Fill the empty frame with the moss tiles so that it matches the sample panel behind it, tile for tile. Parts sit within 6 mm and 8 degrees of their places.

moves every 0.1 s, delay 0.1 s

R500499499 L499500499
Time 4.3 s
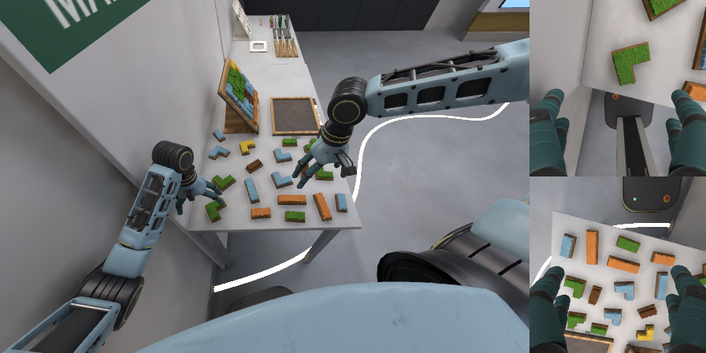C553 R539601330500600500404500472112t519434631i519566631m481566631r481434631e600514295 L447633325500600500596500528112t519566631i519434631m481434631r481566631e425604257 E484554

B500498500
B499492500
R500500498 L501499499 B498484501
B497475501
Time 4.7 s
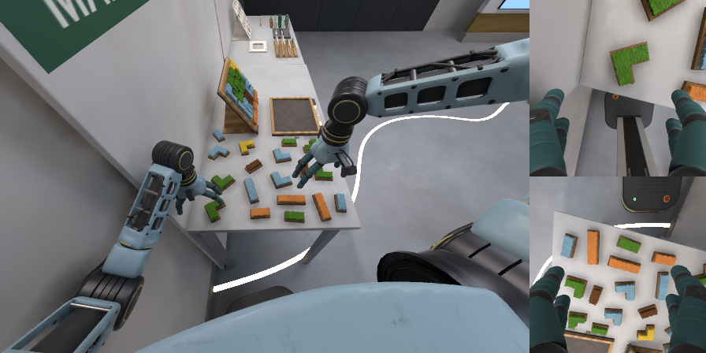C553 R540600330500600500404500472112t519434631i519566631m481566631r481434631e601514295 L448633325500600500596500528112t519566631i519434631m481434631r481566631e426604257 E484554

B497467501
B496460501
R503500500 B495454502
B495448502
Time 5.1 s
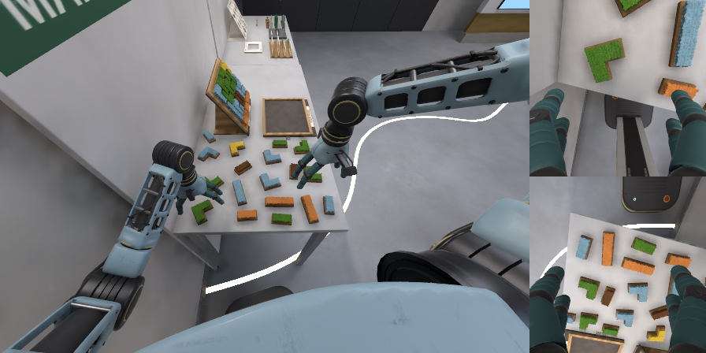C553 R539601330500600500404500472112t519434631i519566631m481566631r481434631e598514295 L448633325500600500596500528112t519566631i519434631m481434631r481566631e423604256 E484554

B494444503
B494440503
B494438502
B494436502
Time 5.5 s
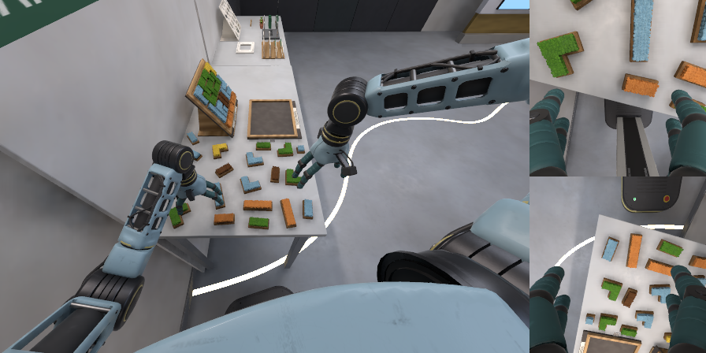C553 R539601330500600500404500472112t519434631i519566631m481566631r481434631e597514295 L447633325500600500596500528112t519566631i519434631m481434631r481566631e422604256 E484554

B493436503
B493437503
B494440502
B494443502
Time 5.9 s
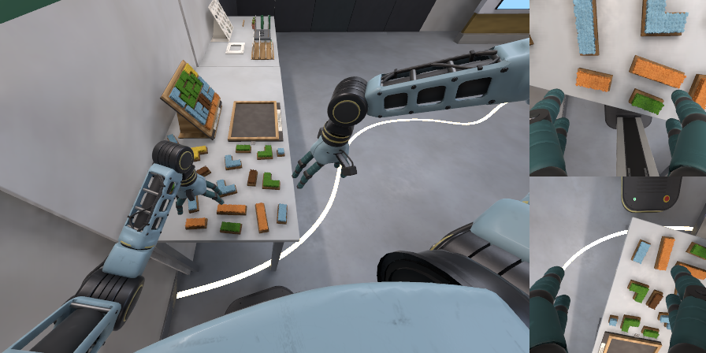C553 R539601330500600500404500472112t519434631i519566631m481566631r481434631e596514294 L447633325500600500596500528112t519566631i519434631m481434631r481566631e422604256 E484554

B494447502
B495452502
B496459502
B497466501
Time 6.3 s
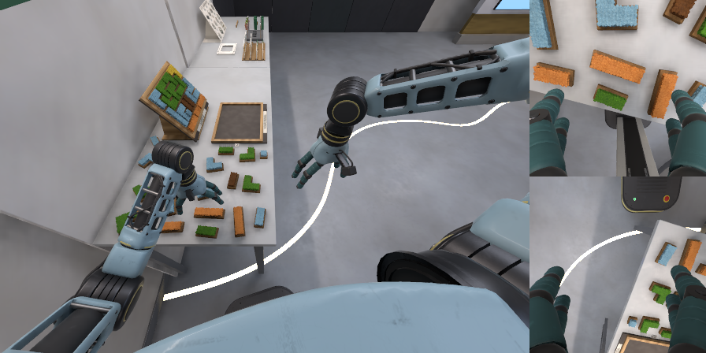C553 R539601330500600500404500472112t519434631i519566631m481566631r481434631e597514295 L447633325500600500596500528112t519566631i519434631m481434631r481566631e422604256 E484554

B497473501
B498481501
B499489501
B500495501
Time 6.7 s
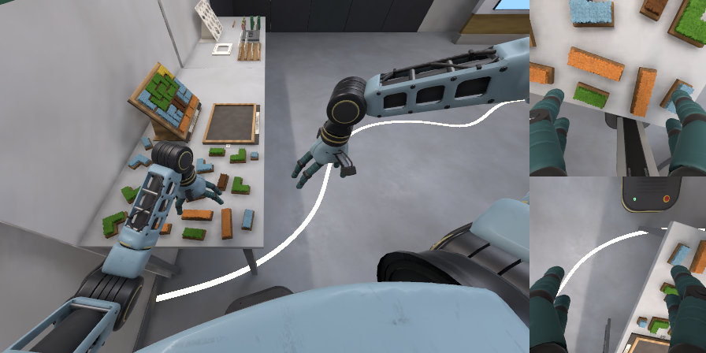C553 R538601330500600500404500472112t519434631i519566631m481566631r481434631e598514295 L446633325500600500596500528112t519566631i519434631m481434631r481566631e423604256 E484554

B500495506
B501490513
B502482521
B503475528
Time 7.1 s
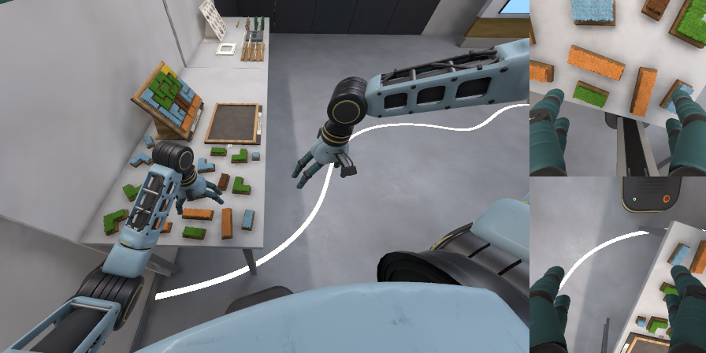C553 R540600330500600500404500472112t519434631i519566631m481566631r481434631e601514295 L448633326500600500596500528112t519566631i519434631m481434631r481566631e426604258 E484554

B504469535
B505464542
B506458548
L499500499 B506454554
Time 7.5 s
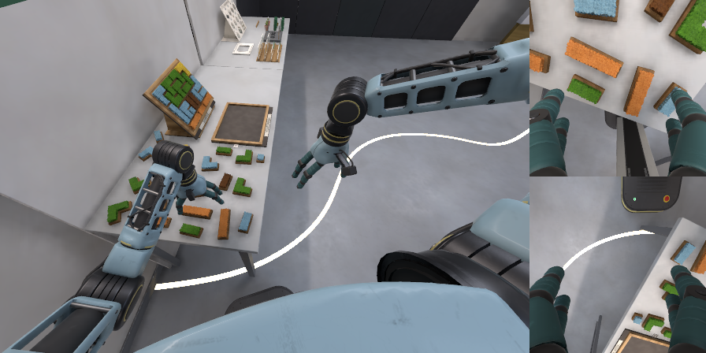C553 R539601330500600500404500472112t519434631i519566631m481566631r481434631e599514293 L447633326500600500596500528112t519566631i519434631m481434631r481566631e424604258 E484554

B507449559
B508445563
B509442567
B510440570
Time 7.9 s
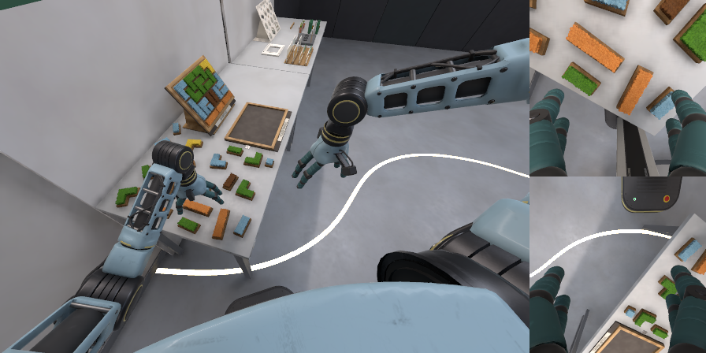C553 R539601330500600500404500472112t519434631i519566631m481566631r481434631e599514292 L447633326500600500596500528112t519566631i519434631m481434631r481566631e423604258 E484554

B510437573
B510435575
B511435576
B511435576
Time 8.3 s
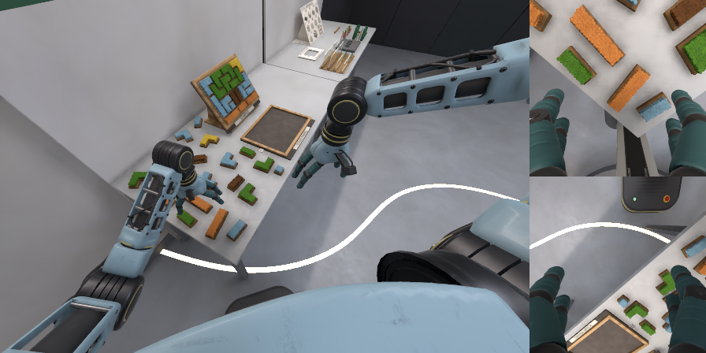C553 R539601330500600500404500472112t519434631i519566631m481566631r481434631e599514292 L447633326500600500596500528112t519566631i519434631m481434631r481566631e423604258 E484554

B510435575
B510436574
B510438571
B510441569
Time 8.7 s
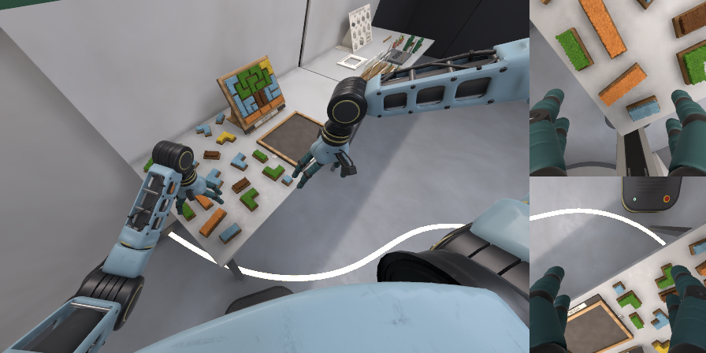C553 R539601330500600500404500472112t519434631i519566631m481566631r481434631e598514292 L447633326500600500596500528112t519566631i519434631m481434631r481566631e423604258 E484554

B509444565
B508447561
B507451556
B506456551
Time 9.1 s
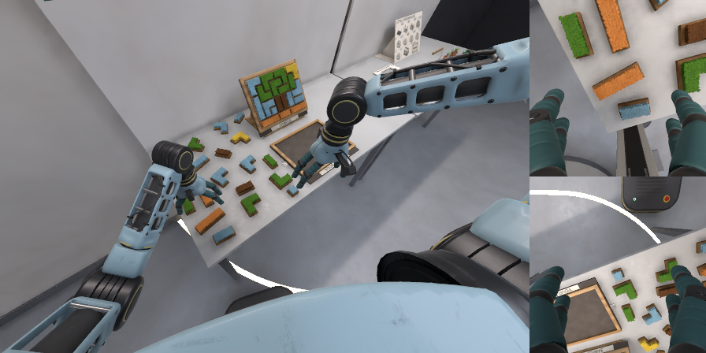C553 R539601330500600500404500472112t519434631i519566631m481566631r481434631e598514292 L447633325500600500596500528112t519566631i519434631m481434631r481566631e423604257 E484554

B505462545
B504467539
B503473532
B503479524
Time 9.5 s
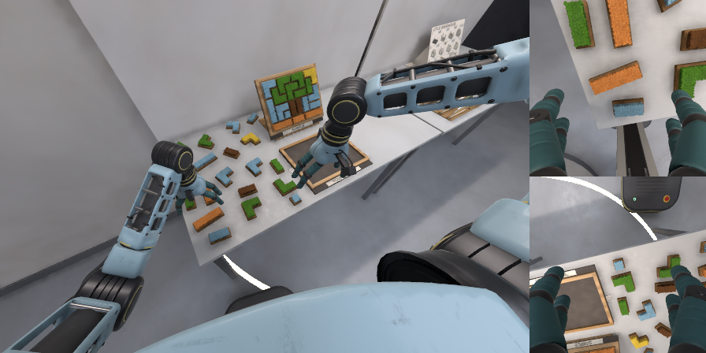C553 R539601330500600500404500472112t519434631i519566631m481566631r481434631e599514294 L447633325500600500596500528112t519566631i519434631m481434631r481566631e423604257 E484554

B502485517
B501491510
B501496503
B503495500
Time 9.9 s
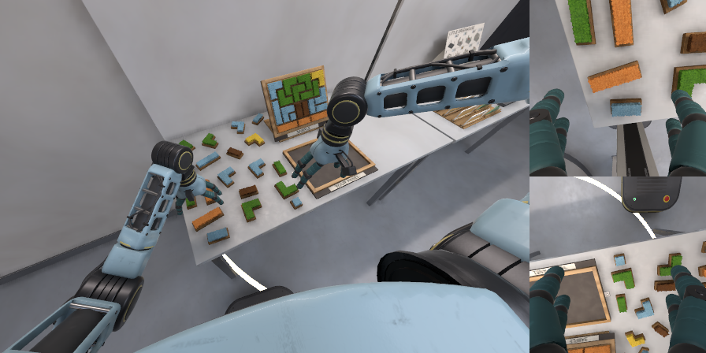C553 R539601329500600500404500472112t519434631i519566631m481566631r481434631e599514295 L447633325500600500596500528112t519566631i519434631m481434631r481566631e424604256 E484554

B506488499
B510481500
B515474500
B519467500
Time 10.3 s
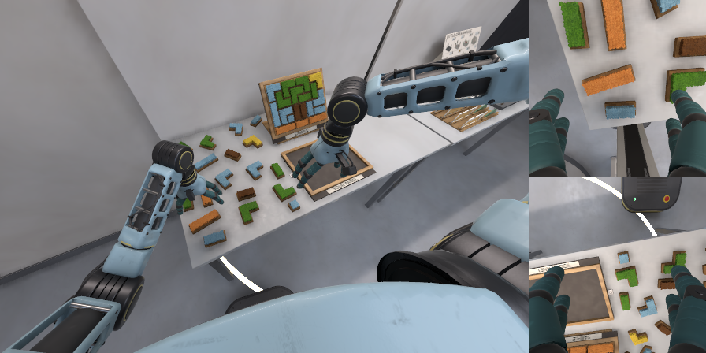C553 R539600330500600500404500472112t519434631i519566631m481566631r481434631e600514295 L448633326500600500596500528112t519566631i519434631m481434631r481566631e425604257 E484554

B522460500
B524455500
B527451500
B529447499
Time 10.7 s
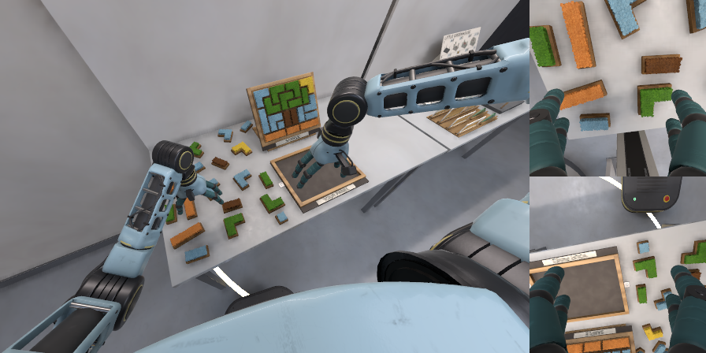C553 R539601330500600500404500472112t519434631i519566631m481566631r481434631e598514293 L447633326500600500596500528112t519566631i519434631m481434631r481566631e424604255 E484554

B531443499
B533440500
B535438500
B536436500
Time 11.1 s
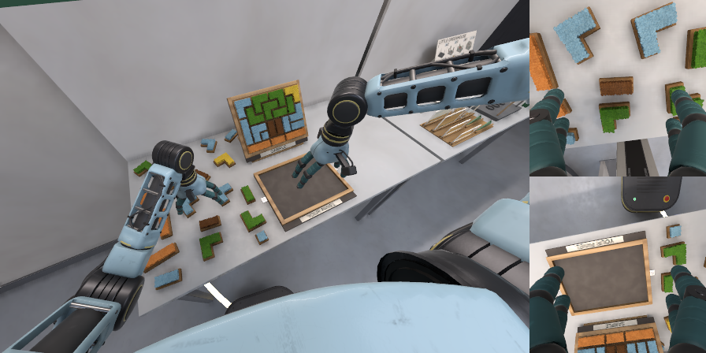C553 R539601330500600500404500472112t519434631i519566631m481566631r481434631e597514293 L447633326500600500596500528112t519566631i519434631m481434631r481566631e423604254 E484554

B536435500
B535436500
B534437499
B534439499
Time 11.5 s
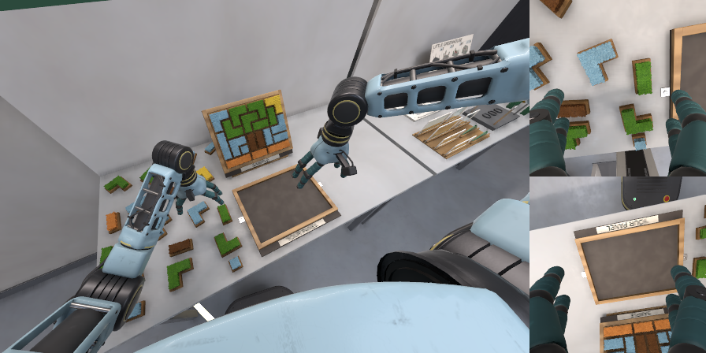C553 R539601330500600500404500472112t519434631i519566631m481566631r481434631e597514292 L447633325500600500596500528112t519566631i519434631m481434631r481566631e422604254 E484554

B533441500
B531444500
B528448500
B526454500
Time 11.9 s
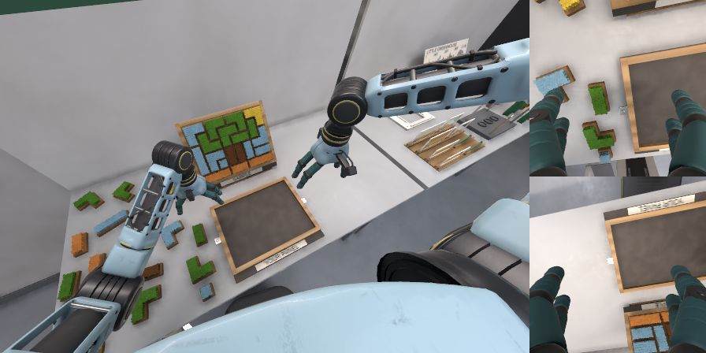C553 R539601329500600500404500472112t519434631i519566631m481566631r481434631e597514293 L447633325500600500596500528112t519566631i519434631m481434631r481566631e423604254 E484554

B523459500
B519464500
B516470500
B513477500
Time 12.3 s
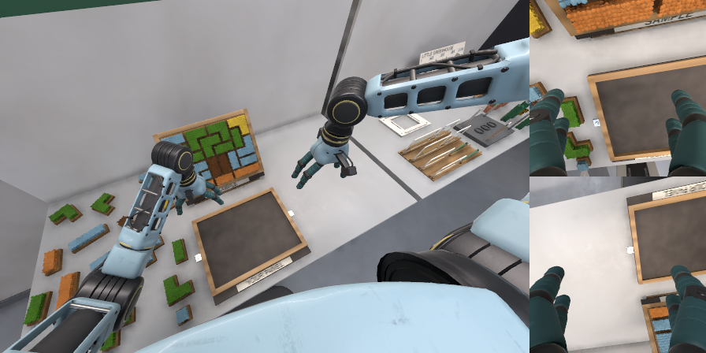C553 R539601329500600500404500472112t519434631i519566631m481566631r481434631e598514293 L447633325500600500596500528112t519566631i519434631m481434631r481566631e423604255 E484554

B509484500
B505491500
hold
hold
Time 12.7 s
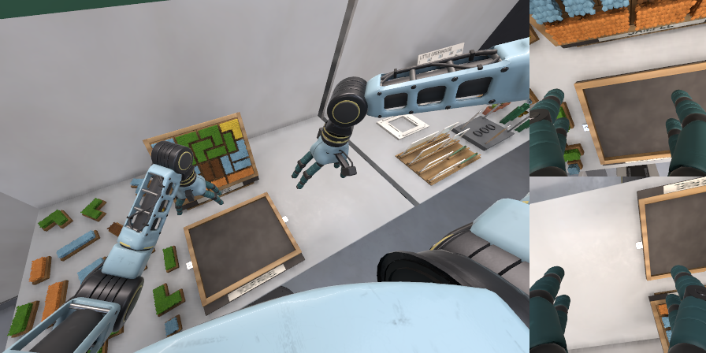C553 R539601329500600500404500472112t519434631i519566631m481566631r481434631e599514294 L447633325500600500596500528112t519566631i519434631m481434631r481566631e424604255 E484554

hold
hold
hold
hold
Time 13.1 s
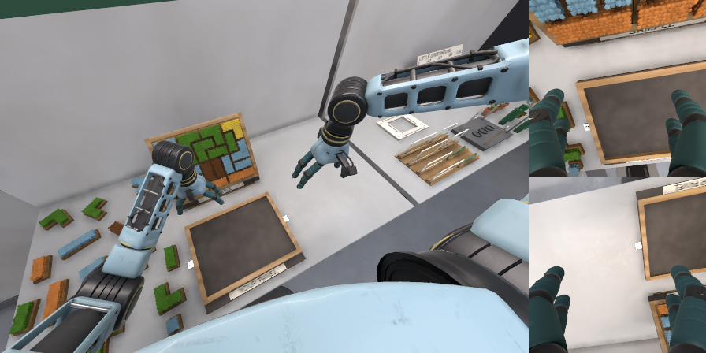C553 R539601330500600500404500472112t519434631i519566631m481566631r481434631e600514296 L447633325500600500596500528112t519566631i519434631m481434631r481566631e425604257 E484554

hold
hold
hold
hold
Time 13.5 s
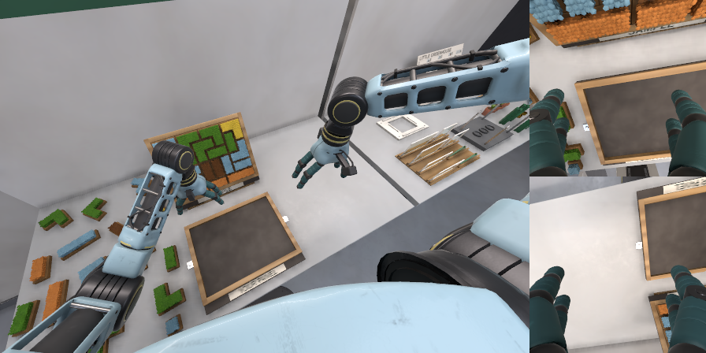C553 R539601330500600500404500472112t519434631i519566631m481566631r481434631e600514295 L447633325500600500596500528112t519566631i519434631m481434631r481566631e425604257 E484554

hold
E501500
E516500
E545500
E579500
E607500
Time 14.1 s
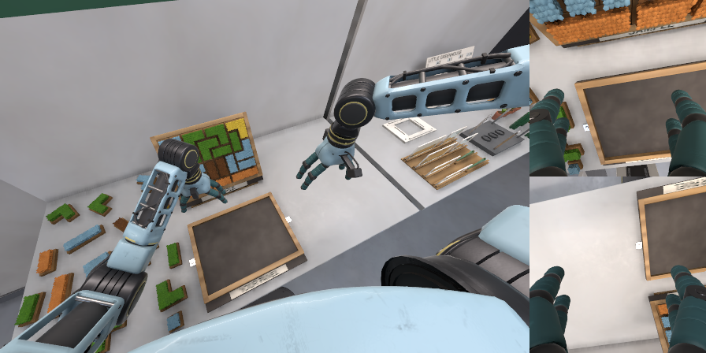C553 R545601327500600500402500478112t519434631i519566631m481566631r481434631e603514289 L453633328500600500598500522112t519566631i519434631m481434631r481566631e427604261 E487554

E618500
E611500
E585500
hold
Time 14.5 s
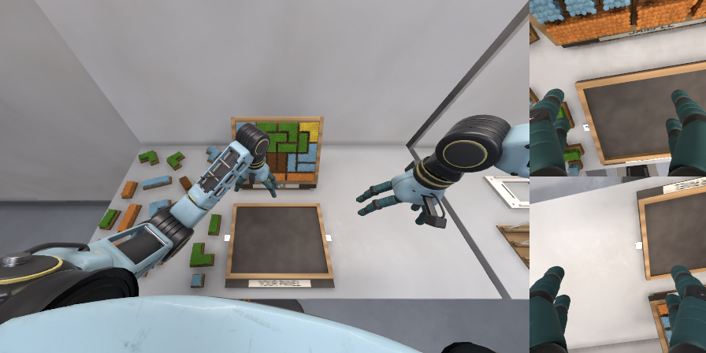C553 R581601298500600500403500523112t519434631i519566631m481566631r481434631e617514238 L499633340500600500597500477112t519566631i519434631m481434631r481566631e446604291 E514554

hold
hold
hold
hold
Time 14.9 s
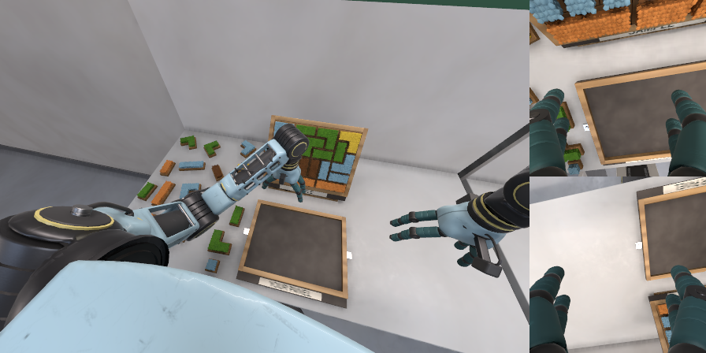C553 R591601283500600500408500540112t519434631i519566631m481566631r481434631e616514218 L517633338500600500592500460112t519566631i519434631m481434631r481566631e457604300 E523554

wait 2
L491498498500497500500t500490500i500510500m500510500r500490500e490499504
L481496497500493500500t500488500i500512500m500512500r500488500e478498507
L465493495500488500500t500489500i500512500m500512500r500488500e460495510
L451491493500482500500t500489500i500511500m500511500r500489500e445493509
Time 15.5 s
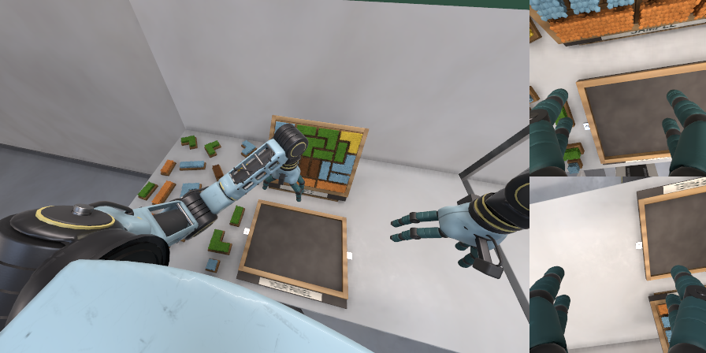C553 R591601283500600500408500540112t519434631i519566631m481566631r481434631e616514218 L516633338500600500593500462102t519558632i519441632m481441632r481559632e454604300 E524554

L436488491500477500500t500489500i500511500m500511500r500489500e433490505
L426486489499473500500t500489500i500511500m500511500r500489500e427488497
L420484487499471500500t500489500i500511500m500511500r500489500e425487488
L418484487499470500500t500491500i500511500m500511500r500489500e426484480
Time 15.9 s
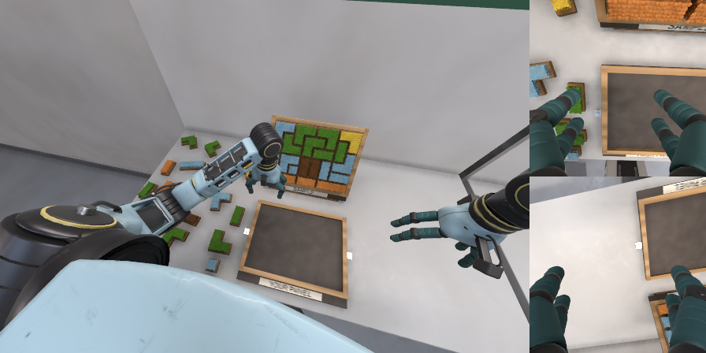C553 R591601283500600500408500540112t519434631i519566631m481566631r481434631e616514218 L499630336500600501599500484076t519545631i519453631m481453631r481547631e435602302 E524554

L418484487499470501500t500497500i500504500m500504500r500496500e425475477
L418484487499469501500t500497500i500503500m500503500r500497500e428470471
L418483487499469502500t500497499i500503499m500503499r500497499e434469463
L418483487499470501500t500493499i500509499m500509499r500491499e444473453
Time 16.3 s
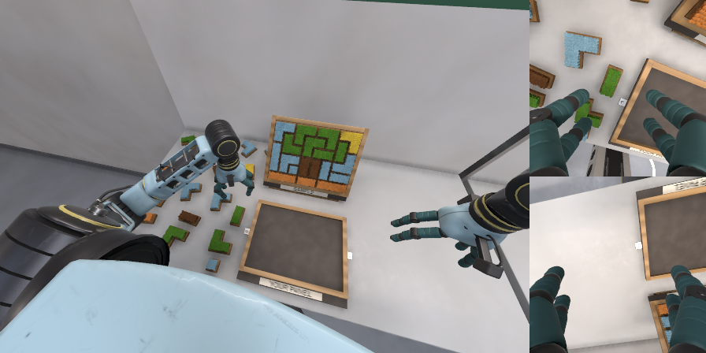C553 R591601283500600500408500540112t519434631i519566631m481566631r481434631e616514218 L474625332501600501599499516061t519538631i519461631m481461631r481539631e412596294 E524554

L418483487499470502500t500498500i500503500m500503500r500497500e452474447
L418484487499470502500t500501500i500500501m500500501r500499500e462480442
L418483485499469502500i500497500m500497500r500502500e471482440
L418484482500469502500t500502500i500498500m500498500r500502500e479483438
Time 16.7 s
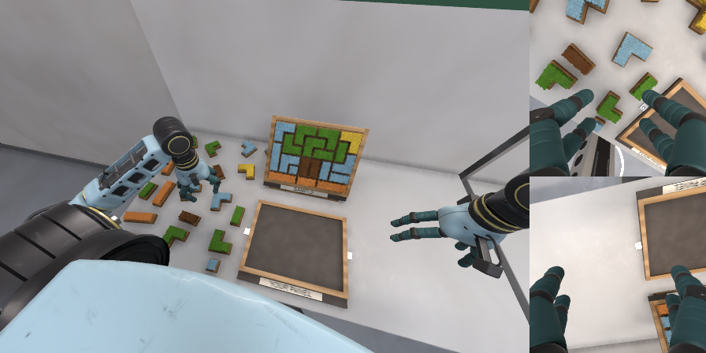C553 R591601283500600500408500540112t519434631i519566631m481566631r481434631e617514218 L449620329502600500588498547053t519534631i519466631m481466631r481534631e395588278 E524554

L418483478500469502500e489489438
L420484475500470503500e499496442
L427485473499472503500e506502450
L437487474499475502500e508502460
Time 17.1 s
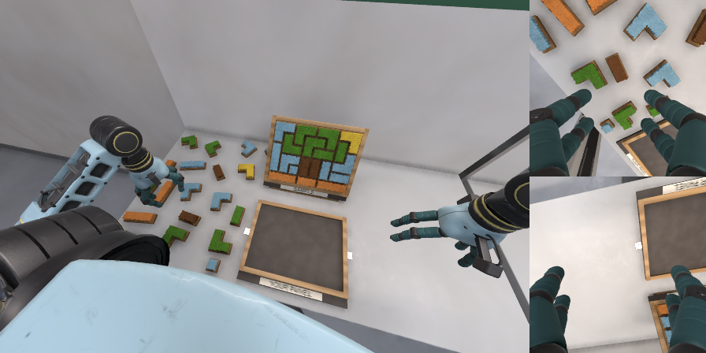C553 R591601283500600500408500540112t519434631i519566631m481566631r481434631e617514218 L424615323502600501568498573056t519536631i519464631m481464631r481536631e391585258 E524554

L451490478499481502500e506500471
L465493484499486502500e503498480
L478496489499491502500e501497488
hold
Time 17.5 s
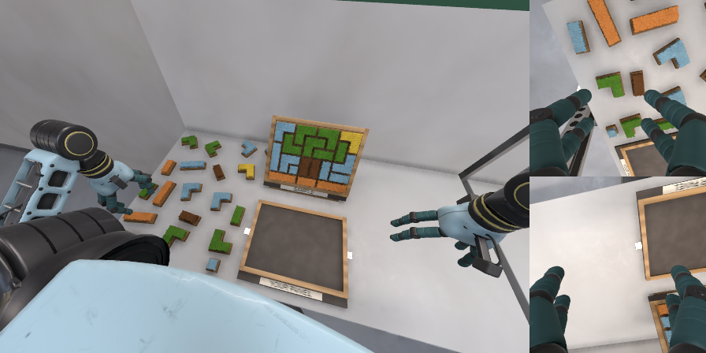C553 R592601284500600500408500540112t519434631i519566631m481566631r481434631e617514219 L407612317501600501550499587056t519536631i519464631m481464631r481536631e393586247 E524554

hold
hold
hold
hold
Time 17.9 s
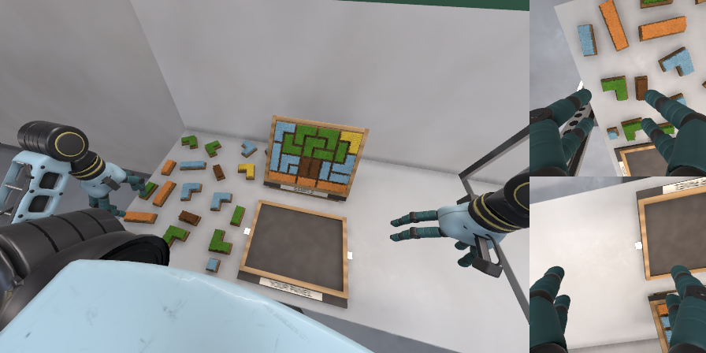C553 R591601283500600500408500540112t519434631i519566631m481566631r481434631e617514218 L405611316500600500546500589056t519536631i519464631m481464631r481536631e393586246 E524554

hold
hold
L500499498
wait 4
L501500500500501499500
L505500504501503499500
L511501510501506499500
L517502517502509498500e499505519
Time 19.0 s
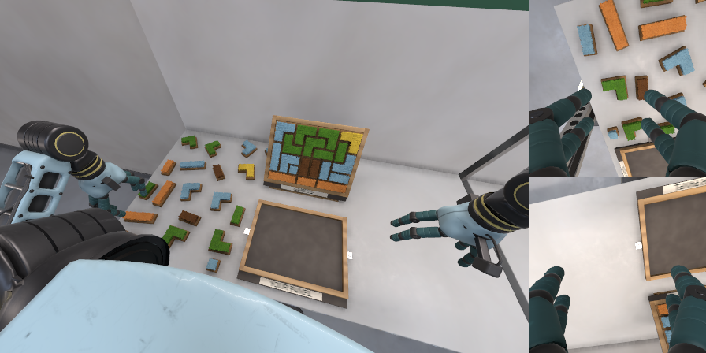C553 R591601283500600500408500540112t519434631i519566631m481566631r481434631e617514218 L405611316500600500547500588056t519536631i519464631m481464631r481536631e393586246 E524554

L524502524503513498500e499507527
L531501531504517498500e500508534
L538500536505521499500e499505541
L543498540506524499500e500503547
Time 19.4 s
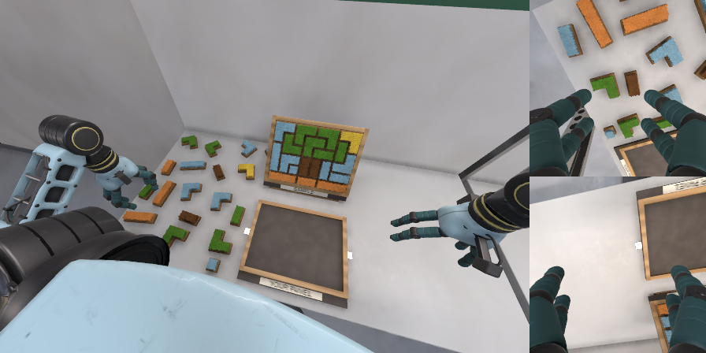C553 R591601283500600500408500540112t519434631i519566631m481566631r481434631e617514218 L411612323502600502557497582056t519536631i519464631m481464631r481536631e393587254 E524554

L547495542507527501500e500499552
L548491544508529504500e501493557
L547487544508531507500e501486559
L543484543509531511500e502478560
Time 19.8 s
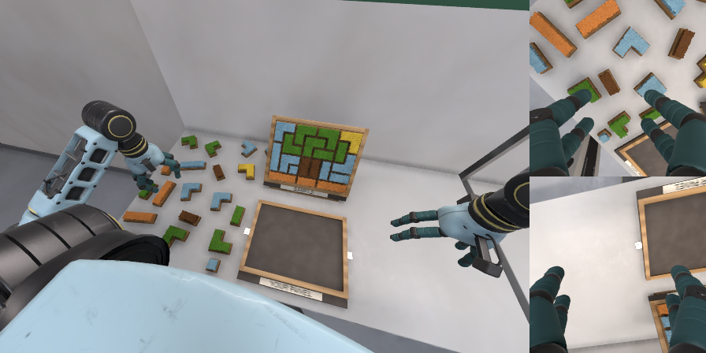C553 R591601283500600500408500540112t519434631i519566631m481566631r481434631e617514218 L425611336502600507577494563056t519536631i519464631m481464631r481536631e392587269 E524554

L535482543510531515500e501470557
L525479541510529519500e500461552
L511477540510527522500e499454545
L498476538509524524500e499449537
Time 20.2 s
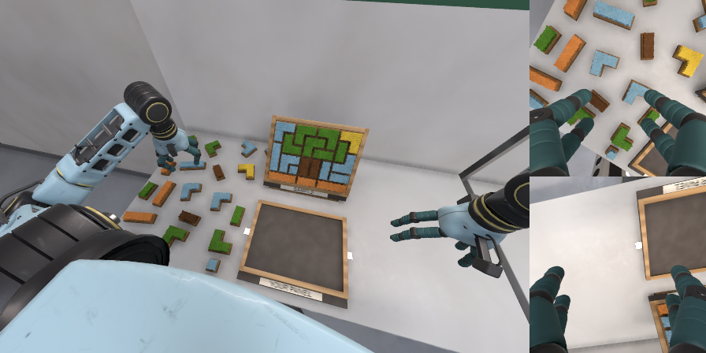C553 R591601283500600500408500540112t519434631i519566631m481566631r481434631e616514218 L437606350491598517594503534056t519536631i519464631m481464631r481536631e393578288 E524554

L486477535506521524500e497448527
L476479530503518522500e497451518
L470483525499516519500e495455509
L465486519496514515500e493458502
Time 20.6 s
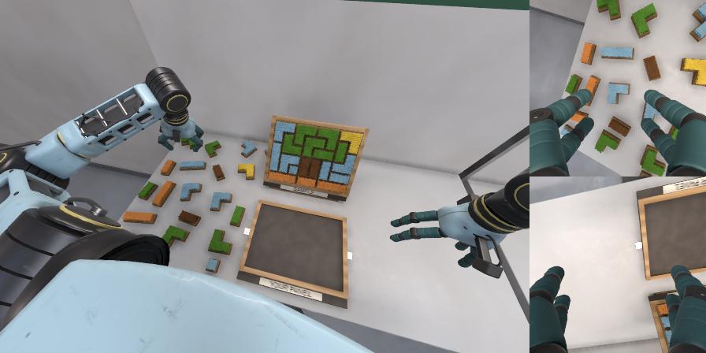C553 R591601283500600500408500540112t519434631i519566631m481566631r481434631e616514218 L435599362472592528596526511056t519536631i519464631m481464631r481536631e392563299 E524554

L461490514493511511500e492466496
L456492510491509508500e491472491
L451495505490506505500e491477486
L447498501490505503500e489479483
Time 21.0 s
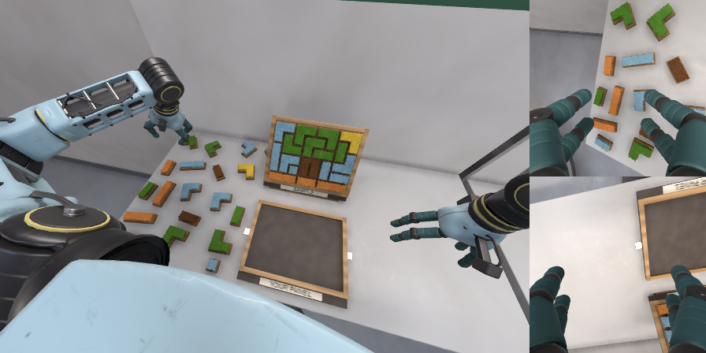C553 R591601283500600500408500540112t519434631i519566631m481566631r481434631e616514218 L424596367463589527592540496056t519536631i519464631m481464631r481536631e390551298 E524554

L446503496491503501500e488480480
Re501502500 L446507491491502498500e489495478
L449512487491501495500e488502477
Re501501502 L452519484490500492500e489512476
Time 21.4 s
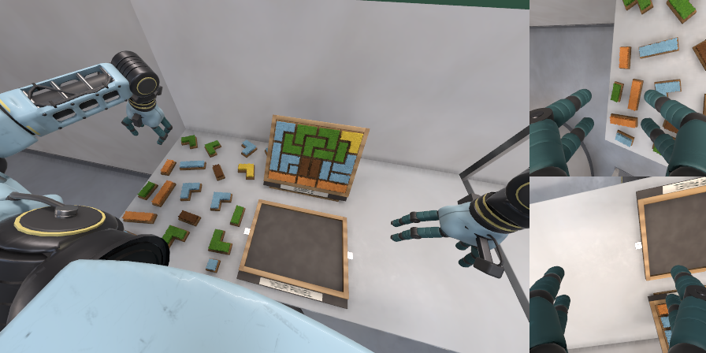C553 R591600283500600500408500540112t519434631i519566631m481566631r481434631e617514218 L407596367461590519590541487056t519536631i519464631m481464631r481536631e387544292 E524554

Re501501501 L456528481490500490500e490517476
L465532480491501488500e493518478
Re498497502 L475534481492502487500e494520482
L483535482493502487500e496521483
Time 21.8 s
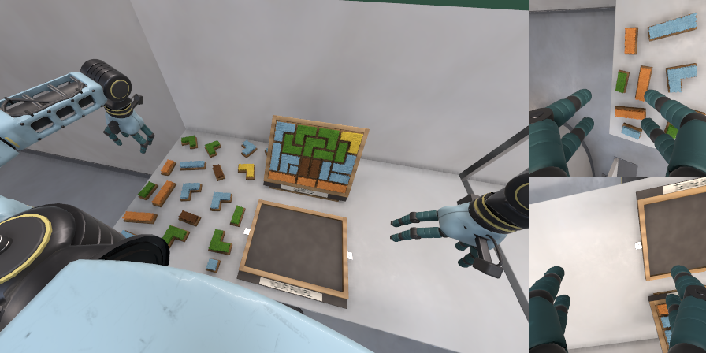C553 R591601283500600500408500540112t519434631i519566631m481566631r481434631e617515218 L394603362470595510593531483056t519536631i519464631m481464631r481536631e384548285 E524554

L491534483494503487500e498521488
L497534485495503487500e499521489
L502532487496504487500e500520491
L505529490497504488500e501519494
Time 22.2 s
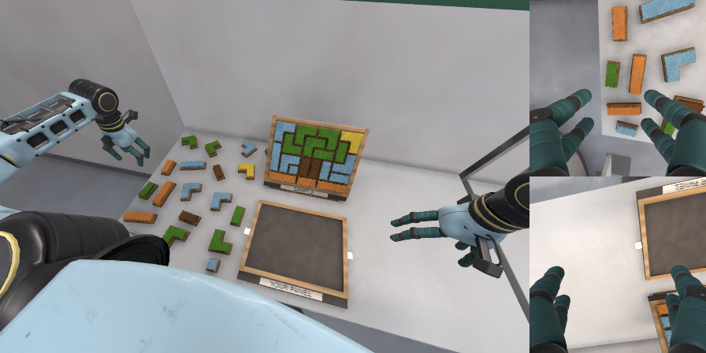C553 R591601283500600500408500540112t519434631i519566631m481566631r481434631e617514218 L389614357484599503596516479056t519536631i519464631m481464631r481536631e383555280 E524554

L507525491498503490500e502518496
L508521493499503492500e502515497
L507516495499502494500e502512498
L506511496499502495500
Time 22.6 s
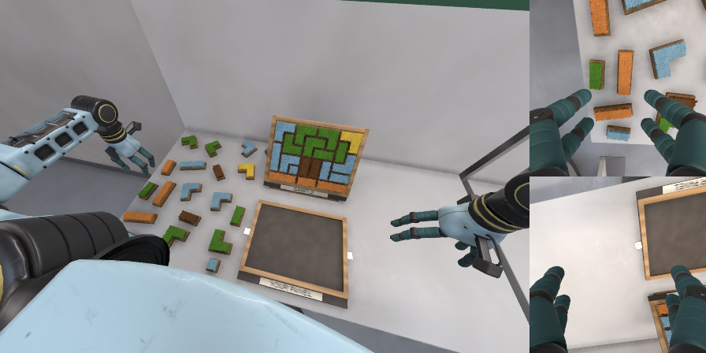C553 R591601283500600500408500540112t519434631i519566631m481566631r481434631e617514218 L391623355496600501597504475056t519536631i519464631m481464631r481536631e383560279 E524554

L504506497
hold
hold
hold
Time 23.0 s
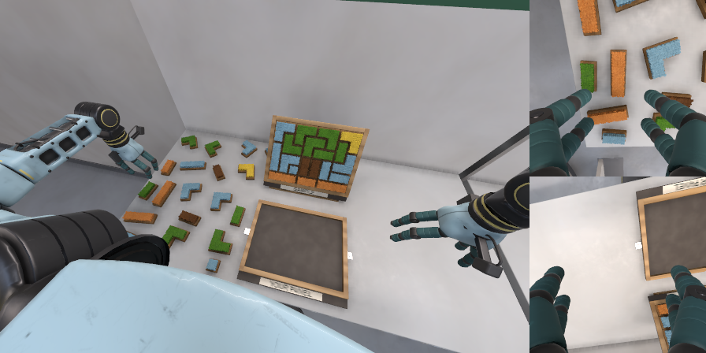C553 R591601283500600500408500540112t519434631i519566631m481566631r481434631e617514218 L393626354500600499596500473056t519536631i519464631m481464631r481536631e383562279 E524554

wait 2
R503499497500501499500
R509498495500503498500
R516496491499506496500e498495491
R524494487499509494500e495492487
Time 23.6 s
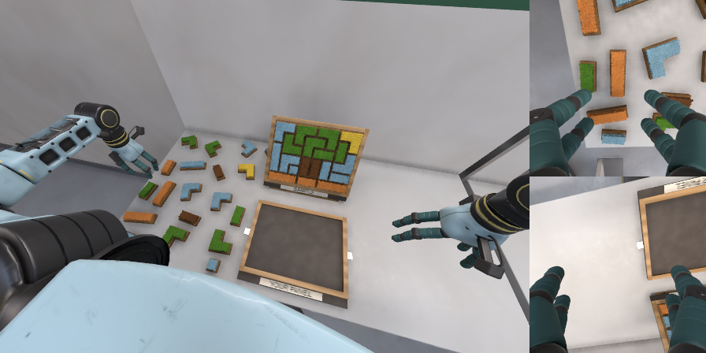C553 R593600283501600500409501541112t519434631i519566631m481566631r481434631e617514217 L393626354500600500596500473056t519536631i519464631m481464631r481536631e383562278 E524554

R532492482499513491500e493488483
R538489477499517489500e491487478
R544486471499520488500e490486472
R548484465499524488500e488487467
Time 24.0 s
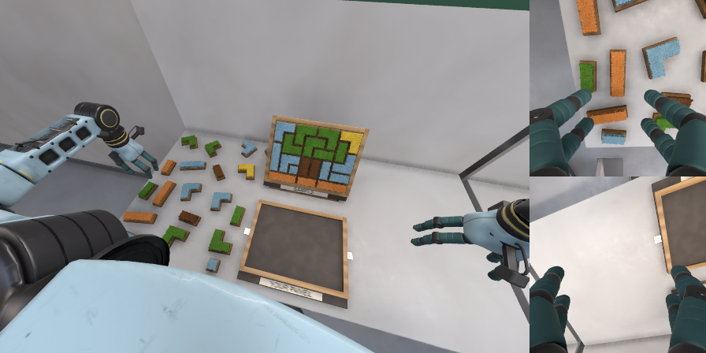C553 R603598277509600498416509554112t519434631i519566631m481566631r481434631e615511212 L393626354500600499596500473056t519536631i519464631m481464631r481536631e383562278 E524554

R550483459500527488500e486489462
R550483453500530488500e484492458
R548484447501533488500e482496454
R543486442502535490500e481501451
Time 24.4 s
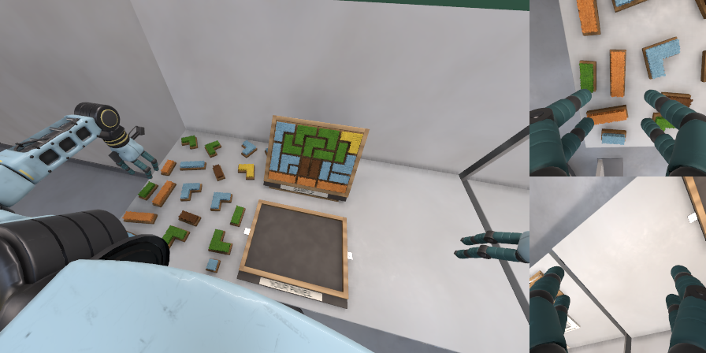C553 R618593265520598494436518575112t519434631i519566631m481566631r481434631e611508200 L393626354500600499596500473056t519536631i519464631m481464631r481536631e383562279 E524554

R537490439503537492500e481508449
R529496437504538495500e481515448
R520503438504538498500e482524449
R513510442505537500500e483531450
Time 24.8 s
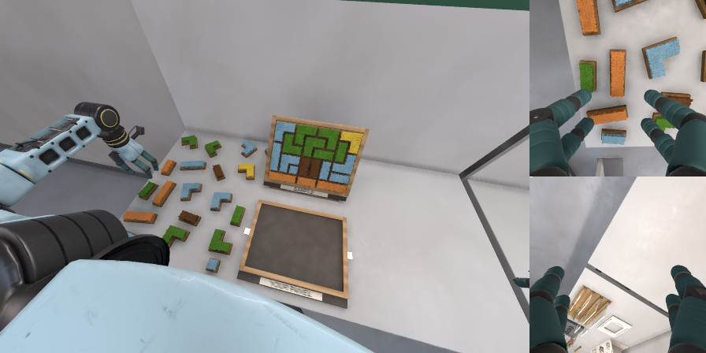C553 R630590247524596490471517594112t519434631i519566631m481566631r481434631e605510184 L393626354500600499596500473056t519536631i519464631m481464631r481536631e383562279 E524554

R508517446506537501500e483537453
R504524450506536501500e483542456
R500530456507535501500e483547461
R496534463507533502500e484549467
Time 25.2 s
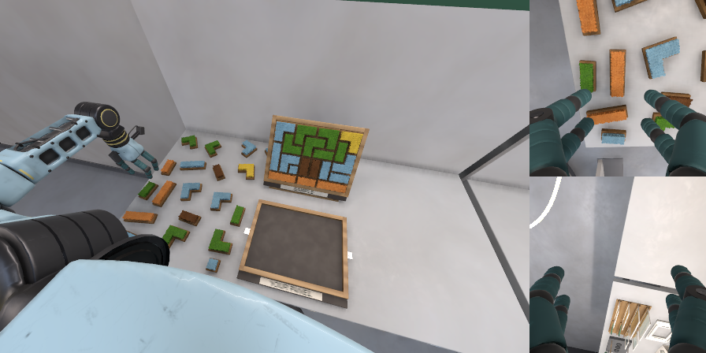C553 R632595230519598488510510599112t519434631i519566631m481566631r481434631e599520169 L393626354500600500596500473056t519536631i519464631m481464631r481536631e383562279 E524554

R491537473507531504500e486551472
R486539483507527505500e488553478
R482538492507524506500e489553483
R480536499507520506500e491549488
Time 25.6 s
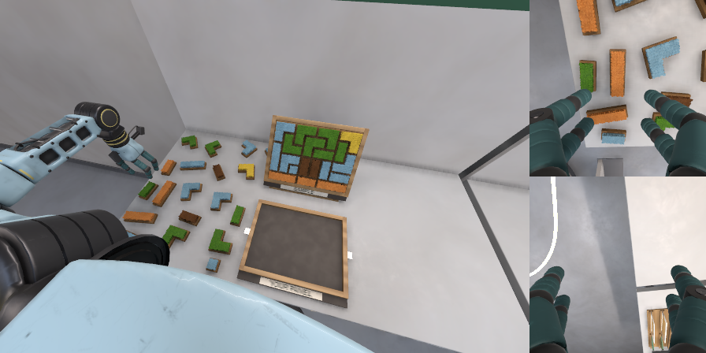C553 R630606222512599491541503591112t519434631i519566631m481566631r481434631e594535159 L393626354500600500596500473056t519536631i519464631m481464631r481536631e383562279 E524554

R479532505506516507500e493545494
R480528509506513506500e494540497
R482523511505510505500e496535500
R485518510504507504500e497526501
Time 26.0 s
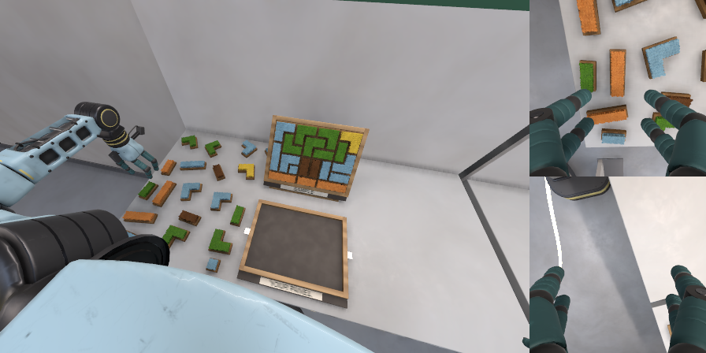C553 R623617224504600497557501582112t519434631i519566631m481566631r481434631e592550156 L393626354500600500596500473056t519536631i519464631m481464631r481536631e383562279 E524554

R489513508503505503500e498520502
R493508505
hold
R499502500501501501500
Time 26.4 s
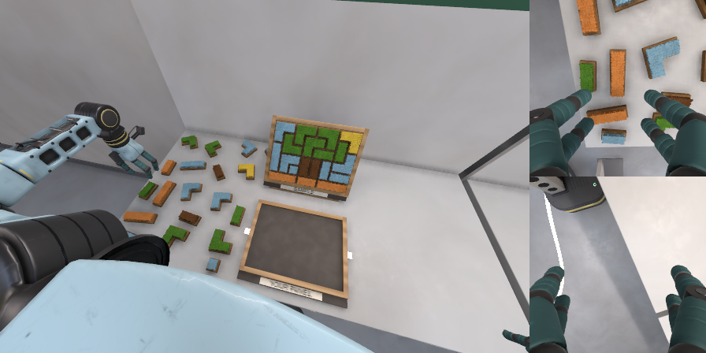C553 R620621226501600499561500579112t519434631i519566631m481566631r481434631e591557156 L393626354500600500596500473056t519536631i519464631m481464631r481536631e383562279 E524554

hold
R500500500
hold
hold
R500506499500504500500t500508500i500492500m500492500r500508500 L500508500t500495500i500505500m500505500r500495500
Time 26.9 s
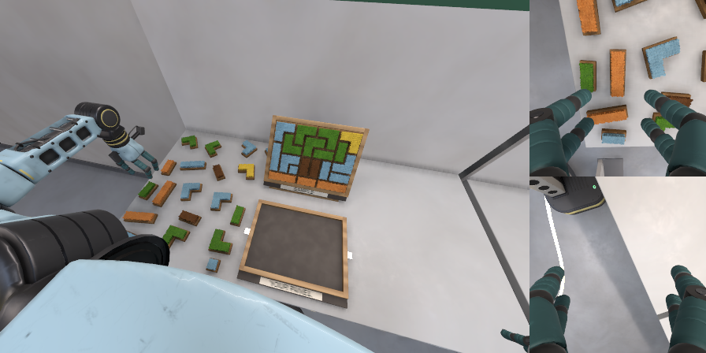C553 R619621227500600500562500579112t519434631i519566631m481566631r481434631e591558156 L393626354500600500596500473056t519536631i519464631m481464631r481536631e383562279 E524554

R500514499500510500500t500512500i500488500m500488500r500512500 L500519500e499491503
R500526499500519500500t500511500 L500535500t500495500i500505500m500505500r500495500e500484510
R500535499500527500500t500511499i500489499m500489499r500511499 L501548500501500500500t500496500i500505500m500505500r500495500e502479520
R501540499500531500500t500511500i500489500m500489500r500511500 L501556499i500506499m500506499r500495499e505475527
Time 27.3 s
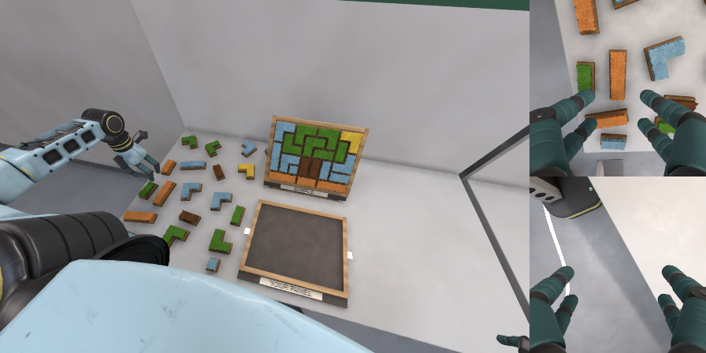C553 R619626227500600500571500571093t519446631i519555631m481555631r481445631e591558157 L393633354500600499596500473047t519531631i519468631m481468631r481531631e383560281 E524554

R500541499500532500500t500511500i500489500m500489500r500511500 L500558499i500503500m500503500r500498500e510479533
R500535499500527500500t500512500i500488500m500488500r500512500e510499506 L501549499t500496499i500505499m500505499r500495499
R500526499501520500500t500512500i500489500m500489500r500511500e509495505 L500537499t500499500i500499500m500499500r500500501
R500515499501512500500t500512500i500489500m500489500r500511500e506495503 L500522499i500499500m500499500
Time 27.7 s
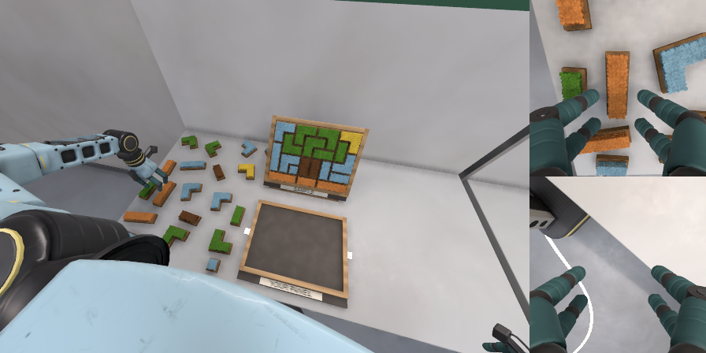C553 R619638226500600499590501544067t519460631i519542631m481543631r481457631e594560158 L393650354500600499596500473039t519528631i519473631m481473631r481527631e386553290 E524554

Rt500512500i500488500m500488500r500512500
Rt500512500i500488500m500488500r500512500 Lr500501500
R500501499t500512500i500488500m500488500r500512500
Rt500505500i500488500m500488500r500512500
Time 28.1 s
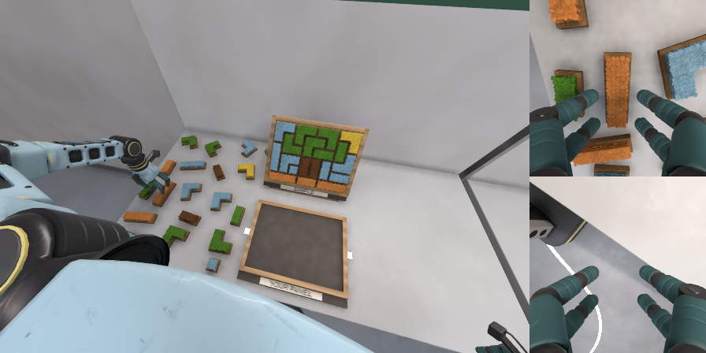C553 R619641226500600500593500537039t519474631i519530631m481530631r481470631e595559159 L393654354500600500596500473041t519528631i519472631m481472631r481528631e388552294 E524554

Rt500505500i500494500m500494500r500506500
Rt500501500
Rt500506498i500495498m500495498r500505498
Rt500502499i500496499m500496499r500504499 L500506500
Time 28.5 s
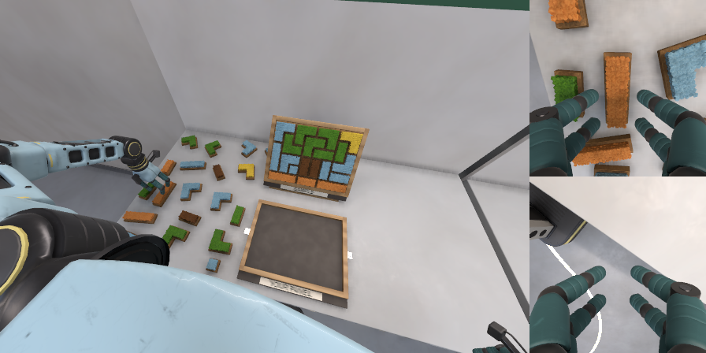C553 R619641226500600500593500537026t519480631i519522631m481522631r481478631e595558159 L393654354500600500596500473041t519528631i519472631m481472631r481528631e387552293 E524554

Rt500501500i500498500m500498500r500502500 L500516501
Rt500498501 L500524502500501500500e513501520
Re498502499 L500526501e512506519
L500521500
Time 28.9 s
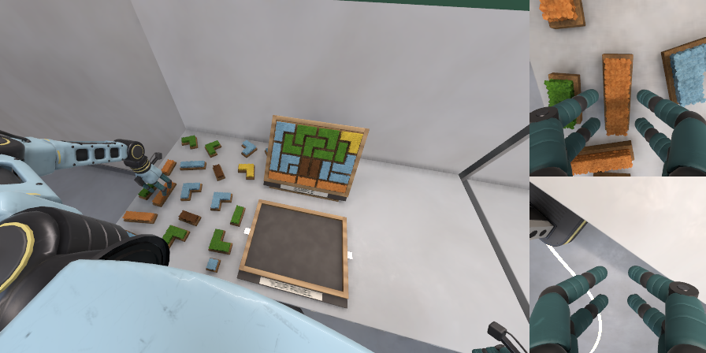C553 R620641226500600500593500537022t519481631i519519631m481519631r481481631e595558159 L393658355500600500596500473041t519528631i519472631m481472631r481528631e390552297 E524554

hold
hold
hold
Lt500488500i500511500m500511500r500488500
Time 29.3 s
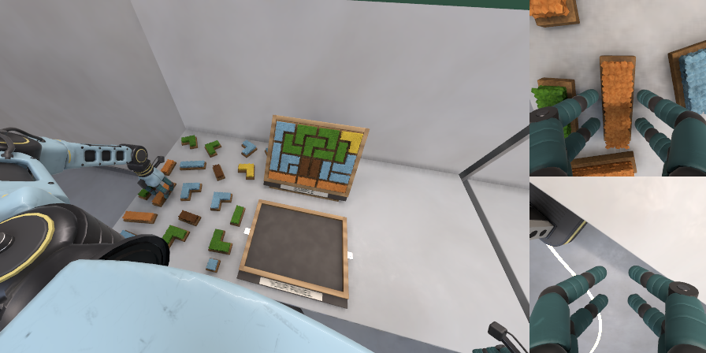C553 R620641226500600500593500537023t519481631i519520631m481520631r481480631e595559159 L393663355500600500596500473041t519528631i519472631m481472631r481528631e392553301 E524554

hold
Lt500489500i500512500m500512500r500488500
Lt500499499i500504499m500503499r500497499
Lt500496498i500509497m500508497r500492497
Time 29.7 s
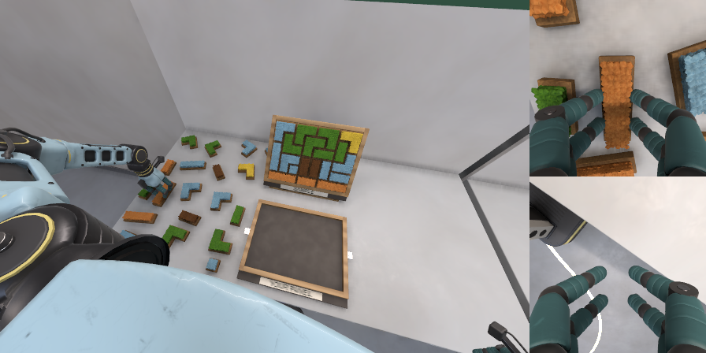C553 R619641226500600500593500537023t519481631i519520631m481520631r481480631e595559159 L393662355500600500596500473026t519520632i519478632m481478632r481521632e392553301 E524554

Lt500493496i500513495m500513495r500488495
Lm500512496
Li500511496
Lt500493498
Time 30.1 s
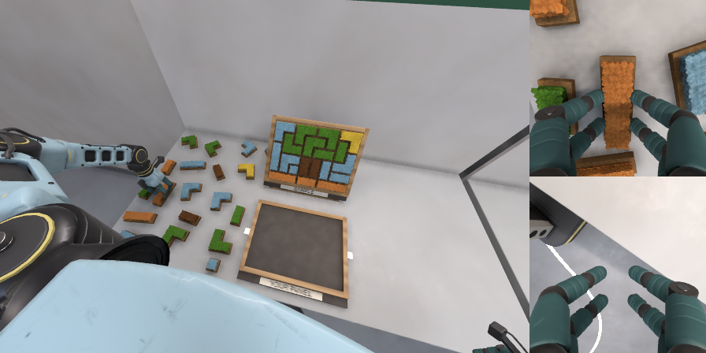C553 R620641226500600500593500537023t519481631i519520631m481520631r481480631e595559159 L393663355500600500596500473025t519520630i519479631m481479631r481520631e392553301 E524554

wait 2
L500483499
L501468499
L507462497500501500500
L515466493500504500500e486495476
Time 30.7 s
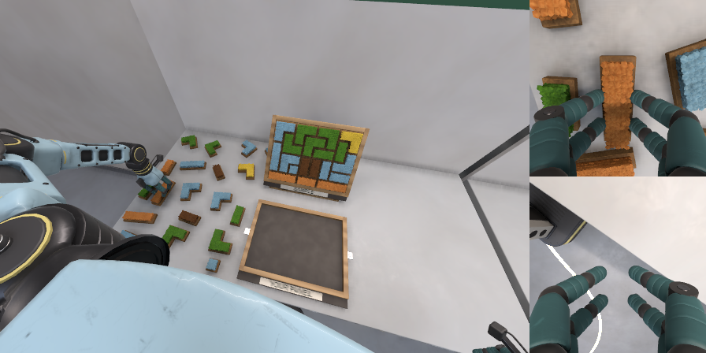C553 R619641226500600500593500537023t519481631i519520631m481520631r481480631e595559159 L393659355500600500596500472025t519520630i519479631m481479631r481520631e390553297 E524554

L528476488500508500500e489495481
L540484483500511500500e492496486
L553491479500514500500e495497492
L562495476500516500500
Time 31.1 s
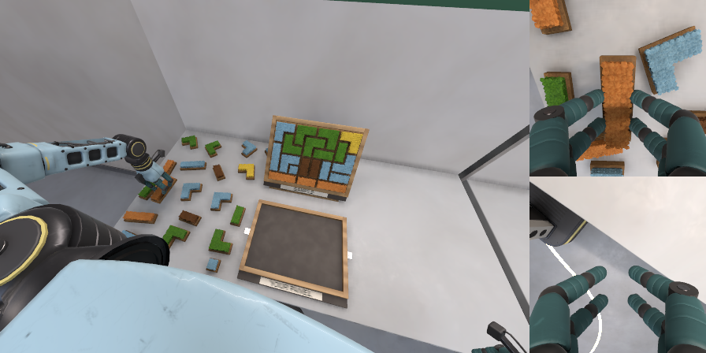C553 R620641226500600500593500537023t519481631i519520631m481520631r481480631e595559159 L400651352500600501594500466025t519520630i519479631m481479631r481520631e386552291 E524554

L566497473500518500500
L569498472500518499500
L569499472500519499500
L570499472499519499500
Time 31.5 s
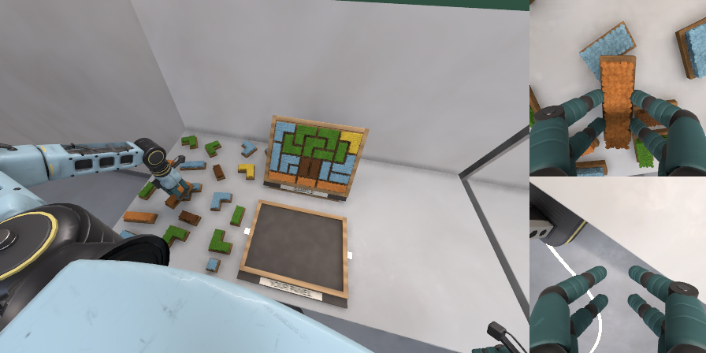C553 R619641226500600500593500537023t519481631i519520631m481520631r481480631e595559159 L420650344499600501587501450025t519520630i519479631m481479631r481520631e386551291 E524554

L569500471499519499500
L570499471499519499500
L569500471500518499500
L569499471500519500500
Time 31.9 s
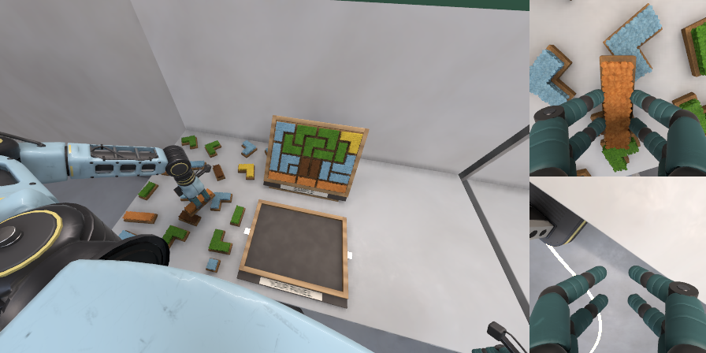C553 R619641226500600500593500537023t519481631i519520631m481520631r481480631e595559159 L441650336500600501574501433025t519520630i519479631m481479631r481520631e390552298 E524554

L569499471500519500500e536510541
L569499470500519499500e541508542
L568499469500519499500
L566500467499518499500
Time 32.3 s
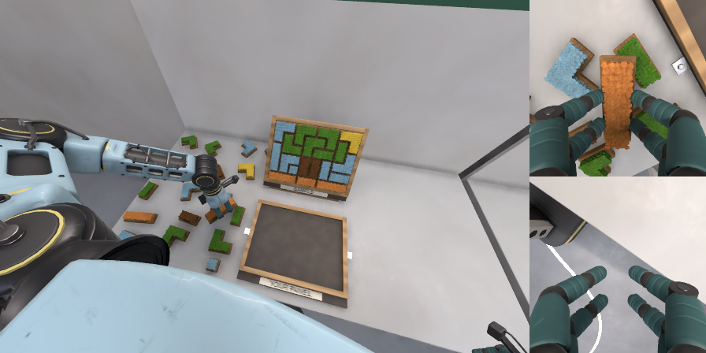C553 R619641226500600500593500537023t519481631i519520631m481520631r481480631e595559159 L463649327499600501559501419025t519520630i519479631m481479631r481520631e400555310 E524554

L565500464499518499500
L564499462500518499500
L563499460500519499500e564514527
L563499459500519499500
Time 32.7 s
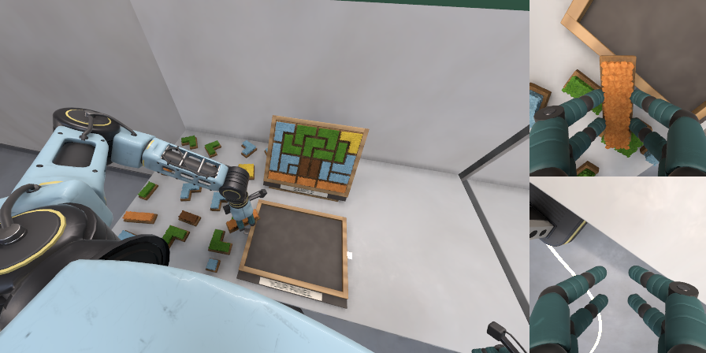C553 R619641226500600500593500537023t519481631i519520631m481520631r481480631e595559159 L484650317499600500542501409025t519520630i519479631m481479631r481520631e416560322 E524554

L562499458500519499500
L561499457500519500500
L560499456500519500500e572514504
L560499456500519499500e574513497
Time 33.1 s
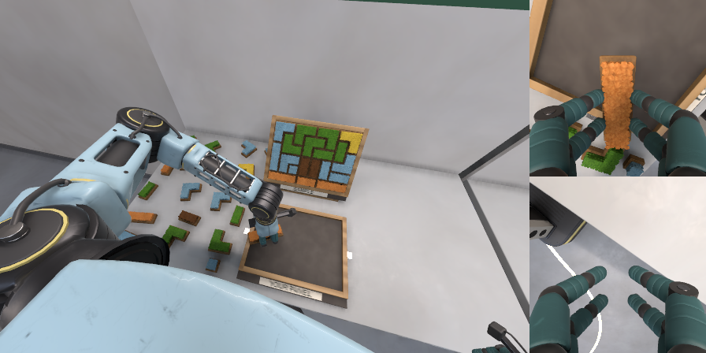C553 R619641226500600500593500537023t519481631i519520631m481520631r481480631e594559159 L503649304499600501523501403025t519520630i519479631m481479631r481520631e438564328 E524554

L560499456500519499500e571513491
L560499456499518499500e569512485
L560499456499518499500e568511479
L559500458499518499500e565510474
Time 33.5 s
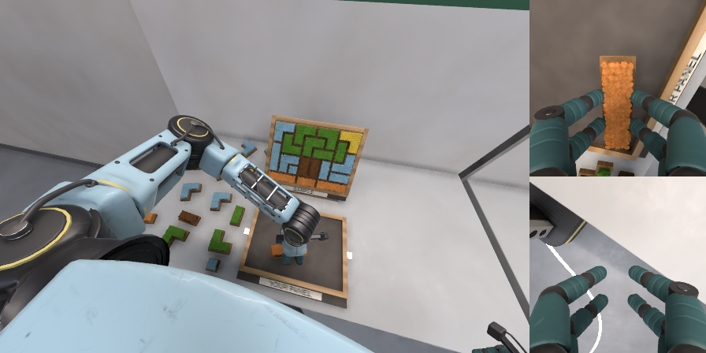C553 R619641226500600500593500537023t519481631i519520631m481520631r481480631e594559159 L523650291499600501502501400025t519520630i519479631m481479631r481520631e461569326 E524554

L554501461500517499500e557509472
L547503466500515499500e548508472
L536505473500512499500
L525506481500508498500
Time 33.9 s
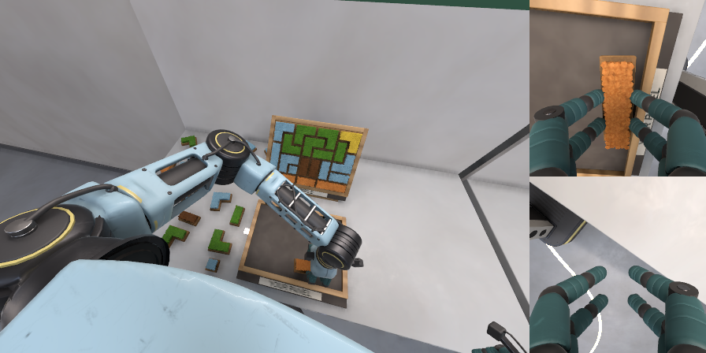C553 R619641226500600500593500537023t519481631i519520631m481520631r481480631e594559159 L540650278499600500484500401025t519520630i519479631m481479631r481520631e480572318 E524554

L514505489500505498500
R498499500
hold
hold
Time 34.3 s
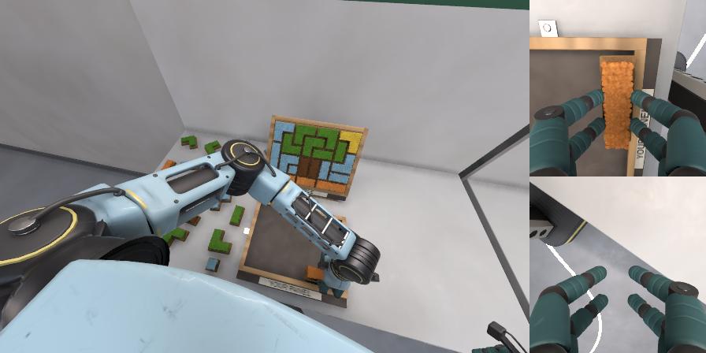C553 R619641226500600500593500537023t519481631i519520631m481520631r481480631e594559159 L547652273500600500476500403025t519520630i519479631m481479631r481520631e486573313 E524554

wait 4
L498500501
hold
Lt500494499i500512496m500512496
hold
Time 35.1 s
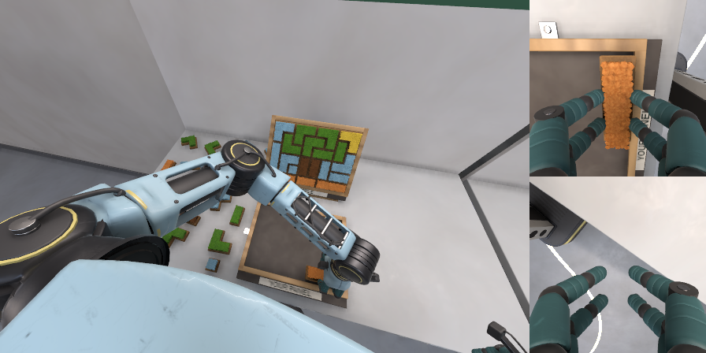C553 R619641226499600500593500537023t519481631i519520631m481520631r481480631e594559159 L547652274500600500476500403025t519520630i519479631m481479631r481520631e486573313 E524554

hold
L499508500
L499516500
L498522500
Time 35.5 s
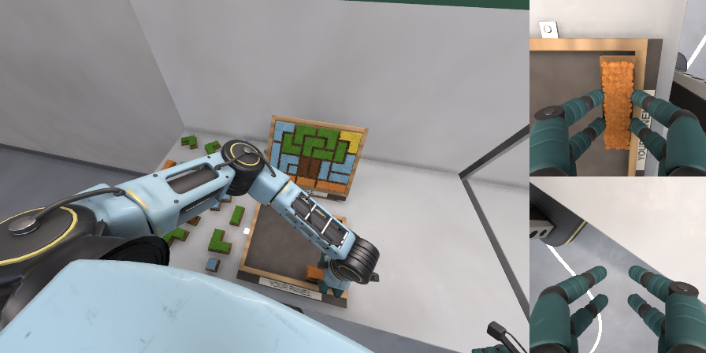C553 R619641226499600500593500537023t519481631i519520631m481520631r481480631e594559159 L547652274500600500476500403026t519521631i519479631m481479631r481521631e486573313 E524554

L499522499
L500518497500500500500
L502513494t500495499i500508497m500509497r500491497
Lt500498499i500503499m500503499r500497499
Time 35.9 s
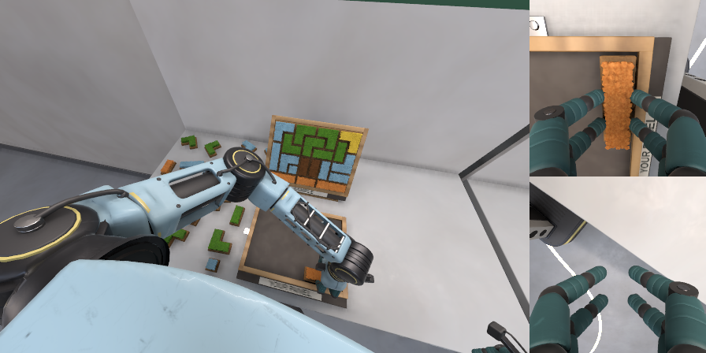C553 R619641226500600500593500537023t519481631i519520631m481520631r481480631e594559159 L547659274500600500476500403026t519521631i519479631m481479631r481521631e486577311 E524554

Lt500501500i500499500m500499500r500501500
Lt500503500i500497500m500497500r500503500
Lt500504500i500497500m500497500r500503500
Lt500503500
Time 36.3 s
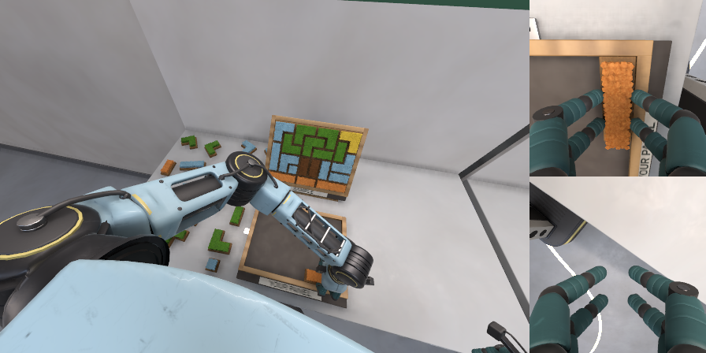C553 R619641226500600500593500537023t519481631i519520631m481520631r481480631e594559159 L548661273500600500476500403029t519522631i519477631m481478631r481522631e487578310 E524554

Lr500502500
Lm500499500
Lm500499500
hold
Li500499500
Lt500501500
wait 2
L499496499
L499492499
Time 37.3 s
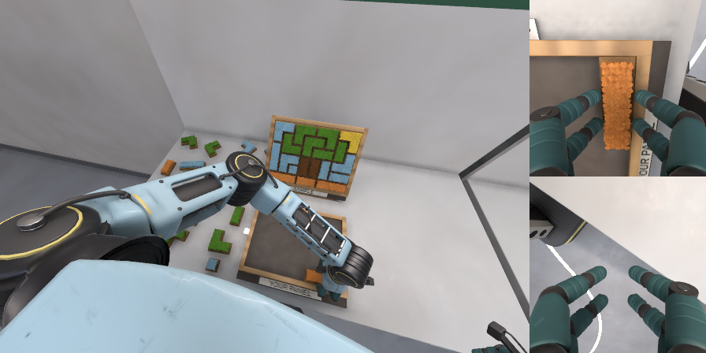C553 R619641226499600500593500537023t519481631i519520631m481520631r481480631e594559159 L548661273500600500476500403035t519526631i519474631m481475631r481525631e487578310 E524554

L499486499
L497481500t500503500i500497500m500497500r500503500e500489506
L492479504e495486511
L483480511m500497500r500503500
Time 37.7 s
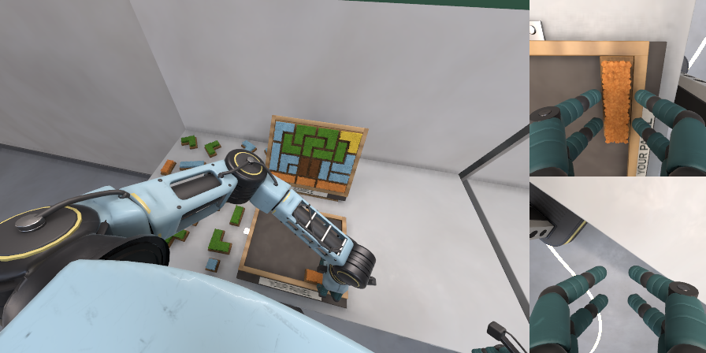C553 R619641226499600500593500537023t519481631i519520631m481520631r481480631e594559159 L548658272500600500476500403036t519526631i519474631m481475631r481525631e487577311 E524554

L470486520
L457492529500501500500
L445497538
L436499544500502501500e439484532
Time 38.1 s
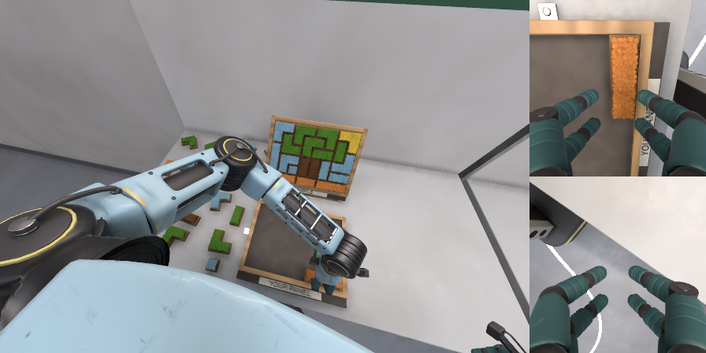C553 R619641227499600500593500537023t519481631i519520631m481520631r481480631e594559159 L540653278501600500476501403041t519529631i519472631m481472631r481528631e480573318 E524554

L431500547e433480529
L428499548500502501500e428478523
L427499548e424477516
L427500549e422478508
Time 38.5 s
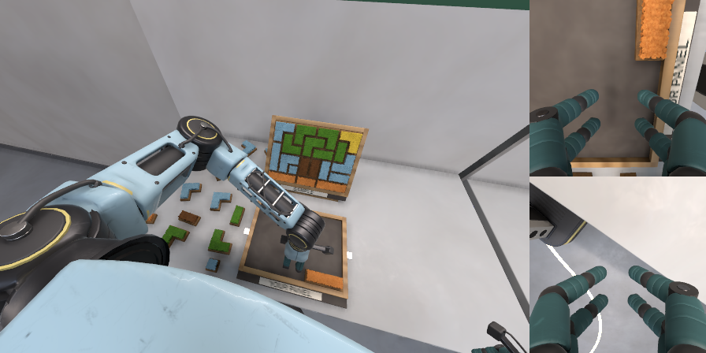C553 R619641226499600500593500537023t519481631i519520631m481520631r481480631e594559159 L521652292501600500474501403041t519529631i519472631m481472631r481528631e460567327 E524554

L427500548500501501500e422476501
L426500548e423476493
L426500546500502501500e423478485
L425500544e421487474
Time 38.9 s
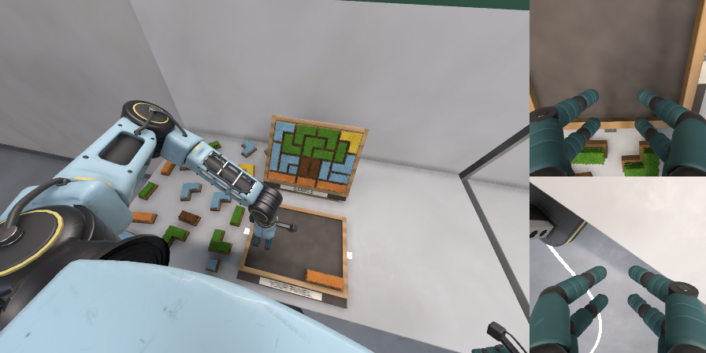C553 R619641226499600500593500537023t519481631i519520631m481520631r481480631e594559159 L499652307501600500473501404041t519529631i519472631m481472631r481528631e435560328 E524554

L423500540e421492464
L419500535500501501500e424495455
L416500529500501501500
L415500523500502501500
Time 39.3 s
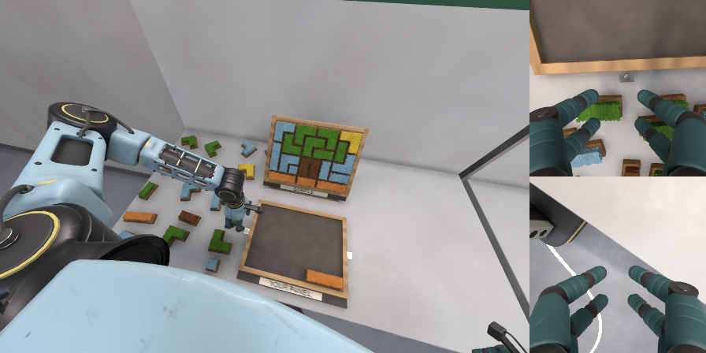C553 R619641226499600500593500537023t519481631i519520631m481520631r481480631e595559159 L475652320501600500471500404041t519529631i519472631m481472631r481528631e410556319 E524554

L414501515
L413501506
L413500497501501501500
L413500490
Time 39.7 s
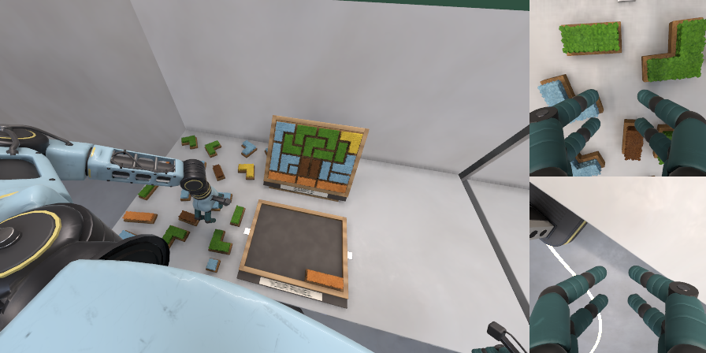C553 R619641226500600500593500537023t519481631i519520631m481520631r481480631e595559159 L449653326501600500470500405041t519529631i519472631m481472631r481528631e392553301 E524554

L414500484501502501500
L415500479
L417500475500502501500
L417500472
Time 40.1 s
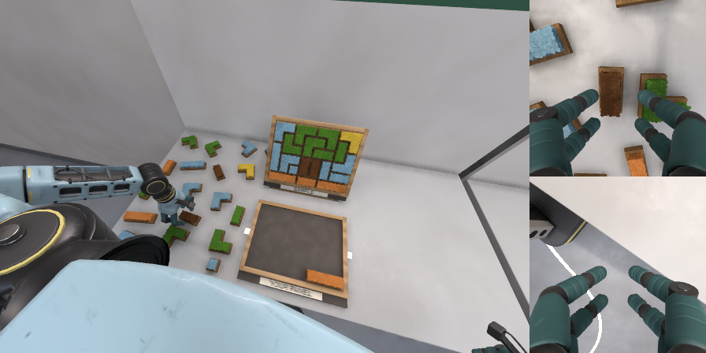C553 R619641226500600500593500537023t519481631i519520631m481520631r481480631e595559159 L423653323501600500468501405041t519529631i519472631m481472631r481528631e382549279 E524554

L418500471
L419500470500501501500e499483456
L426500472e501489464
L435501475500501501500
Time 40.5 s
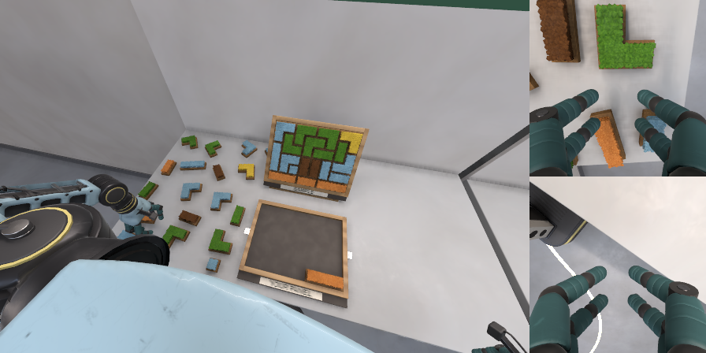C553 R619641226500600500593500537023t519481631i519520631m481520631r481480631e595559159 L397653314501600500467501406041t519529631i519472631m481472631r481528631e380543263 E524554

L450503481
L464504487
L479504492
hold
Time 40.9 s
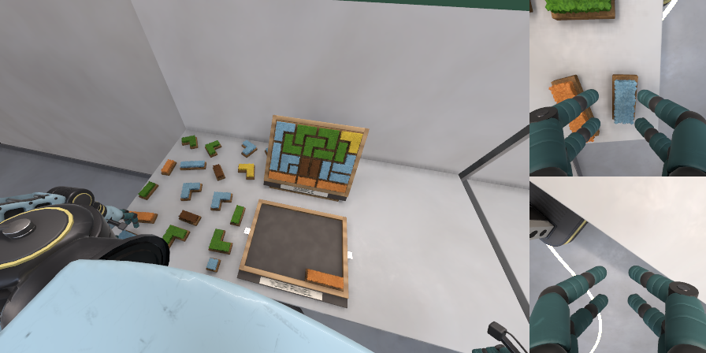C553 R619641227500600500593500537023t519481631i519520631m481520631r481480631e595559159 L379653308500600501466501406041t519529631i519472631m481472631r481528631e380542257 E524554

L497501499500501500500
hold
L500500500
hold
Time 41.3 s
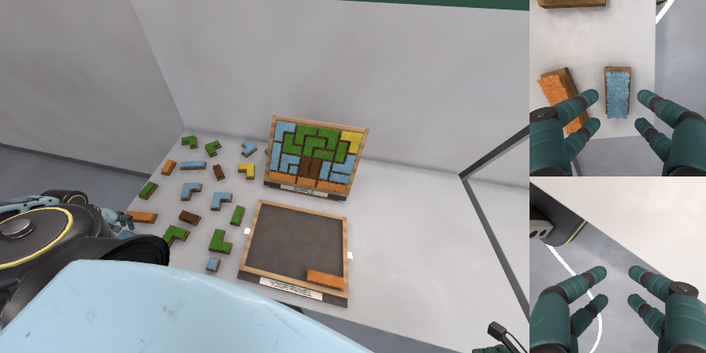C553 R619641226500600500593500537023t519481631i519520631m481520631r481480631e595559159 L377654307500600500466501406041t519529631i519472631m481472631r481528631e380542256 E524554

hold
L500510500
L500520500
L500526500
L500524501
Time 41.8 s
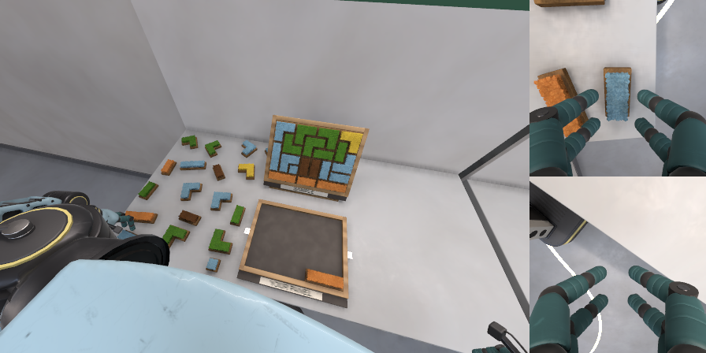C553 R619641227500600500593500537023t519481631i519520631m481520631r481480631e595559159 L376656307501600500465500406041t519529631i519472631m481472631r481528631e380543258 E524554

L500516500
hold
L501502500500500501500
Lt500495500i500505500m500506500r500494500
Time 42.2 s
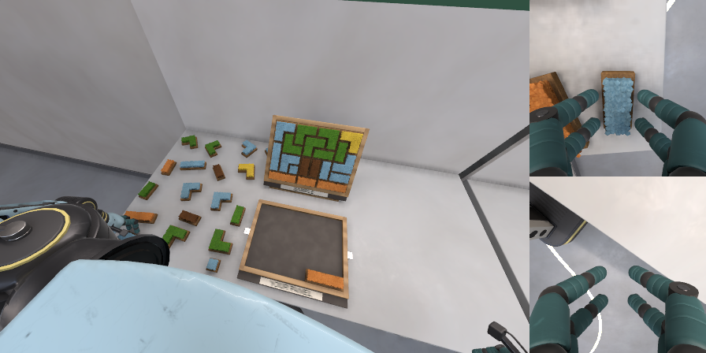C553 R619641226500600500593500537023t519481631i519520631m481520631r481480631e595559159 L377663307501600500465501406041t519529631i519472631m481472631r481528631e380545262 E524554

Lt500488500i500511500m500512500r500488500
L500500500i500511500r500488500
Lt500499500i500502500m500502500r500498500
Lt500498499i500505499m500506498r500494498
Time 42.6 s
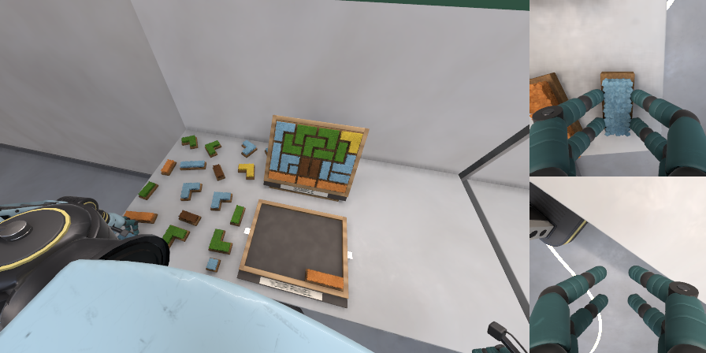C553 R619641226500600500593500537023t519481631i519520631m481520631r481480631e595559159 L377663307500600500465500406027t519521631i519478631m481478631r481521632e380545263 E524554

Lt500495497i500510496m500511495r500489495
Lt500492497i500512496m500513495r500487495
Lt500493498m500512496
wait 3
L501500500
L502500500
hold
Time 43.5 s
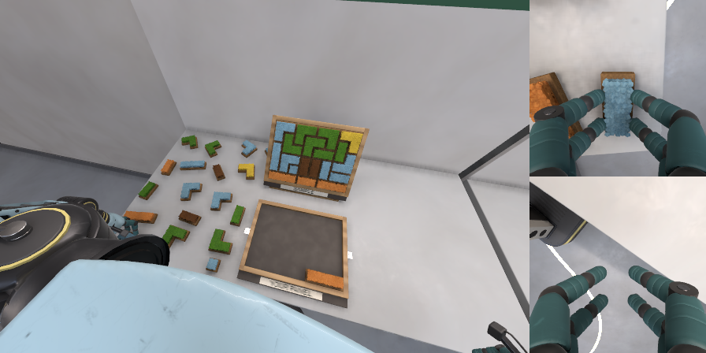C553 R619641226500600500593500537023t519481631i519520631m481520631r481480631e595559159 L376663307500600500465500406026t519521630i519479630m481479630r481521631e380545263 E524554

hold
hold
hold
L501483500
L502468500e502487474
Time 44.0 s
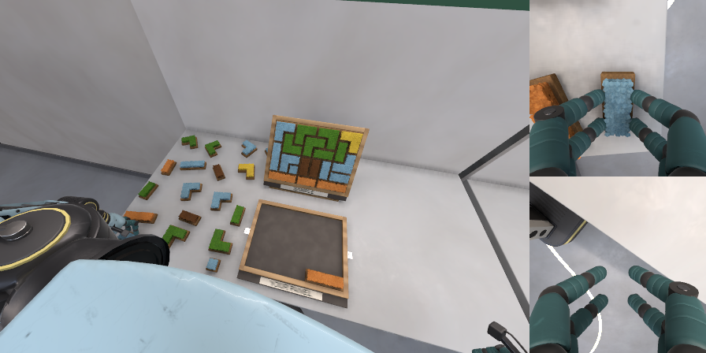C553 R619641226500600500593500537023t519481631i519520631m481520631r481480631e595559159 L377663307500600500465500406026t519521630i519479630m481479630r481521631e380545263 E524554

Re501499501 L507462502
L515467505499499500500
L529476511
L541485516498499500500e500499509
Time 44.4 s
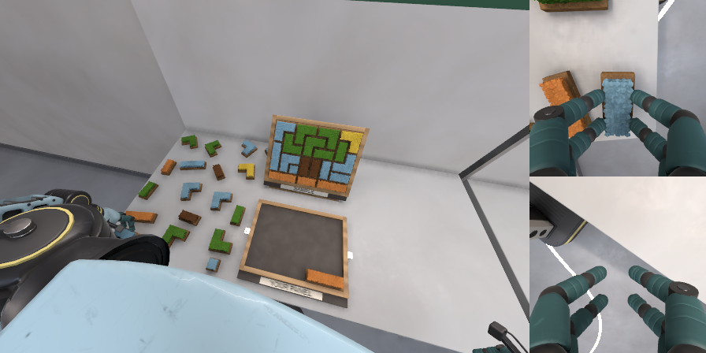C553 R619641227500600500593500537023t519481631i519520631m481520631r481480631e595559160 L379653307500600500466500406026t519521630i519479630m481479630r481521631e380541257 E524554

Re501499500 L554491522498499500500e498505519
L563496524497499500500e498510528
L569498526497499500500e499513538
L571499526497499501500e501515545
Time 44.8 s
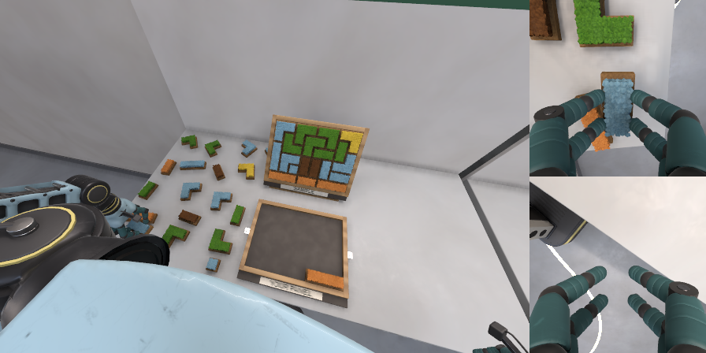C553 R619640226500600500593500537023t519481631i519520631m481520631r481480631e595558159 L393649313500600498467498406026t519521630i519479630m481479630r481521631e380541261 E524554

L572499525e505517550
L572499524498499501500e509517553
L573499522498499500500
L573499519498498500500
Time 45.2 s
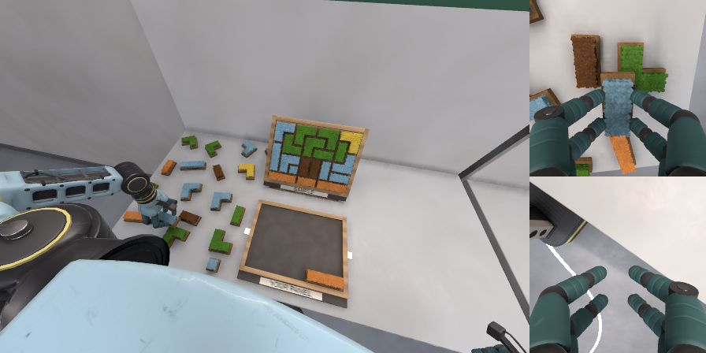C553 R619641226500600500593500537023t519481631i519520631m481520631r481480631e595558159 L415650321498600495468495405026t519521630i519479630m481479630r481521631e381547276 E524554

L574499515498498500500
L575499511497498500500
L575500505497499500500
L576499499497499500500
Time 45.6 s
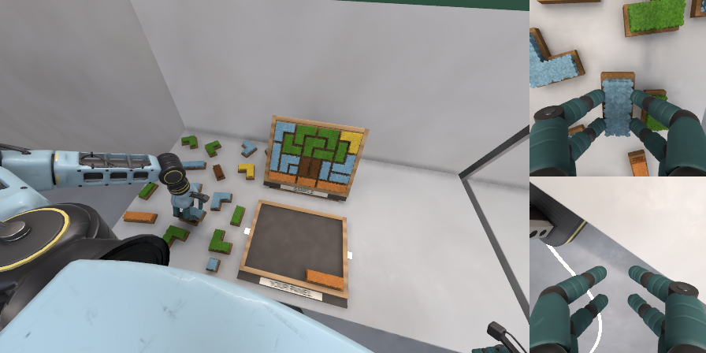C553 R619641226500600500593500537023t519481631i519520631m481520631r481480631e595558159 L438650326498600492470492405026t519521630i519479630m481479630r481521631e388552294 E524554

L575500492e544513551
L575499487498499500500
L573499482498499500500
L572499478497499500500
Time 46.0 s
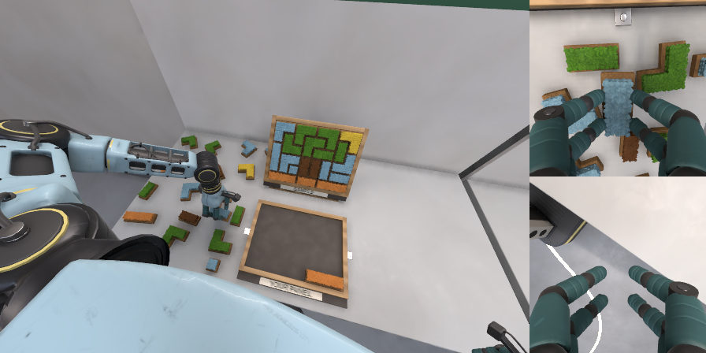C553 R619641226500600500593500537023t519481631i519520631m481520631r481480631e595558159 L462650325497599489471489405026t519521630i519479630m481479630r481521631e401556311 E524554

L570499473497499500500
L570499471497498500500
L568499468e561514524
L568499467498499500500
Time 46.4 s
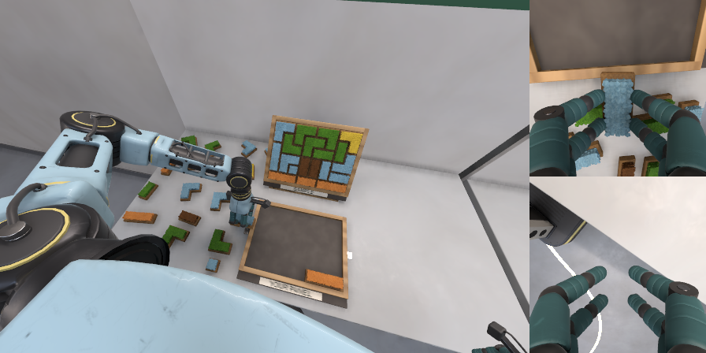C553 R619641226500600500593500537023t519481631i519520631m481520631r481480631e595558159 L484650318496599486472485405026t519521630i519479630m481479630r481521631e418561322 E524554

L568499467498499500500
L568499467497499500500
L568499466497498499500
L567499466497498499500e566516496
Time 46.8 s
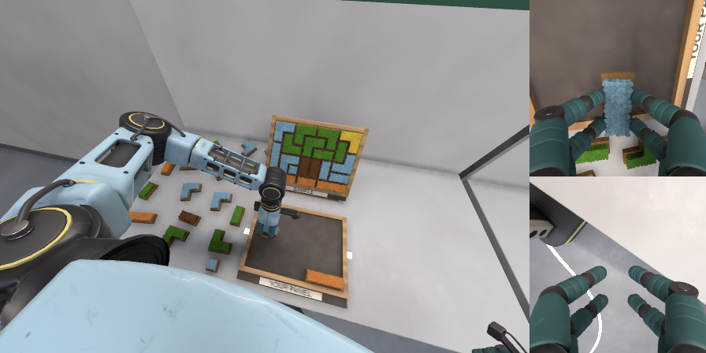C553 R619641226500600500593500537023t519481631i519520631m481520631r481480631e595558159 L506649308495598483474483405026t519521630i519479630m481479630r481521631e439566328 E524554

L567499466497499499500e567513491
L567499467498499499500e567512486
L567499467498499500500e566511480
L566500467498499500500e563510475
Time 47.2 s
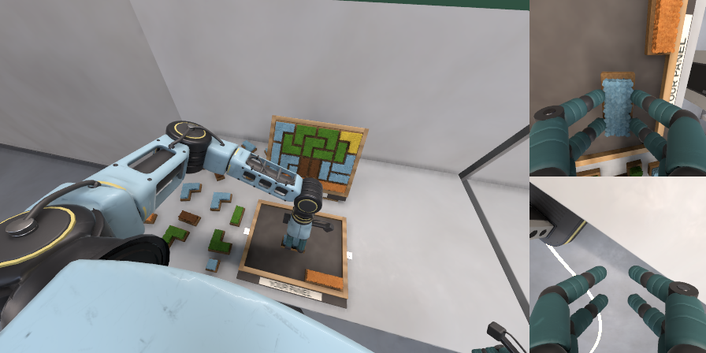C553 R619641226500600500593500537023t519481631i519520631m481520631r481480631e595558159 L527650297495598480475479405026t519521630i519479630m481479630r481521631e460571326 E524554

L561500470498499500500
L553500474498499499500
L540502480
L528504486499499499500
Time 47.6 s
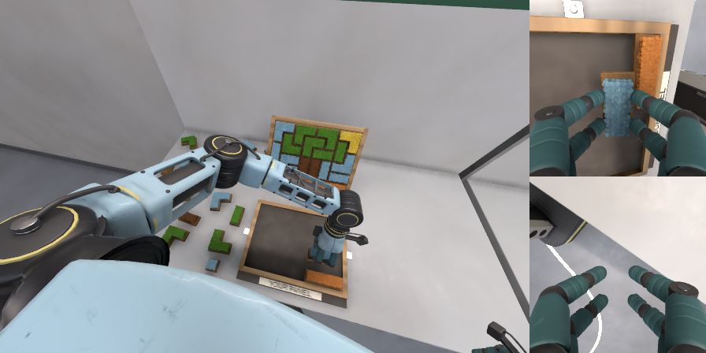C553 R619641226500600500593500537023t519481631i519520631m481520631r481480631e594558159 L547650288493597477477476406026t519521630i519479630m481479630r481521631e479574317 E524554

L516504492
hold
hold
hold
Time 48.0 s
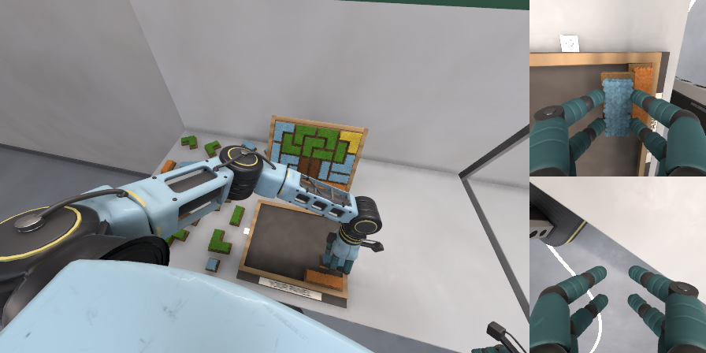C553 R619641226500600500593500537023t519481631i519520631m481520631r481480631e594558159 L554651284494597476477475406026t519521630i519479630m481479630r481521631e485576312 E524554

hold
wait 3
L497499500
hold
hold
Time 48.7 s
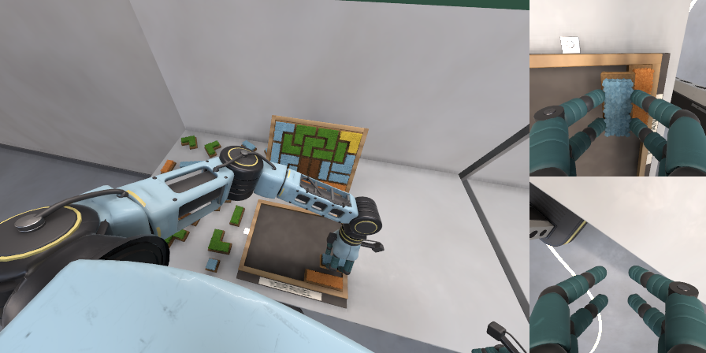C553 R619641226499600500593500537023t519481631i519520631m481520631r481480631e594558159 L554651284494597476477476406026t519521630i519479630m481479630r481521631e485576312 E524554

hold
hold
L499509499
L498517499
L498523498
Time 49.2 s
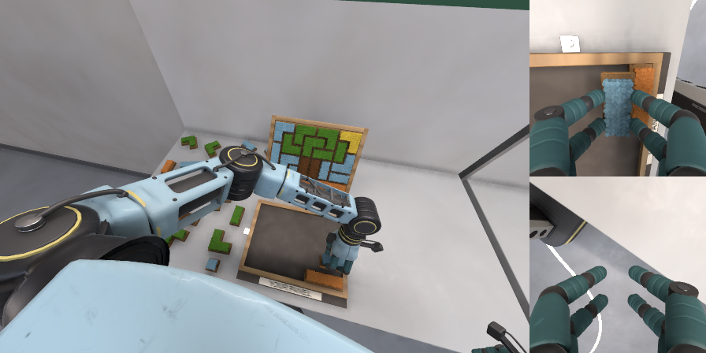C553 R619641226500600500593500537023t519481631i519520631m481520631r481480631e594558159 L554652284494597476477476406026t519521630i519479630m481479630r481521631e485576312 E524554

L499523498
L501518498
L503512498t500496499i500509497m500508498r500491497
L502507499t500499499i500503499m500503499r500497499
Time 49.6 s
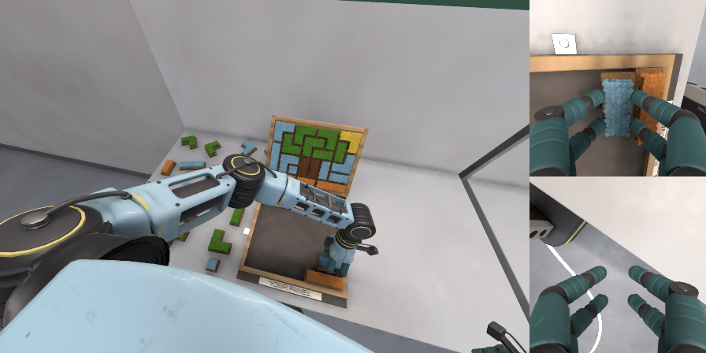C553 R619641226500600500593500537023t519481631i519520631m481520631r481480631e594558159 L554659284494597476477475406026t519521630i519479630m481479630r481521631e486579309 E524554

Lt500501500i500499500m500499500r500501500
Lt500503500i500497500m500497500r500503500
hold
hold
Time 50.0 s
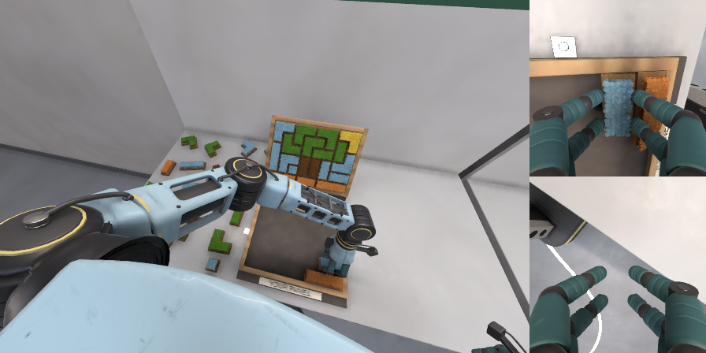C553 R619641226500600500593500537023t519481631i519520631m481520631r481480631e594558159 L555660284494597476477476406030t519523630i519477631m481477631r481523631e487580308 E524554

L499499499r500501500
L499498497498500500500i500499500m500499500r500501500
L498497494495500501500t500501500m500499500r500501500
L497497492i500499500r500501500
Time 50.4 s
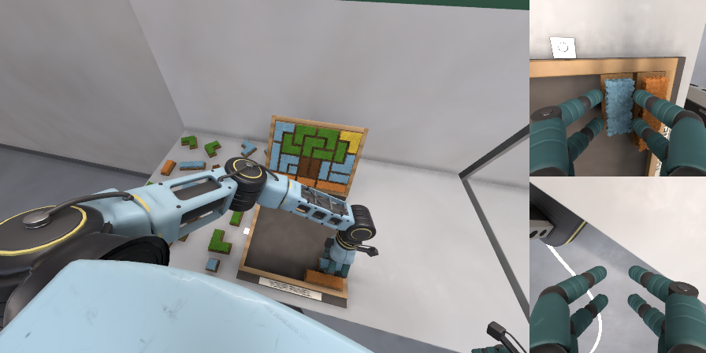C553 R619641226499600500593500537023t519481631i519520631m481520631r481480631e594558159 L555660283494597476477475406032t519524630i519476631m481476631r481524631e487580308 E524554

L496498491m500499500r500501500
L497498493
hold
hold
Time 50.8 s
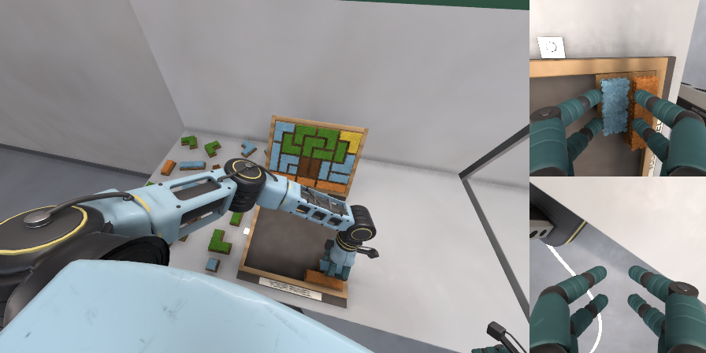C553 R619641226499600500593500537023t519481631i519520631m481520631r481480631e594558159 L555659281493596472478471407034t519525630i519475631m481475631r481525631e487581308 E524554

hold
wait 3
L499499498
Li500499500
Li500499500
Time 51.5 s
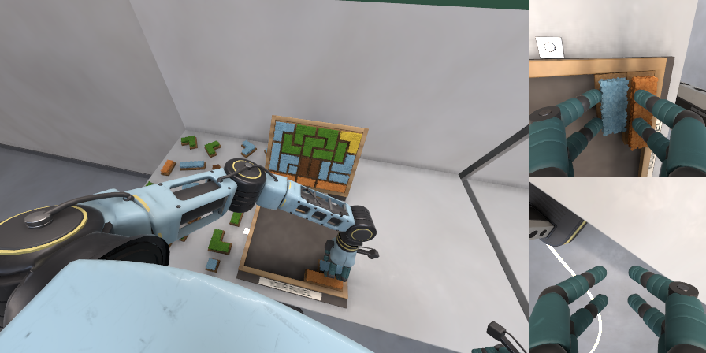C553 R619641226500600500593500537023t519481631i519520631m481520631r481480631e594558159 L555659281493596472478471407034t519525630i519475631m481475631r481525631e487581308 E524554

Li500500501
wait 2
L499497501i500501500m500500501
L499492502e502494503
L499486502e501491506
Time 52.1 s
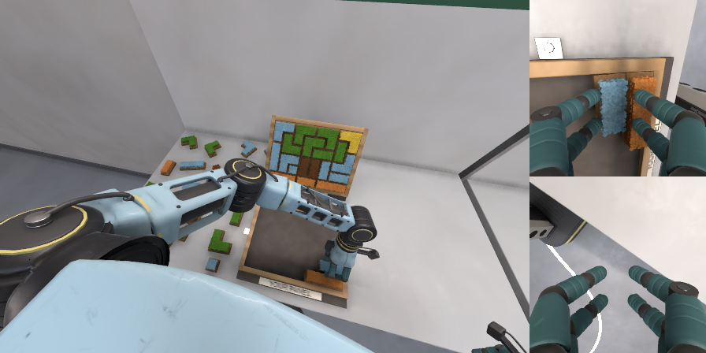C553 R619641226499600500593500537023t519481631i519520631m481520631r481480631e594558159 L555659281493596472478471407035t519525630i519474632m481474631r481525631e487581308 E524554

L498481502t500507501i500494500m500494500r500507500
L491482505501498501500t500512501i500489500m500489500r500512501
L481486509501496501500r500511500
L467492518502493502500
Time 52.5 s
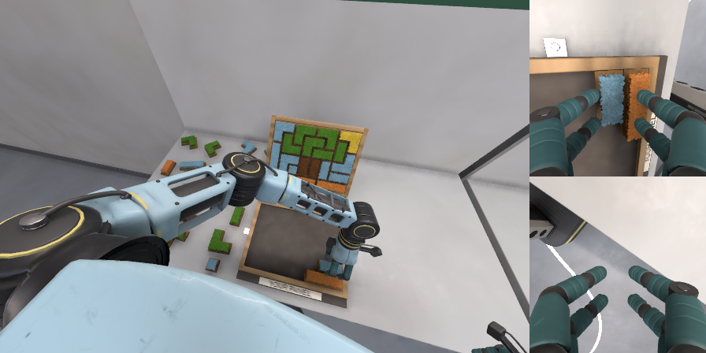C553 R619641226499600500593500537023t519481631i519520631m481520631r481480631e594558159 L554654281493596472478472407044t519530631i519470631m481470632r481530631e486578310 E524554

L453496525503490502500
L439498533504487503500e444491532
L429499538505485503500e434489531
L423499542505483504500e428485527
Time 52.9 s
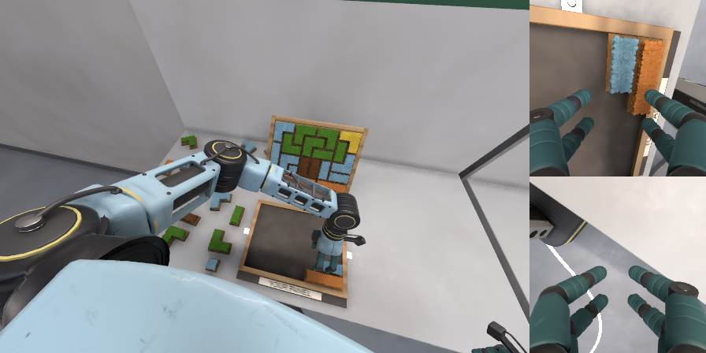C553 R619641226499600500593500537023t519481631i519520631m481520631r481480631e594558159 L542652288494597475487475404057t519537631i519464631m481464631r481537631e474576319 E524554

L420500543505483504500e424484521
L419500543505482504500e423483513
L419500543505482503500e422481506
L419500543505482503500
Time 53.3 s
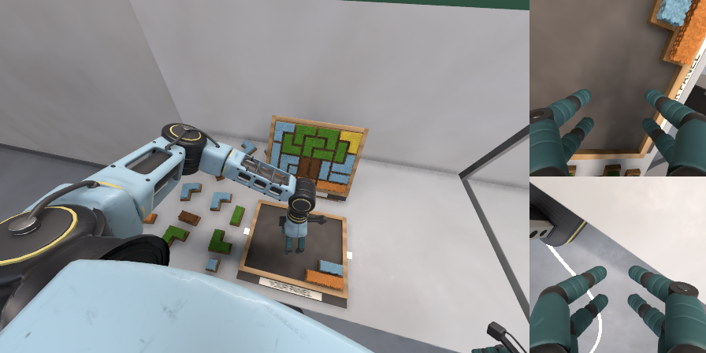C553 R619641226499600500593500537023t519481631i519520631m481520631r481480631e595558159 L519652302496598480506480402057t519537631i519464631m481464631r481537631e451571326 E524554

L419500543505482503500
L418500543505482503500
L419500543505482503500
L419500544505482502500
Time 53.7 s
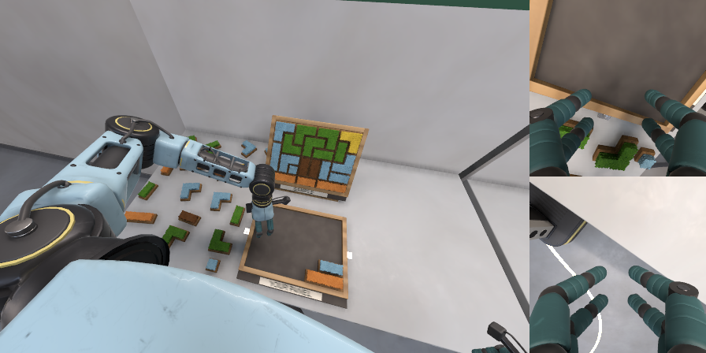C553 R619641226499600500593500537023t519481631i519520631m481520631r481480631e595558159 L494652316497599484525486404057t519537631i519464631m481464631r481537631e426566325 E524554

L419500544505482502500e442480470
L419500543505482502500e448480468
L419500543506483502500e456482468
L419500543506483502500
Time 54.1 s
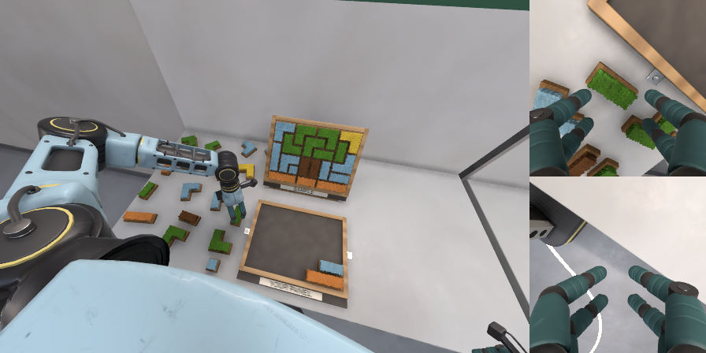C553 R619641226500600500593500537023t519481631i519520631m481520631r481480631e595558159 L470652330499599489544491411057t519537631i519464631m481464631r481537631e407560316 E524554

L420500543506482501500
L420500543505482501500
L421499542505482500500
L427500539505484500500
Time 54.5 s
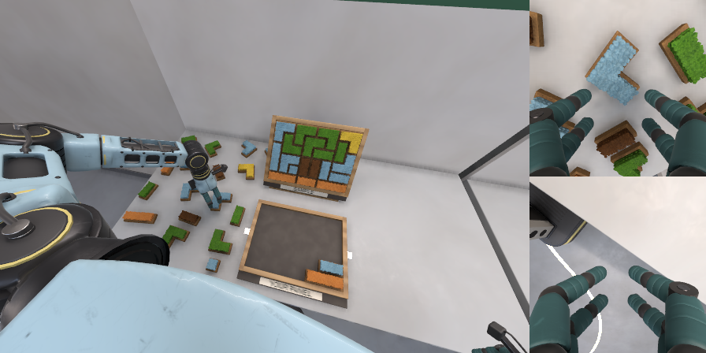C553 R619641226500600500593500537023t519481631i519520631m481520631r481480631e595558159 L445653344499600494560496420057t519537631i519464631m481464631r481537631e396556306 E524554

L436500534505486500500
L451503526504489501500
L465504519503492501500
L479504511
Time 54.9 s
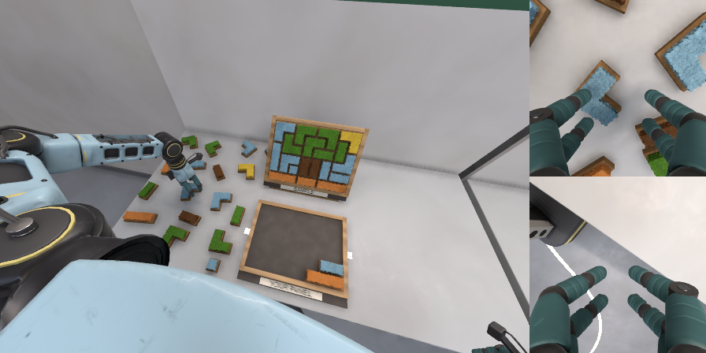C553 R619641226500600500593500537023t519481631i519520631m481520631r481480631e595558159 L424653355500600498572499431057t519537631i519464631m481463631r481537631e393554302 E524554

hold
hold
hold
hold
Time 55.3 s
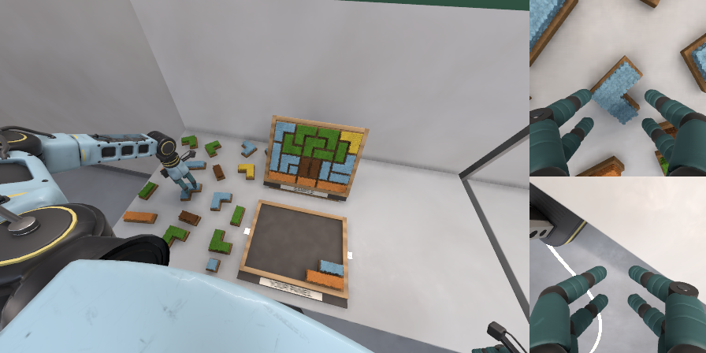C553 R619641226500600500593500537023t519481631i519520631m481520631r481480631e595558159 L419654358500600500575500434057t519537631i519464631m481463631r481537631e393555302 E524554

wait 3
L501500499
L502500499
hold
hold
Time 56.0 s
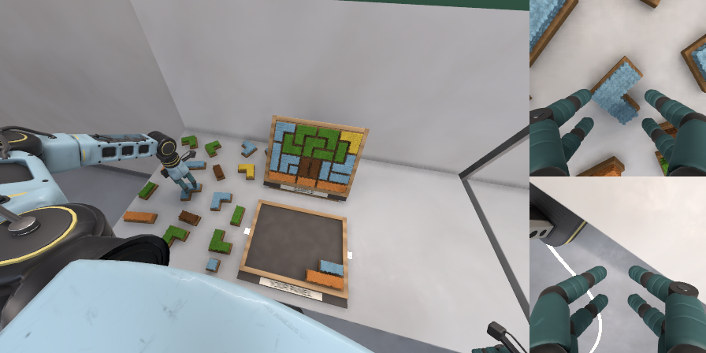C553 R619641226500600500593500537023t519481631i519520631m481520631r481480631e595558159 L419654358500600500575500434057t519537631i519464631m481463631r481537631e393555302 E524554

L500499499
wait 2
L500510499
L501521499
L501526500
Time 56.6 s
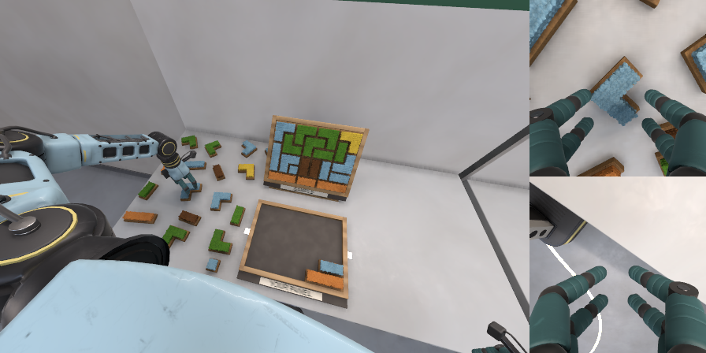C553 R619641226500600500593500537023t519481631i519520631m481520631r481480631e595558159 L420655358500600500575500434057t519537631i519464631m481463631r481537631e393555302 E524554

L500524500
L500516500
hold
hold
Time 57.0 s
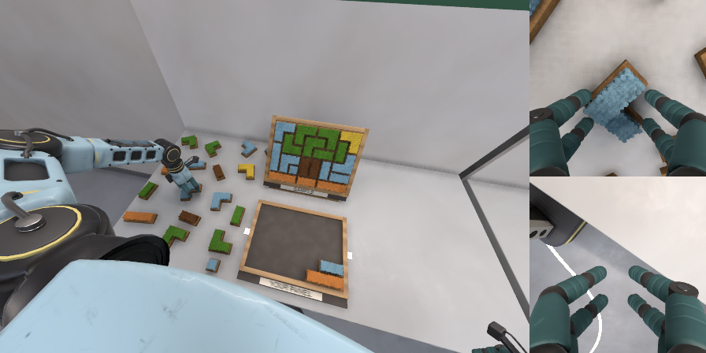C553 R619641226500600500593500537023t519481631i519520631m481520631r481480631e595558159 L420663358500600500575500434057t519537631i519464631m481463631r481537631e396558305 E524554

Lt500494500i500506500m500506500r500494500
Lt500488500i500512500m500512500r500488500
Lt500488500i500512500m500512500r500488500
Lt500498499i500503499m500503499r500497500
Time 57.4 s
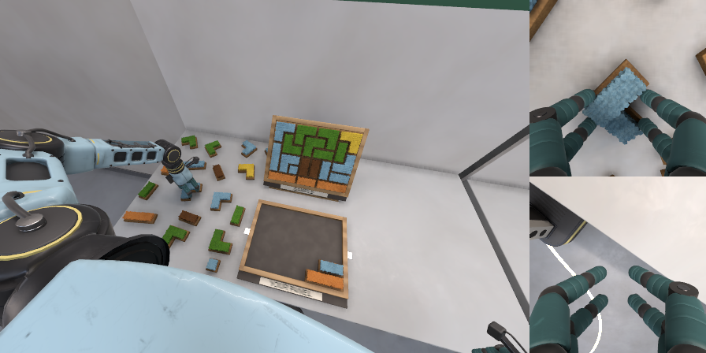C553 R619641226500600500593500537023t519481631i519520631m481520631r481480631e595558159 L420663358500600500575500434045t519530632i519469632m481469632r481531631e396558305 E524554

Lt500498499i500506498m500506498r500494499
Lt500494498i500512497m500512497r500489498
Lt500492498i500513497m500514497r500487497
Lm500512497
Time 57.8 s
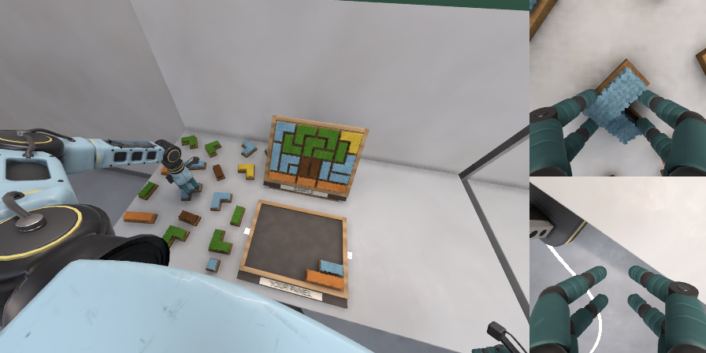C553 R619641226500600500593500537023t519481631i519520631m481520631r481480631e595558159 L420663358500600500575500434043t518529631i519471631m481471631r481530631e396558305 E524554

hold
hold
L499483499
L501467498
L506461496500505499500
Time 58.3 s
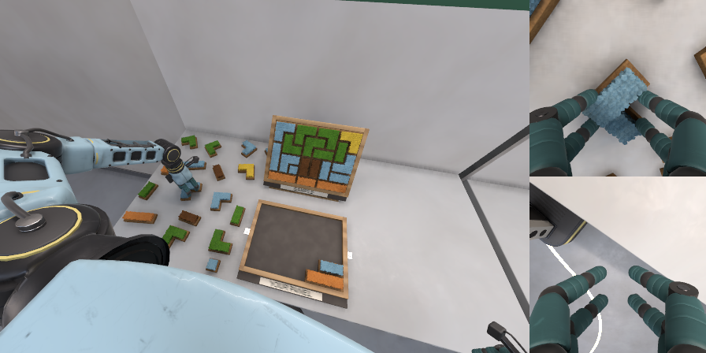C553 R619641226500600500593500537023t519481631i519520631m481520631r481480631e595558159 L420661358500600500575500434042t518529631i519471631m481471631r481529631e396558305 E524554

L515466492500510499500
L527476487499520499500
L540484482498528499500
L552491477498537499500
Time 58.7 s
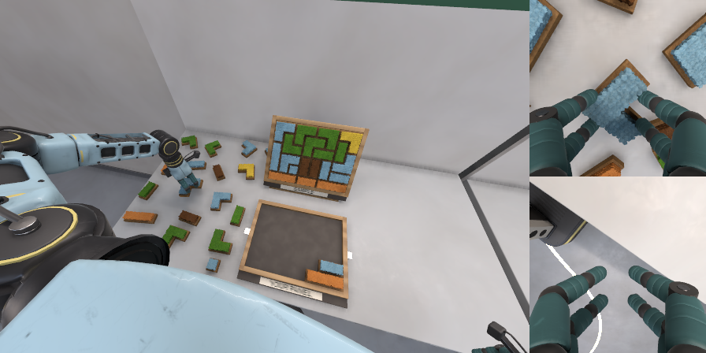C553 R619641226500600500593500537023t519481631i519520631m481520631r481480631e595558159 L425651356501600500566500425042t518529631i519471631m481471631r481529631e392554301 E524554

L560496473498542498500e509501513
L565498470498546498500
L567499469499548497500
L567499468499548497500
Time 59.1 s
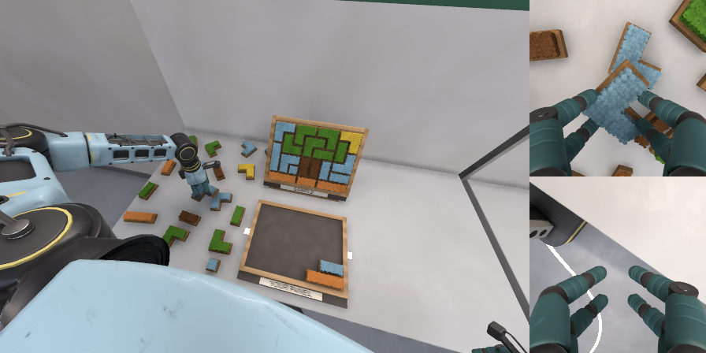C553 R619641226500600500593500537023t519481631i519520631m481520631r481480631e595558159 L443649348501600498526498404042t518529631i519471631m481471631r481529631e394554304 E524554

L567500468499548497500
L568500468499548496500e530508528
L568499469499548496500
L568499469499548496500
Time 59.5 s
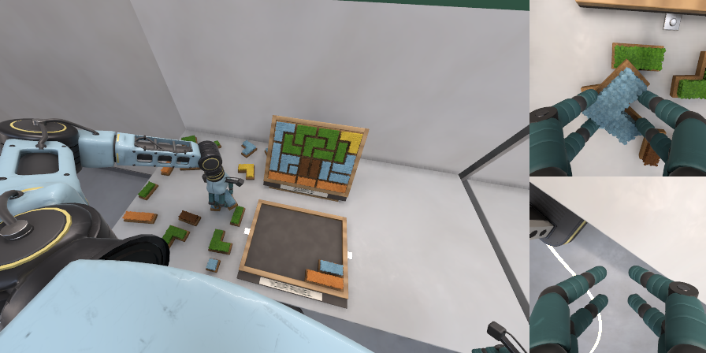C553 R619641226500600500593500537023t519481631i519520631m481520631r481480631e595558159 L465650338503600496474497403042t518529631i519471631m481471631r481529631e401557311 E524554

L567499469499548496500
L567499468499548495500
L567499468500548495500e551509525
L567499468500548494500e556507523
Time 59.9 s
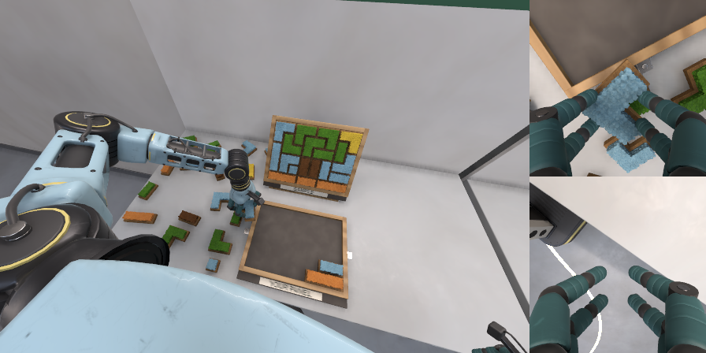C553 R619641226500600500593500537023t519481631i519520631m481520631r481480631e595558159 L486650328504600493429498429042t518529631i519471631m481471631r481529631e414560320 E524554

L567499469500548494500e559509519
L567499469500548494500e561509515
L567499468500548494500e563510510
L567499468501548493500e564507506
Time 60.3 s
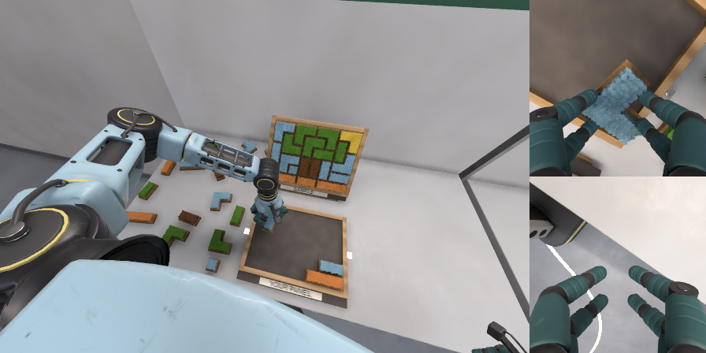C553 R619641226500600500593500537023t519481631i519520631m481520631r481480631e595558159 L507650319505599491403502474042t518529631i519471631m481471631r481529631e432563327 E524554

L567499468501548493500
L567499468501548492500
L567499469501548492500
L567499469501548492500
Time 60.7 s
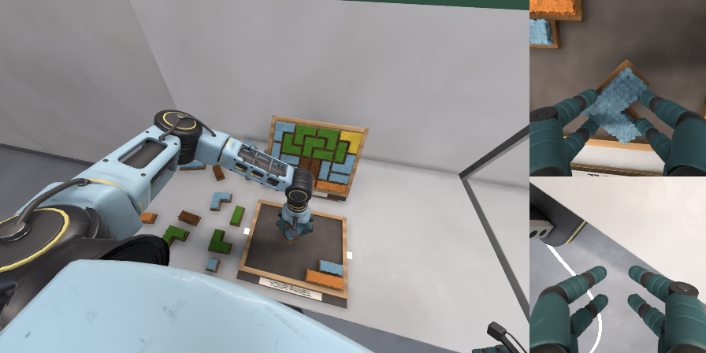C553 R619641226500600500593500537023t519481631i519520631m481520631r481480631e595558159 L528650309506599488404509526042t518529631i519471631m481471631r481529631e453566328 E524554

L566499470502547492500
L561499472502543492500
L553499475502537492500e550505477
L540501481501529494500
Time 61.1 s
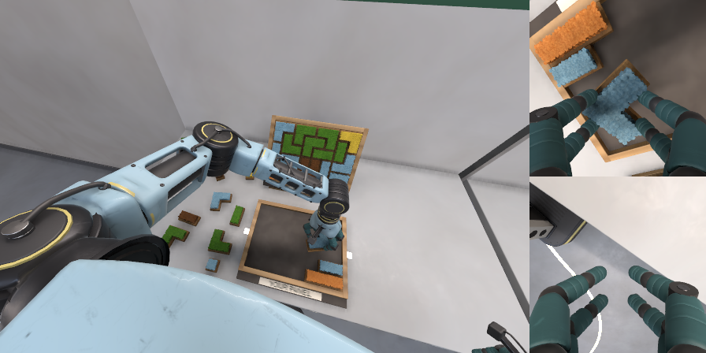C553 R619641226500600500593500537023t519481631i519520631m481520631r481480631e594558159 L549650300507599486429515569042t518529631i519471631m481471631r481529631e472569323 E524554

L528502486501520495500
L516502492501512497500i499512498m499512498r499488497
hold
hold
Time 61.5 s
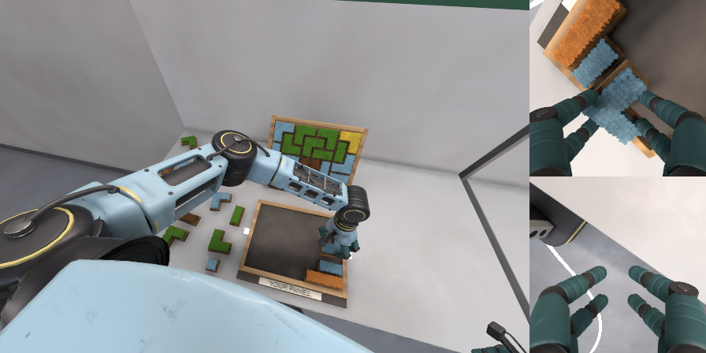C553 R619641226500600500593500537023t519481631i519520631m481520631r481480631e594558159 L558650296508599485447517583042t518529631i519471631m481471631r481529631e482570317 E524554

hold
L499500500500500499500
Li499512497m499512497r499488497
hold
L498501500
L498508500i499512497m499512497r499488497
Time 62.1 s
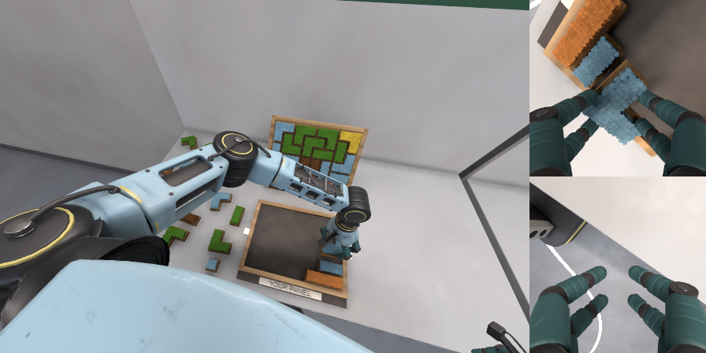C553 R619641226499600500593500537023t519481631i519520631m481520631r481480631e594558159 L559651296509599485448517584042t518529631i519471631m481471631r481529631e483570317 E524554

L498516500t501493499i499512497m499512498r499488497
L498521499i499512497m499512498r499488497
L498522499i499512497m499512498r499488497
L498518499i499512497m499512497r499488497
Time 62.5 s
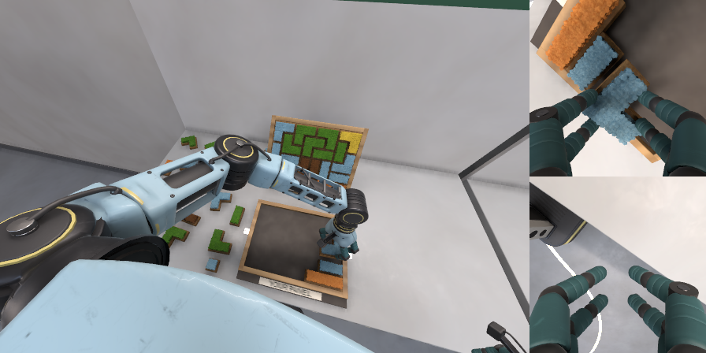C553 R619641226500600500593500537023t519481631i519520631m481520631r481480631e594558159 L558654296509599485448517584042t518529631i519471631m481471631r481529631e483572316 E524554

L498512500t501495499i499509498m499509498r499491498
L498507500t500498500i500503500m500503500r500497500
L499503500t500501500i500499500m500499500r500501500
Lt500503500i500497500m500497500r500503500
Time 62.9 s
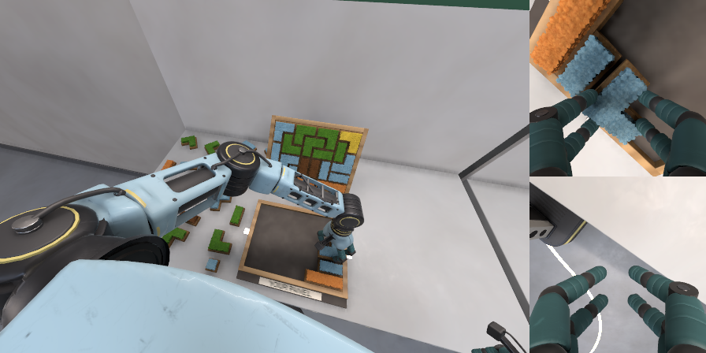C553 R619641226500600500593500537023t519481631i519520631m481520631r481480631e594558159 L558659296509599485448517584043t518529631i519471631m481471631r481530631e483575314 E524554

Lt500504500i500496500m500496500r500504500
hold
Lt500502500
Lm500498500
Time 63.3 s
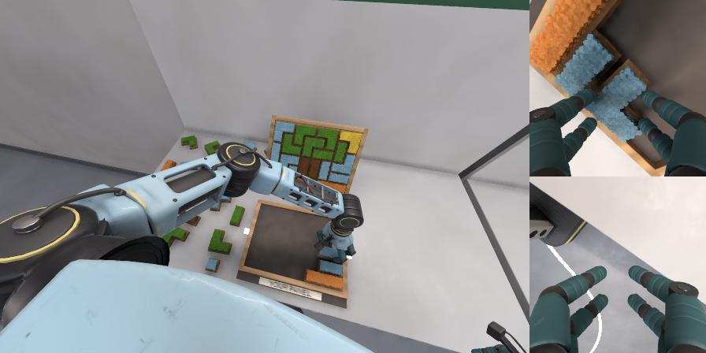C553 R619641226499600500593500537023t519481631i519520631m481520631r481480631e594558159 L558660296509599485448517584050t518533631i519467631m481467631r481533631e483575314 E524554

L499499499t500501500i500499500
L500499497498500499500m500499500
L502498494497500498500i500499500
L503499492497500497500
L503499492498500498500
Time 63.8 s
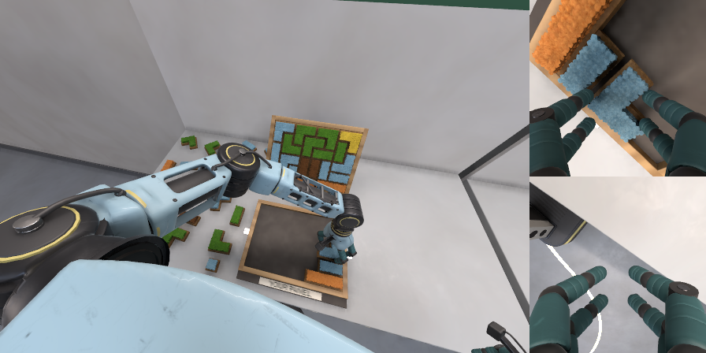C553 R619641226499600500593500537023t519481631i519520631m481520631r481480631e594558159 L559660295510598484449519584052t518534631i519466631m481466631r481534631e483576314 E524554

hold
L500499496
hold
hold
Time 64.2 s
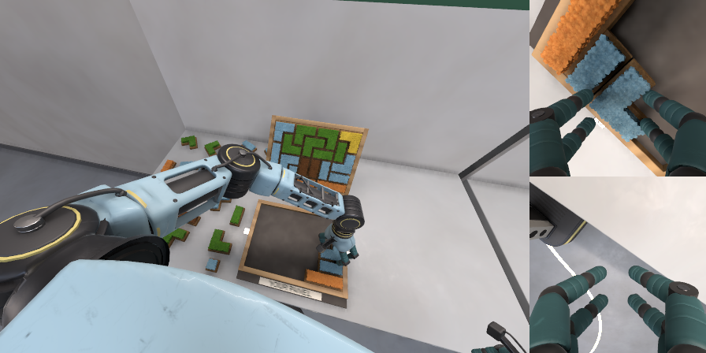C553 R619641226500600500593500537023t519481631i519520631m481520631r481480631e594558159 L560659293511598482449521583053t518535631i519466631m481466631r481535631e483576313 E524554

hold
hold
Lt501500500
hold
L498500500
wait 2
Lr500498500
hold
Lt499499500
L499499499
L498497500
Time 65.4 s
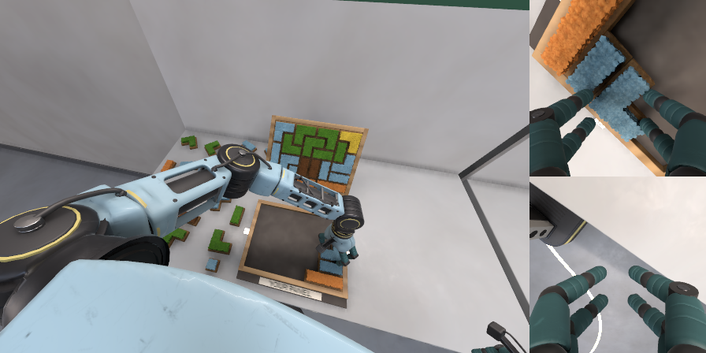C553 R619641226500600500593500537023t519481631i519520631m481520631r481480631e594558159 L560660293511598482449521583053t519535631i519466631m481466631r481534631e483576314 E524554

L498494501
L497489501
L498483501r500500501
L494481501t500495500i500505500m500505500r500495500e496488509
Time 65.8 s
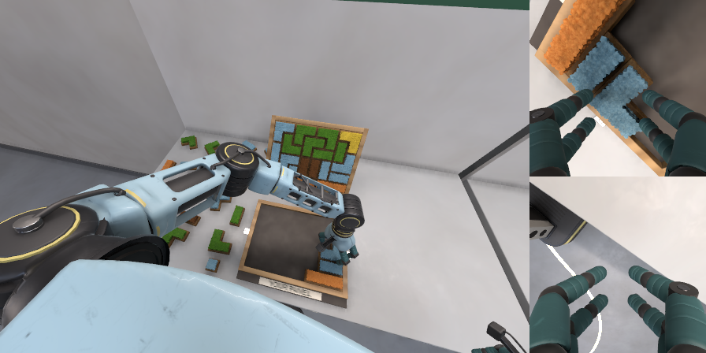C553 R619641226499600500593500537023t519481631i519520631m481520631r481480631e594558159 L559658294511598482449521583052t518534631i519466631m481466631r481534631e483575314 E524554

L487483504500499500500e490487513
L473489509500497501500t500495500i500505500m500505500
L457494514501495502500i500504499m500505499r500495499
L441498519501494502500t500494499i500510498m500510498r500490498
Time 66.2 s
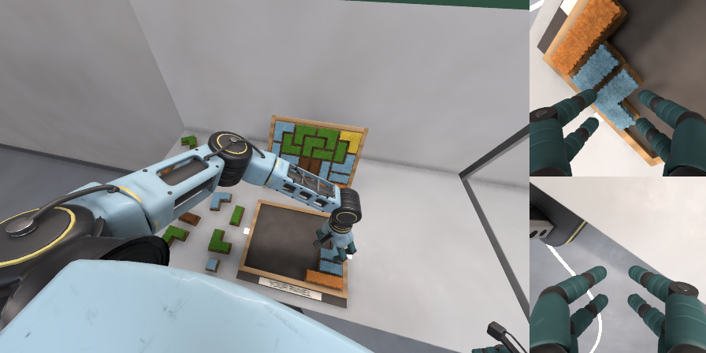C553 R619641226499600500593500537023t519481631i519520631m481520631r481480631e594558159 L555653295511598483447520583043t518529631i519470631m481470631r481530631e479572318 E524554

L428499524501493503500t501500500i500501500m500501500r500499500
L420500526501492503500t500501500e432486522
L416500527501492503500e428484517
L415499527501491503500e426481511
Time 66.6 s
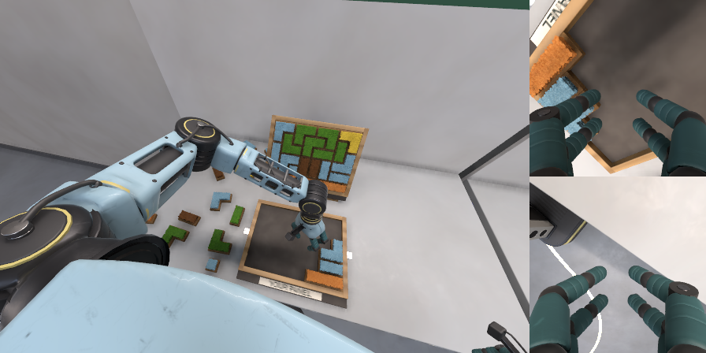C553 R619641226499600500593500537023t519481631i519520631m481520631r481480631e594558159 L534652303510598486441518578039t519528631i519473631m481473631r481527631e462569326 E524554

L414500527501491504500
L414499527501491504500r500501500
L414500528501491504500
L413500528501491503500
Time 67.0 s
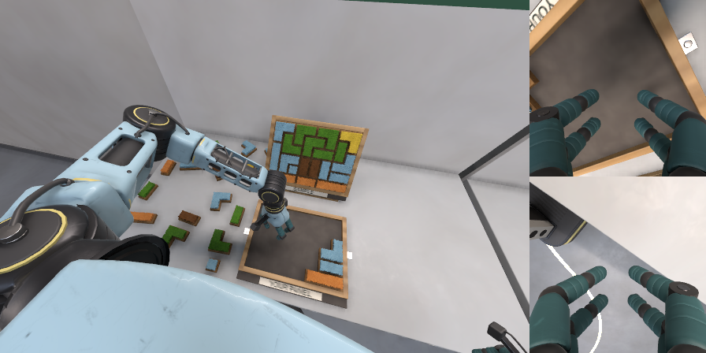C553 R619641226499600500593500537023t519481631i519520631m481520631r481480631e595558159 L507652312509599488433515573041t518529631i519472631m481472631r481528631e438563328 E524554

L413500528501491503500
L413500528501491503500
L413500528501491504500e437484463
L414500528502491504500e442484459
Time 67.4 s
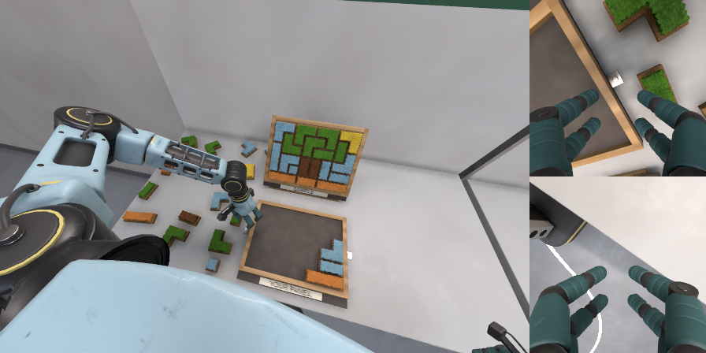C553 R619641226499600500593500537023t519481631i519520631m481520631r481480631e595558159 L481652321508599490426513566041t518529631i519472631m481472631r481528631e415558321 E524554

L414500528502491504500e449486457
L414500528502491503500e455489455
L413501528502491503500
L413501527502491503500
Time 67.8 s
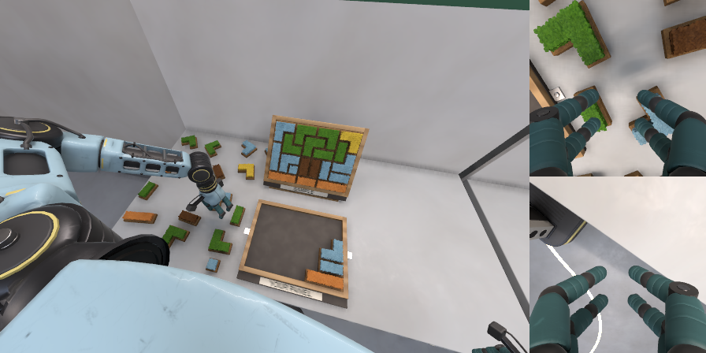C553 R619641226499600500593500537023t519481631i519520631m481520631r481480631e595558159 L455652330506600492419509558041t518529631i519472631m481472631r481528631e397554308 E524554

L413500528502491503500
L413500528502491503500
L413500528502491503500
L413500528503491503500
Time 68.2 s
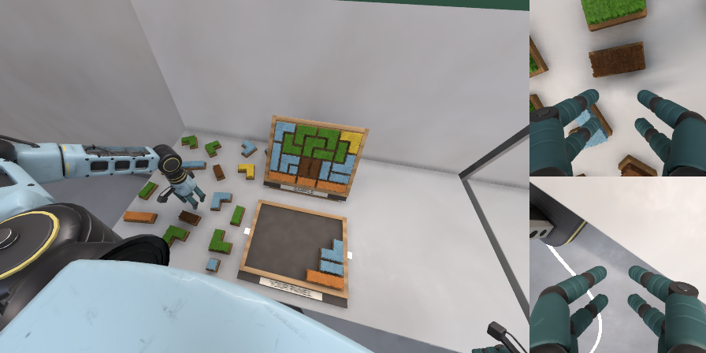C553 R619641226500600500593500537023t519481631i519520631m481520631r481480631e595558159 L429652339504600494414507551041t518529631i519472631m481472631r481528631e388552296 E524554

L414500528503491503500
L414499528503491503500
L414499528503491503500
L418499527503492503500
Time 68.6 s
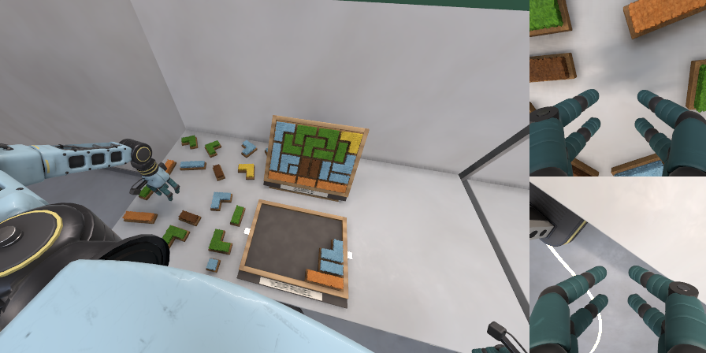C553 R619641226500600500593500537023t519481631i519520631m481520631r481480631e595558159 L402653348503600497409504542041t518529631i519472631m481472631r481528631e386551291 E524554

L426500525503493503500
L439501521502494503500
L455503516502495502500
L470504510
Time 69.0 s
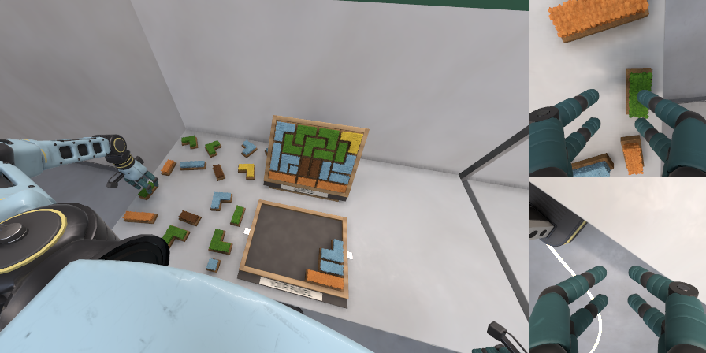C553 R619641226500600500593500537023t519481631i519520631m481520631r481480631e596558159 L380653355501600499406502535041t518529631i519472631m481472631r481528631e388552294 E524554

L484503506
hold
hold
hold
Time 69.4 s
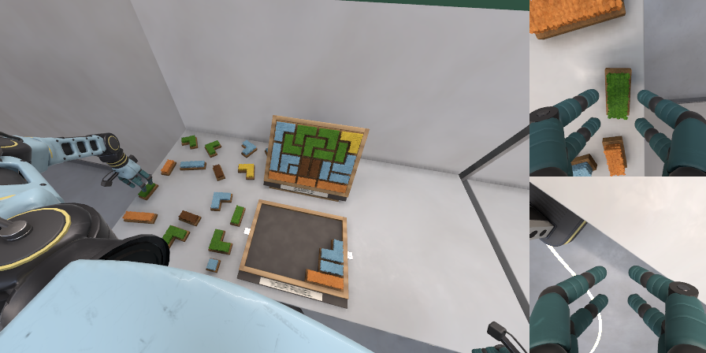C553 R619641226500600500593500537023t519481631i519520631m481520631r481480631e595558159 L374654358501600500406501533041t518529631i519472631m481472631r481528631e390554298 E524554

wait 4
L501500499
hold
hold
L501510499
L500520499
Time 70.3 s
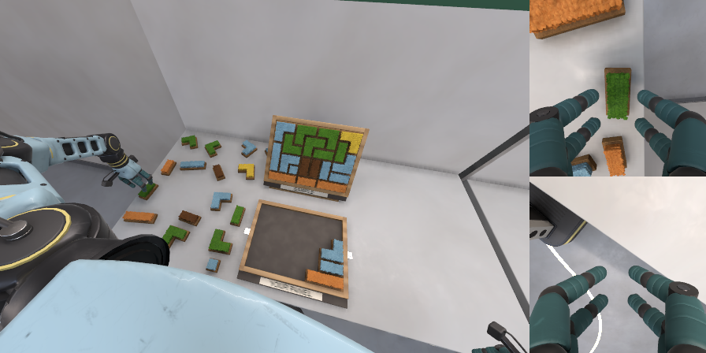C553 R619641226500600500593500537023t519481631i519520631m481520631r481480631e595558159 L374654358500600500406500533041t518529631i519472631m481472631r481528631e390554298 E524554

L500526499
L500524500
L500516500
hold
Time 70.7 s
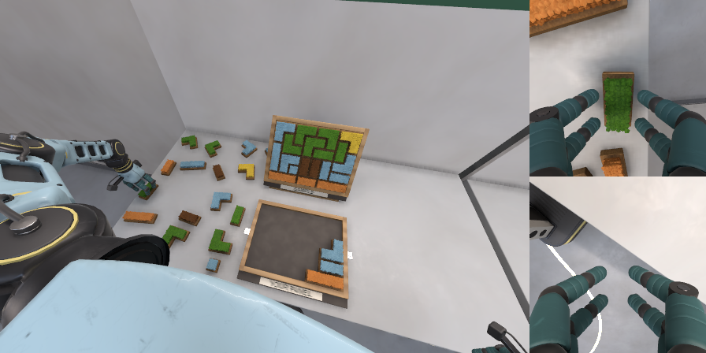C553 R619641226500600500593500537023t519481631i519520631m481520631r481480631e595558159 L374662358501600500406501533041t518529631i519472631m481472631r481528631e393557302 E524554

hold
Lt500494500i500506500m500506500r500494500
L501500499t500488500i500512500m500512500r500488500
Li500512500m500512500
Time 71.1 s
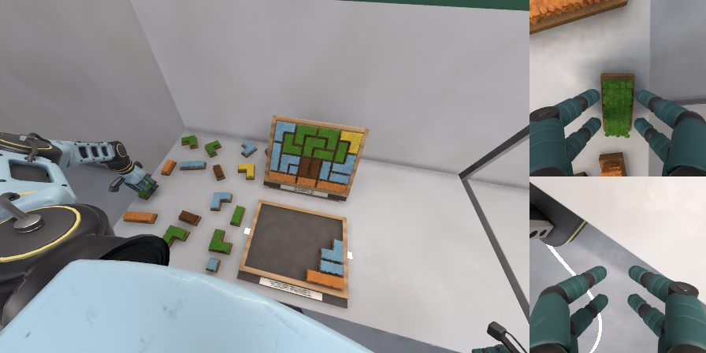C553 R619641226500600500593500537023t519481631i519520631m481520631r481480631e595558159 L374663358500600500406500533036t518526631i519474631m481474631r481526631e394558303 E524554

Lt500498499i500504499m500504499r500496499
Lt500496498i500508497m500508497r500493497
Lt500493497i500513495m500513495r500488495
Lr500487496
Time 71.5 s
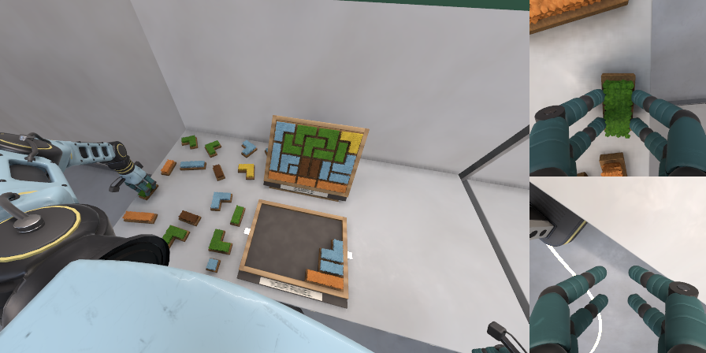C553 R619641226500600500593500537023t519481631i519520631m481520631r481480631e595558159 L374663358500600500406500533026t518522631i519479631m481479631r481521631e394558303 E524554

Lm500512496
Li500511496
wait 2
L500482499
L501467499
L507461497
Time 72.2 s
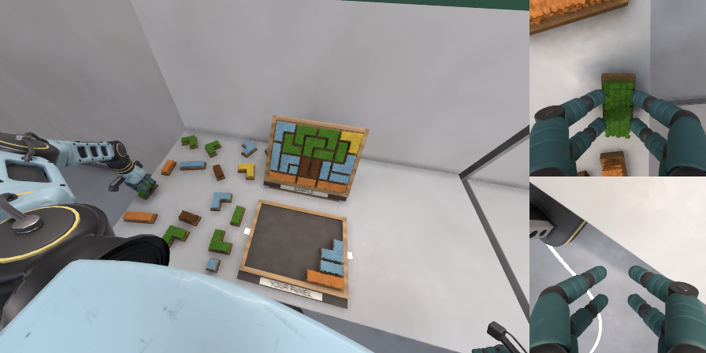C553 R619641226500600500593500537023t519481631i519520631m481520631r481480631e595558159 L374661357500600500406500533026t518521630i519480630m481480631r481521631e394558302 E524554

L515466495
L529476491
L541484488500499499500
L554491485
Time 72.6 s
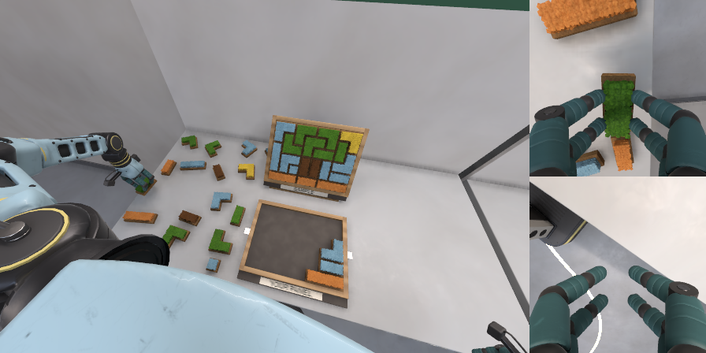C553 R619641226500600500593500537023t519481631i519520631m481520631r481480631e596558159 L380651356500600500406500533025t518521630i519480630m481480631r481521631e388552295 E524554

L563495482
L569497481500499498500
L571498480
L572499479499498498500
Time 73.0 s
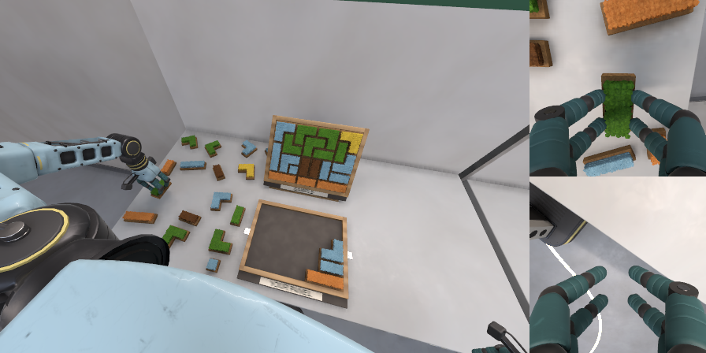C553 R619641226500600500593500537023t519481631i519520631m481520631r481480631e595558159 L399649351501600501405500532025t518521630i519480630m481480631r481521631e386550290 E524554

L572500479
L572500479499499498500
L571500478499499498500
L572500478499499498500
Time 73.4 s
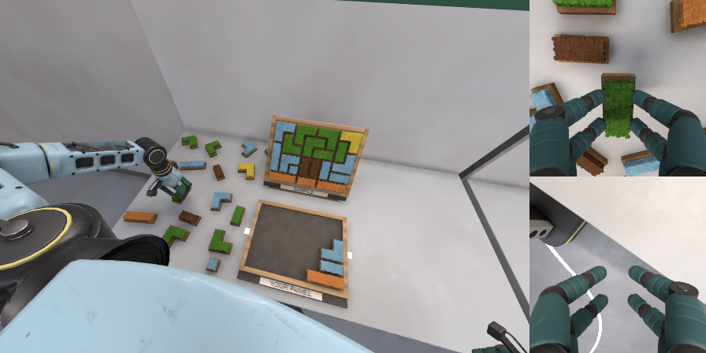C553 R619641226500600500593500537023t519481631i519520631m481520631r481480631e595558159 L421650345502600500405502530025t518521630i519480630m481480631r481521631e386551291 E524554

L571499479500499498500
L571499479500499498500
L571499479499499498500e521507532
L571499479499499498500
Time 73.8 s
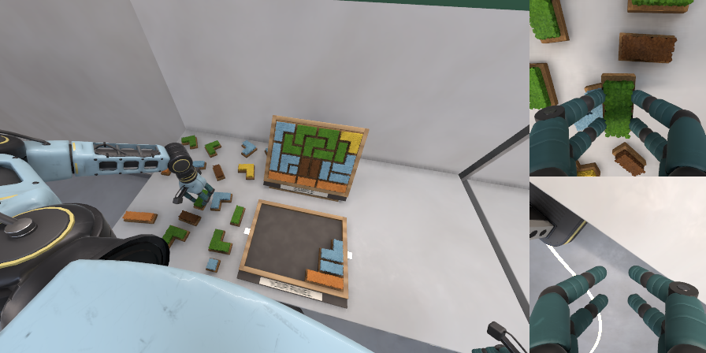C553 R619641226500600500593500537023t519481631i519520631m481520631r481480631e595558159 L443649338503600500404503529025t518521630i519480630m481480631r481521631e390553298 E524554

L571499480499499498500
L570500480500499498500
L571500479500499498500
L571499479500499498500e546512536
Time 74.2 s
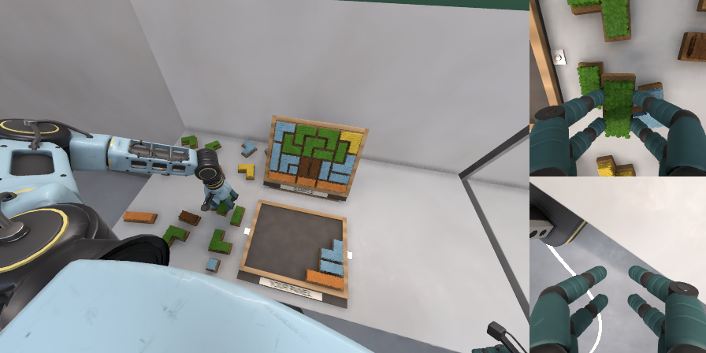C553 R619641226500600500593500537023t519481631i519520631m481520631r481480631e595558159 L466650332504600499404504528025t518521630i519480630m481480631r481521631e399556310 E524554

L571499478499499498500e550512534
L571499479e554513531
L570499479500498498500e557513527
L570499478500498498500
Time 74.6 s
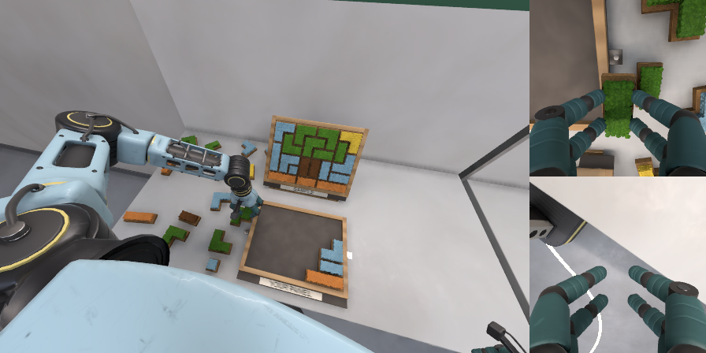C553 R619641226500600500593500537023t519481631i519520631m481520631r481480631e595558159 L488650326505600499404506527025t518521630i519480630m481480631r481521631e414560321 E524554

L570499478
L570499478500499498500
L571499479500499497500
L571499479e565512503
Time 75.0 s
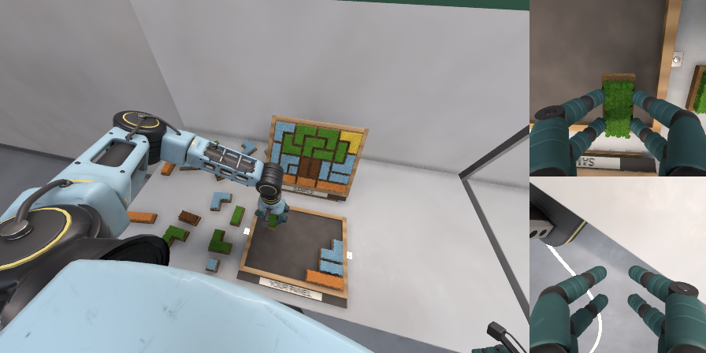C553 R619641226500600500593500537023t519481631i519520631m481520631r481480631e595558159 L510650320506600499403507525025t518521630i519480630m481480631r481521631e434565327 E524554

L571499479500499498500
L570499479499499498500
L569499479
L563500481500499498500
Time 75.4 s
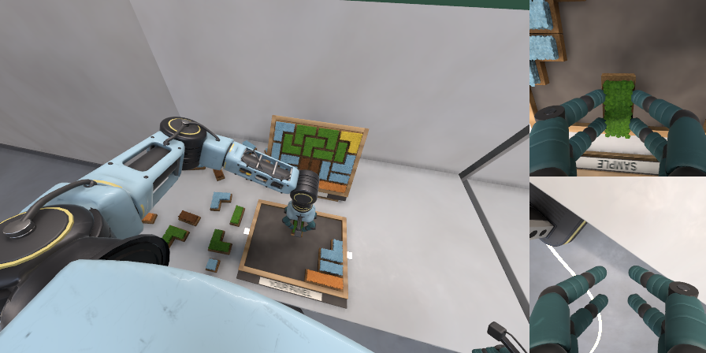C553 R619641226500600500593500537023t519481631i519520631m481520631r481480631e595558159 L533650313508600498403508524025t518521630i519480630m481480631r481521631e454569327 E524554

L555502483500499498500
L542504488
L529506491
L516504496
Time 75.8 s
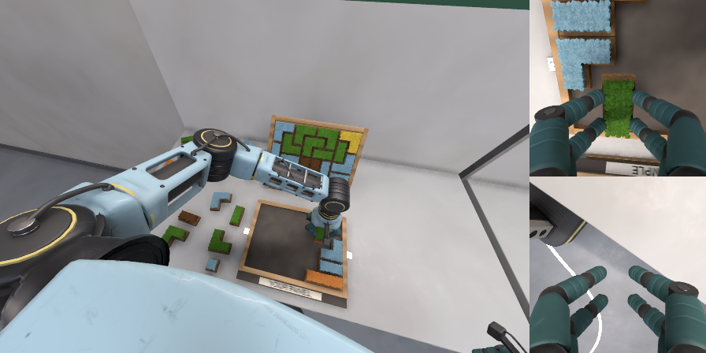C553 R619641226500600500593500537023t519481631i519520631m481520631r481480631e594558159 L549650308508600497403509523025t518521630i519480630m481480631r481521631e471572322 E524554

L507502498501500498500
L502501500
hold
hold
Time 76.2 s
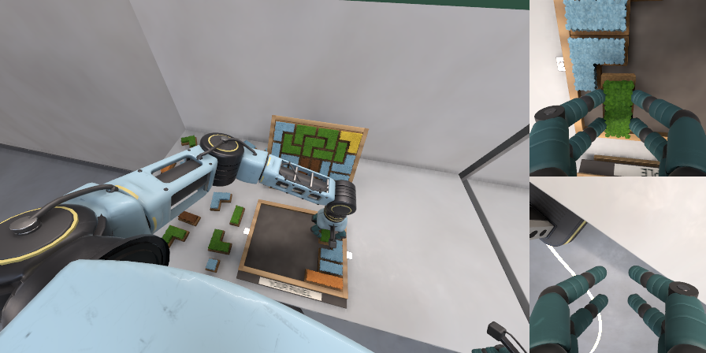C553 R619641226500600500593500537023t519481631i519520631m481520631r481480631e594558159 L553651307510600498403510523025t518521630i519480630m481480631r481521631e475573320 E524554

hold
hold
hold
L497499500
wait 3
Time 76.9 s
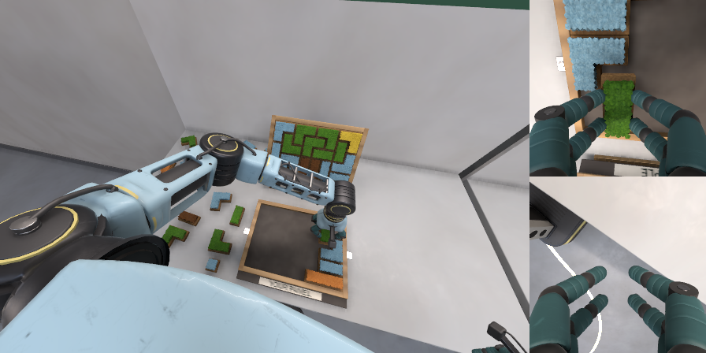C553 R619641226499600500593500537023t519481631i519520631m481520631r481480631e594558159 L553651308510599498403510523025t518521630i519480630m481480631r481521631e475574320 E524554

hold
L498508500
L498517500e504505496
L498522500
L498522500
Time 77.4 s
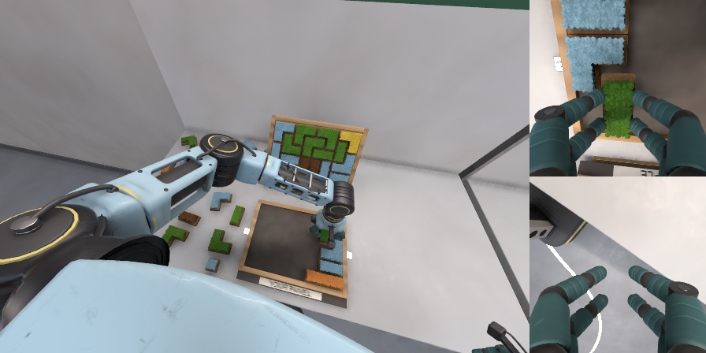C553 R619641226500600500593500537023t519481631i519520631m481520631r481480631e594558159 L552653308510599498403510523025t518521630i519480630m481480631r481521631e475574319 E524554

L498517498
L498512496t500495499i500508498m500509497r500491497
L498507496t500498499i500503499m500503499r500497499
Lt500501500i500499500m500499500r500501500
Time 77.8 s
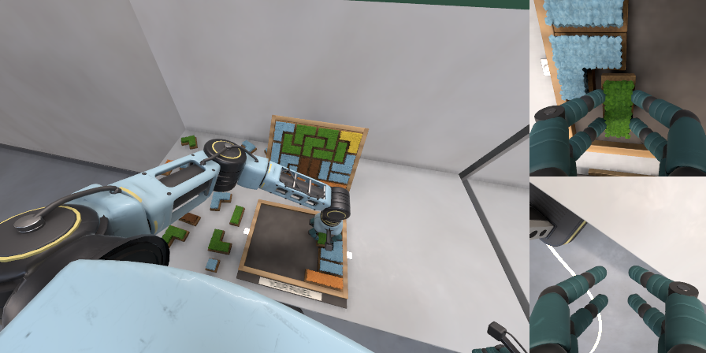C553 R619641226500600500593500537023t519481631i519520631m481520631r481480631e594558159 L552660307510599498403510523026t518521630i519480630m481480631r481521631e476577318 E524554

L498501499t500503500i500497500m500497500r500503500
hold
hold
L499499499500500498500i500498500m500498500r500501500
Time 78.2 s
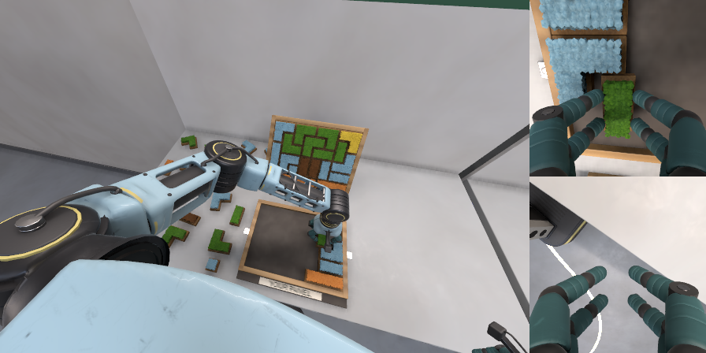C553 R619641226499600500593500537023t519481631i519520631m481520631r481480631e594558159 L552661307510599498403510523031t518524630i519477631m481477631r481524631e476577317 E524554

L500497499498500490500m500498500r500501500
L501495499496500482500t500501500
L502495499495500482500i500499500
L503496499r500501500
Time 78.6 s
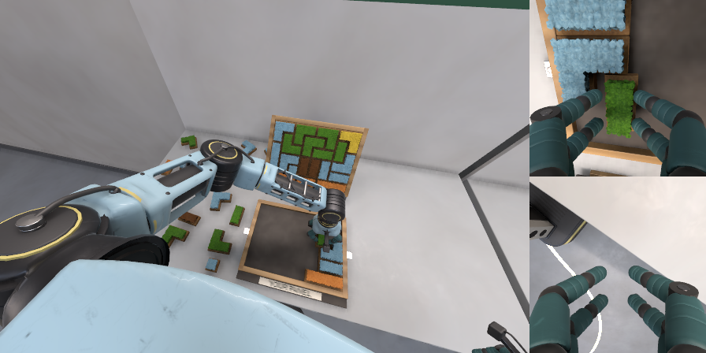C553 R619641226499600500593500537023t519481631i519520631m481520631r481480631e594558159 L552660307518598497404518523033t518525630i519476631m481475631r481525631e472578319 E524554

hold
hold
hold
hold
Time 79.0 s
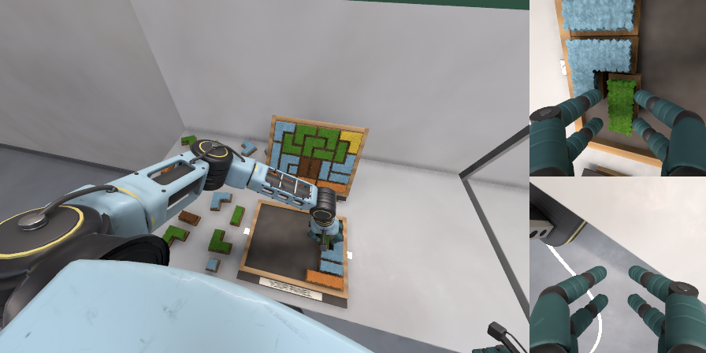C553 R619641226499600500593500537023t519481631i519520631m481520631r481480631e595558159 L554659306528596494407528522034t518525631i519475631m481475631r481525631e468579320 E524554

hold
L497496500
L496492500
L497486500
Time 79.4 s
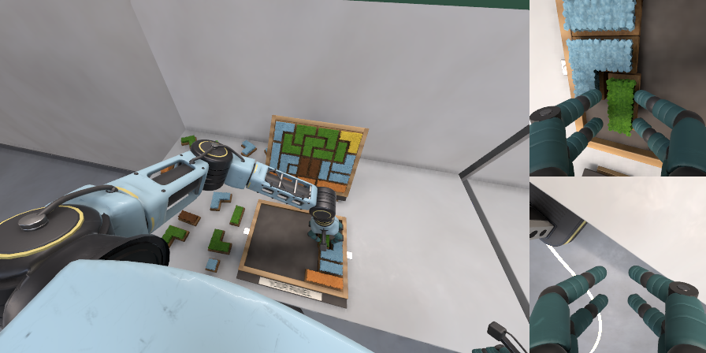C553 R619641226500600500593500537023t519481631i519520631m481520631r481480631e594558159 L554659306528596493407528522034t518525631i519475631m481475631r481525631e468579320 E524554

L499482499
L500480499
L501481498
L500486499
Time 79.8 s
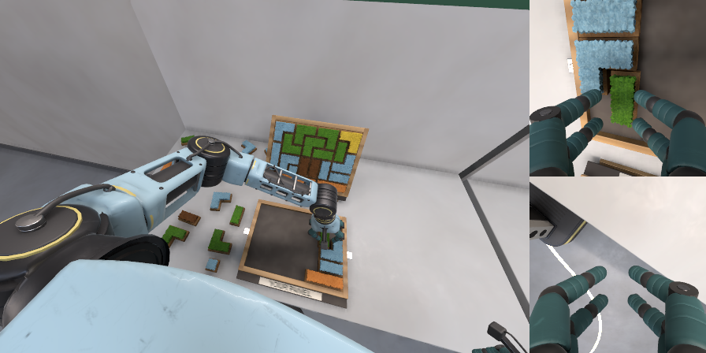C553 R619641226499600500593500537023t519481631i519520631m481520631r481480631e594558159 L554654306528596494407529522034t518525631i519475631m481475631r481525631e467577321 E524554

hold
hold
hold
hold
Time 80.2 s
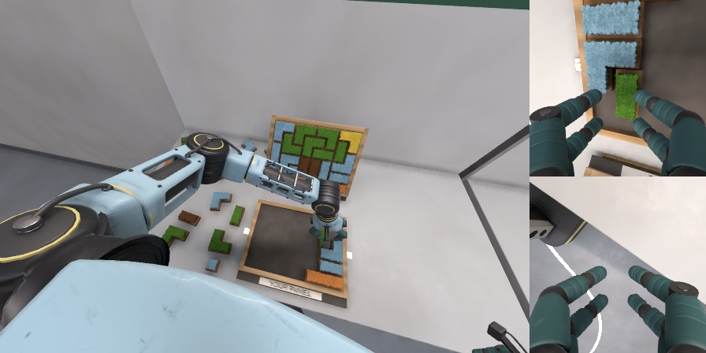C553 R619641226499600500593500537023t519481631i519520631m481520631r481480631e594558159 L554651306528596494407528522034t518525631i519475631m481475631r481525631e467575322 E524554

B500501499
B502505491
B504513475
B508522458
L497499501 B511530445
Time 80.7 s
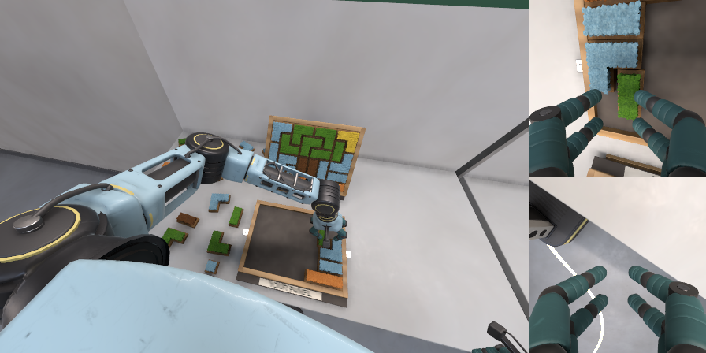C553 R619641227499600500593501537023t519481631i519520631m481520631r481480631e593558160 L554651307528596494407528522034t518525631i519475631m481475631r481525631e465575323 E524554

B513535436
B513536433
B512535435
B511530443
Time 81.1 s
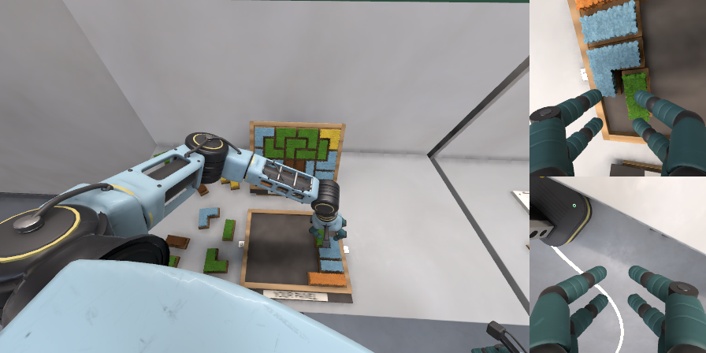C553 R619641226500600500593500537023t519481631i519520631m481520631r481480631e595558159 L554651307528596493407529522034t518525631i519475631m481475631r481525631e467575322 E524554

B508523456
B505515473
B502506489
hold
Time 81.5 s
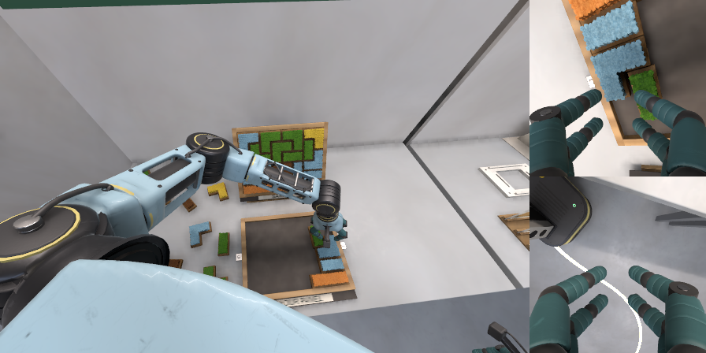C553 R619641226500600500593500537023t519481631i519520631m481520631r481480631e595558158 L554651306528596493407529522034t518525631i519475631m481475631r481525631e467575322 E524554

hold
hold
hold
hold
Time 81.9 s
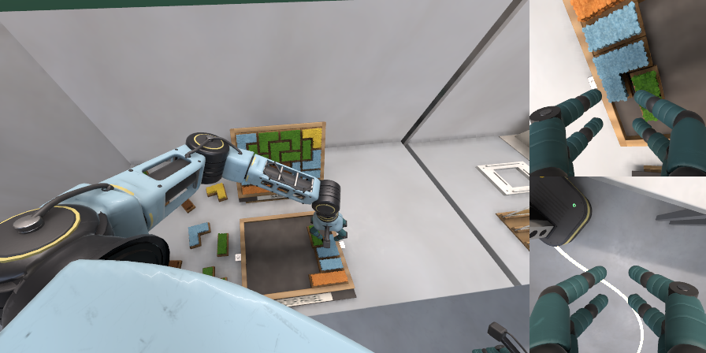C553 R619641226499600500593500537023t519481631i519520631m481520631r481480631e594558159 L554651306528596494407528522034t518525631i519475631m481475631r481525631e466575322 E523554

L490500502t500509500i500491500m500491500r500509500
L480500503501501501500t500521500i500479500m500479500r500521500
L464500507501502502500
L449501510501503503500t500513500r500514500
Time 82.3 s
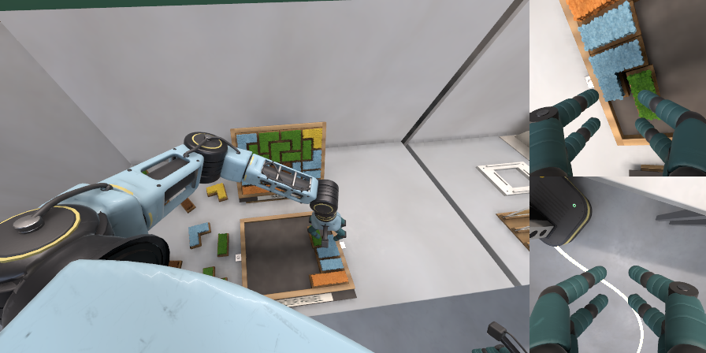C553 R619641226500600500593500537023t519481631i519520631m481520631r481480631e594558159 L552651307528596494407528522049t518533631i519468631m481468631r481532631e465575323 E524554

L434501514502503504500
L424502516502503505500e440486509
L417502517502504506500e436483505
L415502517502504506500e433481500
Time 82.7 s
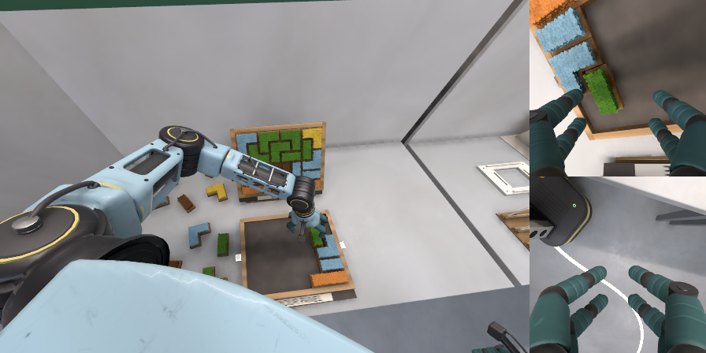C553 R619641226499600500593500537023t519481631i519520631m481520631r481480631e594558159 L534651311524597495407525526075t518546631i519455631m481455631r481546631e450573326 E524554

L414502516502504507500e432481494
L413501517501504506500e432479488
L413502516501504507500
L413501517501504506500
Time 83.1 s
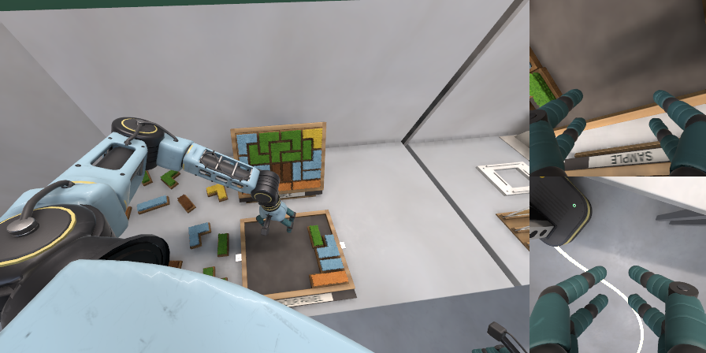C553 R619641226499600500593500537023t519481631i519520631m481520631r481480631e595558159 L508652316518598497406518530076t518546631i519454631m481454631r481546631e428567325 E524554

L413501518502504507500
L414501520502504507500
L416501525502504507500
L420500533501504506500
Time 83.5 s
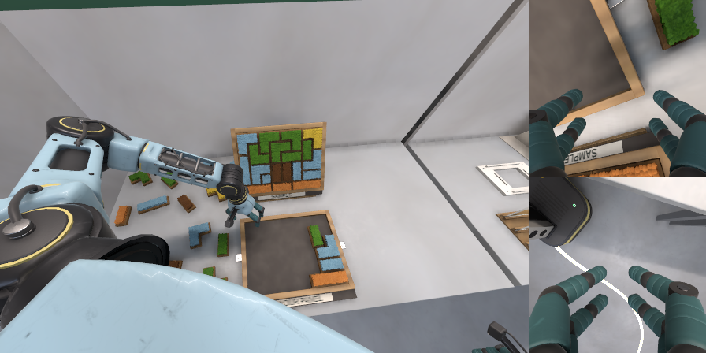C553 R619641226499600500593500537023t519481631i519520631m481520631r481480631e595558159 L482653322512599498407512535076t518546631i519454631m481454631r481546631e408561317 E524554

L429500546501504506500
L440500557501504506500
L454500562502504506500
L467500559502503505500
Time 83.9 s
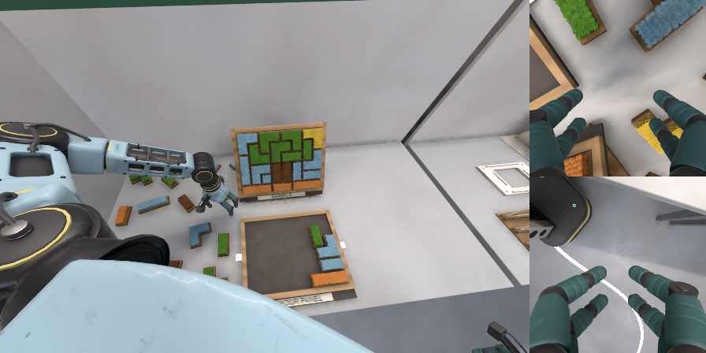C553 R619641226500600500593500537023t519481631i519520631m481520631r481480631e595558159 L459653335506600498408506539076t518546631i519454631m481454631r481546631e398556308 E524554

L478502549502502504500e512498513
R500500499 L487504536501502503500e513500513
L493503522
hold
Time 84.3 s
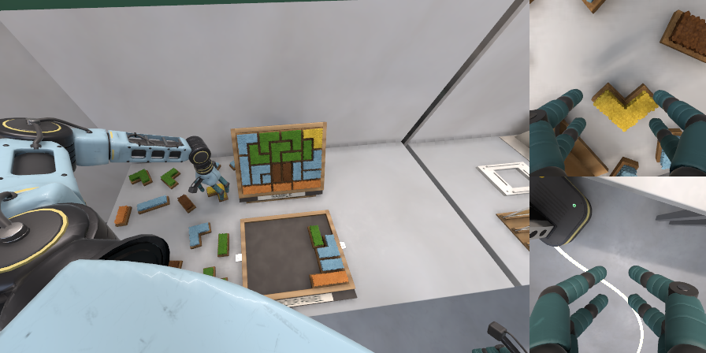C553 R619641226500600500593500537023t519481631i519520631m481520631r481480631e595558159 L450654351502600499409502542076t518546631i519454631m481454631r481546631e400556311 E524554

L498500503501500501500
hold
L499500500
hold
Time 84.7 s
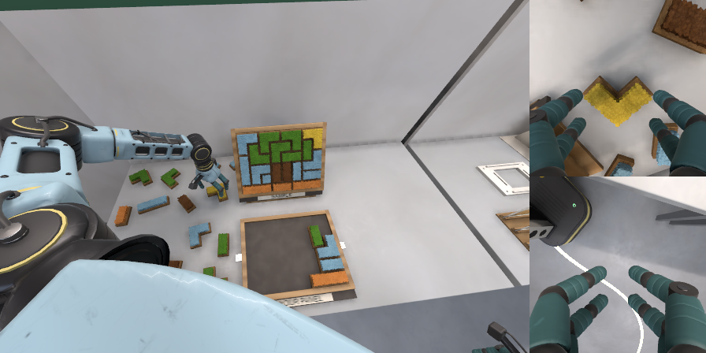C553 R619641226500600500593500537023t519481631i519520631m481520631r481480631e595558159 L449654354501600499409501542076t518546631i519454631m481454631r481546631e402556312 E524554

hold
L500510499
L499520499
L499525499501500500500
L499523499
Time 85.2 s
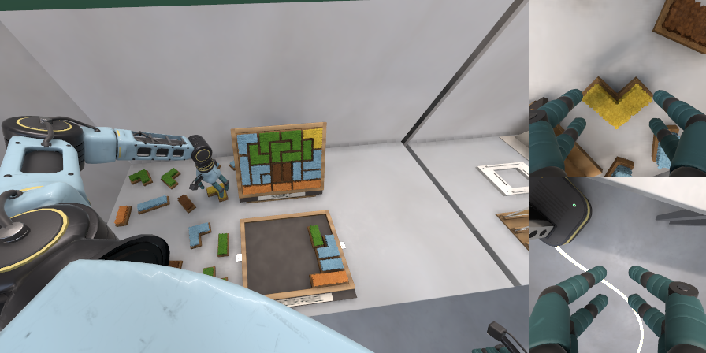C553 R619641226500600500593500537023t519481631i519520631m481520631r481480631e595558159 L449657354500600500409500542076t518546631i519454631m481454631r481546631e403557313 E524554

L500516499
hold
hold
Lt500493500i500507500m500506500r500494500
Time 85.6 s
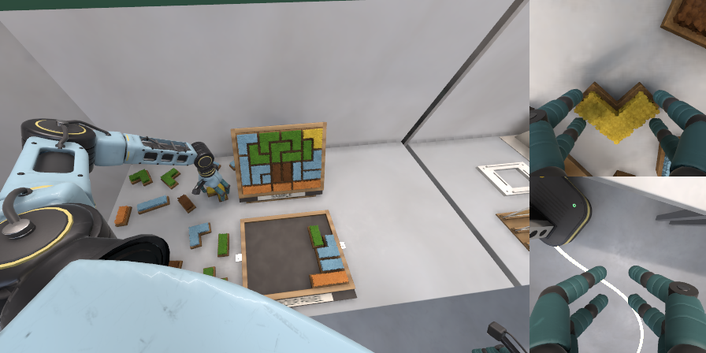C553 R619641226500600500593500537023t519481631i519520631m481520631r481480631e595558159 L449663354500600500409500542076t518546631i519454631m481454631r481546631e405560314 E524554

Lt500487500i500513500m500512500r500488500
Lm500512500r500488500
Lt500499500i500503500m500503500r500497500
Lt500498500i500507500m500508500r500493500
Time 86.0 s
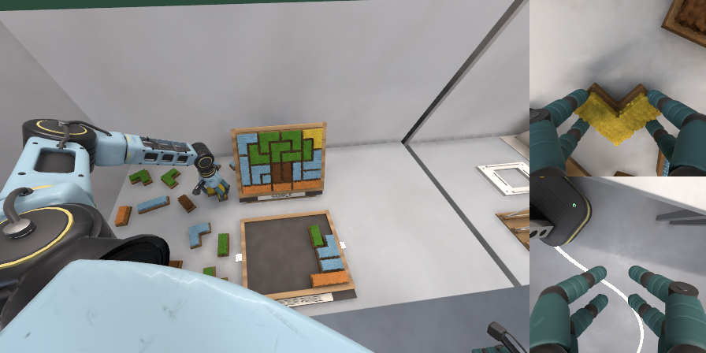C553 R619641226500600500593500537023t519481631i519520631m481520631r481480631e595558159 L449663354500600500409500542062t518538631i519461631m481459631r481540631e405560314 E524554

Lt500494499i500513499m500514499r500487499
Lt500492499r500486499
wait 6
L500483499
L500467498
L500461492
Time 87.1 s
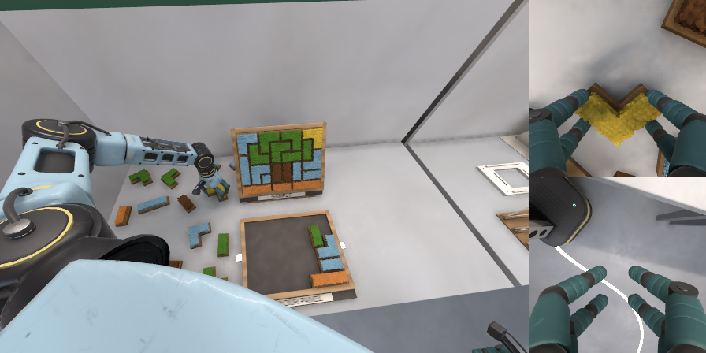C553 R619641226500600500593500537023t519481631i519520631m481520631r481480631e595558159 L449662354500600500409500542060t519538631i519462631m481460631r481540631e405559314 E524554

L500466482499500499500
L501476468
L503484455498500498500
L513491444497500497500
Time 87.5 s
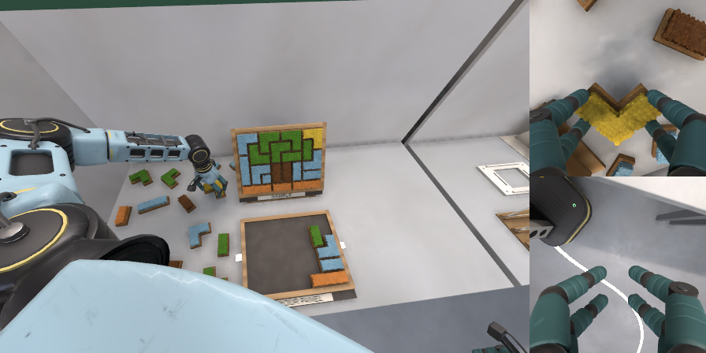C553 R619641226500600500593500537023t519481631i519520631m481520631r481480631e595558159 L449652350501600500409501542060t519538631i519462631m481460631r481540631e399555309 E524554

L525496439496500497500
L540498442496500496500
L553499450496500496500e518506519
L564499461496501496500
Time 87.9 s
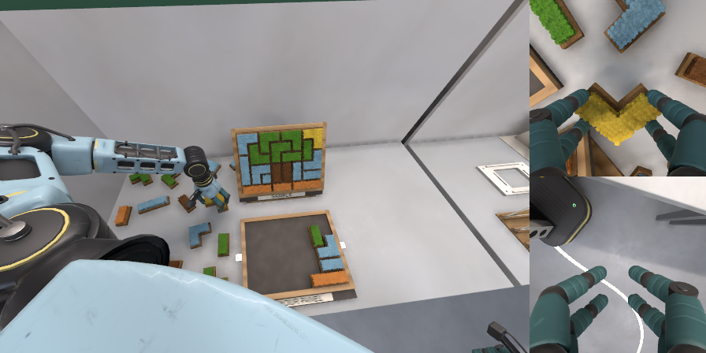C553 R619641226500600500593500537023t519481631i519520631m481520631r481480631e595558159 L456650333503600498409504542060t519538631i519462631m481460631r481540631e395555305 E524554

L570500470496501496500
L573500477497503496500
L575500483497504495500
L576499488497506495500
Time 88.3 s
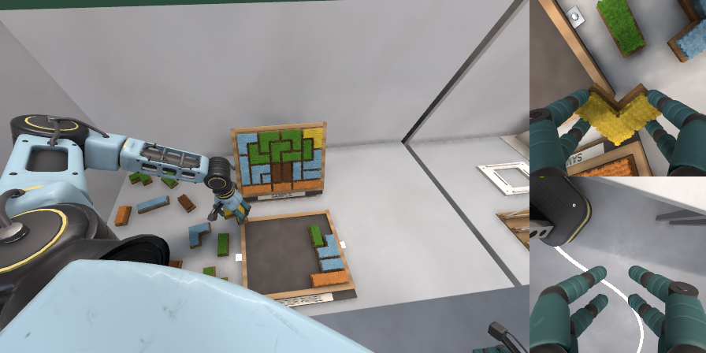C553 R619641226500600500593500537023t519481631i519520631m481520631r481480631e595558159 L476649322507600494410509543060t519538631i519462631m481460631r481540631e406558315 E524554

L577499493497507495500
L577499496498507495500e564511524
L578499498498507495500
L578499498498507494500
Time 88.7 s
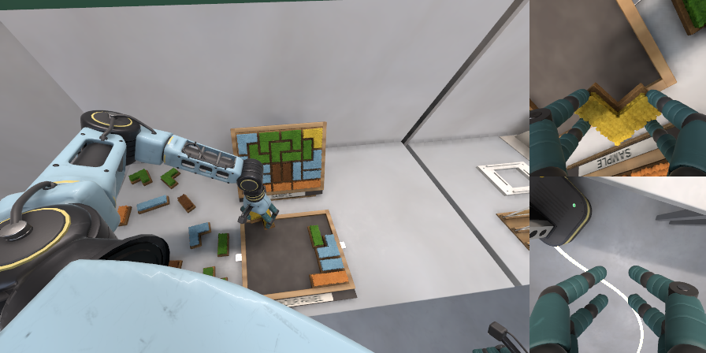C553 R619641226500600500593500537023t519481631i519520631m481520631r481480631e595558159 L500649319511599490414514548060t519538631i519462631m481460631r481540631e425563325 E524554

L578499499498507494500
L577498499499507494500
L576498499499507494500
L570497499499506494500
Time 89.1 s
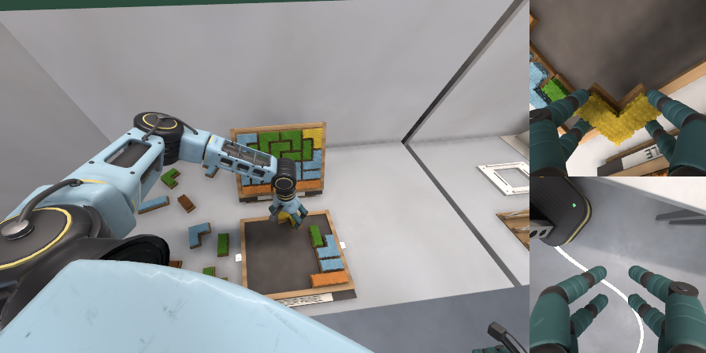C553 R619641226500600500593500537023t519481631i519520631m481520631r481480631e595558159 L524650319514598487418519554060t519538631i519462631m481460631r481540631e445567328 E524554

L561497499499505495500
L547497499499504496500e541504491
L533497500
L519498500
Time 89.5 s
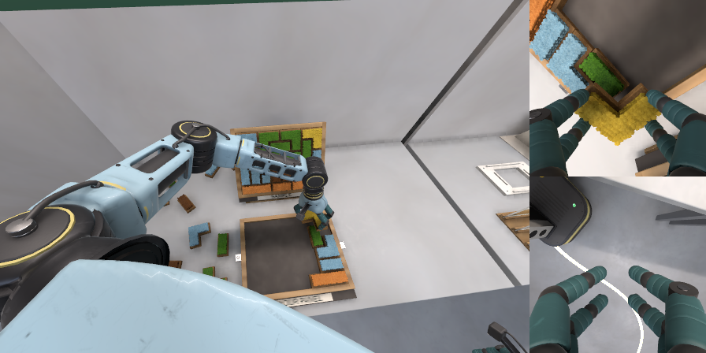C553 R619641226500600500593500537023t519481631i519520631m481520631r481480631e594558159 L544649318518597484423524559060t519538631i519462631m481460631r481540631e462570325 E524554

L509498501501501498500
hold
L500499500
hold
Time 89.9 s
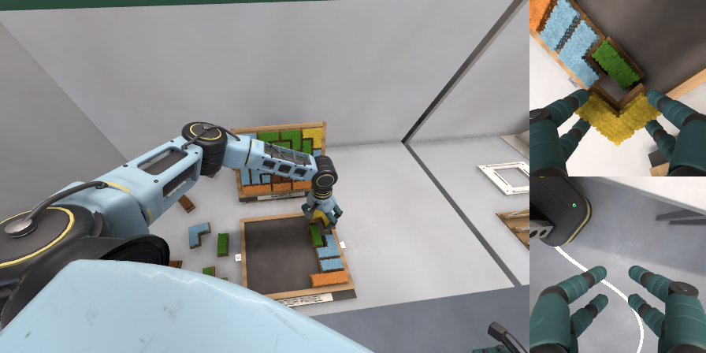C553 R619641226500600500593500537023t519481631i519520631m481520631r481480631e594558159 L549648319519597484424525560060t519538631i519462631m481460631r481540631e466570324 E524554

hold
L499509500
L498518500
L498522500
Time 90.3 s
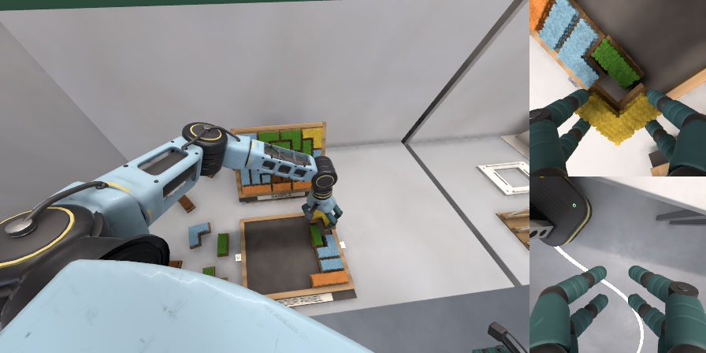C553 R619641226499600500593500537023t519481631i519520631m481520631r481480631e594558159 L550650319520597484424525560060t519538631i519462631m481460631r481540631e466570324 E524554

L498519501i501512499m501513499r501487499
L497513502i501512499m501513499r501487499
L496509503501500500500i501512499m501513499r501487499
L497509501504500505500i501512499m501513499r501487499
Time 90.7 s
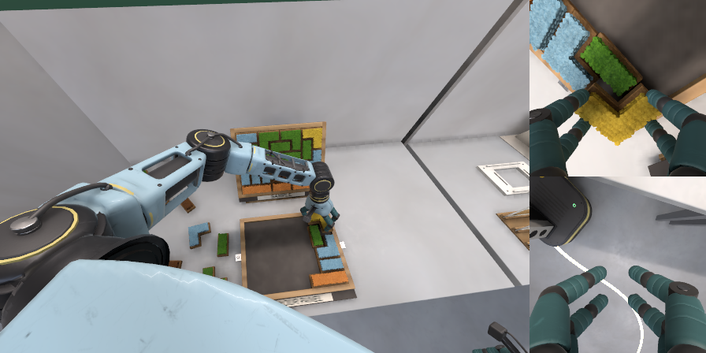C553 R619641226500600500593500537023t519481631i519520631m481520631r481480631e594558159 L549655319519597484424525560060t519538631i519462631m481461631r481540631e467573323 E524554

L500511498507499509500t500495500i501509499m501510499r501490499
L502508497507500509500t500498500i500503500m500503500r500497500
Lt500501500i500499500m500499500r500501500
L500501499t500503500i500497500m500497500r500503500
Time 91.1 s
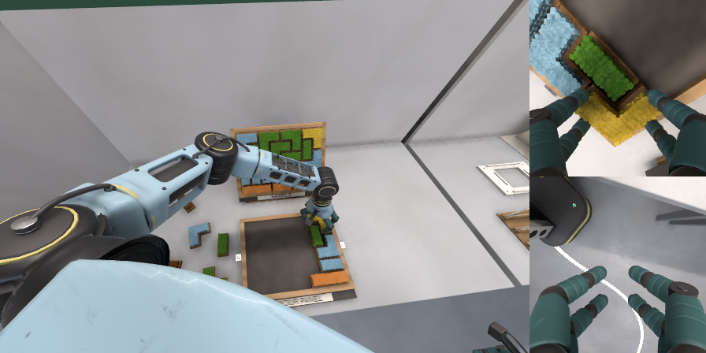C553 R619641226500600500593500537023t519481631i519520631m481520631r481480631e594558159 L549659319512599490422516561062t519539631i519461631m481460631r481540631e472574321 E524554

Lt500504500i500496500m500496500r500504500
hold
hold
Lt500502500m500499500r500500499
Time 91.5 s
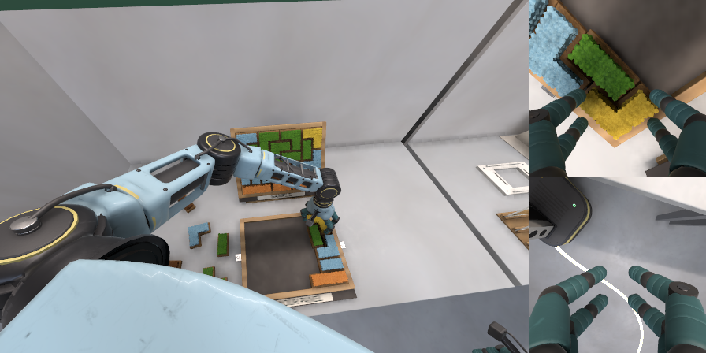C553 R619641226500600500593500537023t519481631i519520631m481520631r481480631e594558159 L549659319511599491422514562069t519542631i519458631m481456631r481544631e473574320 E524554

Li500499500r500499500
L502500498500500498500
L504500497499500497500
L506500497
L506500497
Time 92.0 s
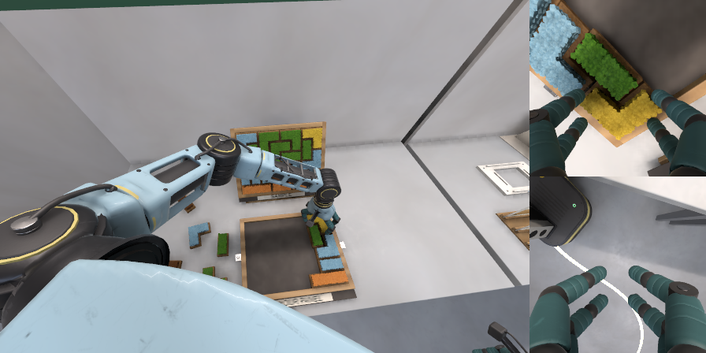C553 R619641226500600500593500537023t519481631i519520631m481520631r481480631e594558159 L550659319512599491423515561071t519544631i519457631m481456631r481543631e473574320 E524554

L505499497
hold
hold
L499499500
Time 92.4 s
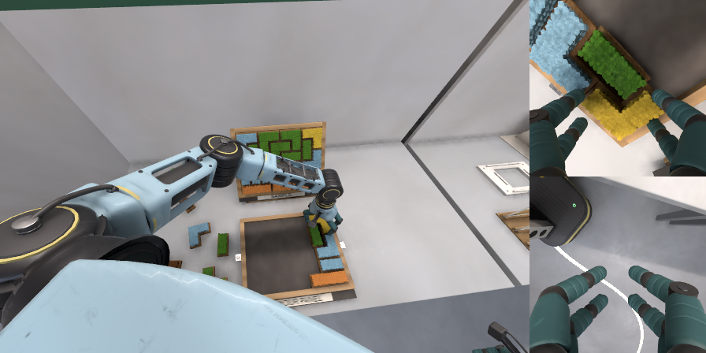C553 R619641226500600500593500537023t519481631i519520631m481520631r481480631e594558159 L552659318513599490423516561072t519544631i519457631m481456631r481543631e474575319 E524554

Lt499499501
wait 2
Lt500498500
L499498500t500499500i500502500m500501500r500499500
L498495501t500496500i500507500m500507500r500493500
L497489501t500493499i500513499m500512499r500487499
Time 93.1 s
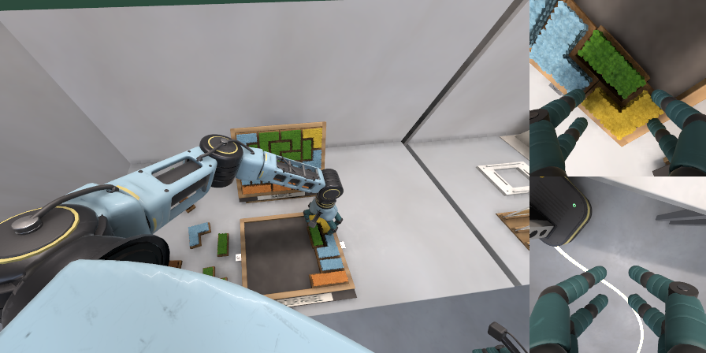C553 R619641226500600500593500537023t519481631i519520631m481520631r481480631e594558159 L552659318513599490423516561071t519544631i519457631m481456631r481543631e474575319 E524554

L497483501t500492499i500512499m500513499r500487499
L494481500i500510499m500510499e493488508
L486484499499499500500t500488499i500513498m500514498r500486498e487488510
L472489500499497501500t500489499i500513498m500512498r500486498
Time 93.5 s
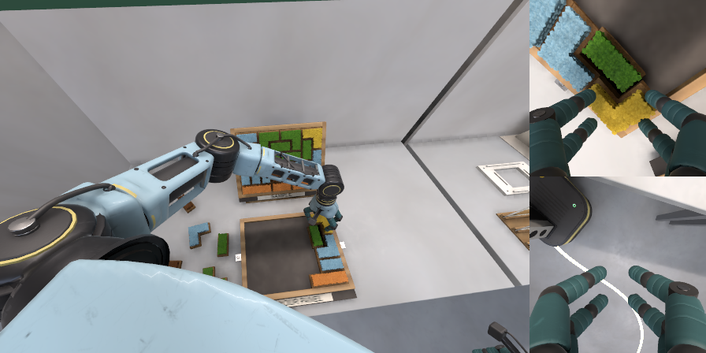C553 R619641226499600500593500537023t519481631i519520631m481520631r481480631e594558159 L551654319513599490423516561051t519536631i519470630m481469630r481532630e473572321 E524554

L455494501499494502500t500489499i500512498m500512498r500487498
L439497503500493502500t500491499i500510498m500510498r500489498
L438499503500493502500t500502501i500492502m500493502r500507502
L455500501
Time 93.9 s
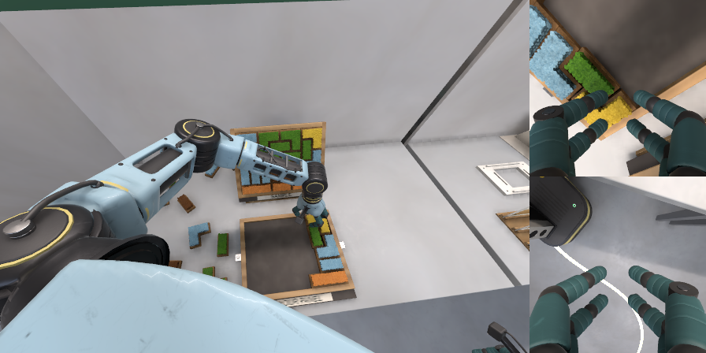C553 R619641226499600500593500537023t519481631i519520631m481520631r481480631e594558159 L538652319513599491419515557024t519523629i519483628m481482628r481517628e462569326 E524554

L476500500499497501500
hold
hold
hold
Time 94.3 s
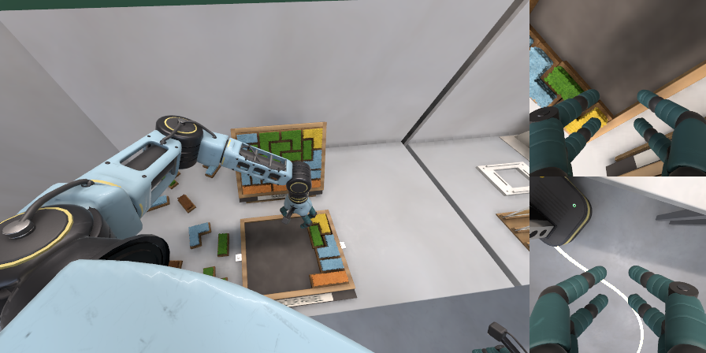C553 R619641226499600500593500537023t519481631i519520631m481520631r481480631e595558159 L530652320512599491417515554040t519529631i519472631m481472631r481527631e453568328 E524554

Lr500501500
hold
L492499500500499500500
L484499500500498500500
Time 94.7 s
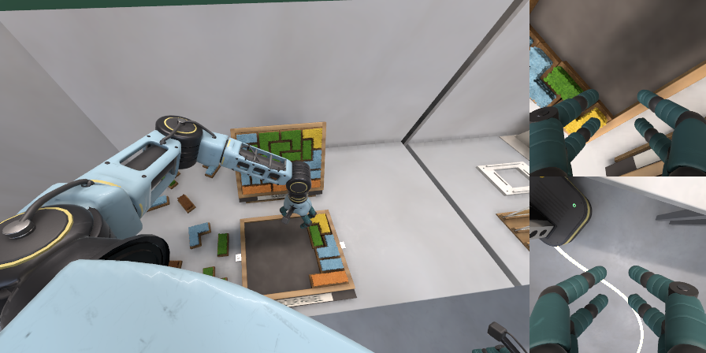C553 R619641226500600500593500537023t519481631i519520631m481520631r481480631e595558159 L530652320512599491417515554041t519529631i519472631m481472631r481528631e452568327 E524554

L468499501500496501500
L451500502500494501500
L434500503500492502500
L421500503500491502500
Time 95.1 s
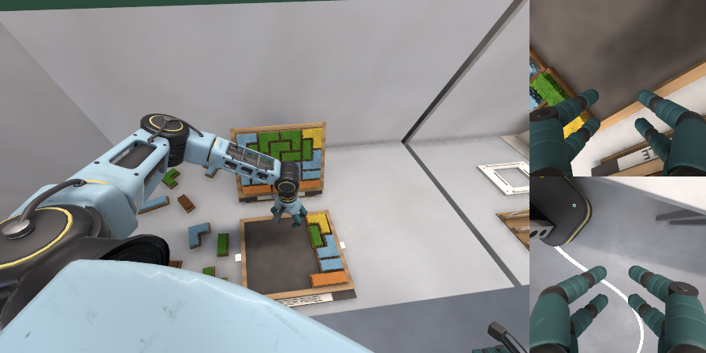C553 R619641226499600500593500537023t519481631i519520631m481520631r481480631e594558159 L519652320512599491414514550041t519529631i519472631m481472631r481528631e445567328 E524554

L414500504500490503500e427485485
L410500504500489503500e426482478
L410500506500489503500
L410500508500489503500
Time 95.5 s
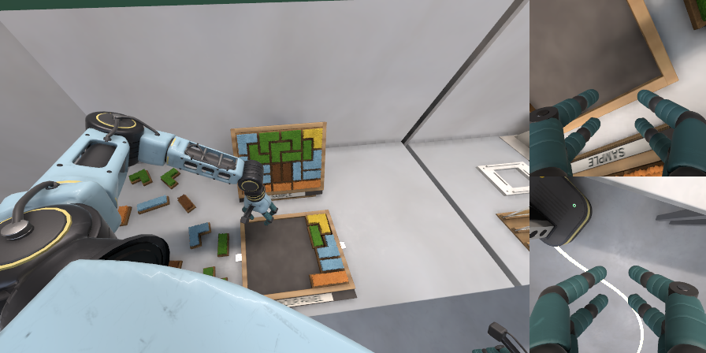C553 R619641226499600500593500537023t519481631i519520631m481520631r481480631e595558159 L494652322510599493409512540041t519529631i519472631m481472631r481528631e423563324 E524554

L410500511500489504500
L410500513500488504500
L409501513500488504500
L408501512500488503500
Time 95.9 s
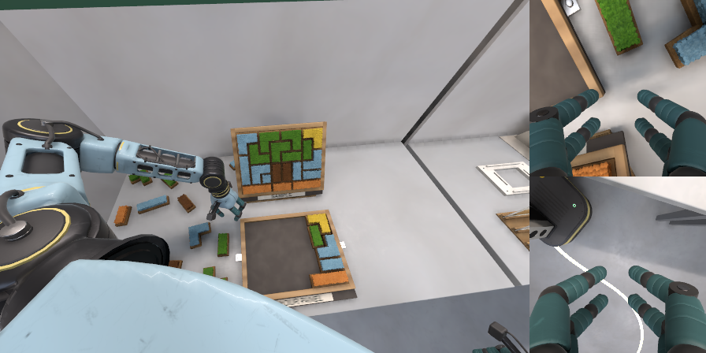C553 R619641226499600500593500537023t519481631i519520631m481520631r481480631e595558159 L466652326508600495405509529041t519529631i519472631m481472631r481528631e402558312 E524554

L408500509500489503500
L408500506501489503500
L408500503501489503500
L409500500501489503500
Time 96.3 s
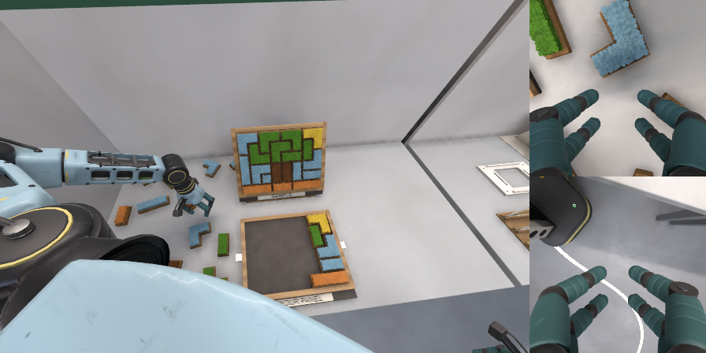C553 R619641226500600500593500537023t519481631i519520631m481520631r481480631e595558159 L438652329507600496402507517041t519529631i519472631m481472631r481528631e388552295 E524554

Re500499500 L409500499501488503500e484488455
L409499498501488503500e488491459
L409500498501488503500
L410500497501489503500
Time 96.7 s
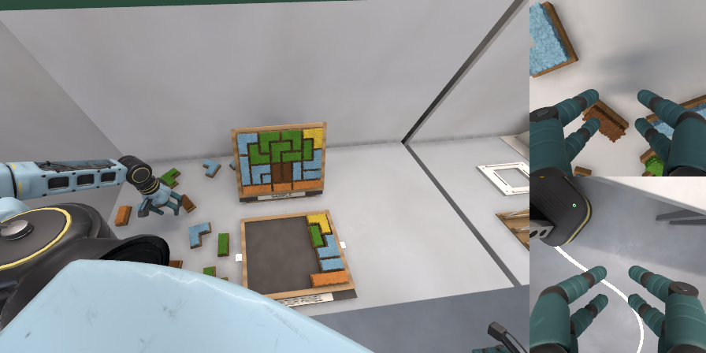C553 R619641226500600500593500537023t519481631i519520631m481520631r481480631e595558159 L409653329505600497400505505041t519529631i519472631m481472631r481528631e382548280 E524554

L409500498501489503500
L410500498501489503500
L416500498501489503500e498503493
L424500498502490503500
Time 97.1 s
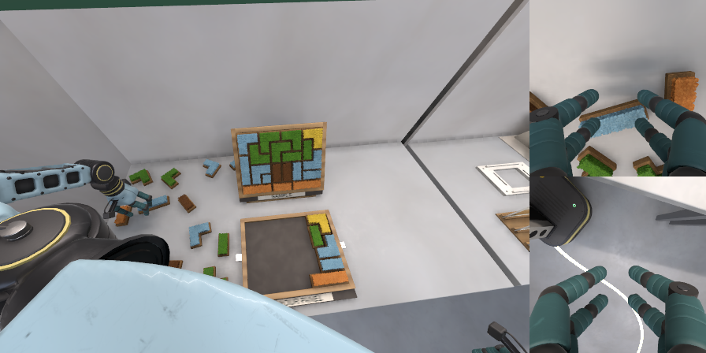C553 R619641226500600500593500537023t519481631i519520631m481520631r481480631e595558159 L381653329503600498400503493041t519529631i519472631m481472631r481528631e381546274 E524554

L440502499501492503500
L455504499501494502500
L472504500
hold
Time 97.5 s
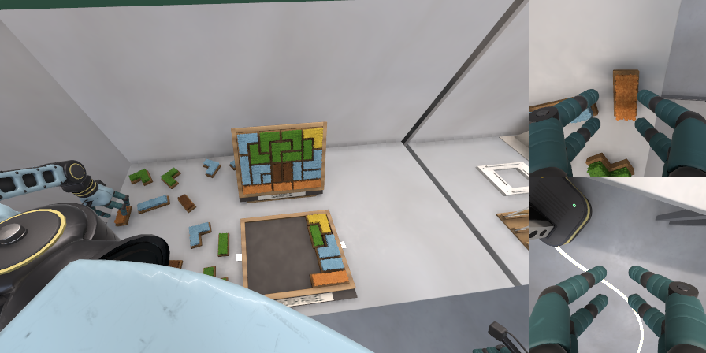C553 R620640226500600500593500537023t519481631i519520631m481520631r481480631e595558159 L362653328501600499401501484041t519529631i519472631m481472631r481528631e381548274 E524554

hold
hold
hold
hold
hold
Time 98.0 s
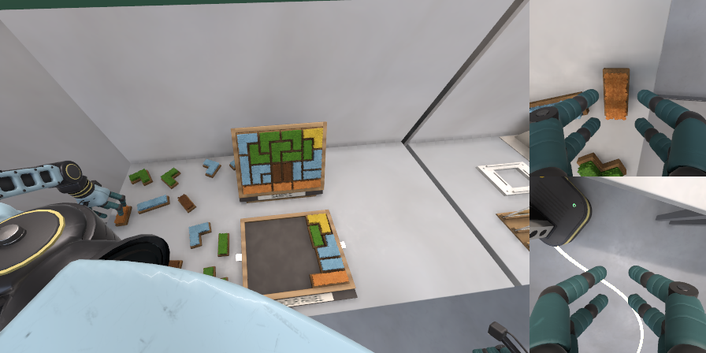C553 R620640226500600500593500537023t519481631i519520631m481520631r481480631e595558159 L360654329501600500401500483041t519529631i519472631m481472631r481528631e381549275 E524554

hold
L501500500
hold
hold
L501500500
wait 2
L502510500
L502519501501500501500
L502524501e505505522
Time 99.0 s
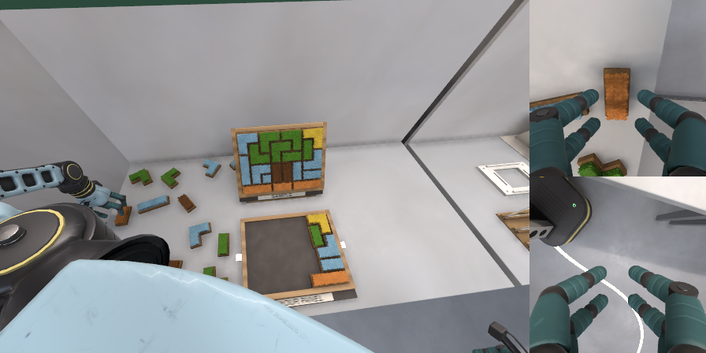C553 R620640226500600500593500537023t519481631i519520631m481520631r481480631e595558159 L360655329500600500401500483041t519529631i519472631m481472631r481528631e381549276 E524554

L501522501e506503523
L500515500
hold
hold
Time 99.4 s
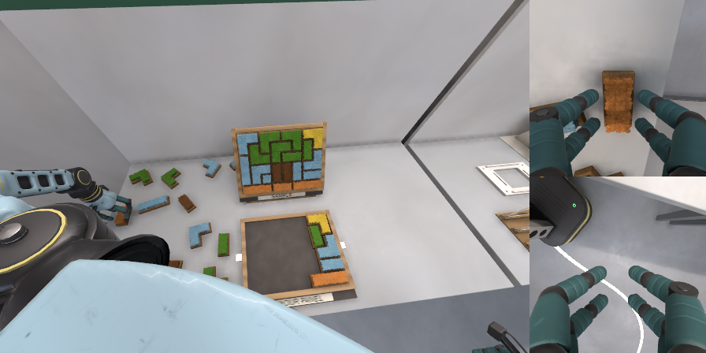C553 R620641226500600500593500537023t519481631i519520631m481520631r481480631e595558159 L361662329500600500401500483041t519529631i519472631m481472631r481528631e383551282 E524554

Lt500495500i500505500m500506500r500494500
Lt500489500i500511500m500512500r500488500
Lt500489500i500511500r500488500
Lt500499500i500502500m500502500r500497500
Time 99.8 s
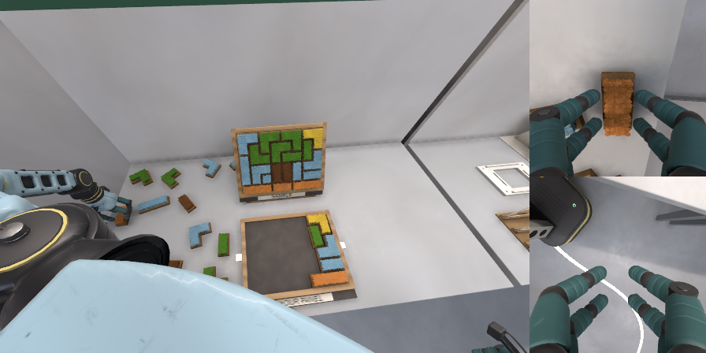C553 R620641226500600500593500537023t519481631i519520631m481520631r481480631e595558159 L361663329500600501401500483033t519524631i519475631m481476631r481524631e383551283 E524554

Lt500498499i500506498m500506498r500494498
Lt500494498i500511496m500511496r500489496
Lt500493498i500512496m500513496r500488496
Lt500493498m500512496r500488496
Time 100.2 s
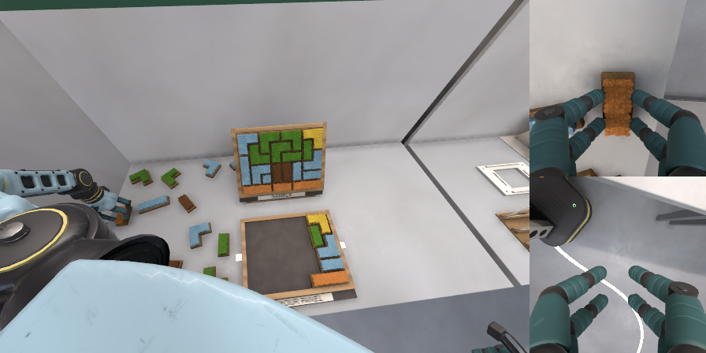C553 R620641226500600500593500537023t519481631i519520631m481520631r481480631e595558159 L361663329500600501401500483027t519521631i519479631m481479631r481521631e383551283 E524554

hold
hold
L501483499
L502468499
L508462499500502500500
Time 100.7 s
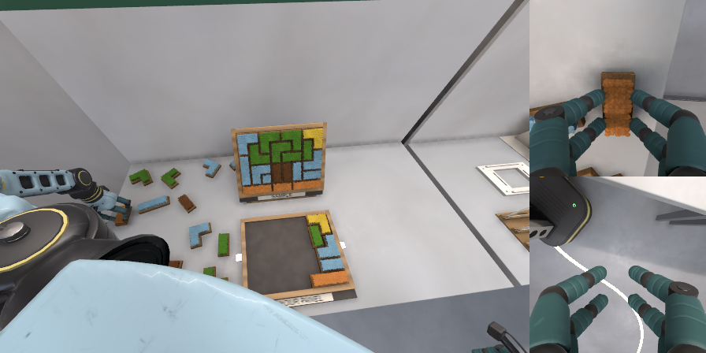C553 R620641226500600500593500537023t519481631i519520631m481520631r481480631e595558159 L361661329500600500401500483026t519521631i519479630m481479631r481521631e383551282 E524554

L516466499500504500500
L530476500500508500500
L544484501500511500500
L557491502500514500500
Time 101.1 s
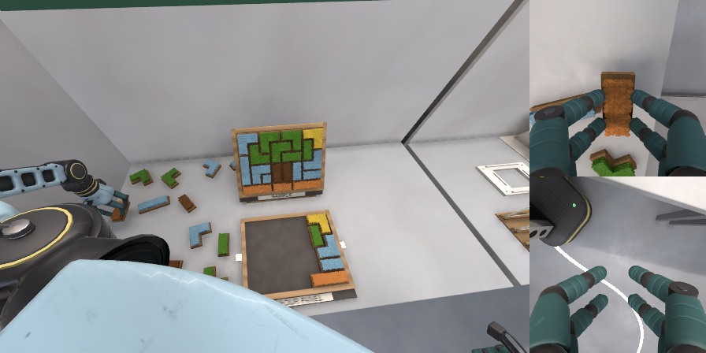C553 R620641226500600500593500537023t519481631i519520631m481520631r481480631e596558160 L366651329500600501401500488026t519521631i519479630m481479631r481521631e381546274 E524554

L567495501500516500500
L573498501500518499500
L575499500500518499500e501501507
L576499500499519499500
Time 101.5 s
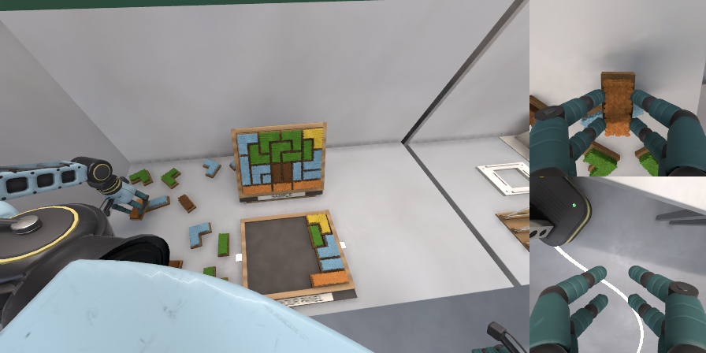C553 R619641226500600500593500537023t519481631i519520631m481520631r481480631e595558159 L387650329499600501400499505026t519521631i519479630m481479631r481521631e381543272 E524554

L576499500500519499500
L576499501500519499500
L576500500500518499500
L576500500500518500500
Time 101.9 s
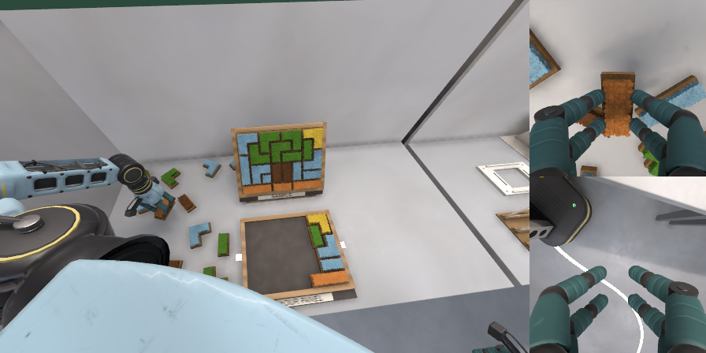C553 R619641226500600500593500537023t519481631i519520631m481520631r481480631e595558159 L410649330499600501403499525026t519521631i519479630m481479631r481521631e381545277 E524554

L576500499500518500500
L576499499500519499500
L575499498500519499500
L575499496500519499500
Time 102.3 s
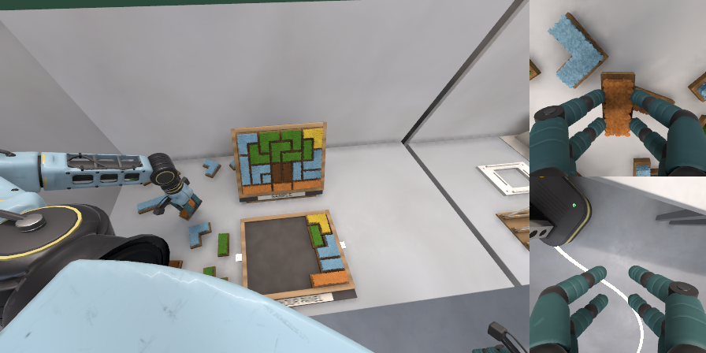C553 R619641226500600500593500537023t519481631i519520631m481520631r481480631e595558159 L434649329499600500410499544026t519521631i519479630m481479631r481521631e385549289 E524554

L575500493500519500500
L574500489500518500500e535521546
L574500485500518499500e541519546
L572499480500518499500
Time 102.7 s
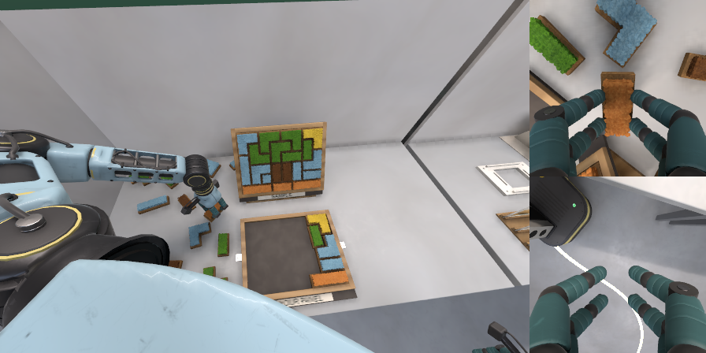C553 R619641226500600500593500537023t519481631i519520631m481520631r481480631e595558159 L457649327499600500421499561026t519521631i519479630m481479631r481521631e393556303 E524554

L570499475500519499500
L568499469500519499500
L565499464500519499500
L562499459500519500500
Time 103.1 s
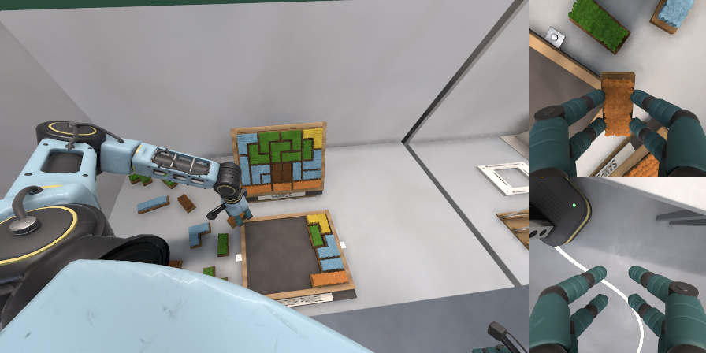C553 R619641226500600500593500537023t519481631i519520631m481520631r481480631e595558159 L479649320499600500435499576026t519521631i519479630m481479631r481521631e408562316 E524554

L559499454500519500500e559519523
L556499450500519499500e562519518
L553499447500518499500
L550499444499518499500
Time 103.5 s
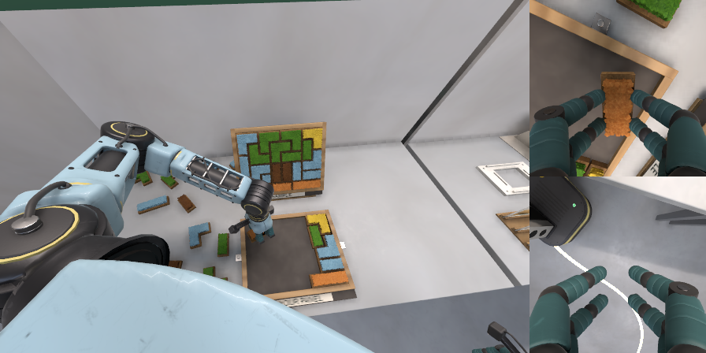C553 R619641226500600500593500537023t519481631i519520631m481520631r481480631e595558159 L498649306499600501452499588026t519521631i519479630m481479631r481521631e426569324 E524554

L548499442499518499500
L547499441499519499500
L546500441500519499500
L541502446500517499500
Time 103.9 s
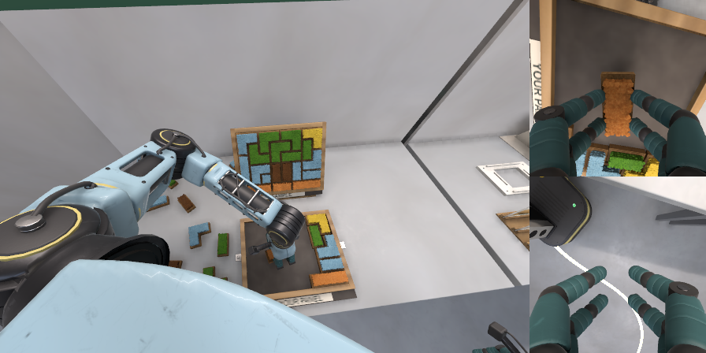C553 R619641226500600500593500537023t519481631i519520631m481520631r481480631e595558159 L513649288499600500470500595026t519521631i519479630m481479631r481521631e446575325 E524554

L536504452500515499500
L527506463500511499500
L519506473499508499500
L510504484
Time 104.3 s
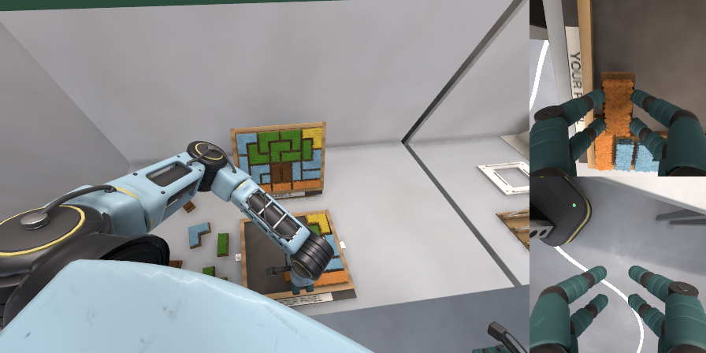C553 R619641226500600500593500537023t519481631i519520631m481520631r481480631e594558159 L525651274499600501486499599026t519521631i519479630m481479631r481521631e464580321 E524554

hold
hold
hold
L499500499
hold
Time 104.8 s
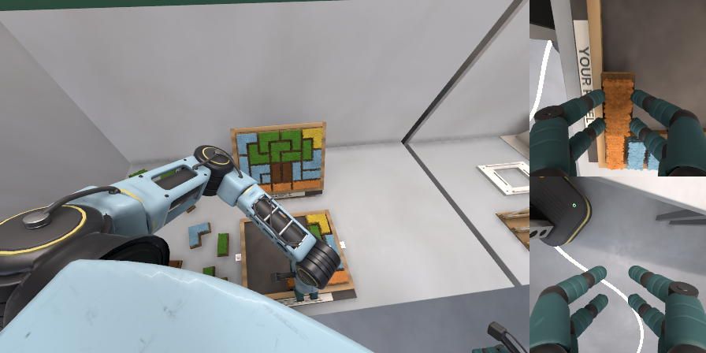C553 R619641226500600500593500537023t519481631i519520631m481520631r481480631e594558159 L527652271500600500488500599026t519521631i519479630m481479631r481521631e468582318 E524554

hold
hold
L498500500
L497500500
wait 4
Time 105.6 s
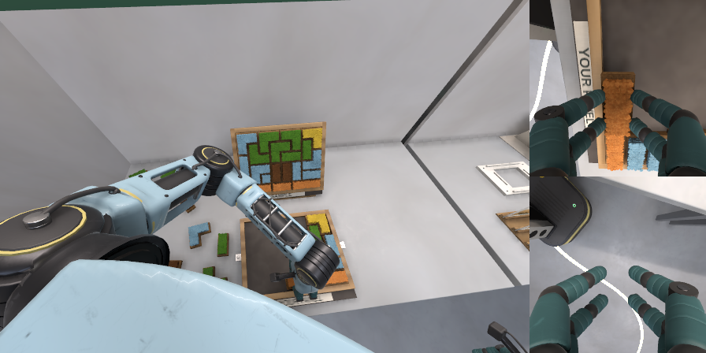C553 R619641226500600500593500537023t519481631i519520631m481520631r481480631e594558159 L526652271500600500488500599026t519521631i519479630m481479631r481521631e468582319 E524554

L498508499501501500500
L498516500
L498522500
L499522500
L501518498
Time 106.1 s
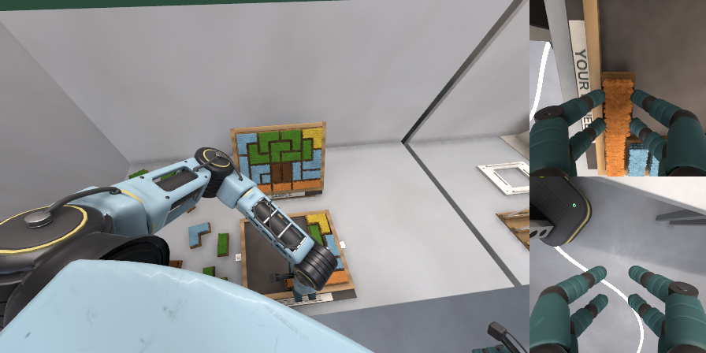C553 R619641226500600500593500537023t519481631i519520631m481520631r481480631e594558159 L526656271500600500489500599026t519521631i519479630m481479631r481521631e468583318 E524554

L504513496t500496499i500508498m500509498r500491497
L504507496t500498499i500503499m500503499r500497499
Lt500501500i500499500m500499500r500501500
Lt500503500i500497500m500497500r500503500
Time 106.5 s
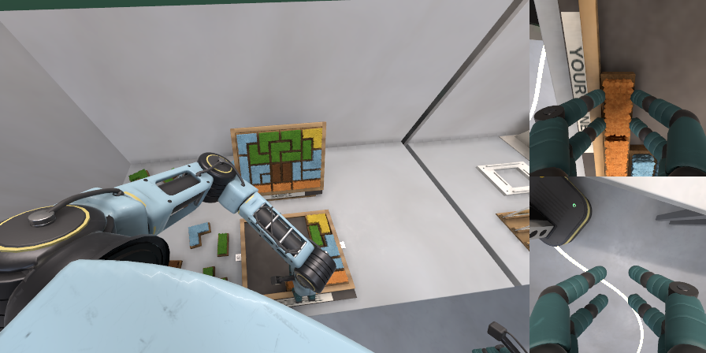C553 R619641226500600500593500537023t519481631i519520631m481520631r481480631e594558159 L527661271500600500489500599026t519521631i519479631m481479631r481521631e469585316 E524554

Lt500503500i500497500m500497500
Lr500502500
hold
Lm500499500r500502500
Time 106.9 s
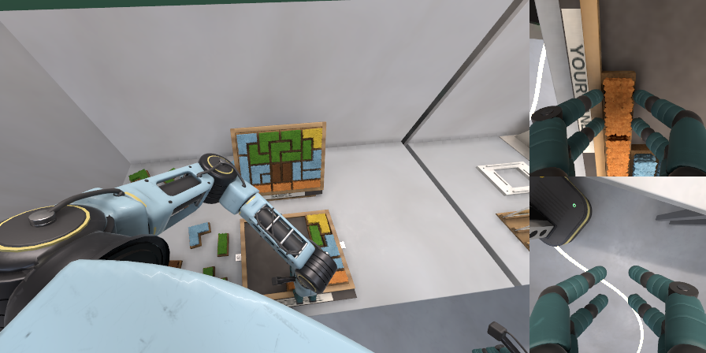C553 R619641226499600500593500537023t519481631i519520631m481520631r481480631e594558159 L528661270500600500489500599033t519525631i519476631m481476631r481524631e469585315 E524554

Li500499500m500499500r500501500
Lm500499500
Lm500499500
Lt500501500
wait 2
L499496499
L499492499
L499486500
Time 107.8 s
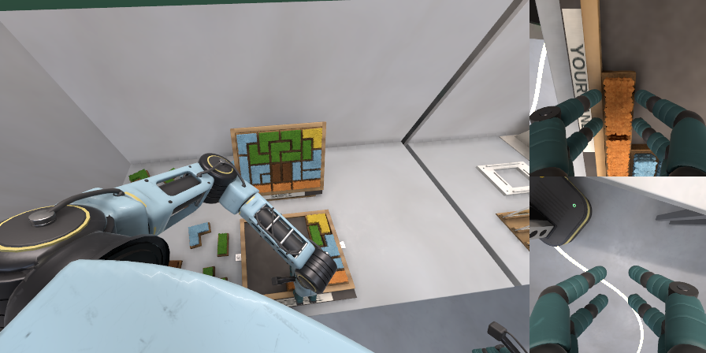C553 R619641226500600500593500537023t519481631i519520631m481520631r481480631e594558159 L528660270500600500489500599035t519526631i519475631m481475631r481525631e469585316 E524554

L497481500t500505500i500494500m500495500r500505500e501490506
L492479503500499500500
L484481508501498499500r500505500
L472486516502496498500
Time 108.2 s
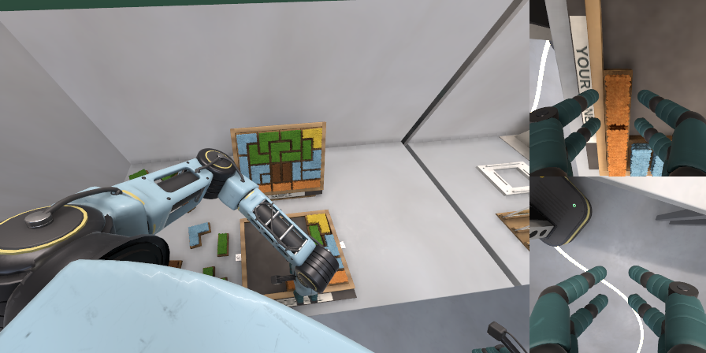C553 R619641226499600500593500537023t519481631i519520631m481520631r481480631e594558159 L527655271500600500489500599043t519530631i519471631m481471631r481529631e469583317 E524554

L460492524503495497500
L448497532503494496500m500499500
L441499538504493495500
L437500542504492495500
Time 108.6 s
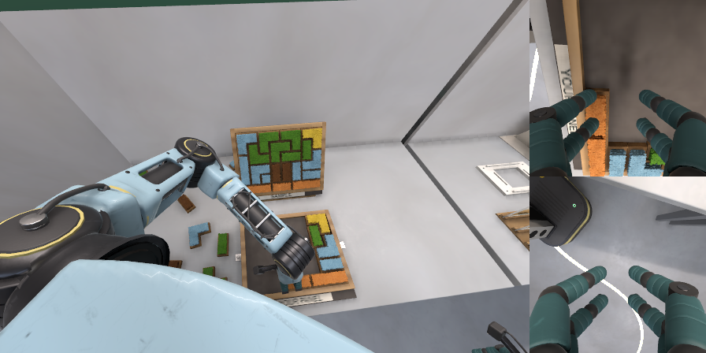C553 R619641226499600500593500537023t519481631i519520631m481520631r481480631e594558159 L515652279504600503483497599045t519530631i519469631m481470631r481530631e457579322 E524554

L437500544504491495500
L437500546504491495500
L438499548504491495500
L440499549504491494500
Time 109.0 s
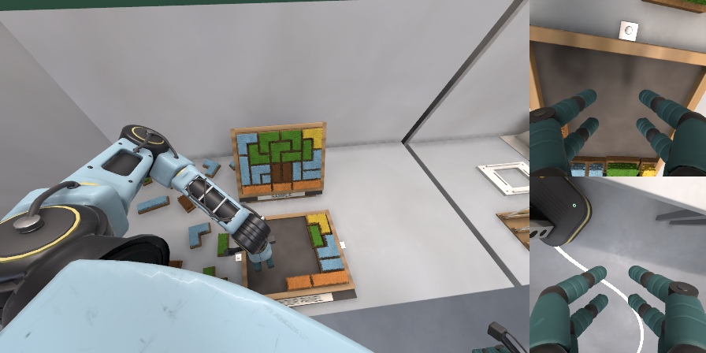C553 R619641226499600500593500537023t519481631i519520631m481520631r481480631e595558159 L496652293510599508474495596045t519530631i519469631m481470631r481530631e432572324 E524554

L441499551504492494500
L443500553504492494500
L445499556504492494500
L447500558504491494500
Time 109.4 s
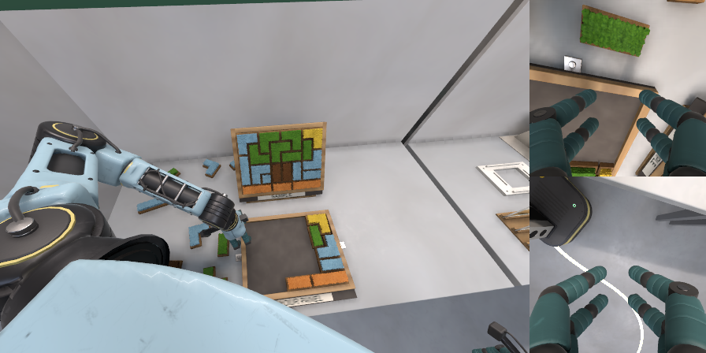C553 R619641226499600500593500537023t519481631i519520631m481520631r481480631e595558159 L478652309515598513465493594045t519530631i519469631m481470631r481530631e406562315 E524554

L450499560504491494500
L453500562504491494500
L456499565504492493500
L460499567503492493500
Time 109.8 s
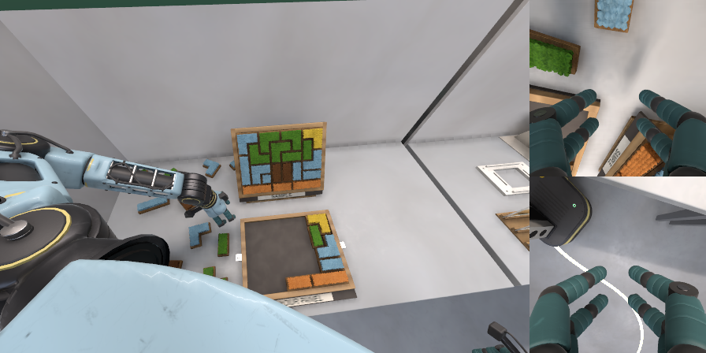C553 R619641226500600500593500537023t519481631i519520631m481520631r481480631e595558159 L463652328521596517456493590045t519530631i519469631m481470631r481530631e393555302 E524554

L464499570503492493500
L470499572503491493500
L477499574504491493500
L487499576504491493500e519501526
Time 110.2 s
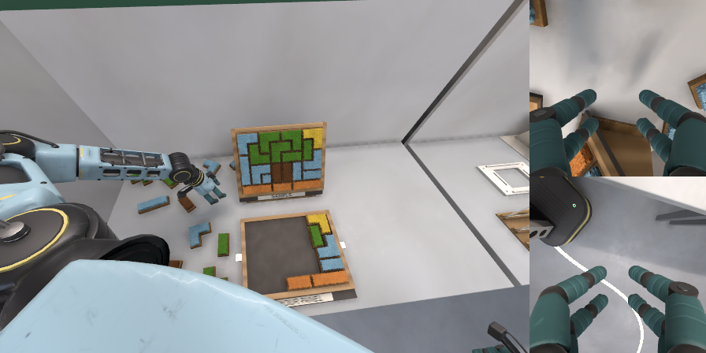C553 R619641226500600500593500537023t519481631i519520631m481520631r481480631e595558159 L452653350526594522448495585045t519530631i519469631m481470631r481530631e391554300 E524554

L496498577504492493500
L508498576503492493500
L519498572503492493500
L529499562503493493500
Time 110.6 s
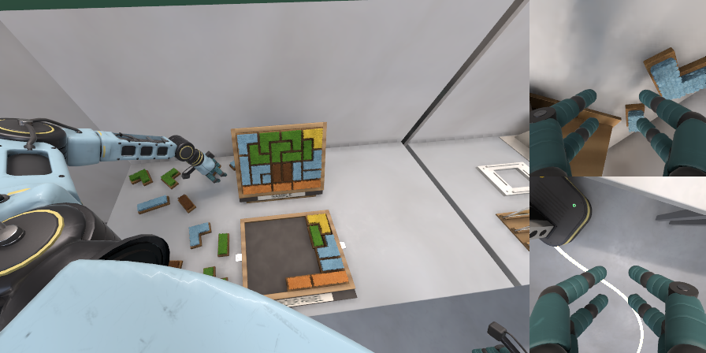C553 R619641226500600500593500537023t519481631i519520631m481520631r481480631e595558159 L451652374532591527441497580045t519530631i519469631m481470631r481530631e398555308 E524554

L533501550502494494500
L530504535502495495500
L524505522
L516505511501498498500
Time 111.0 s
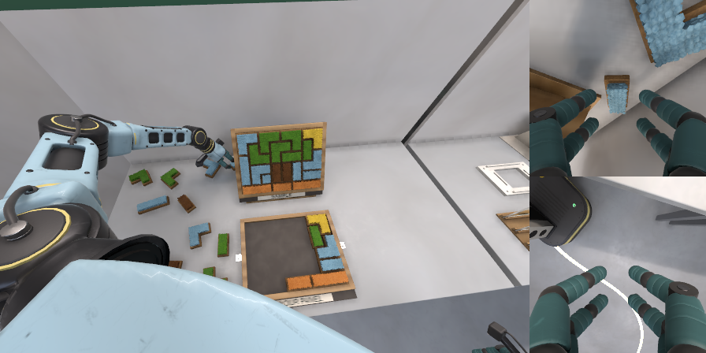C553 R619641226500600500593500537023t519481631i519520631m481520631r481480631e595558159 L460653390536588530436500576045t519530631i519469631m481470631r481530631e409560317 E524554

L509503504
hold
hold
hold
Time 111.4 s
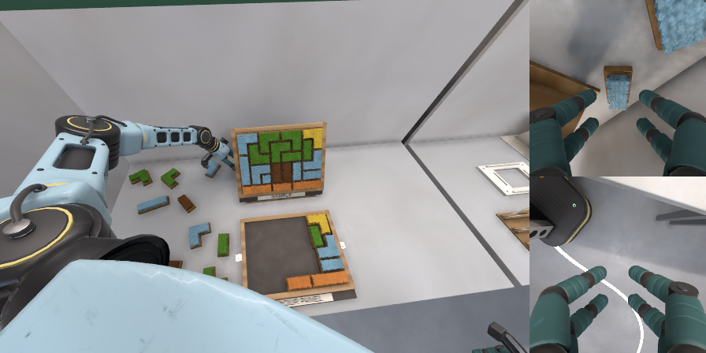C553 R619641226500600500593500537023t519481631i519520631m481520631r481480631e595558159 L463654392536588531435500576045t519530631i519469631m481470631r481530631e413562319 E524554

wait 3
L500499498
hold
L500499499
hold
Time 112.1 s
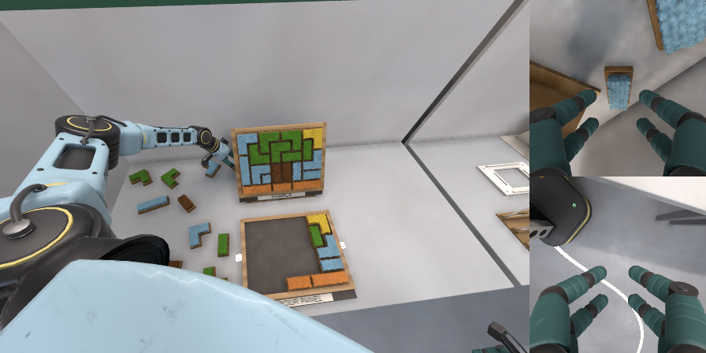C553 R619641226500600500593500537023t519481631i519520631m481520631r481480631e595558159 L464654392536588531435500576045t519530631i519469631m481470631r481530631e413562319 E524554

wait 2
L504509503500499500500
L508518507e520512508
L511523509
L510521509
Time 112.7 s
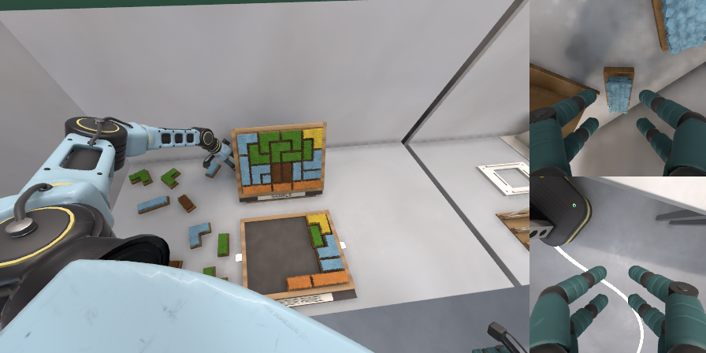C553 R619641226500600500593500537023t519481631i519520631m481520631r481480631e595558159 L465657394536588531434500575045t519530631i519469631m481470631r481530631e416563321 E524554

L506514505
L503507502
hold
Lt500495500i500505500m500506500r500494500
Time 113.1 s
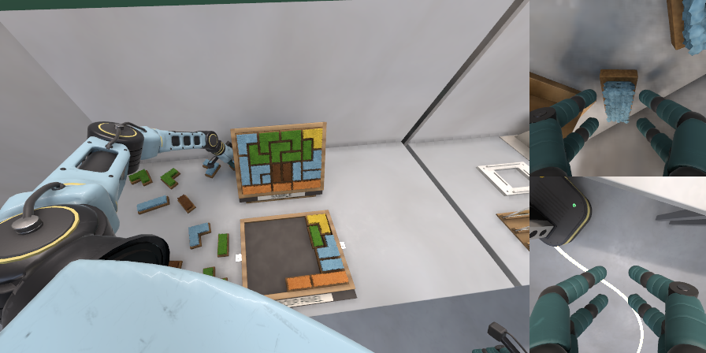C553 R619641226500600500593500537023t519481631i519520631m481520631r481480631e595558159 L467662395536588531434500575045t519530631i519469631m481470631r481530631e421568322 E524554

Lt500489500i500511500m500512500r500488500
Lt500489500i500511500m500512500r500488500
Lm500507500r500496500
Lt500498500i500505499m500505499r500494499
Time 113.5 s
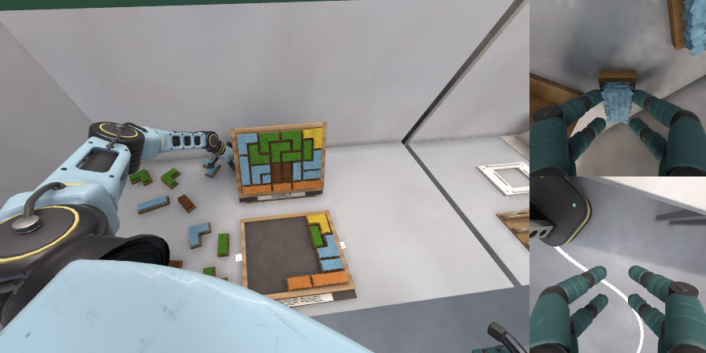C553 R619641226500600500593500537023t519481631i519520631m481520631r481480631e595558159 L467662395536588532434500575028t519521631i519478631m481480631r481521631e421568322 E524554

Lt500495498i500510497m500508497r500491497
Lt500493498i500513496m500511496r500488496
hold
Lt500491498i500514496m500507498r500493498
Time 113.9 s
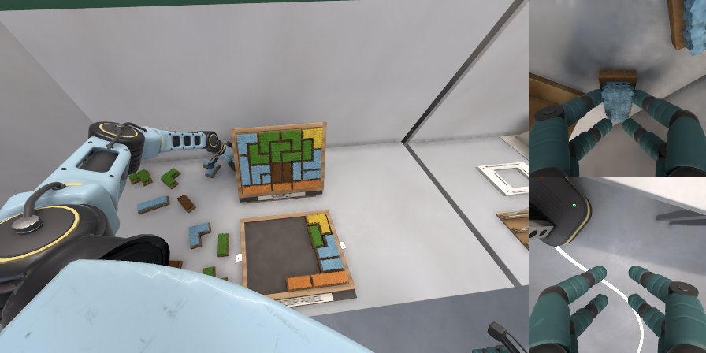C553 R619641226500600500593500537023t519481631i519520631m481520631r481480631e595558159 L467662395536588532434500575026t519521631i519479631m481488628r481512629e422568322 E524554

hold
hold
hold
L496499496
L491499492
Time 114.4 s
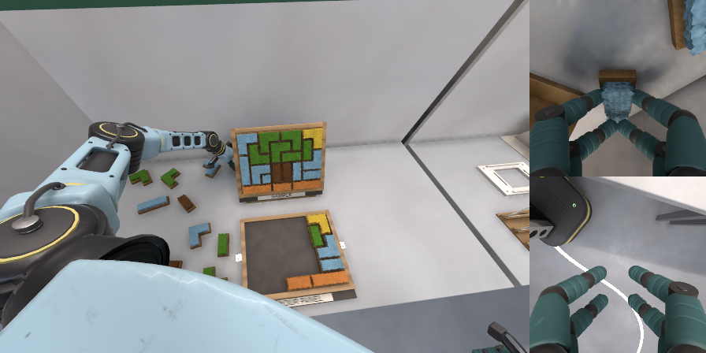C553 R619641226500600500593500537023t519481631i519520631m481520631r481480631e595558159 L467662395536588532434500575025t519520631i519479631m481492627r481507627e422568322 E524554

L484499485
L478499477
L475499469
L473499462
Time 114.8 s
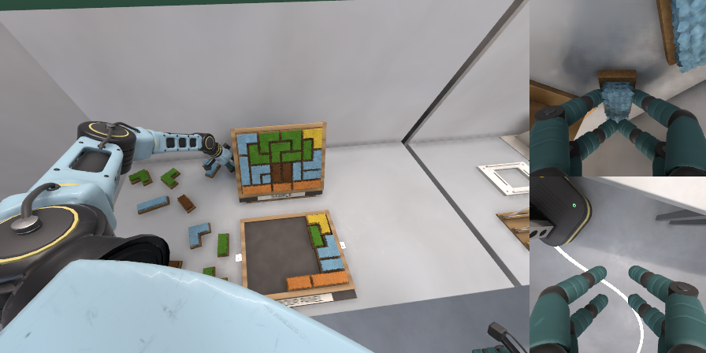C553 R619641226500600500593500537023t519481631i519520631m481520631r481480631e595558159 L463662392536588532434500575025t519520631i519479631m481492627r481507627e417566320 E524554

L474499457e466482481
L476499455e468482480
L481500456
L485500460
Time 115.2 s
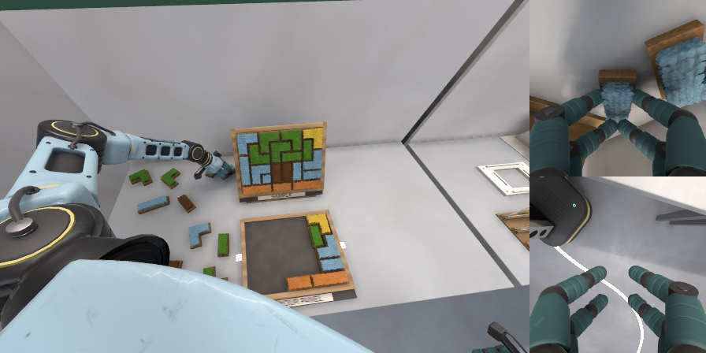C553 R619641226500600500593500537023t519481631i519520631m481520631r481480631e595558159 L455662380536588532434499575025t519520631i519479631m481492627r481507627e406561315 E524554

L490500468
L494499476t500494498i500510497
L497499486t500498499i500504499
Lt500501500i500499500m500499500r500501500
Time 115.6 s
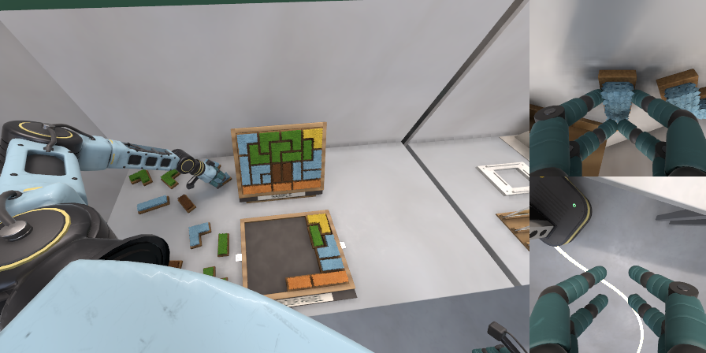C553 R619641226500600500593500537023t519481631i519520631m481520631r481480631e595558159 L451662370536588532434500575025t519520631i519479631m481492627r481507627e400558310 E524554

Lt500503500i500497500m500497500r500503500
Lt500505500i500495500m500494501r500506501
Lt500509500i500491500m500484503r500516503
Lt500506500i500494500m500484503r500516503
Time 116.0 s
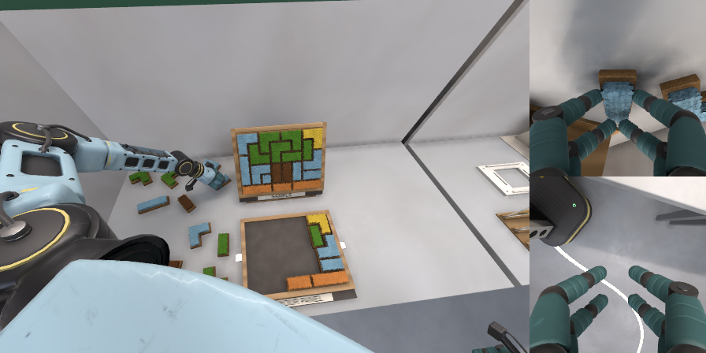C553 R619641226500600500593500537023t519481631i519520631m481520631r481480631e595558159 L451662368536588532434500575031t519523631i519476631m481490627r481510628e399558309 E524554

Lt500503500i500497500m500486502r500514502
Lm500491501r500509501
Li500501500m500495501
L500498499
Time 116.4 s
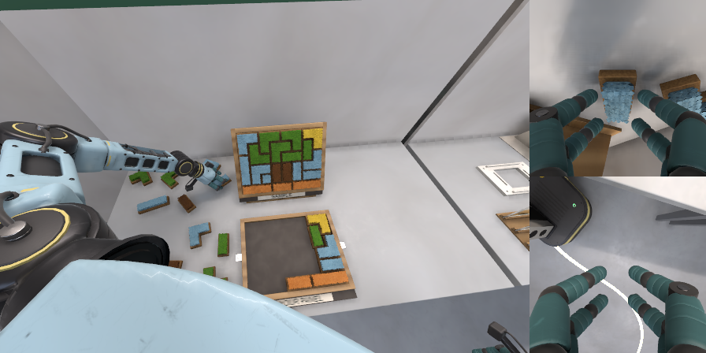C553 R619641226500600500593500537023t519481631i519520631m481520631r481480631e595558159 L451662368536588532434500575042t519529631i519471631m481475630r481525630e399558309 E524554

L500493499498500503500
L501488500494500507500
L502483501490500512500
L503482502486500516500
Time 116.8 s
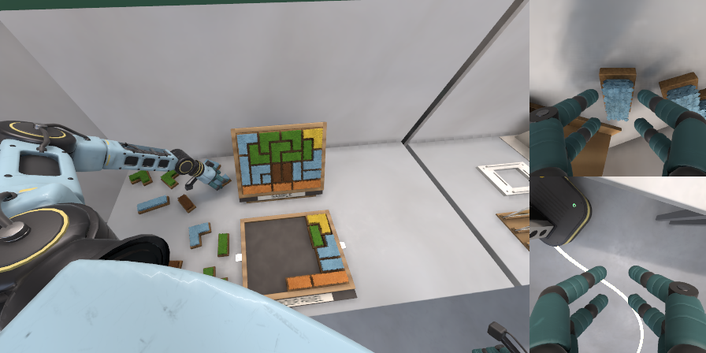C553 R619641226500600500593500537023t519481631i519520631m481520631r481480631e595558159 L451660368534589530434500575042t519529631i519471631m481472631r481528631e399557309 E524554

L503483502484500519500
L503486503483500520500
L504490503483500520500
L504493503484500518500
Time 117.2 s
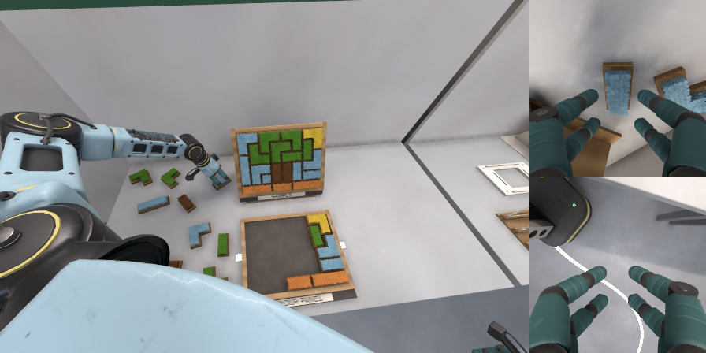C553 R619641226500600500593500537023t519481631i519520631m481520631r481480631e595558159 L451656368517597515434500575042t519529631i519471631m481472631r481528631e403555313 E524554

L503495501488500514500
L502497500
hold
hold
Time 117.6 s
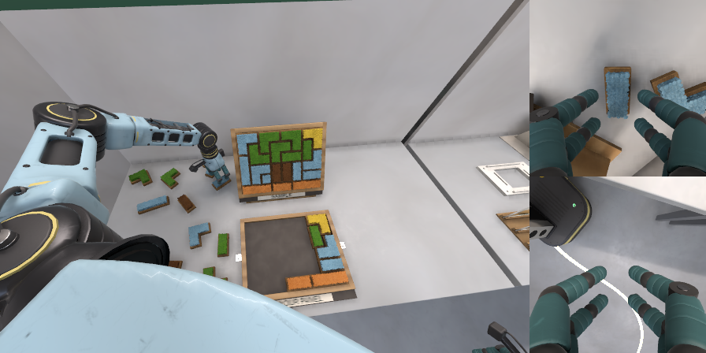C553 R619641226500600500593500537023t519481631i519520631m481520631r481480631e595558159 L452654369501600501434500575042t519529631i519471631m481472631r481528631e411555319 E524554

hold
hold
L499511500500499500500
L499521499500498500500
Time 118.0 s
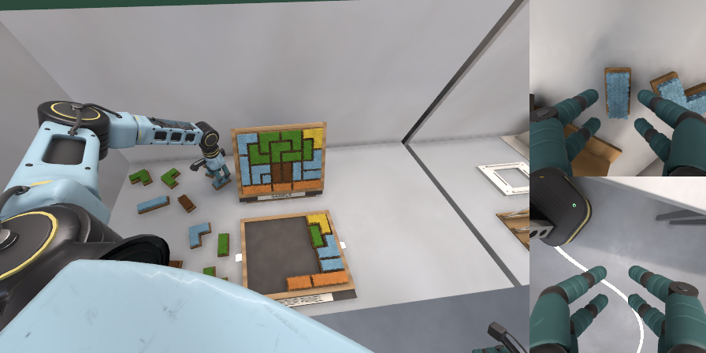C553 R619641226500600500593500537023t519481631i519520631m481520631r481480631e595558159 L452654369500600500434500575042t519529631i519471631m481472631r481528631e412555320 E524554

L499526499
L500524499
L500516499
hold
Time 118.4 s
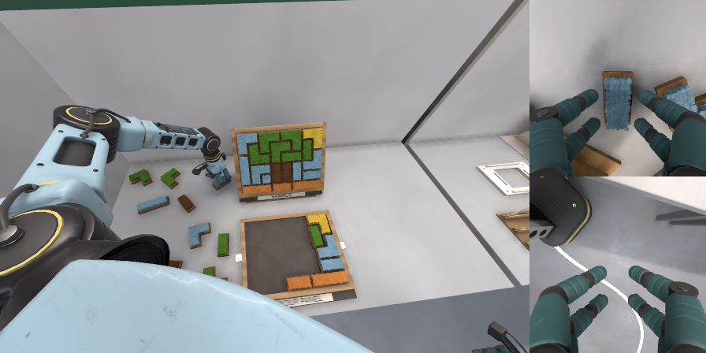C553 R619641226500600500593500537023t519481631i519520631m481520631r481480631e595558159 L452661369500600500433500574042t519529631i519471631m481472631r481528631e415558321 E524554

hold
Lt500494500i500506500m500506500r500495500
Lt500488500i500512500m500512500r500489500
Lt500488500i500512500m500512500r500489500
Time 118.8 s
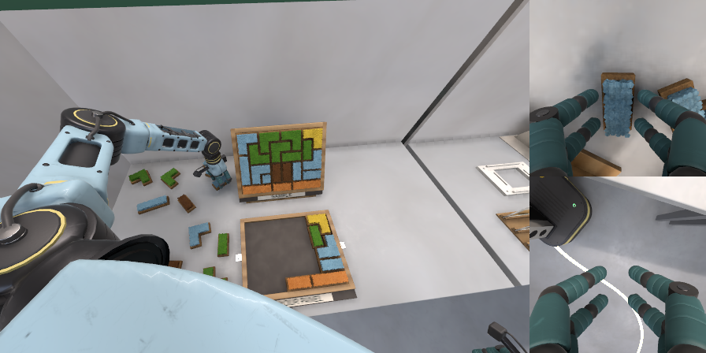C553 R619641226500600500593500537023t519481631i519520631m481520631r481480631e595558159 L452663369500600500433500574040t519528631i519472631m481473631r481527631e416560321 E524554

Lt500498499i500504499m500504499r500497499
Lt500497498i500508497m500507497r500493498
Lt500493497i500513495m500512495r500488496
Li500512496
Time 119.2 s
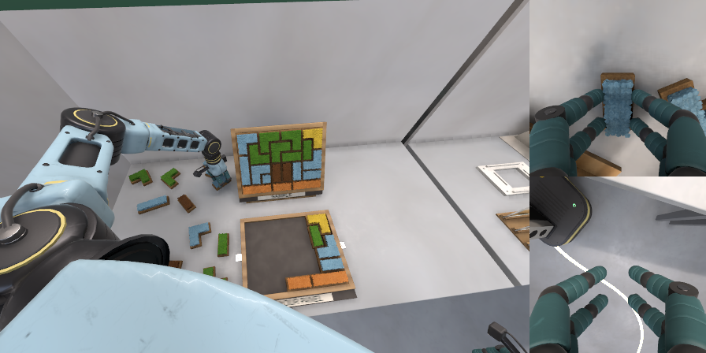C553 R619641226500600500593500537023t519481631i519520631m481520631r481480631e595558159 L452663369500600500433500574027t519522631i519479631m481479631r481522631e416560321 E524554

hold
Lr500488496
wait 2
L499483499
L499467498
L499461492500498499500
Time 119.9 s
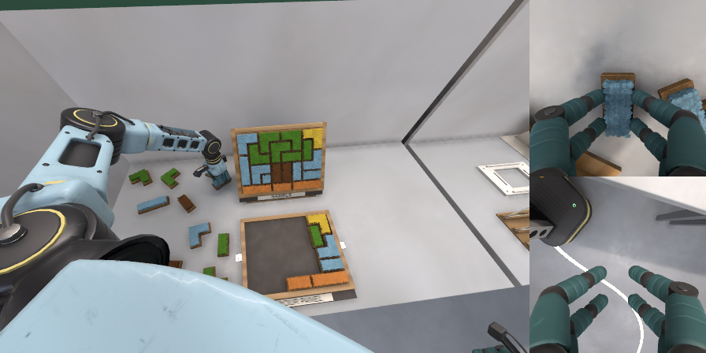C553 R619641226500600500593500537023t519481631i519520631m481520631r481480631e595558159 L452662369500600500433500574026t519521630i519480631m481480630r481521631e415559321 E524554

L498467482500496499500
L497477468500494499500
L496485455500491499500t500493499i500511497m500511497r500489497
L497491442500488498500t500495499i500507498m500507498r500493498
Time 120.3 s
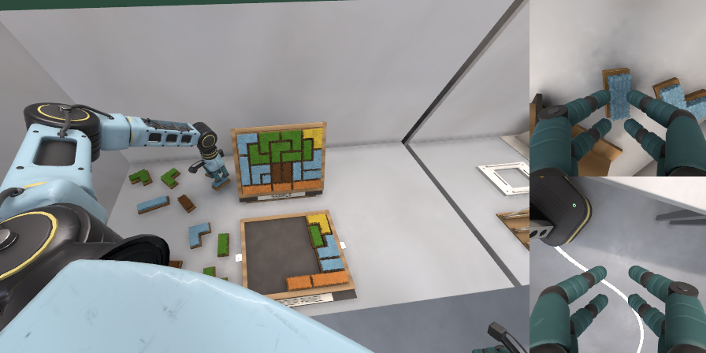C553 R619641226500600500593500537023t519481631i519520631m481520631r481480631e595558159 L452651365500600501431500572012t519516629i519487628m481487628r481513628e408554317 E524554

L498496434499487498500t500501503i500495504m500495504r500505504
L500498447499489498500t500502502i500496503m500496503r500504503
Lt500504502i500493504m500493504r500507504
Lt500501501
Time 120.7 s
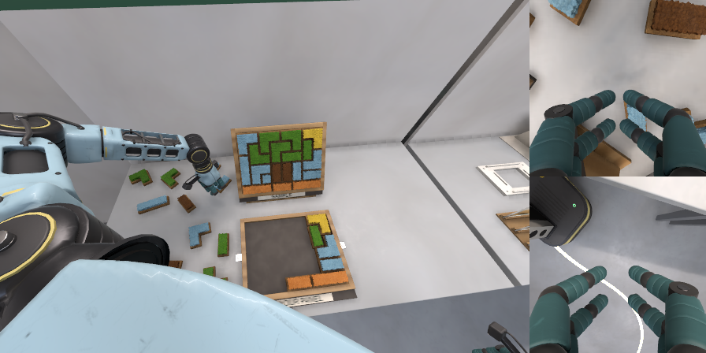C553 R619641226500600500593500537023t519481631i519520631m481520631r481480631e595558159 L451649347502600502422501563010t519514631i519488630m481489629r481512629e398553309 E524554

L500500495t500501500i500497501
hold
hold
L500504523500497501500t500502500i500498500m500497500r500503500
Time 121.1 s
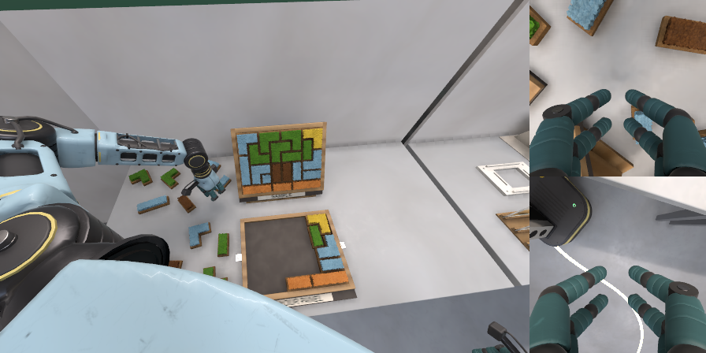C553 R619641226500600500593500537023t519481631i519520631m481520631r481480631e595558159 L451649344503600501420502560015t519516631i519485631m481485631r481515631e396553307 E524554

L502509546500494502500t500513500i500487500m500486500r500513500
L504512563499493502500r500513500
L507512564499493502500
L506508547500494501500
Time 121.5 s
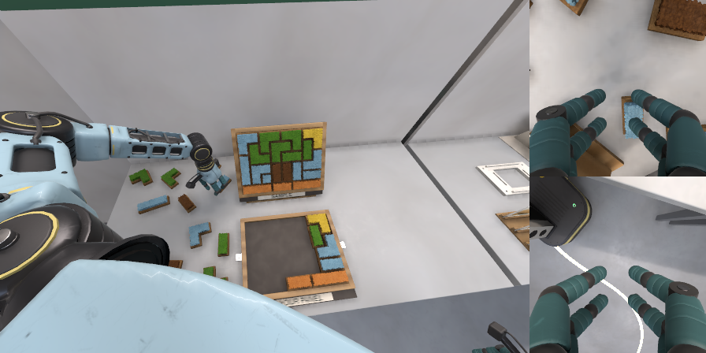C553 R619641226500600500593500537023t519481631i519520631m481520631r481480631e595558159 L452651355501600500418501557032t519525631i519476632m481476631r481523631e403554313 E524554

L504504526
hold
hold
hold
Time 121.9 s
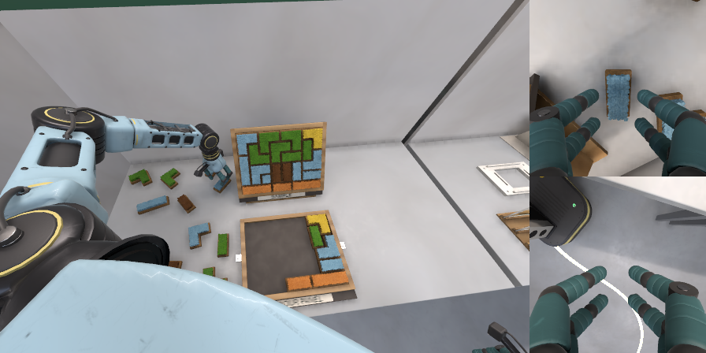C553 R619641226500600500593500537023t519481631i519520631m481520631r481480631e595558158 L453654365500600499415500553041t519529631i519472631m481471631r481528631e410556318 E524554

hold
hold
hold
L499499500
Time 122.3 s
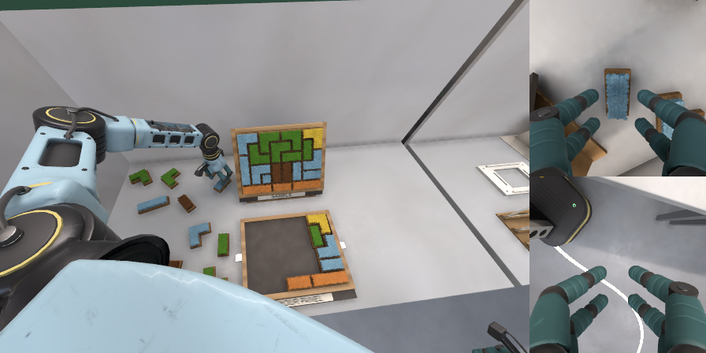C553 R619641226500600500593500537023t519481631i519520631m481520631r481480631e595558159 L453654366500600500415500552041t519529631i519472631m481471631r481528631e410557319 E524554

hold
hold
hold
L500512500
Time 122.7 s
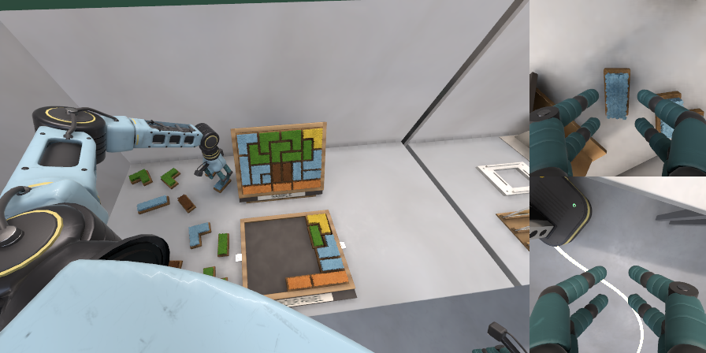C553 R619641226500600500593500537023t519481631i519520631m481520631r481480631e595558159 L453654366500600500415500552041t519529631i519472631m481471631r481528631e410557319 E524554

L501522500
L501527500
L500524500e512509506
L500516499
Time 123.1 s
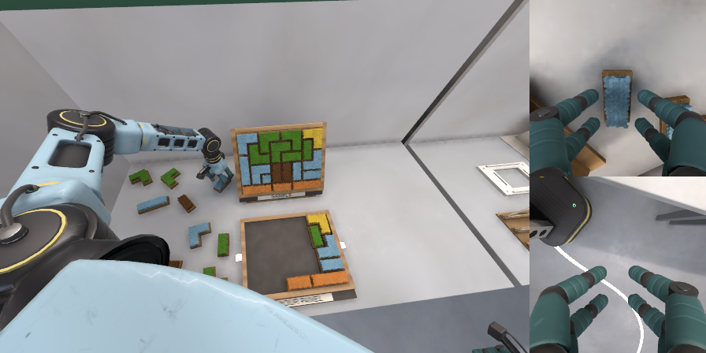C553 R619641226500600500593500537023t519481631i519520631m481520631r481480631e595558159 L453660367500600500415500552041t519529631i519472631m481471631r481528631e412559320 E524554

L499508499
L500503499501500500500
Lt500494500i500507500m500506500r500494500
Lt500488500i500513500m500512500r500488500
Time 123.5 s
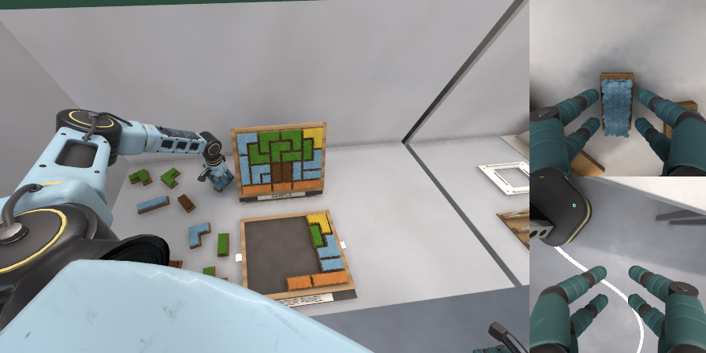C553 R619640226500600500593500537023t519481631i519520631m481520631r481480631e595558159 L453662367500600500415500552041t519529631i519472631m481471631r481528631e414560321 E524554

Lt500488500m500512500r500488500
Lt500498500i500505499m500504499r500495499
Lt500497498i500508496m500507497r500493497
Lt500493496i500514494m500512495r500488495
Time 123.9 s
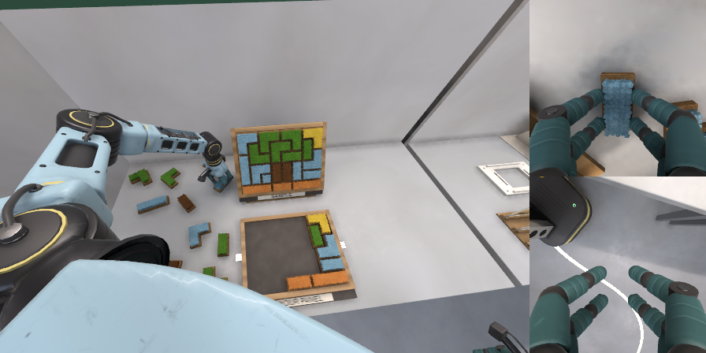C553 R619640226500600500593500537023t519481631i519520631m481520631r481480631e595558159 L453662367500600500415500552027t519522632i519479632m481478632r481521632e414560321 E524554

Lt500492497i500513495
hold
hold
L499482499
L499467498
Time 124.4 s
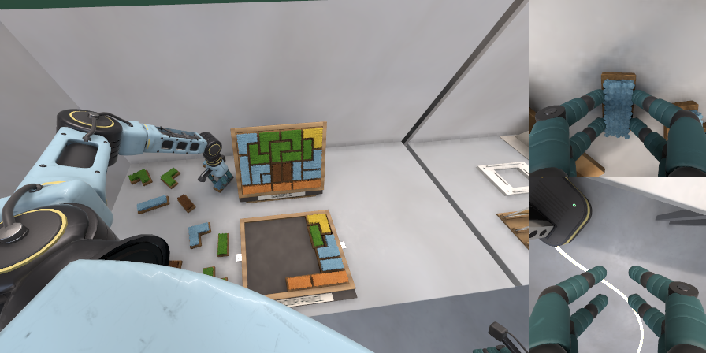C553 R619640226500600500593500537023t519481631i519520631m481520631r481480631e595558159 L453663367500600500415500552025t519521630i519480631m481479631r481521631e414560321 E524554

L499461492500499500500
L499466484500498500500
L499476470500495499500
L499484457500493498500
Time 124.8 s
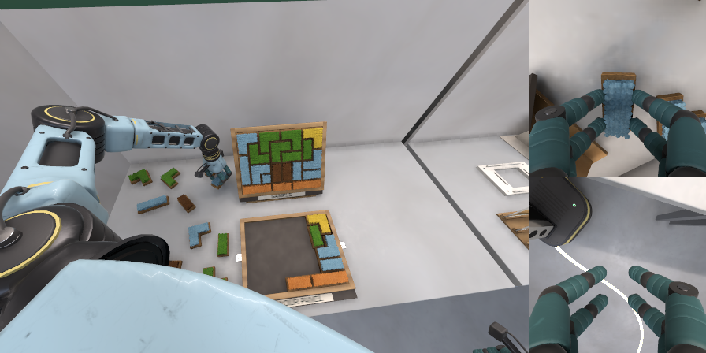C553 R619640226500600500593500537023t519481631i519520631m481520631r481480631e595558159 L453653365500600501414499552025t519521630i519480631m481479631r481521631e409555318 E524554

L502491444499491498500
L507495436499490498500
L515498433499490498500e482496483
L525499434499489497500
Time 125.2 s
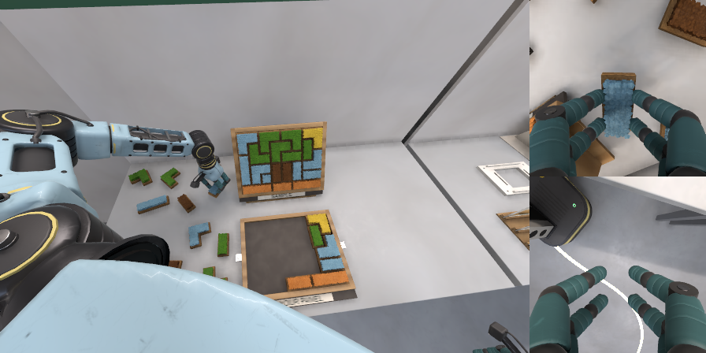C553 R619640226500600500593500537023t519481631i519520631m481520631r481480631e595558159 L454649350501600501410501544025t519521630i519480631m481479631r481521631e400553311 E524554

L537500440499489497500
L547500447499489497500
L555500455499489497500
L560500460499489497500
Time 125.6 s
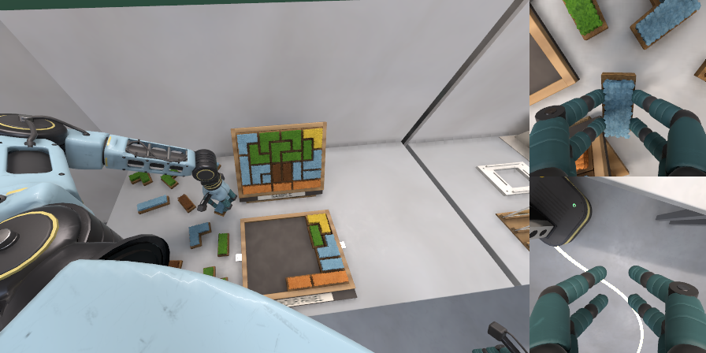C553 R619641226500600500593500537023t519481631i519520631m481520631r481480631e595558159 L464649331504600502406503534025t519521630i519480631m481479631r481521631e400554310 E524554

L562499464499489497500
L563499464499489497500e549514530
L563499464499489496500e553515527
L563500463499489496500
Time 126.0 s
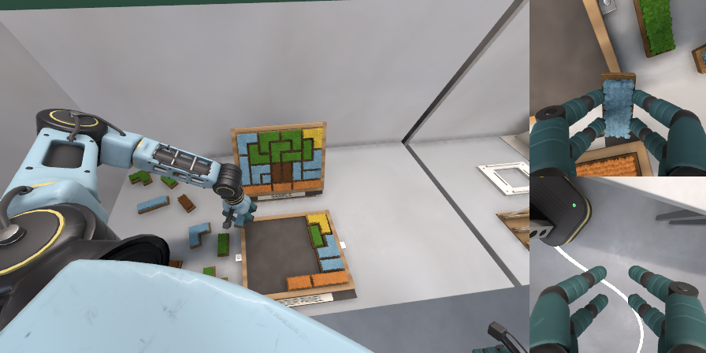C553 R619641226500600500593500537023t519481631i519520631m481520631r481480631e595558159 L482649320506600501403505522025t519521630i519480631m481479631r481521631e412558319 E524554

L562500462499489496500
L561499461499489497500
L561499461499489497500
L561499461499489496500e562521504
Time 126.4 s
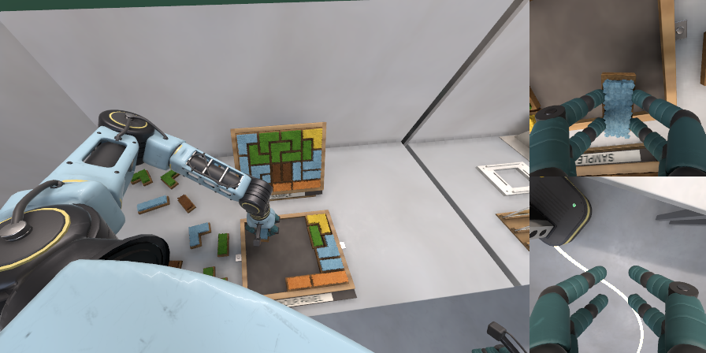C553 R619641226500600500593500537023t519481631i519520631m481520631r481480631e595558159 L502650308508600502401508510025t519521630i519480631m481479631r481521631e430565326 E524554

L561499461499489496500
L560499462499489496500
L555500465499490497500
L548502470499491497500
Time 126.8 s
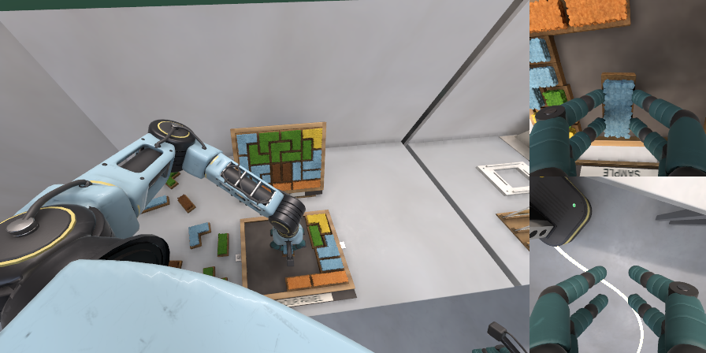C553 R619641226500600500593500537023t519481631i519520631m481520631r481480631e595558159 L521649296511599502401511498025t519521630i519480631m481479631r481521631e450571327 E524554

L536504477499493497500
L526505483
L514504490499497498500
hold
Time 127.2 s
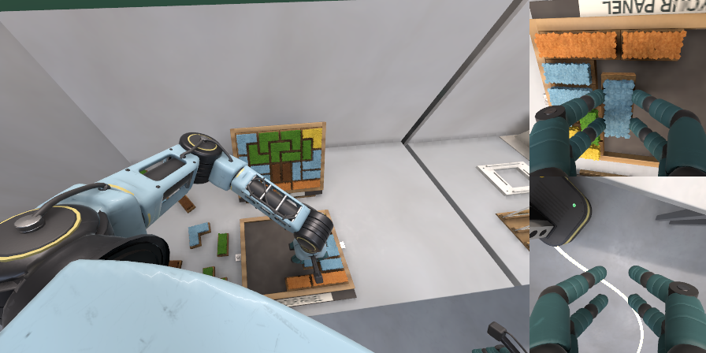C553 R619641226500600500593500537023t519481631i519520631m481520631r481480631e594558159 L535651288513599502401513489025t519521630i519480631m481479631r481521631e462577323 E524554

hold
hold
hold
L499509500
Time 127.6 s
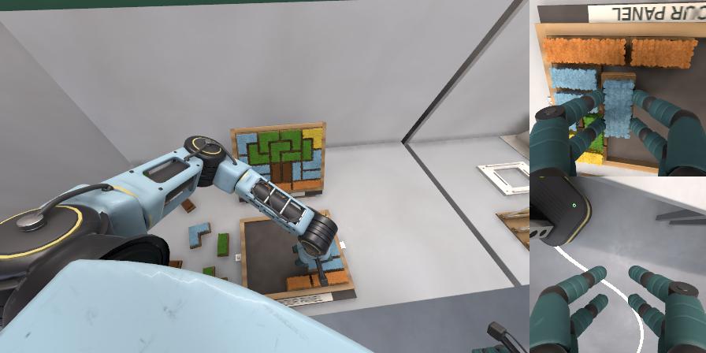C553 R619641226500600500593500537023t519481631i519520631m481520631r481480631e594558159 L537651287514599501402514488025t519521630i519480631m481479631r481521631e464578322 E524554

L499517500501500500500
L499523500e504507495
L499523499
L499518497
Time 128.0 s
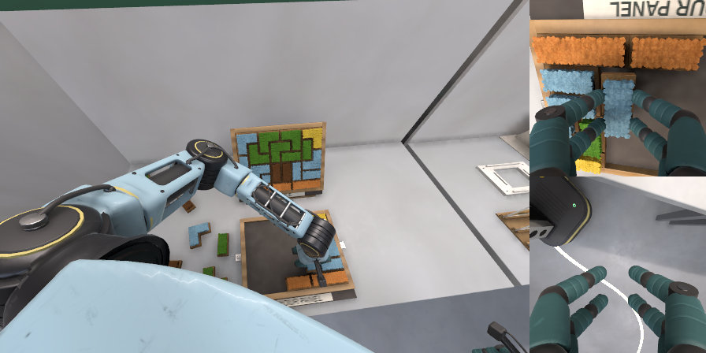C553 R619641226500600500593500537023t519481631i519520631m481520631r481480631e594558159 L537656287513599502402514488025t519521630i519480631m481479631r481521631e464579321 E524554

L499513496t500495499i500509498m500508498r500491497
L499507496t500498499i500503499m500503499r500497499
Lt500501500i500499500m500499500r500501500
Lt500503500i500497500m500497500r500503500
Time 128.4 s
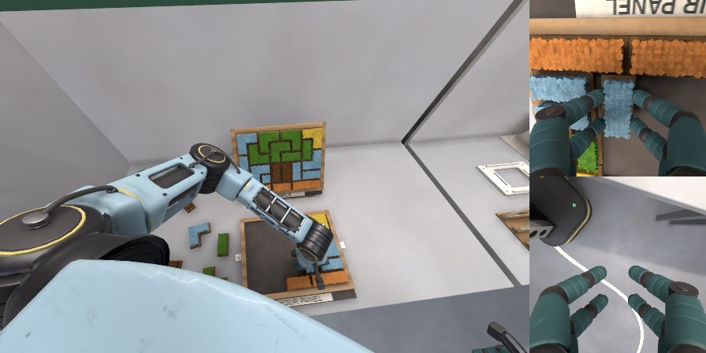C553 R619641226500600500593500537023t519481631i519520631m481520631r481480631e594558159 L537660286513599502402514488027t519522630i519479631m481479631r481521631e465581319 E524554

hold
hold
L499499499500500498500i500498500m500499500r500502500
L502498500501501491500m500499500
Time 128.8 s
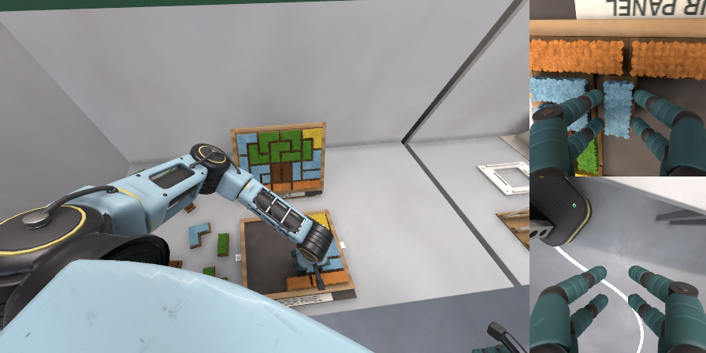C553 R619641226499600500593500537023t519481631i519520631m481520631r481480631e594558159 L537661286514599502402514488032t519524630i519477631m481476631r481524631e466581319 E524554

L505496501502501485500i500498500m500499500
L507496501502501486500t500501500m500499500r500501500
L508497501501501490500t500501501m500499500
L506498500
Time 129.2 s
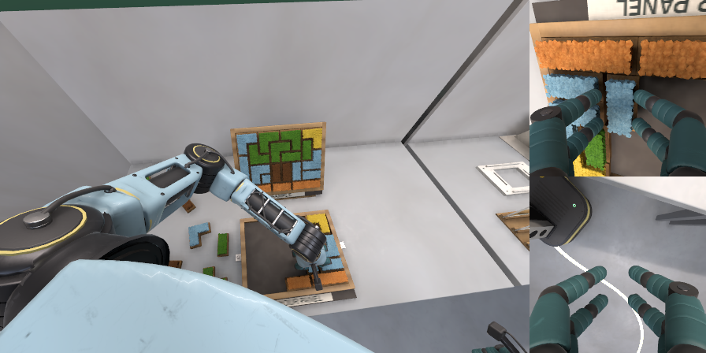C553 R619641226500600500593500537023t519481631i519520631m481520631r481480631e595558159 L539660286526597503404526489034t519525630i519475631m481475631r481525631e462582320 E524554

hold
hold
hold
hold
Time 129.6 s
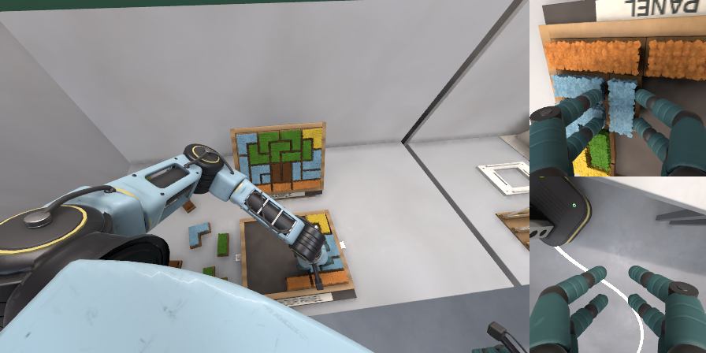C553 R619641226499600500593500537023t519481631i519520631m481520631r481480631e595558159 L541659287529596503405529490035t519526631i519475631m481475631r481526631e462582320 E524554

L498497500
L497493499t500499499
L497486499
L496481500t500503500i500497500m500497500r500503500
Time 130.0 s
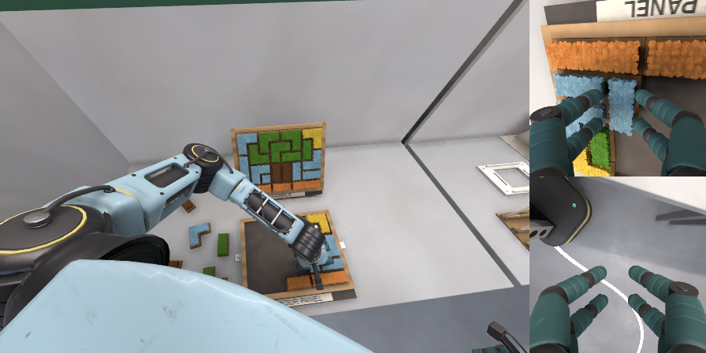C553 R619641226499600500593500537023t519481631i519520631m481520631r481480631e595558159 L540658286529596503405529490035t519525631i519475631m481475631r481526631e461582320 E524554

L491482504500499501500
L482486509499497501500i500497500
L469492517499495502500r500501500e473488510
L456496524498493503500e459486511
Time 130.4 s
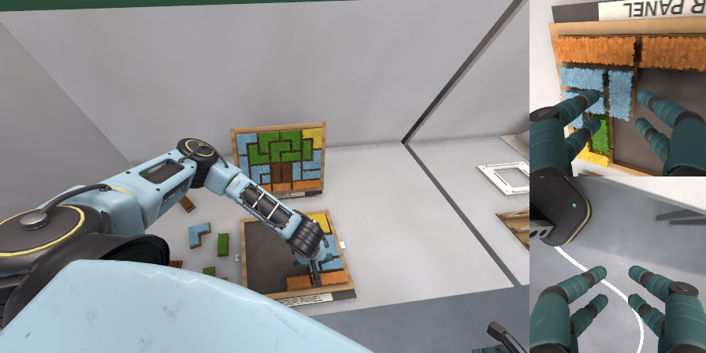C553 R619641226499600500593500537023t519481631i519520631m481520631r481480631e594558159 L537653288528596503405528488040t519528631i519472631m481472631r481528631e459580322 E524554

L443499532497491504500e447483510
L434500537496490505500e436481506
L429500540496489505500e431478501
L427499542497488505500e430476494
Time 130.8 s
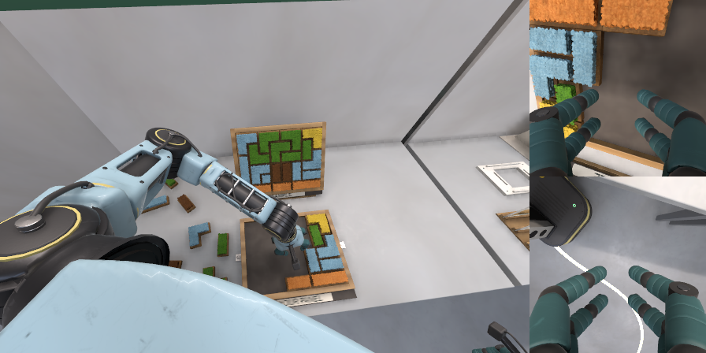C553 R619641226499600500593500537023t519481631i519520631m481520631r481480631e594558159 L520652298524597503405524478041t519528631i519472631m481472631r481528631e444575325 E524554

L425500541497488506500e431475488
L425499542497488506500e434475482
L424500540497488506500e436474477
L424500539497487506500e440476472
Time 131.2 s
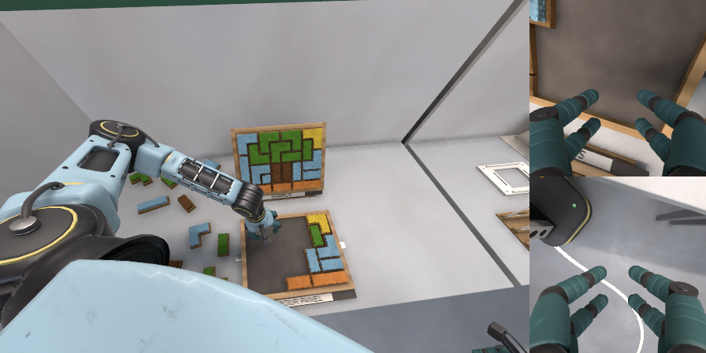C553 R619641226499600500593500537023t519481631i519520631m481520631r481480631e595558159 L498652311519598502408518466041t519528631i519472631m481472631r481528631e422567323 E524554

L423500536498487505500e446477468
L421500534498487506500
L420500532498488506500
L419500530498488506500
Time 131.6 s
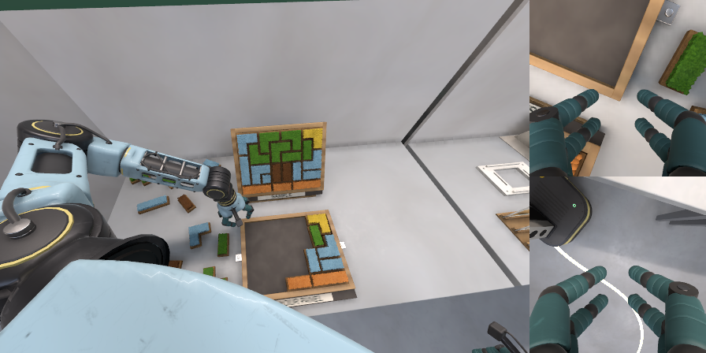C553 R619641226499600500593500537023t519481631i519520631m481520631r481480631e595558159 L474652323513599502413512453041t519528631i519472631m481472631r481528631e404560313 E524554

L420499529498488506500
L420499529499488506500
L419500528499488506500
L420500527499488506500
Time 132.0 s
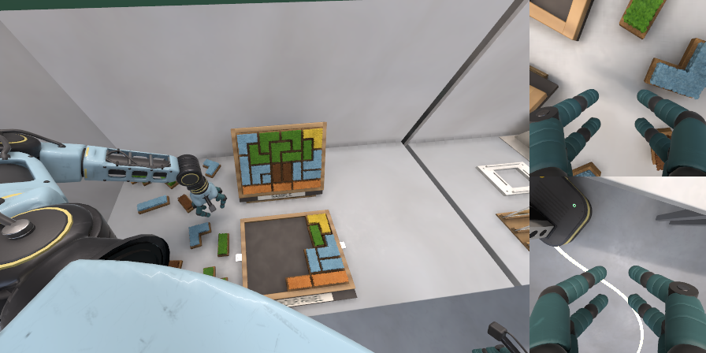C553 R619641226500600500593500537023t519481631i519520631m481520631r481480631e595558159 L449652332507600501419506442041t519528631i519472631m481472631r481528631e392554301 E524554

L426500525499488505500
L436501521499490505500
L451503516500492504500
L464504512500495503500
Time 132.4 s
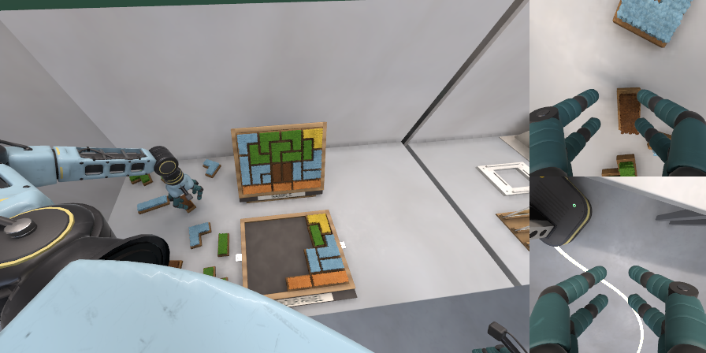C553 R619641226500600500593500537023t519481631i519520631m481520631r481480631e595558159 L427653340502600500426502433041t519528631i519472631m481472631r481528631e387551293 E524554

L479504507500497502500
hold
hold
hold
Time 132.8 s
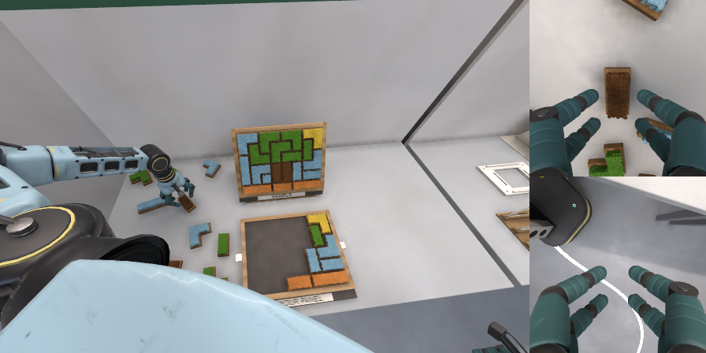C553 R619641226500600500593500537023t519481631i519520631m481520631r481480631e595558159 L420654343500600500428500430041t519528631i519472631m481472631r481528631e387551292 E524554

hold
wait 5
L501511499
L501521499
L501526499501499500500
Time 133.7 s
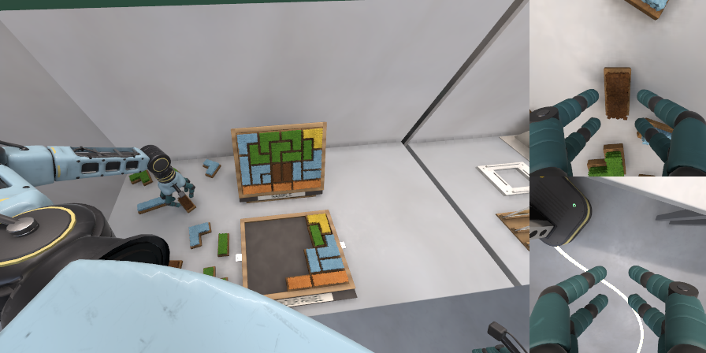C553 R619641226500600500593500537023t519481631i519520631m481520631r481480631e595558159 L420655343500600500429500430041t519528631i519472631m481472631r481528631e387551293 E524554

L500524500
L499516499
hold
hold
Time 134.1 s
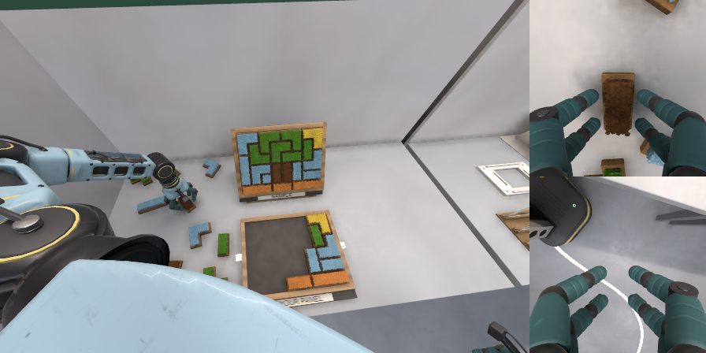C553 R619641226500600500593500537023t519481631i519520631m481520631r481480631e595558159 L420662342500600500429500429041t519528631i519472631m481472631r481528631e389554297 E524554

Lt500494500i500506500m500506500r500494500
Lt500488500i500512500m500512500r500488500
Lt500488500i500512500r500488500
Lt500497499i500504499m500504499r500496499
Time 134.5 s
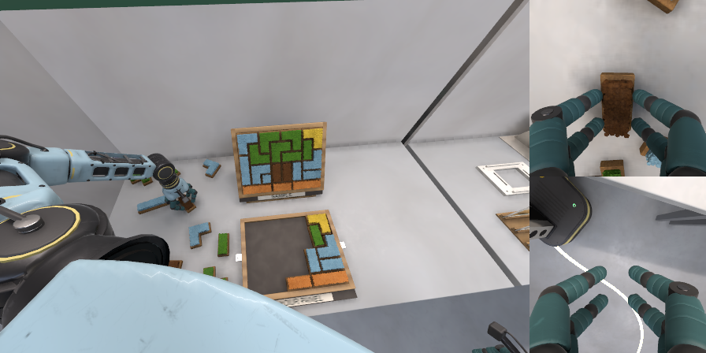C553 R619641226500600500593500537023t519481631i519520631m481520631r481480631e595558159 L420663342500600501429500429028t519521631i519478631m481478631r481522631e389554297 E524554

Lt500495498i500508497m500508497r500492497
L500500500t500492496i500514495m500513495r500487495
hold
Li500513496r500488496
Lt500493498
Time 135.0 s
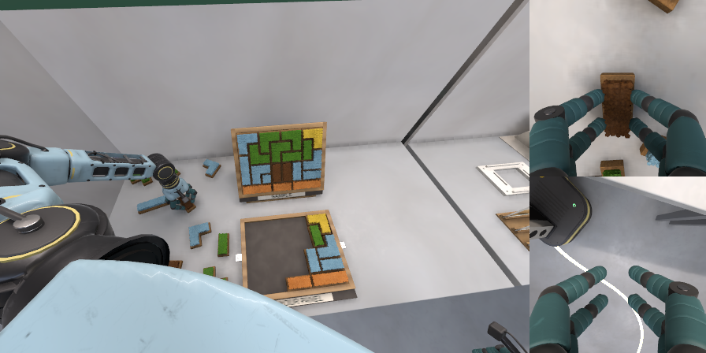C553 R619641226500600500593500537023t519481631i519520631m481520631r481480631e595558159 L420663342500600501429500429025t519520631i519479631m481479631r481521631e389554297 E524554

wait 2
L500483499
L501467499
L506462497500501500500
L515467494500503499500
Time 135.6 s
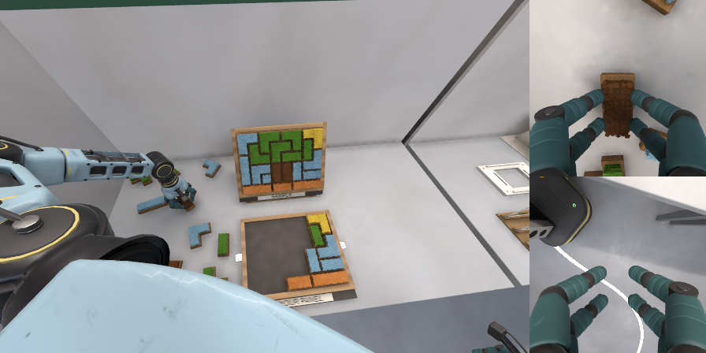C553 R619641226500600500593500537023t519481631i519520631m481520631r481480631e595558159 L420659342500600501429500429025t519520630i519479631m481479631r481521631e388553295 E524554

L527477490500505499500
L540484487500507498500
L551491483500509498500
L560496479500510497500
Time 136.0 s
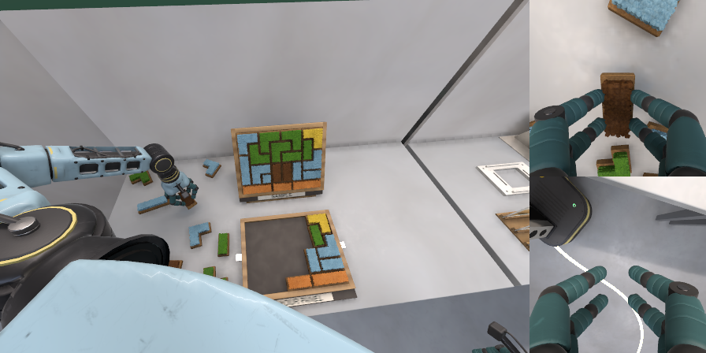C553 R619641226500600500593500537023t519481631i519520631m481520631r481480631e595558159 L427650340501600501426501433025t519520630i519479631m481479631r481521631e387551292 E524554

L565498477500511496500
L567499476500511496500e516508528
L567499476501511496500
L567499476501511496500
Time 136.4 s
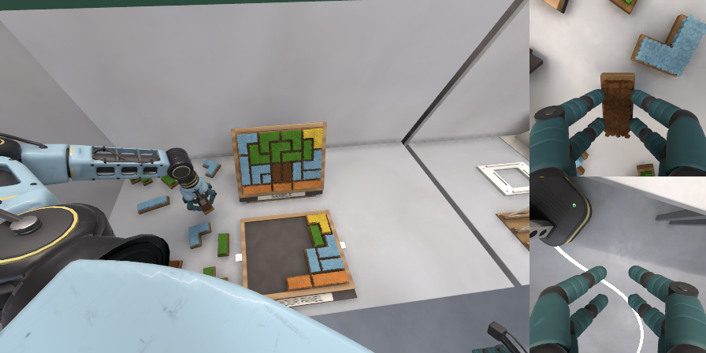C553 R619641226500600500593500537023t519481631i519520631m481520631r481480631e595558159 L446649334504600501419504441025t519520630i519479631m481479631r481521631e390553298 E524554

L566499475501511496500
L566500474501511496500
L565500472501511496500
L565500469501512496500e540515533
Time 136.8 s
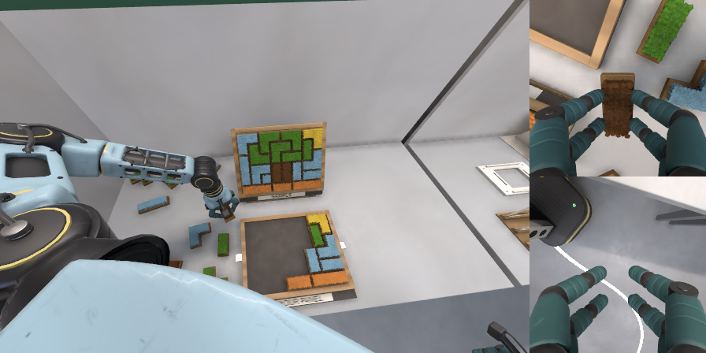C553 R619641226500600500593500537023t519481631i519520631m481520631r481480631e595558159 L467649326508600501413507451025t519520630i519479631m481479631r481521631e398557309 E524554

L563499465501512496500e544513532
L561499463502511496500
L558499460502511496500
L557499458502511496500
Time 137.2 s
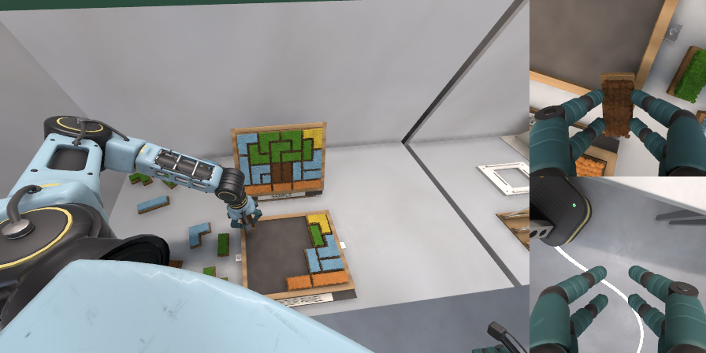C553 R619641226500600500593500537023t519481631i519520631m481520631r481480631e595558159 L487650316511599502408511463025t519520630i519479631m481479631r481521631e412562319 E524554

L557499456502511495500
L556499455502511496500
L556499456502511496500e561520509
L555499457502511496500e562518505
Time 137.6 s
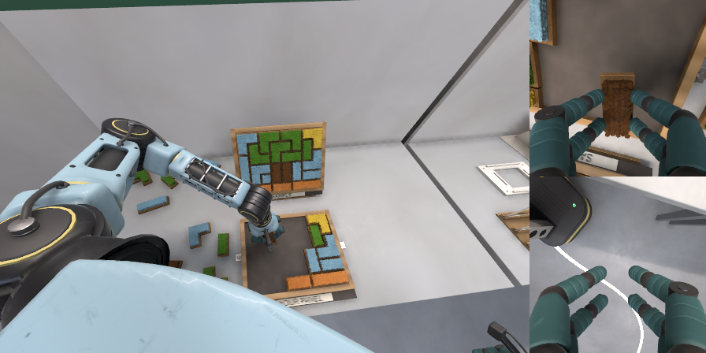C553 R619641226500600500593500537023t519481631i519520631m481520631r481480631e595558159 L505650303515599502405515474025t519520630i519479631m481479631r481521631e429568325 E524554

L551500460502510496500e558516500
L544501464501509496500e551515496
L534503472501507497500
L523504480501505497500
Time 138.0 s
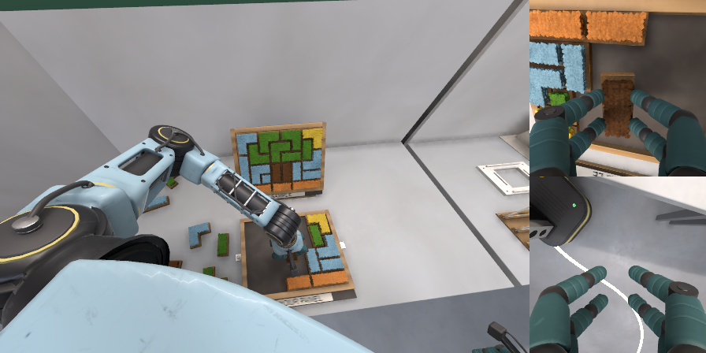C553 R619641226500600500593500537023t519481631i519520631m481520631r481480631e595558159 L522650291518598503403519485025t519520630i519479631m481479631r481521631e448574326 E524554

L513504488
hold
L501501498500501499500
hold
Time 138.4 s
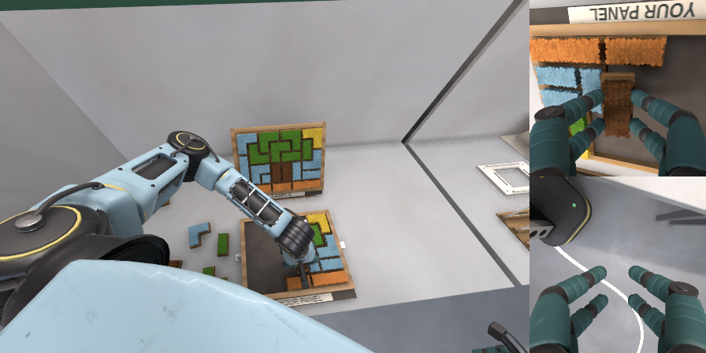C553 R619641226500600500593500537023t519481631i519520631m481520631r481480631e594558159 L528651286520598503403521489025t519520630i519479631m481479631r481521631e454576324 E524554

hold
hold
L499499499
hold
hold
L498499499
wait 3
L498508500
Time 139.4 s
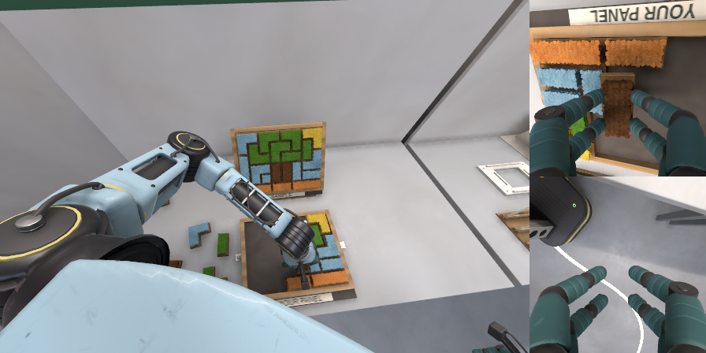C553 R619641226499600500593500537023t519481631i519520631m481520631r481480631e595558159 L528651286521598502403521490025t519520630i519479631m481479631r481521631e454576324 E524554

L498517500
L498523500
L498523500
L498518498
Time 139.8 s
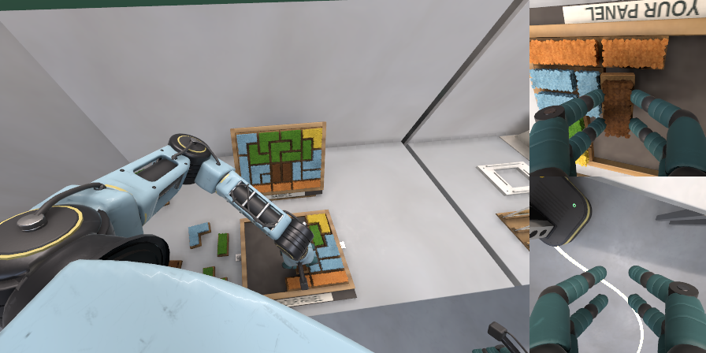C553 R619641226500600500593500537023t519481631i519520631m481520631r481480631e595558159 L528655286521598502403521490025t519520630i519479631m481479631r481521631e454578323 E524554

L499512496t500495499i500510497m500510497r500491497
L499507496t500498500i500503499m500503499r500497499
Lt500501500i500499500m500499500r500501500
Lt500503500i500497500m500497500r500503500
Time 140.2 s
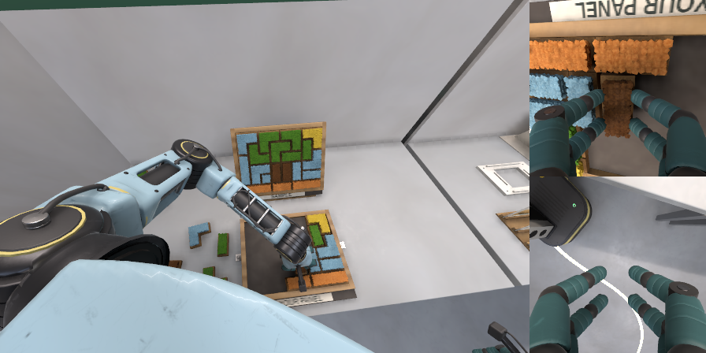C553 R619641226500600500593500537023t519481631i519520631m481520631r481480631e595558159 L528660285521598502403521490026t519521631i519479631m481479631r481521631e455581322 E524554

Li500497500m500497500r500503500
hold
Lt500501500
Lt500501500i500499500m500499500r500501500
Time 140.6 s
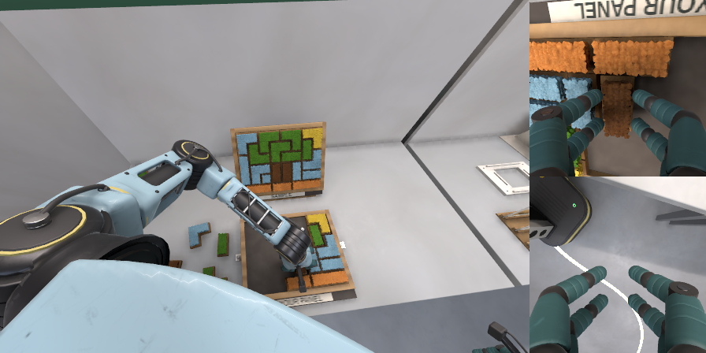C553 R619641226499600500593500537023t519481631i519520631m481520631r481480631e594558159 L528660285521598502403521490032t519524631i519476631m481476631r481524631e455581322 E524554

Lt500501500
L501498500501499496500t500501500m500499500r500501500
L504496500501499492500t500501500
L506496500501499492500
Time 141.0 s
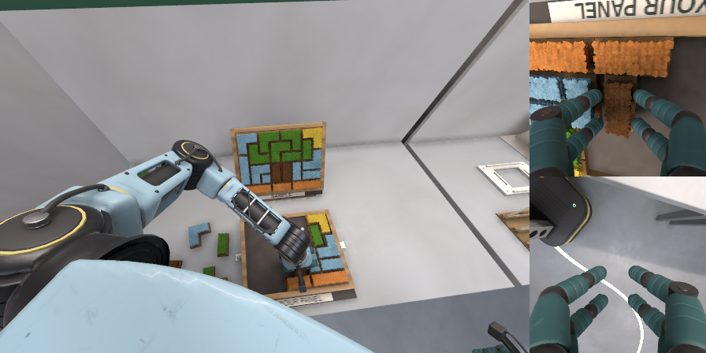C553 R619641226499600500593500537023t519481631i519520631m481520631r481480631e594558159 L528660285521598503403522490034t519525631i519475631m481475631r481525631e455581322 E524554

L506498500
L504499500
hold
hold
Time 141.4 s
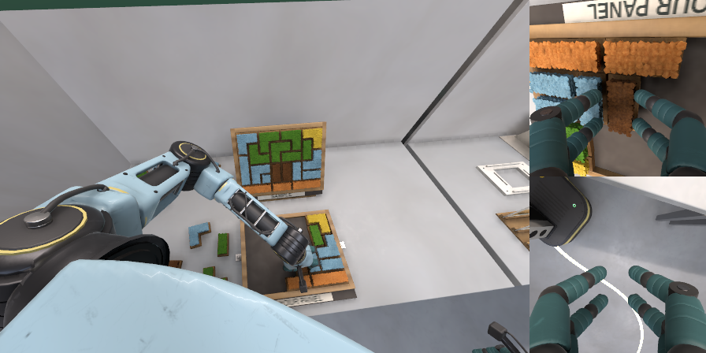C553 R619641226500600500593500537023t519481631i519520631m481520631r481480631e595558159 L530659285528596504405528489034t519525631i519475631m481475631r481525631e454582322 E524554

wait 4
L499500500
hold
hold
L498497500
L497492500
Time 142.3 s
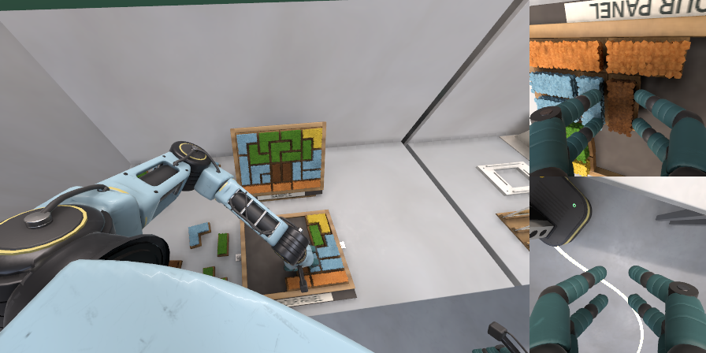C553 R619641226499600500593500537023t519481631i519520631m481520631r481480631e595558159 L531659285528596504405528489034t519525631i519475631m481475631r481525631e453582322 E524554

L497486499
L496481500t500503500i500497500m500497500r500503500e498489506
L491482505499498500500
L483486511499496501500i500497500
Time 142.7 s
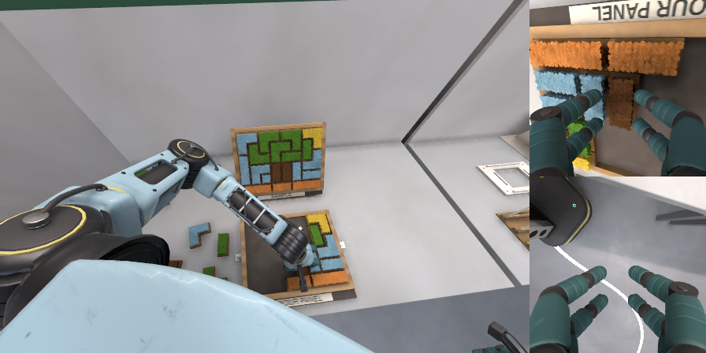C553 R619641226499600500593500537023t519481631i519520631m481520631r481480631e595558159 L530656285528596504405528489035t519526631i519475631m481474631r481526631e453580323 E524554

L470492521497492502500
L458496530497488503500
L445498539496485504500e441480502
L436499545495482505500e434476497
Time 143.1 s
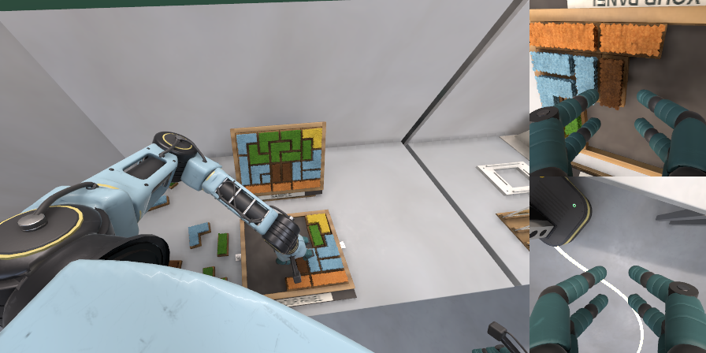C553 R619641226499600500593500537023t519481631i519520631m481520631r481480631e594558159 L523652291527596503405527482040t519528631i519472631m481472631r481528631e444576325 E524554

L430500550495481505500e430472491
L428500551495480506500e431472485
L426500550495479506500e434472479
L425499548495479506500e439473474
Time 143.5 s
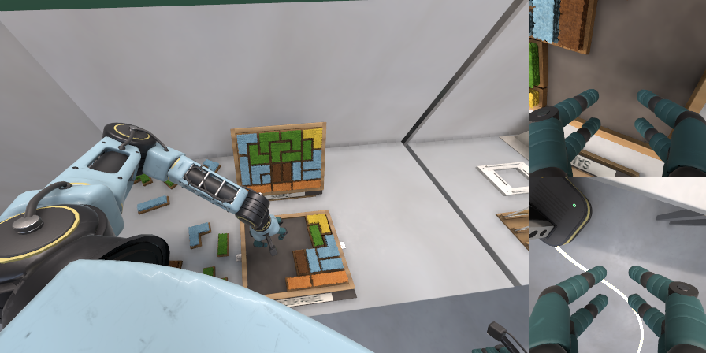C553 R619641226499600500593500537023t519481631i519520631m481520631r481480631e595558159 L503653306521598503410521463041t519528631i519472631m481472631r481528631e423569323 E524554

L423499545496479506500e444476469
L422499542496479506500e449477466
L420500539497479506500e455479464
L420500540497479506500
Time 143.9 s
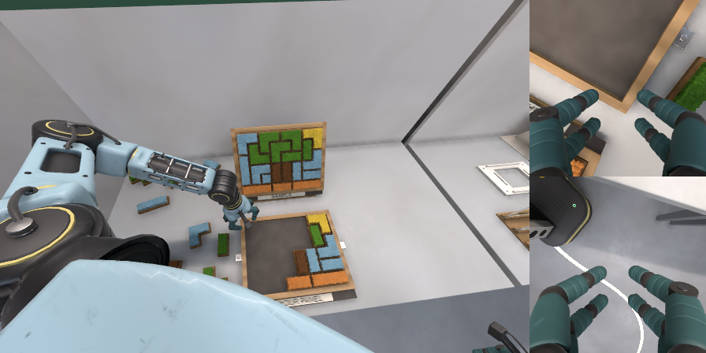C553 R619641226499600500593500537023t519481631i519520631m481520631r481480631e595558159 L479652320515599502419513442041t519528631i519472631m481472631r481528631e404560314 E524554

L423500543497479506500
L425500548498479506500
L428499552498480506500
L431499554499480506500
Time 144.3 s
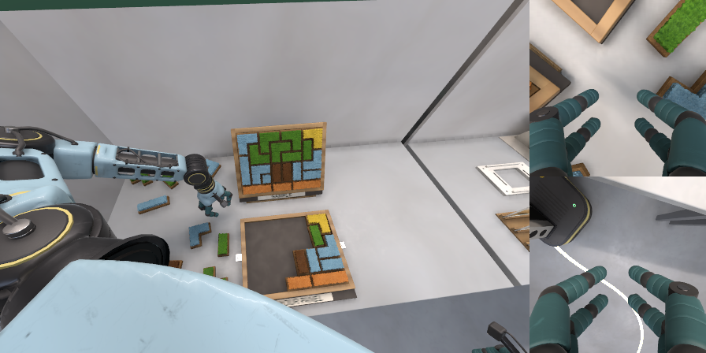C553 R619641226500600500593500537023t519481631i519520631m481520631r481480631e595558159 L455653334509600501434506425041t519528631i519472631m481472631r481528631e394555304 E524554

L438499551499481506500
L446499545499483505500
L459499535500487504500
L471499525500491503500
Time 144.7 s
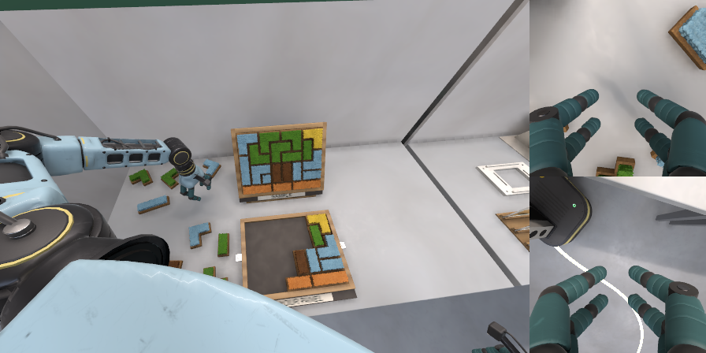C553 R619641226500600500593500537023t519481631i519520631m481520631r481480631e595558159 L435652350503600500451501413041t519528631i519472631m481472631r481528631e393554302 E524554

L483499514
hold
L496500502501499501500
L499500500
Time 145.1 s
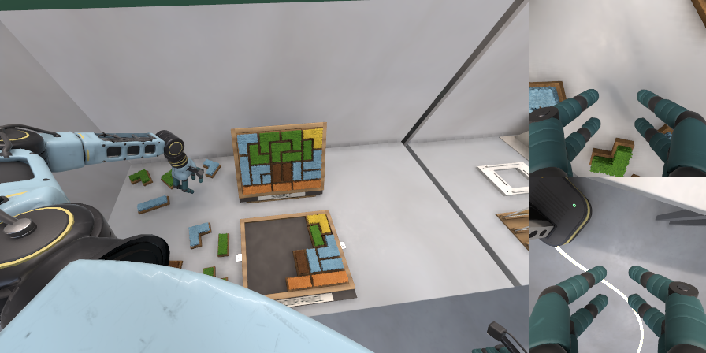C553 R619641226500600500593500537023t519481631i519520631m481520631r481480631e595558159 L427652356501600500458500409041t519528631i519472631m481472631r481528631e393554303 E524554

hold
hold
hold
hold
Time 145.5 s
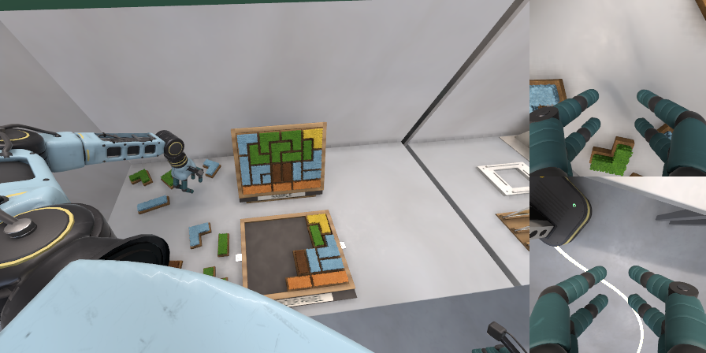C553 R619641226500600500593500537023t519481631i519520631m481520631r481480631e595558159 L427652357500600500458500409041t519528631i519472631m481472631r481528631e393555303 E524554

hold
L501499499
hold
hold
L500500499
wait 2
B500499503
B498498511
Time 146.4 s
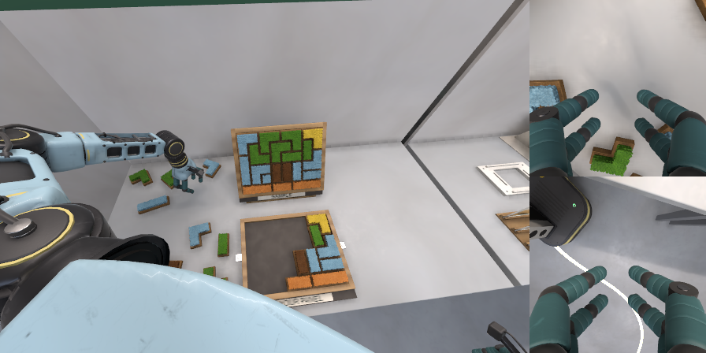C553 R619641226500600500593500537023t519481631i519520631m481520631r481480631e595558159 L427652357500600500458500409041t519528631i519472631m481472631r481528631e393555303 E524554

B497496523
B495494536
B494491548
B492489558
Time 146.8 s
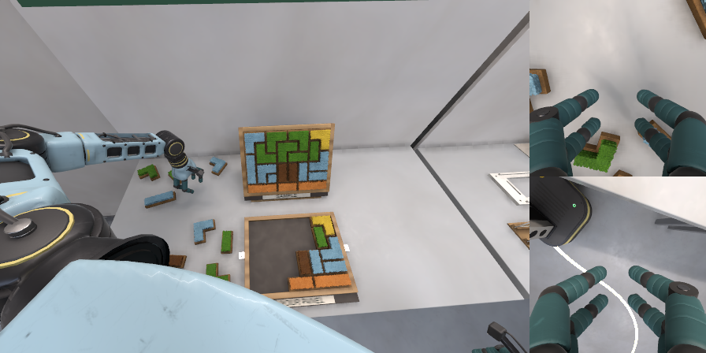C553 R619641226500600500593500537023t519481631i519520631m481520631r481480631e595558159 L427653356500600500458500409041t519528631i519472631m481472631r481528631e393555302 E524554

B491488566
B491487572
B490486576
B490485579
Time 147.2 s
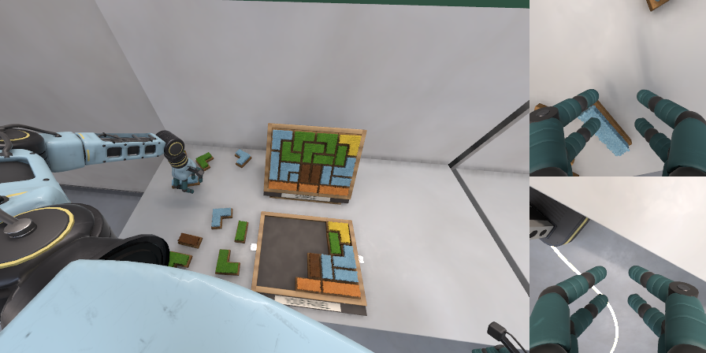C553 R619641226500600500593500537023t519481631i519520631m481520631r481480631e595558159 L427652357500600500458500409041t519528631i519472631m481472631r481528631e393555303 E524554

B490485579
B490486577
B491487572
B492488566
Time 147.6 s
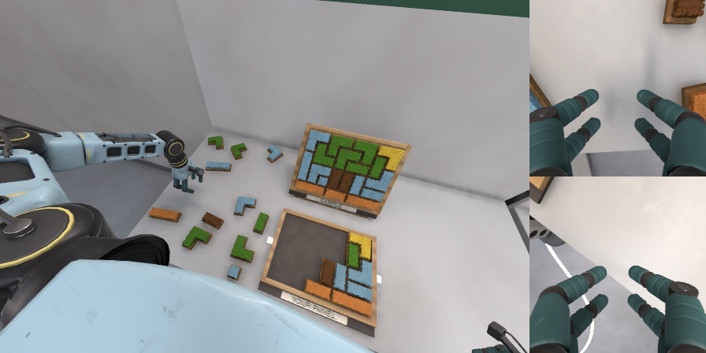C553 R619641226500600500593500537023t519481631i519520631m481520631r481480631e595558159 L427652357500600500458500409041t519528631i519472631m481472631r481528631e393555303 E524554

B493490557
B493492547
B495493536
B497495524
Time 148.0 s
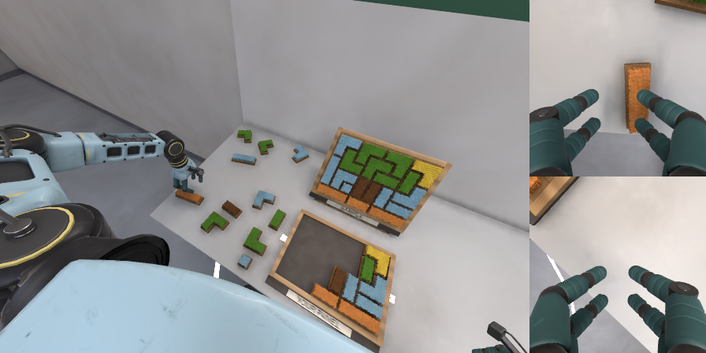C553 R619641226500600500593500537023t519481631i519520631m481520631r481480631e595558159 L427652357500600500458500409041t519528631i519472631m481472631r481528631e393555303 E524554

B499498512
hold
hold
hold
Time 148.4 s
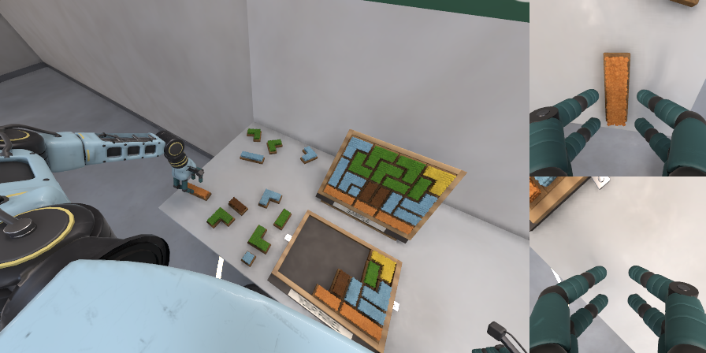C553 R619641226500600500593500537023t519481631i519520631m481520631r481480631e595558159 L427652357500600500458500409041t519528631i519472631m481472631r481528631e393555303 E524554

hold
hold
L501513499
L501526500
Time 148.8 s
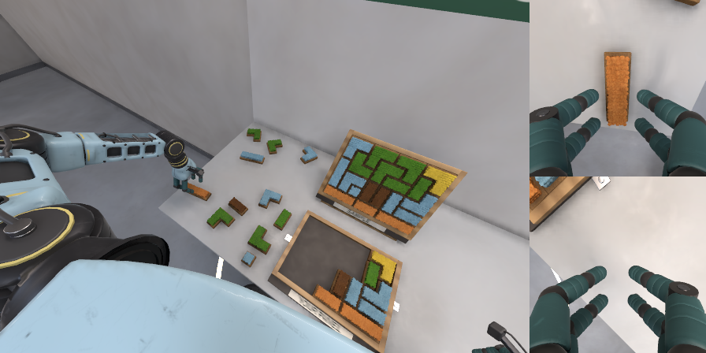C553 R619641226500600500593500537023t519481631i519520631m481520631r481480631e595558159 L427652357500600500458500409041t519528631i519472631m481472631r481528631e393555303 E524554

L501532500
L500527500
L500517500
hold
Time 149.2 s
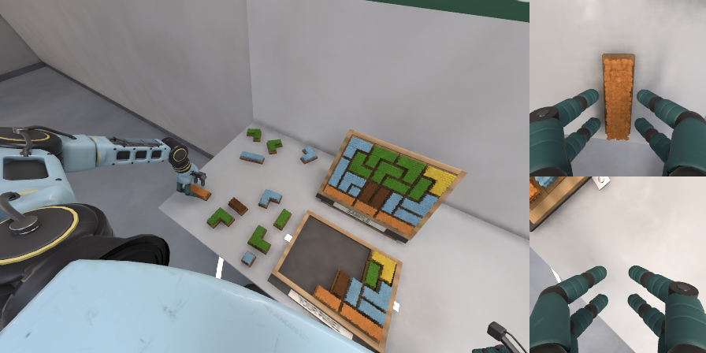C553 R619641226500600500593500537023t519481631i519520631m481520631r481480631e595558159 L427661357500600500458500409041t519528631i519472631m481472631r481528631e396558306 E524554

hold
Lt500494500i500506500m500506500r500495500
L500500499t500488500i500512500m500512500r500488500
Lt500488500i500512500
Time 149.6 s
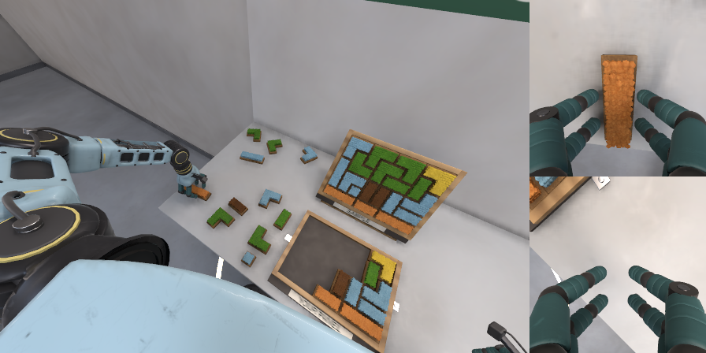C553 R619641226500600500593500537023t519481631i519520631m481520631r481480631e595558159 L427663357500600500458500409039t519527631i519472631m481473631r481528631e397558307 E524554

Lt500498500i500503500m500503500r500497500
Lt500497498i500507497m500506498r500494498
Lt500494497i500512495m500511496r500489496
Lt500492497m500512496r500488496
hold
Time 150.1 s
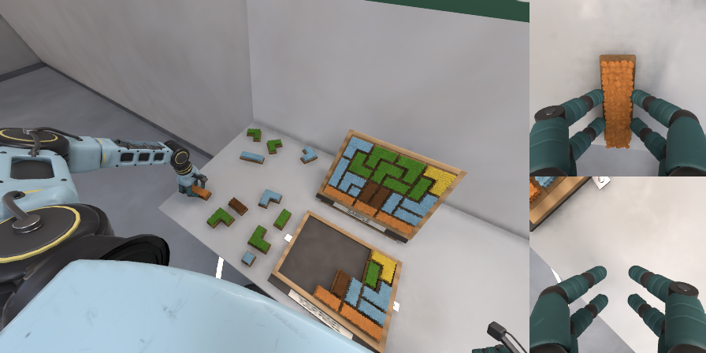C553 R619641226500600500593500537023t519481631i519520631m481520631r481480631e595558159 L428663357500600500458500409026t519521631i519479631m481479631r481521631e397558307 E524554

Lt500493498
hold
Lm500511496
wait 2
L500482499
L501467498
L506461495
L513467490500501500500
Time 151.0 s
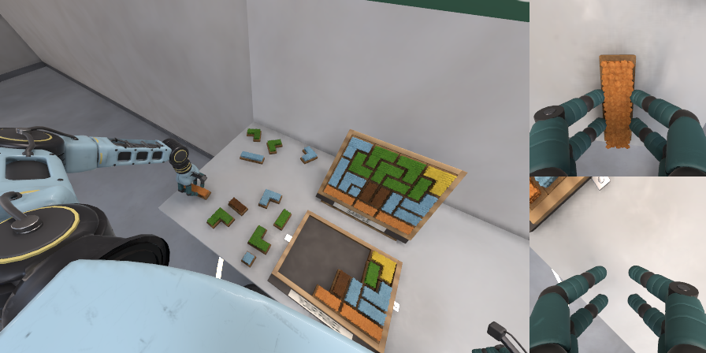C553 R619641226500600500593500537023t519481631i519520631m481520631r481480631e595558159 L428659357500600500458500409025t519521631i519479631m481480631r481521631e396557305 E524554

L525477482
L536484475499502499500
L547491468499502499500
L554495463499503499500
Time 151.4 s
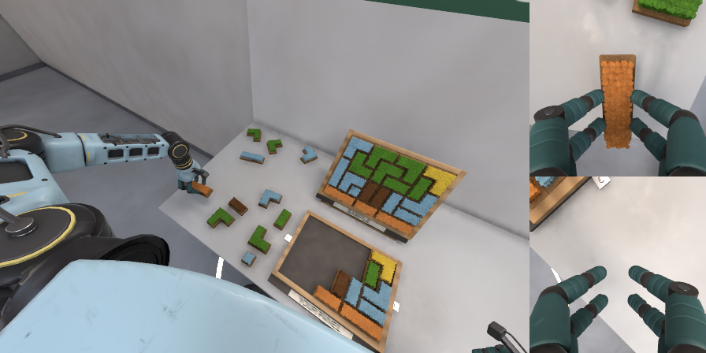C553 R619641226500600500593500537023t519481631i519520631m481520631r481480631e595558159 L434650353500600500457501410025t519521631i519479631m481480631r481521631e393554302 E524554

L559498459
L561499457499503499500e514505517
L561499457
L561499457499503498500
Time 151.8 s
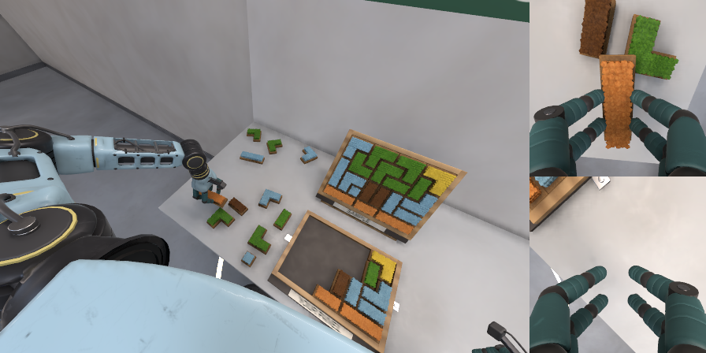C553 R619641226500600500593500537023t519481631i519520631m481520631r481480631e595558159 L451649341501600500455500411025t519521631i519479631m481480631r481521631e395556305 E524554

L561499457499503498500
L561500456499503498500
L561499456
L560499455499503499500e544518527
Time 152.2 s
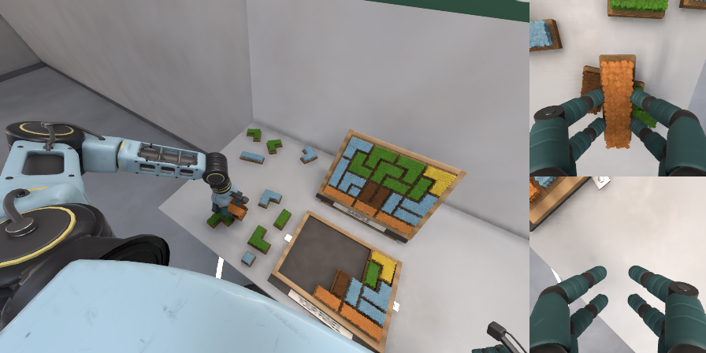C553 R619641226500600500593500537023t519481631i519520631m481520631r481480631e595558159 L471649328502600499452500412025t519521631i519479631m481480631r481521631e403560313 E524554

L559499454e548518526
L558499452500503498500e552519523
L555500450500503498500
L553499448499503498500
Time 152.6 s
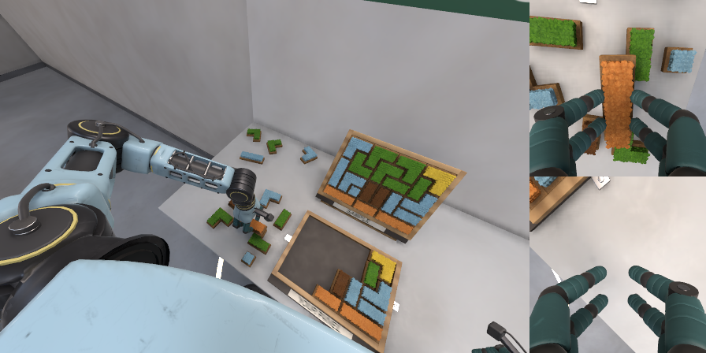C553 R619641226500600500593500537023t519481631i519520631m481520631r481480631e595558159 L490649314502600499450500414025t519521631i519479631m481480631r481521631e418566321 E524554

L551499446499503498500
L550499445
L549499444499503498500e564523499
L549499444
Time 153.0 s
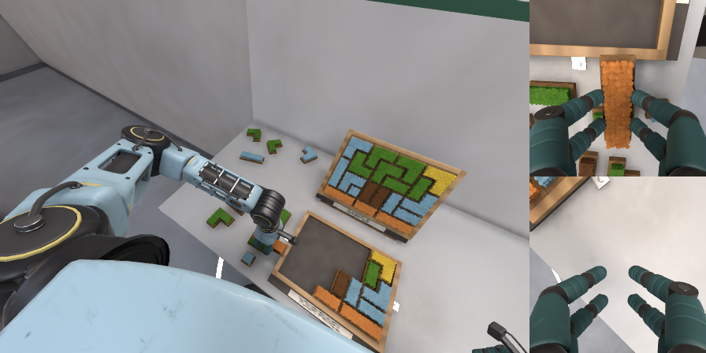C553 R619641226500600500593500537023t519481631i519520631m481520631r481480631e595558159 L506649297503600498447500415025t519521631i519479631m481480631r481521631e436573325 E524554

L544500448499503498500
L538501454
L529503465
L520504475500501499500
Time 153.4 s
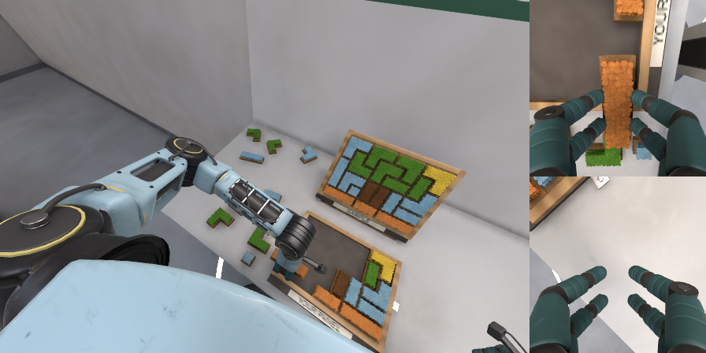C553 R619641226499600500593500537023t519481631i519520631m481520631r481480631e594558159 L520650281504600497445500417025t519521631i519479631m481480631r481521631e454580322 E524554

L511504485
hold
hold
hold
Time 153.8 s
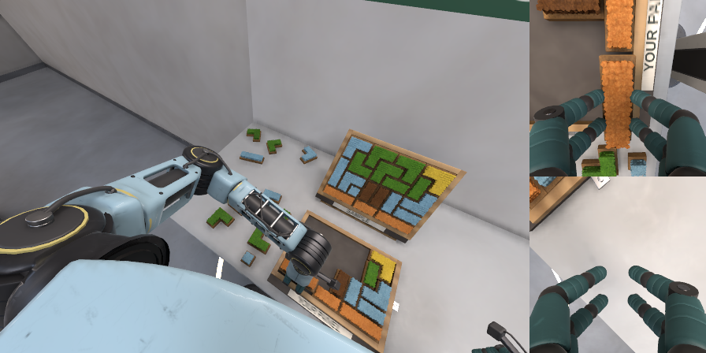C553 R619641226500600500593500537023t519481631i519520631m481520631r481480631e595558159 L526651275504600497444500417025t519521631i519479631m481480631r481521631e461583320 E524554

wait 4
L498499500
hold
hold
hold
L499510500
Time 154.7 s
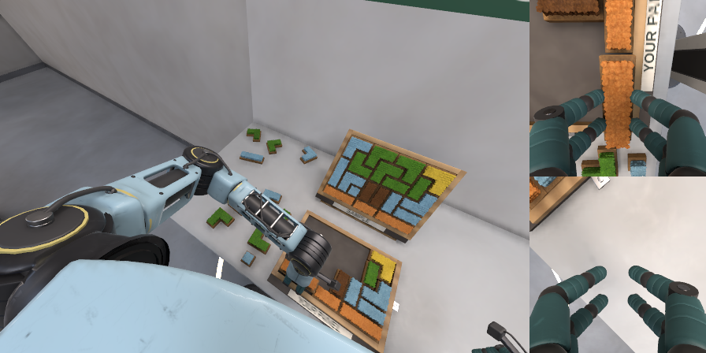C553 R619641226500600500593500537023t519481631i519520631m481520631r481480631e595558159 L526651275505600497444500417025t519521631i519479631m481480631r481521631e461583320 E524554

L500519501
L500523500
L500520500
L497513500e500502499
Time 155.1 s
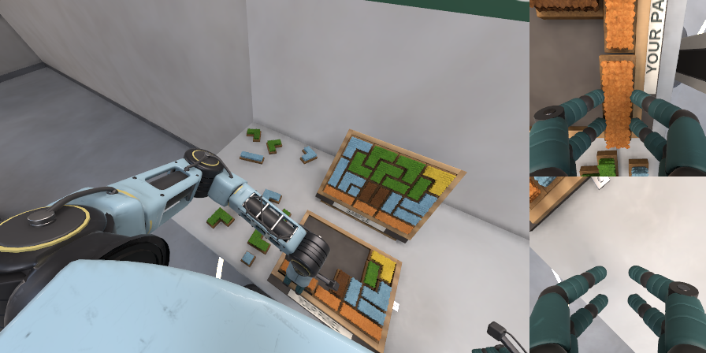C553 R619641226500600500593500537023t519481631i519520631m481520631r481480631e595558159 L526655275505600497444500417025t519521631i519479631m481480631r481521631e462585318 E524554

L495509500
L495508498502500502500
L497509497503500505500t500495499i500508498m500508498r500491497
L498508497503500505500t500498499i500503499m500503499r500497499
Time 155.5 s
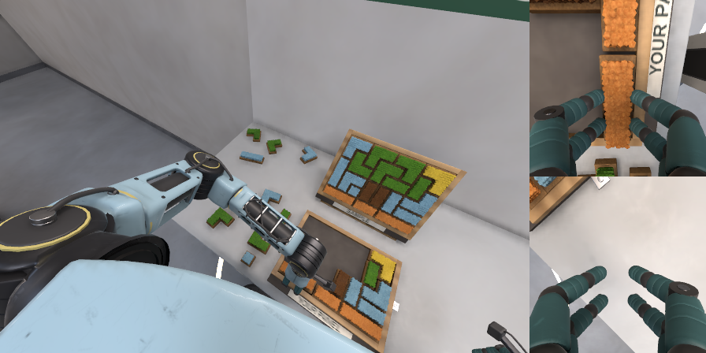C553 R619641226500600500593500537023t519481631i519520631m481520631r481480631e595558159 L526659275504600497444500417025t519521631i519479630m481480631r481521631e462585318 E524554

Lt500501500i500499500m500499500r500501500
Lt500503500i500497500m500497500r500503500
Lt500503500r500503500
hold
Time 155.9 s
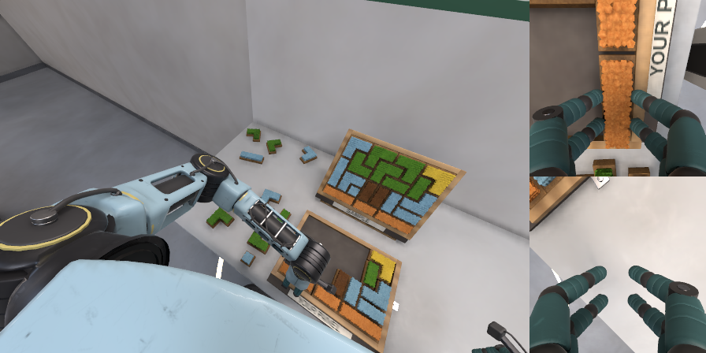C553 R619641226499600500593500537023t519481631i519520631m481520631r481480631e594558159 L525661275500600500444500417029t519522631i519477631m481477631r481522631e464586317 E524554

hold
hold
hold
Lr500501500
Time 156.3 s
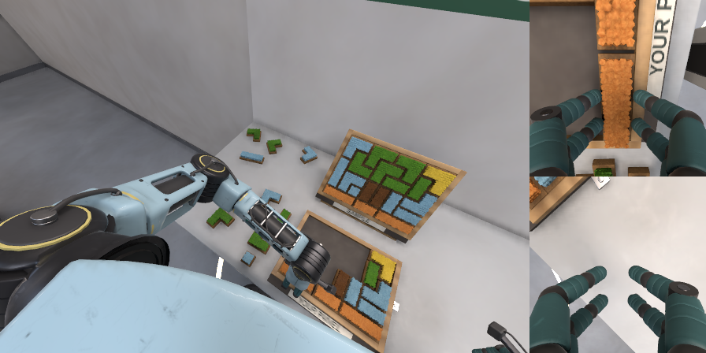C553 R619641226499600500593500537023t519481631i519520631m481520631r481480631e595558159 L525661275500600500444500417032t519524631i519476631m481476631r481524631e464586317 E524554

L498498499t500501500i500499500m500499500
L498494499
L499489499
L499483500m500499500
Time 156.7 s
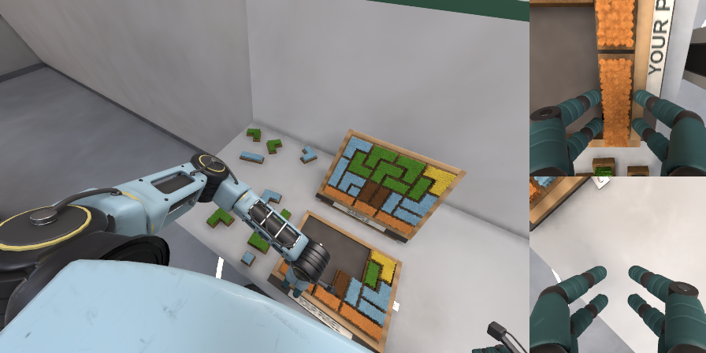C553 R619641226500600500593500537023t519481631i519520631m481520631r481480631e595558159 L525660274500600500444500417034t519525631i519475631m481475631r481525631e464586317 E524554

L496480503t500504500i500497500m500496500r500503500
L490479510
L481483521500501500500i500497500r500503500
L471489534500502500500
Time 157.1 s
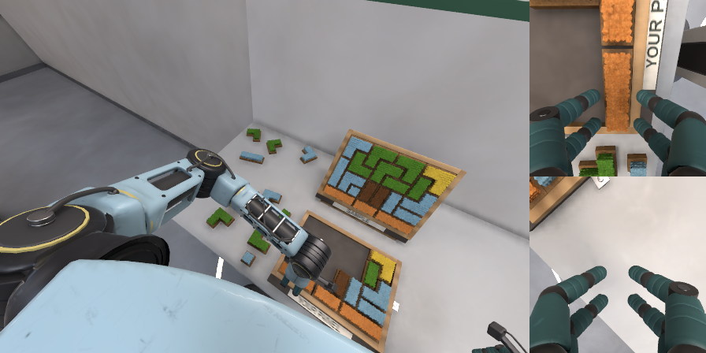C553 R619641226499600500593500537023t519481631i519520631m481520631r481480631e594558159 L524654276500600500444500417039t519528631i519473631m481472631r481527631e463584319 E524554

L461495546e452478518
L452498556500503500500e441473516
L447499563e434471511
L444499566501503501500e431470505
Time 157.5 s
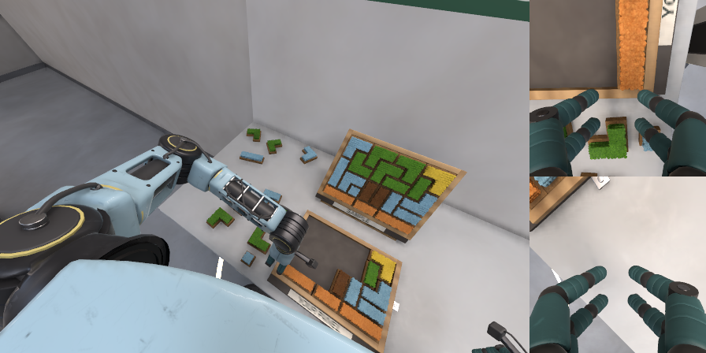C553 R619641226499600500593500537023t519481631i519520631m481520631r481480631e595558159 L512652290501600500442500419041t519529631i519472631m481472631r481528631e449578324 E524554

L443499567501503501500e433471498
L442499568501503501500e436470493
L442500568500503500500e442473488
L442500568500503500500e449475485
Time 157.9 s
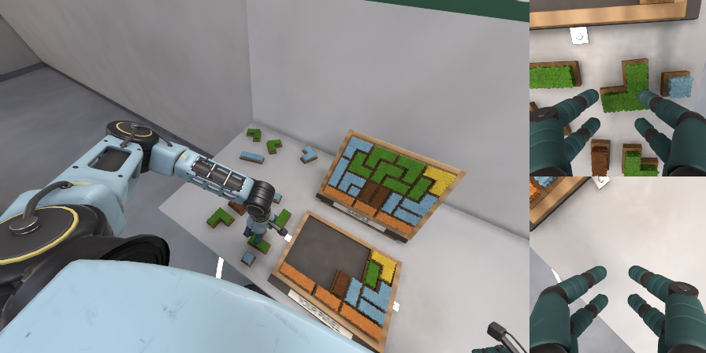C553 R619641226499600500593500537023t519481631i519520631m481520631r481480631e595558159 L495652312500600500439500421041t519529631i519472631m481471631r481528631e428569324 E524554

L445500565
L450500558501502500500
L459501547501502500500
L469503535
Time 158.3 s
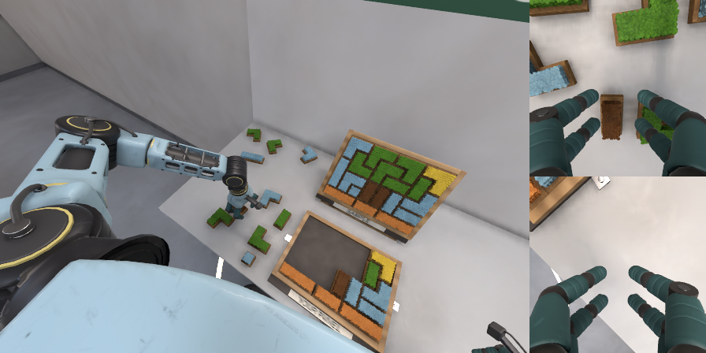C553 R619641226500600500593500537023t519481631i519520631m481520631r481480631e595558159 L479653332501600500437500422041t519529631i519472631m481471631r481528631e413562320 E524554

L480504523
L489503512
hold
hold
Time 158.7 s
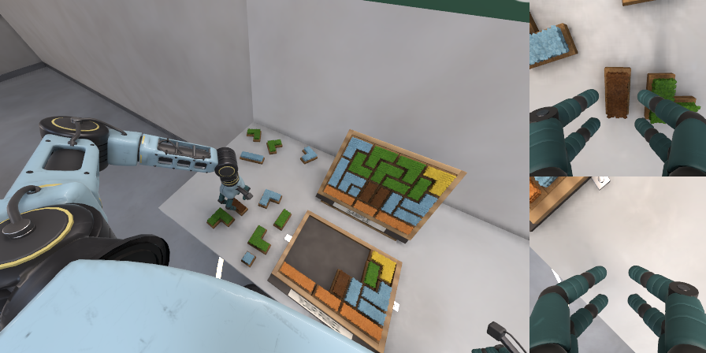C553 R619641226500600500593500537023t519481631i519520631m481520631r481480631e595558159 L473654339501600500436501423041t519529631i519472631m481471631r481528631e410561317 E524554

hold
hold
L500511499
L501521498
L501527498
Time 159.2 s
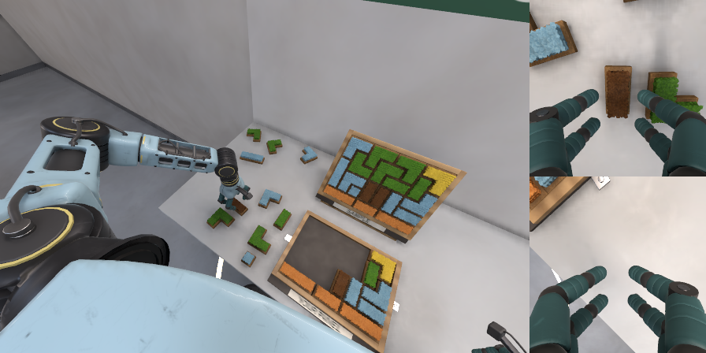C553 R619641226500600500593500537023t519481631i519520631m481520631r481480631e595558159 L472655340501600500436501423041t519529631i519472631m481471631r481528631e410561318 E524554

L500524499
L500516499
hold
hold
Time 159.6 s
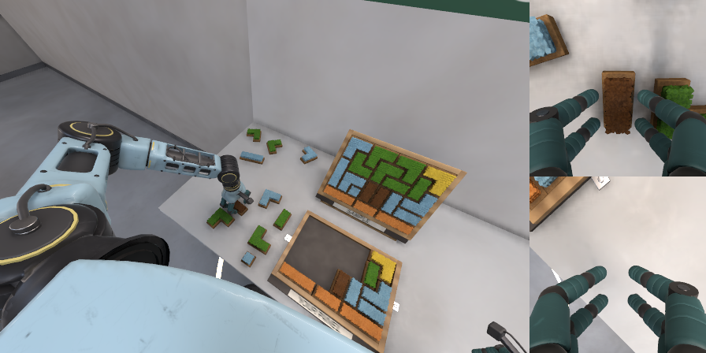C553 R619641226500600500593500537023t519481631i519520631m481520631r481480631e595558159 L473663339500600500436500423041t519529631i519472631m481471631r481528631e412564318 E524554

Lt500495500i500505500m500506500r500494500
Lt500489500i500511500m500512500r500488500
Lt500489500i500512500
Lt500499500i500502500m500502500r500498500
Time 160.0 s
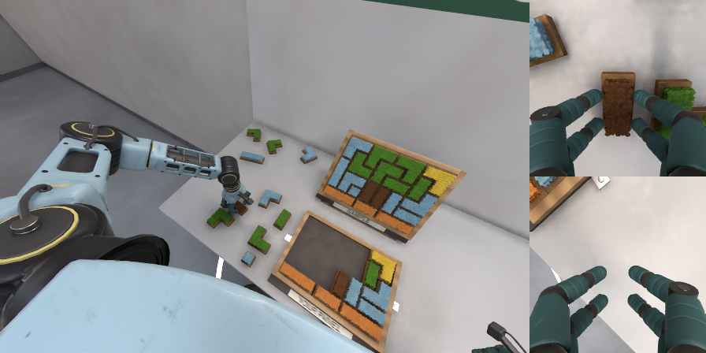C553 R619641226500600500593500537023t519481631i519520631m481520631r481480631e595558159 L473663339501600500436501423029t519522631i519477631m481478631r481522631e413565319 E524554

Lt500499499i500505498m500505498r500495498
Lt500495498i500510496m500511496r500489496
L499500499t500493498i500512496m500512496r500487496
Li500510497r500488496
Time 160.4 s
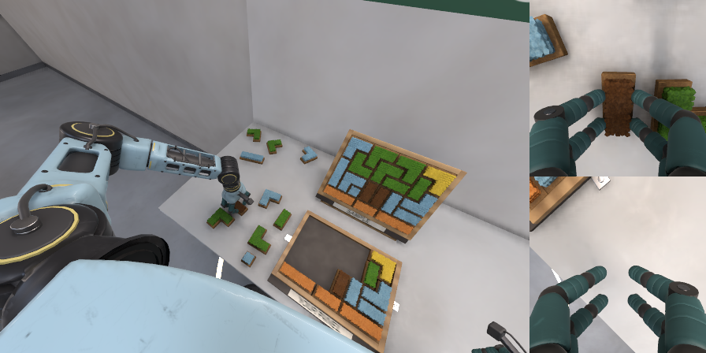C553 R619641226500600500593500537023t519481631i519520631m481520631r481480631e595558159 L473663339501600500436501423026t519522630i519479630m481479631r481521631e413565318 E524554

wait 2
L499483499
L500467499500501500500
L505461495500503500500e491482499
L511467490499507500500e498487502
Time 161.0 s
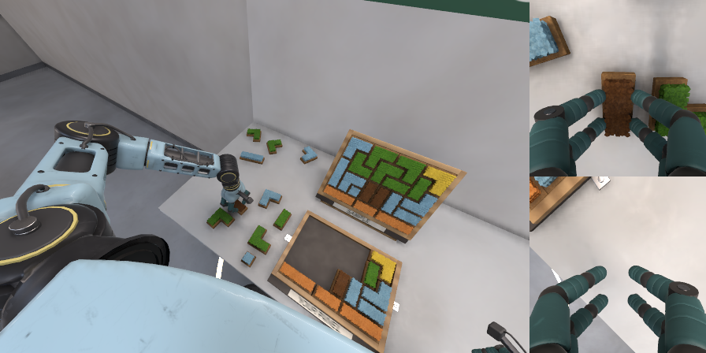C553 R619641226500600500593500537023t519481631i519520631m481520631r481480631e595558159 L473659339501600501436501423026t519521630i519480630m481479631r481521631e411563318 E524554

L521477482499512499500e506492506
L531485474499517498500
L541491467499523498500
L548495461498526497500
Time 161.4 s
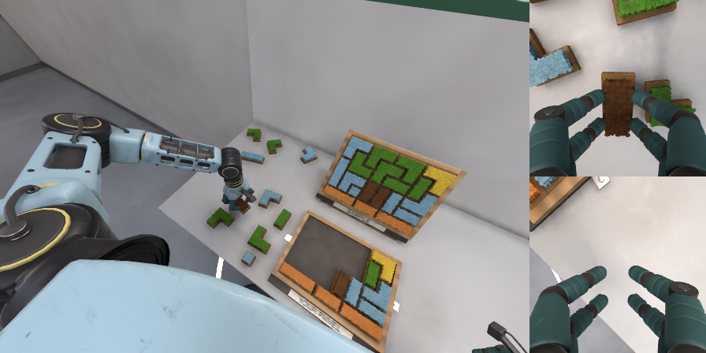C553 R619641226500600500593500537023t519481631i519520631m481520631r481480631e595558159 L478650335502600500428501430026t519521630i519480630m481479631r481521631e412560319 E524554

L552498458498528497500
L553499456498529496500
L553499456499530495500e545511514
L553499455499530495500e548511512
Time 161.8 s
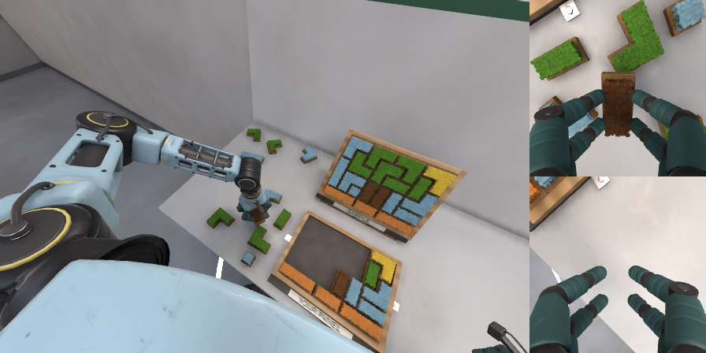C553 R619641226500600500593500537023t519481631i519520631m481520631r481480631e595558159 L494649323504600497411502454026t519521630i519480630m481479631r481521631e422563324 E524554

L553500455500530495500e551510510
L553500455500529495500e553510507
L553500455500529494500e554509504
L553499456500529494500e555510500
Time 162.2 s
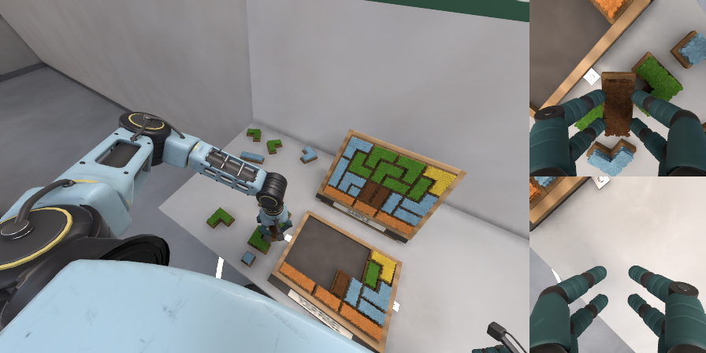C553 R619641226500600500593500537023t519481631i519520631m481520631r481480631e595558159 L511650309507600495401506485026t519521630i519480630m481479631r481521631e438566327 E524554

L553499456500529494500e556510496
L553499456501529494500
L553499456501529494500
L552499456501529493500
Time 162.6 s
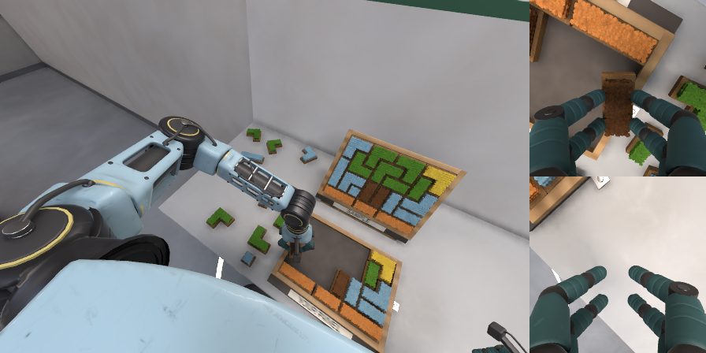C553 R619641226500600500593500537023t519481631i519520631m481520631r481480631e595558159 L528650295510599493402512516026t519521630i519480630m481479631r481521631e455569327 E524554

L548500460501527494500
L542501465501523494500
L532502473501518495500
L522504480501513496500
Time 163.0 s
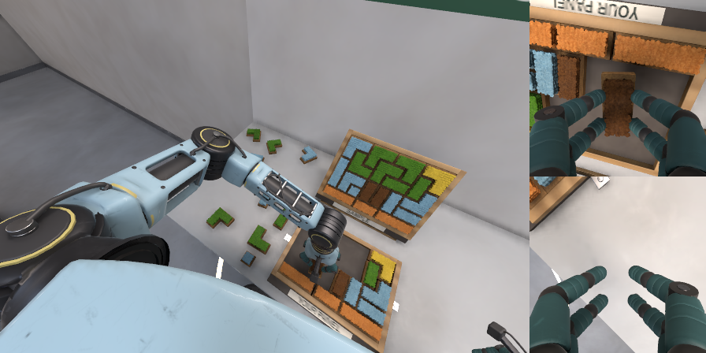C553 R619641226500600500593500537023t519481631i519520631m481520631r481480631e594558159 L543650283513599490412516544026t519521630i519480630m481479631r481521631e471572322 E524554

L512504488
hold
hold
hold
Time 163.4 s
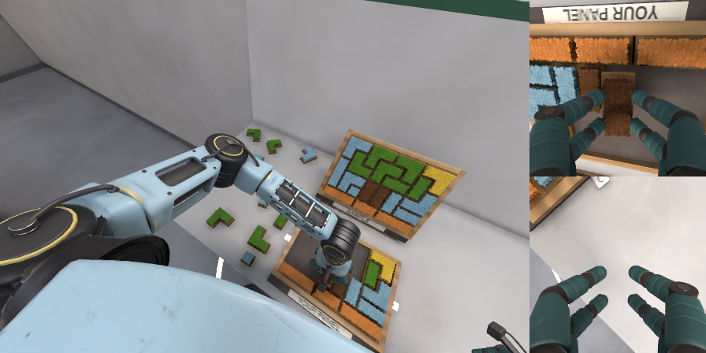C553 R619641226500600500593500537023t519481631i519520631m481520631r481480631e594558159 L549651278515598489418519554026t519521630i519480630m481479631r481521631e477574319 E524554

hold
L500508500
L500517500e504506495
L500522500e504508494
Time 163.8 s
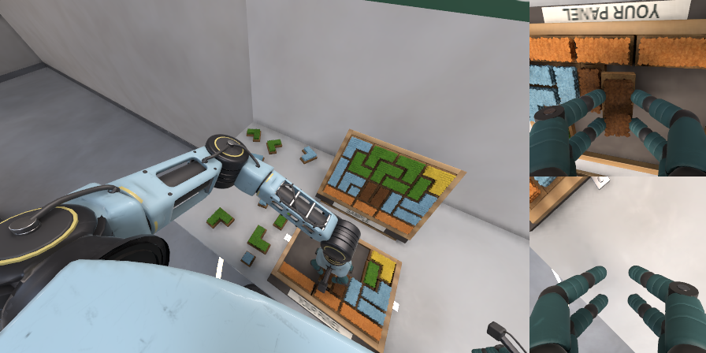C553 R619641226500600500593500537023t519481631i519520631m481520631r481480631e594558159 L550652278515598489418519554026t519521630i519480630m481479631r481521631e477574318 E524554

L499522500e504508494
L497518498
L496512496t500495498i500507498m500508497r500491497
L496507496t500498499i500502499m500503499r500497499
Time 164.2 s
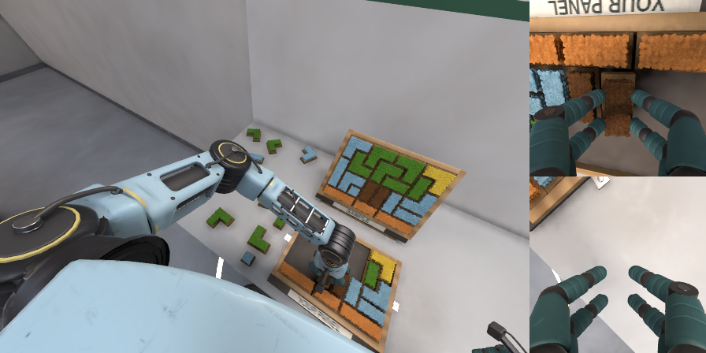C553 R619641226500600500593500537023t519481631i519520631m481520631r481480631e594558159 L550659277515598489418519554026t519521630i519480630m481479631r481521631e478576317 E524554

Lt500501500i500499500m500499500r500501500
Lt500503500i500497500m500497500r500503500
L499500499
Lt500502500
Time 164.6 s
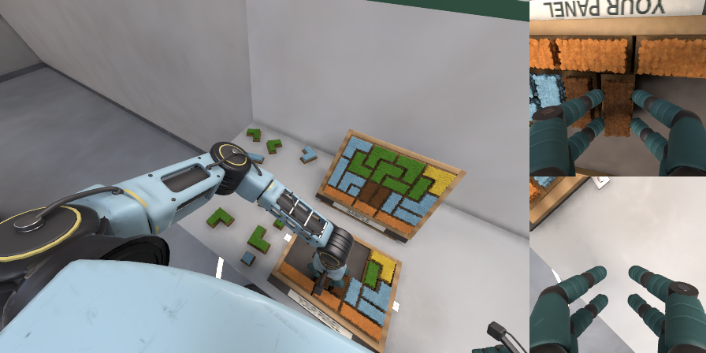C553 R619641226499600500593500537023t519481631i519520631m481520631r481480631e594558159 L549660277516598489418519554030t519523630i519477631m481477631r481523631e478577316 E524554

L499499499500500499500r500502500
L501497498498500495500i500499500m500499500
L503496497495501491500
L504497496495501491500t500501501r500501500
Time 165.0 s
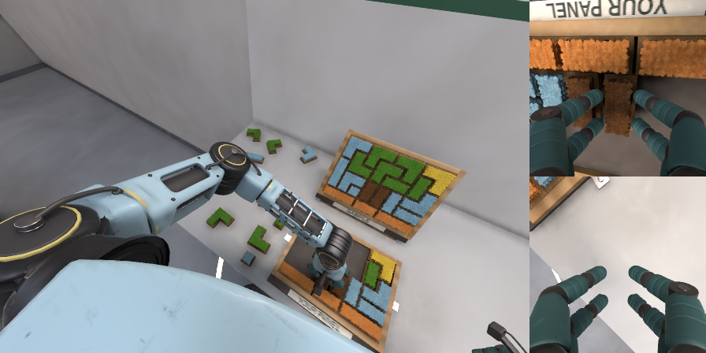C553 R619641226499600500593500537023t519481631i519520631m481520631r481480631e594558159 L550660276518598488418521554032t519524630i519476630m481476631r481525631e478577317 E524554

L504498496i500499500m500499500
L503499497
hold
hold
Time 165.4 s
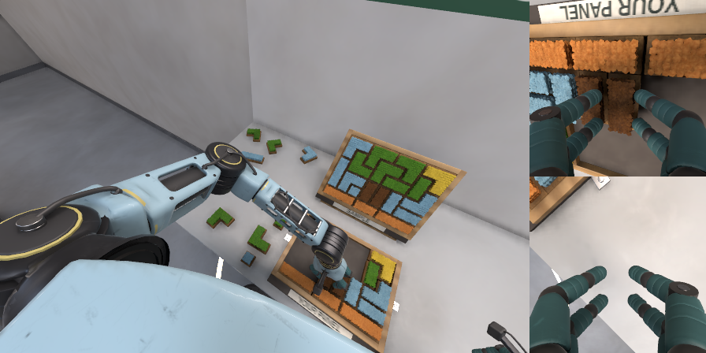C553 R619641226500600500593500537023t519481631i519520631m481520631r481480631e595558159 L551659275524596485421529554034t519525631i519475631m481475631r481525631e475578317 E524554

hold
hold
R497500507500498500500 L498496500
R495500516500496500500e518495513 L497492501
R492501531500492500500e536486528 L497486501
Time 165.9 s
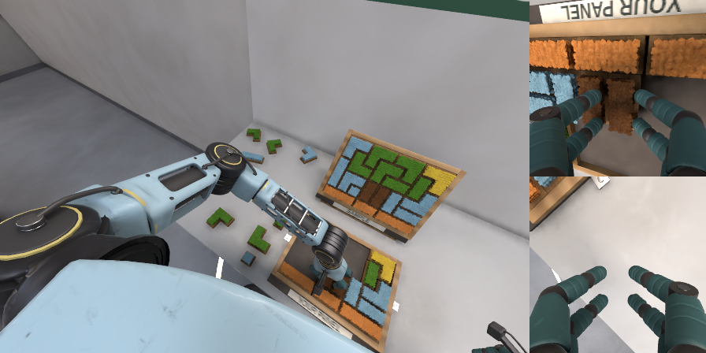C553 R619641227499600500593500538023t519481631i519520631m481520631r481480631e595558159 L552659275524596484421529554035t519525631i519475631m481475631r481525631e475578317 E524554

R488502545500488500500e549480543 L496481501t500506500i500493500m500494500r500506500
R481504557500485500500e556479558 L491482505500499501500t500512500i500488500m500488500r500512500
R472506565501482500500e553486569 L483486510500497501500t500511500
R463506567501481500500 L469492519500495503500
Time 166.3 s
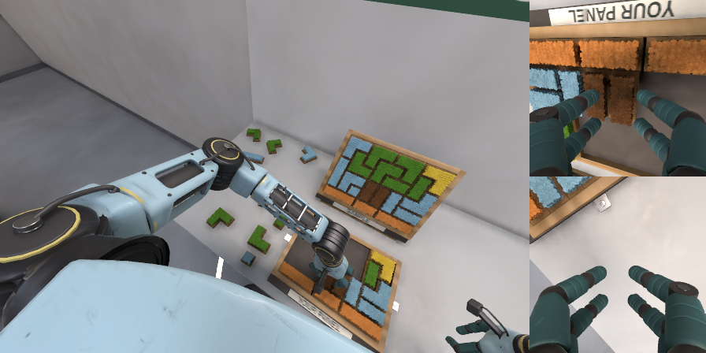C553 R616642239500600499588500547023t519481631i519520631m481520631r481480631e608553171 L550654276524596485420529553044t519530631i519470631m481471631r481529631e474576319 E524554

R455505565501480500500 L455495527500493503500
R447505560501480500500 L441496536499491505500
R441505555501480500500 L432495542499489505500e437481519
R436505549501480500500e511509580 L427493545500488506500
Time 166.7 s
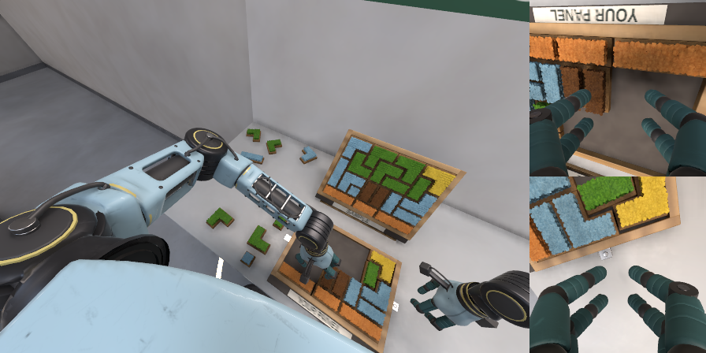C553 R604644259500600499576500564023t519481631i519520631m481520631r481480631e621552195 L539652283522596486416526548058t519537631i519463631m481463631r481537631e462573324 E524554

R433505543501480501500e503511578 L425492546500487506500
R430505537501480501500 L424492546500487506500
R427505531501480501500 L424492546500487506500
R424505524501479500500 L423493546500487507500
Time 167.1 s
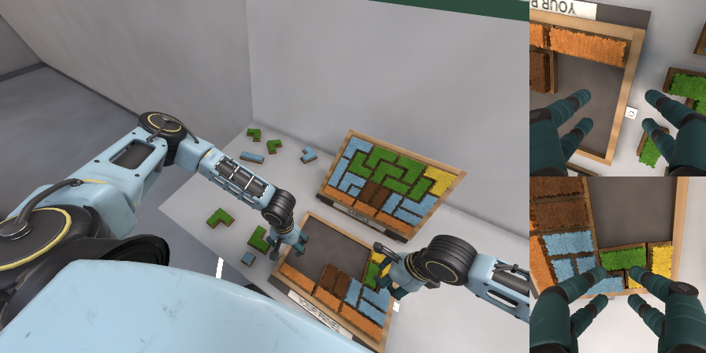C553 R585646273500600500561500579023t519481631i519520631m481520631r481480631e624554219 L517650297519598489409522536058t519537631i519463631m481463631r481537631e440566327 E524554

R422505519501479500500e475515573 L423493546501487507500
R421505515501480501500 L423493545501487506500
R421505511501480501500 L422493543501488506500
R421505509500480501500 L420492539501488506500
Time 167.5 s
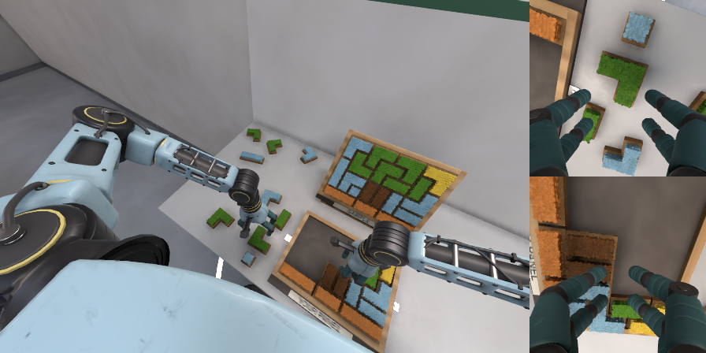C553 R561648281501600500542500591023t519481631i519520631m481520631r481480631e618559243 L493648312514599491404516523058t519537631i519463631m481463631r481537631e417559322 E524554

R421506507500480501500 L418492534501487506500
R421506506501480501500e444519553 L415492527502487506500
R420506505501480501500e439517548 L413493520502487506500
R421505506501480500500 L412493511502487506500
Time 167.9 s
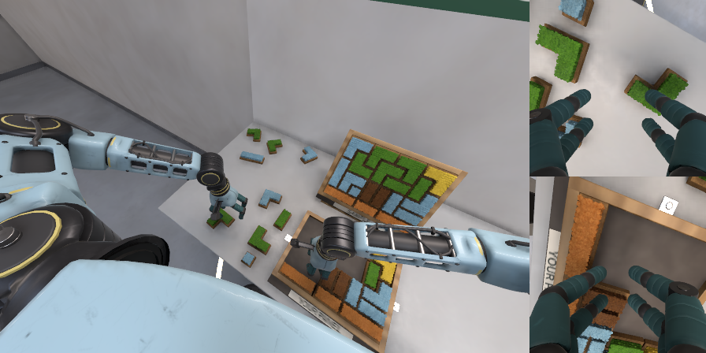C553 R537650284500600499521501598023t519481631i519520631m481520631r481481631e603566261 L468645324510599494401511510058t519537631i519463631m481463631r481537631e398554308 E524554

R421505506501480500500 L411493502502487506500
R422504506501480501500 L412493491502487506500e467492426
R423503505501480501500 L414493482502487506500e473492422
R429502505500482501500 L424493475502488505500
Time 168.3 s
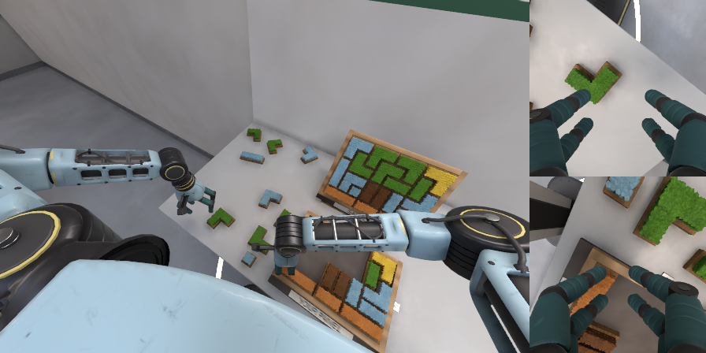C553 R512652286501600500500500600023t519481631i519520631m481520631r481481631e583571274 L441643327506600497400506496058t519537631i519463631m481463631r481537631e385551287 E524554

R438501505501484501500 L435494472502489504500
R453502504501488501500 L451495475501492504500
R467504503501491501500 L466496480501494503500
R482504502 L480497487
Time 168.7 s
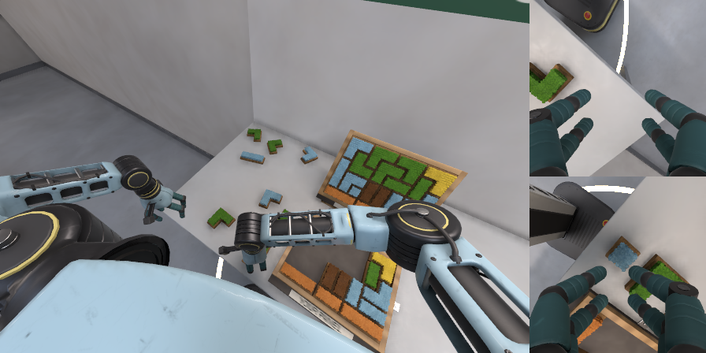C553 R492653288501600500482501598023t519481631i519519631m481520631r481481631e564574278 L420642320502600500401502484058t519537631i519463631m481463631r481537631e381548266 E524554

hold
hold
hold
hold
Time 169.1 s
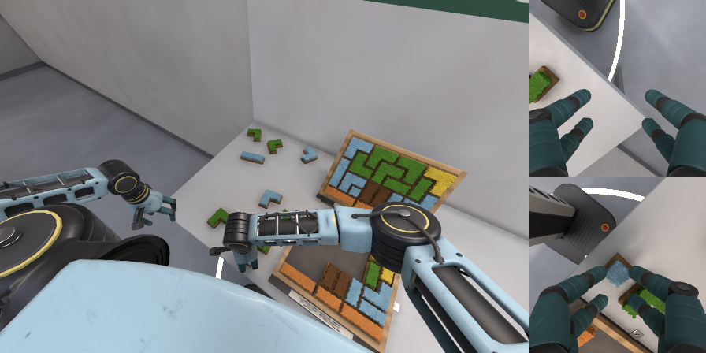C553 R487654288500600500477500597023t519481631i519519631m481520631r481481631e559575277 L414641317501600500402501482058t519537631i519463631m481463631r481537631e380546260 E524554

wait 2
R501500498 L501499498
L502499498
hold
R501499498
hold
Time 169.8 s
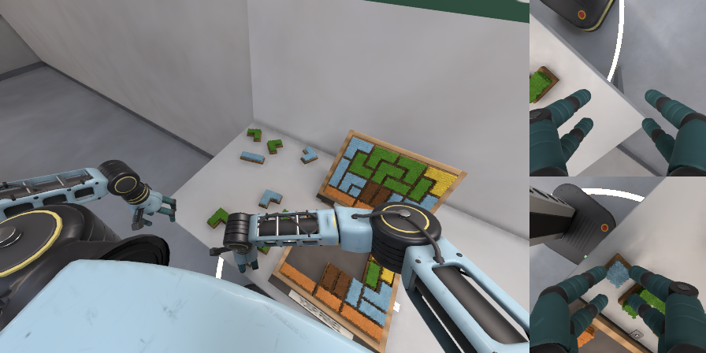C553 R487654288500600500477500597023t519481631i519519631m481520631r481481631e559575277 L414641316500600500402500481058t519537631i519463631m481463631r481537631e380546260 E524554

hold
hold
R501511499
R502522499
R501527499e495520491
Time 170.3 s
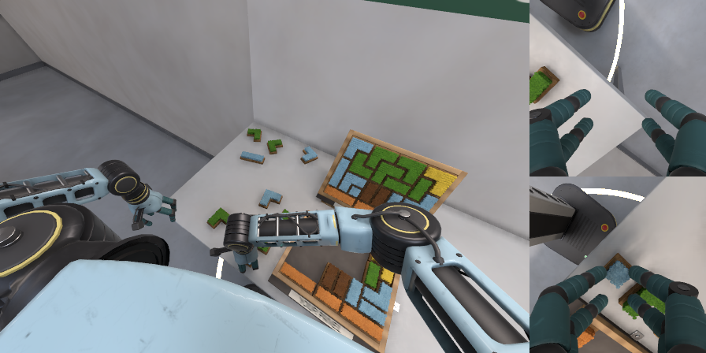C553 R487655288500600500477500597023t519481631i519519631m481520631r481481631e559576277 L415641316500600500402500481058t519537631i519463631m481463631r481537631e380546260 E524554

R502524499e496519491
R501516499
hold
hold
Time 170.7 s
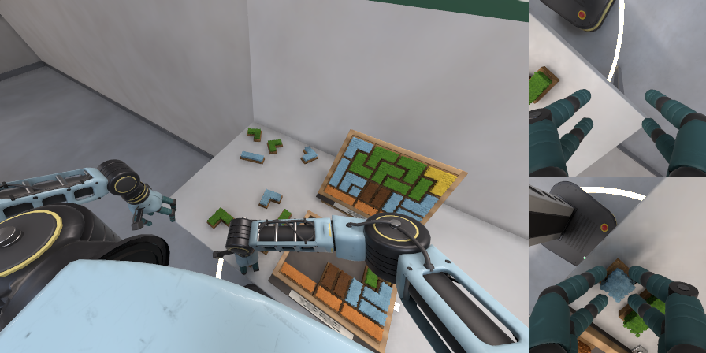C553 R487662288500600500477500597023t519481631i519519631m481520631r481481631e558581275 L415641316500600500402500481058t519537631i519463631m481463631r481537631e380546260 E524554

Rt500505500i500495500m500495500r500505500
hold
Rt500505500i500495500m500495500r500505500
Rt500505500i500495500m500495500r500505500
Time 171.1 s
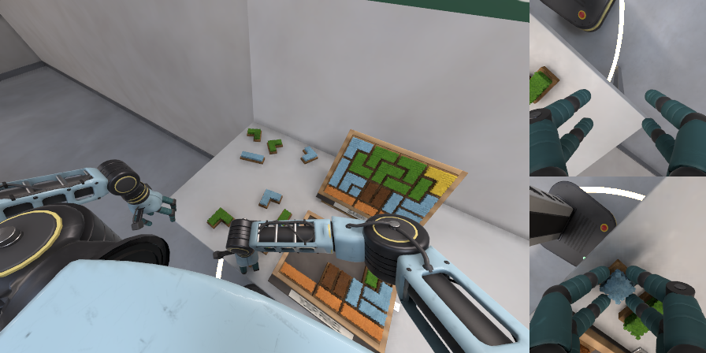C553 R487663288500600500477500597015t519485631i519516631m481516631r481484631e558581274 L415641316500600500402500481058t519537631i519463631m481463631r481537631e380546260 E524554

Rt500505500i500495500m500495500r500505500
Rt500505500i500495500m500495500r500505500
Rt500501499i500499499m500499499r500501499
Rt500503498i500494497m500494497r500506497
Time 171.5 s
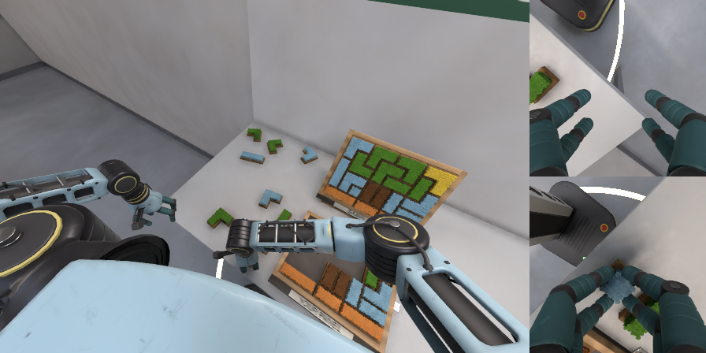C553 R487663288500600500477500597007t519489632i519512632m481513632r481488632e558581274 L415641316500600500402500481058t519537631i519463631m481463631r481537631e380546260 E524554

Rt500506497i500489495m500489495r500511495
Rt500508496i500487494m500486494r500513494
Rt500508497m500488495
Rm500490496r500511496
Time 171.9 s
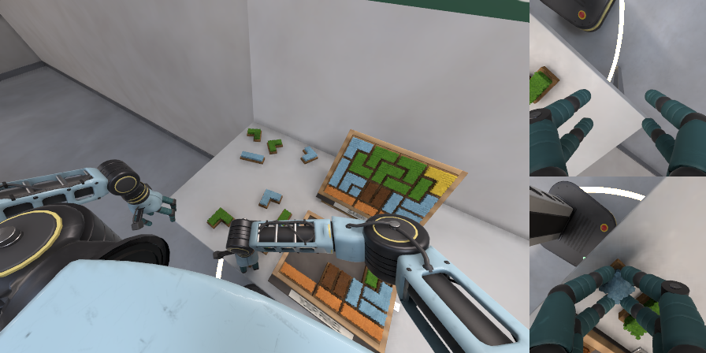C553 R487663288500600500477500597005t519490630i519511630m481510630r481490630e558581274 L415641316500600500402500481058t519537631i519463631m481463631r481537631e380546260 E524554

Ri500488495
hold
hold
R501483498
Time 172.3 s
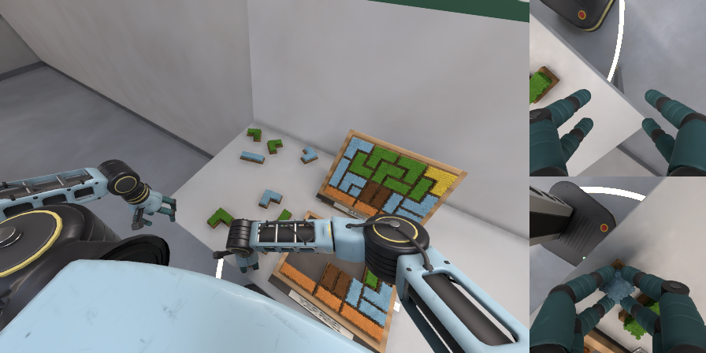C553 R487663288500600500477500597005t519490630i519511630m481510630r481490631e558581274 L415641316500600500402500481058t519537631i519463631m481463631r481537631e380546260 E524554

R502468498
R507462498499500500500
R515467497497500499500
R528477495495500498500
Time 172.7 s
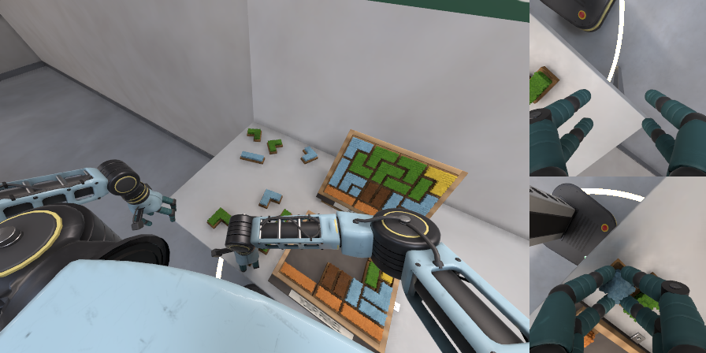C553 R488655288500600500477500597005t519490630i519511630m481510630r481490631e560579276 L415641316500600500402500481058t519537631i519463631m481463631r481537631e380546260 E524554

R541484493494501498500
R553491492492501498500e544490496
R561495490490501498500
R566498489489501497500
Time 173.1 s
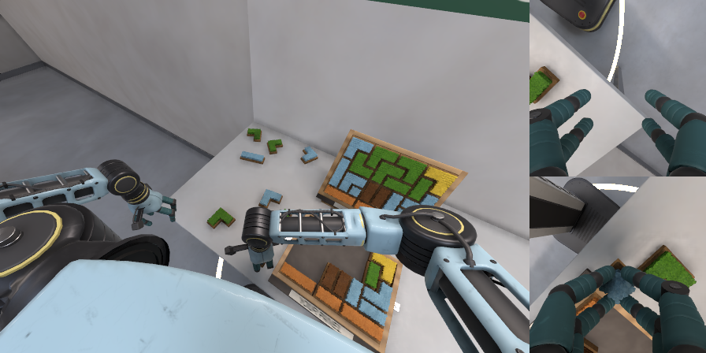C553 R500649286501600493478507597005t519490630i519511630m481510630r481490631e571576276 L415641316500600500402500481058t519537631i519463631m481463631r481537631e380546260 E524554

R568500489489502497500
R569500489489502497500
R568500489489502497500e547488479
R563500489490501497500
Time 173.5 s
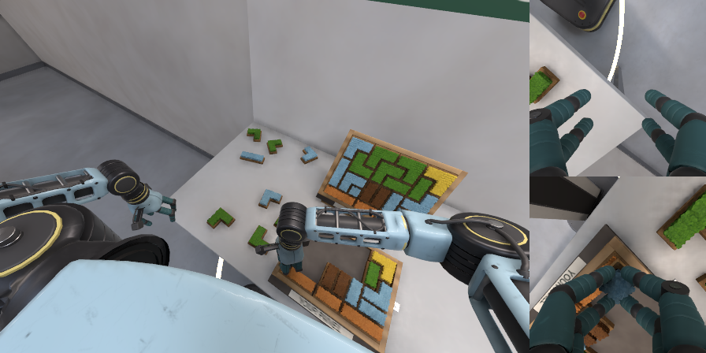C553 R521649283503598482480518596005t519490630i519511630m481510630r481490631e587573271 L414641316500600500402500481058t519537631i519463631m481463631r481537631e380546260 E524554

R556500490491501498500
R543501492493501498500
R531503494494501498500
R519503496
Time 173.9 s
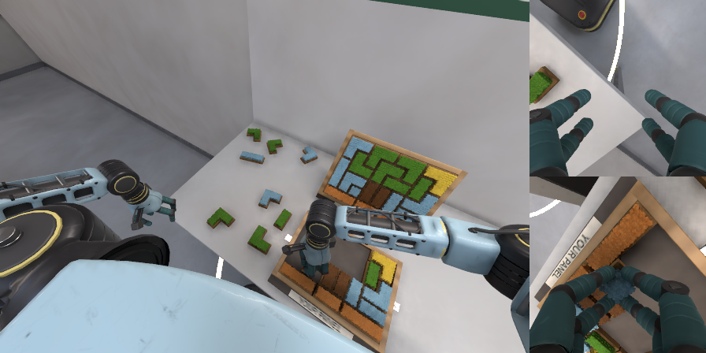C553 R537649280505596474482527595005t519490630i519511630m481510630r481490631e598570265 L414641316500600500402500481058t519537631i519463631m481463631r481537631e380546260 E524554

R510502497498500499500
hold
hold
Ri501488495m501490496r501511495
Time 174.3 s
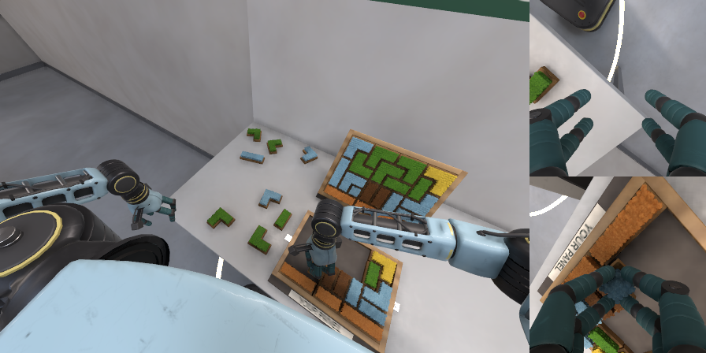C553 R540650280506596471482529594005t519490630i519511630m481510630r481490631e601569263 L414641316500600500402500481058t519537631i519463631m481463631r481537631e380546260 E524554

hold
R500501499
R501508500
R501516500
R501522499
R501522499
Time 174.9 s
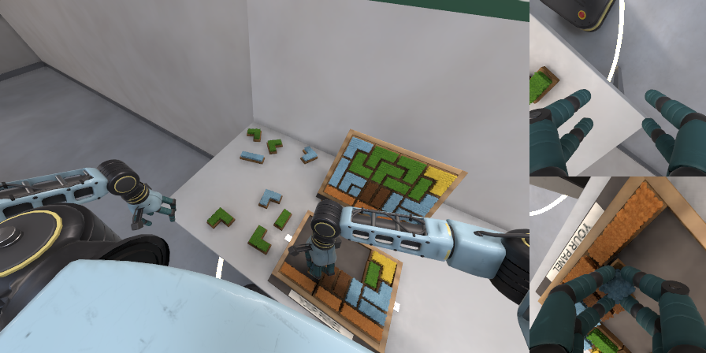C553 R541652280506596471482530594005t519490630i519511630m481510630r481490630e600570263 L414641316500600500402500481058t519537631i519463631m481463631r481537631e380546260 E524554

R501518499
R500512499t499505498i501491496m501492497r501508496
R500507499t500502499i500497499m500497499r500503499
Rt500499500i500501500m500501500r500499500
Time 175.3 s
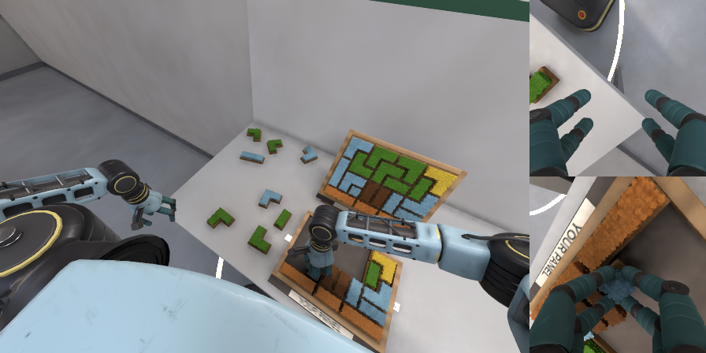C553 R541658280506595471482530594005t519490630i519511630m481510630r481490630e599573263 L414641316500600500402500481058t519537631i519463631m481463631r481537631e380546260 E524554

Rt500497500i500503500m500503500r500497500
Rt500495500i500505500m500505500r500495500
Rt499490500i500509500m500510500r500490500
Ri500509500m500509500
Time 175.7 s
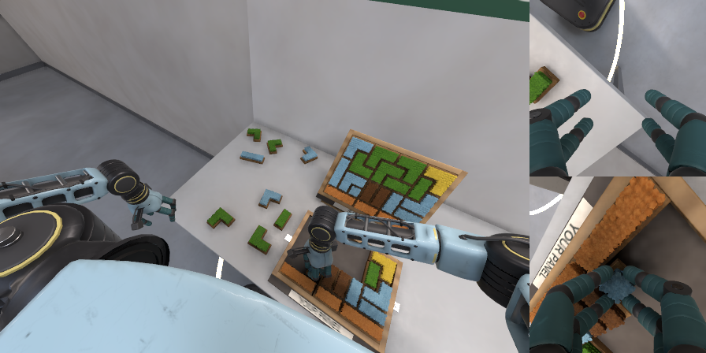C553 R541659280506596471482530594011t519487630i519514631m481513631r481487631e598574263 L414641316500600500402500481058t519537631i519463631m481463631r481537631e380546260 E524554

Ri500505500m500506500r500494500
R501500498t500495500i500505500m500506500r500495500
R502500493500499500500
R503500486499499500500r500497500
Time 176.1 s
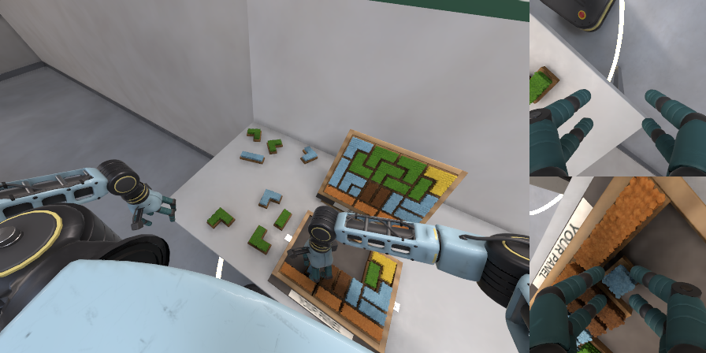C553 R541659280506596471482529594027t519478630i519522631m481522631r481478631e598574263 L414641316500600500402500481058t519537631i519463631m481463631r481537631e380546260 E524554

R503500482
R503500482
R502499487
R501499492
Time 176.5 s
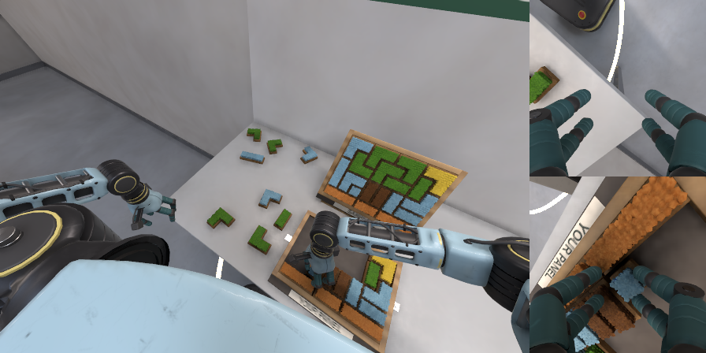C553 R541659276506595471481530593032t519476630i519524631m481525631r481476631e600574261 L414641316500600500402500481058t519537631i519463631m481463631r481537631e380546260 E524554

hold
hold
hold
R501497500m500499500
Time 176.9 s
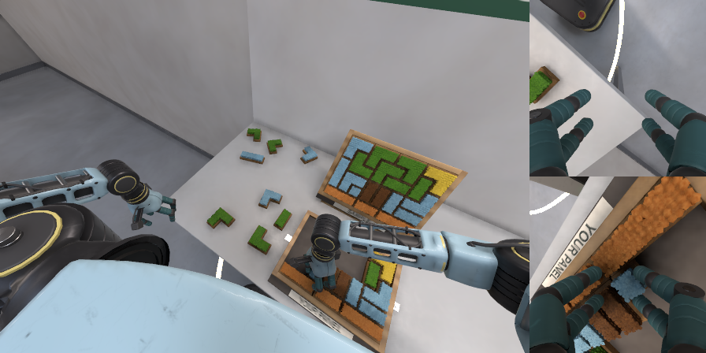C553 R541659274506595470481530593033t519476630i519525631m481525631r481476631e601574260 L414641316500600500402500481058t519537631i519463631m481463631r481537631e380546260 E524554

R501493501e500494503
R500486501
R499481501t500496500i500504500m500504500r500496500
R497482507501497501500
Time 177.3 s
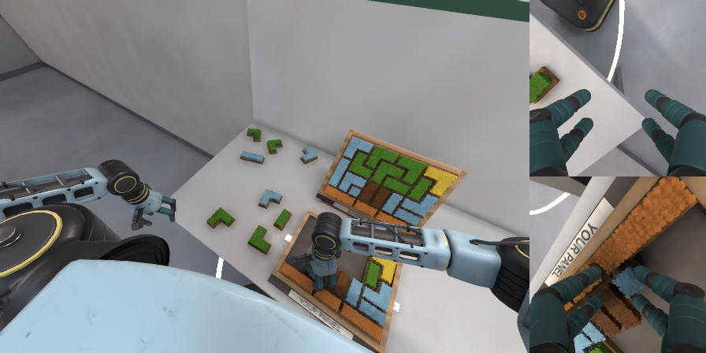C553 R541657274506595470481530593033t519475630i519525631m481525631r481475631e601573261 L414641316500600500402500481058t519537631i519463631m481463631r481537631e380546260 E524554

R493487516503493503500
R486492531505486505500
R479496544507480507500
R472498558509474508500
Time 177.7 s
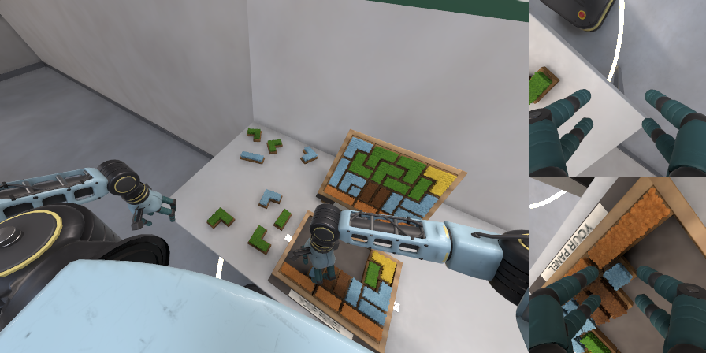C553 R539653281505596474472527592040t519472630i519528631m481528631r481472631e600570263 L414641316500600500402500481058t519537631i519463631m481463631r481537631e380546260 E524554

R468499567511470508500
R466499573513467508500e457498527
R465499575513466508500e455497525
R467499569513468506500e456497521
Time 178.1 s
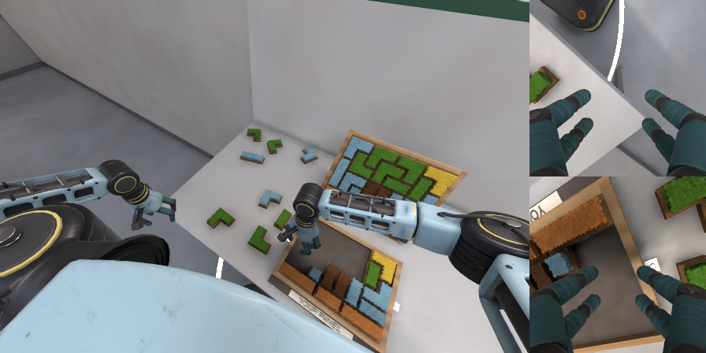C553 R529653302504599485442514581041t519472630i519528631m481529631r481472631e589571271 L414641316500600500402500481058t519537631i519463631m481463631r481537631e380546260 E524554

R471500561512472505500e458499517
R478502547510478504500
R484504534508484502500
R491504520
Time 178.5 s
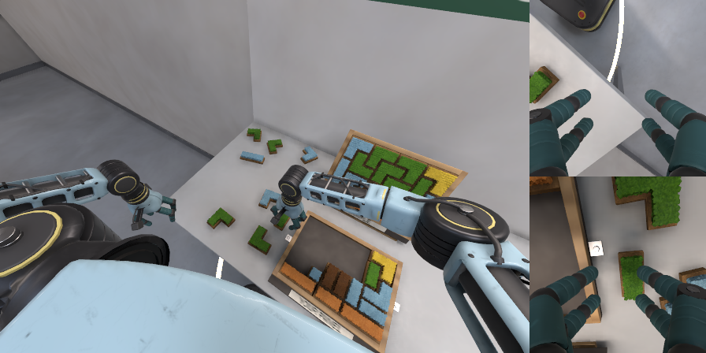C553 R520653320501600496421503561041t519472630i519528631m481529631r481472631e576570276 L414641316500600500402500481058t519537631i519463631m481463631r481537631e380546260 E524554

R496502509
R499501503502498501500
hold
hold
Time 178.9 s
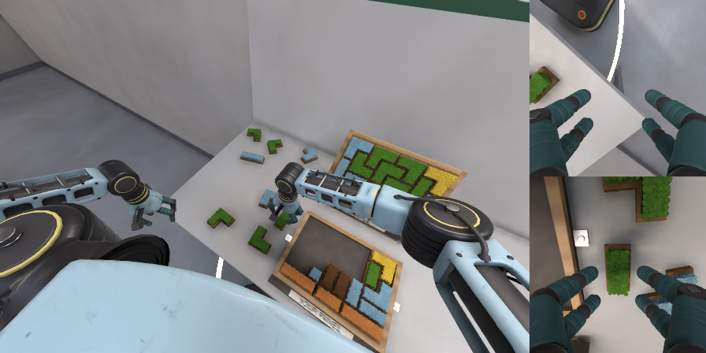C553 R519654324500600500418501557041t519472630i519528631m481529631r481472631e572571277 L414641316500600500402500481058t519537631i519463631m481463631r481537631e380546260 E524554

hold
R501510498
R501521498500500499500
R501526498
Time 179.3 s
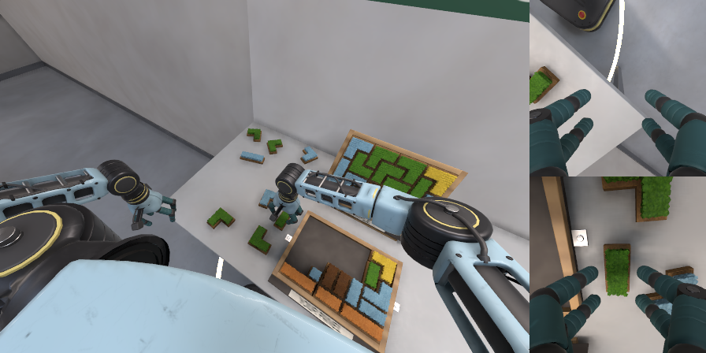C553 R519655325500600500417500556041t519472630i519528631m481529631r481472631e572571277 L414641316500600500402500481058t519537631i519463631m481463631r481537631e380546260 E524554

R500524498
R501516499501500500500
hold
hold
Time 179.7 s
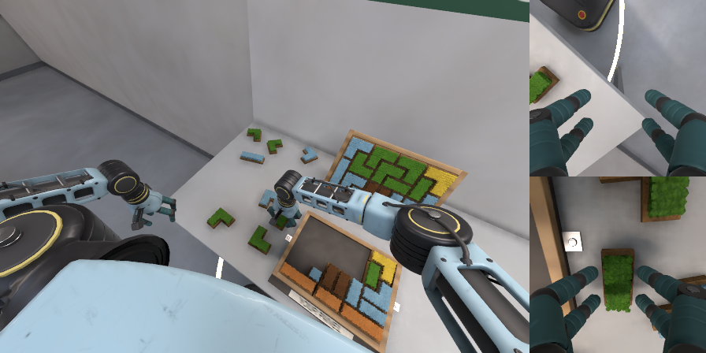C553 R519663324501600500417501556041t519472630i519528631m481529631r481472631e569575276 L414641316500600500402500481058t519537631i519463631m481463631r481537631e380546260 E524554

Rt500505500i500494500m500494500r500506500
Rt500511500i500488500m500488500r500512500
hold
Rt500500501i500498500m500498500r500502500
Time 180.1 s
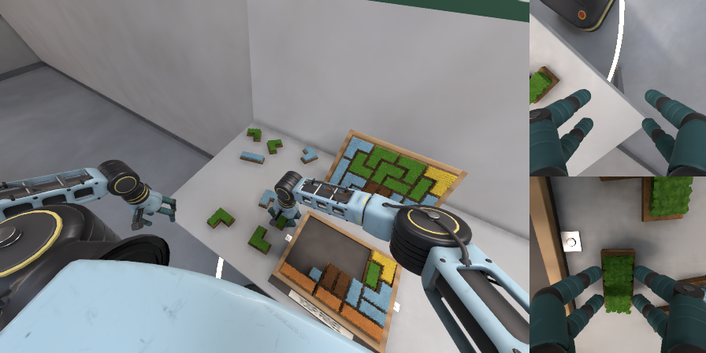C553 R519663324501600500417500556028t519478631i519522631m481522631r481478631e569576276 L414641316500600500402500481058t519537631i519463631m481463631r481537631e380546260 E524554

Rt500502499i500494498m500494498r500506498
Rt500506498i500489496m500489496r500511496
Rt500508497i500487495m500487495r500513495
Ri500489496m500488496
Rr500512496
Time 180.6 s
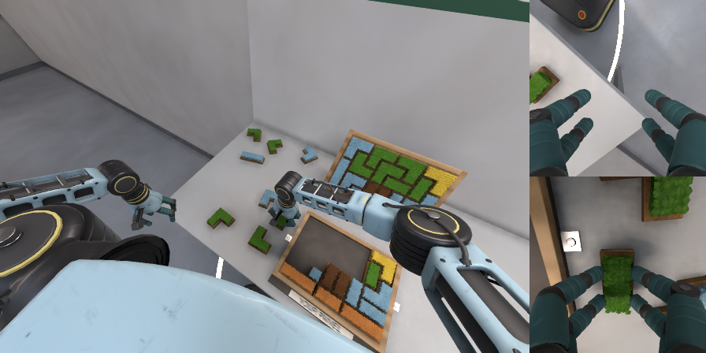C553 R519663324501600500417500556025t519479630i519520631m481521631r481479631e569576276 L414641316500600500402500481058t519537631i519463631m481463631r481537631e380546260 E524554

hold
hold
R500482499
R501467498500501500500
R506461494500505500500
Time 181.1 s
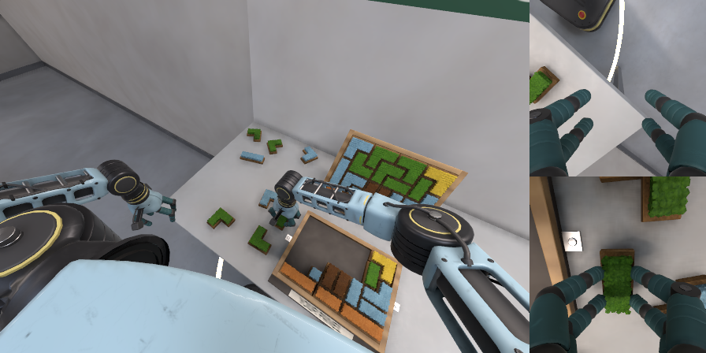C553 R519661324501600500417500556025t519479630i519520630m481521631r481479631e569575276 L414641316500600500402500481058t519537631i519463631m481463631r481537631e380546260 E524554

R513467489499510501500e526482500
R524476481497519501500e535485494
R534484473496527502500e543489488
R545491465495536502500e551495479
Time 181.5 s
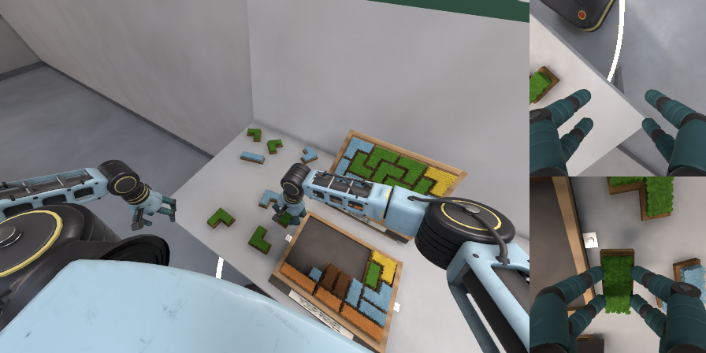C553 R523651321500600499425500566025t519479630i519520630m481521631r481479631e578570276 L414641316500600500402500481058t519537631i519463631m481463631r481537631e380546260 E524554

R552495460494542502500e556496471
R556498456493546501500e556497465
R558499454492548501500e554497460
R558500454491548500500
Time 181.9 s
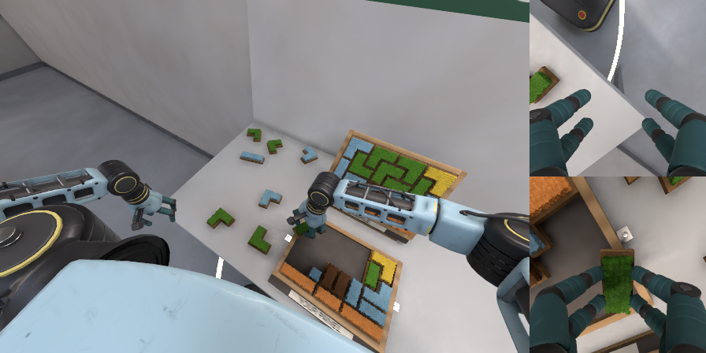C553 R538649309496600495460503592025t519479630i519520630m481521631r481479631e594568268 L414641316500600500402500481058t519537631i519463631m481463631r481537631e380546260 E524554

R558500454491548499500
R559500454490548498500
R558500454490547498500
R554501458491544498500
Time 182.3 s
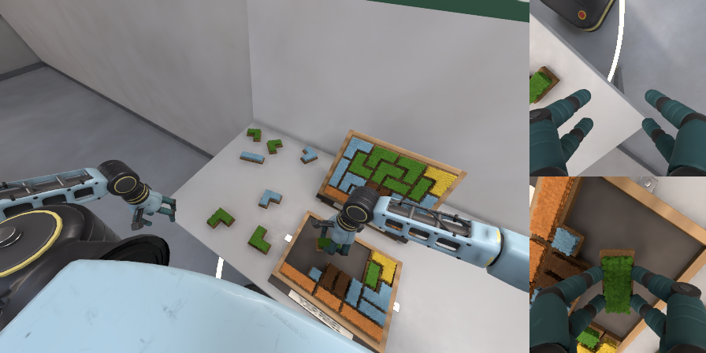C553 R556649296492599489510512599025t519479630i519520630m481521631r481479631e610567254 L414641316500600500402500481058t519537631i519463631m481463631r481537631e380546260 E524554

R547502462491538498500e524492457
R536504470493530498500
R526505479494521498500
R515505487
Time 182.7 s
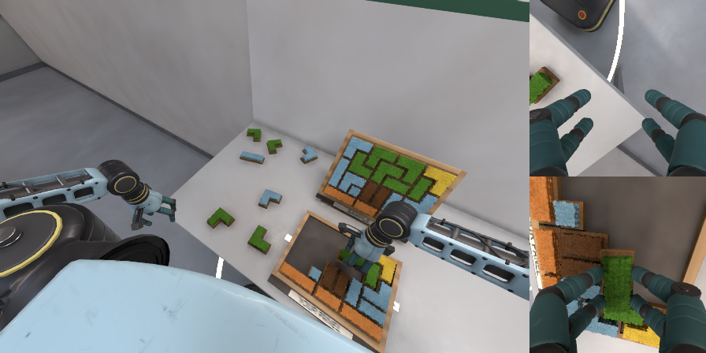C553 R570650285489598484548519586025t519479630i519520630m481521631r481479631e618565239 L414641317500600500402500481058t519537631i519463631m481463631r481537631e380546260 E524554

R508503493498506499500
hold
R501500498
hold
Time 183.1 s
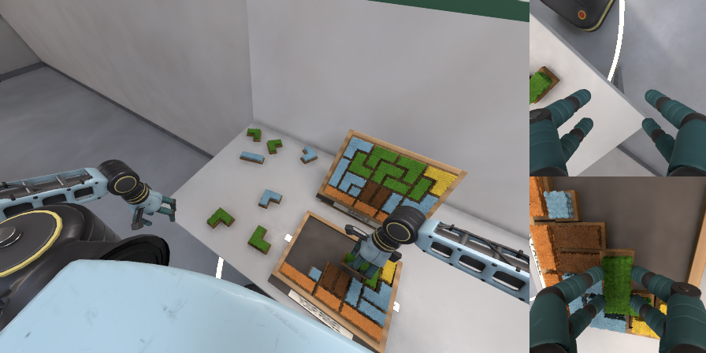C553 R573651282488598483555521581025t519479630i519520630m481521631r481479631e620564236 L414641317500600500402500481058t519537631i519463631m481463631r481537631e380546260 E524554

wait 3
R500508500
R500517500
R500522500
R501522499
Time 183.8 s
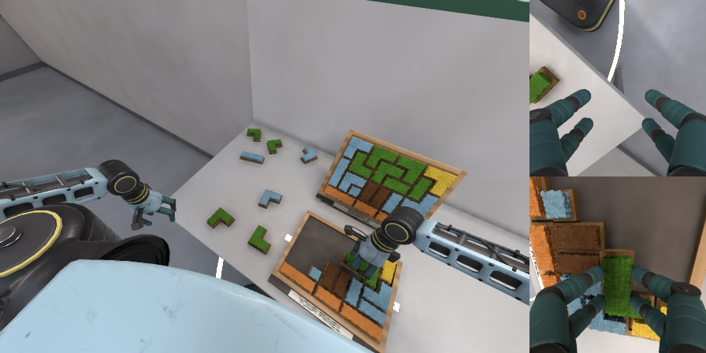C553 R573653283488598483555521581025t519479630i519520630m481521631r481479631e619565237 L414641317500600500402500481058t519537631i519463631m481463631r481537631e380546260 E524554

R504518496500500500500
R507513494t500505499i500492498m500492498r500509498
R506507494t500502499i500497499m500497499r500503499
Rt500499500i500501500m500501500r500499500
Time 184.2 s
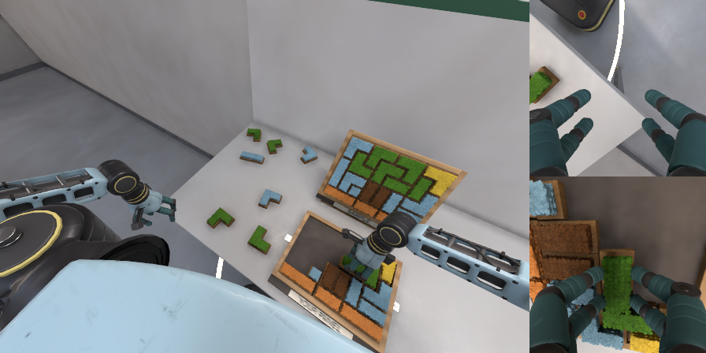C553 R574659282488598482555521581025t519479630i519520630m481521631r481479631e618568237 L414641316500600500402500481058t519537631i519463631m481463631r481537631e380546260 E524554

Rt500497500i500503500m500503500r500497500
R501500499
hold
Ri500501500m500501500r500499500
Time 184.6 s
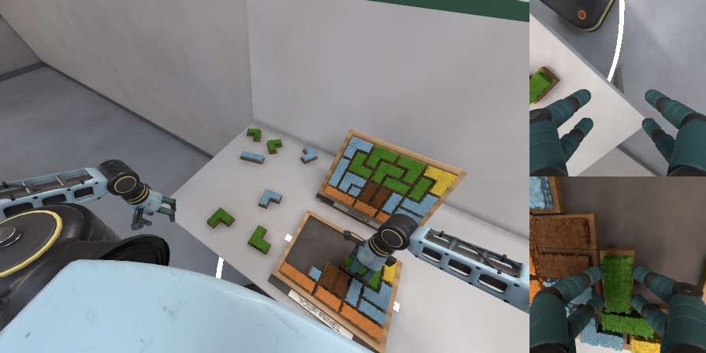C553 R574660281488598482555521581030t519476630i519523631m481523631r481477631e619568236 L414641316500600500402500481058t519537631i519463631m481463631r481537631e380546260 E524554

R499498497497500503500i500501500m500501500r500499500
R497497494494499505500t500499500i500502500m500501500r500499500
R496497492493499505500m500501500r500499500
R495498492m500501500r500499500
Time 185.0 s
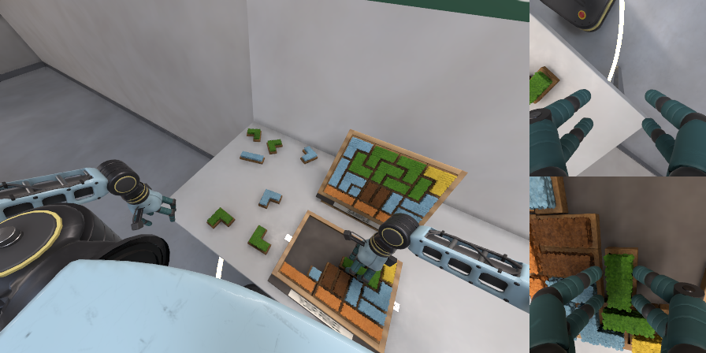C553 R574660281486597480554524580032t519476630i519524631m481524631r481476631e619568237 L414641317500600500402500481058t519537631i519463631m481463631r481537631e380546260 E524554

hold
R498499496
hold
hold
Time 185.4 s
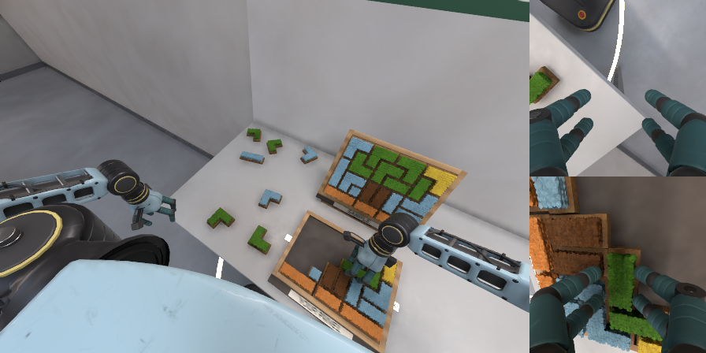C553 R573659279484596476553529580034t519475630i519525631m481525631r481475631e618568237 L414641316500600500402500481058t519537631i519463631m481463631r481537631e380546260 E524554

hold
R501497500 L503501501500504500500
R502492501 L506502504500508500500
R502486501 L512504509500515500500
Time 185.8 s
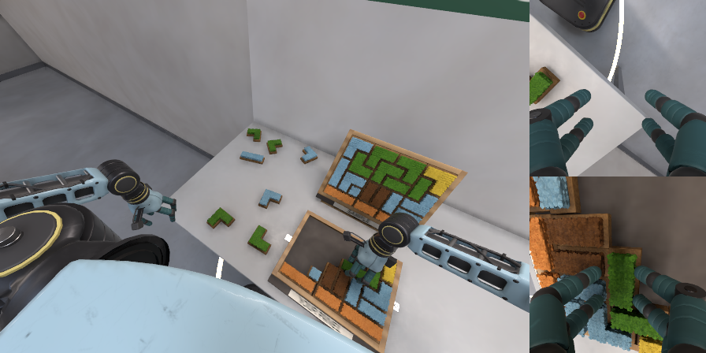C553 R573659279484596476553529580034t519475630i519526631m481525631r481475631e618568237 L414641317500600500401500483058t519537631i519463631m481463631r481537631e380546260 E524554

R502481500t500493500i500506500m500507500r500493500 L517505513500522500500
R508483497501498500500t500481500i500518500m500519500r500481500 L522507516500528500500e503506533
R517487494503496500500t500480500i500520500m500520500r500480500e507488487 L527508517500533500500e504508537
R531490488505492500500t500486500 L531509516501536500500
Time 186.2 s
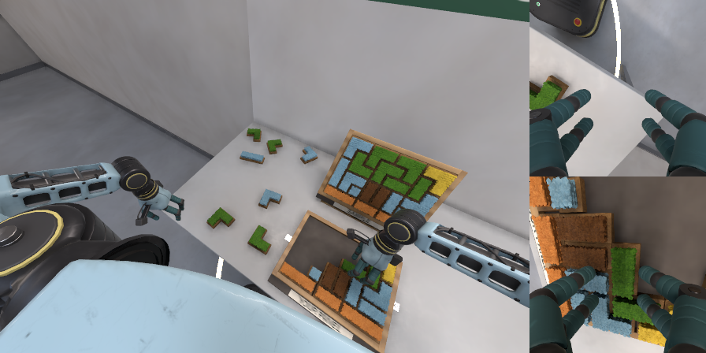C553 R574653279484596476552529580054t519464631i519534631m481535631r481466631e620566235 L420643321500600500400500507058t519537631i519463631m481463631r481537631e380547268 E524554

R543491482506488500500i500508500 L533509514501537500500
R554490473507484499500 L535509511501537500500
R561489465508481499500 L536509509500537500500
R564487457509480498500 L536509508500537500500
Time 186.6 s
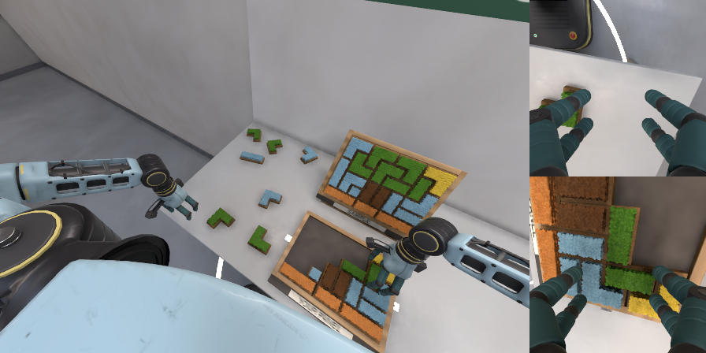C553 R588651274487597481541522588075t519455631i519546631m481546631r481455631e623562225 L430646326500600500411500545058t519537631i519463631m481463631r481537631e382550280 E524554

R562487450509479498500 L536509506500538500500
R557487444509479498500 L537509504501538500500
R551487438508479497500 L537509502501537499500
R544487433508479497500 L536510499501537499500
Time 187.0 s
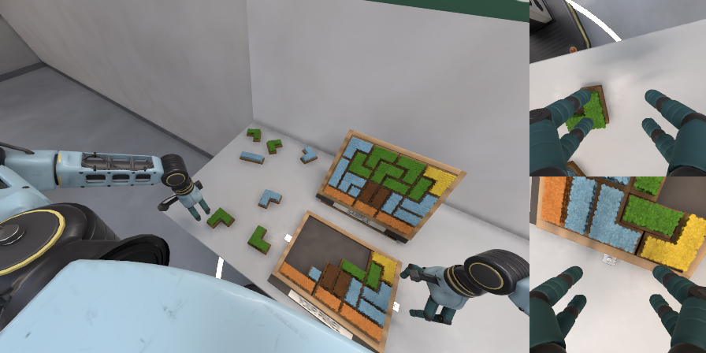C553 R607647259492599489521512597075t519455631i519546631m481546631r481454631e624555203 L441650328500600500436500577058t519537631i519463631m481463631r481537631e387552292 E524554

R538486431508479496500e468477424 L536509497500536499500
R527487433507480496500 L532507494500534500500
R518489439506483496500 L528505493500530500500
R509492452504487497500 L521505493500523500500
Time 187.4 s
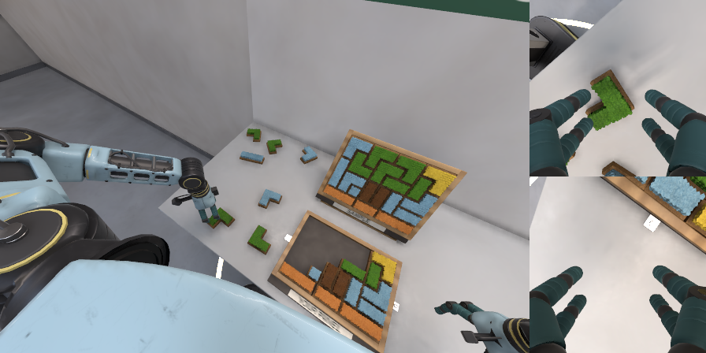C553 R618643238497600497499503600075t519455631i519546631m481546631r481454631e615547179 L452652327500600500470500595058t519537631i519463631m481463631r481537631e393554302 E524554

R504494465502490497500 L515505495500516500500
R501496479 L509504497500510500500
R500498489
R500499495500499500500
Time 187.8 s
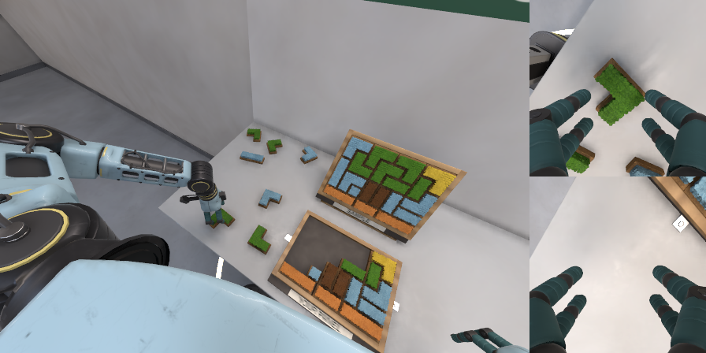C553 R620641228500600500488500599075t519455631i519546631m481546631r481454631e606542168 L457654326500600500488500599058t519537631i519463631m481463631r481537631e397556307 E524554

hold
R500500499
hold
hold
hold
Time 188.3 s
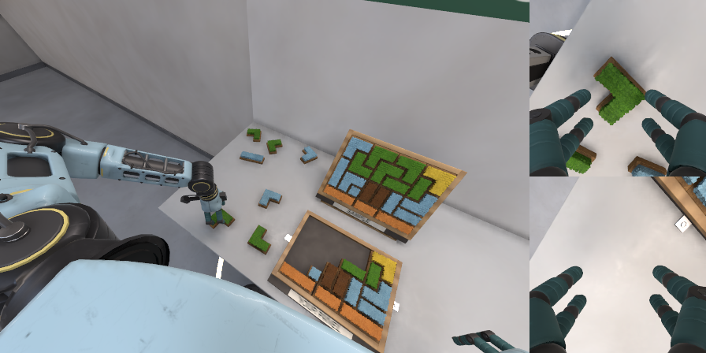C553 R621641227500600500488500599075t519455631i519546631m481546631r481454631e605541167 L457654326500600500489500599058t519537631i519463631m481463631r481537631e397556307 E524554

R499499500 L499500500
R498500500 L498500500
Le500497501
hold
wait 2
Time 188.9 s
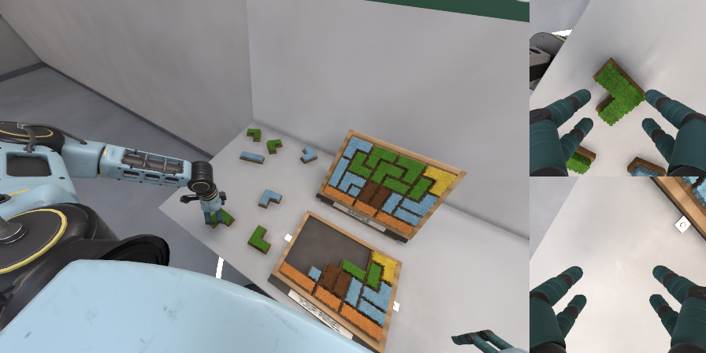C553 R620641227500600500488500599075t519455631i519546631m481546631r481454631e605541167 L457654326500600500489500599058t519537631i519463631m481463631r481537631e397555307 E524554

hold
hold
L500511499
L501521499501500499500
L501527499
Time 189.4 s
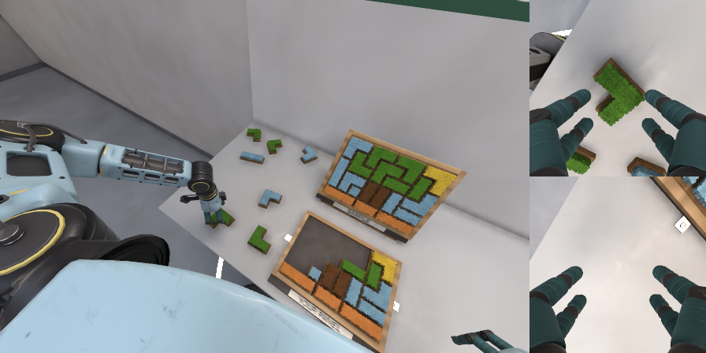C553 R620641227500600500488500599075t519455631i519546631m481546631r481454631e605541167 L457654326500600500489500599058t519537631i519463631m481463631r481537631e397555308 E524554

L500524499
L500516499
hold
hold
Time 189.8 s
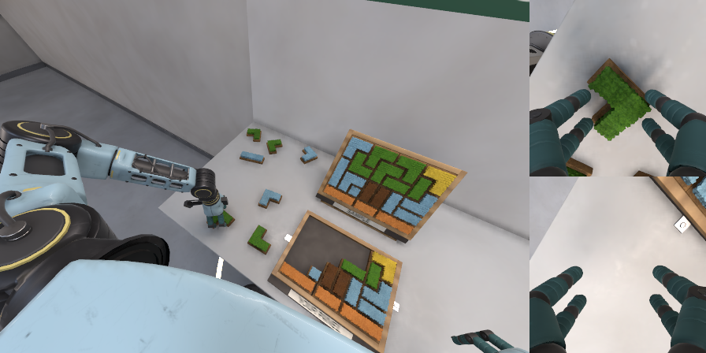C553 R620641227500600500488500599075t519455631i519546631m481546631r481454631e605541167 L457662326500600500489500599058t519537631i519463631m481463631r481537631e400558310 E524554

Lt500494500i500506500m500506500r500494500
Lt500488500i500512500m500512500r500488500
Lt500488500m500512500r500488500
Lt500499500i500502500m500502500r500498500
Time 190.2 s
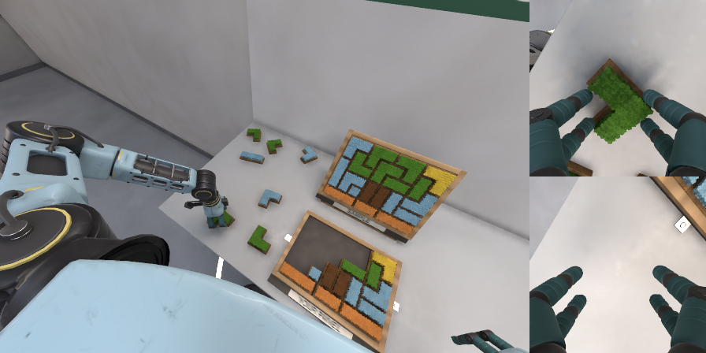C553 R620641227500600500488500599075t519455631i519546631m481546631r481454631e605541167 L457663326500600501489499599049t519532631i519467631m481467631r481533631e401558310 E524554

Lt500498499i500505499m500505499r500495499
Lt500495498i500511498m500511498r500489498
Lt500492498i500513497m500513497r500487497
hold
Li500511498
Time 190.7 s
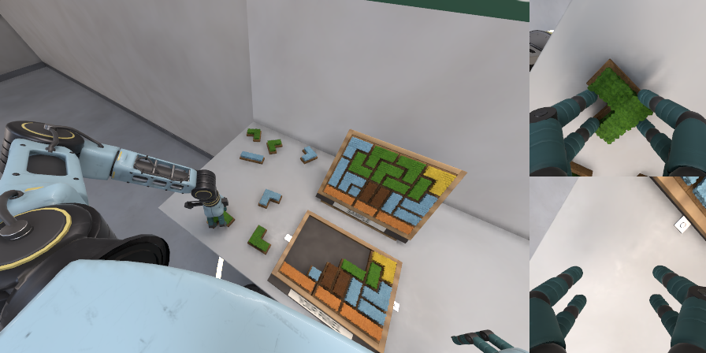C553 R620641227500600500488500599075t519455631i519546631m481546631r481454631e605541167 L457663326501600501489499599042t519529631i519471631m481471631r481530631e400558310 E524554

Lm500511498
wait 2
L499483500
L500467499
L506462499
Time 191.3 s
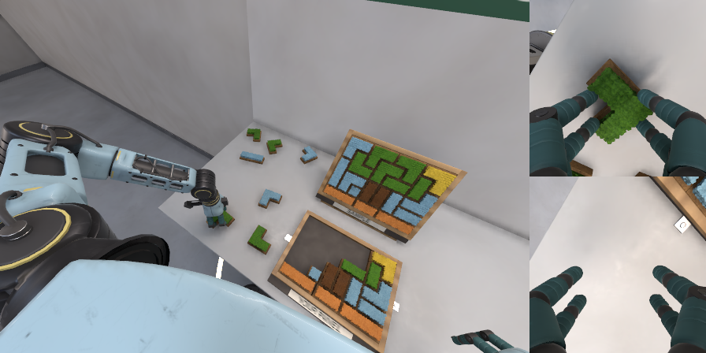C553 R620641227500600500488500599075t519455631i519546631m481546631r481454631e605541167 L457661326501600501489499599042t519529631i519471631m481471631r481529631e400558310 E524554

R499499499 L515467498499499500500
L528477496
L541485494498499500500e525499525
L553491491498499500500
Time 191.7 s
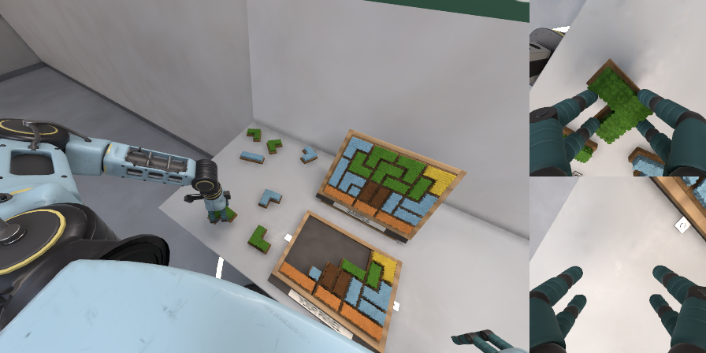C553 R620641227500600500488500599075t519455631i519546631m481546631r481454631e605541167 L463651326501600500488500599042t519529631i519471631m481471631r481529631e399556309 E524554

L561495487497499500500
L566498483497499499500
L567499479497499499500
L567499478497498499500
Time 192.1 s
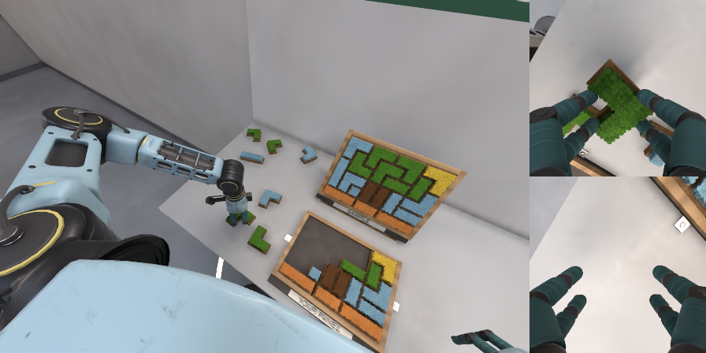C553 R620641227500600500488500599075t519455631i519546631m481546631r481454631e605541167 L481650322500600497487503599042t519529631i519471631m481471631r481529631e412557319 E524554

L567499476
L567499477498498499500e563512517
L567499476497499499500
L567499477497499498500
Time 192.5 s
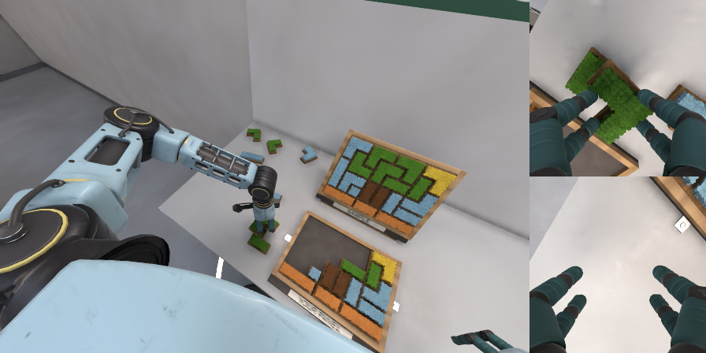C553 R620641227500600500488500599075t519455631i519546631m481546631r481454631e605541167 L502650315500600495485505599042t519529631i519471631m481471631r481529631e431562327 E524554

L567499477497499498500
L567499478498498498500
L567499477498498499500
L567499478498498499500
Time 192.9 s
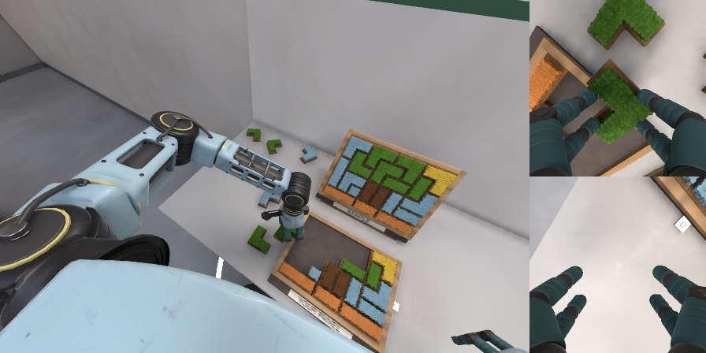C553 R620641227500600500488500599075t519455631i519546631m481546631r481454631e605541167 L523649308501600492483509598042t519529631i519471631m481471631r481529631e451566328 E524554

L567499478498498498500e562511481
L566499478498498498500e561508477
L565499478498499498500e559507472
L560499480498499498500e555508469
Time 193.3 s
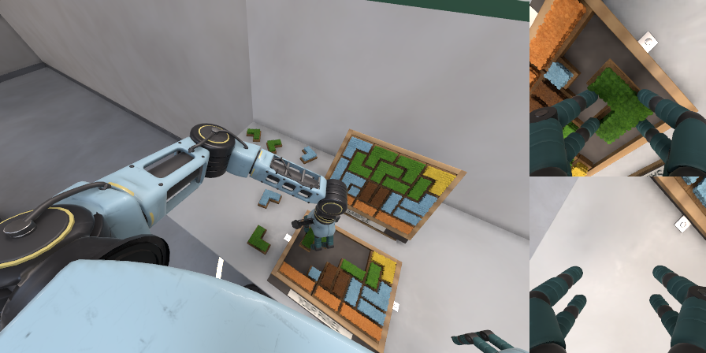C553 R620641227500600500488500599075t519455631i519546631m481546631r481454631e605541167 L545650301501599489481511598042t519529631i519471631m481471631r481529631e470570323 E524554

L552499483498499498500e548507469
L540501487e537505473
L528503491
L516502495
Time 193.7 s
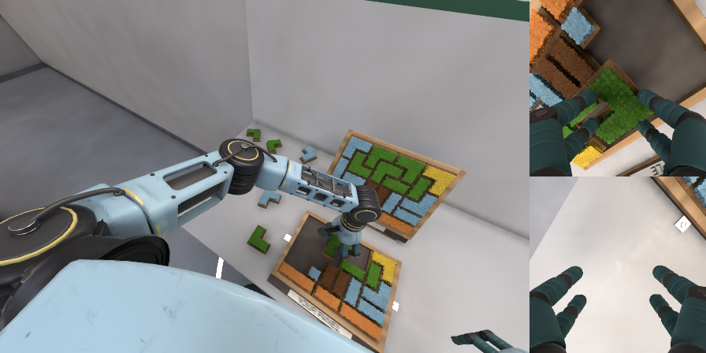C553 R620641227500600500488500599075t519455631i519546631m481546631r481454631e604541167 L561650296502599486480514597042t519529631i519471631m481471631r481529631e486572314 E524554

hold
hold
hold
hold
L498508500
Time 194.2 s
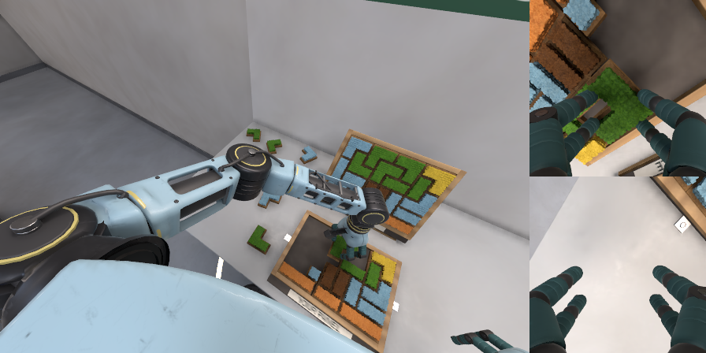C553 R620641227500600500488500599075t519455631i519546631m481546631r481454631e604541167 L564650295503599487481514597042t519529631i519471631m481471631r481529631e490573310 E524554

L498517501
L498522500
L499522500
L498518500t499494499i501512497m501511497r501489497
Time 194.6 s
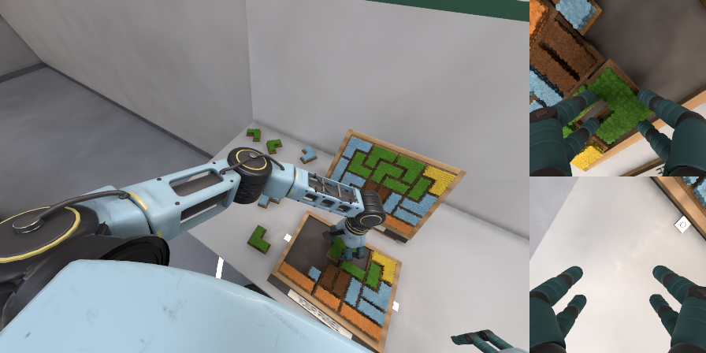C553 R620641227500600500488500599075t519455631i519546631m481546631r481454631e604541167 L564654295503599487481514597042t519529631i519471631m481471631r481529631e490575309 E524554

L498513500t499496499i501509498m501508498r501492498
Lt500499500i500503500m500503500r500497500
Lt500501500i500499500m500499500r500501500
Lt500503500i500496500m500497500r500503500
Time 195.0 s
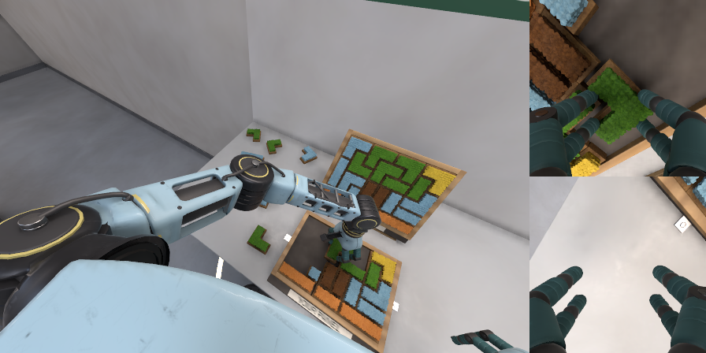C553 R620641227500600500488500599075t519455631i519546631m481546631r481454631e604541167 L564659295503599487481514597043t519529631i519471631m481471631r481530631e490577307 E524554

Lt500504500i500496500m500496500r500504500
hold
Li500498500
Lt500501500
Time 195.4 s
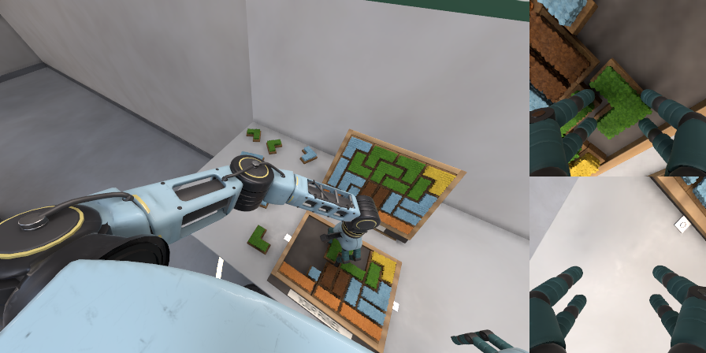C553 R620641227500600500488500599075t519455631i519546631m481546631r481454631e604541167 L564660295503599487481514597050t519533631i519467631m481467631r481533631e490577307 E524554

L499499499499499500500m500499500
L499499497496500499500
L500499494493500498500
L500499492493500498500
L500500491495500499500
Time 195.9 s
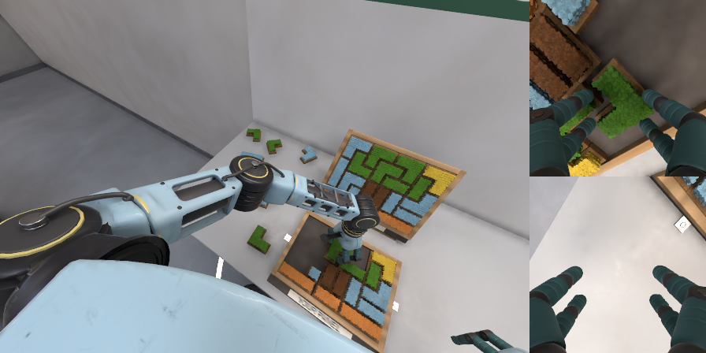C553 R620641227500600500488500599075t519455631i519546631m481546631r481454631e604541167 L564659295504599484480517597052t519534631i519466631m481466631r481534631e490578307 E524554

hold
hold
L499499498
hold
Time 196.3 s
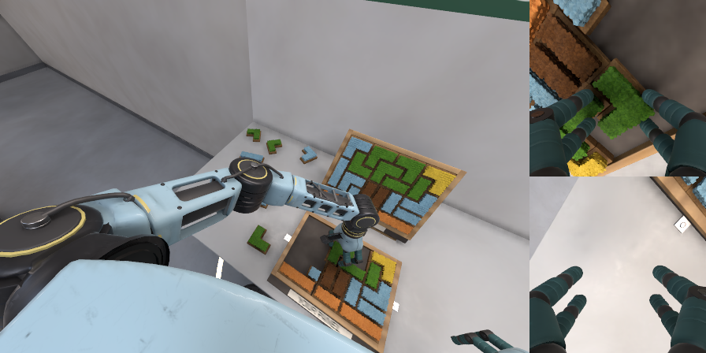C553 R620641227500600500488500599075t519455631i519546631m481546631r481454631e604541167 L564659292504598479481521596052t519534631i519466631m481466631r481534631e490579306 E524554

hold
hold
hold
L498499500
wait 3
R497500506500496500500 L498496500
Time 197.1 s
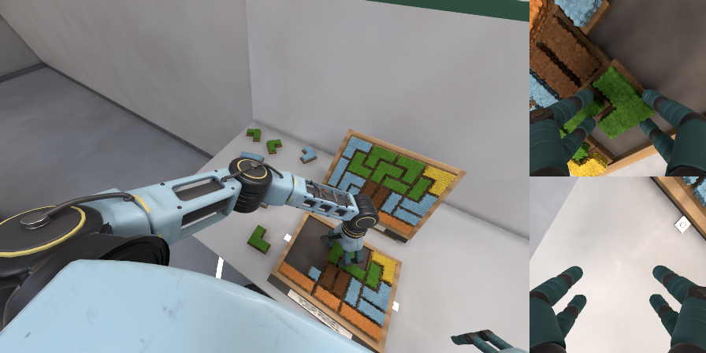C553 R620641227500600500488500599075t519455631i519546631m481546631r481454631e604541167 L564659292504598479481521596052t519534631i519466631m481466631r481534631e490579306 E524554

R495500515500491500500 L498491501
R492502528500483500500 L498485502
R489503540500475500500 L497481502t500503500i500497500m500497500r500503500
R483504550500468500500 L491483503500496501500
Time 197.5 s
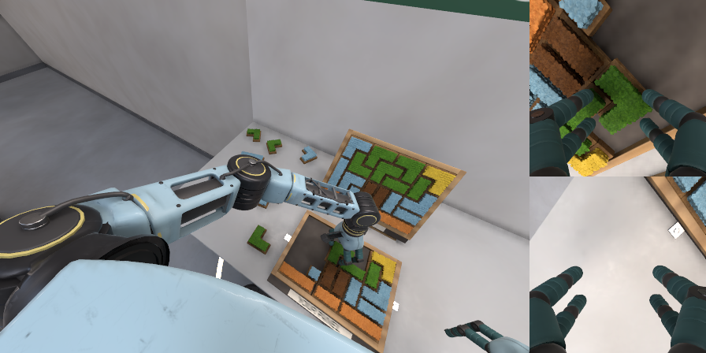C553 R618642233500600500477500597075t519455631i519546631m481546631r481454631e607542170 L564657293504598479481521596052t519534631i519466631m481466631r481534631e489578308 E524554

R476504557500462500500 L482486506500491502500e485491518
R469504559501459500500 L466492510500484504500e472492525
R463504559501458500500 L452495515501477505500
R457504555501457500500 L437496520501470507500
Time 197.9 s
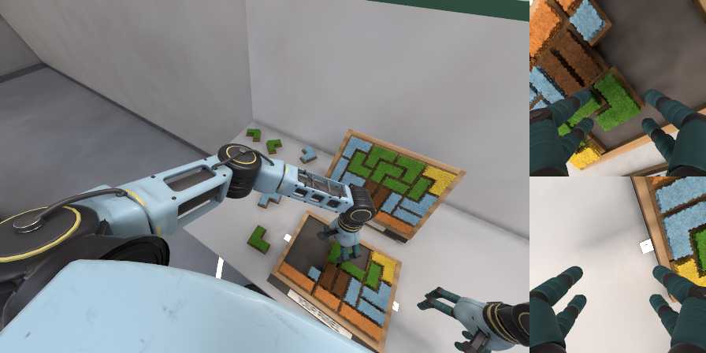C553 R611643250500600500440500580075t519455631i519546631m481546631r481454631e616548183 L558653295505598480470520593057t519537631i519464631m481463631r481537631e484575313 E524554

R452504552501457500500 L427495523501464507500
R448505547501457500500 L421494525501461508500
R444505543501458500500e508519563 L419493525501460508500e427488522
R441505538501458500500 L419493525501459508500e426487515
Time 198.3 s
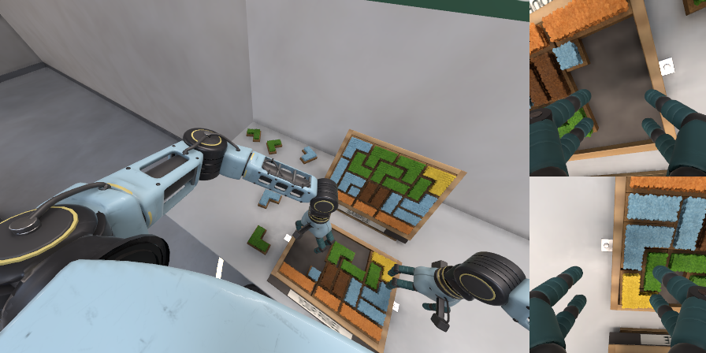C553 R597645266500600500411500545075t519455631i519546631m481546631r481454631e623555201 L537651302505599484437515576057t519537631i519463631m481463631r481537631e465573323 E524554

R439505534500458500500 L419493526501459508500e425484509
R437505530500457500500 L418493526500459507500
R435505528500457500500 L418493526501459507500
R433505525501457500500 L418493526501459507500
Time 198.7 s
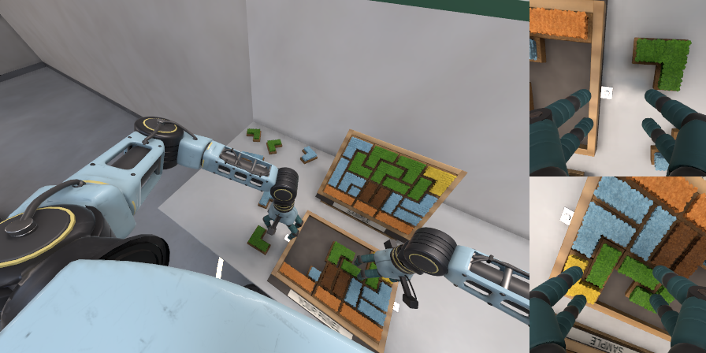C553 R579647277500600499400500500075t519455631i519546631m481546631r481454631e623560221 L512649311504599487409509542057t519537631i519463631m481463631r481537631e442569327 E524554

R433505523501457500500e476515565 L418494526501459507500
R432505522501457501500e471512564 L418494525501459506500
R433505522500458501500 L418494525502459506500
R433505521500458501500 L418493523502459505500
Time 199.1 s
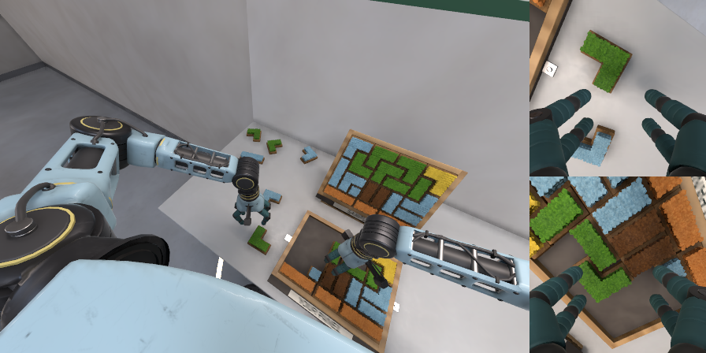C553 R558649285500600500411500455075t519455631i519546631m481546631r481454631e617565241 L487647319503599490400503499057t519537631i519463631m481463631r481537631e418564321 E524554

R433504521501458500500 L417493521502458505500
R433504521501457500500 L417493517502458505500
R433505521501457501500 L416493512502458505500
R434505521501457501500 L416493505503459504500
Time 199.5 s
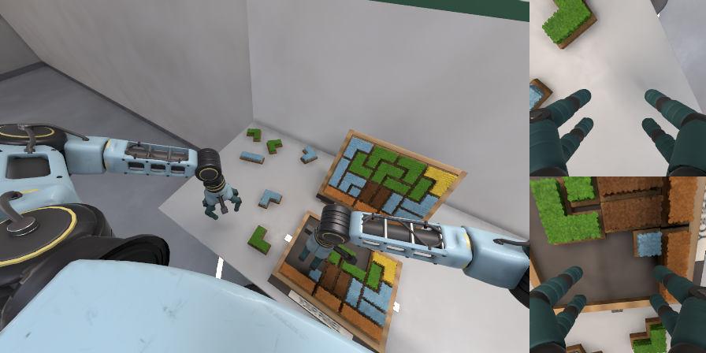C553 R538651292501600499440500420075t519455631i519546631m481546631r481454631e604569259 L462645326503600493411499455057t519537631i519463631m481463631r481537631e398557307 E524554

R434505521501458501500 L416493498503459504500
R434503521501458501500 L418493488503459503500e468475435
R435502521501458501500 L420493480503460503500e474476431
R440501519501461501500 L429493475502463502500
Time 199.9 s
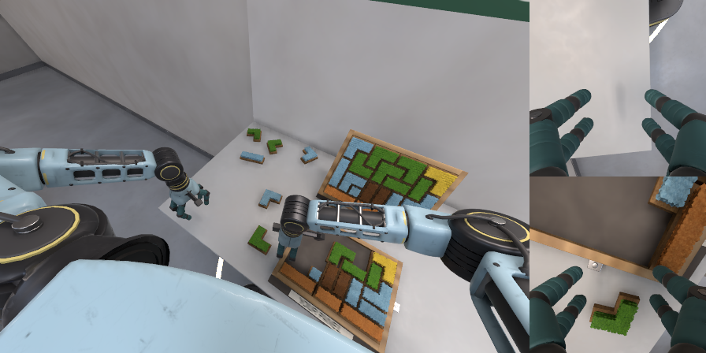C553 R517652299501600499483500402075t519455631i519546631m481546631r481454631e586571272 L436643326502600497439499421057t519537631i519463631m481463631r481537631e386549288 E524554

R448501516501466501500 L440494473502468502500
R460503513501474501500 L455495476501475502500
R472504509501482501500 L469496481501482502500
R485504506501489501500 L482497488501489501500
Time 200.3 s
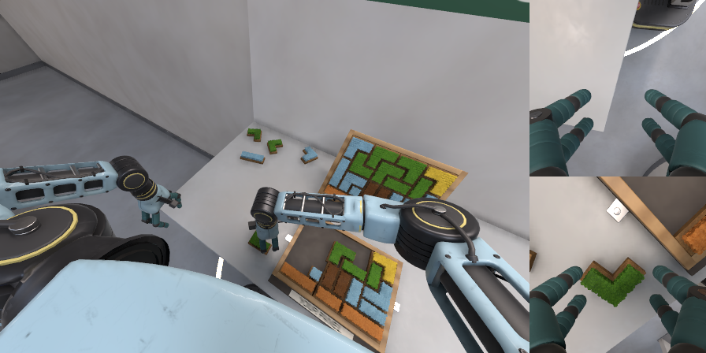C553 R501653304501600499519499402075t519455631i519546631m481546631r481454631e570572278 L418641319501600499469500405057t519537631i519463631m481463631r481537631e381542269 E524554

hold
hold
R500500499
hold
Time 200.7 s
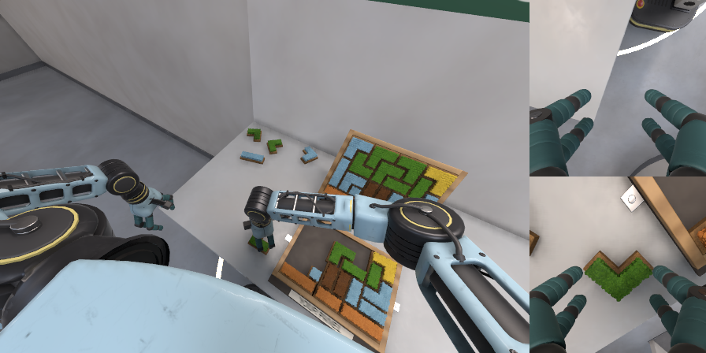C553 R498654306500600500526500403075t519455631i519546631m481546631r481454631e565573278 L414641316500600500476500403057t519537631i519463631m481463631r481537631e381540264 E524554

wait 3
R502499498 L502500498
hold
hold
L502499498
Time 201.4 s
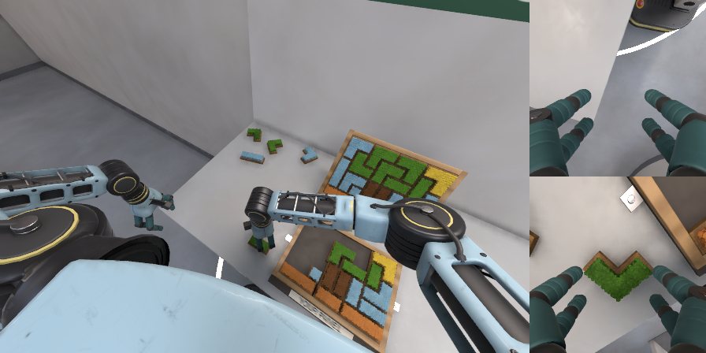C553 R498654305500600500525500403075t519455631i519546631m481546631r481454631e565573278 L414641316500600500476500403057t519537631i519463631m481463631r481537631e381540265 E524554

L501499498
hold
hold
R501511499
R502521499
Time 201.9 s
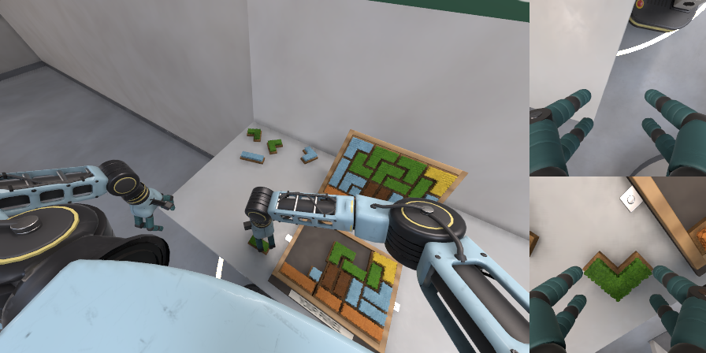C553 R498654305500600500525500403075t519455631i519546631m481546631r481454631e565573278 L414641316500600500476500403057t519537631i519463631m481463631r481537631e381540264 E524554

R502526499
R501524499
R501516499
hold
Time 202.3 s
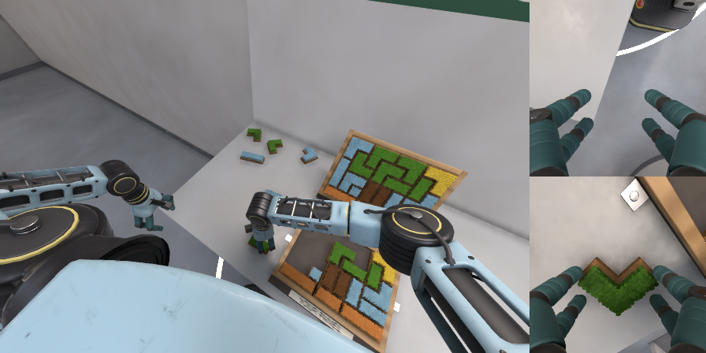C553 R499661305500600500525500403075t519455631i519546631m481546631r481454631e564576277 L414641316500600500476500403057t519537631i519463631m481463631r481537631e381540264 E524554

R501503499501500500500
Rt500507500i500494500m500493500r500506500
Rt500513500i500488500m500487500r500512500
Ri500488500r500512500
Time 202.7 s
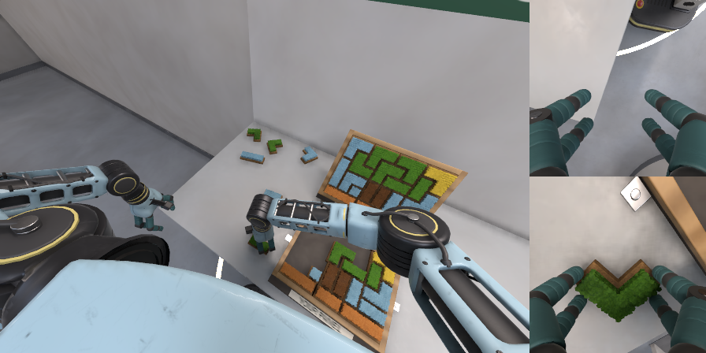C553 R499663306500600500525500403070t519458631i519544631m481544631r481456631e563577276 L414641316500600500476500403057t519537631i519463631m481463631r481537631e381540264 E524554

Rt500501500i500495500m500499500r500501500
Rt500502500i500496500m500494500r500505500
Rt500506499i500490499m500488499r500510499
Rt500509500i500487499m500485499r500515499
Ri500487499
hold
Rt499508499r500513499
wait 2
R500482499e502488505
R501467499500501500500
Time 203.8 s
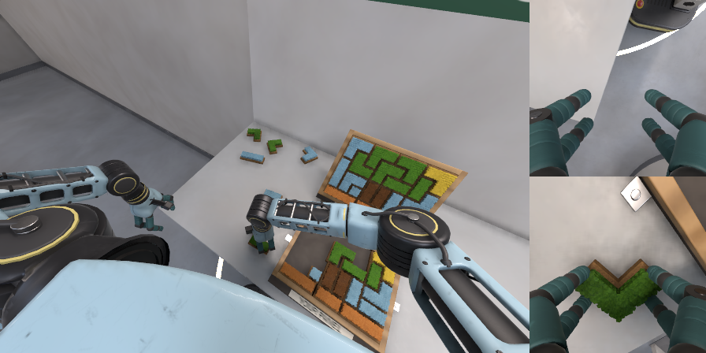C553 R499663306500600501525501403060t519463631i519539631m481539631r481461631e563577276 L414641316500600500476500403057t519537631i519463631m481463631r481537631e381540264 E524554

R504461498500505500500
R510467497499511499500
R518476496498520499500
R526484495497528499500
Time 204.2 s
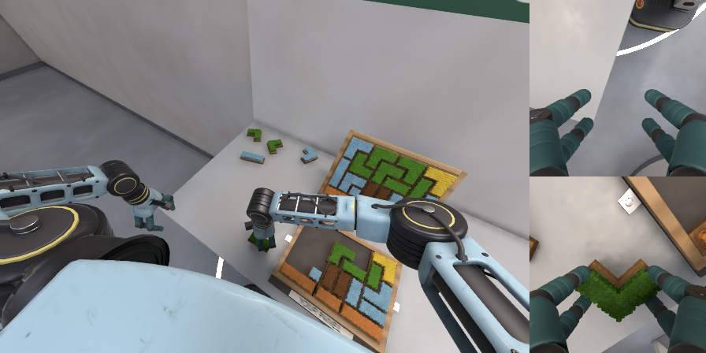C553 R500653305500600501521501402060t519463631i519539631m481539631r481461631e567572278 L414641316500600500476500403057t519537631i519463631m481463631r481537631e381540265 E524554

R533491495497537499500
R539496494497543498500
R542498493497546498500
R543499493496548497500
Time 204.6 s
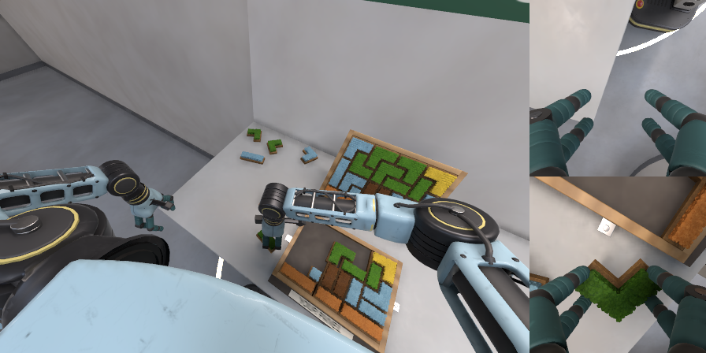C553 R509650304501600498486498401060t519463631i519539631m481539631r481461631e576571276 L414641316500600500476500403057t519537631i519463631m481463631r481537631e381540265 E524554

R543500493496548497500e532500487
R543500493496549496500
R543500493497549495500
R544499493497549495500
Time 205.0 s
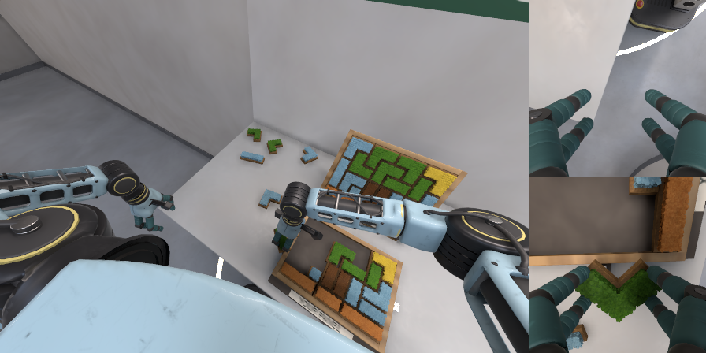C553 R522649302501600493438496421060t519463631i519539631m481539631r481461631e586572272 L414641316500600500476500403057t519537631i519463631m481463631r481537631e380540265 E524554

R544500493497548494500
R544500492497548494500
R543500493497548494500
R543500492497548493500
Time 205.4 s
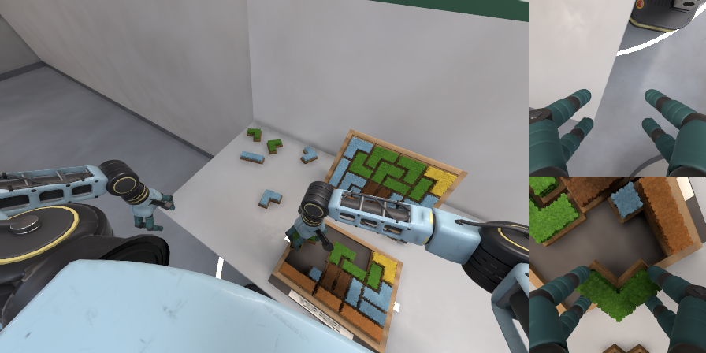C553 R535649300502599489407498464060t519463631i519539631m481539631r481461631e595572266 L414641316500600500476500403057t519537631i519463631m481463631r481537631e380540264 E524554

R543500493498548493500e522497481
R544500493498548492500
R544500493498548491500
R543499493497548491500
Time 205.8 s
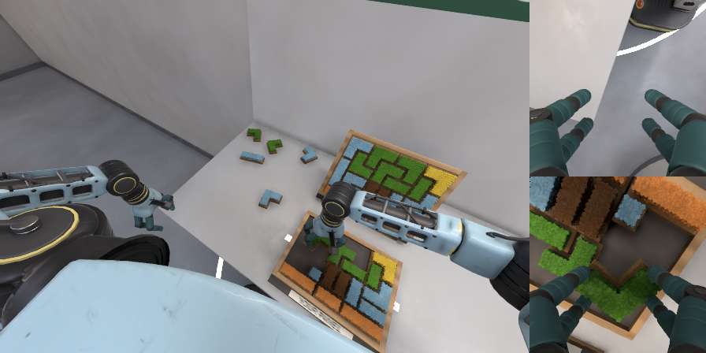C553 R549649298503599485401505515060t519463631i519539631m481539631r481461631e603572259 L414641316500600500476500403057t519537631i519463631m481463631r481537631e380540265 E524554

R543499493498548490500
R543499493498548490500
R544499492498548489500
R543499493498547489500
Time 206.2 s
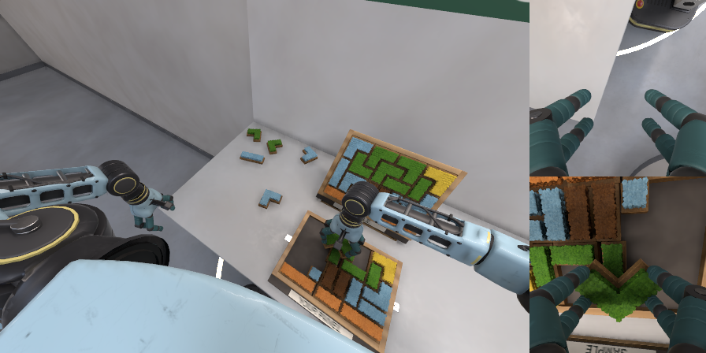C553 R562649296504598481423515562060t519463631i519539631m481539631r481461631e609571253 L414641316500600500476500403057t519537631i519463631m481463631r481537631e380540265 E524554

R540498493498543490500e512494485
R535498494499537491500
R527498495499529492500
R519498496499521494500
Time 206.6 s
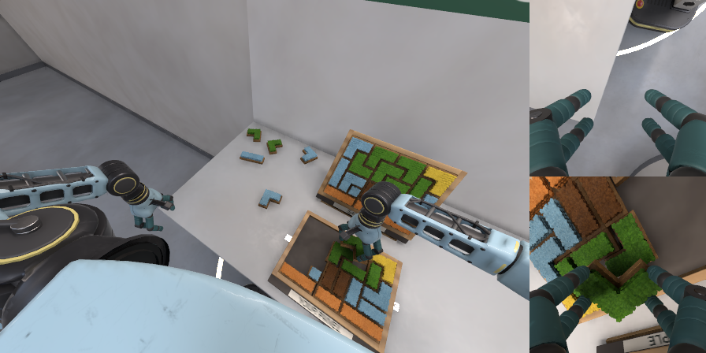C553 R575649295504597477463523590060t519463631i519539631m481539631r481461631e613570247 L414641316500600500476500403057t519537631i519463631m481463631r481537631e380540265 E524554

hold
hold
R502500499
hold
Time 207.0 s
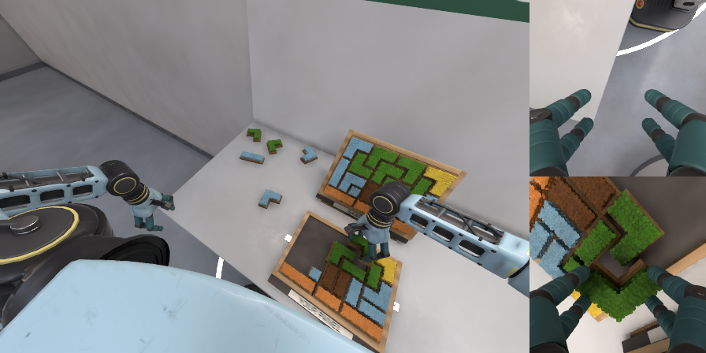C553 R579649294505597475481525595060t519463631i519539631m481539631r481461631e614569246 L414641316500600500476500403057t519537631i519463631m481463631r481537631e380540265 E524554

hold
hold
R501509499
R501518499501501500500
R501522499
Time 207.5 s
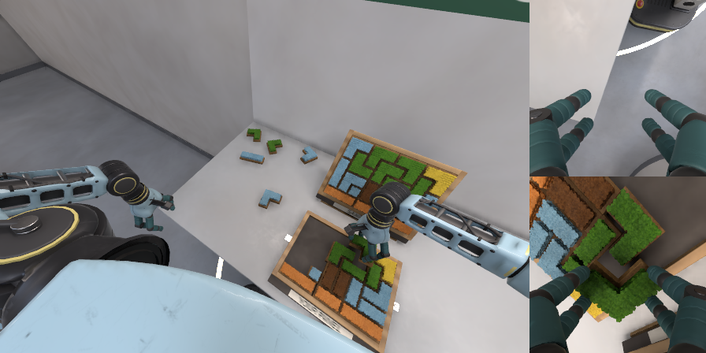C553 R580650294505597475481525595060t519463631i519539631m481539631r481461631e614570246 L414641316500600500476500403057t519537631i519463631m481463631r481537631e380540265 E524554

R500519499
R500513502
R500509503501500500500
R500509500506500501500
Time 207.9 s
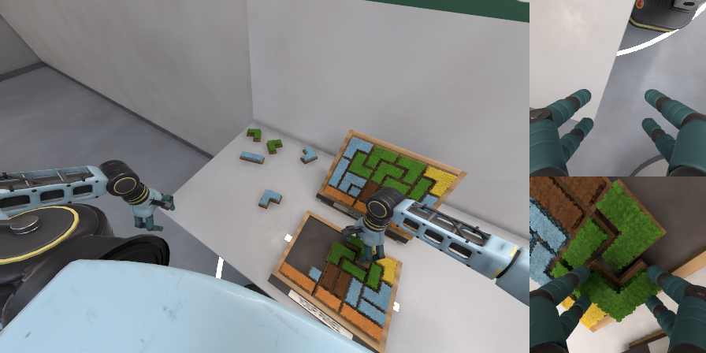C553 R580656294505597475482525595060t519463631i519539631m481539631r481461631e612572246 L414641316500600500476500403057t519537631i519463631m481463631r481537631e380540265 E524554

R501511497511500502500t499506499i501490499m501489499r501510499
R501509495511500502500t500502500i500497500m500496500r500503500
R501505496508500502500t500499500i500501500m500501500r500499500
Rt500497500i500503500m500504500r500497500
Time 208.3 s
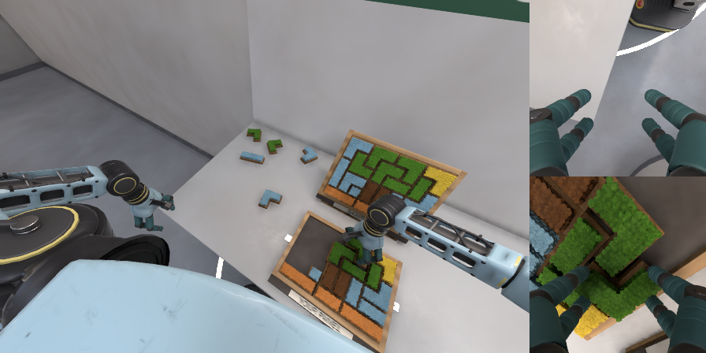C553 R580659294503599484481516597061t519462631i519540631m481540631r481460631e614573244 L414641316500600500476500403057t519537631i519463631m481463631r481537631e380540265 E524554

Rt500496500i500505500m500505500r500496500
hold
Rt500498500m500502500
Ri500501500m500499500
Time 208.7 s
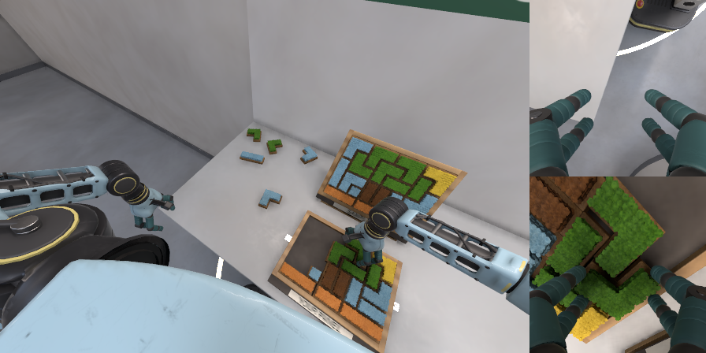C553 R580659294502599486481514597069t519458631i519544631m481544631r481457631e614573242 L414641316500600500476500403057t519537631i519463631m481463631r481537631e380540265 E524554

R501499498t500498500i500499500m500499500
R503500496498499499500i500499500
R504500493497499499500
R505500492
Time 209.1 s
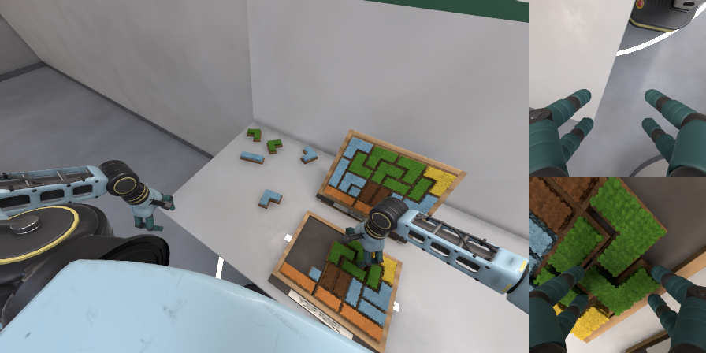C553 R580659294503599486481515597071t519456631i519544631m481544631r481456631e614573242 L414641316500600500476500403057t519537631i519463631m481463631r481537631e380540265 E524554

R505500491
hold
hold
hold
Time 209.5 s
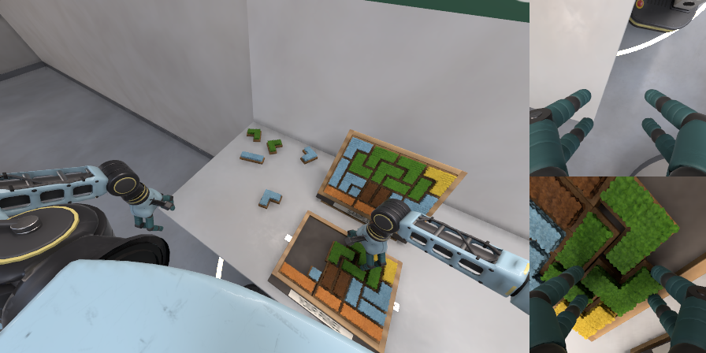C553 R581659292503599484481516597071t519456631i519544631m481544631r481456631e615573241 L414641316500600500476500403057t519537631i519463631m481463631r481537631e380540265 E524554

hold
R500496500 L507500504500498500500
R500492501 L514501509500497500500
R500486501 L527503517500494500500
R501482499t499494500i500505500m500506500r500494500 L538506523500492500500
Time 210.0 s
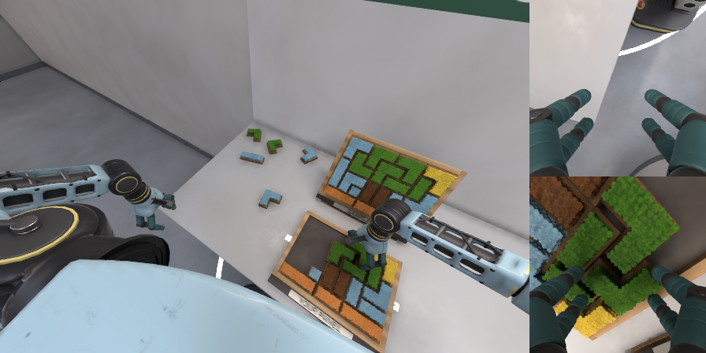C553 R581658292503599484481517597071t519456631i519544631m481544631r481456631e615572241 L416641317500600500477500403057t519537631i519463631m481463631r481537631e380541267 E524554

R505483493500503500500t499491500i500509500m500509500r500491500 L552508526500489500500
R511486486501507499500m500509500 L562508526500487500500
R521490473502512499500 L570508524501486500500
R531491461503517498500t500498500r500497500e519482455 L573508522501486500500
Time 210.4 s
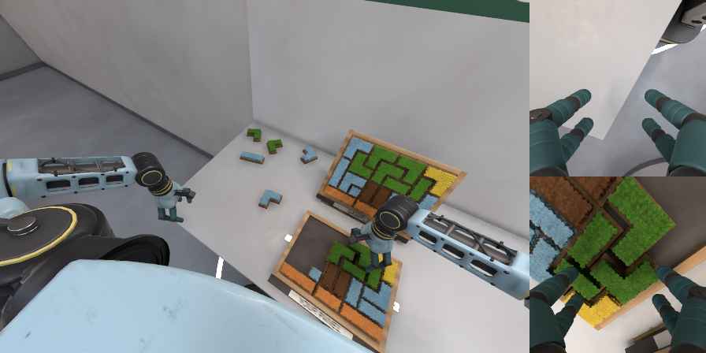C553 R583653290503599484483516597085t518449631i519550631m481550631r481450631e617570238 L429644325500600499487499401057t519537631i519463631m481463631r481537631e383547281 E524554

R540490449504523498500 L575508520501486500500
R545489441505527497500 L575509519501486500500
R548488436505529498500 L575509520501486500500e550520559
R549487434505530498500 L575509520501486499500e555518554
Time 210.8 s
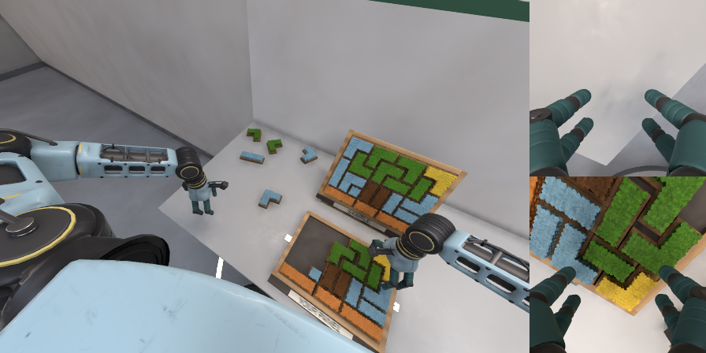C553 R593650277503599488505512599089t518447631i519552631m481553631r481447631e623564221 L452647332499600499502499400057t519537631i519463631m481463631r481537631e393554302 E524554

R549486434505530498500 L575509521501485499500
R548486433505530499500 L574509520501485499500
R544486431505530499500 L574509521501485499500
R539487429504530499500 L573508520501486499500
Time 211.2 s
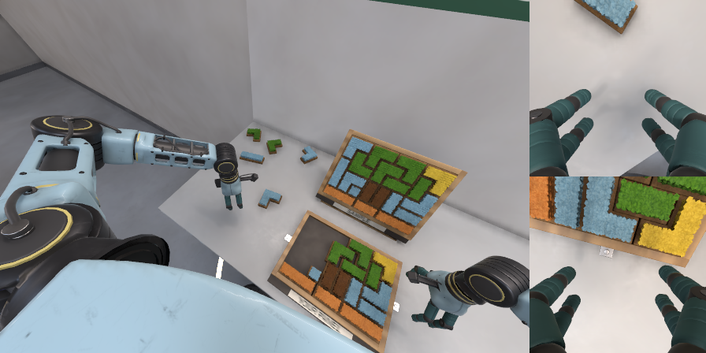C553 R608646257501600494537505593089t518447631i519552631m481553631r481447631e622553196 L475650339499600500518500402057t519537631i519463631m481463631r481537631e410560318 E524554

R528488431504527500500 L567506519501487499500
R519489438503524500500e467470451 L559504516501489499500
R510491451503519500500 L544504512501491499500
R504493464502514500500 L531505509501494499500
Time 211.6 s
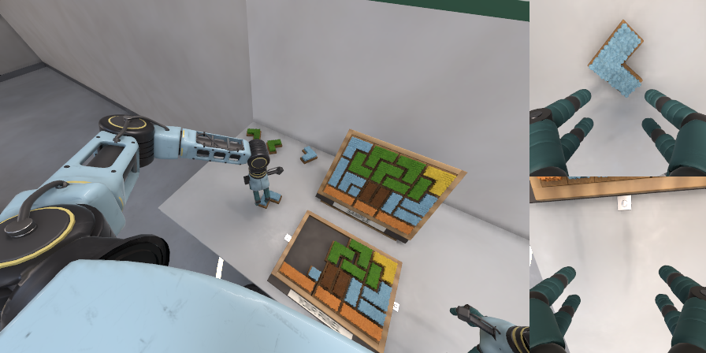C553 R619643236500600499563501578089t518447631i519552631m481553631r481447631e612541176 L497652345499600499532500405057t519537631i519463631m481463631r481537631e430566326 E524554

R501496479 L517505506
hold
R499499496 L502501502
R499499498 L500500500
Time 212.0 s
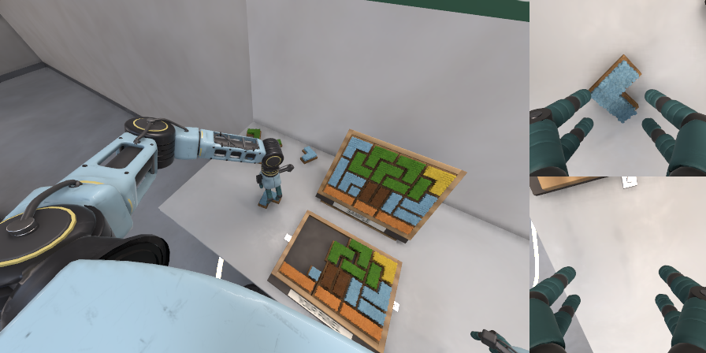C553 R620641227500600501572500570089t518447631i519552631m481553631r481447631e607537170 L505654348499600500537500407057t519537631i519463631m481463631r481537631e438568327 E524554

hold
hold
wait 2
R498499500 L498500500
R497499500 L497500500
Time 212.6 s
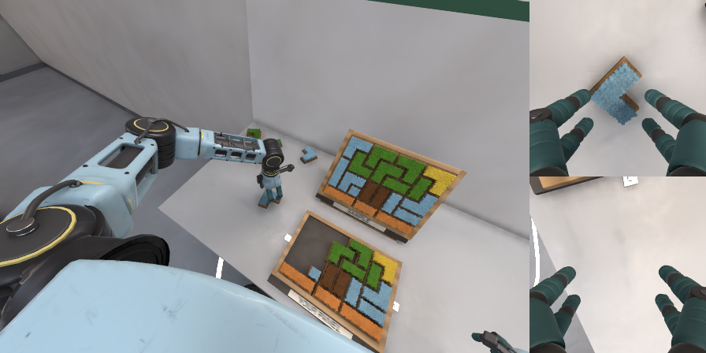C553 R620641227500600500572500570089t518447631i519552631m481553631r481447631e607537169 L505654348500600500537500407057t519537631i519463631m481463631r481537631e438568327 E524554

hold
R498499500
hold
hold
L499511500e506502500
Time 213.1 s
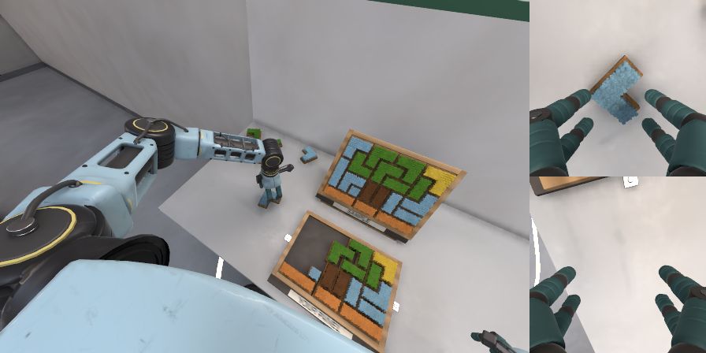C553 R620641227500600500572500570089t518447631i519552631m481553631r481447631e607537169 L505654348500600500537500407057t519537631i519463631m481463631r481537631e438568327 E524554

L500521500
L500526499
L500524499
L499516499
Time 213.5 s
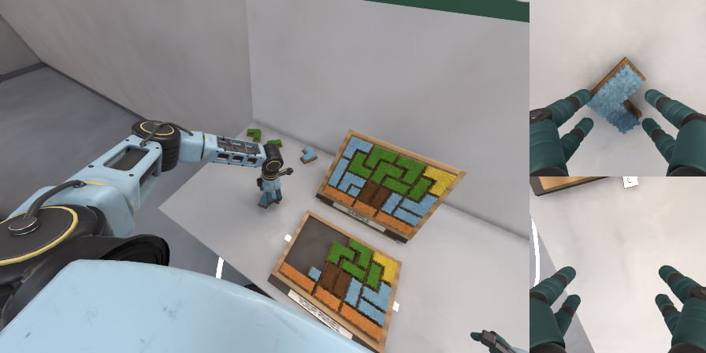C553 R620641227500600500572500570089t518447631i519552631m481553631r481447631e607537169 L505660348500600500537500407057t519537631i519463631m481463631r481537631e440570326 E524554

hold
hold
Lt500494500i500506500m500506500r500494500
L499500500t500488500i500512500m500512500r500488500
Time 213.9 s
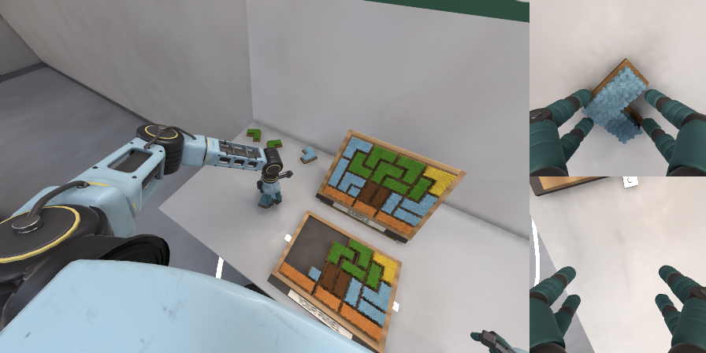C553 R620641227500600500572500570089t518447631i519552631m481553631r481447631e607537169 L505663348500600500537500407057t519537631i519463631m481463631r481537631e441572326 E524554

Lt500488500i500512500m500512500r500488500
Lt500499500i500502500m500502500r500498500
Lt500499499i500505499m500505499r500495499
Lt500495498i500511497m500511497r500490497
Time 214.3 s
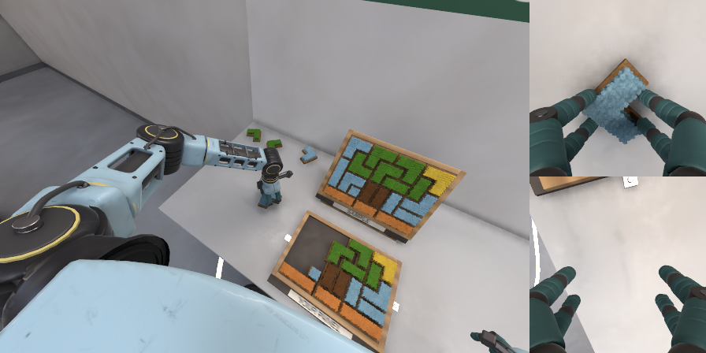C553 R620641227500600500572500570089t518447631i519552631m481553631r481447631e607537170 L505663348500600500537500407045t519530631i519469631m481469631r481531631e441572326 E524554

Lt500493498i500513497m500513497r500487497
hold
Li500511498m500511498r500489498
Lt500494499
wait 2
L499482500
L499467499
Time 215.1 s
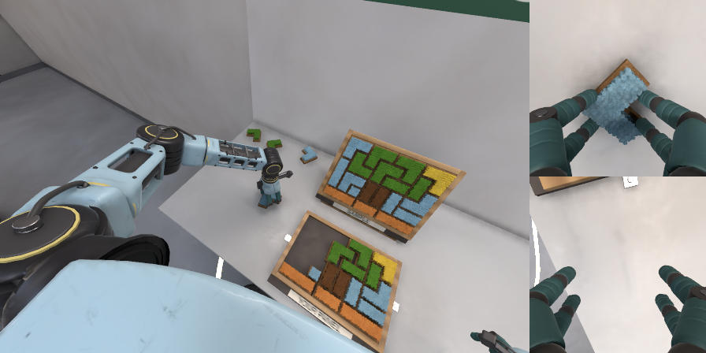C553 R620641227500600500572500570089t518447631i519552631m481553631r481447631e607537169 L505663348500600500537500407042t518529630i519471631m481471631r481530631e441572326 E524554

L502461494499501500500
L506467485
L512477474497502500500e503490504
L519484463497503499500
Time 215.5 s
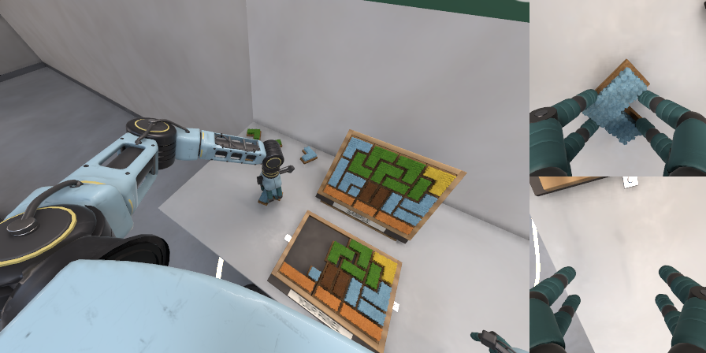C553 R620641227500600500572500570089t518447631i519552631m481553631r481447631e607537169 L506653347500600500537500407042t518529630i519471631m481471631r481530631e438568327 E524554

L525491453496505499500
L528495445496505499500
L530498440495506499500
L531499438495506499500
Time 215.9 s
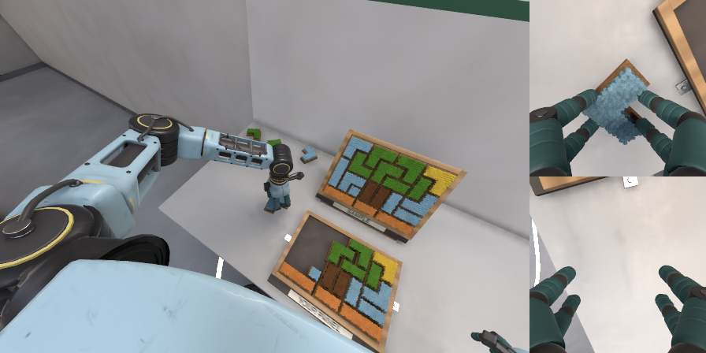C553 R620641227500600500572500570089t518447631i519552631m481553631r481447631e607537169 L513649334501600497533497406042t518529630i519471631m481471631r481530631e441567328 E524554

L532499437495506498500
L532499438495505498500e532510496
L532500438495505498500e534510494
L531500438495505498500e535509493
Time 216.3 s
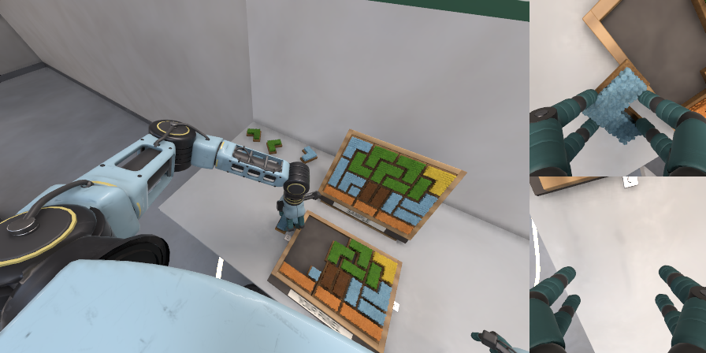C553 R620641227500600500572500570089t518447631i519552631m481553631r481447631e606537169 L523649315502600492527492404042t518529630i519471631m481471631r481530631e450571327 E524554

L528499443495505498500
L524499450496505498500
L518500461
L513502472498503499500
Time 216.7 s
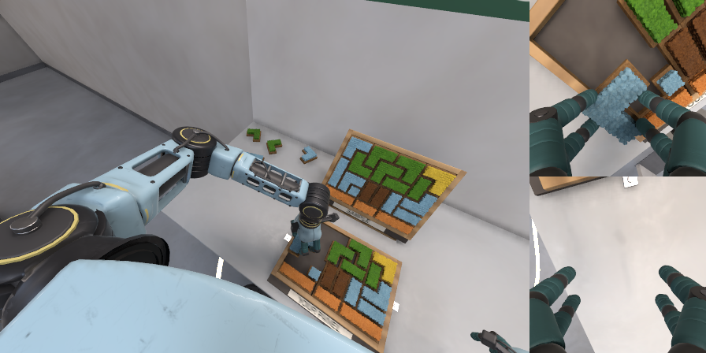C553 R620641227500600500572500570089t518447631i519552631m481553631r481447631e606537170 L533649297502599487522487403042t518529630i519471631m481471631r481530631e460574324 E524554

L507502484
L503501492
L500500497499500499500
hold
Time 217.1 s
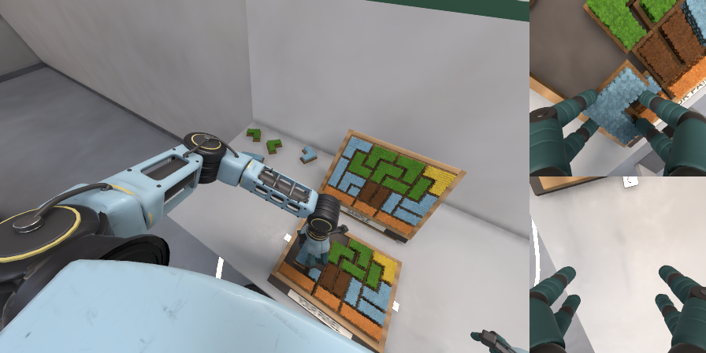C553 R620641227500600500572500570089t518447631i519552631m481553631r481447631e606537170 L536650290503599485519485403042t518529630i519471631m481471631r481530631e465576323 E524554

hold
hold
L499509499
L500517499
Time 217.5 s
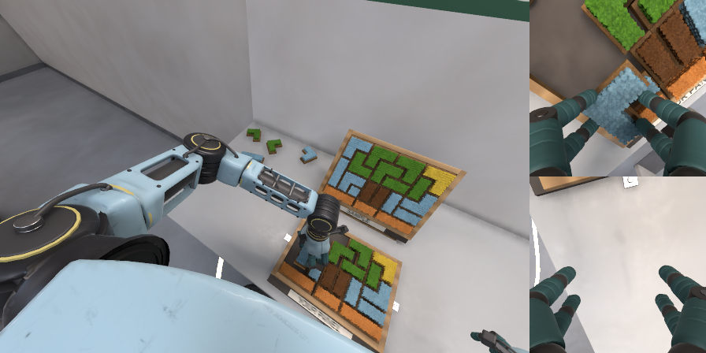C553 R620641227500600500572500570089t518447631i519552631m481553631r481447631e606537170 L536650289503599485519484403042t518529630i519471631m481471631r481530631e465576323 E524554

L500523499
L499523499
L499518500
L498512500t500496499i499508498m499508498r499492498
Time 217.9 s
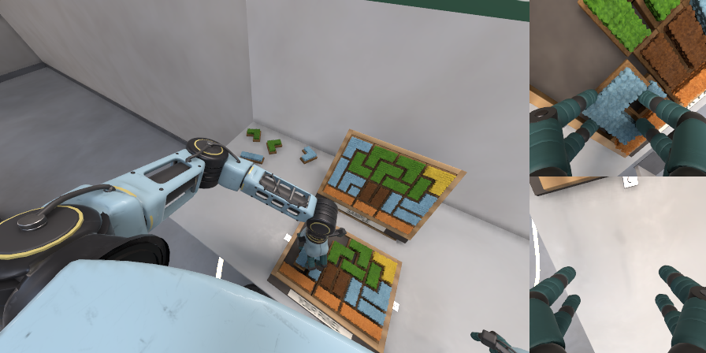C553 R620641227500600500572500570089t518447631i519552631m481553631r481447631e606537170 L537656289503599484519484403042t518529630i519471631m481471631r481530631e465579321 E524554

L498507500t500499500i500503500m500503500r500497500
Lt500501500i500499500m500499500r500501500
L499501500t500503500i500497500m500497500r500503500
Lt500503500i500496500m500496500r500504500
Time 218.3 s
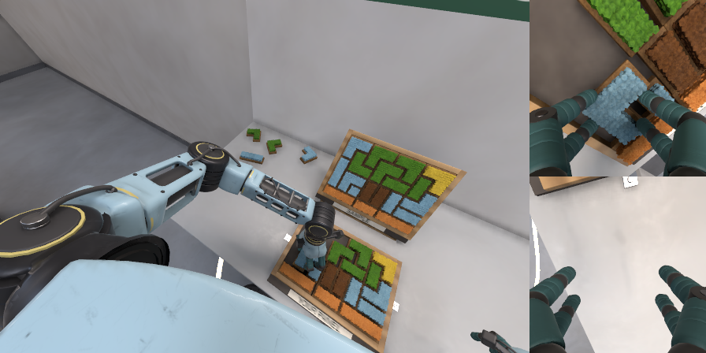C553 R620641227500600500572500570089t518447631i519552631m481553631r481447631e606537170 L536659289503599484519484403044t518530630i519470631m481470631r481531631e465580320 E524554

Lr500503500
hold
Lt500501500
L499499498i500499500
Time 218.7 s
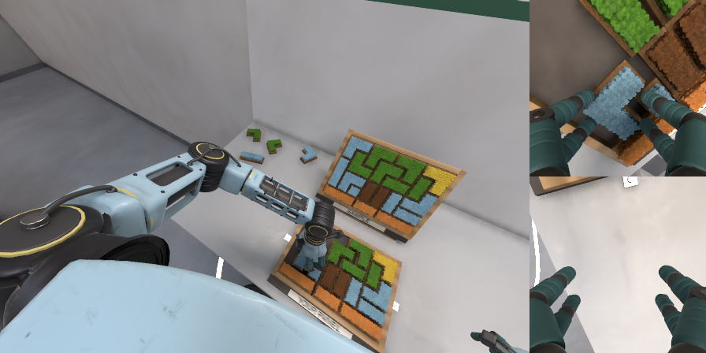C553 R620641227500600500572500570089t518447631i519552631m481553631r481447631e606537170 L536659289503599484519484403050t518533630i519467631m481467631r481534631e465580320 E524554

L501499495497500499500t500501500m500499500
L503499491494500499500t500501501
L505499489
L505500488
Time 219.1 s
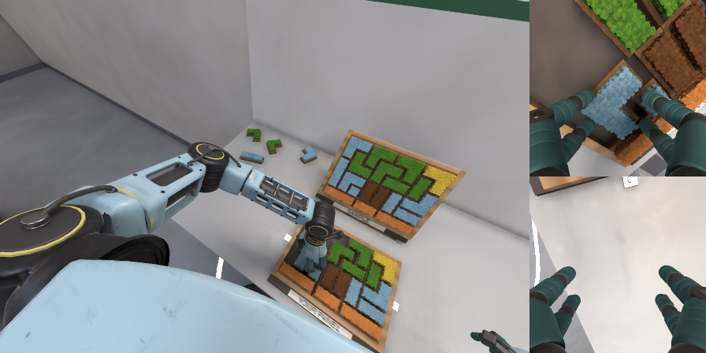C553 R620641227500600500572500570089t518447631i519552631m481553631r481447631e606537170 L537659288504598482519482404052t518534630i519466631m481466631r481534631e465581320 E524554

L503500491
hold
hold
hold
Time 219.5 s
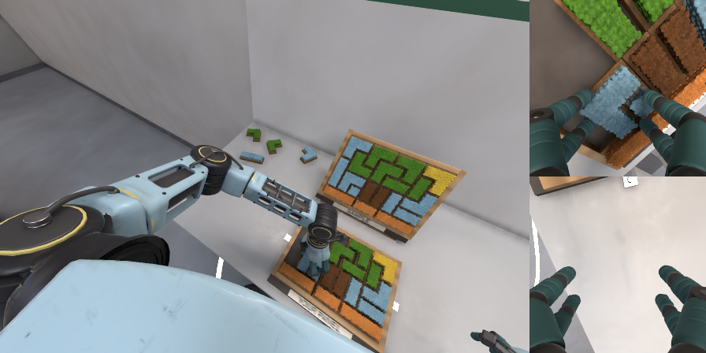C553 R620641227500600500572500570089t518447631i519552631m481553631r481447631e606537170 L538659286504598479519479404053t518534631i519465631m481465631r481534631e467582319 E524554

L498496500
L498492501
L498486501e500492505
L499482499e500490506
L499480499
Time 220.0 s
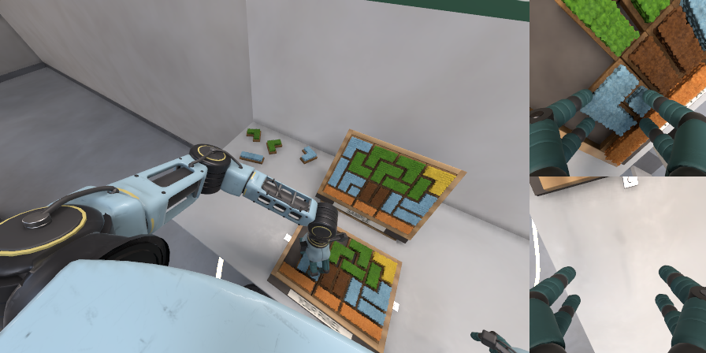C553 R620641227500600500572500570089t518447631i519552631m481553631r481447631e606537170 L538657286504598479519479404053t518534631i519465631m481465631r481534631e466581319 E524554

L499480498
L499486499
hold
L499497499
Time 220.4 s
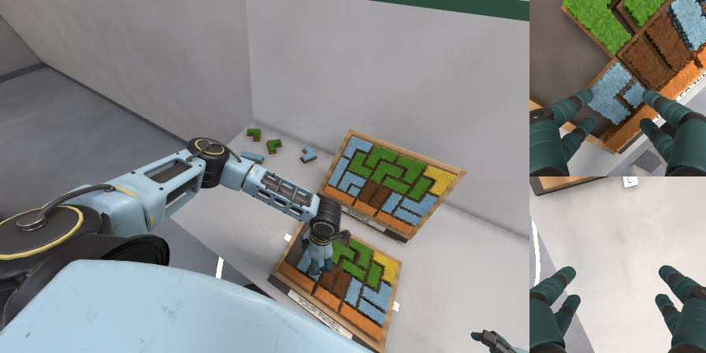C553 R620641227500600500572500570089t518447631i519552631m481553631r481447631e606537170 L538651285504598479519479404053t518534631i519465631m481465631r481534631e466578321 E524554

hold
L499499499
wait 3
B500501498
B500505491
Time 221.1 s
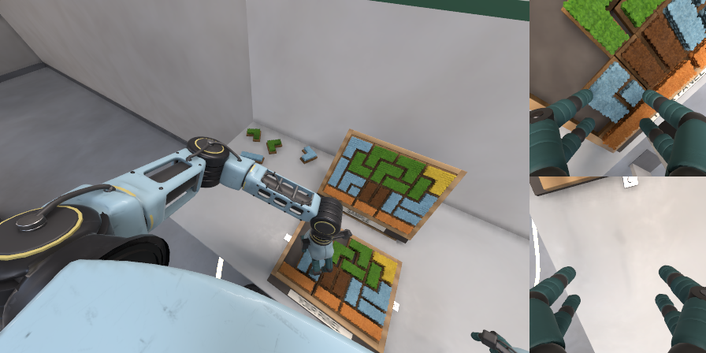C553 R620641227500600500572500570089t518447631i519552631m481553631r481447631e606537170 L538651285504598479519479404053t518534631i519465631m481465631r481534631e466577321 E524554

B501511480
B502517468
B503522457
B504527448
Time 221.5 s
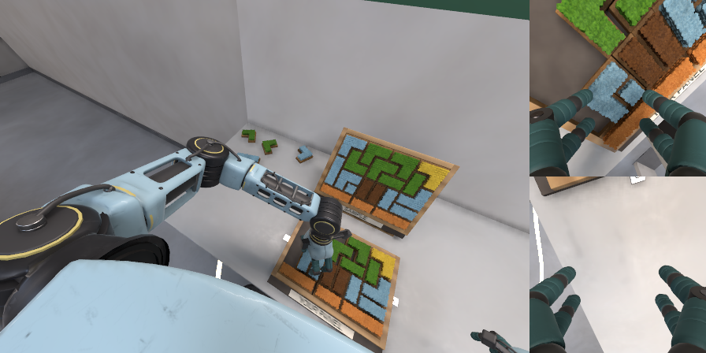C553 R619641228500600500572500570089t518447631i519552631m481553631r481447631e605537170 L538651286504598479519479404053t518534631i519465631m481465631r481534631e465577322 E523554

B504532440
B505535433
B506538427
B506541423
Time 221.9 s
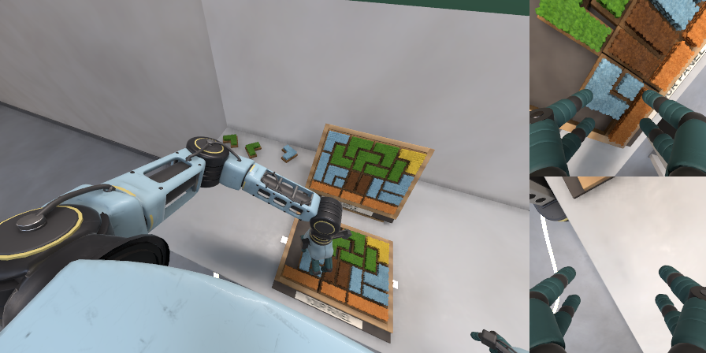C553 R619641228500600500572500570089t518447631i519552631m481553631r481447631e606537170 L538651285504598479519479404053t518534631i519465631m481465631r481534631e466577322 E524554

B506542420
B507543419
B507543419
B507542420
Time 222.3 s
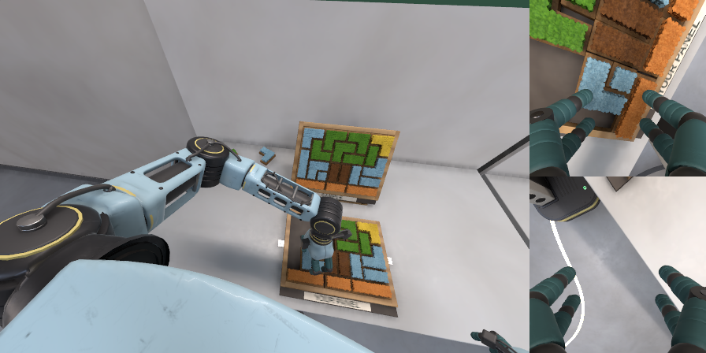C553 R620641228500600500572500570089t518447631i519552631m481553631r481447631e607537170 L539651286504598479519479404053t518534631i519465631m481465631r481534631e466577322 E524554

B506539423
B506537429
B505534435
B504530443
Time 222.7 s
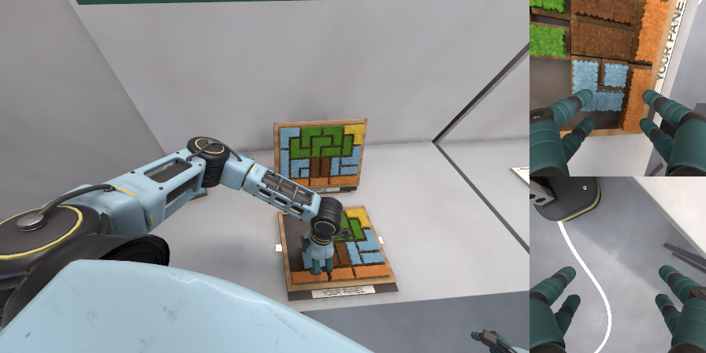C553 R620641227500600500572500570089t518447631i519552631m481553631r481447631e607537170 L539651285504598479519479404053t518534631i519465631m481465631r481534631e467577321 E524554

B503525451
B502521461
B502515471
B501509483
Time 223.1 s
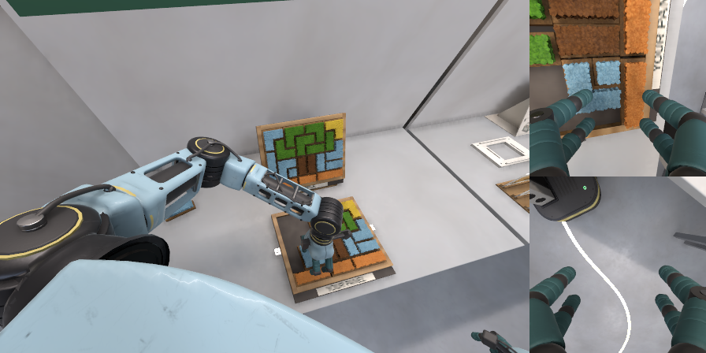C553 R620641227500600500572500570089t518447631i519552631m481553631r481447631e607537169 L539651285504598479519479404053t518534631i519465631m481465631r481534631e467577321 E524554

B500504493
hold
hold
hold
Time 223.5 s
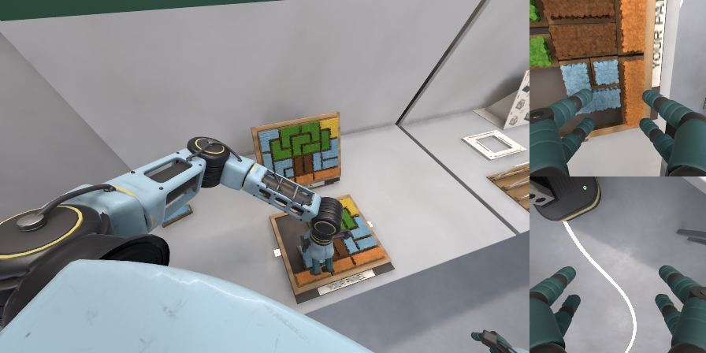C553 R620641227500600500572500570089t518447631i519552631m481553631r481447631e606537169 L539651285504598479519479404053t518534631i519465631m481465631r481534631e466577321 E524554

hold
L497500501t500501500i500499500m500499500r500502500
L491500504t500503500i500497500m500498500r500503500
L483500509501501500500
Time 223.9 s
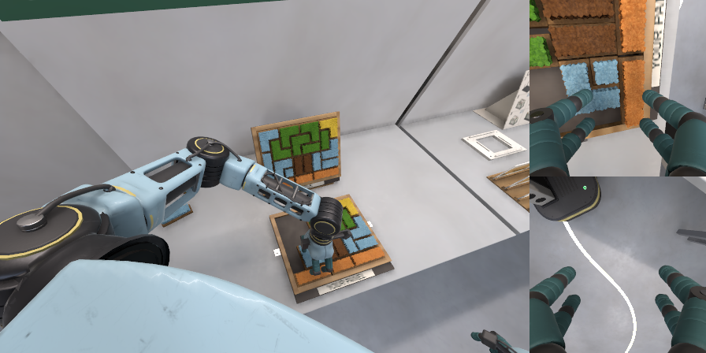C553 R620641227500600500572500570089t518447631i519552631m481553631r481447631e606537170 L538651285504598479519479404053t518534631i519465631m481465631r481534631e466577321 E524554

L470500517i500498500
L457500525502502500500
L444500533502502500500
L434501538503502500500e437483510
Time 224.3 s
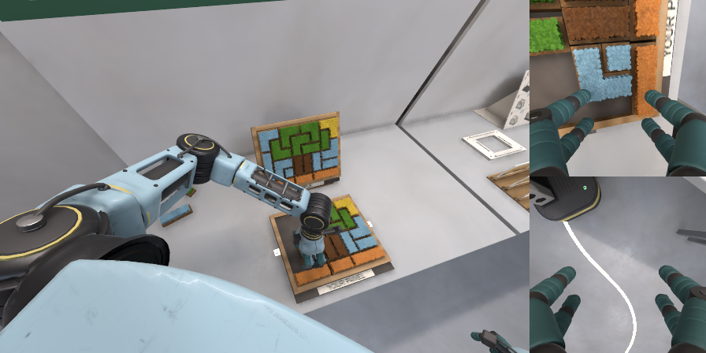C553 R620641227500600500572500570089t518447631i519552631m481553631r481447631e606537170 L531651290504598480518480404058t518537631i519463631m481464631r481537631e458576324 E524554

L429501541503502501500e432480506
L427501542503502501500e431478500
L426501543503503501500e431478494
L425501543503503501500e433477488
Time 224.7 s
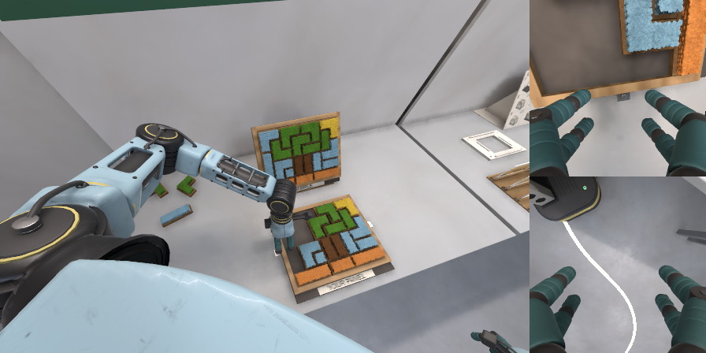C553 R620641227500600500572500570089t518447631i519552631m481553631r481447631e607537169 L511651302504599483516483403058t518537631i519463631m481464631r481537631e438571326 E524554

L425501542503503501500
L424501541503503501500
L423501539503502501500
L422501537503502501500
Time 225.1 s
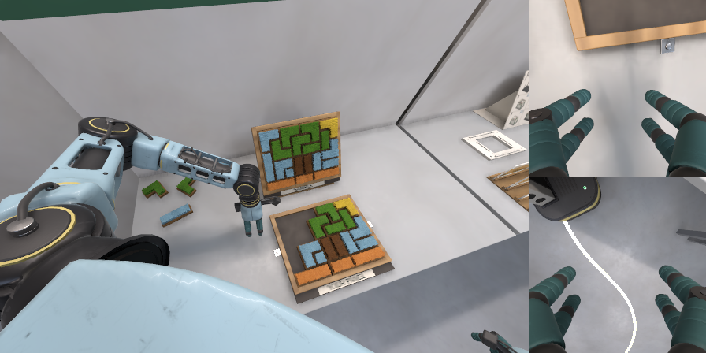C553 R620641227500600500572500570089t518447631i519552631m481553631r481447631e607537169 L488651316503599486513486402058t518537631i519463631m481464631r481537631e417564321 E524554

L421501534503502501500
L421501532503503501500
L420500531503503501500
L419500530503503502500
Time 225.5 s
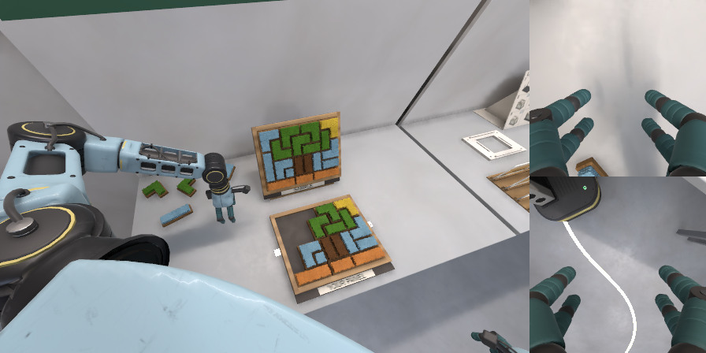C553 R620641227500600500572500570089t518447631i519552631m481553631r481447631e607537169 L464652327503599489510489401058t518537631i519463631m481464631r481537631e400558310 E524554

L419500529503502502500
L419500528504502501500
L419499528504502501500
L419499528504503501500
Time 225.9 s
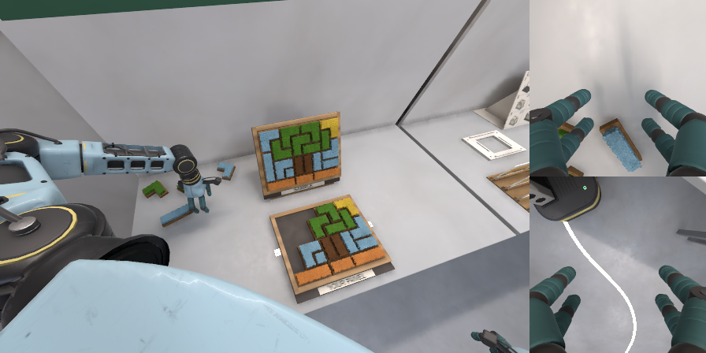C553 R620641227500600500572500570089t518447631i519552631m481553631r481447631e607537170 L439652337502600492508492401058t518537631i519463631m481464631r481537631e391554300 E524554

L419499529
L419499529503503501500
L420499529504503501500
L421499528
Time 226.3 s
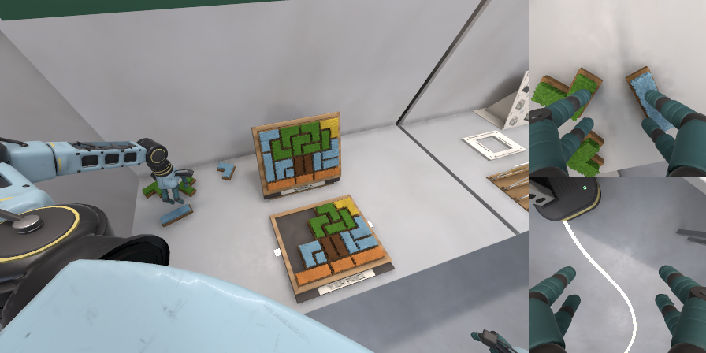C553 R620641227500600500572500570089t518447631i519552631m481553631r481447631e607537170 L414652346502600495505495400058t518537631i519463631m481464631r481537631e387551294 E524554

L428500525504502502500
L437500523503502502500
L451502517503502502500
L465504512
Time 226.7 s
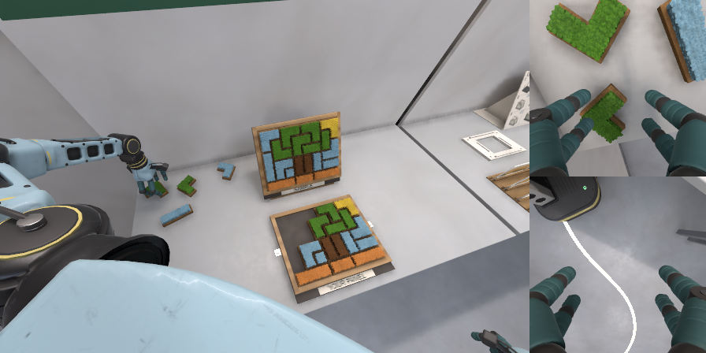C553 R620640227500600500572500570089t518447631i519552631m481553631r481447631e607537170 L391652355501600499503498400058t518537631i519463631m481464631r481537631e388552294 E524554

L480504507
hold
L497501501
L499500500
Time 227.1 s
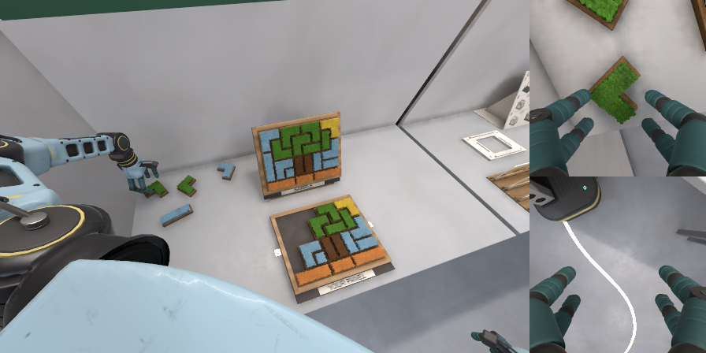C553 R620640227500600500572500570089t518447631i519552631m481553631r481447631e607537169 L382653358500600500501500400058t518537631i519463631m481464631r481537631e389553296 E524554

hold
hold
L501511500
L502522500
L502527500
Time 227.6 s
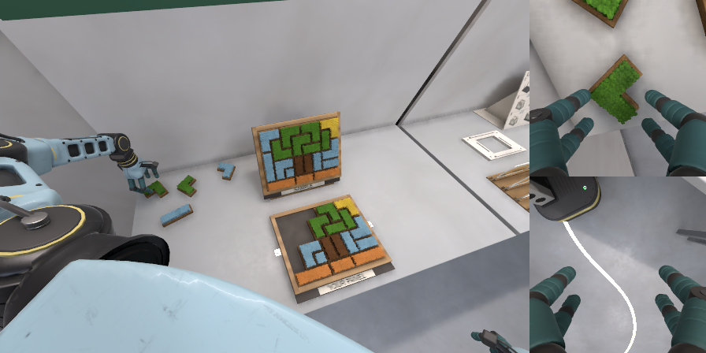C553 R620640227500600500572500570089t518447631i519552631m481553631r481447631e607537170 L382655358500600500501500400058t518537631i519463631m481464631r481537631e390554297 E524554

L501525500
L501516499
hold
L500502499
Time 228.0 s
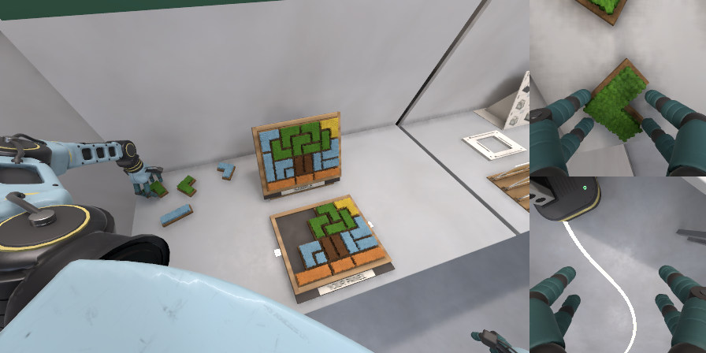C553 R620640227500600500572500570089t518447631i519552631m481553631r481447631e607537169 L382662359500600500501500400058t518537631i519463631m481464631r481537631e393558301 E524554

Lt500494500i500506500m500506500r500494500
Lt500488500i500512500m500512500r500488500
Lt500488500i500512500m500512500r500488500
Lt500498500i500503500m500503500r500497500
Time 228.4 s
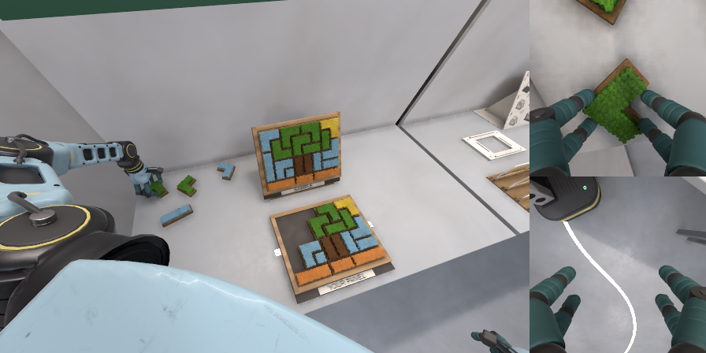C553 R620640227500600500572500570089t518447631i519552631m481553631r481447631e607537170 L382663359500600500501500400045t518530631i519469631m481469631r481531631e393558301 E524554

Lt500498499i500506499m500506499r500494499
L500500499t501494498i500512497m500511497r500488497
Lt501492498i500513497m500513497r500487497
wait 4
L501499499
L502499499
hold
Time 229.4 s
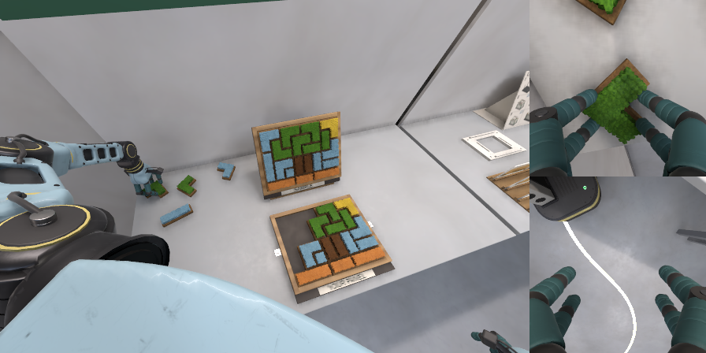C553 R620640227500600500572500570089t518447631i519552631m481553631r481447631e607537169 L382663359500600500501500400042t518529631i519470631m481471631r481530631e393558301 E524554

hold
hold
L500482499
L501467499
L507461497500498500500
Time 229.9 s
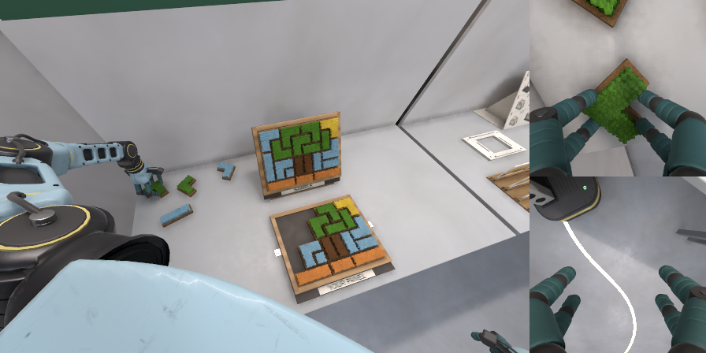C553 R620640227500600500572500570089t518447631i519552631m481553631r481447631e607537169 L383662359500600500501500400042t518529631i519470631m481471631r481530631e392558301 E524554

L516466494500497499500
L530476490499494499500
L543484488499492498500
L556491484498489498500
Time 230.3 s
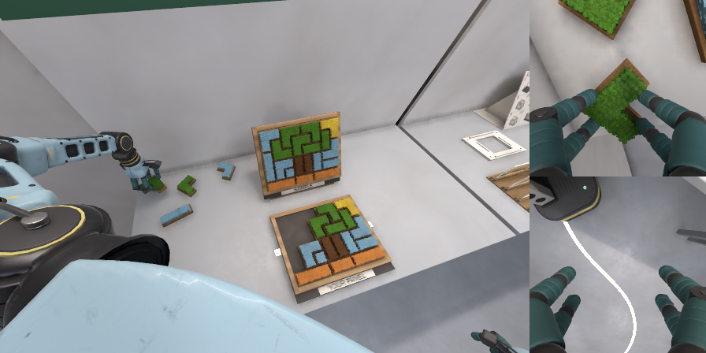C553 R620640227500600500572500570089t518447631i519552631m481553631r481447631e607537170 L387651358500600500504500400042t518529631i519471631m481471631r481529631e388552295 E524554

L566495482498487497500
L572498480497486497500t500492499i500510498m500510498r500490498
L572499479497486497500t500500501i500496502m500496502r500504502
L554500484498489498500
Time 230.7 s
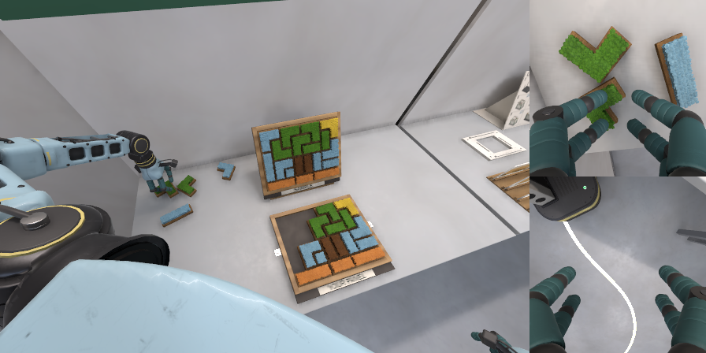C553 R620640227500600500572500570089t518447631i519552631m481553631r481447631e607537170 L405649352502600499517498401023t519521630i519482628m481483628r481518629e387550293 E524554

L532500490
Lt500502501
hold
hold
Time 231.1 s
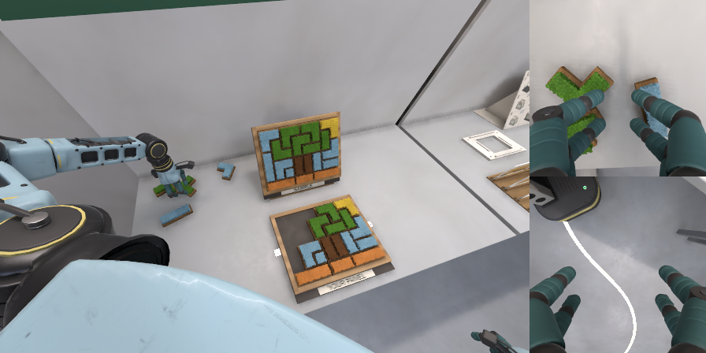C553 R620641227500600500572500570089t518447631i519552631m481553631r481447631e607537170 L419649349503600497526496404029t519522631i519477631m481478631r481523631e387551294 E524554

hold
L492501502500503500500t500503500i500497500m500497500r500503500
L482503506501507501500t500514500i500486500m500486500r500514500
L467506513502514501500
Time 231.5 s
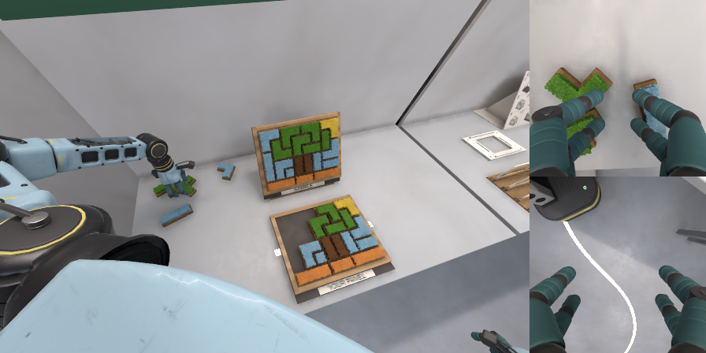C553 R620641227500600500572500570089t518447631i519552631m481553631r481447631e607537170 L419649349504600497526496403031t519523631i519477631m481477631r481523631e388551294 E524554

L454509518502519502500
L447509521502522502500i500495500m500494500
L446508521502523502500
L455507518503519502500
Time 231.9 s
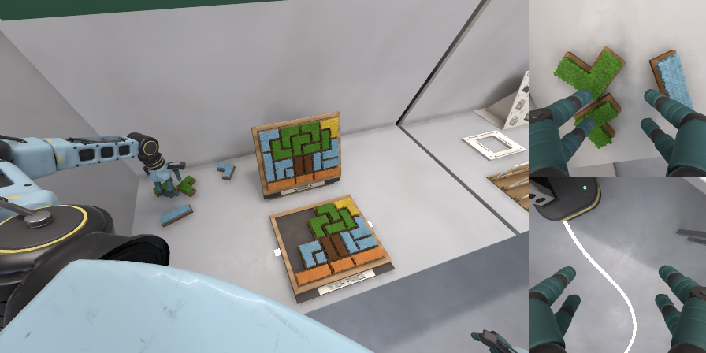C553 R620641227500600500572500570089t518447631i519552631m481553631r481447631e607537170 L407652354502600498509498400057t519537631i519464631m481464631r481536631e388552295 E524554

L466507513502515502500
L479505508
hold
L496500501501502501500
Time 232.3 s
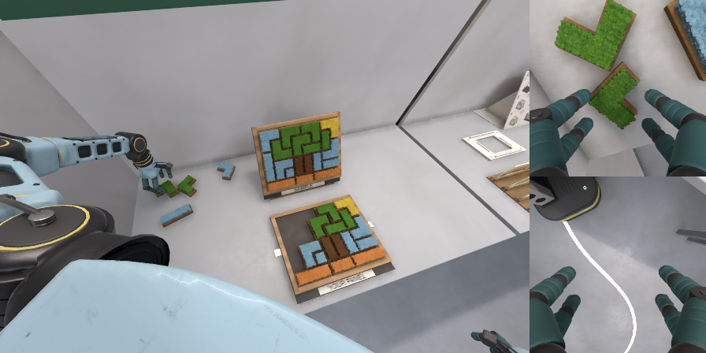C553 R620640227500600500572500570089t518447631i519552631m481553631r481447631e607537169 L395654359501600499491499400057t519537631i519464631m481463631r481537631e390554297 E524554

hold
hold
hold
L500510499500498500500
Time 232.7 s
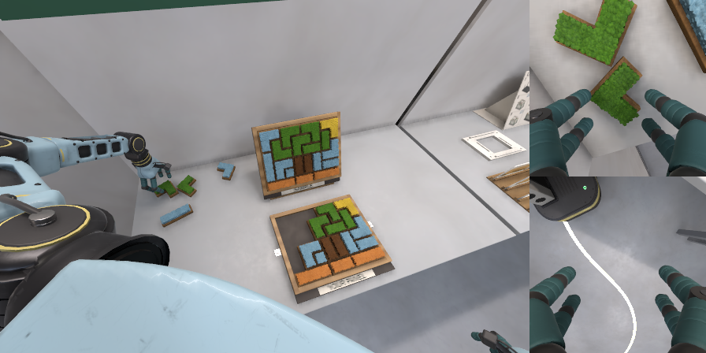C553 R620640227500600500572500570089t518447631i519552631m481553631r481447631e607537170 L394654359500600500489500401057t519537631i519464631m481463631r481537631e390554297 E524554

L500519499500496500500
L500525499
L500523499
L500516499
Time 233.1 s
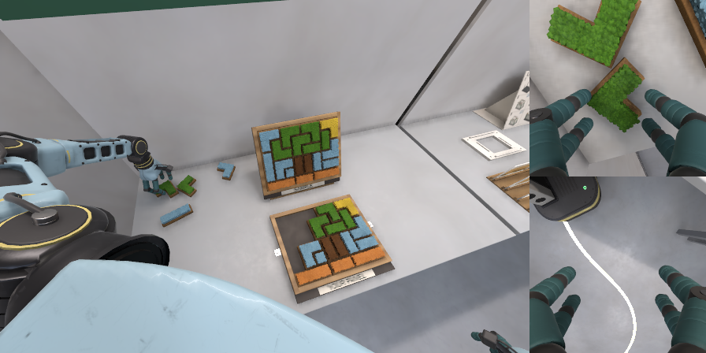C553 R620640227500600500572500570089t518447631i519552631m481553631r481447631e607537170 L394659359500600500492500400057t519537631i519463631m481463631r481537631e391556299 E524554

L500508498
hold
Lt500494500i500506500m500506500r500494500
Lt500488500i500512500m500512500r500488500
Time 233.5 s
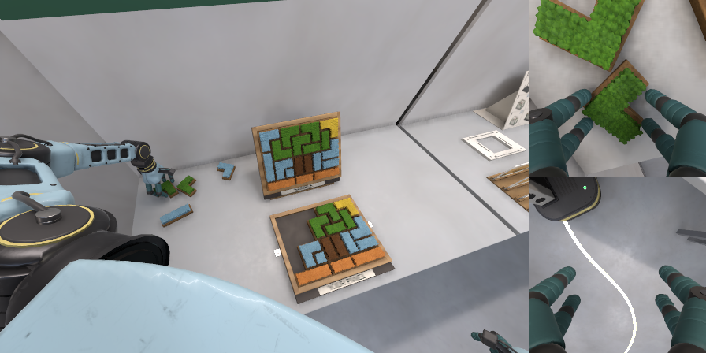C553 R620640227500600500572500570089t518447631i519552631m481553631r481447631e607537169 L394663359500600500492500400057t519537631i519463631m481463631r481537631e393558301 E524554

Lt500488500i500512500m500512500r500488500
Lt500499500i500502500m500502500r500498500
Lt500498499i500506499m500506499r500494499
Lt500495498i500511497m500511497r500489497
Lt500492498i500513497m500513497r500487497
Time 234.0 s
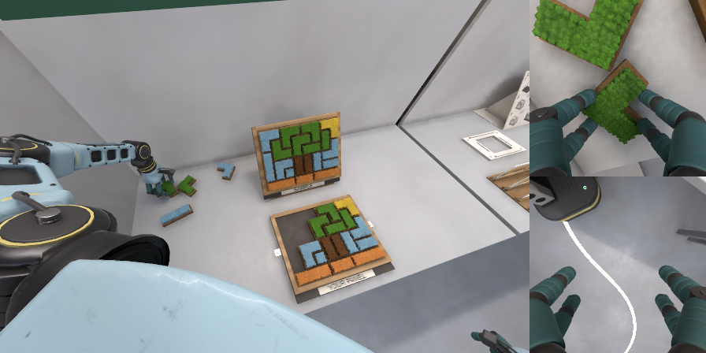C553 R620641227500600500572500570089t518447631i519552631m481553631r481447631e607537170 L394663359500600500492500400045t519530631i519469631m481469631r481531631e392558301 E524554

hold
Lm500511498
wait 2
L500482499
L501467499500499500500
L506461497500498500500
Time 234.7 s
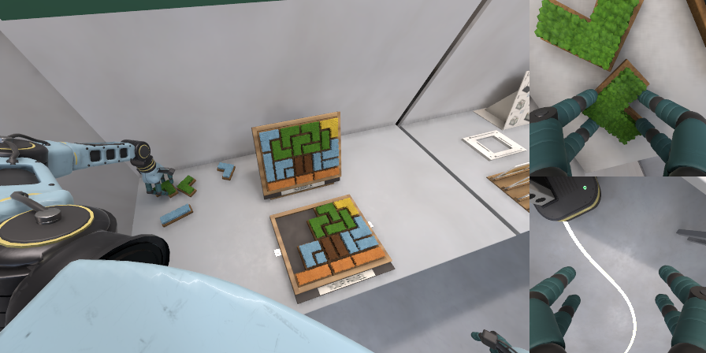C553 R620640227500600500572500570089t518447631i519552631m481553631r481447631e607537169 L394661359500600500492500400042t519529631i519471631m481471631r481529631e392558300 E524554

L514467494500496499500
L528476490499494499500
L540484487499491498500
L553491484498488498500
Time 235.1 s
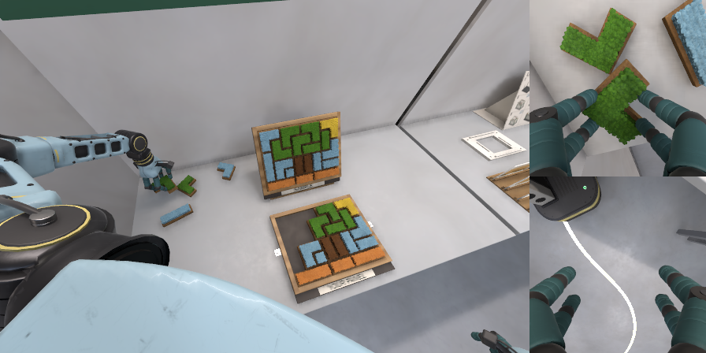C553 R620640227500600500572500570089t518447631i519552631m481553631r481447631e607537170 L399651357500600500497500400042t518529631i519471631m481471631r481529631e389552296 E524554

L561496481498486498500
L566498479497485498500
L568499478497484497500
L568499477497484497500
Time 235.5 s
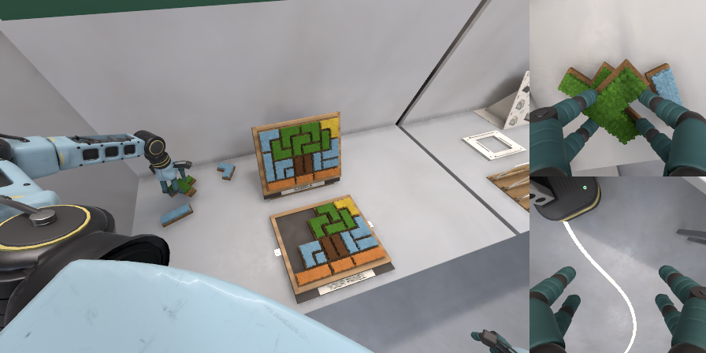C553 R620640227500600500572500570089t518447631i519552631m481553631r481447631e607537170 L418649352502600498511498401042t518529631i519471631m481471631r481529631e388552295 E524554

L569499477497484497500
L569499478497484498500
L569499478497484498500e515510521
L568500478497484498500
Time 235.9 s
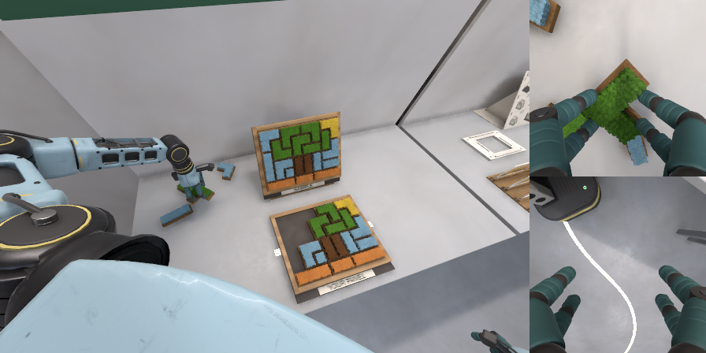C553 R620641227500600500572500570089t518447631i519552631m481553631r481447631e607537170 L439649345505600496529494404042t518529631i519471631m481471631r481529631e391554299 E524554

L568499478497484498500
L568499477497484498500
L569499477497484498500
L568499477497484498500
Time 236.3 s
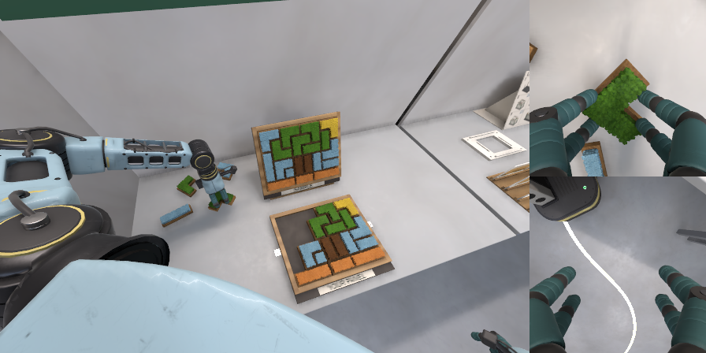C553 R620641227500600500572500570089t518447631i519552631m481553631r481447631e607537170 L461649338507600494545491411042t518529631i519471631m481471631r481529631e397559307 E524554

L568499478497484498500
L568499479497484498500e540518526
L569500480496484498500e543518525
L570499482496484498500e549518524
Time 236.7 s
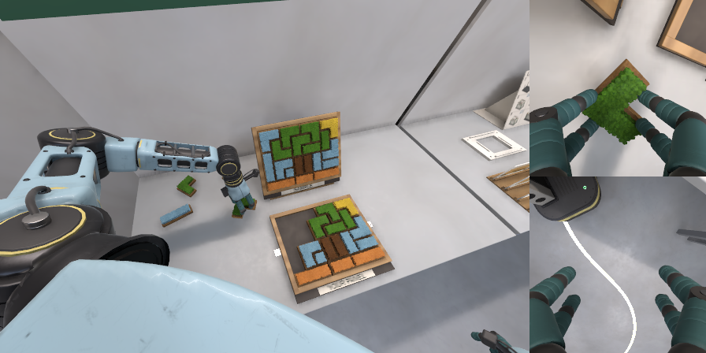C553 R620641227500600500572500570089t518447631i519552631m481553631r481447631e607537170 L482649332510599492559487420042t518529631i519471631m481471631r481529631e408565315 E524554

L570499485496484498500e552519521
L570499488496484499500e555518518
L570499490497485499500e558517514
L571499491497485499500e560516510
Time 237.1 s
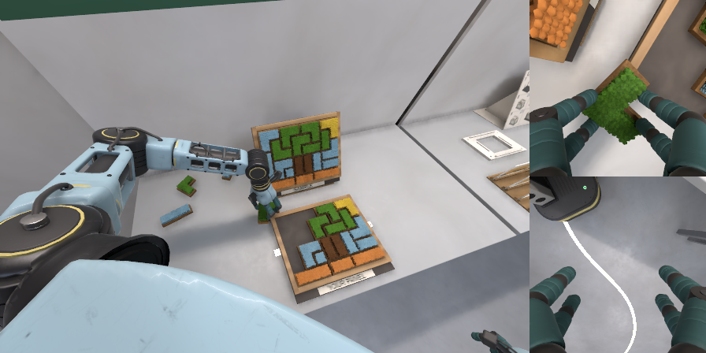C553 R620641227500600500572500570089t518447631i519552631m481553631r481447631e607537169 L505649327512599489572483432042t518529631i519471631m481471631r481529631e423570322 E524554

L570499493497485498500e560514506
L564499494497486498500
L556499495497487499500
L543499496498490499500
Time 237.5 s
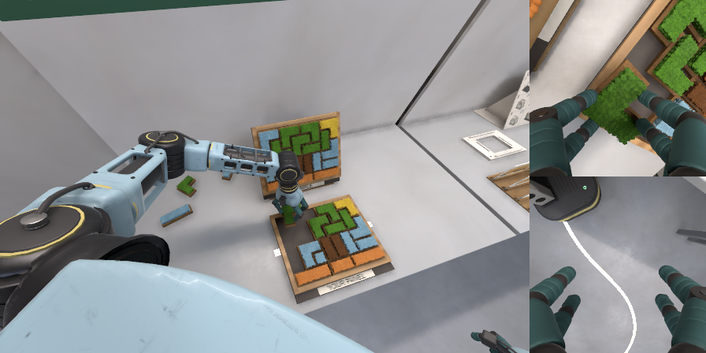C553 R620641227500600500572500570089t518447631i519552631m481553631r481447631e606537169 L526649325515598487581481445042t518529631i519471631m481471631r481529631e442575325 E524554

L530500497498493499500
L517500498
L507500499500498499500
L502499500
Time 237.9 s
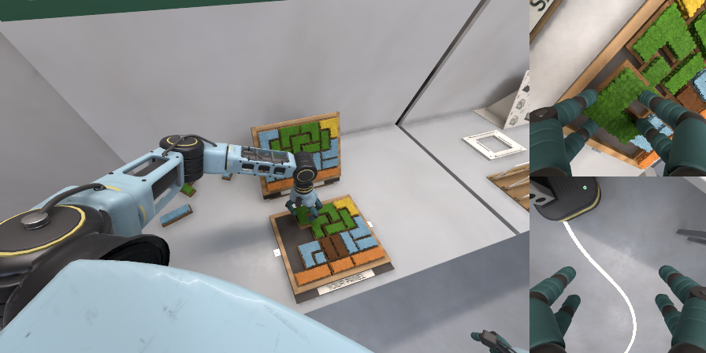C553 R620641227500600500572500570089t518447631i519552631m481553631r481447631e606537169 L536649324516598486585479452042t518529631i519471631m481471631r481529631e452577324 E524554

hold
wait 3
L498500500
L497500500
hold
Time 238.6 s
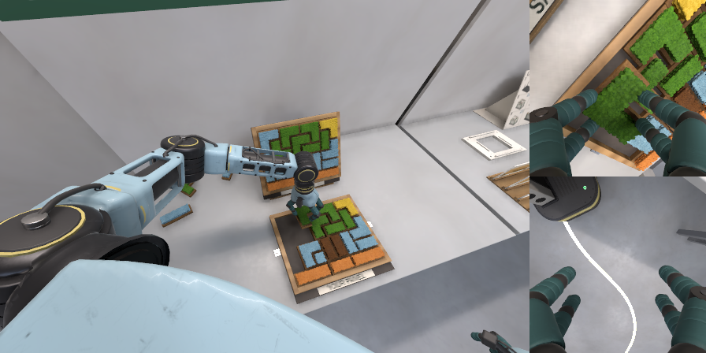C553 R620641227500600500572500570089t518447631i519552631m481553631r481447631e606537169 L536649324517598486585479452042t518529631i519471631m481471631r481529631e453577324 E524554

hold
L498499500
hold
L499499500
hold
L499505500
L499514500
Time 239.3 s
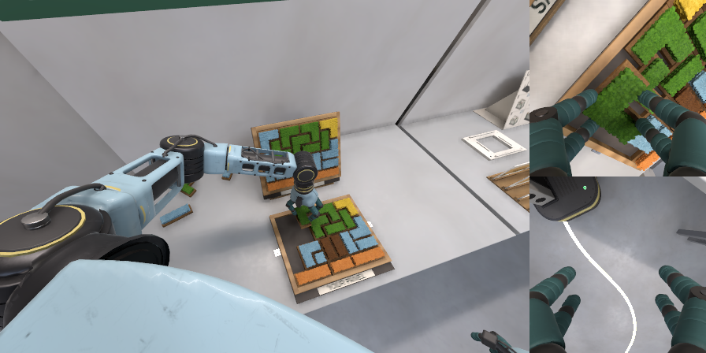C553 R620641227500600500572500570089t518447631i519552631m481553631r481447631e606537169 L536649325517598486585479452042t518529631i519471631m481471631r481529631e453577324 E524554

L499520500i499512498m499511498r499489498
L499520500i499512498m499511498r499489498
L498516500i499512498m499511498r499489498
L498511502i499511498m499511498r499488498
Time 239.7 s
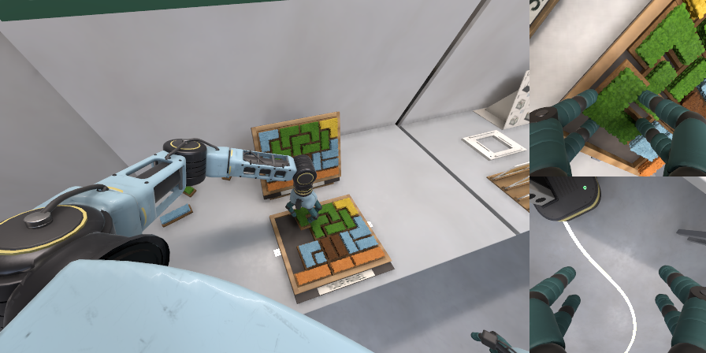C553 R620641227500600500572500570089t518447631i519552631m481553631r481447631e606537169 L536654325516598486585479452042t518529631i519471631m481471631r481529631e454580323 E524554

L498508502502500500500i499511497m499511498r499488498
L498507500504500501500i499511497m499511498r499489498
L499506498505499501500t500497500i499506499m499506499r499494499
Lt500499500i500500501m500499500r500500499
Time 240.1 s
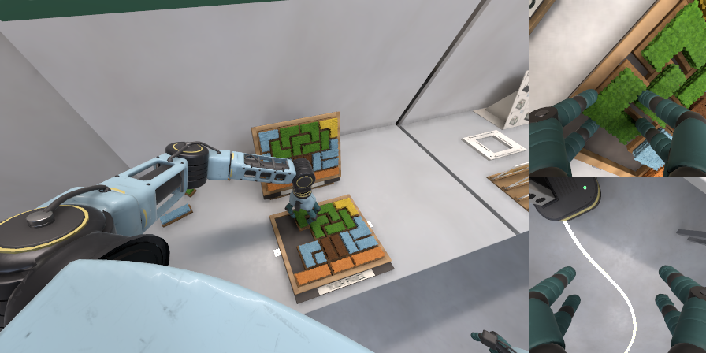C553 R620641227500600500572500570089t518447631i519552631m481553631r481447631e606537169 L536658325516598488585480452042t518529631i519471631m481471631r481529631e455581322 E524554

L499502499503500500500t500502500i500497500m500498500r500502500
Lt500504500i500496500m500496500r500504500
hold
L499500499500500500500
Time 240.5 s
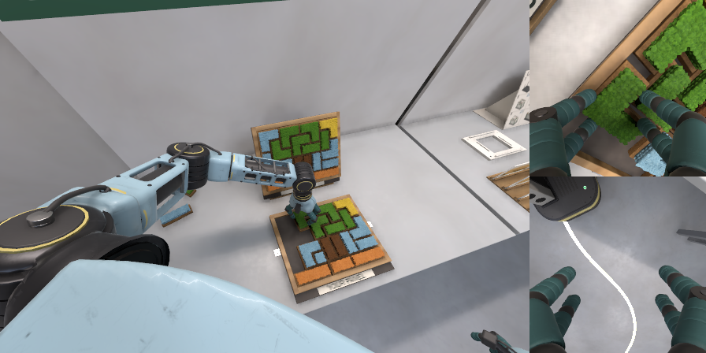C553 R620641227500600500572500570089t518447631i519552631m481553631r481447631e606537169 L536659325516598491586482452047t518531631i519469631m481468631r481532631e455581322 E524554

hold
Lt500501500i500499500m500499500
L501499500499500499500i500499500
L505500500499500497500
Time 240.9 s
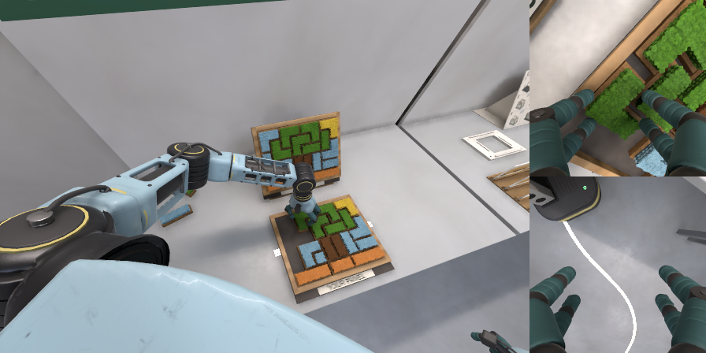C553 R620641227500600500572500570089t518447631i519552631m481553631r481447631e606537169 L536659325515598491586482452051t518534631i519467631m481466631r481534631e455581322 E524554

L508500500498499496500i500499500
L510500500e508499500
L509499500
hold
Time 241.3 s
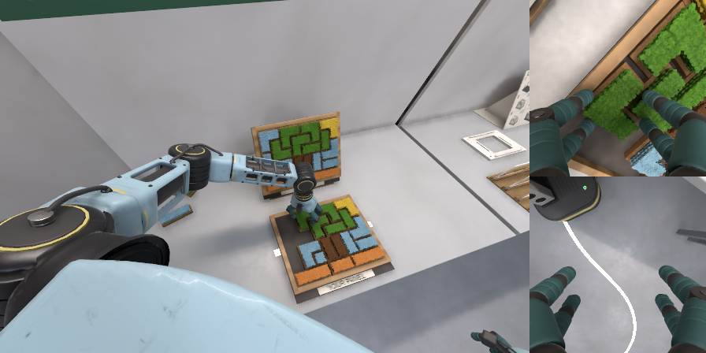C553 R620641227500600500572500570089t518447631i519552631m481553631r481447631e606537169 L538659325518598490586479453052t518534631i519466631m481466631r481534631e456582321 E524554

hold
hold
hold
L498497500
L497492501
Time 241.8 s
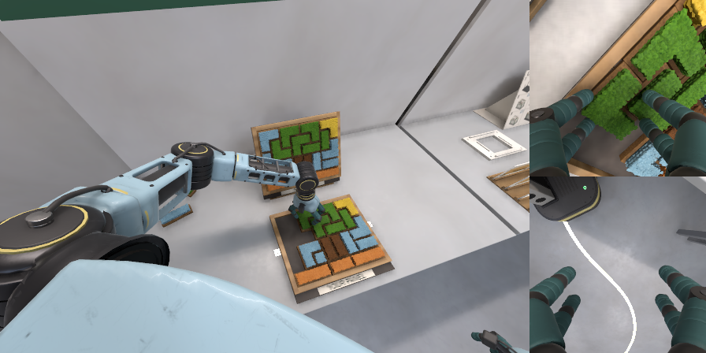C553 R620641227500600500572500570089t518447631i519552631m481553631r481447631e606537169 L540659325519598490586478453052t518534631i519466631m481465631r481534631e457581321 E524554

L497486501
L496481500500501500500t500506500i500494500m500495500r500506500
L490482499501502500500t500512500i500488500m500489500r500512500
L481486499501503501500
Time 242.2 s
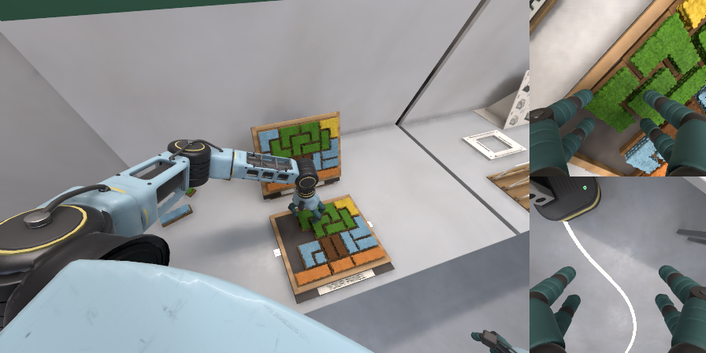C553 R620641227500600500572500570089t518447631i519552631m481553631r481447631e606537169 L539655326519598490585479452057t518537631i519464631m481464631r481536631e456580322 E524554

L465492499502506501500m500492500
L450496499502508501500r500504500
L436498499503511502500
L425499499503513502500e438485499
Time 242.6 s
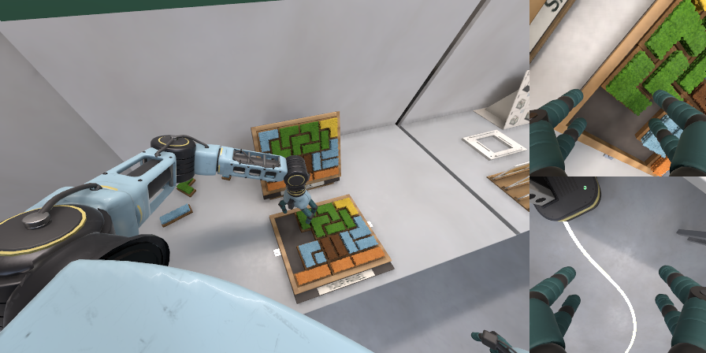C553 R620641227500600500572500570089t518447631i519552631m481553631r481447631e606537169 L529652325518598491582480447075t518546631i519455631m481455631r481545631e447578324 E524554

L419500501503514503500e435482494
L417500503503514503500e434479489
L417500508503515503500e437478484
L418500514503515503500e441478480
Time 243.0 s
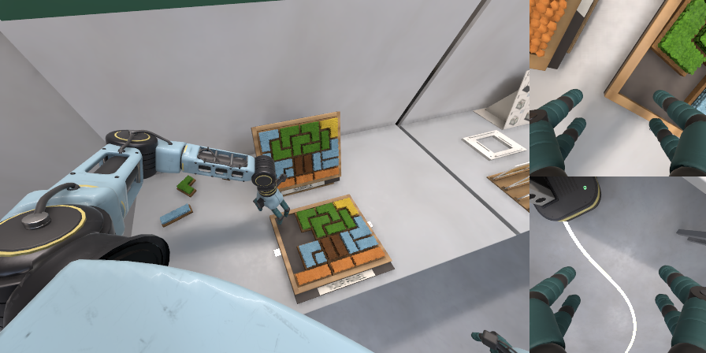C553 R620641227500600500572500570089t518447631i519552631m481553631r481447631e607537169 L505652326514599493574485435076t518546631i519454631m481454631r481546631e427573323 E524554

L419500522503515503500e447477478
L420501528503515504500
L422500532503514504500
L423500534503514504500
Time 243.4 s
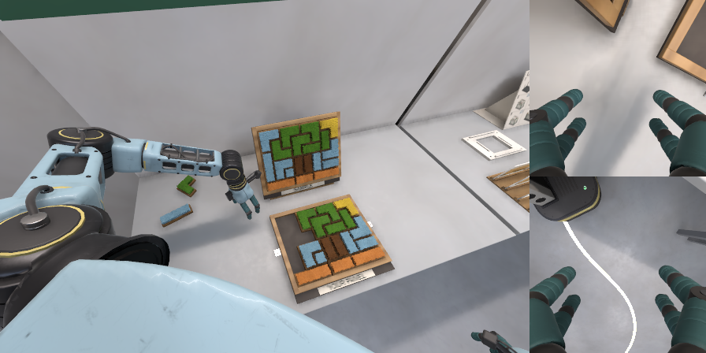C553 R620641227500600500572500570089t518447631i519552631m481553631r481447631e607537169 L480652333511599495563489423076t518546631i519454631m481454631r481546631e410566316 E524554

L424500536503514503500
L424500536503515503500
L425500536503515503500
L425499536503515504500
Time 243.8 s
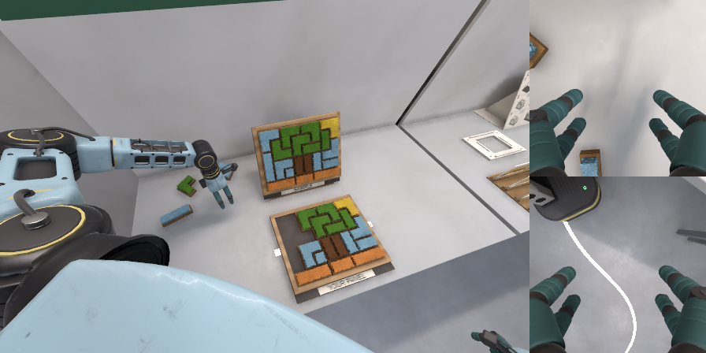C553 R620641227500600500572500570089t518447631i519552631m481553631r481447631e607537169 L456652345507600496550493414076t518546631i519454631m481454631r481546631e399560309 E524554

L425499537503514504500
L426499536503514504500
L432500533503513504500
L440501528502512503500
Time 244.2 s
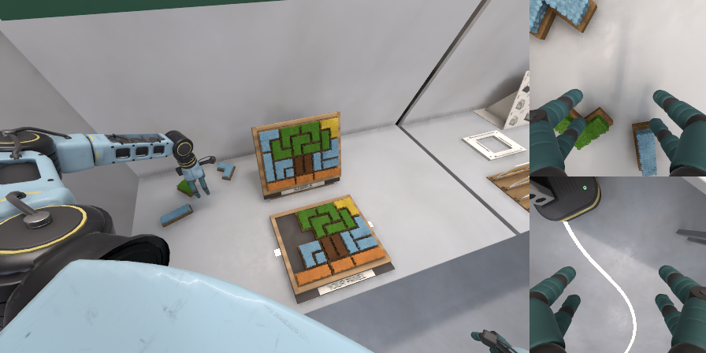C553 R620641227500600500572500570089t518447631i519552631m481553631r481447631e607537169 L433652356503600498536497407076t518546631i519454631m481454631r481546631e395557304 E524554

L453502521502509503500
L466504515501507502500
L480504508
L491502504501502501500
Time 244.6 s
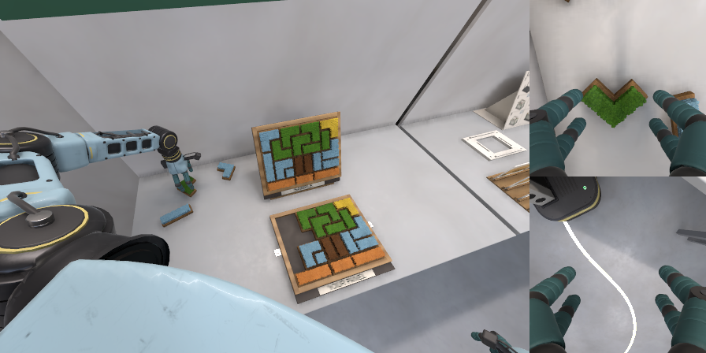C553 R620640227500600500572500570089t518447631i519552631m481553631r481447631e607537169 L419653363501600499527499404076t518546631i519454631m481454631r481546631e394557303 E524554

hold
hold
hold
hold
hold
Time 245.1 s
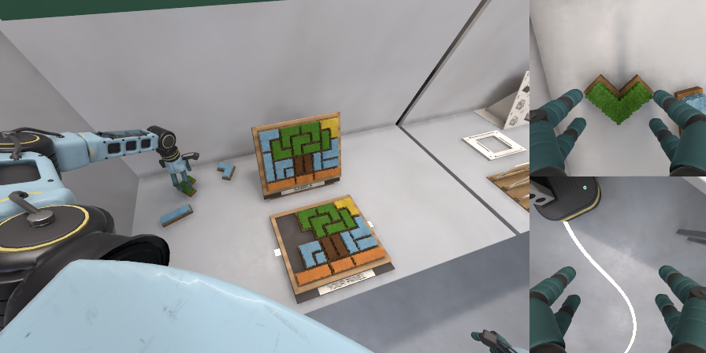C553 R620641227500600500572500570089t518447631i519552631m481553631r481447631e607537169 L417654364500600500526500403076t518546631i519454631m481454631r481546631e395558304 E524554

L500500498
hold
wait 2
L501510498
L502521498e508506509
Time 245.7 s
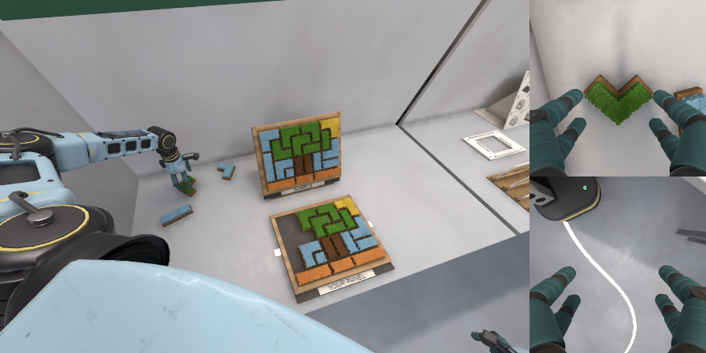C553 R620641227500600500572500570089t518447631i519552631m481553631r481447631e607537169 L417654364500600500526500403076t518546631i519454631m481454631r481546631e394558304 E524554

L502526498
L501523499
L500515499
L500508499
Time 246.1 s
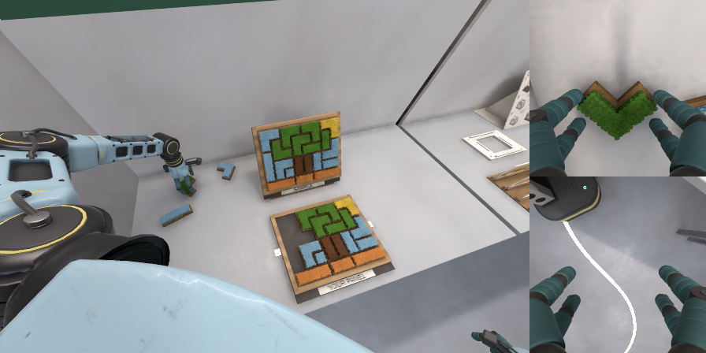C553 R620640227500600500572500570089t518447631i519552631m481553631r481447631e607537169 L418661364500600500526500403076t518546631i519454631m481454631r481546631e397559306 E524554

L500503499
Lt500494500i500506500m500506500r500494500
Lt500488500i500512500m500512500r500488500
Lt500488500i500512500m500512500r500488500
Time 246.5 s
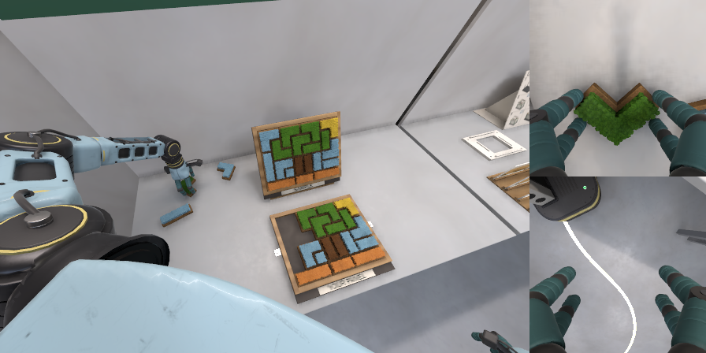C553 R620640227500600500572500570089t518447631i519552631m481553631r481447631e607537169 L418662364500600500526500403071t518543631i519456631m481456631r481544631e398560307 E524554

Lt500498500i500503500m500504500r500496500
Lt500497500i500507500m500508500r500492500
Lt500494499i500513499m500514499r500487499
Lt500493499
hold
Lr500487499
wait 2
L500483499
L501467498
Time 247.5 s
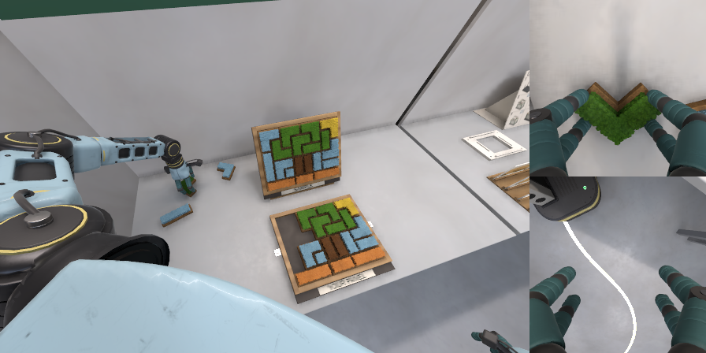C553 R620640227500600500572500570089t518447631i519552631m481553631r481447631e607537169 L418662364500600500526500403061t519539631i519461631m481461631r481539631e398560307 E524554

L506461496500499500500
L513467492499497500500
L526476486499494499500
L538484481498492498500
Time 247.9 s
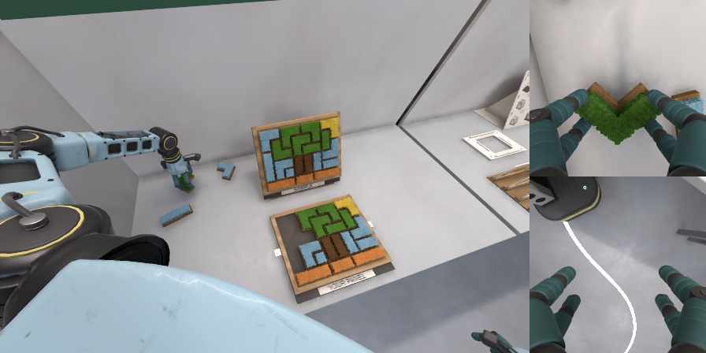C553 R620640227500600500572500570089t518447631i519552631m481553631r481447631e607537169 L420653363500600500527500404061t519539631i519461631m481461631r481539631e394556304 E524554

L550491476498490498500
L558496472497488498500
L563498469497487498500
L565499467497487497500
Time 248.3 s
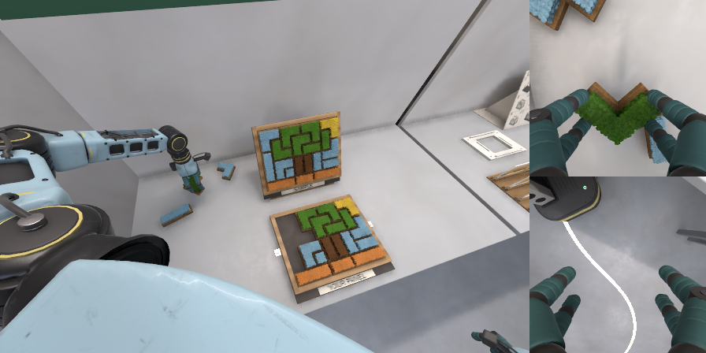C553 R620640227500600500572500570089t518447631i519552631m481553631r481447631e607537169 L433649357501600499536498407061t519538631i519461631m481461631r481539631e394556303 E524554

L566499467497487497500
L566499467497487497500e518508518
L566499467496487498500
L565499468497487498500
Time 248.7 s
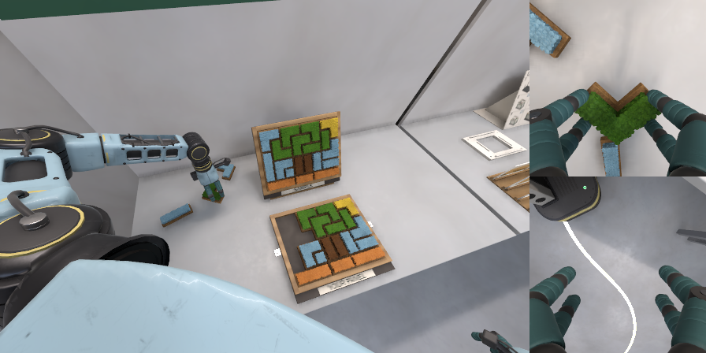C553 R620640227500600500572500570089t518447631i519552631m481553631r481447631e607537169 L454649347504600496549495413061t519538631i519461631m481461631r481539631e398559307 E524554

L565500467496487498500
L565499467497487498500
L565499467497487498500
L566499468497486498500e538516521
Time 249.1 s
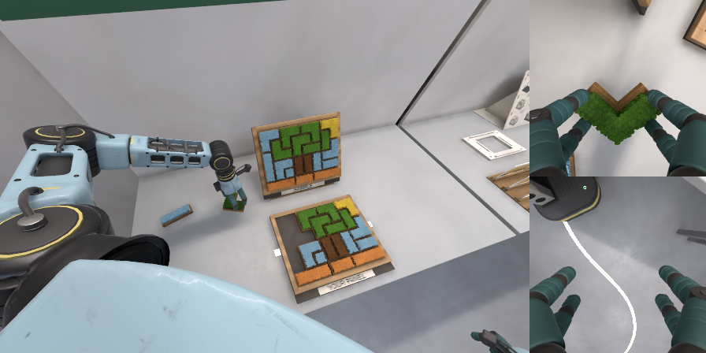C553 R620641227500600500572500570089t518447631i519552631m481553631r481447631e607537169 L474649337506600493561491421061t519538631i519461631m481461631r481539631e406563314 E524554

L566499469496486498500e544516521
L566499470496486498500
L566499471496487498500
L566500471496487498500
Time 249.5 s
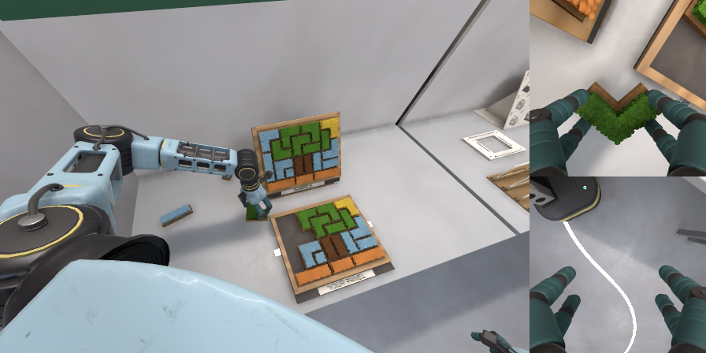C553 R620641227500600500572500570089t518447631i519552631m481553631r481447631e607537169 L495649327509599491572487432061t519538631i519461631m481461631r481539631e419568321 E524554

L567499471496487498500
L566499471496487498500e556516506
L560499473497488498500
L552499477497490499500
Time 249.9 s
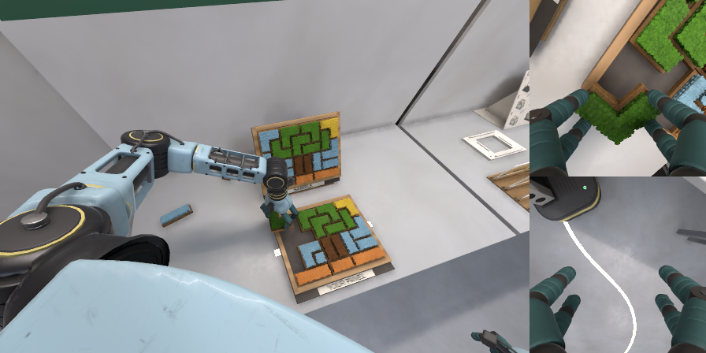C553 R620641227500600500572500570089t518447631i519552631m481553631r481447631e607537169 L516649318512599487581483443061t519538631i519461631m481461631r481539631e436575324 E524554

L540499482498492499500
L528498487498494499500
L516498492
hold
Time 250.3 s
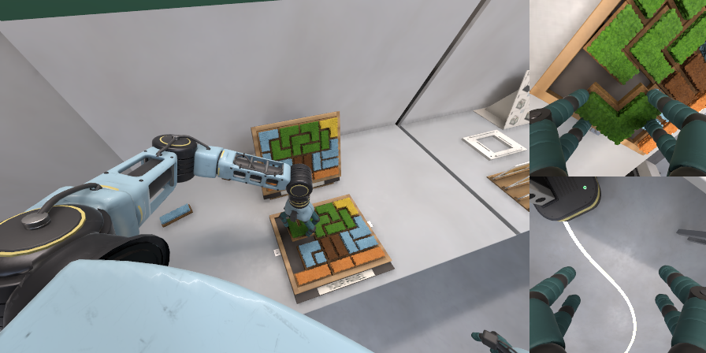C553 R620641227500600500572500570089t518447631i519552631m481553631r481447631e606537169 L531649312513598486586482452061t519538631i519461631m481461631r481539631e449578324 E524554

hold
hold
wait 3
L498500500
hold
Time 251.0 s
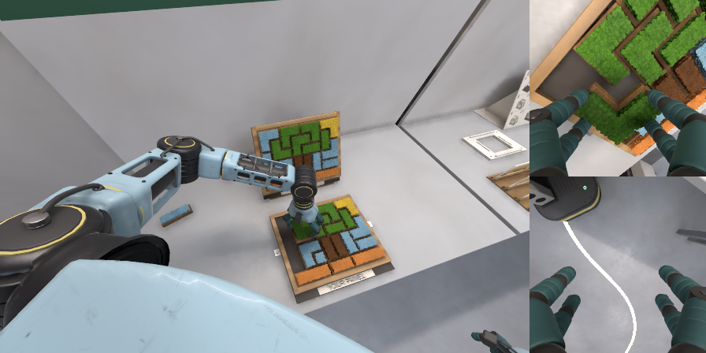C553 R620641227500600500572500570089t518447631i519552631m481553631r481447631e606537169 L533649311514598486586481453061t519538631i519461631m481461631r481539631e451578324 E524554

L498500500
hold
Li501512499m501513499r501487499
Li501512499m501513499r501487499
Li501512499m501513499r501487499
L498501500i501512499m501512499r501487499
L498509500i501512499m501512499r501487499
L499518500i501512499m501512499r501487499
L499521500i501512499m501513499r501487499
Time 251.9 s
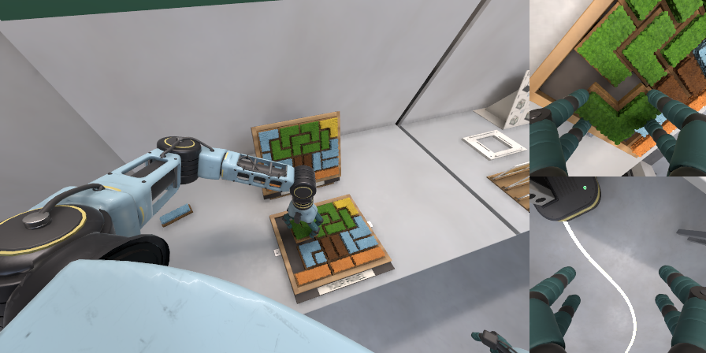C553 R620640227500600500572500570089t518447631i519552631m481553631r481447631e606537169 L533650311514598486586481453061t519538631i519461631m481461631r481539631e450578324 E524554

L499519500i501512499m501513499r501487499
L498513501501500499500i502512499m502513499r502487499
L498508502i502512499m502512499r502487499
L498507500505500501500i502512499m502512499r502487499
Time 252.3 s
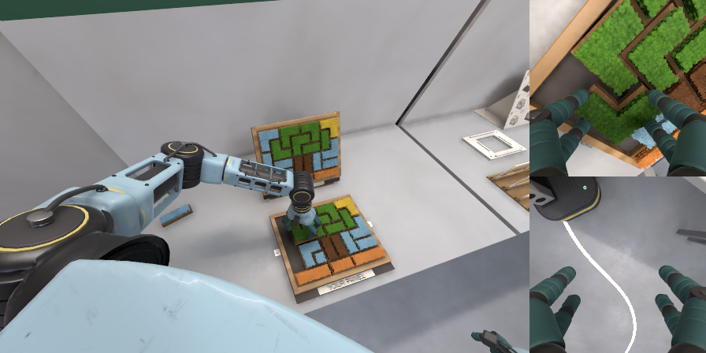C553 R620641227500600500572500570089t518447631i519552631m481553631r481447631e606537169 L533656312514598486586481453061t519538631i519461631m481461631r481539631e451581322 E524554

L499508498508500502500t499495500i501509499m501509499r501491499
L500506497508500502500t500498500i500503500m500503500r500497500
Lt500501500i500499500m500499500r500501500
L499501499t500503500i500497500m500497500r500503500
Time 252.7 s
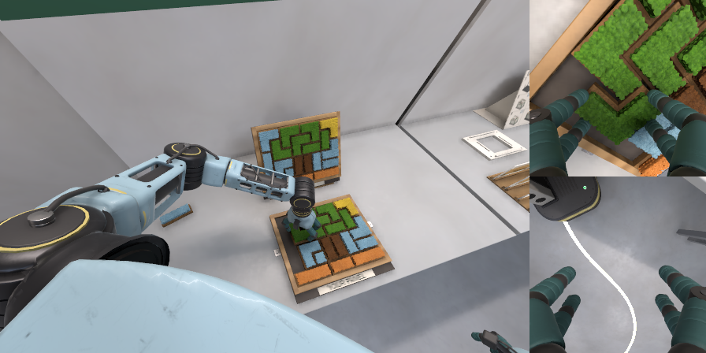C553 R620640227500600500572500570089t518447631i519552631m481553631r481447631e606537169 L533658312513599492587485452062t519539631i519461631m481460631r481540631e452582322 E524554

Lt500504500i500496500m500496500r500504500
hold
Lt500502500
hold
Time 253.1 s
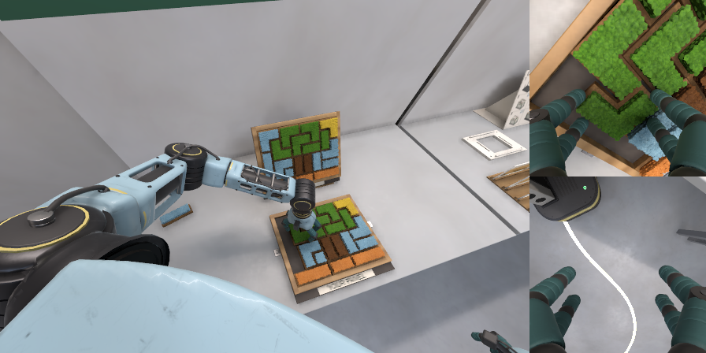C553 R620640227500600500572500570089t518447631i519552631m481553631r481447631e606537169 L533659312512599493587486452070t519543631i519457631m481457631r481543631e453582321 E524554

L500500499
L502500499499500499500e502498501
L504500498499500497500e503499500
L506500498
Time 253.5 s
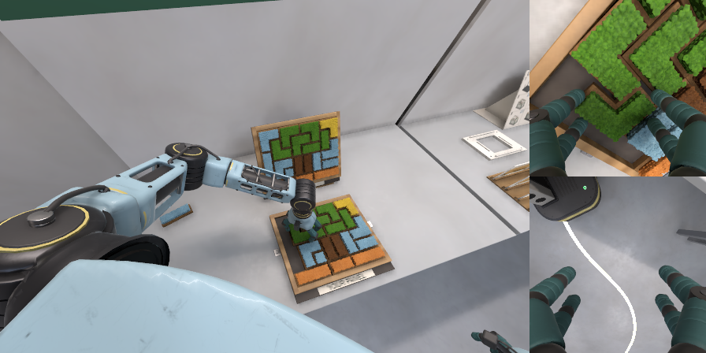C553 R620640227500600500572500570089t518447631i519552631m481553631r481447631e606537169 L533659311513599493587485452071t519543631i519457631m481456631r481544631e453582322 E524554

L506500497499500498500
hold
hold
hold
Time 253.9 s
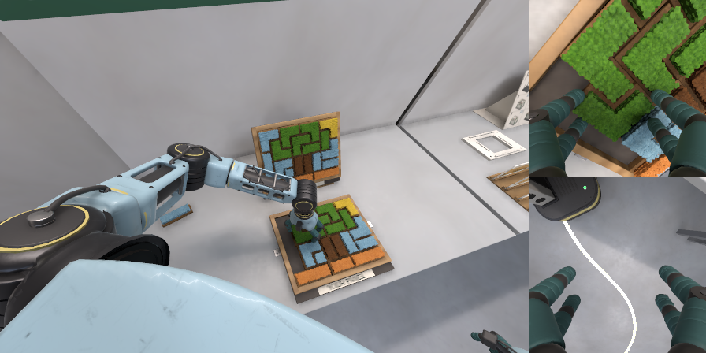C553 R620641227500600500572500570089t518447631i519552631m481553631r481447631e606537169 L535659311515599492586483452071t519543631i519456631m481456631r481544631e454582321 E524554

hold
L498496500m500501500
L498492501
L498485501
L496481500
L490482501500501500500
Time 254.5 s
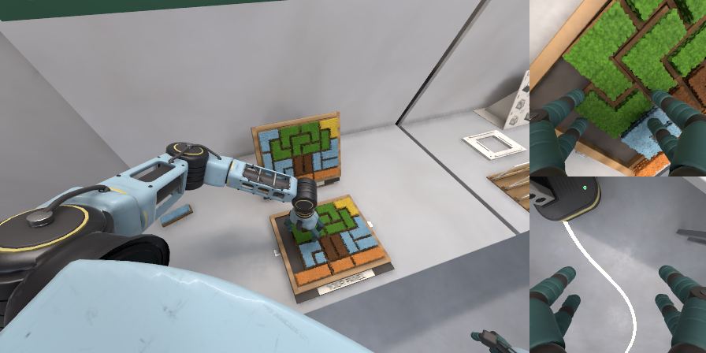C553 R620641227500600500572500570089t518447631i519552631m481553631r481447631e606537169 L535657311515599492586483452071t519543631i519456631m481456631r481544631e454581322 E524554

L480486504501503501500t500493500i500506500m500506500r500494500
L464492508501505501500t500487500i500512500m500512500r500488500
L449496511502506501500i500512500m500512500e457487505
L434499514502507502500t500495500i500511500m500511500r500489500e444484502
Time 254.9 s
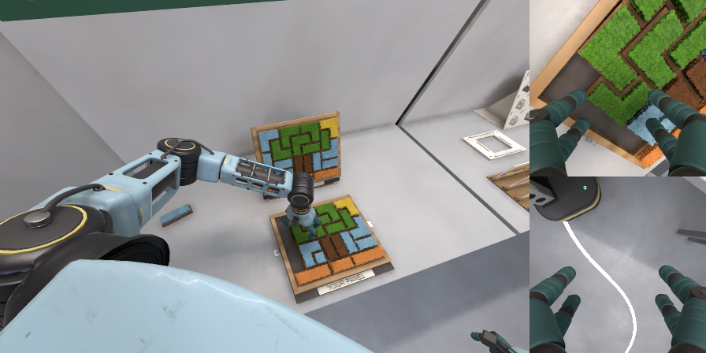C553 R620641227500600500572500570089t518447631i519552631m481553631r481447631e606537170 L530652312514599493585484450061t519538631i519460631m481461631r481540631e448579323 E524554

L424500516502509502500t500496500i500505500m500505500r500495500e436479498
L417500517502510503500t500499500i500501500m500501500r500498500
L414500518502510503500t500494500i500506499m500506499r500494499
L413500518502510503500t499500500i500501500m500501500r500499500
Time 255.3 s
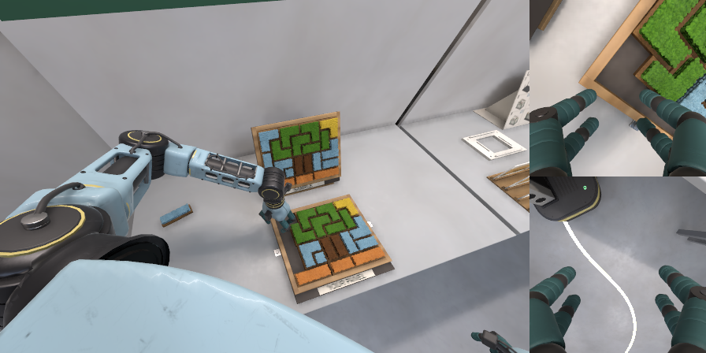C553 R620641227500600500572500570089t518447631i519552631m481553631r481447631e606537169 L509652317512599494581486443045t519530631i519469631m481470631r481531631e430573323 E524554

L413500518502510503500t500497500i500506499m500507499r500494499
L413500518502510503500t500501500i500499500m500499500r500501500
L412500517502510504500i500499500m500499500
L412500516502510504500i500499500r500502500
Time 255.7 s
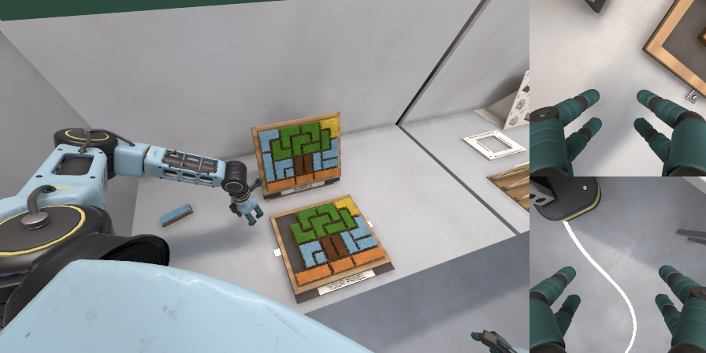C553 R620641227500600500572500570089t518447631i519552631m481553631r481447631e607537169 L482652323509599495574490434039t519528631i519473631m481474631r481527631e408566315 E524554

L412500513503510504500i500499500
L412500510503510504500
L412500507502510503500
L412500504502510503500
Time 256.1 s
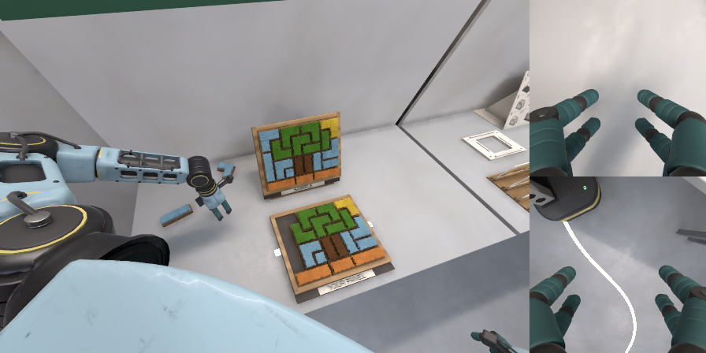C553 R620641227500600500572500570089t518447631i519552631m481553631r481447631e607537170 L455652328506600497567494426041t519529631i519472631m481472631r481529631e393557302 E524554

L413500502502510503500
Re500501500 L420500501502509504500e482479462
L430500500502508503500
L446502500501506503500
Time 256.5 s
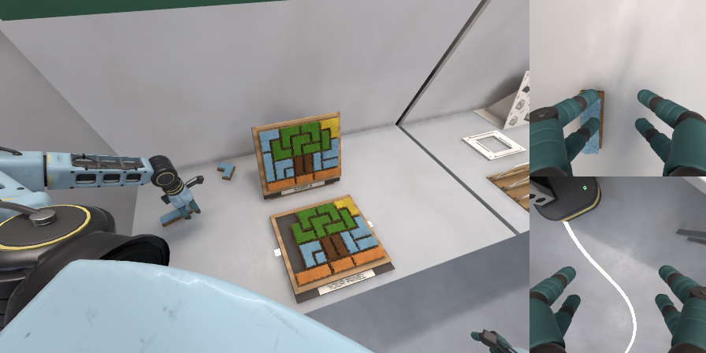C553 R620641227500600500572500570089t518447631i519552631m481553631r481447631e607537170 L428652330503600499559498419042t519529631i519471631m481472631r481529631e385549289 E524554

L461505499501504502500
L477504499
hold
hold
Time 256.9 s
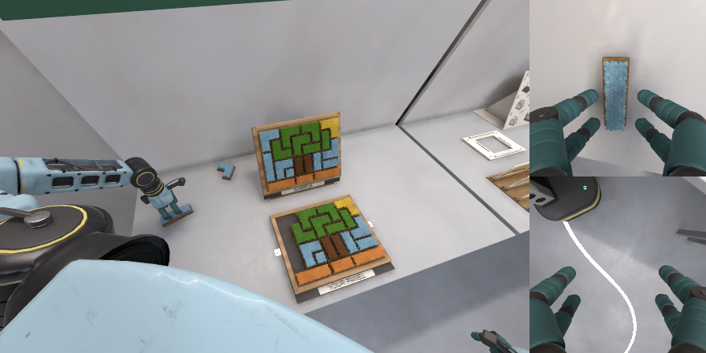C553 R620641227500600500572500570089t518447631i519552631m481553631r481447631e607537170 L414654330501600500554500416042t519529631i519471631m481472631r481529631e383546283 E524554

hold
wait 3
L501500500
hold
L501500499
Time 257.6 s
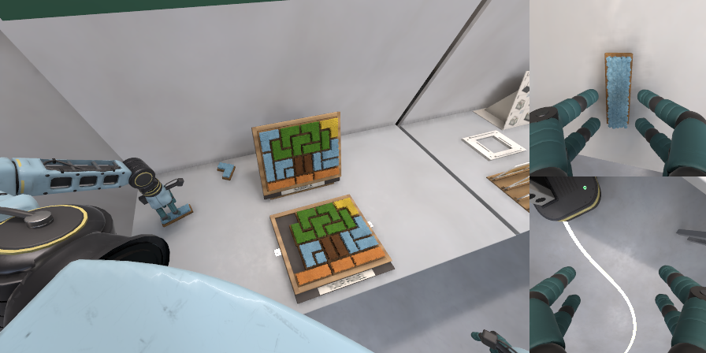C553 R620641227500600500572500570089t518447631i519552631m481553631r481447631e607537170 L413654330500600500554500416042t519529631i519471631m481472631r481529631e383546283 E524554

hold
hold
hold
L500511500
L500521500
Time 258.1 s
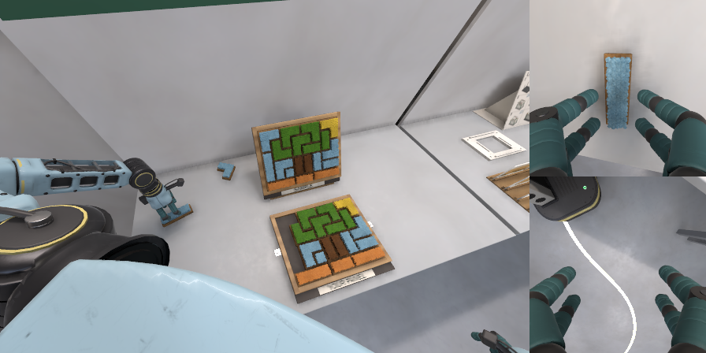C553 R620641227500600500572500570089t518447631i519552631m481553631r481447631e607537170 L413654330500600500554500416042t519529631i519471631m481472631r481529631e383546283 E524554

L500527500
L500524499
L500516499500501500500
hold
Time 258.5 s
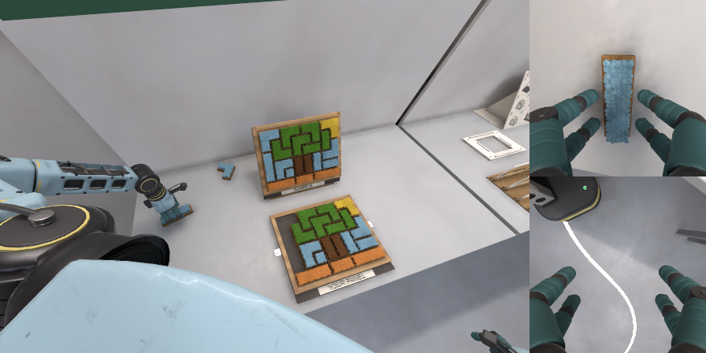C553 R620640227500600500572500570089t518447631i519552631m481553631r481447631e607537169 L413661330500600500554500416042t519529631i519471631m481472631r481529631e384549287 E524554

L500503499
Lt500494500i500505500m500506500r500495500
Lt500488500i500512500m500512500r500489500
Lt500488500r500488500
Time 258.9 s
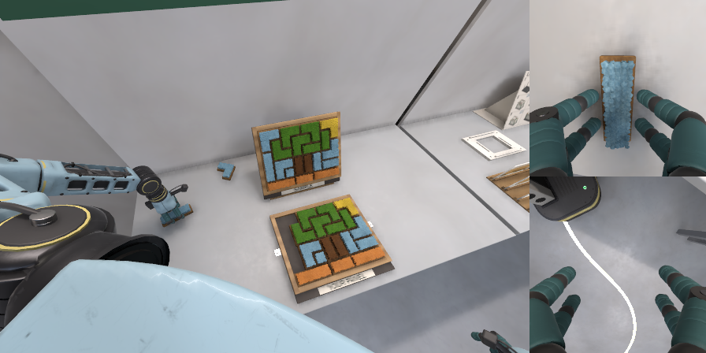C553 R620641227500600500572500570089t518447631i519552631m481553631r481447631e607537170 L413663330500600500553500415037t519526631i519473631m481474631r481527631e385550289 E524554

Lt500499500i500502500m500502500r500498500
Lt500497498i500506498m500506498r500495498
Lt500494497i500511496m500511496r500490496
Lt500492497i500513496m500513496r500488496
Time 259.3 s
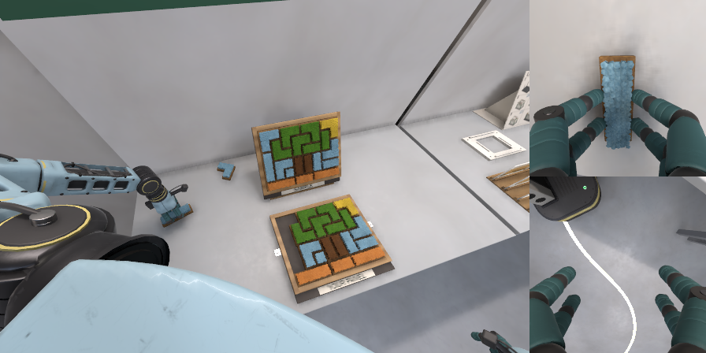C553 R620641227500600500572500570089t518447631i519552631m481553631r481447631e607537170 L413663330500600500553500415027t519521631i519478631m481479631r481522631e385550289 E524554

Lm500512496
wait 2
L500483499
L501467499
L507462499500503500500
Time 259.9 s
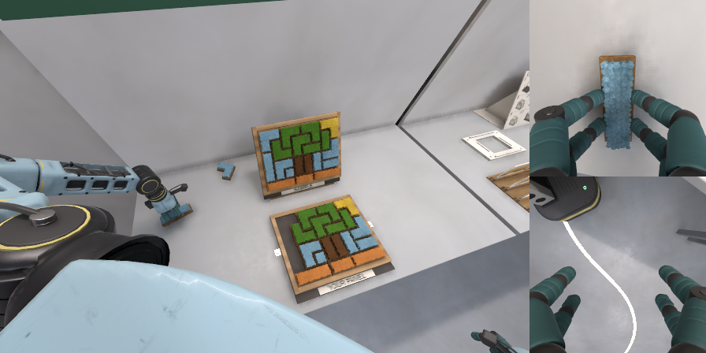C553 R620641227500600500572500570089t518447631i519552631m481553631r481447631e607537169 L413661330500600500553500415025t519520630i519479631m481480631r481521630e385549288 E524554

L516467499500507499500
L531476499501514498500
L544484499501520497500
L558491499501526497500
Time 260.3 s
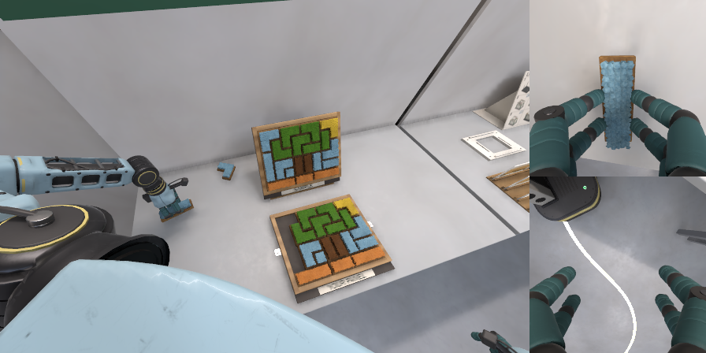C553 R620641228500600500572500570089t518447631i519552631m481553631r481447631e607537170 L419651330501600501546500411025t519520630i519479631m481480631r481521630e383546284 E524554

L567496499502530496500
L572498498502533496500
L575499496503533496500
L575499494504534496500
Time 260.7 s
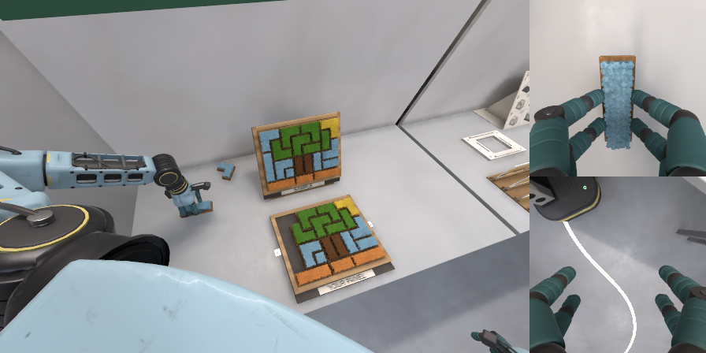C553 R620641227500600500572500570089t518447631i519552631m481553631r481447631e607537169 L439649329505600502515501401025t519520630i519479631m481480631r481521630e386549290 E524554

L575499491504534495500
L574499487505534495500e529520538
L573499481505534496500e532521537
L571499476506534496500e536521536
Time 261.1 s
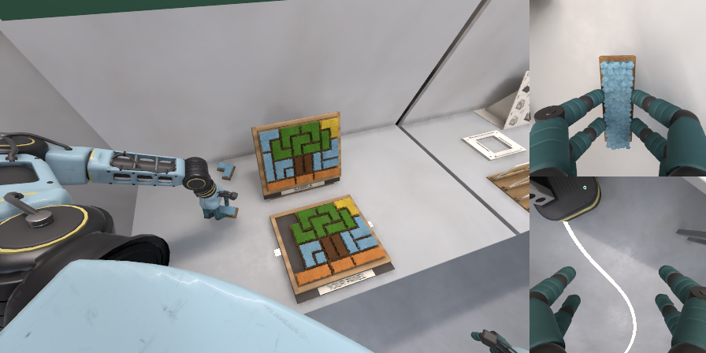C553 R620641227500600500572500570089t518447631i519552631m481553631r481447631e607537169 L463649327510599503479505402025t519520630i519479631m481480631r481521630e393557302 E524554

L569499470506534496500e539522533
L567499465506534496500e542523531
L565499462506533496500e546523529
L563499459507533497500e550523527
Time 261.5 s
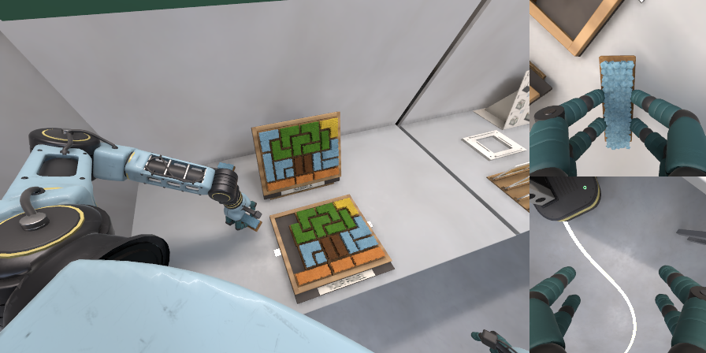C553 R620641227500600500572500570089t518447631i519552631m481553631r481447631e607537169 L485649318515599505445512417025t519520630i519479631m481480631r481521630e405564313 E524554

L563499458507533496500e556523524
L562499457508533496500
L561499457508533497500
L556499460508530497500
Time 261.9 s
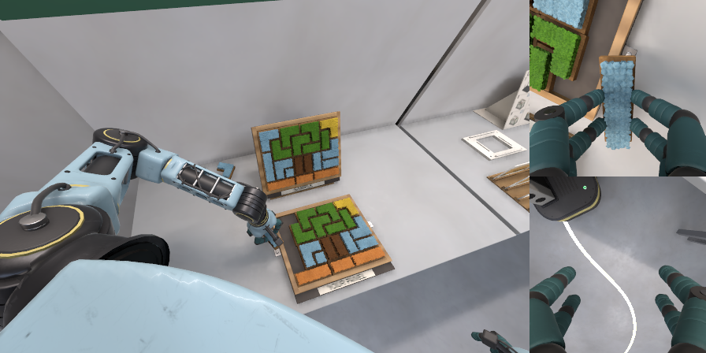C553 R620640227500600500572500570089t518447631i519552631m481553631r481447631e607537169 L505649305520598506420520443025t519520630i519479631m481480631r481521630e422571321 E524554

L549500465507527498500
L537502473505521498500
L526504481504515498500
L514504488
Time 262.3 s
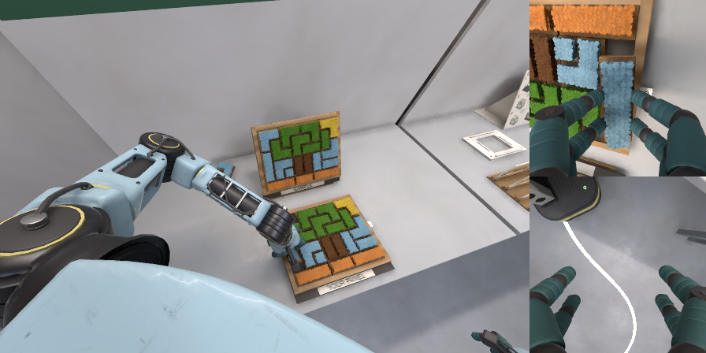C553 R620640227500600500572500570089t518447631i519552631m481553631r481447631e606537169 L520649295523597507408524469025t519520630i519479631m481480631r481521630e440577324 E524554

hold
L502501497
hold
hold
L499499500
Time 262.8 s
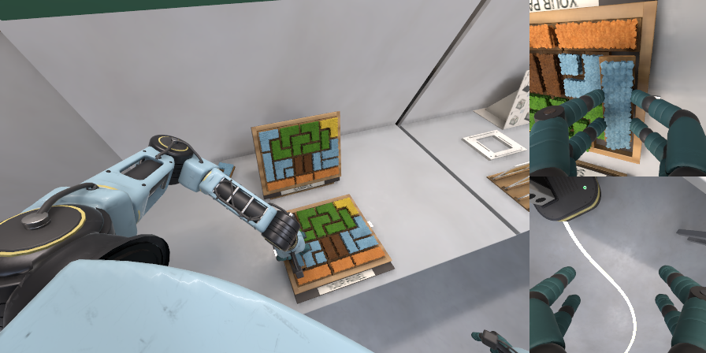C553 R620640227500600500572500570089t518447631i519552631m481553631r481447631e606537169 L523650293525597507407526474025t519520630i519479631m481480631r481521630e444578324 E524554

Le501496502
hold
L498505500
L498515499
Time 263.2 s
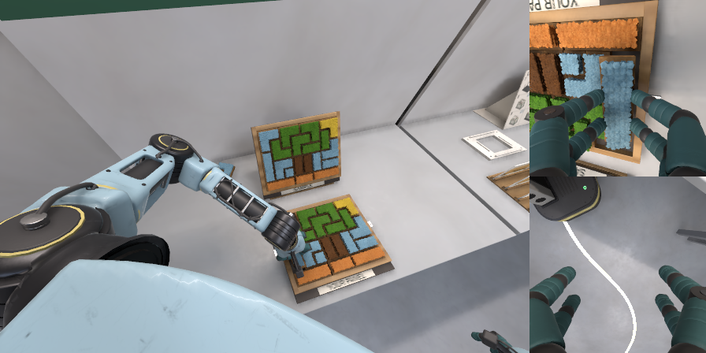C553 R620640227500600500572500570089t518447631i519552631m481553631r481447631e606537169 L523650293525597507407526474025t519520630i519479631m481480631r481521630e444578324 E524554

L498521499
L499521499
L498516499
L498510498
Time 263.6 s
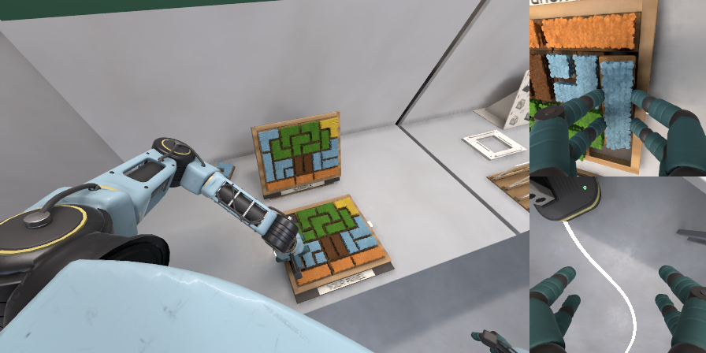C553 R620641227500600500572500570089t518447631i519552631m481553631r481447631e606537169 L523656293525597507407526474025t519520630i519479631m481480631r481521630e445580323 E524554

L498507497
L499506496
L500505497t500497499i500506498m500506498r500494498
Lt500499500i500499500m500501500r500501500
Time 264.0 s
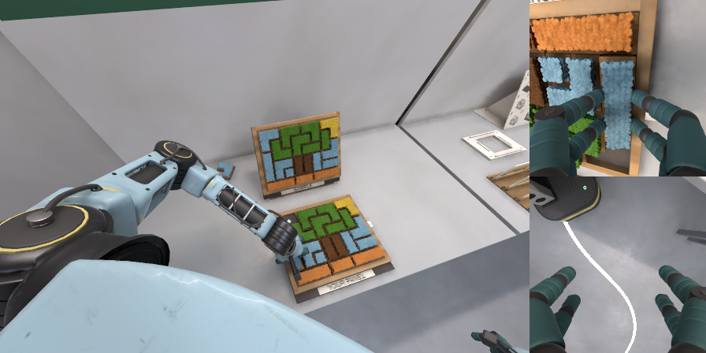C553 R620641227500600500572500570089t518447631i519552631m481553631r481447631e606537169 L523659292525597507407526474025t519520630i519479631m481480631r481521630e445581322 E524554

L499502499t500502500i500498500m500498500r500502500
Lt500503500i500497500m500497500r500503500
hold
Lr500501500
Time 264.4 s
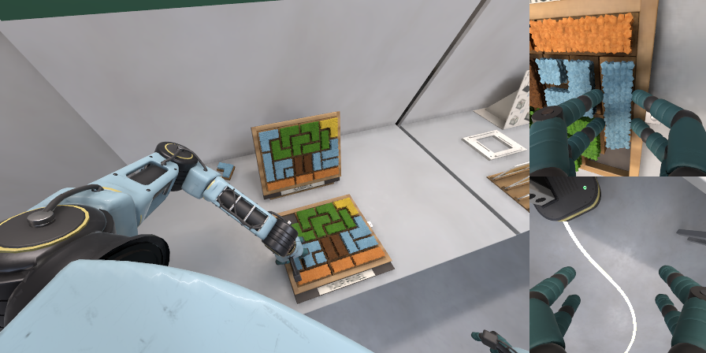C553 R620641227500600500572500570089t518447631i519552631m481553631r481447631e606537169 L523660292525597507407526474031t519523630i519476631m481477631r481523631e445582322 E524554

hold
hold
hold
hold
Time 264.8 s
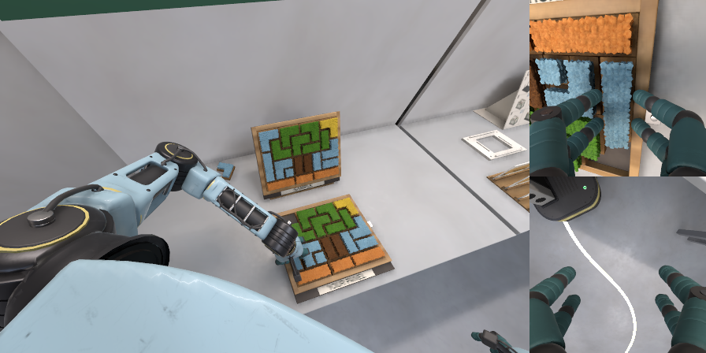C553 R620641227500600500572500570089t518447631i519552631m481553631r481447631e606537169 L523660292525597507407526474032t519524630i519476631m481476631r481524631e445582322 E524554

L497499500
hold
hold
hold
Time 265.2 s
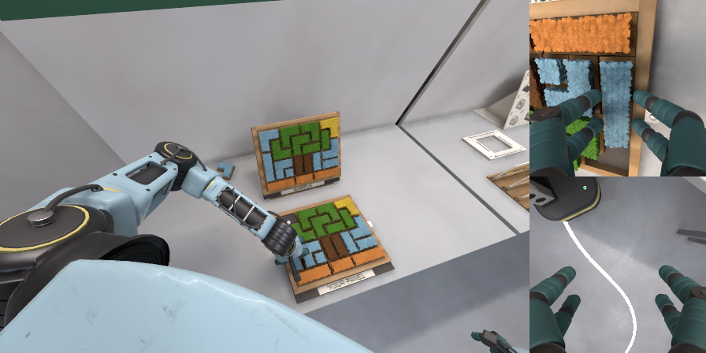C553 R620641227500600500572500570089t518447631i519552631m481553631r481447631e606537169 L523660292525597507407526474033t519524630i519475631m481476631r481524631e445582322 E524554

hold
L499497499m500501500
L499492499
L499486499
L498481501t500506500i500494500m500494500r500506500
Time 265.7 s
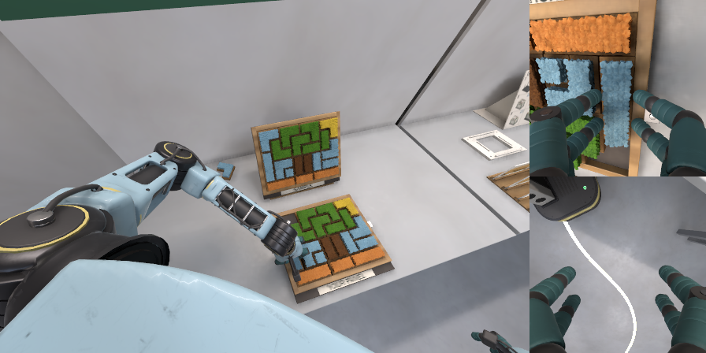C553 R620641227500600500572500570089t518447631i519552631m481553631r481447631e606537169 L523659292525597507407526474033t519524630i519475631m481476631r481524631e445582322 E524554

L493480506t500512500i500488500m500487500r500512500
L487483513500499501500
L476489524499498502500t500508500r500509500e475481506
L466494534498497503500
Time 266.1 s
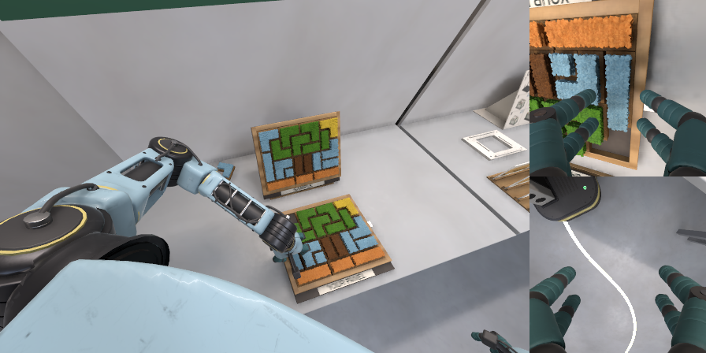C553 R620641227500600500572500570089t518447631i519552631m481553631r481447631e606537169 L521653293525597508407526474050t519533630i519467631m481467631r481532631e442579323 E524554

L456498545498496504500
L449499551498495504500
L445500556498494505500m500499500
L443499558497494505500
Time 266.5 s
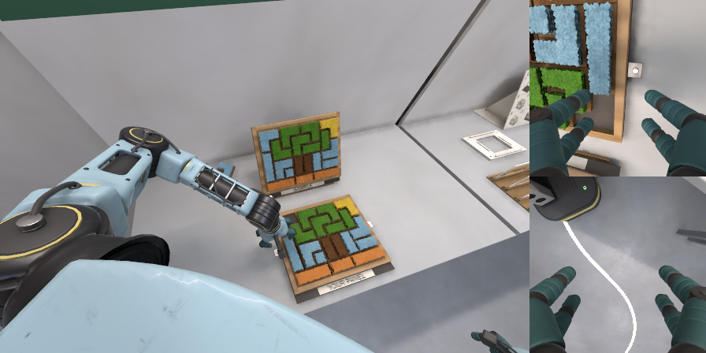C553 R620641227500600500572500570089t518447631i519552631m481553631r481447631e606537169 L509652306521598506407522470057t519537630i519464631m481464631r481537631e429572324 E524554

L443499559497494505500e457474488
L444499560498494505500e462476487
L446500562498494505500e472480489
L449500564498494505500
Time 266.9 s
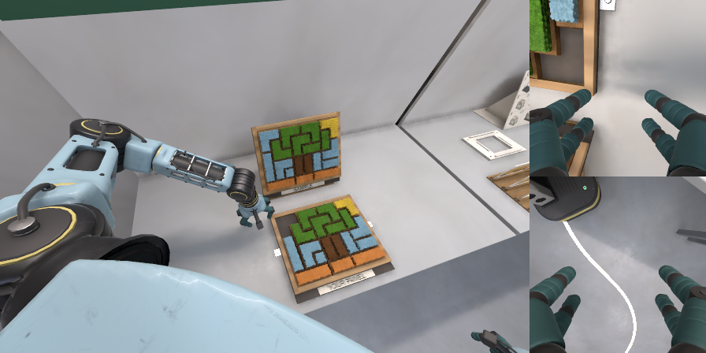C553 R620641227500600500572500570089t518447631i519552631m481553631r481447631e607537169 L492652324516599504408516464057t519537630i519464631m481463631r481537631e415564320 E524554

L453499567498494505500
L456499570498494505500
L459499571498493505500
L460499572499494505500
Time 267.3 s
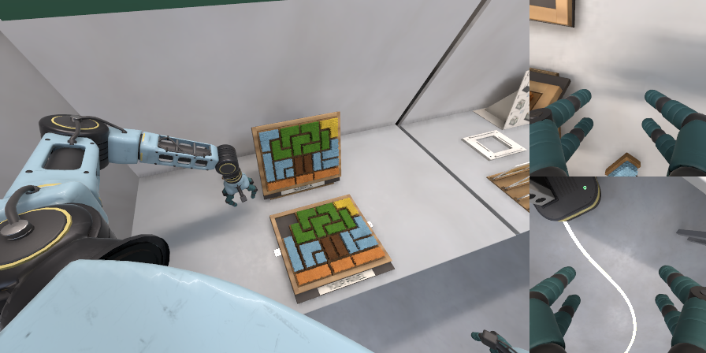C553 R620641227500600500572500570089t518447631i519552631m481553631r481447631e607537169 L477652345510599502410510458057t519537630i519464631m481463631r481537631e410560318 E524554

L461499572499494505500
L462499571499494505500
L465500565499494505500
L470501556500495505500e530506514
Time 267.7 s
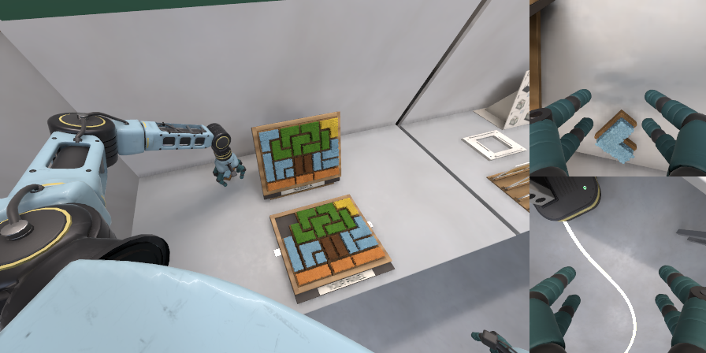C553 R620641227500600500572500570089t518447631i519552631m481553631r481447631e607537169 L465652368505600500413505452057t519537630i519464631m481463631r481537631e414561320 E524554

L477503543500496504500
L483504531
L490503518
L495502508
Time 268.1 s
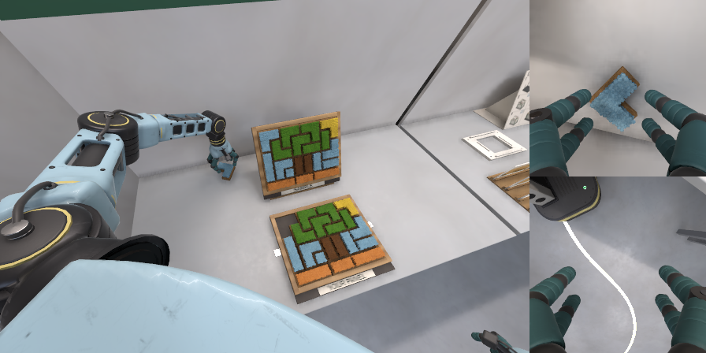C553 R620640227500600500572500570089t518447631i519552631m481553631r481447631e607537169 L456653383501600499415501447057t519537630i519464631m481463631r481537631e422563324 E524554

hold
L499500500501500501500
hold
L500500499
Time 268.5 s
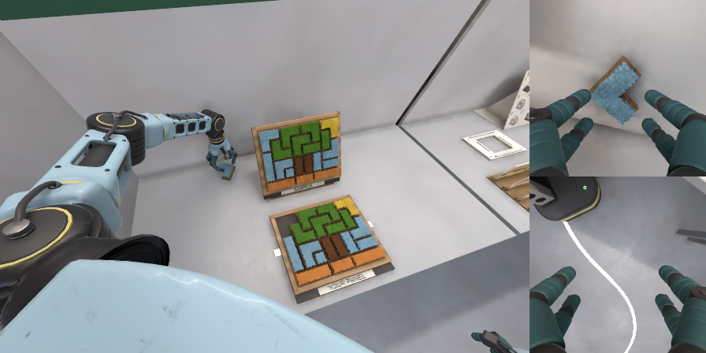C553 R620640227500600500572500570089t518447631i519552631m481553631r481447631e607537169 L455653385501600500415500447057t519537630i519464631m481463631r481537631e424564324 E524554

L500502499
L500511499
L500521499
L500525499
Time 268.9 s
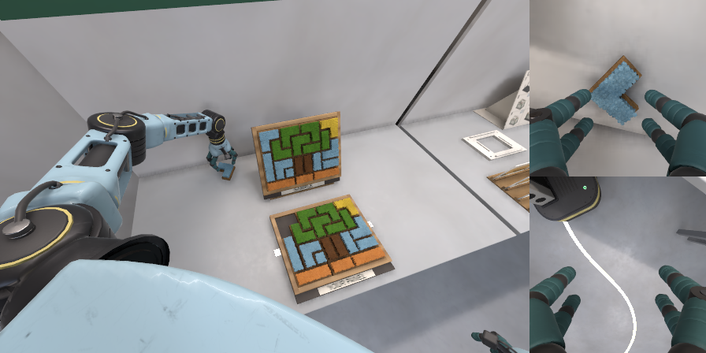C553 R620640227500600500572500570089t518447631i519552631m481553631r481447631e607537169 L455654385500600500415500447057t519537630i519464631m481463631r481537631e425564324 E524554

L500524499
L500516499
hold
hold
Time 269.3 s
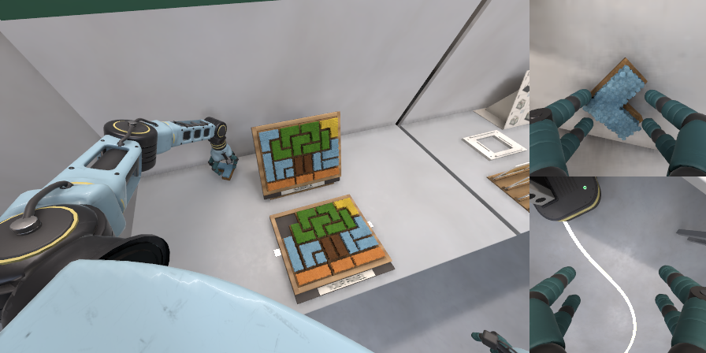C553 R620640227500600500572500570089t518447631i519552631m481553631r481447631e607537169 L455662385500600500415500447057t519537630i519464631m481463631r481537631e429568324 E524554

Lt500494500i500506500m500506500r500494500
Lt500488500i500512500m500512500r500488500
Li500512500m500512500r500488500
Lt500499500i500502500m500502500r500498500
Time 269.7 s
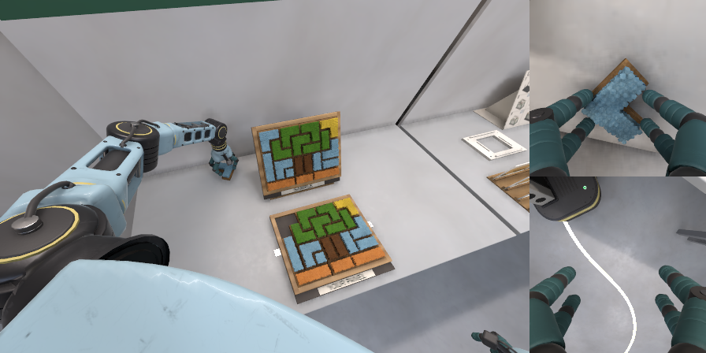C553 R620640227500600500572500570089t518447631i519552631m481553631r481447631e607537169 L455663385500600500415500447048t519532631i519467631m481467631r481533631e429569324 E524554

Lt500499500i500506499m500505499r500495499
L499500499t500495499i500511498m500511498r500489498
Lt500492498i500513497m500513497r500487497
Lm500511497
hold
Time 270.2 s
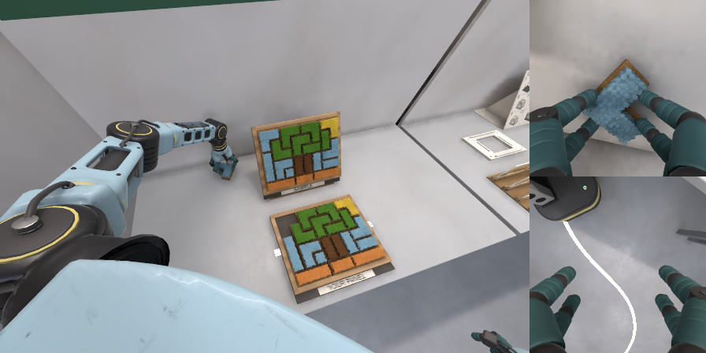C553 R620640227500600500572500570089t518447631i519552631m481553631r481447631e607537169 L455663385500600500415500447042t518529630i519471631m481471631r481530631e429569324 E524554

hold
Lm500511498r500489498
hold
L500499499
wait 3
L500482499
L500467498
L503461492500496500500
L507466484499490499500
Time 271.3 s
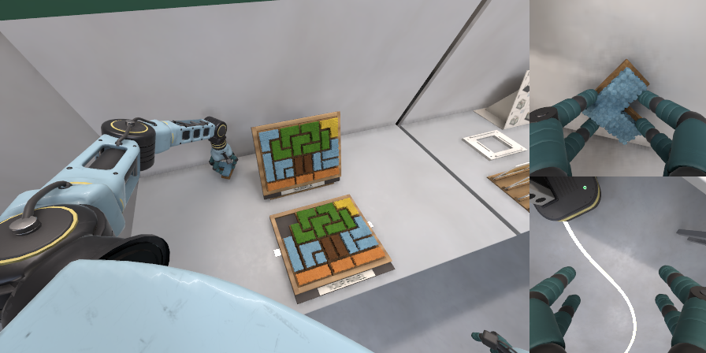C553 R620640227500600500572500570089t518447631i519552631m481553631r481447631e606537169 L456659385500600500415500447042t518529630i519471631m481471631r481529631e427567324 E524554

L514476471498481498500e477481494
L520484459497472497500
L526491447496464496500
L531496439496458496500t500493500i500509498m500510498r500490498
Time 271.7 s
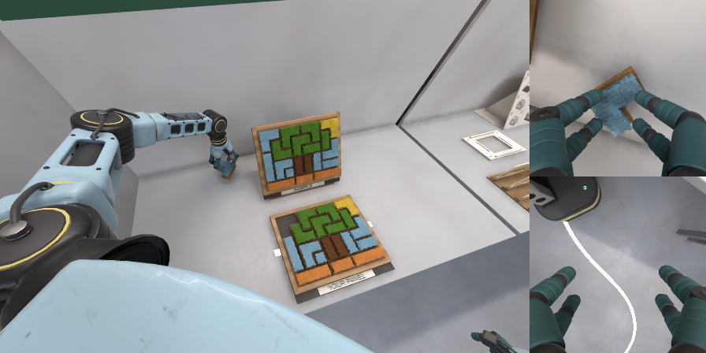C553 R620641227500600500572500570089t518447631i519552631m481553631r481447631e607537169 L459650378501600500425501434030t518524629i519478629m481478630r481523630e419561323 E524554

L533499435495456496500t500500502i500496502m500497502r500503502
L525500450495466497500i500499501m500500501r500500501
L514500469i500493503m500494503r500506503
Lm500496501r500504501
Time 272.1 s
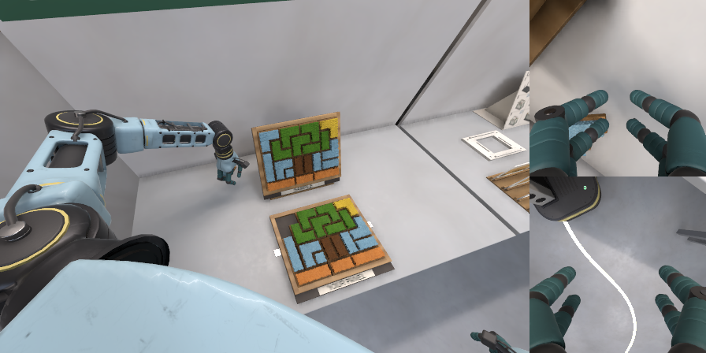C553 R620641227500600500572500570089t518447631i519552631m481553631r481447631e607537169 L469649361506600498460500409025t518521630i519481629m481481630r481519630e412559320 E524554

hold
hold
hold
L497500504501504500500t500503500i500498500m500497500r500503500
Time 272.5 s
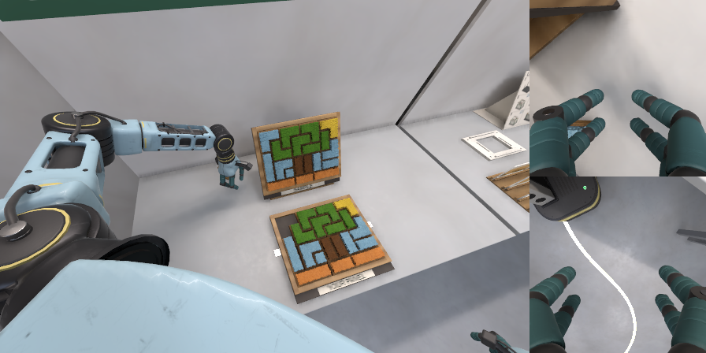C553 R620641227500600500572500570089t518447631i519552631m481553631r481447631e607537169 L470649357507600496467499406030t518523631i519477631m481477631r481523631e412559319 E524554

L494501509501508500500t500515500i500486500m500486500r500514500
L490502519502515501500t500514500m500486500
L486504527502521501500
L482505535503528502500
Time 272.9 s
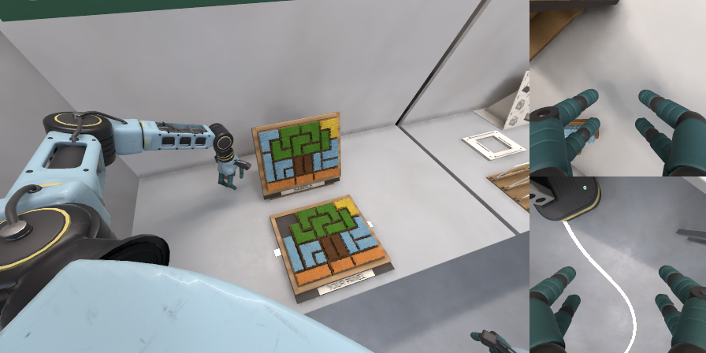C553 R620641227500600500572500570089t518447631i519552631m481553631r481447631e607537169 L469650360506600496460499408049t518533631i519468631m481468631r481532631e412560320 E524554

L480506540503533502500
L478506544504536502500
L478505544504536502500
L479503541503533502500
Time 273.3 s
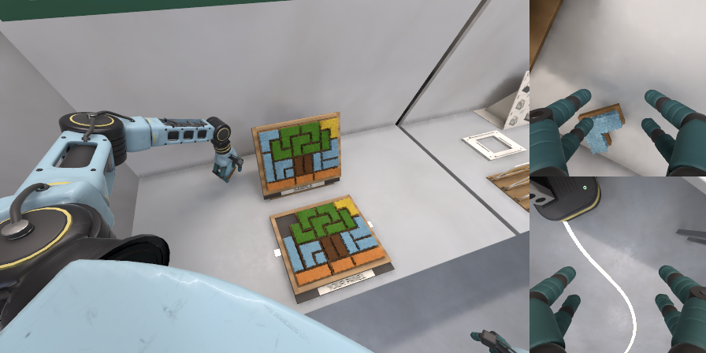C553 R620641227500600500572500570089t518447631i519552631m481553631r481447631e607537169 L463652372504600497433500426057t518537631i519463631m481463631r481536631e417561322 E524554

L481502536503529503500
L485503528502523502500
L489505520502517502500
hold
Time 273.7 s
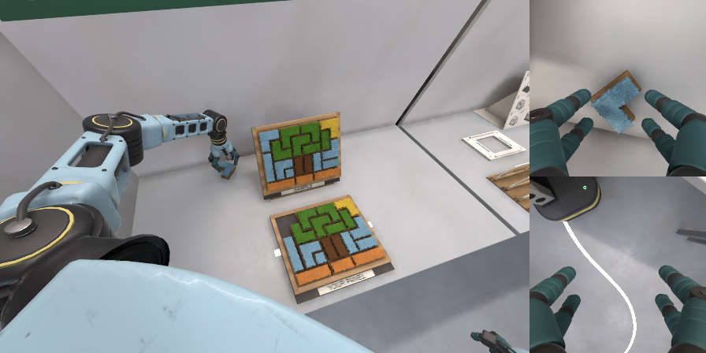C553 R620641227500600500572500570089t518447631i519552631m481553631r481447631e607537169 L457653384501600499412500452058t518537631i519463631m481463631r481537631e424564324 E524554

hold
hold
L499500500
hold
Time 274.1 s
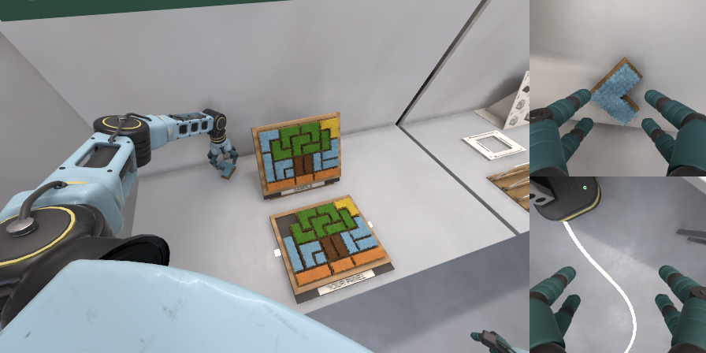C553 R620641227500600500572500570089t518447631i519552631m481553631r481447631e607537169 L456654387500600500409500460058t518537631i519463631m481463631r481537631e426565325 E524554

hold
L499511499
L499521499501501500500
L499527499
L499524500
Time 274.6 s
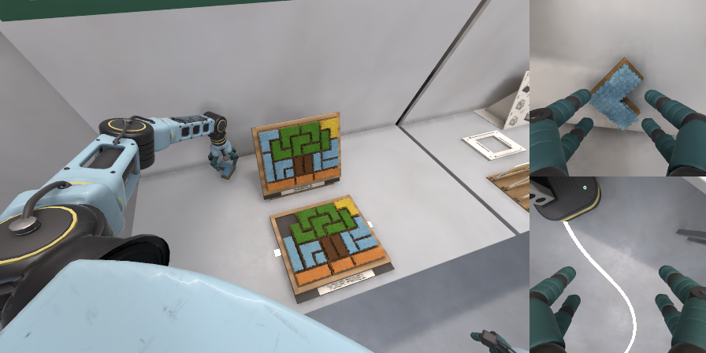C553 R620641227500600500572500570089t518447631i519552631m481553631r481447631e607537169 L456658387500600500408500460058t518537631i519463631m481463631r481537631e428567325 E524554

L499516499
hold
L499503499
Lt500494500i500506500m500506500r500494500
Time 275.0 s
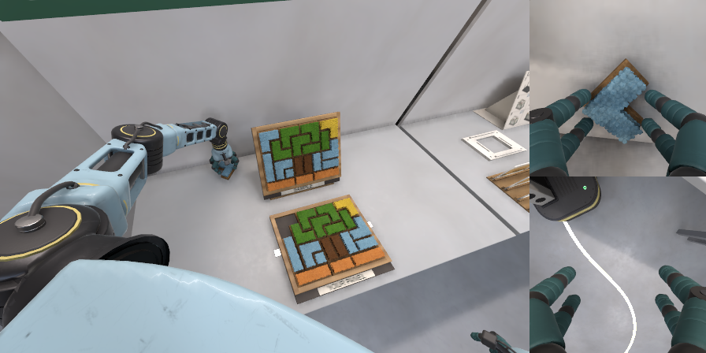C553 R620641227500600500572500570089t518447631i519552631m481553631r481447631e607537169 L456663387500600500408500460058t518537631i519463631m481463631r481537631e431571324 E524554

Lt500488500i500512500m500512500r500488500
Lt500488500i500512500m500512500r500488500
Lt500498500i500503500m500503500r500497500
Lt500498499i500506498m500506499r500494499
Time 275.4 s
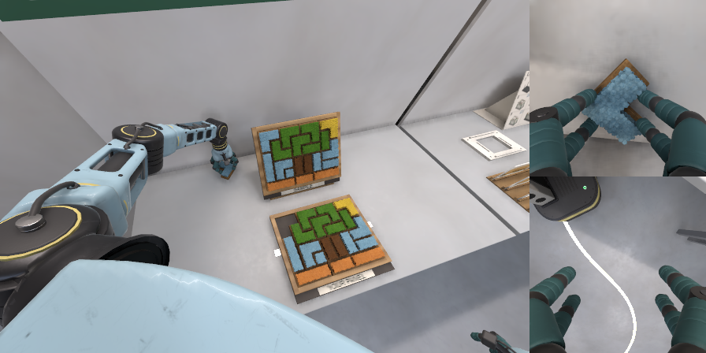C553 R620641227500600500572500570089t518447631i519552631m481553631r481447631e607537169 L456663387500600501408500460044t518529631i519469632m481470631r481530631e431571324 E524554

Lt500495498i500512497m500511497r500489497
Lt500493498i500513497m500513497r500487497
hold
Lm500511498
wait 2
L500482499e492487503
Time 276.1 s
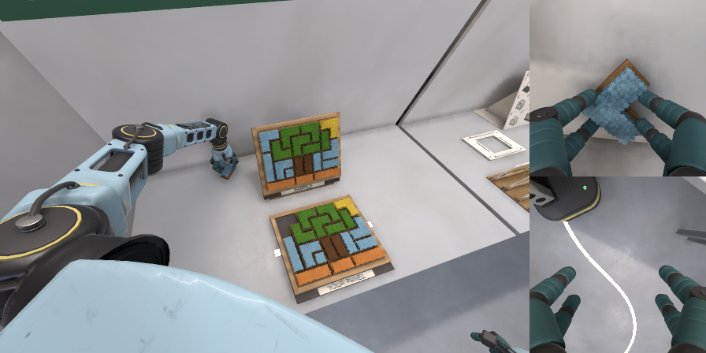C553 R620641227500600500572500570089t518447631i519552631m481553631r481447631e607537169 L456663387500600501408500460042t518529630i519471631m481471631r481529631e431571324 E524554

L500467498500499500500e483478502
L502461493500495499500e476474501
L506467485499490499500
L512476474498482498500
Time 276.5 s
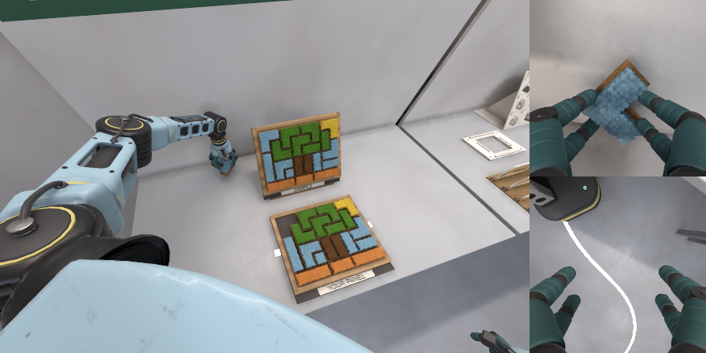C553 R620641227500600500572500570089t518447631i519552631m481553631r481447631e607537169 L456655386500600501409500458042t518529630i519471631m481471631r481529631e427566324 E524554

L517484463497474497500
L523490452497466496500
L527495444496460496500
L530498439495456496500
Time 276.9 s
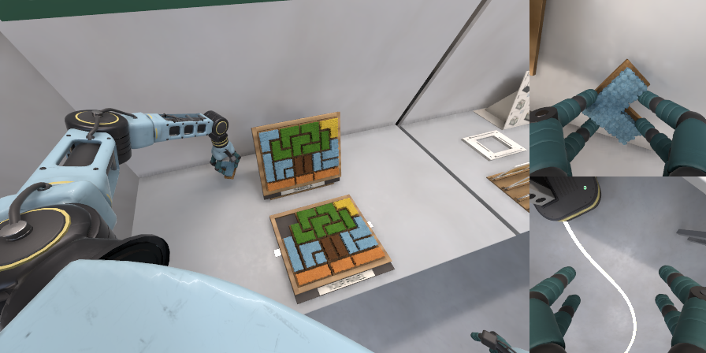C553 R620641227500600500572500570089t518447631i519552631m481553631r481447631e607537169 L462650375503600499424502435042t518529630i519471631m481471631r481529631e418561322 E524554

L531499437494455496500
L531500436493454496500e487496493
L531500436493454497500e490498494
L532500437492454497500
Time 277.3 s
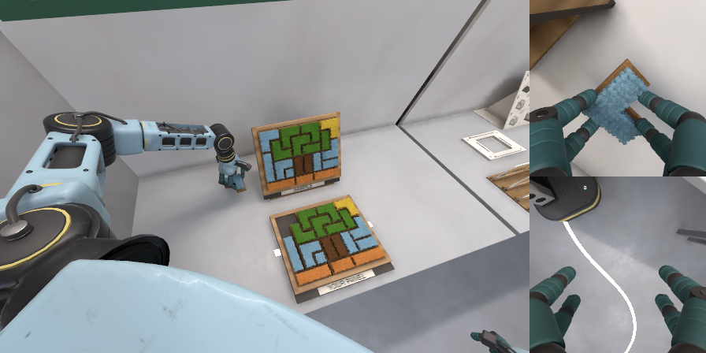C553 R620641227500600500572500570089t518447631i519552631m481553631r481447631e607537169 L472649356507600497463500407042t518529630i519471631m481471631r481529631e412560319 E524554

L534500438492454497500
L539499442491455497500
L544499447491455498500
L551499455490455498500
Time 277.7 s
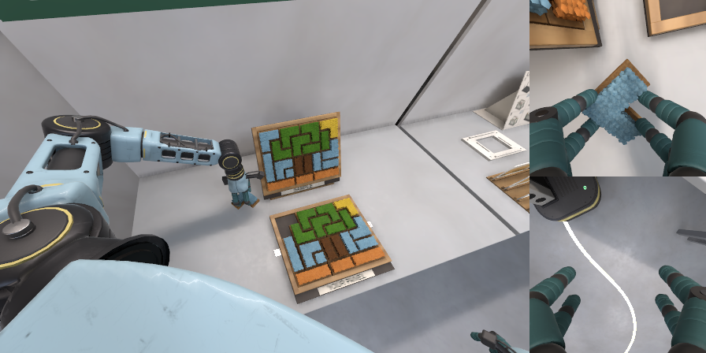C553 R620641227500600500572500570089t518447631i519552631m481553631r481447631e607537170 L483649338512599494512492401042t518529630i519471631m481471631r481529631e411561318 E524554

L556500462490455499500e532514514
L561500469490455499500e539516515
L562500473489456499500e543516514
L558499478490460499500
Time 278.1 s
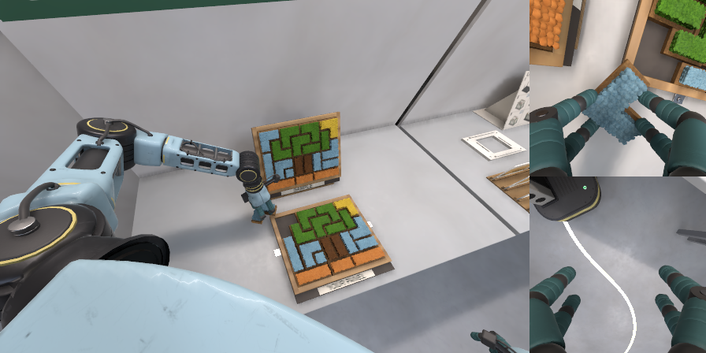C553 R620641227500600500572500570089t518447631i519552631m481553631r481447631e607537169 L500650326517598491556483419042t518529630i519471631m481471631r481529631e420565322 E524554

L551498481491465499500
L539498486493472499500
L528499490495480499500
L516499494497488500500
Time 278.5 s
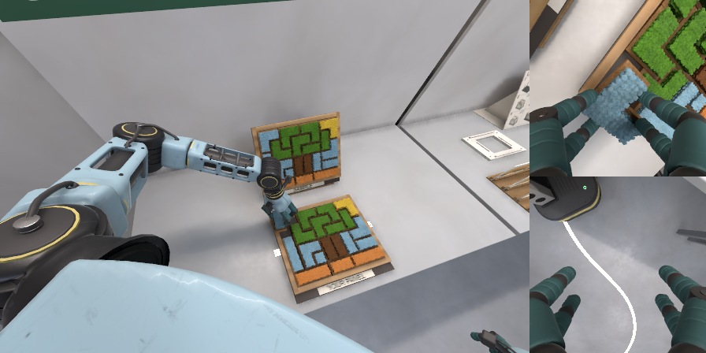C553 R620641227500600500572500570089t518447631i519552631m481553631r481447631e606537169 L516649321521597488581476447042t518529630i519471631m481471631r481529631e431570325 E524554

hold
L502499498
L500499499500499499500
hold
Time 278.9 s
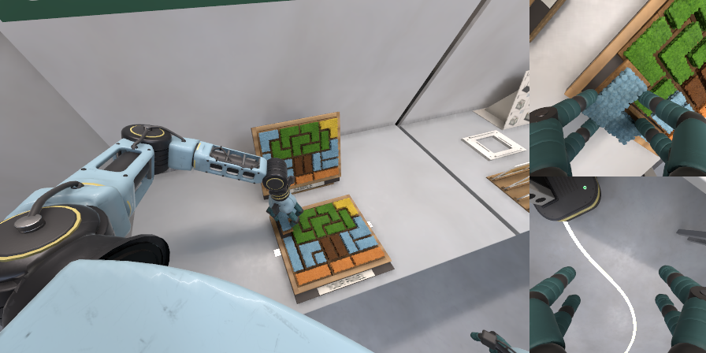C553 R620641227500600500572500570089t518447631i519552631m481553631r481447631e607537169 L519649320522597488585475454042t518529630i519471631m481471631r481529631e435571325 E524554

hold
L498509500
L498519500
L498523500
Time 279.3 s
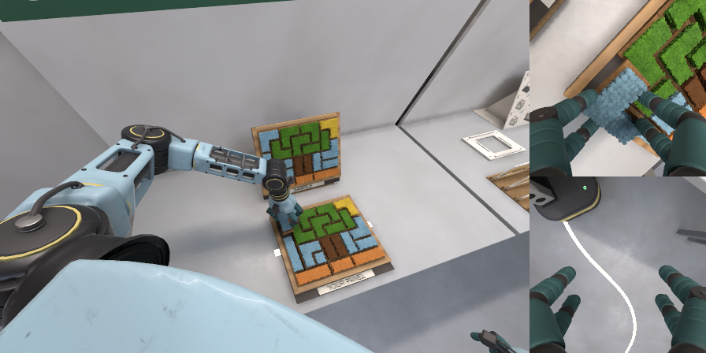C553 R620641227500600500572500570089t518447631i519552631m481553631r481447631e607537169 L519651320522597488585475454042t518529630i519471631m481471631r481529631e435572325 E524554

L498520500
L496513501
L495508502501500500500
L497508501503500504500
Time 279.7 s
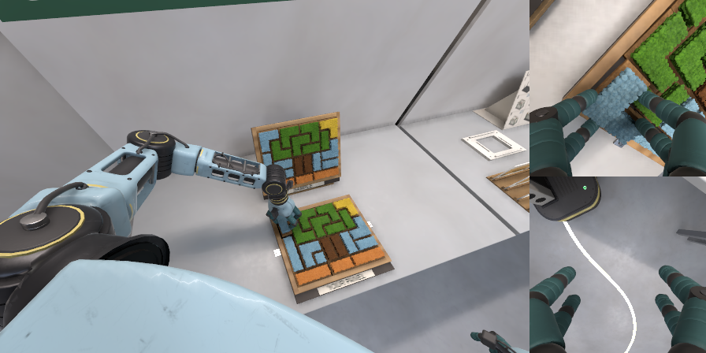C553 R620641227500600500572500570089t518447631i519552631m481553631r481447631e607537169 L519657320522597488585475454042t518529630i519471631m481471631r481529631e436575324 E524554

L499508499504500507500t501495499i499508498m499508498r499491498e516500503
L501507498504500507500t500498500i500503500m500503500r500497500
Lt500501500i500499500m500499500r500501500
Lt500503500i500497500m500497500r500503500
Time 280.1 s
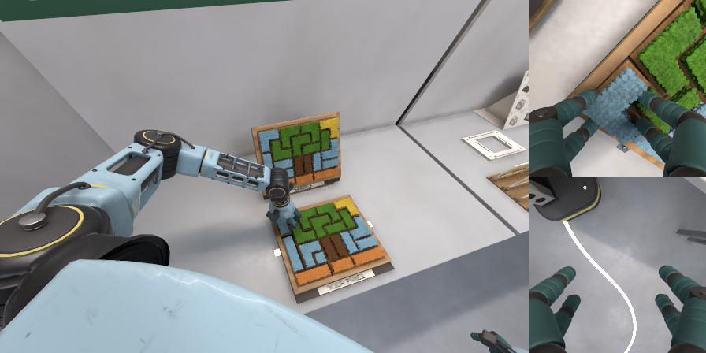C553 R620641227500600500572500570089t518447631i519552631m481553631r481447631e607537169 L519659320517598491586481453043t518530631i519470631m481470631r481530631e439575324 E524554

Lt500504500i500496500m500496500r500504500
hold
hold
hold
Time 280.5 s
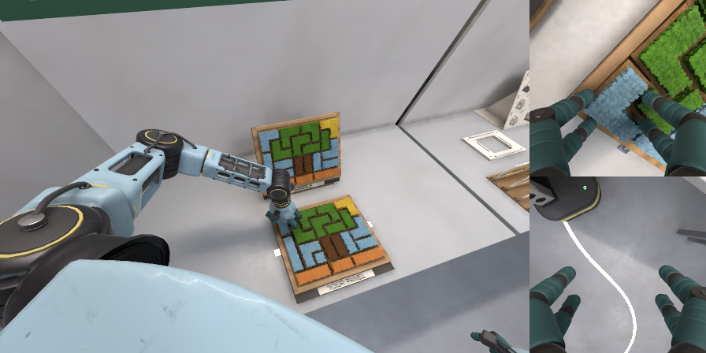C553 R620641227500600500572500570089t518447631i519552631m481553631r481447631e607537169 L519659320515598492587483453051t518533631i519467631m481467631r481533631e440575325 E524554

Lm500499500
Li500499500r500501500
Lt501501500
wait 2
L499496500
L499492500
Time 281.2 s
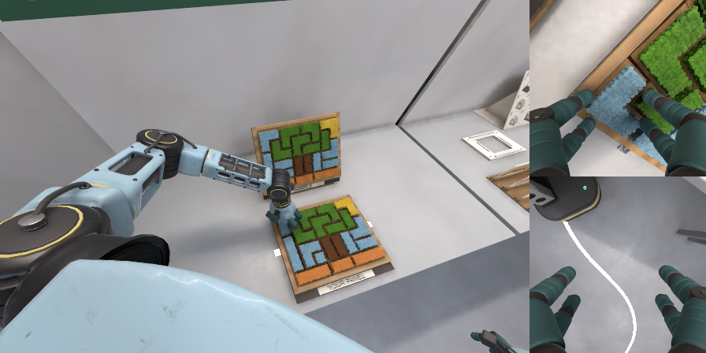C553 R620641227500600500572500570089t518447631i519552631m481553631r481447631e607537169 L519659320515598492587483453053t519534631i519466631m481466631r481534631e440575325 E524554

L499486500
L497482499t500506500i500494500m500494500r500506500
L490483500500499501500t500518500i500482500m500482500r500518500
L480486502500497501500t500518500i500482500m500482500r500518500
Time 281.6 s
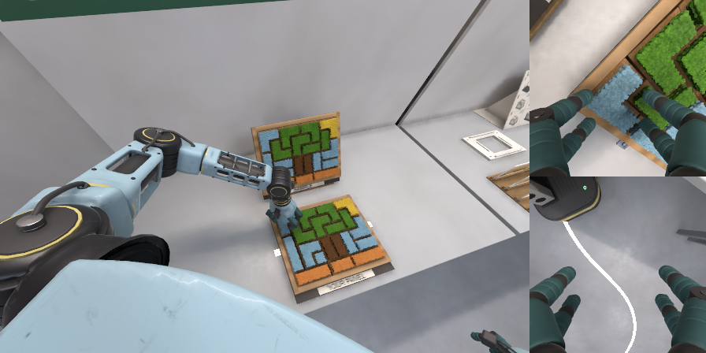C553 R620641227500600500572500570089t518447631i519552631m481553631r481447631e606537169 L519656320516598492587483453054t519535631i519465631m481465631r481535631e439573325 E524554

L464491505500494502500m500486500
L449493506499491503500t500505500e457487493
L434493508499488503500e446482488
L424492509499486504500
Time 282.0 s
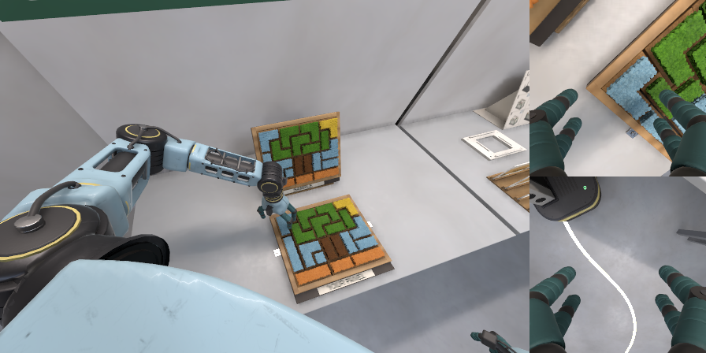C553 R620641227500600500572500570089t518447631i519552631m481553631r481447631e606537169 L510652321514599493589484457089t519553631i519448631m481448631r481552631e430571324 E524554

L417491510500485505500
L415491511500484505500
L414490511500484505500
L413490510500484505500
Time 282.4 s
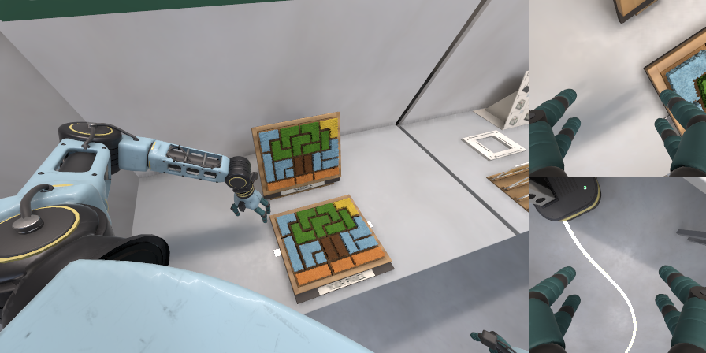C553 R620641227500600500572500570089t518447631i519552631m481553631r481447631e607537169 L486650325512599495595487472090t519553631i519447631m481448631r481552631e411564317 E524554

L413490509500484505500
L413490507500484505500
L413490503500484505500
L412490498501484505500
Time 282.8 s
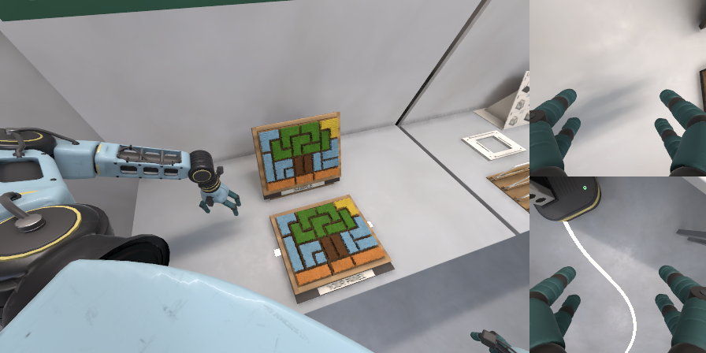C553 R620641227500600500572500570089t518447631i519552631m481553631r481447631e607537170 L460646328508600497599492489090t519553631i519447631m481448631r481552631e393556303 E524554

L414490489501484505500
L416490481501485505500e477473438
L426491475501486504500e483475439
L438492472501487504500e488478443
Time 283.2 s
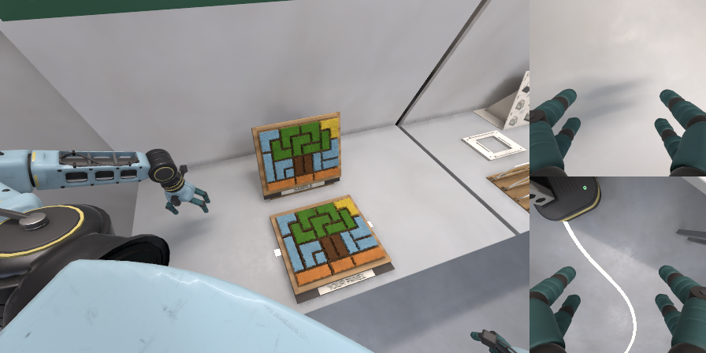C553 R620641227500600500572500570089t518447631i519552631m481553631r481447631e607537170 L433643326504600499600496506090t519553631i519447631m481448631r481552631e383546284 E524554

L454494474501490503500
L468496480500493502500
L482497488
L491499494500498501500
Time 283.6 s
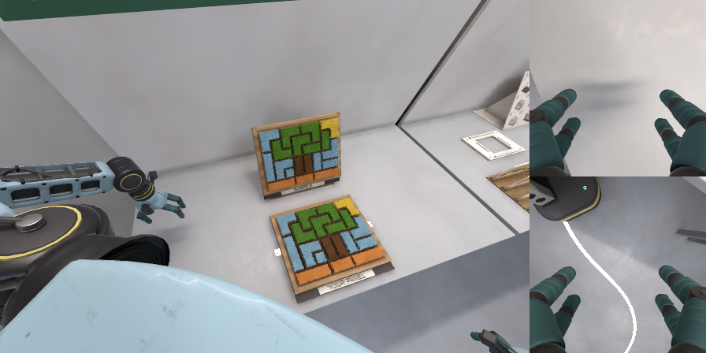C553 R620641228500600500572500570089t518447631i519552631m481553631r481447631e607537170 L416641319501600500598499518090t519553631i519447631m481448631r481552631e380540269 E524554

hold
hold
hold
hold
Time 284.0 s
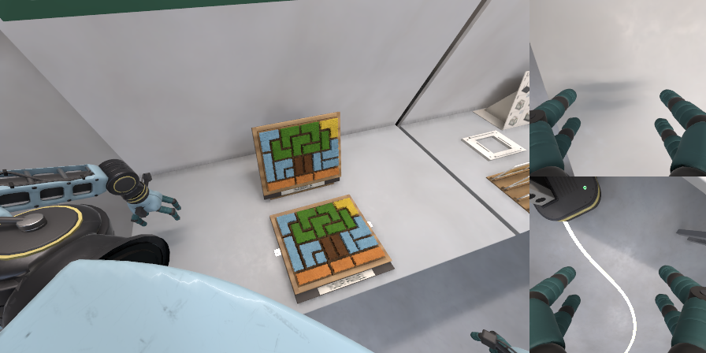C553 R620641227500600500572500570089t518447631i519552631m481553631r481447631e607537170 L414641317500600501598500519090t519553631i519447631m481448631r481552631e380539267 E524554

hold
hold
hold
hold
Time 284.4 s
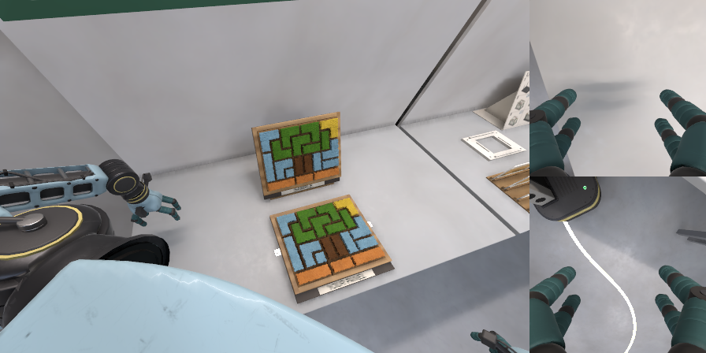C553 R620641227500600500572500570089t518447631i519552631m481553631r481447631e607537170 L414641317500600500598500520090t519553631i519447631m481448631r481552631e380539267 E524554

hold
hold
hold
hold
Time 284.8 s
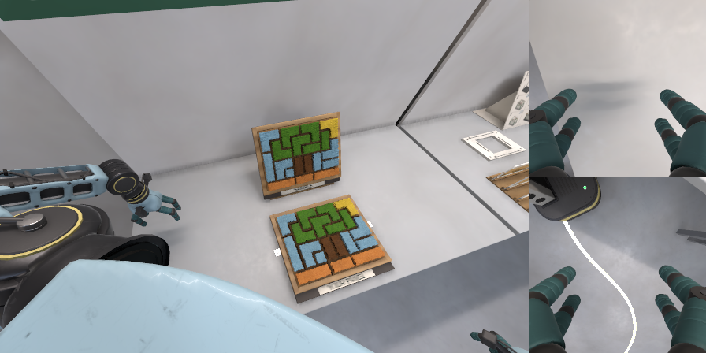C553 R620641227500600500572500570089t518447631i519552631m481553631r481447631e607537170 L414641317500600500598500520090t519553631i519447631m481448631r481552631e380539267 E524554

done
